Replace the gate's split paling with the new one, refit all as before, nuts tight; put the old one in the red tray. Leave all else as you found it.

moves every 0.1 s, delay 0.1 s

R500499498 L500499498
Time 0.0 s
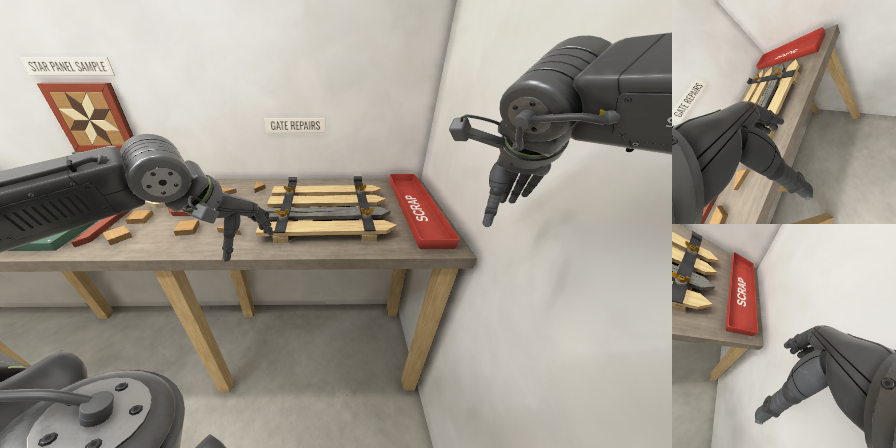C533 R562553343500600500557500582081t513490603i518589604m503590605r489590602l476588586e576508252 L457576349501600500443500418081t513510603i518411604m503411605r489410602l476412586e386541282 E535533

R500498498 L500498499
R500495498e499497501 L500495499e500496501
R500491499e500492501 L500491499e500491501
R500486499e500486501 L500486498e500486501
R500481498e500482501 L501481498e500481501
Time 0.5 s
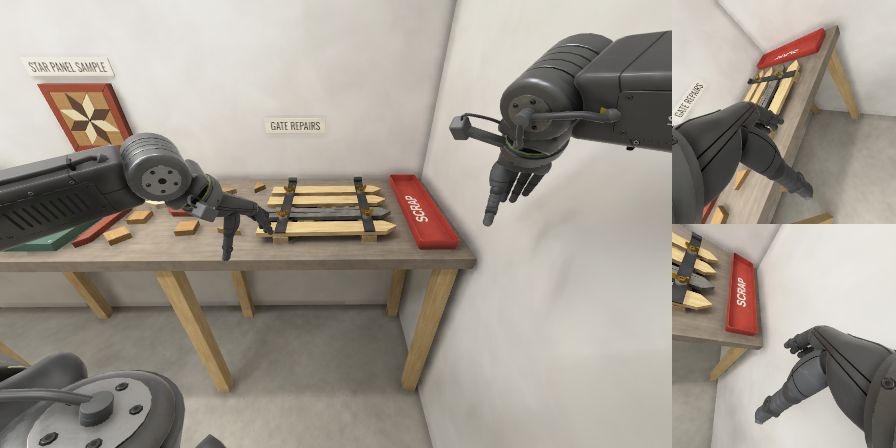C534 R562552343500600500557500582081t513490603i518589604m503590605r489590602l476588586e576508252 L456575349501600500443500418081t513510603i518411604m503411605r489410602l476412586e386541282 E535533

R501476498e499478501 L501476498e500477501
R501472498e499476501 L501471498e500475501
R501468499e498474501 L500467499e500475502
R500469498e498474501 L500468499e500474502
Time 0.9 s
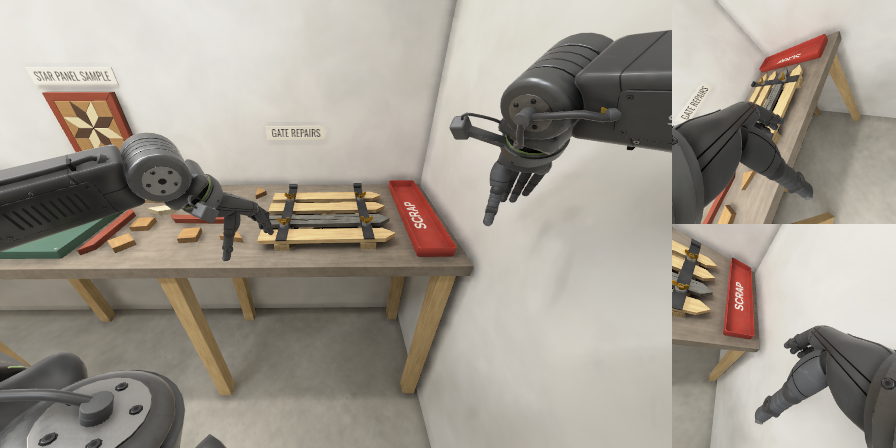C533 R562552343500600500557500582081t513490603i518589604m503590605r489590602l476588586e576508252 L457575349501600500443500418081t513510603i518411604m503411605r489410602l476412586e386541282 E535533

R500471498e499474501 L500471499e500475501
R500474498e500475501 L500474498e500474500
R500474498e500475501 L500474498e500474500
R500474498e499475501 L500474498e500474500
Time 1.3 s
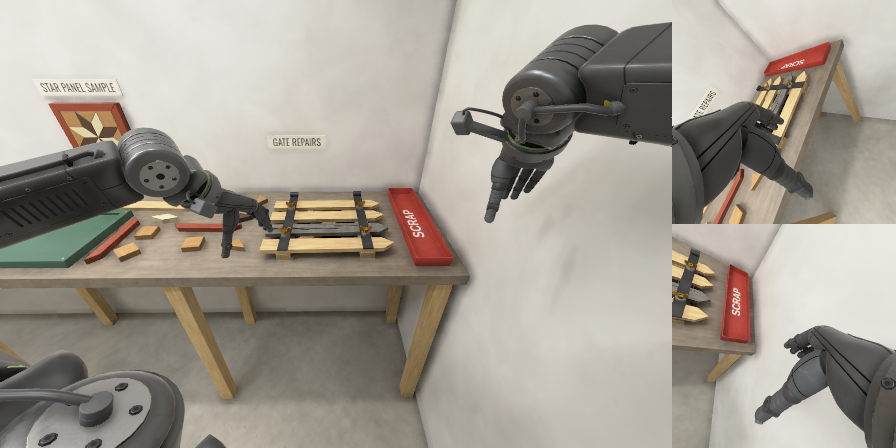C533 R562551343500600500557500582081t513490603i518589604m503590605r489590602l476588586e576508252 L457574349501600500443500418081t513510603i518411604m503411605r489410602l476412586e386541283 E535533

R500474498e499475501 L500475498e500475501
R500474499e499475501 L500474498e500475501
R500473499e499475501 L501472499e500474501
R500474498e499475501 L501473499e500474501
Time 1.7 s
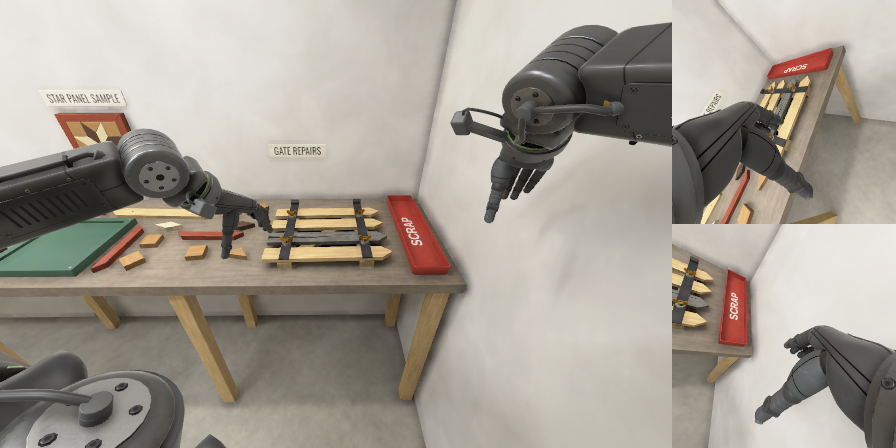C533 R562551343500600500557500582081t513490603i518589604m503590605r489590602l476588586e576508252 L456574349501600500443500418081t513510603i518411604m503411605r489410602l476412586e386542282 E535533

R501474498e500476501 L501474499e500475501
R501475498e500476501 L500475498e500476500
R501475498e500476501 L500475498e500476500
R500474498e499475501 L500474498e500475501
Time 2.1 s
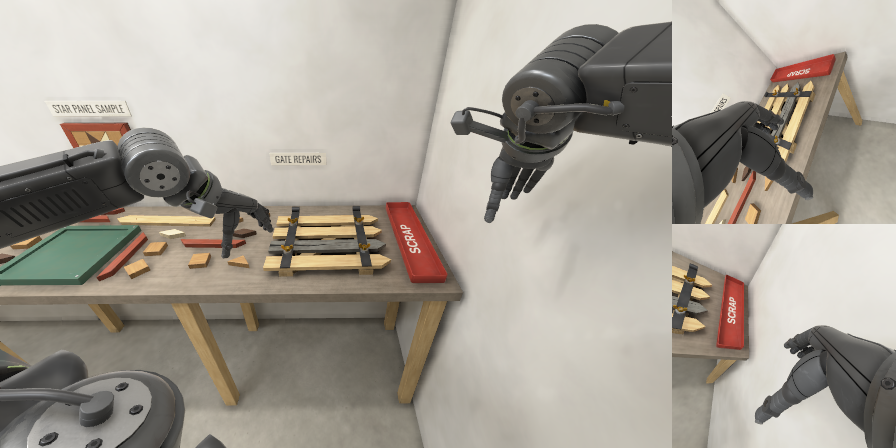C533 R562551343500600500557500582081t513490603i518589604m503590605r489590602l476588586e576508252 L457574349501600500443500418081t513510603i518411604m503411605r489410602l476412586e386541282 E535533

R500474498e499475501 L500474498e500474501
R500473498e499475501 L500473498e500474501
R500475498e500476501 L500474498e500475501
R500474498e500475501 L501474498e500475501
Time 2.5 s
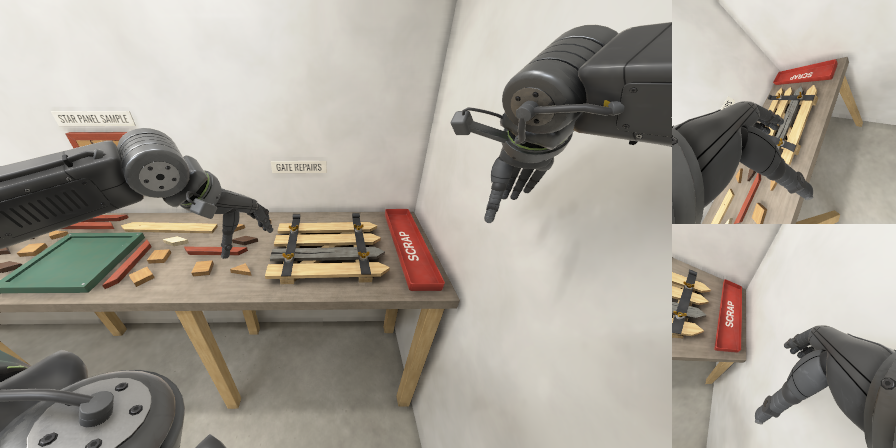C533 R562551343500600500557500582081t513490603i518589604m503590605r489590602l476588586e576508251 L456574349501600500443500418081t513510603i518411604m503411605r489410602l476412586e386541282 E535533

R500474498e500475501 L501474499e500474501
R501474498e499475501 L501474499e500474501
R501475498e499476501 L500474498e500475501
R500475498e499476501 L500475498e500476500
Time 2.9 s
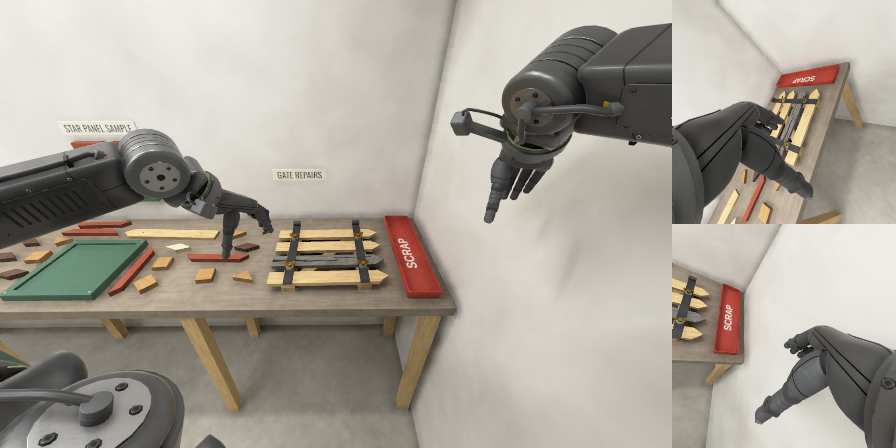C533 R562551343500600500557500582081t513490603i518589604m503590605r489590602l476588586e576508251 L457574349501600500443500418081t513510603i518411604m503411605r489410602l476412586e386541282 E535533

R500475498e499476501 L500475498e500476500
R500475498e499476501 L500475498e500476501
R500475498e500476501 L500475498e500475501
R500474498e500475502 L500474498e500475501
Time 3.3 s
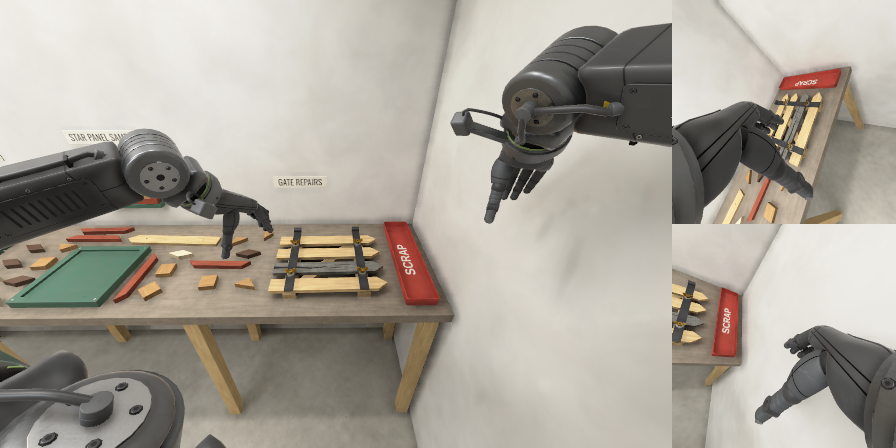C533 R562551343500600500557500582081t513490603i518589604m503590605r489590602l476588586e576508251 L457574349501600500443500418081t513510603i518411604m503411605r489410602l476412586e386541282 E535533

R500475498e500475502 L501474498e500473501
R501477498e500475502 L501477498e500473500
R501482498e500479501 L500481498e500477500
R501487498e500485501 L500487498e500484500
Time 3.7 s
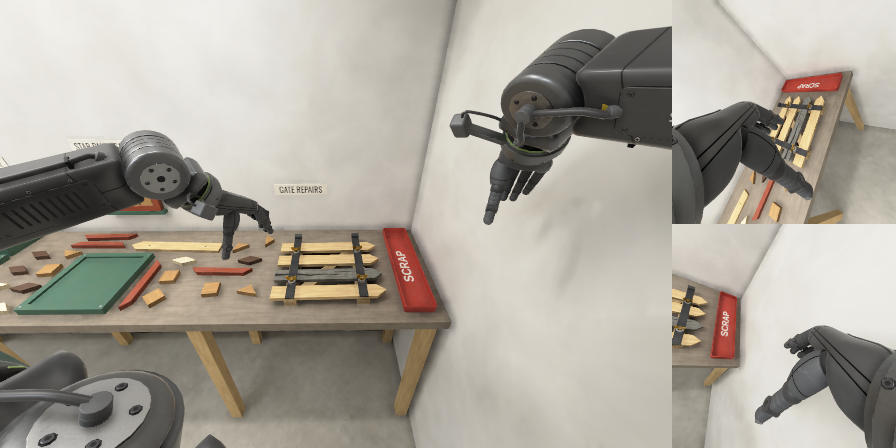C533 R562552343500600500557500582081t513490603i518589604m503590605r489590602l476588586e576508251 L457575349501600500443500418081t513510603i518411604m503411605r489410602l476412586e386541282 E535533

R500492498 L500492499e500492501
hold
hold
hold
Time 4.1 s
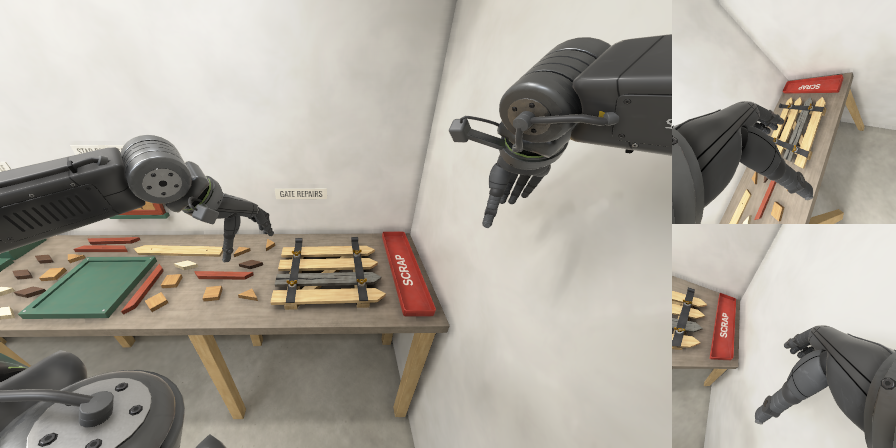C533 R562553343500600500557500582081t513490603i518589604m503590605r489590602l476588586e576508252 L456576349501600500443500418081t513510603i518411604m503411605r489410602l476412586e386541282 E535533

hold
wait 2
Li501500500r500509501l500502501
Lm501500500r500536496l502520506
Li502500500m502500500r502554473l505545497
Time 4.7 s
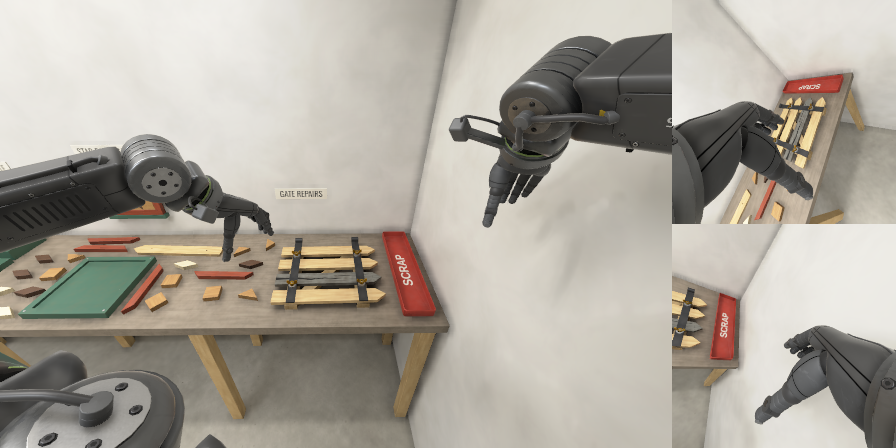C533 R562553343500600500557500582081t513490603i518589604m503590605r489590602l476588586e576508252 L456576349501600500443500418081t513510603i518411604m503411605r489415603l476414587e386541282 E535533

Lr502546457l506552474
Lr502522461l504535460
Lr501504479
Ll500501486
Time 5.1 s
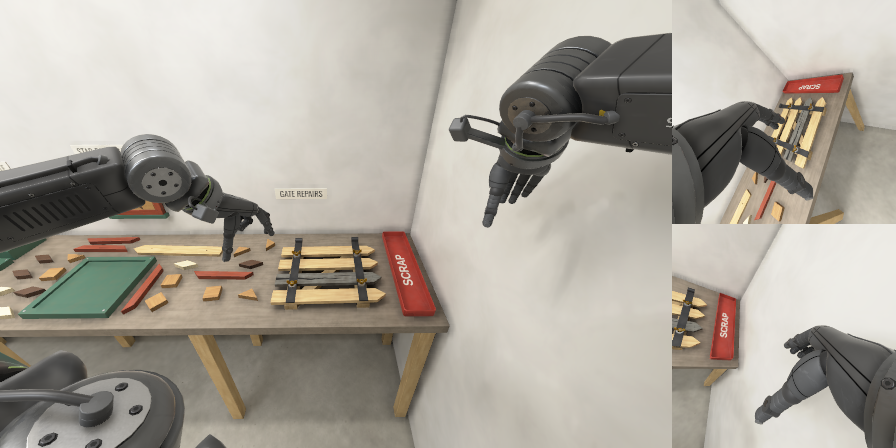C533 R562553343500600500557500582081t513490603i518589604m503590605r489590602l476588586e576508251 L456576349501600500443500418081t513510603i520411604m505411605r491467562l482468559e386541282 E535533

Lr500500498l501500498
Lr500500496l500499498
Ri501500500r500491501l500498501 Lr500500498l501500498
Rm501500500r500464495l502480506 Lr500500498
Ri502500500m502500500r502446473l505455497 Ll500500499
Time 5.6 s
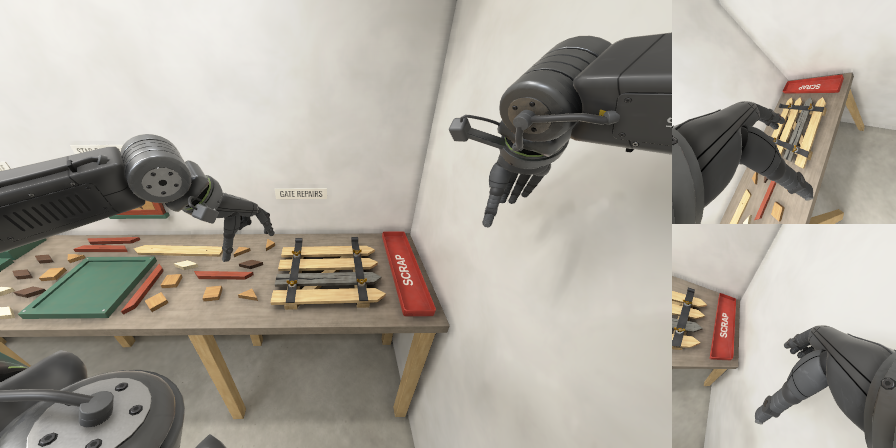C533 R562553343500600500557500582081t513490603i518589604m503590605r489588602l476587586e576508252 L456576349501600500443500418081t513511603i520411604m505411605r492467556l482467551e386541282 E535533

Rr502455456l506448474
Rl504465460
hold
Rl500499486
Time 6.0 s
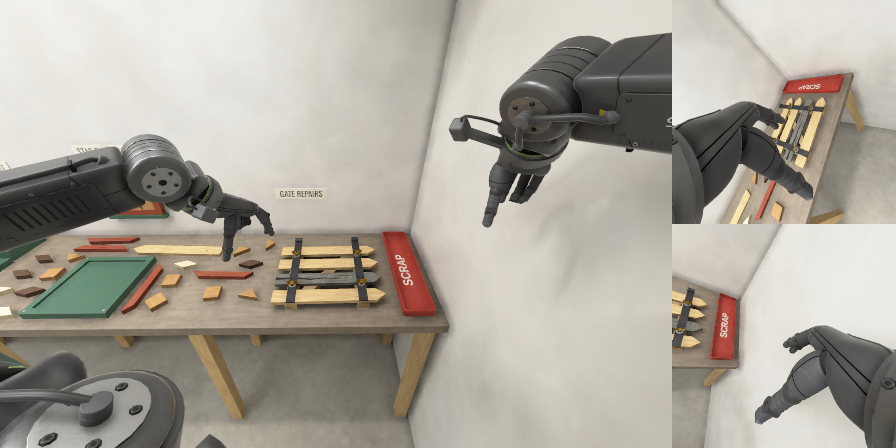C533 R562553343500600500557500582081t513490603i520589604m505590605r491533564l482533566e576508252 L456576349501600500443500418081t513511603i520411604m505411605r492467556l482467550e386541282 E535533

Rr500500498l501500498
Rr500500498l501500498 B500501503
Rl500501498 B501504510
Rr500500498 L500499498 B501508519
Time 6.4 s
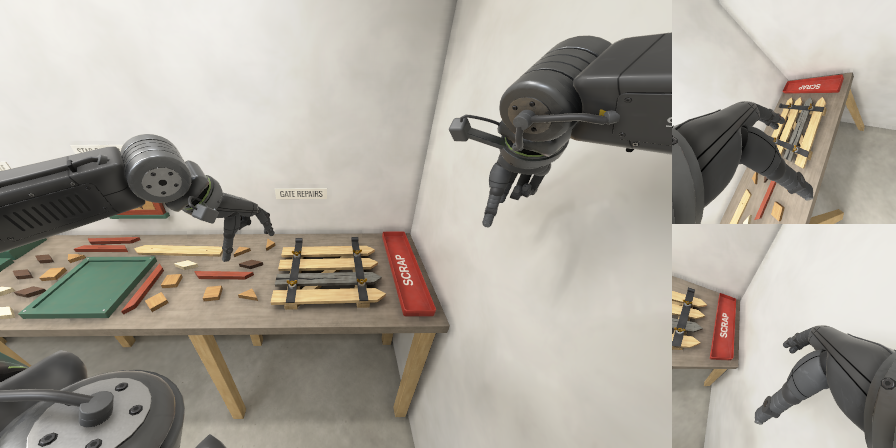C533 R562553343500600500557500582081t513489603i520589604m505590605r491533559l482532552e576508252 L456576349501600500443500418081t513511603i520411604m505411605r492467556l482467550e385541282 E535533

B502513529
Rr500500499 B502517539
Rr500500499 B503520548
B503523555
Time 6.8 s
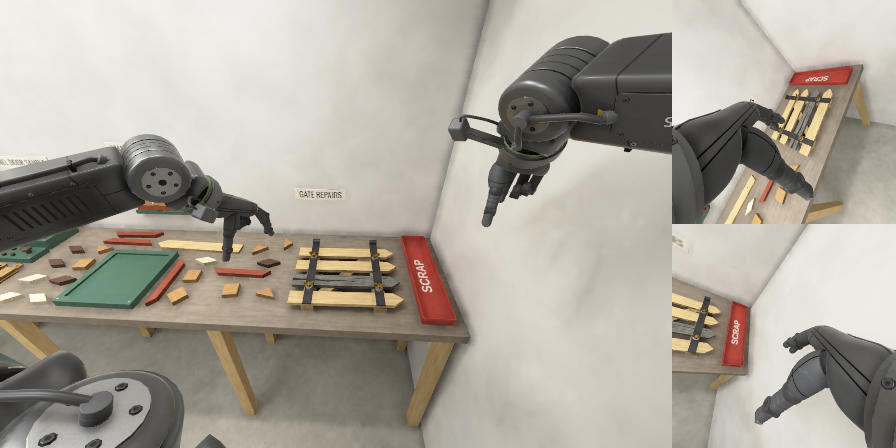C533 R561553343500600500557500582081t513489603i520589604m505590605r491533557l482533550e575508252 L456575349500600500443500418081t513511603i520411604m505411605r492467556l482467550e384541283 E535533

Rr500501499 B504527562
B503529568
B503531573
B503533577
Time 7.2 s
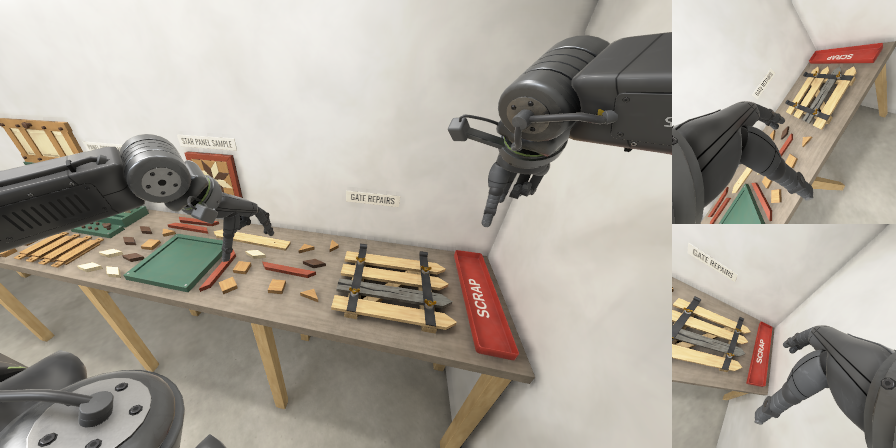C533 R561553343500600500557500582081t513489603i520589604m505590605r491534556l482533550e575508252 L456576349500600500443500418081t513511603i520411604m505411605r492467556l482467550e385541282 E535533

B504534580
B504534581
B504534581
B503534579
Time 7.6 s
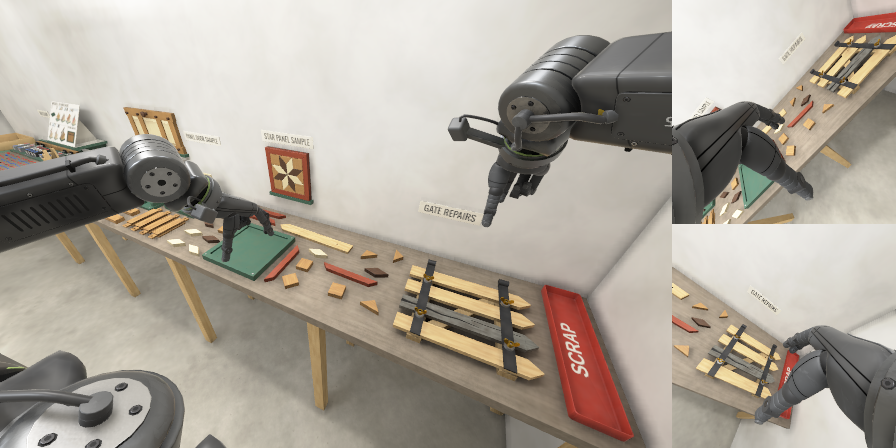C534 R562553342500600500557500582081t513489603i520589604m505590605r491534556l482533550e576508251 L456576348501600500443500418081t513511603i520411604m505411605r492467556l482467550e385541281 E535533

B503533577
B503532574
B504529569
B503527563
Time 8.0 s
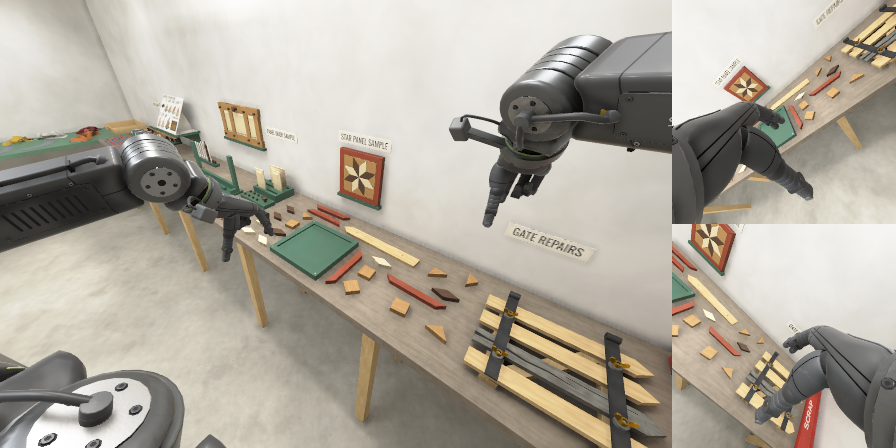C534 R562553342500600500557500582081t513489603i520589604m505590605r491534556l482533550e576508251 L456576348501600500443500418081t513511603i520411604m505411605r492467556l482467550e385541281 E535533

B503524556
B503520548
B503516540
B502513531
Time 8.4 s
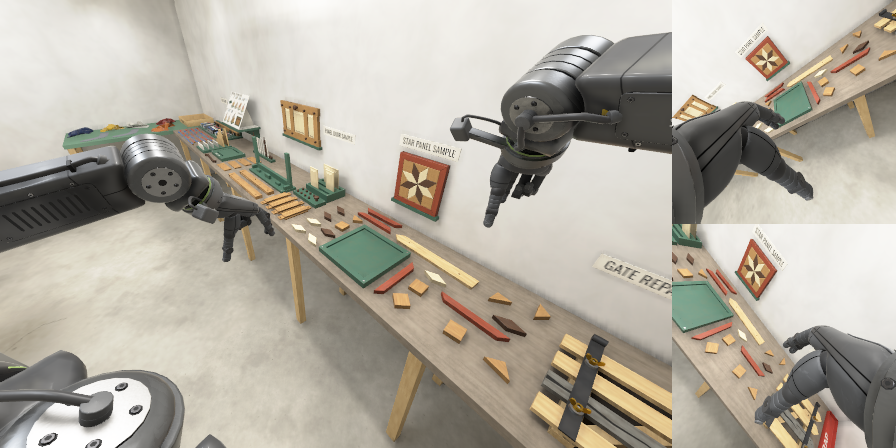C534 R562553342500600500557500582081t513489603i520589604m505590605r491534556l482533550e577508251 L457576348501600500443500418081t513511603i520411604m505411605r492467556l482467550e386541281 E535533

B501509521
B500505511
hold
hold
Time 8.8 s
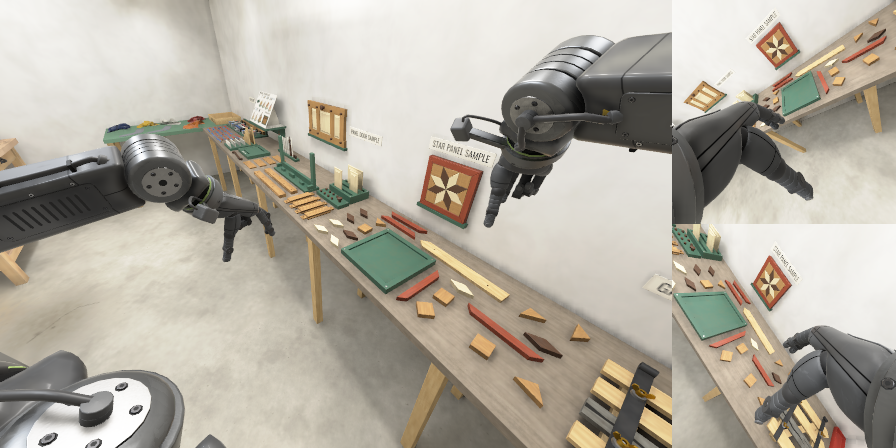C534 R562553342500600500557500582081t513489603i520589604m505590605r491534556l482533550e577508251 L457576348501600500443500418081t513511603i520411604m505411605r492467556l482467550e386541282 E535533

hold
hold
hold
hold
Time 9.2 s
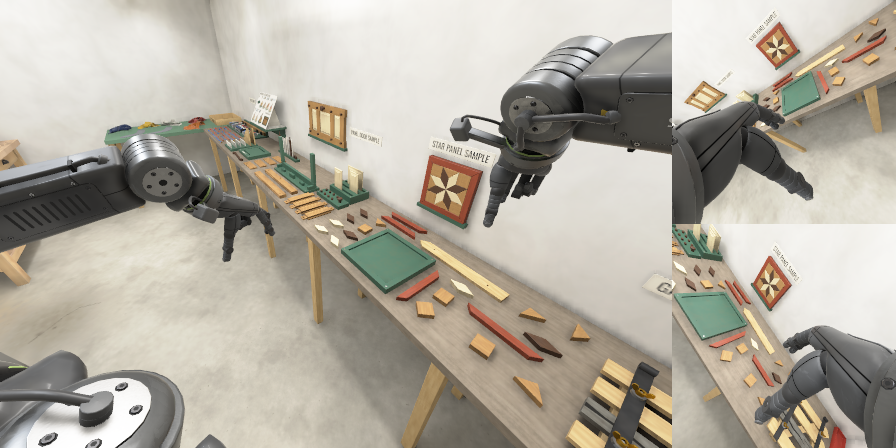C533 R562553343500600500557500582081t513489603i520589604m505590605r491534556l482533550e576508252 L457575349500600500443500418081t513511603i520411604m505411605r492467556l482467550e385541282 E535533

hold
hold
hold
hold
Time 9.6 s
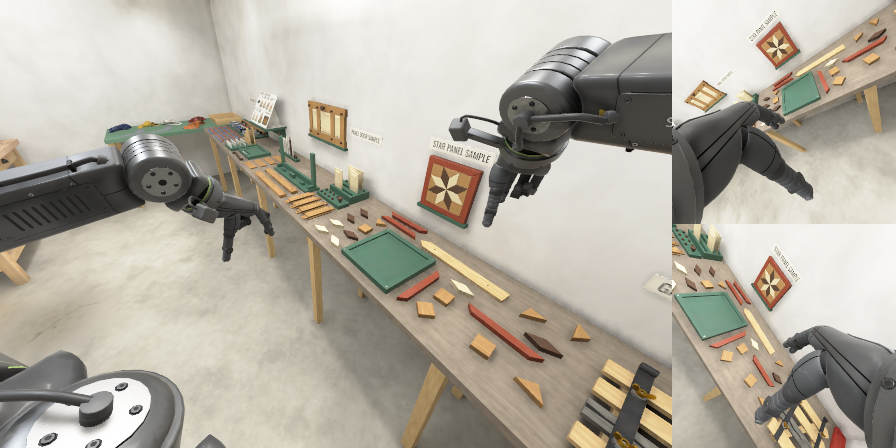C534 R562553342500600500557500582081t513489603i520589604m505590605r491534556l482533550e577508251 L457576349501600500443500418081t513511603i520411604m505411605r492467556l482467550e386541282 E535533

L502502499500500501500
L505510502499501502500
L512522505498503505500e506508525
L520536508497505507500e510513537
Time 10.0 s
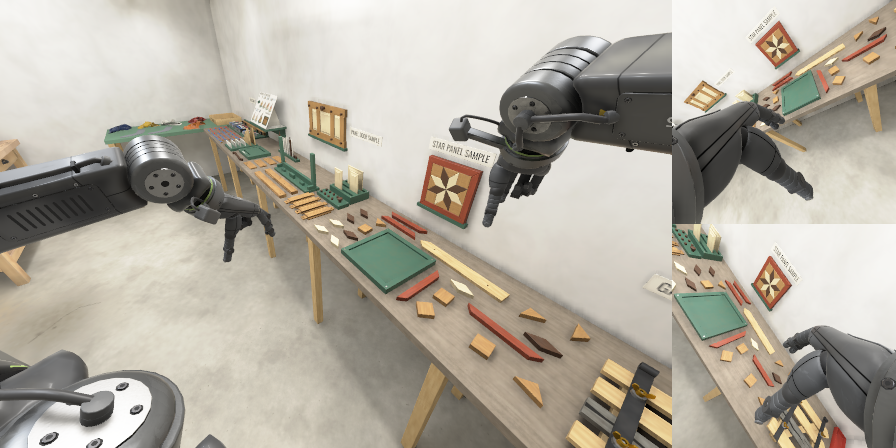C533 R562553343500600500557500582081t513489603i520589604m505590605r491534556l482533550e576508252 L457577349499600499443499418081t513511603i520411604m505411605r492467556l482467550e386541283 E535533

L529550509497507509500e515521548
L537563507497509511500
L546573501498511511500
L554582492498512510500
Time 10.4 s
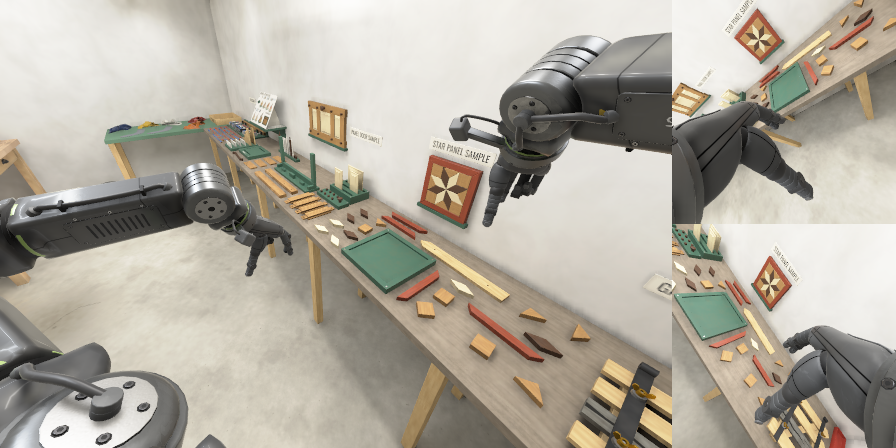C533 R562553343500600500557500582081t513489603i520589604m505590605r491534556l482533550e576508252 L465593352489599495437490423081t513511603i520411604m505411605r492467556l482467550e391548298 E535533

L561586480500513508500
L568587466501514505500
L573583452502514501500
L574576439502514497500
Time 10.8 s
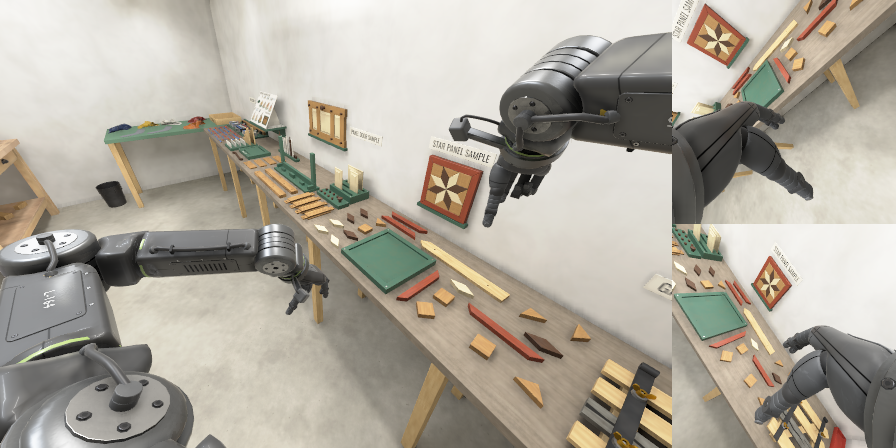C534 R562553342500600500557500582081t513489603i520589604m505590605r491534556l482533550e576508251 L485622348478597496428481434081t513511603i520411604m505411605r492467556l482467550e404566318 E535533

L573565429501512493500
L570551423501511490500e554575495
L564537422500508488500
L556524426500506487500
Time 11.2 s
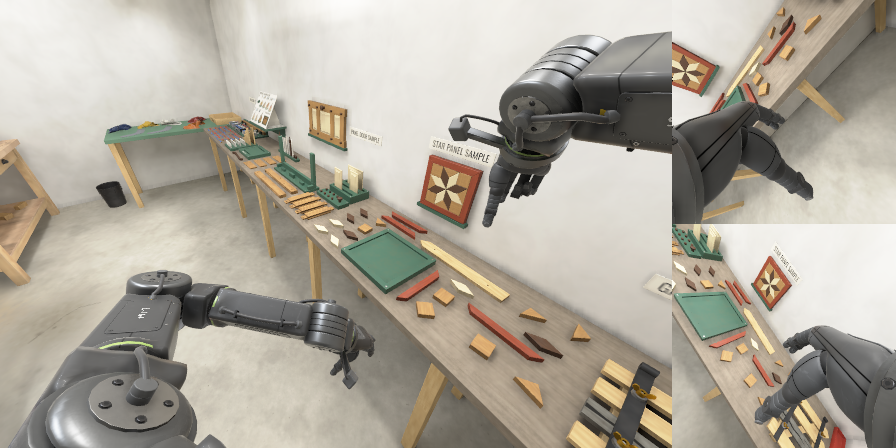C534 R562553342500600500557500582081t513489603i520589604m505590605r491534556l482533550e576508251 L510647326482598501418485445081t513511603i520411604m505411605r492467556l482467550e424593323 E535533

L545514435499504488500
L534507448499503490500
L523502464499501492500
L513500480
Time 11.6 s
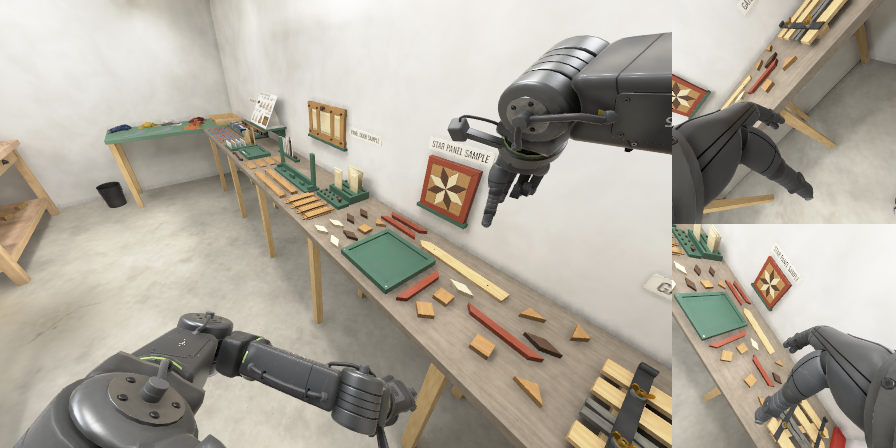C533 R561553342500600500557500582081t513489603i520589604m505590605r491534556l482533550e576508252 L528654304496600501413497450081t513511603i520411604m505411605r492467556l482467550e437611317 E535533

hold
hold
hold
hold
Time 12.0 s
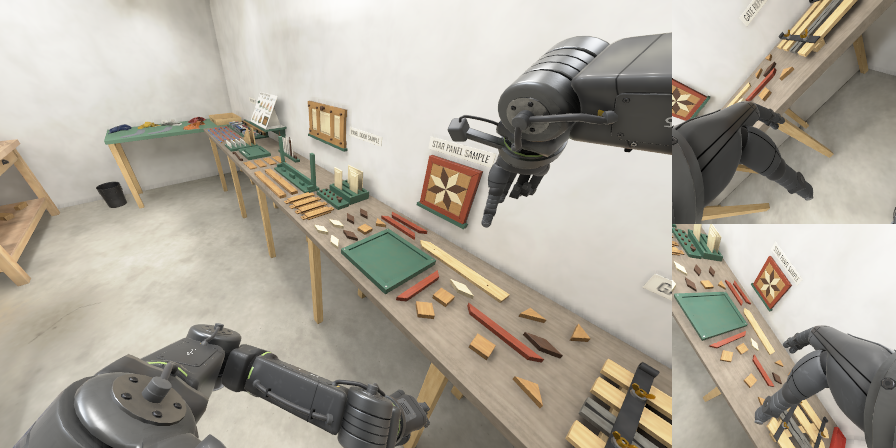C533 R561553342500600500557500582081t513489603i520589604m505590605r491534556l482533550e576508252 L531654299500600500413500450081t513511603i520411604m505411605r492467556l482467550e440614314 E535533

hold
hold
hold
L500499497
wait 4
R499500498500500501500
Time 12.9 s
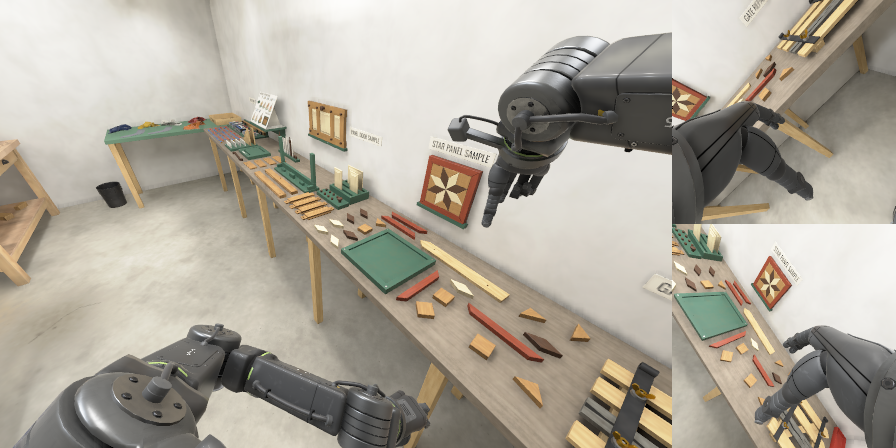C533 R561553342500600500557500582081t513489603i520589604m505590605r491534556l482533550e576508252 L531654298500600500413500450081t513511603i520411604m505411605r492467556l482467550e440614314 E535533

R495503500501500504500
R488507502503501509500
R479512505505502515500
R470516507506504523500
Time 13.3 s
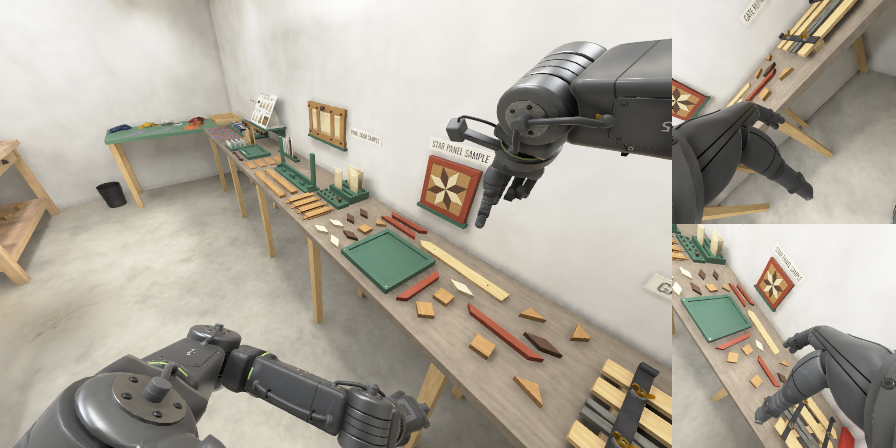C533 R559554343494600502558502582081t513489603i520589604m505590605r491534556l482533550e576509252 L531654298500600500413500450081t513511603i520411604m505411605r492467556l482467550e440614314 E535533

R460518509507505531500
R452517509507508540500
R445513508506511548500
R440506505504514557500
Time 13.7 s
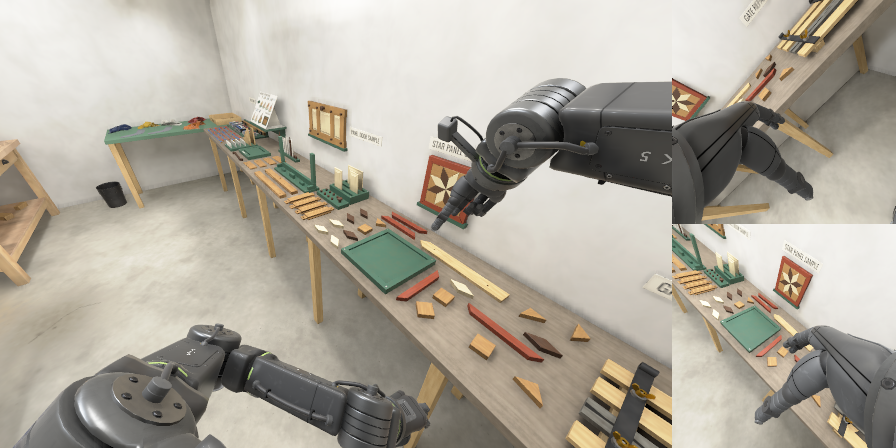C533 R543560347457590511560519578081t513489603i520589604m505590605r491534556l482533550e580514254 L531654298500600500413500450081t513511603i520411604m505411605r492467556l482467550e440614314 E535533

R439496503501517565500
R442484501496520573500e526544507
R452472499489521580500e527550506
R465461497483522588500e527556504
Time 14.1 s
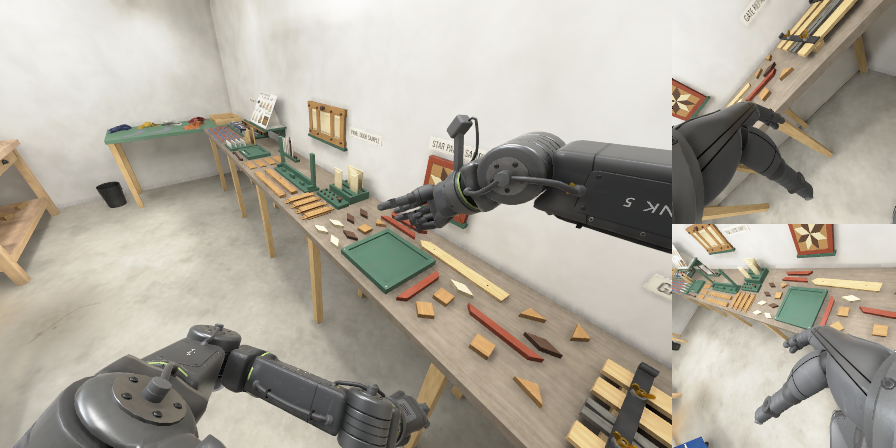C533 R520557350410535526543562566081t513489603i520589604m505590605r491534556l482533550e588525257 L531653298500600500413500450081t513511603i520411604m505411605r492467556l482467550e440614314 E535533

R483453495475521596500e526564502
R498453492470515601500e522575501
R511461489471508598500e516585500
R522474488475504589500e506595498
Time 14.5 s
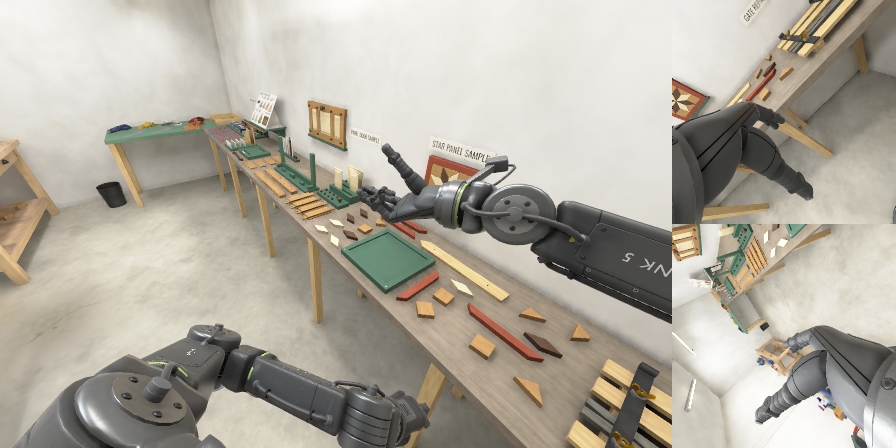C533 R515537349441440554451580536081t513489603i520589604m505590605r491534556l482533550e598551258 L531653298500600500413500450081t513511603i520411604m505411605r492467556l482467550e440614314 E535533

R534487490478503580500e497600494
R549500492479504576500e488601488
R565515493479507575500
R578532492478510574500
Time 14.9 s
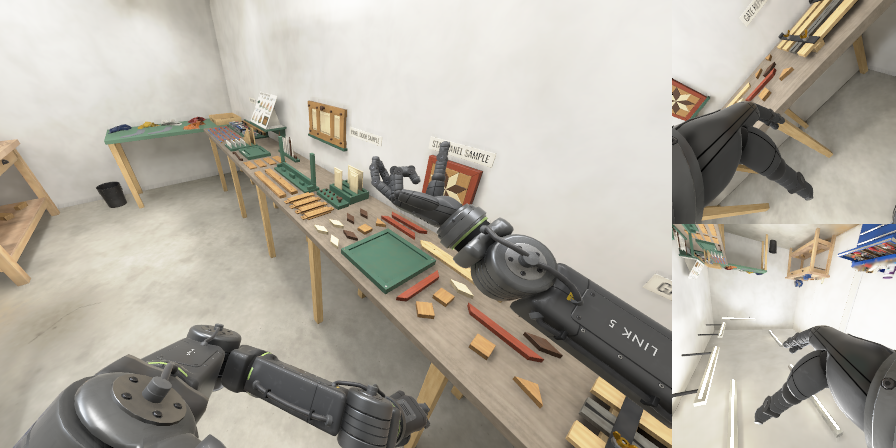C533 R529534347501431572407525525081t513489603i520589604m505590605r491534556l482533550e597575256 L531654298500600500413500450081t513511603i520411604m505411605r492467556l482467550e440614314 E535533

R587551489477512572500e468592463
R589570483476514570500e462586456
R587587475475516567500e458578449
R579601465474518563500e455567444
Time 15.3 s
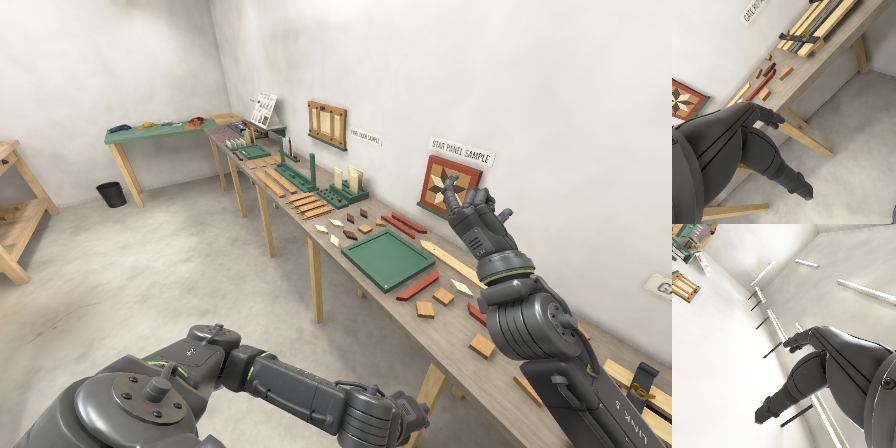C533 R560554344554480582420456541081t513489603i520589604m505590605r491534556l482533550e589606245 L531653298500600500413500450081t513511603i520411604m505411605r492467556l482467550e440614314 E535533

R569609454474519560500e453557441
R557613443474520556500e452547439
R545612434474520552500e452537438
R532607426475520547500e453528439
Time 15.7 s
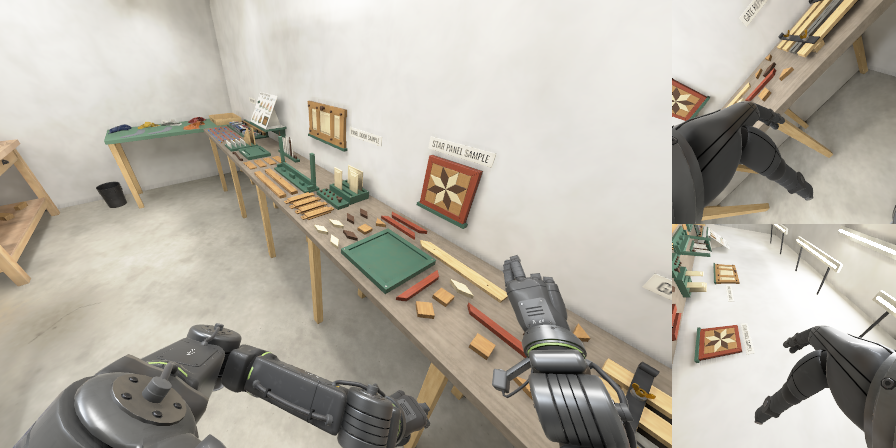C533 R584593328560547565474435571081t513489603i520589604m505590605r491534556l482533550e575626224 L531653299500600500413500450081t513511603i520411604m505411605r492467556l482467550e440614315 E535533

R521599421476519542500e455519441
R511588419477519538500e458512444
R503576419478518534500e461506448
R497565422480516529500e464501453
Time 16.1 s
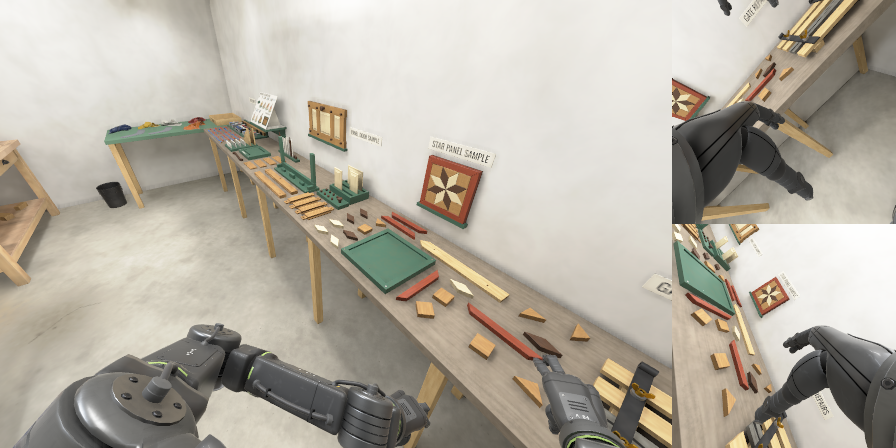C533 R591628301536586535521456587081t513489603i520589604m505590605r491534556l482533550e559634203 L531653299500600500413500450081t513511603i520411604m505411605r492467556l482467550e440614315 E535533

R493554427482514525500e468498458
R491543434484512521500e473495464
R490533443486511517500
R491524453488509514500
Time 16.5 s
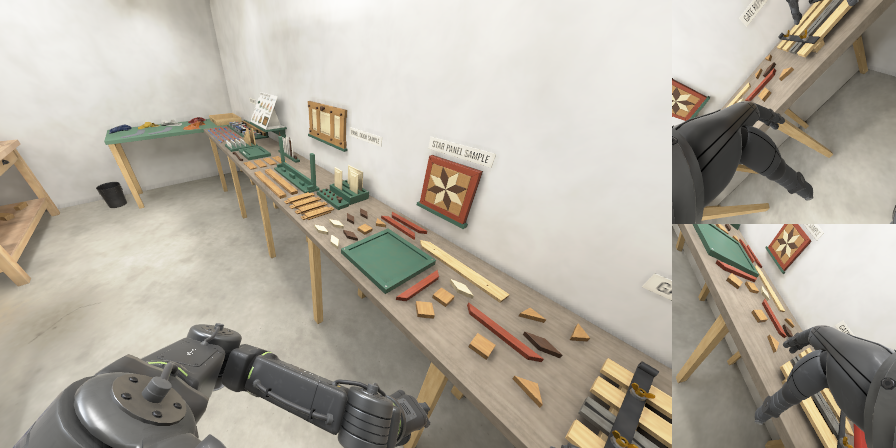C533 R588647276512599512544484588081t513489603i520589604m505590605r491534556l482533550e548634187 L531653299500600500413500450081t513511603i520411604m505411605r492467556l482467550e440614315 E535533

R492517464490507510500
R494511475493504507500
R496506486
hold
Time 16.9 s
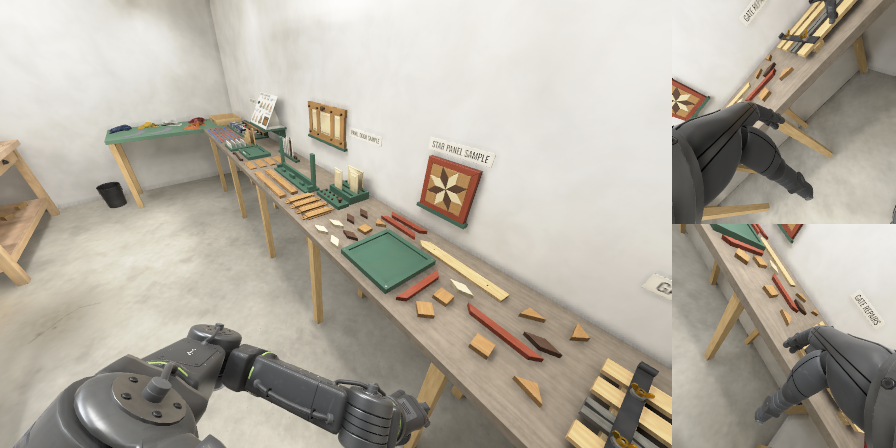C533 R585653264501600501552499585081t513489603i520589604m505590605r491534556l482533550e543632179 L531653299500600500413500450081t513511603i520411604m505411605r492467556l482467550e440614315 E535533

hold
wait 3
R499499498
hold
R499499498
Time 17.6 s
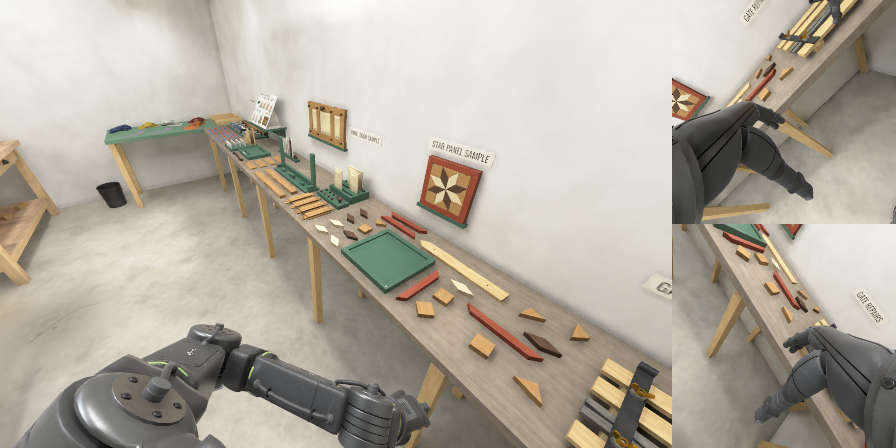C533 R585653263500600500552500585081t513489603i520589604m505590605r491534556l482533550e543632178 L531653299500600500413500450081t513511603i520411604m505411605r492467556l482467550e440614315 E535533

hold
hold
B502499499
B508495495
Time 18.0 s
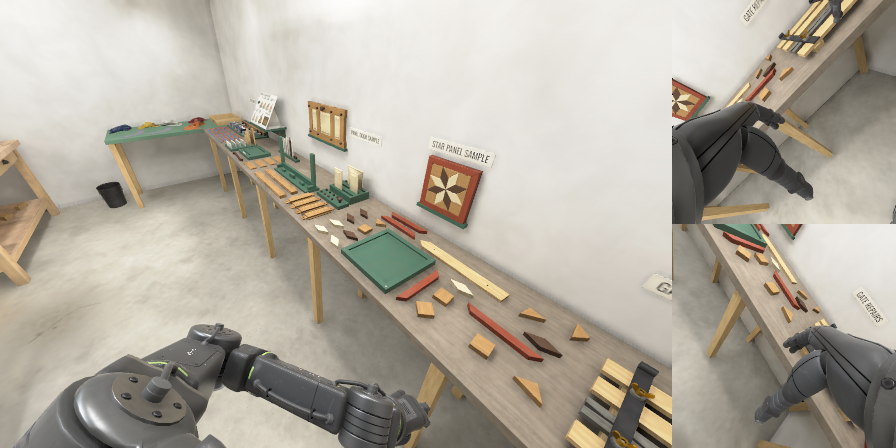C533 R585653263500600500552500585081t513489603i520589604m505590605r491534556l482533550e543632178 L531653299500600500413500450081t513511603i520411604m505411605r492467556l482467550e440614315 E535533

B516489490
B524483484
B532477479
B539472475
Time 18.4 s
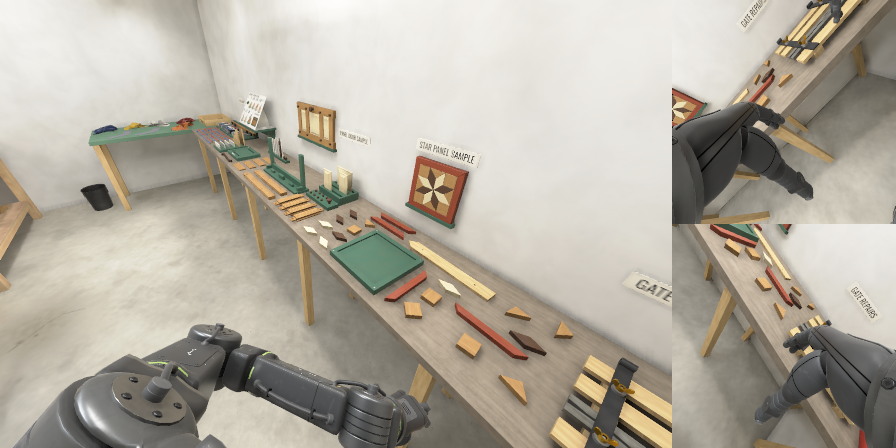C533 R586653263501600500552499585081t513489603i520589604m505590605r491534556l482533550e543632178 L532653299500600500413501450081t513511603i520411604m505411605r492467556l482467550e440614314 E535533

B545468471
B549465468
B552463466
B554461465
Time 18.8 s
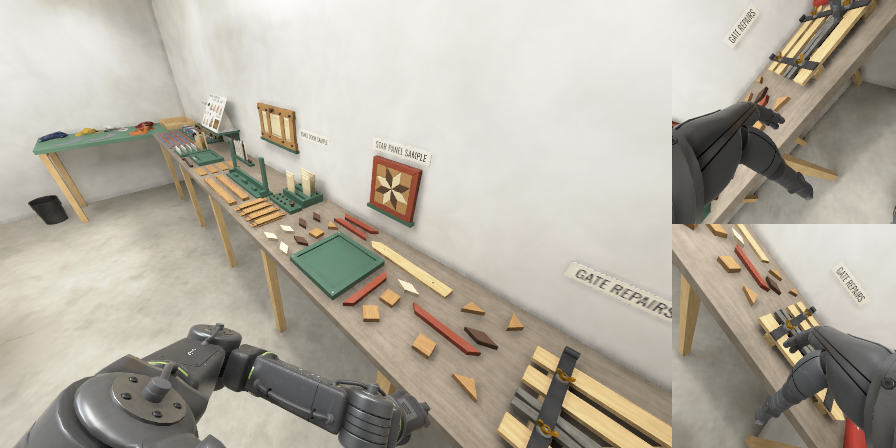C533 R585653263500600500552500585081t513489603i520589604m505590605r491534556l482533550e540632178 L532653299500600500413500450081t513511603i520411604m505411605r492467556l482467550e436614313 E535533

B555460464
B555461464
B553462465
B550464467
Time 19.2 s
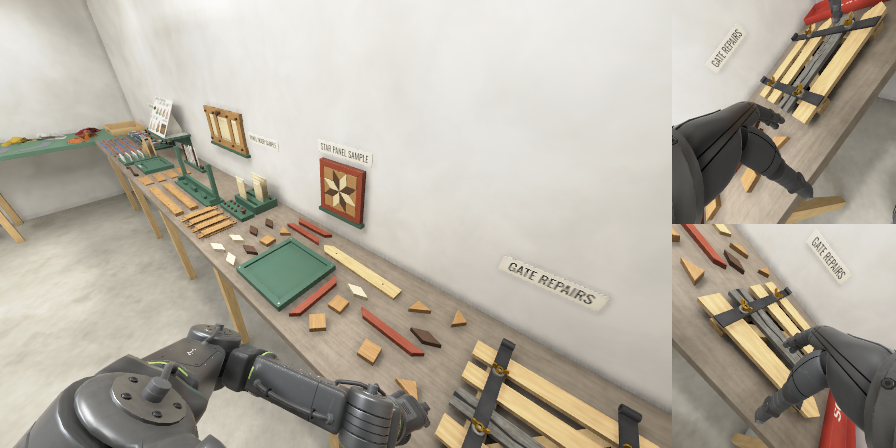C533 R585653263500600500552500585081t513489603i520589604m505590605r491534556l482533550e540632177 L531653299500600500413500450081t513511603i520411604m505411605r492467556l482467550e435614313 E535533

B546467470
B540472474
B534476478
B527481483
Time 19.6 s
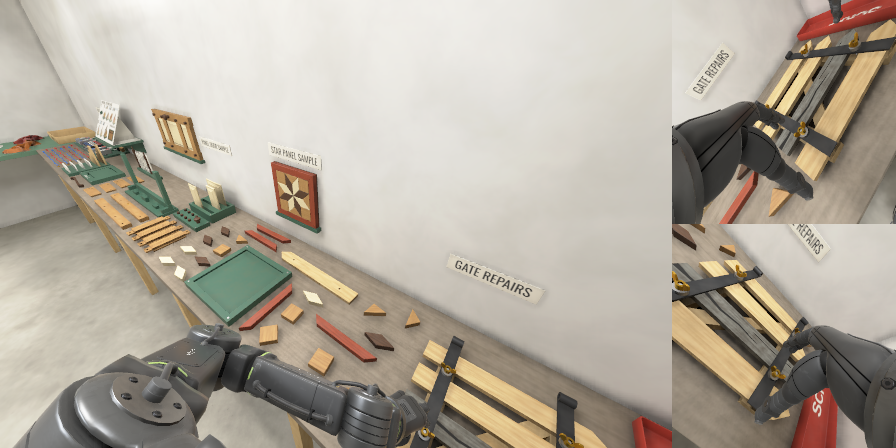C533 R584653262500600500552500585081t513489603i520589604m505590605r491534556l482533550e539631177 L531653298500600500413500450081t513511603i520411604m505411605r492467556l482467550e436614313 E535533

B519487488
B510493493
hold
hold
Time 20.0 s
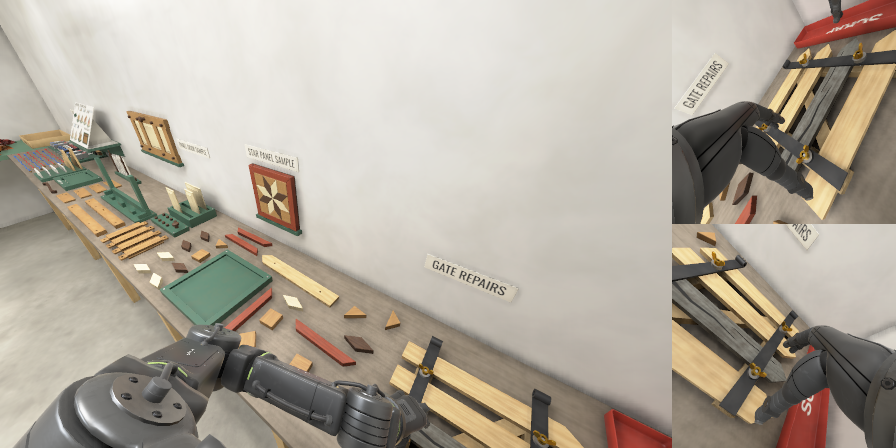C533 R584653262500600500552500585081t513489603i520589604m505590605r491534556l482533550e541631177 L530653298500600500413500450081t513511603i520411604m505411605r492467556l482467550e438614314 E535533

hold
hold
hold
hold
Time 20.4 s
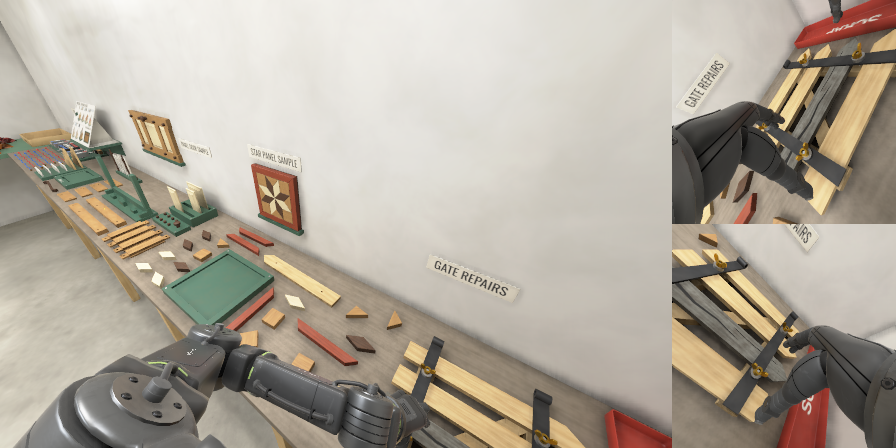C533 R585653263500600500552500585081t513489603i520589604m505590605r491534556l482533550e543632178 L532653299500600500413500450081t513511603i520411604m505411605r492467556l482467550e441614315 E535533

hold
hold
hold
hold
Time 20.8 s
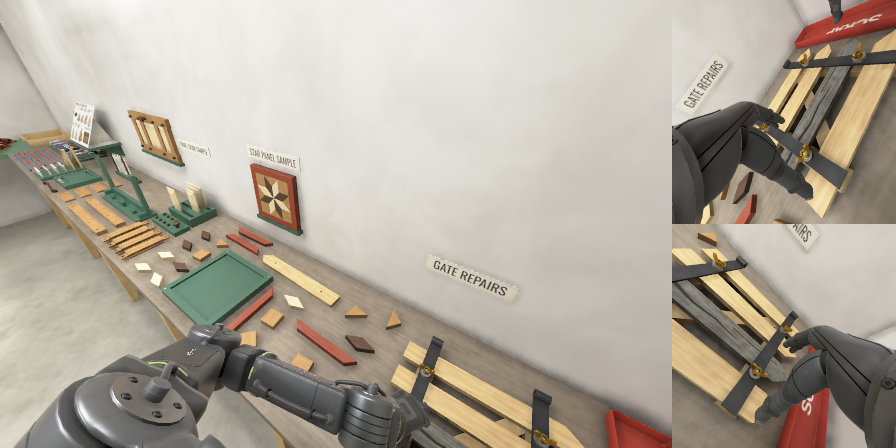C533 R585653263500600500552500585081t513489603i520589604m505590605r491534556l482533550e543632178 L531653299500600500413500450081t513511603i520411604m505411605r492467556l482467550e440614315 E535533

hold
hold
E494503
E473514
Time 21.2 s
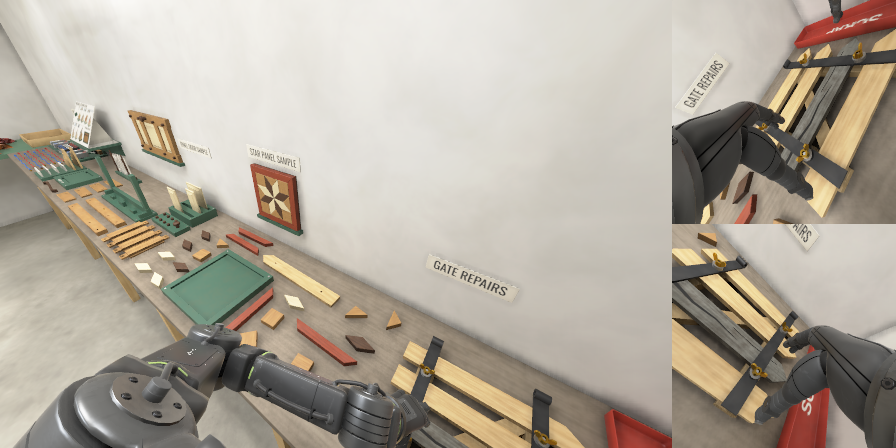C533 R585653263500600500552500585081t513489603i520589604m505590605r491534556l482533550e543632178 L531653299500600500413500450081t513511603i520411604m505411605r492467556l482467550e440614315 E535533

E441531
E407549
E380563
E365571
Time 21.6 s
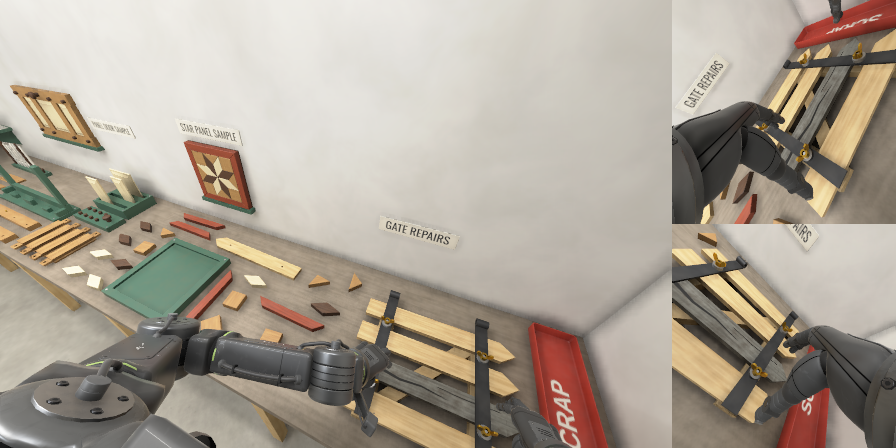C541 R573651285500600500528500596081t513489603i520589604m505590605r491534556l482533550e555629193 L512651306500600500429500429081t513511603i520411604m505411605r492467556l482467550e420611298 E520541

E364572
E377565
E404551
E440532
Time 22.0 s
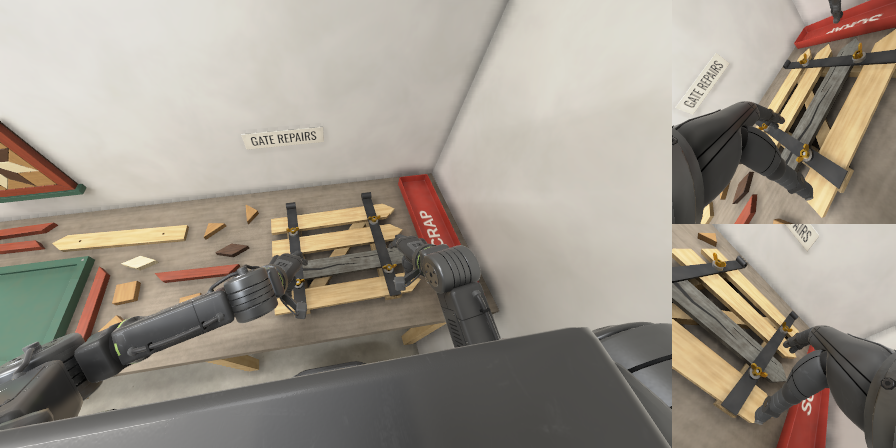C558 R533646321500600500472500596081t513489603i520589604m505590605r491534556l482533550e567624232 L470646305500600500478500402081t513511603i520411604m505411605r492467556l482467550e397606249 E488558

hold
hold
hold
hold
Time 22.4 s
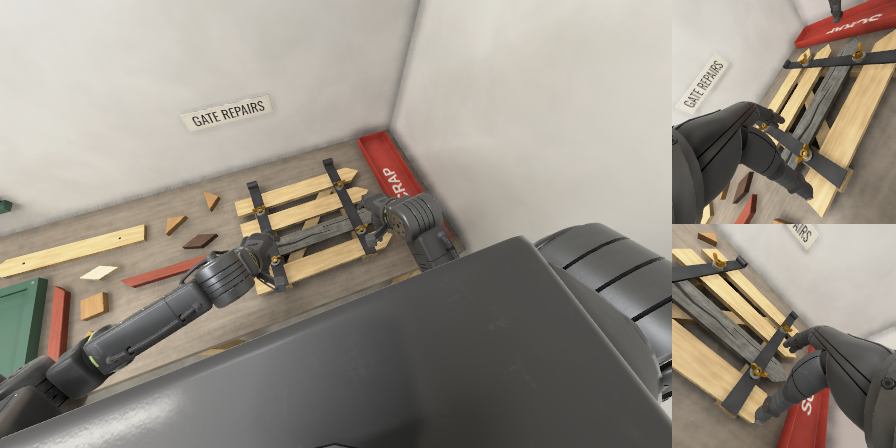C563 R519644326500600500458500591081t513489603i520589604m505590605r491534556l482533550e566623244 L459644301500600500493500400081t513511603i520411604m505411605r492467556l482467550e396605234 E479563

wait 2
R500501500t500502501i500495501m500498500e504499502 L501501500t500498501i500505501m500502500
R499504501t500507501i500490501m500492500e508499506 L500503502t500493501i500510501m500508500
R498508504t500511501i500486501m500488500e511499510 L500508505t500489501i500514501m500512500
R498512507t500512501i500488500m500488500e508500510 L500512507t500488501i500512500m500512500
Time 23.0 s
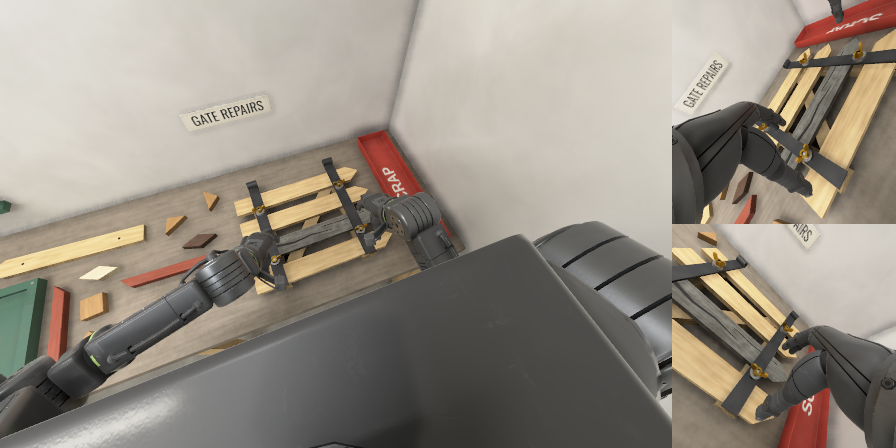C563 R519645326500600500458500591077t513494604i520582605m505585605r491534556l482533550e567622245 L459645302500600500493500400077t513506604i520419605m505415605r492467556l482467550e396605234 E479563

R497516511t500512500i500489500m500488500 L500516511t500488500i500511500m500512500
R496520513t500511500i500496500m500489500 L500520513t500489500i500504500m500511500
R494523515t500505500i500495500m500495500 L499523515t500495500i500505500m500505500
R494524515i500500499 L500524516i500500499
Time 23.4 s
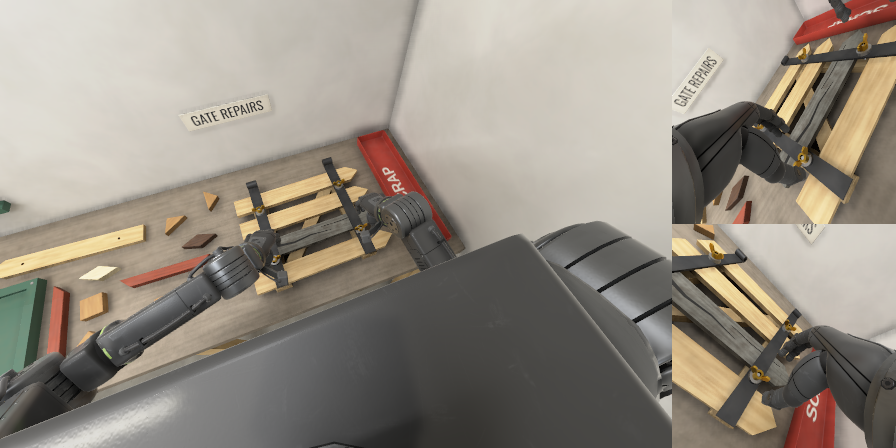C563 R517652331500600500458500591049t513508605i520570606m505570605r491534556l482533550e568623249 L459652307500600500493500400049t513492605i520430606m505430605r492467556l482467550e398607236 E479563

R495523513t500509499i500495499m500497499r500500499l500500499 L499522514t500491499i500505499m500503499r500499499l500500499
R496521510t500501500i500499500m500498500r501500500 L500520511t500499500i500501500m500502500l501500500
R497518507t500507499i500495500m500495499r500500499 L500517507t500493499i500505500m500505499r500500499
R498515504t500498500i500501500m500499500r500500501l501500500 L500515504t500502500i500499500m500500501r500500501
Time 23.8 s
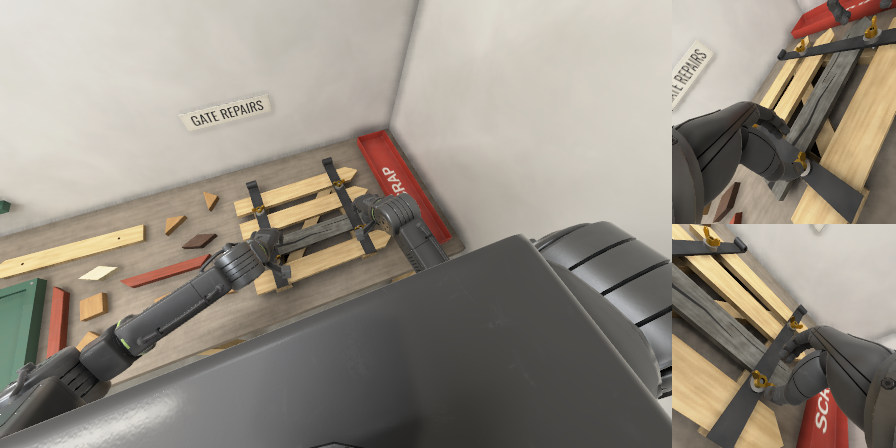C563 R516659335500600500458500591043t513512604i520567605m505568605r492534555l482533550e566624251 L459659311500600500493500400043t513488604i520433605m505432605r492466555l482467550e400608237 E479563

R499514501i500501500 L500514502i500499500
R500513500 L500513500
R500511499 L500510499
R501508499 L501508500
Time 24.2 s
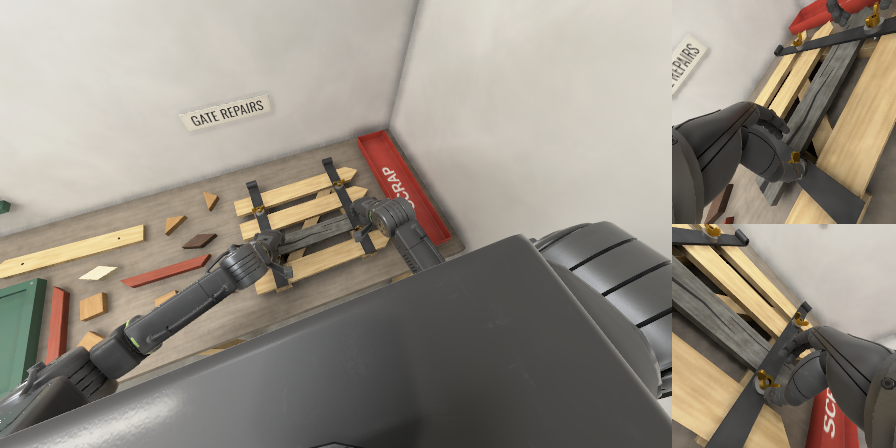C563 R515664336500600500458500591043t513511604i520567605m505567605r492534556l482533550e565624252 L459664312500600500493500400044t513489604i520433605m505432606r492466556l483467550e402610237 E479563

R500504499 L503504503r500500499
R500501500 L506501507
R500500500 L506500511
L503499514
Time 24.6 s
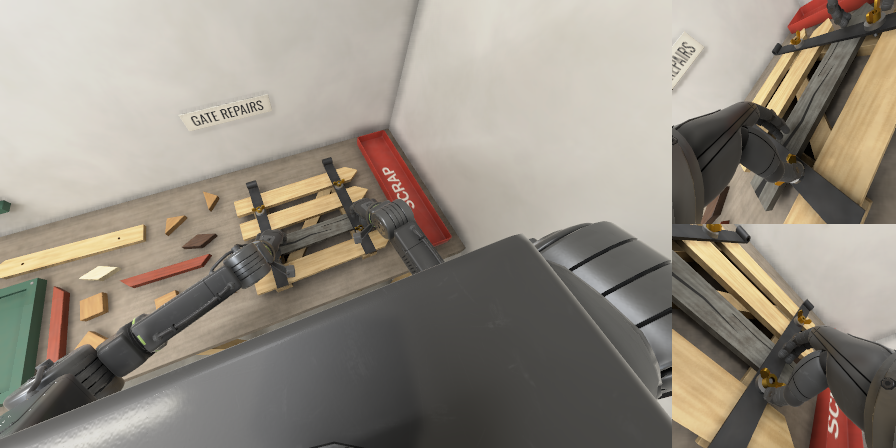C563 R515666336500600500458500591044t513511604i520568605m505567605r492534556l482533550e565624252 L460666314500600500493500400044t513489604i520432605m505432606r492466555l483467550e404611238 E479563

L498499514
L494499513e498495510
R504500503 L490499510t499496500
R507500508 L487499507t499494500
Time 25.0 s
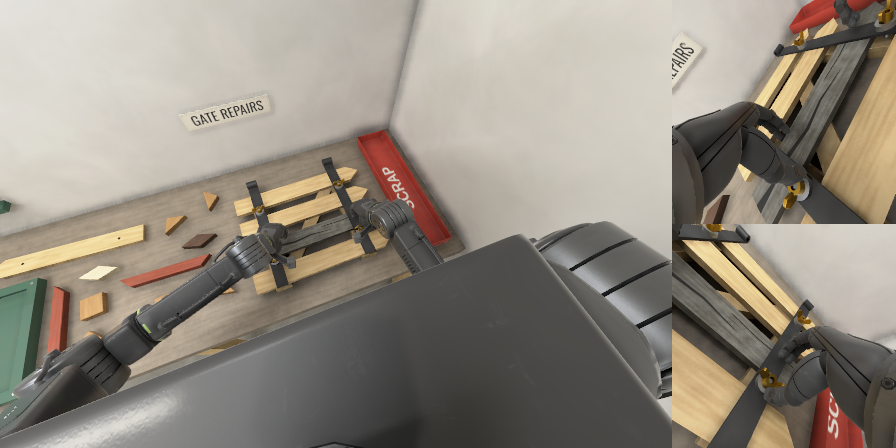C563 R515666336500600500458500591044t513511604i520568605m505567605r492534556l482533550e565624252 L459666319500600500493500400049t514493604i520432605m505432606r492466555l483467550e405610242 E479563

R506499512 L485499502t498493500
R503499514 L485499498t497493500
R497499514 L485500493500501500500t495495500
R492499513t499503500 L487500489
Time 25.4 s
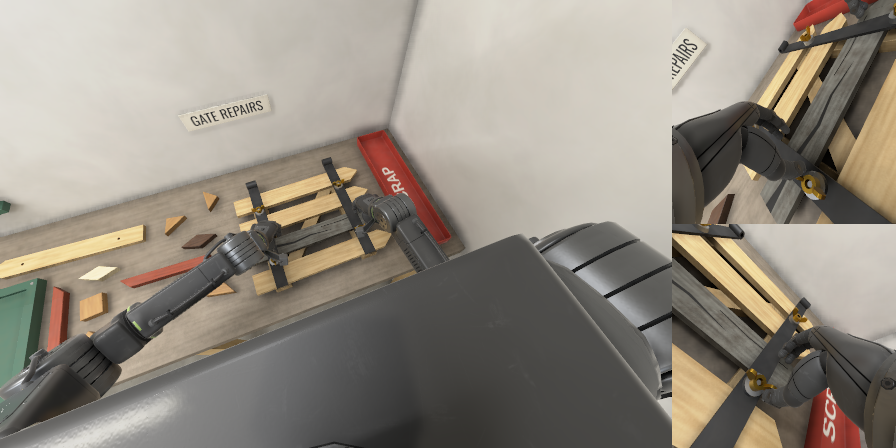C563 R516666340500600500458500591047t514507604i520568605m505567605r492534556l482533550e565624255 L455665319500600500494500400042t516486605i520432605m505432606r492466555l483467550e402608242 E479563

R487498510t498505500 L491500486t494501499
R485499506t499506500 L495500484t495504499
R484499500t500507500 L500500484t496506500
R484499494t502507500e495501502 L505500484t498508500
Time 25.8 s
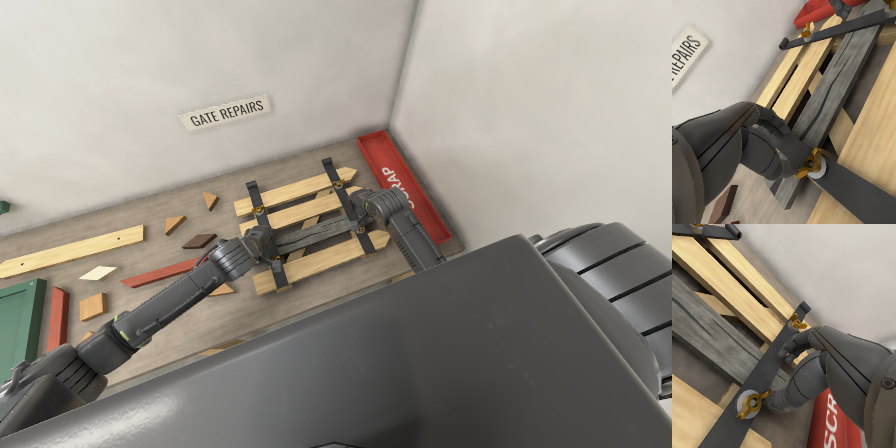C563 R513666344500600500458500591047t510508604i520568605m505567605r492534556l482533550e563625259 L452665315500600500493500400038t511482603i520432605m505432606r492466555l483467550e399607238 E479563

R487498489t503506500e501500500 L509500487t500509501
R491499486t504505500e505499498 L513500490t501508501
R495499484t505502500e505499492 L515500495t503507501
R500500483e505498489 L516499499t504505500
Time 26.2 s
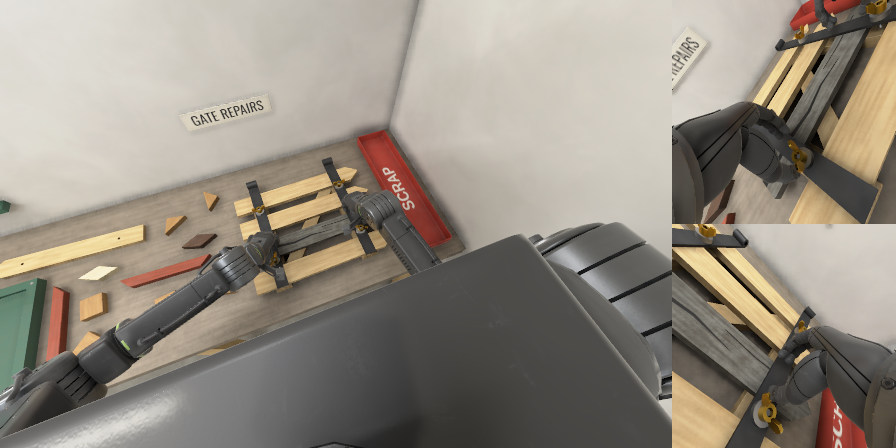C563 R509666341500600500458500591039t510516604i520568605m505567605r492534556l482533550e562625259 L455666311500600500493500400045t508489604i520432605m505432606r492466555l483467550e400608235 E479563

R506500484t505496501 L514499504t505503500
R510500486t504494501 L513499508t506501500
R514500490t503493501 L509499512t507499500
R516500496t501492500 L506499514t507497500
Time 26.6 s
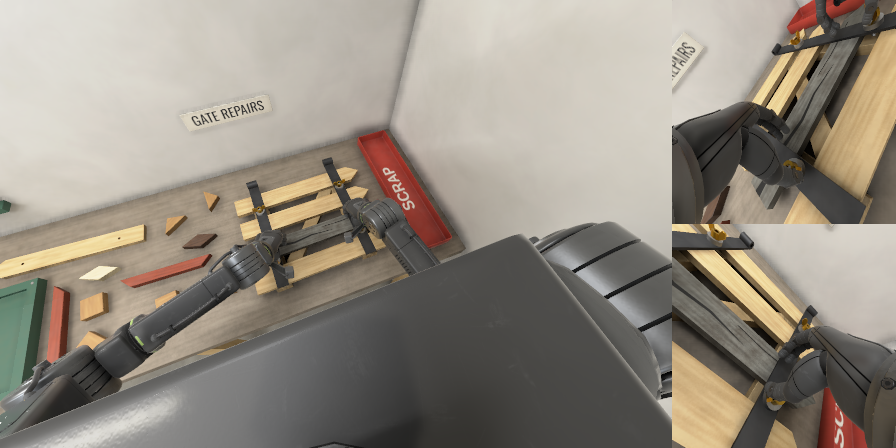C563 R511666336500600500458500591038t516516604i520568605m505567605r492534556l482533550e565625255 L460666313500600500492500400050t510495604i520432605m505432606r492466555l483467550e403610238 E479563

R517500501t498493500 L500499514t506495500
R516500507t496494500 L496499514t504493500
R513500511t495495500 L491499512t502492501
R509500514t494496500 L488499509t500490501
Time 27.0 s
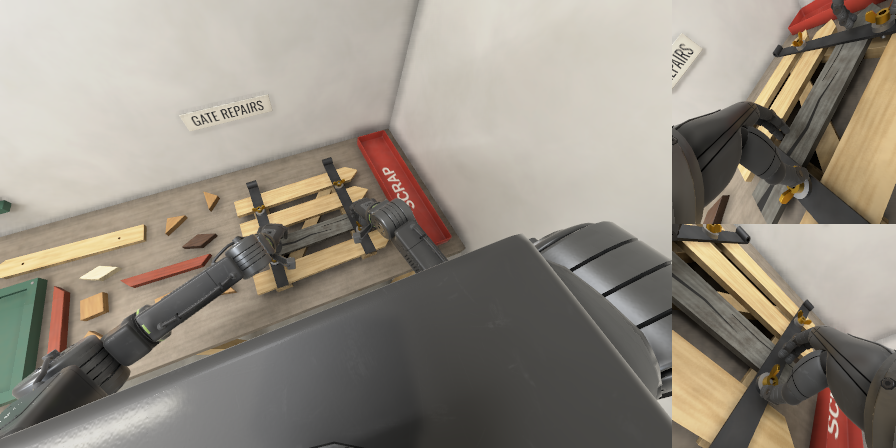C563 R515666337500600500458500591045t518510605i520568605m505567605r492534556l482533550e569623255 L459666318500600500492500400051t516495604i520432605m505432606r492466555l483467550e405610242 E479563

R503499516500500500500t493499499 L486499504t498490500
R498499516 L485499499t496491500
R492499514t494504499 L485500494
R488498510t496507500 L486500490t494497500e488493492
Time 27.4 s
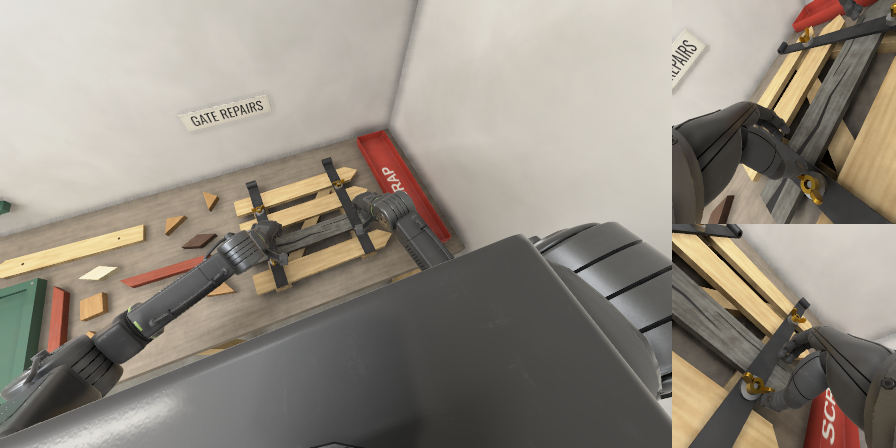C563 R516666342500600500458500591051t512504604i520568605m505567605r492534556l482533550e569623259 L455665320500600500493500400041t518486605i520432605m505432606r492466555l483467550e402609242 E479563

R484498505t498508500 L490500486t493500499
R483499499t500509500 L494500484t493503499
R484499494t502508500 L499501483t494505500
R487499490t504508501 L503501483t495508500
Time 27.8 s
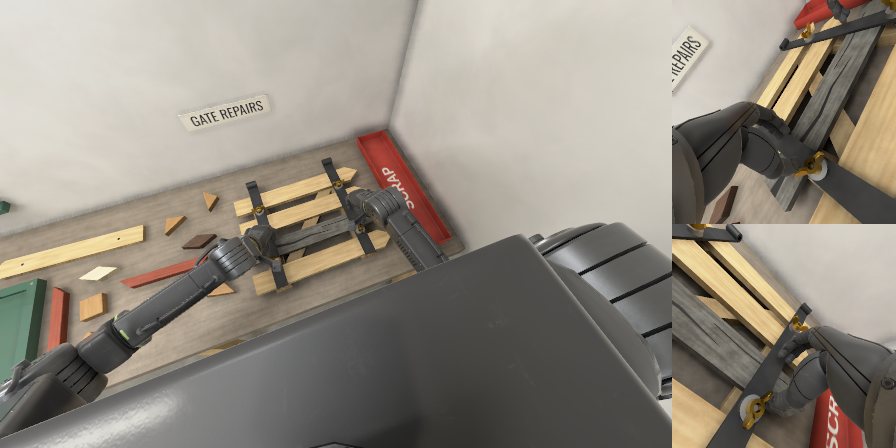C563 R511666343500600500458500591046t507509604i520568605m505567605r492534556l482533550e565625261 L452665315500600500493500400036t512480604i520432605m505432606r492466555l483467550e399607238 E479563

R490499486t506506501 L508500485t497510501
R494499483t507504501 L512500488t500510500
R500499482t507500501 L514500493t502509500
R506500483t506497500 L515500497t504507500
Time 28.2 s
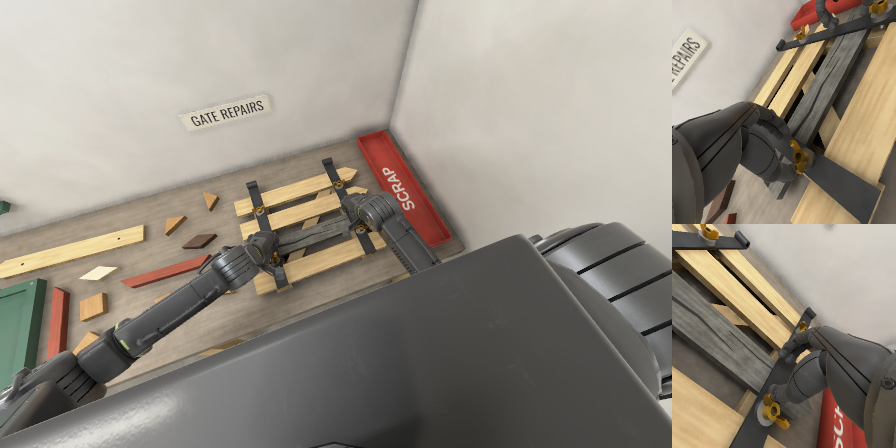C563 R508666339500600500458500591037t510518604i520568605m505567605r492534556l482533550e563625259 L455665311500600500493500400043t507488604i520432605m505432606r492466555l483467550e400608235 E479563

R511500486t505495500 L515499503t505505501
R515500490t503493500 L514499507t506503501
R516500497t501492500 L510499511t507500501
R516500501t498492500 L506499512t507497501
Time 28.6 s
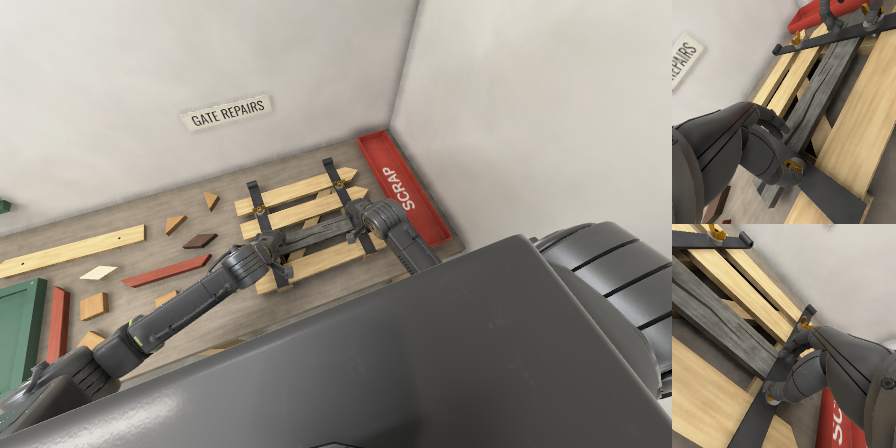C563 R513666336500600500458500591040t518515604i520568605m505567605r492534556l482533550e567624254 L460666314500600500492500400051t509496604i520432605m505432606r492466555l483467550e404610239 E479563

R511500503t496493500 L503499509t507495500
Rt495494500 Lt506493500
Rt494495500 Lt504492500
Rt494497500 Lt502491500
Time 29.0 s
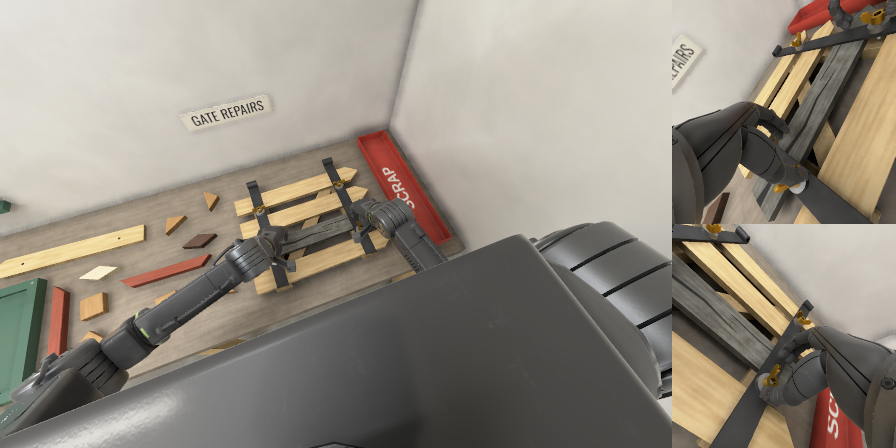C563 R515666336500600500458500591046t517508604i520568605m505567605r492534556l482533550e569623255 L460665316500600500492500400050t516494604i520432605m505432606r492466555l483467550e405611240 E479563

Rt494499500 Lt500491500
Rt494500500 Lt500491500
Rt494502500 Lt499492500
Lt498493500
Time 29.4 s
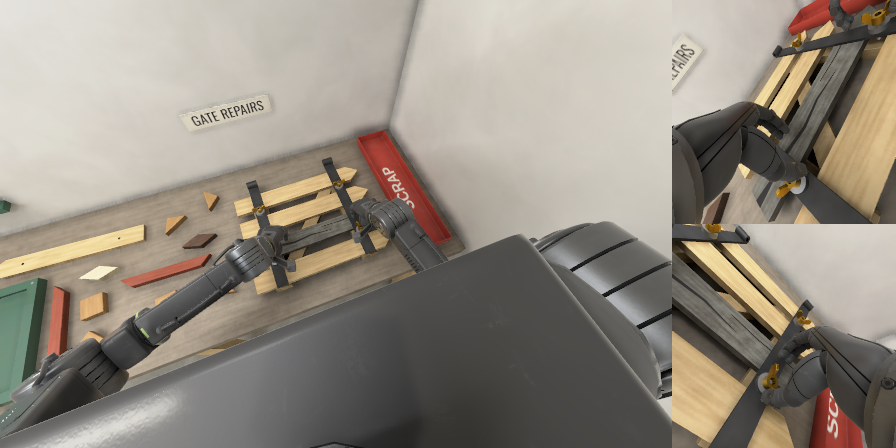C563 R515666336500600500458500591047t514507605i520568605m505567605r492534556l482533550e569623255 L460665316500600500493500400045t516490605i520432605m505432606r492466555l483467550e405611241 E479563

Rt495503500
Rt496503500 Lt498495499
Lt498496499
Rt497503500 Lt498497499
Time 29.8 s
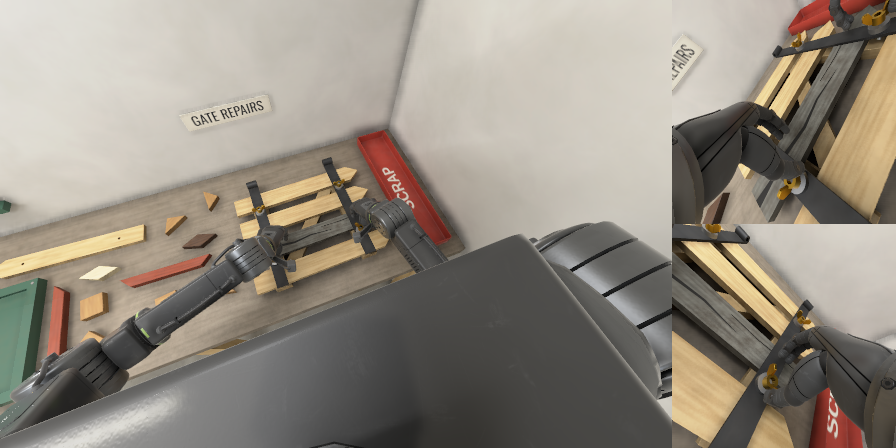C563 R515666336500600500458500591046t511509605i520568605m505567605r492534556l482533550e569623255 L460665316500600500493500400042t514487605i520432605m505432606r492466555l483467550e404611241 E479563

Lt497498499
R504499503t498504499 L499499504t497498500
R507499507 L497499508t497498500
R507500512 L494499511
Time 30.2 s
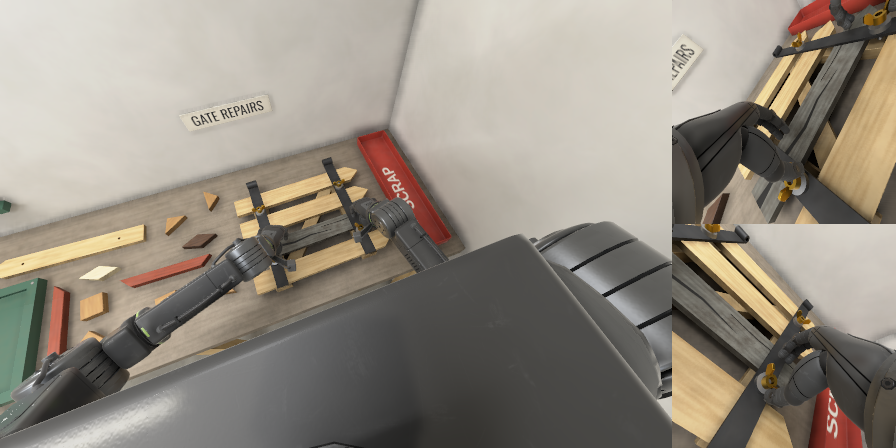C563 R515666337500600500458500591045t511510605i520568605m505567605r492534556l482533550e569623255 L460665317500600500493500400043t513488604i520432605m505432606r492466555l483467550e405611241 E479563

R504500515 L490500510t497497500
R499499515t499504500 L487500507
R494499514 L485500502
R489499510 L485500496t497499499
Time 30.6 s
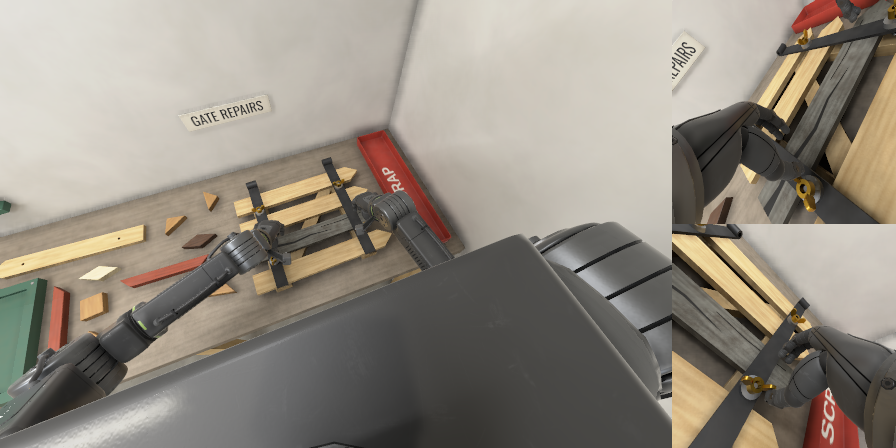C563 R516666342500600500458500591045t510510604i520568605m505567605r492534556l482533550e569623259 L456665320500600500493500400042t513487605i520432605m505432606r492466555l483467550e403610242 E479563

R485499506t501505500 L486500491
R484499500 L489500487t497502499e489494491
R483498496t503504500 L493500485t496504500
R486498491t504504500 L497500483t497506500
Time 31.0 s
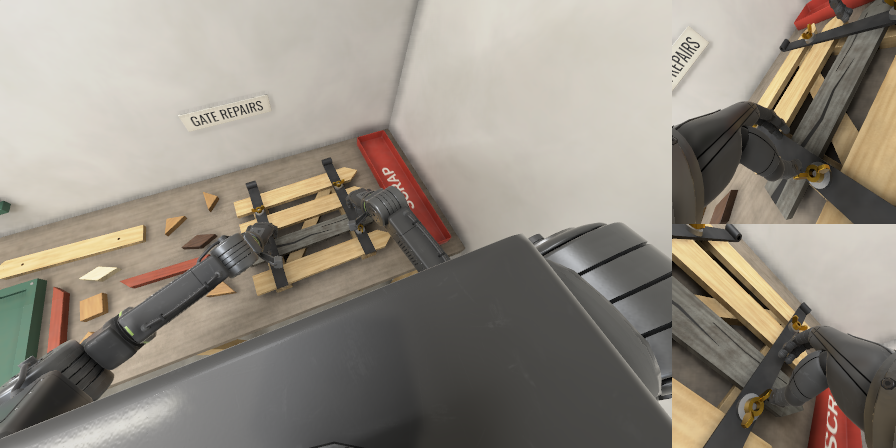C563 R512666344500600500458500591043t509512604i520568605m505567605r492534556l482533550e565624262 L452665317500600500493500400039t513483604i520432605m505432606r492466555l483467550e400608239 E479563

R489499487t505503500 L501500483
R494499483t505501500 L506500485t499508501
R498499482t505499500 L510499488
R504500483t505497500 L514499492t502506501
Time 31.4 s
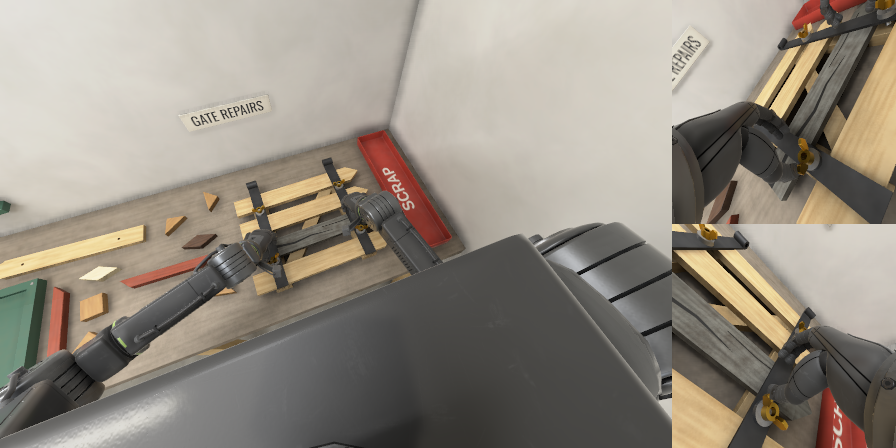C563 R509666340500600500458500591038t511517604i520568605m505567605r492534556l482533550e564625259 L453665312500600500493500400043t509488604i520432605m505432606r492466555l483467550e399607236 E479563

R509500485t504495500 L516499496t503504500
R514500490t502493501 L516499501t505503500
R517500495t500493501 L515499505
R517500500t498493501 L512499509t506500500
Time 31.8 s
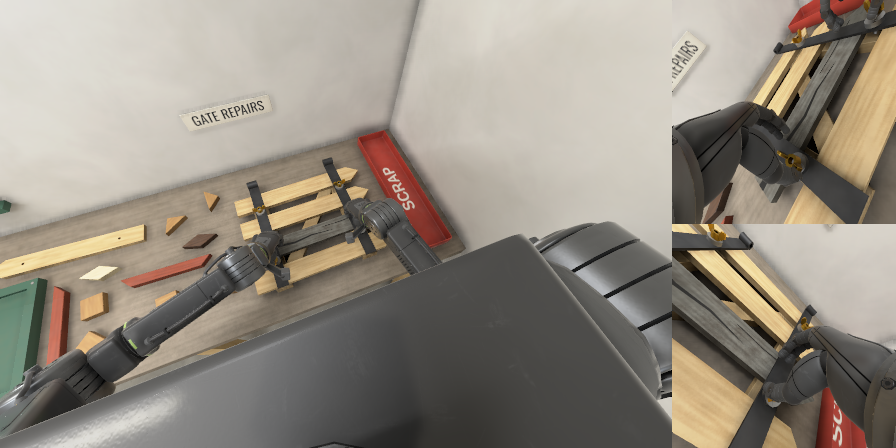C563 R512665336500600500458500591040t517515604i520568605m505567605r492534556l482533550e566624255 L458665312500600500492500400048t509493604i520432605m505432606r492466555l483467550e402609236 E479563

R516500505t497494500 L509499513t506498500
R514500510t495495500 L504499515t506496500
R510500513t494496500 L499499515t505494500
R505500515t493498499 L495499513t504493500
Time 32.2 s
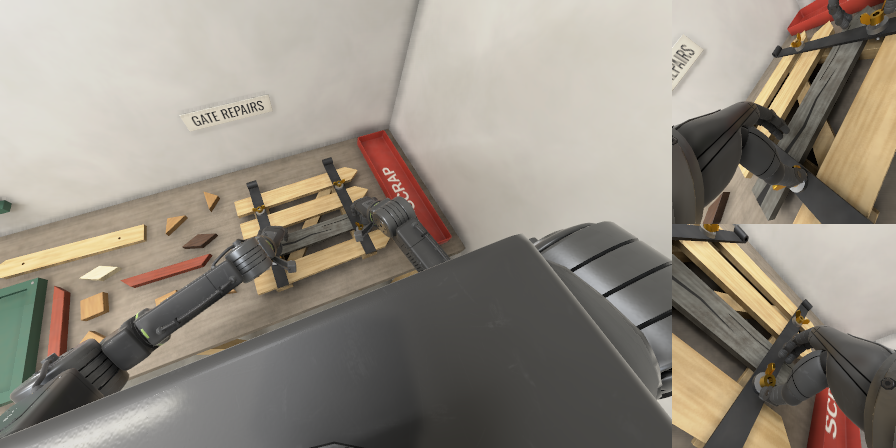C563 R516666338500600500458500591047t517508605i520568605m505567605r492534556l482533550e570623256 L460665316500600500492500400051t514495604i520432605m505432606r492466555l483467550e405611240 E479563

R499499516t493501499 L491499511t502492500
R494499515t494504499 L487500507t500491500
R489499512t495507500 L485500503t498491500
R485499506t498508500 L485500498t496492500
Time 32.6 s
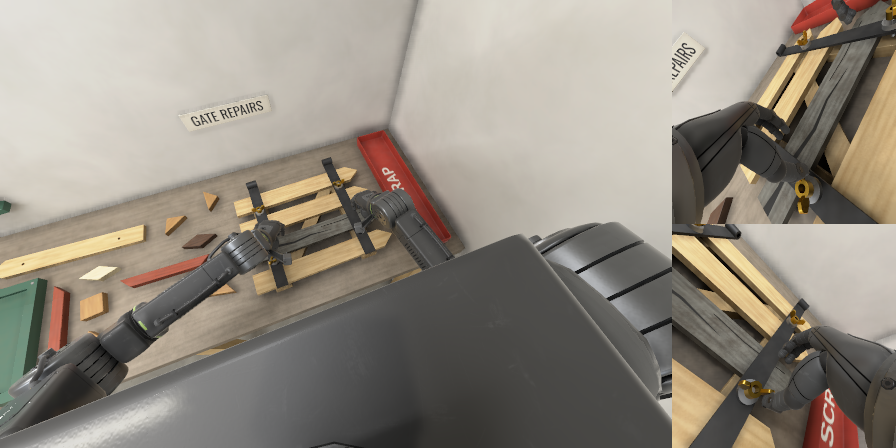C563 R515666343500600500458500591050t510504604i520568605m505567605r492534556l482533550e567624261 L456665320500600500493500400045t518489604i520432605m505432606r492466555l483467550e403609242 E479563

R484499501t500509500 L485500493t495495500
R484498496t502509500 L487500489t493497500e488494492
R485498491t504508500 L491500485t493500500
R489499487t505506501 L495500483t493503500
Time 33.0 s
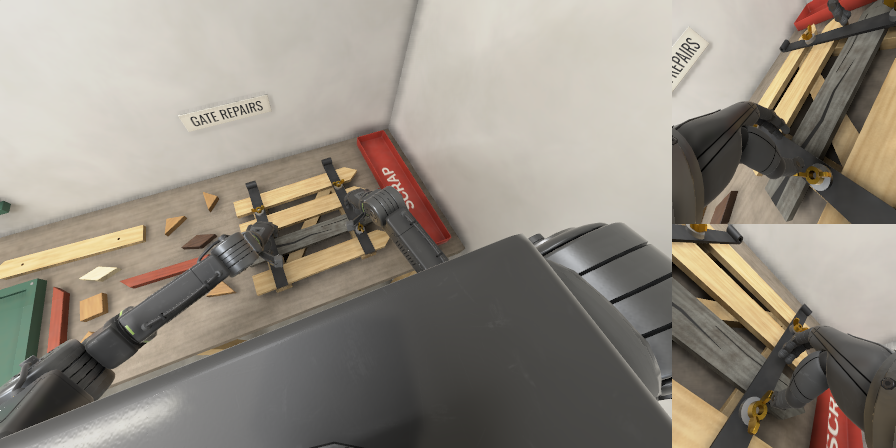C563 R510666343500600500458500591044t507511604i520568605m505567605r492534556l482533550e564624262 L452665318500600500493500400037t515482604i520432605m505432606r492466555l483467550e400608240 E479563

R493499483t506504501 L500500482t494506500
R499500482t507501501 L505500484t496508500
R504500482t507498501 L510500486t498509501
R509500484t506496500 L513500490t501509501
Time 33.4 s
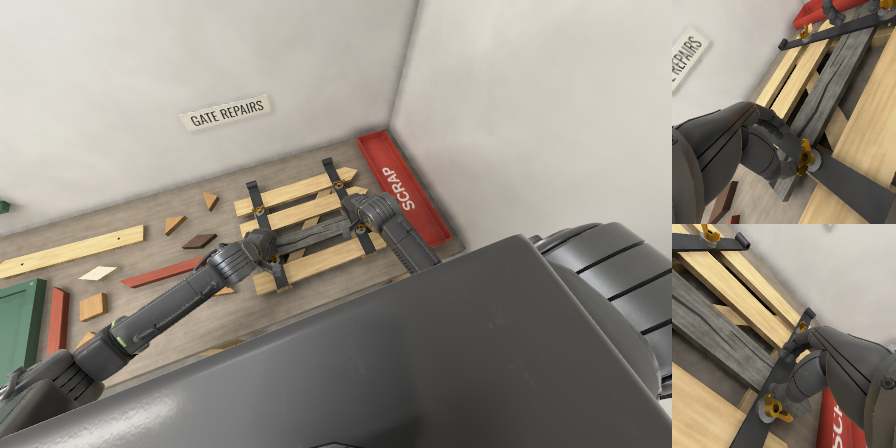C563 R509665338500600500458500591037t511518604i520568605m505567605r492534556l482533550e564625258 L453665313500600500493500400039t508484604i520432605m505432606r492466555l483467550e399607236 E479563

R514500488t504494500 L515500495t503508501
R516500494t502493500 L516499500t505506500
R517500500t499492500 L515499505t506504500
R516500506t497492500 L513499509t506502500
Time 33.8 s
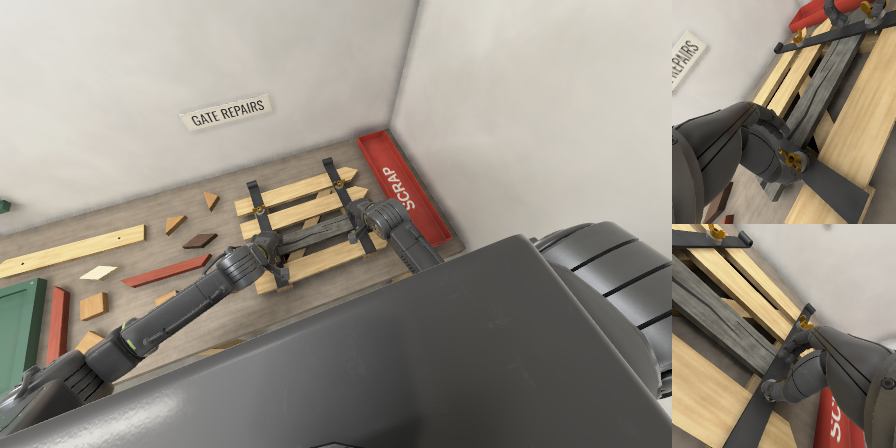C563 R513665335500600500458500591040t518515604i520568605m505567605r492534556l482533550e568624255 L458665312500600500492500400048t508492605i520432605m505432606r492466555l483467550e402609236 E479563

R514499510t495493500 L510499512t506499500
R510499514t494495500 L506499514t506497500
R505499516t493498500 L501499515t506494500
R499500516t492501500 L496499514t505493500
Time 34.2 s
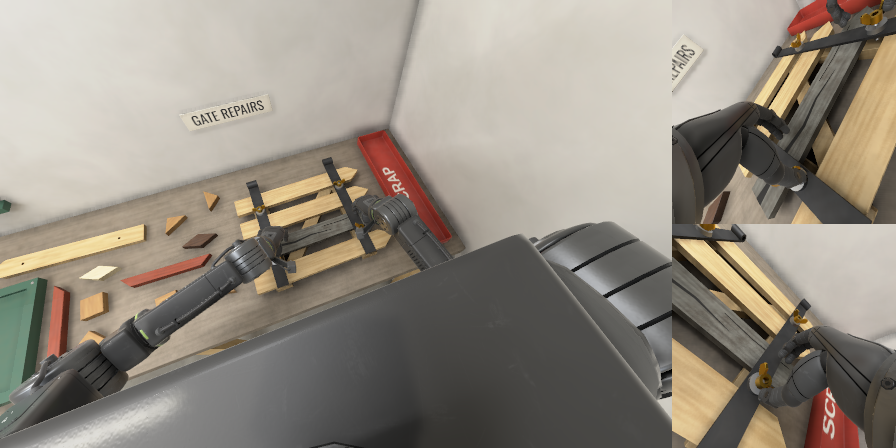C563 R517665339500600500458500591049t517506604i520568605m505567605r492534556l482533550e571623257 L460665316500600500492500400052t512496604i520432605m505432606r492466555l483467550e404611240 E479563

R494500515t493504500 L492499513t503491500
R489500511t495506500 L487500508t500494500
R485499506t501504500 L485500503t497498500
R484499500 L485499497t497500500
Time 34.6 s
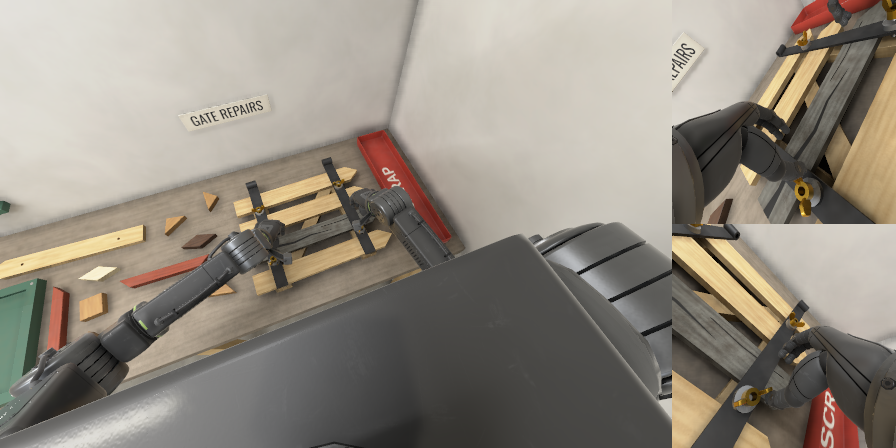C563 R513665344500600500458500591046t510509604i520568605m505567605r492534556l482533550e567624261 L456665320500600500493500400043t515488604i520432605m505432606r492466555l483467550e403609241 E479563

R484498495t503502500 L487499492t497501500
R487499490 L490499492
R491499488 Le495496498
R496499489 L501499500
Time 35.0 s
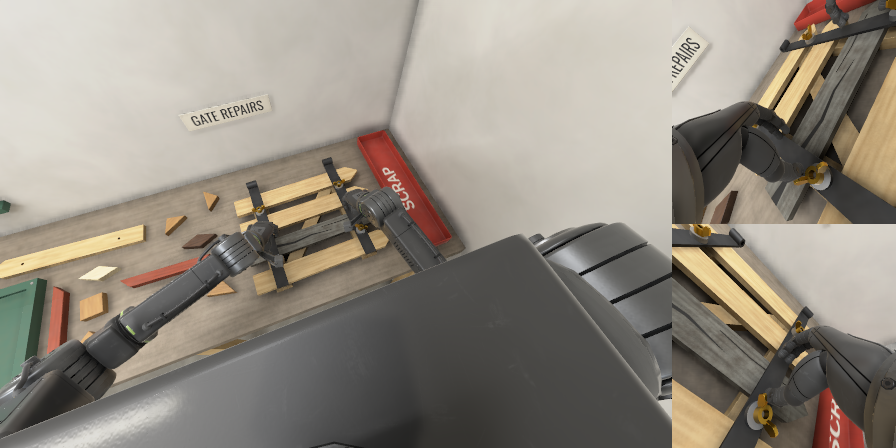C563 R509665342500600500458500591044t512511604i520568605m505567605r492534556l482533550e564625262 L453665318500600500493500400044t513489604i520432605m505432606r492466555l483467550e401608240 E479563

L505497504
R501499500 L506493504
R502497506 L504487501
R503493506 L504488488
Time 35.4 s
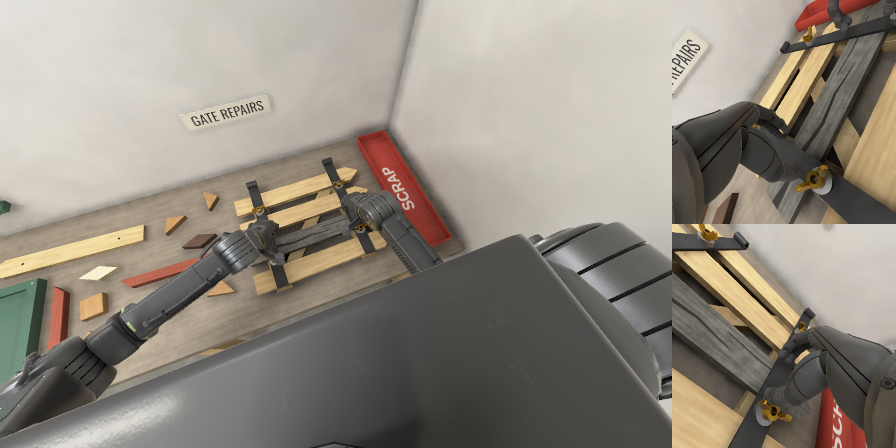C563 R509665341500600500458500591044t512511604i520568605m505567605r492534556l482533550e564625260 L454663319500600500493500400044t513489604i520432605m505432606r492466555l483467550e401608241 E479563

R503487503 L504492473
R508488490 L504497466
R515491477 L503500470
R519497471 L502501480
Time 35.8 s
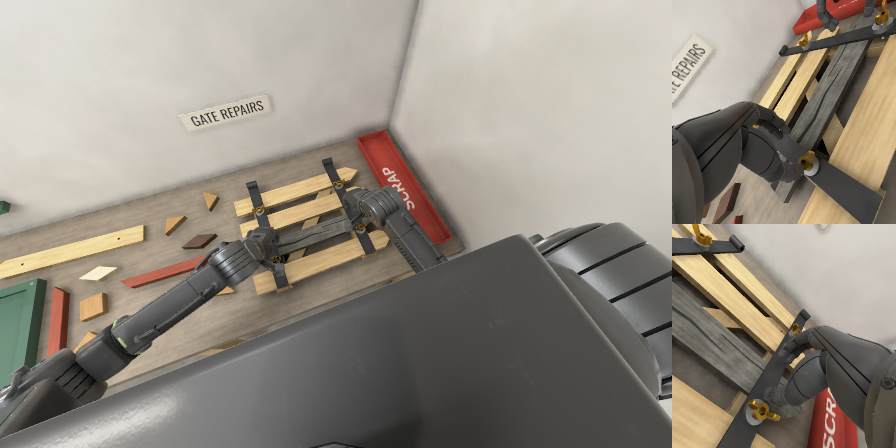C563 R510662340500600500458500591044t512511604i520568605m505567605r492534556l482533550e565625261 L455661311500600500493500400044t513489604i520432605m505432606r492466555l483467550e400608236 E479563

R517500475
R511501485
R505501493
hold
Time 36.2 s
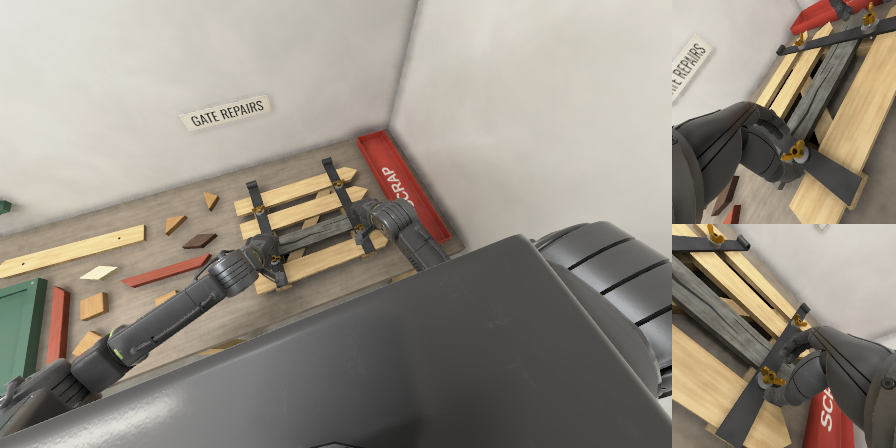C563 R515662333500600500458500591044t512511604i520568605m505567605r492534556l482533550e571623253 L456661308500600500493500400044t513489604i520432605m505432606r492466555l483467550e399608234 E479563

L500499499
hold
Rt500501500i500499500 Lt500499500i500501500m500502499
R501501499t500505500i500495500m500496500 L500501499t500495500i500505500m500506499
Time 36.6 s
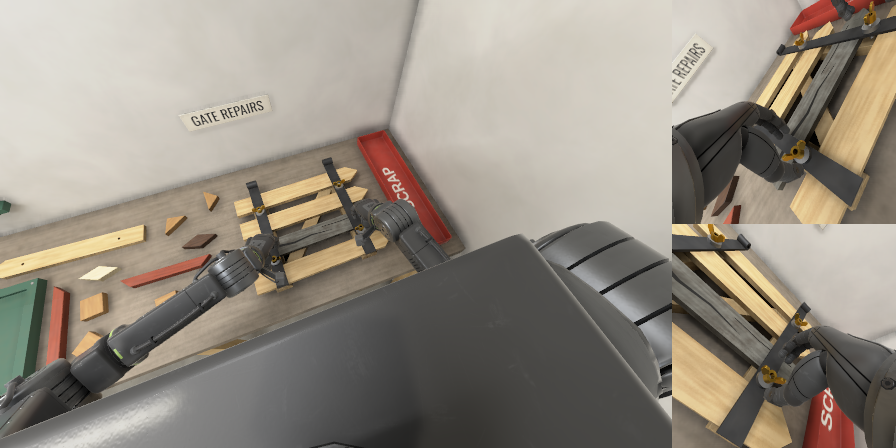C563 R516662333500600500458500591044t512511604i520568605m505567605r492534556l482533550e571622252 L456661308500600500493500400044t513489604i520432605m505432606r492466555l483467550e399608233 E479563

R501502499 L500502499
R500504499t500505500i500495500m500496500 L500504499t500495500i500505500m500505500
R500506499t500504500i500496500m500496500 L501506498t500496500i500504500m500504500
R500507498t500504500i500496500m500496500 L501507498t500496500i500504500m500503500
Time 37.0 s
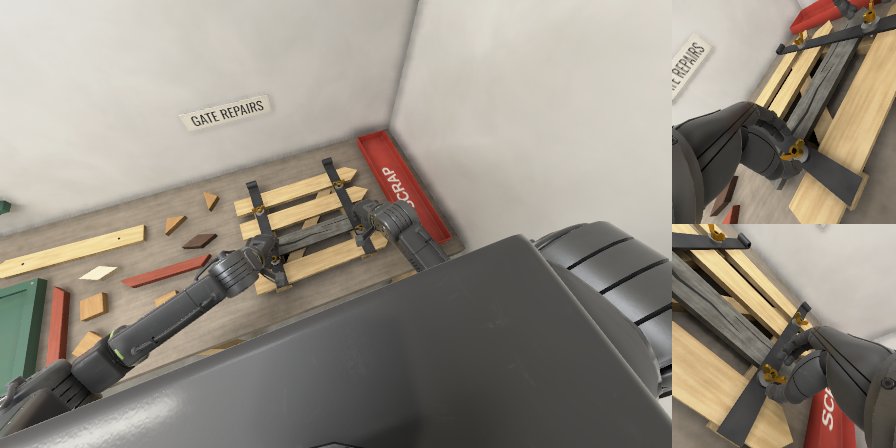C563 R516663333500600500458500591034t513516604i520562605m505563605r492534556l482533550e571622252 L456662308500600500493500400034t513484604i520438605m505438605r492466555l483467550e399608233 E479563

R501508498t500499500i500501500m500501500r500500499 L501507498t500499500i500500501m500500501e500500501
R501507498t500502500i500499500m500499500r500500498l500500499 L500506499t500498500i500501500m500501500r500500499l500500499
R501506499500501500500t500502500i500499500m500498500r500500499l500500501 L500505499500499500500i500501500m500501500r500500501l499500500
Rm500498500l500500499 Lt500497499i500503499m500502499r500500499l500500499
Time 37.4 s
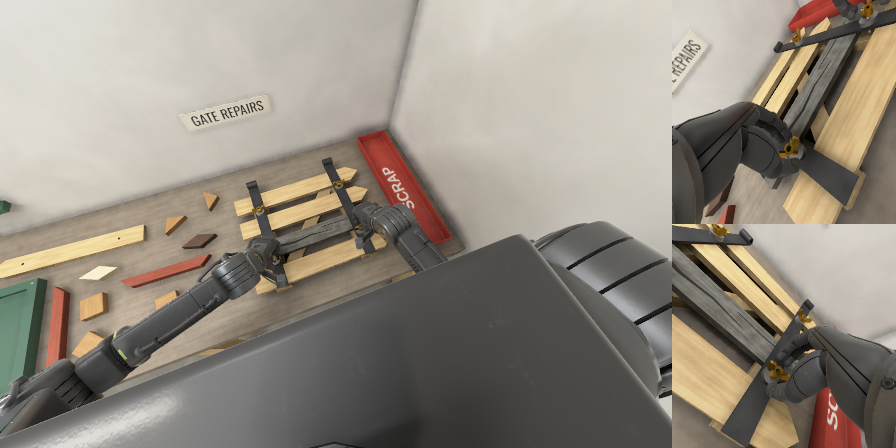C563 R516665333500600500458500591031t513518604i520561605m505561605r492534555l482533549e571622252 L456665308500600500493500400029t513481604i520440605m505440605r492466555l483467550e399608233 E479563

Rt500503500r500500499 L500502499t499500500i500501500m500501500r500500501l500500501
Rt500501500i500501500r500500501l500500501 Lt500498500i500501500m500501500r500500499l501500500
Rt500503499i500499500m500499500r500500499l501500500 Lr500500499l500500499
Rt500499500r500500501l500500501 Lt500500501m500499500r500500501l500499500
Rt500499500 Lt500501500m500499500r500500501l500500501
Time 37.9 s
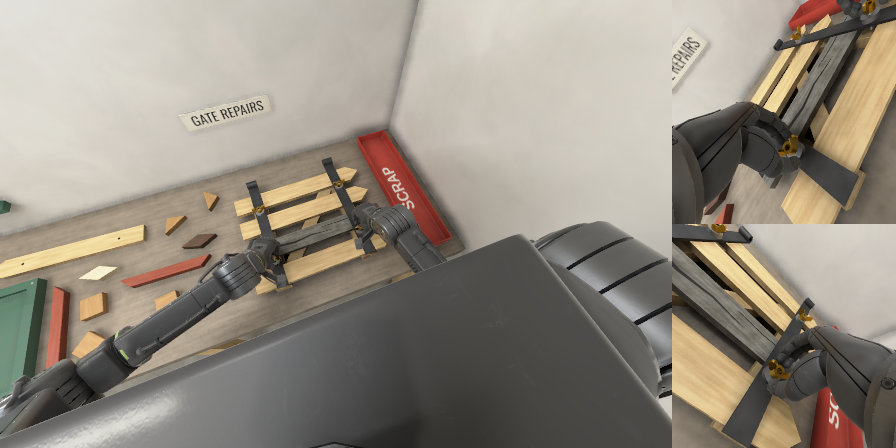C563 R516666333500600500459500591025t513522604i520559605m505559605r492534555l483533550e571623251 L456666308500600500493500400025t513479604i520442605m505442605r492466555l482467549e400609233 E479563

Ll500500501
hold
L500499499m500501500
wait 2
Rt500503500i500497500m500497500 Lt500497500i500503500m500503500
Rt500504500i500496500m500496500 Lt500496500i500504500m500504500
Rt500504500i500496500 Lt500496500i500505500m500505500
Rt500504500i500496500m500496500 Lt500496500i500505500m500505500
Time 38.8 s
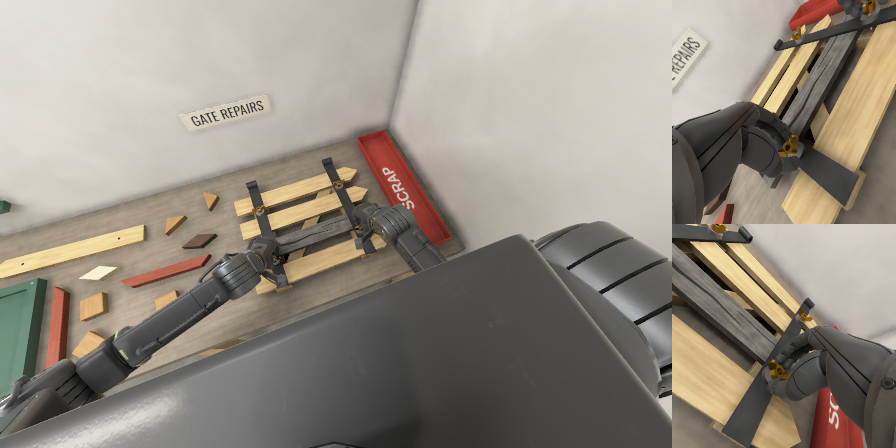C563 R516666333500600500459500591022t513522604i520556605m505556605r492534555l482533550e571623251 L456666308500600500493500400022t513478604i520444605m505444605r492466556l482467550e399609233 E479563

Rt500504500i500496500m500496500 Lt500496500i500505500m500505500
Ri500496500m500496500 Li500505500m500505500
Rt500504500i500496500m500496500 Lt500496500i500500499m501500500
Rt500499500i500501500m500496500 Lt500496500i500499500m500499500
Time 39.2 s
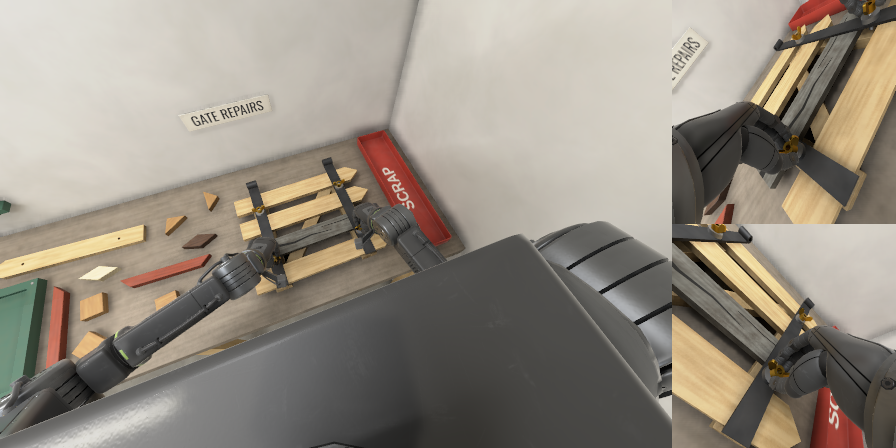C563 R516666333500600500459500591013t513526604i520552605m505552605r492534555l482533550e571623251 L456666308500600500493500400013t513474604i520448606m505448606r492466556l482467550e399609233 E479563

Ri500501500m500498500 Lt500498499i500503499m500502499r500500499l500500499
Rt500504499i500498500m500500499r500500499l500500499 Lr500500498
R500500499t500504499m500500499r500500498l500500498 Lm500504499l500500498
Ri500497499 Lr500500498
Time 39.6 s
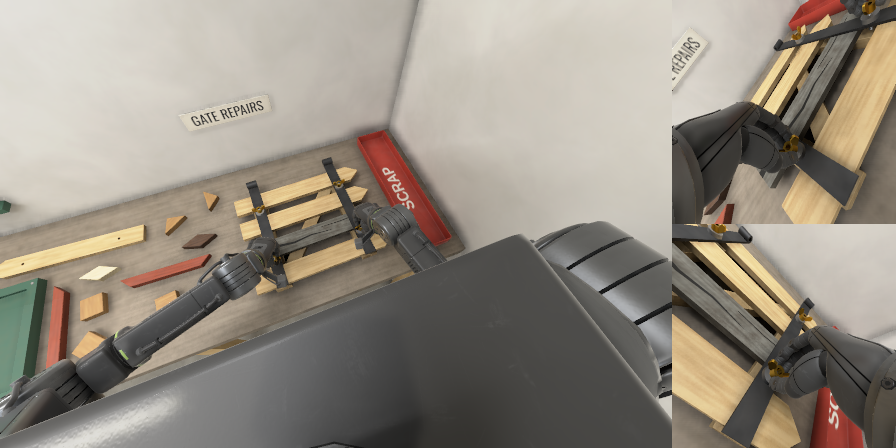C563 R516666333500600500459500591013t513525605i520552605m505550605r492534555l482533550e571623251 L456666308500600500493500400012t513473604i520449605m505448605r492466555l482467550e399609233 E479563

Rm500499500 Lt500498500
Rr500500499
hold
Rl501500499
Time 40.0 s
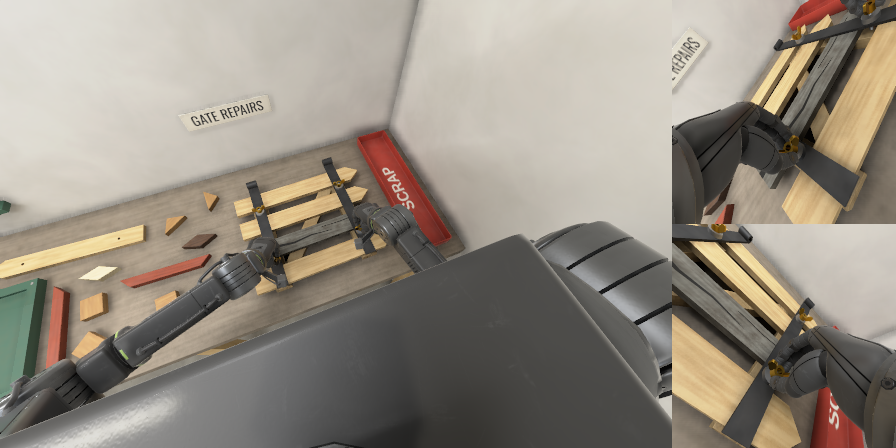C563 R516666333500600500459500591012t513527604i520551605m505551605r492534553l482533548e571622251 L456666308500600500493500400012t513473604i521449605m506449605r492466553l482467548e399609233 E479563

R500498499 L500498498
R500494499 L500495498
R502489498 L499490497
R507482496 L497483492t501498500r500499499l501499499
R516481492 L493481483t501497499
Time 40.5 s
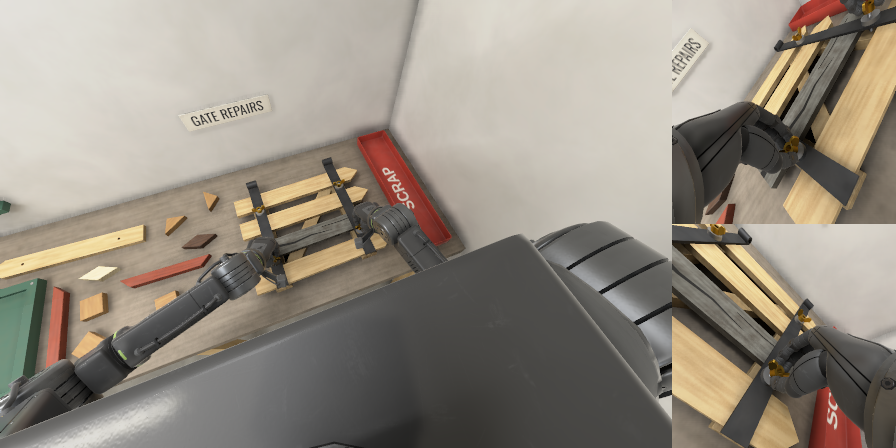C563 R516664332500600500459500591012t513526604i520551605m505551605r492534553l483533547e571622251 L456664307500600500493500400012t513474605i520450605m506449605r492466553l482467548e399608233 E479563

R532489486500499500500 L486489467500501500500
R542503482 L483502458
R534520484 L487519465
R519529490 L493529480
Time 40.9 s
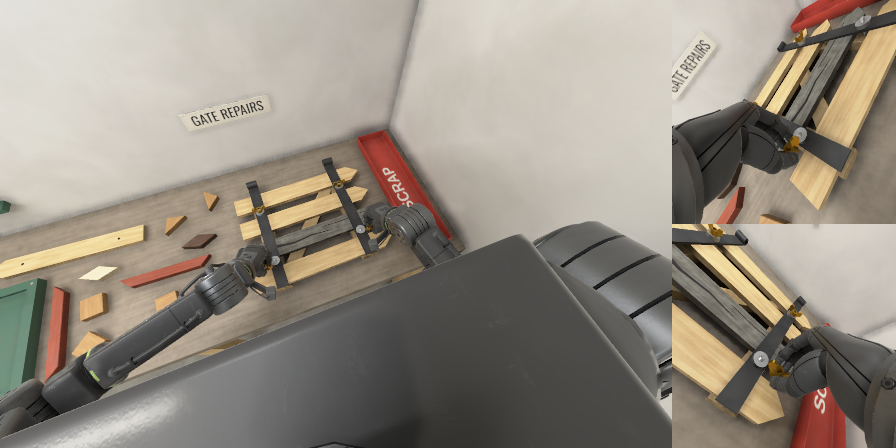C563 R525661329500600500458500591012t513526604i520551605m505551605r492534553l483533547e579618247 L452660298500600500493500400012t513474604i520450605m506450605r492465552l483466547e394605225 E479563

R507528497 L497528493
R502519500 L499519499
R500510500 L500509500
hold
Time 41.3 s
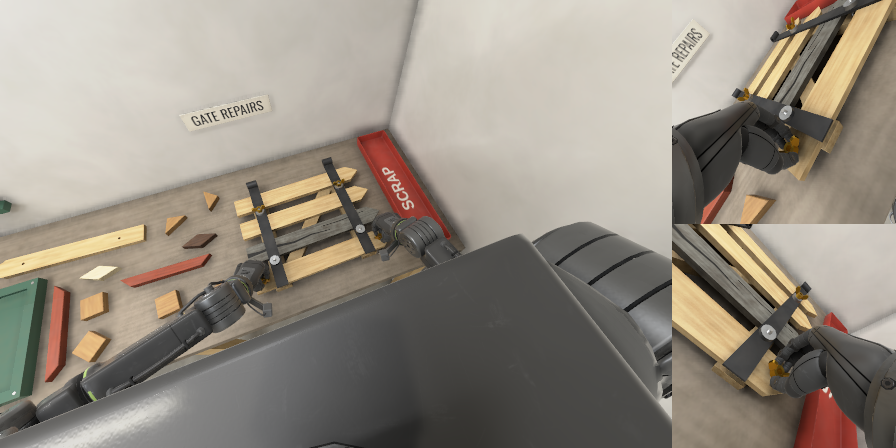C563 R530670327500600500458500591012t513526604i520551605m505551605r492534553l483533547e581617245 L450669294500600500493500400012t513474604i520450605m506450605r492465552l483466547e394605221 E479563

hold
hold
L500500499
Rt501502500i500499500 Lt500498500i500501500m500501500
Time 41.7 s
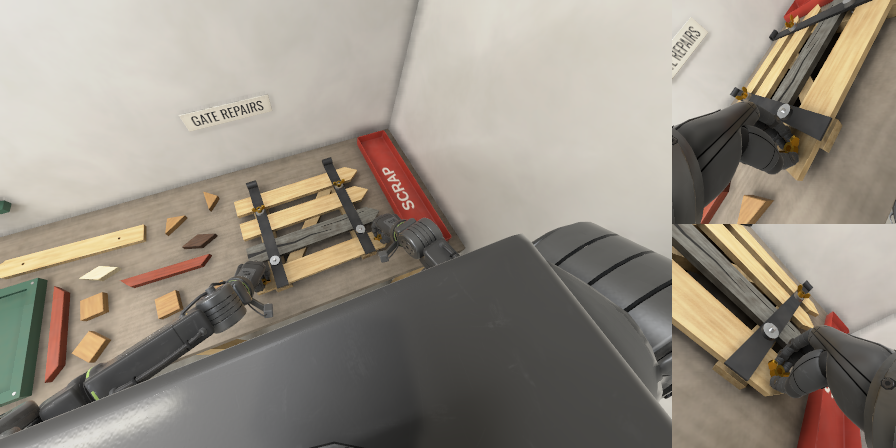C563 R530671327500600500458500591012t513527604i520551605m505551605r492534553l483533547e581617245 L450670294500600500493500400012t513474604i520450605m506450605r492465552l483466547e394606221 E479563

R500499500t500501500i500499500m500499500 Lt500499500i500501500m500501500
Rt500499500i500501500m500501500 L500499500t500501500i500499500m500499500
Rt500498500i500502500m500502500 Lt500502500i500498500m500498500
R501497499t500498500i500503500m500503500 L500497499t500502500i500497500m500497500e497498502
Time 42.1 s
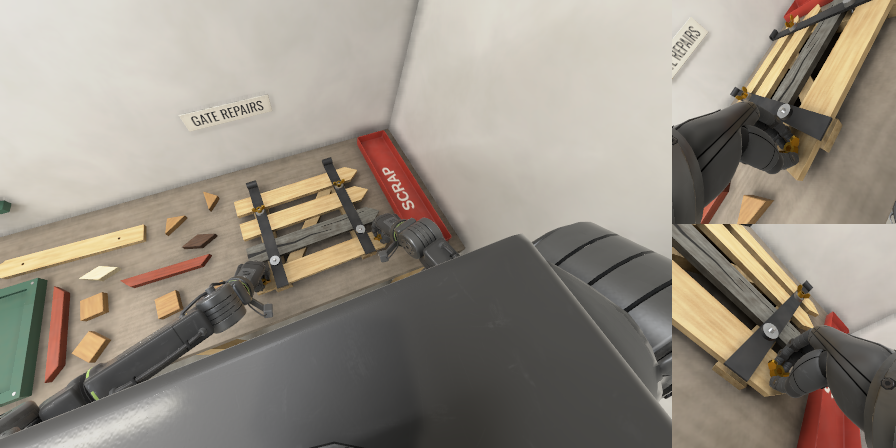C563 R530671327500600500458500591013t513526605i521551605m505551605r492534553l483533547e581617245 L450670294500600500493500400013t513475605i521450605m506449606r492465552l483466547e394606221 E479563

R501494499t500497500i500503500m500503500 L500494499t500503500i500497500m500497500e496497502
R501489499t500493500i500507500m500508500r500500501l500500501 L500489499t500507500i500492500m500492500r500500501l500500501e495495502
R500482499t500488500i500512500m500513500r500500502 L501482499t500512500i500488500m500487500r500500502
R498476503t500489500i500512500m500513500 L500477503t500511500i499487500m500487500
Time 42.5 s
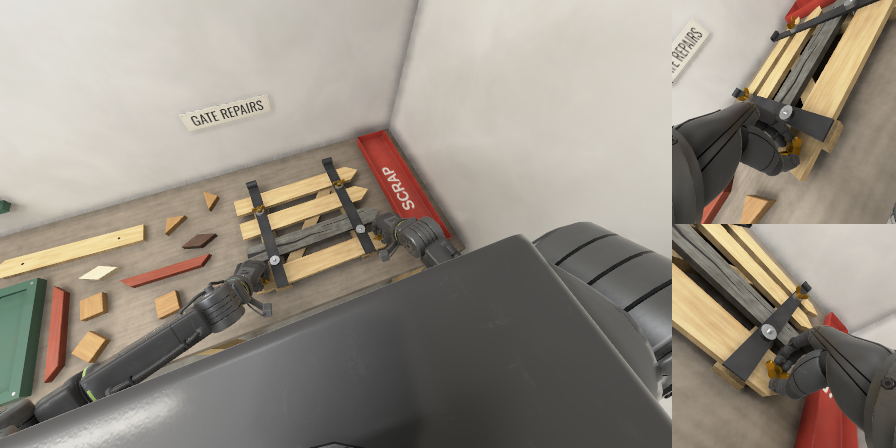C563 R530669327500600500458500591020t513522605i520555605m505555605r492534553l482533548e582617245 L449668294500600500493500400020t513478605i521445605m506445605r492465552l482466547e393605221 E479563

R491473513t500492500l500500502 L498473516l500500501
R483475526r500500501 L495475530r500500501
R475483538 L492483545l500500501
R470492547 L489492555r500501501
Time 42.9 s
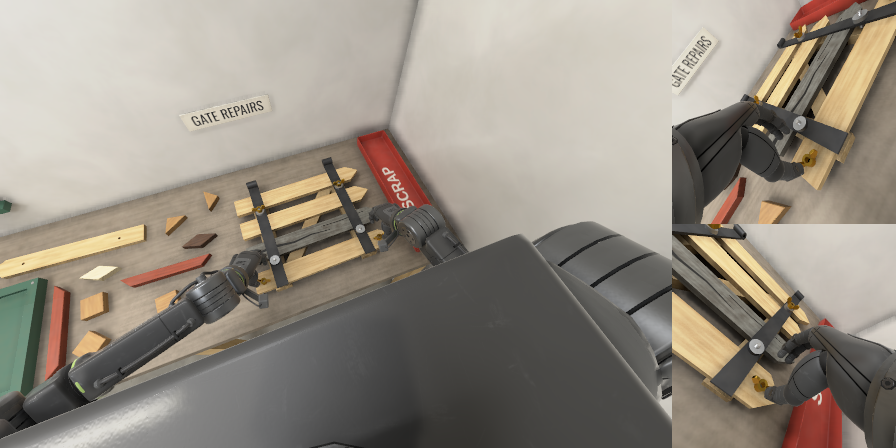C563 R527660331500600500458500591043t512512605i521567605m505568605r492534555l482533550e580618250 L449660299500600500493500400044t513489605i520433605m506433606r492465554l482466549e392603226 E479563

R467497551 L489497560l500501501e508499541
R466499551i499500500 L489499561e510497542
R466499550 L490499560e512496542
R467498550 L490498559e515496542
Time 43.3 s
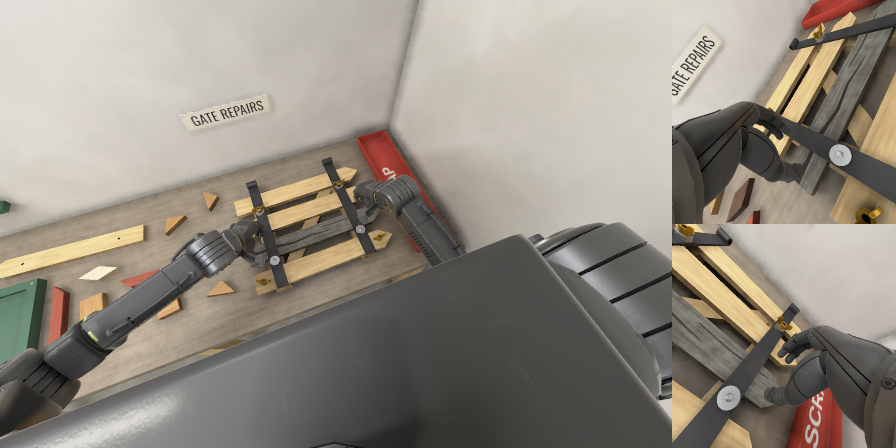C563 R516659348500600499458501591044t512511605i520567605m505568605r492534555l482533550e570623266 L445658318500600499492499400044t513489605i520433605m506432606r492466555l482467550e394602238 E479563

R467498550 L490498558e516495541
R469499546 L490499554e517494539
R476499536 L492499543e515494531
R483499524 L494499529e512495521
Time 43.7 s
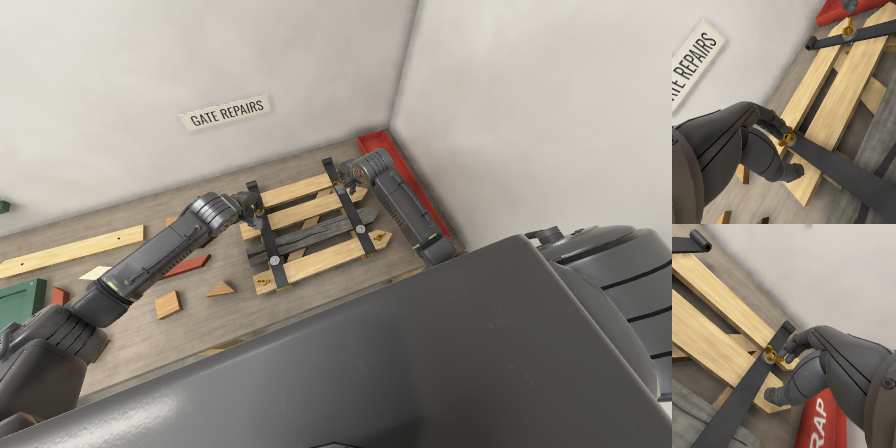C563 R504658365500600499458501591044t512511605i520567605m505568605r492534555l482533550e557622283 L441658339500600499492499400044t513489605i520433605m506432606r492466555l482467550e399600253 E479563

R491499512 L497499514e507497511
L499499504
hold
hold
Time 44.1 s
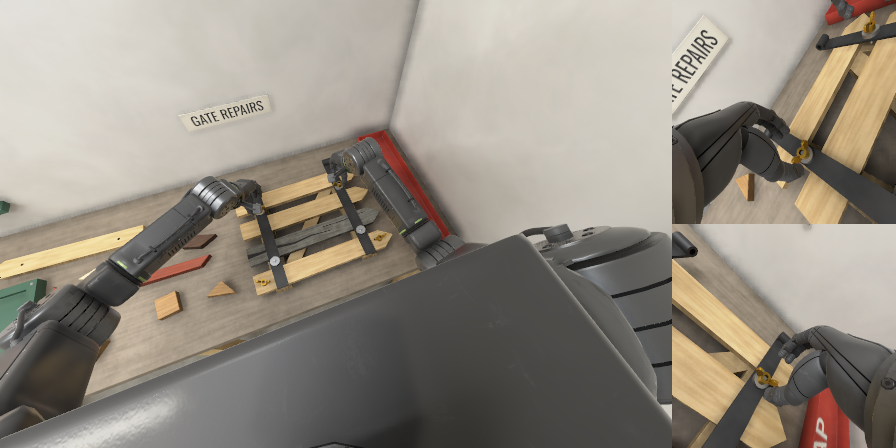C563 R500658371500600500458500591044t512511605i520567605m505568605r492534555l482533550e552621288 L440658346500600499492499400044t513489605i520433605m506432606r492466555l482467550e402599258 E479563

hold
hold
R500502503 L504502503
R499505506 L507505508
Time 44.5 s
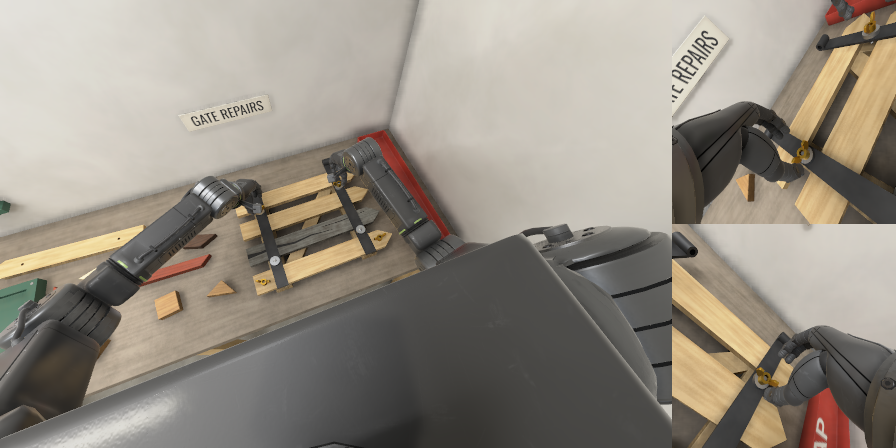C563 R500659372500600500458500591044t512511605i520567605m505568605r492534555l482533550e552621289 L439658347500600500493500400044t513489605i520433605m506432606r492466555l482467550e402599258 E479563

R499511508 L509510510
R499516508 L509515510
R499517505 L506518506
R500515502 L503517503
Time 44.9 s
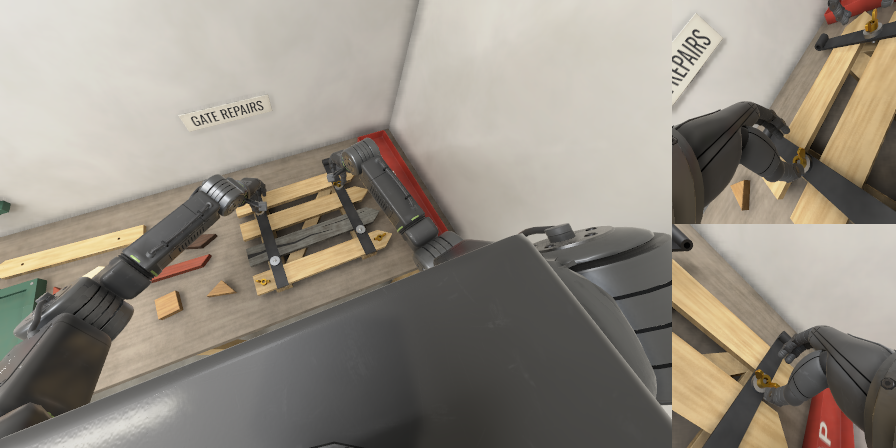C563 R499662374500600500458500591044t512511605i520567605m505568605r492534555l482533550e550620291 L442661350500600500493500400044t513489605i520433605m506432606r492466555l482467550e407600261 E479563

R503509503
R506504507 L500504499
R506500511
R503499513 L500500499
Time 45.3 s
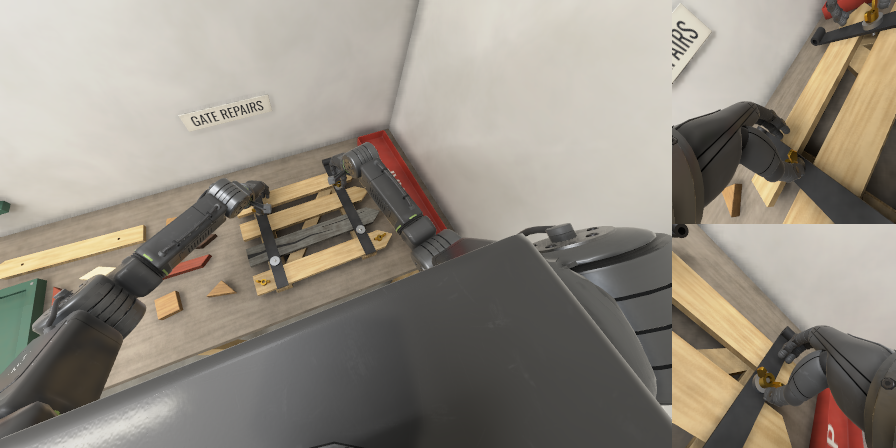C563 R500666376500600500458500591044t512511605i520567605m505568605r492534555l482533550e550620291 L443666351500600500493500400044t513489605i520433605m506432606r492466555l482467550e409602262 E479563

R499499513
R495499513 L500500500
R490499510t499504500 L503500503
R487499507t499506500e492494512 L506499507
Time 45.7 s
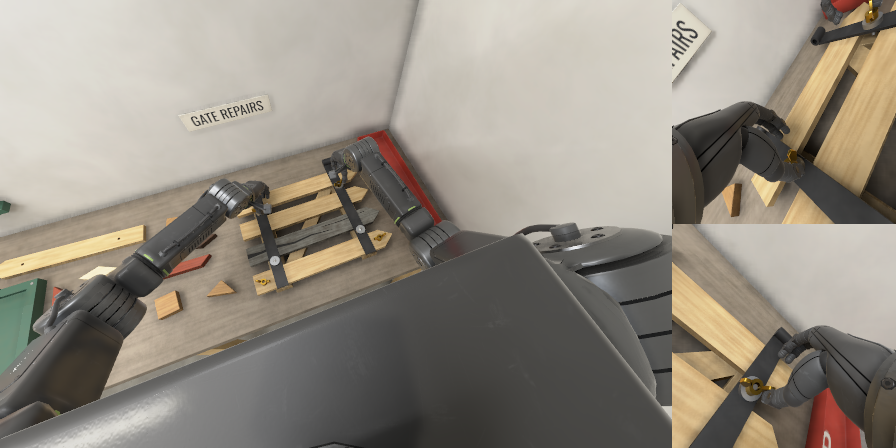C563 R500666381500600500458500591048t513507605i520567605m505568605r492534555l482533550e548618296 L443666351500600500493500400044t513489605i520433605m506432606r492466555l482467550e409602262 E479563

R485499502e494495509 L507499511
R486498499t501507500e496496507 L504499513
R486498493t503507499e496499501 L498499513
R488499489 L493498512
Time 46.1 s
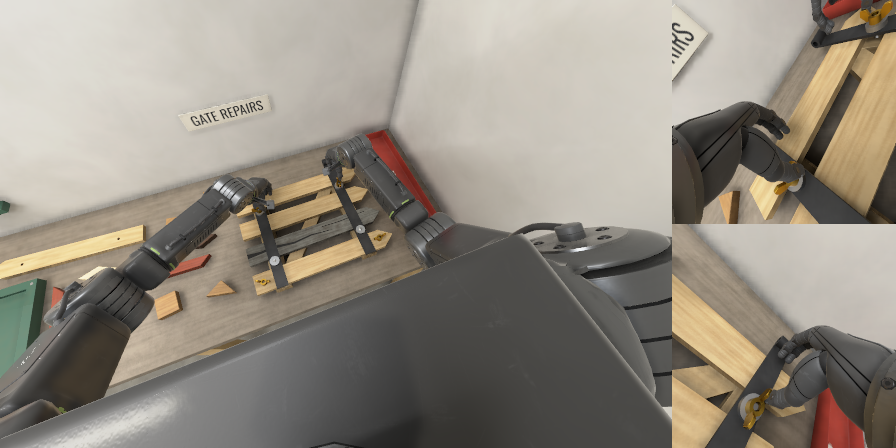C563 R496666383500600500458500591046t509509605i520567605m505568605r492534555l482533550e546616298 L444666355500600500493500400046t513491605i520433605m506432606r492466555l482467550e412601265 E479563

R491499486t505504500 L489499509t500496500
R495500484t505501500 L487499506t499495500
R500500483t505498501 L485499502t498494500
R505500484t505496501 L484499497t496494499
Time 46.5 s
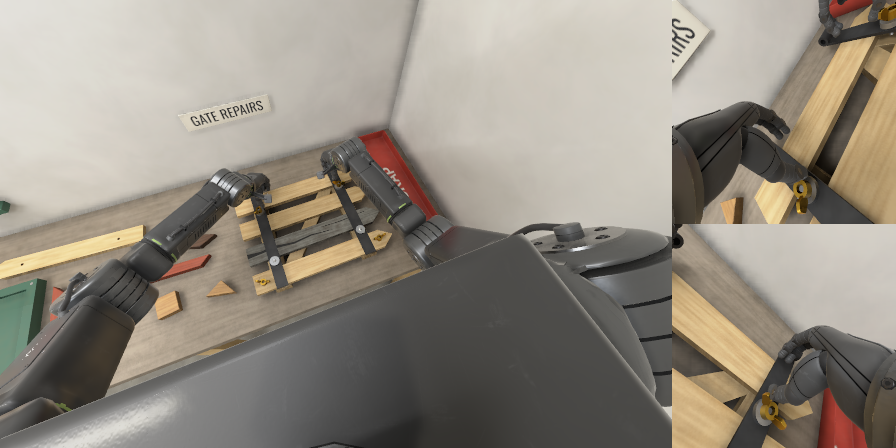C563 R492666379500600500458500591038t511517604i520567605m505568605r492534555l482533550e546617296 L442666358500600500493500400048t515492605i520433605m506432606r492466555l482467550e413600268 E479563

R510500487t504494501 L485499492t495495499
R512500490t502493501 L488499488
R514500494t500492500 L492500484t495501500
R515499499t498492500 L496500483t496503500
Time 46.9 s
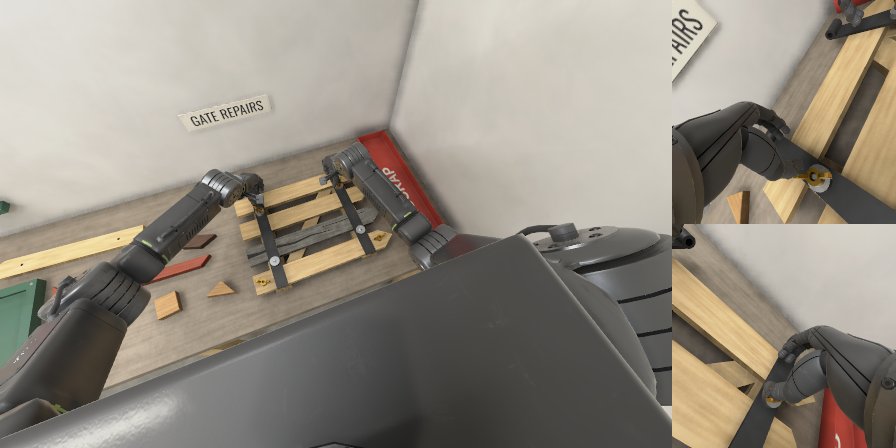C563 R495666374500600500458500591040t517515605i520567605m505568605r492534555l482533550e550619292 L437665357500600500493500400039t513483604i520433605m506432606r492466555l482467550e410600265 E479563

R515499504t496493500 L501500483t496505500
R513499508t495495500 L506500484t498507501
R510499511t494496500 L510500487t500508501
R506499513t493498500 L514499491t502507501e500502498
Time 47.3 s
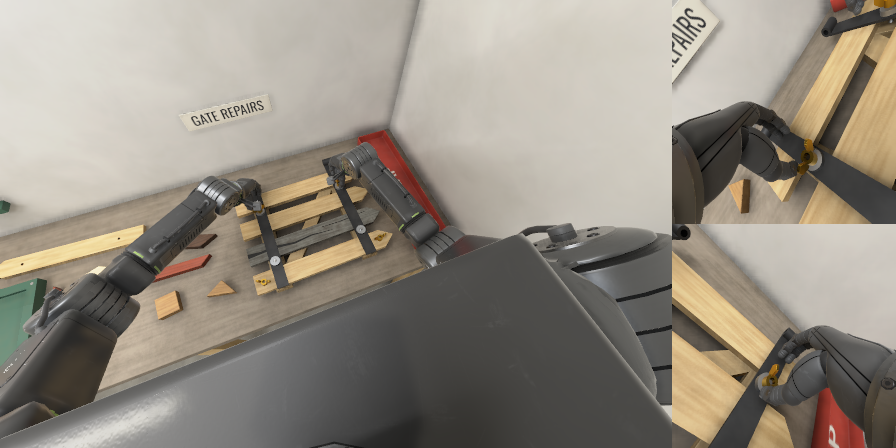C563 R500666376500600500458500591046t517509605i520567605m505568605r492534555l482533550e552619293 L437666352500600500493500400040t509484604i520433605m506432606r492466555l482467550e408601262 E479563

R501498514t493501500 L515499496t503506500e504501503
R497498514t494504500 L516499500t504505500e507501506
R492499512t495506499 L515499505t505503500e511501508
R489499509t497508499 L513499509t506501500e512500511
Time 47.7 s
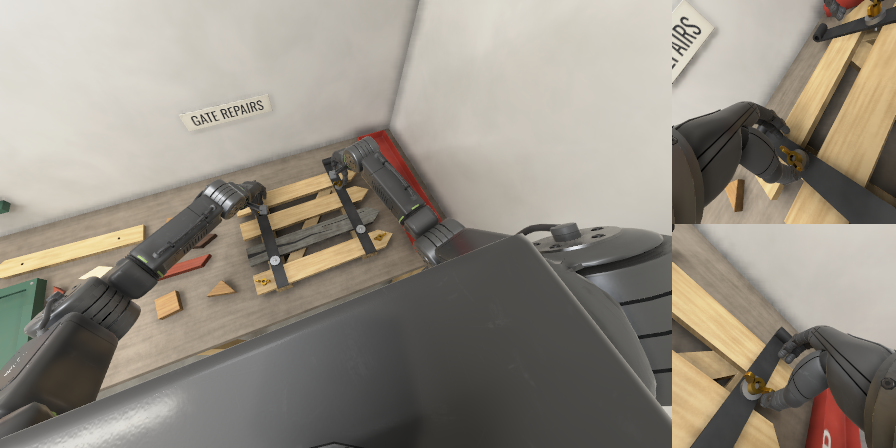C563 R500666380500600500458500591051t512504605i520567605m505568605r492534555l482533550e551617297 L441666350500600500493500400046t508491604i520433605m506432606r492466555l482467550e408601262 E479563

R486499504t499508499 L509499512t507499500e513498513
R485498500t501508500 L505499514t507497501
R486499495t503508500 L500499514t506495501
R488499491t505507500 L495499513t504493500
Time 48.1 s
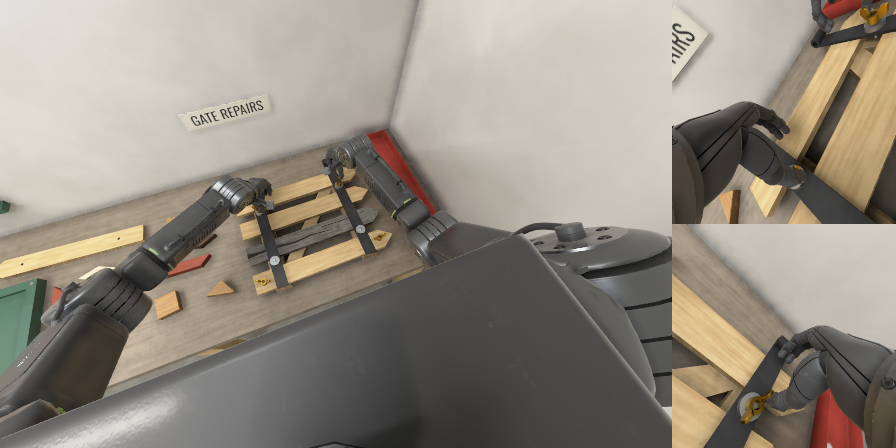C563 R496666383500600500458500591047t507509604i520567605m505568605r492534555l482533550e547616299 L444666354500600500492500400051t513496604i520433605m506432606r492466555l482467550e412601265 E479563

R490499487t506506501 L490499510t502492500
R493499484t507503501 L487498508t500491500
R498500483 L485498503t498492500
R503500483t506497501 L484499498t496492500
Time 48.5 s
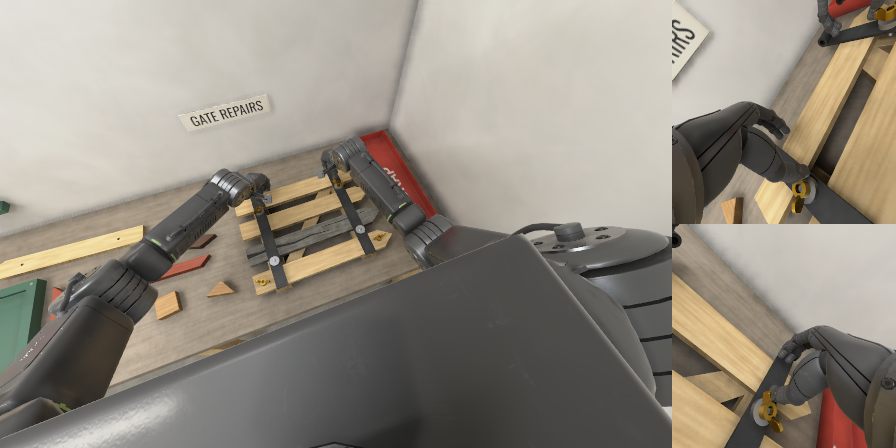C563 R493666379500600500458500591038t509517604i520567605m505568605r492534555l482533550e545617297 L442666358500600500493500400047t518492605i520433605m506432606r492466555l482467550e413600268 E479563

R508500485t505495501 L486499493t495494499
R511500488t504493500 L488499489t493497499
R514500493t502492500 L491500486t493500499
R515499498t499491500 L495500484t493504500
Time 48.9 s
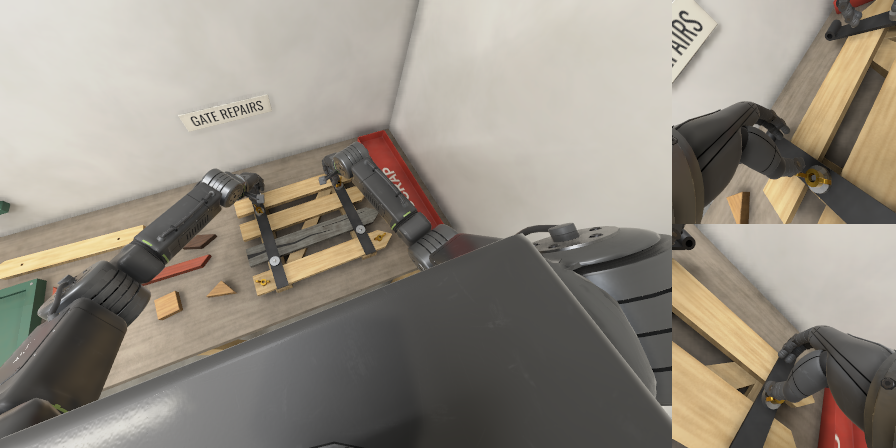C563 R495666375500600500458500591038t516517605i520567605m505568605r492534555l482533550e549619293 L437665357500600500493500400038t517482604i520433605m506432606r492466555l482467550e411599266 E479563

R515499503t497492500 L499500483t495506500
R513499506t495494500 L504500483t496508501
R511499510t494495500 L509500486t498509501
R508499513t493497500 L513500489t500509501
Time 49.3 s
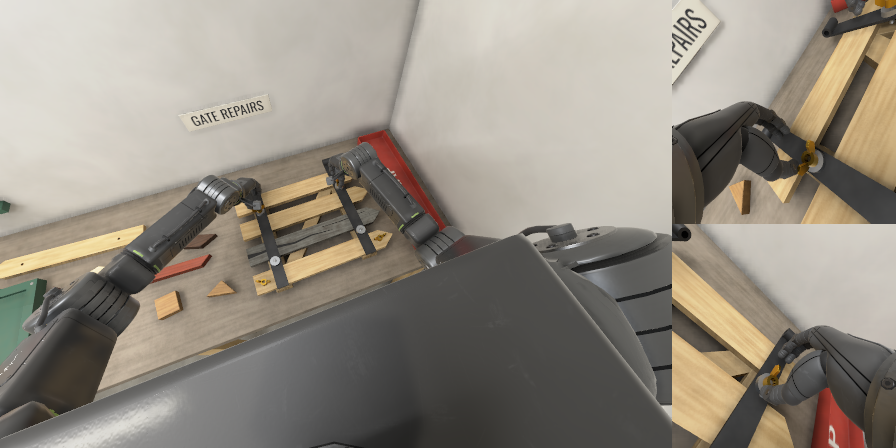C563 R499666375500600500458500591046t518509604i520567605m505568605r492534555l482533550e552619292 L436665352500600500493500400038t509483604i520433605m506432606r492466555l482467550e408600262 E479563

R503499514t493500500 L515499495t503508500
R498499514t493503500 L516499499t504506500
R493498513t494505500 L516499504t505504500
R489498510t496507500 L514499507t506502501
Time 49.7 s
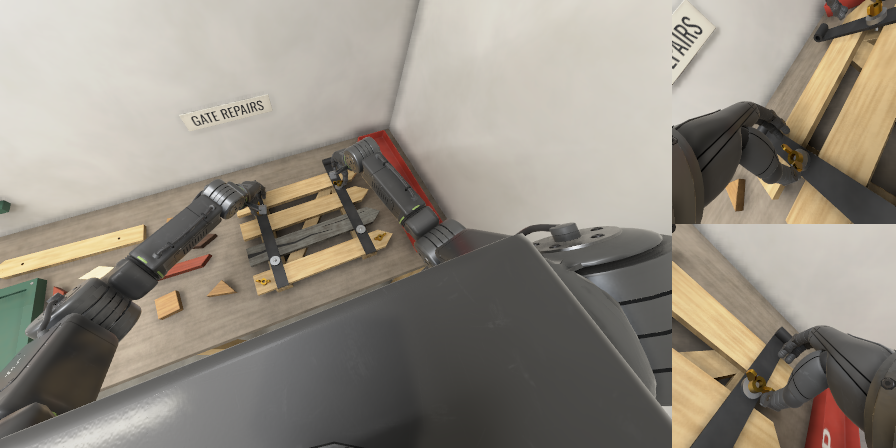C563 R501666380500600500458500591051t513504605i520567605m505568605r492534555l482533550e551617296 L441665350500600500493500400047t508491604i520433605m506432606r492466555l482467550e408602261 E479563

R487499505t498508500 L510499511t507500501
R485499501t501509500 L505499513t507497501
R486499496t503509500 L501499514t506494500
R487499493t505508500 L496499514t504492500
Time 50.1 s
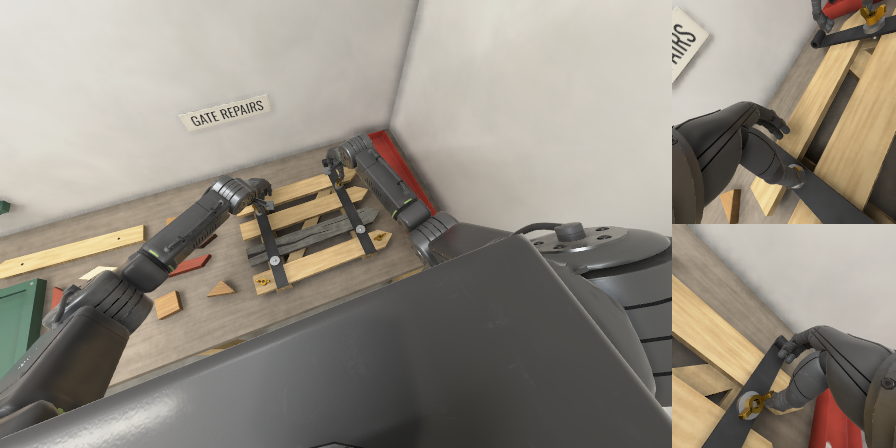C563 R496666383500600500458500591048t507507604i520567605m505568605r492534555l482533550e547616299 L444665354500600500492500400052t512496605i520433605m506432606r492466555l482467550e412602264 E479563

R490499489t506507500 L491499511t503491500
R493499486t506505500 L489499507t501491500
R496499488t507502500 L490499504t499491500
Rt506498500 L494499501t497492499
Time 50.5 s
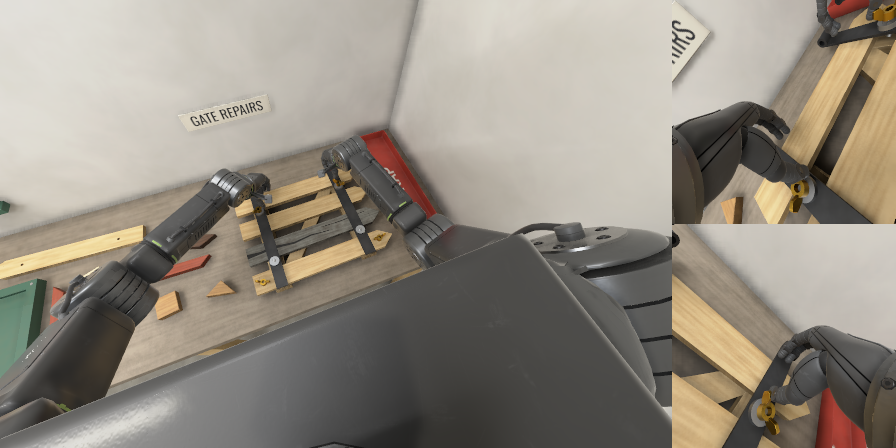C563 R493665380500600500458500591038t509517604i520567605m505568605r492534555l482533550e545617297 L442665358500600500493500400047t518492605i520433605m506432606r492466555l482467550e413600267 E479563

R499500496t506496500 Lt495494499
Rt504494500 Lt494496499
Rt503493501 Lt494498500
Rt502492501 Lt494500500
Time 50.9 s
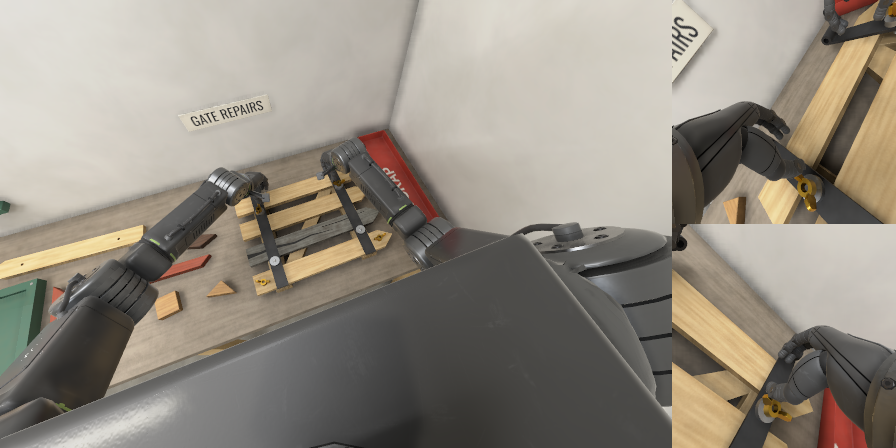C563 R493665378500600500458500591038t514517604i520567605m505568605r492534555l482533550e546617296 L441665359500600500493500400040t516485604i520433605m506432606r492466555l482467550e413600267 E479563

Rt501492501 Lt495501500
Lt495502500
Rt500494500 Lt496503500
Lt496503500
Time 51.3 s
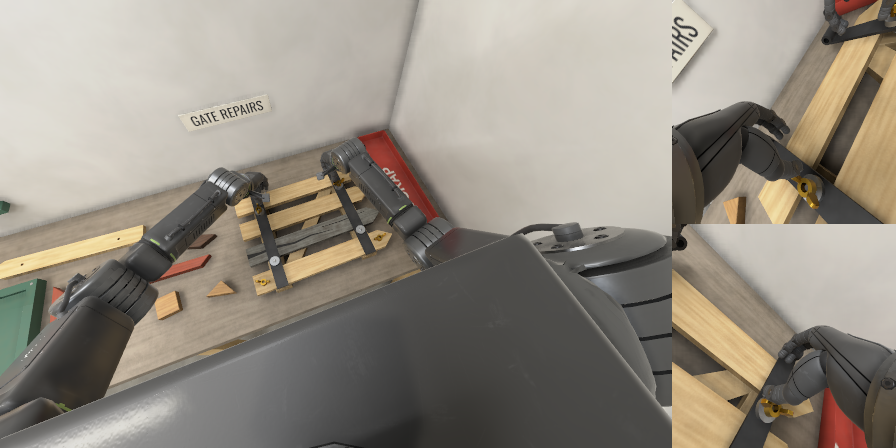C563 R493666378500600500458500591043t515512605i520567605m505568605r492534555l482533550e546617296 L441665358500600500493500400040t513485604i520433605m506432606r492466555l482467550e413600267 E479563

Rt499495500 Lt497504500
hold
R500499497 Lt498504500
R502499493t498496500 L495499498t498505500e497496502
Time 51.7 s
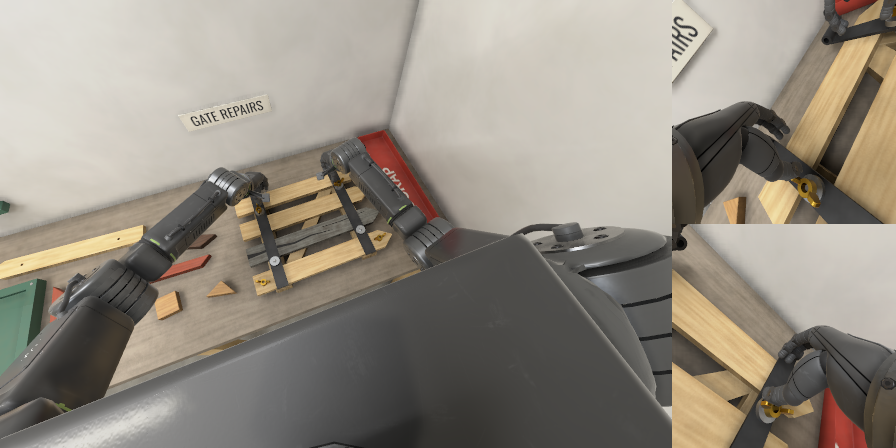C563 R492666378500600500458500591045t514510605i520567605m505568605r492534555l482533550e546617296 L441665358500600500493500400042t512486604i520433605m506432606r492466555l482467550e413600267 E479563

R504499489 L490499497
R507499487 L487499494t498505500
R509499488 L487498491
R512499491 L490499487
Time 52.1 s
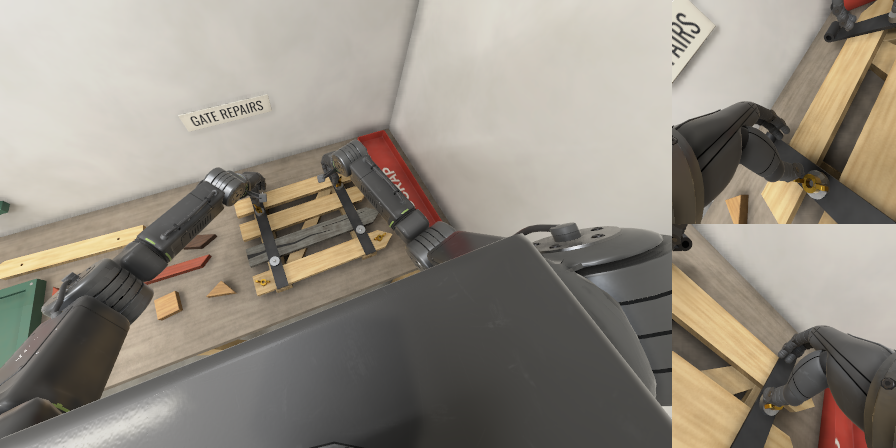C563 R493665376500600500458500591045t513510605i520567605m505568605r492534555l482533550e547618294 L439665358500600500493500400044t513488605i520433605m506432606r492466555l482467550e412599267 E479563

R515499496t498497500 L494499485
R516499501 L499500483t498504500
R515499505t497499499 L504499484t500505500
R511499509t496500499 L508499486
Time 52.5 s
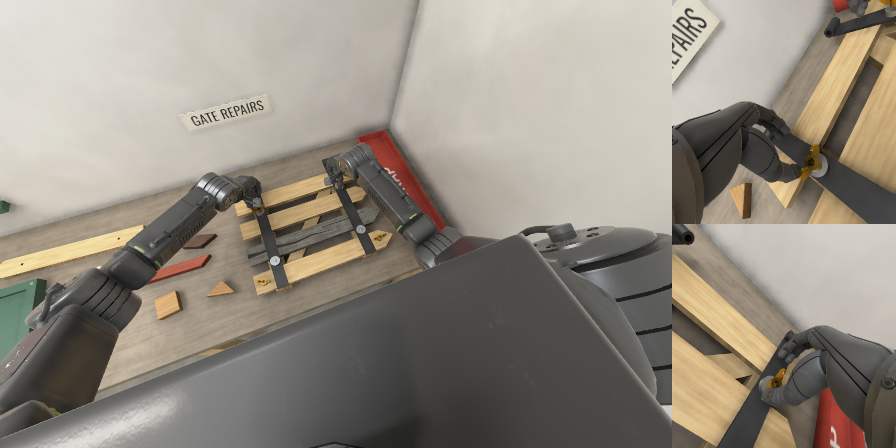C563 R498665374500600500458500591047t515509605i520567605m505568605r492534555l482533550e552619292 L436665354500600500493500400044t510488604i520433605m506432606r492466555l482467550e408600263 E479563

R508499512 L512499489t503504500
R504499514t495502500 L514499494
R500499515t495504500 L516499498t504501500
R495498514t496505500 L516499503t505500500
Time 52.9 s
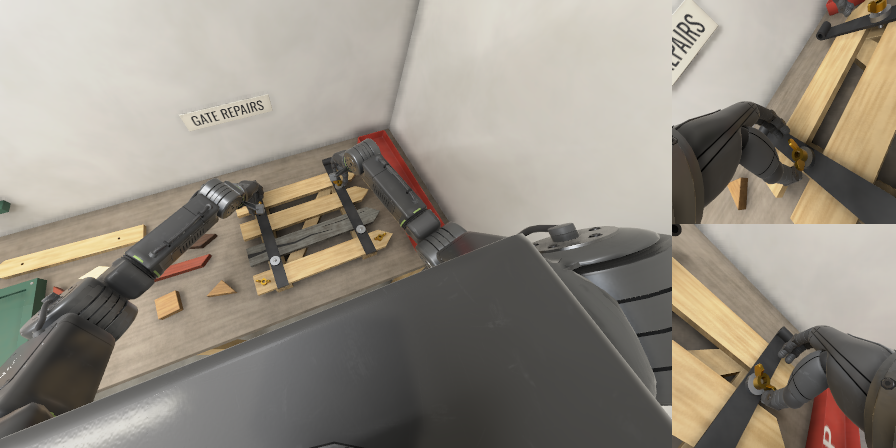C563 R501666378500600500458500591049t513506604i520567605m505568605r492534555l482533550e552618295 L439665350500600500493500400047t509492604i520433605m506432606r492466555l482467550e407601261 E479563

R491499511t498507500 L514499506
R488499506 L511499510t506498500
R486499502t501507500 L507499512t506496501
R485499498t502507500 L503499514
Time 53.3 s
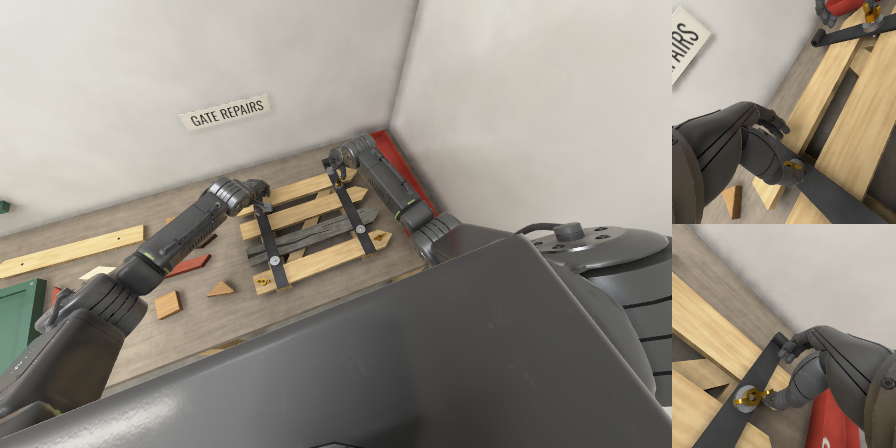C563 R498665383500600500458500591047t509508604i520567605m505568605r492534555l482533550e549616299 L443665352500600500492500400049t511494604i520433605m506432606r492466555l482467550e410602263 E479563

R486499494t504507500 L498499514t504493500
R488499490t505506500 L493499513t502492500
R491499486t506504500 L489499510t500492500
R495499484t506502500 L486499506t498492500
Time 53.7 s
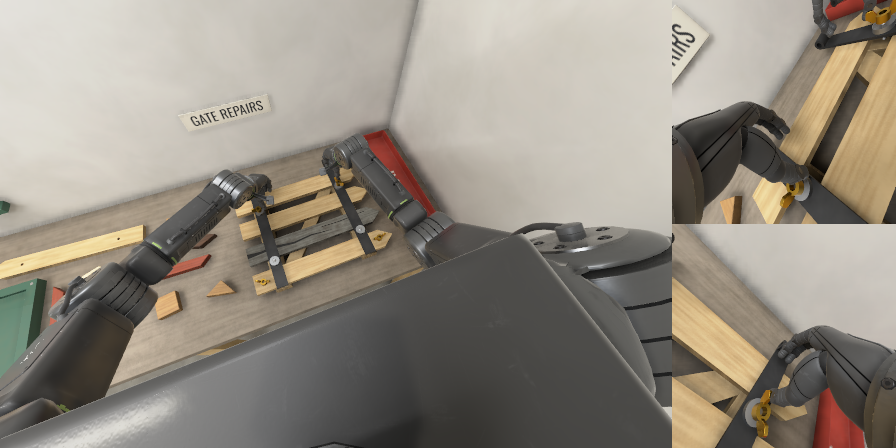C563 R494665381500600500458500591041t508514604i520567605m505568605r492534555l482533550e545616298 L443665357500600500492500400048t517492605i520433605m506432606r492466555l482467550e413600267 E479563

R500500483t506499501 L485499501
R504500484t506496501 L484499495t496495499
R509500485t504494501 L486499491t495497499
R512500489t503492501 L489499487t494500499
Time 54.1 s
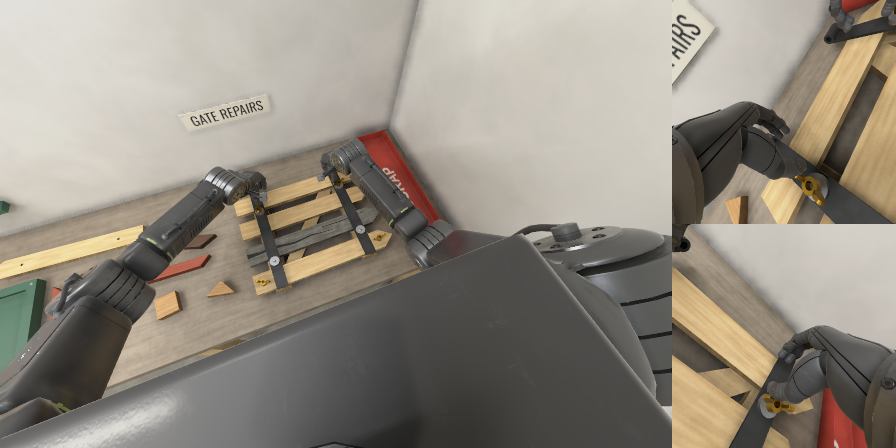C563 R493665376500600500458500591036t514519604i520567605m505568605r492534555l482533550e547618294 L439665358500600500493500400040t517485605i520433605m506432606r492466555l482467550e412599267 E479563

R515500494t500491500 L492500485t494503500e488499490
R515499499t498491500 L497500483t494505500e489500490
R515499504t496493500 L502500483500500500500t495507501
R512499508t495495500 L507500485t497508501
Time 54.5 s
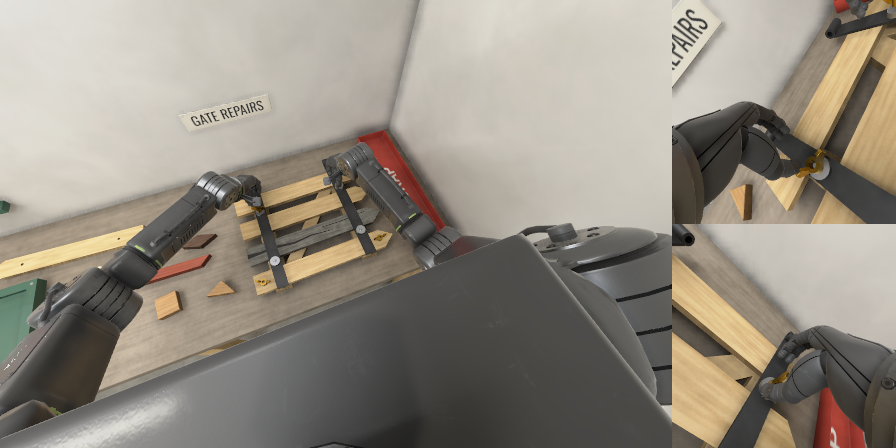C563 R498665374500600500458500591043t518512605i520567605m505568605r492534555l482533550e551619292 L436665355500600500493500400037t512482604i520433605m506432606r492466555l482467550e408599264 E479563

R510499511t494496500 L511500488t499508501
R506499513t494498500 L514500492t502507500
R503499515t493501499 L515499496t503506500
R497499515t494504499 L516499501t504505500
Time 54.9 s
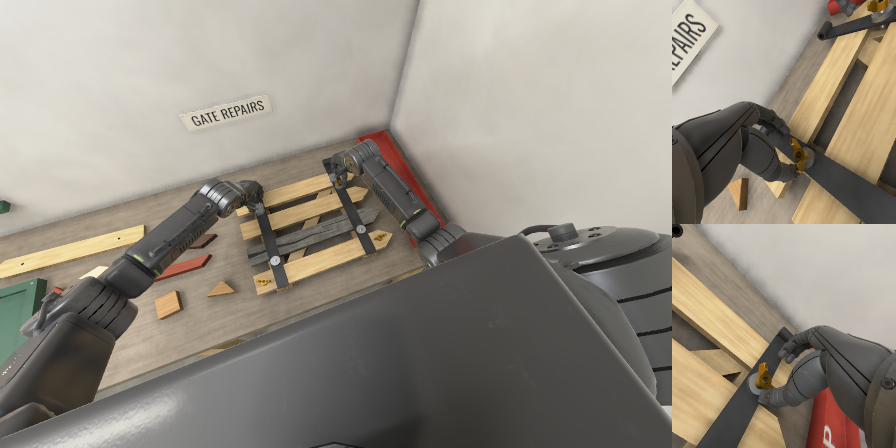C563 R501665379500600500458501591051t515504605i520567605m505568605r492534555l482533550e552617296 L440665351500600500493500400044t508489604i520433605m506432606r492466555l482467550e408601261 E479563

R492498513t494506499 L515499505t505503500
R488498508t499505500 L512499509t506502500
R486499503t502503501 L509498512t507499500
R485499498 L505498514t507497501
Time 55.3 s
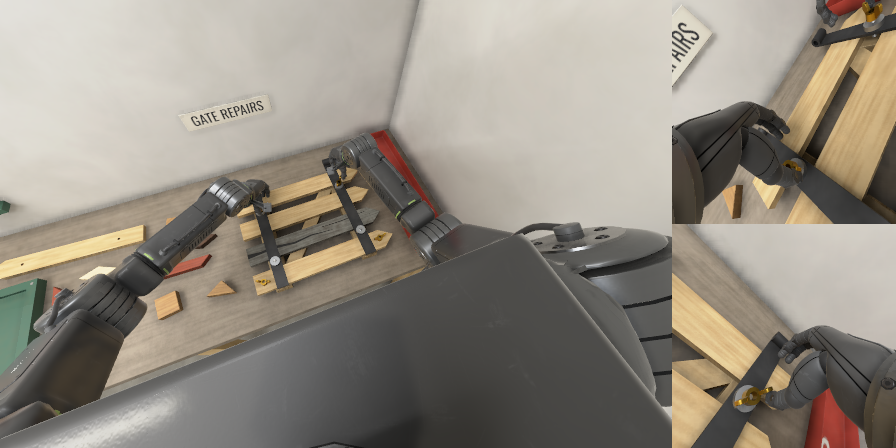C563 R499665383500600500458500591046t509509604i520567605m505568605r492534555l482533550e549616298 L443665352500600500493500400050t509495604i520433605m506432606r492466555l482467550e410602263 E479563

R486499494 L500498514t506494501
R489499491 L495499513t505492501
R492499488t501500500 L490499511t502490500
R496500490 L487499507t499495500
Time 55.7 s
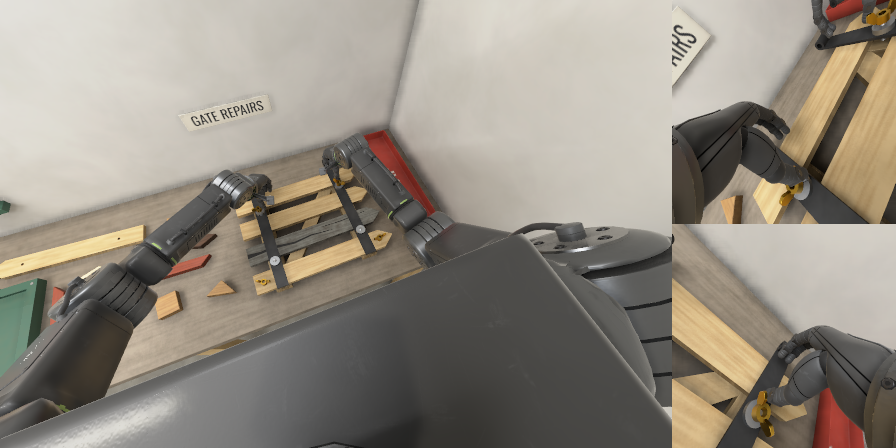C563 R494665382500600500458500591044t512511605i520567605m505568605r492534555l482533550e545616298 L444665357500600500493500400048t516493605i520433605m506432606r492466555l482467550e413600267 E479563

L486499502t497499500
R501498500 L486499496t497501500
R502495505 L487499492
R503491506
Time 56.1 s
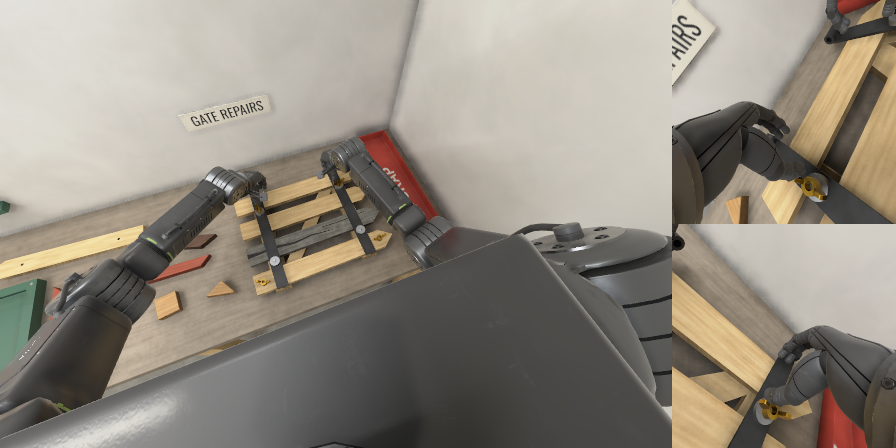C563 R493665379500600500458500591044t512511605i520567605m505568605r492534555l482533550e546617297 L439665359500600500493500400044t514488605i520433605m506432606r492466555l482467550e412599267 E479563

R503487501 Lt499500500
R509488488 L502498500
R517493475 L506496503
R520497472 L506491503
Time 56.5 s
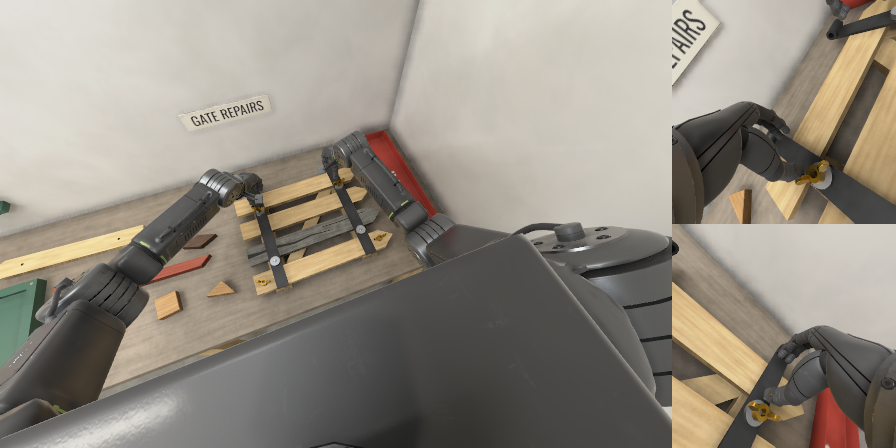C563 R494662380500600500458500591044t512511605i520567605m505568605r492534555l482533550e547617297 L437665357500600500493500400044t513489605i520433605m506432606r492466555l482467550e411599266 E479563

R517500476 L504486499
R509501486 L503488485e486498491
R504501493 L503493471
L502499466
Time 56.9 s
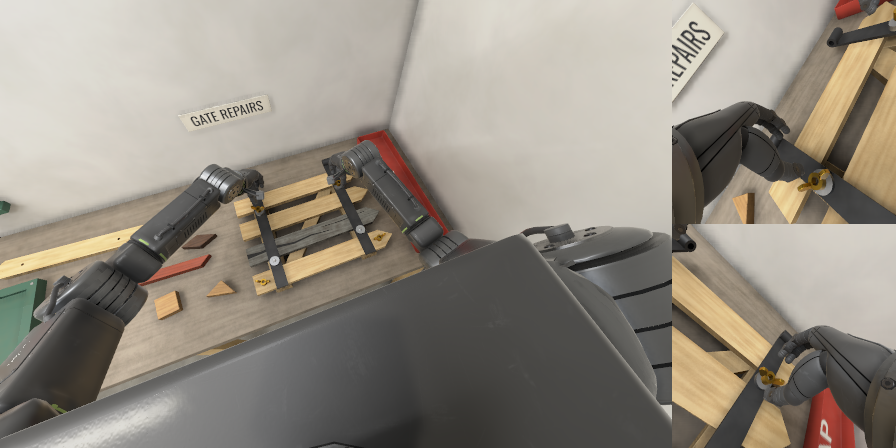C563 R500662372500600500458500591044t512511605i520567605m505568605r492534555l482533550e553620290 L438661357500600500493500400044t513489605i520433605m506432606r492466555l482467550e409599266 E479563

L502500471
L502500482
hold
hold
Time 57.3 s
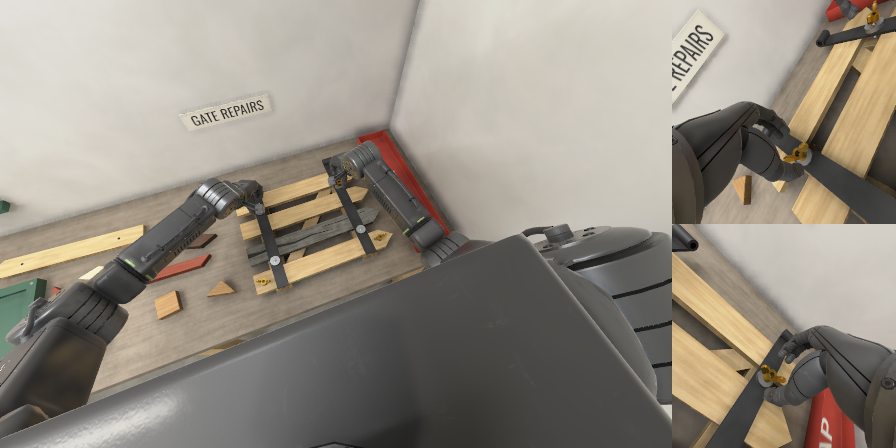C563 R500661372500600500458500591044t512511605i520567605m505568605r492534555l482533550e555620290 L440661347500600500493500400044t513489605i520433605m506432606r492466555l482467550e404600258 E479563

hold
hold
R499500499t500502500i500498500m500498500 L500501499t500498500i500502500m500503500
R499502499t500505500i500495500m500495500 L500502498t500495500i500505500m500505500
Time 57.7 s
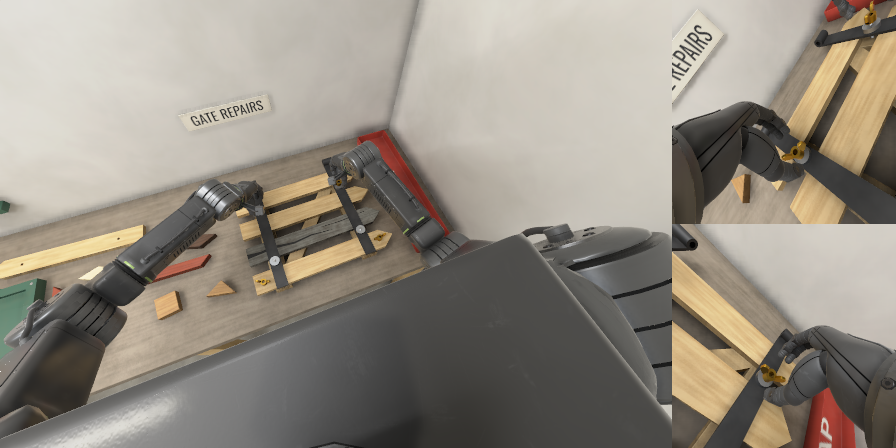C563 R500661372500600500458500591044t512511605i520567605m505568605r492534555l482533550e554620290 L440661347500600500493500400044t513489605i520433605m506432606r492466555l482467550e404600258 E479563

R500504499 L500505498m500505500
R500506499t500505500i500495500m500495500 L500506498t500495500i500505500m500506500
R500507498t500505500i500495500m500495500 L500507499t500495500i500505500m500505500
R500507498 L500507499t500499500i500501500m500501500
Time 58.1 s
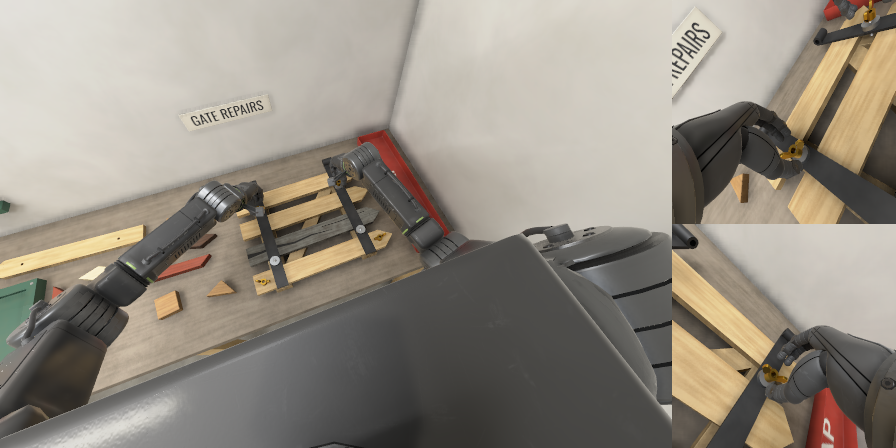C563 R500663372500600500458500591034t513516605i520562605m505562605r492534555l482533550e554620290 L440663347500600500493500400033t513484605i520438605m506439606r492466555l482467550e405601258 E479563

R500506499501500500500i500499500m500499500 L500506499t500497499i500502499m500502499r500500499l500500499
R500505499t500503500i500499500m500499500r500500499l500500499 L500505499t500498500i500501500m500501500r499500500l500500501
Rr499500500l501500500 Lt500497500i500502500m500503500l501500500
Rt500501500l500500501 Lt500498500m500502500r500500499l500500499
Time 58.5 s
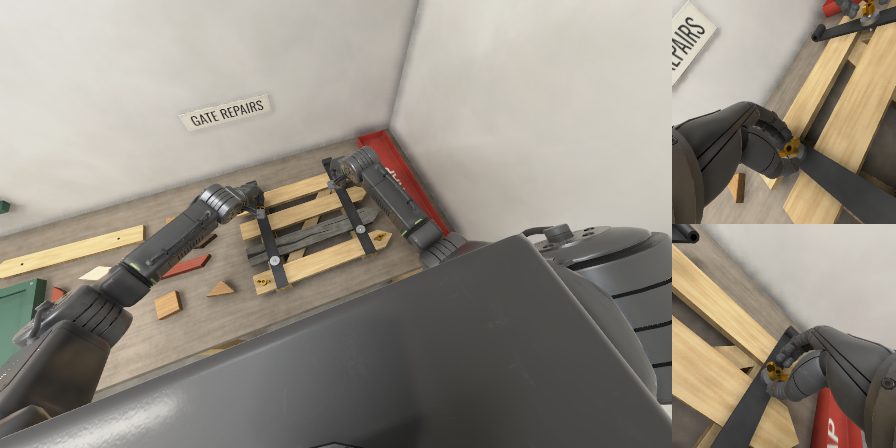C563 R500665372500600500458500591028t513519605i520559605m505560605r492534555l482533550e554620289 L440665347500600500493500400028t513481604i520440605m506441605r492466555l482467549e405602258 E479563

Rr500500501l500500501 Lt499500500m499500500r500500501l501500500
Lm500499500
Lt500501500r500500501l500500501
Rt500504500i500497500m500497500 Lt500497500i500502500m500503500
Rt500506500i500495500m500495500 Lt500495500i500504500m500505500
Lt500495500i500504500m500505500
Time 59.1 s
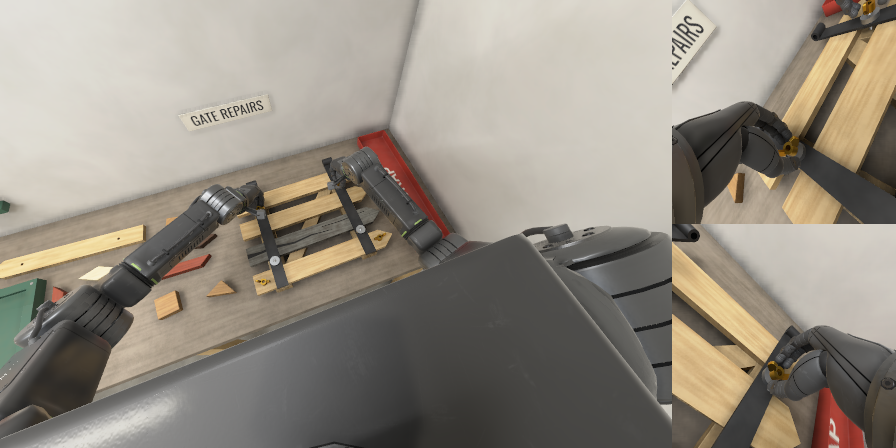C563 R500666372500600500458500591023t513522605i520557605m505558605r492534556l482533550e553620289 L440665347500600500493500400024t513479604i520442605m505443605r492466556l482467550e405602258 E479563

Rt500506500i500495500m500495500 Lt500495500i500505500m500505500
Rt500506500i500495500m500495500 Lt500496500i500505500m500505500
Rt500501500i500495500m500495500 Lt500496500i500505500m500505500
Rt500500499i500495500m500495500 Li500505500m500501500
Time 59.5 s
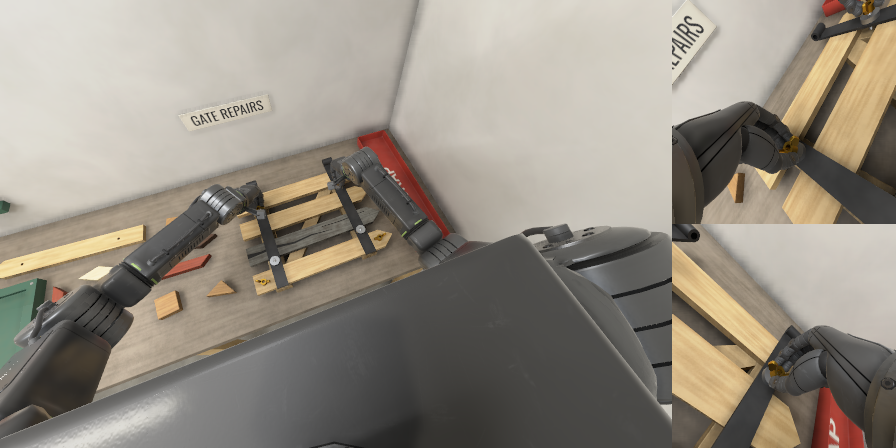C563 R500666372500600500458500591013t513526605i520551606m505552605r492534556l482533550e553620289 L439665347500600500493500400013t513474605i520448605m505449606r492466556l482467550e405602258 E479563

Rt500505499i500499500m500499500 Lt500498500i500501500m500501500
Rt500508498i500499499m500500499r500500499l500500499 Lt500496499m500502499r500500499l500500499
Rm500500499r500500498l500500498 Lr500500498l500500498
hold
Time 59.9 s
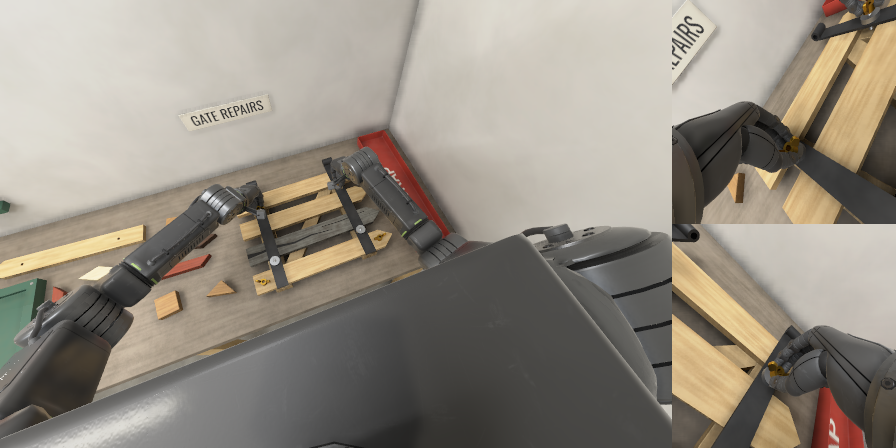C563 R500666372500600500458500591011t512527605i520550606m505551605r492534555l482533550e553620289 L440665347500600500493500400012t513474605i520449606m505449606r492466555l482467550e405602258 E479563

Rr500500498l500500498 Li500502499r500500498
hold
hold
R500495499 L500496499
R501490499 L500491498
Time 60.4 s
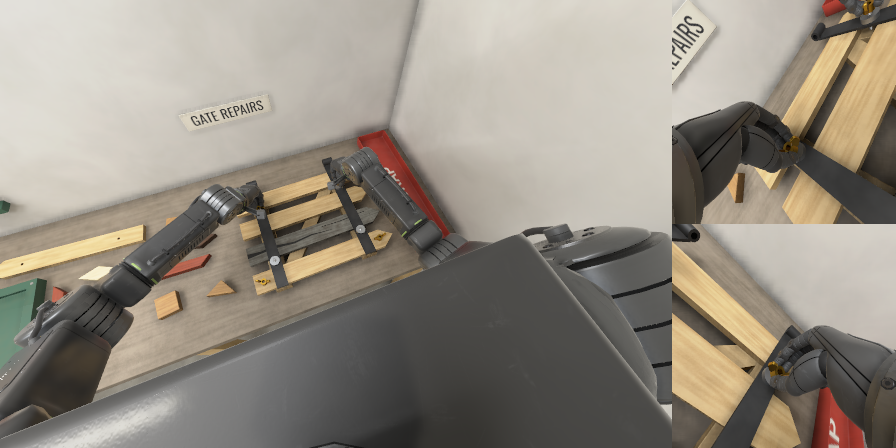C563 R500666372500600500458500591011t512527605i520550605m505551605r492533553l482533548e553620289 L439665347500600500493500400012t513473605i520449605m505449606r492467553l482467548e405602258 E479563

R505483497t501506499m500498499r500501499 L498484493
R513480494 L495480485
R529486487 L488487469
R542498481500501500500 L483498457
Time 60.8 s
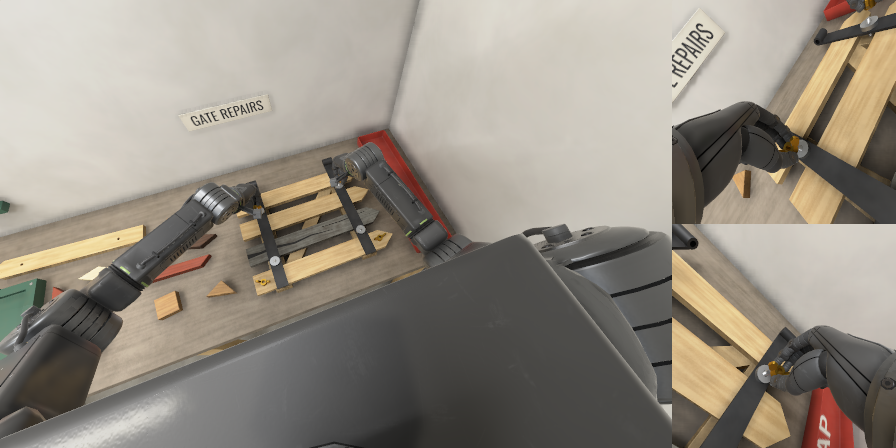C563 R502660370500600501458500591011t512528605i520551605m505552605r492534552l482533548e556620288 L438660344500600500493500400012t513473605i520449605m505449606r492467553l482467548e403601256 E479563

R537517483 L485516462
R522529489 L491528477
R508529496499500500500 L497529492
R502521500 L499521498e506504502
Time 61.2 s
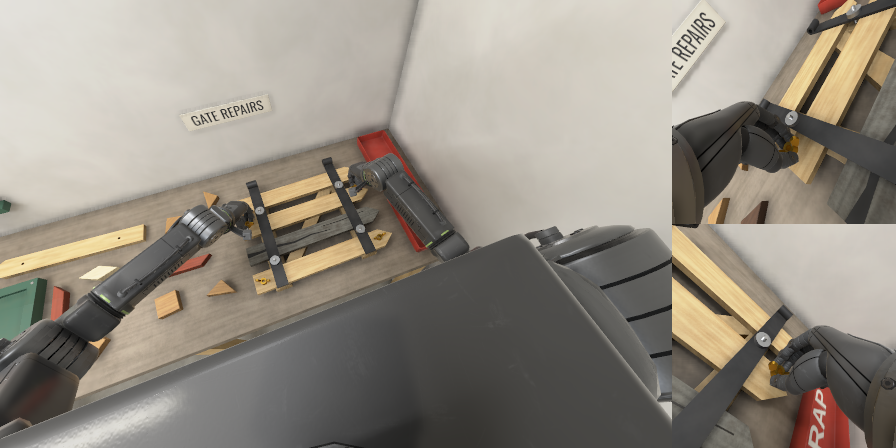C563 R513666367500600500459499591011t513528605i520551605m505552605r492534552l482533548e565621284 L434666334500600500493500400012t513473605i520449605m505449606r492467553l482467548e397602247 E479563

R500511501 L500511500
hold
hold
hold
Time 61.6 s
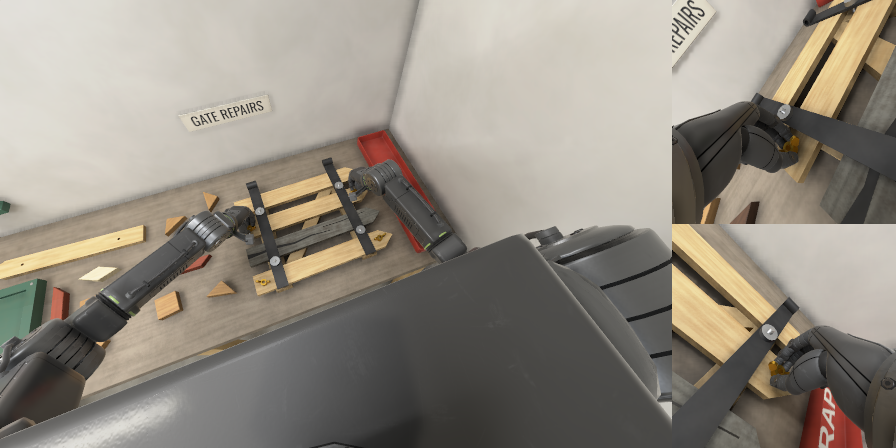C563 R513671366500600500459500591011t513528605i520551605m505552605r492534552l482533548e564621282 L434670333500600500493500400012t513473605i520449605m505449606r492467553l482467548e398603246 E479563

hold
hold
hold
hold
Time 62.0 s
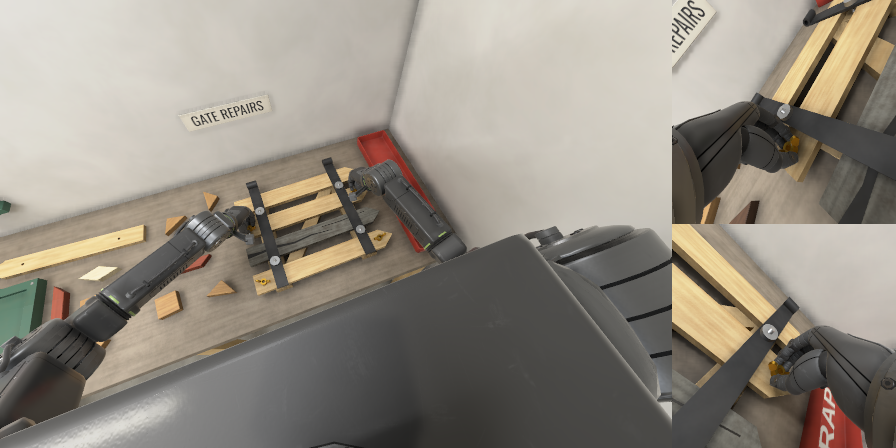C563 R513671366500600500459500591011t513528605i520551605m505552605r492534552l482533548e564621283 L434670333500600500493500400012t513473605i520449605m505449606r492467553l482467548e398603246 E479563

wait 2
Rt501502500m500499500 Lt501498500i500501500m500501500
Rt500501500i500499500m500499500 L500499499t500499500i500501500m500501500
R500499500t500499500i500501500m500501500 Lt500501500i500499500m500499500
R500498500t500498500i500502500m500502500 L500498499t500502500i500498500m500498500
R500494499t500498500i500503500m500503500 L500494499t500503500i500497500m500497500
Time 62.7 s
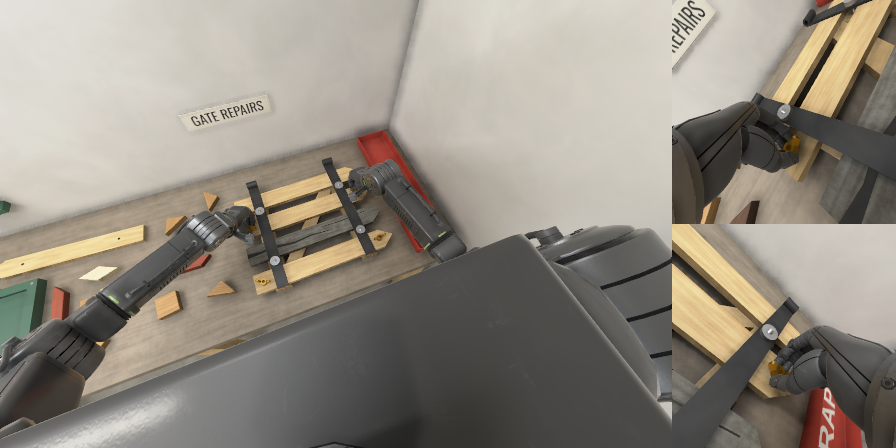C563 R513670366500600500459500591013t513526605i520551605m505552605r492534552l482533548e564621283 L434670333500600500493500400014t513474605i520449605m505449606r492467553l482467548e398603246 E479563

R500489499t500497500i500504500m500503500 L500489499t500503500i500497500m500497500
R501481499t500492499i500508500m500508500r500500501l500500501 L500481499t500507500i500492500m500491500r500500501l500500501
R501474496t500487499i500513500m500513500r500500502 L503475497500499500500t500512499i500487500m500487499
R501472482t500487499i500512500m500512500 L512473486500497500500t500511499i500488500m500488499r500500502
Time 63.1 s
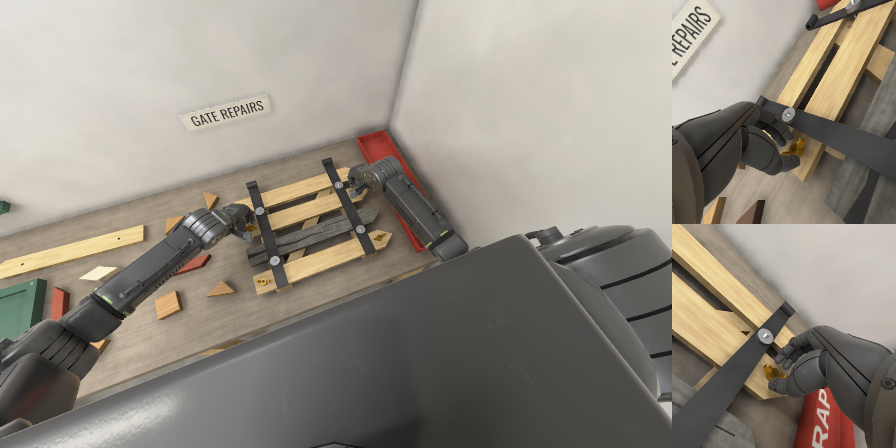C563 R514666366500600500459500591024t513522605i520558605m505558605r492534553l482533548e565621283 L434666333500600500493500400024t513479605i520443605m506442606r492467554l482467549e397602246 E479563

R502475465m500507500r500500502l501500501 L523476473500495500500l501500501
R504483448t500496500l501500501 L533483461500493500500
R505491438 L539491454500492500500e507515480
R504497435l500500501 L542497451500492500500e511518480
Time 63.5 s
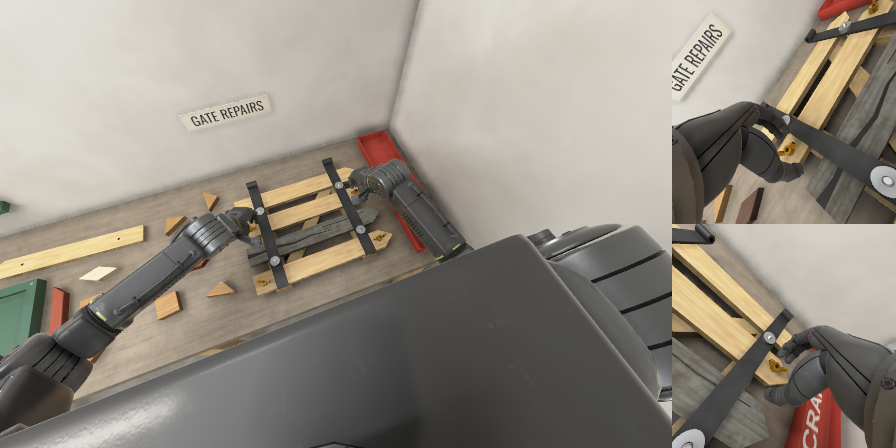C563 R514658354500600500459500591044t512511604i520568605m505568606r492534555l482533549e570621276 L442658324500600500499500400043t513488604i520433605m506433605r492467555l482467550e396603241 E479563

R503501438 L540500453500492500500e514518482
R502507452 L531506465500493500500
R502513469 L520511478
R501512485 L510510489
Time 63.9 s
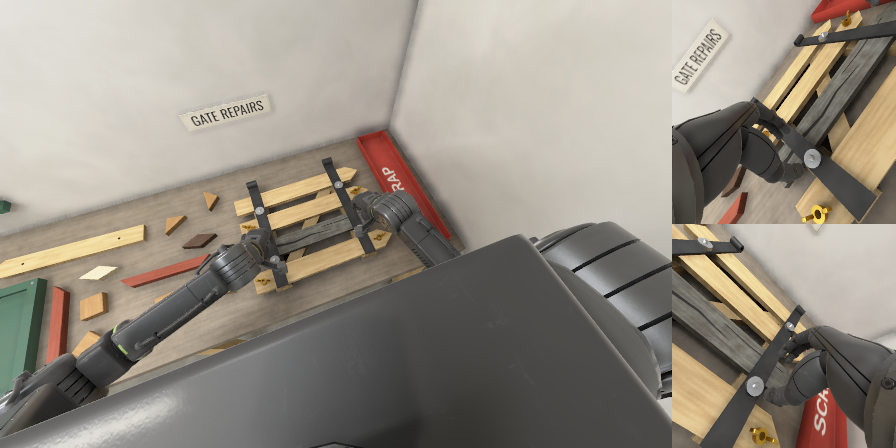C563 R515659335500600500459500591044t512511605i520568605m505568606r492534555l482533550e575621260 L454659310500600500509500400044t513489604i520433605m506433605r492467555l482467550e400609235 E479563

hold
hold
hold
hold
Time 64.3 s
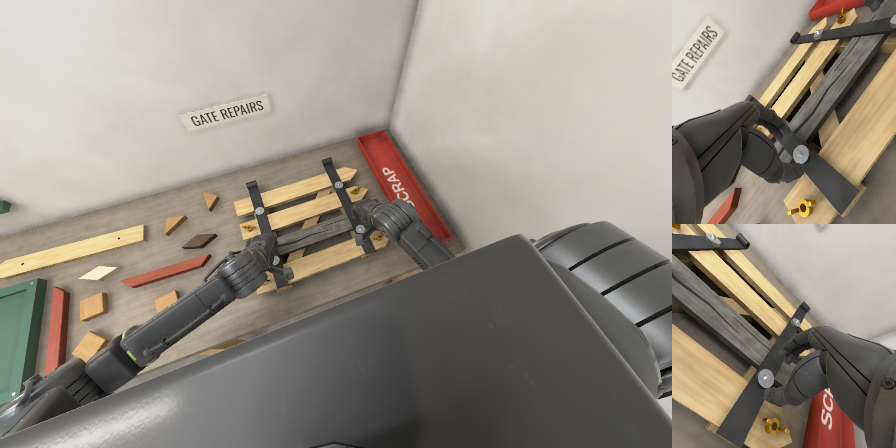C563 R516662333500600500459500591044t512511605i520568605m505568606r492534555l482533550e576621256 L456661308500600500509500400044t513489604i520433605m506433605r492467555l482467550e402610233 E479563

hold
hold
Lt500501500i499498500
Lt500505501i498493501m499508498
Lt500513501i496486501m499524483
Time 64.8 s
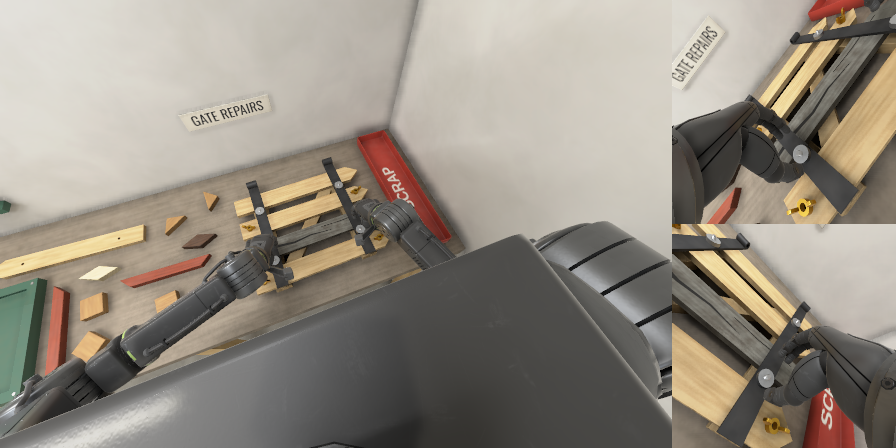C563 R516662333500600500459500591044t512511605i520568605m505568606r492534555l482533550e576621256 L456661308500600500509500400044t513489604i520432605m506433605r492467555l482467550e402610234 E479563

Lt500518500i495484500m499530466
Lt500517498i495485497m500520466
Li498492498m500508477
Li497496498m501502491
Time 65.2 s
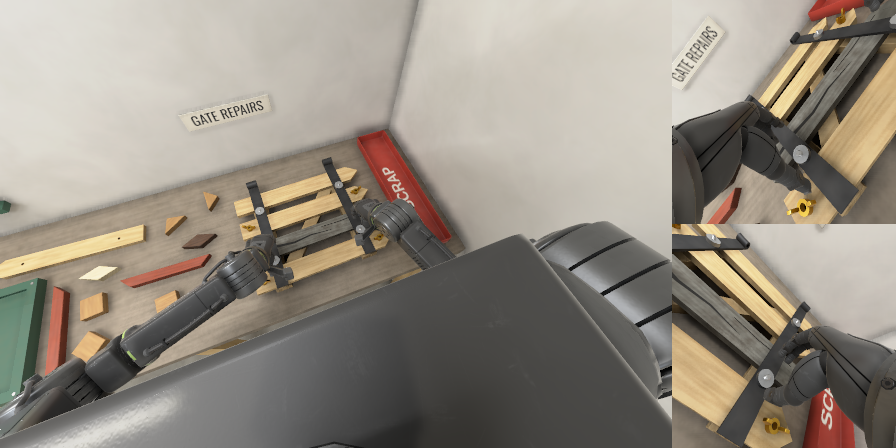C563 R516662333500600500459500591044t512511605i520568605m505568606r492534555l482533550e576621256 L456661308500600500509500400057t512508604i515415605m504462571r492467555l482467550e402610234 E479563

Lm501502494
Lm500500495
Li500499500
Rt500498500i499504500m500495498
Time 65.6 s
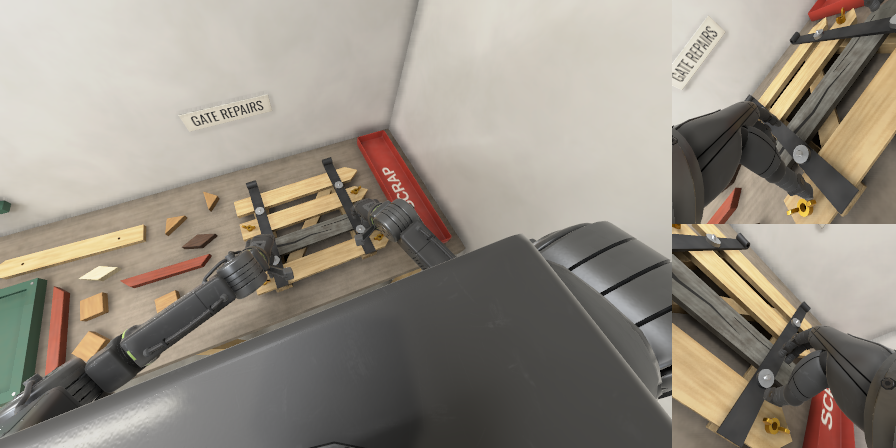C563 R516662333500600500459500591044t512511605i520568605m505568606r492534555l482533550e576621256 L456661308500600500509500400061t512511603i512411604m505464563r492467555l482467550e402610234 E479563

Rt500491501i497511501m499484489
Rt500484500i495517500m499474474
Rt500482498i495517498m500475464
Rt500487498i495510498m501485469
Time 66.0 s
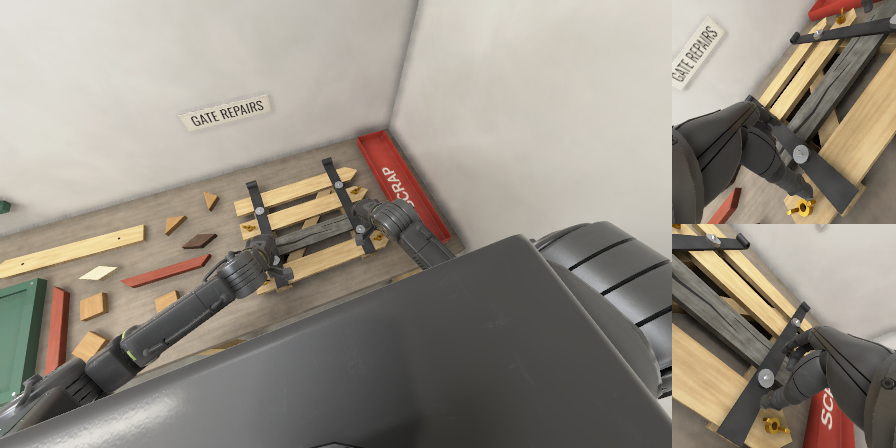C563 R516662333500600500459500591052t512499605i517582606m504546588r492534555l482533550e576621256 L456661308500600500509500400061t512511603i513411604m505463562r492467555l482467550e402610234 E479563

Ri497504498
Rm500499493
Rm500500497
hold
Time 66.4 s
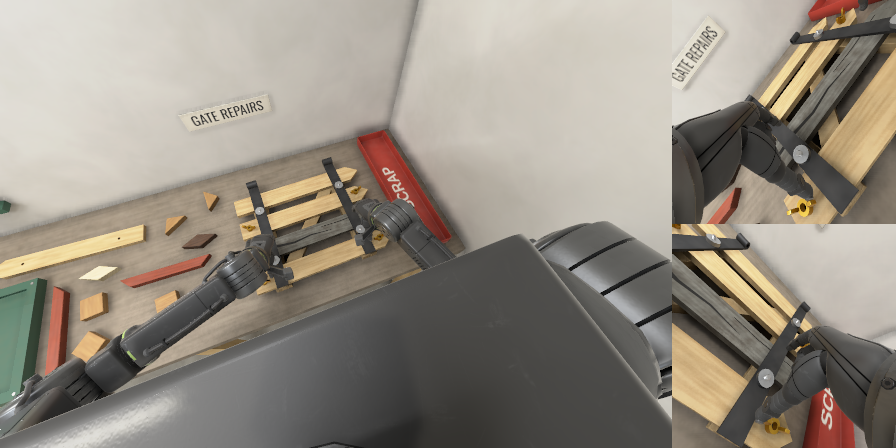C563 R516662333500600500459500591060t512490603i513588604m505537563r492534555l482533550e576621256 L456661308500600500509500400061t512511603i513411604m505463562r492467555l482467550e402610234 E479563

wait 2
R500500499t500504501i499492500 L500501499t500492501i500504501
R500501499t501508501i500484492 L500502499t500488497i499509500
R500503499t500511497i500483488 L500503499t500485491i500511496
R500503499t500513490i501488488 L500503499t500487487i500513489
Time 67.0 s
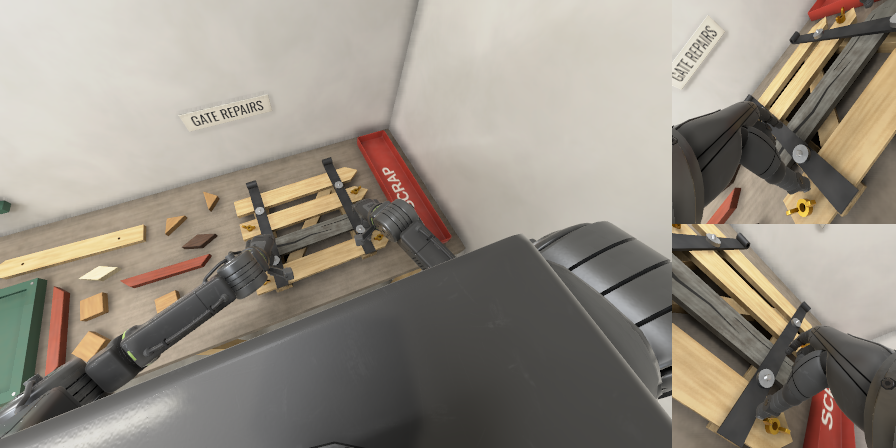C563 R516662333500600500459500591049t513495604i513576601m505537562r492534555l482533550e576621256 L456662308500600500509500400049t513501603i512418605m505463562r492467555l482467550e402611233 E479563

R500504499t500512487i501492494 L500503499t500489489i500511487
R500503499t500510489i500497498 L500504499t500492494i500510491
R501503499t500508494i500496500 L500504499t500496498i500503496
R501503499t499500500i500497499m500500499l500500499 L500504499t501497499i501503499
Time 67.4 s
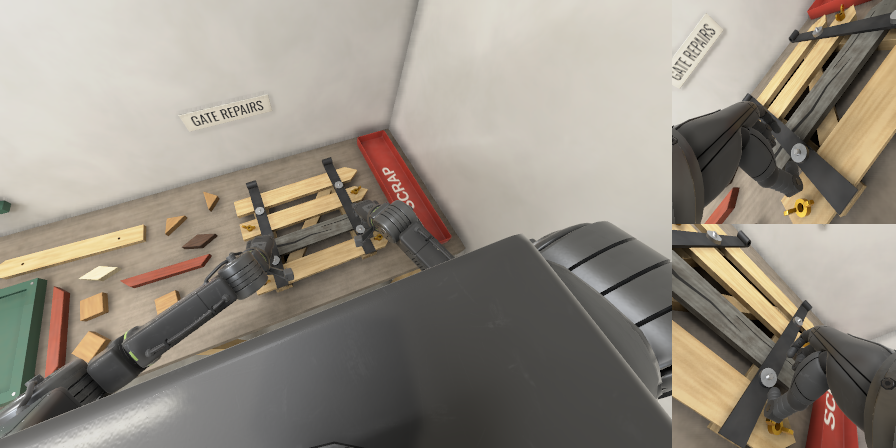C563 R516663333500600500459500591029t513510592i513566592m505537562r492534555l482533550e576621256 L456663308500600500509500400028t513488591i513432592m505463562r492467555l482467550e402611233 E479563

R501503499t500498500i500498500m500499500l501500500 L500503499t500499500
R500504499t500502499 L500503499t500498500i500502500m501500499r500499499l500500499
R500504499i500499500m500500499l500500499 L500503499t499500500m501500500r500499500l500500501
R500504499t500500499i500501500m500501500l499500500 L500503499t500499500i500502500m500500499r500500499l500500499
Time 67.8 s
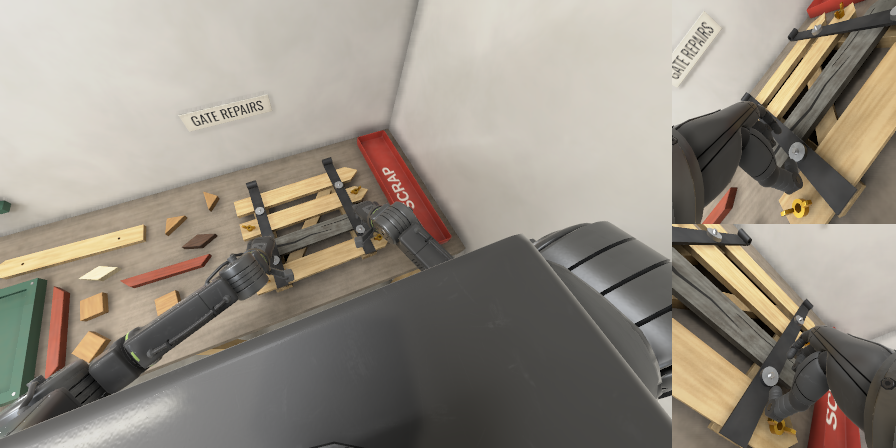C563 R516665333500600500459500591026t513512591i513564591m505536562r492534555l483533550e575621256 L456664308500600500509500400025t513486591i513434591m505463562r492466555l482467549e402611233 E479563

R500503499t501501500i500500499 L500503499m500500501r500500501l500500501
R500503499t501501500i500501500m500500501l500500501 L500504499i500502500m500501500r500501500l500500499
R501503499 L500504499i500501500m500500501r500500501l500500501
R501503499 L500504499i500499500
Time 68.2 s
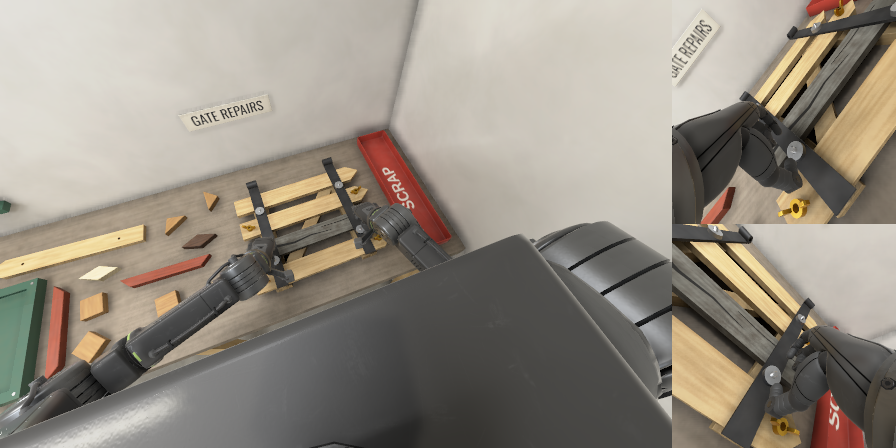C563 R516666333500600500459500591025t514513591i513564591m505537562r492534555l482533550e575621255 L456666308500600500509500400023t513486591i513436591m505463562r492466555l482467550e403611233 E479563

R501503499t500501500 L501503499i500499500
R500504499 L500504499
R500507499 L500507499
R500511499 L500511498
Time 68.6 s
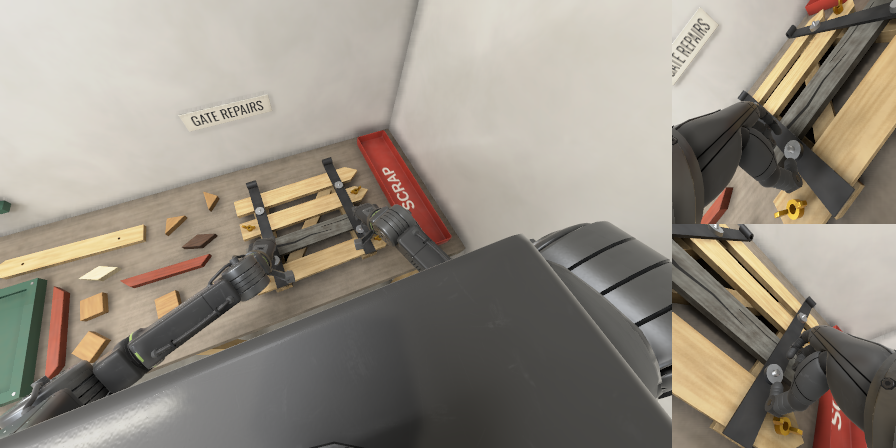C563 R516668333500600500459500591024t514514591i513564591m505537562r492534555l482533550e575621255 L456667308500600500509500400024t513485591i513436591m505463562r492466556l482467550e403612233 E479563

R500514500 L500514498
R500515499 L500515499
R500511499 L500511499
hold
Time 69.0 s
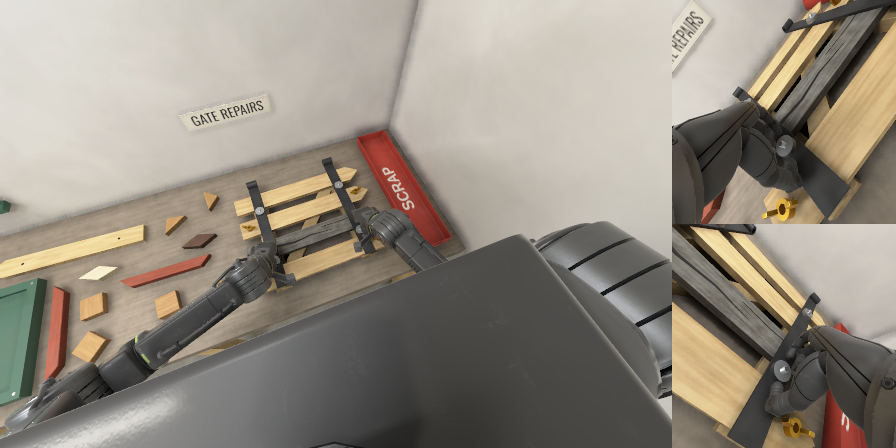C563 R516673333500600500459500591023t514515591i513564591m505537562r492534555l482533550e574622255 L455673308500600500509500400024t513485591i513436591m505463562r492466556l482467550e405613232 E479563

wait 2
Ri500500501
Rt500502500i500498501 Lt500498500i500503501
Rt500504500i500496501 Lt501495500i501505501
Ri500495501
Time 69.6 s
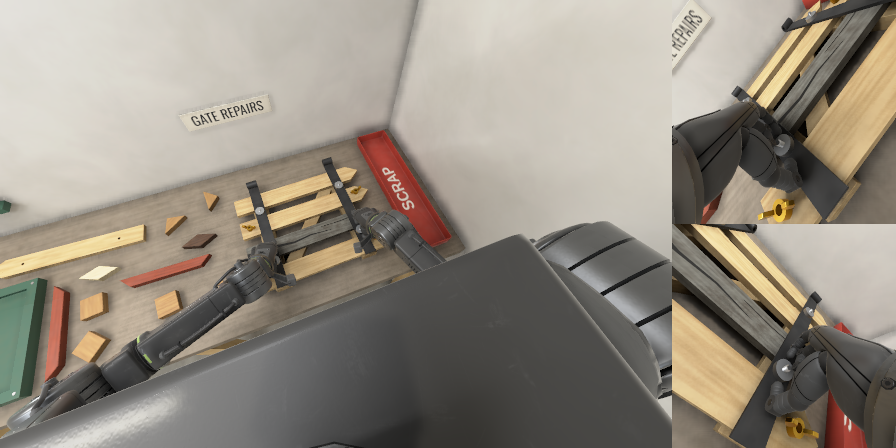C563 R516673333500600500459500591023t514515590i513564591m505537562r492534555l482533550e574622255 L456673308500600500509500400024t513485591i513436591m505463562r492466556l482467550e405613232 E479563

Rt500503500 Li501505500
Ri500495500 Li500505500
Rt501502500i501495500 Lt500498500i500505500
Rt501502500 Lt500498500i500505501
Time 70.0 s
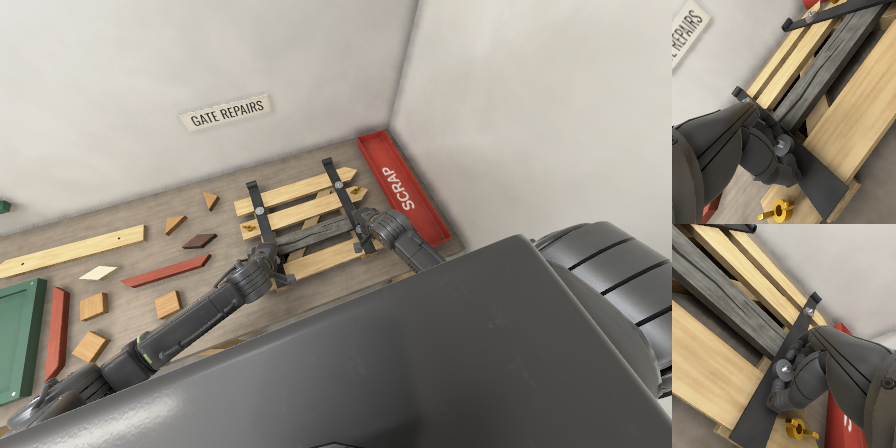C563 R516673333500600500459500591017t514519590i514559591m505537562r492534555l482533550e574622255 L456673308500600500509500400016t514480591i514441591m505463562r492466556l482467550e405613232 E479563

Rt501503500i501496501 Lt500497500i500499500
Rt500500499i500499500 Lt501497500i500499500
Rt500503499i500497499m500500498r500500498l500500498 Lt500500499i500502499
Rm500500497l501500498 Lt500499499i501505499m500500498r500500498l500500498
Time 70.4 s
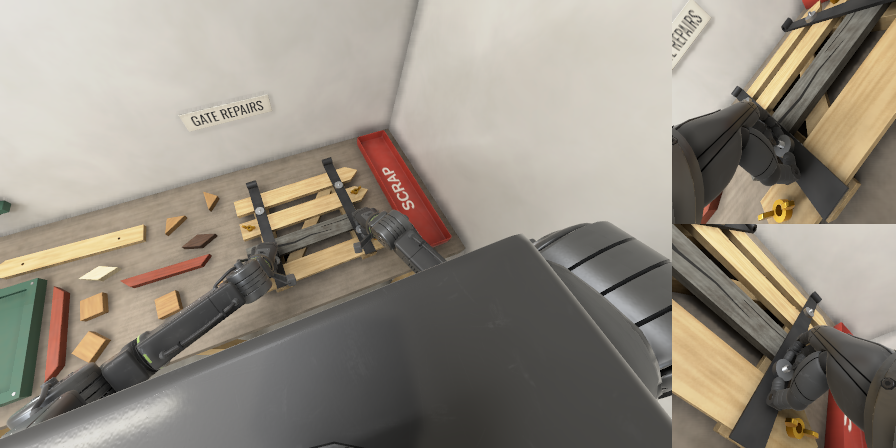C563 R516673333500600500459500591014t514520591i515556591m505537562r492534555l482533550e574622255 L456673308500600500509500400013t514478591i514442591m505463562r492466556l482467550e405613232 E479563

Rt500504499i500496499r500500498 Lt500499499i501506499m500500497l501500498
Rm500500497r500500498l501500498 Lt500498499r500500497
Rm500500497r500500498 Lt500497499m500500497l501500498
Rr500500498l500500498 Lm500500497r500500498
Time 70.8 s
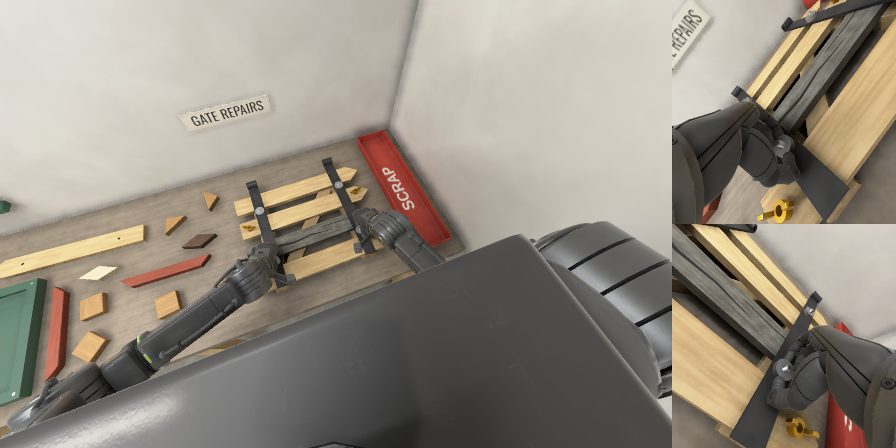C563 R516673333500600500459500591013t514521590i514556591m505537559r492534553l483533548e574622255 L456673308500600500509500400013t514478590i515444591m505463560r492466554l482467549e405613232 E479563

Lr500500498l500500498
Rm500500497r500500498l500500498 Lm500500497r500500498l500500498
Lr500500498
R501499499 L500499499m500500498r500500498l500499498
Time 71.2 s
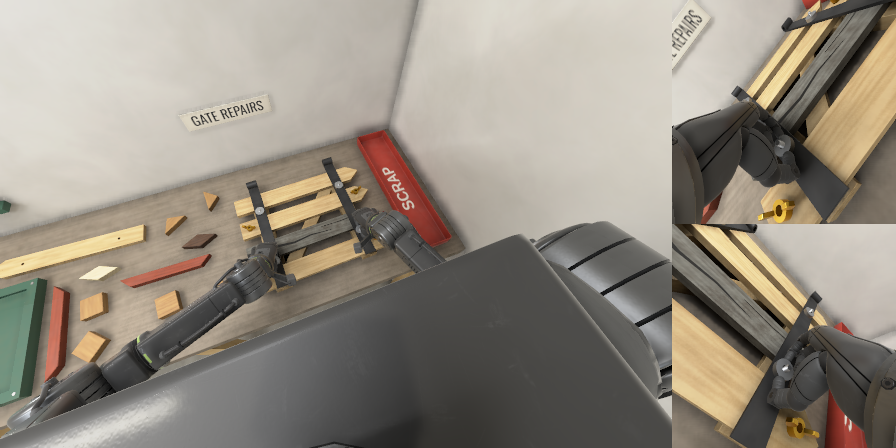C563 R516673333500600500459500591013t514521590i514556591m505537557r492534551l482533546e574622255 L456673308500600500509500400012t514478590i515444591m505463557r492466551l482467546e405613232 E479563

R501495499m500501499r499501498l500501499 L500495499
R500490499 L500490499
R500485499 L500485499
R500483500 L500483500m500500499r500499499l500499499e494495504
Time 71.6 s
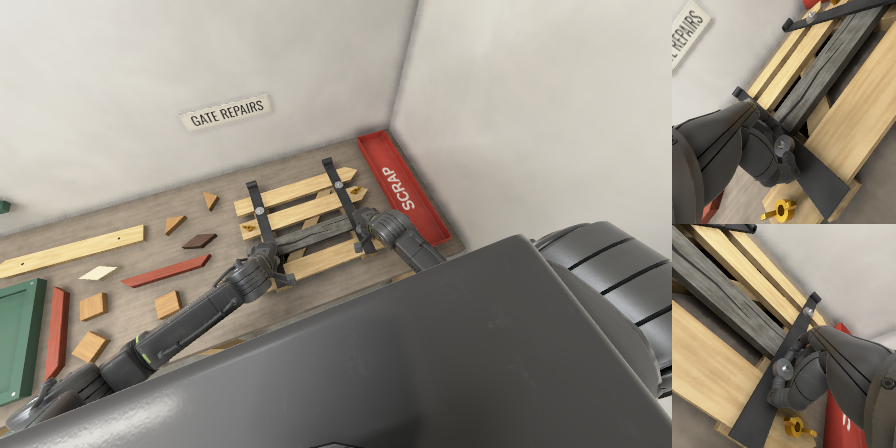C563 R516672333500600500459500591013t515522590i514557591m505537554r491535549l482534544e574621255 L456672308500600500509500400012t514477590i515444592m505463555r492466549l482466545e405613232 E479563

R497479504500499500500 L499480504e494494508
R493477511500498500500 L498479513
R482482527500496500500 L494484532500499500500
R472491542500494500500 L491491550500498500500r499499499
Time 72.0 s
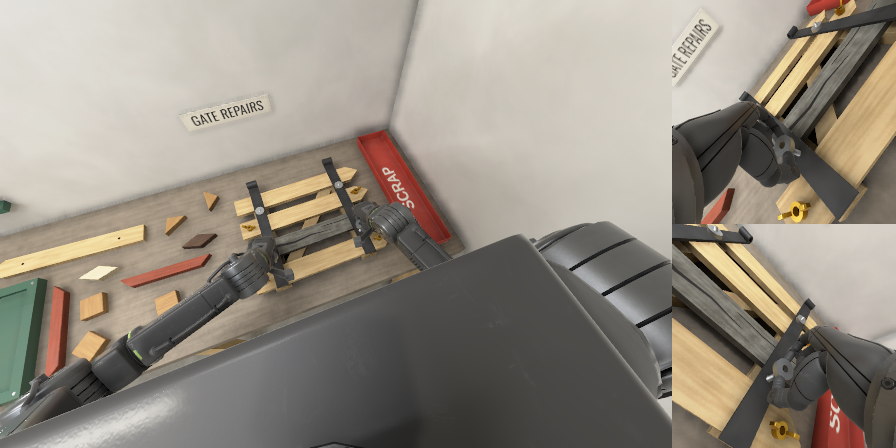C563 R515665335500600500458500591013t515522590i514557591m505538554r491535548l482534544e575621258 L455665310500600500509500400012t514478590i515444592m505463554r492466549l482465544e403611234 E479563

R465497553500493500500 L488497562
R463498557500493500500 L488499567500498500500e516492545
R463498557501492501500 L487498567e518489547
R463498556501492501500 L488498566501498500500e521487547
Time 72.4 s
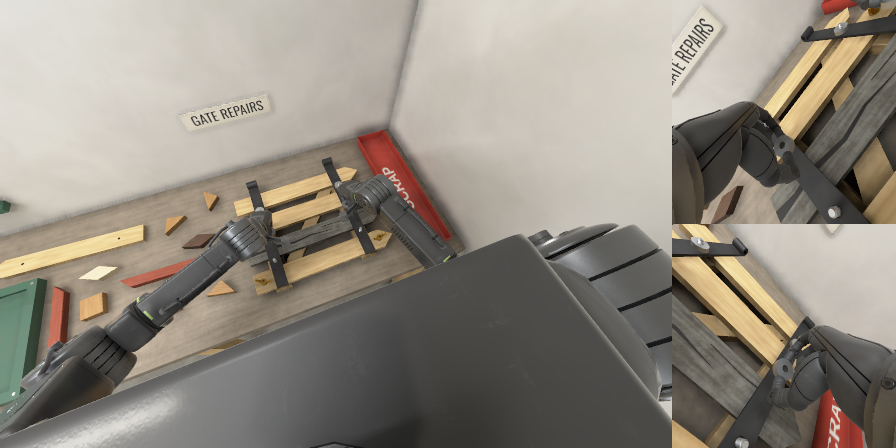C563 R502663353500600499450501587013t515522590i514557591m505538554r491535548l482534544e562622279 L451664332500600499511499401012t514478590i515444592m505463554r491465548l482465544e408608251 E479563

R463499556501492501500 L488498565501498500500e525485547
R464501554501493500500t499502500i501495498r500501500l500501499 L489501563501498500500
R472514542501494500500 L491514549
R481528527 L494527532501499500500
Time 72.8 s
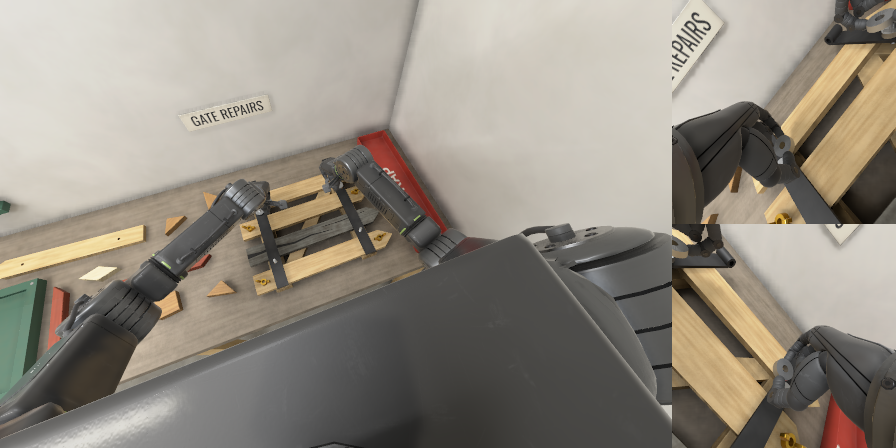C563 R491664370500600499443501582013t514522590i514557591m505538554r491535548l482534544e551618293 L447664352500600499513499401012t514478590i515444592m505463554r491465548l482465544e415605263 E479563

R491530512 L497529514
R497523502 L499522503
R500513498 L500512499
hold
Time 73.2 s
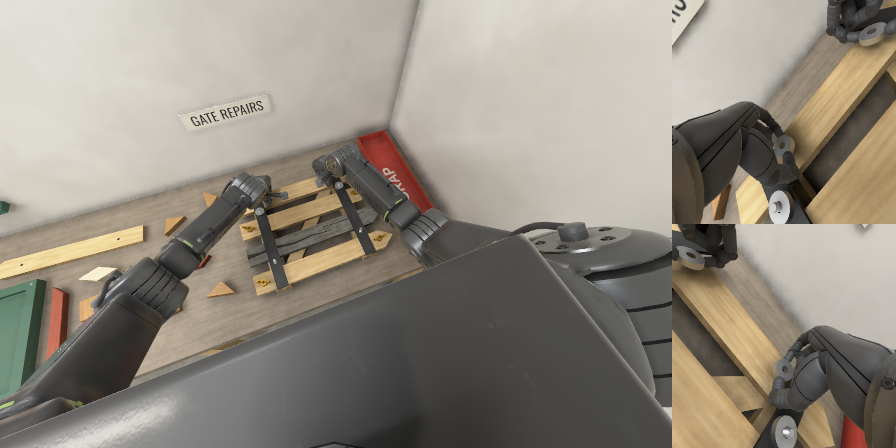C563 R486673377500600499440500580013t514521591i514556591m505538554r491536548l482535543e544615299 L446672360500600499514499401012t514478590i515444592m505463554r491465548l482465544e424604269 E479563

R500501499
hold
hold
L500499498
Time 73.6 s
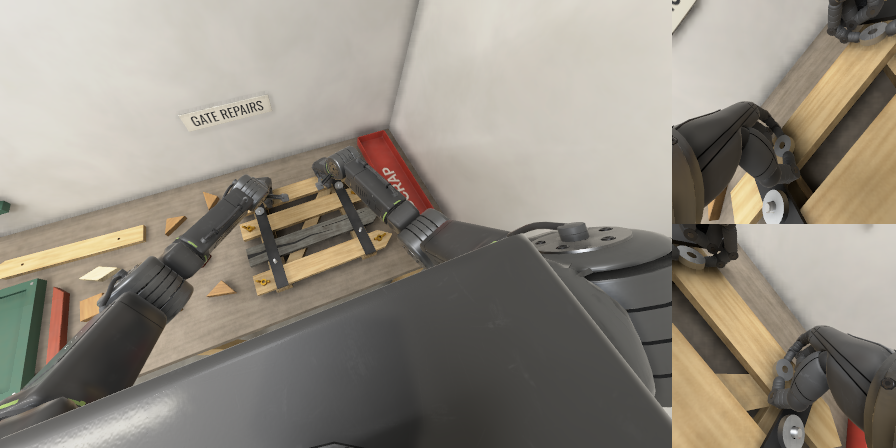C563 R486674378500600500441500580013t514521591i514556591m505538554r491536548l482535543e543615300 L445674361500600500514500401012t514478590i515444592m505463554r491465548l482465544e425604270 E479563

hold
hold
R500499498
R500499498
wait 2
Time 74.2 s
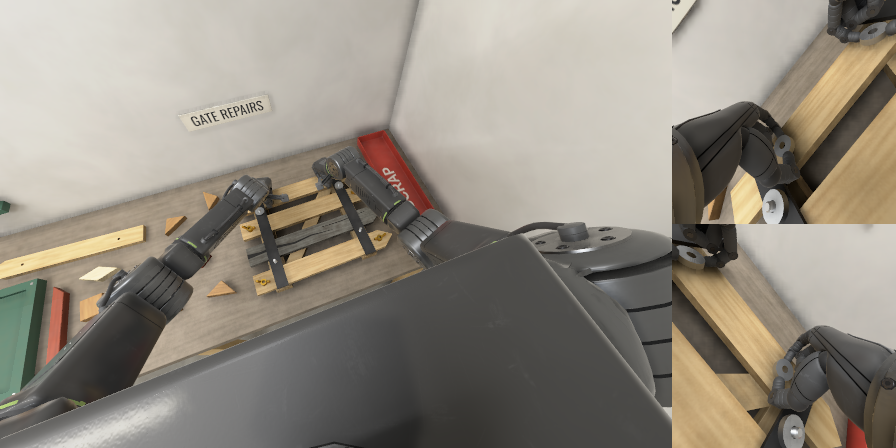C563 R486674377500600500441500580013t514521591i514556591m505538554r491536548l482535543e543615299 L445674360500600500514500401012t514478590i515444592m505463554r491465548l482465544e425604270 E479563

Rt500501499i501497499 L500500499t500499500i500503499
Rt500499500i500499500 Lt500499500i500501500
Ri500501500 Lt500501500i500499500
Rt500498500i500502500 Lt500502500i500498500
Rt500498500i500503500 L500499499t500503499i500497500
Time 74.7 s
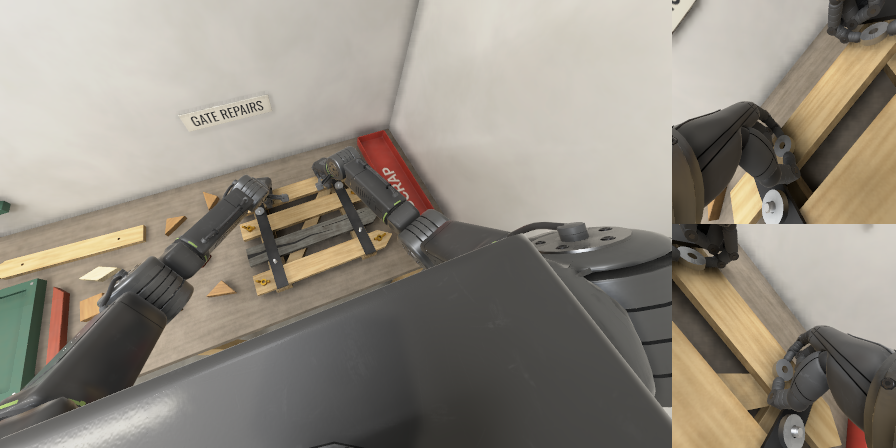C563 R486674377500600500441500580015t514520591i515557592m505538554r491536548l482535543e543615299 L445674361500600500514500401013t514478591i514444592m505463554r491465548l482465544e425604270 E479563

R500497499t499497500i499503500 L500498499t500503499i500496500
R500493498t499493500i499507500m500499503r500500502l500500501 L500493499t499508500i499490500m500500503r500501502l500500501
R500487498t499494500m500500505r500500503l500500503 L500487498t499506501i499492500m500500505r501502503l500500503
R500477498m500500505r500498505l501498504 L500477498i499495500m500501506r500501505l500501503
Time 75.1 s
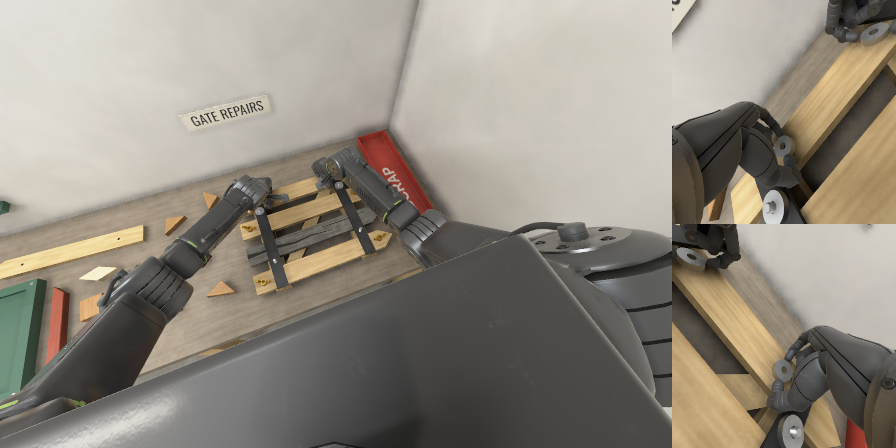C563 R486673377500600500441500580020t513517591i514561592m505537555r491536549l482535544e543615299 L445673361500600500514500401019t514482590i514439591m505463554r491465548l482465544e425604270 E479563

R501470498500499500500m500500505r500499503l500499503 L500470497500501500500m500500505l501503503
R504470494500493500500l500500502 L500471493500506500500i500501500r500501503l501502503
R508475490500487500500m500499503r500500502l500500501 L501476487500513500500m500500502r500500502
R511484486500481500500l500500501 L501485482500519500500r500500502e473493490
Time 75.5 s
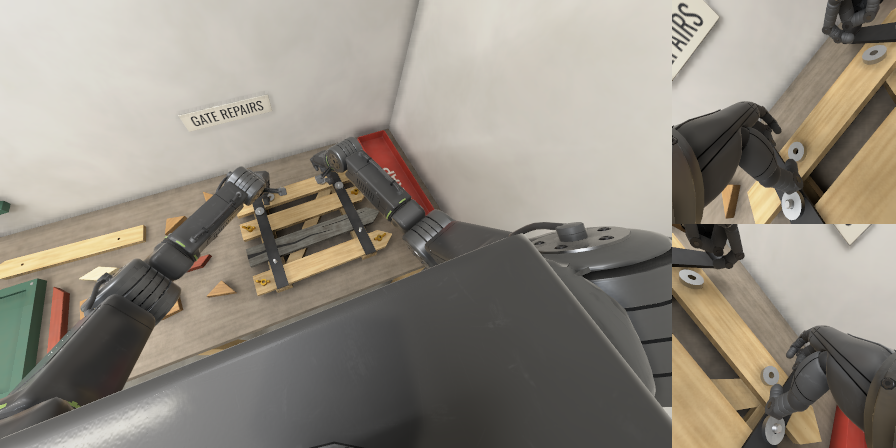C563 R486665377500600500439500579026t513512591i514565592m505537561r491535553l482534547e546615299 L445665360500600500512500401026t513487591i513434591m505463561r491466553l482468548e420603268 E479563

R512491484500478500500l500500501 L502492479500522500500m500500501l500500501e473492490
R513497483499476500500r500500501 L502497478500524500500r500500501l500500501
R514499482499476500500l501500501 L502499478500524500500
R514500482499476500500r500499501 L501500477500524499500
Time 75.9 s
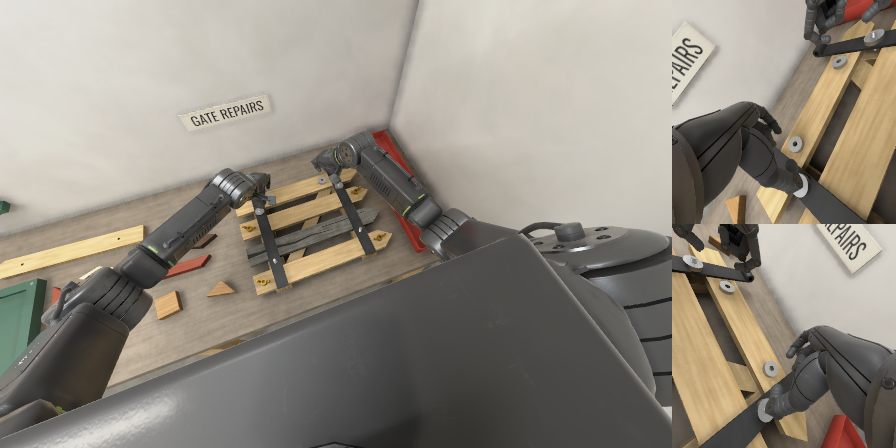C563 R491661371500600500419500559026t513512591i514565592m505536562r491534555l481534549e557614300 L446661353499600500484500401026t513487591i513435591m505463562r492467555l482468549e408600263 E479563

R514499482500476501500 L501500477499524499500
R514499482500476501500l500499501 L501500477499525499500
R515500482500475500500 L502499478500525500500
R515500483500475500500 L501499478500524500500
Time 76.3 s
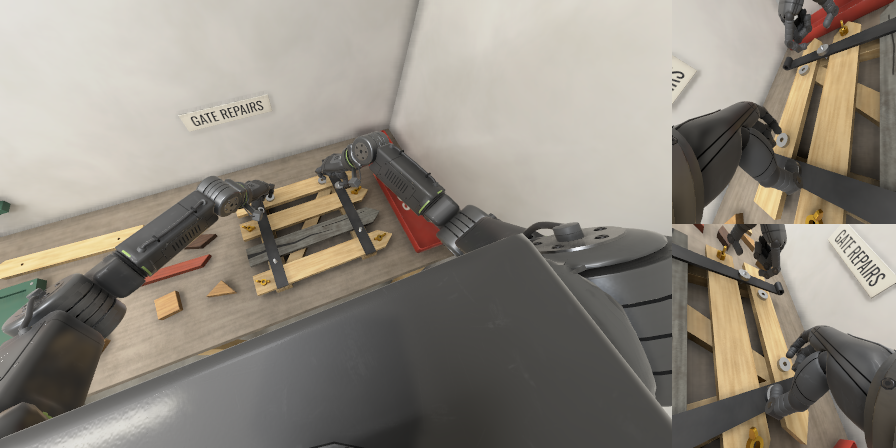C563 R495661366500600500407500537026t513512591i514565592m505536562r491534556l482533549e563612301 L447661346500600500460500408026t513487591i513435591m505463562r492467555l482468550e403598261 E479563

R514500483499476500500 L501499478500524500500
R514499483499476500500 L502500478500524499500
R514499482499476500500 L502500477500524499500
R514499482500476500500 L502499477500524499500
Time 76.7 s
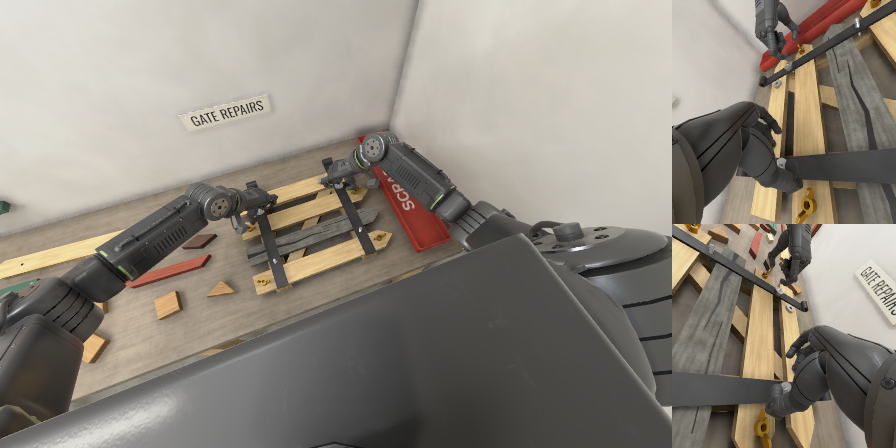C563 R500661360500600500400500508026t513512591i514565592m505536562r491533556l482533550e567610302 L447661339500600500435500424026t513487591i513435591m505463562r492467555l482468550e398594259 E479563

R514499482500476500500e512488510 L501499477499524500500
R513500483500476500500e513483515 L502499478499524500500
R513502484499477500500e512480517 L501501480500523500500
R511506488499483500500e507486512 L501505484500518500500
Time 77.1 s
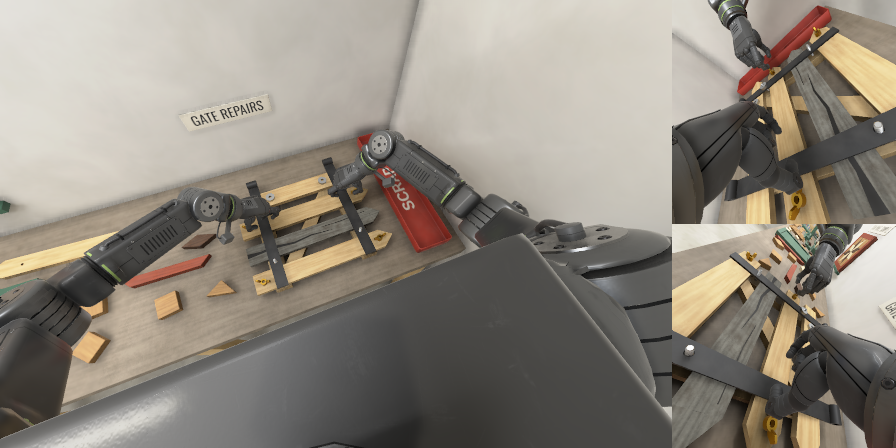C563 R505661354500600501402500478026t513512591i514565592m505536562r491533556l482533550e572606304 L448661331500600500416500446026t513487591i513435591m505463562r492467555l482468550e396593258 E479563

R508509491499489500500e502492508 L501509489500512500500
R504508494 L501507493
R501504497
hold
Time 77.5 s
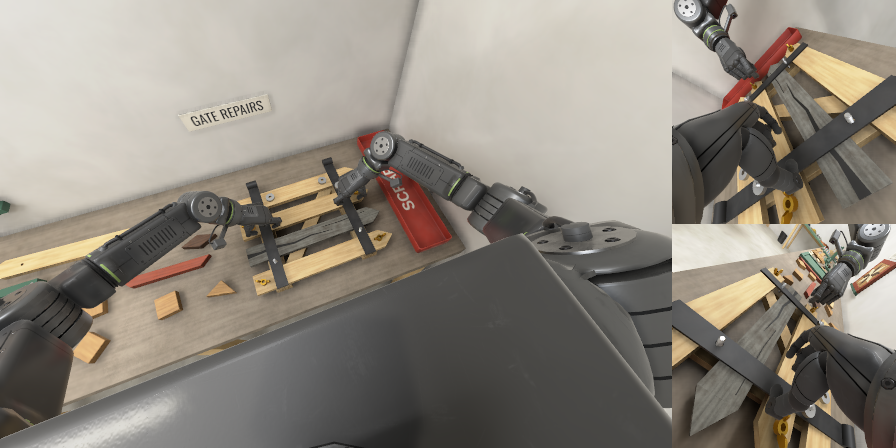C563 R508663351500600499407500462026t513512591i514565592m505536562r491533556l482533550e574603307 L448663327500600500408500461026t513487591i513435591m505463562r492467555l482468550e396594257 E479563

hold
L500500499
R500500499
R500505499501500500500
R500511499
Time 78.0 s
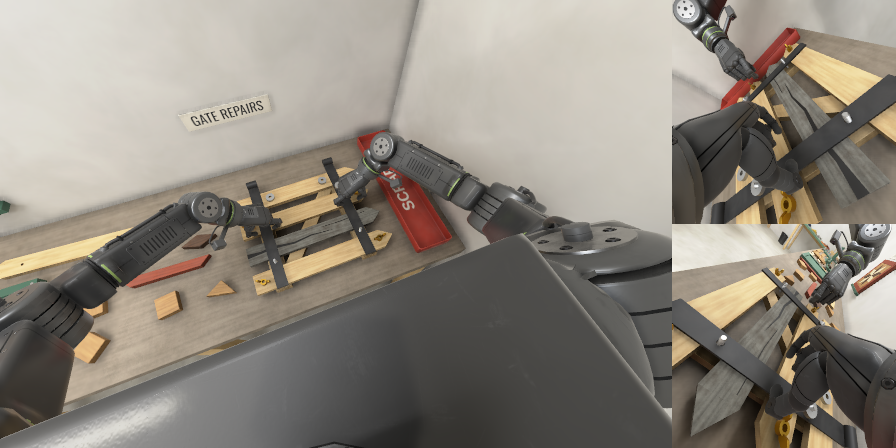C563 R508664351500600499407500462026t513512591i514565592m505536562r491533556l482533550e574603307 L448664327500600500408500461026t513487591i513435591m505463562r492467555l482468550e397594257 E479563

R500518499
R499522499
R499522500
R500519499
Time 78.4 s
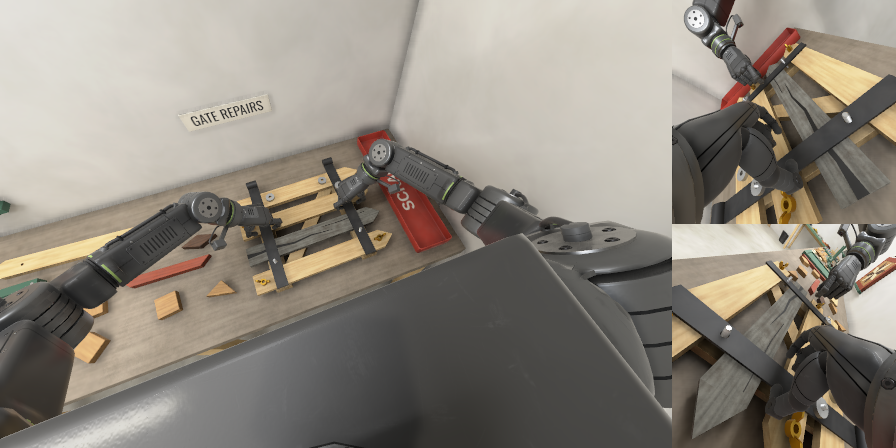C563 R508670351500600500407500462026t513512591i514565592m505536562r491533556l482533550e572604307 L448664327500600500408500461026t513487591i513435591m505463562r492467555l482468550e397594257 E479563

R500515499
R500512499
R500508499
hold
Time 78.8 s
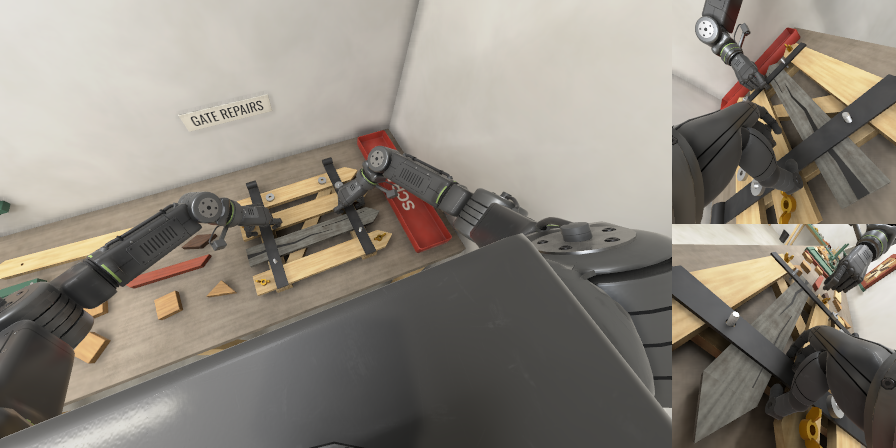C563 R508676351500600500407500462026t513512591i514565592m505536562r491533556l482533550e568606306 L448664327500600500408500461026t513487591i513435591m505463562r492467555l482468550e397594257 E479563

hold
hold
Rt501506500i500494500
Rt502511500i501489500
Rt501511499i501488500
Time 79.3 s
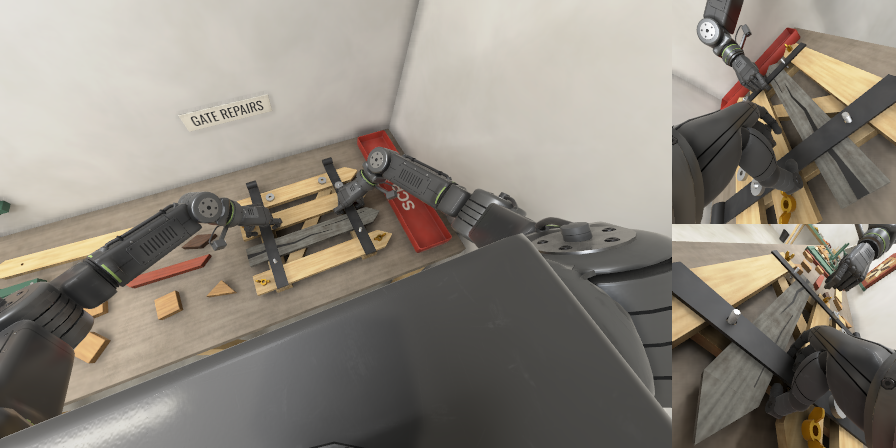C563 R508677351500600500407500462019t514517591i514560592m505536562r491533556l482533550e568606306 L448664327500600500408500461026t513487591i513435591m505463562r492467555l482468550e397594257 E479563

Rt501508499i501495500
Rt499497499i500499499
Rt500498498i501497497m500500498r500501498l501500499
Rt500502498i501494496m500500497r500500497l501500498
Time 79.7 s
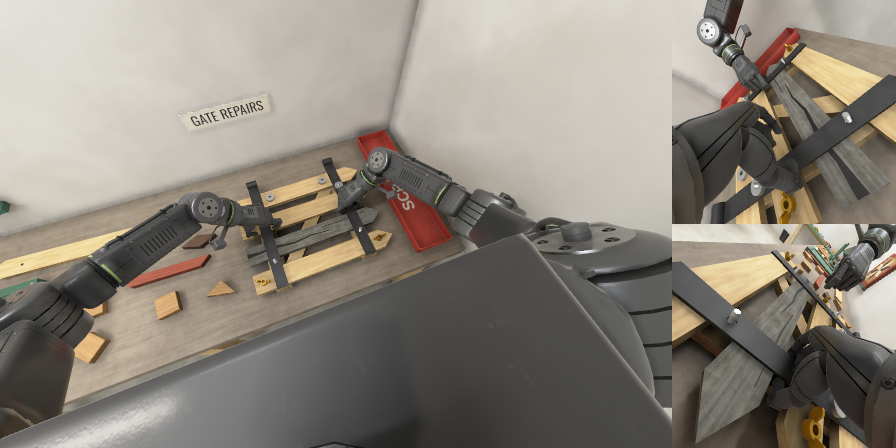C563 R508677351500600500407500462015t514519591i514556592m505536562r491533556l482533550e568606306 L448664327500600500408500461026t513487591i513435591m505463562r492467555l482468550e397594257 E479563

Ri501493496
R500497499t500508498i501491497m500500497r500500498l501500498
R500495499t501508498i502491497r500500498l501500498
R501491499i502491497m500500497r500500498
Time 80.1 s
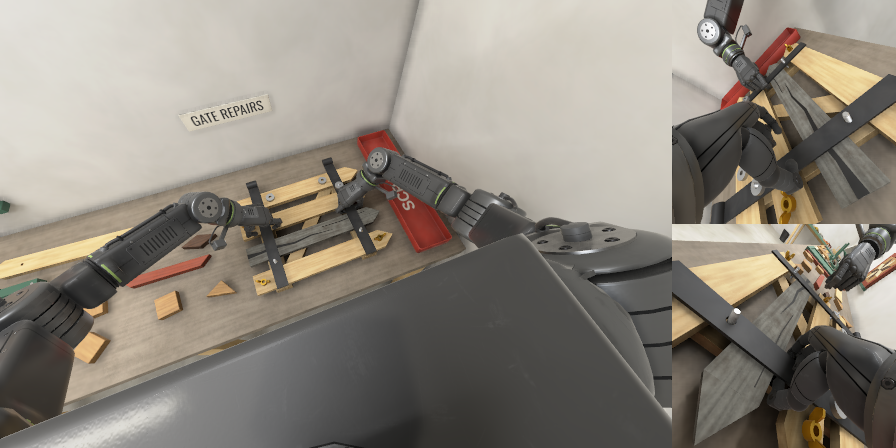C563 R508677351500600500407500462009t514522590i515551590m505537558r492534552l483533547e568606306 L448664327500600500408500461026t513487591i513435591m505463562r492467555l482468550e397594257 E479563

R501489499t501507497r500500498l500500498
R500488499t501507498m500500498r500500498l500500498
R497489498500501500500m500500498r500500498
R493491496500503500500i500497499m500500498r500500498l500501498
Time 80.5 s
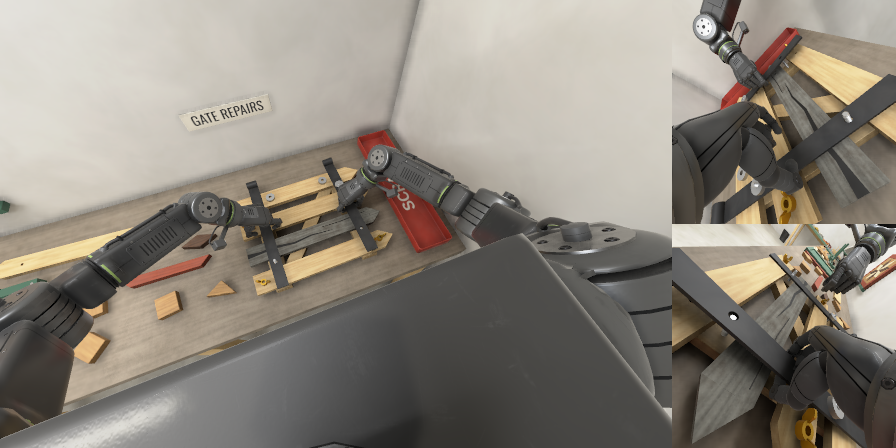C563 R508674351500600500407500462003t515527589i516548590m505537556r492533550l482533545e569606306 L448664327500600500408500461026t513487591i513435591m505463562r492467555l482468550e397594257 E479563

R488494495499505500500t500502499i499500500m500500498r500501498
R487498494499506500500t499500500i499502501m500501498
R489501495i499503501m500500499l500501500
R493505496t499499501m500500501r500501501
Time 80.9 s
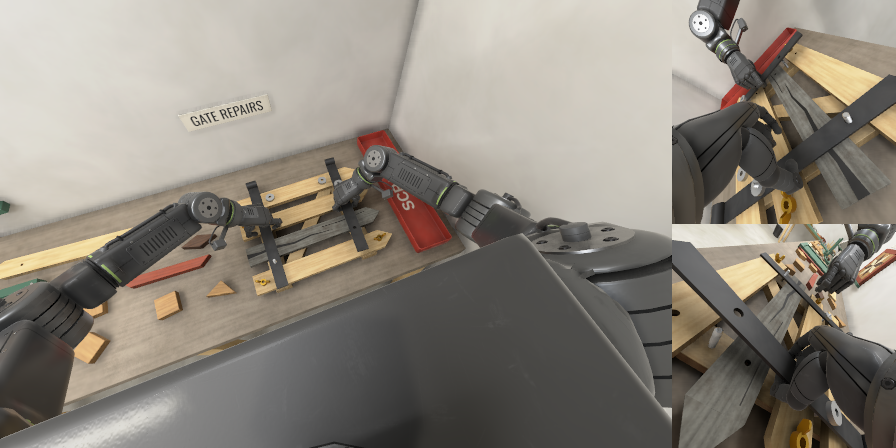C563 R504673350500600499405500468002t515528589i516548590m505538553r492534548l482534544e569606306 L448664327500600500408500461026t513487591i513435591m505463562r492467555l482468550e396594257 E479563

R497507498i500502501m500499503r500501502l500500502
R499508499t500498500m500499504r500500503
R500507499t500499500i500501500m500499504l500499503
R500505499t500499500i500501500m500500503r500499502
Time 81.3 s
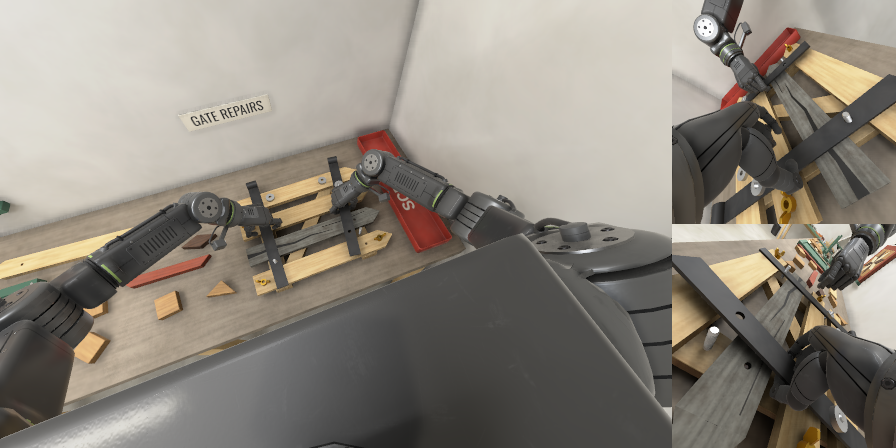C563 R503676350500600499405500468005t515526590i515550592m505537557r492535551l482534545e567607305 L448664327500600500408500461026t513487591i513435591m505463562r492467555l482468550e397594257 E479563

R500502499501500500500m500500503r500500502l500499502
Rr500500502
Rl501500501
Rm500500502r500500501l501500501
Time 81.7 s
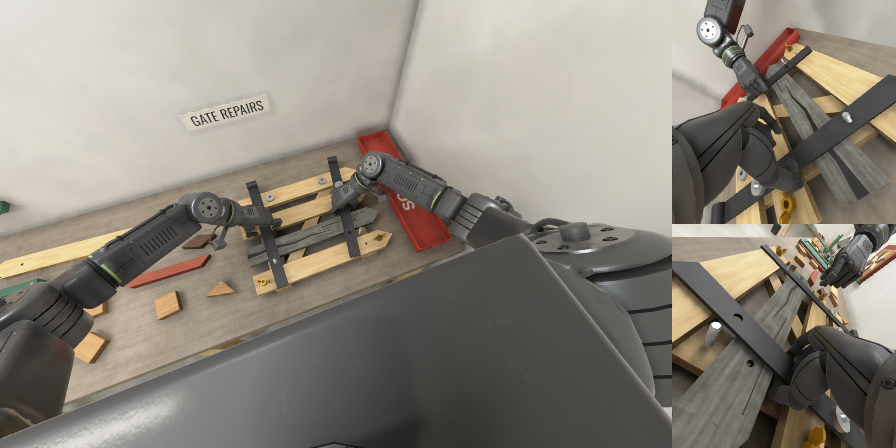C563 R503677350500600500405500468006t515525591i515552592m505536559r492534553l482533548e567608305 L448664327500600500408500461026t513487591i513435591m505463562r492467555l482468550e397594257 E479563

Rr500500501
Rl500500501
Re493506495
Re489512490
Re485515487
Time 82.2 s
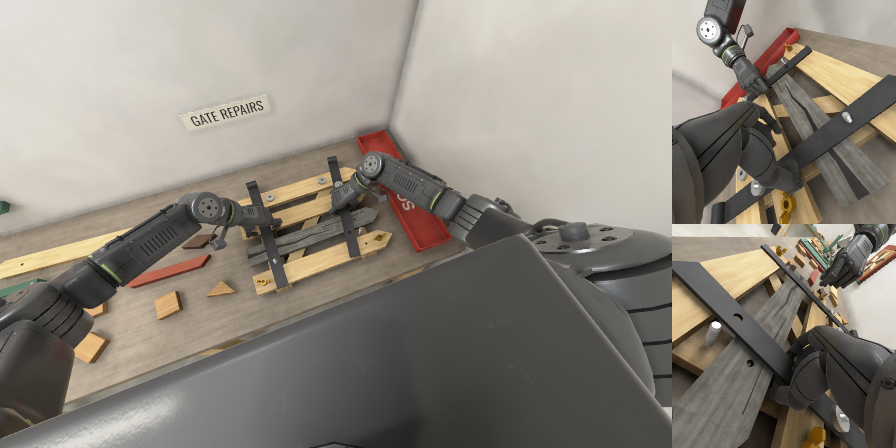C563 R503677350500600500405500468006t515525591i515552592m505536560r492534554l482533549e566608304 L448664327500600500408500461026t513487591i513435591m505463562r492467555l482468550e397594257 E479563

hold
hold
hold
hold
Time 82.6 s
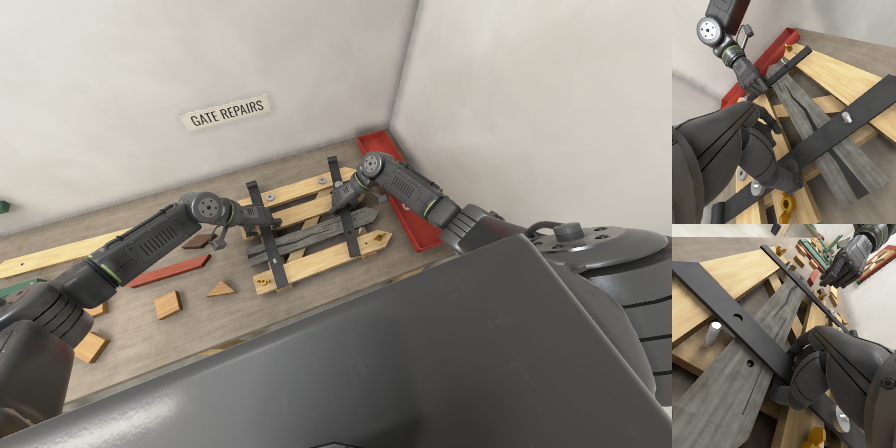C563 R503677350500600500405500468006t515525591i515552592m505536560r492534554l482533549e563612301 L448664327500600500408500461026t513487591i513435591m505463562r492467555l482468550e397594257 E479563

R500500498t500500499i500501500r500500501
R500500498500501499500t499496501i499504500m500501502
R500498498500504499500t499492500i499510500l500500501
R500496499500507499500t498490500i498512499m500500502e502503494
R499492499500513500500t499491500i499510500m500500502e505505490
R496490499500518500500t499492500
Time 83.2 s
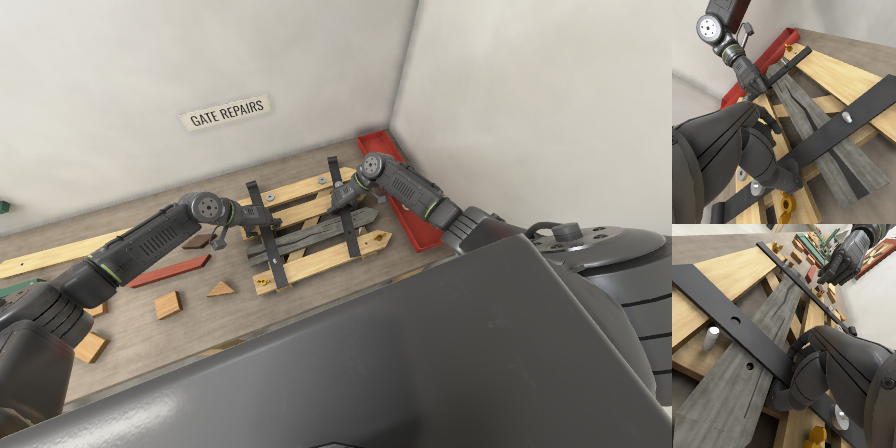C563 R503676350500600500404500474020t514516592i514562591m505536562r492534555l482533550e564612300 L448664327500600500408500461026t513487591i513435591m505463562r492467555l482468550e397594257 E479563

R490491499500522500500t499495498
R484496499500523500500
R480498499500524500500
R479499501501524500500t500500499
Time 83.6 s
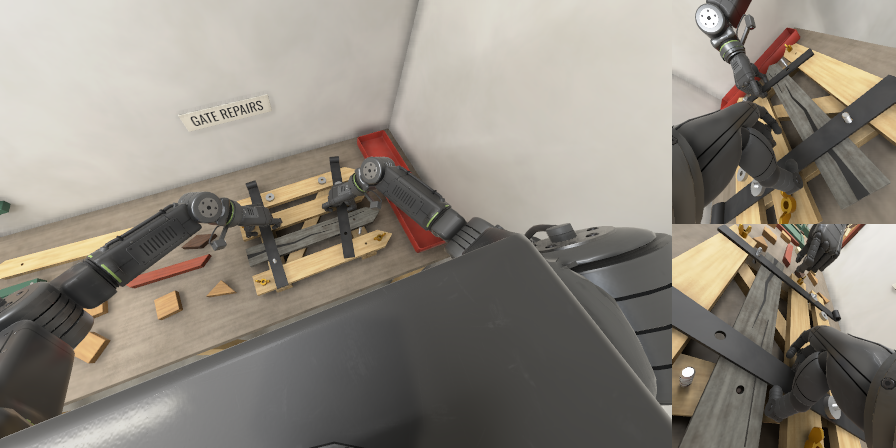C563 R499674350500600499400500499028t513510591i514565592m505536562r492534555l482533550e565615295 L448664327500600500408500461026t513487591i513435591m505463562r492467555l482468550e396594257 E479563

R481499502501524500500t500501499
R482499504501524500500t501501499i499501500
R482500505500524500500t501502499
R483500506500524500500
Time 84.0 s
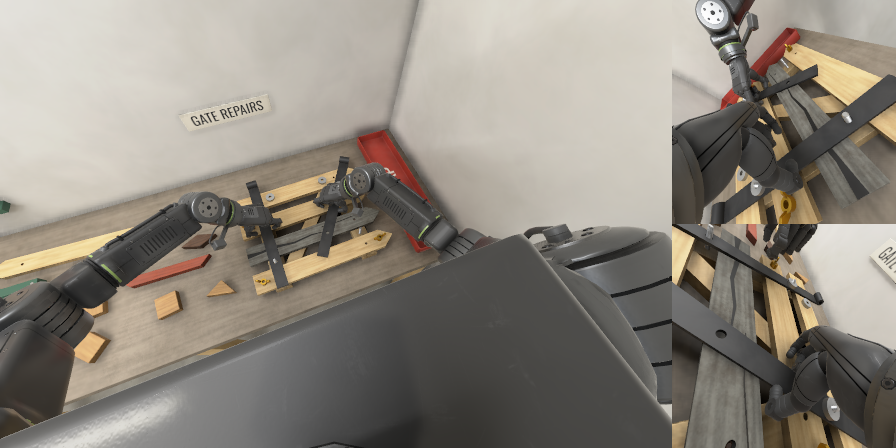C563 R493674351500600500404501528027t513511590i513565592m505536562r492534555l482533550e563618291 L448664327500600500408500461026t513487591i513435591m505463562r492467555l482468550e397594257 E479563

R484500507500524500500t501502499
R485499508501524500500t501501499
R485499509501524500500
R486500510501524500500e475505494
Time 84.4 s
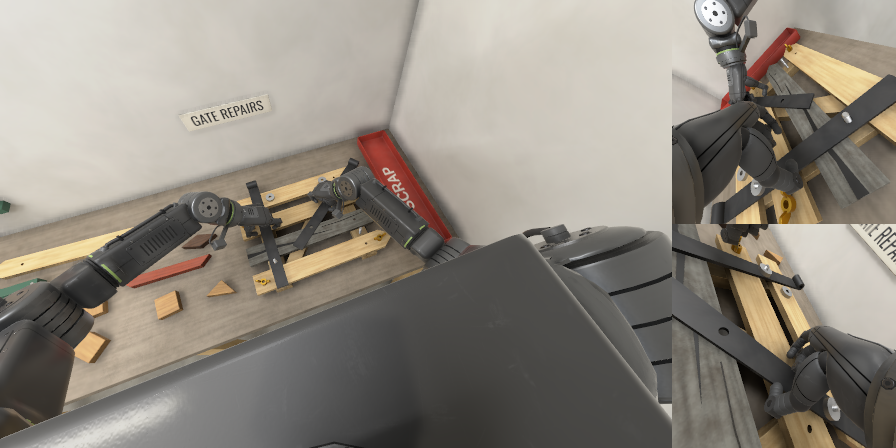C563 R487674354500600499416500555025t514513590i513565591m505536562r492534555l482533550e556621287 L448664327500600500408500461026t513487591i513435591m505463562r492467555l482468550e397594257 E479563

R487500511500523500500e479501501
R488500512500522500500e484498507
R491499510500518500500e489497509
R494499508501513500500e492497508 L500501499
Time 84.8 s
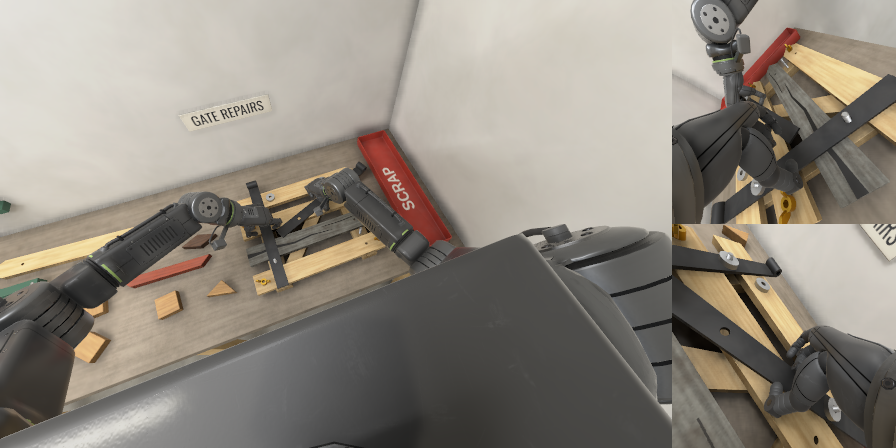C563 R482674359500600499436501577025t515514590i513566591m505536562r492534555l482533550e548622287 L448664327500600500408500461026t513487591i513435591m505463562r492467555l482468550e397594257 E479563

R496499505e496497508 L499509499
R497499504t501499500e498497509 L499518499500501500500
R498494503500501500500e500497508 L499524499
R500488501t502499500 L499525499
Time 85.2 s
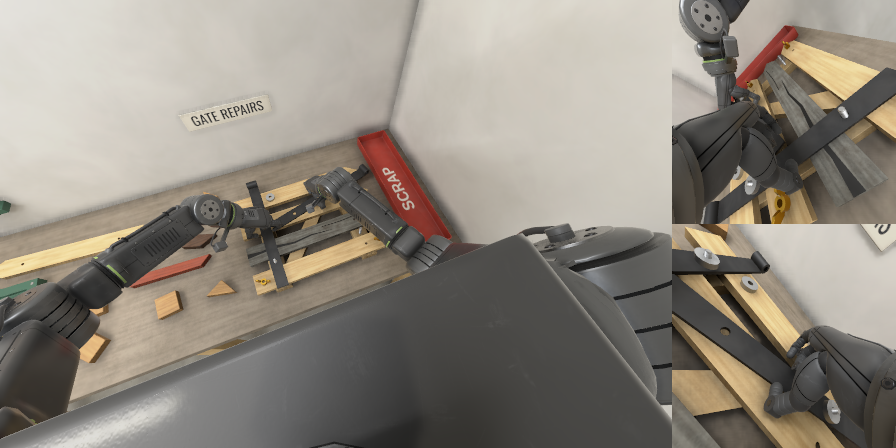C563 R481674360500600500441500581026t515513590i513566591m505536562r492534555l482533550e547621289 L448668327500600500408500462026t513487591i513435591m505463562r492467555l482468550e398595258 E479563

R500474499 L499522499500500500500
R503462497t499500500 L500518499
R514458491500501500500t497501500 L500511499
R529462484500503500500 L501505498
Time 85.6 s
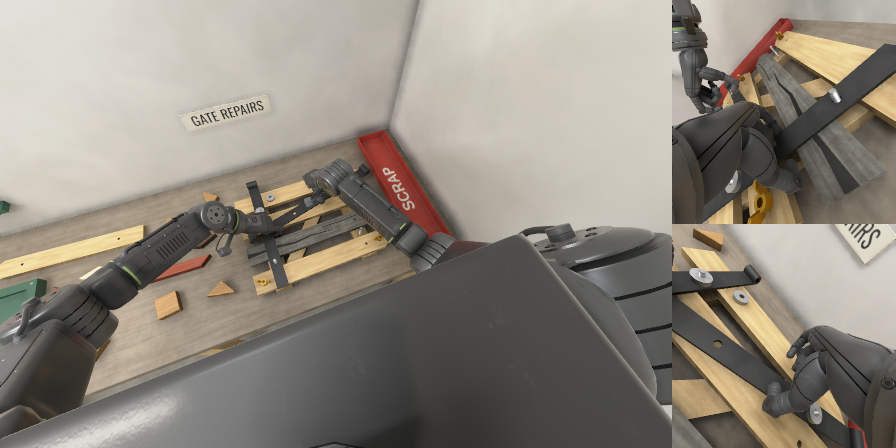C563 R481665360500600499442500581026t516512590i513566591m505536562r492534555l482533550e549620289 L448676327500600500407500462026t513487591i513435591m505463562r492467555l482468550e402599258 E479563

R542473478500504500500
R551484473500505500500
R555491471500505499500
R556494470499505499500
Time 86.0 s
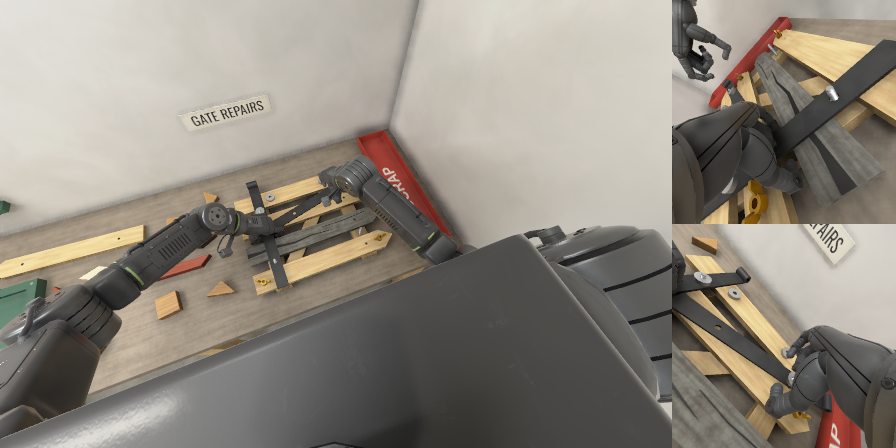C563 R495656353499600500446500584025t513513590i513566591m505536562r492534555l482533550e561621284 L448676327500600500407500462026t513487591i513435591m505463562r492467555l482468550e403600258 E479563

R556494470499505499500
R556494470499505500500
R556494470500505500500
R556494470500505500500
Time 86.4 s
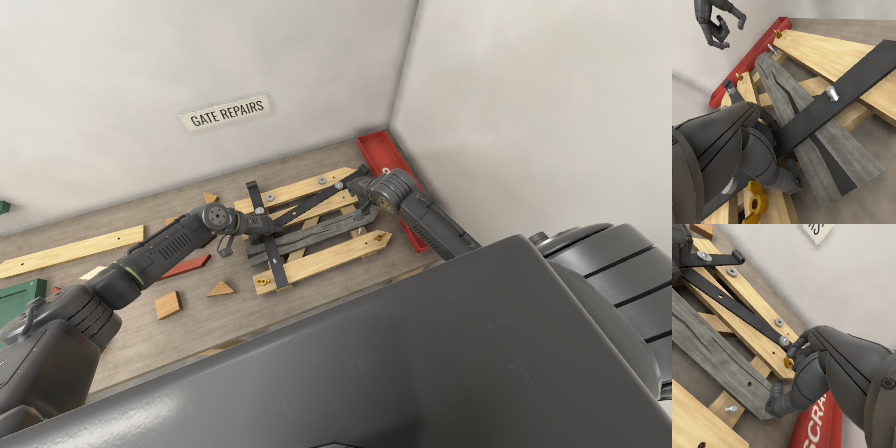C563 R515653343500600500451500587025t513513590i513566591m505536562r492534555l482533550e578619272 L448676327500600500407500462026t513487591i513435591m505463562r492467555l482468550e403600258 E479563

R555495469500505499500
R553495471500505499500
R543496476500504499500
R531497483
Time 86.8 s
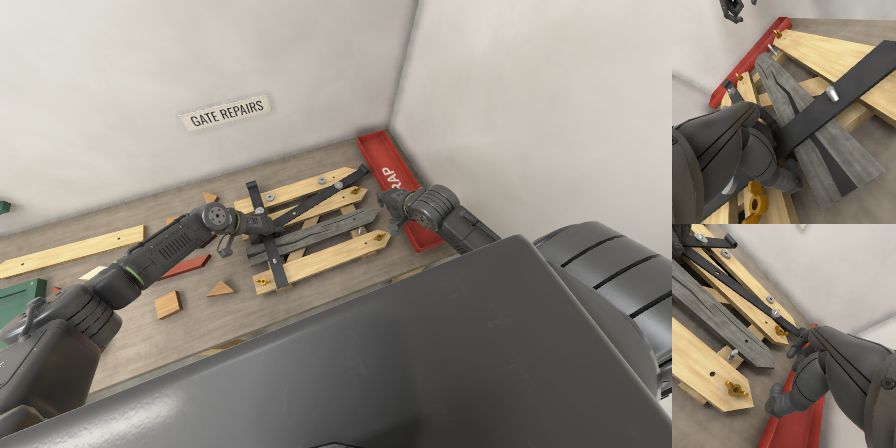C563 R533652333500600500456500590025t513513590i513566591m505536562r492534555l482533550e594610259 L447676327500600500407500462026t513487591i513435591m505463562r492467555l482468550e402600258 E479563

R517498490
R508499495499501500500
R502499498
hold
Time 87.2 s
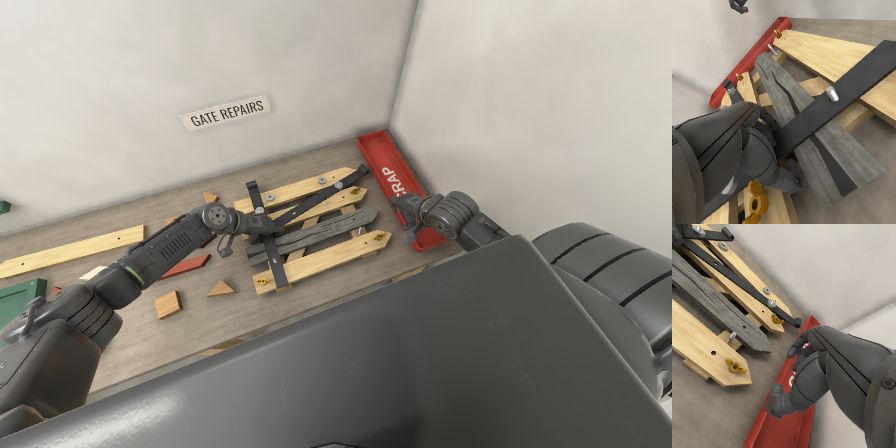C563 R540651330500600499458500591025t513513590i513566591m505536562r492534555l482533550e600605253 L447676327500600500407500462026t513487591i513435591m505463562r492467555l482468550e403600258 E479563

hold
Lt500498500i500503500
Lt501492500i501508500
Lt501489500i501512500
Li501510500
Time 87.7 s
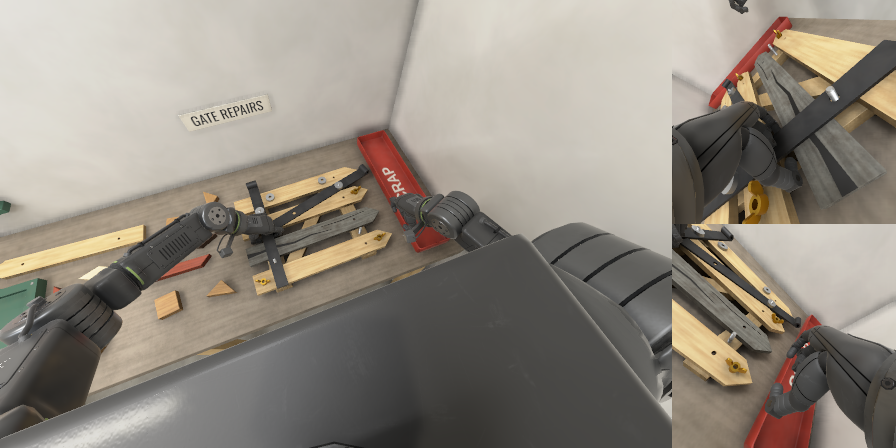C563 R540651330500600499458501591025t513513590i513566591m505536562r492534555l482533550e599605253 L447676327500600500407500462019t514483591i514439592m505463562r492467555l482468550e403600258 E479563

Lt500496500i500501500
Lt499503499i500501498
Lt500500498i501504497m500500497r500500498l500499498
Lt500497497i501508496l501500498
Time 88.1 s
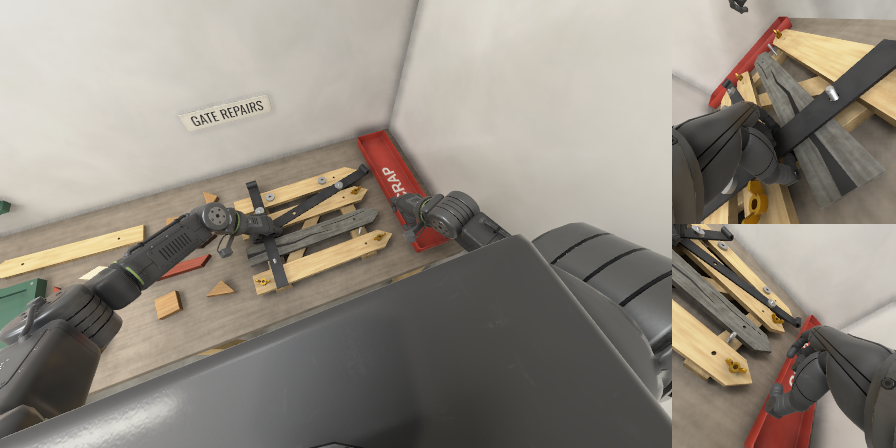C563 R540651330500600499458501591025t513513590i513566591m505536562r492534555l482533550e600605253 L447676327500600500407500462015t514480591i514443592m505463562r492467555l482468550e403600258 E479563

L500498499r500500497
L500495499t501492497i502510496m500500497l501499498
L500492499t501492498r500500498l501500498
L500489499r500500498
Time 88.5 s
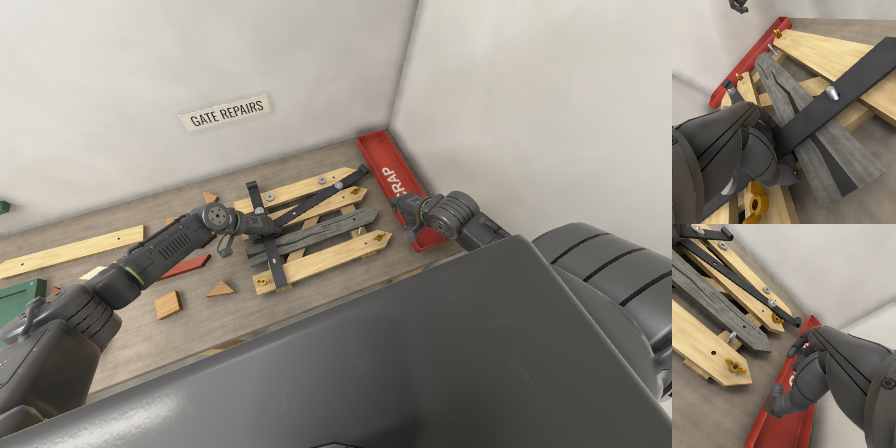C563 R540651330500600499458501591025t513513590i513566591m505536562r492534555l482533550e600605253 L447676327500600500407500462011t514479590i515447591m505463558r492467552l483467547e402600258 E479563

L500488499500499500500t501493498i501507497m500500498r500500498l500500498
L503489501500498500500t501494498m500500498r500500498
L508491503500496500500t501494498m500500498r500500498l500500498
L513494506500494500500i500503499m500500498r500499498l500499498
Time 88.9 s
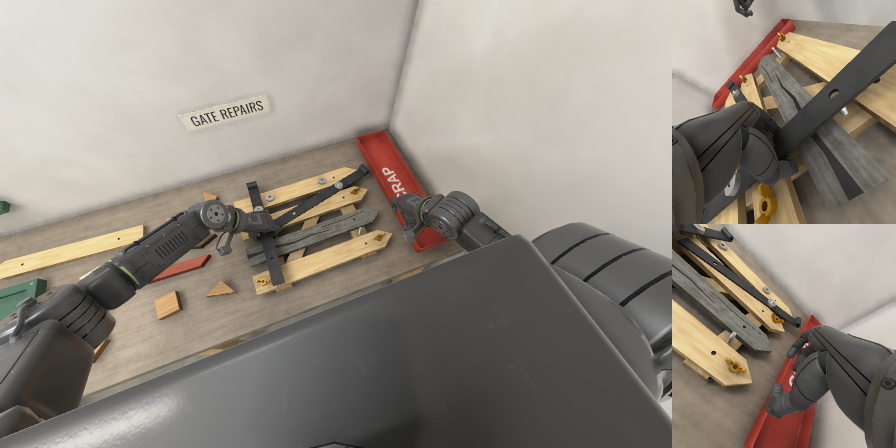C563 R540651330500600499458501591025t513513590i513566591m505536562r492534555l482533550e600605253 L448673327500600500408500461002t515472589i516453589m505463555r492467550l482467545e401598258 E479563

L517496508500493500500t500498499i500500501m500500498
L519496510501492500500t500499500i500498501m500499498e507499510
L518497510501492500500t499500500i499497501m500499500r500499500l500499500
L512501507t499501501m500500502l500500501
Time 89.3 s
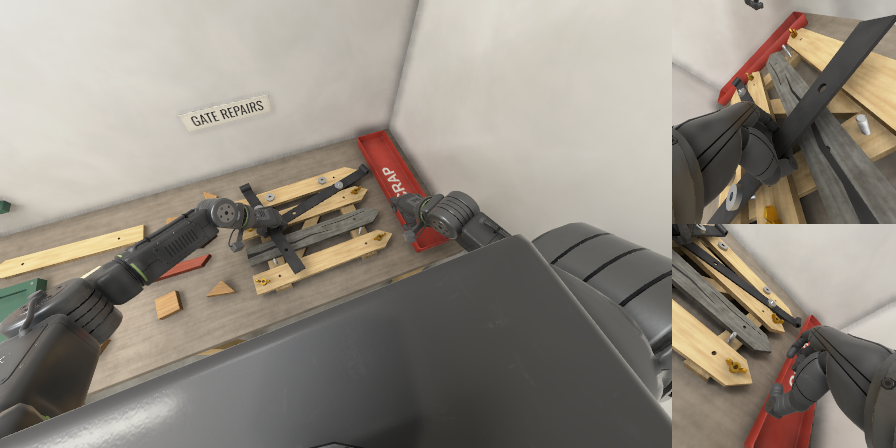C563 R540651330500600499458501591025t513513590i513566591m505536562r492534555l482533550e600605253 L454672331500600500412500453001t516471589i516452590m505462553r492466548l482466543e403598260 E479563

L507505504500497500500i500498501m500501503r500499502l500500502
L503508501t499501501i500498501m500501503r500500503l500501503
L501507499t499501500m500501503
L500505499t499501500m500500503r500501503l500501503
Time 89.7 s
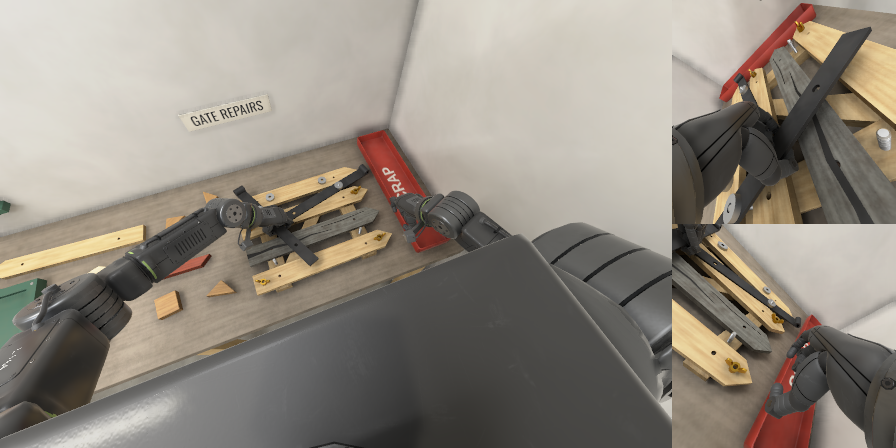C563 R540651330500600499458501591025t513513590i513566591m505536562r492534555l482533550e599605253 L456674332500600500414500449004t516472590i515449591m505463556r492465550l482466545e405599262 E479563

Lm500500503
hold
Lm500500502r500500501l501500501
Lr500500501
Lm500500502
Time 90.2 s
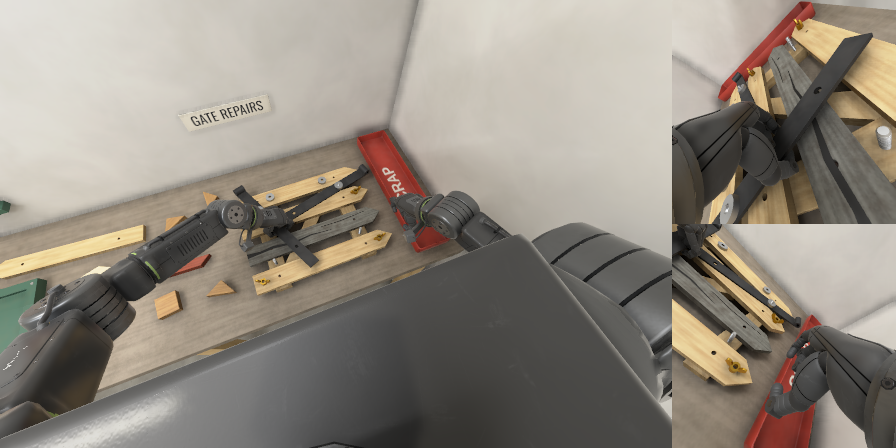C563 R540651330500600499458501591025t513513590i513566591m505536562r492534555l482533550e599605253 L456675332500600500414500449005t515473591i515449592m505464560r492466554l483467548e406600262 E479563

Li500499500l500500501
Lt499501500i499498500r500500501
Lt499506501i499493500l500500501
L500500499t498512500i498489500m500500502r500500502l500500501
Lt498512500i498488500
Lt499510499m500500502
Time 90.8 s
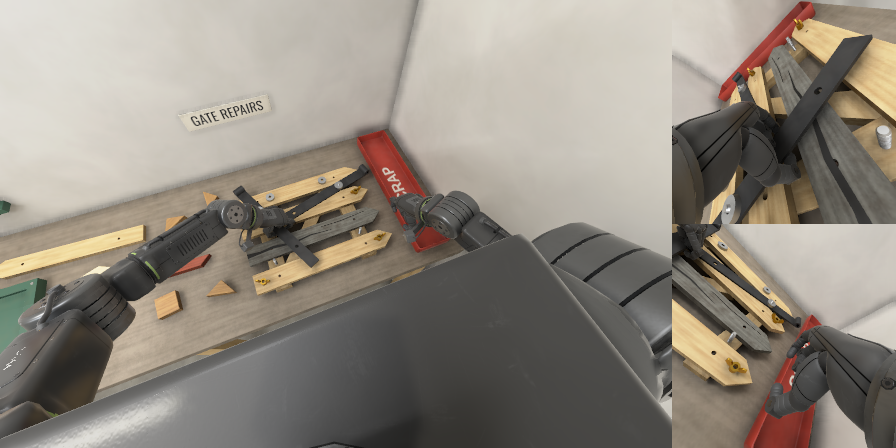C563 R540651330500600499458501591025t513513590i513566591m505536562r492534555l482533550e599605253 L456675332500600500414500449017t514481592i514440592m505464561r492466555l482467550e406600262 E479563

Lt499507499m500499502
Lt500502499
hold
L499499498500498500500t500498500
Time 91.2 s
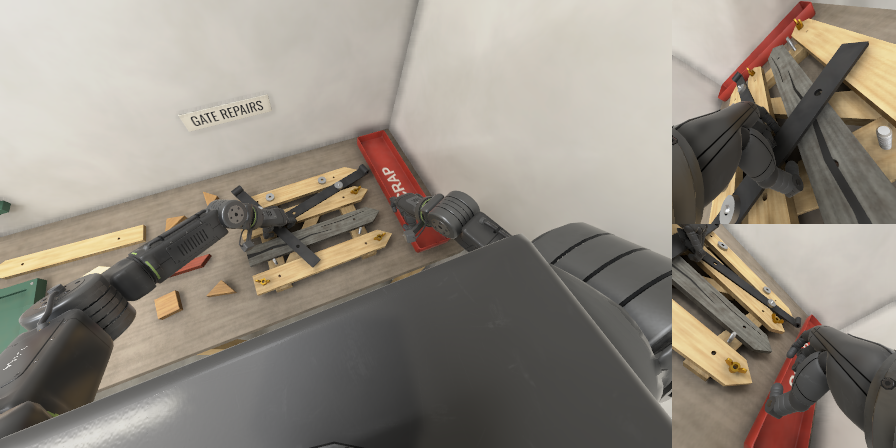C563 R540651330500600499458501591025t513513590i513566591m505536562r492534555l482533550e599605253 L457675332500600500414500450028t513489590i513434592m505463562r492466556l482467550e406600262 E479563

L499498499500495500500t500499500
L499497499500491500500
L500495499500485500500
L500493498500481500500
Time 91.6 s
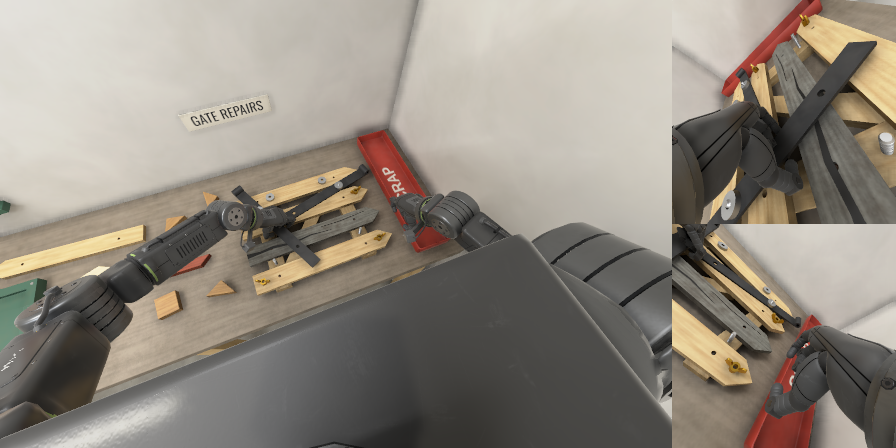C563 R540651330500600499458501591025t513513590i513566591m505536562r492534555l482533550e599605253 L456675332500600500418500443027t513487590i513434592m505463563r492466556l482467550e406600262 E479563

L500492498500479500500
L502493502500478500500
L507495509501478500500
L510498514501477500500
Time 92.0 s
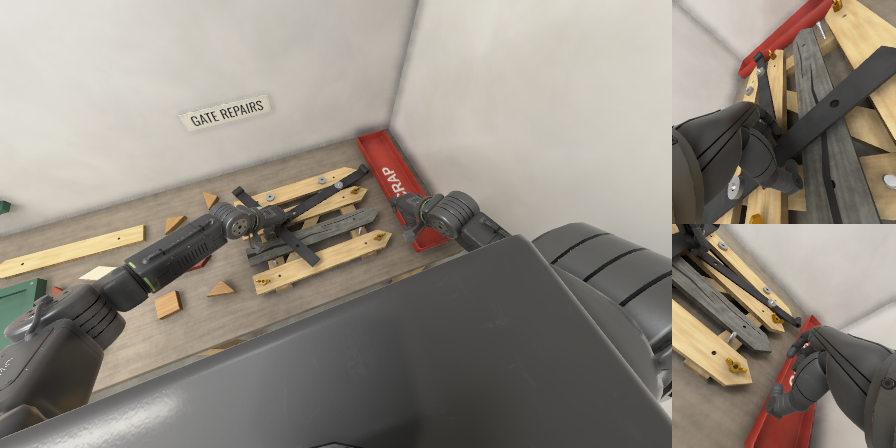C563 R540651330500600499458501591025t513513590i513566591m505536562r492534555l482533550e600605253 L457673333500600499434499425027t513487590i513434592m505463563r492466556l482467550e403600259 E479563

L510499516501477500500
L509499516500477500500t501499500
L508499516500478500500t500499500
L506499515501478500500
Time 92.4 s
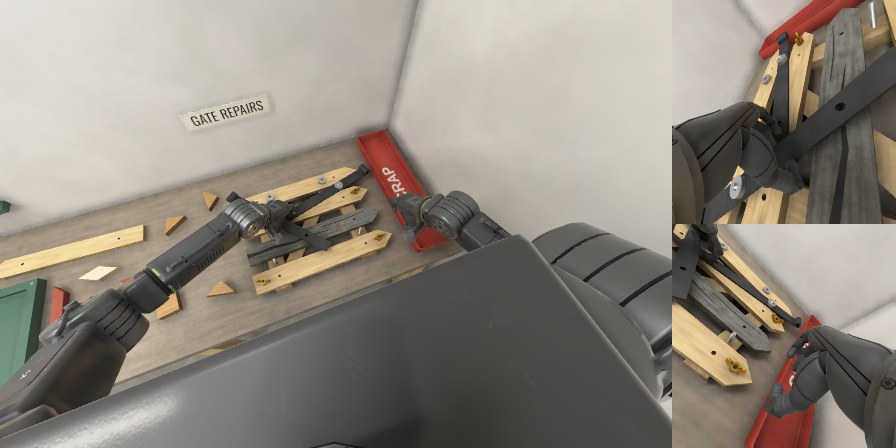C563 R540651330500600499458501591025t513513590i513566591m505536562r492534555l482533550e599605253 L460672339500600500457500410027t514488591i513434592m505463563r492466556l482467550e409605258 E479563

L504500516501478500500e523510505
L503500515501478500500e523508506
L502499516500478500500
L502499516500478501500
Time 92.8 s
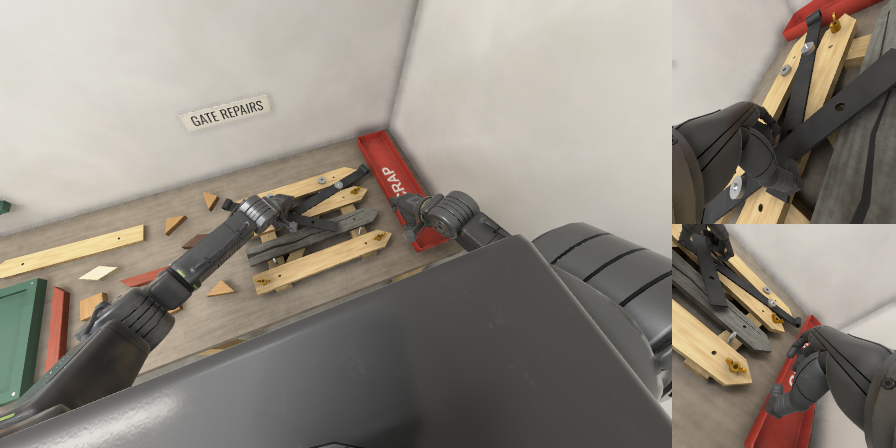C563 R540651330500600499458501591025t513513590i513566591m505536562r492534555l482533550e599605253 L461672345500600500482500402026t513487591i513434592m505463563r492466556l482467550e417609260 E479563

L501500516500478501500
L500500513501482501500
L499499509501487500500
L499499506501493500500
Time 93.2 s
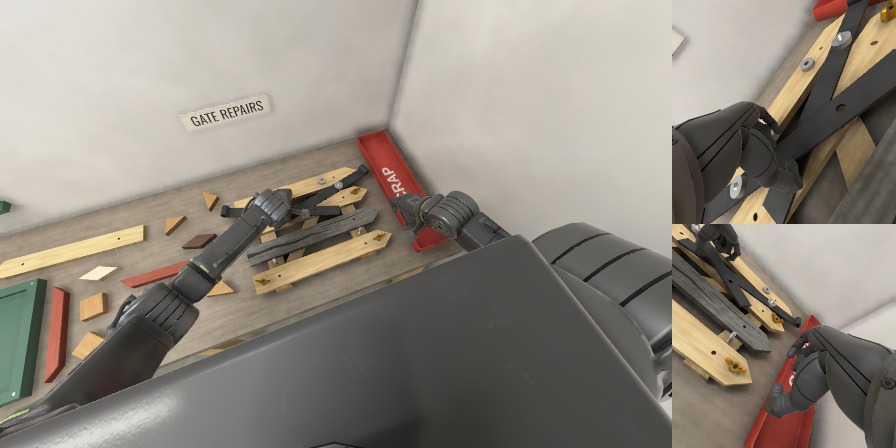C563 R539651330500600499458501591025t513513590i513566591m505536562r492534555l482533550e599605253 L462672350500600500507500400026t513487590i513434592m505463563r492466556l482467550e426611262 E479563

L498499505
L498495503500499500500
L499487502
R495500499 L499473500t499499500
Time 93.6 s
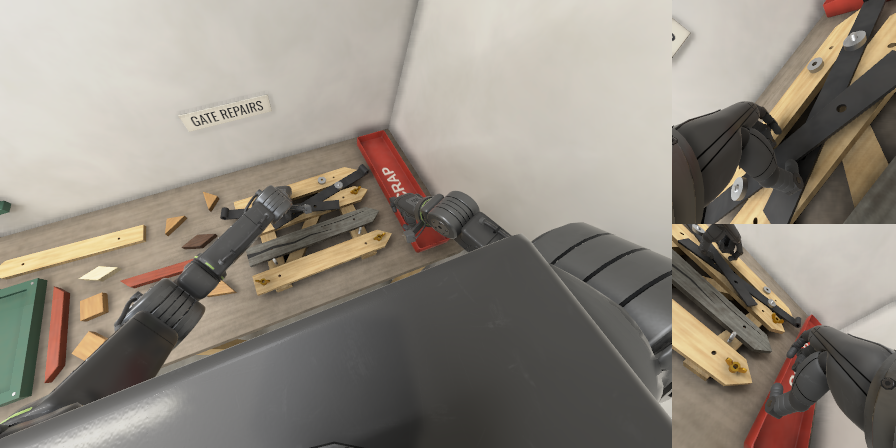C563 R539651330500600499458501591025t513513590i513566591m505536562r492534555l482533550e599605253 L461672352500600500511500401026t513487591i513434592m505463563r492466556l482467550e428611264 E479563

R488501499 L499458498
R475502499 L496450489
R460504499501501499500 L491453475500502500500e469496488
R447505499 L485465461500503500500
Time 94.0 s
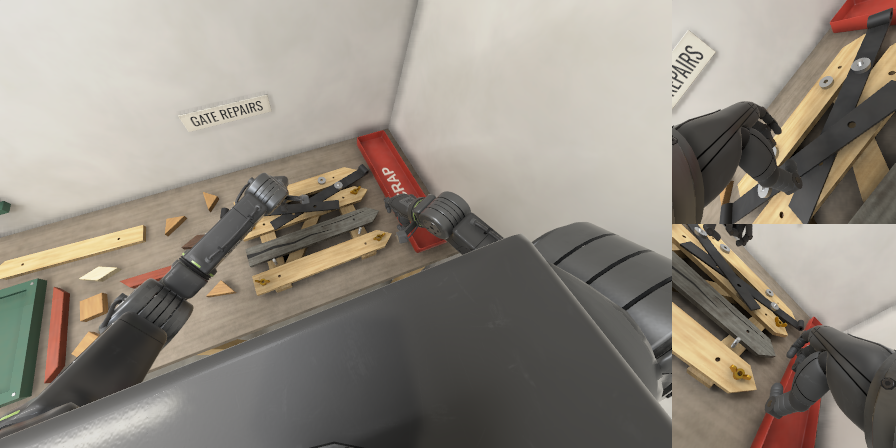C563 R534652330500600499458501591025t513513590i513566591m505536562r492534555l482533550e596607254 L461658350500600500511500401026t513487591i513434592m505463563r492466556l482467550e423610263 E479563

R440505499500501500500 L481481449500505500500t501501500
R437505499500501500500 L478493442499505500500
R438506498 L478498438499505500500
R438506498500501501500 L478500438499505500500
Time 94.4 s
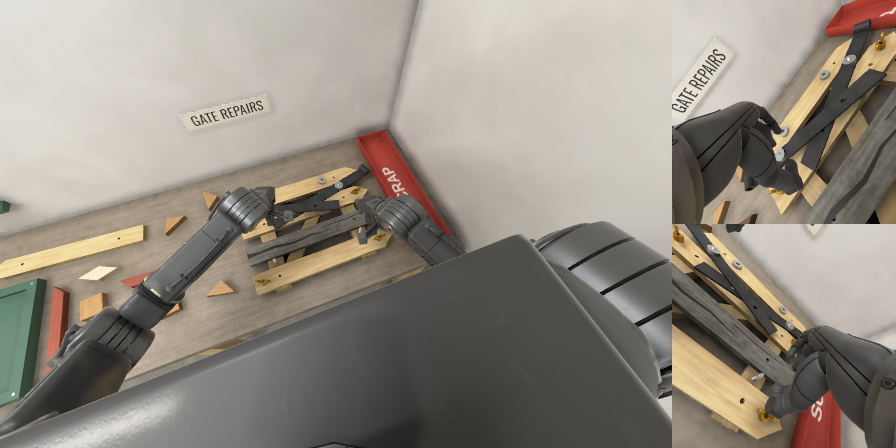C563 R514654330501600499460501592025t513513590i513566591m505536562r492534555l482533550e581618258 L455651334500600501506501400026t513487591i513434592m505463563r492466556l482467550e411610252 E479563

R439506499500501501500 L478500438499505500500
R439506499 L478501438499506500500e464485449
R440507499501501500500e455508519 L478501438499506500500e464479449
R450509499501501500500e466504519 L479501439499505500500
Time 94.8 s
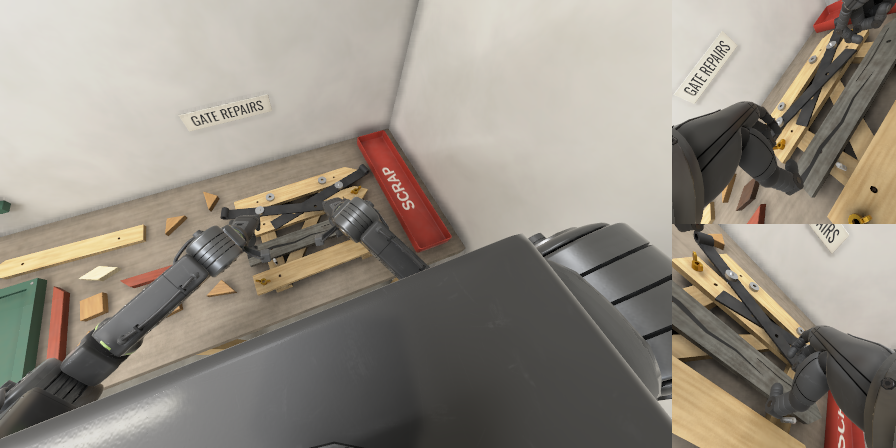C563 R493657330500600499461501592025t513513590i513566591m505536562r492534555l482533550e562625262 L447650313500600501500501400026t513487591i513434592m505463563r492466556l482467550e399608234 E479563

R467513499e479501513 L479500440499505500500
R484513499 L482500447499505500500
L487500457
L493500472
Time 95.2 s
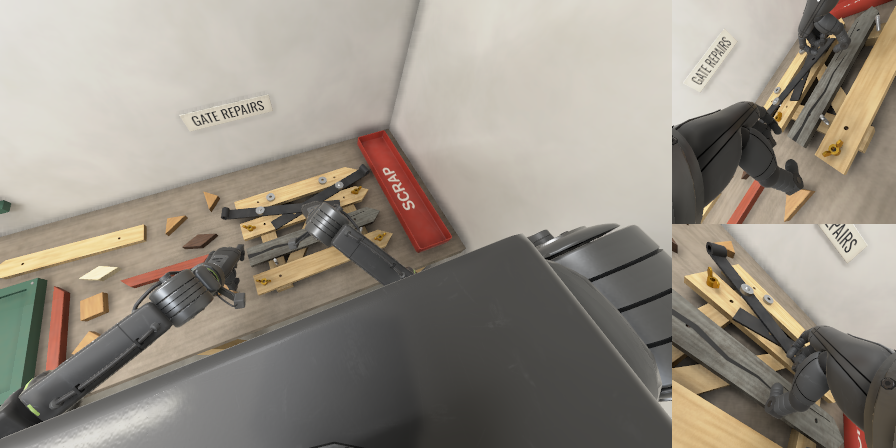C563 R481661330501600500462501592025t513513590i513566591m505536562r492534555l482533550e553626266 L440651293500600501494501400026t513487591i513434592m505463563r492466556l482467550e389598216 E479563

R502501500 L497500486499501500500
L499500495
hold
hold
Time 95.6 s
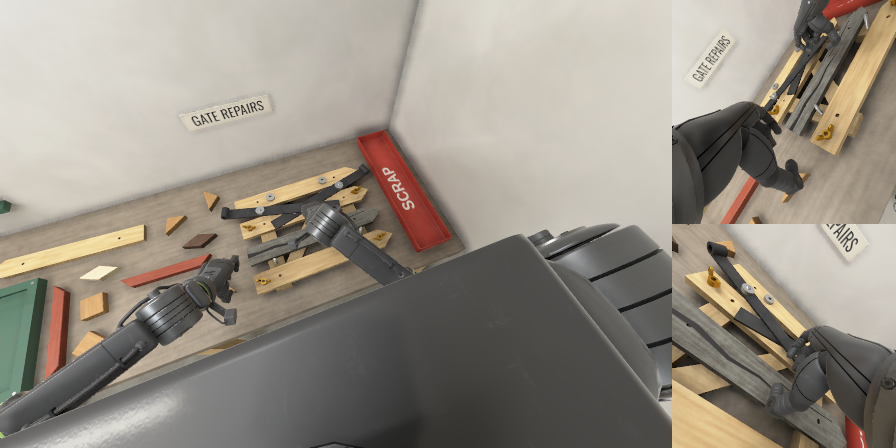C563 R481662330500600500462500592025t513513590i513566591m505536562r492534555l482533550e553626267 L438651288500600500493500400026t513487591i513434592m505463563r492466556l482467550e385594211 E479563

hold
hold
hold
R502500500
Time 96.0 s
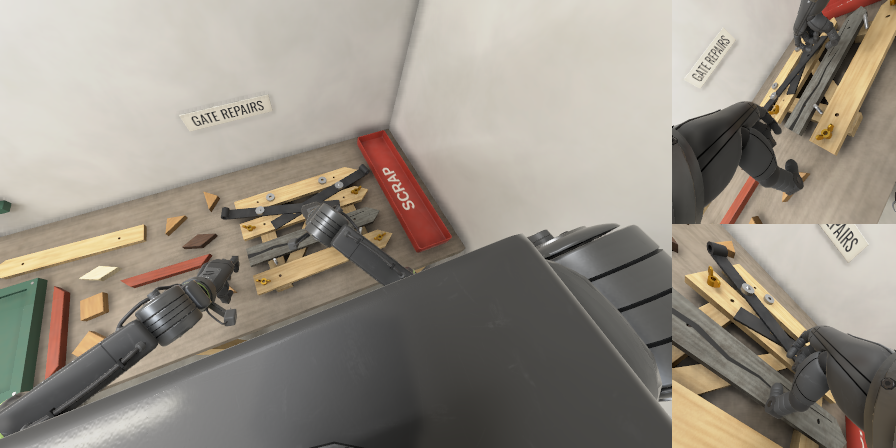C563 R481662330500600500462500592025t513513590i513566591m505536562r492534555l482533550e553626267 L438651288500600500493500400026t513487591i513434592m505463563r492466556l482467550e385594211 E479563

L502500500
hold
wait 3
Rt500498503i500503504m500500503 L501499499
Rt502493510i501510511m499504519
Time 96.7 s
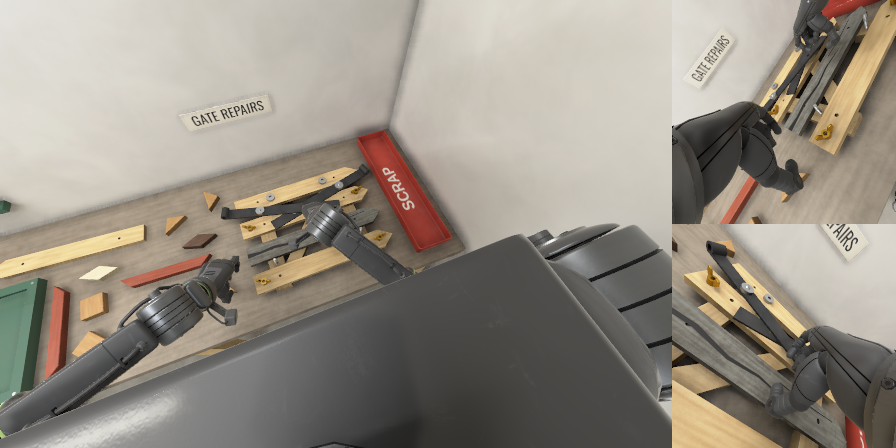C563 R481662330500600500462500592025t513513590i513566591m505536562r492534555l482533550e553626267 L439651288500600500493500400026t513487591i513434592m505463563r492466556l482467550e386594211 E479563

Rt501485513i503518513m499524537
Rt498479510i504519508m499544538
Rt499484504i505510503m501545524
Rt499490500i505504500m502534508
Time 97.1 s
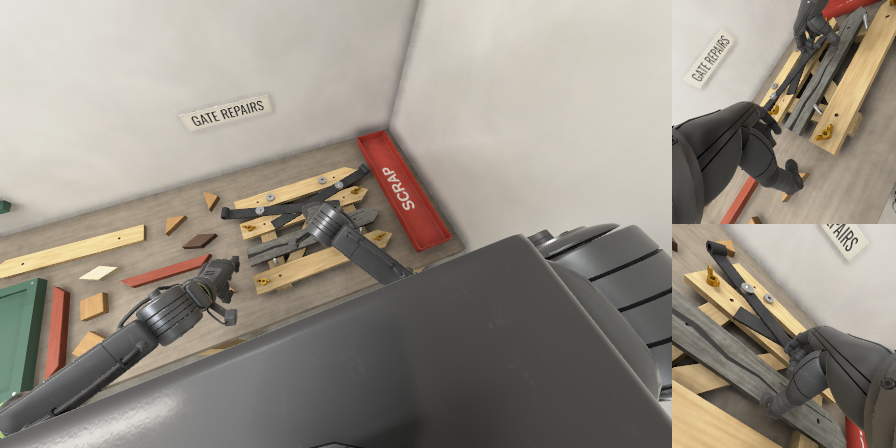C563 R481662330500600500462500592058t514499603i515584605m504555598r492534555l482533550e553626266 L439651288500600500493500400026t513487591i513434592m505463563r492466556l482467550e386594211 E479563

Rt500496499i503501499m501517500
hold
hold
R501503499t500508501i500498500m500496500
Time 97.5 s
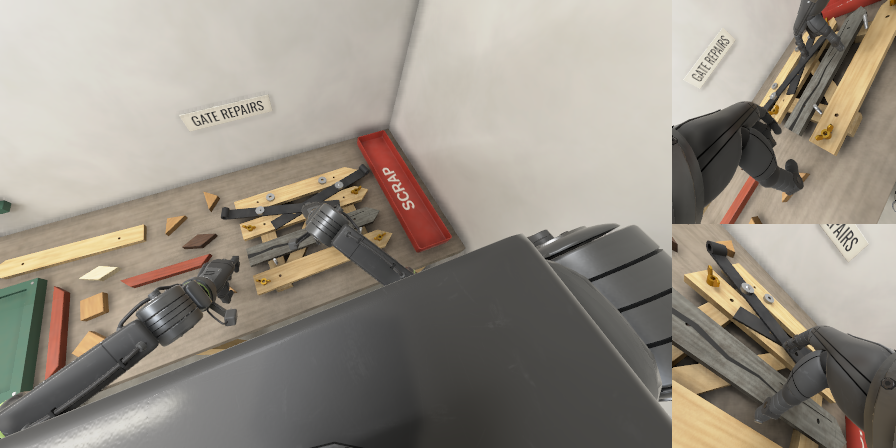C563 R481662330500600500462500592081t513490603i519586605m505589605r492534555l482533550e553626267 L439651288500600500493500400026t513487591i513434592m505463563r492466556l482467550e386594211 E479563

R501506499t500510501i500493500m500490500
R501508499i501493499m500489500e502500502
R501509500t499506500i501495499m500495500e504499505
R501509500m500497500e506499508
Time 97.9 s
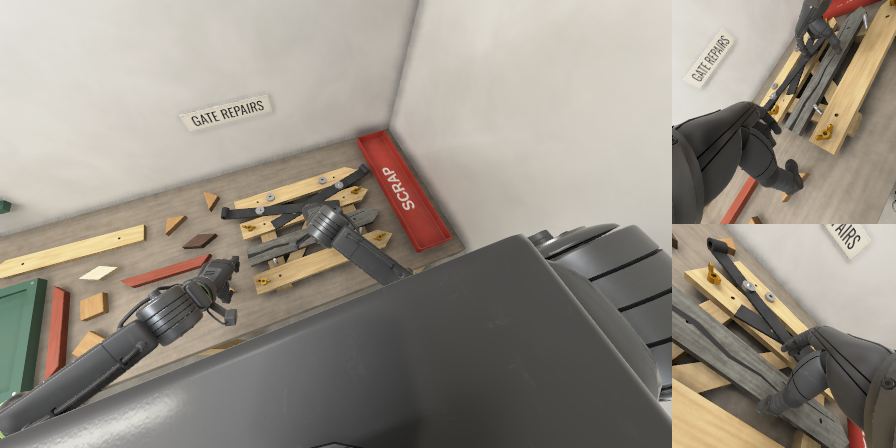C563 R481664330500600500462500592069t513498604i519579606m505581605r492534555l482533550e553626266 L439651288500600500493500400026t513487591i513434592m505463563r492466556l482467550e386594211 E479563

R501510500500501501500e506499508
R501509499m500498500
R501510500
R501511499500500500500
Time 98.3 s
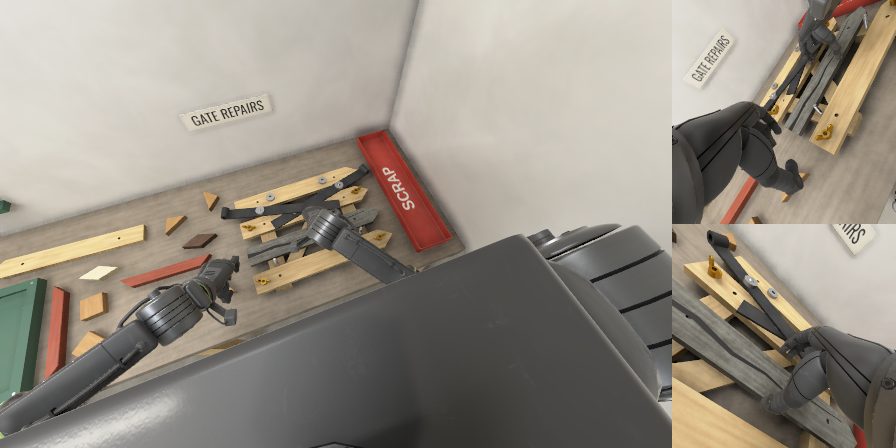C563 R481667330500600500462500593064t512501604i520578605m505578605r492534555l482533550e555626269 L439651288500600500493500400026t513487591i513434592m505463563r492466556l482467550e385594211 E479563

R501513499
R501514499
R501514499
R501510500
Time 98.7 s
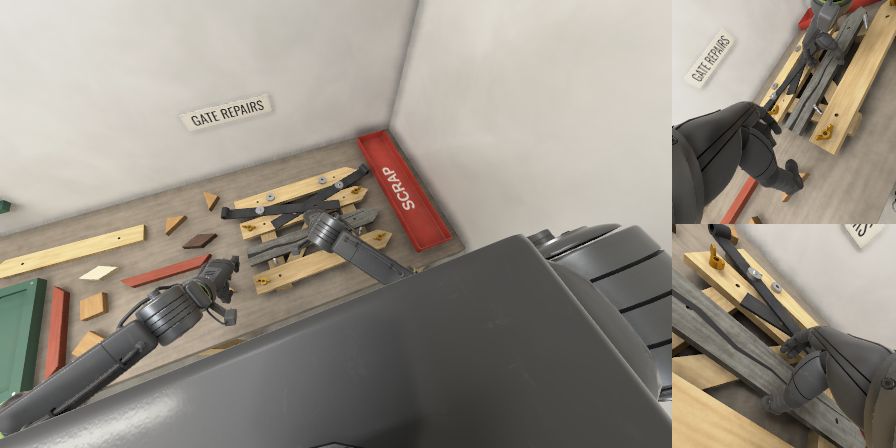C563 R481672330500600500462500593064t512501604i520578605m505578605r492534555l482533550e555626268 L439651288500600500493500400026t513487591i513434592m505463563r492466556l482467550e386594211 E479563

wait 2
R501500499
hold
Rt500504500i500497500m500497500
Rt500507500i500495500m500495500
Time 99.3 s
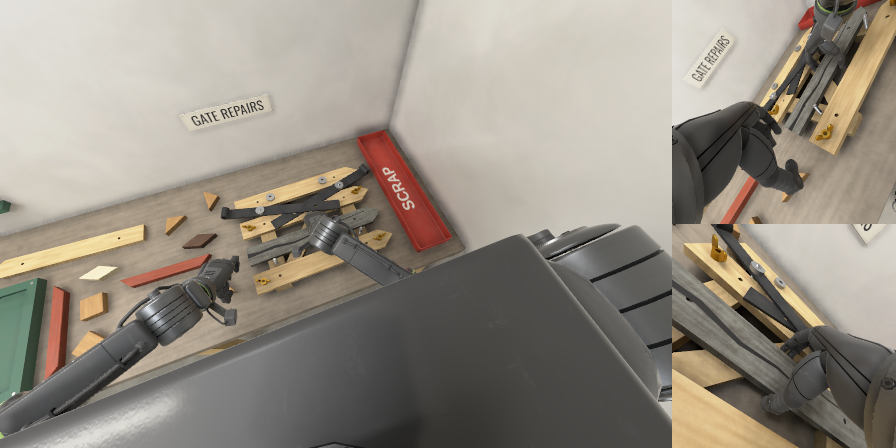C563 R481674330500600500462500593064t512501604i520578605m505578605r492534555l482533550e555626268 L439651288500600500493500400026t513487591i513434592m505463563r492466556l482467550e386594211 E479563

Ri500495500m500495500
Rt500506500i500495500m500495500
Rt500501500i500495500m500495500
Ri500499500m500500501
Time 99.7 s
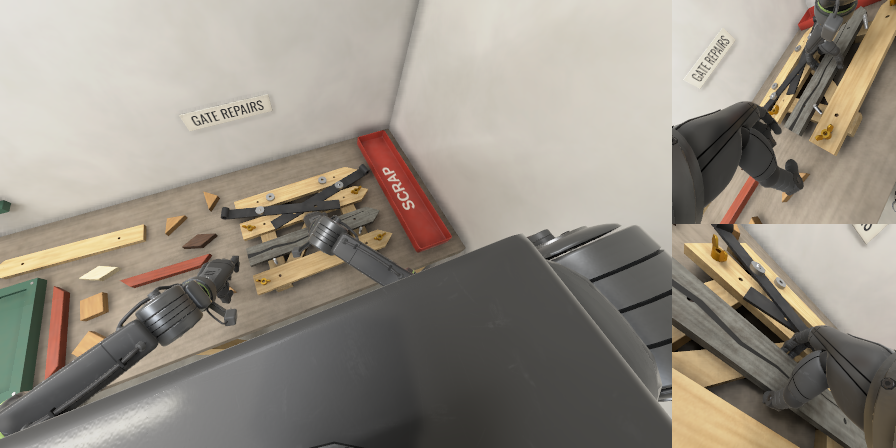C563 R481674330500600500462500593053t512506604i520572605m505572605r492534555l482533550e555626268 L439651288500600500493500400026t513487591i513434592m505463563r492466556l482467550e386594211 E479563

Rt501508500i499497500m500498500
Rt501516499i499495500m500495499r500500498l500500498
R501499500t501521498i499492500m500491498l501500498
R501496500i499491500r500500498
R501491500i499489499m500490498r500500498l501500498
R501486500t501519497r500500498
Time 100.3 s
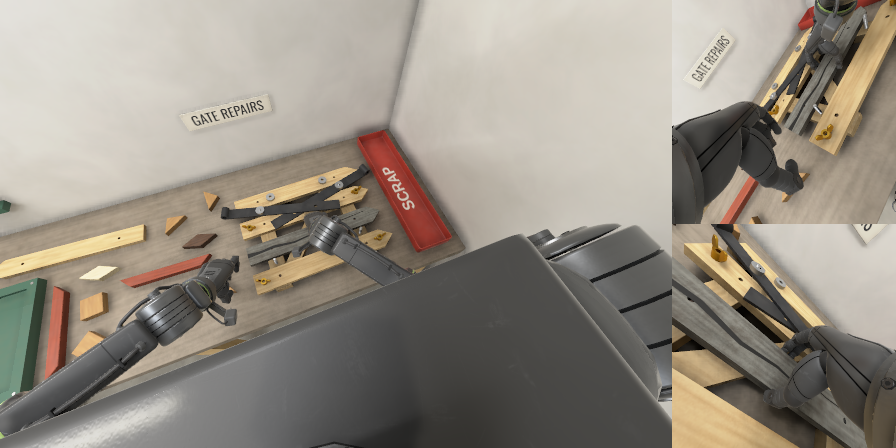C563 R481674330500600500462500593050t512509604i520572605m505572605r492534553l483533548e555626268 L439651288500600500493500400026t513487591i513434592m505463563r492466556l482467550e386594211 E479563

R501482499r500500498l500500498
R501473499
R501465499i500490499r500500498l500500498
R501466500
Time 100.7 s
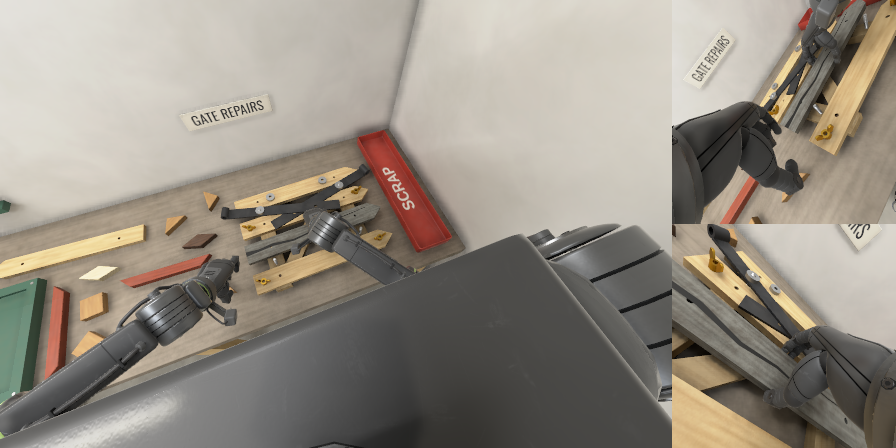C563 R482667330500600500462500593050t512509604i520571605m505571605r492534551l482533546e555626269 L439651288500600500493500400026t513487591i513434592m505463563r492466556l482467550e386594211 E479563

R501473500
R501485499r499500498l500501498
R501493499
hold
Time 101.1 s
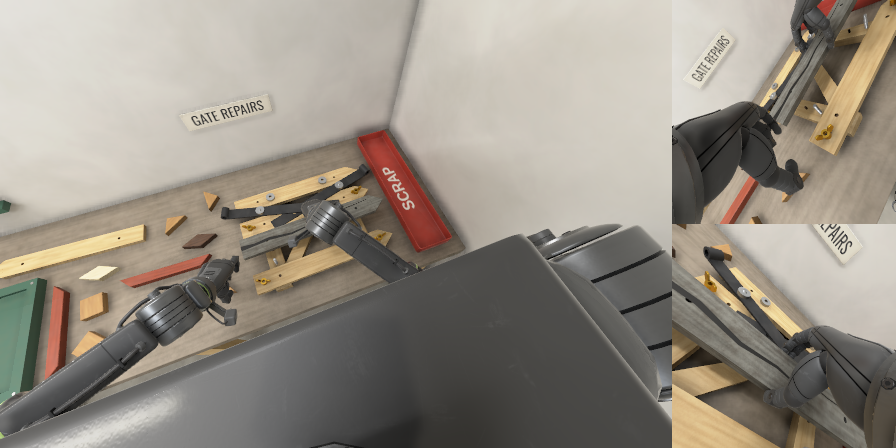C563 R482658330500600500462500593050t512509604i520571605m505571605r492534549l482533544e555626269 L439651288500600500493500400026t513487591i513434592m505463563r492466556l482467550e386594211 E479563

hold
Rr500501499l500501499
B500501500
B499509500
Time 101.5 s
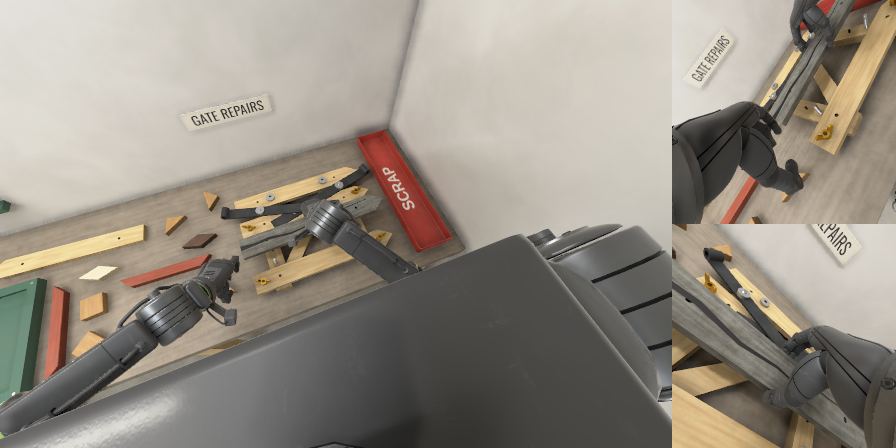C563 R482658330500600500462500593050t512509604i520571605m506571605r491534548l482534543e555626269 L439651288500600500493500400026t513487591i513434592m505463563r492466556l482467550e386594211 E479563

B497522499
B495534498
Rt502520498r500501500 B495538499
B495533499
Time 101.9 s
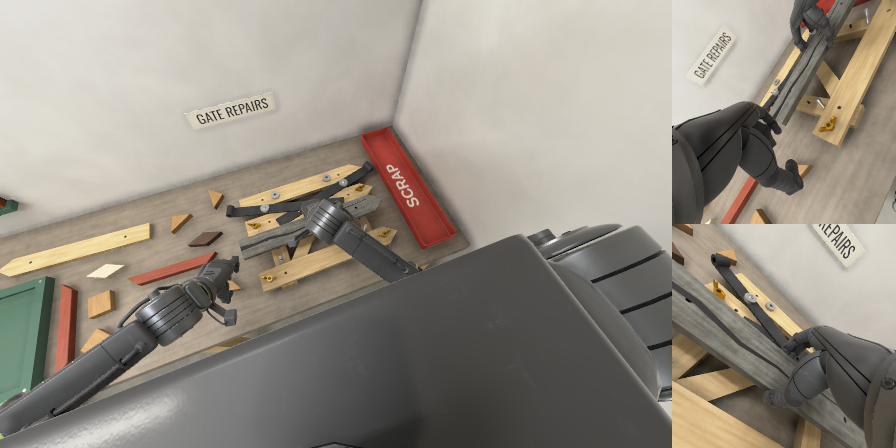C563 R480658329499600499462500593050t512509604i520571605m505571605r491535547l482535542e552626268 L438650287499600499493499400026t513487591i513434592m505463563r492466556l482467550e383594209 E479563

B497519499
hold
hold
hold
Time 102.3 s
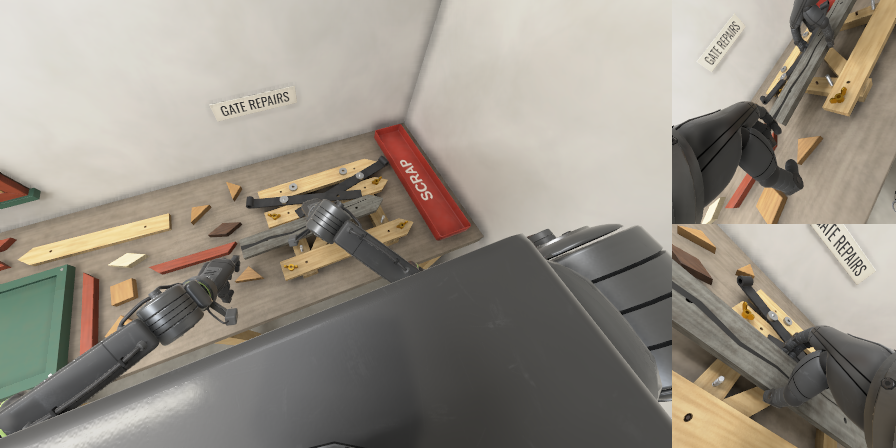C563 R484658331500600500462500593050t512509605i520571605m506571605r492536547l482535542e559626272 L441651289501600500493500400026t513487591i513434592m505463563r492466556l482467550e389595213 E479563

hold
hold
hold
hold
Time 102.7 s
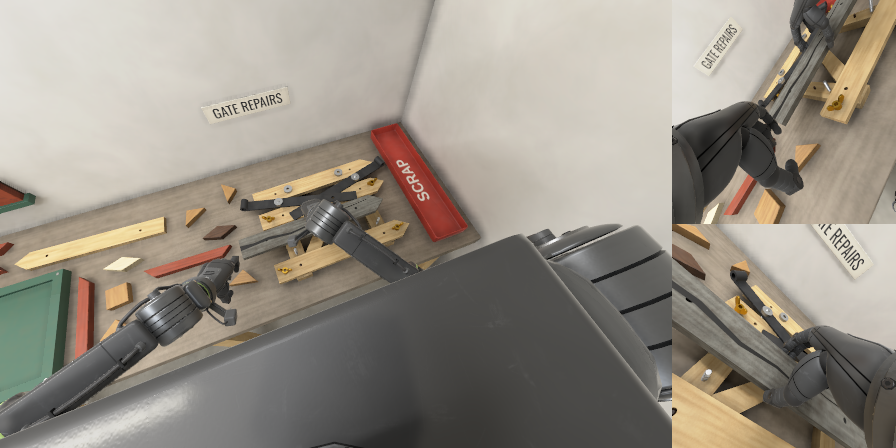C563 R481658330499600500462500593050t512509605i520571605m506571605r492536547l482535542e554626269 L438651288500600500493500400026t513487591i513434592m505463563r492466556l482467550e385594210 E479563

hold
hold
hold
hold
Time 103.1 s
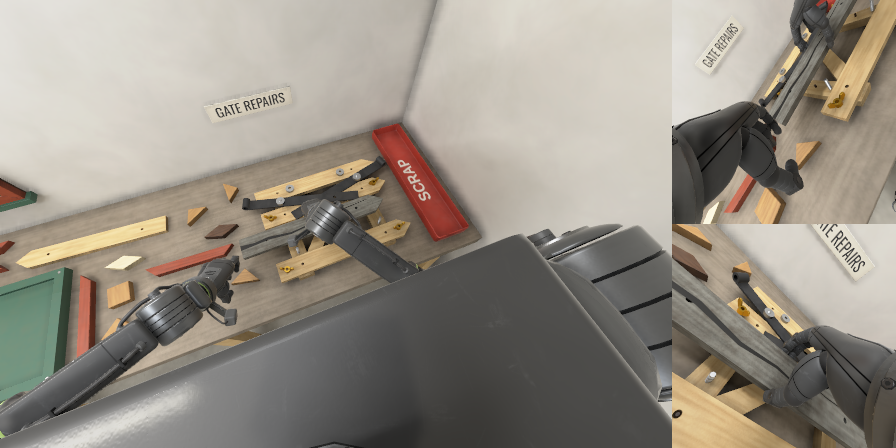C563 R482658330500600500462500593050t512509605i520571605m506571605r492536547l482535542e555626269 L439651288500600500493500400026t513487591i513434592m505463563r492466556l482467550e385594211 E479563

hold
R506499503500503500500
R514499508500507500500
R525499517500513500500
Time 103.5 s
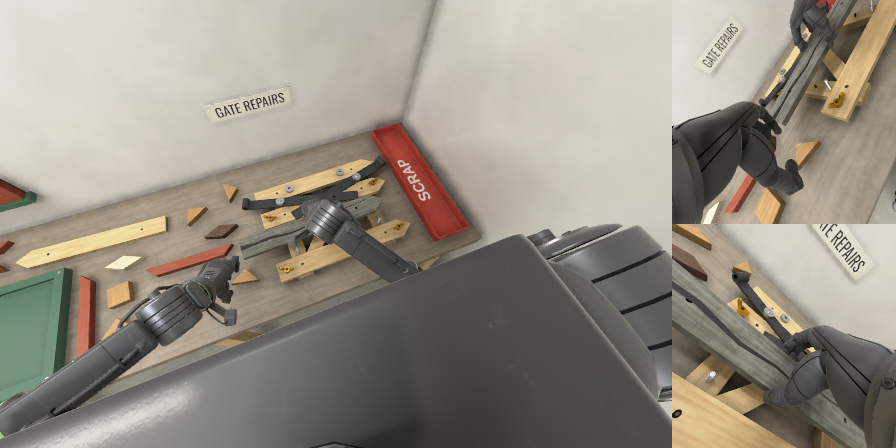C563 R482658331500600500463500593050t512509605i520571605m506571605r492536547l482535542e555626270 L439651288500600500493500400026t513487591i513434592m505463563r492466556l482467550e386594211 E479563

R534499523500518500500
R539499527500521500500
R541499528501523500500
R542499528501523500500
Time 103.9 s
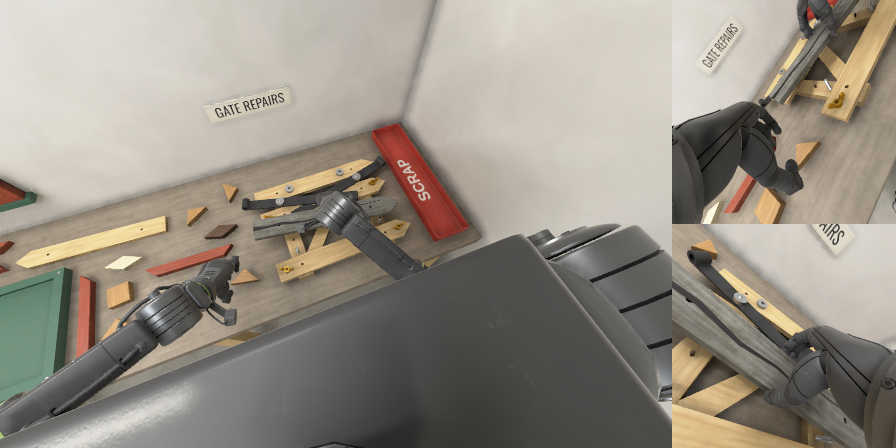C563 R492658338499600499481501598050t512509605i520571605m506571605r492536547l482535542e556626269 L439651288500600500493500400026t513487591i513434592m505463563r492466556l482467550e385594211 E479563

R543499529500523500500
R543499529500523500500
R542498530500523499500
R542498529501523499500e486501506
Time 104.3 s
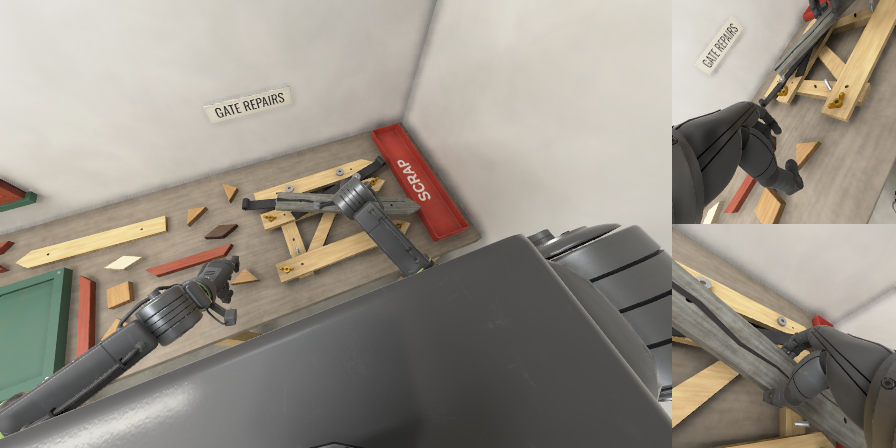C563 R506658348499600499509501600050t512509605i520571605m506571605r492536547l482535542e556626270 L439651288500600500493500400026t513487591i513434592m505463563r492466556l482467550e385594211 E479563

R542499529501523499500e478501504
R542499528500523500500e473501505
R542499528500523500500e473499510
R542499528500523499500e475498516
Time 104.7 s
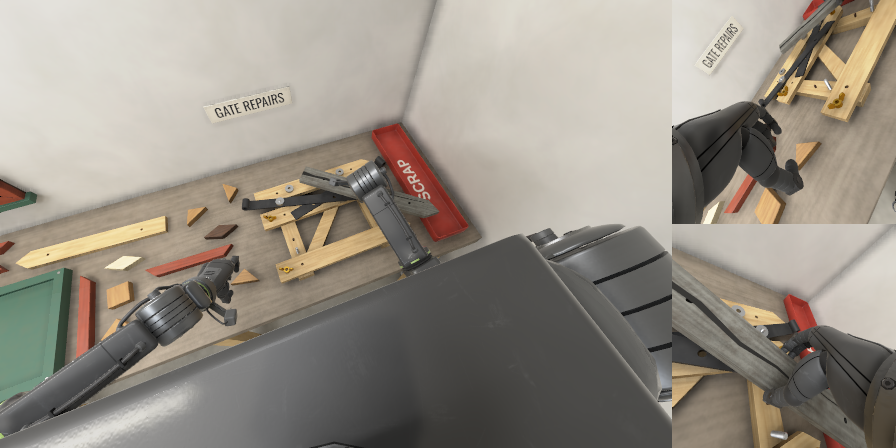C563 R521658359499600500536501593050t512509605i520571605m506571605r492536547l482535542e550626272 L439651288500600500493500400026t513487591i513434592m505463563r492466556l482467550e385594211 E479563

R541499529501523499500e478496521
R541499529501523499500e481493525
R541499529500523499500e484491529
R542499528500523499500e488489533
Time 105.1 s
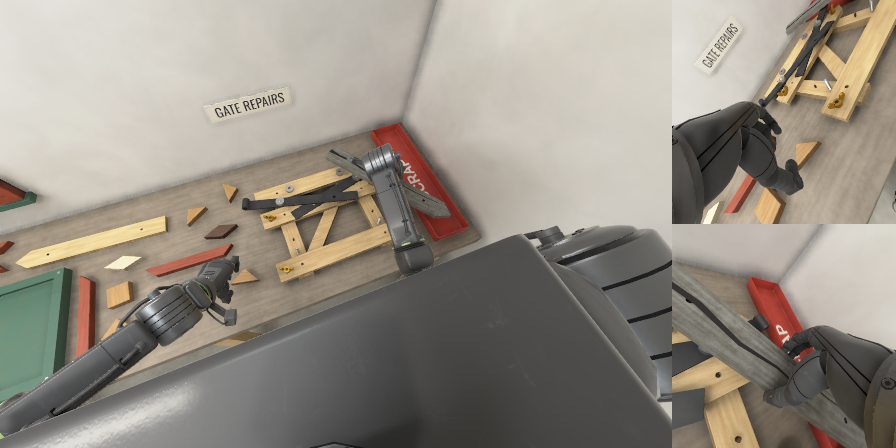C563 R535658369499600500560501580050t512509605i520571605m506571605r492536547l482535542e543625278 L439651288500600500493500400026t513487591i513434592m505463563r492466556l482467550e385594211 E479563

R542499529500523500500e492487536
R542498529501524500500
R541499529501523500500
R539501527501523499500
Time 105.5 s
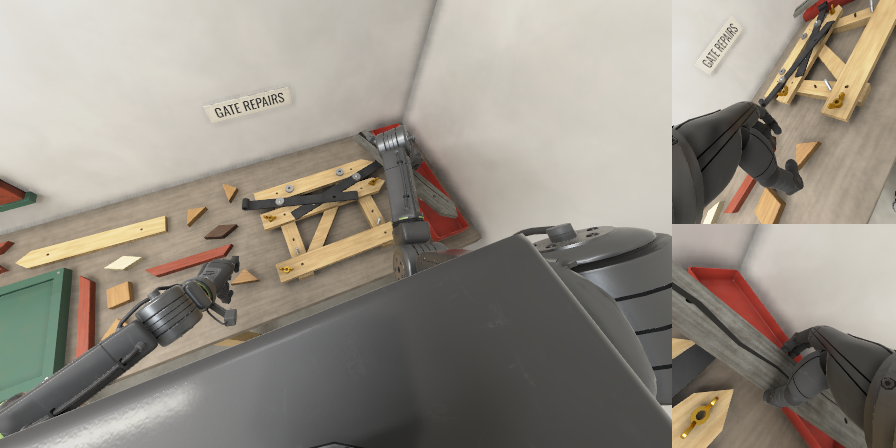C563 R550658380499600500580501560050t512509605i520571605m506571605r492536547l482535542e539620290 L439651288500600500493500400026t513487591i513434592m505463563r492466556l482467550e385594211 E479563

R535505524500521499500
R525511517500514499500
R515516510
R507513504501502500500
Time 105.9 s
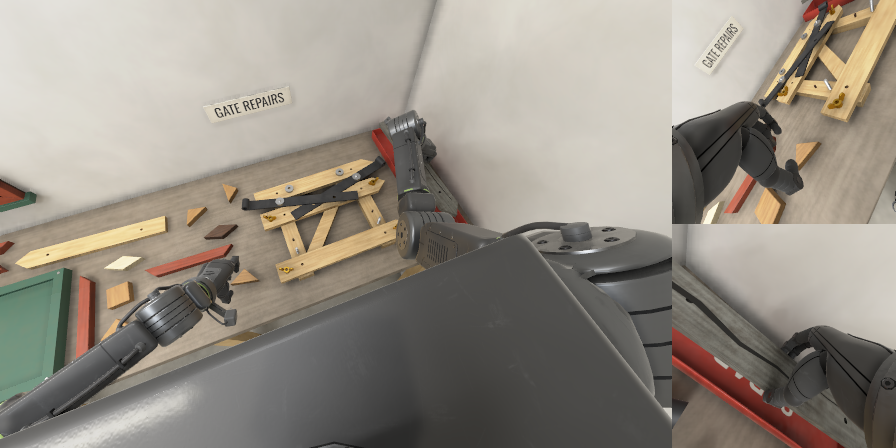C563 R562660388499600500592501538050t512509605i520571605m506571605r492536547l482535542e541613302 L439651288500600500493500400026t513487591i513434592m505463563r492466556l482467550e385594210 E479563

hold
hold
hold
hold
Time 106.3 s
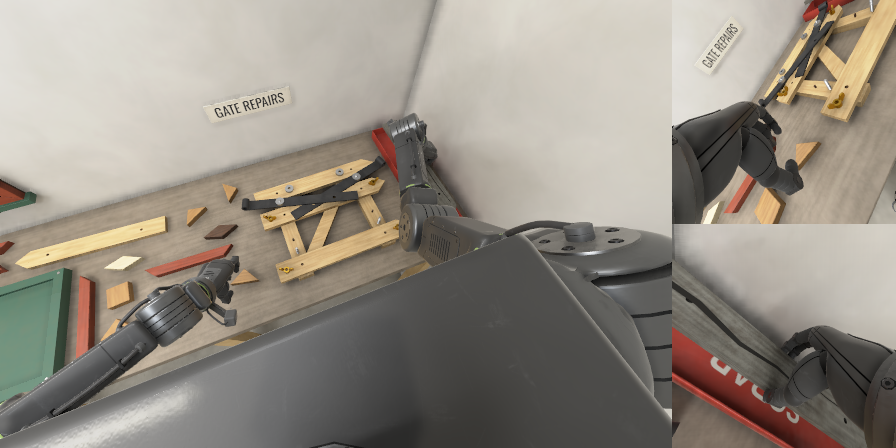C563 R563664390499600500593500536050t512509605i520571605m506571605r492536547l482535542e542612304 L439651288500600500493500400026t513487591i513434592m505463563r492466556l482467550e385594210 E479563

hold
hold
R500498499
R499498499
hold
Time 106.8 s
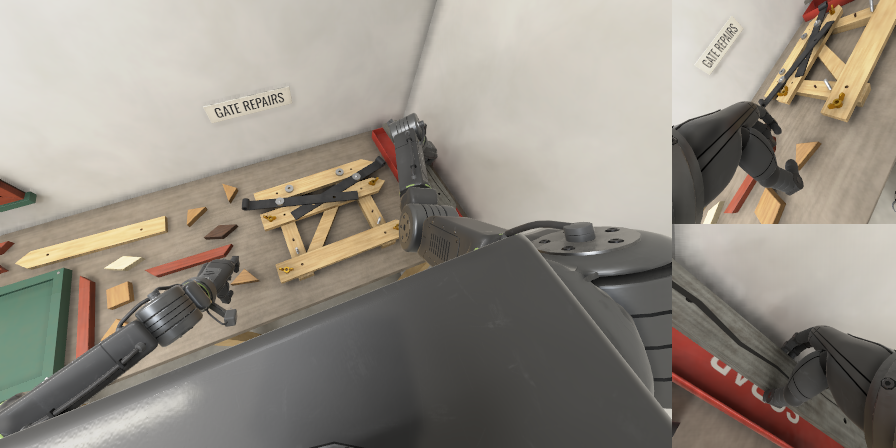C563 R563664390500600500593500536050t512509605i520571605m506571605r492536547l482535542e542612304 L439651288500600500493500400026t513487591i513434592m505463563r492466556l482467550e385594210 E479563

hold
hold
R500507499
R500515498500500501500
R500522498
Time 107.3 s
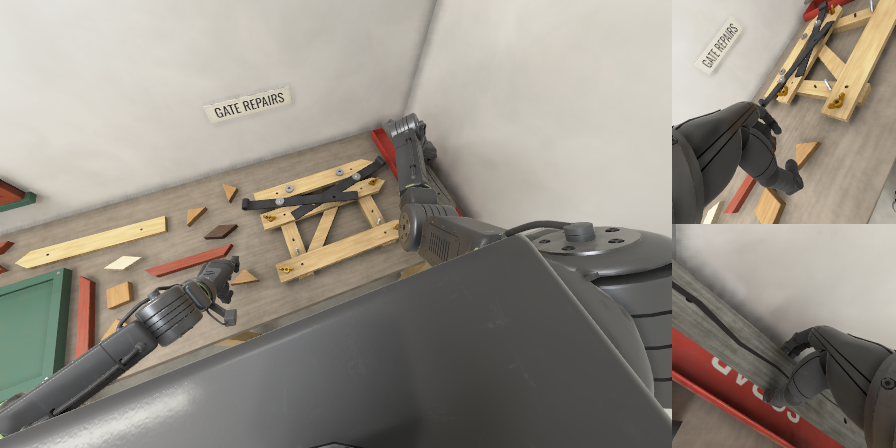C563 R563664390500600500593500536050t512509605i520571605m506571605r492536547l482535542e542612304 L439651288500600500493500400026t513487591i513434592m505463563r492466556l482467550e385594210 E479563

R500524498
R500524498
R500522499
R500517499
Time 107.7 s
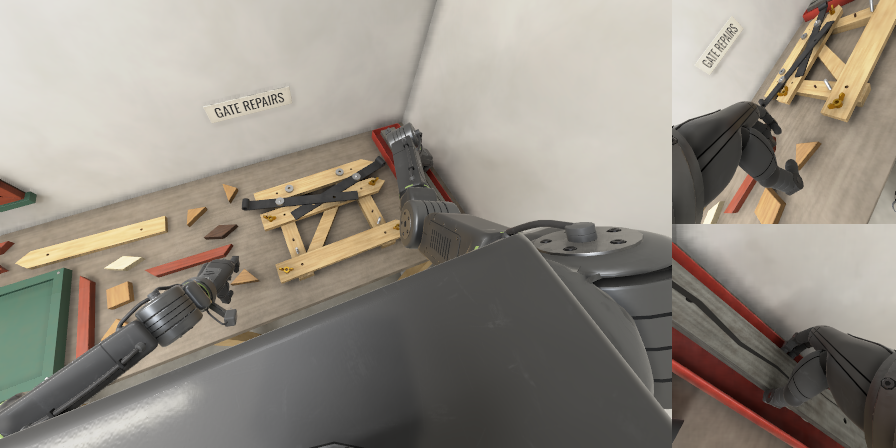C563 R563673389499600500593501536050t512509605i520571605m506571605r492536547l482535542e542611306 L439651288500600500493500400026t513487591i513434592m505463563r492466556l482467550e385594210 E479563

R500512499
hold
hold
hold
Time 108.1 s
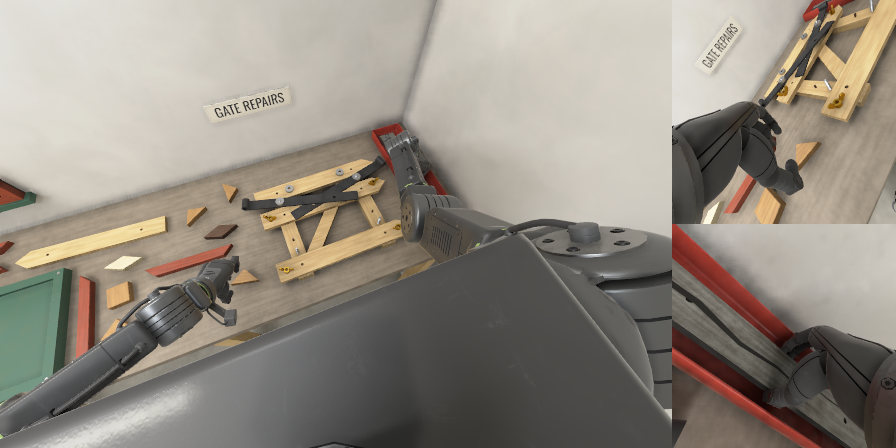C563 R563678389499600500593501536050t512509605i520571605m506571605r492536547l482535542e543609308 L439651288500600500493500400026t513487591i513434592m505463563r492466556l482467550e385594210 E479563

hold
R500499499t501510499i500495500m499495500
Rt501500500i500499500m500499500
Rt500499500i500501500m500501500
Rt500499500i500502500m500502500
Rt499499500i500503500m500503500
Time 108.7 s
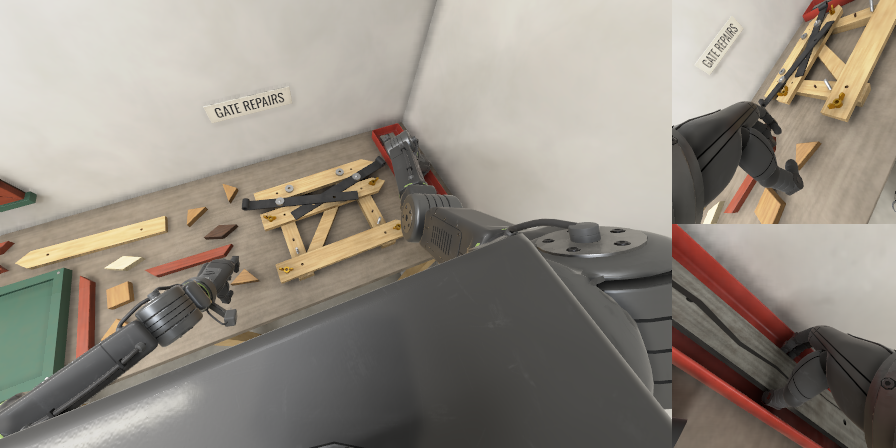C563 R563678389499600500593501536053t513506605i521572605m505572605r492536547l482535542e543609308 L439651288500600500493500400026t513487591i513434592m505463563r492466556l482467550e385594210 E479563

hold
R501497499m500502500
R501492499t500499500
R501487498m500499500r500500501l500499503
R500485498m500499500
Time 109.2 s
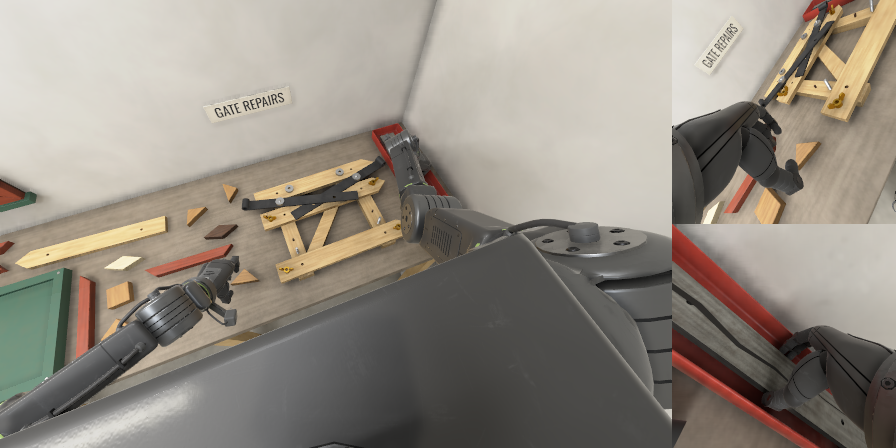C563 R563677389499600500593501536057t512505605i521574605m505575605r492536547l482535542e543609308 L439651288500600500493500400026t513487591i513434592m505463563r492466556l482467550e385594210 E479563

R500484498r500500501
R500483499r500497503l501499503
R500478499r500498506l501499503
R500471499r500499505l501499503
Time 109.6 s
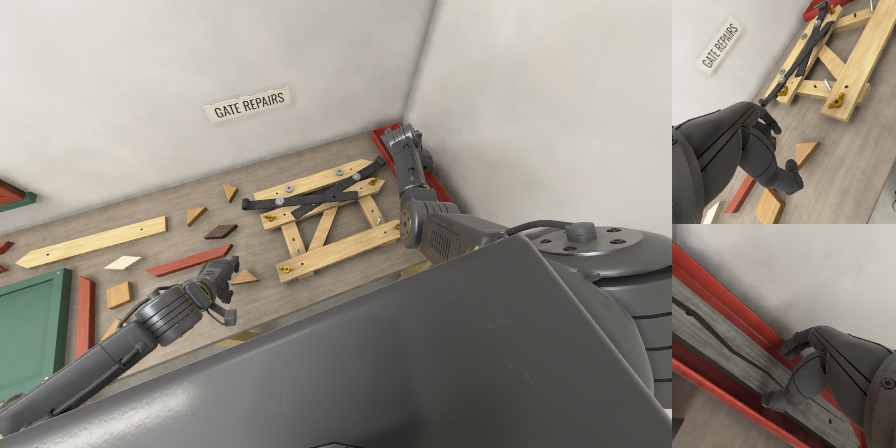C563 R563670389499600500593501536057t512505605i521574605m505574605r492533551l482533547e542611305 L439651288500600500493500400026t513487591i513434592m505463563r492466556l482467550e385594210 E479563

R501466499i499500500l500500503
R501466499r500500502
R500474499
R500485499
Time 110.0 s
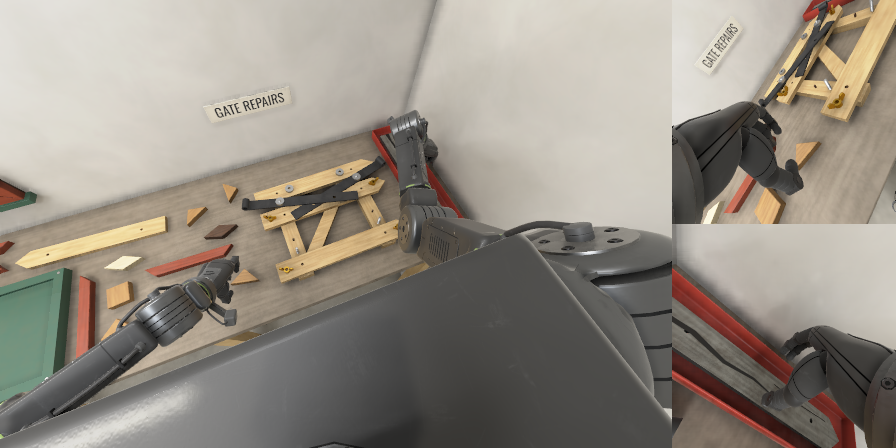C563 R563660389499600501593501536057t512505605i520574605m505574605r492534554l482533550e542612304 L439651288500600500493500400026t513487591i513434592m505463563r492466556l482467550e385594210 E479563

Rr500500501
hold
hold
hold
B500502504
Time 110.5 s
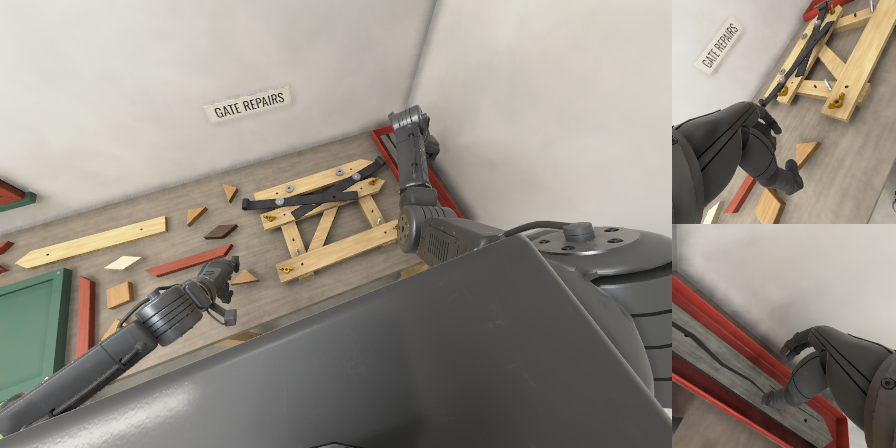C563 R563658389499600500593501536057t512505605i520574605m505574605r492533556l482533550e541612304 L439651288500600500493500400026t513487591i513434592m505463563r492466556l482467550e385594210 E479563

B499506512
B499511521
R498498498 B499516529
B498520537
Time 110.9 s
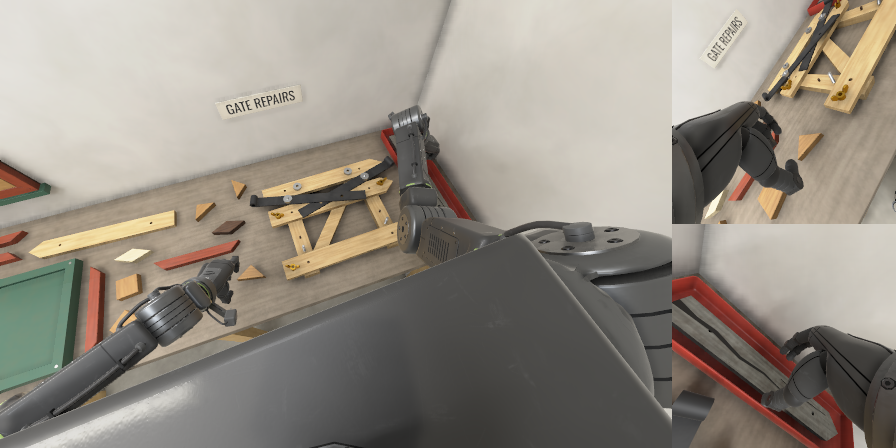C563 R562658389498600500593501536057t512505605i520574605m505574605r492533556l482533550e542612303 L438650288499600500493500400026t513487591i513434592m505463563r492466556l482467550e385594212 E479563

B497524544
B497528552
B496531558
B495534564
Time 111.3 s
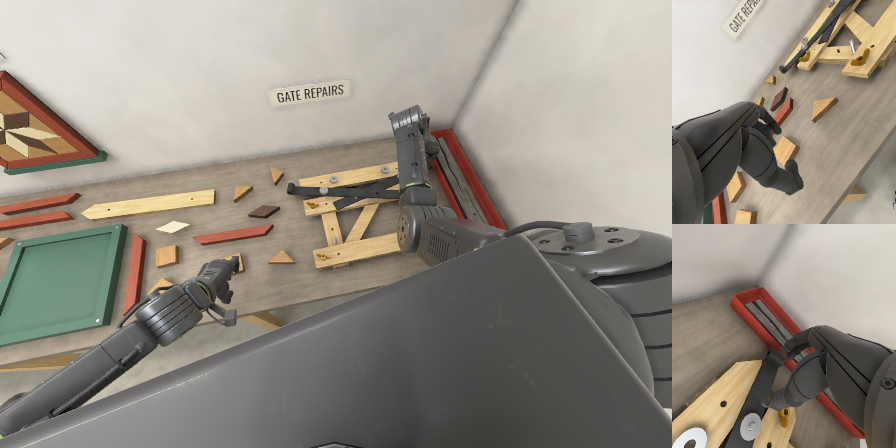C563 R562658389499600500593501536057t512505605i520574605m505574605r492533556l482533550e541612303 L439651288500600500493500400026t513487591i513434592m505463563r492466556l482467550e385594210 E479563

B495537569
B495539574
B494541577
B494543580
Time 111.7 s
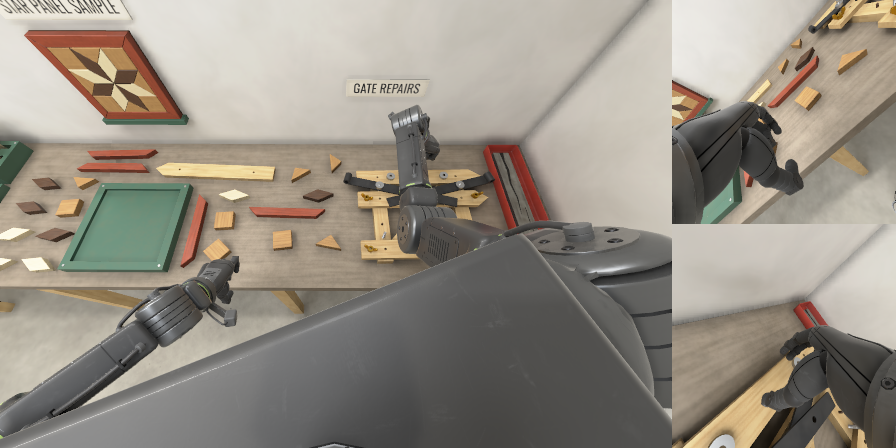C563 R563658389499600500593501536057t512505605i520574605m505574605r492533556l482533550e541612303 L439651287500600500493500400026t513487591i513434592m505463563r492466556l482467550e385594210 E479563

B494544582
B494544583
B493544583
B493543582
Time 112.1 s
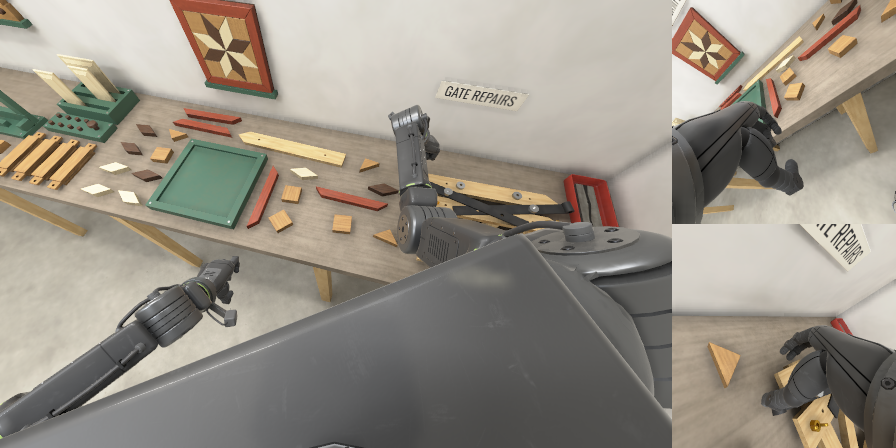C563 R563658389499600500593501536057t512505605i520574605m505574605r492533556l482533550e546613303 L439651288500600500493500400026t513487591i513434592m505463563r492466556l482467550e388594215 E479563

B494542580
B494541577
B494540574
B495537570
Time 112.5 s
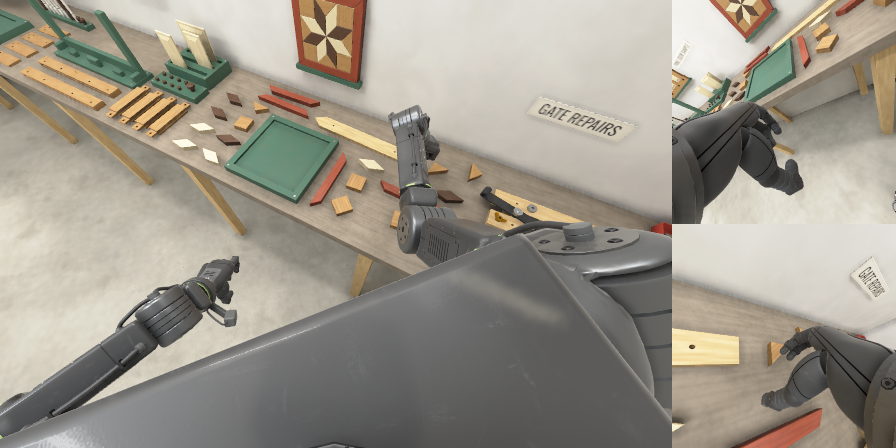C563 R563658389499600500593501536057t512505605i520574605m505574605r492533556l482533550e546613303 L439651288500600500493500400026t513487591i513434592m505463563r492466556l482467550e387594214 E479563

B496534565
B496531559
B496528552
B497524545
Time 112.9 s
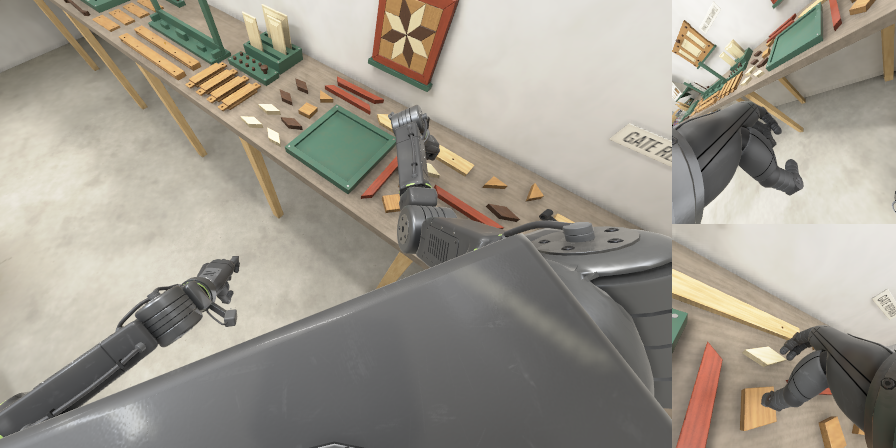C563 R563658389499600500593501536057t512505605i520574605m505574605r492533556l482533550e545612304 L439651288500600500493500400026t513487591i513434592m505463563r492466556l482467550e387594213 E479563

B498520538
B499516530
B499512522
B499507513
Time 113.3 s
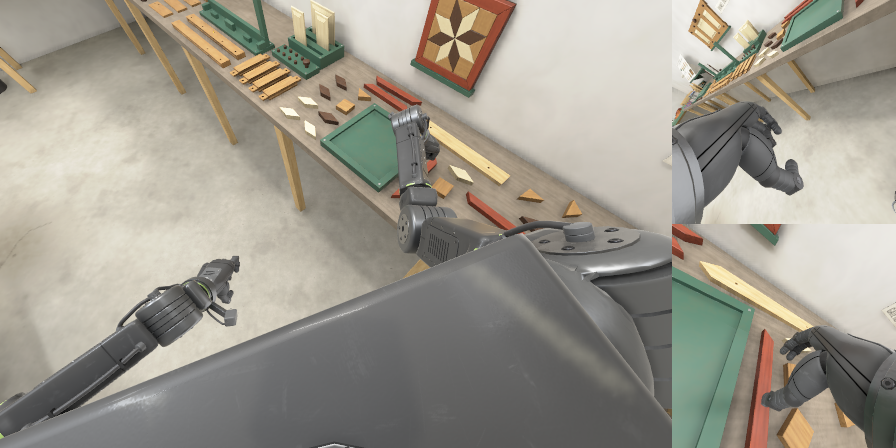C563 R563658390499600500593501536057t512505605i520574605m505574605r492533556l482533550e543612304 L439651288500600500493500400026t513487591i513434592m505463563r492466556l482467550e387594212 E479563

B500501505
B504491500
R503501500500500501500 B509477499
R503502502 B515463500
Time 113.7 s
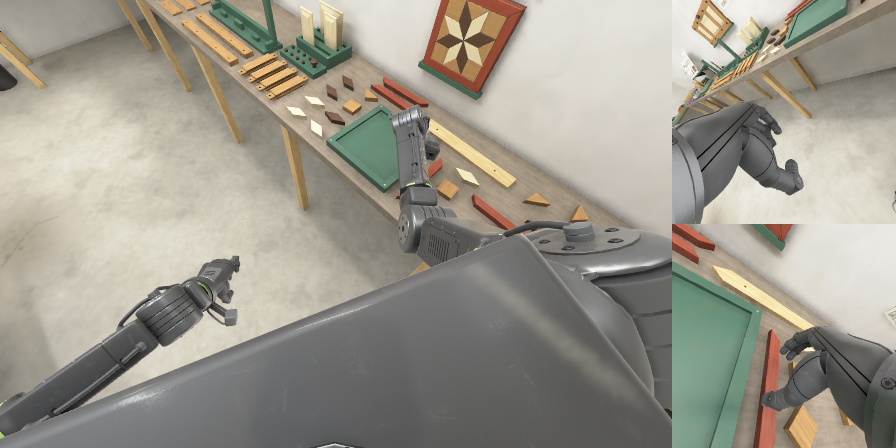C563 R563657390499600501593501536057t512505605i520574605m505574605r492533556l482533550e542613305 L440651289500600500493500400026t513487591i513434592m505463563r492466556l482467550e386594211 E479563

B519453500
B520448500
B519449499
B517456500
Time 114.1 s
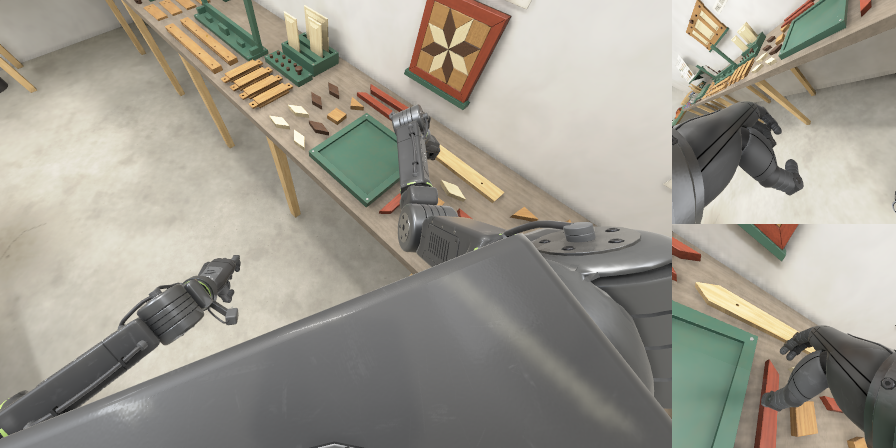C563 R563659389498600500593502536057t512505605i520574605m505574605r492533556l482533550e539612301 L439651288500600499493499400026t513487591i513434592m505463563r492466556l482467550e383594208 E479563

B513467500
B508481500
hold
hold
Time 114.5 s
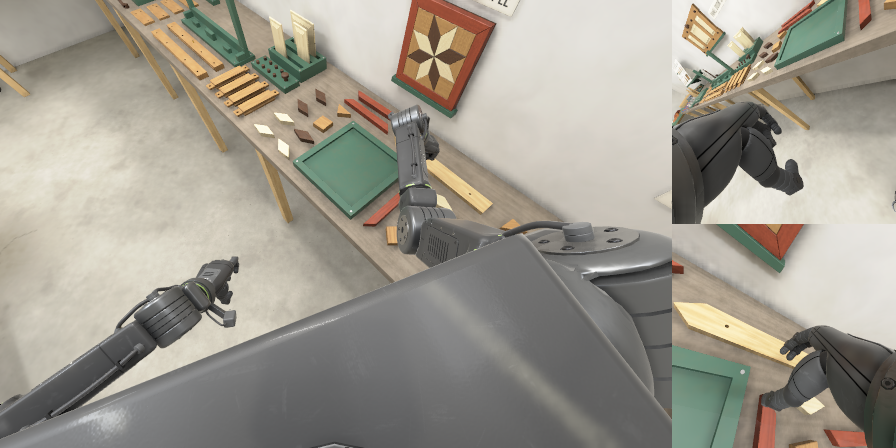C563 R561658388498600500593502536057t512505605i520574605m505574605r492533556l482533550e539613302 L438650287499600499493499400026t513487591i513434592m505463563r492466556l482467550e383593208 E479563

hold
hold
hold
hold
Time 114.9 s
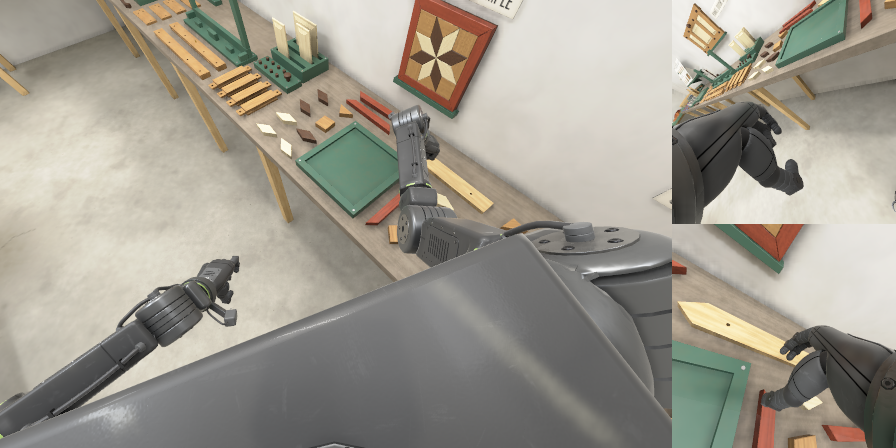C563 R563658390498600500593501536057t512505605i520574605m505574605r492533556l482533550e542613304 L439651288500600500493500400026t513487591i513434592m505463563r492466556l482467550e386594211 E479563

hold
hold
hold
hold
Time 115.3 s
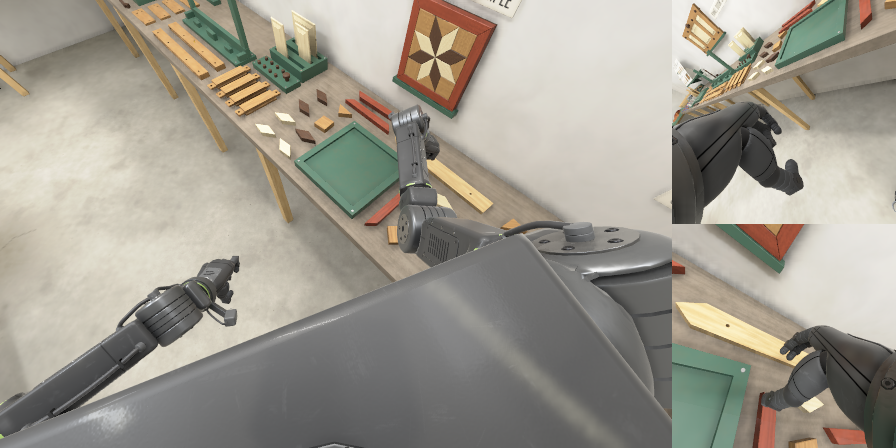C563 R563658389498600500593502536057t512505605i520574605m505574605r492533556l482533550e541612304 L439651288500600500493500400026t513487591i513434592m505463563r492466556l482467550e385594210 E479563

hold
hold
R508500501500497500500
R518499502500493500500
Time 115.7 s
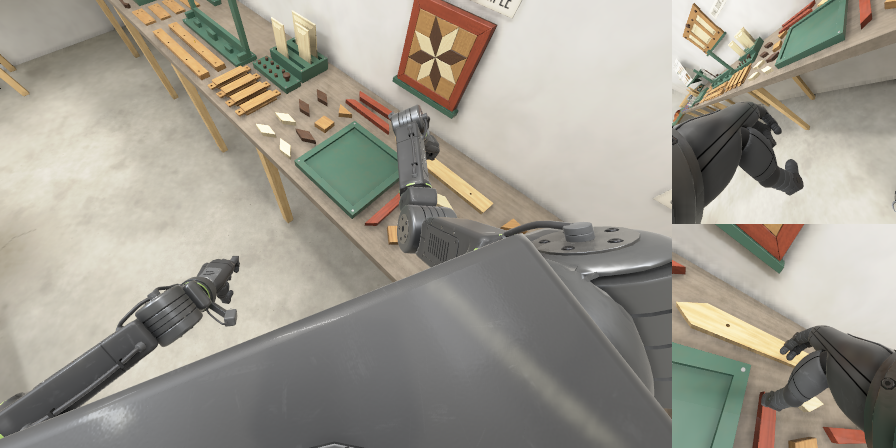C563 R563658389498600500593502537057t512505605i520574605m505574605r492533556l482533550e541612304 L439651288500600500493500400026t513487591i513434592m505463563r492466556l482467550e385594210 E479563

R533499505500488499500
R546499507500483499500
R553500509500480499500
R553501509501480499500
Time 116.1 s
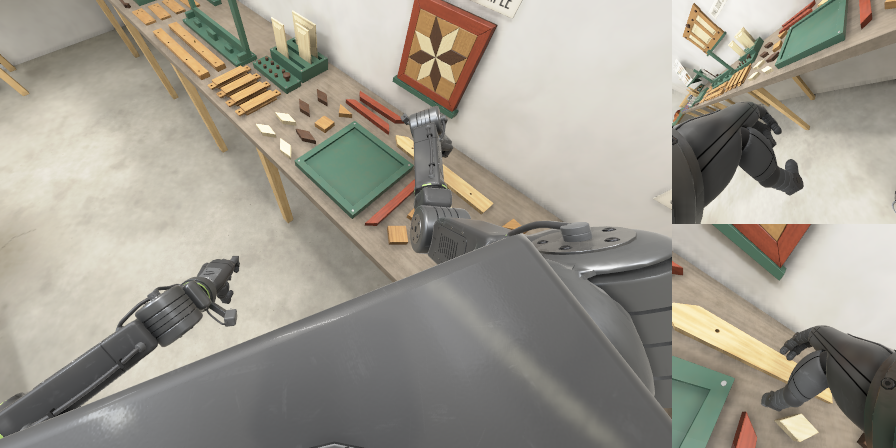C563 R574658392499600499586501551057t512505605i520574605m505574605r492533556l482533550e548613304 L439651288500600500493500400026t513487591i513434592m505463563r492466556l482467550e386594210 E479563

R540506506501485499500
R524511503501491499500
R510509501
hold
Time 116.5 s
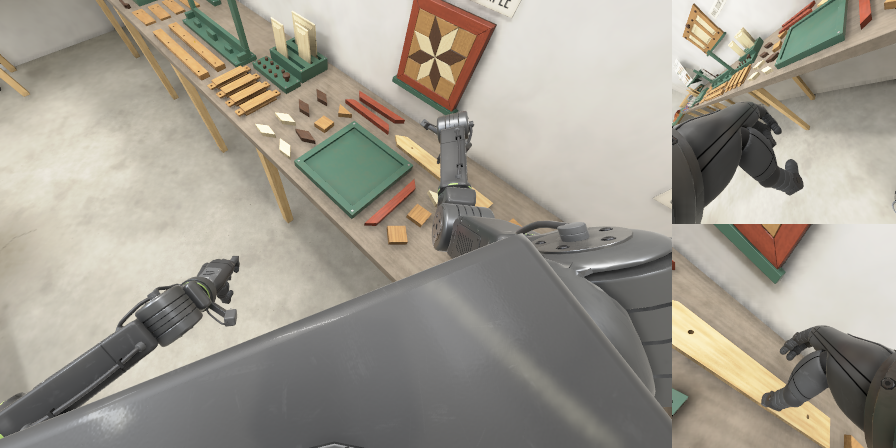C563 R587661394500600500576500564057t512505605i520574605m505574605r492533556l482533550e557611304 L438650288500600500493500400026t513487591i513434592m505463563r492466556l482467550e385594210 E479563

hold
hold
hold
R501508499t500496500i500503500m500504500
R501516499
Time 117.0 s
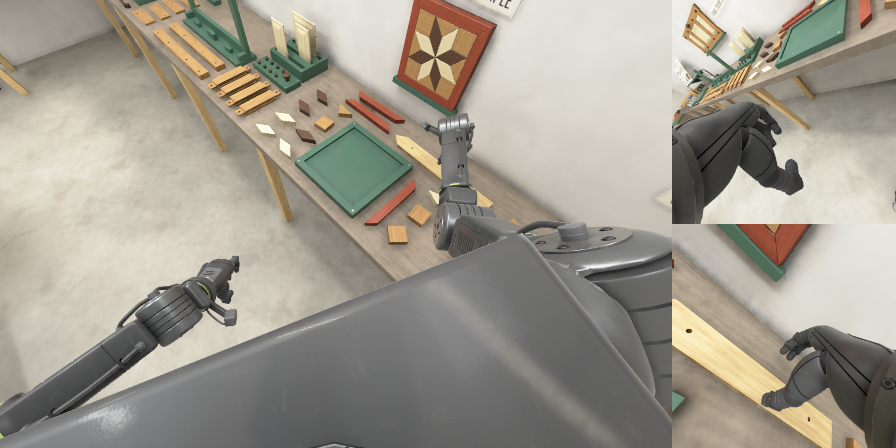C563 R587661394500600500576500565057t512505605i520574605m505574605r492533556l482533550e558611304 L439651288500600500493500400026t513487591i513434592m505463563r492466556l482467550e385594210 E479563

R502525499
R502529499
R502530499500500501500
R501527499
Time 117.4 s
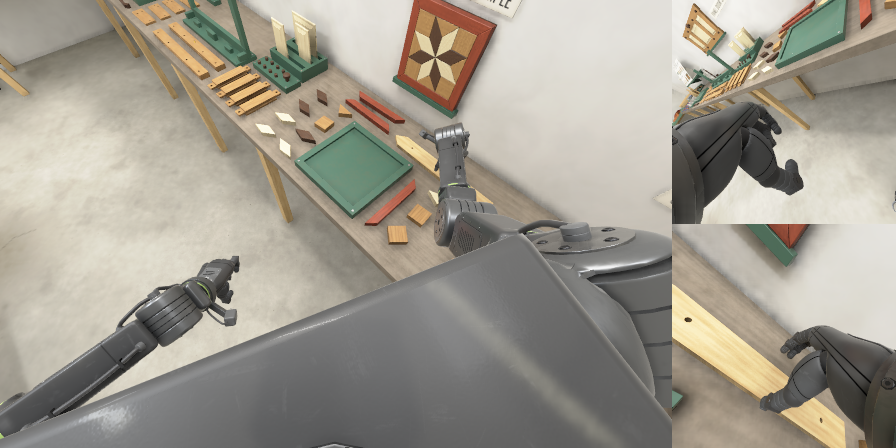C563 R588670395500600500576500565064t512501605i520577605m505578605r492533556l482533550e558610306 L439651288500600500493500400026t513487591i513434592m505463563r492466556l482467550e385594210 E479563

R501522499
R501518499
R500511499
hold
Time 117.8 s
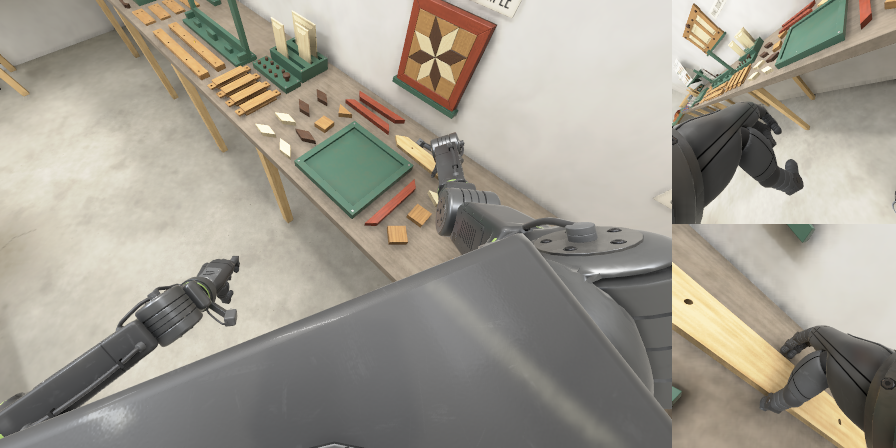C563 R588679395499600500576501565064t512501605i520577605m505578605r492533556l482533550e559607309 L439651288500600500493500400026t513487591i513434592m505463563r492466556l482467550e385594210 E479563

hold
R500499498
hold
Rt500502500i500496500m500497500
Rt500504500i500494500m500495500
Rm500495500
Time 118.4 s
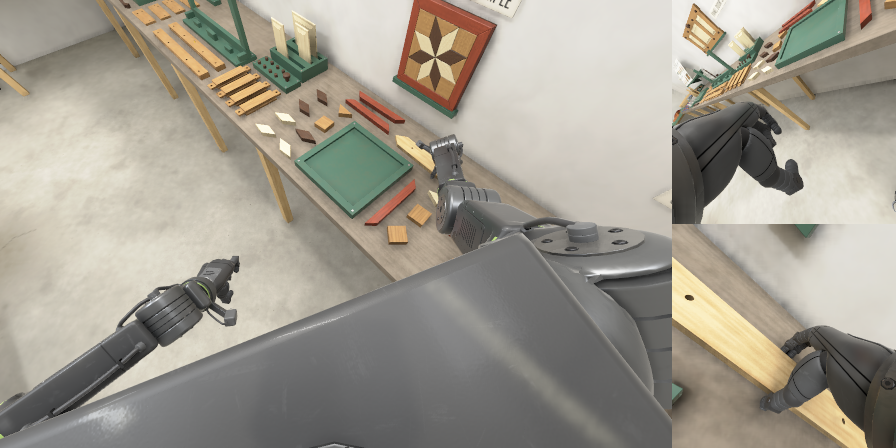C563 R588679395499600500576501565062t512502605i520575605m505576605r492533556l482533550e559606310 L439651288500600500493500400026t513487591i513434592m505463563r492466556l482467550e385594210 E479563

Rt500504500i500494500m500495500
Rt500504500i500494500m500495500
Ri500499500m500495500
Rt500499500i500501500m500495500
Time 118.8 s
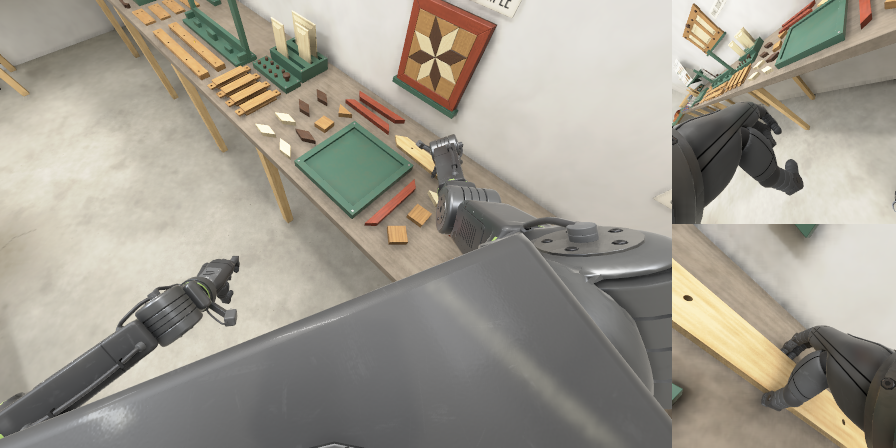C563 R588679395499600500576501565053t512505605i520570605m505571605r492533556l482533550e559606310 L439651288500600500493500400026t513487591i513434592m505463563r492466556l482467550e385594210 E479563

Rt500504500i500498500m500499500
Rt501511500i500494500m500496499r500500498l500500499
Rt501519499i500490500m500493499l501500498
R500498499t501519498i499491499m500492498r500500497
R500493499t501519498i499490499m500491498l501500498
R500486499r500500498l500500498
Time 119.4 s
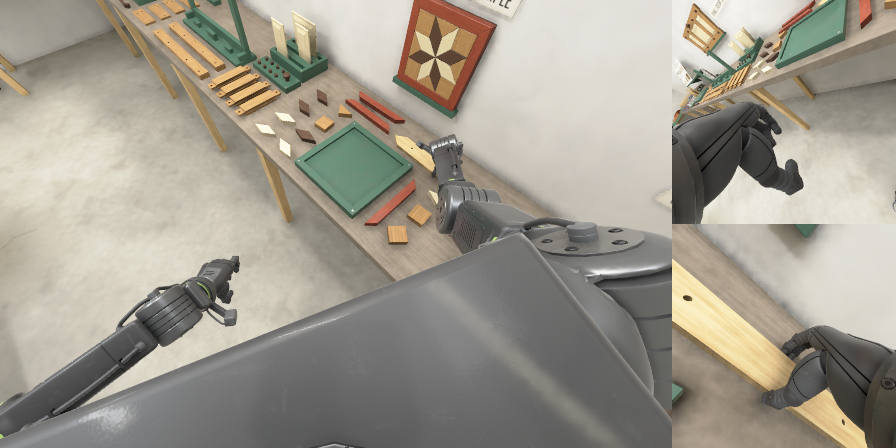C563 R588679395499600500576501565050t513507605i520569605m506569605r492533553l483533548e559606310 L439651288500600500493500400026t513487591i513434592m505463563r492466556l482467550e385594210 E479563

R500475499r500500498l500500498
R500465497r500500498l500500498
R500455493500498500500
R499452487500496500500r500500498l500500498
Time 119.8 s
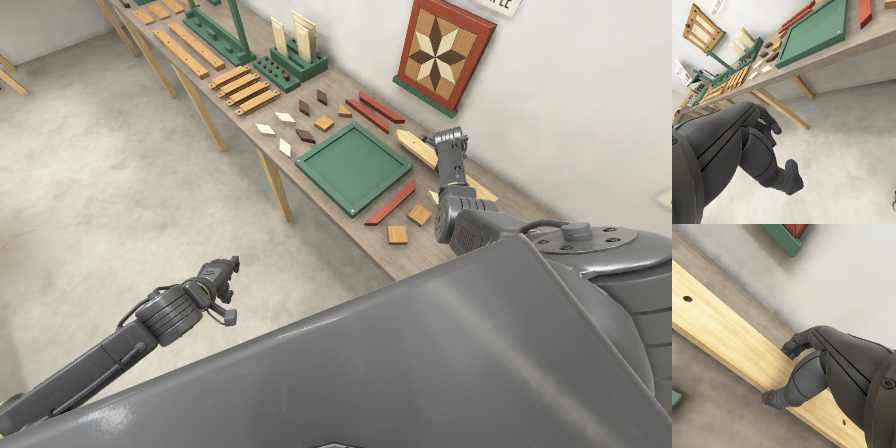C563 R588670394499600500576500565050t513507605i520569605m506569605r492533551l482533546e558609306 L439651288500600500493500400026t513487591i513434592m505463563r492466556l482467550e385594210 E479563

R498462483500489500500
R497476480500482500500
R497488477500478500500r500501498l500501499
R497494475500476500500
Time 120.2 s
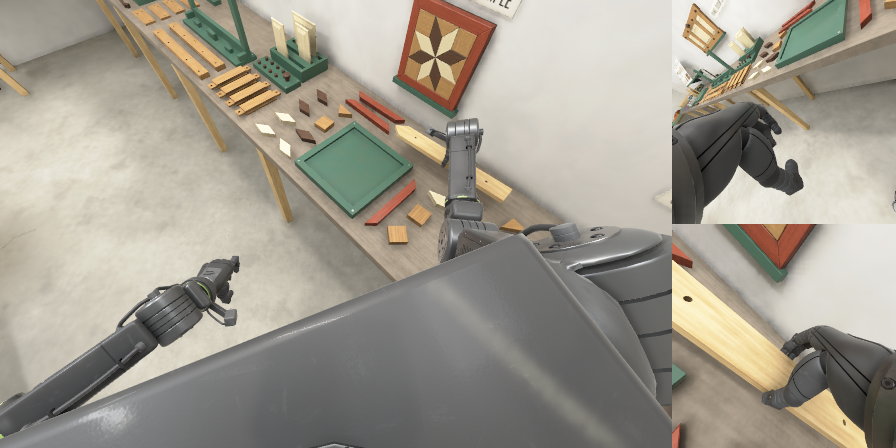C563 R587659389500600500566500575050t513507605i520569605m506569605r492533549l482533544e560615298 L439651288500600500493500400026t513487591i513434592m505463563r492466556l482467550e385594210 E479563

R497498473500476500500
R497499472500476500500
R497499471500476500500
R497499471500476500500r499501499l500501499
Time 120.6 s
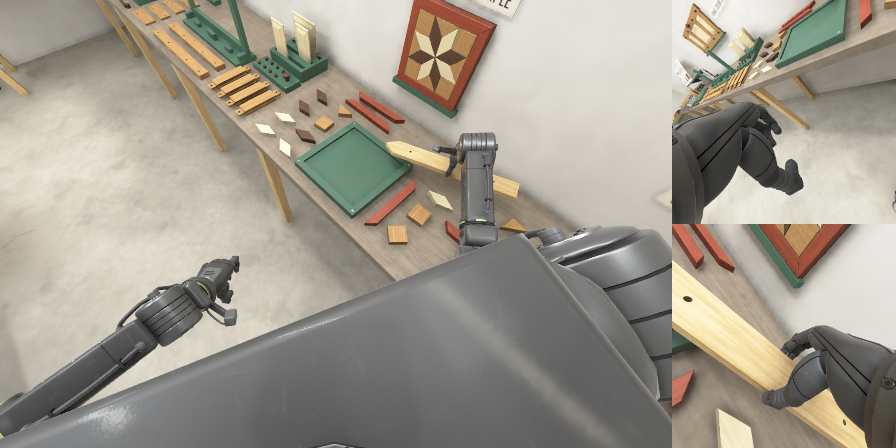C563 R586658380500600500542500591050t513507605i520569605m506569605r492534548l482534544e567619286 L439651288500600500493500400026t513487591i513434592m505463563r492466556l482467550e385594211 E479563

R497500471500476500500
R497500471500476500500
R496500471500476501500
R497499471500476501500r500501500
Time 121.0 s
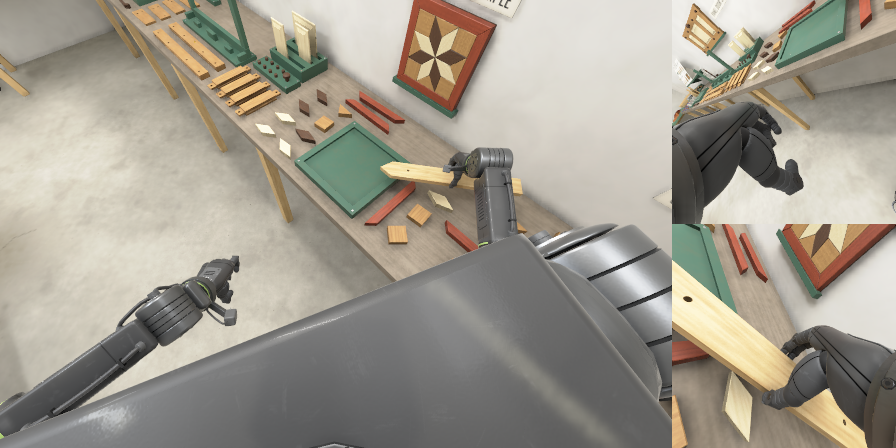C563 R585658369500600500511500599050t513507605i520569605m506569605r491535547l482535543e577619272 L439651288500600500493500400026t513487591i513434592m505463563r492466556l482467550e385594211 E479563

R497500471500476501500
R497499471500476500500
R497500471500476500500
R497500471499476500500
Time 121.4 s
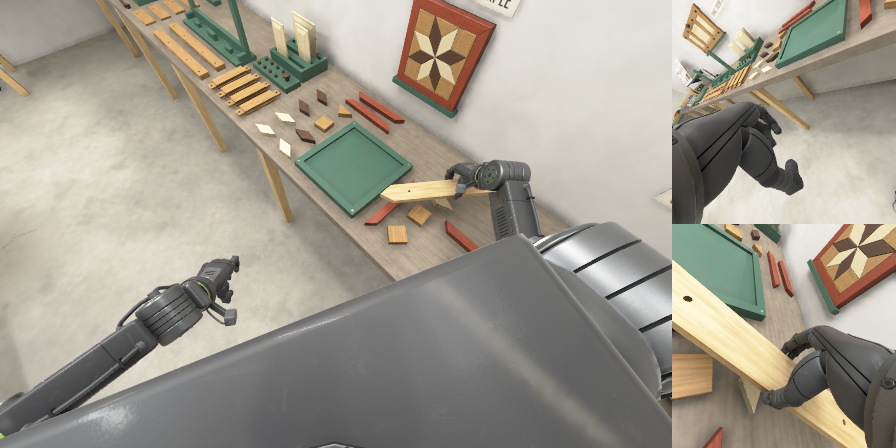C563 R584658360500600500485500599050t513507605i520569605m506569605r491536547l482535543e583617265 L438651288500600500493500400026t513487591i513434592m505463563r492466556l482467550e385594211 E479563

R497500471499476501500
R497499471500476501500
R497499471500476501500
R497499471500477500500
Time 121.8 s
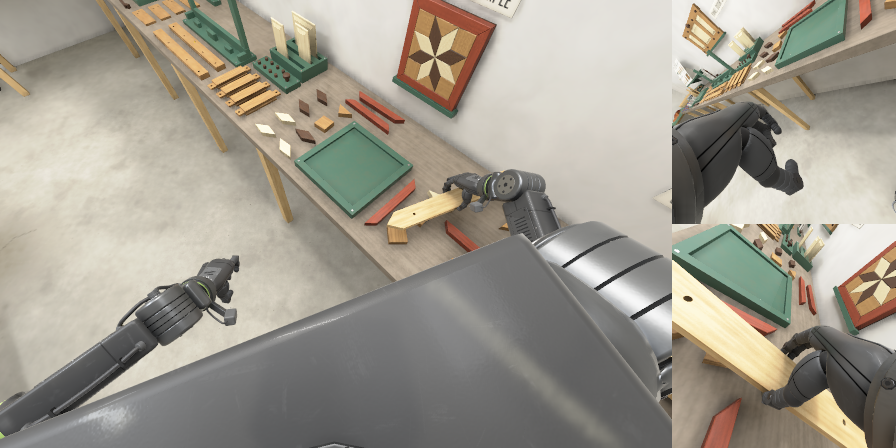C563 R582658351500600500457500591050t513507605i520569605m506569605r491536547l482535543e591612258 L438651288500600500493500400026t513487591i513434592m505463563r492466556l482467550e385594211 E479563

R497500471500477500500
R497500471500476500500
R497499471500476501500
R497499471499476501500
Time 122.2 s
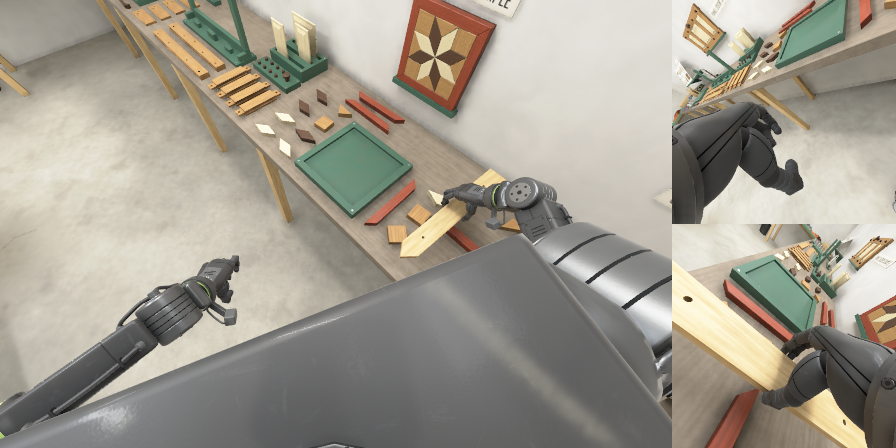C563 R581658341500600500434500575050t513507605i520569605m506569605r491536547l482535543e596607252 L438651288500600500493500400026t513487591i513434592m505463563r492466556l482467550e385594211 E479563

R497499471500477500500
R497500471500477500500
R497500472500476500500
R497499472499476500500e517480497
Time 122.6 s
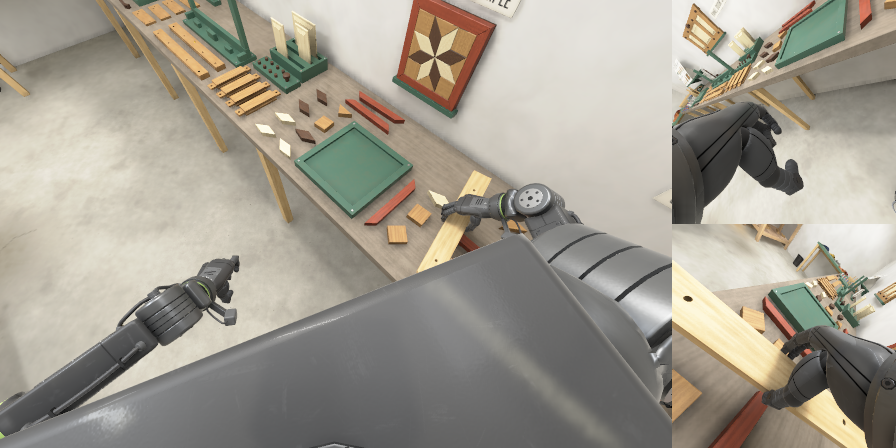C563 R580658331500600500415500553050t513507605i520569605m506569605r491536547l482535543e600603248 L438651288500600500493500400026t513487591i513434592m505463563r492466556l482467550e385594211 E479563

R496499471499476500500e518479497
R496499471499477500500e519476498
R496499471500477500500e518476500
R496499471500476500500e515479500
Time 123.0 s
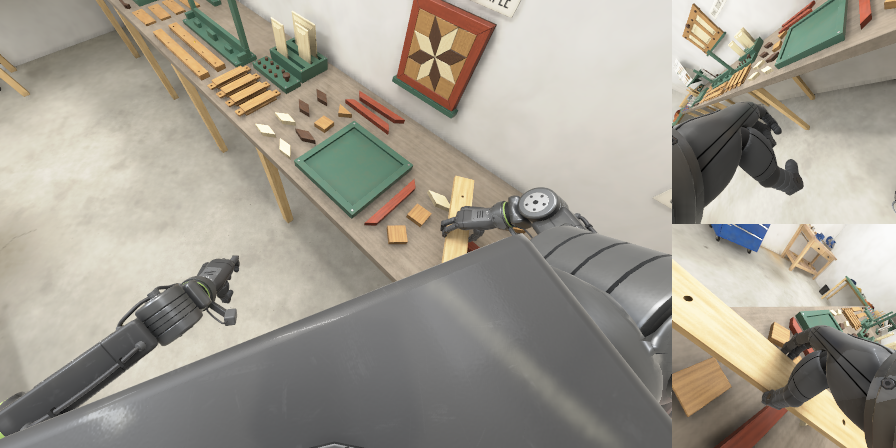C563 R579658321501600500404501526050t513507605i520569605m506569605r491536547l482535543e606596247 L438650288500600500493500400026t513487591i513434592m505463563r492466556l482467550e385594211 E479563

R496499471500476500500e510484499
R496499472499476500500e511483501
R496499472499476500500e513479504
R496500471499476500500e512480504
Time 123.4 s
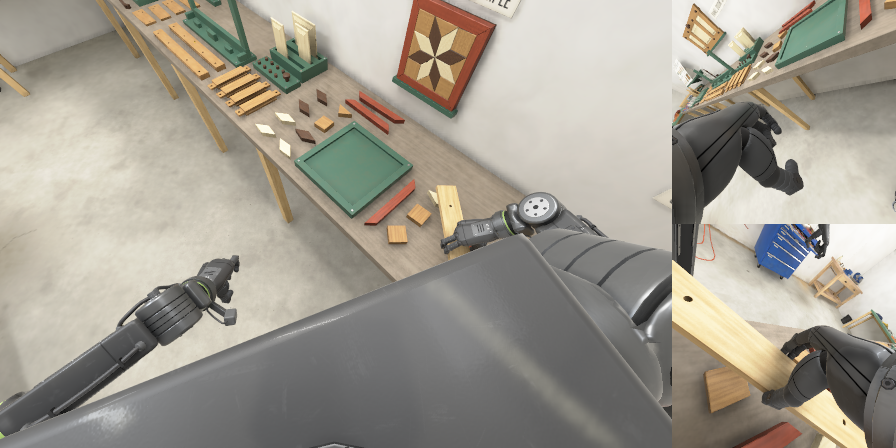C563 R578658311501600500400501497050t513507605i520569605m506569605r491536547l482535543e610590247 L438650288500600500493500400026t513487591i513434592m505463563r492466556l482467550e385594211 E479563

R496499471500477500500e509483502
R496499471500477500500e507486501
R496499471500477500500e510481506
R496499472499476500500e510481509
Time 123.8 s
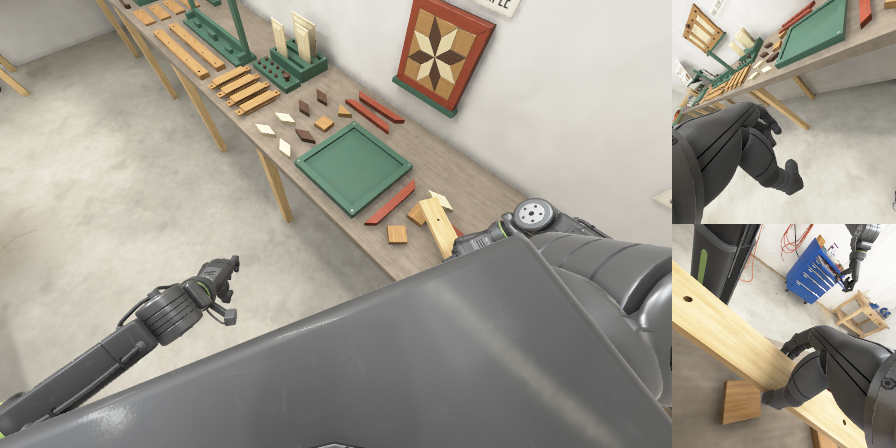C563 R576658302501600500405501469050t513507605i520569605m506569605r491536547l482535543e614583247 L438651288500600500493500400026t513487591i513434592m505463563r492466556l482467550e385594211 E479563

R496499472499476500500e509482508
R496499473499477500500e506487505
R497499477500482500500e504490503
R498499483500487500500e502494502
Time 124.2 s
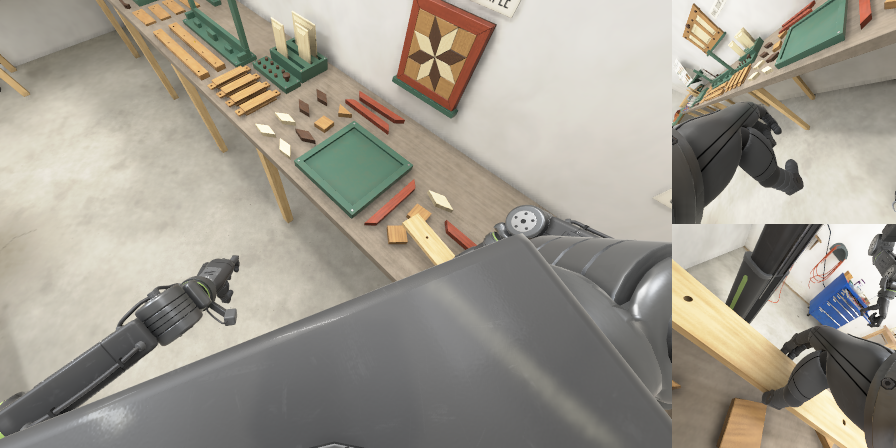C563 R575658292501600500417501444050t513507605i520569605m506569605r491536547l482535543e617577249 L438650288500600500493500400026t513487591i513434592m505463563r492466556l482467550e385594211 E479563

R498499490500492501500
hold
hold
hold
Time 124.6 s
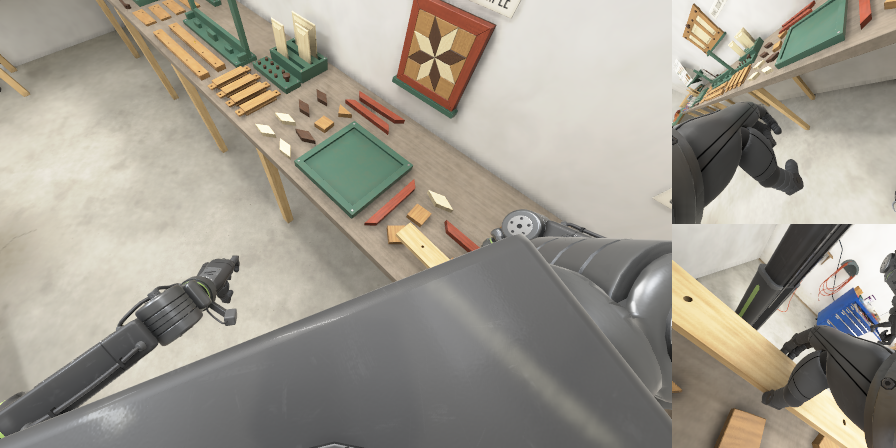C563 R575658289500600500423500436050t513507605i520569605m506569605r491536547l482535543e617576250 L438651288500600500493500400026t513487591i513434592m505463563r492466556l482467550e385594211 E479563

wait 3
Rt500519498i500490499m499492499
hold
hold
B498499500
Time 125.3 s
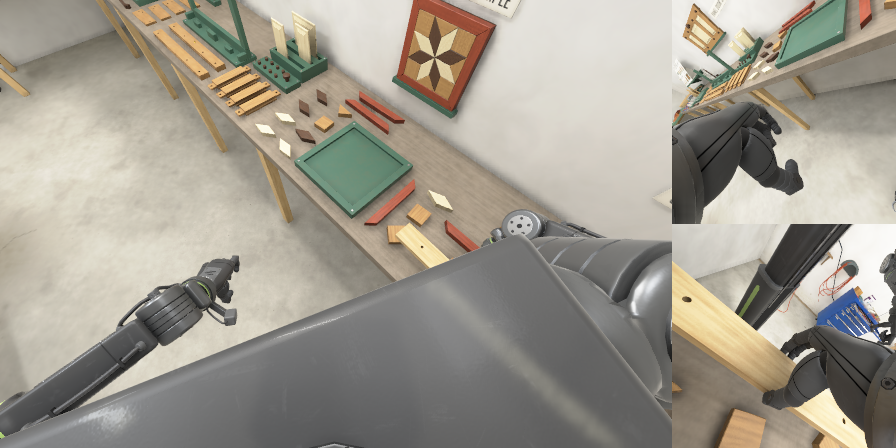C563 R575658289500600500423500436050t512507605i520569605m505570605r491536547l482535543e617576250 L438651288500600500493500400026t513487591i513434592m505463563r492466556l482467550e385594211 E479563

B493495501
R500500499 B486490502
B478485503
B471480503
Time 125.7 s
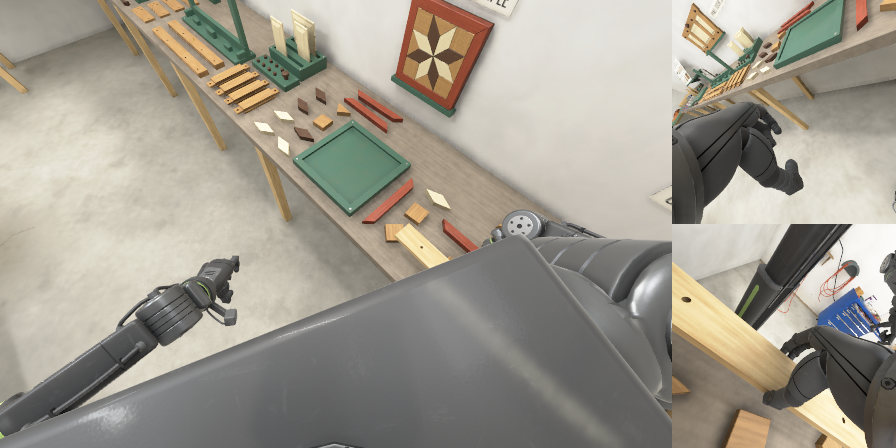C563 R575658288501600500423500436050t512507605i520569605m505570605r491536547l482535543e618576249 L439651288500600500493500400026t513487591i513434592m505463563r492466556l482467550e385594211 E479563

B464475504
B459472505
B454468506
B450465506
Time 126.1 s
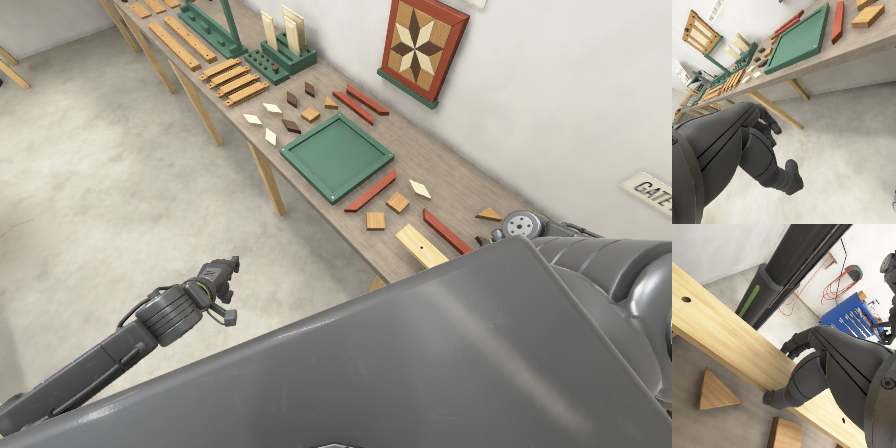C563 R575658289500600500423500436050t512507605i520569605m505570605r491536547l482535543e615576251 L439651288500600500493500400026t513487591i513434592m505463563r492466556l482467550e383594213 E479563

B446463506
B444462507
Rt502518498i499490499m500491498 B443460507
B443460507
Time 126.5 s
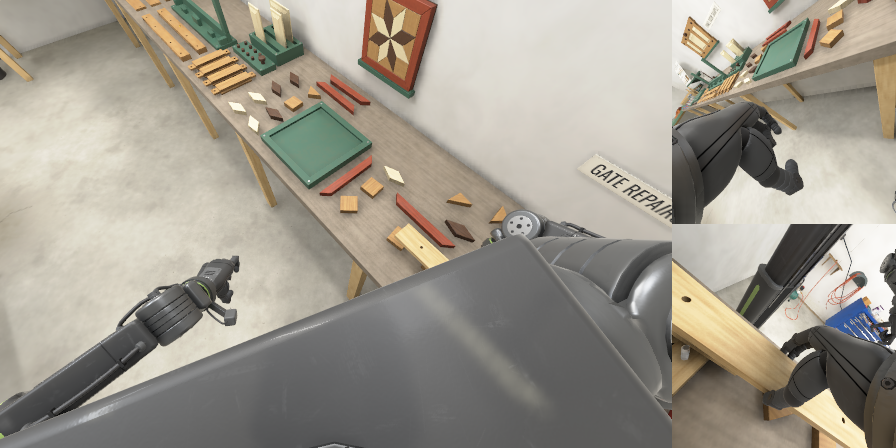C563 R575658289500600500423500436050t512507605i520569605m505570605r491536547l482535543e614576252 L439651288500600500493500400026t513487591i513434592m505463563r492466556l482467550e382594213 E479563

B443461507
B445462507
B447463506
B451466505
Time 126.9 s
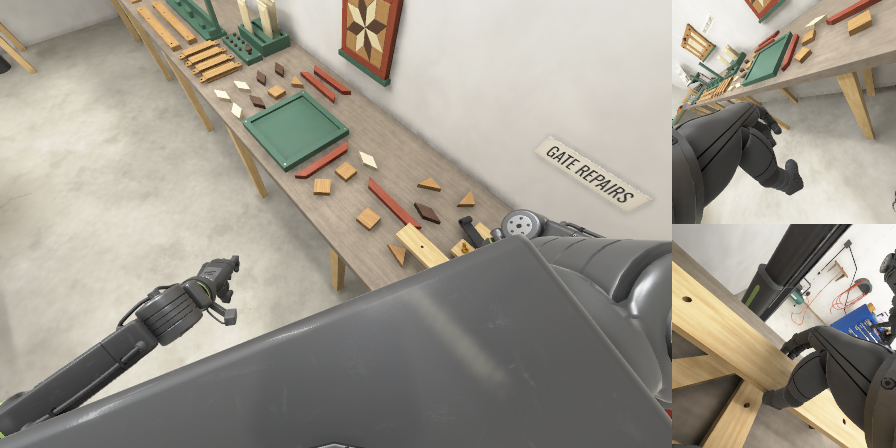C563 R574658289500600500423500436050t512507605i520569605m505569605r491536547l482535543e614576252 L438650288500600500493500400026t513487591i513434592m505463563r492466556l482467550e382594214 E479563

B456470505
B462473505
R497499501500500499500 B467477504
B474482503
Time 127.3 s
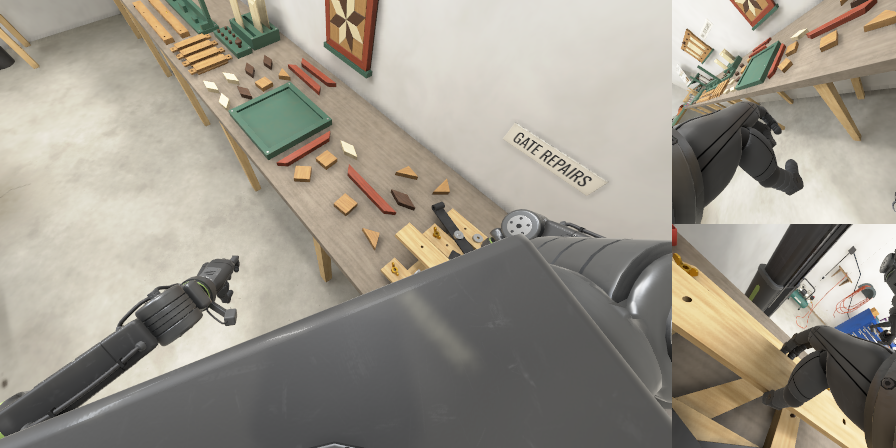C563 R574658289500600500423500436050t512507605i520569605m505569605r491536547l482535543e615576252 L438650289500600500493500400026t513487591i513434592m505463563r492466556l482467550e382594213 E479563

R498499501 B481487502
B488492502
hold
hold
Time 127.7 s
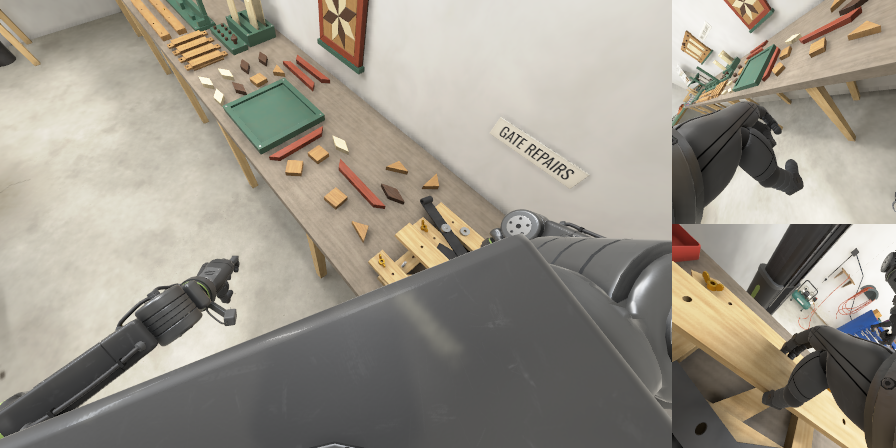C563 R574658289500600500423501436050t512507605i520569605m505569605r491536547l482535543e616576251 L438650288499600500493500400026t513487591i513434592m505463563r492466556l482467550e383594212 E479563

hold
hold
hold
hold
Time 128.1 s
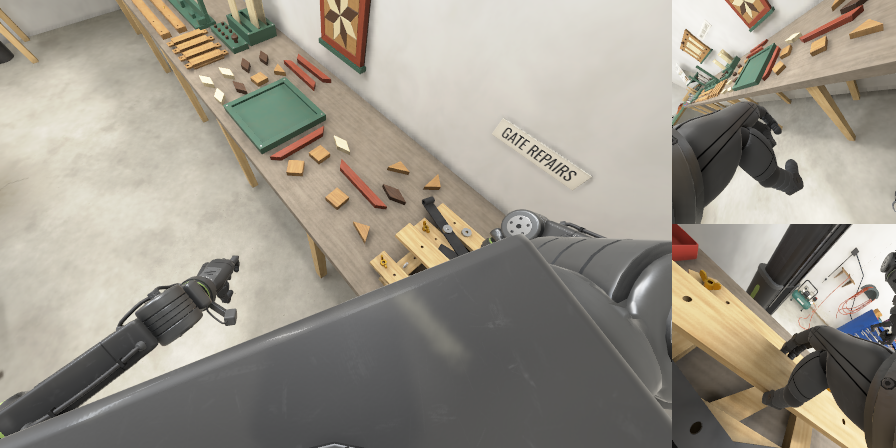C563 R575658289501600500423501436050t512507605i520569605m505569605r491536547l482535543e618576250 L439651288500600500493500400026t513487591i513434592m505463563r492466556l482467550e386594211 E479563

R501508497
R500516496500501500500
R499523496t502519498
R499524497499501500500
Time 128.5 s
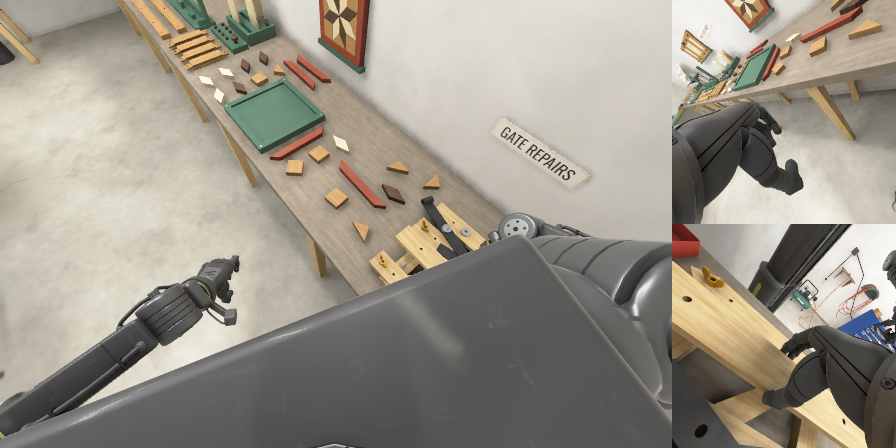C563 R575662288501600500423501437050t512507605i520569605m505569605r491536547l482535543e617577250 L438651288500600500493500400026t513487591i513434592m505463563r492466556l482467550e385594211 E479563

R500523498
R500519499
R500512499
hold
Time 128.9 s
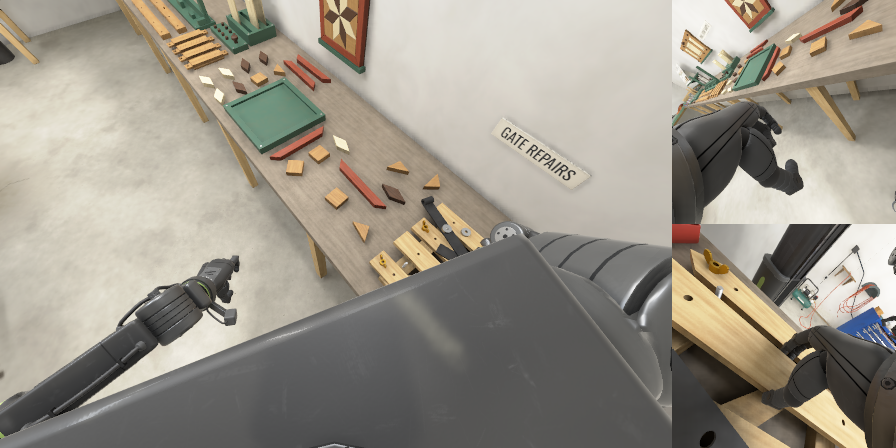C563 R575670288501600499422500437050t513507605i520569605m505569605r491536547l482535543e615582252 L438651288500600500493500400026t513487591i513434592m505463563r492466556l482467550e385594211 E479563

hold
hold
R498500499
R498501500
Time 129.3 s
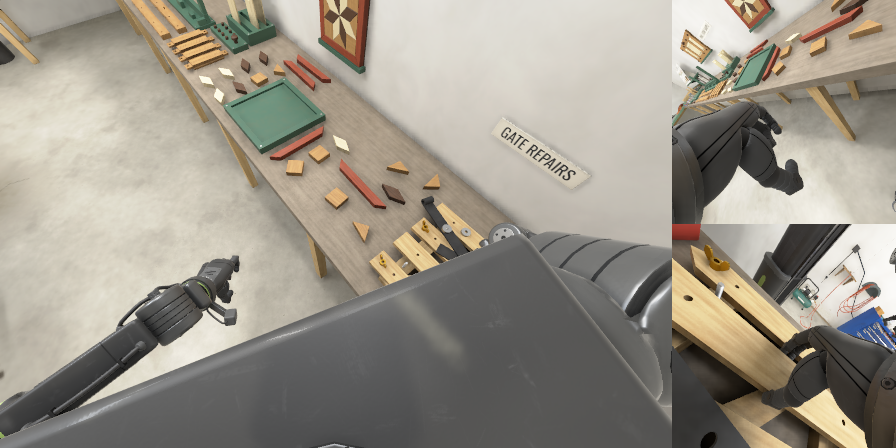C563 R575671288501600499422500437050t513507605i520569605m505569605r491536547l482535543e615583252 L438651288500600500493500400026t513487591i513434592m505463563r492466556l482467550e385594211 E479563

R498503500500499500500
R498504501
R499505500
R499505499
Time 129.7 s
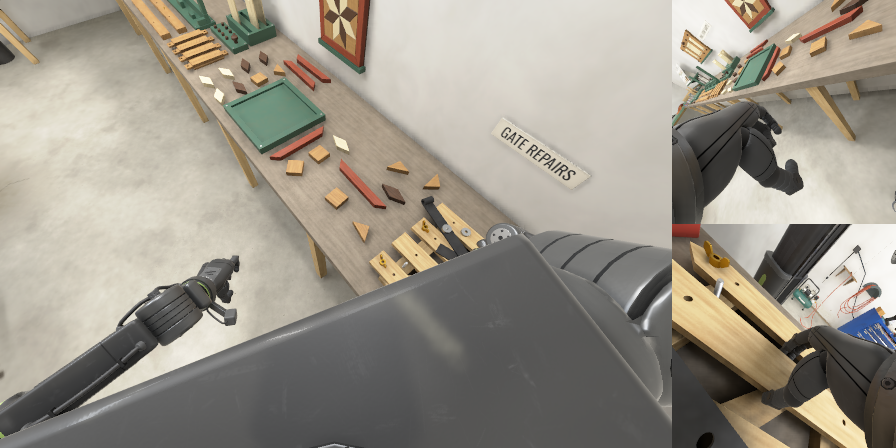C563 R574672288501600499423500436050t513507605i520569605m505569605r491536547l482535543e614584253 L438651288500600500493500400026t513487591i513434592m505463563r492466556l482467550e385594211 E479563

R500505499
R500504500
hold
hold
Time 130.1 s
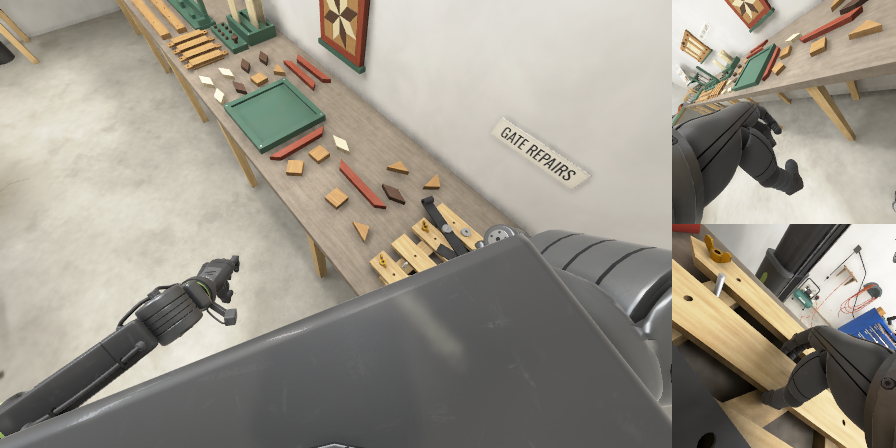C563 R574674288501600499423500436050t513507605i520569605m505569605r491536547l482535543e614585253 L438651288500600500493500400026t513487591i513434592m505463563r492466556l482467550e385594211 E479563

hold
R500500499t500509500i499495500m500496500
Rt500501500i500499500m500499500
Rt500499500i500501500m500501500
Rt500499500i500502500m500502500
Rt500498500i500502500m500503500
Rt500498500i500503500m500503500
R499500499t500495500i500506500m500506500r500500502l500499503
Rt500497500r500499503
Rt500499500i500504500r500499506l501498505
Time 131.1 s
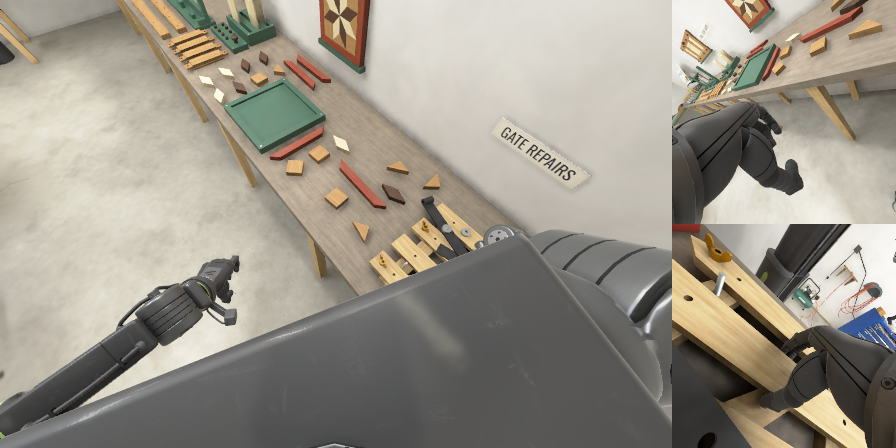C563 R574674288501600499423500436059t513502605i520574605m506574605r491536547l482535543e614585253 L438651288500600500493500400026t513487591i513434592m505463563r492466556l482467550e385594211 E479563

Rr500499505l500499503
R500497499r500500503l500500502 L500500500
R500491499r500500502l500500501 L501500503
R500480499r500500502l501500501 L502500506
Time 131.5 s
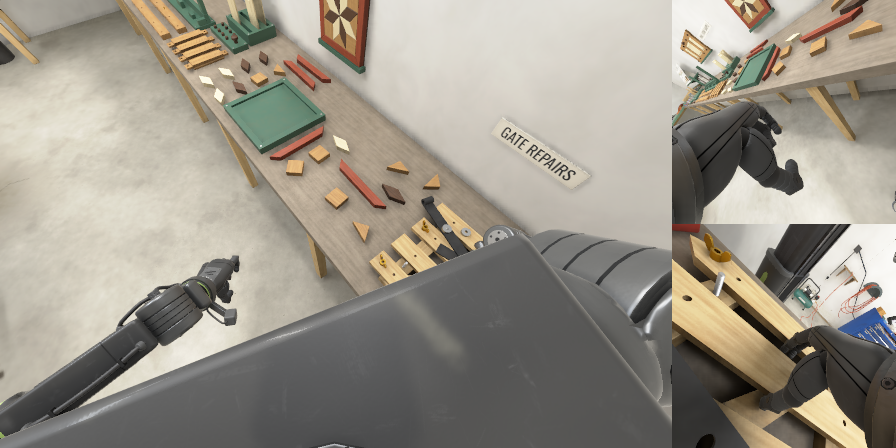C563 R574674288501600499423500436064t513501605i520577605m506577605r491534553l481533548e614585253 L438651288500600500493500400026t513487591i513434592m505463563r492466556l482467550e385594211 E479563

R500466500 L504501509500499500500
R498455502500501500500l500500501 L505501513
R494449507500503500500r500499501l500500501 L507502517500498500500
R491456510500508500500 L509502521500498500500
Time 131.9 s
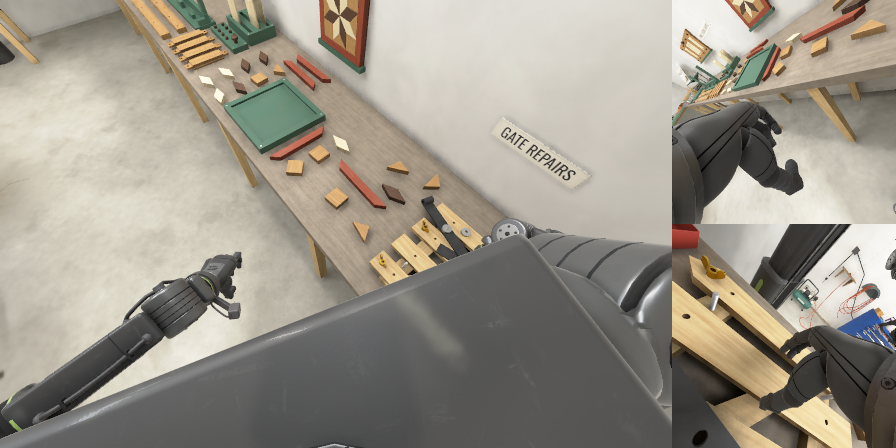C563 R574664288501600499423500437064t513501605i520577605m506577605r491534555l482533549e616579252 L440651291500600500494500400026t513487591i513434592m505463563r492466556l482467550e386596214 E479563

R490470512500514500500 L510502525500498500500
R489483513500520500500 L510502526501498500500
R488491515500523501500 L510502526501498500500
R487495516500524501500 L510503526501497500500
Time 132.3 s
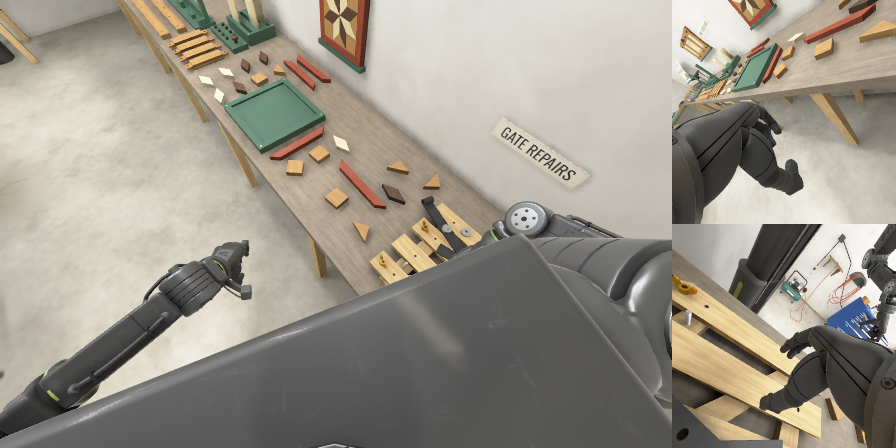C563 R571652292501600499414500448064t513501605i520577605m506577605r492533556l482533549e617575248 L443652300500600499496499400026t513487591i513434592m505463563r492466556l482467550e391602221 E479563

R486498518500524500500 L510503526500497500500
R485499518500524500500 L511503526
R485499519500524500500e488522490 L510503526500498500500
R485499519500524501500e487523489 L510502526501498500500
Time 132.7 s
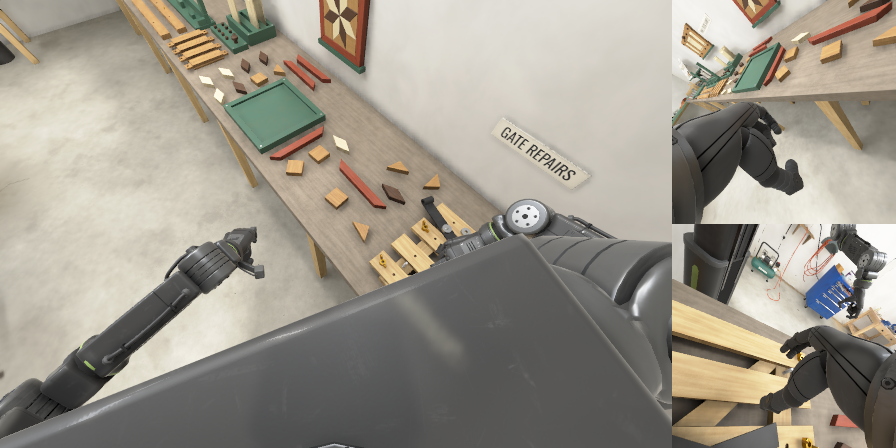C563 R566651298501600499403500475064t513501605i520577605m506577605r492533556l482533549e615579246 L446653309500600499499499400026t513487591i513434592m505463563r492466556l482467550e396607229 E479563

R484499519501524500500e488520491 L510502526501497500500
R484500518501524500500e490516495 L510502526
R484500518501524500500 L510503526500498500500
R485499519501523500500 L510503526500498500500
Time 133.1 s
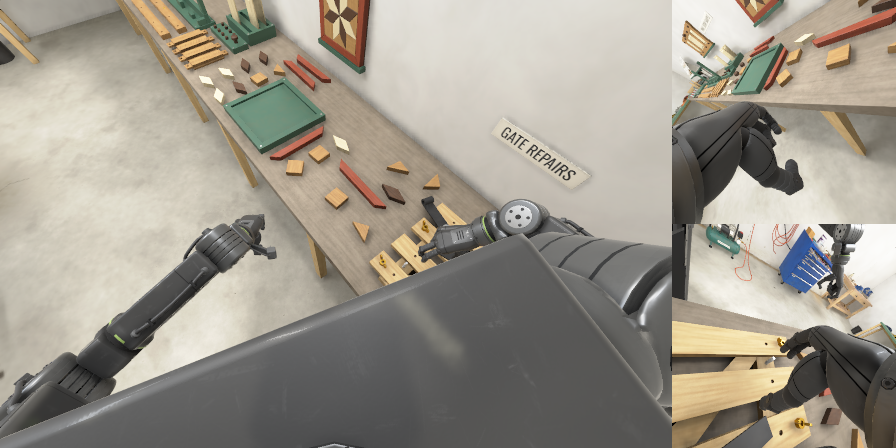C563 R560651306500600499400500508064t513501605i520577605m506577605r492533556l482533549e611587243 L450654320500600500502500400026t513487591i513434592m505463563r492466556l482467550e403610239 E479563

R485499518501523500500 L510502526501497500500
R484499518501524500500 L510502526501497500500
R484499518501524500500 L510502525
R484499518500524500500 L510502525501498500500
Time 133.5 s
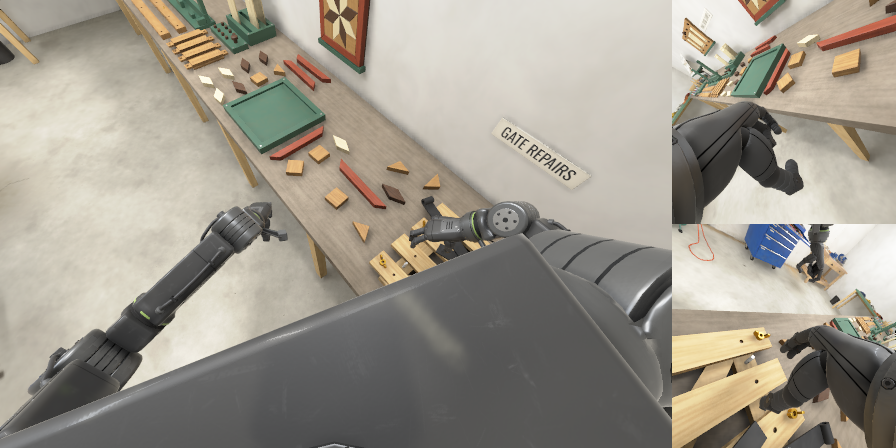C563 R555651312500600499405500532064t513501605i520577605m506577605r492533556l482533549e608591242 L454655328500600500505500400026t513487591i513434592m505463563r492466556l482467550e408612245 E479563

R484499519501524500500 L510502525501498500500e517498523
R484499519501524500500 L510502526500497500500e517497523
R484499518501524500500e478524500 L510502526
R484499518501524500500e475526501 L510502525501498500500
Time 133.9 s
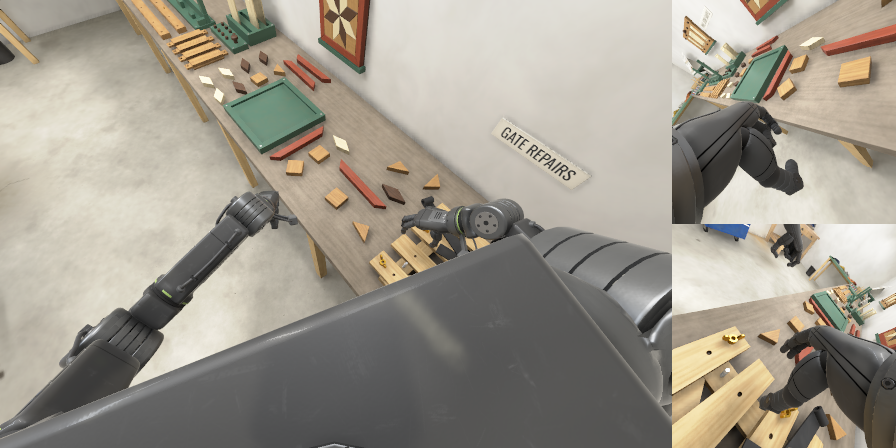C563 R550651319500600499419501558064t513501605i520577605m506577605r492533556l482533549e602599241 L457656338500600500507500400026t513487591i513434592m505463563r492466556l482467550e414611253 E479563

R484499518501523500500e470528501 L510502523501498500500
R485499518501523500500 L509501521501498500500
R484498518500523500500 L507501517
R486498516500521500500 L505501513501499500500
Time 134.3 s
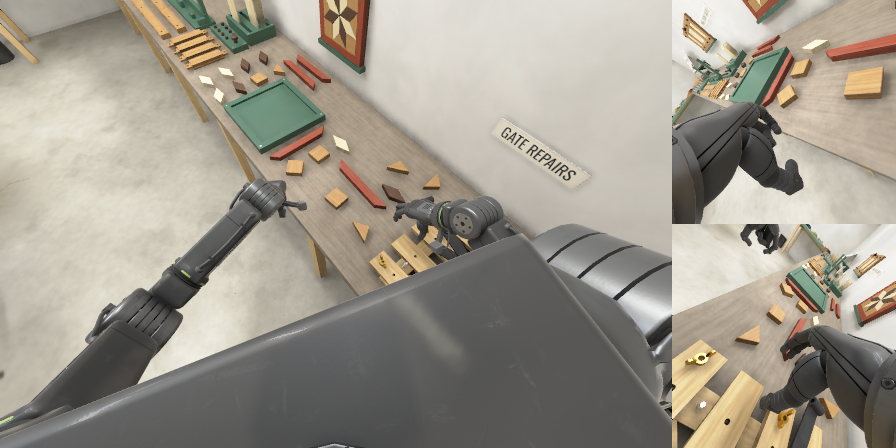C563 R544651327500600500441500581064t513501605i520577605m506577605r492533556l482533549e588611242 L461658347500600500510500401026t513487591i513434592m505463563r492466556l482467550e422610261 E479563

R488498512501517500500 L503500509501499500500
R492499507501511499500 L502500505
L500500501500499500500
L500499499
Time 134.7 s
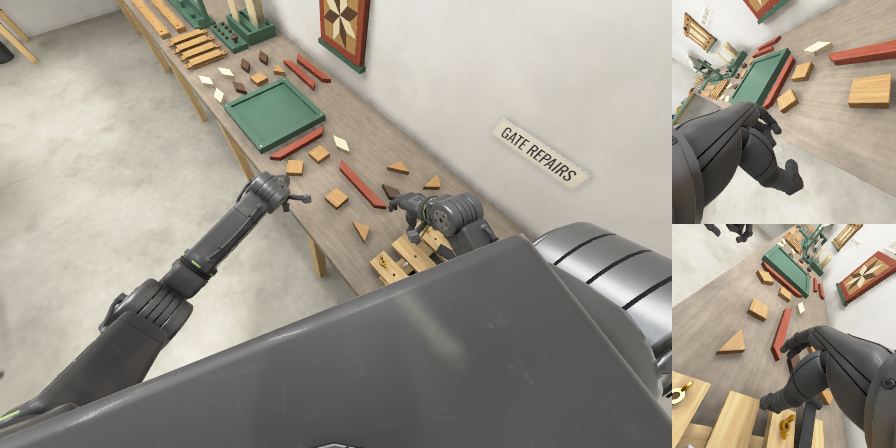C563 R540651331500600500457500590064t513501605i520577605m506577605r492533556l482533549e581616243 L462658351500600500511500401026t513487591i513434592m505463563r492466556l482467550e424609263 E479563

L500499499
R500499499500500500500
hold
B500500498
B500501493
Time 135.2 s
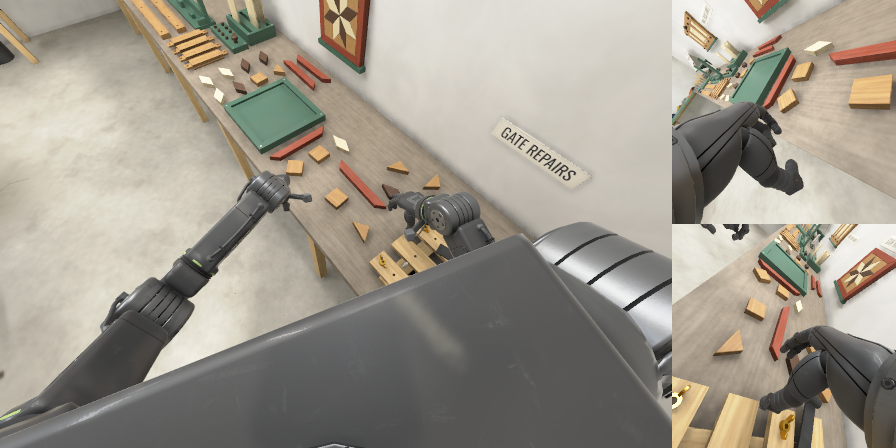C563 R540651331500600500459500591064t513501605i520577605m506577605r492533556l482533549e580617243 L462658351500600500512500401026t513487591i513434592m505463563r492466556l482467550e424609264 E479563

B501503485
B501504476
B501505468
B501506461
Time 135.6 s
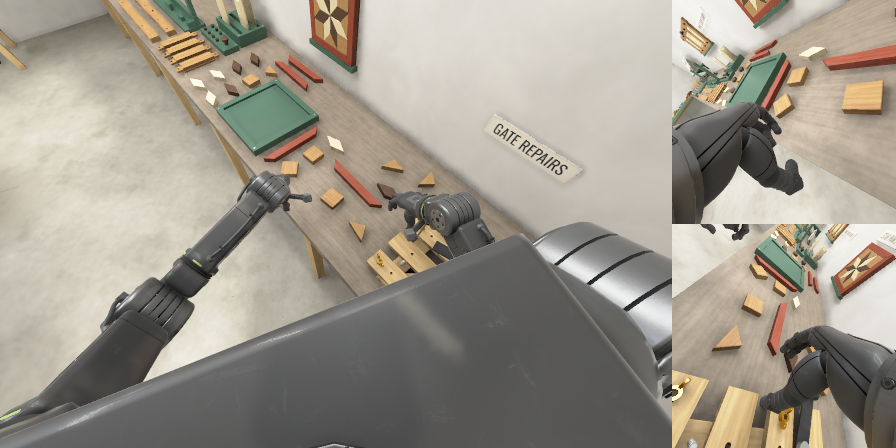C563 R540651331500600500459500591064t513501605i520577605m506577605r492533556l482533549e580617243 L462658351500600500512500401026t513487591i513434592m505463563r492466556l482467550e424609264 E479563

B502508454
B502509447
B502510441
B502510435
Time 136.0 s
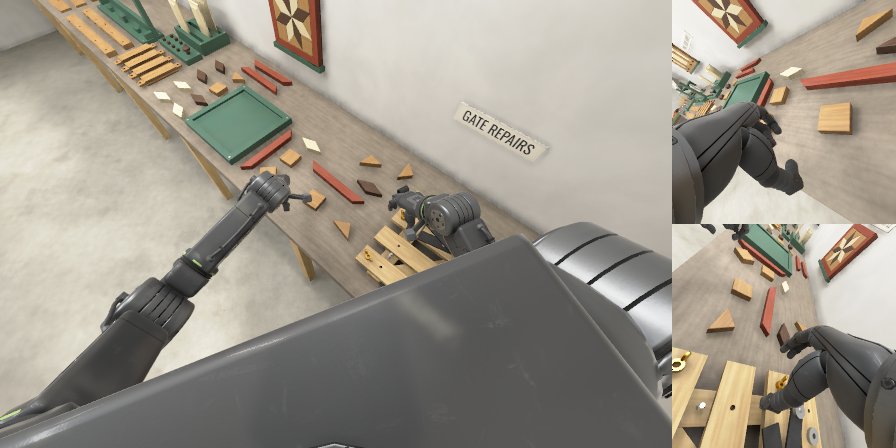C563 R540651331500600500459500591064t513501605i520577605m506577605r492533556l482533549e580617243 L462658351500600500512500401026t513487591i513434592m505463563r492466556l482467550e424609264 E479563

B503511430
B503512426
B503513423
B503513420
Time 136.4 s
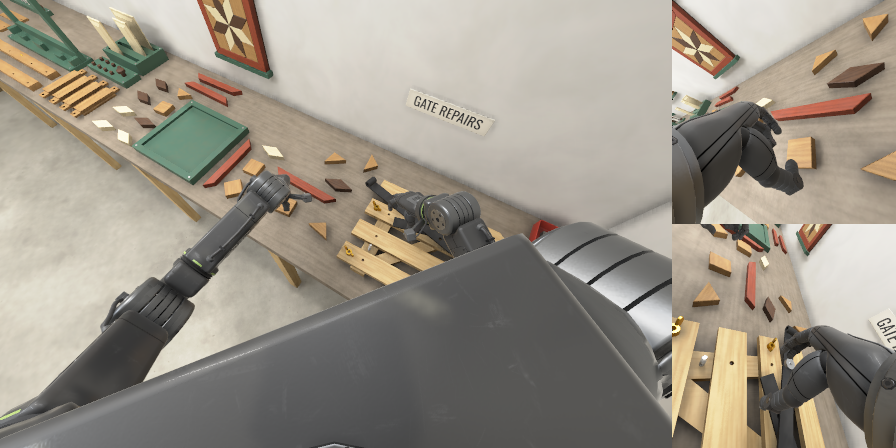C563 R540651331500600500459500591064t513501605i520577605m506577605r492533556l482533549e580617243 L462658351500600500512500401026t513487591i513434592m505463563r492466556l482467550e424609264 E479563

B504513418
B504513417
B504513417
B503513417
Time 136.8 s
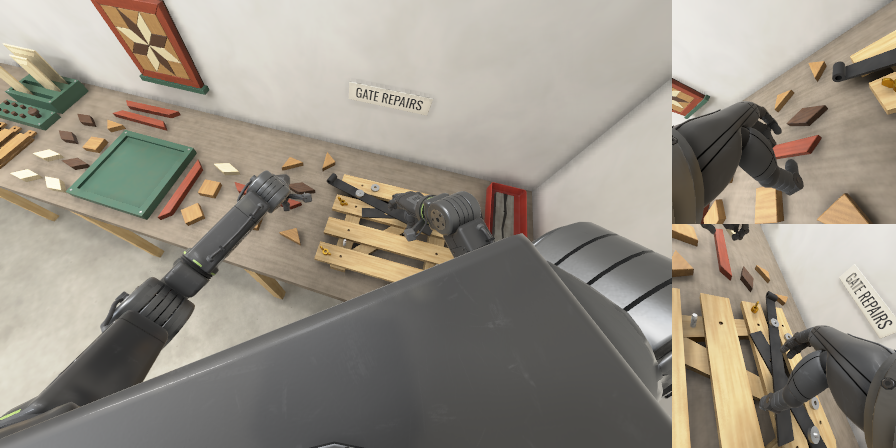C563 R540651331500600500459500591064t513501605i520577605m506577605r492533556l482533549e580617243 L462658351500600500512500401026t513487591i513434592m505463563r492466556l482467550e424609264 E479563

B503513419
B503513421
B503512424
B503512427
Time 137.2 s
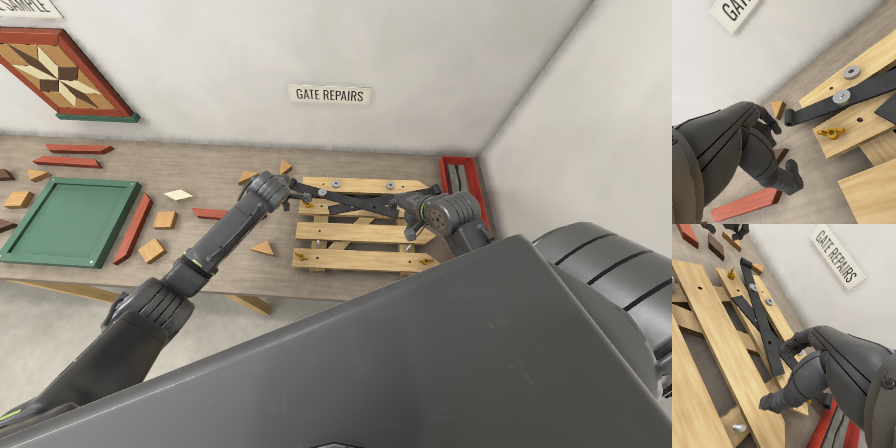C563 R540651331500600500459500591064t513501605i520577605m506577605r492533556l482533549e580617243 L462658351500600500512500401026t513487591i513434592m505463563r492466556l482467550e424609264 E479563

B503511432
B503510438
B502509444
B502508449
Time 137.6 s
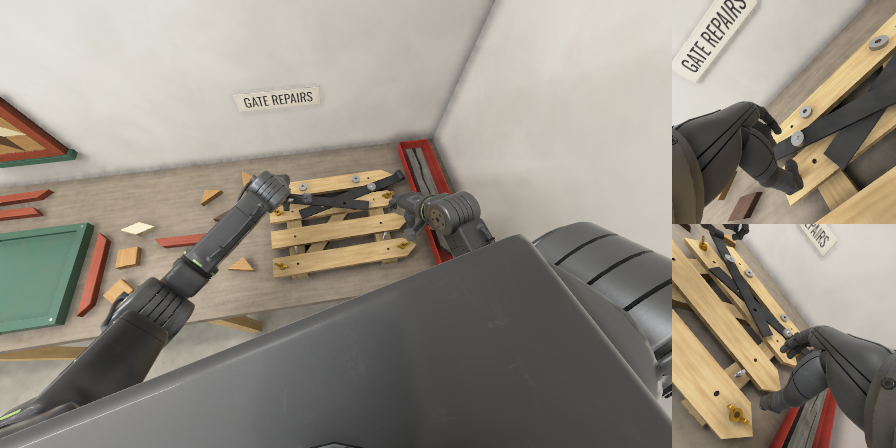C563 R540651331500600500459500591064t513501605i520577605m506577605r492533556l482533549e580617243 L462658351500600500512500401026t513487591i513434592m505463563r492466556l482467550e424609264 E479563

B501507456
B501506464
B501505472
B501503479
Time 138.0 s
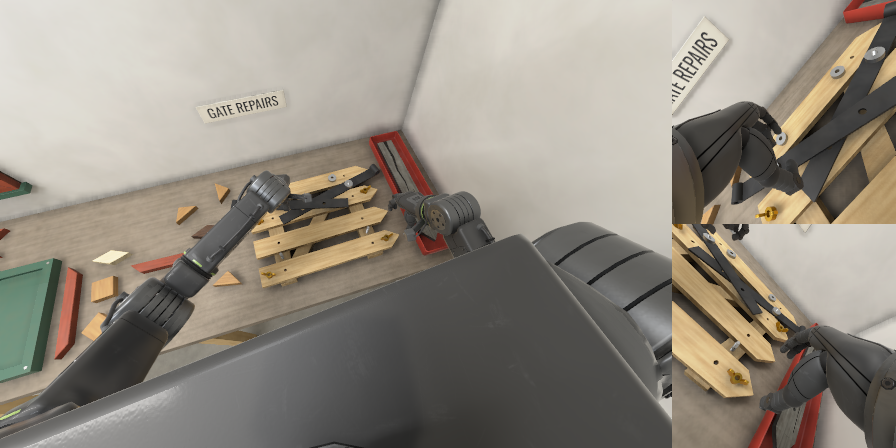C563 R540651331500600500459500591064t513501605i520577605m506577605r492533556l482533549e580617243 L462658351500600500512500401026t513487591i513434592m505463563r492466556l482467550e424609264 E479563

B500502487
hold
hold
hold
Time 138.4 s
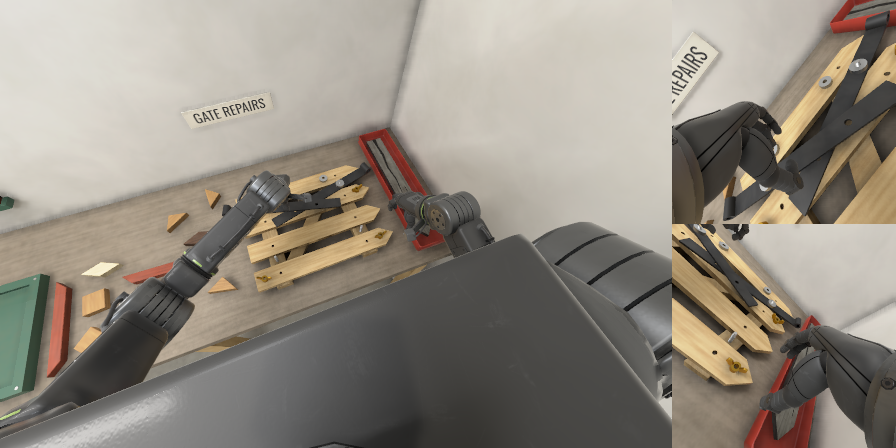C563 R540651331500600500459500591064t513501605i520577605m506577605r492533556l482533549e580617243 L462658351500600500512500401026t513487591i513434592m505463563r492466556l482467550e424609263 E479563

hold
hold
Rt500499500i500501500m500499500
Rt500497500i498504500m499487496
Rt500493500i495508500m499468482
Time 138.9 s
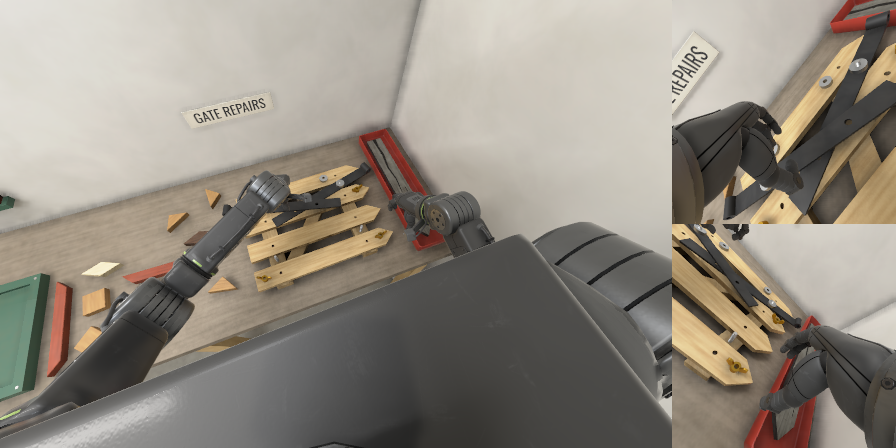C563 R540651331500600500459500591064t513501605i520578606m506577605r492533556l482533549e580617243 L462658351500600500512500401026t513487591i513434592m505463563r492466556l482467550e424609263 E479563

Rt500490499i494510499m499463467
Rt500491498i495507498m500473465
Rt500495499i498503499m500489477
Ri498502499m501497488
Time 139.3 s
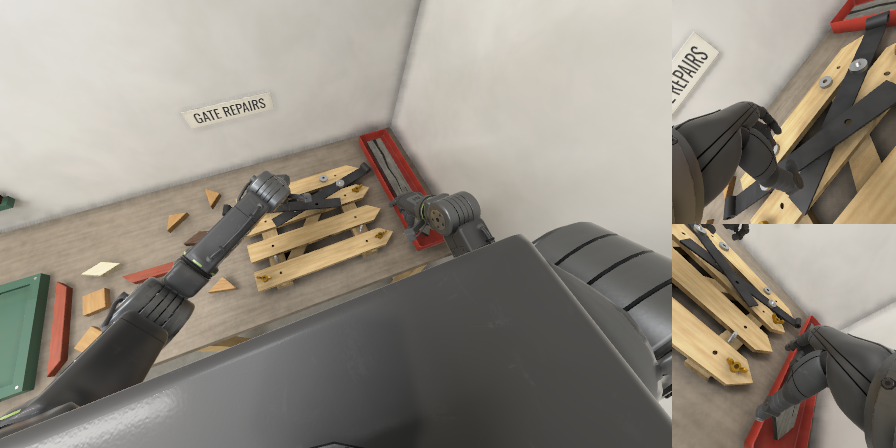C563 R540651331500600500459500591059t513491604i514586605m504538571r492533556l482533549e580617243 L462658351500600500512500401026t513487591i513434592m505463563r492466556l482467550e424609264 E479563

Rm501500494
hold
Rm500500498
L500503499
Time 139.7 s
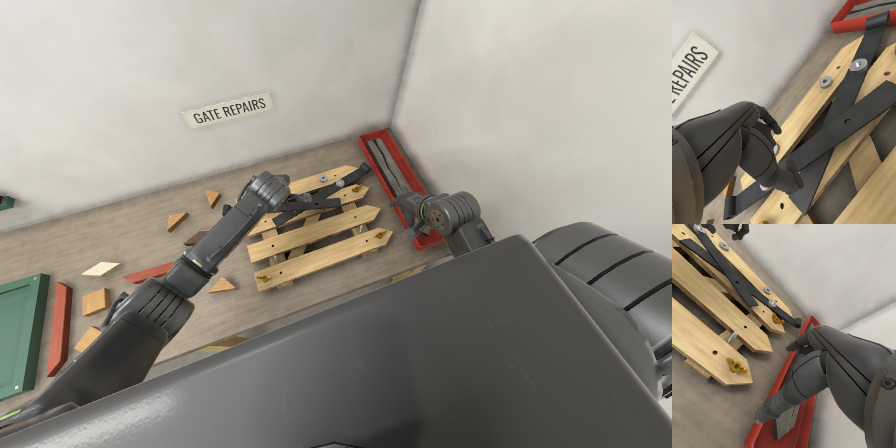C563 R540651331500600500459500591060t513490603i513587604m505537563r492533556l482533549e580617243 L462658351500600500512500401026t513487591i513434592m505463563r492466556l482467550e424609264 E479563

L500512500
L500521500
L500529501
L500530500500501500500
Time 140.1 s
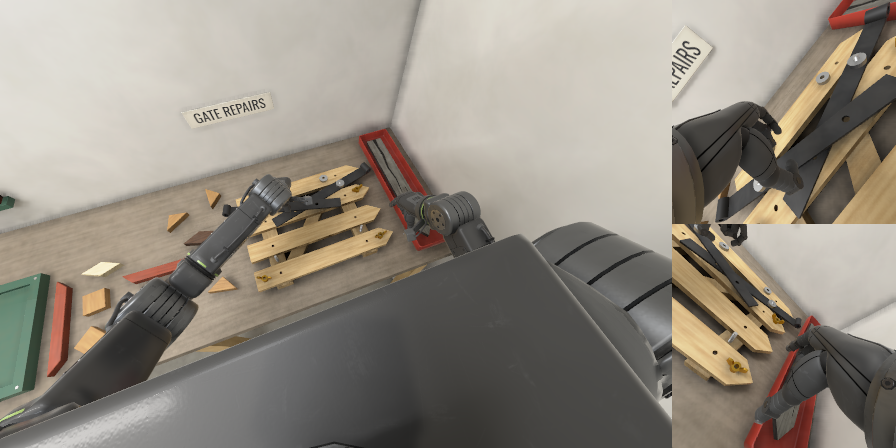C563 R540651331500600500459500591060t513490603i513587604m505537562r492533556l482533549e580617243 L462663352500600500512500401026t513487591i513434592m505463563r492466556l482467550e426610264 E479563

L500525500
L500517498500502500500
L499509494500505500500
L499504490500510500500
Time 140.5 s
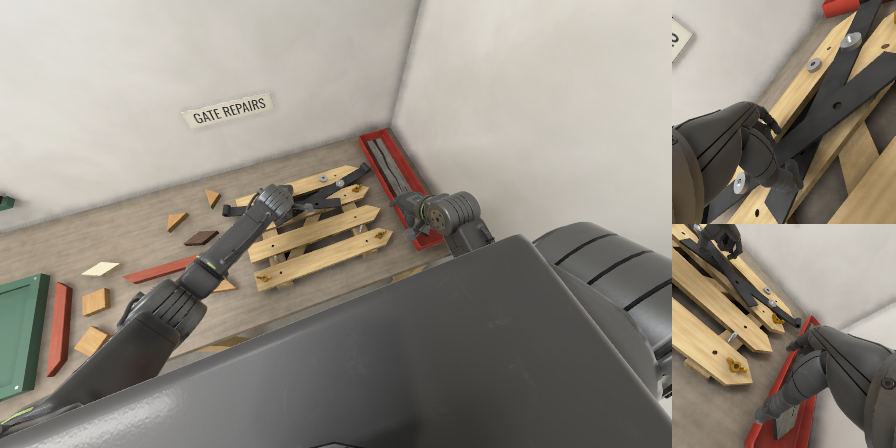C563 R540651331500600500459500591060t513490603i513587604m505537562r492533556l482533549e580617243 L463671352500600500510500400026t513487591i513434592m505463563r492466556l482467550e429611264 E479563

L499501485501516499500
L498500481501520499500
L497500479500523499500
L496500479499524500500
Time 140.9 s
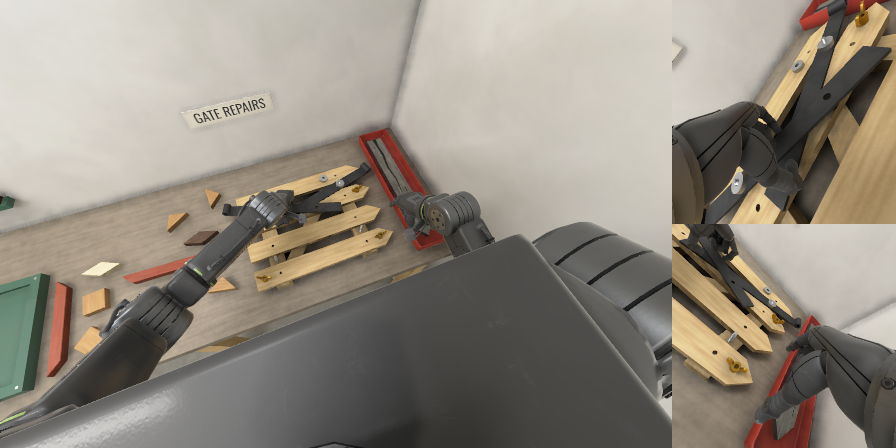C563 R540651331500600500459500591060t513490603i513587604m505537562r492533556l482533549e580617243 L462672347500600501491501400027t513487591i513432592m505463563r492466556l482467550e424611261 E479563

L494501480499524500500i501503499e471488497
L493501481500524500500e472486498
L491501481500524500500i501503499
L490500482499524500500i500503500
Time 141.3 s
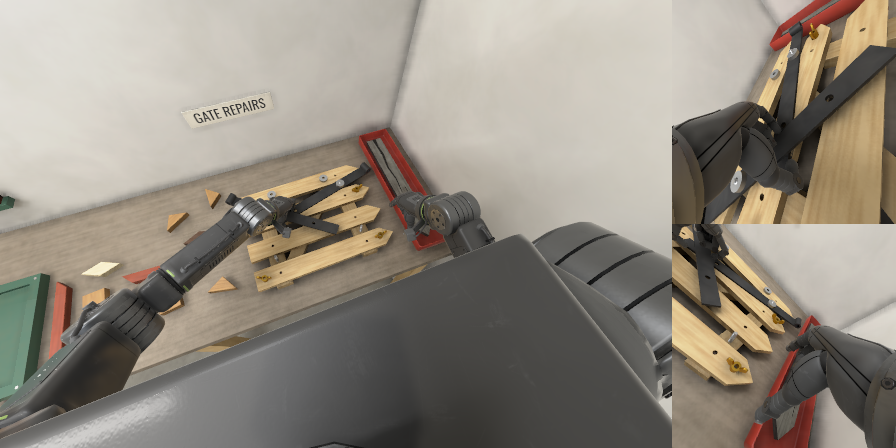C563 R540651331500600500459500591060t513490603i513587604m505537562r492533556l482533549e580617243 L461672341500600501462500407027t514487591i514434591m505463563r492466556l482467550e414608259 E479563

L489500482499523500500
L489500485499521499500
L491499488500516499500i500501501
L493499492500511500500
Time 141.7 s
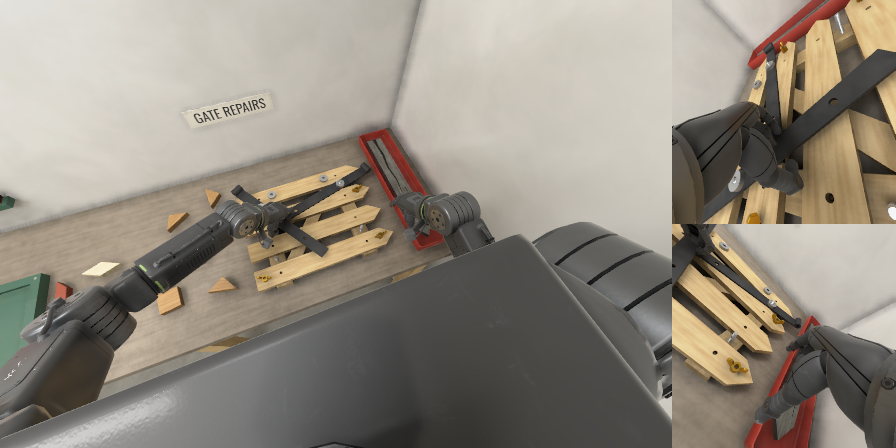C563 R540651331500600500459500591060t513490603i513587604m505537562r492533556l482533549e580617243 L458672335500600500439500421026t514487591i513436591m505463563r492466556l482467550e406603258 E479563

L495499494
L497500495499503500500
L498500497500504500500
L500500499500507500500
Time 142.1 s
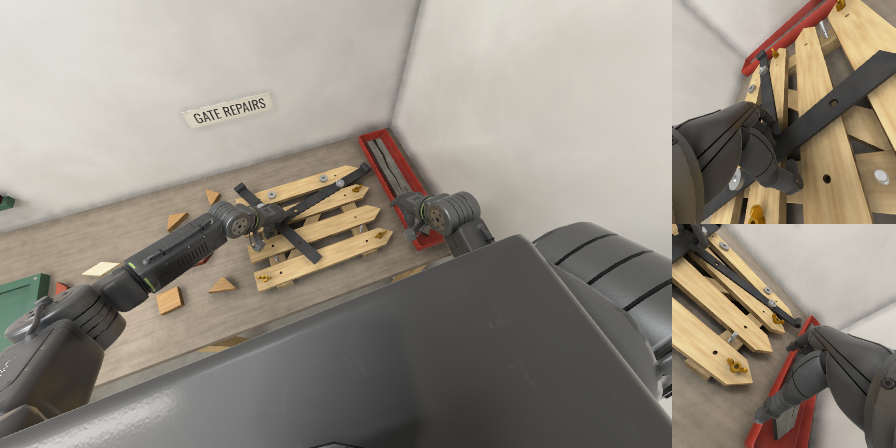C563 R540651331500600500459500591060t513490603i513587604m505537562r492533556l482533549e580617243 L456672333500600500433500426026t514487591i513435591m505463563r492466556l482467550e403600258 E479563

L501500500500512500500
L502501501499516500500i499500500
L503500501500519500500i500499500
L503500501500518500500
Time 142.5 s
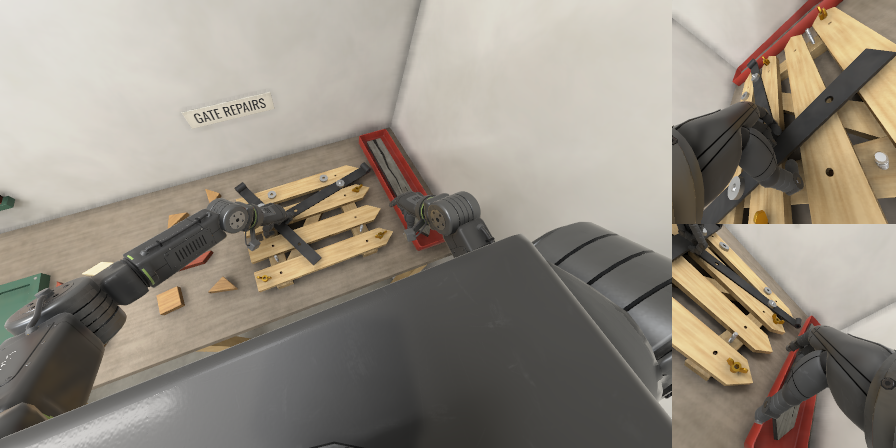C563 R540651331500600500459500591060t513490603i513587604m505537562r492533556l482533549e580617243 L456672334500600500423500436026t514487591i513435592m505463563r492466556l482467550e404599261 E479563

L502501501500514499500
L502503500500509499500
L501506500
L500507499
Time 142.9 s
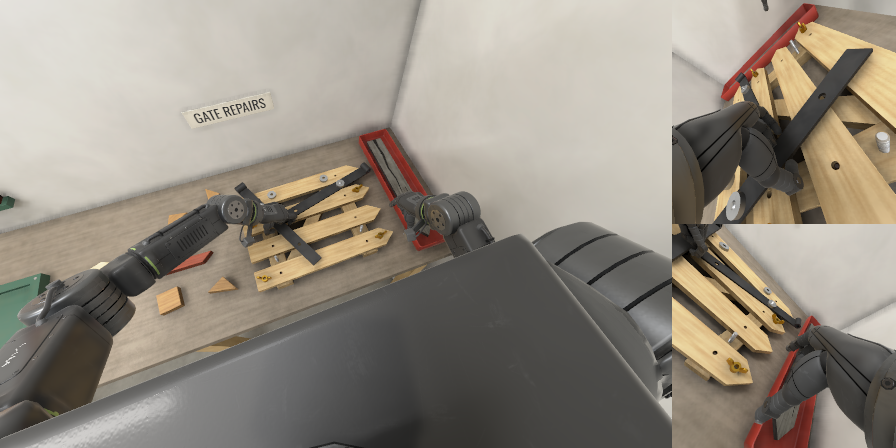C563 R540651331500600500459500591060t513490603i513587604m505537562r492533556l482533549e580617243 L457673334501600500414500449026t514487591i513435592m505463563r492466556l482467550e407599264 E479563

L500505499
L500502499500500501500
hold
hold
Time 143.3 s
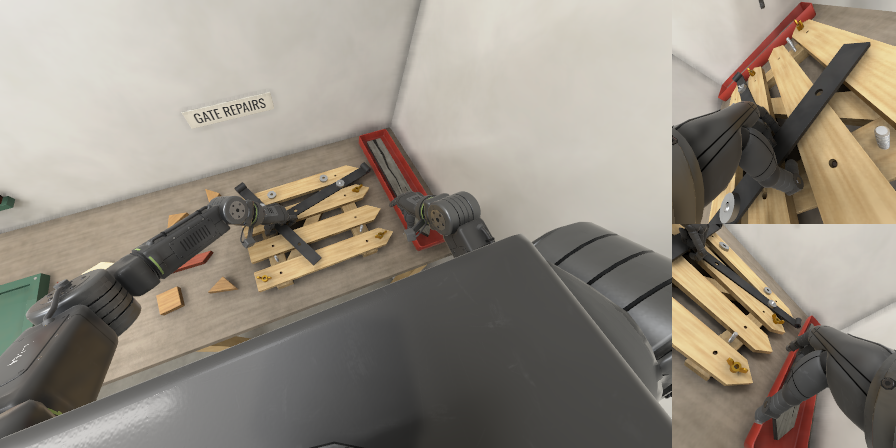C563 R540651331500600500459500591060t513490603i513587604m505537562r492533556l482533549e580617243 L457675334500600500413500450026t514487591i513435592m505463563r492466556l482467550e408600264 E479563

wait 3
L499500499
hold
hold
L499499499
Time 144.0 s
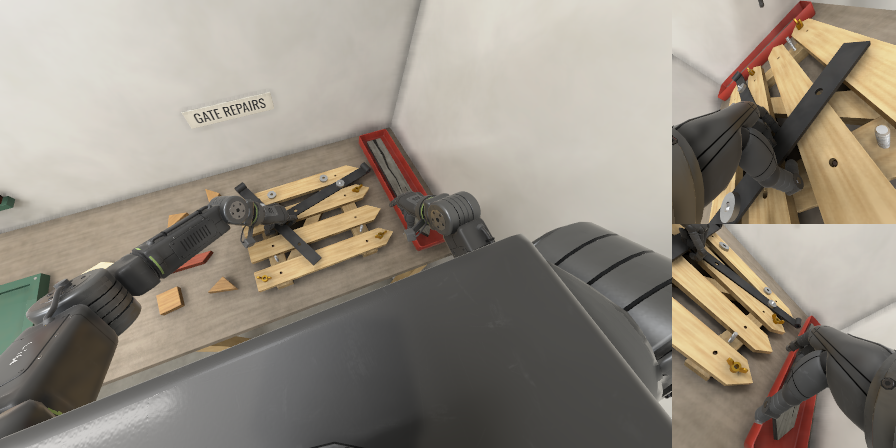C563 R540651331500600500459500591060t513490603i513587604m505537562r492533556l482533549e580617243 L457675334500600500413500450026t514487591i513435592m505463563r492466556l482467550e408600264 E479563

hold
Lm500500499
hold
Lt500499500i500501500
Lt500494500i500506500
Lt501488500i501512500
Li502512500
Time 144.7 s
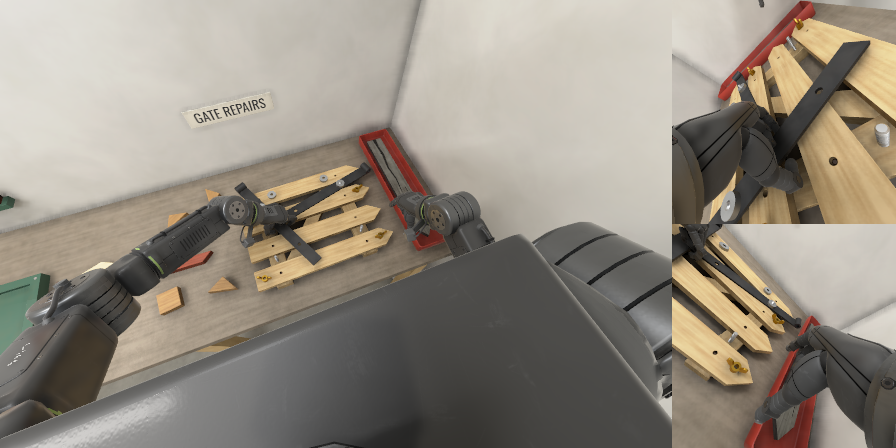C563 R540651331500600500459500591060t513490603i513587604m505537562r492533556l482533549e580617243 L457675334500600500413500450022t514485591i514438592m505463562r492466556l482467550e408600264 E479563

Lt501494500i500500499
Lt499504499i500500498r500500499
Lt499501498i500503497m500501498r500500497l500500498
Lt499498498i501507497m500500497
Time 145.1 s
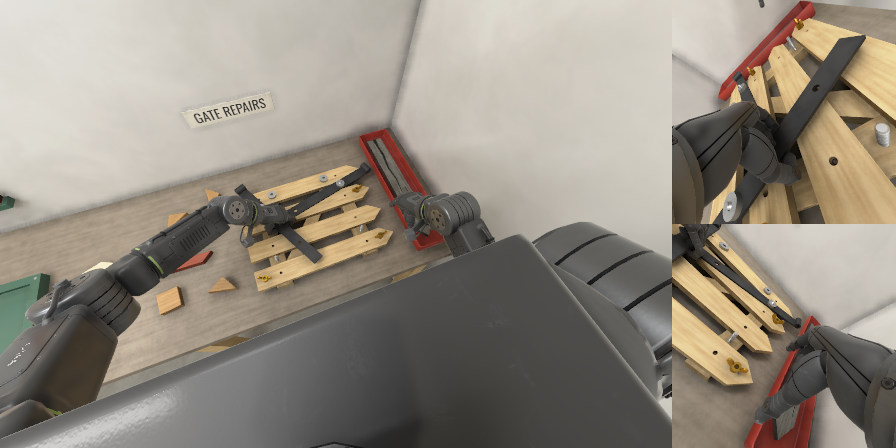C563 R540651331500600500459500591060t513490603i513587604m505537562r492533556l482533549e580617243 L457675335500600500413500450016t514481591i514442591m505463562r492466555l482467550e408600264 E479563

Lt500496498l501500498
L500497498t501492498i502509497m500500497r500500498l501500498
L500494498t501492498r500500498
L499491498i501508498m500500498r500500498l500500498
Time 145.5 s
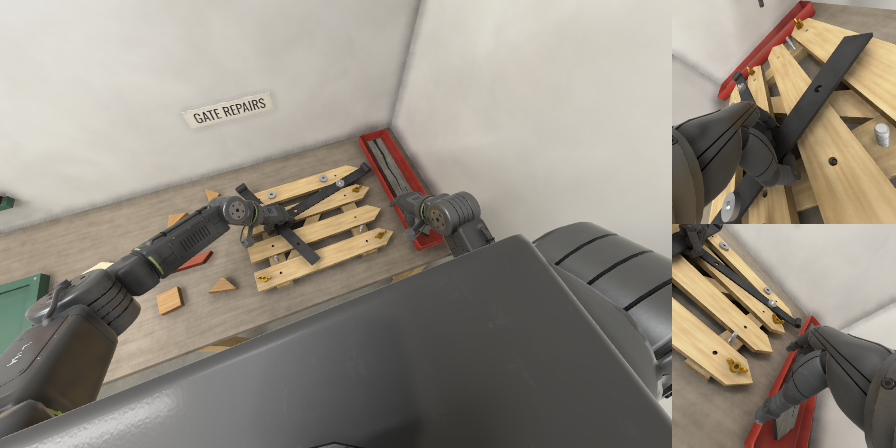C563 R540651331500600500459500591060t513490603i513587604m505537562r492533556l482533549e580617243 L457675334500600500413500450008t514477590i516450590m506463557r492466552l483467547e408599264 E479563

L498489498500501500500t501493498i501506498m500500498r499500498l500500498
L495490495500503500500t500494498m500500498r499500498
L489492492500505500500t500494498m500500498r500500498l500500498e490494497
L484495489500507500500i500501500m500500498r500499498l500499498e489495495
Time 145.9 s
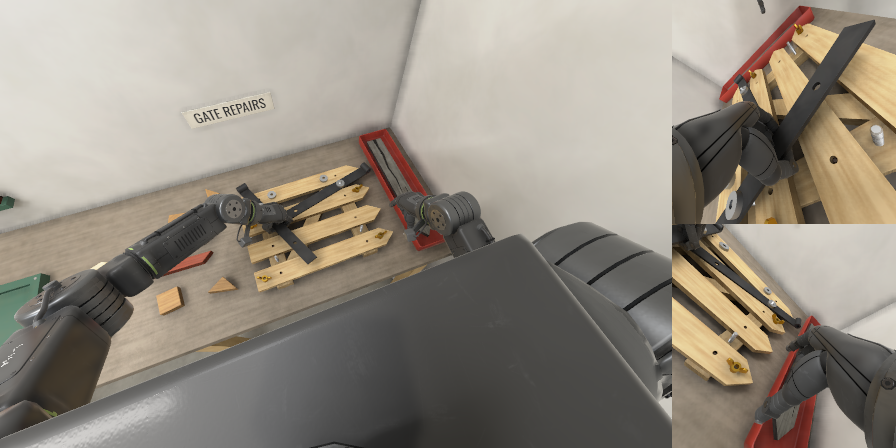C563 R540651331500600500459500591060t513490603i513587604m505537562r492533556l482533549e580617243 L456672333500600500412500452002t515472589i516453589m506463555r492466550l482467545e406598263 E479563

L481497488500508500500t500498500i499499501m500500498e490496494
L483498489500508499500t500500501i499498501e492498494
L486498491500506499500i499497501m500500501r500499500l500499500e494499495
L491499494500504500500t500501500r500499501l500500501e496499498
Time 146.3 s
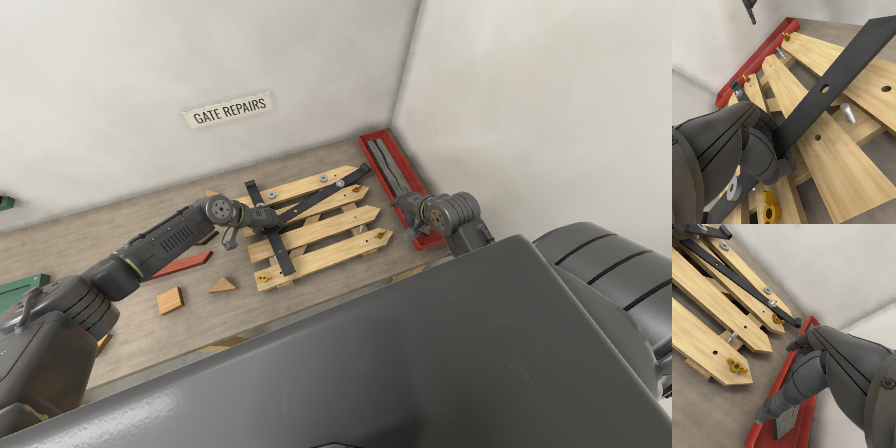C563 R540651331500600500459500591060t513490603i513587604m505537562r492533556l482533549e580617243 L450672330500600500408500461002t514471590i515452590m506463554r492465548l482466543e402597261 E479563

Lt500501500m500501503r500500502l500500502
Li500499500m500501503r500501503l500501503
L500498499t500501500i500499500m500501504r500501503
Li500499500l501501503
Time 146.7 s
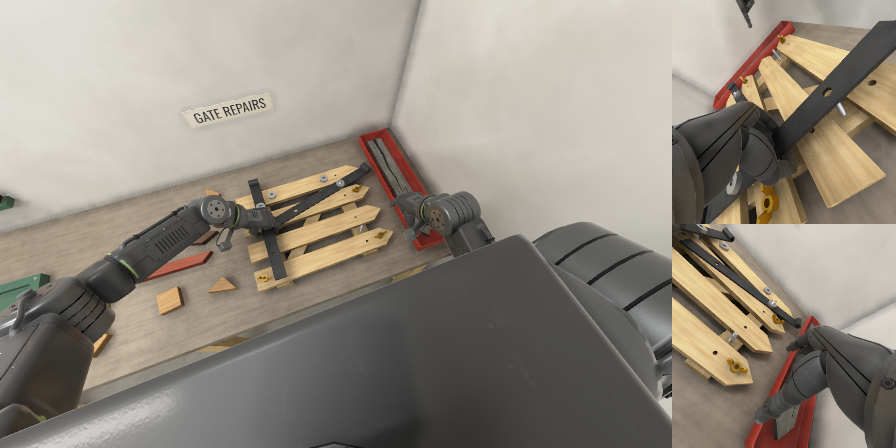C563 R540651331500600500459500591060t513490603i513587604m505537562r492533556l482533549e580617243 L448672329500600500407500462003t515472590i515450591m506464556r492466551l482466546e401597260 E479563

Lt500501500m500500503r500500502
Lr500500502
Lm500499502l500500501
hold
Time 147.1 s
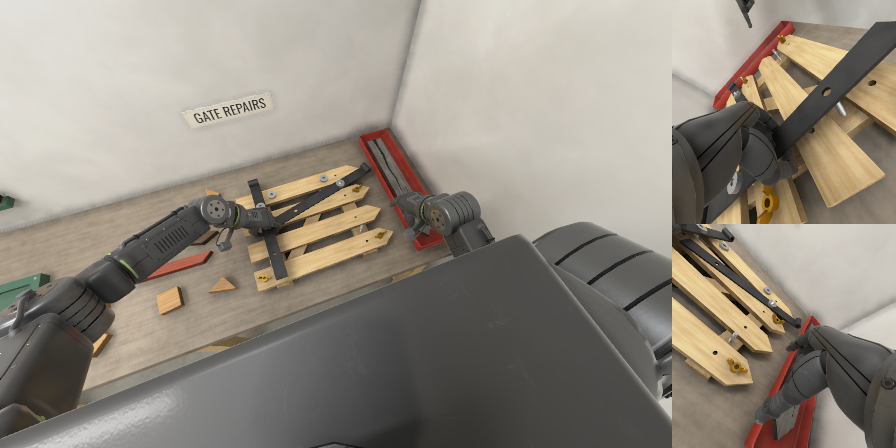C563 R540651331500600500459500591060t513490603i513587604m505537562r492533556l482533549e581617243 L448672329500600500407500462005t515473591i515448592m506464559r492466553l483467548e401597260 E479563

Lm500500502l500500501
L501500499r500500501
L501502499
L501504498
L500504498i500500499
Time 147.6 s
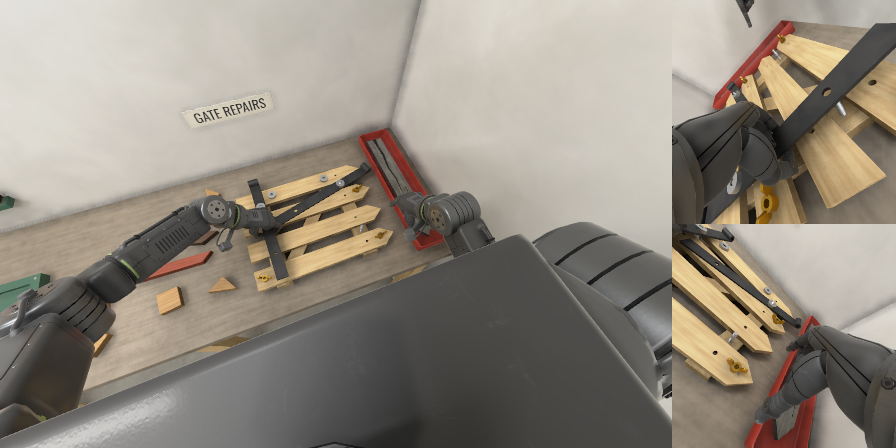C563 R540651331500600500459500591060t513490603i513587604m505537562r492533556l482533549e581617243 L449672329500600500407500462006t515474591i515448592m506464560r492466554l482467549e402597260 E479563

L499502498
L498500498
L497501497
hold
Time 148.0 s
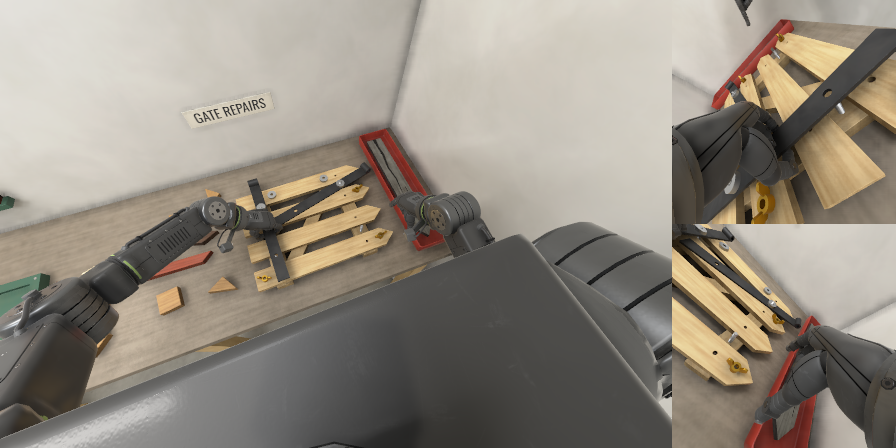C563 R540651331500600500459500591060t513490603i513587604m505537562r492533556l482533549e580617243 L448673329500600500407500462006t515474591i515447592m506464561r492466555l482467549e402598260 E479563

L499503498
L500504499
L501505499i500502499
L501504499
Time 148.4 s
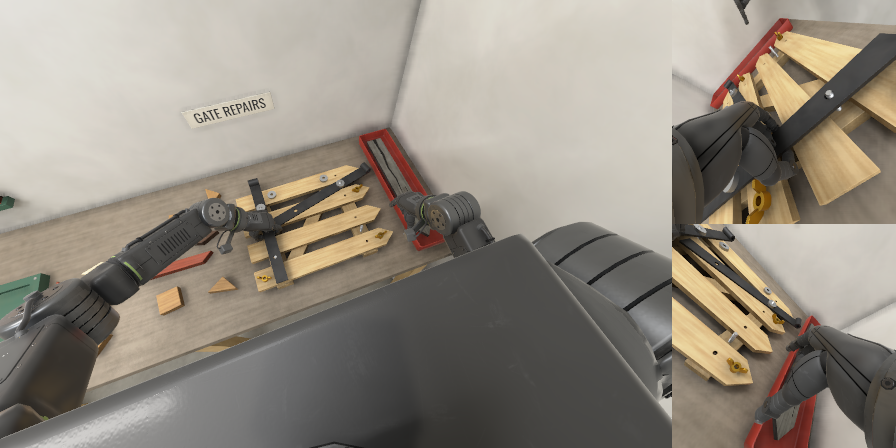C563 R540651331500600500459500591060t513490603i513587604m505537562r492533556l482533549e580617243 L448675328500600500407500462006t514474591i515447592m506464561r492466555l482467549e402598260 E479563

L501502499
hold
Li500501499
hold
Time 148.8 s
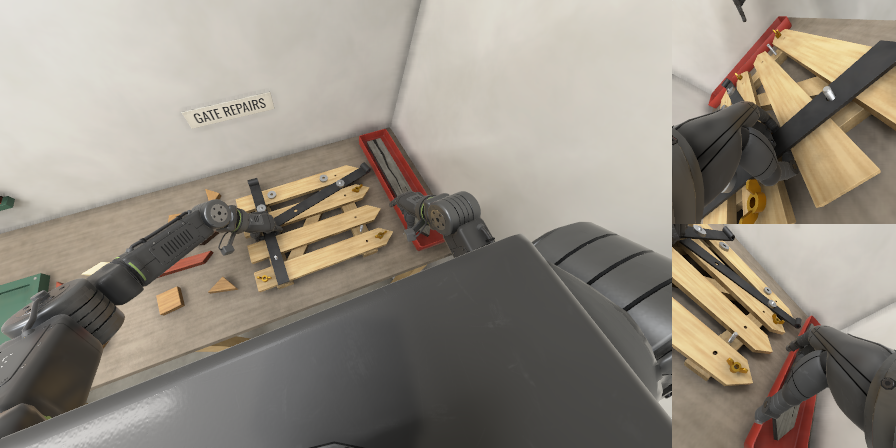C563 R540651331500600500459500591060t513490603i513587604m505537562r492533556l482533549e580617243 L448676328500600500407500462007t514474591i515447593m506464561r492466555l482467549e403599260 E479563

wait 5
Rt500508501i500495501 L500500499t500500499
Rt500511498i500490496 Lt500505501i500496499
Rt500514492i500488491 L500499499t499509500i499490499m500499502r500500501l500500501
Rt500512487i500491489 Lt499511500i499488499
Rt500510488i500492488 Lt499510499i499490498
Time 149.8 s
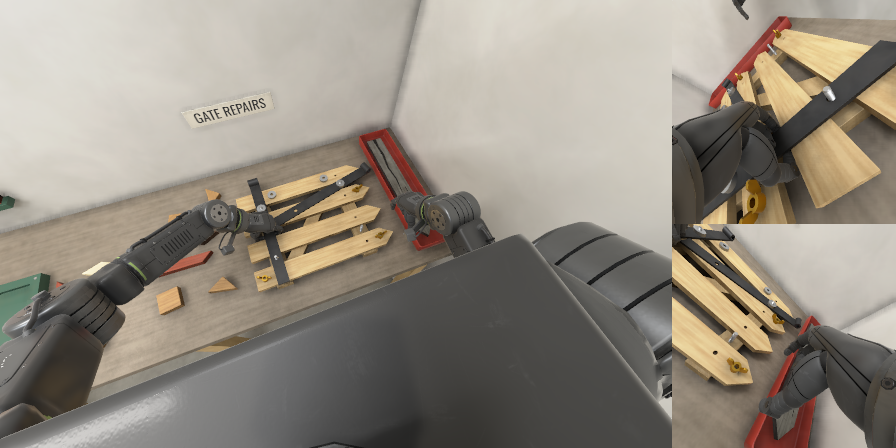C563 R540651331500600500459500591043t513501602i513576603m505537562r492533556l482533549e580617243 L448676329500600500407500462013t514478592i514443593m506464561r492466555l482467549e404599260 E479563

Rt500504498i500499500 Lt499506499m499500501
Rt500504500i501495499m500500499r500500499 Lt500502499i500498499m499500501
Rt500503499i500498498m500500501r500501500
Rt500502497i500498496m500500501 Li500501501
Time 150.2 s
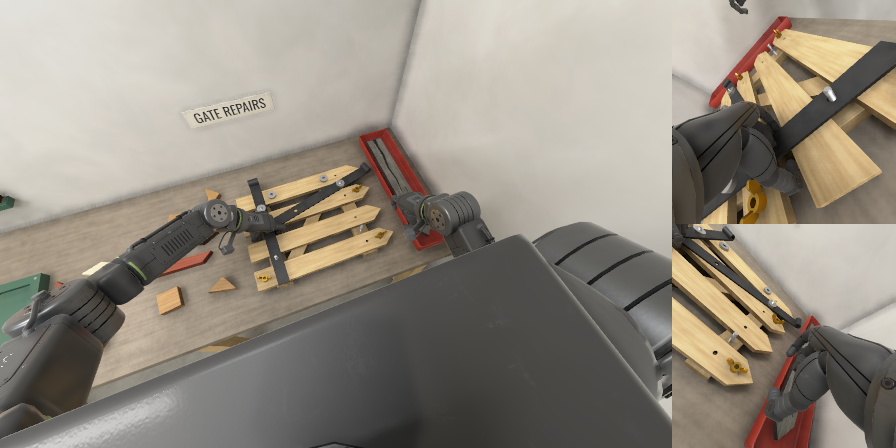C563 R540651331500600500459500591032t513509594i513570596m505537562r492533556l482533549e580617243 L448676329500600500407500462027t513487591i513433591m505463562r492466555l482467550e404599260 E479563

Rt500502497i500499497m500500501 L500500499
Rt500502499i500498499
Rt500506499i501494499m500500498r500500499
R499500500t500501500i500499500m500500499r500499500 L500498499
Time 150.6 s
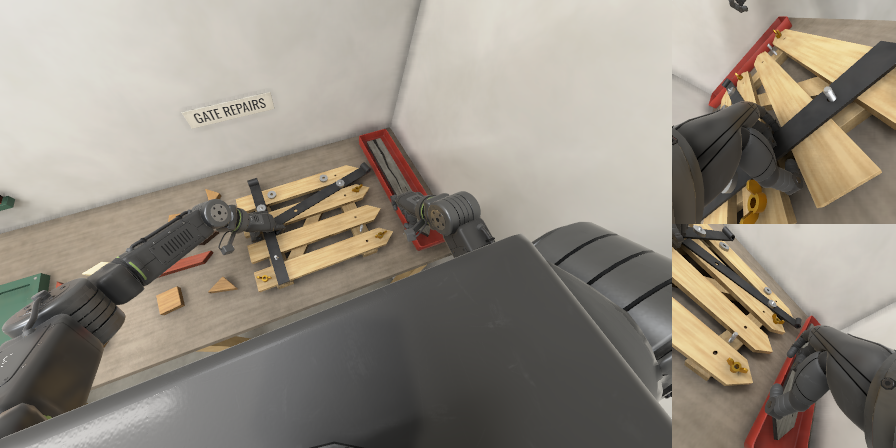C563 R540651331500600500459500591026t513513591i513566591m505537563r492534556l482533549e580617243 L448676329500600500407500462026t513487590i513434592m505463563r492466555l482467550e404599260 E479563

R497500501t500499500 L500493499m501500500
R493500503500499500500m500500501 L500485499
R487501506 L500476499
R481502509500498500500 L499466498
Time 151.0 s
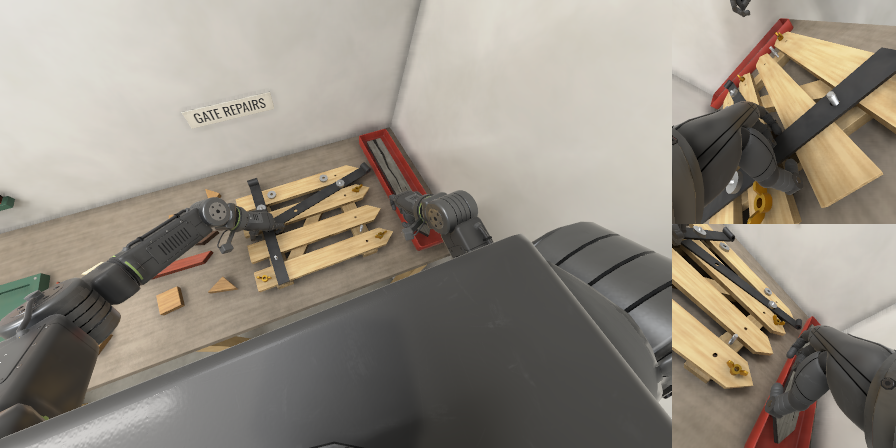C563 R538651332500600500458500591025t513513591i513566591m505537562r492533556l482533549e579618245 L448672329500600500407500462026t513487590i513434592m506463563r492466555l482467550e401597260 E479563

R475503512500498500500 L498454497e477477496
R471504514500497500500 L496452495500496500500
R469504515 L495465494500489499500
R468504515501497500500 L495482493500483499500
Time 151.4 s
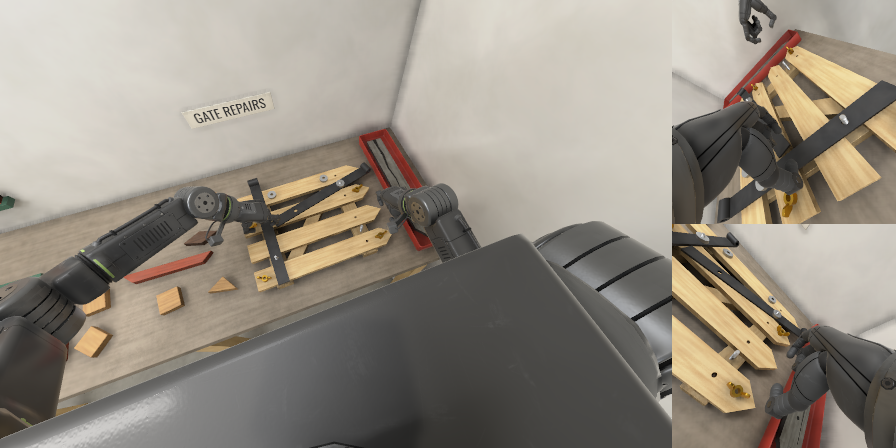C563 R530652336501600499456501590026t513513591i513566591m505537563r492533556l482533549e575621250 L447659328499600500408500460026t513487590i513434592m506463563r492466555l482467550e395591258 E479563

R468504515500497500500 L495493492500479499500
R468504515500497501500 L494497491500477500500
R468503516500497501500 L493498491500477500500
R468503516501497501500 L493498491500477500500
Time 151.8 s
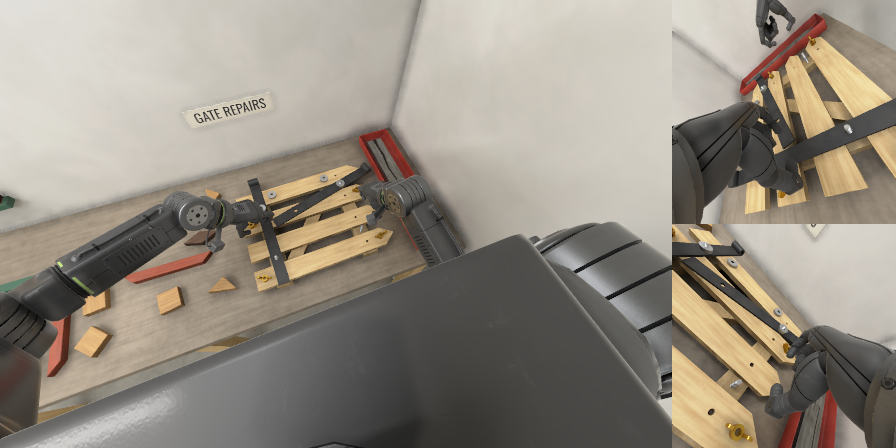C563 R519654342501600499453501588026t513513591i513566591m505537563r492533556l482533549e568624258 L445656325500600500421500438026t513487590i513434592m506463563r492466555l482467550e390589253 E479563

R469503516501497500500 L493499491500477500500
R469504516501497500500e485501527 L493500490500477500500
R469504516500497500500e488499529 L493499490500477500500
R469504516500497500500e486499528 L493499490500477500500
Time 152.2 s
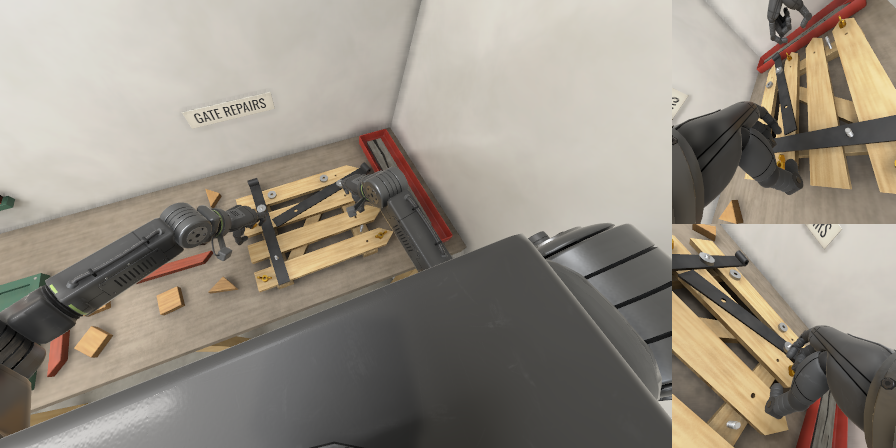C563 R508656348501600500449500586026t513513591i513566591m505537563r492533556l482533549e561625266 L443656322500600500441500419026t513487590i513434592m506463563r492466555l482467550e388591246 E479563

R469504516500497501500e486498528 L493499491500477500500
R468504516e488496529 L493500491500477500500
R469504516501497501500 L492500490501477500500
R469504516e483494526 L493499490501477500500
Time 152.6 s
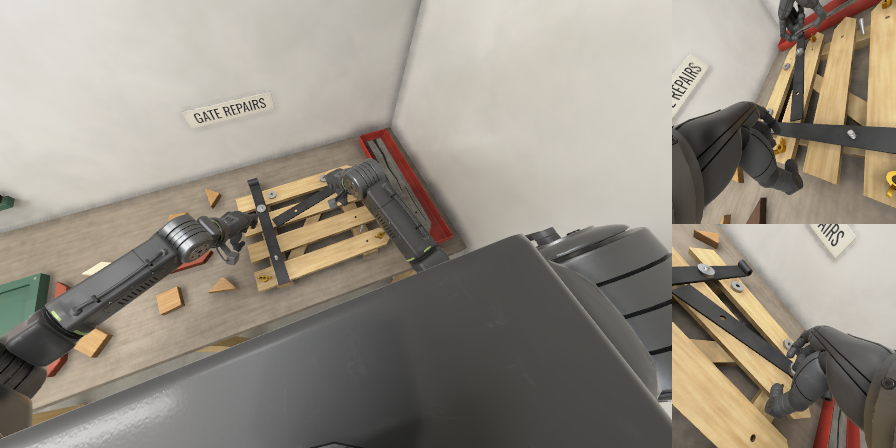C563 R495658355500600500446500584026t513513591i513566591m505537563r492533556l482533549e555624279 L440656319500600500469500405026t513487590i513434592m506463563r492466555l482467550e388595238 E479563

R469504515500497500500e485493528 L493499490500476500500
R472506514500497500500e485492526 L493499490500477500500
R478510511e488494520 L493500491500477500500
R485513507e493495514 L494500491500479500500
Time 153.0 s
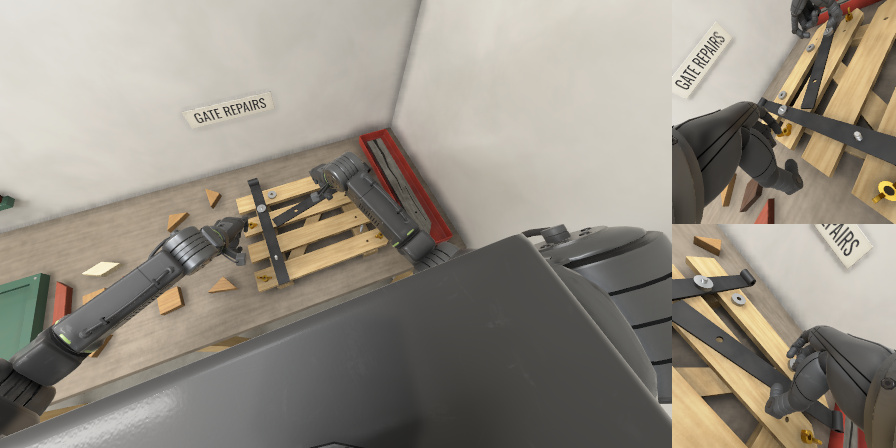C563 R486660360501600500444501583026t513513591i513566591m505537563r492533556l482533549e551622286 L437655316501600500493500400026t513487590i513434592m506463563r492466555l482467550e390599234 E479563

R493512503e500496510 L496500493500483501500
R498508501e503497507 L498499494500489501500
R500504500 L499499497
L500500498500498500500
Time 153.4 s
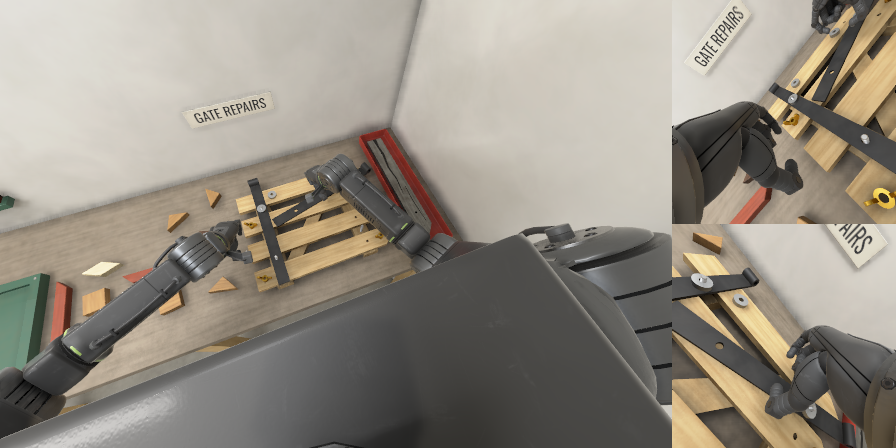C563 R483663361501600500443500582026t513513591i513566591m505537563r492533556l482533549e550621290 L436655314500600500513500401026t513487590i513434592m506463563r492466555l482467550e392602231 E479563

hold
hold
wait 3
R502499499 L502499499
hold
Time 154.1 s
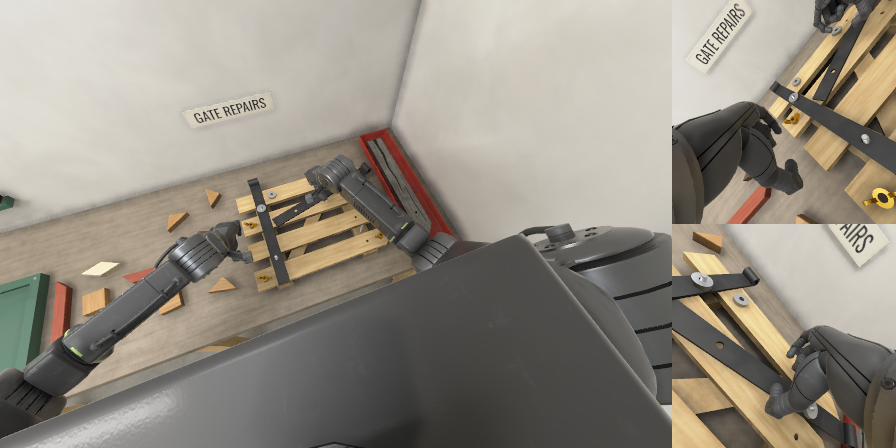C563 R483664361500600500443500582026t513513591i513566591m505537563r492533556l482533549e550620290 L435655314500600500513500401026t513487590i513434592m506463563r492466555l482467550e392602231 E479563

R502499499
hold
hold
R501508499500499500500
R501516499
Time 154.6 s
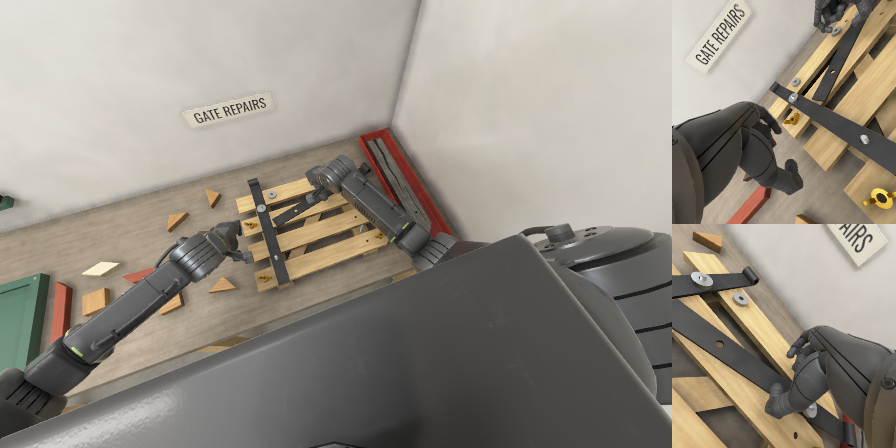C563 R483664361500600500443500582026t513513591i513566591m505537563r492533556l482533549e550620290 L436655314500600500513500401026t513487590i513434592m506463563r492466555l482467550e392602231 E479563

R501521499
R501520499500499500500
R502517499
R502513498500498501500
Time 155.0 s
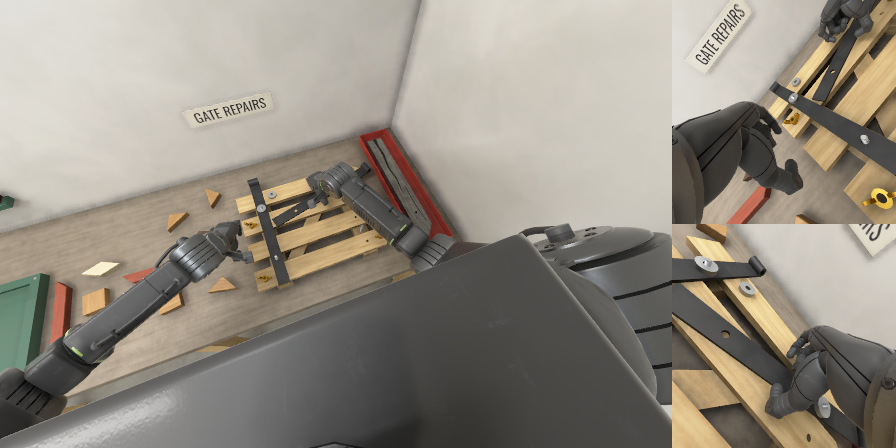C563 R483671361501600500442501582026t513513591i513566591m505537563r492533556l482533549e550621289 L436655314500600500513500401026t513487590i513434592m506463563r492466555l482467550e392602231 E479563

R505508494501494501500
R508503490501489500500
R512500488500483500500
R514500486500480500500
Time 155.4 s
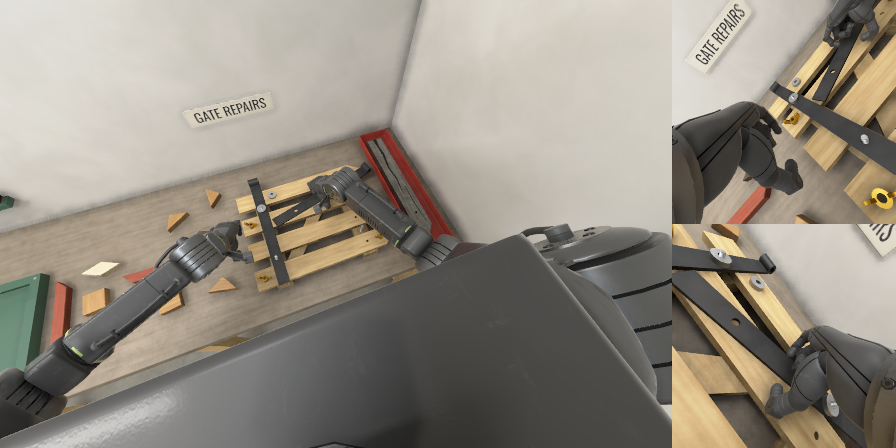C563 R485674359500600500435500576026t513513591i513567592m505537563r492533556l482533549e552621289 L436655314500600500513500401026t513487590i513434592m506463563r492466555l482467550e392602231 E479563

R515500487500478500500
R515500488500477500500i500498500
R516499490499477500500
R516499491499477500500i500497500
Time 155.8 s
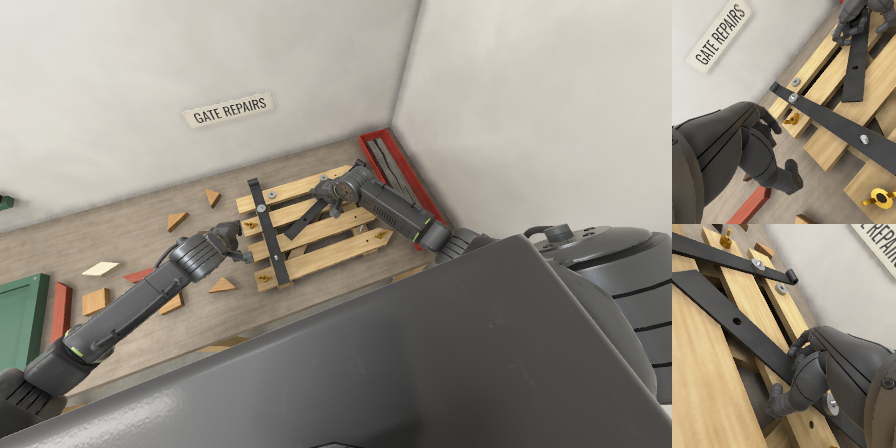C563 R490674355501600501418500557026t513513591i513567591m505537563r492533556l482533549e561618292 L436655314500600500513500401026t513487590i513434592m506463563r492466555l482467550e392602231 E479563

R517499492499477501500
R517500493499477501500
R518500494500477500500
R518499496500477500500
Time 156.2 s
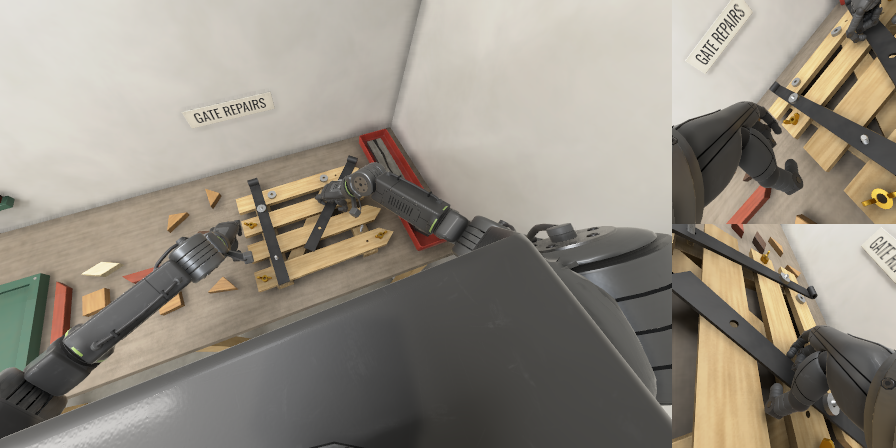C563 R495674352500600500405500532026t513513591i513565592m505537563r492533556l482533549e569613296 L436655314500600500513500401026t513487590i513434592m506463563r492466555l482467550e392602231 E479563

R518500497500478500500
R518500498499478500500
R517500499499478500500
R516499499500479500500
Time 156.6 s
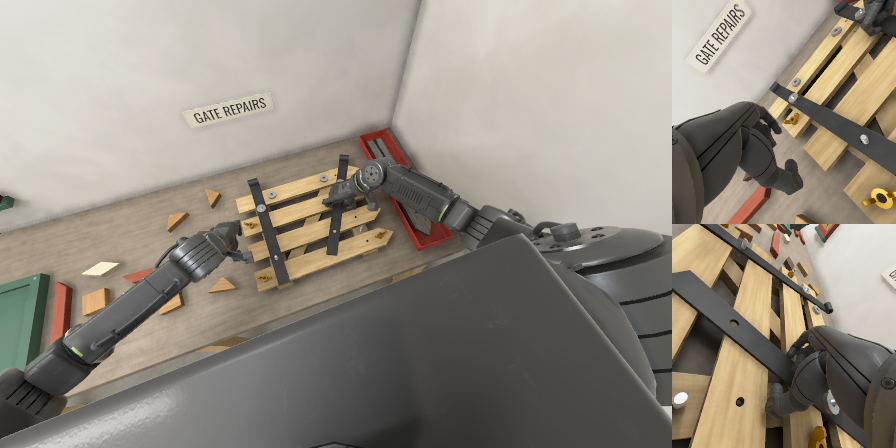C563 R501674352500600500400500505026t513513591i513565592m505537563r492533556l482533549e572610300 L436655314500600500513500401026t513487590i513434592m506463563r492466555l482467550e392602231 E479563

R513499500500484500500
R511500500500489500500i500498499
R508499500
R506500500500497500500
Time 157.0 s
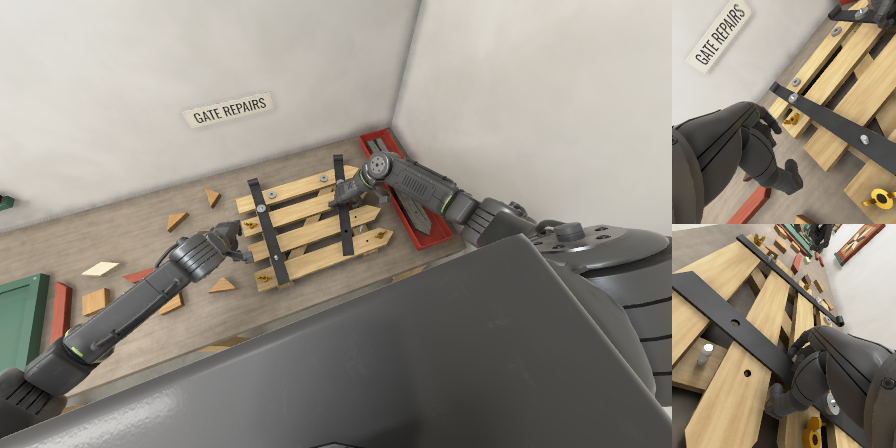C563 R506674352500600500401500486026t513513591i513565591m505537563r492533556l482533549e572608303 L436655314500600500513500401026t513487590i513434592m506463563r492466555l482467550e392602231 E479563

R503500500500497500500i500499500
R500500499500496500500
R497500499500492500500
R495500498500489500500
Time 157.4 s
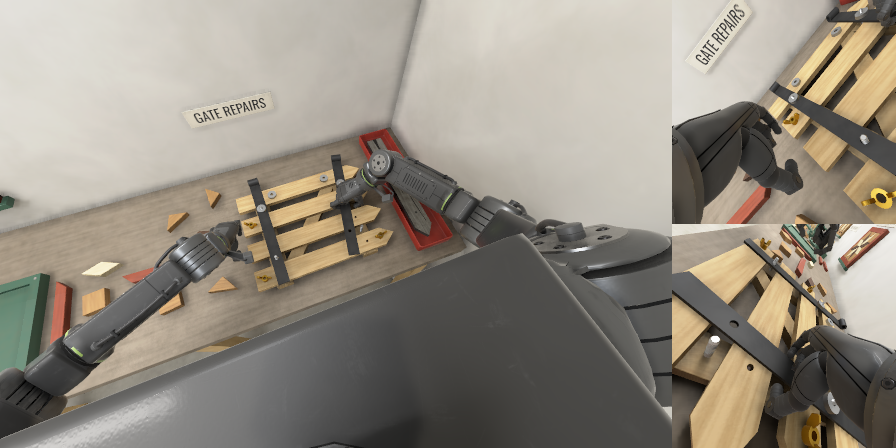C563 R506674352500600500402500481026t513513591i513565591m505537563r492533556l482533549e571607304 L436655314500600500513500401026t513487590i513434592m506463563r492466555l482467550e392602231 E479563

R495501498500489500500
R496503497500491500500i500501500
R497505498
R499506499
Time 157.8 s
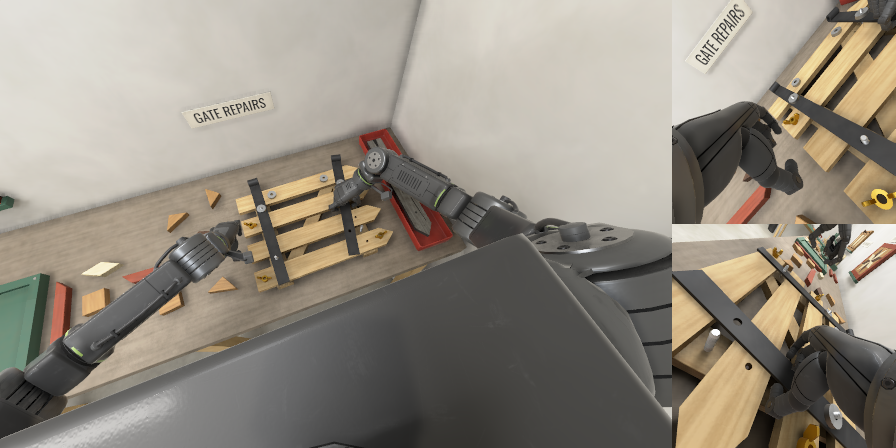C563 R504675352500600500405500470025t513513591i513565591m505537563r492533556l482533549e568607305 L436655314500600500513500401026t513487590i513434592m506463563r492466555l482467550e392602231 E479563

R500505499
hold
hold
hold
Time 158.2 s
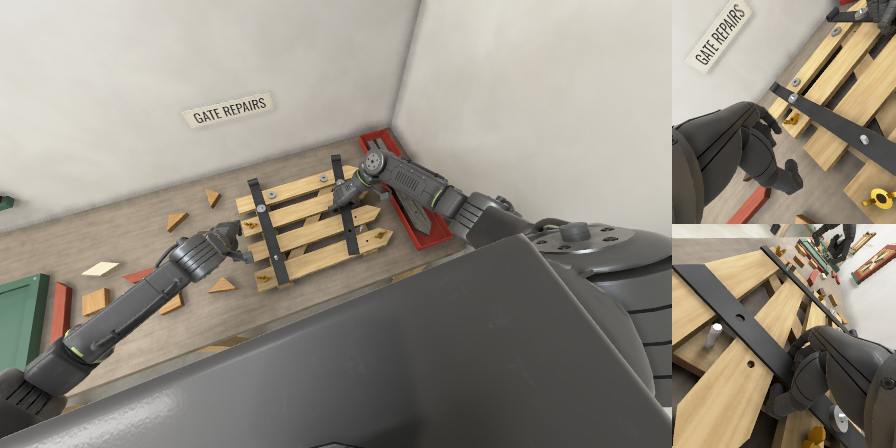C563 R504676352500600500405500470026t513513591i513566591m505537563r492533556l482533549e567608305 L436655314500600500513500401026t513487590i513434592m506463563r492466555l482467550e392602231 E479563

Rt500503500i500497501
Rt501508500i501492501
R500499499t501511500i501488501
Ri501489500
Rt500497500i501494500
Rt499496499i500498498 L500500499
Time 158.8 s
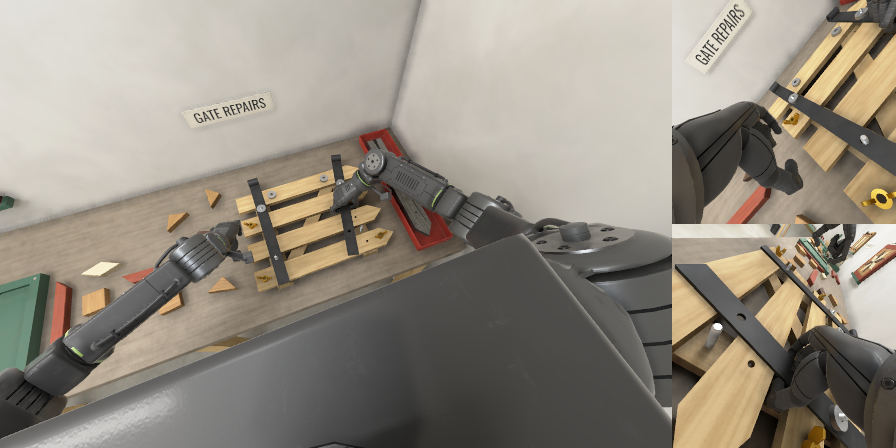C563 R504676352500600500405500470014t514520591i514556593m505537563r492533556l482533549e567608305 L436655314500600500513500401026t513487590i513434592m506463563r492466555l482467550e392602231 E479563

Rt500500498i501496496m500500498r500500498l501500499
Rt501509497i502490495m500500497l501500498
Rr500500497
R500496499m500500497l500500498
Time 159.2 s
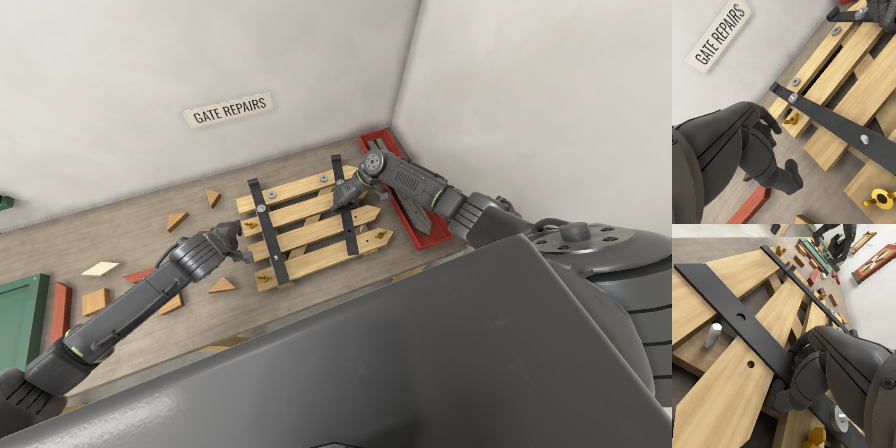C563 R504677352500600500405500470014t514518590i515553591m505537561r492533554l482533549e567608305 L436655314500600500513500401026t513487590i513434592m506463563r492466555l482467550e392602230 E479563

R500493499t500508498i501493497m500500497r500500498l500500498
R500490499r500500498
R501489499500499499500t500506498m500500498r500500498l500500498
R502489499i500499499m500500498r500500498
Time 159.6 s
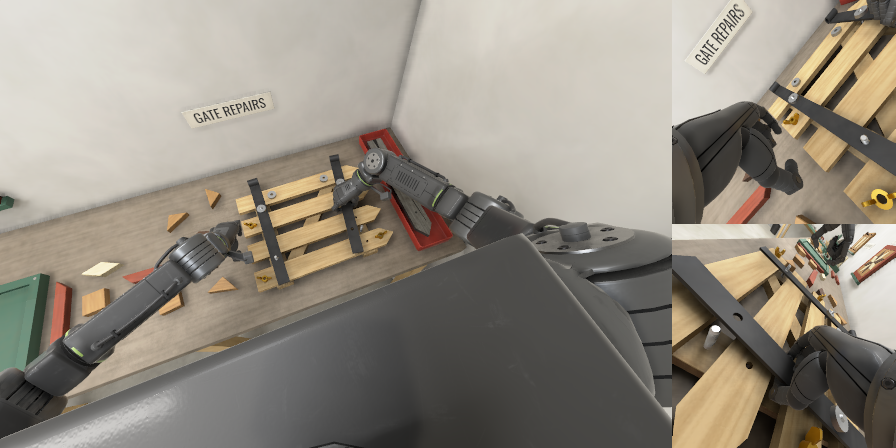C563 R504675351500600500405500470003t515526589i516547589m505537557r492533552l482533546e567607305 L436655313500600500513500401026t513487590i513434592m506463563r492466555l482467550e392602230 E479563

R504489500500498500500t501502499i500501500m500500498r500500498l500501498
R508492501500497500500t500500501i499502501m500500498r500501498
R512494502500495500500t500499501i499503501m500501499
R513497502500495500500t500498501m500500501r500502500
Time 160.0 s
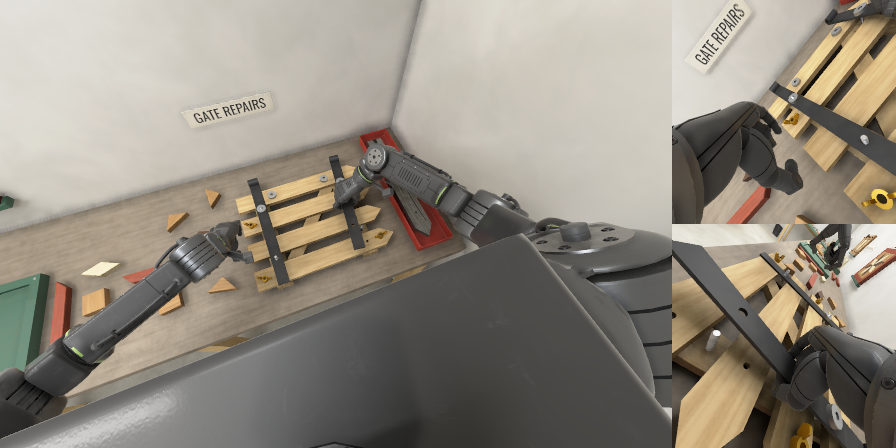C563 R505672352500600500405500467001t515529589i516548590m505537554r492533550l482534544e569606306 L436655313500600500513500401026t513487590i513434592m506463563r492466555l482467550e392602230 E479563

R510498501500496500500i500502500m500500503r500501501l500500502
R506498500t500498500i500501500r500501502l500499502
Rm500500503r500500503l500499503
Rt500499500i500501500m500500503
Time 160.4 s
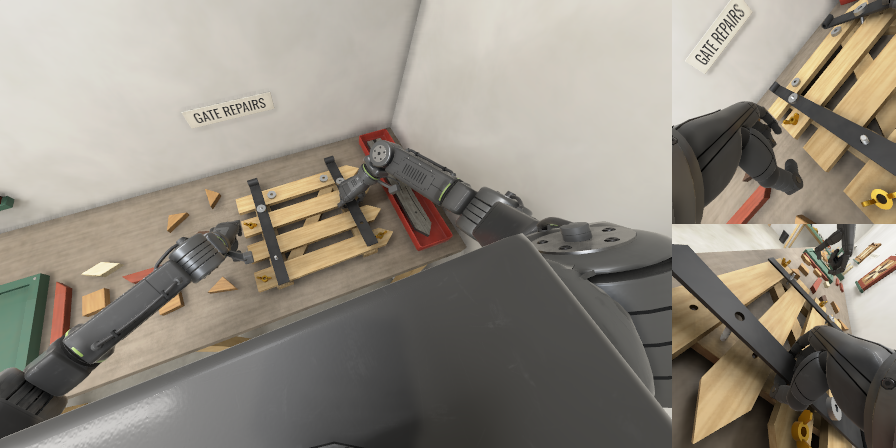C563 R509672353500600500407500463005t515526590i515551591m505537556r492535550l482534546e570605306 L436655313500600500513500401026t513487590i513434592m506463563r492466555l482467550e392602230 E479563

Rm500500503r500499502l501500502
hold
Rt500502499i500498499
Rt500503499i500497499m500500499r500500499l500500499
Rt500504498m500500497r500500498l500500498
R499499499t500503499
Rt500502499r500500498l500500498
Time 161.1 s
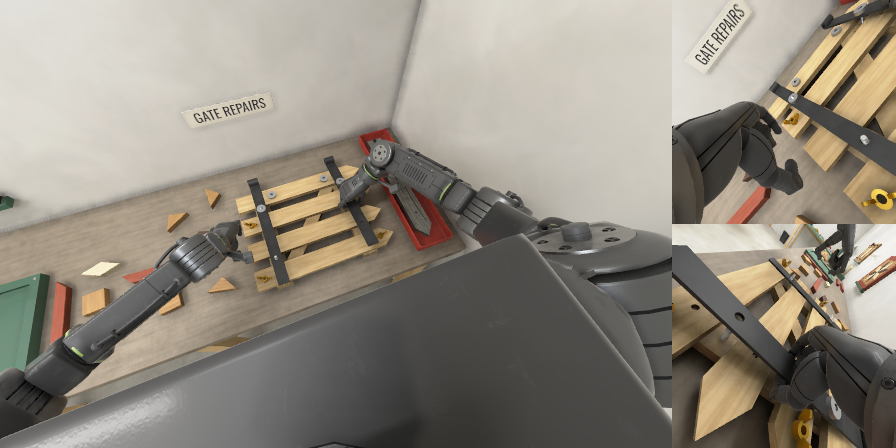C563 R509672353500600500407500463005t515526590i515551591m505537558r492534552l482534547e570605306 L436655313500600500513500401026t513487590i513434592m506463563r492466555l482467550e392602230 E479563

Rt500500499i500499500r500501499
R500498499i500501500m500500501l500501500
Rr500500501l500500501
Rt499500500m500500502r500500502l500500502
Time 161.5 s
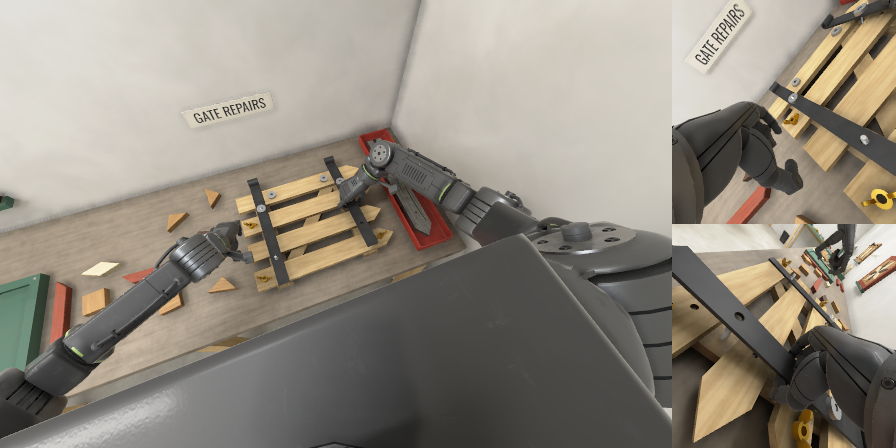C563 R509672353500600500407500463006t515526590i515551591m505537557r492535550l482534546e570605307 L436655314500600500513500401026t513487590i513434592m506463563r492466555l482467550e392602230 E479563

R500499499m500500502r500500502l500499502
R500501498m500500502r500500502
R500503498
R500504498m500500501
R501503499t500501499
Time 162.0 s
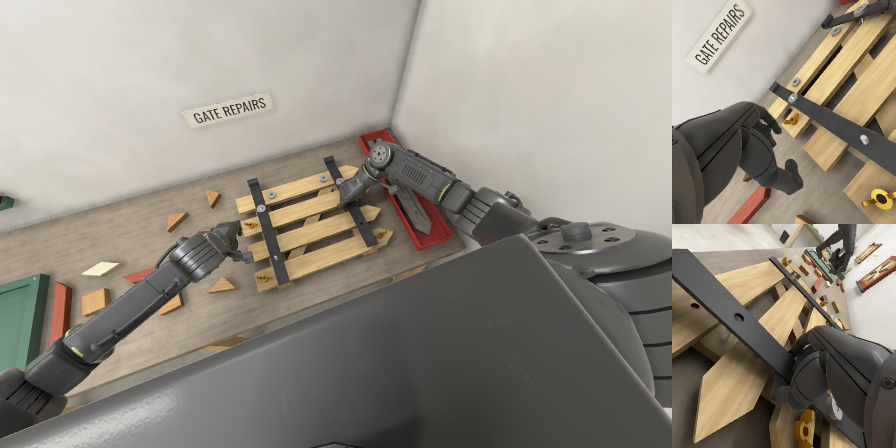C563 R509673353500600500407500463007t514525591i515552591m505537559r492534553l482533548e569606306 L436655314500600500513500401026t513487590i513434592m506463563r492466555l482467550e392602230 E479563

Ri500499499
R502500499
R502499500t500502499i500498499m500500499r500500499
R502501500i500497499r499500498l500501499
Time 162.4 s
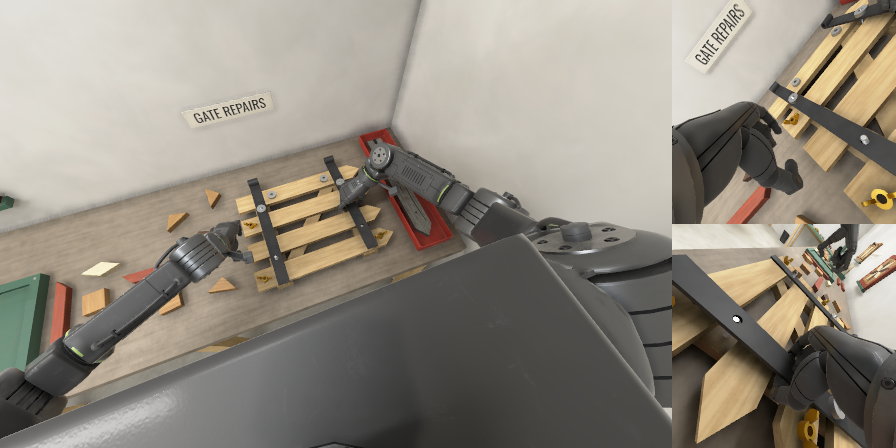C563 R509674353500600500407500463006t514525591i515552591m505537559r492534553l482533548e569606306 L436655314500600500513500401026t513487590i513434592m506463563r492466555l482467550e392602230 E479563

R501503499t500502499m500500498l500501498
R500504499m500500498r500501498
R500505499t500501499i500499499
R500503499t500500499l501500500
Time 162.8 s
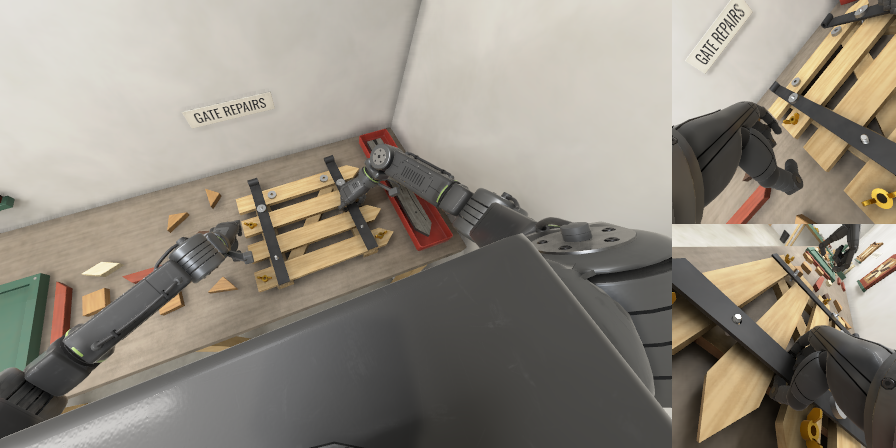C563 R510675353500600500407500463005t514526590i515551592m505537558r491534551l482534546e568606306 L436656314500600500513500401026t513487590i513434592m506463563r492466555l482467550e392602231 E479563

Rm500500501r500500501
Rm500500502r500499502l501499501
Ri500500499l500499502
Rm500500502r500499502
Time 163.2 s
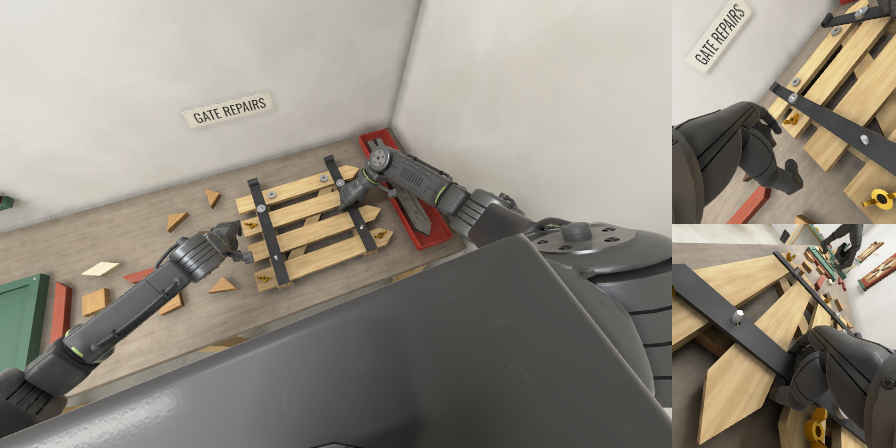C563 R509677353500600500407500463006t514525590i515552592m505537557r492535551l482534546e567607306 L436655314500600500513500401026t513487590i513434592m506463563r492466555l482467550e392602230 E479563

Rm500500502
R500500499t500499500i500500499
Rt499495501i499505500m500500502r500500501l500500501
Rt499490501i499511500m500500503r500500502
Rt499489500i499512500m500499503l500500501
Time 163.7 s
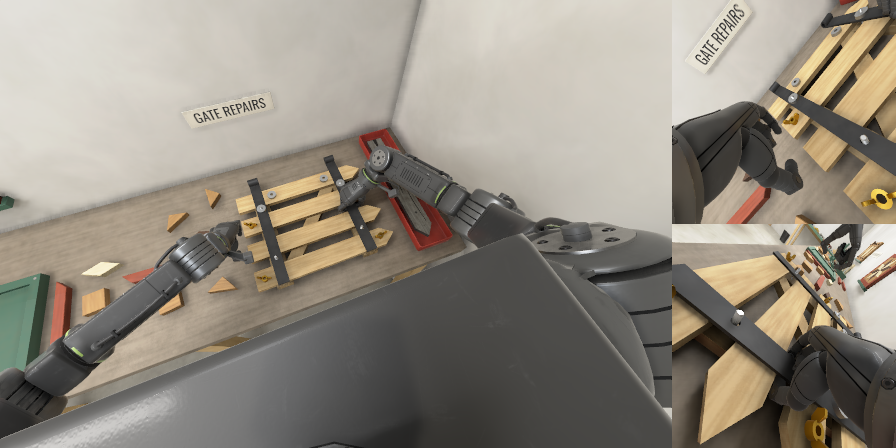C563 R509677353500600500407500463008t514524591i515553592m505536559r492534553l482533548e567607306 L436655314500600500513500401026t513487590i513434592m506463563r492466555l482467550e392602231 E479563

Rt499492499i499510499m500500502l500500501
Ri499505499m500500503
Ri500501500
Rm499501503l501500501
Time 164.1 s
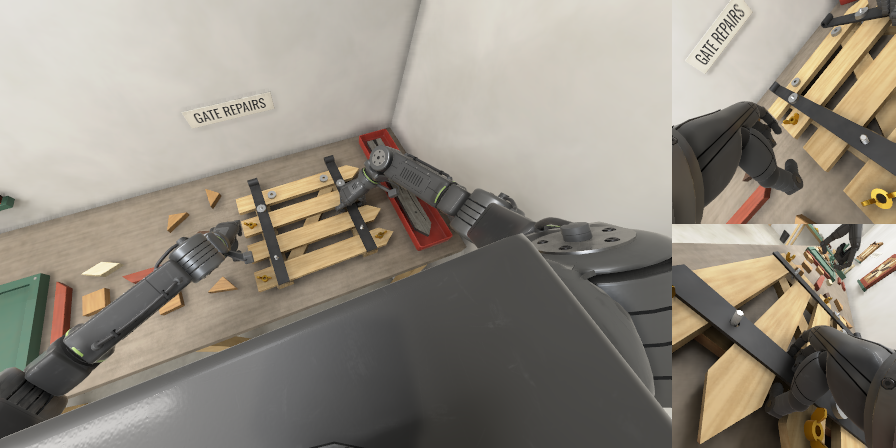C563 R509677353500600500407500463025t513513591i513566591m506536561r492534555l482533549e567607307 L436656314500600500513500401026t513487590i513434592m506463563r492466555l482467550e392602231 E479563

R500497498 L501499501
R500492498m499502503 L501500503
R500482498m500501501 L502500506
R501471499m501500499 L503501510
R499465501500503500500 L504501515
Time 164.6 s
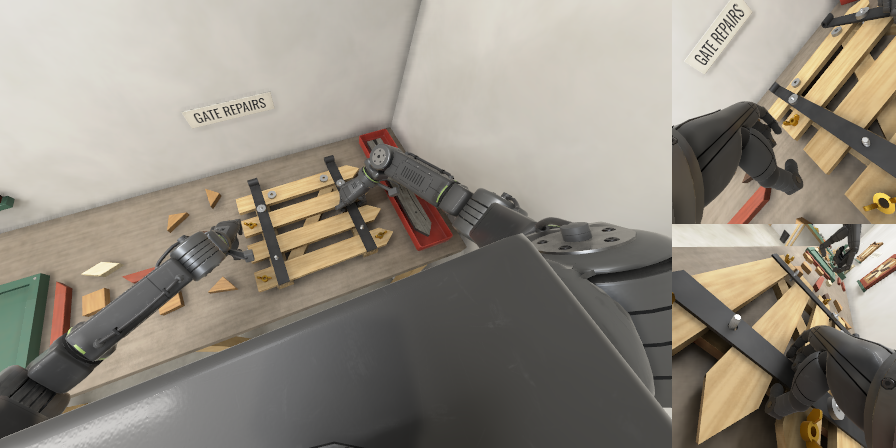C563 R509674353500600500407500463026t513513590i514566592m505537564r492534555l483533550e569606306 L436656315500600500513500401026t513487590i513434592m506463563r492466555l482467550e393602232 E479563

R495465506500507500500 L505502520
R491473510500513500500 L506502525
R489483513500519500500 L506503527
R488492514500522500500 L506503529
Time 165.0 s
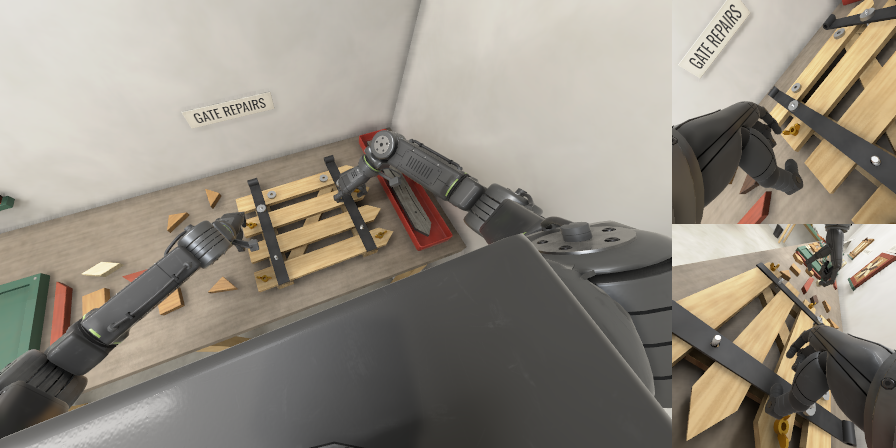C563 R508663355500600500405500470026t513513590i514566592m506537563r492534555l483533550e573603307 L437657322500600500513500401026t513487590i513434592m506463563r492466555l482467550e396604237 E479563

R487496514500524501500 L506503528
R486498515500524501500 L506502528e514500526
R486499516501524500500 L506502528e514499526
R486500516501524500500 L506502529e515498526
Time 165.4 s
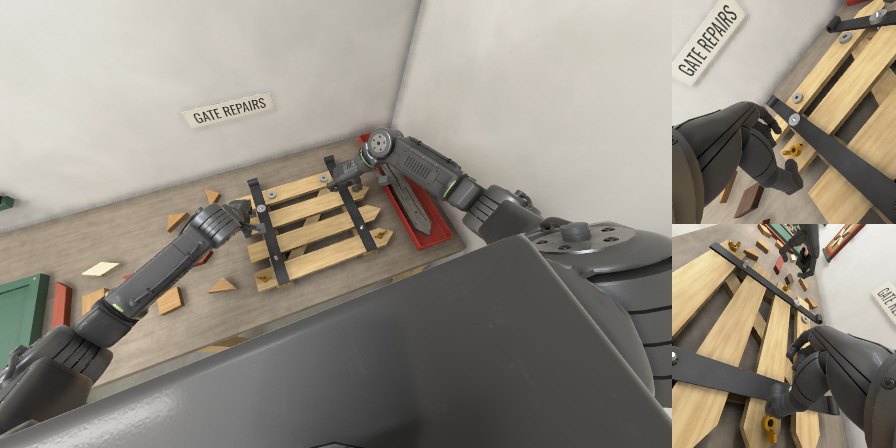C563 R503661360500600499400500497026t513513590i514566592m506537563r492534555l483533550e572604306 L439658332500600500513500401026t513487590i513434592m506463563r492466555l482467550e401605245 E479563

R486499516501524500500 L507503529
R486499515500524500500 L507503529
R486499515500524500500 L507503529
R486499515501525500500 L506502528
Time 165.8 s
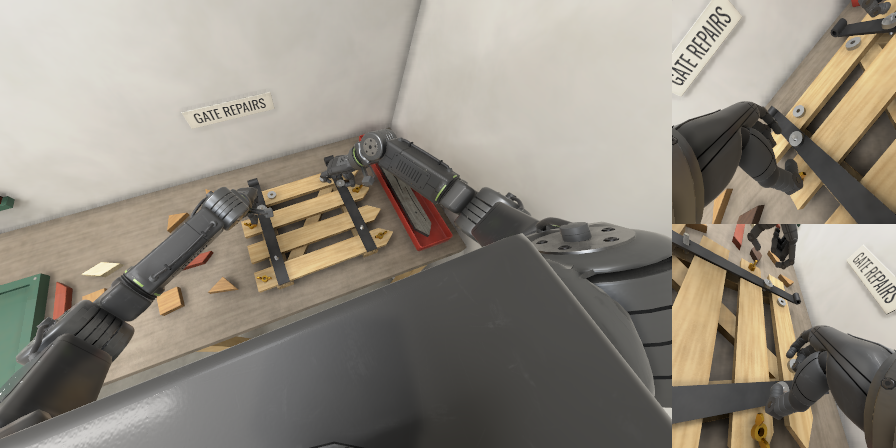C563 R498661366500600500403501526026t513513590i514566592m506537563r492534555l483533550e569606306 L442659342500600500513500401026t513487590i513434592m506463563r492466555l482467550e406605254 E479563

R486499516501525500500 L506502528
R485499516501524500500 L506502528
R485499516501524500500 L506502528
R486498516501524500500 L506502525
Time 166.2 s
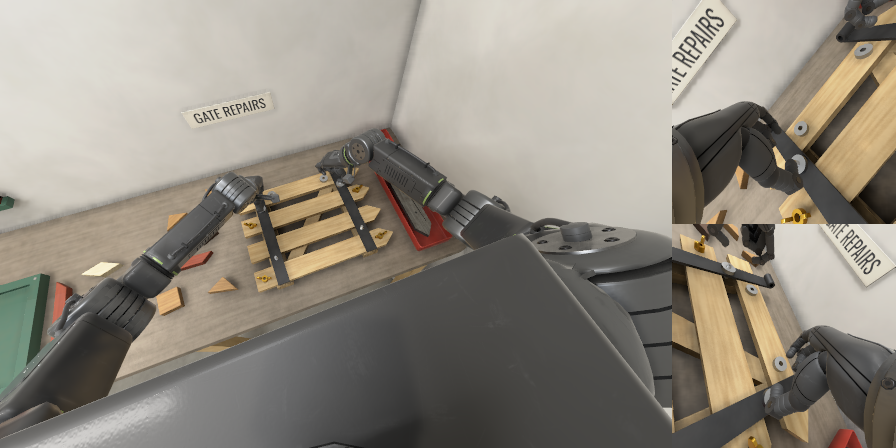C563 R493661372500600499417501556026t513513590i514566592m506537563r492534555l483533550e561609306 L444661354500600500513500401026t513487590i513434592m506463563r492466555l482467550e415603265 E479563

R486499515501524500500 L505502520
R487500513501521500500 L504501514
R490502509500516500500 L502500510
R494503505500510500500 L501499506
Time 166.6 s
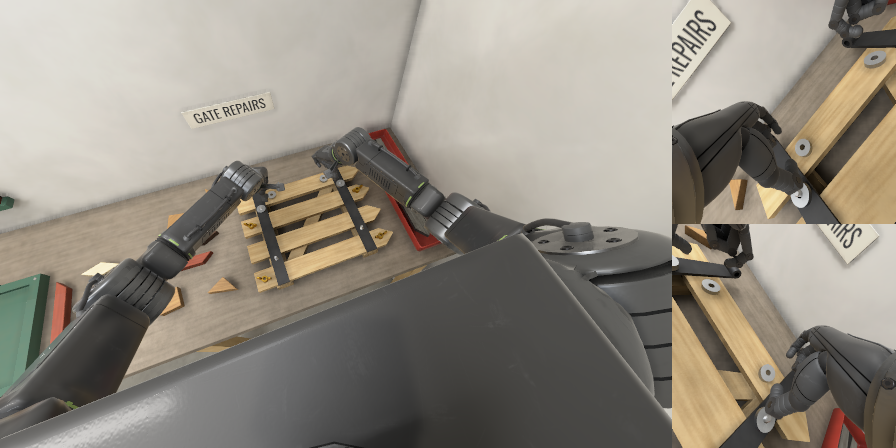C563 R488661377500600500434500575026t513513590i514566592m506537563r492534555l483533550e555610306 L445662361500600500513500401026t513487590i513434592m506463563r492466555l482467550e419602269 E479563

hold
hold
hold
hold
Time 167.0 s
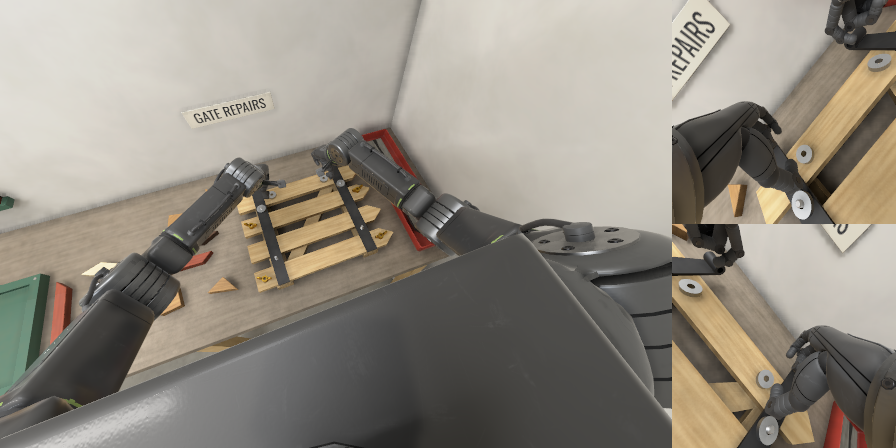C563 R487662379500600499441500580026t513513590i514566592m506537563r492534555l483533550e552611305 L446662363500600500513500401026t513487590i513434592m506463563r492466555l482467550e421601271 E479563

hold
hold
L498500498
hold
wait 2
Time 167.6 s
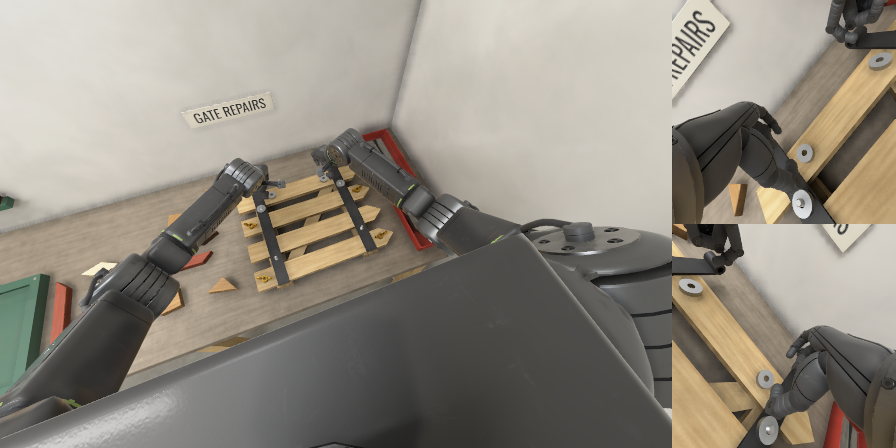C563 R487662379500600500440500580026t513513590i514566592m506537563r492534555l483533550e552611305 L445662363500600500513500401026t513487590i513434592m506463563r492466555l482467550e421601270 E479563

R500507499t501502500i500499500 L501508498t500499500i500502500
R501516499t500502500i500497499m500500499 L502516498t500498500i500503499m500500499
R501524499500501500500i500499500m499500500 L503523498t500499500i500501500m499500500
R501525499t500502500i500497499 L503525498t500498500i500503499m500500499
R501523499t500501500i500501500 L502523498t500500501i500499500m499500500
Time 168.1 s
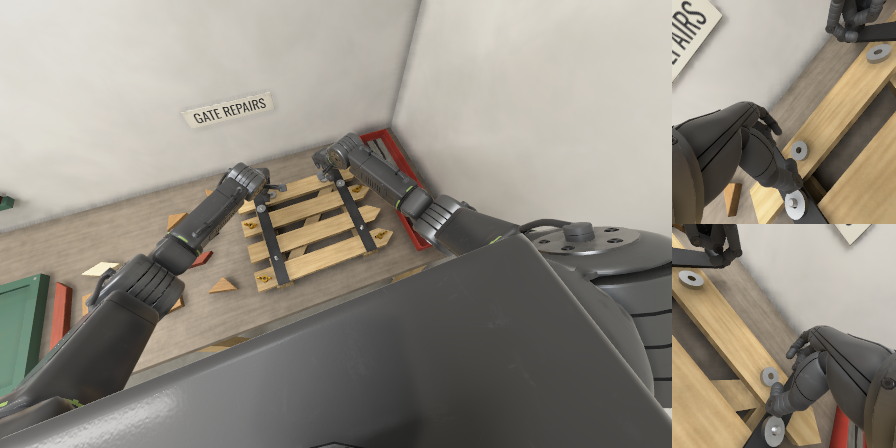C563 R487667379500600500441500581023t513514590i514564591m505537562r492534555l483533550e550611305 L446666363500600500513500401024t513486590i513436591m505463562r492466555l482467550e423602271 E479563

R500519498t501500500 L501519498t500500501
R500512498t500499500 L500512498t500501500
Rm501500500
Lm501500500
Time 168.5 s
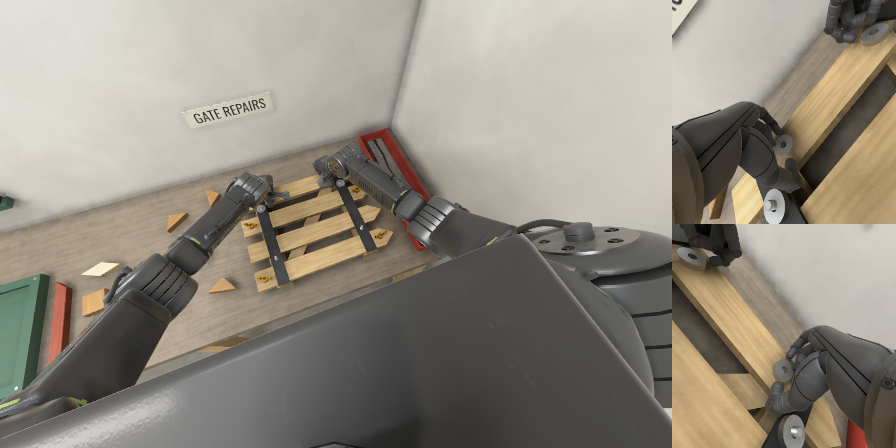C563 R487674379500600499441500581023t514515590i514564591m505537562r492534555l483533550e547612305 L446674362500600500513500401024t513485591i513436591m505463562r492466555l482467550e427603271 E479563

Ri500500501
Li500500501
Rt500502500i500498501 Lt500498500i500502501
Rt500504500i500496501 Lt501496500i501504501
Ri500496501 Li501505501
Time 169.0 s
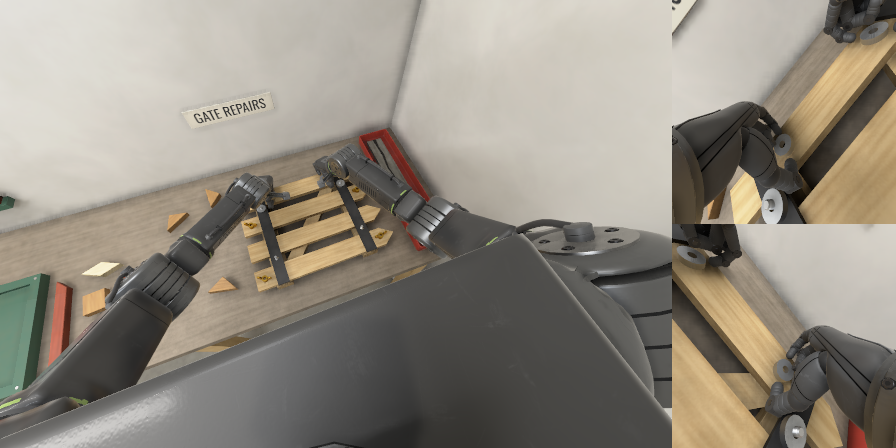C563 R487674379500600500441500581023t513515590i514563591m506537563r492534555l483533550e547612305 L446674363500600500513500401024t513486590i514436591m506463562r492466555l482467550e427604272 E479563

Rt500503500i500496501 Lt500497500
Ri501495500 Lt500498500i500505500
Rt501503500 Lt500498500i500505500
Ri501495500 Lt500497500
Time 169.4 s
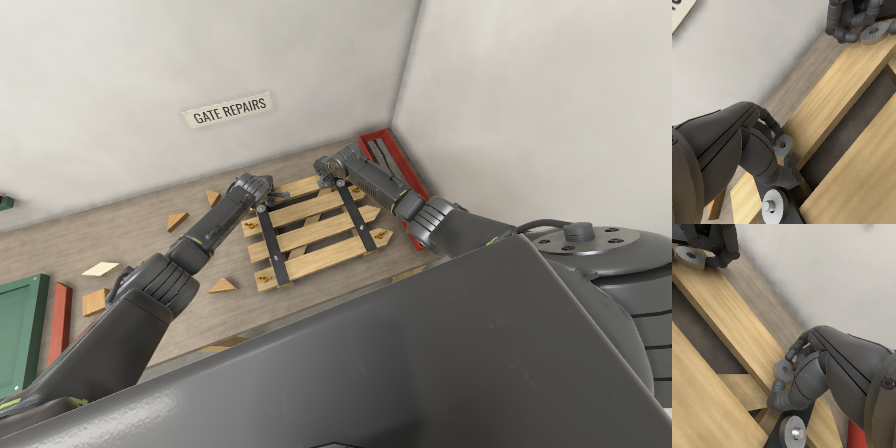C563 R487674379500600500441500581017t513519590i514559591m506537563r492534555l483533550e547612305 L446674363500600500513500401017t514482590i514441591m506463562r492466555l482467550e428604272 E479563

Rt501503500i500496501 Lt501497500i501504501
Rt500499500i500500501 Lt501497500i501504501
Rt500501499i500498499m500500499r500500499l500500499 Lt500500499i500501500
Rt500503499i500498499m500500497r500500497l500500498 Lt500498499i500503499m500500498r500500498l500500498
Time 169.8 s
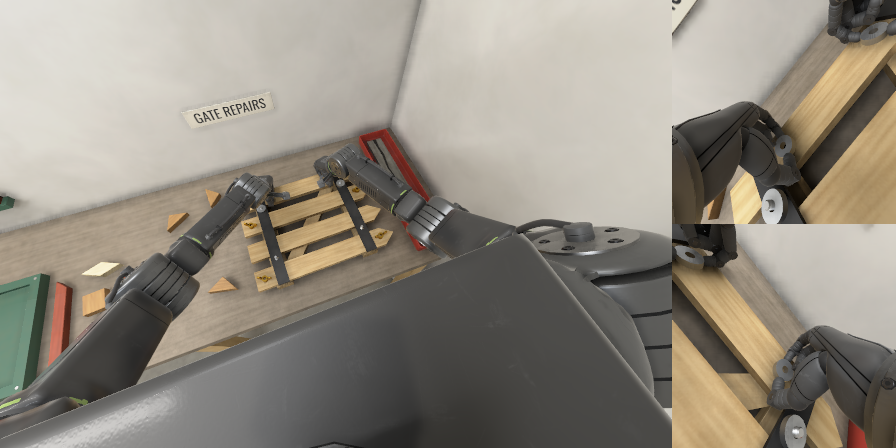C563 R487674379500600500441500581014t514520591i515556591m506537562r492534555l483533550e547612305 L446674363500600500513500401013t514479591i515445592m506463562r492466555l482467550e428604272 E479563

Rt500505499i500496499 Li500503498m500500497
Rm500500497l500500498 Lt500496499i500504499r500500497l501500498
Rm500500497r500500498l500500498 Lt500496499m500500497l501500498
Rr500500498 Li501505499m500500497r500500498
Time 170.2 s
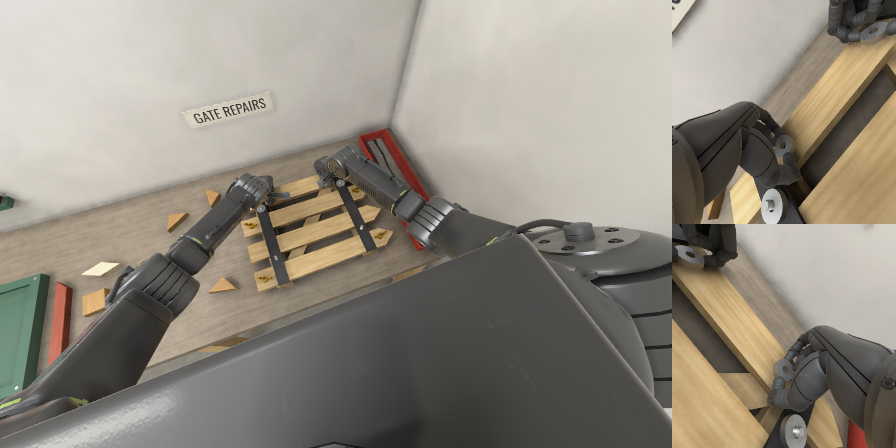C563 R487674379500600500441500581013t514521590i514556591m506537559r492534552l482533548e547612305 L446674363500600500513500401012t514478590i514445591m506463559r492466553l482467548e427604272 E479563

Rm500500497r500500498l500500498 Lr500500498l500500498
hold
Rm500500497r499501498l500501498 Lm500500498r500500498l500500498
R500500499 L500499499
R500497499 L500496499
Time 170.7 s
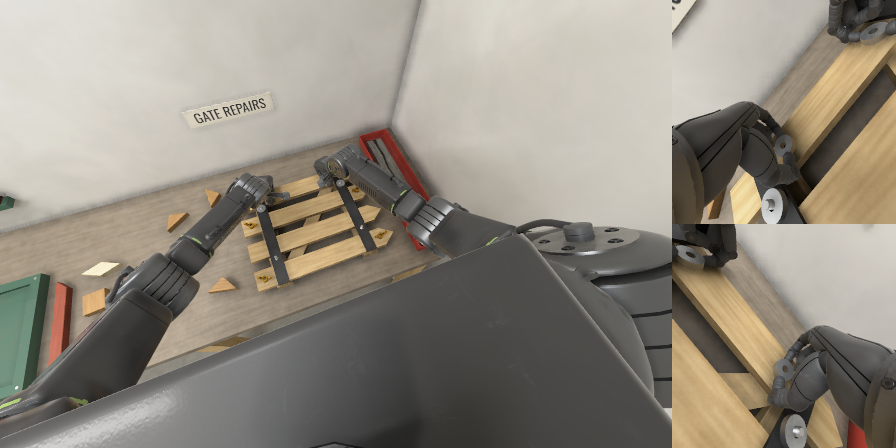C563 R487674379500600500441500581012t514522590i514556591m506537556r492534550l482533545e547612305 L446674363500600500513500401012t514478590i515445591m506463556r492466551l482467546e427604272 E479563

R500492499 L500492499m500499499r499499498l500499499
R500485499 L500485499
R502478496i501495498m500501500r500501499l500501499 L501479496e486496499
R509477484500502500500e523503493 L503479482
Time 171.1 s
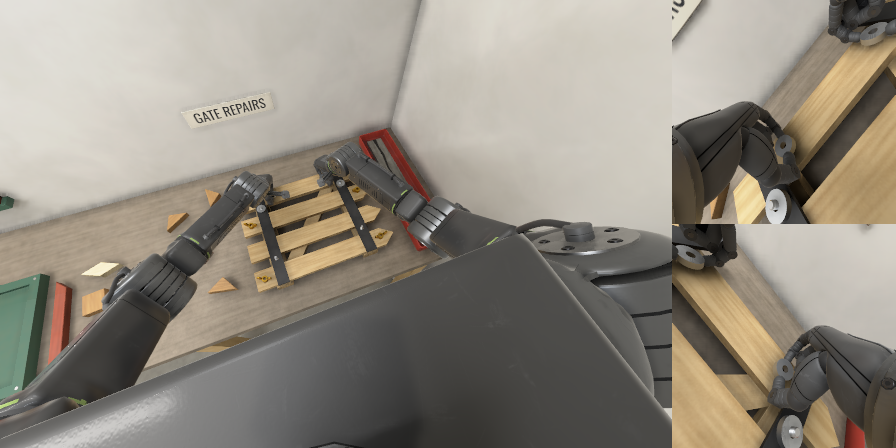C563 R487672379500600500441500581012t514522590i514556591m506537554r491535549l482534545e548612304 L446672362500600500513500401012t514478591i515445592m506462555r491465549l482466544e426603271 E479563

R518480469500504500500 L505482465500501500500
R526488457500505500500 L508488449
R531494450500506500500 L510493441500502500500
R532498447500506500500 L510498439
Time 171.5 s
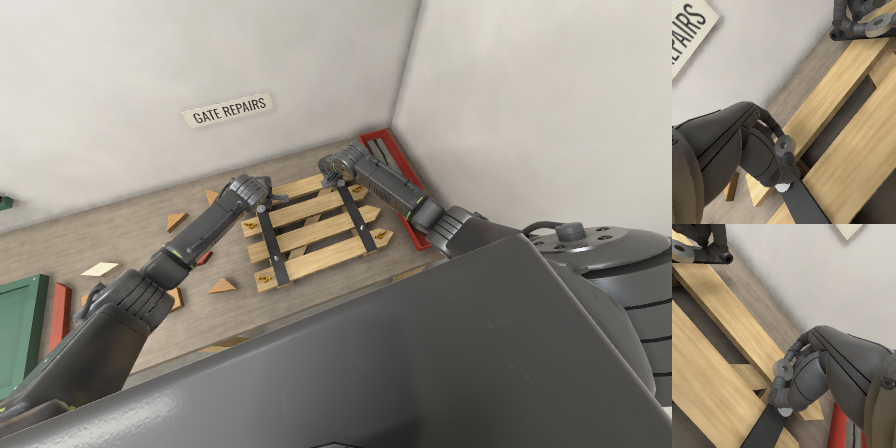C563 R492665371500600500444500583013t514522590i514556591m506538554r491535548l482535544e559614299 L448666353500600500513500401012t514478591i515445592m506462554r491465548l482466544e417605263 E479563

R533499447500507500500 L510500439499502500500
R533500447500507500500 L510500439499502500500e480508461
R533500447499507500500 L511500439e482505461
R532500448499507500500 L511500440500502499500e484504462
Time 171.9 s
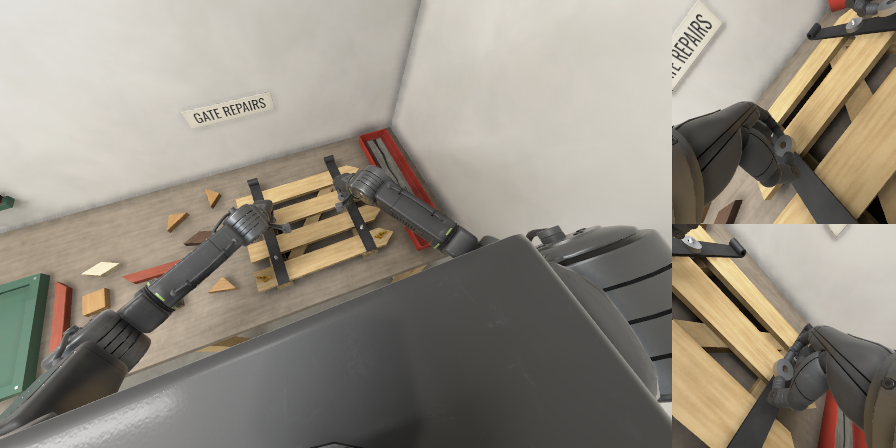C563 R504665354500600501451499587013t514522590i514556591m506538554r491535548l482535544e573617285 L451665333500600500511500401012t514478591i515445592m506462555r491465548l482466544e409610249 E479563

R530501450499506500500 L510501443e487503463
R524505461500505499500 L507504455
R516508474500503499500 L505506470499501500500
R508507487 L502506485
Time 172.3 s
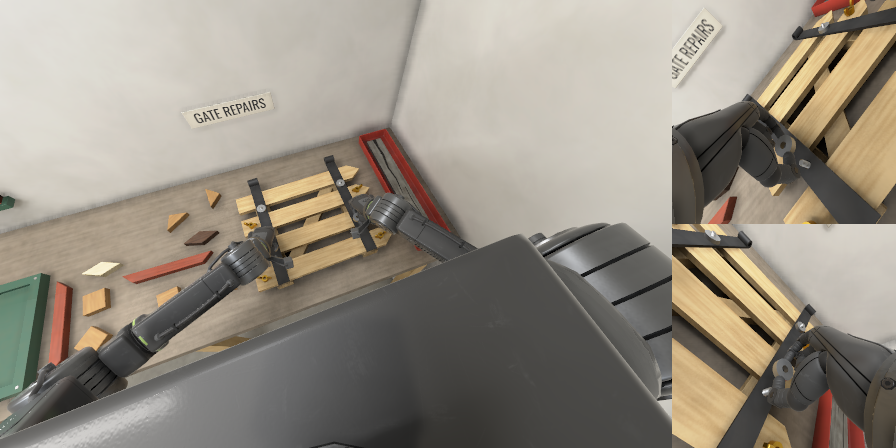C563 R515666337500600500458500591013t514522590i514556591m506538554r491535548l482535544e585615269 L455666313500600501509501400012t514478591i515445592m506462555r491465548l482466544e404612235 E479563

L501504494
hold
R500500499
hold
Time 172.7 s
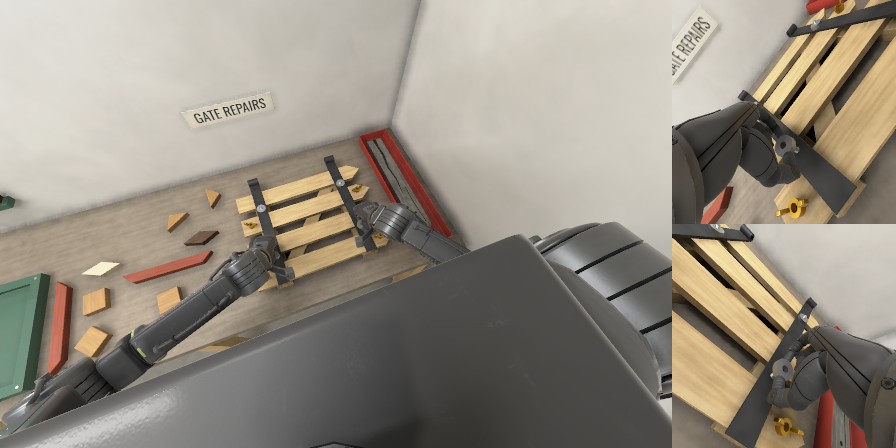C563 R516668334500600500459500591013t514522590i514556591m506538554r491535548l482535544e586615268 L456667310500600500508500400012t514478591i515445592m506462555r491465548l482466544e404612234 E479563

hold
R501502499 L500501499
R501505500 L501504500
R501506500 L501505500
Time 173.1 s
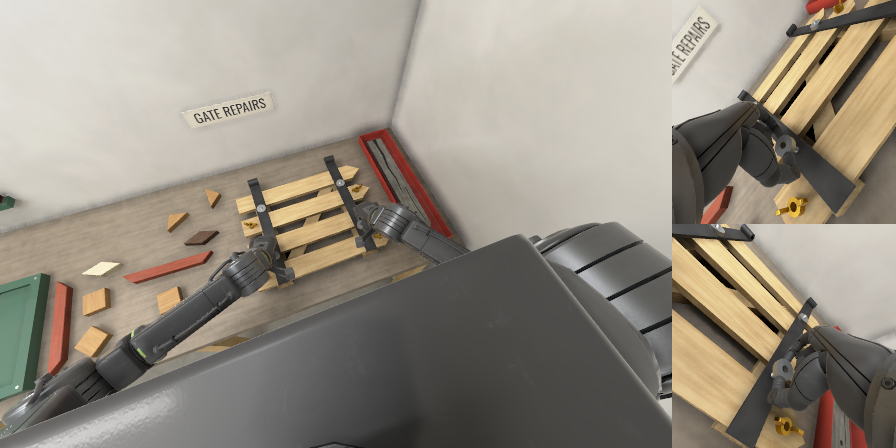C563 R516668334500600500459500591013t514522590i514556591m506538554r491535548l482535544e586615268 L456667310500600500508500400012t514478591i515445592m506462555r491465548l482466544e404612234 E479563

L501504500
R500502500 L501502500
R501500500 L501501501
L501500500
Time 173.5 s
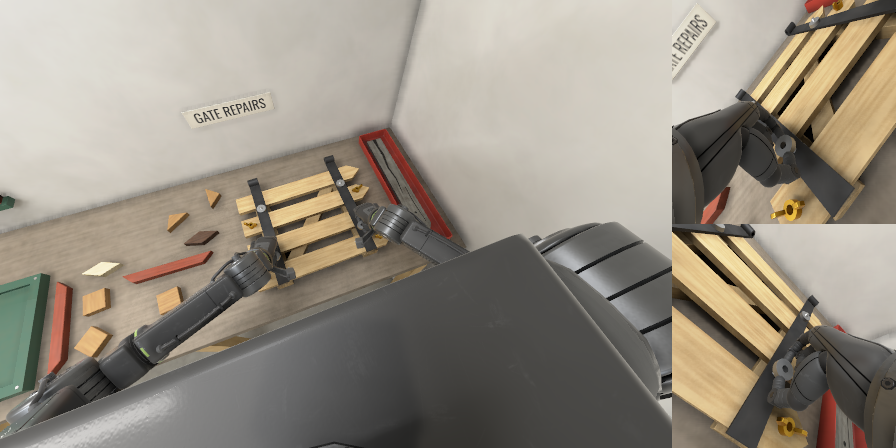C563 R517670334500600500459500591013t514522590i514556591m506538554r491535548l482535544e586615268 L456669310500600500508500400012t514478591i515445592m506462555r491465548l482466544e405612234 E479563

R502499498 L501499499
R501500497 L501499497
R500500496 L500500496
Rt499502500 L499500496
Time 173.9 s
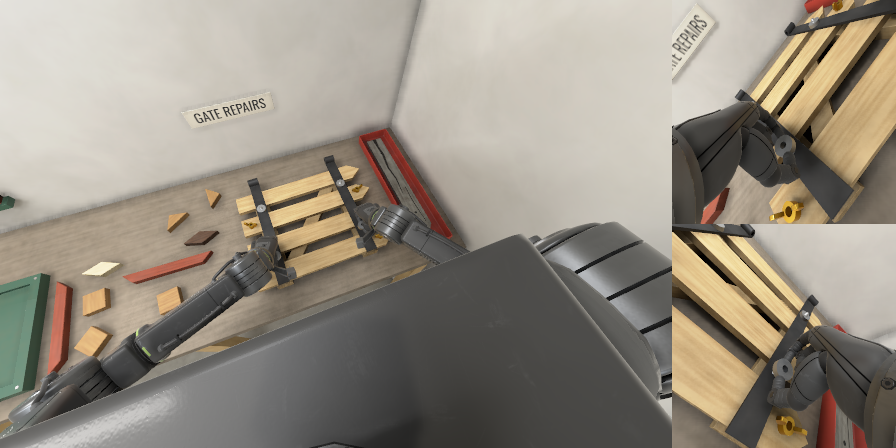C563 R517670334500600500459500591013t514522590i514556591m506538554r491535548l482535544e586615267 L456669310500600500508500400012t514478591i515445592m506462555r491465548l482466544e405613234 E479563

R498499497 L498500497
R497499498 L498500499
R497500499 L498500500
R498500500 L498500501
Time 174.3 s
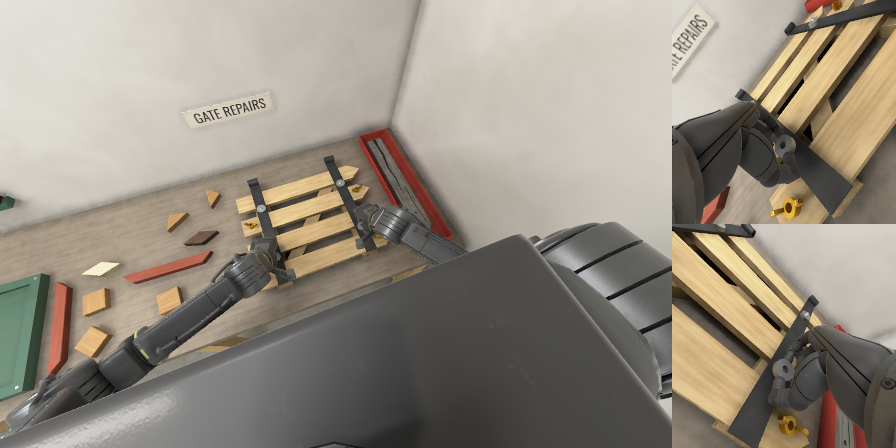C563 R517670334500600500459500591013t513522591i514557591m506538554r491535548l482535544e586615267 L456669310500600500508500400012t514478591i515445592m506462555r491465548l482466544e404612233 E479563

R500499501 L499500501
R501499502 L501500501
R502500501 L502500501
R502501500 L502501500t499498499i501506497r500499500l500499500
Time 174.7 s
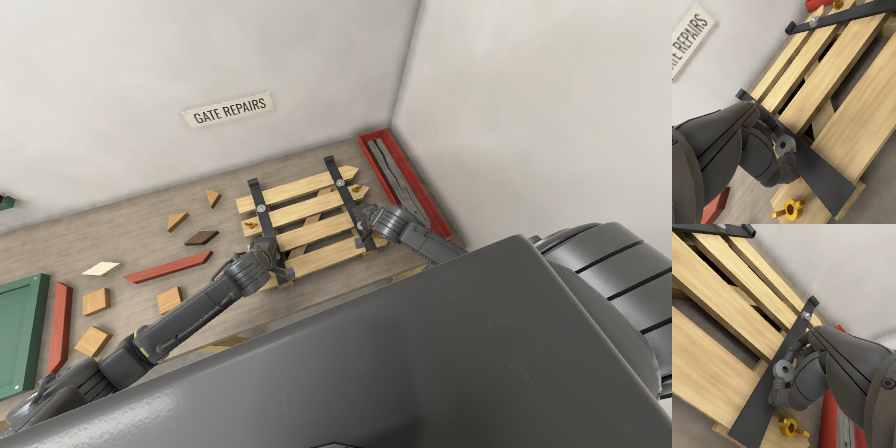C563 R516670335500600500459500591013t513521591i515556591m506538554r491535548l482535544e585615268 L456669310500600500508500400012t514478591i515445592m506462555r491465548l482466544e405612234 E479563

R502503499 L501503499
R501505498 L500505498
R500507498 L500506498
R500506498 L500506498
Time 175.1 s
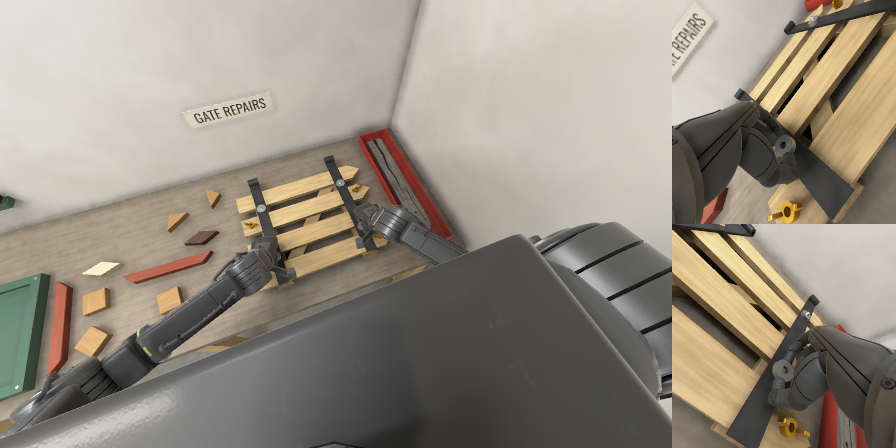C563 R517671335500600500459500591013t514521591i515556591m506538554r491535548l482535544e585615268 L456670311500600500508500400012t514478591i515445591m506462555r491464548l482465544e405613234 E479563

R500505498 L500505498
hold
hold
hold
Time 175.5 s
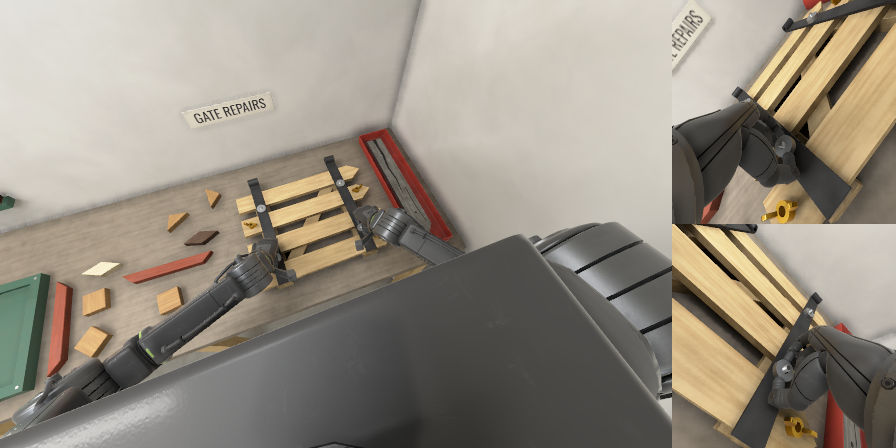C563 R517673334500600500459500591013t514521591i515556591m506538554r491535548l482535544e585616267 L456672310500600500508500400012t514478591i515445591m506462555r491464548l482465544e406613233 E479563

hold
Re492506491
Re483511481
Re476514474
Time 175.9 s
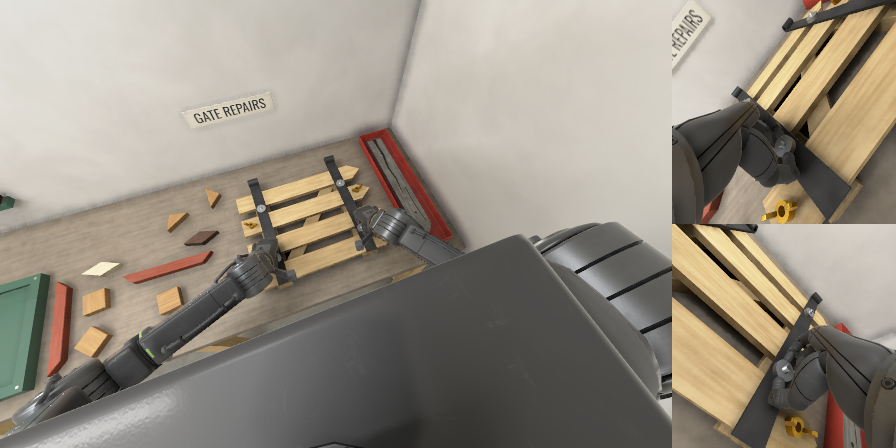C563 R517673334500600500459500591013t514521591i515556591m506538554r491535548l482535544e584616266 L456672310500600500508500400012t514478591i515445591m506462555r491464548l482465544e406613233 E479563

Re476512476
hold
hold
hold
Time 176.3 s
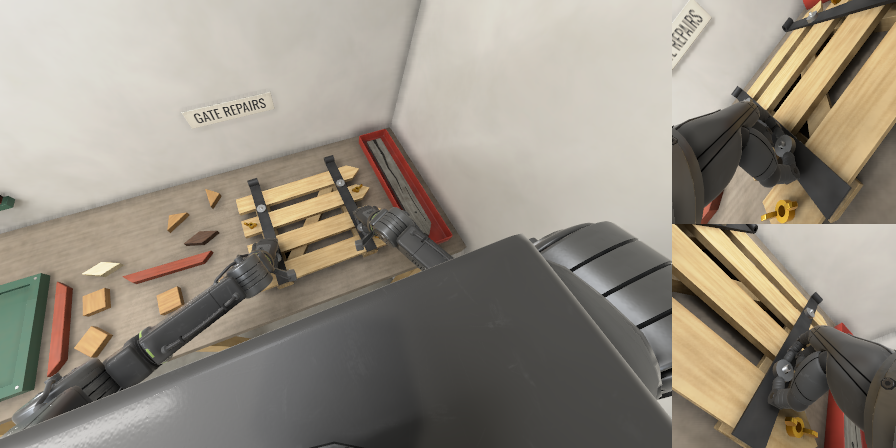C563 R517673334500600500459500591013t514521591i515556591m506538554r491535548l482535544e577620258 L456672310500600500508500400012t514478591i515445592m506462555r491464548l482465544e406613233 E479563

hold
R500500499t500502499i501498499 L500500499t500499500i500503499
R500501499t500501500i500499500 L500501499t500499500i500501500
Rt500499500i500501500 Lt500501500i500499500
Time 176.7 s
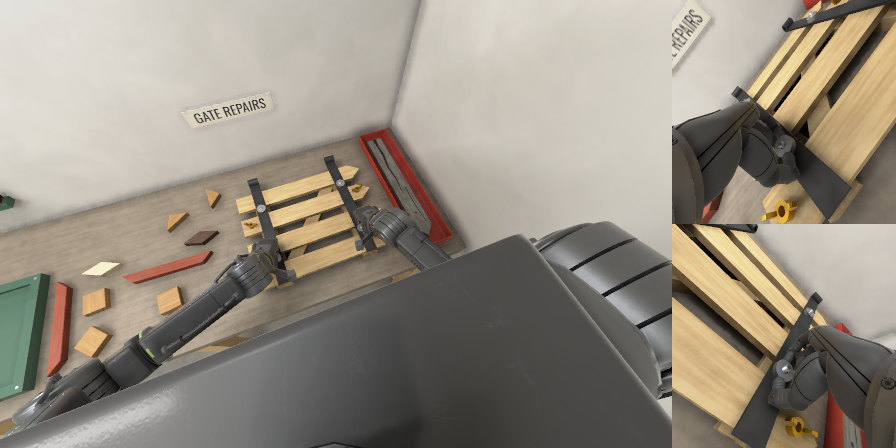C563 R517673334500600500459500591013t514521591i515556591m506538554r491535548l482535544e577620258 L456672310500600500508500400012t514478591i515445592m506462555r491464548l482465544e406613233 E479563

R500500499t500498500i500502500 Lt500502500i500498500
Rt500497500i500502500 L500498499t500503500i500498500
R500498499t499496501i499503500 L500497499t500503500i500497500
R500495499t499491501i498509500m500499503r500500502l500499502 L500494499t499507500i499492500m500501503r500500501l500501502
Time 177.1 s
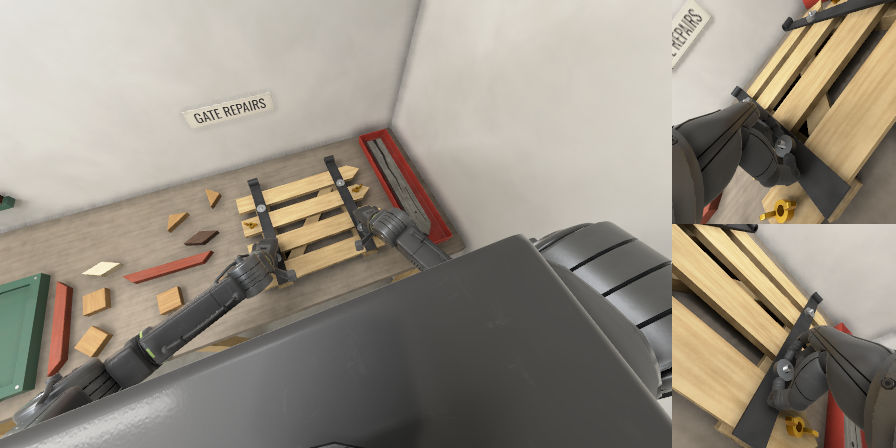C563 R517673334500600500459500591015t514520591i515558591m506538554r491535548l482535544e577620258 L456673310500600500508500400015t514480591i515442592m506462555r491464548l482465544e406613233 E479563

R501491499500501500500t499490500i498510500m500500505l500499503 L500490499t499508500i499491500m500501504l500501503
R501485499t500494499m500499506r500499505 L500484499m500500505r500502503
R501480499t500498499i500503500m500500505l501499504 L500479498m500500505r500502504l501501504
R506471497r500500503 L497472492500502500500r500501503e486490499
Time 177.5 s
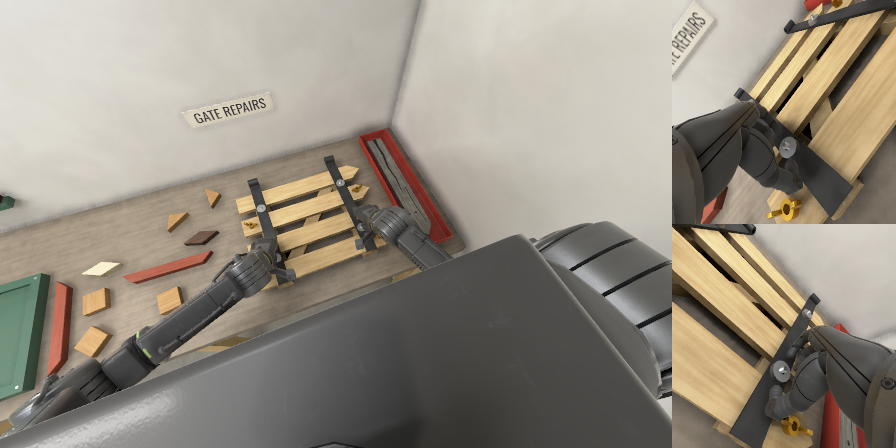C563 R517670334500600500459500591029t513510591i513567591m506537559r491535550l481534546e577620258 L456670310500600500508500400027t513488591i514434592m506463558r491465550l481466546e405613233 E479563

R514466493r500500502 L494468483500505500500
R527473487m500500501r500500502l500500501 L488475470500510500500r500500502
R536485482l500500501 L484487460500513500500m500500501l500500501
R532499484 L486500464500511500500r500500502
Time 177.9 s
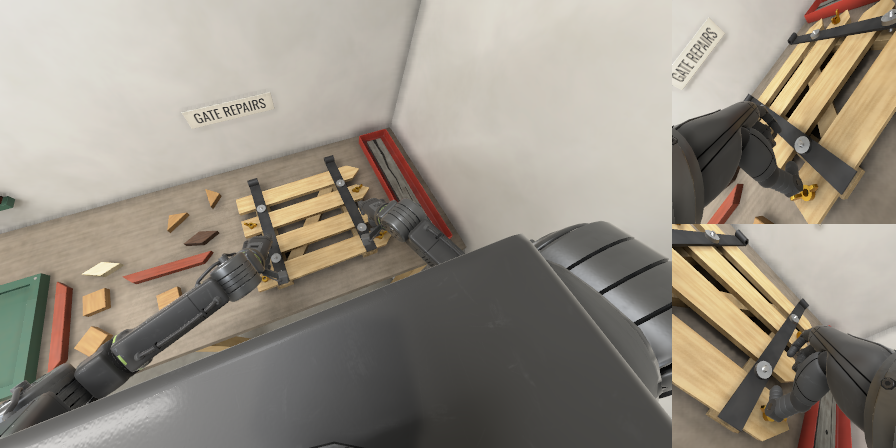C563 R521660332500600500460500592029t513510591i513568591m506537562r492534554l482533549e583617256 L454660305500600500503500400029t513489591i514433592m506463562r491466553l482467549e399608230 E479563

R522507489r500499501 L491506475500507500500
R510508495 L496507488r500500501
hold
hold
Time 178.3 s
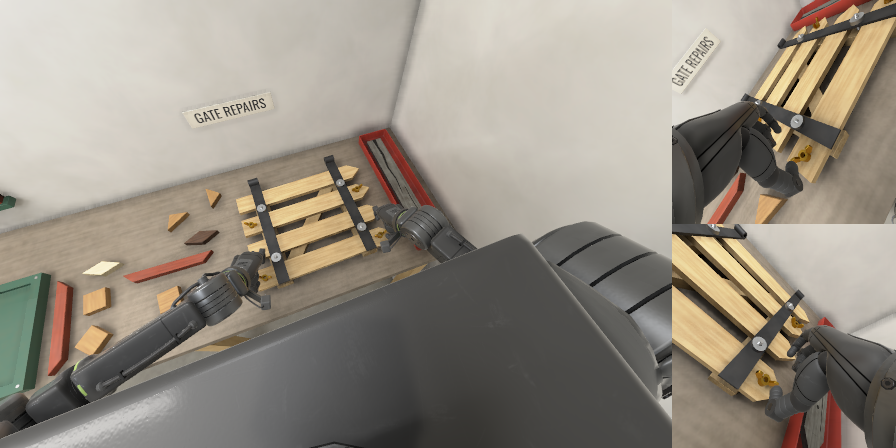C563 R530661329500600500460500591029t513510591i513568591m506537562r492534556l482533550e590613253 L450661296500600500493500400029t513489591i514433592m506463562r491466555l482467550e392604223 E479563

hold
hold
hold
hold
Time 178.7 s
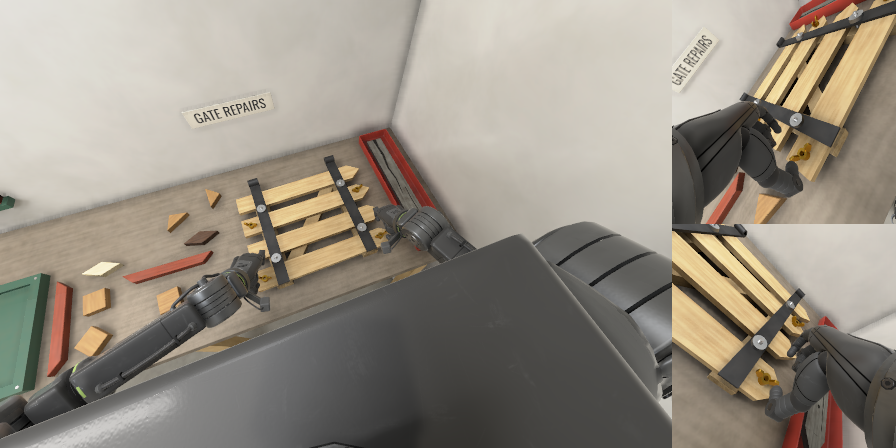C563 R530662329500600500460500591029t513510591i513568591m506537562r492534556l482533550e590613252 L450661296500600500493500400029t513489591i514433592m506463562r491466555l482467550e392603222 E479563

hold
L501500500
hold
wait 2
Li499499500
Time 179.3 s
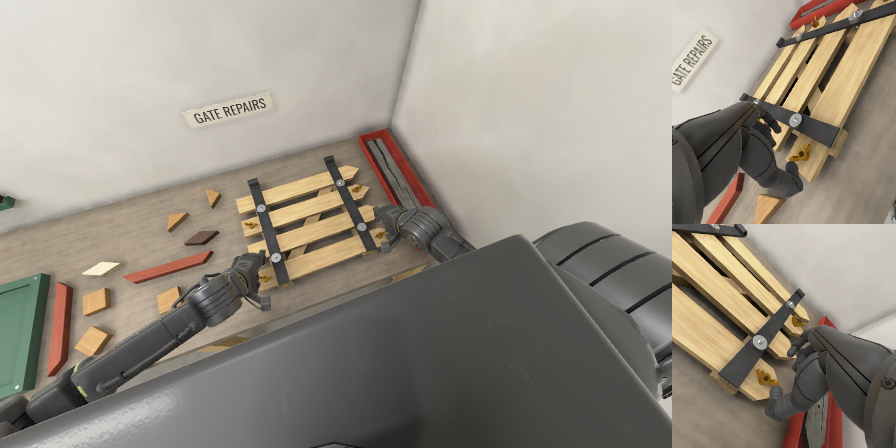C563 R530662329500600500460500591029t513510591i513568591m506537562r492534556l482533550e590613252 L450661296500600500493500400029t513489591i514433592m506463562r491466555l482467550e392604223 E479563

Lt501501503i500497504m499500504
Lt501507509i501490510m499496519
Lt502514512i502483512m499476537
Lt499519509i504482508m500455537
Lt499515504i505492504m500456524
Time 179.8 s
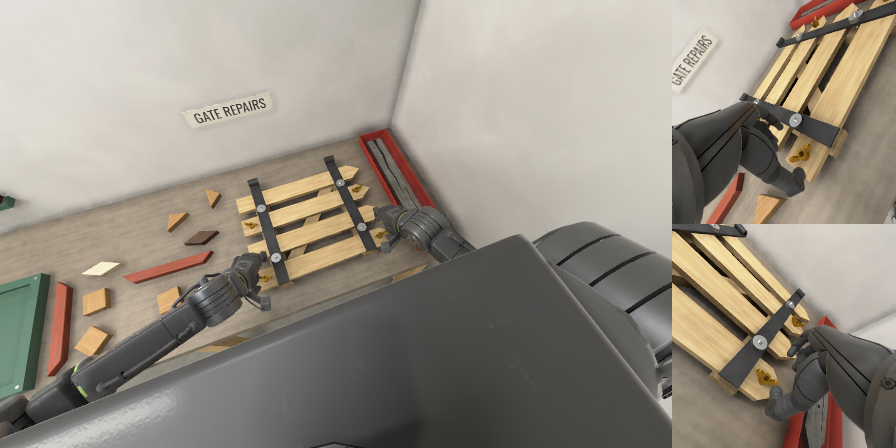C563 R530662329500600500460500591029t513510591i513568591m506537562r492534556l482533550e590613252 L450661296500600500493500400050t514498601i514418603m503454591r491466555l482467550e392604223 E479563

Lt500508501i505498501m502467507
Lt500503500i503499500m501484501
hold
Lm500497500
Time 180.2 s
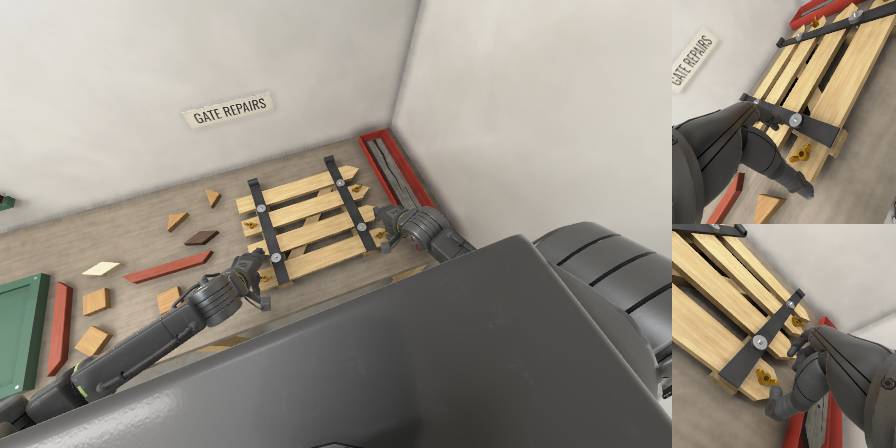C563 R530662329500600500460500591029t513510591i513568591m506537562r492534556l482533550e590613252 L450661296500600500493500400081t513510603i519412605m505412606r491466555l482467550e392604223 E479563

Rt500500501i500501502m500500501
Rt501497507i500506509m499501512
Rt502490512i502514513m498510529
Rt501483511i504518510m499535540
Rt499482506i506514504m500547531
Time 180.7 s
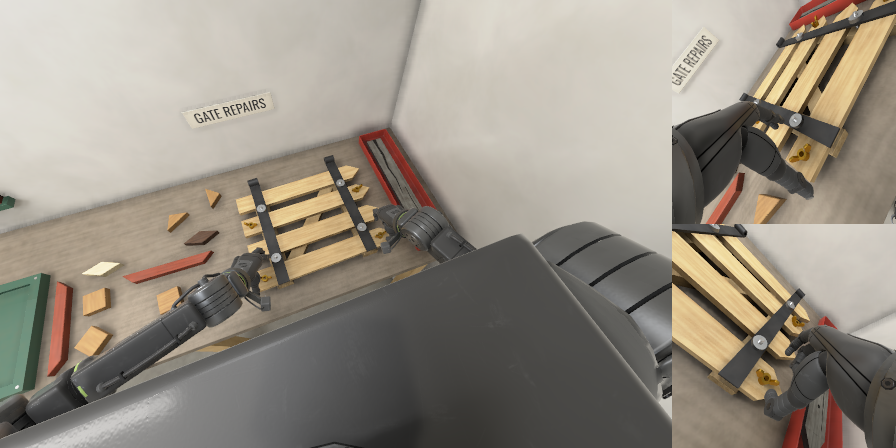C563 R530662329500600500460500591042t514505600i514578603m504540582r492534556l482533550e590613252 L450661296500600500493500400081t513510603i520411604m505410606r491466555l482467550e392604223 E479563

Rt500488502m501543515
Rt499495500i503502500m501523502
Rm501511499
hold
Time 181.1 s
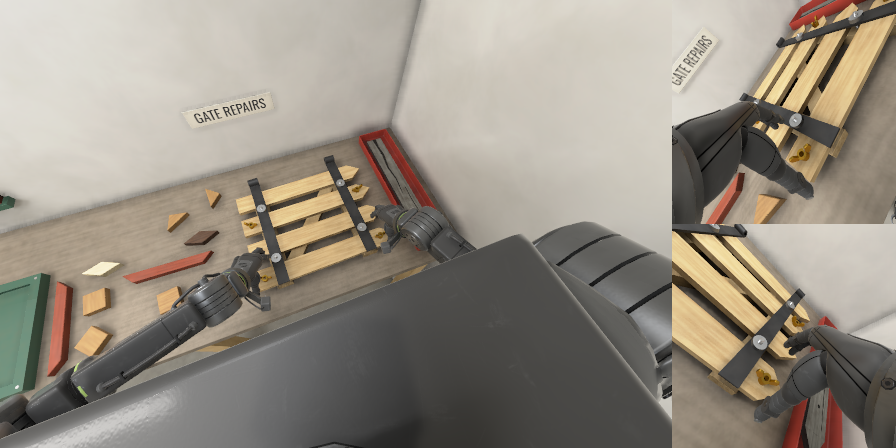C563 R530662329500600500460500591081t514490603i519589604m505586605r492534556l482533550e590613252 L450661296500600500493500400081t513510603i520411604m505410606r491466555l482467550e392604223 E479563

hold
R501500499t500503501i500493501m500495500 Lt499497501i500504501m500504500
R501501499t500509501i500487501m500488500 L500501499t499491501i500509501m500510500
R500502499t500511501i500486501m500487501 L500502499t499489501i500512501m500511500
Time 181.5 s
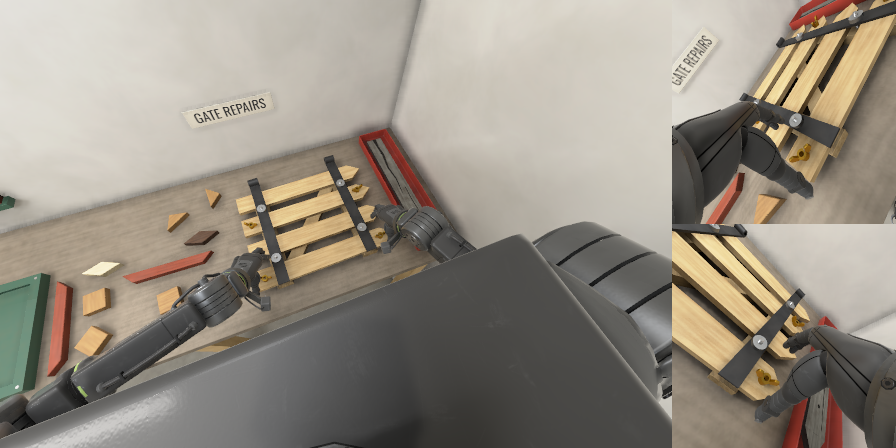C563 R530662329500600500460500591081t513491604i519585605m505587605r492534556l482533550e590613252 L450661296500600500493500400081t513509604i520413605m505412606r491466555l482467550e392604223 E479563

R500503499501499500500t499512500i500488500m500487500 L500503499t500488500i500512500m500511500
R500504499t499511500i500488500m500488500 L500503499500501500500t500489500i500511500m500511500
R501504499t500511500i500489500m500488500 L500504499t500489500i500511500m500512500
R501504499t500513500i500488500m500488500 L500504499t500487500i500511500m500512500
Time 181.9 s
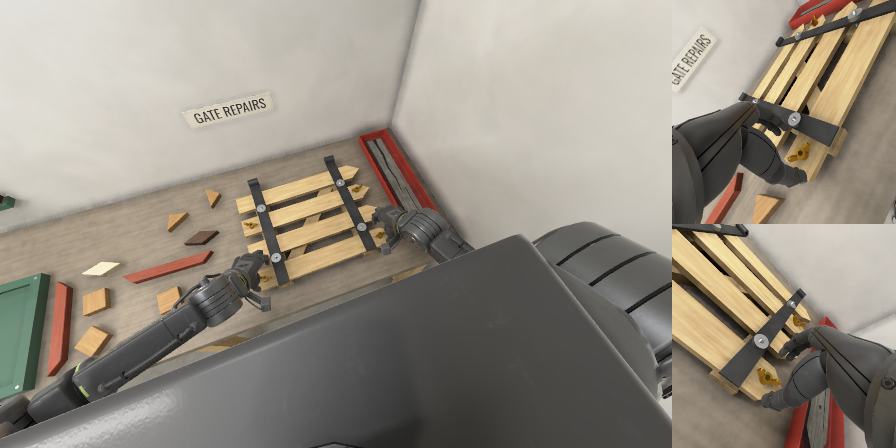C563 R530663329500600500459500591052t512505605i519569605m505571605r492534556l482533550e590613252 L450662296500600500492500400055t512495605i520428606m505426606r491466555l482467550e393604223 E479563

R500504499t500511500i500495500m500490500 L500505499t500487500i500511500m500512500
R500504499t500509500i500495500m500495500 L500504499t500497500i500501500m500502500
R500504499t500503500m500497500 L501504499t500498499i500501499m500501499r500500499l500500499
R501504499t500503500 L501504499t500498500i500503500m500504500r500500501l501500500
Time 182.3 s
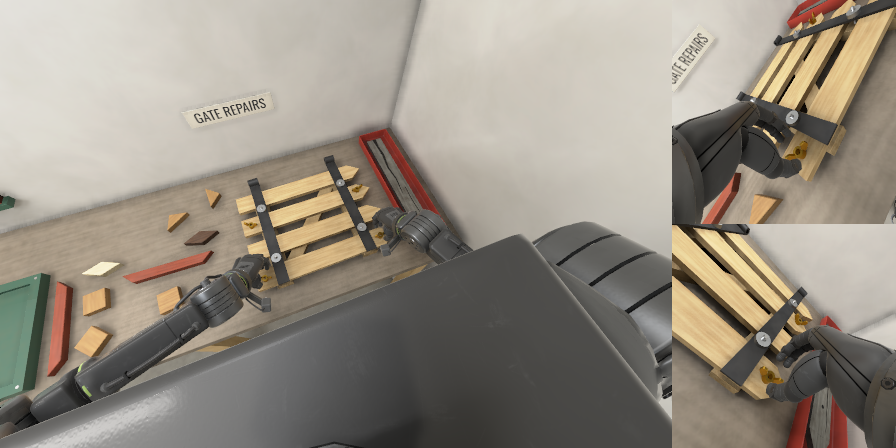C563 R530665329500600500459500591029t513518605i520560606m505560605r492534556l482533550e589613251 L450664296500600500492500400036t512484605i520437605m505436605r491466555l482467550e393604223 E479563

R501504499t500502499i500498499m500497499r500500499 L500504499t500498500i500503500m500503500r501500500
R501504499t500502500i501500500m500499500r500501500 L500504499m500502500r500500499l500500499
R500504499r500501500 L500504500t500498500i500502500m500502500r499500500l500501500
R500504499500500501500i500501500 L500504500t500497500r500500499l500500499
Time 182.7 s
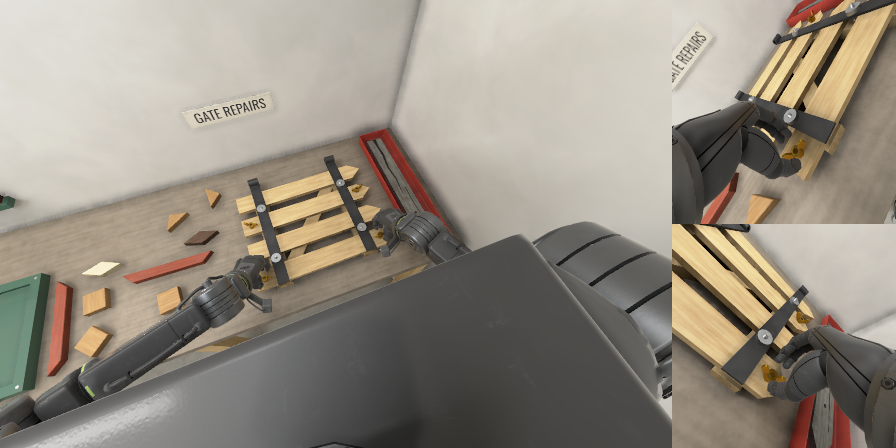C563 R530666329500600500459500591026t513520604i520558605m505558605r492534555l482533550e589613251 L450666296500600500492500400030t512482605i520440605m505439605r492466555l482467550e393605222 E479563

R500504499 L500504499t500498500r500500501l500500501
R500504499r500499500 L500504499t500497499i500502499m500502499r501500500l500499500
R500504499 L501504499t500499500i501500500m501500500r500500501l500500501
R500504499 L501504499t500501500
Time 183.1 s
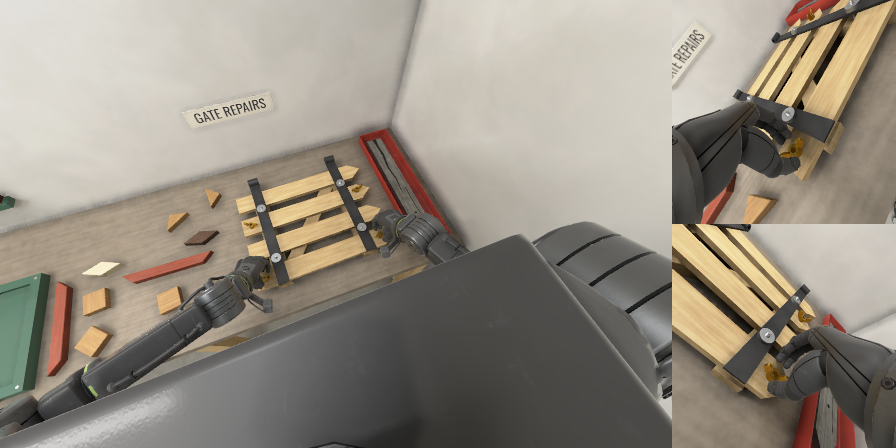C563 R530668329499600500459499591026t513520605i520559605m505558605r492534556l482533550e589613251 L450667296500600500492500400025t513479604i520442605m505442605r492466555l482467550e394605222 E479563

R501504499 L500504499t500501500m500499500
R501504499 L500504499
R501504499 L500504499
R500503499 L500503499i499500500
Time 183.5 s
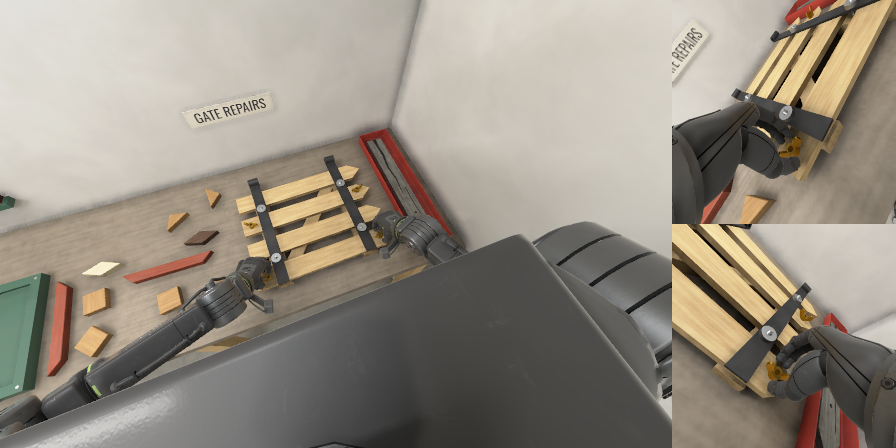C563 R530669329499600500459499591026t513520605i520559605m505558605r492533556l482533550e589613251 L450669296500600500492500400026t512480604i520441605m505441605r492466556l482467550e395606222 E479563

R500502499 L500502499
L500501499
hold
hold
hold
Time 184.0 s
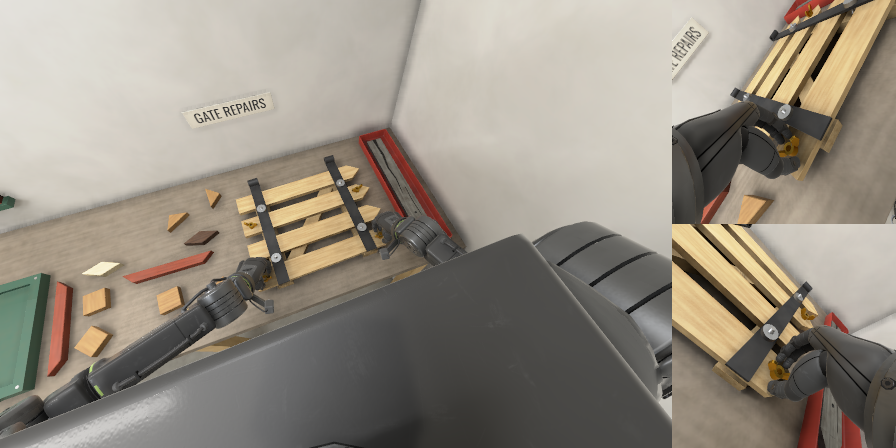C563 R530670329499600500459499591026t513520605i520559605m505558605r492533556l482533550e588614251 L450670296500600500492500400026t512480604i520441605m505441605r492466556l482467550e395606222 E479563

Rt500506500i500496500m500495500 Lt500496500i500505500m500504500
hold
Rm500495500 Li500505500m500504500
Rt500505500i500496500m500495500 Lt500497500i500505500m500505500
Rt500505500i500496500m500495500 Lt500497500i500505500
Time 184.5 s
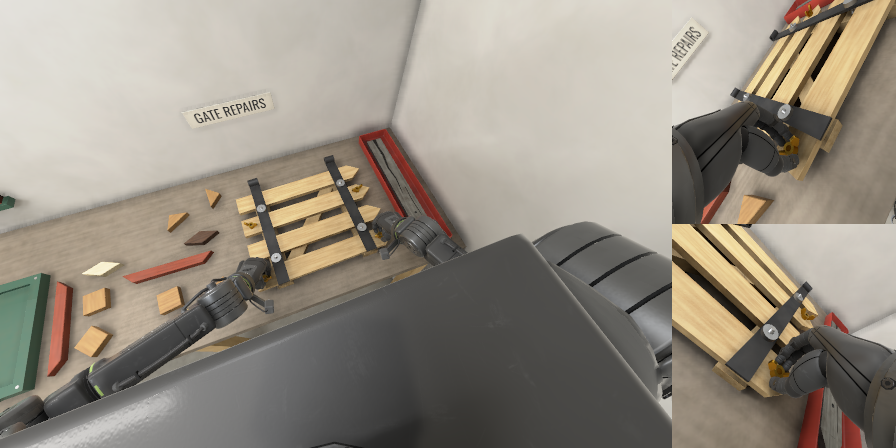C563 R530670329499600500459499591016t513526605i520555605m505553605r492533556l482533550e588614251 L450670296500600500492500400018t513476604i520446605m505445605r492466556l482467550e395606222 E479563

Rt500505500i500496500m500495500 Li500505500m500505500
Rt500500499i500496500m500500499 Lt500497500i500506500m500505500
Rt500504499i500499500m500498499 Lt500501500i500501499m500505500
Rt500506498r500501499l500500499 Lt500499500i500502499m500500499
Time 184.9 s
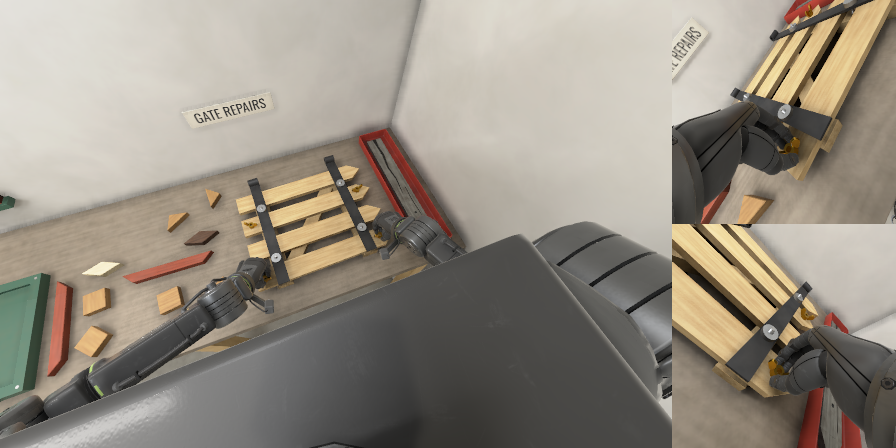C563 R530670329499600500459499591012t513527605i520552605m505551606r492533556l482533550e588614251 L450670296500600500492500400012t512475604i520451606m505450605r492466556l482467550e395606222 E479563

Ri500501500r500500498 Lt501496499i500502499m500500499r500500499l500500499
Rt500505499l500500498 Lr500500498l500500498
Ri500499499m500497499r500500498
Lr500500498l501500498
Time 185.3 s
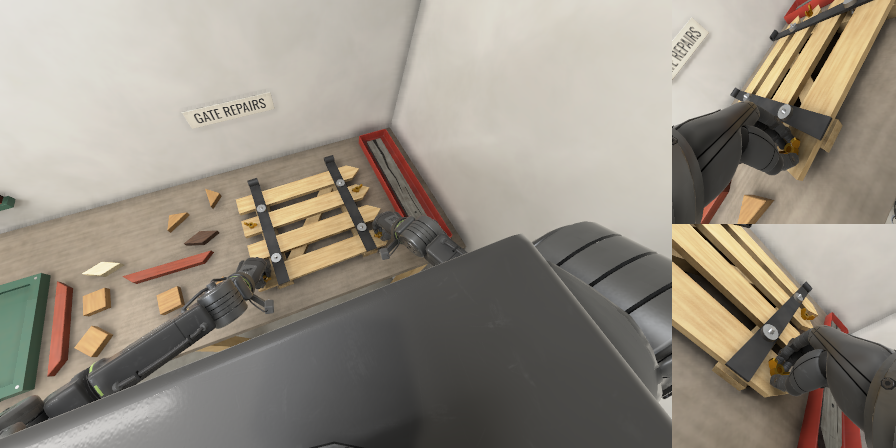C563 R530670329499600500459499591011t513528605i520553606m505551606r492533554l482533548e588614251 L450670296500600500492500400012t513475604i520451605m505450605r492466554l482467549e395606222 E479563

hold
hold
R500496499 L500496499
R500491499 L501491499
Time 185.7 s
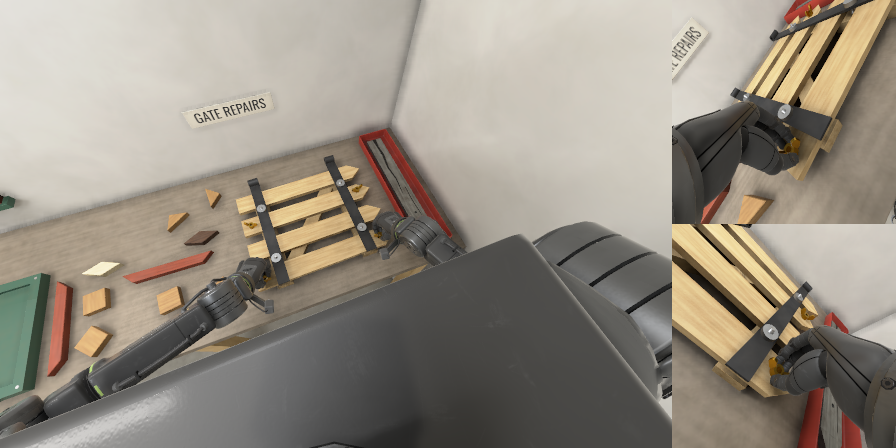C563 R530670329499600500459499591011t513528605i520553605m505551606r492534553l482533548e588614251 L450670296500600500492500400012t513475604i520451606m505450605r492466553l482467548e395606222 E479563

R498481500 L502481502e494495506
R493474503 L504475507
R478477510 L511479523
R464487516 L517488537
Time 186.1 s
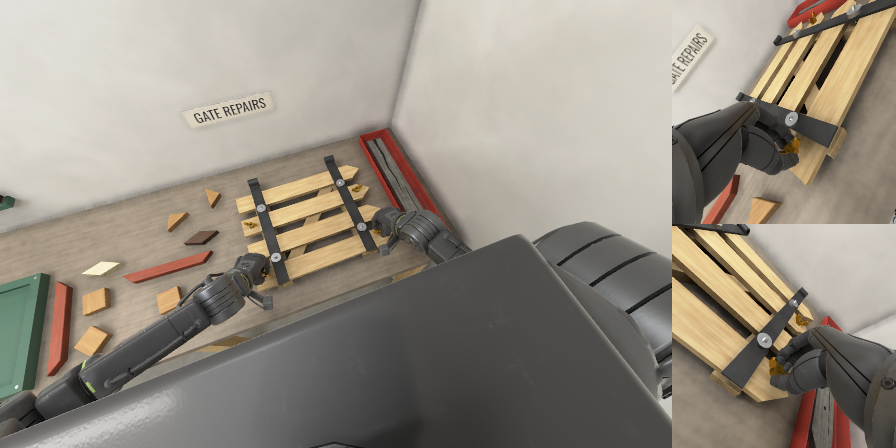C563 R528663330499600500459499591011t513528605i520553605m505551606r492534553l482533548e588614253 L451662299500600500492500400012t513475604i520451606m505450605r492466553l482467548e394605226 E479563

R463499516 L517498538
R472505512 L512503529
R485505505500500500500 L507504514
R495502500 L504502504
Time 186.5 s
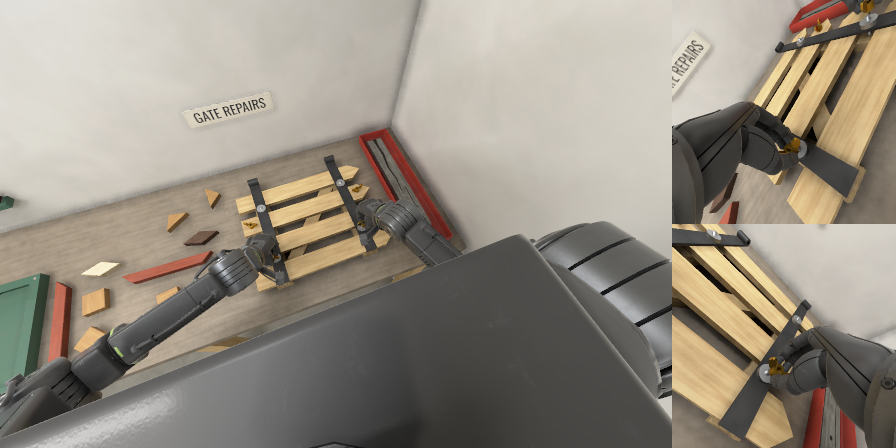C563 R518663334500600500459500591011t513528605i520553605m505551606r492534553l482533548e580619257 L456663309500600499492499400012t513475604i520451606m505450605r492466553l482467548e399608233 E479563

hold
hold
hold
hold
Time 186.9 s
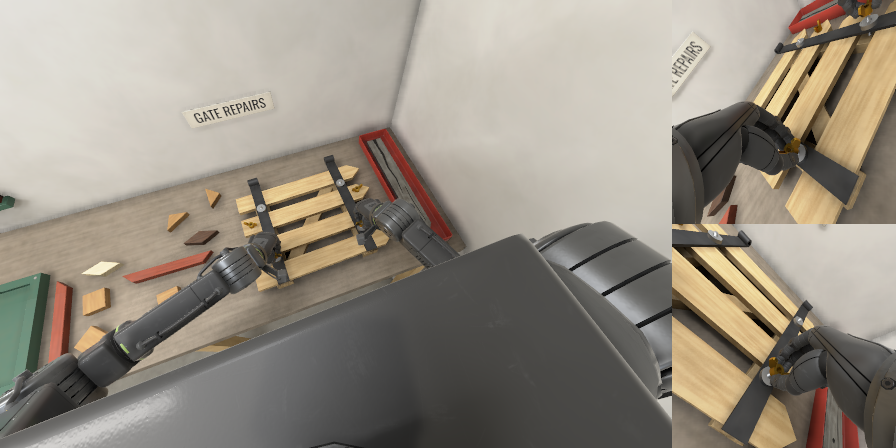C563 R517663334500600500459500591011t513528605i520553605m505551606r492534553l482533548e578620259 L457663310500600500492500400012t513475604i520451606m505450605r492466553l482467548e400609235 E479563

R500500500
R500501499t501508498i499496499m500496498r500501499l501500499 L500501500t501494499i499503499m500502500r500499499l500499499
R501503499t501509497i499495499r500500498l501501498 L500503501r500499498
R501505499m500495498 L500505501i499504499m500503499l500499498
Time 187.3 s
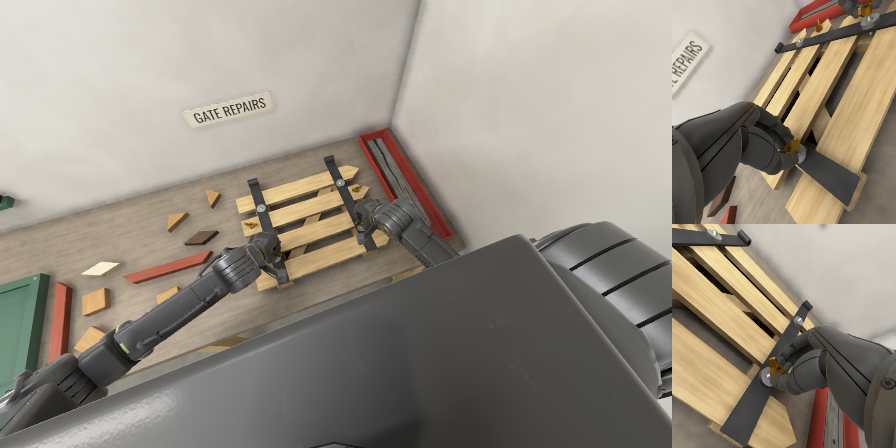C563 R517664334500600500459500591010t513529605i520553605m505550605r492534552l482533547e579620258 L457663310500600500492500400012t513474604i520451606m505450605r492466553l482467547e400609235 E479563

R501505499r500500498l500500498 L500505501r500499498
R501503500r500500498l500500498
R501501500m499496499r500500498 L500501501
R501500501 Lt500493498
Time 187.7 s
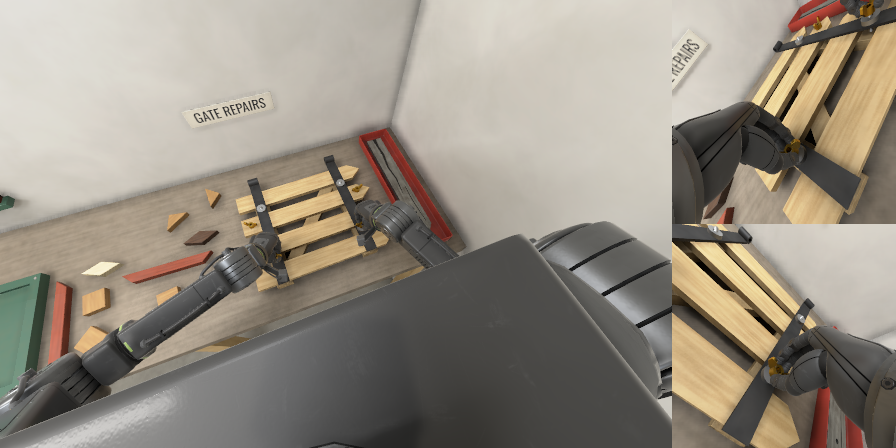C563 R517666335500600500459500591010t513529605i520552605m506549605r492534550l482534545e578620258 L456665311500600500492500400011t513475605i520452605m505451605r492465550l482466546e400609235 E479563

R502500500 L501500500
R502500499m500498499r500501499l500501499 L501500499t500492497r500500499l500500499
R501500498 L501500498t500491497
R500500497 L500500497t500492498r499500498
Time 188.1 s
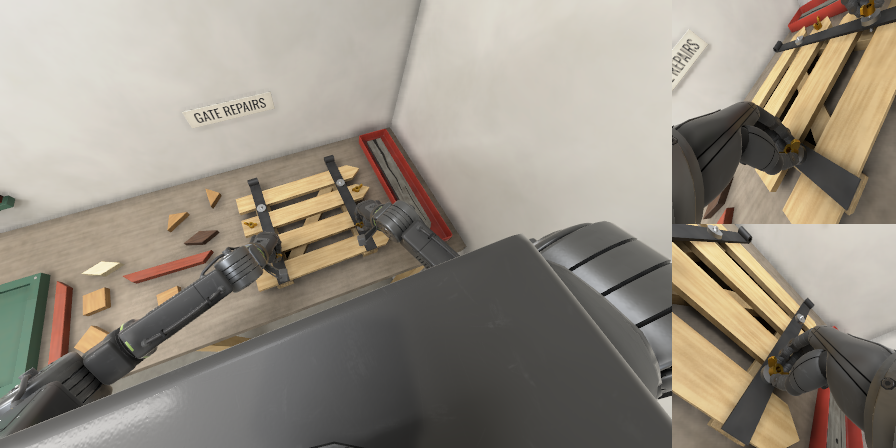C563 R518666335500600500459500591009t514529604i520552605m505548605r492534549l482534544e579620259 L457665311500600500492500400011t513475604i520453605m505451605r492465550l482466545e401609236 E479563

R499499497 L499500497t500493498i500502499r499500499
R498499498r500501499 L498500498
R497500499 L497500499t500494499
R497500500 L498500500i499503499r500500501
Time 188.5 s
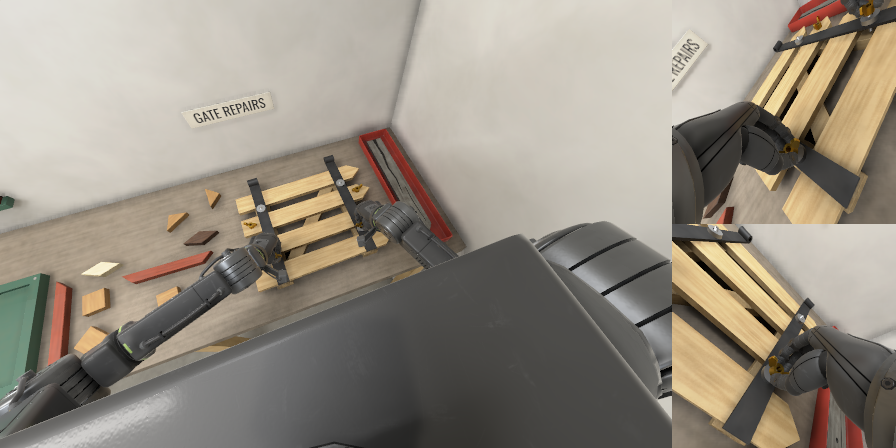C563 R517666334500600500459500591009t513529604i520553605m505549605r492535548l482535543e578620258 L456665310500600500492500400010t513474604i520452605m505450605r491465549l482466545e400609235 E479563

R498500501 L498500501
R499500501 L499500502t500493498
R500500501 L500500502t500492498i499504499m500503499r500500499
L501500501t500491497r500499499
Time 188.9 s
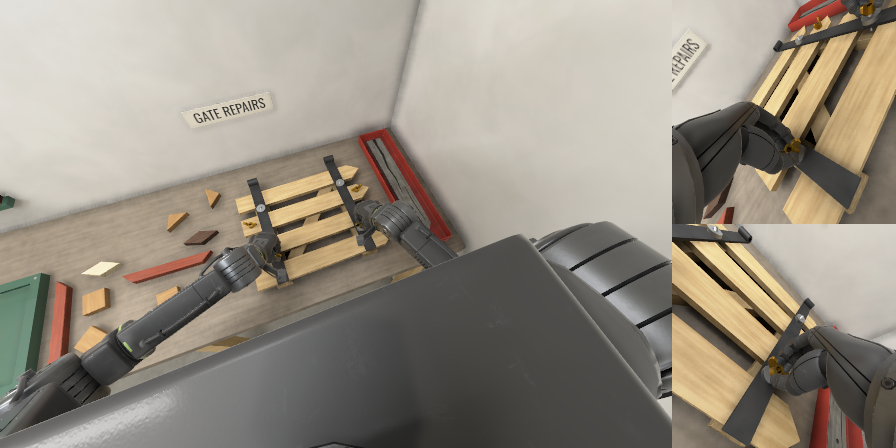C563 R517666335500600500459500591009t513529604i520552605m505548605r492536548l482535543e578620259 L456665311500600500492500400011t513475605i520452605m505451605r491465550l482466545e400609236 E479563

R500501500 L500501500r500499498l500499499
R500501499 L500501499
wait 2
Rt500506498m501500500 Lt500493498i499502499m500502499
R500500499t500502500i500499500m501500500 L499500499t500498500i500501500m500501500
Rt500499500i500501500m500501500 Lt500501500i500499500m500499500
R499499499t500499500i500502500m499501500 Lt500501500i500499500
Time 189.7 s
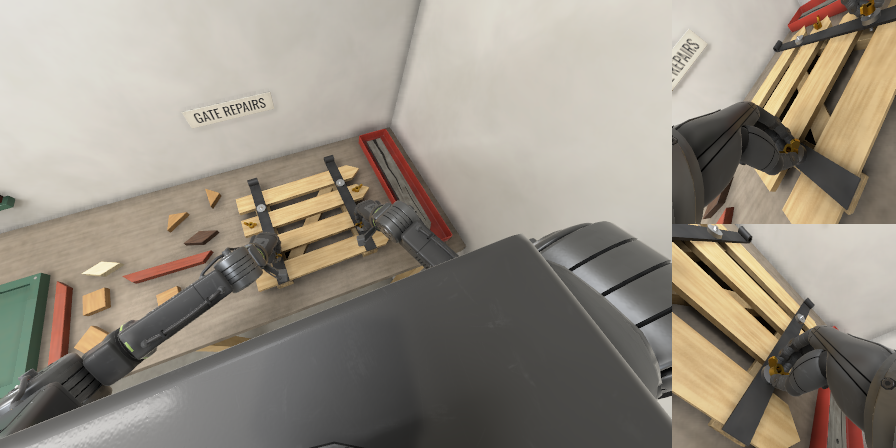C563 R517666335500600500459500591010t513528604i520552605m505549605r492536548l482535543e578620259 L456665311500600500492500400011t513475604i520452605m505451605r491464548l481465544e400609235 E479563

R498500499t500498500i500502500m499502500 L500500500t500502500i500498500m500498500
R497500500t500498500i500503500m500503500 L500500500t500502500i500497500m500497500
R496499502t500494500i500506500m500507500r500500501l500500501 L499499502t500505500i500493500m500493500r500500501l500500501
R494497504t500487499i500511500m500512500r500499504l500498502 L499498504t499512500i500486500m500488500r500502503l500500502
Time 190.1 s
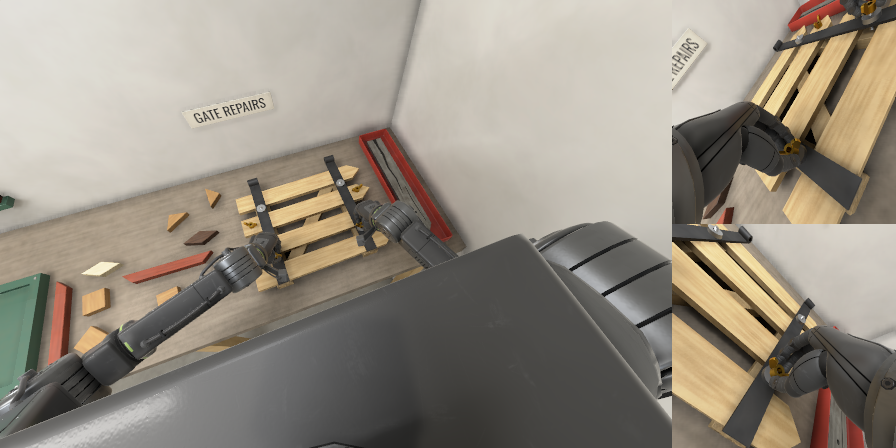C563 R517666335500600500459500591014t513526605i520555605m505551605r492536548l482535543e578620258 L456665311500600500492500400015t513477604i520450606m505449605r491464548l481465544e401609235 E479563

R493496505t500482499i500513500m500515501r500499503l501498503 L498497505t499513500i500484500m500485500l501502504
R493496505t500487499i500508500r500498503l500499502 L498497505t500509500r500502503l500501503
R494497504t500495500r500498503l500500502 L499497504t500503500r500502503
R495498502 Ll500500501
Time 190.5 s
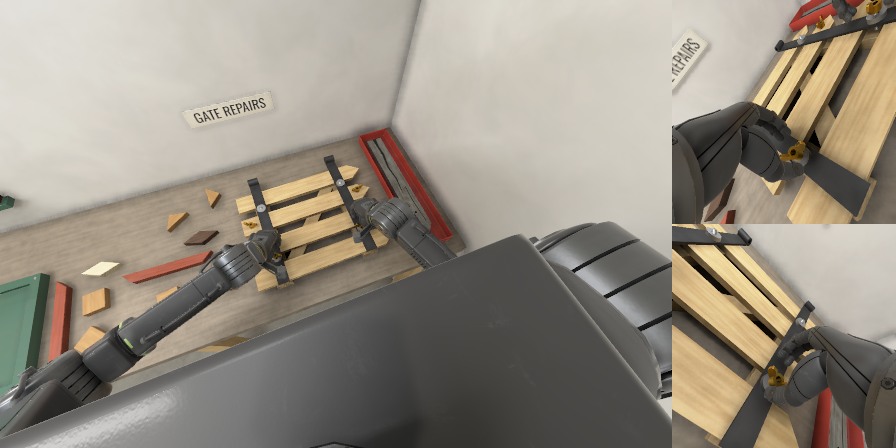C563 R515665336500600500459500591044t513510604i520567605m505565605r492534551l482533546e576621260 L456665313500600500492500400043t512489605i520434606m505434605r491466551l482466547e401609236 E479563

R493499502t500502501r500500502 L500498501r500500502l500500501
R490499503r500501503l501500503
R489499506t500501500 Ll500500501
R490499509r500500501l500500501 L500500499r500500501
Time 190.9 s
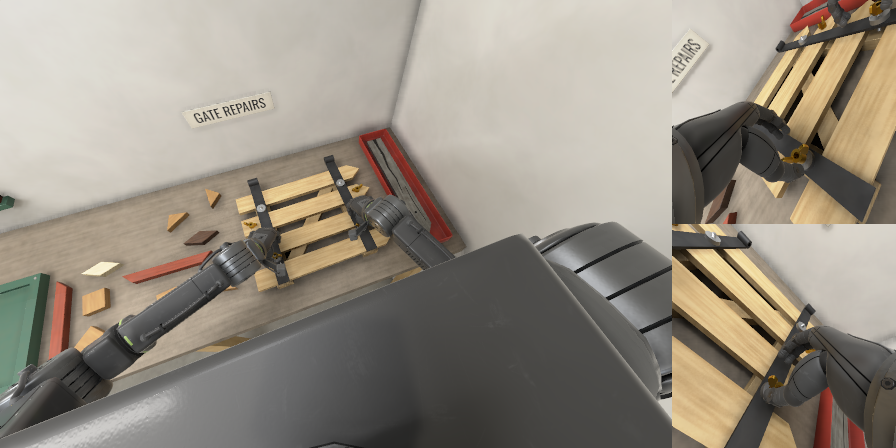C563 R512665338500600500459500591044t513510605i520567605m505567606r492533554l482533548e574622262 L455664314500600500492500400045t513489605i520433605m505432605r492467554l481466548e401609237 E479563

R494499513l500500501 Lr500500501l501500501
R498499514
R503499515t501505500 Lr500499501l501501501
R507499513500501500500t500507500r500500501 L499500500
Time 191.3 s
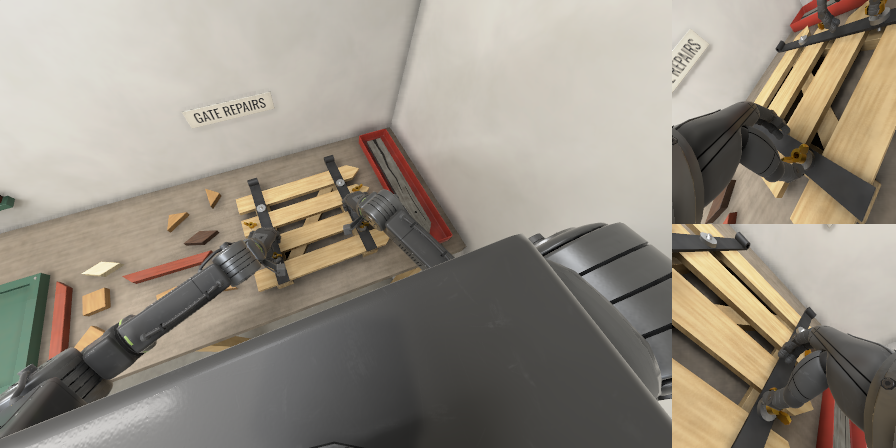C563 R509665342500600500459500591048t513506604i520567605m505567606r492533555l482533550e571623266 L455664314500600500492500400045t513489605i520433605m505432605r492467555l482466549e401609237 E479563

R511500511 L496500502
R514500507t497508500 L492499506
R516500502 L492499509e497494507
R516500497t496503500 L495499512e499495510
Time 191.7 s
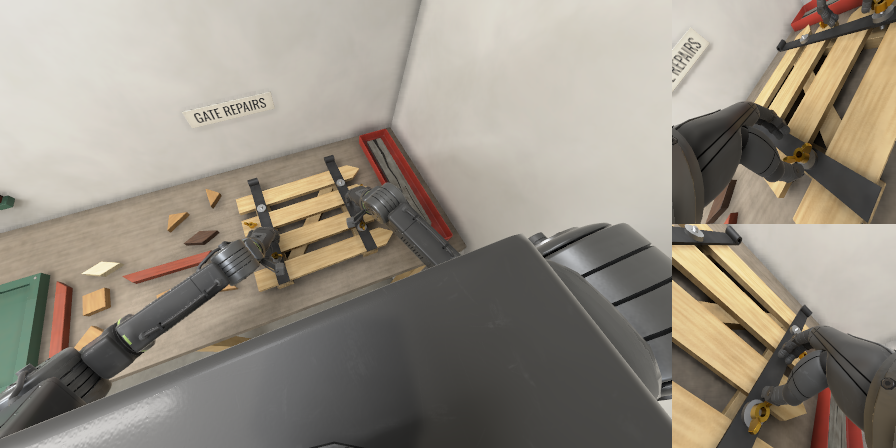C563 R512665345500600500460500592043t516512605i520567605m505567606r492533556l482533550e572622268 L454664315500600500492500400045t513489605i520433605m505432605r492466555l482467550e400608237 E479563

R515500492t495500500 L500499513
R512500488 L504499514
R508500486t495496500 L508499513
R504500485t497494500 L511499510t500495500
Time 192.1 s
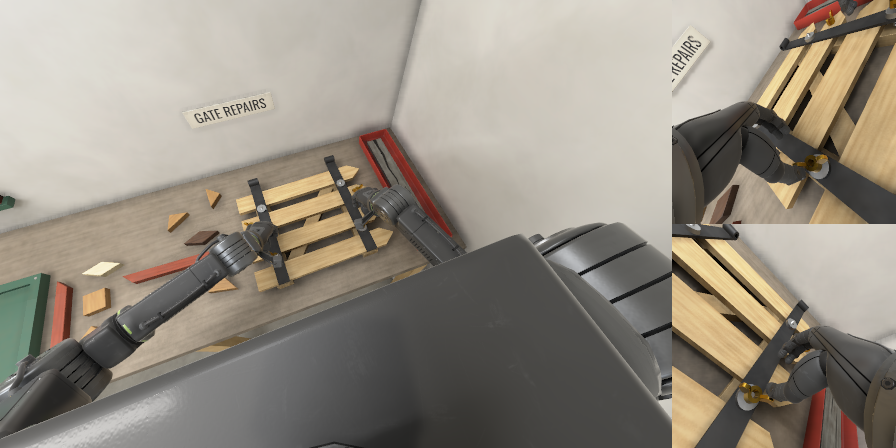C563 R517665344500600500460500592037t513517604i520567605m505567606r492533556l482533550e576621266 L453665319500600500492500400048t512493605i520433605m505432605r492466555l482467550e401607241 E479563

R499500485t498493500 L514499506t501493500
R494500485t500492500 L516500501
R490500488t502493500 L516500496t504493500
R487500491t503493500 L515500491t505494500
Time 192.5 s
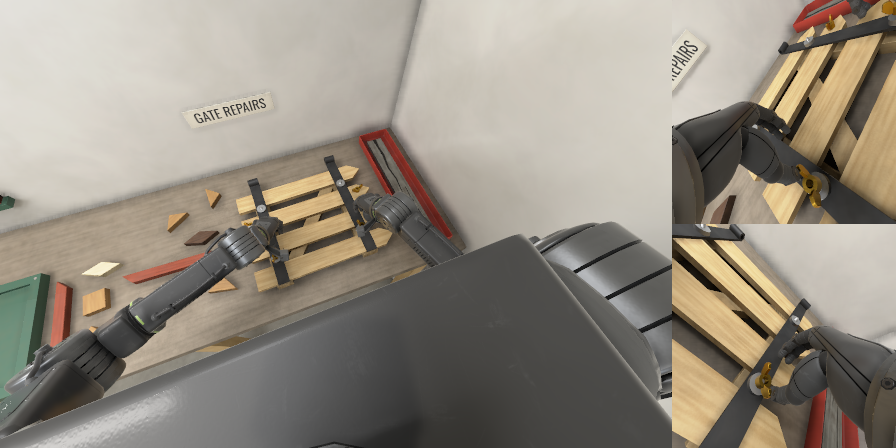C563 R517665339500600500460500591041t508514604i520567605m505567606r492533556l482533550e577620261 L457665322500600500492500400046t509490604i520433605m505432605r492466555l482467550e404609243 E479563

R485500496t504495500 L511499488
R485499500t505496500 L508499485t505500500
R486499506t507499500 L502500483t504503500
R488499509 L498500483t503505500
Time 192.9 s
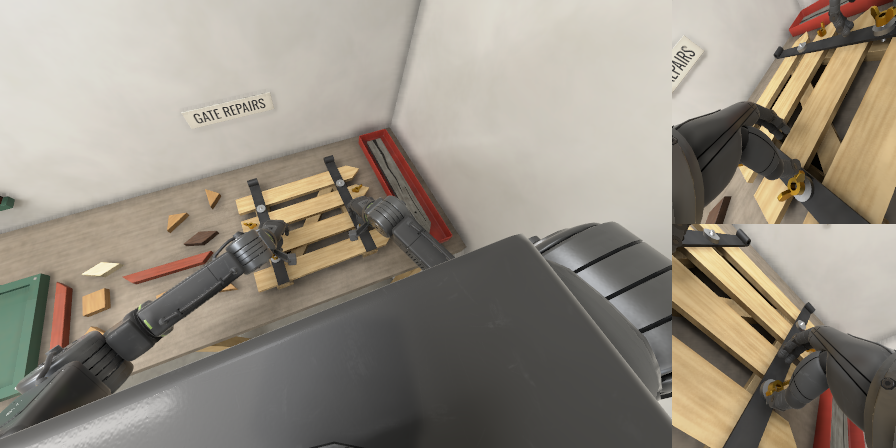C563 R512665337500600500460500591049t508506604i520567605m505567606r492533556l482533550e572622261 L461664318500600500492500400038t513482604i520433605m505432605r492466555l482467550e405611241 E479563

R492499512t507504501 L492501485t502507500
R496499514t506506501 L489501488t500507500
R501499515t504508501 L486501493t498507501
R506499514t502509500 L484500497t497507501
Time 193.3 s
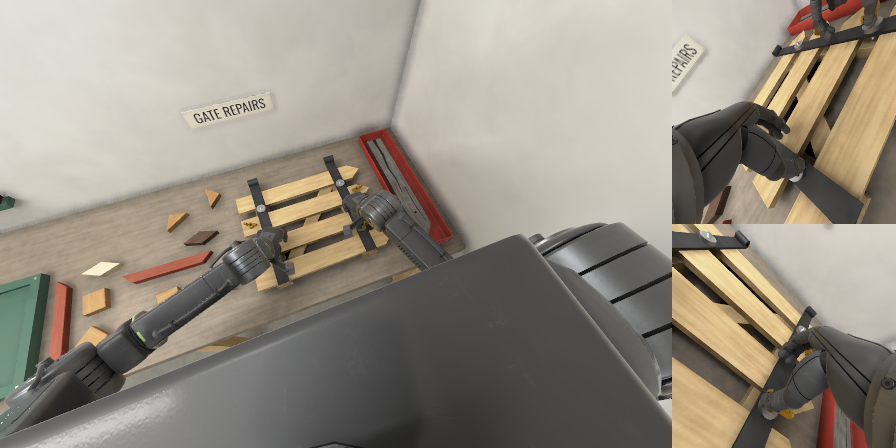C563 R509665341500600500459500591051t514504604i520567605m505567606r492533556l482533550e570623265 L459665314500600500492500400041t517486604i520433605m505432605r492466555l482467550e403610239 E479563

R510499511t499510500 L485500502t496506500
R513499507 L486499506t495504500
R515500502t496507499 L490499510t494502500e495494507
R516500498t494505499 L493499513t494500500
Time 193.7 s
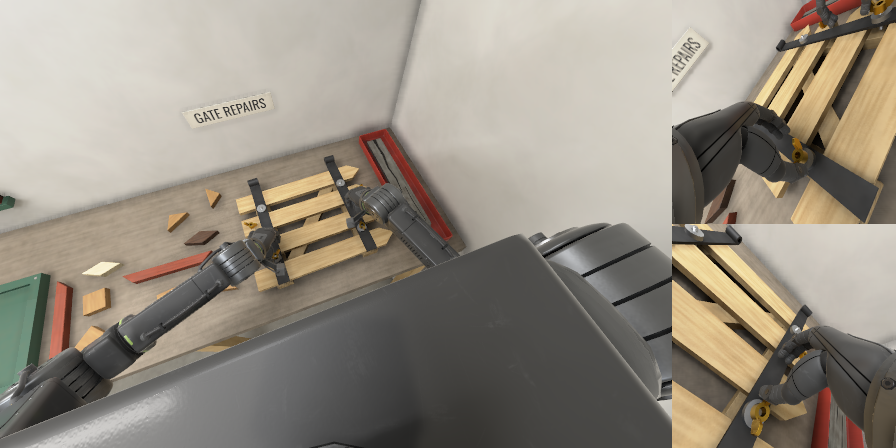C563 R512665345500600500460500592043t519512605i520567605m505567606r492533556l482533550e571622268 L455665314500600500492500400048t516492605i520433605m505432605r492466555l482467550e400609237 E479563

R515500493t493502499 L498500514t494498500
R513500489t493499500 L503499515t495495499
R509501486t494496500 L508499513t496494499
R505501484t495494501 L511499510t498492500
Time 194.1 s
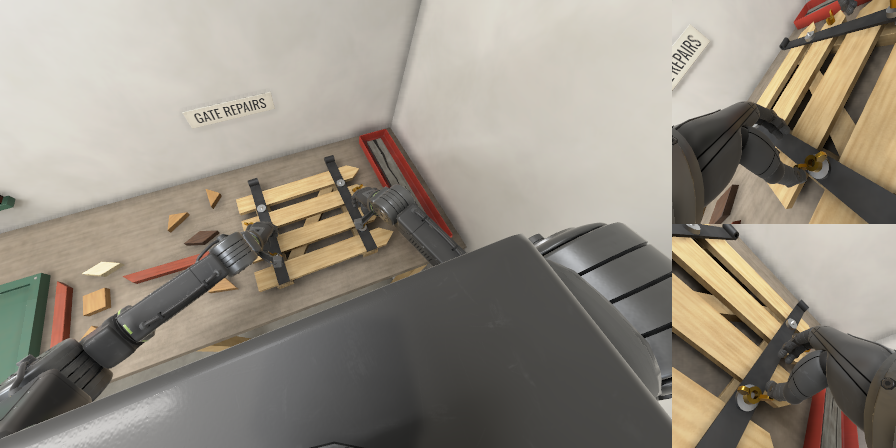C563 R517665344500600500460500592036t514518603i520567605m505567606r492533556l482533550e576621266 L453665319500600500492500400051t511495605i520433605m505432605r492466555l482467550e401608241 E479563

R499500484t496492501 L514499506t500492500
R494500485t498491501 L515499501t502492500
R490500488t501492501 L516499496t504492500
R487500491t503493500 L515500492t506494500
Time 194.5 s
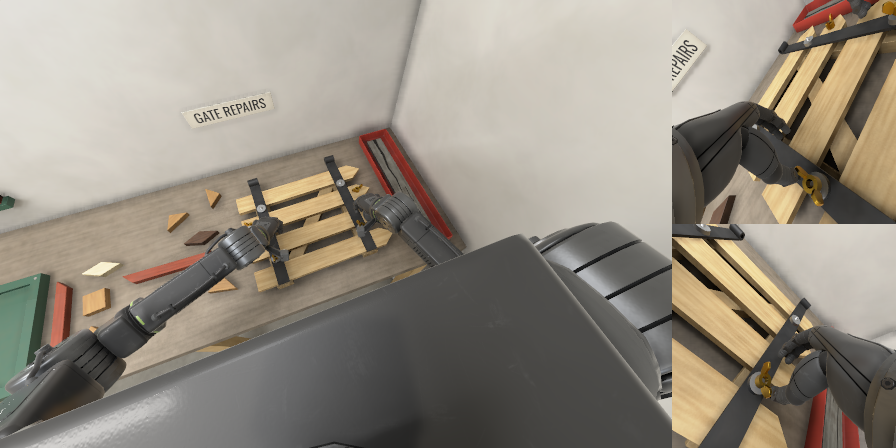C563 R517665339500600500460500591041t508514604i520567605m505567606r492533556l482533550e577620261 L457665322500600500492500400046t507491604i520433605m505432605r492466555l482467550e404609243 E479563

R485500496t504495500 L512500488t507496500
R485499500t506496500 L508500485t507499501
R486499505t507499500 L503500483t507502501
R488499509t508501501 L498500483t505504501
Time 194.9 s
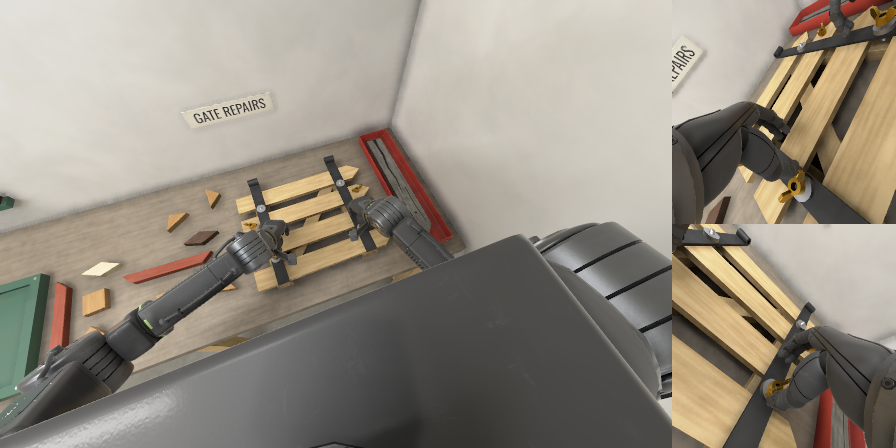C563 R513666337500600500459500591048t507507604i520567605m505567606r492533556l482533550e573622261 L461665319500600500492500400038t511482604i520433605m505432605r492466555l482467550e405610242 E479563

R491499512t507503501 L493500485t503506501
R495499514t506506501 L489500488t501507501
R501499514t505508500 L486501493t499508500
R506499513t503510500 L485501497t497508500
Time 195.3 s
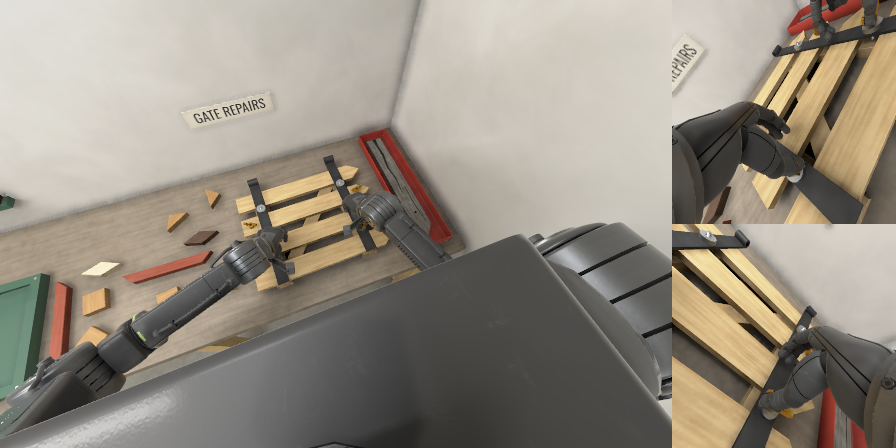C563 R509666341500600500459500591052t514503605i520567605m505567606r492533556l482533550e570623265 L459665314500600500492500400039t517484605i520433605m505432605r492466555l482467550e403610239 E479563

R506499509501500500500t500511500 L489500499t496507500
Rt498510499 Lt495506500
Rt496509499 Lt494504500
Rt495506499 Lt494502499
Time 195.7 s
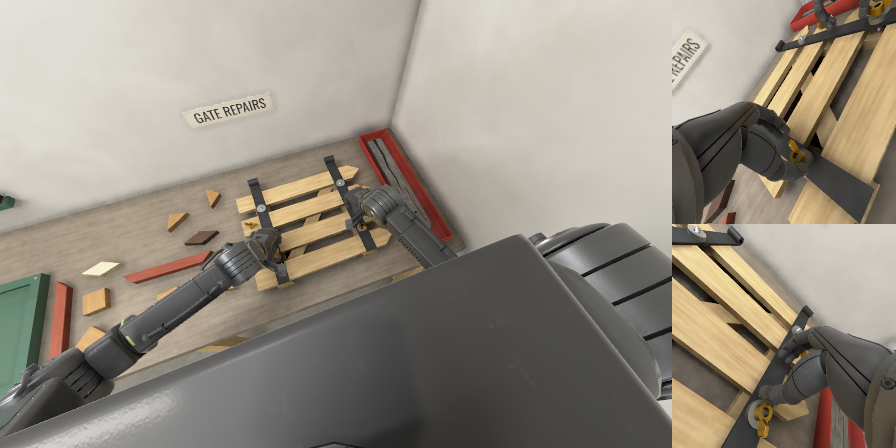C563 R511666345500600500460500591044t519511605i520567605m505567606r492533556l482533550e570623267 L456665314500600500492500400047t517491605i520433605m505432605r492466555l482467550e401609237 E479563

Rt494503500 Lt494500499
Rt494501500 Lt494499499
Rt494500500 Lt495498500
Rt495499500 Lt496497500
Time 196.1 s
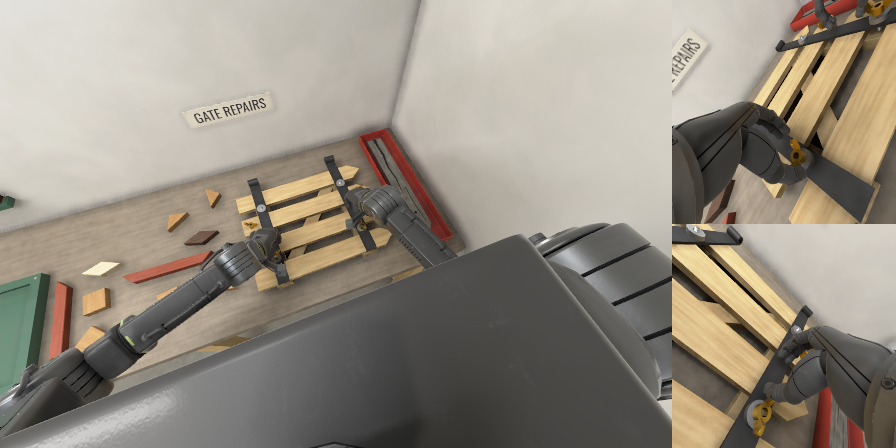C563 R511666345500600500460500592039t515516604i520567605m505567606r492533556l482533550e570623267 L456665314500600500492500400048t513493604i520433605m505432605r492466555l482467550e401609237 E479563

Rt495498500 Lt497497500
Rt496497500 Lt497496500
Rt496496500
Rt497495500 Lt498496500
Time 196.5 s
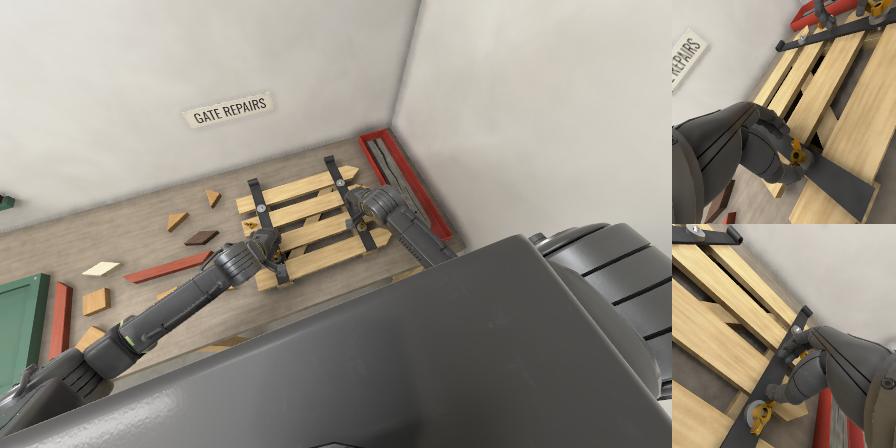C563 R511666345500600500460500592039t512515604i520567605m505567606r492533556l482533550e570623267 L456665314500600500492500400047t512492604i520433605m505432605r492466555l482467550e401609237 E479563

Rt497495500
Rt497494500 Lt499496499
Rt498495500 Lt499495499
R503499500t498495500 L498500502e497497504
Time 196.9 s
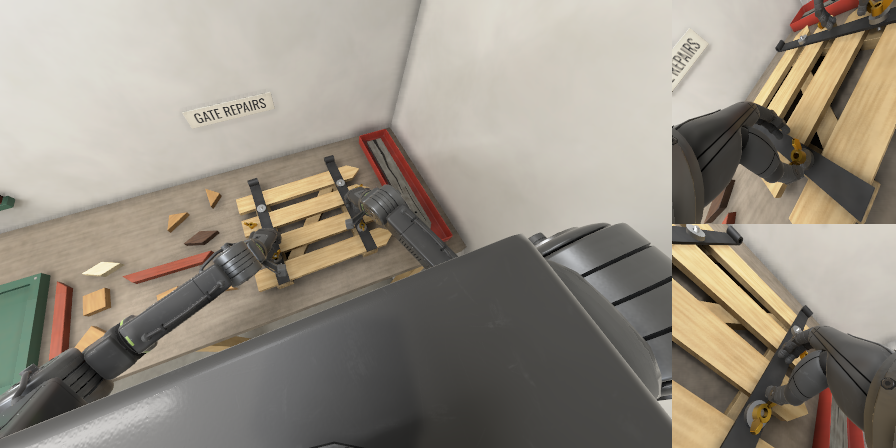C563 R511665345500600500460500592042t512513604i520567605m505567606r492533556l482533550e570623267 L456665313500600500492500400046t511491604i520433605m505432605r492466555l482467550e401609237 E479563

R508499502t498495500 L494499504
R512500502 L492499508t500495500
R515500500 L492499511
R515500496 L495499513
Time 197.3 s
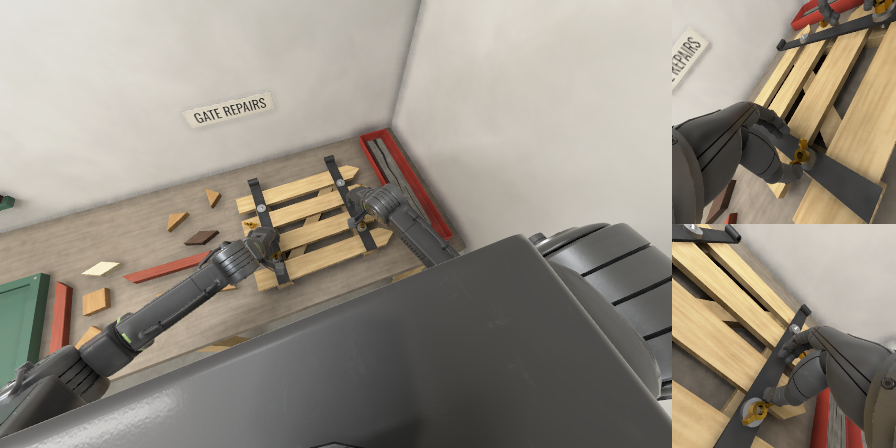C563 R513665345500600500460500592044t513510605i520567605m505567606r492533556l482533550e572622267 L454665315500600500492500400045t512490604i520433605m505432605r492466555l482467550e400608238 E479563

R514500492 L500499514
R510500487 L505499514
R506500485 L509500512
R501500484t500497500 L512500508t501495500
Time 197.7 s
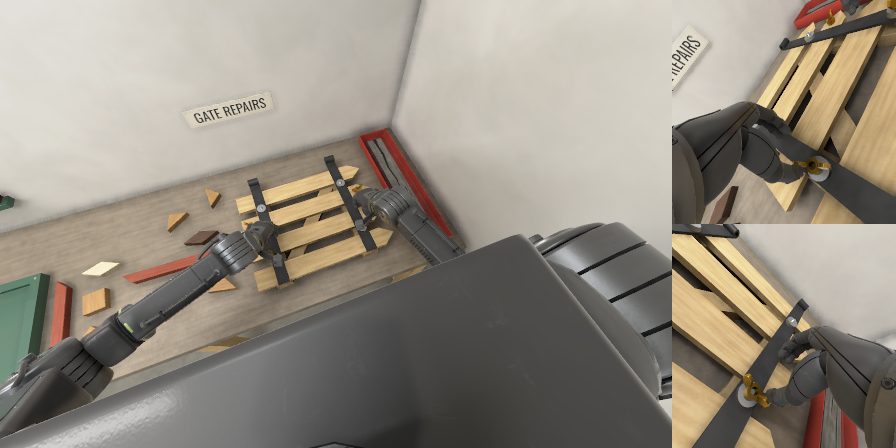C563 R517665343500600500460500591044t510511604i520567605m505567606r492533556l482533550e576621265 L453665319500600500492500400045t511489604i520433605m505432605r492466555l482467550e401608241 E479563

R496500484t502497500 L515500504
R492500486t503497500 L515499499t503496500
R489499489t504497500 L515499494t504497500
R486499494 L513499490t505499501
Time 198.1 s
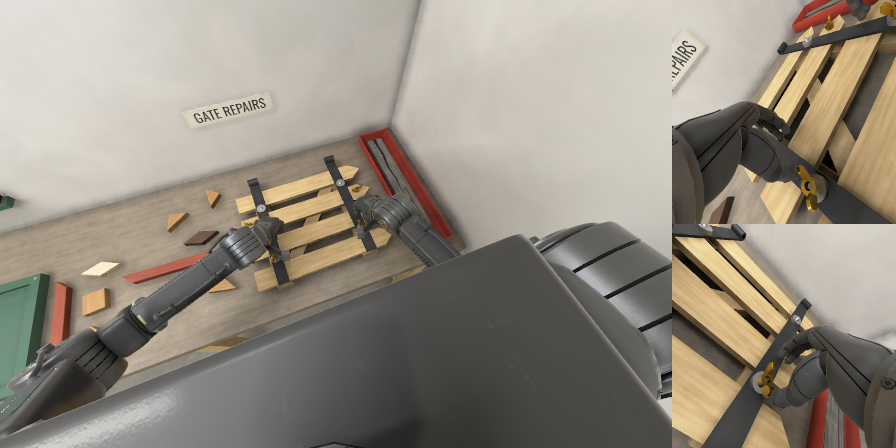C563 R517666338500600500459500591045t509510604i520567605m505567606r492533556l482533550e576621260 L457665322500600500492500400042t509487604i520433605m505432605r492466555l482467550e404609244 E479563

R485499498t505499500 L510500487t505500501
R485499502 L506500484t505502501
R487499507t506502500 L500500483t504504500
R490499510t506503500 L495500484t503506500
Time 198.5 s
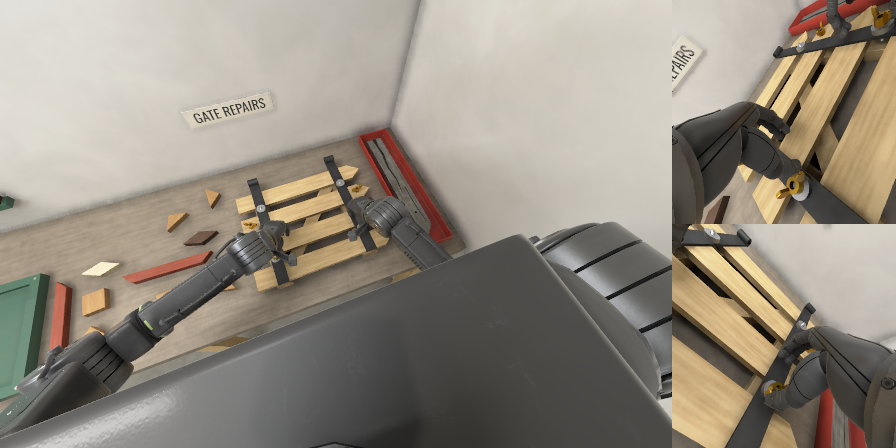C563 R512666337500600500459500591048t510507604i520567605m505567606r492533556l482533550e572622260 L461665318500600500492500400038t513483605i520433605m505432605r492466555l482467550e405611242 E479563

R493499513t506505501 L491500486t501507500
R498499514t505507501 L488501490t500508500
R503499515t503508500 L485501494t498508500
R508500513t500509500 L484500499t497506500e489492498
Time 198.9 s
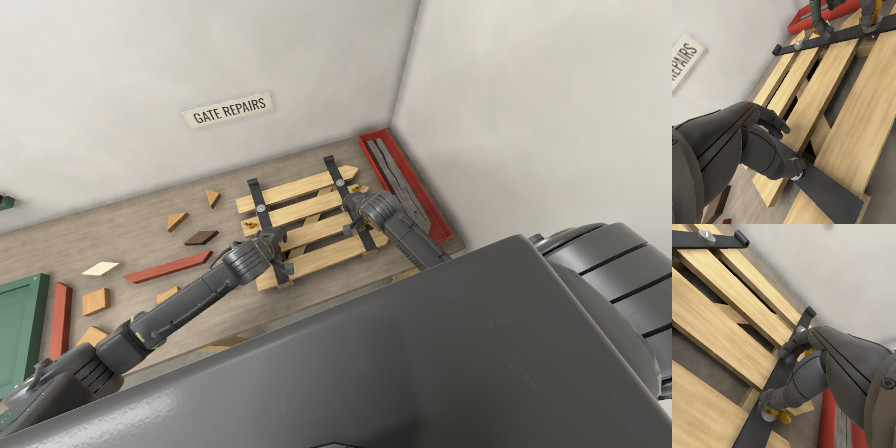C563 R509666342500600500459500591049t516505605i520567605m505567606r492533556l482533550e569623265 L459665314500600500492500400042t517486605i520433605m505432605r492466555l482467550e403610238 E479563

R511499510t498509500 L485500503t495505500
R514500505t496508500 L488499508
R516500500t495506500 L491499511t494502500
R515500495t493503499 L495499514t494499500
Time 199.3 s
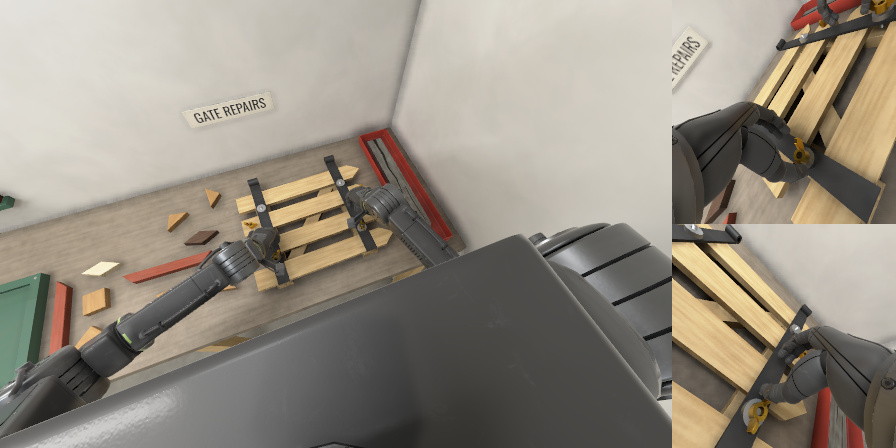C563 R513665346500600500460500591041t519513605i520567605m505567606r492533556l482533550e571622267 L454665315500600500492500400048t516493605i520433605m505432605r492466555l482467550e400608238 E479563

R514500491t493500499 L499500515t493497500
R511500488t493497499 L504499514t494494500
R507500485t495494500 L509499512t496493499
R502500484t496492500 L512499508t499491499
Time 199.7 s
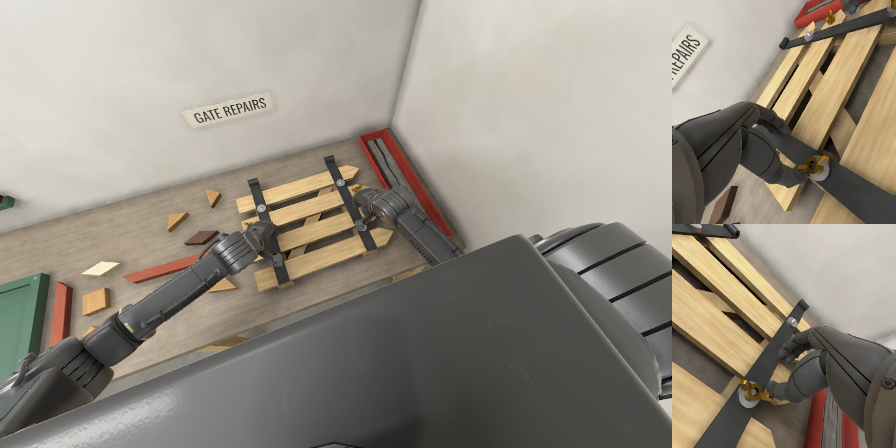C563 R517665344500600501460499592036t513519604i520567605m505567606r492533556l482533550e575621265 L453665320500600500492500400051t510496605i520433605m505432605r492466555l482467550e401608241 E479563

R497500484t498491501 L515499504t501491500
R493501486t500491501 L516499500t503492500
R489500489t502492501 L516499495t505493500
R486500493t504493500 L513500491t506495500
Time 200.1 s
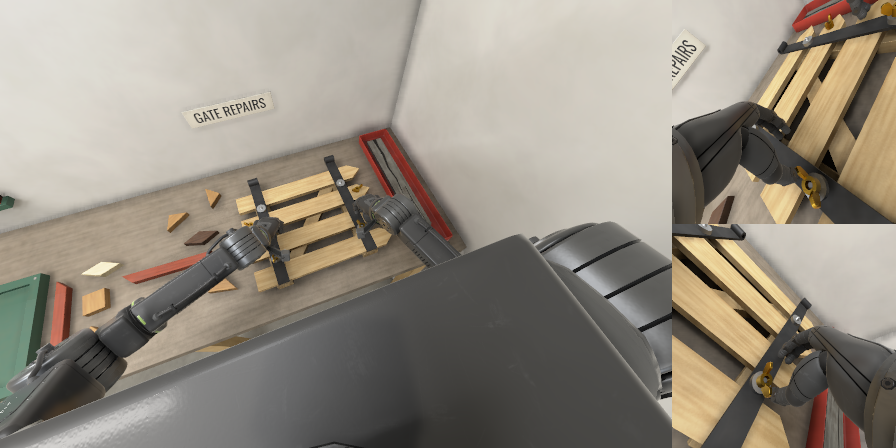C563 R517666338500600500460500591042t508513604i520567605m505567606r492533556l482533550e576621260 L457665322500600500492500400045t507489604i520433605m505432605r492466555l482467550e404609244 E479563

R485499498t505495500 L510500487t507497500
R485499502t506497500 L506500484t507500501
R487499507t507500501 L502500483t506503501
R490499509t507502501 L497500483t505505501
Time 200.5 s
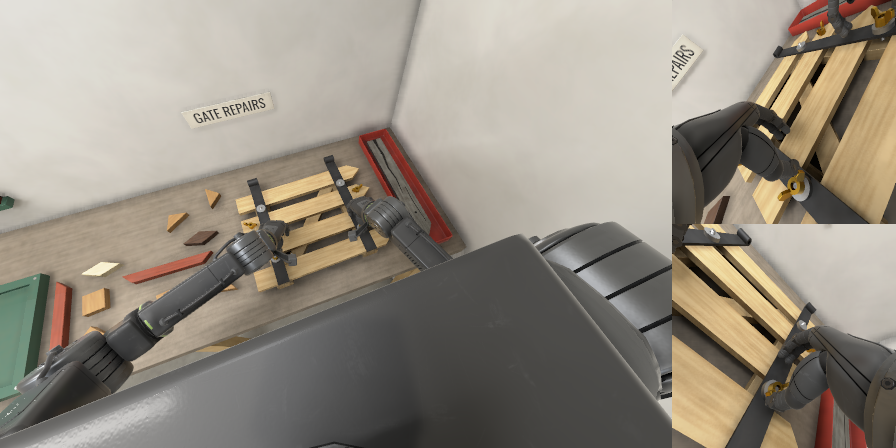C563 R512666337500600500459500591049t508506604i520567605m505567606r492533556l482533550e572622260 L461665319500600500492500400037t511482604i520433605m505432605r492466555l482467550e405610242 E479563

R493499510t506505501 L491501486t503507501
R496499510t505508500 L488501489t501508501
R499499509t504510500 L485501494t498509500e489493494
R500499507t503511500 L484500498t496508500e489492497
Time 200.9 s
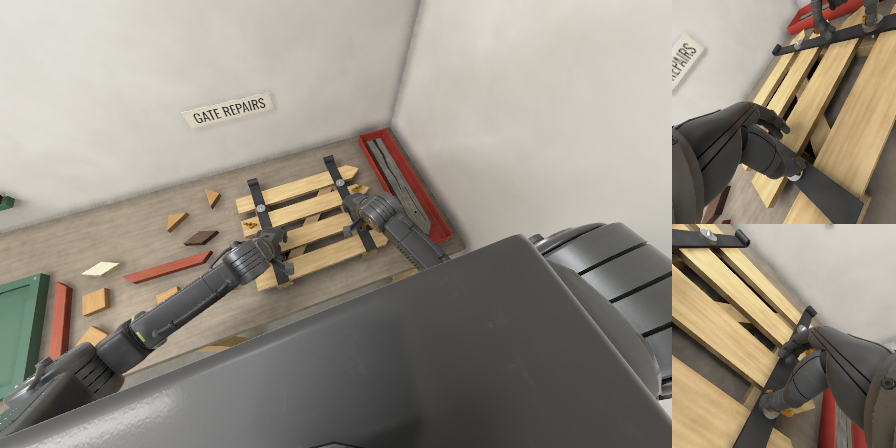C563 R509666341500600500459500591052t514503604i520567605m505567606r492533556l482533550e569623264 L459665314500600500492500400040t518485605i520433605m505432605r492466555l482467550e403610239 E479563

Rt501512500 L484500503t495506500e491492500
R500499503t499514500 L487500507t494504500e494494503
Rt498515499 L490499512t494502500
R500498498t497514499 L494499513t493500499
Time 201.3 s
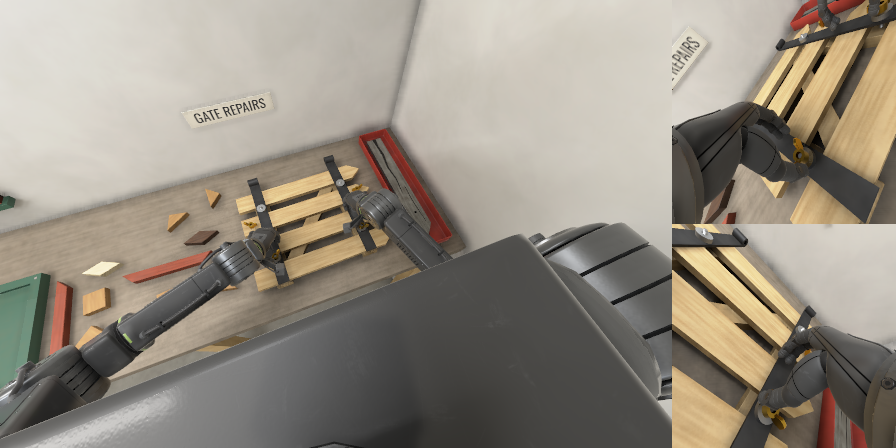C563 R510666343500600500460500591049t517505605i520567605m505567606r492533556l482533550e569623265 L454666315500600500492500400048t517492605i520433605m505432605r492466555l482467550e400608238 E479563

R500497491t497514499 L498499513t494498499
R500494488t496513499 L501500511t495496499
R501490491t496510499 L503499509t496493500
R505487492t497505499 L503499505t497491500
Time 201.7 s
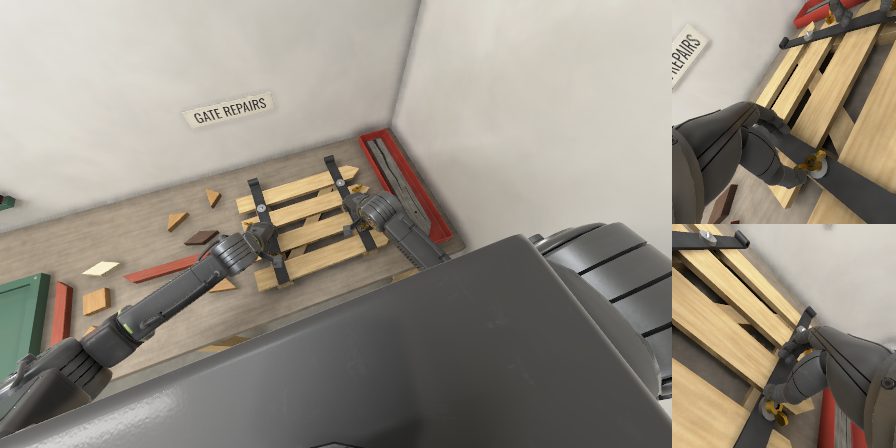C563 R510665340500600500460500591039t515516604i520567605m505567606r492533556l482533550e570623263 L453666319500600500492500400052t512496604i520433605m505432605r492466555l482467550e400607241 E479563

R515488489t498501499 L503499503t499490500
R520491487t498497500 Lt500489500
R519495488t500492501 Lt502488500
R513498491t501492501 L500498497t502489500
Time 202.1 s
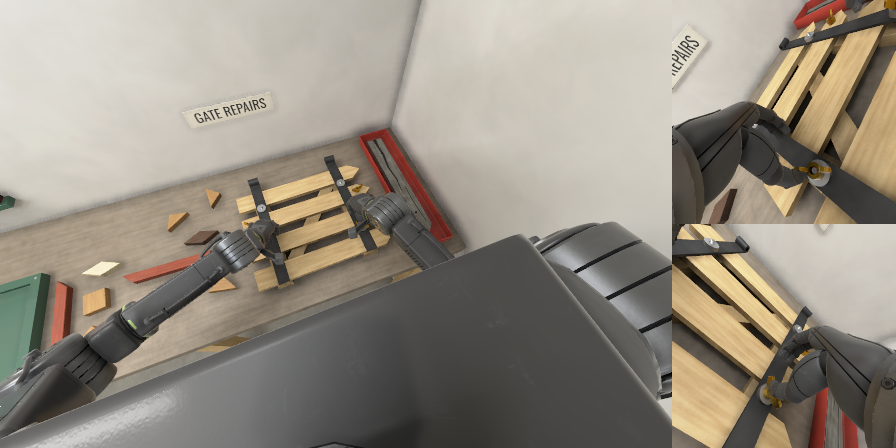C563 R514661337500600500460500591035t512520603i520567605m505567606r492533556l482533550e574622260 L454666320500600500492500400049t509494604i520433605m505432605r492466555l482467550e401608242 E479563

Rt501493501 L497497490t503490500
L496494488t504491500
L497491490
L502488490t502501500
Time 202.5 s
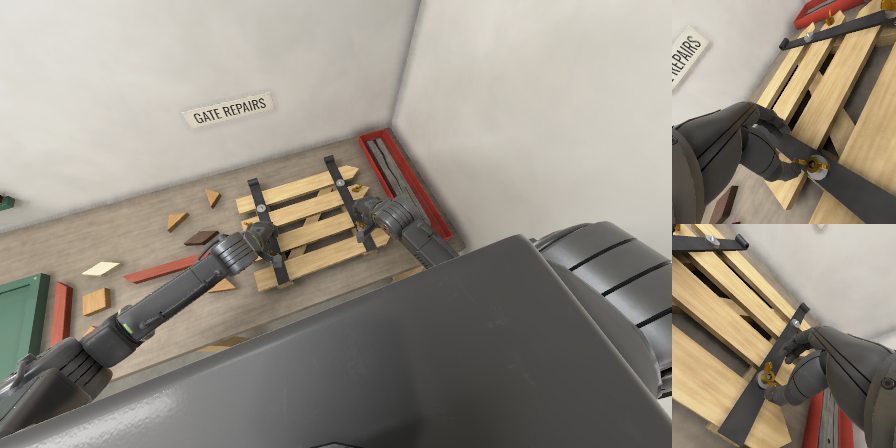C563 R517661335500600500460500591043t512511605i520567605m505567606r492533556l482533550e577620258 L453664317500600500492500400039t512483604i520433605m505432605r492466555l482467550e399607239 E479563

L508488484t501505500
L511491480t500506500
L510495481
L507497487
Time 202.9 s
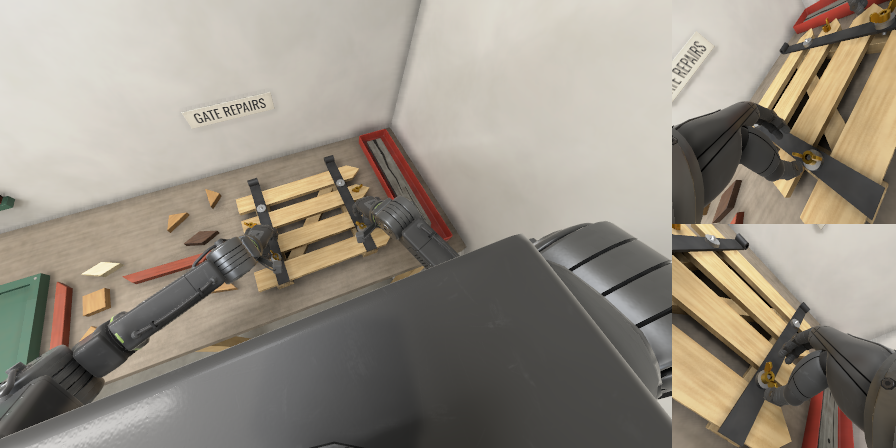C563 R517661334500600500460500591044t512511605i520567605m505567606r492533556l482533550e577620257 L454661313500600500492500400042t513486604i520433605m505432605r492466555l482467550e399607237 E479563

R500499499 L504499493
hold
hold
hold
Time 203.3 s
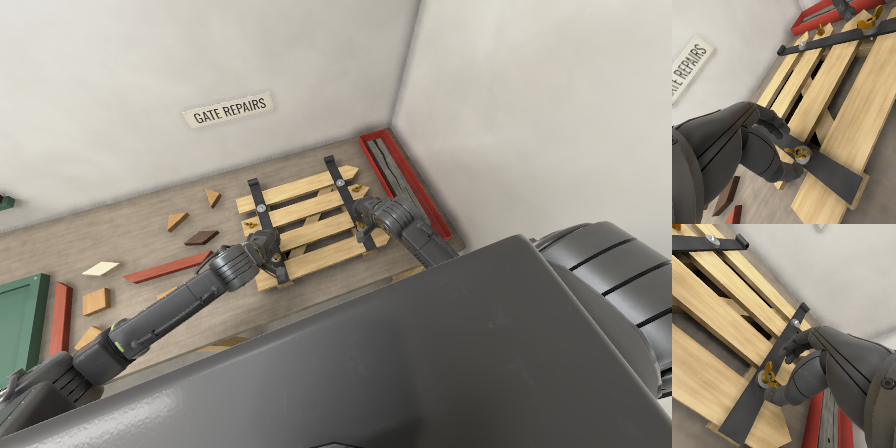C563 R517661335500600500460500591044t512511605i520567605m505567606r492533556l482533550e577620258 L456660310500600500492500400044t513488604i520433605m505432605r492466555l482467550e399608236 E479563

R501496503 L497496503
R500492510 L492494508
R499493526 L482494520
R497496541 L474497530e492487516
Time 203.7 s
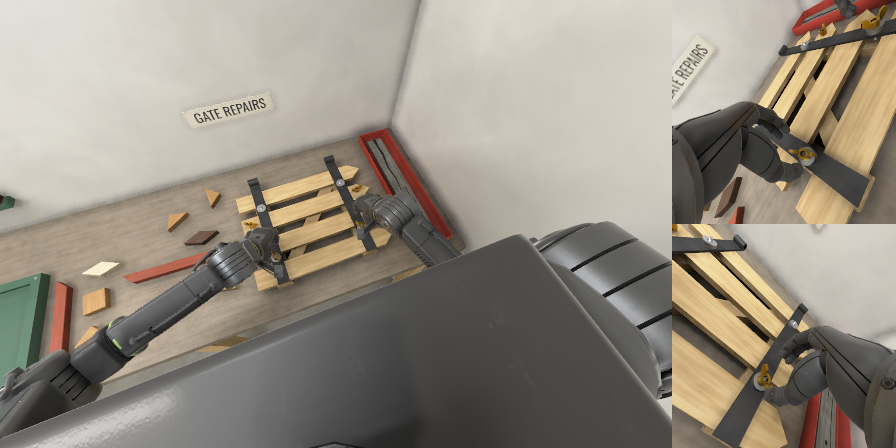C563 R516659338500600500460500591044t512511605i520567605m505567606r492533556l482533550e576621262 L454659313500600500492500400044t513488604i520433605m505432605r492466555l482467550e398606237 E479563

R497498552 L467499539e492485520
R496499557 L464499542e493485521
R497498557 L463499542e496487521
R497499553 L466499539e498488521
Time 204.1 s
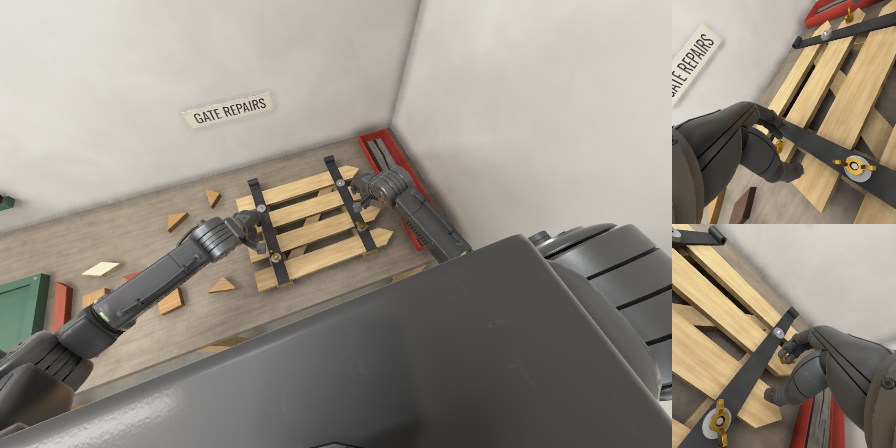C563 R515659355500600500459500591044t512511605i520567605m505567606r492533556l482533550e572621272 L443659325500600500492500400044t513488604i520433605m505432605r492466555l482467550e396602242 E479563

R498503539 L474503529
R499507524 L484506518
R500507510 L493506507
hold
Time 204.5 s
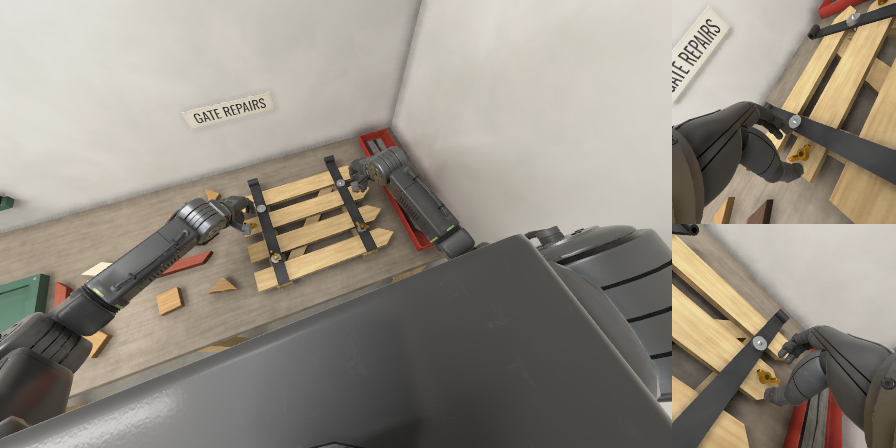C563 R515661368500600500460500591044t512511605i520567605m505567606r492533556l482533550e567619284 L435661335500600500492500400044t513488604i520433605m505432605r492466555l482467550e396599247 E479563

L500500499
hold
hold
R500503499500499500500t500504500i500497500m500497500 L500503499t500497500i500503500m500502500
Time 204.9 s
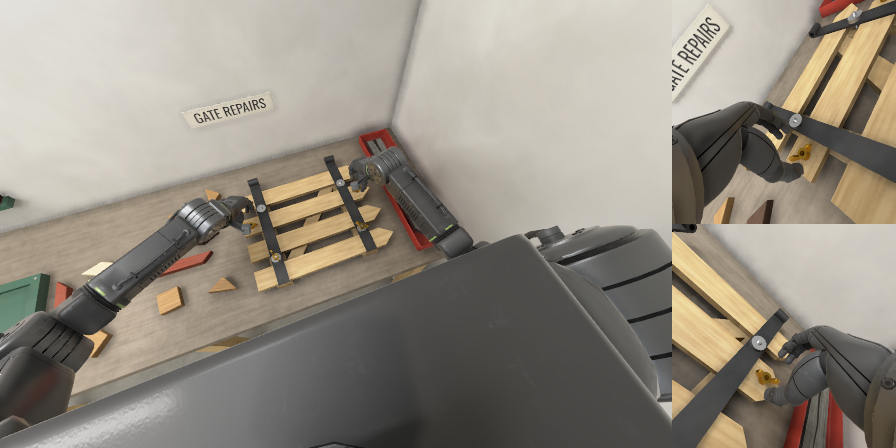C563 R514662368500600500460500591044t512511605i520567605m505567606r492533556l482533550e566619285 L434661335500600500492500400044t513488604i520433605m505432605r492466555l482467550e396600248 E479563

R500507499500498500500t500506500i500495500m500494500 L500507499t500495500i500505500m500505500
R500511499500498500500i500495500 L501511498i500505500
R500512499500498500500t500505500i500495500m500494500 L501513498t500496500i500506500m500505500
R500513499500497500500t500505500i500495500 L501513499500499500500t500496500i500505500m500505500
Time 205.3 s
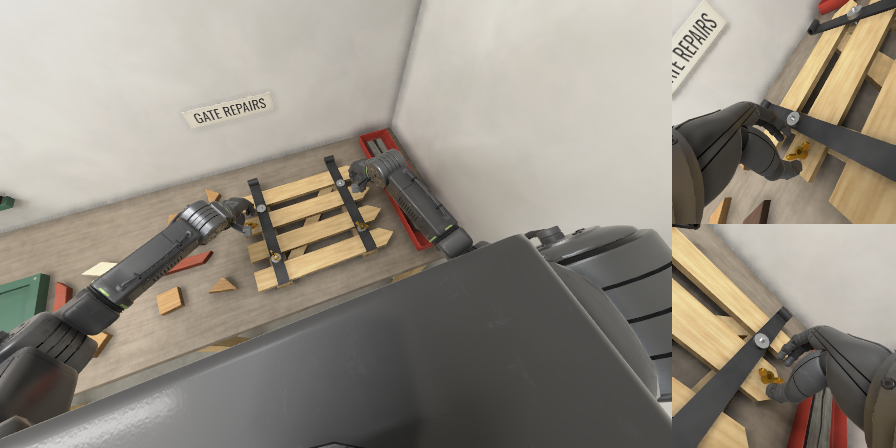C563 R514664368500600500458500591034t512516605i520563605m505562606r492533556l482533550e567619285 L434664335500600500492500400035t513484604i520437606m505437605r492466555l482467550e397600248 E479563

R500513500t500503499i500499500m500498499r500501499l500500499 L500513499
R501513500500498500500t500502500i500498500l500499500 L500512499m500501500
R501511500500498500500 L501511499t500498500i500502500m500501500r500500499l500500499
Rl500500501 Lt500501500i500501500r500500501l500500501
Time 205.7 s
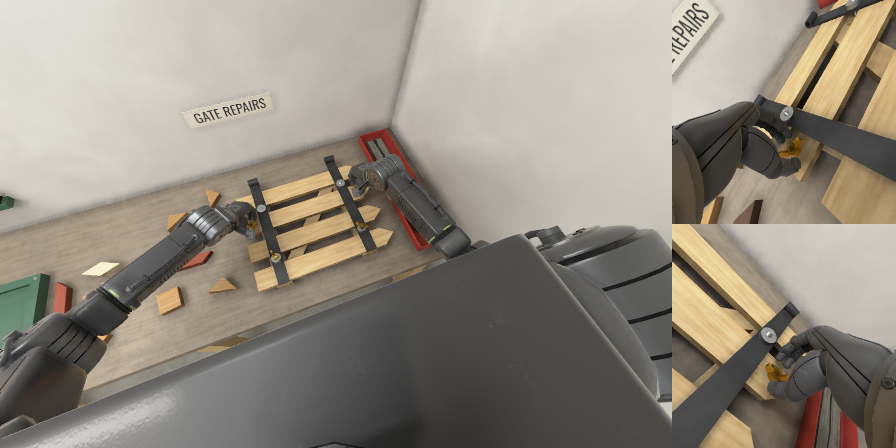C563 R514669369500600500455500589027t513520604i520560605m505559605r492534555l482533550e566619285 L434669335500600500493500400028t513481604i520441606m505440605r492466555l482467550e399602248 E479563

R500502499r500500501 Lt500498500i500501500m500502500r500500499l500500499
Lt500499500i500499500m500501500r500500501l500500501
Lt500499500
hold
Rt500504500i500497500m501498501 Lt500498500i500504500m500502500
Rt500506500i500495500m501496501 Lt500496500i500506500m500504500
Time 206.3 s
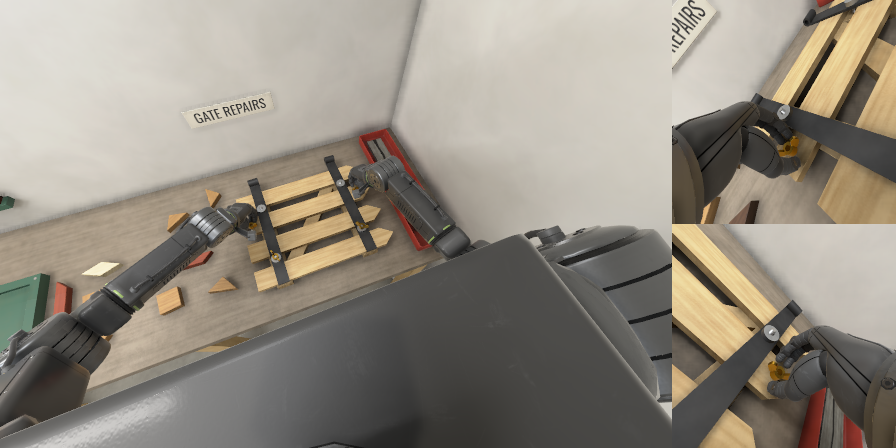C563 R514670369500600500454500589027t512520605i520559605m505559605r492534556l482533551e566619286 L435670335500600500493500400026t513480604i520442606m505442605r492466556l482467550e399603248 E479563

Ri500495500 Lt500496500i500506500m500504500
Rt500505500i500495500m500494500 Lt500496500i500506500m500504500
Rt500505500i500495500m500494500 Lt500496500i500506500m500504500
Rt500505500i500495500m500494500 Li500506499m500504500
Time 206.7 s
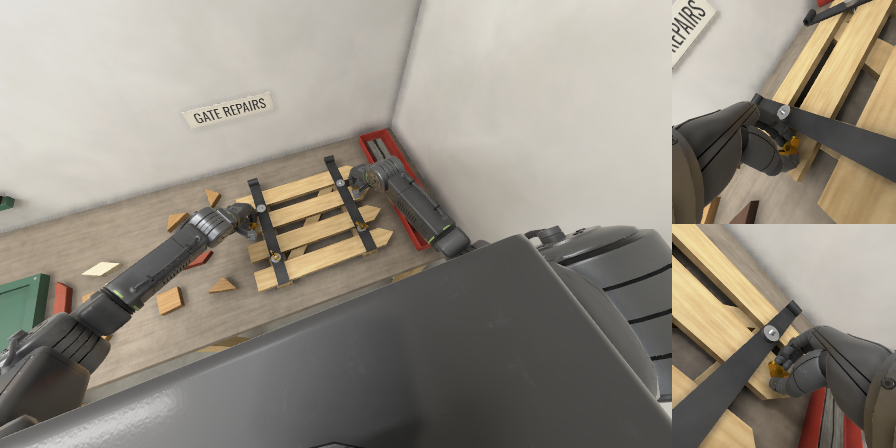C563 R514670369500600500454500589016t513525605i520553605m506555606r492534556l482533551e566619286 L435670335500600500493500400017t513476604i520448606m505446605r492466556l482467550e399603248 E479563

Ri500495500m500494500 Lt500496500i500507499m500505500
Rt500504499i499499500m499498499r500500499l500500499 L500500499t500501500i500501500m500505500
Rt500505498i499499499r500500498l500500498 Lt500498500i499501500m500501500
Lt500496499i499501499r500500498l500500499
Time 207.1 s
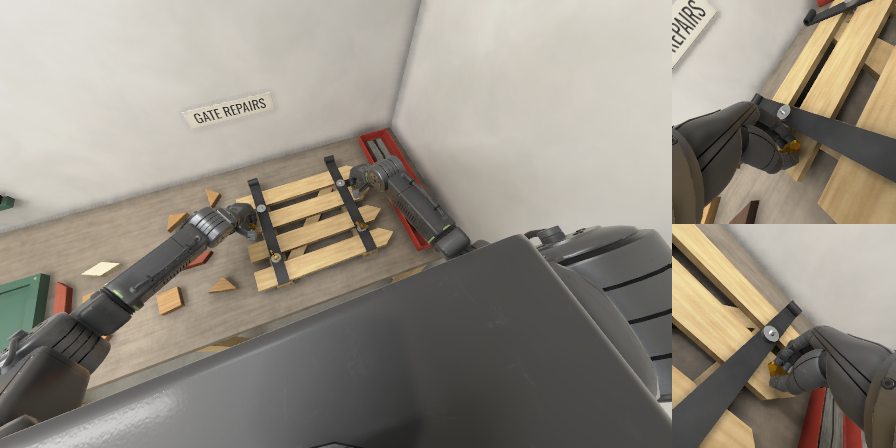C563 R514670369500600500454500589011t513526606i520550606m506551606r492534556l482533550e566619286 L435670335500600500493500400011t513475605i521453606m505450606r492466556l482467550e399603248 E479563

Rr499500498l500500498 Lt500494499i499503499m500500499l500500498
Lr500500498
Lm500502499r500499498l501500498
hold
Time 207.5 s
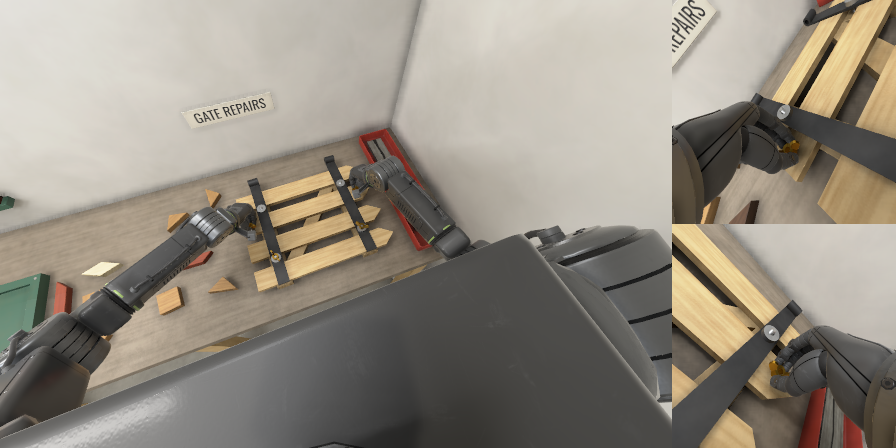C563 R514670369500600500454500589011t512527605i520551605m505552606r491534553l482533548e566619286 L435670335500600500493500400011t512474605i520453605m505449605r492466554l482467549e399603248 E479563

hold
R500496499 L500495499
R500491499 L500490499
R498481500 L501481502
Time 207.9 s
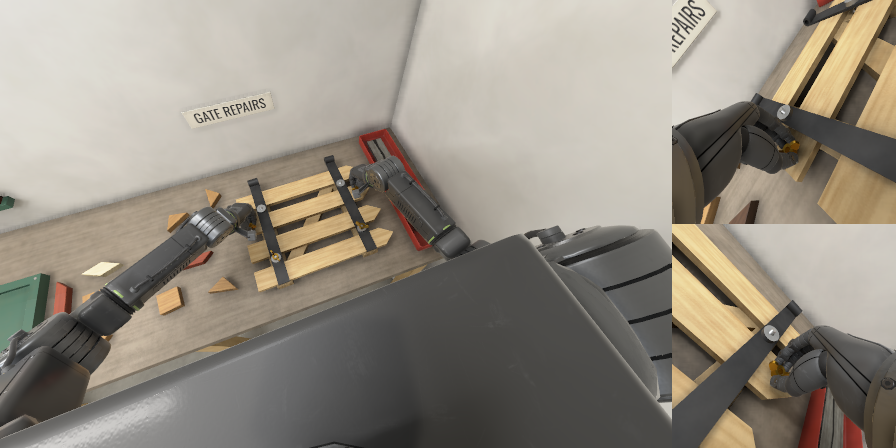C563 R514670369500600500454500589011t512527605i520551605m505552606r491534553l482533548e566619286 L435670335500600500493500400011t512474605i520453606m506450605r492466553l483467548e399603248 E479563

R494474501 L504475507
R478477508500503500500 L511479523
R464486513500505500500 L517488537
R463499514500505500500 L517499537
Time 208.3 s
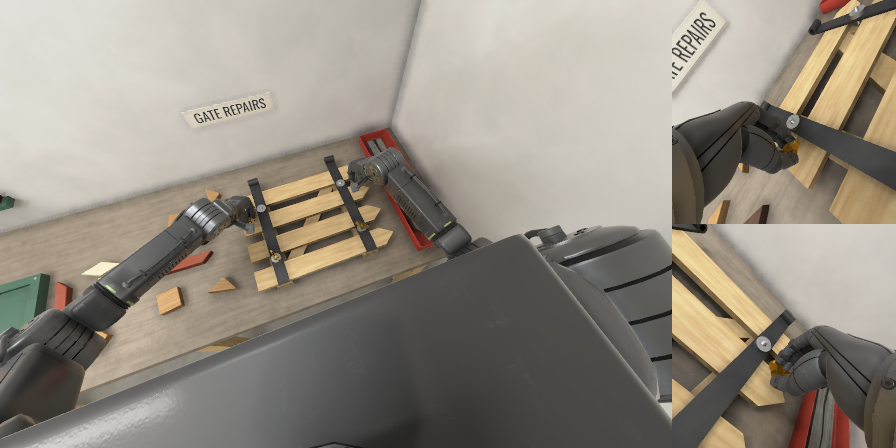C563 R512663370500600500455500589011t512527605i520551605m505552606r491534553l482533548e565619288 L436663339500600500493500400011t512474605i520453606m506450605r492466553l483467548e399601251 E479563

R472506510 L512504527500501500500
R486506504501502500500 L507504513
hold
hold
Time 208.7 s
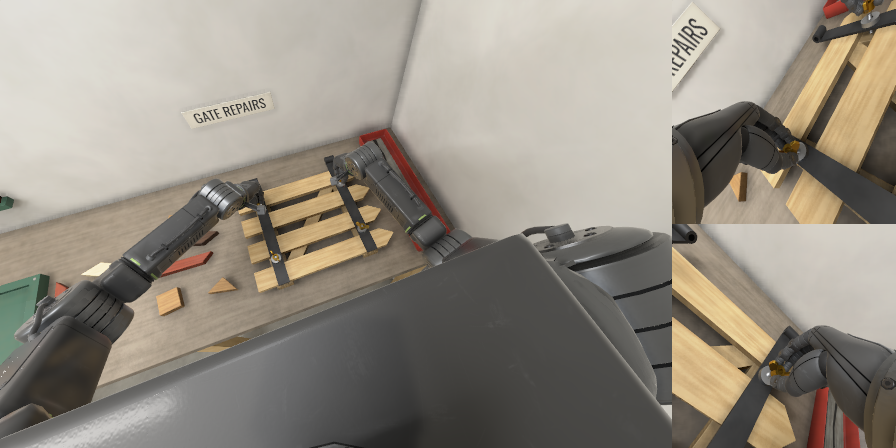C563 R501664373500600500459500591011t512527605i520551605m505552606r491534553l482533548e555619290 L441664349500600499492499400011t512474605i520453606m506450605r492466553l483467548e406601259 E479563

hold
hold
hold
hold
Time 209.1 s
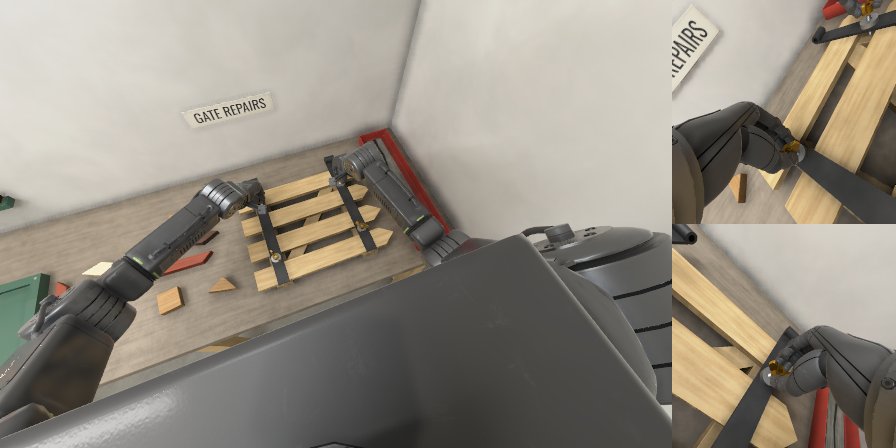C563 R501664374500600500460500592011t512527605i520551605m505552606r491534553l482533548e554619291 L441663349500600500492500400011t512474605i520453606m506450605r492466553l483467548e406601260 E479563

R500501499t500507498i500496499m500495498r500500499l501501499 L500502500t502491498i499504499m499504499r500500499l500499499
R500503498t500509498r500500498l501501498 L500505501t502490497r500500498l500500498
R500504498 L501506501t502490497m500505498
R500503499r500500498l500500498 L501504501i499505498r500500498l500500498
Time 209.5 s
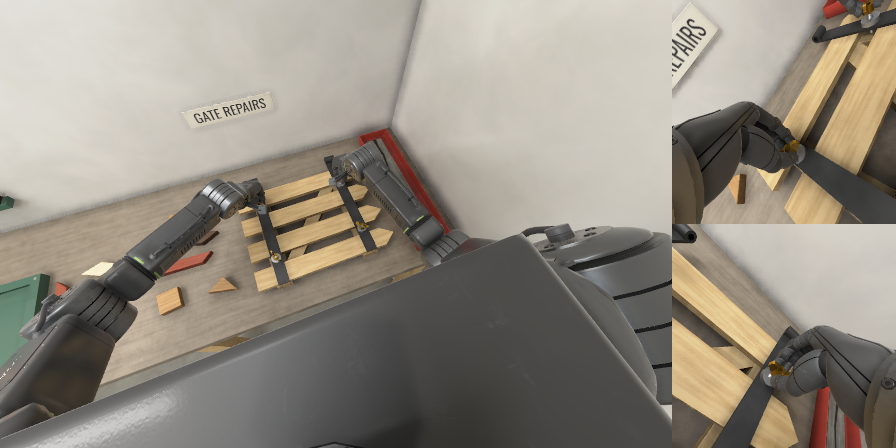C563 R501665373500600500460500592010t512528604i520550605m505551606r491534552l482534547e554619291 L441664350500600500492500400010t513473605i520453606m505450605r492466552l482467547e407601260 E479563

R500501500i499496499m500495498r500500498l500500498 Lm500505498r500500498
R500500501 L501502501
R501500501t502509497m500496498r500501498l500501498
R502500500 L502501500m500503499r500499498l500499499
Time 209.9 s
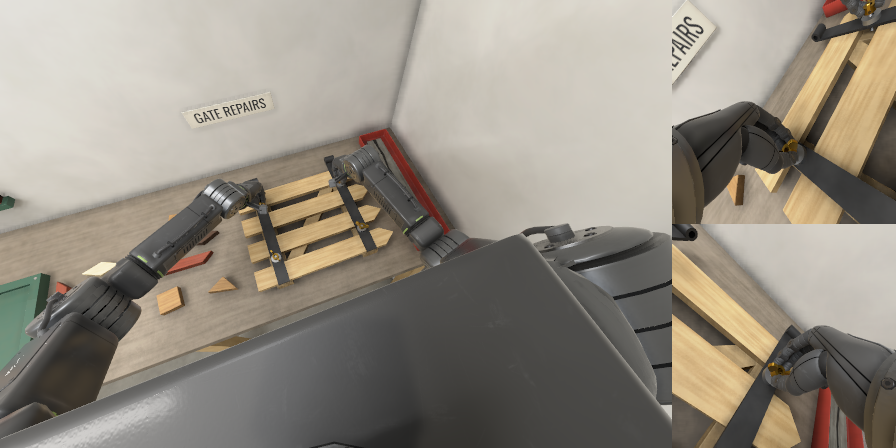C563 R501666374500600500460500592010t511528605i520550605m505550605r491534550l482534545e554619291 L441665350500600500492500400009t514474605i520454605m505451605r492466550l482467545e408601262 E479563

R502500498 L501499498
R501499497 L501499497
R500499497m500497499r500501499 L499500497
R499499498t501506498i499498499m500498499 Lt499490497r500499499l500499499
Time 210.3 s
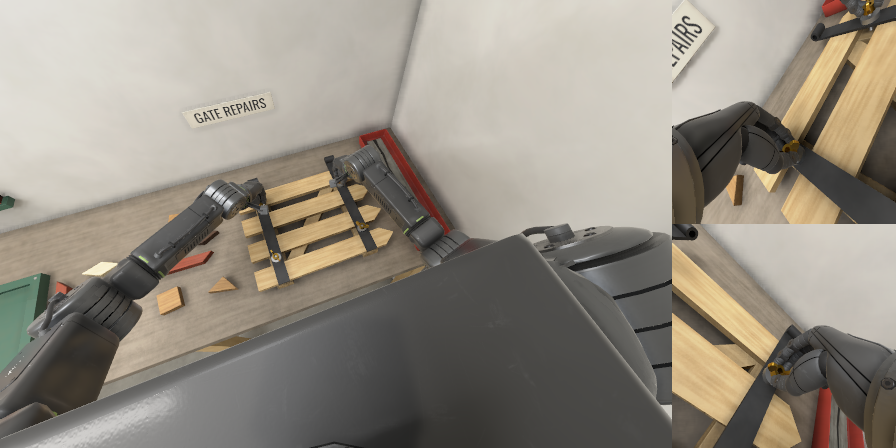C563 R501666373500600500460500592009t512528604i520550605m505550605r491535549l482535544e555620291 L441666350500600500492500400009t514474605i520454605m505451605r492465548l482466544e408602261 E479563

R498499498i499497499r500501500l500500501 L498500498
R497499500m500497499r500500501 L497500499
L498500501
R498499501 L498500502
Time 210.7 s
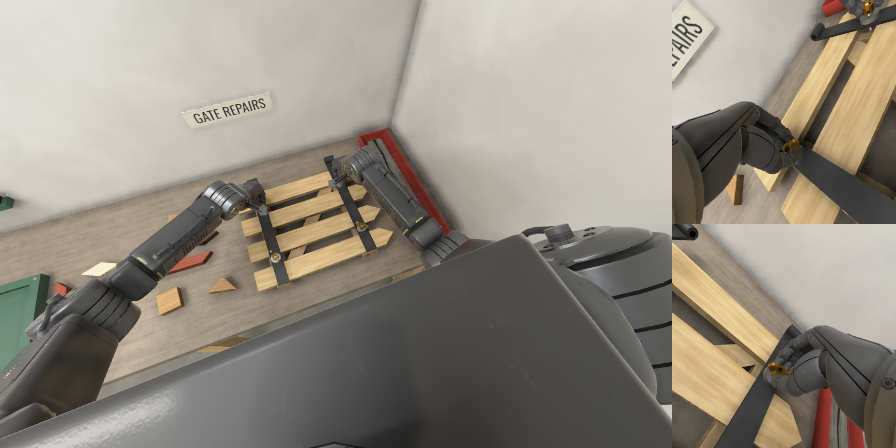C563 R501666373500600500460500592010t512528604i520551605m505551605r492536548l481535544e554620290 L441666350500600500492500400009t513473604i520453605m505450605r492464547l482465543e407602260 E479563

R500499501t501508498 L500500502e501497505
R501499501
R501500500t501510497r500500499 L500500500
R500501499l501500499 L500501499i500503499
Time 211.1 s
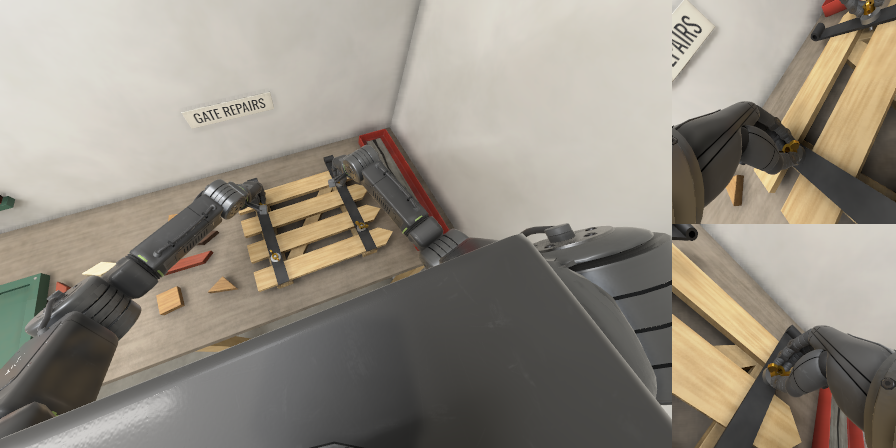C563 R501666374500600500460500592010t512527604i520550605m505550605r492536549l481535544e554619292 L441666351500600500492500400010t513474604i520454605m505451605r492464547l482465543e407601262 E479563

hold
Rt501509498 L499501499
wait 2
Rt500504499i500498500m500499500 Lt499495499i499501500m500501500
R500499499t500500499i500499500m500499500 L499500499t500501500i500501500m500501500
Rt500499500i500501500m500501500 Li500499500m500499500
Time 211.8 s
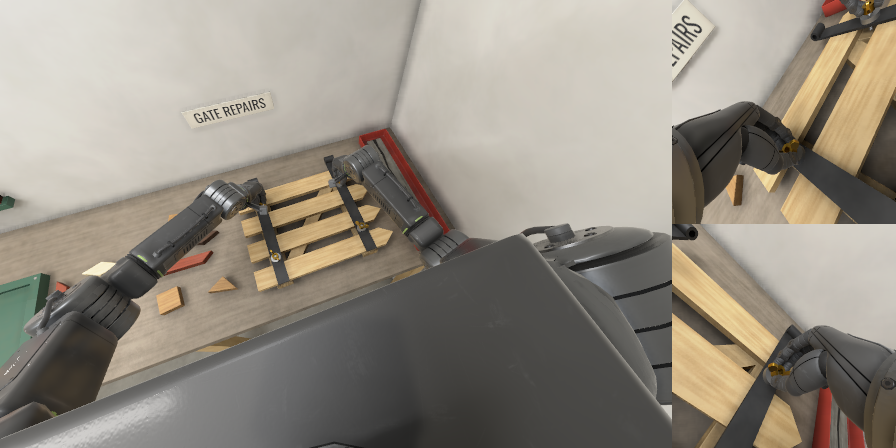C563 R501666374500600501460499592010t512528605i520550606m505550605r492535548l482535544e554620291 L441666350500600500492500400010t513474604i520453606m505451605r492464547l482465543e407601262 E479563

Rt500498500i500502500m500502500 Lt500502500i500499500m500498500
R500499500t500498500i500503500m500503500 L500499500t500502500i500497500m500497500
R499499501t500497500i500503500m500504500 L500499500t500502500i500497500m500497500
R499498503t501492500i500508500m500508500r500499502l500499501 L499498502t499508500i500488500m500491500r500500501l500502502
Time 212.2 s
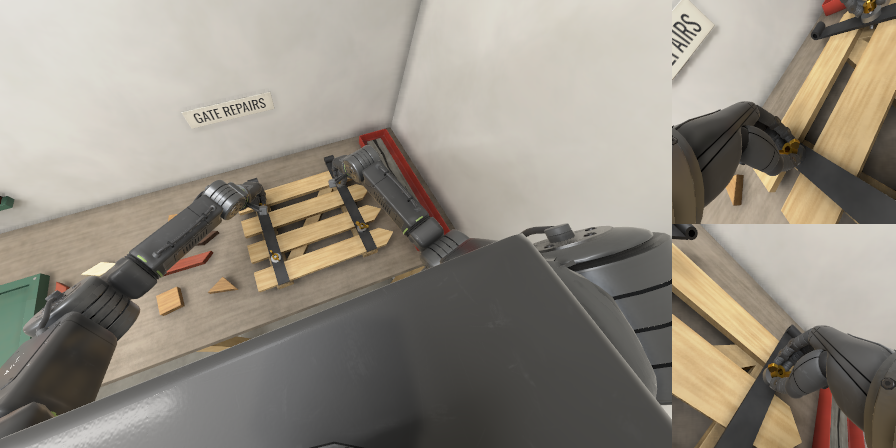C563 R501666373500600500460500592015t511525605i520552606m505553605r492535548l482535544e554620291 L441666350500600500492500400015t514477605i520451606m505448605r492464547l482465543e407601261 E479563

R498498504t501488500i500513500m500513500r500499504l501498503 L498497504t499512500i500484500m500486500r500502505l500501502
R498497505t501488500i500513500m500512500r500499503l500499504 L497496505t499512500i500484500m500486500r500501504l500502505
R498497505 L497496505t500507500l500500503
R498496504m500504500r500500502l500500502 L498496504t500502500i499495500r500502503
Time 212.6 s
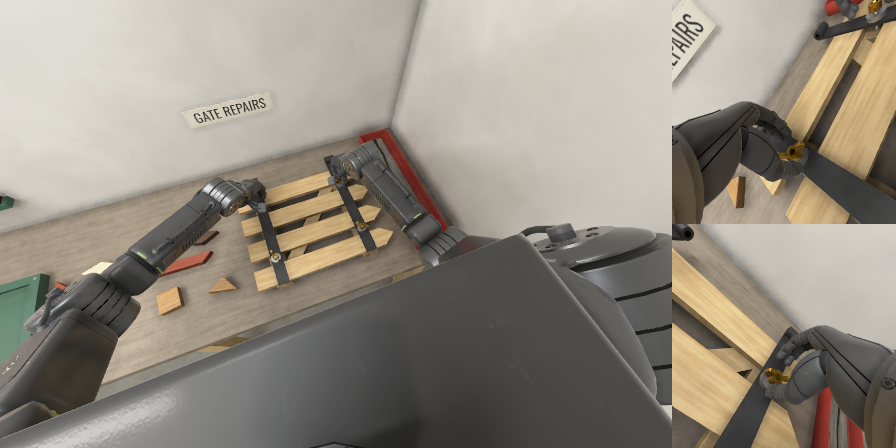C563 R500665375500600500460500592039t512513605i520565606m505565605r492534551l482533547e553619292 L440665352500600500492500400041t513488605i521435606m505435605r492465551l482467546e408600262 E479563

R499497503t500499500 L498497503r500502503l501500501
Rl500500501 L495498504l500500501
R500499500r500500502l500500501 L492499506r500499502l501501503
Rl500500501 L492499510r500499501l500500501
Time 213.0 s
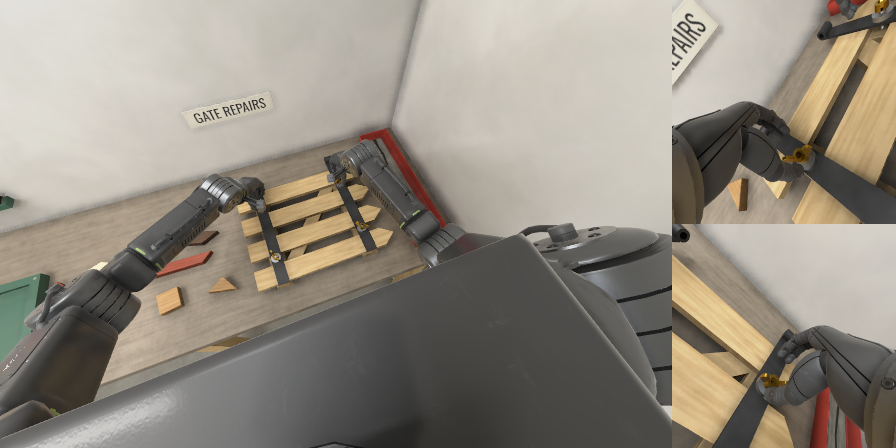C563 R500665377500600500460500592044t512511605i520567606m505568605r492534553l482533548e552618293 L438665354500600500492500400045t513489605i520432606m505432605r492467554l482467548e408600263 E479563

R499499499r500500502l500500501 L495499513r500499501l501501502
R495499498l500500501 L500499513
R490499497 L505499513l500500501
R487500500 L509499511
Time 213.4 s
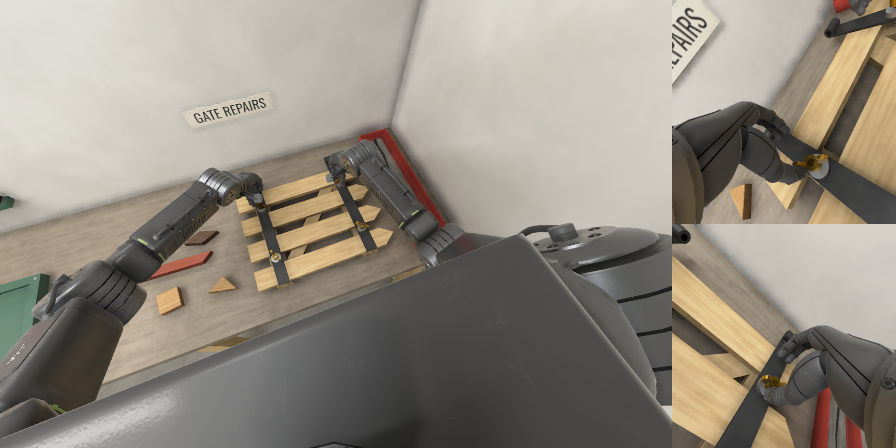C563 R499665377500600500460500592044t512511605i520567606m505568605r492534555l482533549e552618294 L437665358500600499492499400048t513493605i520432606m505432605r492466555l482468550e410598267 E479563

R487500504 L512499509t500495500
R489499509 L514500505t501494500
R491499511 L516500501t502493500
R496499513t503504500 L516500495t504493500
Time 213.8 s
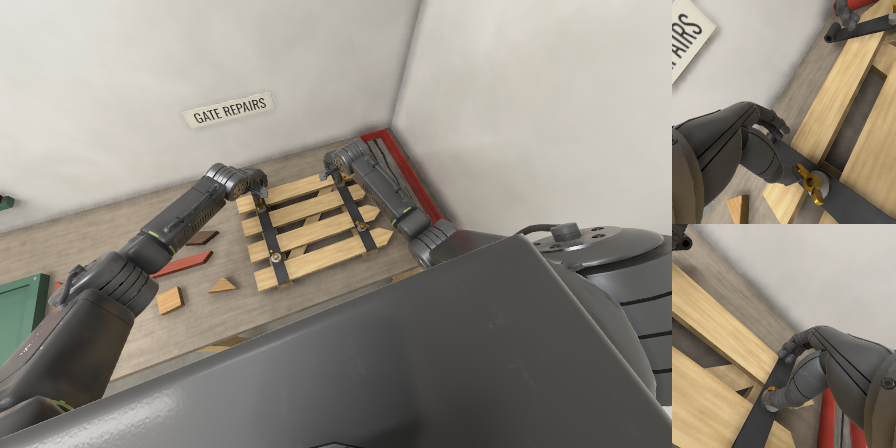C563 R495665378500600500460500592048t510507605i520567606m505568605r492534555l482533550e548618295 L441665361500600500492500400047t509492605i520432606m505432605r492466555l482467550e414598270 E479563

R500499514t503506500 L515499491
R505499514t502507500 L511499487t506497500
R509499512t500508500 L507500484
R513499508t498507499 L502500483t505503500
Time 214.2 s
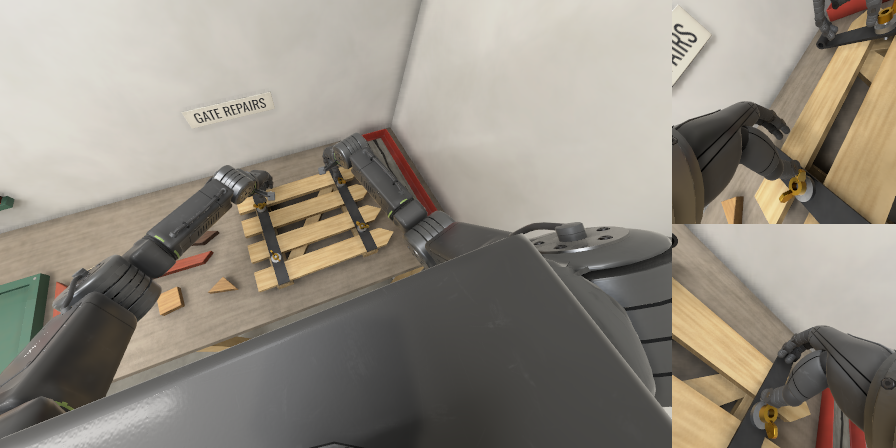C563 R495665383500600500460500592046t515509605i520567606m505568605r492534555l482533550e546616299 L445664359500600500492500400038t512483604i520432606m505432605r492466555l482467550e415599269 E479563

R515498504t497506499 L497500483t503505500
R516499498t496504499 L492500486t502507500
R515500494500499500500t495501500 L488500489t500507500e489498493
R513500489t495498500 L486500493t498508500e490496496
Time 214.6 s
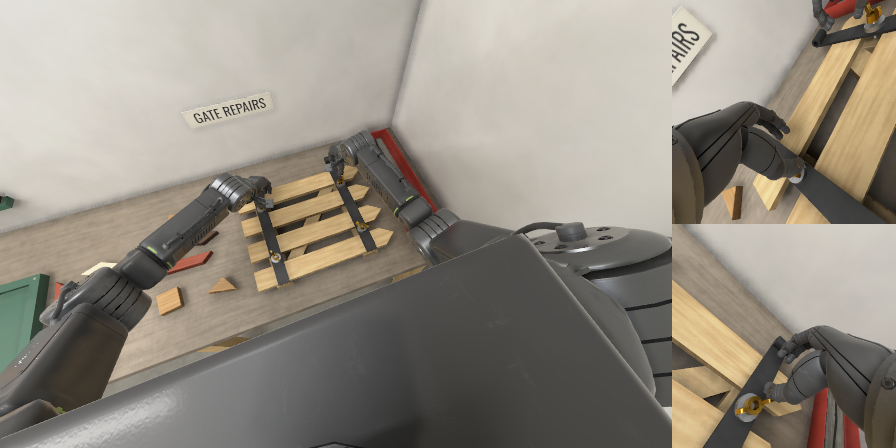C563 R499665384500600500460500592038t515517604i520567606m505568605r492534555l482533550e548615300 L444665354500600500492500400040t517485604i520432606m505432605r492466555l482467550e411601265 E479563

R510500487t496496500 L485500497t497507500e492495499
R505500484t497494500 L486500502t496506500
R500500483t498493501 L486499506t495504500
R495500484t499492501 L489499511t494502500
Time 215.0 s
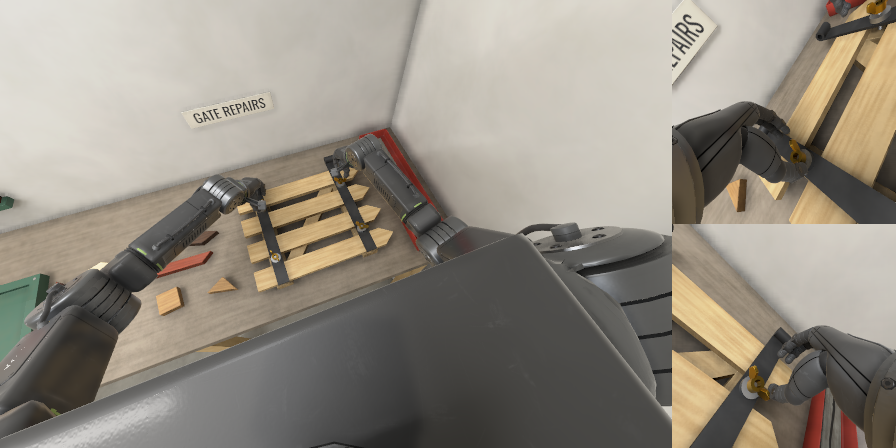C563 R502665380500600500459500591039t511516604i520567606m505568605r492534555l482533550e552617296 L439665353500600500492500400047t517491604i520432606m505432605r492466555l482467550e408600263 E479563

R491500486t501493501 L493498513t493500500
R487499491t502494500 L498499514t493497500
R485499494t503495500 L503499514t494495500
R484499499t504496500 L507499512t496493500
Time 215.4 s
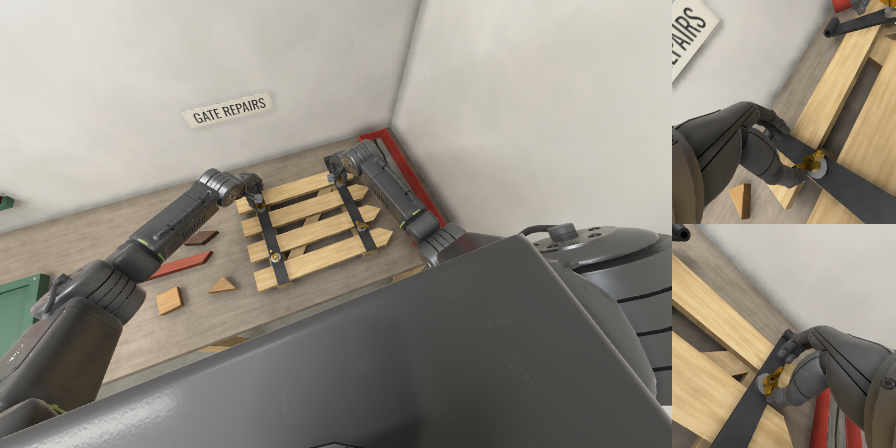C563 R498665377500600500459500591046t508509604i520567606m505568605r492534555l482533550e551618294 L437665359500600500492500400051t510496604i520432606m505432605r492466555l482467550e411598268 E479563

R485499503t505498500 L511499509t499492500
R487499508t506501500 L514499504t501491500
R490499511t507503500 L515499500t503491500
R495499514t507506501 L515499496t505492500
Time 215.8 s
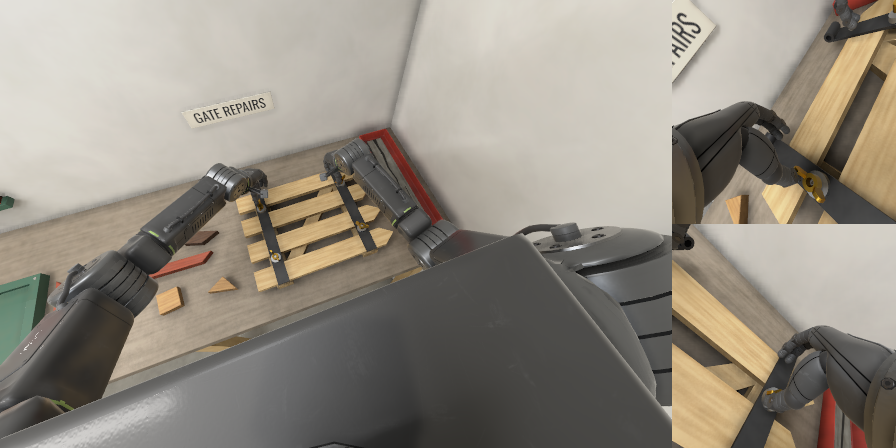C563 R495665378500600500459500591051t510504604i520567606m505568605r492534555l482533550e548618295 L440665361500600500492500400047t507491604i520432606m505432605r492466555l482467550e414598270 E479563

R500499514t505508501 L514499492t506494501
R505499514t503509500 L512499488t507496501
R509499511t500509500 L508500484t507499501
R513499508t498508500 L503500483t507502501
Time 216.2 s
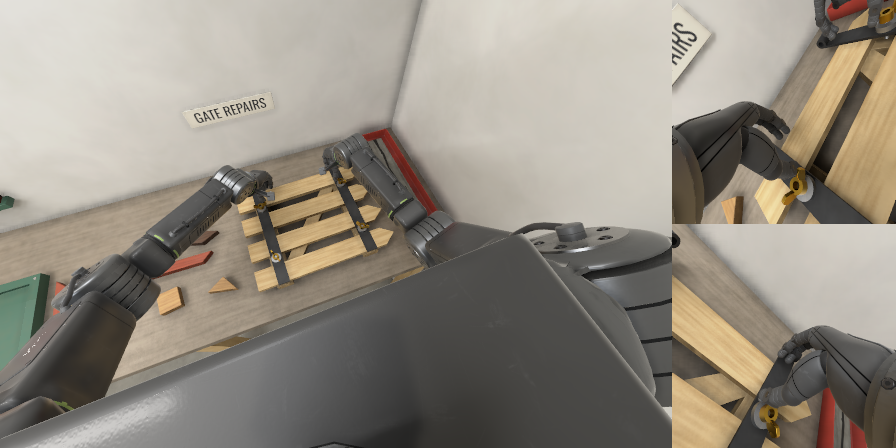C563 R495665383500600500459500591047t518508605i520567606m505568605r492534555l482533550e546616299 L445665359500600500492500400038t510482604i520432606m505432605r492466555l482467550e415599269 E479563

R515498504t496507500 L498500483t505505500
R516499499t495505499 L493500485t504507500
R515499495t494503499 L489500488t501508500
R513500490t494500499 L486500493t499509500
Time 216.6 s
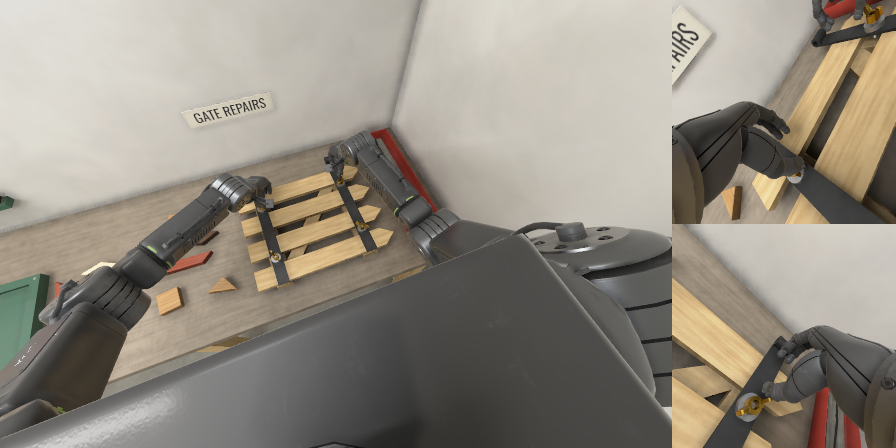C563 R499665384500600500459500591039t517517604i520567606m505568605r492534555l482533550e548615300 L444665354500600500492500400039t517483604i520432606m505432605r492466555l482467550e411600265 E479563

R510500487t494497500 L485500497t497508500
R506500484t495494500 L485500502t496507500
R501500483t496492501 L486499506t495505500
R496500484t498491501 L489499510t494503500
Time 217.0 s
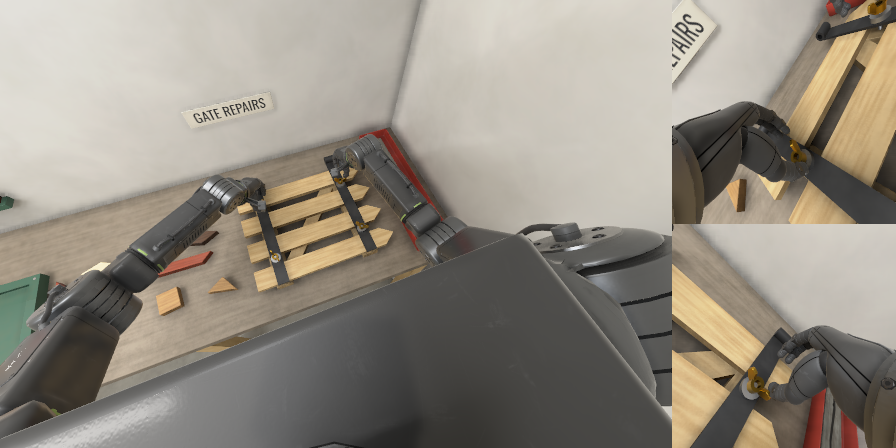C563 R502665380500600500459500591037t511518603i520567606m505568605r492534555l482533550e552617296 L439665353500600500492500400047t518491604i520432606m505432605r492466555l482467550e408600263 E479563

R491500486t500491501 L493499513t493500500
R487500490 L498499514t493497500
R485500494t503494500 L503499513t494495500
R485500499t504496500 L508499511t495493500
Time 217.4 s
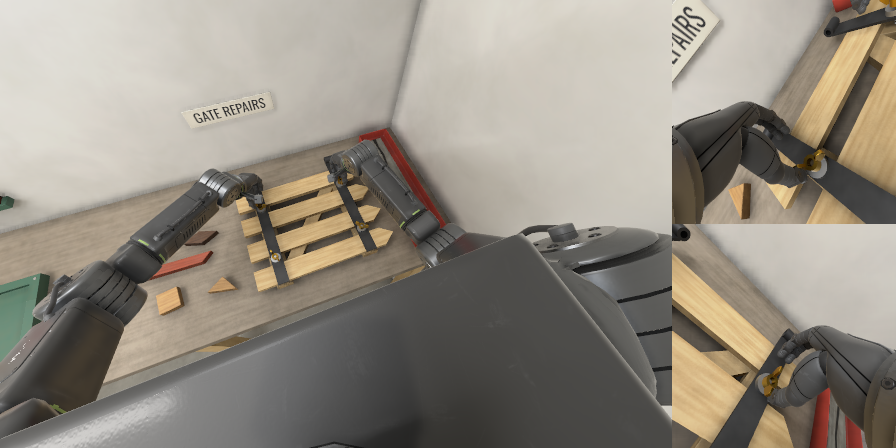C563 R499665377500600500459500591045t508510604i520567606m505568605r492534555l482533550e552618294 L437665358500600499492499400051t512496604i520432606m505432605r492466555l482467550e410599267 E479563

R486499503t506498500 L511499508t497492500e511496511
L509499504t500491500
R495498502t507503501 Lt503491500
Rt507505501 L502499500t505491500
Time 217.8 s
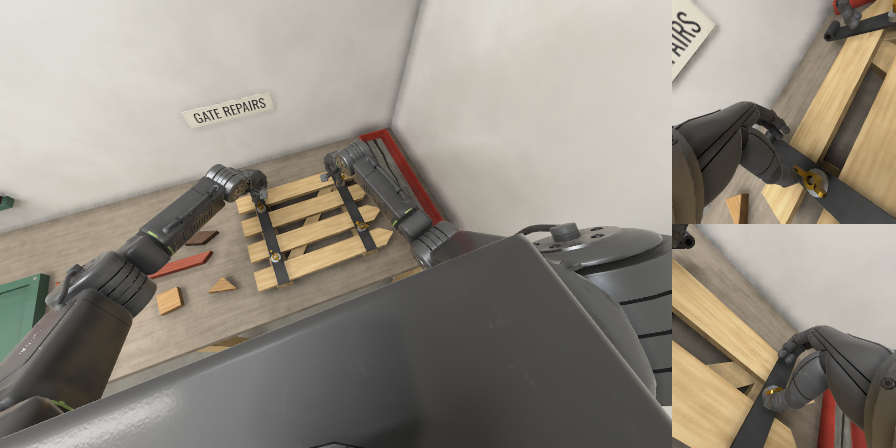C563 R495665377500600500459500591050t511505604i520567606m505568605r492534555l482533550e548618295 L440665361500600500492500400046t507491604i520432606m505432605r492466555l482467550e414597270 E479563

R499499500t506506501 Lt505493500
Rt505507500 Lt506494500
Rt503507500 Lt506496500
Rt502507500
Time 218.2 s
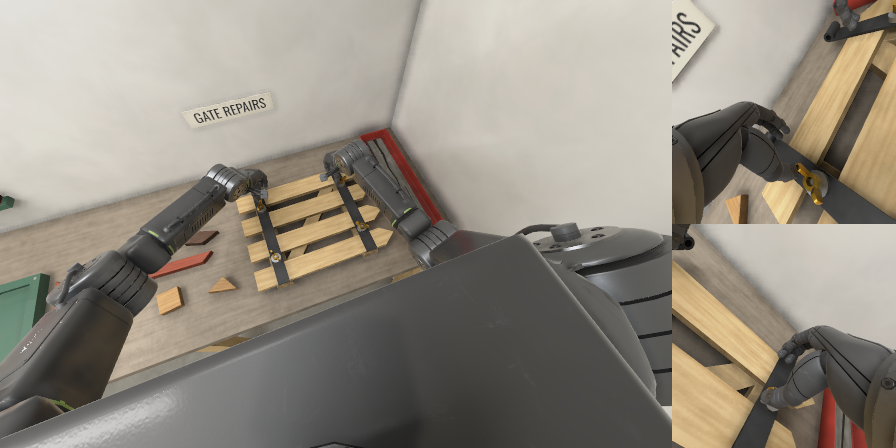C563 R495665378500600500459500591048t515507605i520567606m505568605r492534555l482533550e548618295 L440665361500600500492500400042t510486604i520432606m505432605r492466555l482467550e414597270 E479563

Rt501507500 Lt505499500
Rt500507499
Lt504500500
Lt504501500
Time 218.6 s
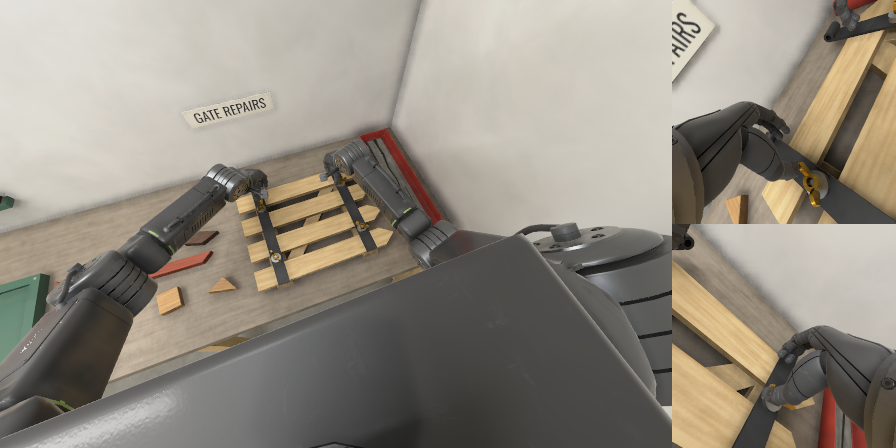C563 R495665377500600500459500591044t515511605i520567606m505568605r492534555l482533550e548618295 L440665361500600500492500400041t512486604i520432606m505432605r492466555l482467550e414597270 E479563

Rt499505499
Lt503502500
hold
Rt498504500 Lt502502500
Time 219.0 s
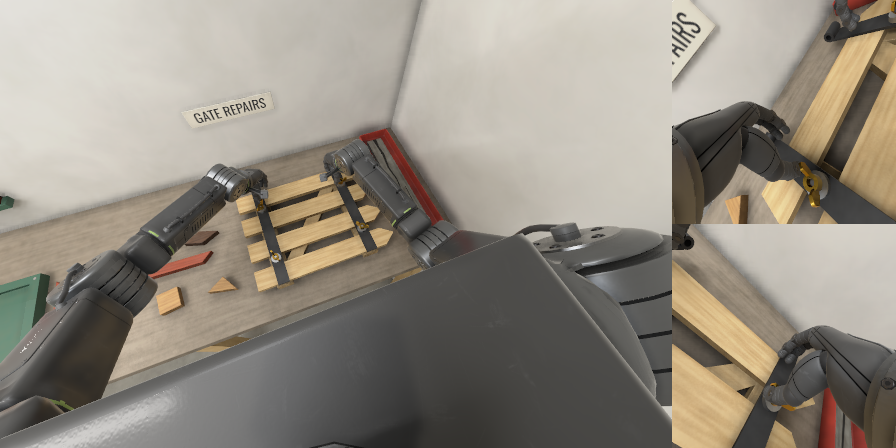C563 R495665377500600500459500591043t514512604i520567606m505568605r492534555l482533550e548618295 L440665361500600500492500400042t513487604i520432606m505432605r492466555l482467550e414597270 E479563

Rt498503500 Lt502503500
R499499503 L505499499
R497499507t498503500 L510499498
R497499511 L513499496t502503501
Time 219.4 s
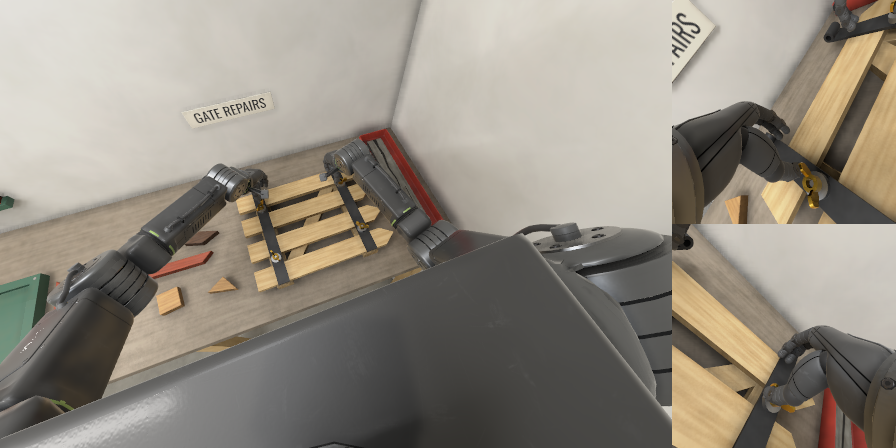C563 R495665378500600500459500591043t514512604i520567606m505568605r492534555l482533550e548618295 L441665361500600500492500400043t513488604i520432606m505432605r492466555l482467550e414597270 E479563

R499498513t498503500 L514499493
R503499513 L512499489t503503501
R508499512t498504500 L508500485t503503500
R512499509 L503500483t503504500
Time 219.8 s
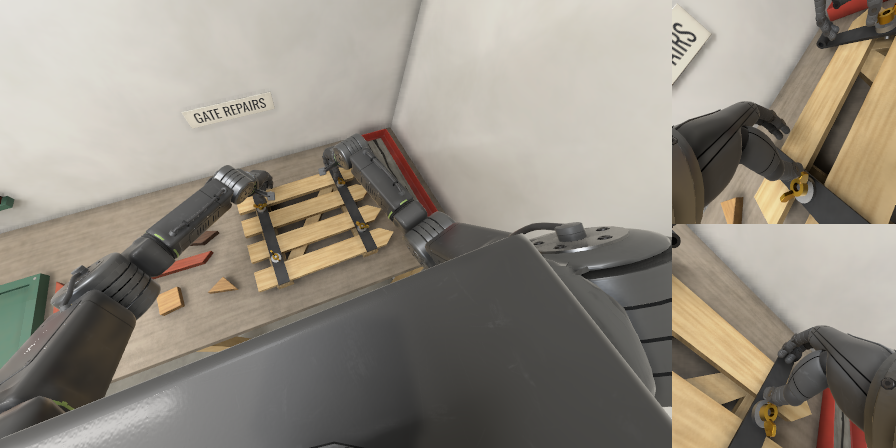C563 R494665382500600500459500591044t513511605i520567606m505568605r492534555l482533550e546616298 L445665359500600500492500400043t513487605i520432606m505432605r492466555l482467550e415599269 E479563

R515499505 L498500483
R516499500 L494500485
R516500495t497499500 L489500488t499505500
R513500491t496498500 L487499492t497504500
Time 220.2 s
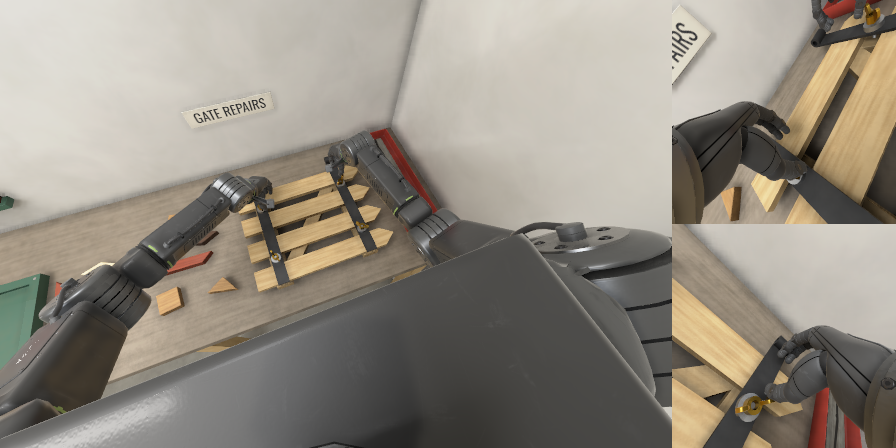C563 R499665384500600500459500591039t514516605i520567606m505568605r492534555l482533550e548615300 L444665354500600500492500400044t517489605i520432606m505432605r492466555l482467550e411600265 E479563

R510500487t497496500 L485499496
R506500485t497495500 L485499501t495503499
R502500483t499494500 L485499505t495502499
R497500484t500493500 L488499509t494501499
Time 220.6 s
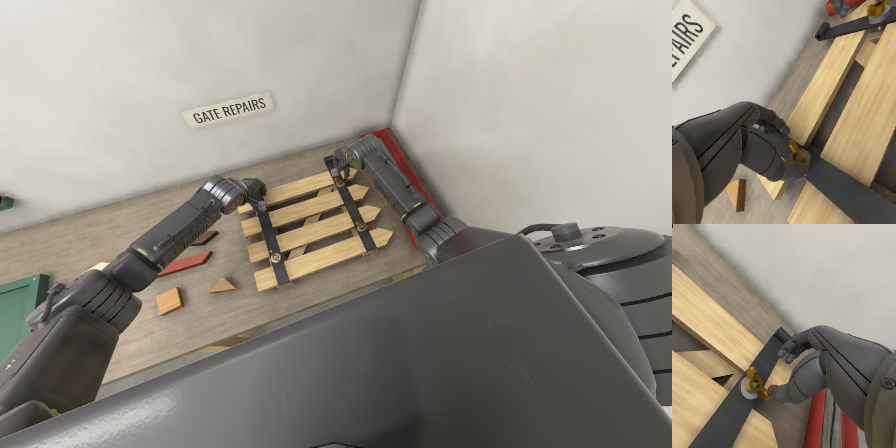C563 R502665381500600500459500591039t510516604i520567606m505568605r492534555l482533550e552617296 L439665353500600500492500400047t516492605i520432606m505432605r492466555l482467550e408600263 E479563

R492500485t502493500 L492499512t494499500
R487499489t503494500 L497499514t494497500
R485499493t504495500 L502499514t495495500
R484499497 L506499513t497494500
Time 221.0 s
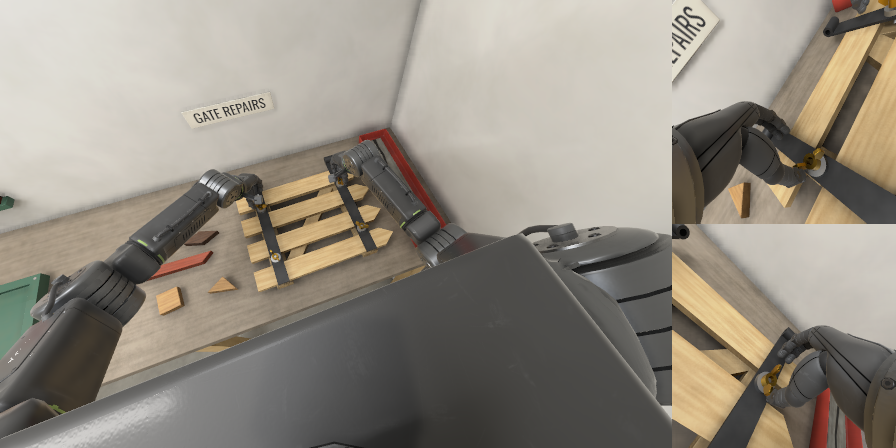C563 R500665377500600500459500591045t509510604i520567606m505568605r492534555l482533550e552618294 L437665358500600500492500400051t511495604i520432606m505432605r492466555l482467550e410598267 E479563

R485499502t505498500 L511499510t499492500
R487499506t506500500 L513499506t501492500
R489499510t507502500 L515499502t502492500
R494499513t506505501 L515499497t504492500
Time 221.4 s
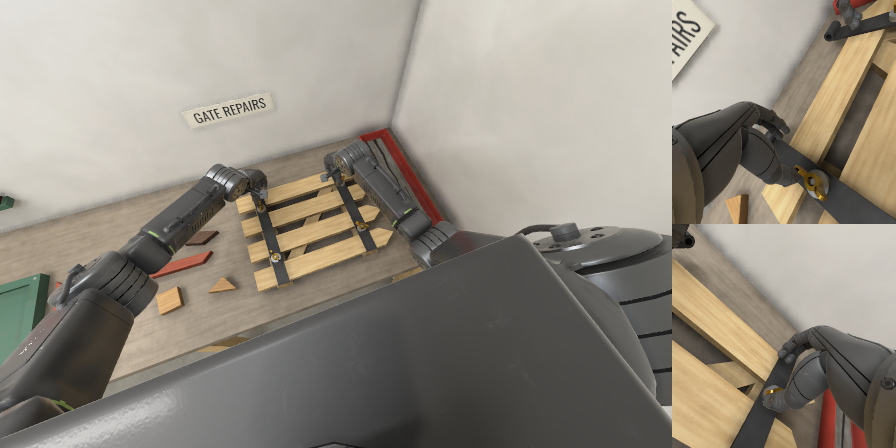C563 R495666378500600500459500591050t511505604i520567606m505568605r492534555l482533550e548618295 L440665361500600500492500400047t507491604i520432606m505432605r492466555l482467550e414598270 E479563

R498498514t504507501 L515500492t505494500
R503499514t502508501 L512500488t506496500e497502495
R508499512t501509500 L509500485t507499500
R512499509t499509500 L504500484
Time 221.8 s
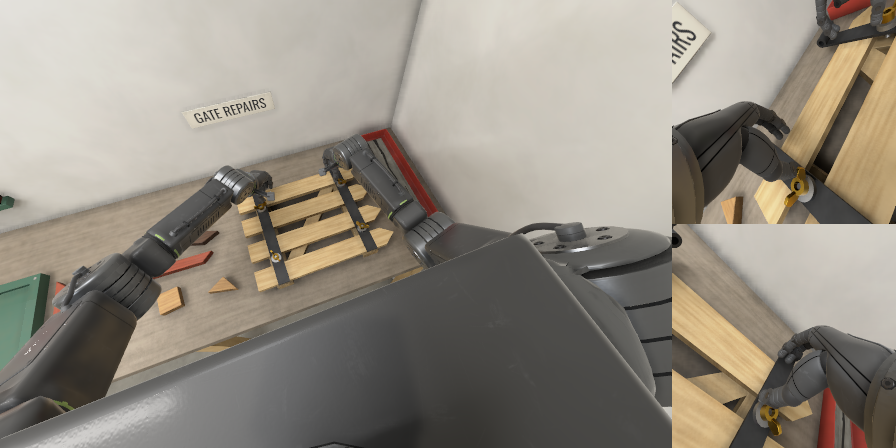C563 R494666382500600500459500591048t517507605i520567606m505568605r492534555l482533550e546616298 L445665359500600500492500400038t509483604i520432606m505432605r492466555l482467550e415599270 E479563

R515499506t497508499 L500500483t506504501
R516499501t495506499 L495500485t504506501
R516500496t494503499 L490500487t502508501
R514500491t494500500 L487500491t500509501
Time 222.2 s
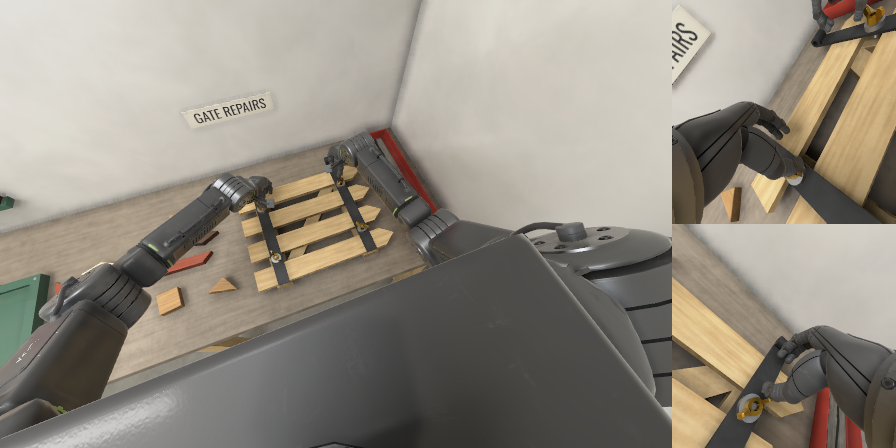C563 R499666384500600500459500591039t517516604i520567606m505568605r492534555l482533550e548615299 L444665354500600500492500400038t517483604i520432606m505432605r492466555l482467550e411600266 E479563

R511500488t494498500 L485500495t498509501
R507500485t495496500 L485499501t496507500
R503500484t496494501 L485499505t495505500
R497500484t498492501 L488499509t494503500
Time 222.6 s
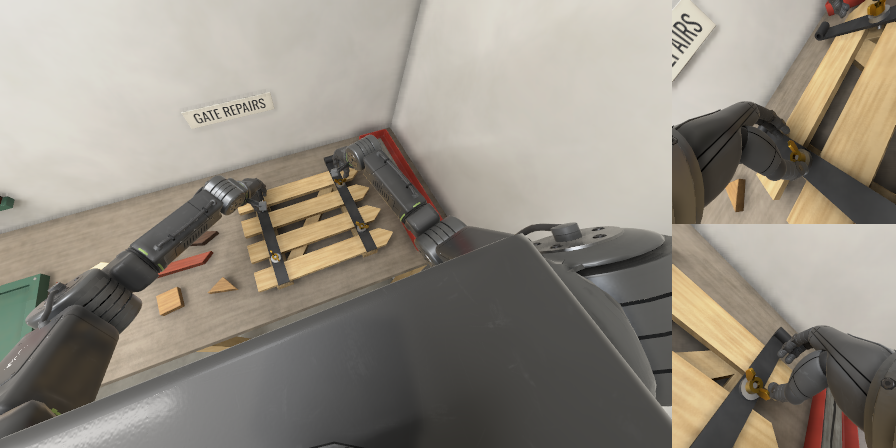C563 R502666381500600500459500591037t511518604i520567606m505568605r492534555l482533550e551617297 L439666353500600500492500400046t518491605i520432606m505432605r492466555l482467550e408600264 E479563

R493500485t500492501 L492499512t493501500
R488499488t502493500 L496499513t493499500
R486499492t503494500 L500499512t493496499
R485500497t504495500 L502499509t495494499
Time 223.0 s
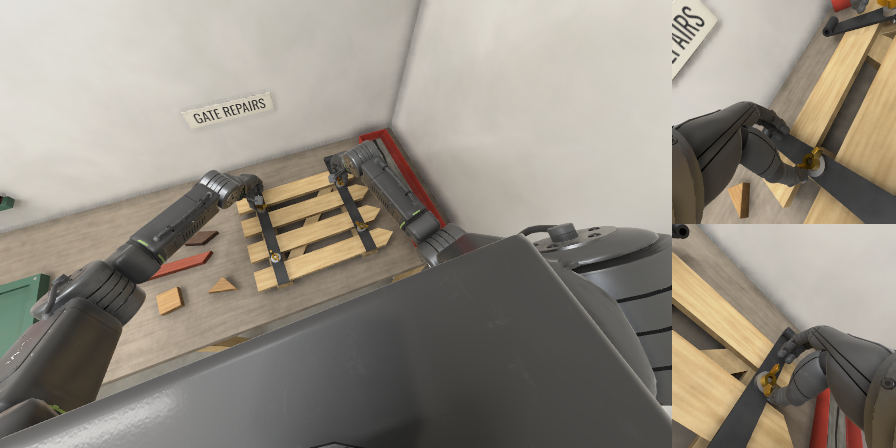C563 R500666377500600500459500591044t508511604i520567606m505568605r492534555l482533550e552618293 L437666357500600500492500400052t513496605i520432606m505432605r492466555l482467550e410598267 E479563

R485499502t505497500 L504499506t497492499
R487499505t506499500 L503499503t499491500
R490499507t507501501 L502499502t501490500
R494499508t507503501 Lt502490500
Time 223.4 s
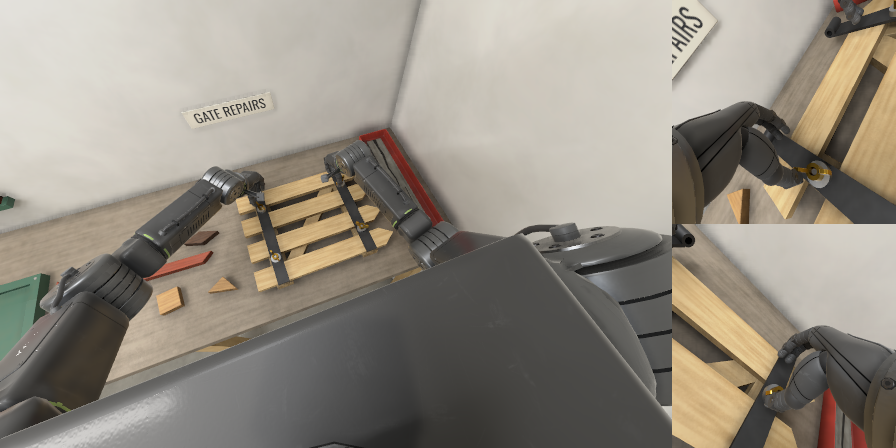C563 R495666378500600500459500591050t511505604i520567606m505568605r492534555l482533550e548618295 L438666360500600500492500400049t508494604i520432606m505432605r492466555l482467550e412598269 E479563

R496499507t506506501 L501499500t503489500
R498499506t504508500 L499498495t504489500
Rt503510500 L496496489t504489500
Rt502511500 L496492488t505490500
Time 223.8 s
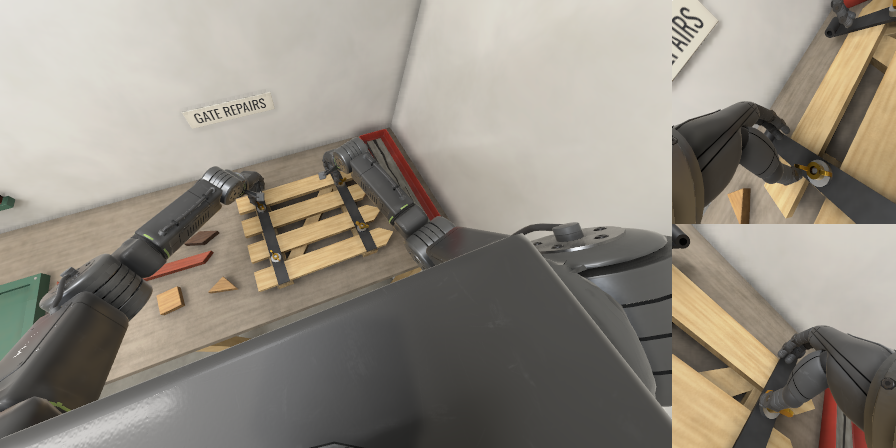C563 R494666380500600500459500591052t514503605i520567606m505568605r492534555l482533550e546617297 L437666359500600500492500400045t510490604i520432606m505432605r492466555l482467550e412598269 E479563

Rt501512500 L497489491t504493499
R502497495t501513500 L503488488t503498500
R505496489t501514499 L509488482t501503500
R508490488t500514499e514504493 L511492479t499507501e488501488
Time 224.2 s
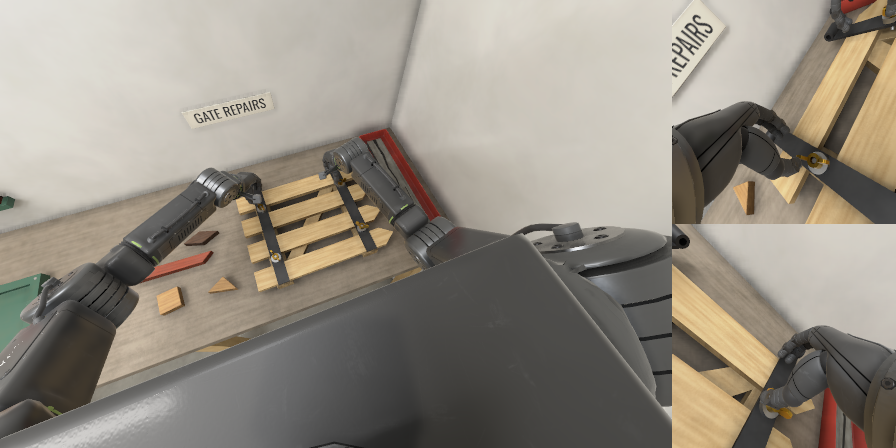C563 R494666379500600500459500591047t515508605i520567606m505568605r492534555l482533550e547617297 L437662355500600500492500400037t514482604i520432606m505432605r492466555l482467550e408598265 E479563

R509484490 L510495481
R514484490t498506499 L506498487
R518490489t498500500 Lt499502500
R516496491t498494501
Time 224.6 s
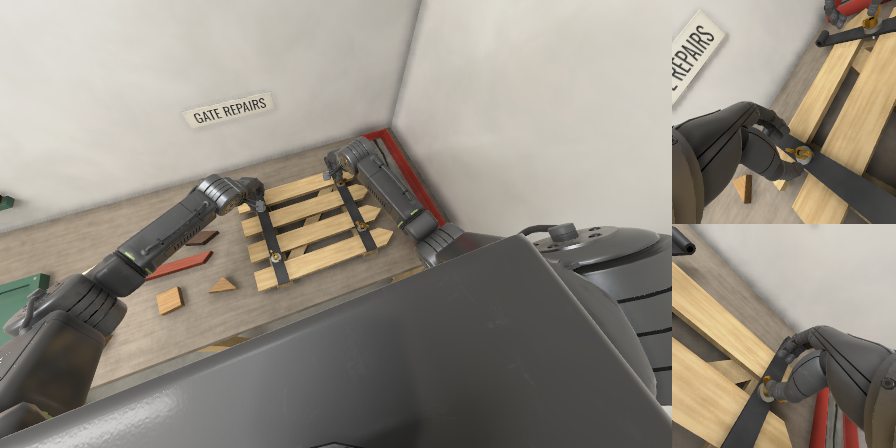C563 R498661375500600501459500591036t514519604i520567606m505568605r492534555l482533550e552618294 L440660350500600500492500400043t513488605i520432606m505432605r492466555l482467550e404598261 E479563

R510499494t499492501
R504499497
hold
hold
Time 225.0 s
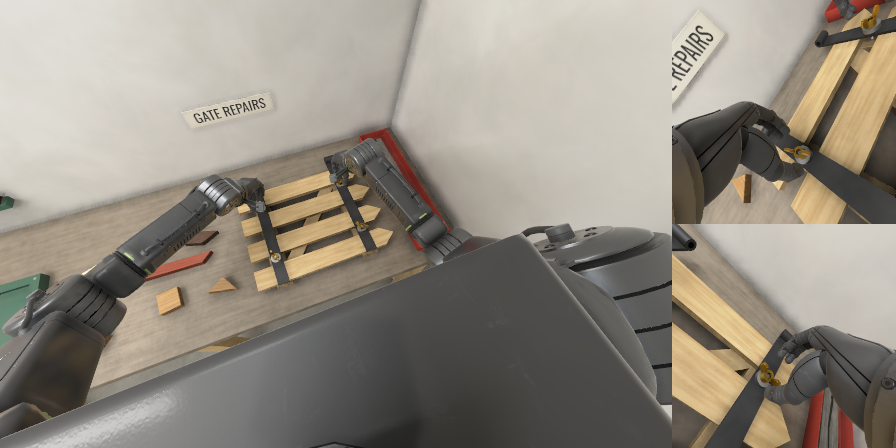C563 R501661374500600500459500591043t513512605i520567606m505568605r492534555l482533550e555619292 L440660349500600500492500400044t513489605i520432606m505432605r492466555l482467550e404598261 E479563

R500492498t500498500i500501500m500501500 L500492498t500502500i500499500m500499500
R501483497t500493500i500506500m500506500 L501483496t500507500i500493500m500493500
R506472489t500488500i500512500m500512500 L503472487t500513500i500488500m500487500
R512465478t500483500i500516500m500516500 L506465475t500517500i500484500m500483500
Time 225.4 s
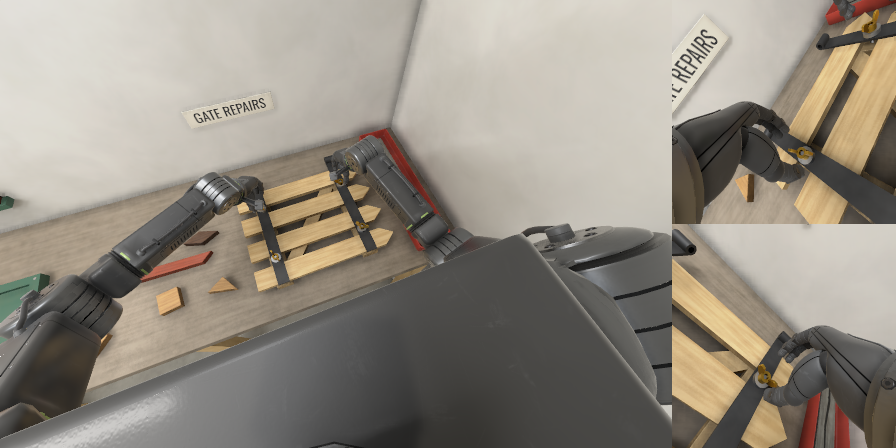C563 R502657373500600500459500591050t513508605i520571606m505571605r492534555l482533550e556619292 L440657349500600500492500400051t512492605i520429606m505429605r492466555l482467550e403598261 E479563

R520468465t500483499i500516499m500517500 L508468460t500516498i500487499m500484500
R526475456 L510475449i500492499
R530481450 L511482443i500496499e479498468
R531484449 L512485441e481498468
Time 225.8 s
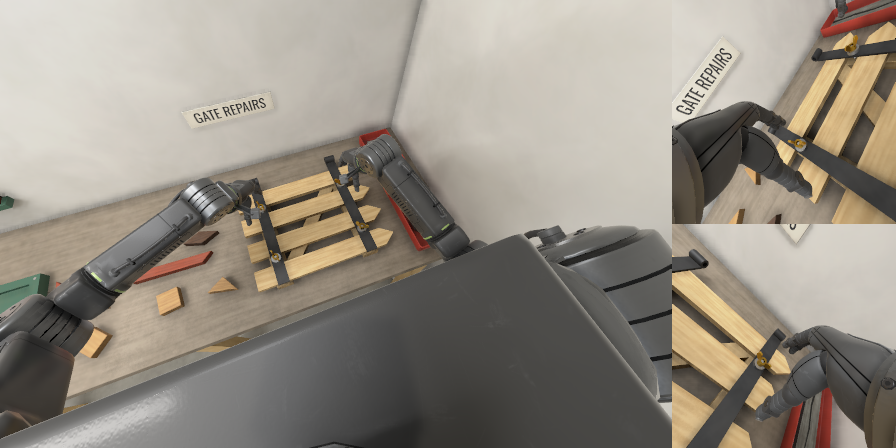C563 R508647362500600501459499591081t513491603i520588605m505589606r492534555l482533550e564620285 L443647335500600500492500400081t512509604i520414605m505411606r492466555l482467550e396596253 E479563

R530485449 L512486441e483498469
R530485449 L512486441e485498469
R530485450e542485465 L512486442e487498470
R528486452e545478469 L511486445e489498472
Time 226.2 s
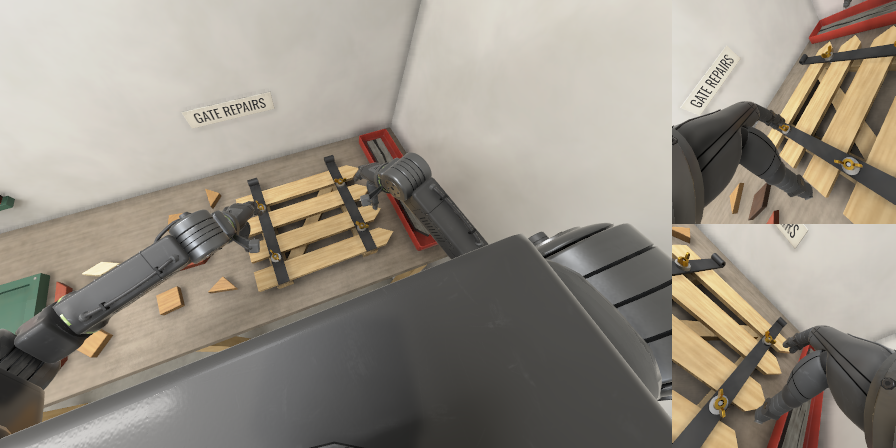C563 R519642344500600501459499591081t513490603i520589604m505590606r492534555l482533550e577619272 L447642316500600501492501400081t512510603i520412605m505411605r492466555l482467550e390596242 E479563

R523489461e537479476 L509489455e492498478
R516492472 L507492467
R509496485 L504496481
R504499493
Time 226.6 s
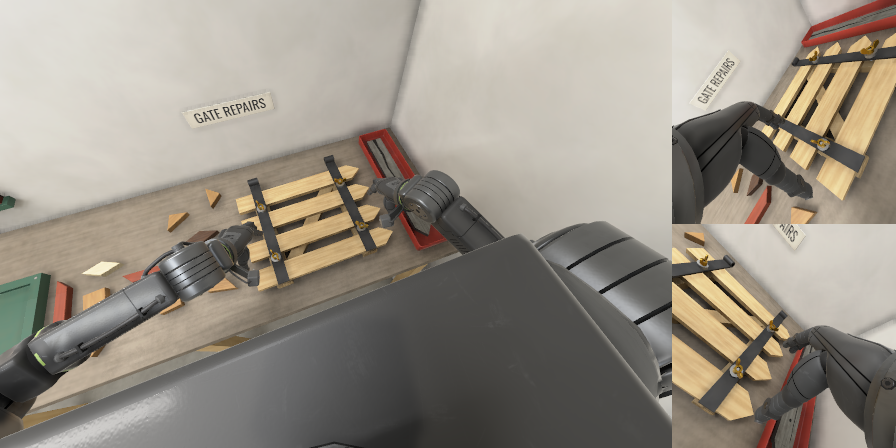C563 R526638332500600501459499591081t513490603i520589604m505590606r492534555l482533550e590613263 L450638302500600500492500400081t512510603i520412605m505411605r492466555l482467550e386595234 E479563

hold
hold
hold
hold
hold
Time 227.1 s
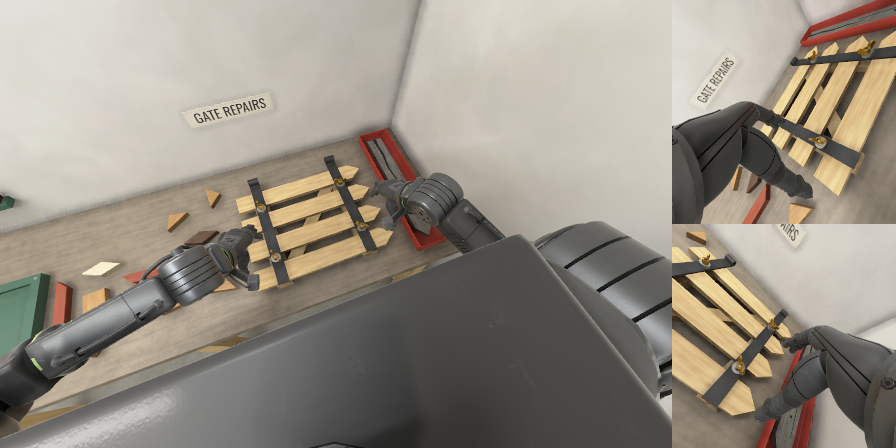C563 R527638331500600500459500591081t513490603i520589604m505590606r492534555l482533550e592612261 L451638300500600500492500400081t512510603i520412605m505411605r492466555l482467550e387595233 E479563

R500499499 L500500499
hold
hold
hold
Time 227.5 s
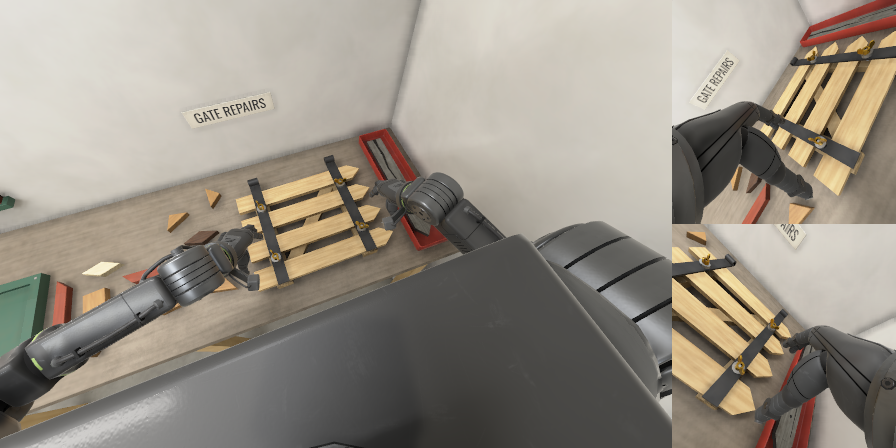C563 R527638331500600500459500591081t513490603i520589604m505590606r492534555l482533550e592612261 L451638300500600500492500400081t512510603i520412605m505411605r492466555l482467550e386595233 E479563

hold
hold
hold
hold
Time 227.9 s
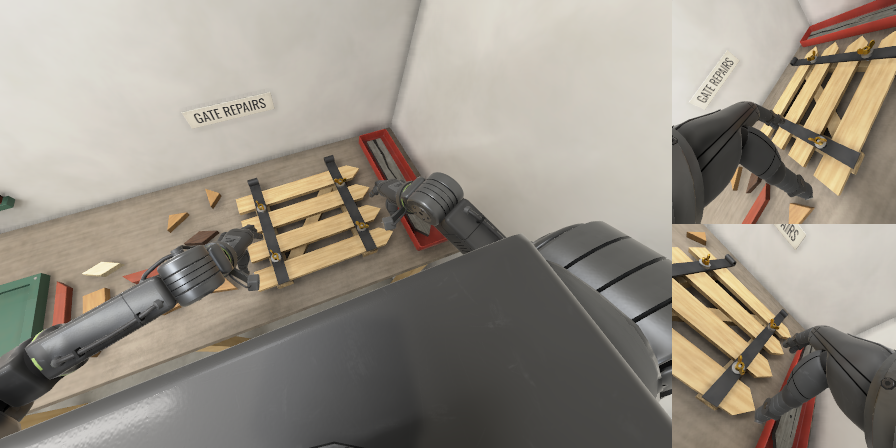C563 R527638331500600500459500591081t513490603i520589604m505590606r492534555l482533550e592612261 L451638300500600500492500400081t512510603i520412605m505411605r492466555l482467550e386595233 E479563

hold
hold
hold
hold
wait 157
done
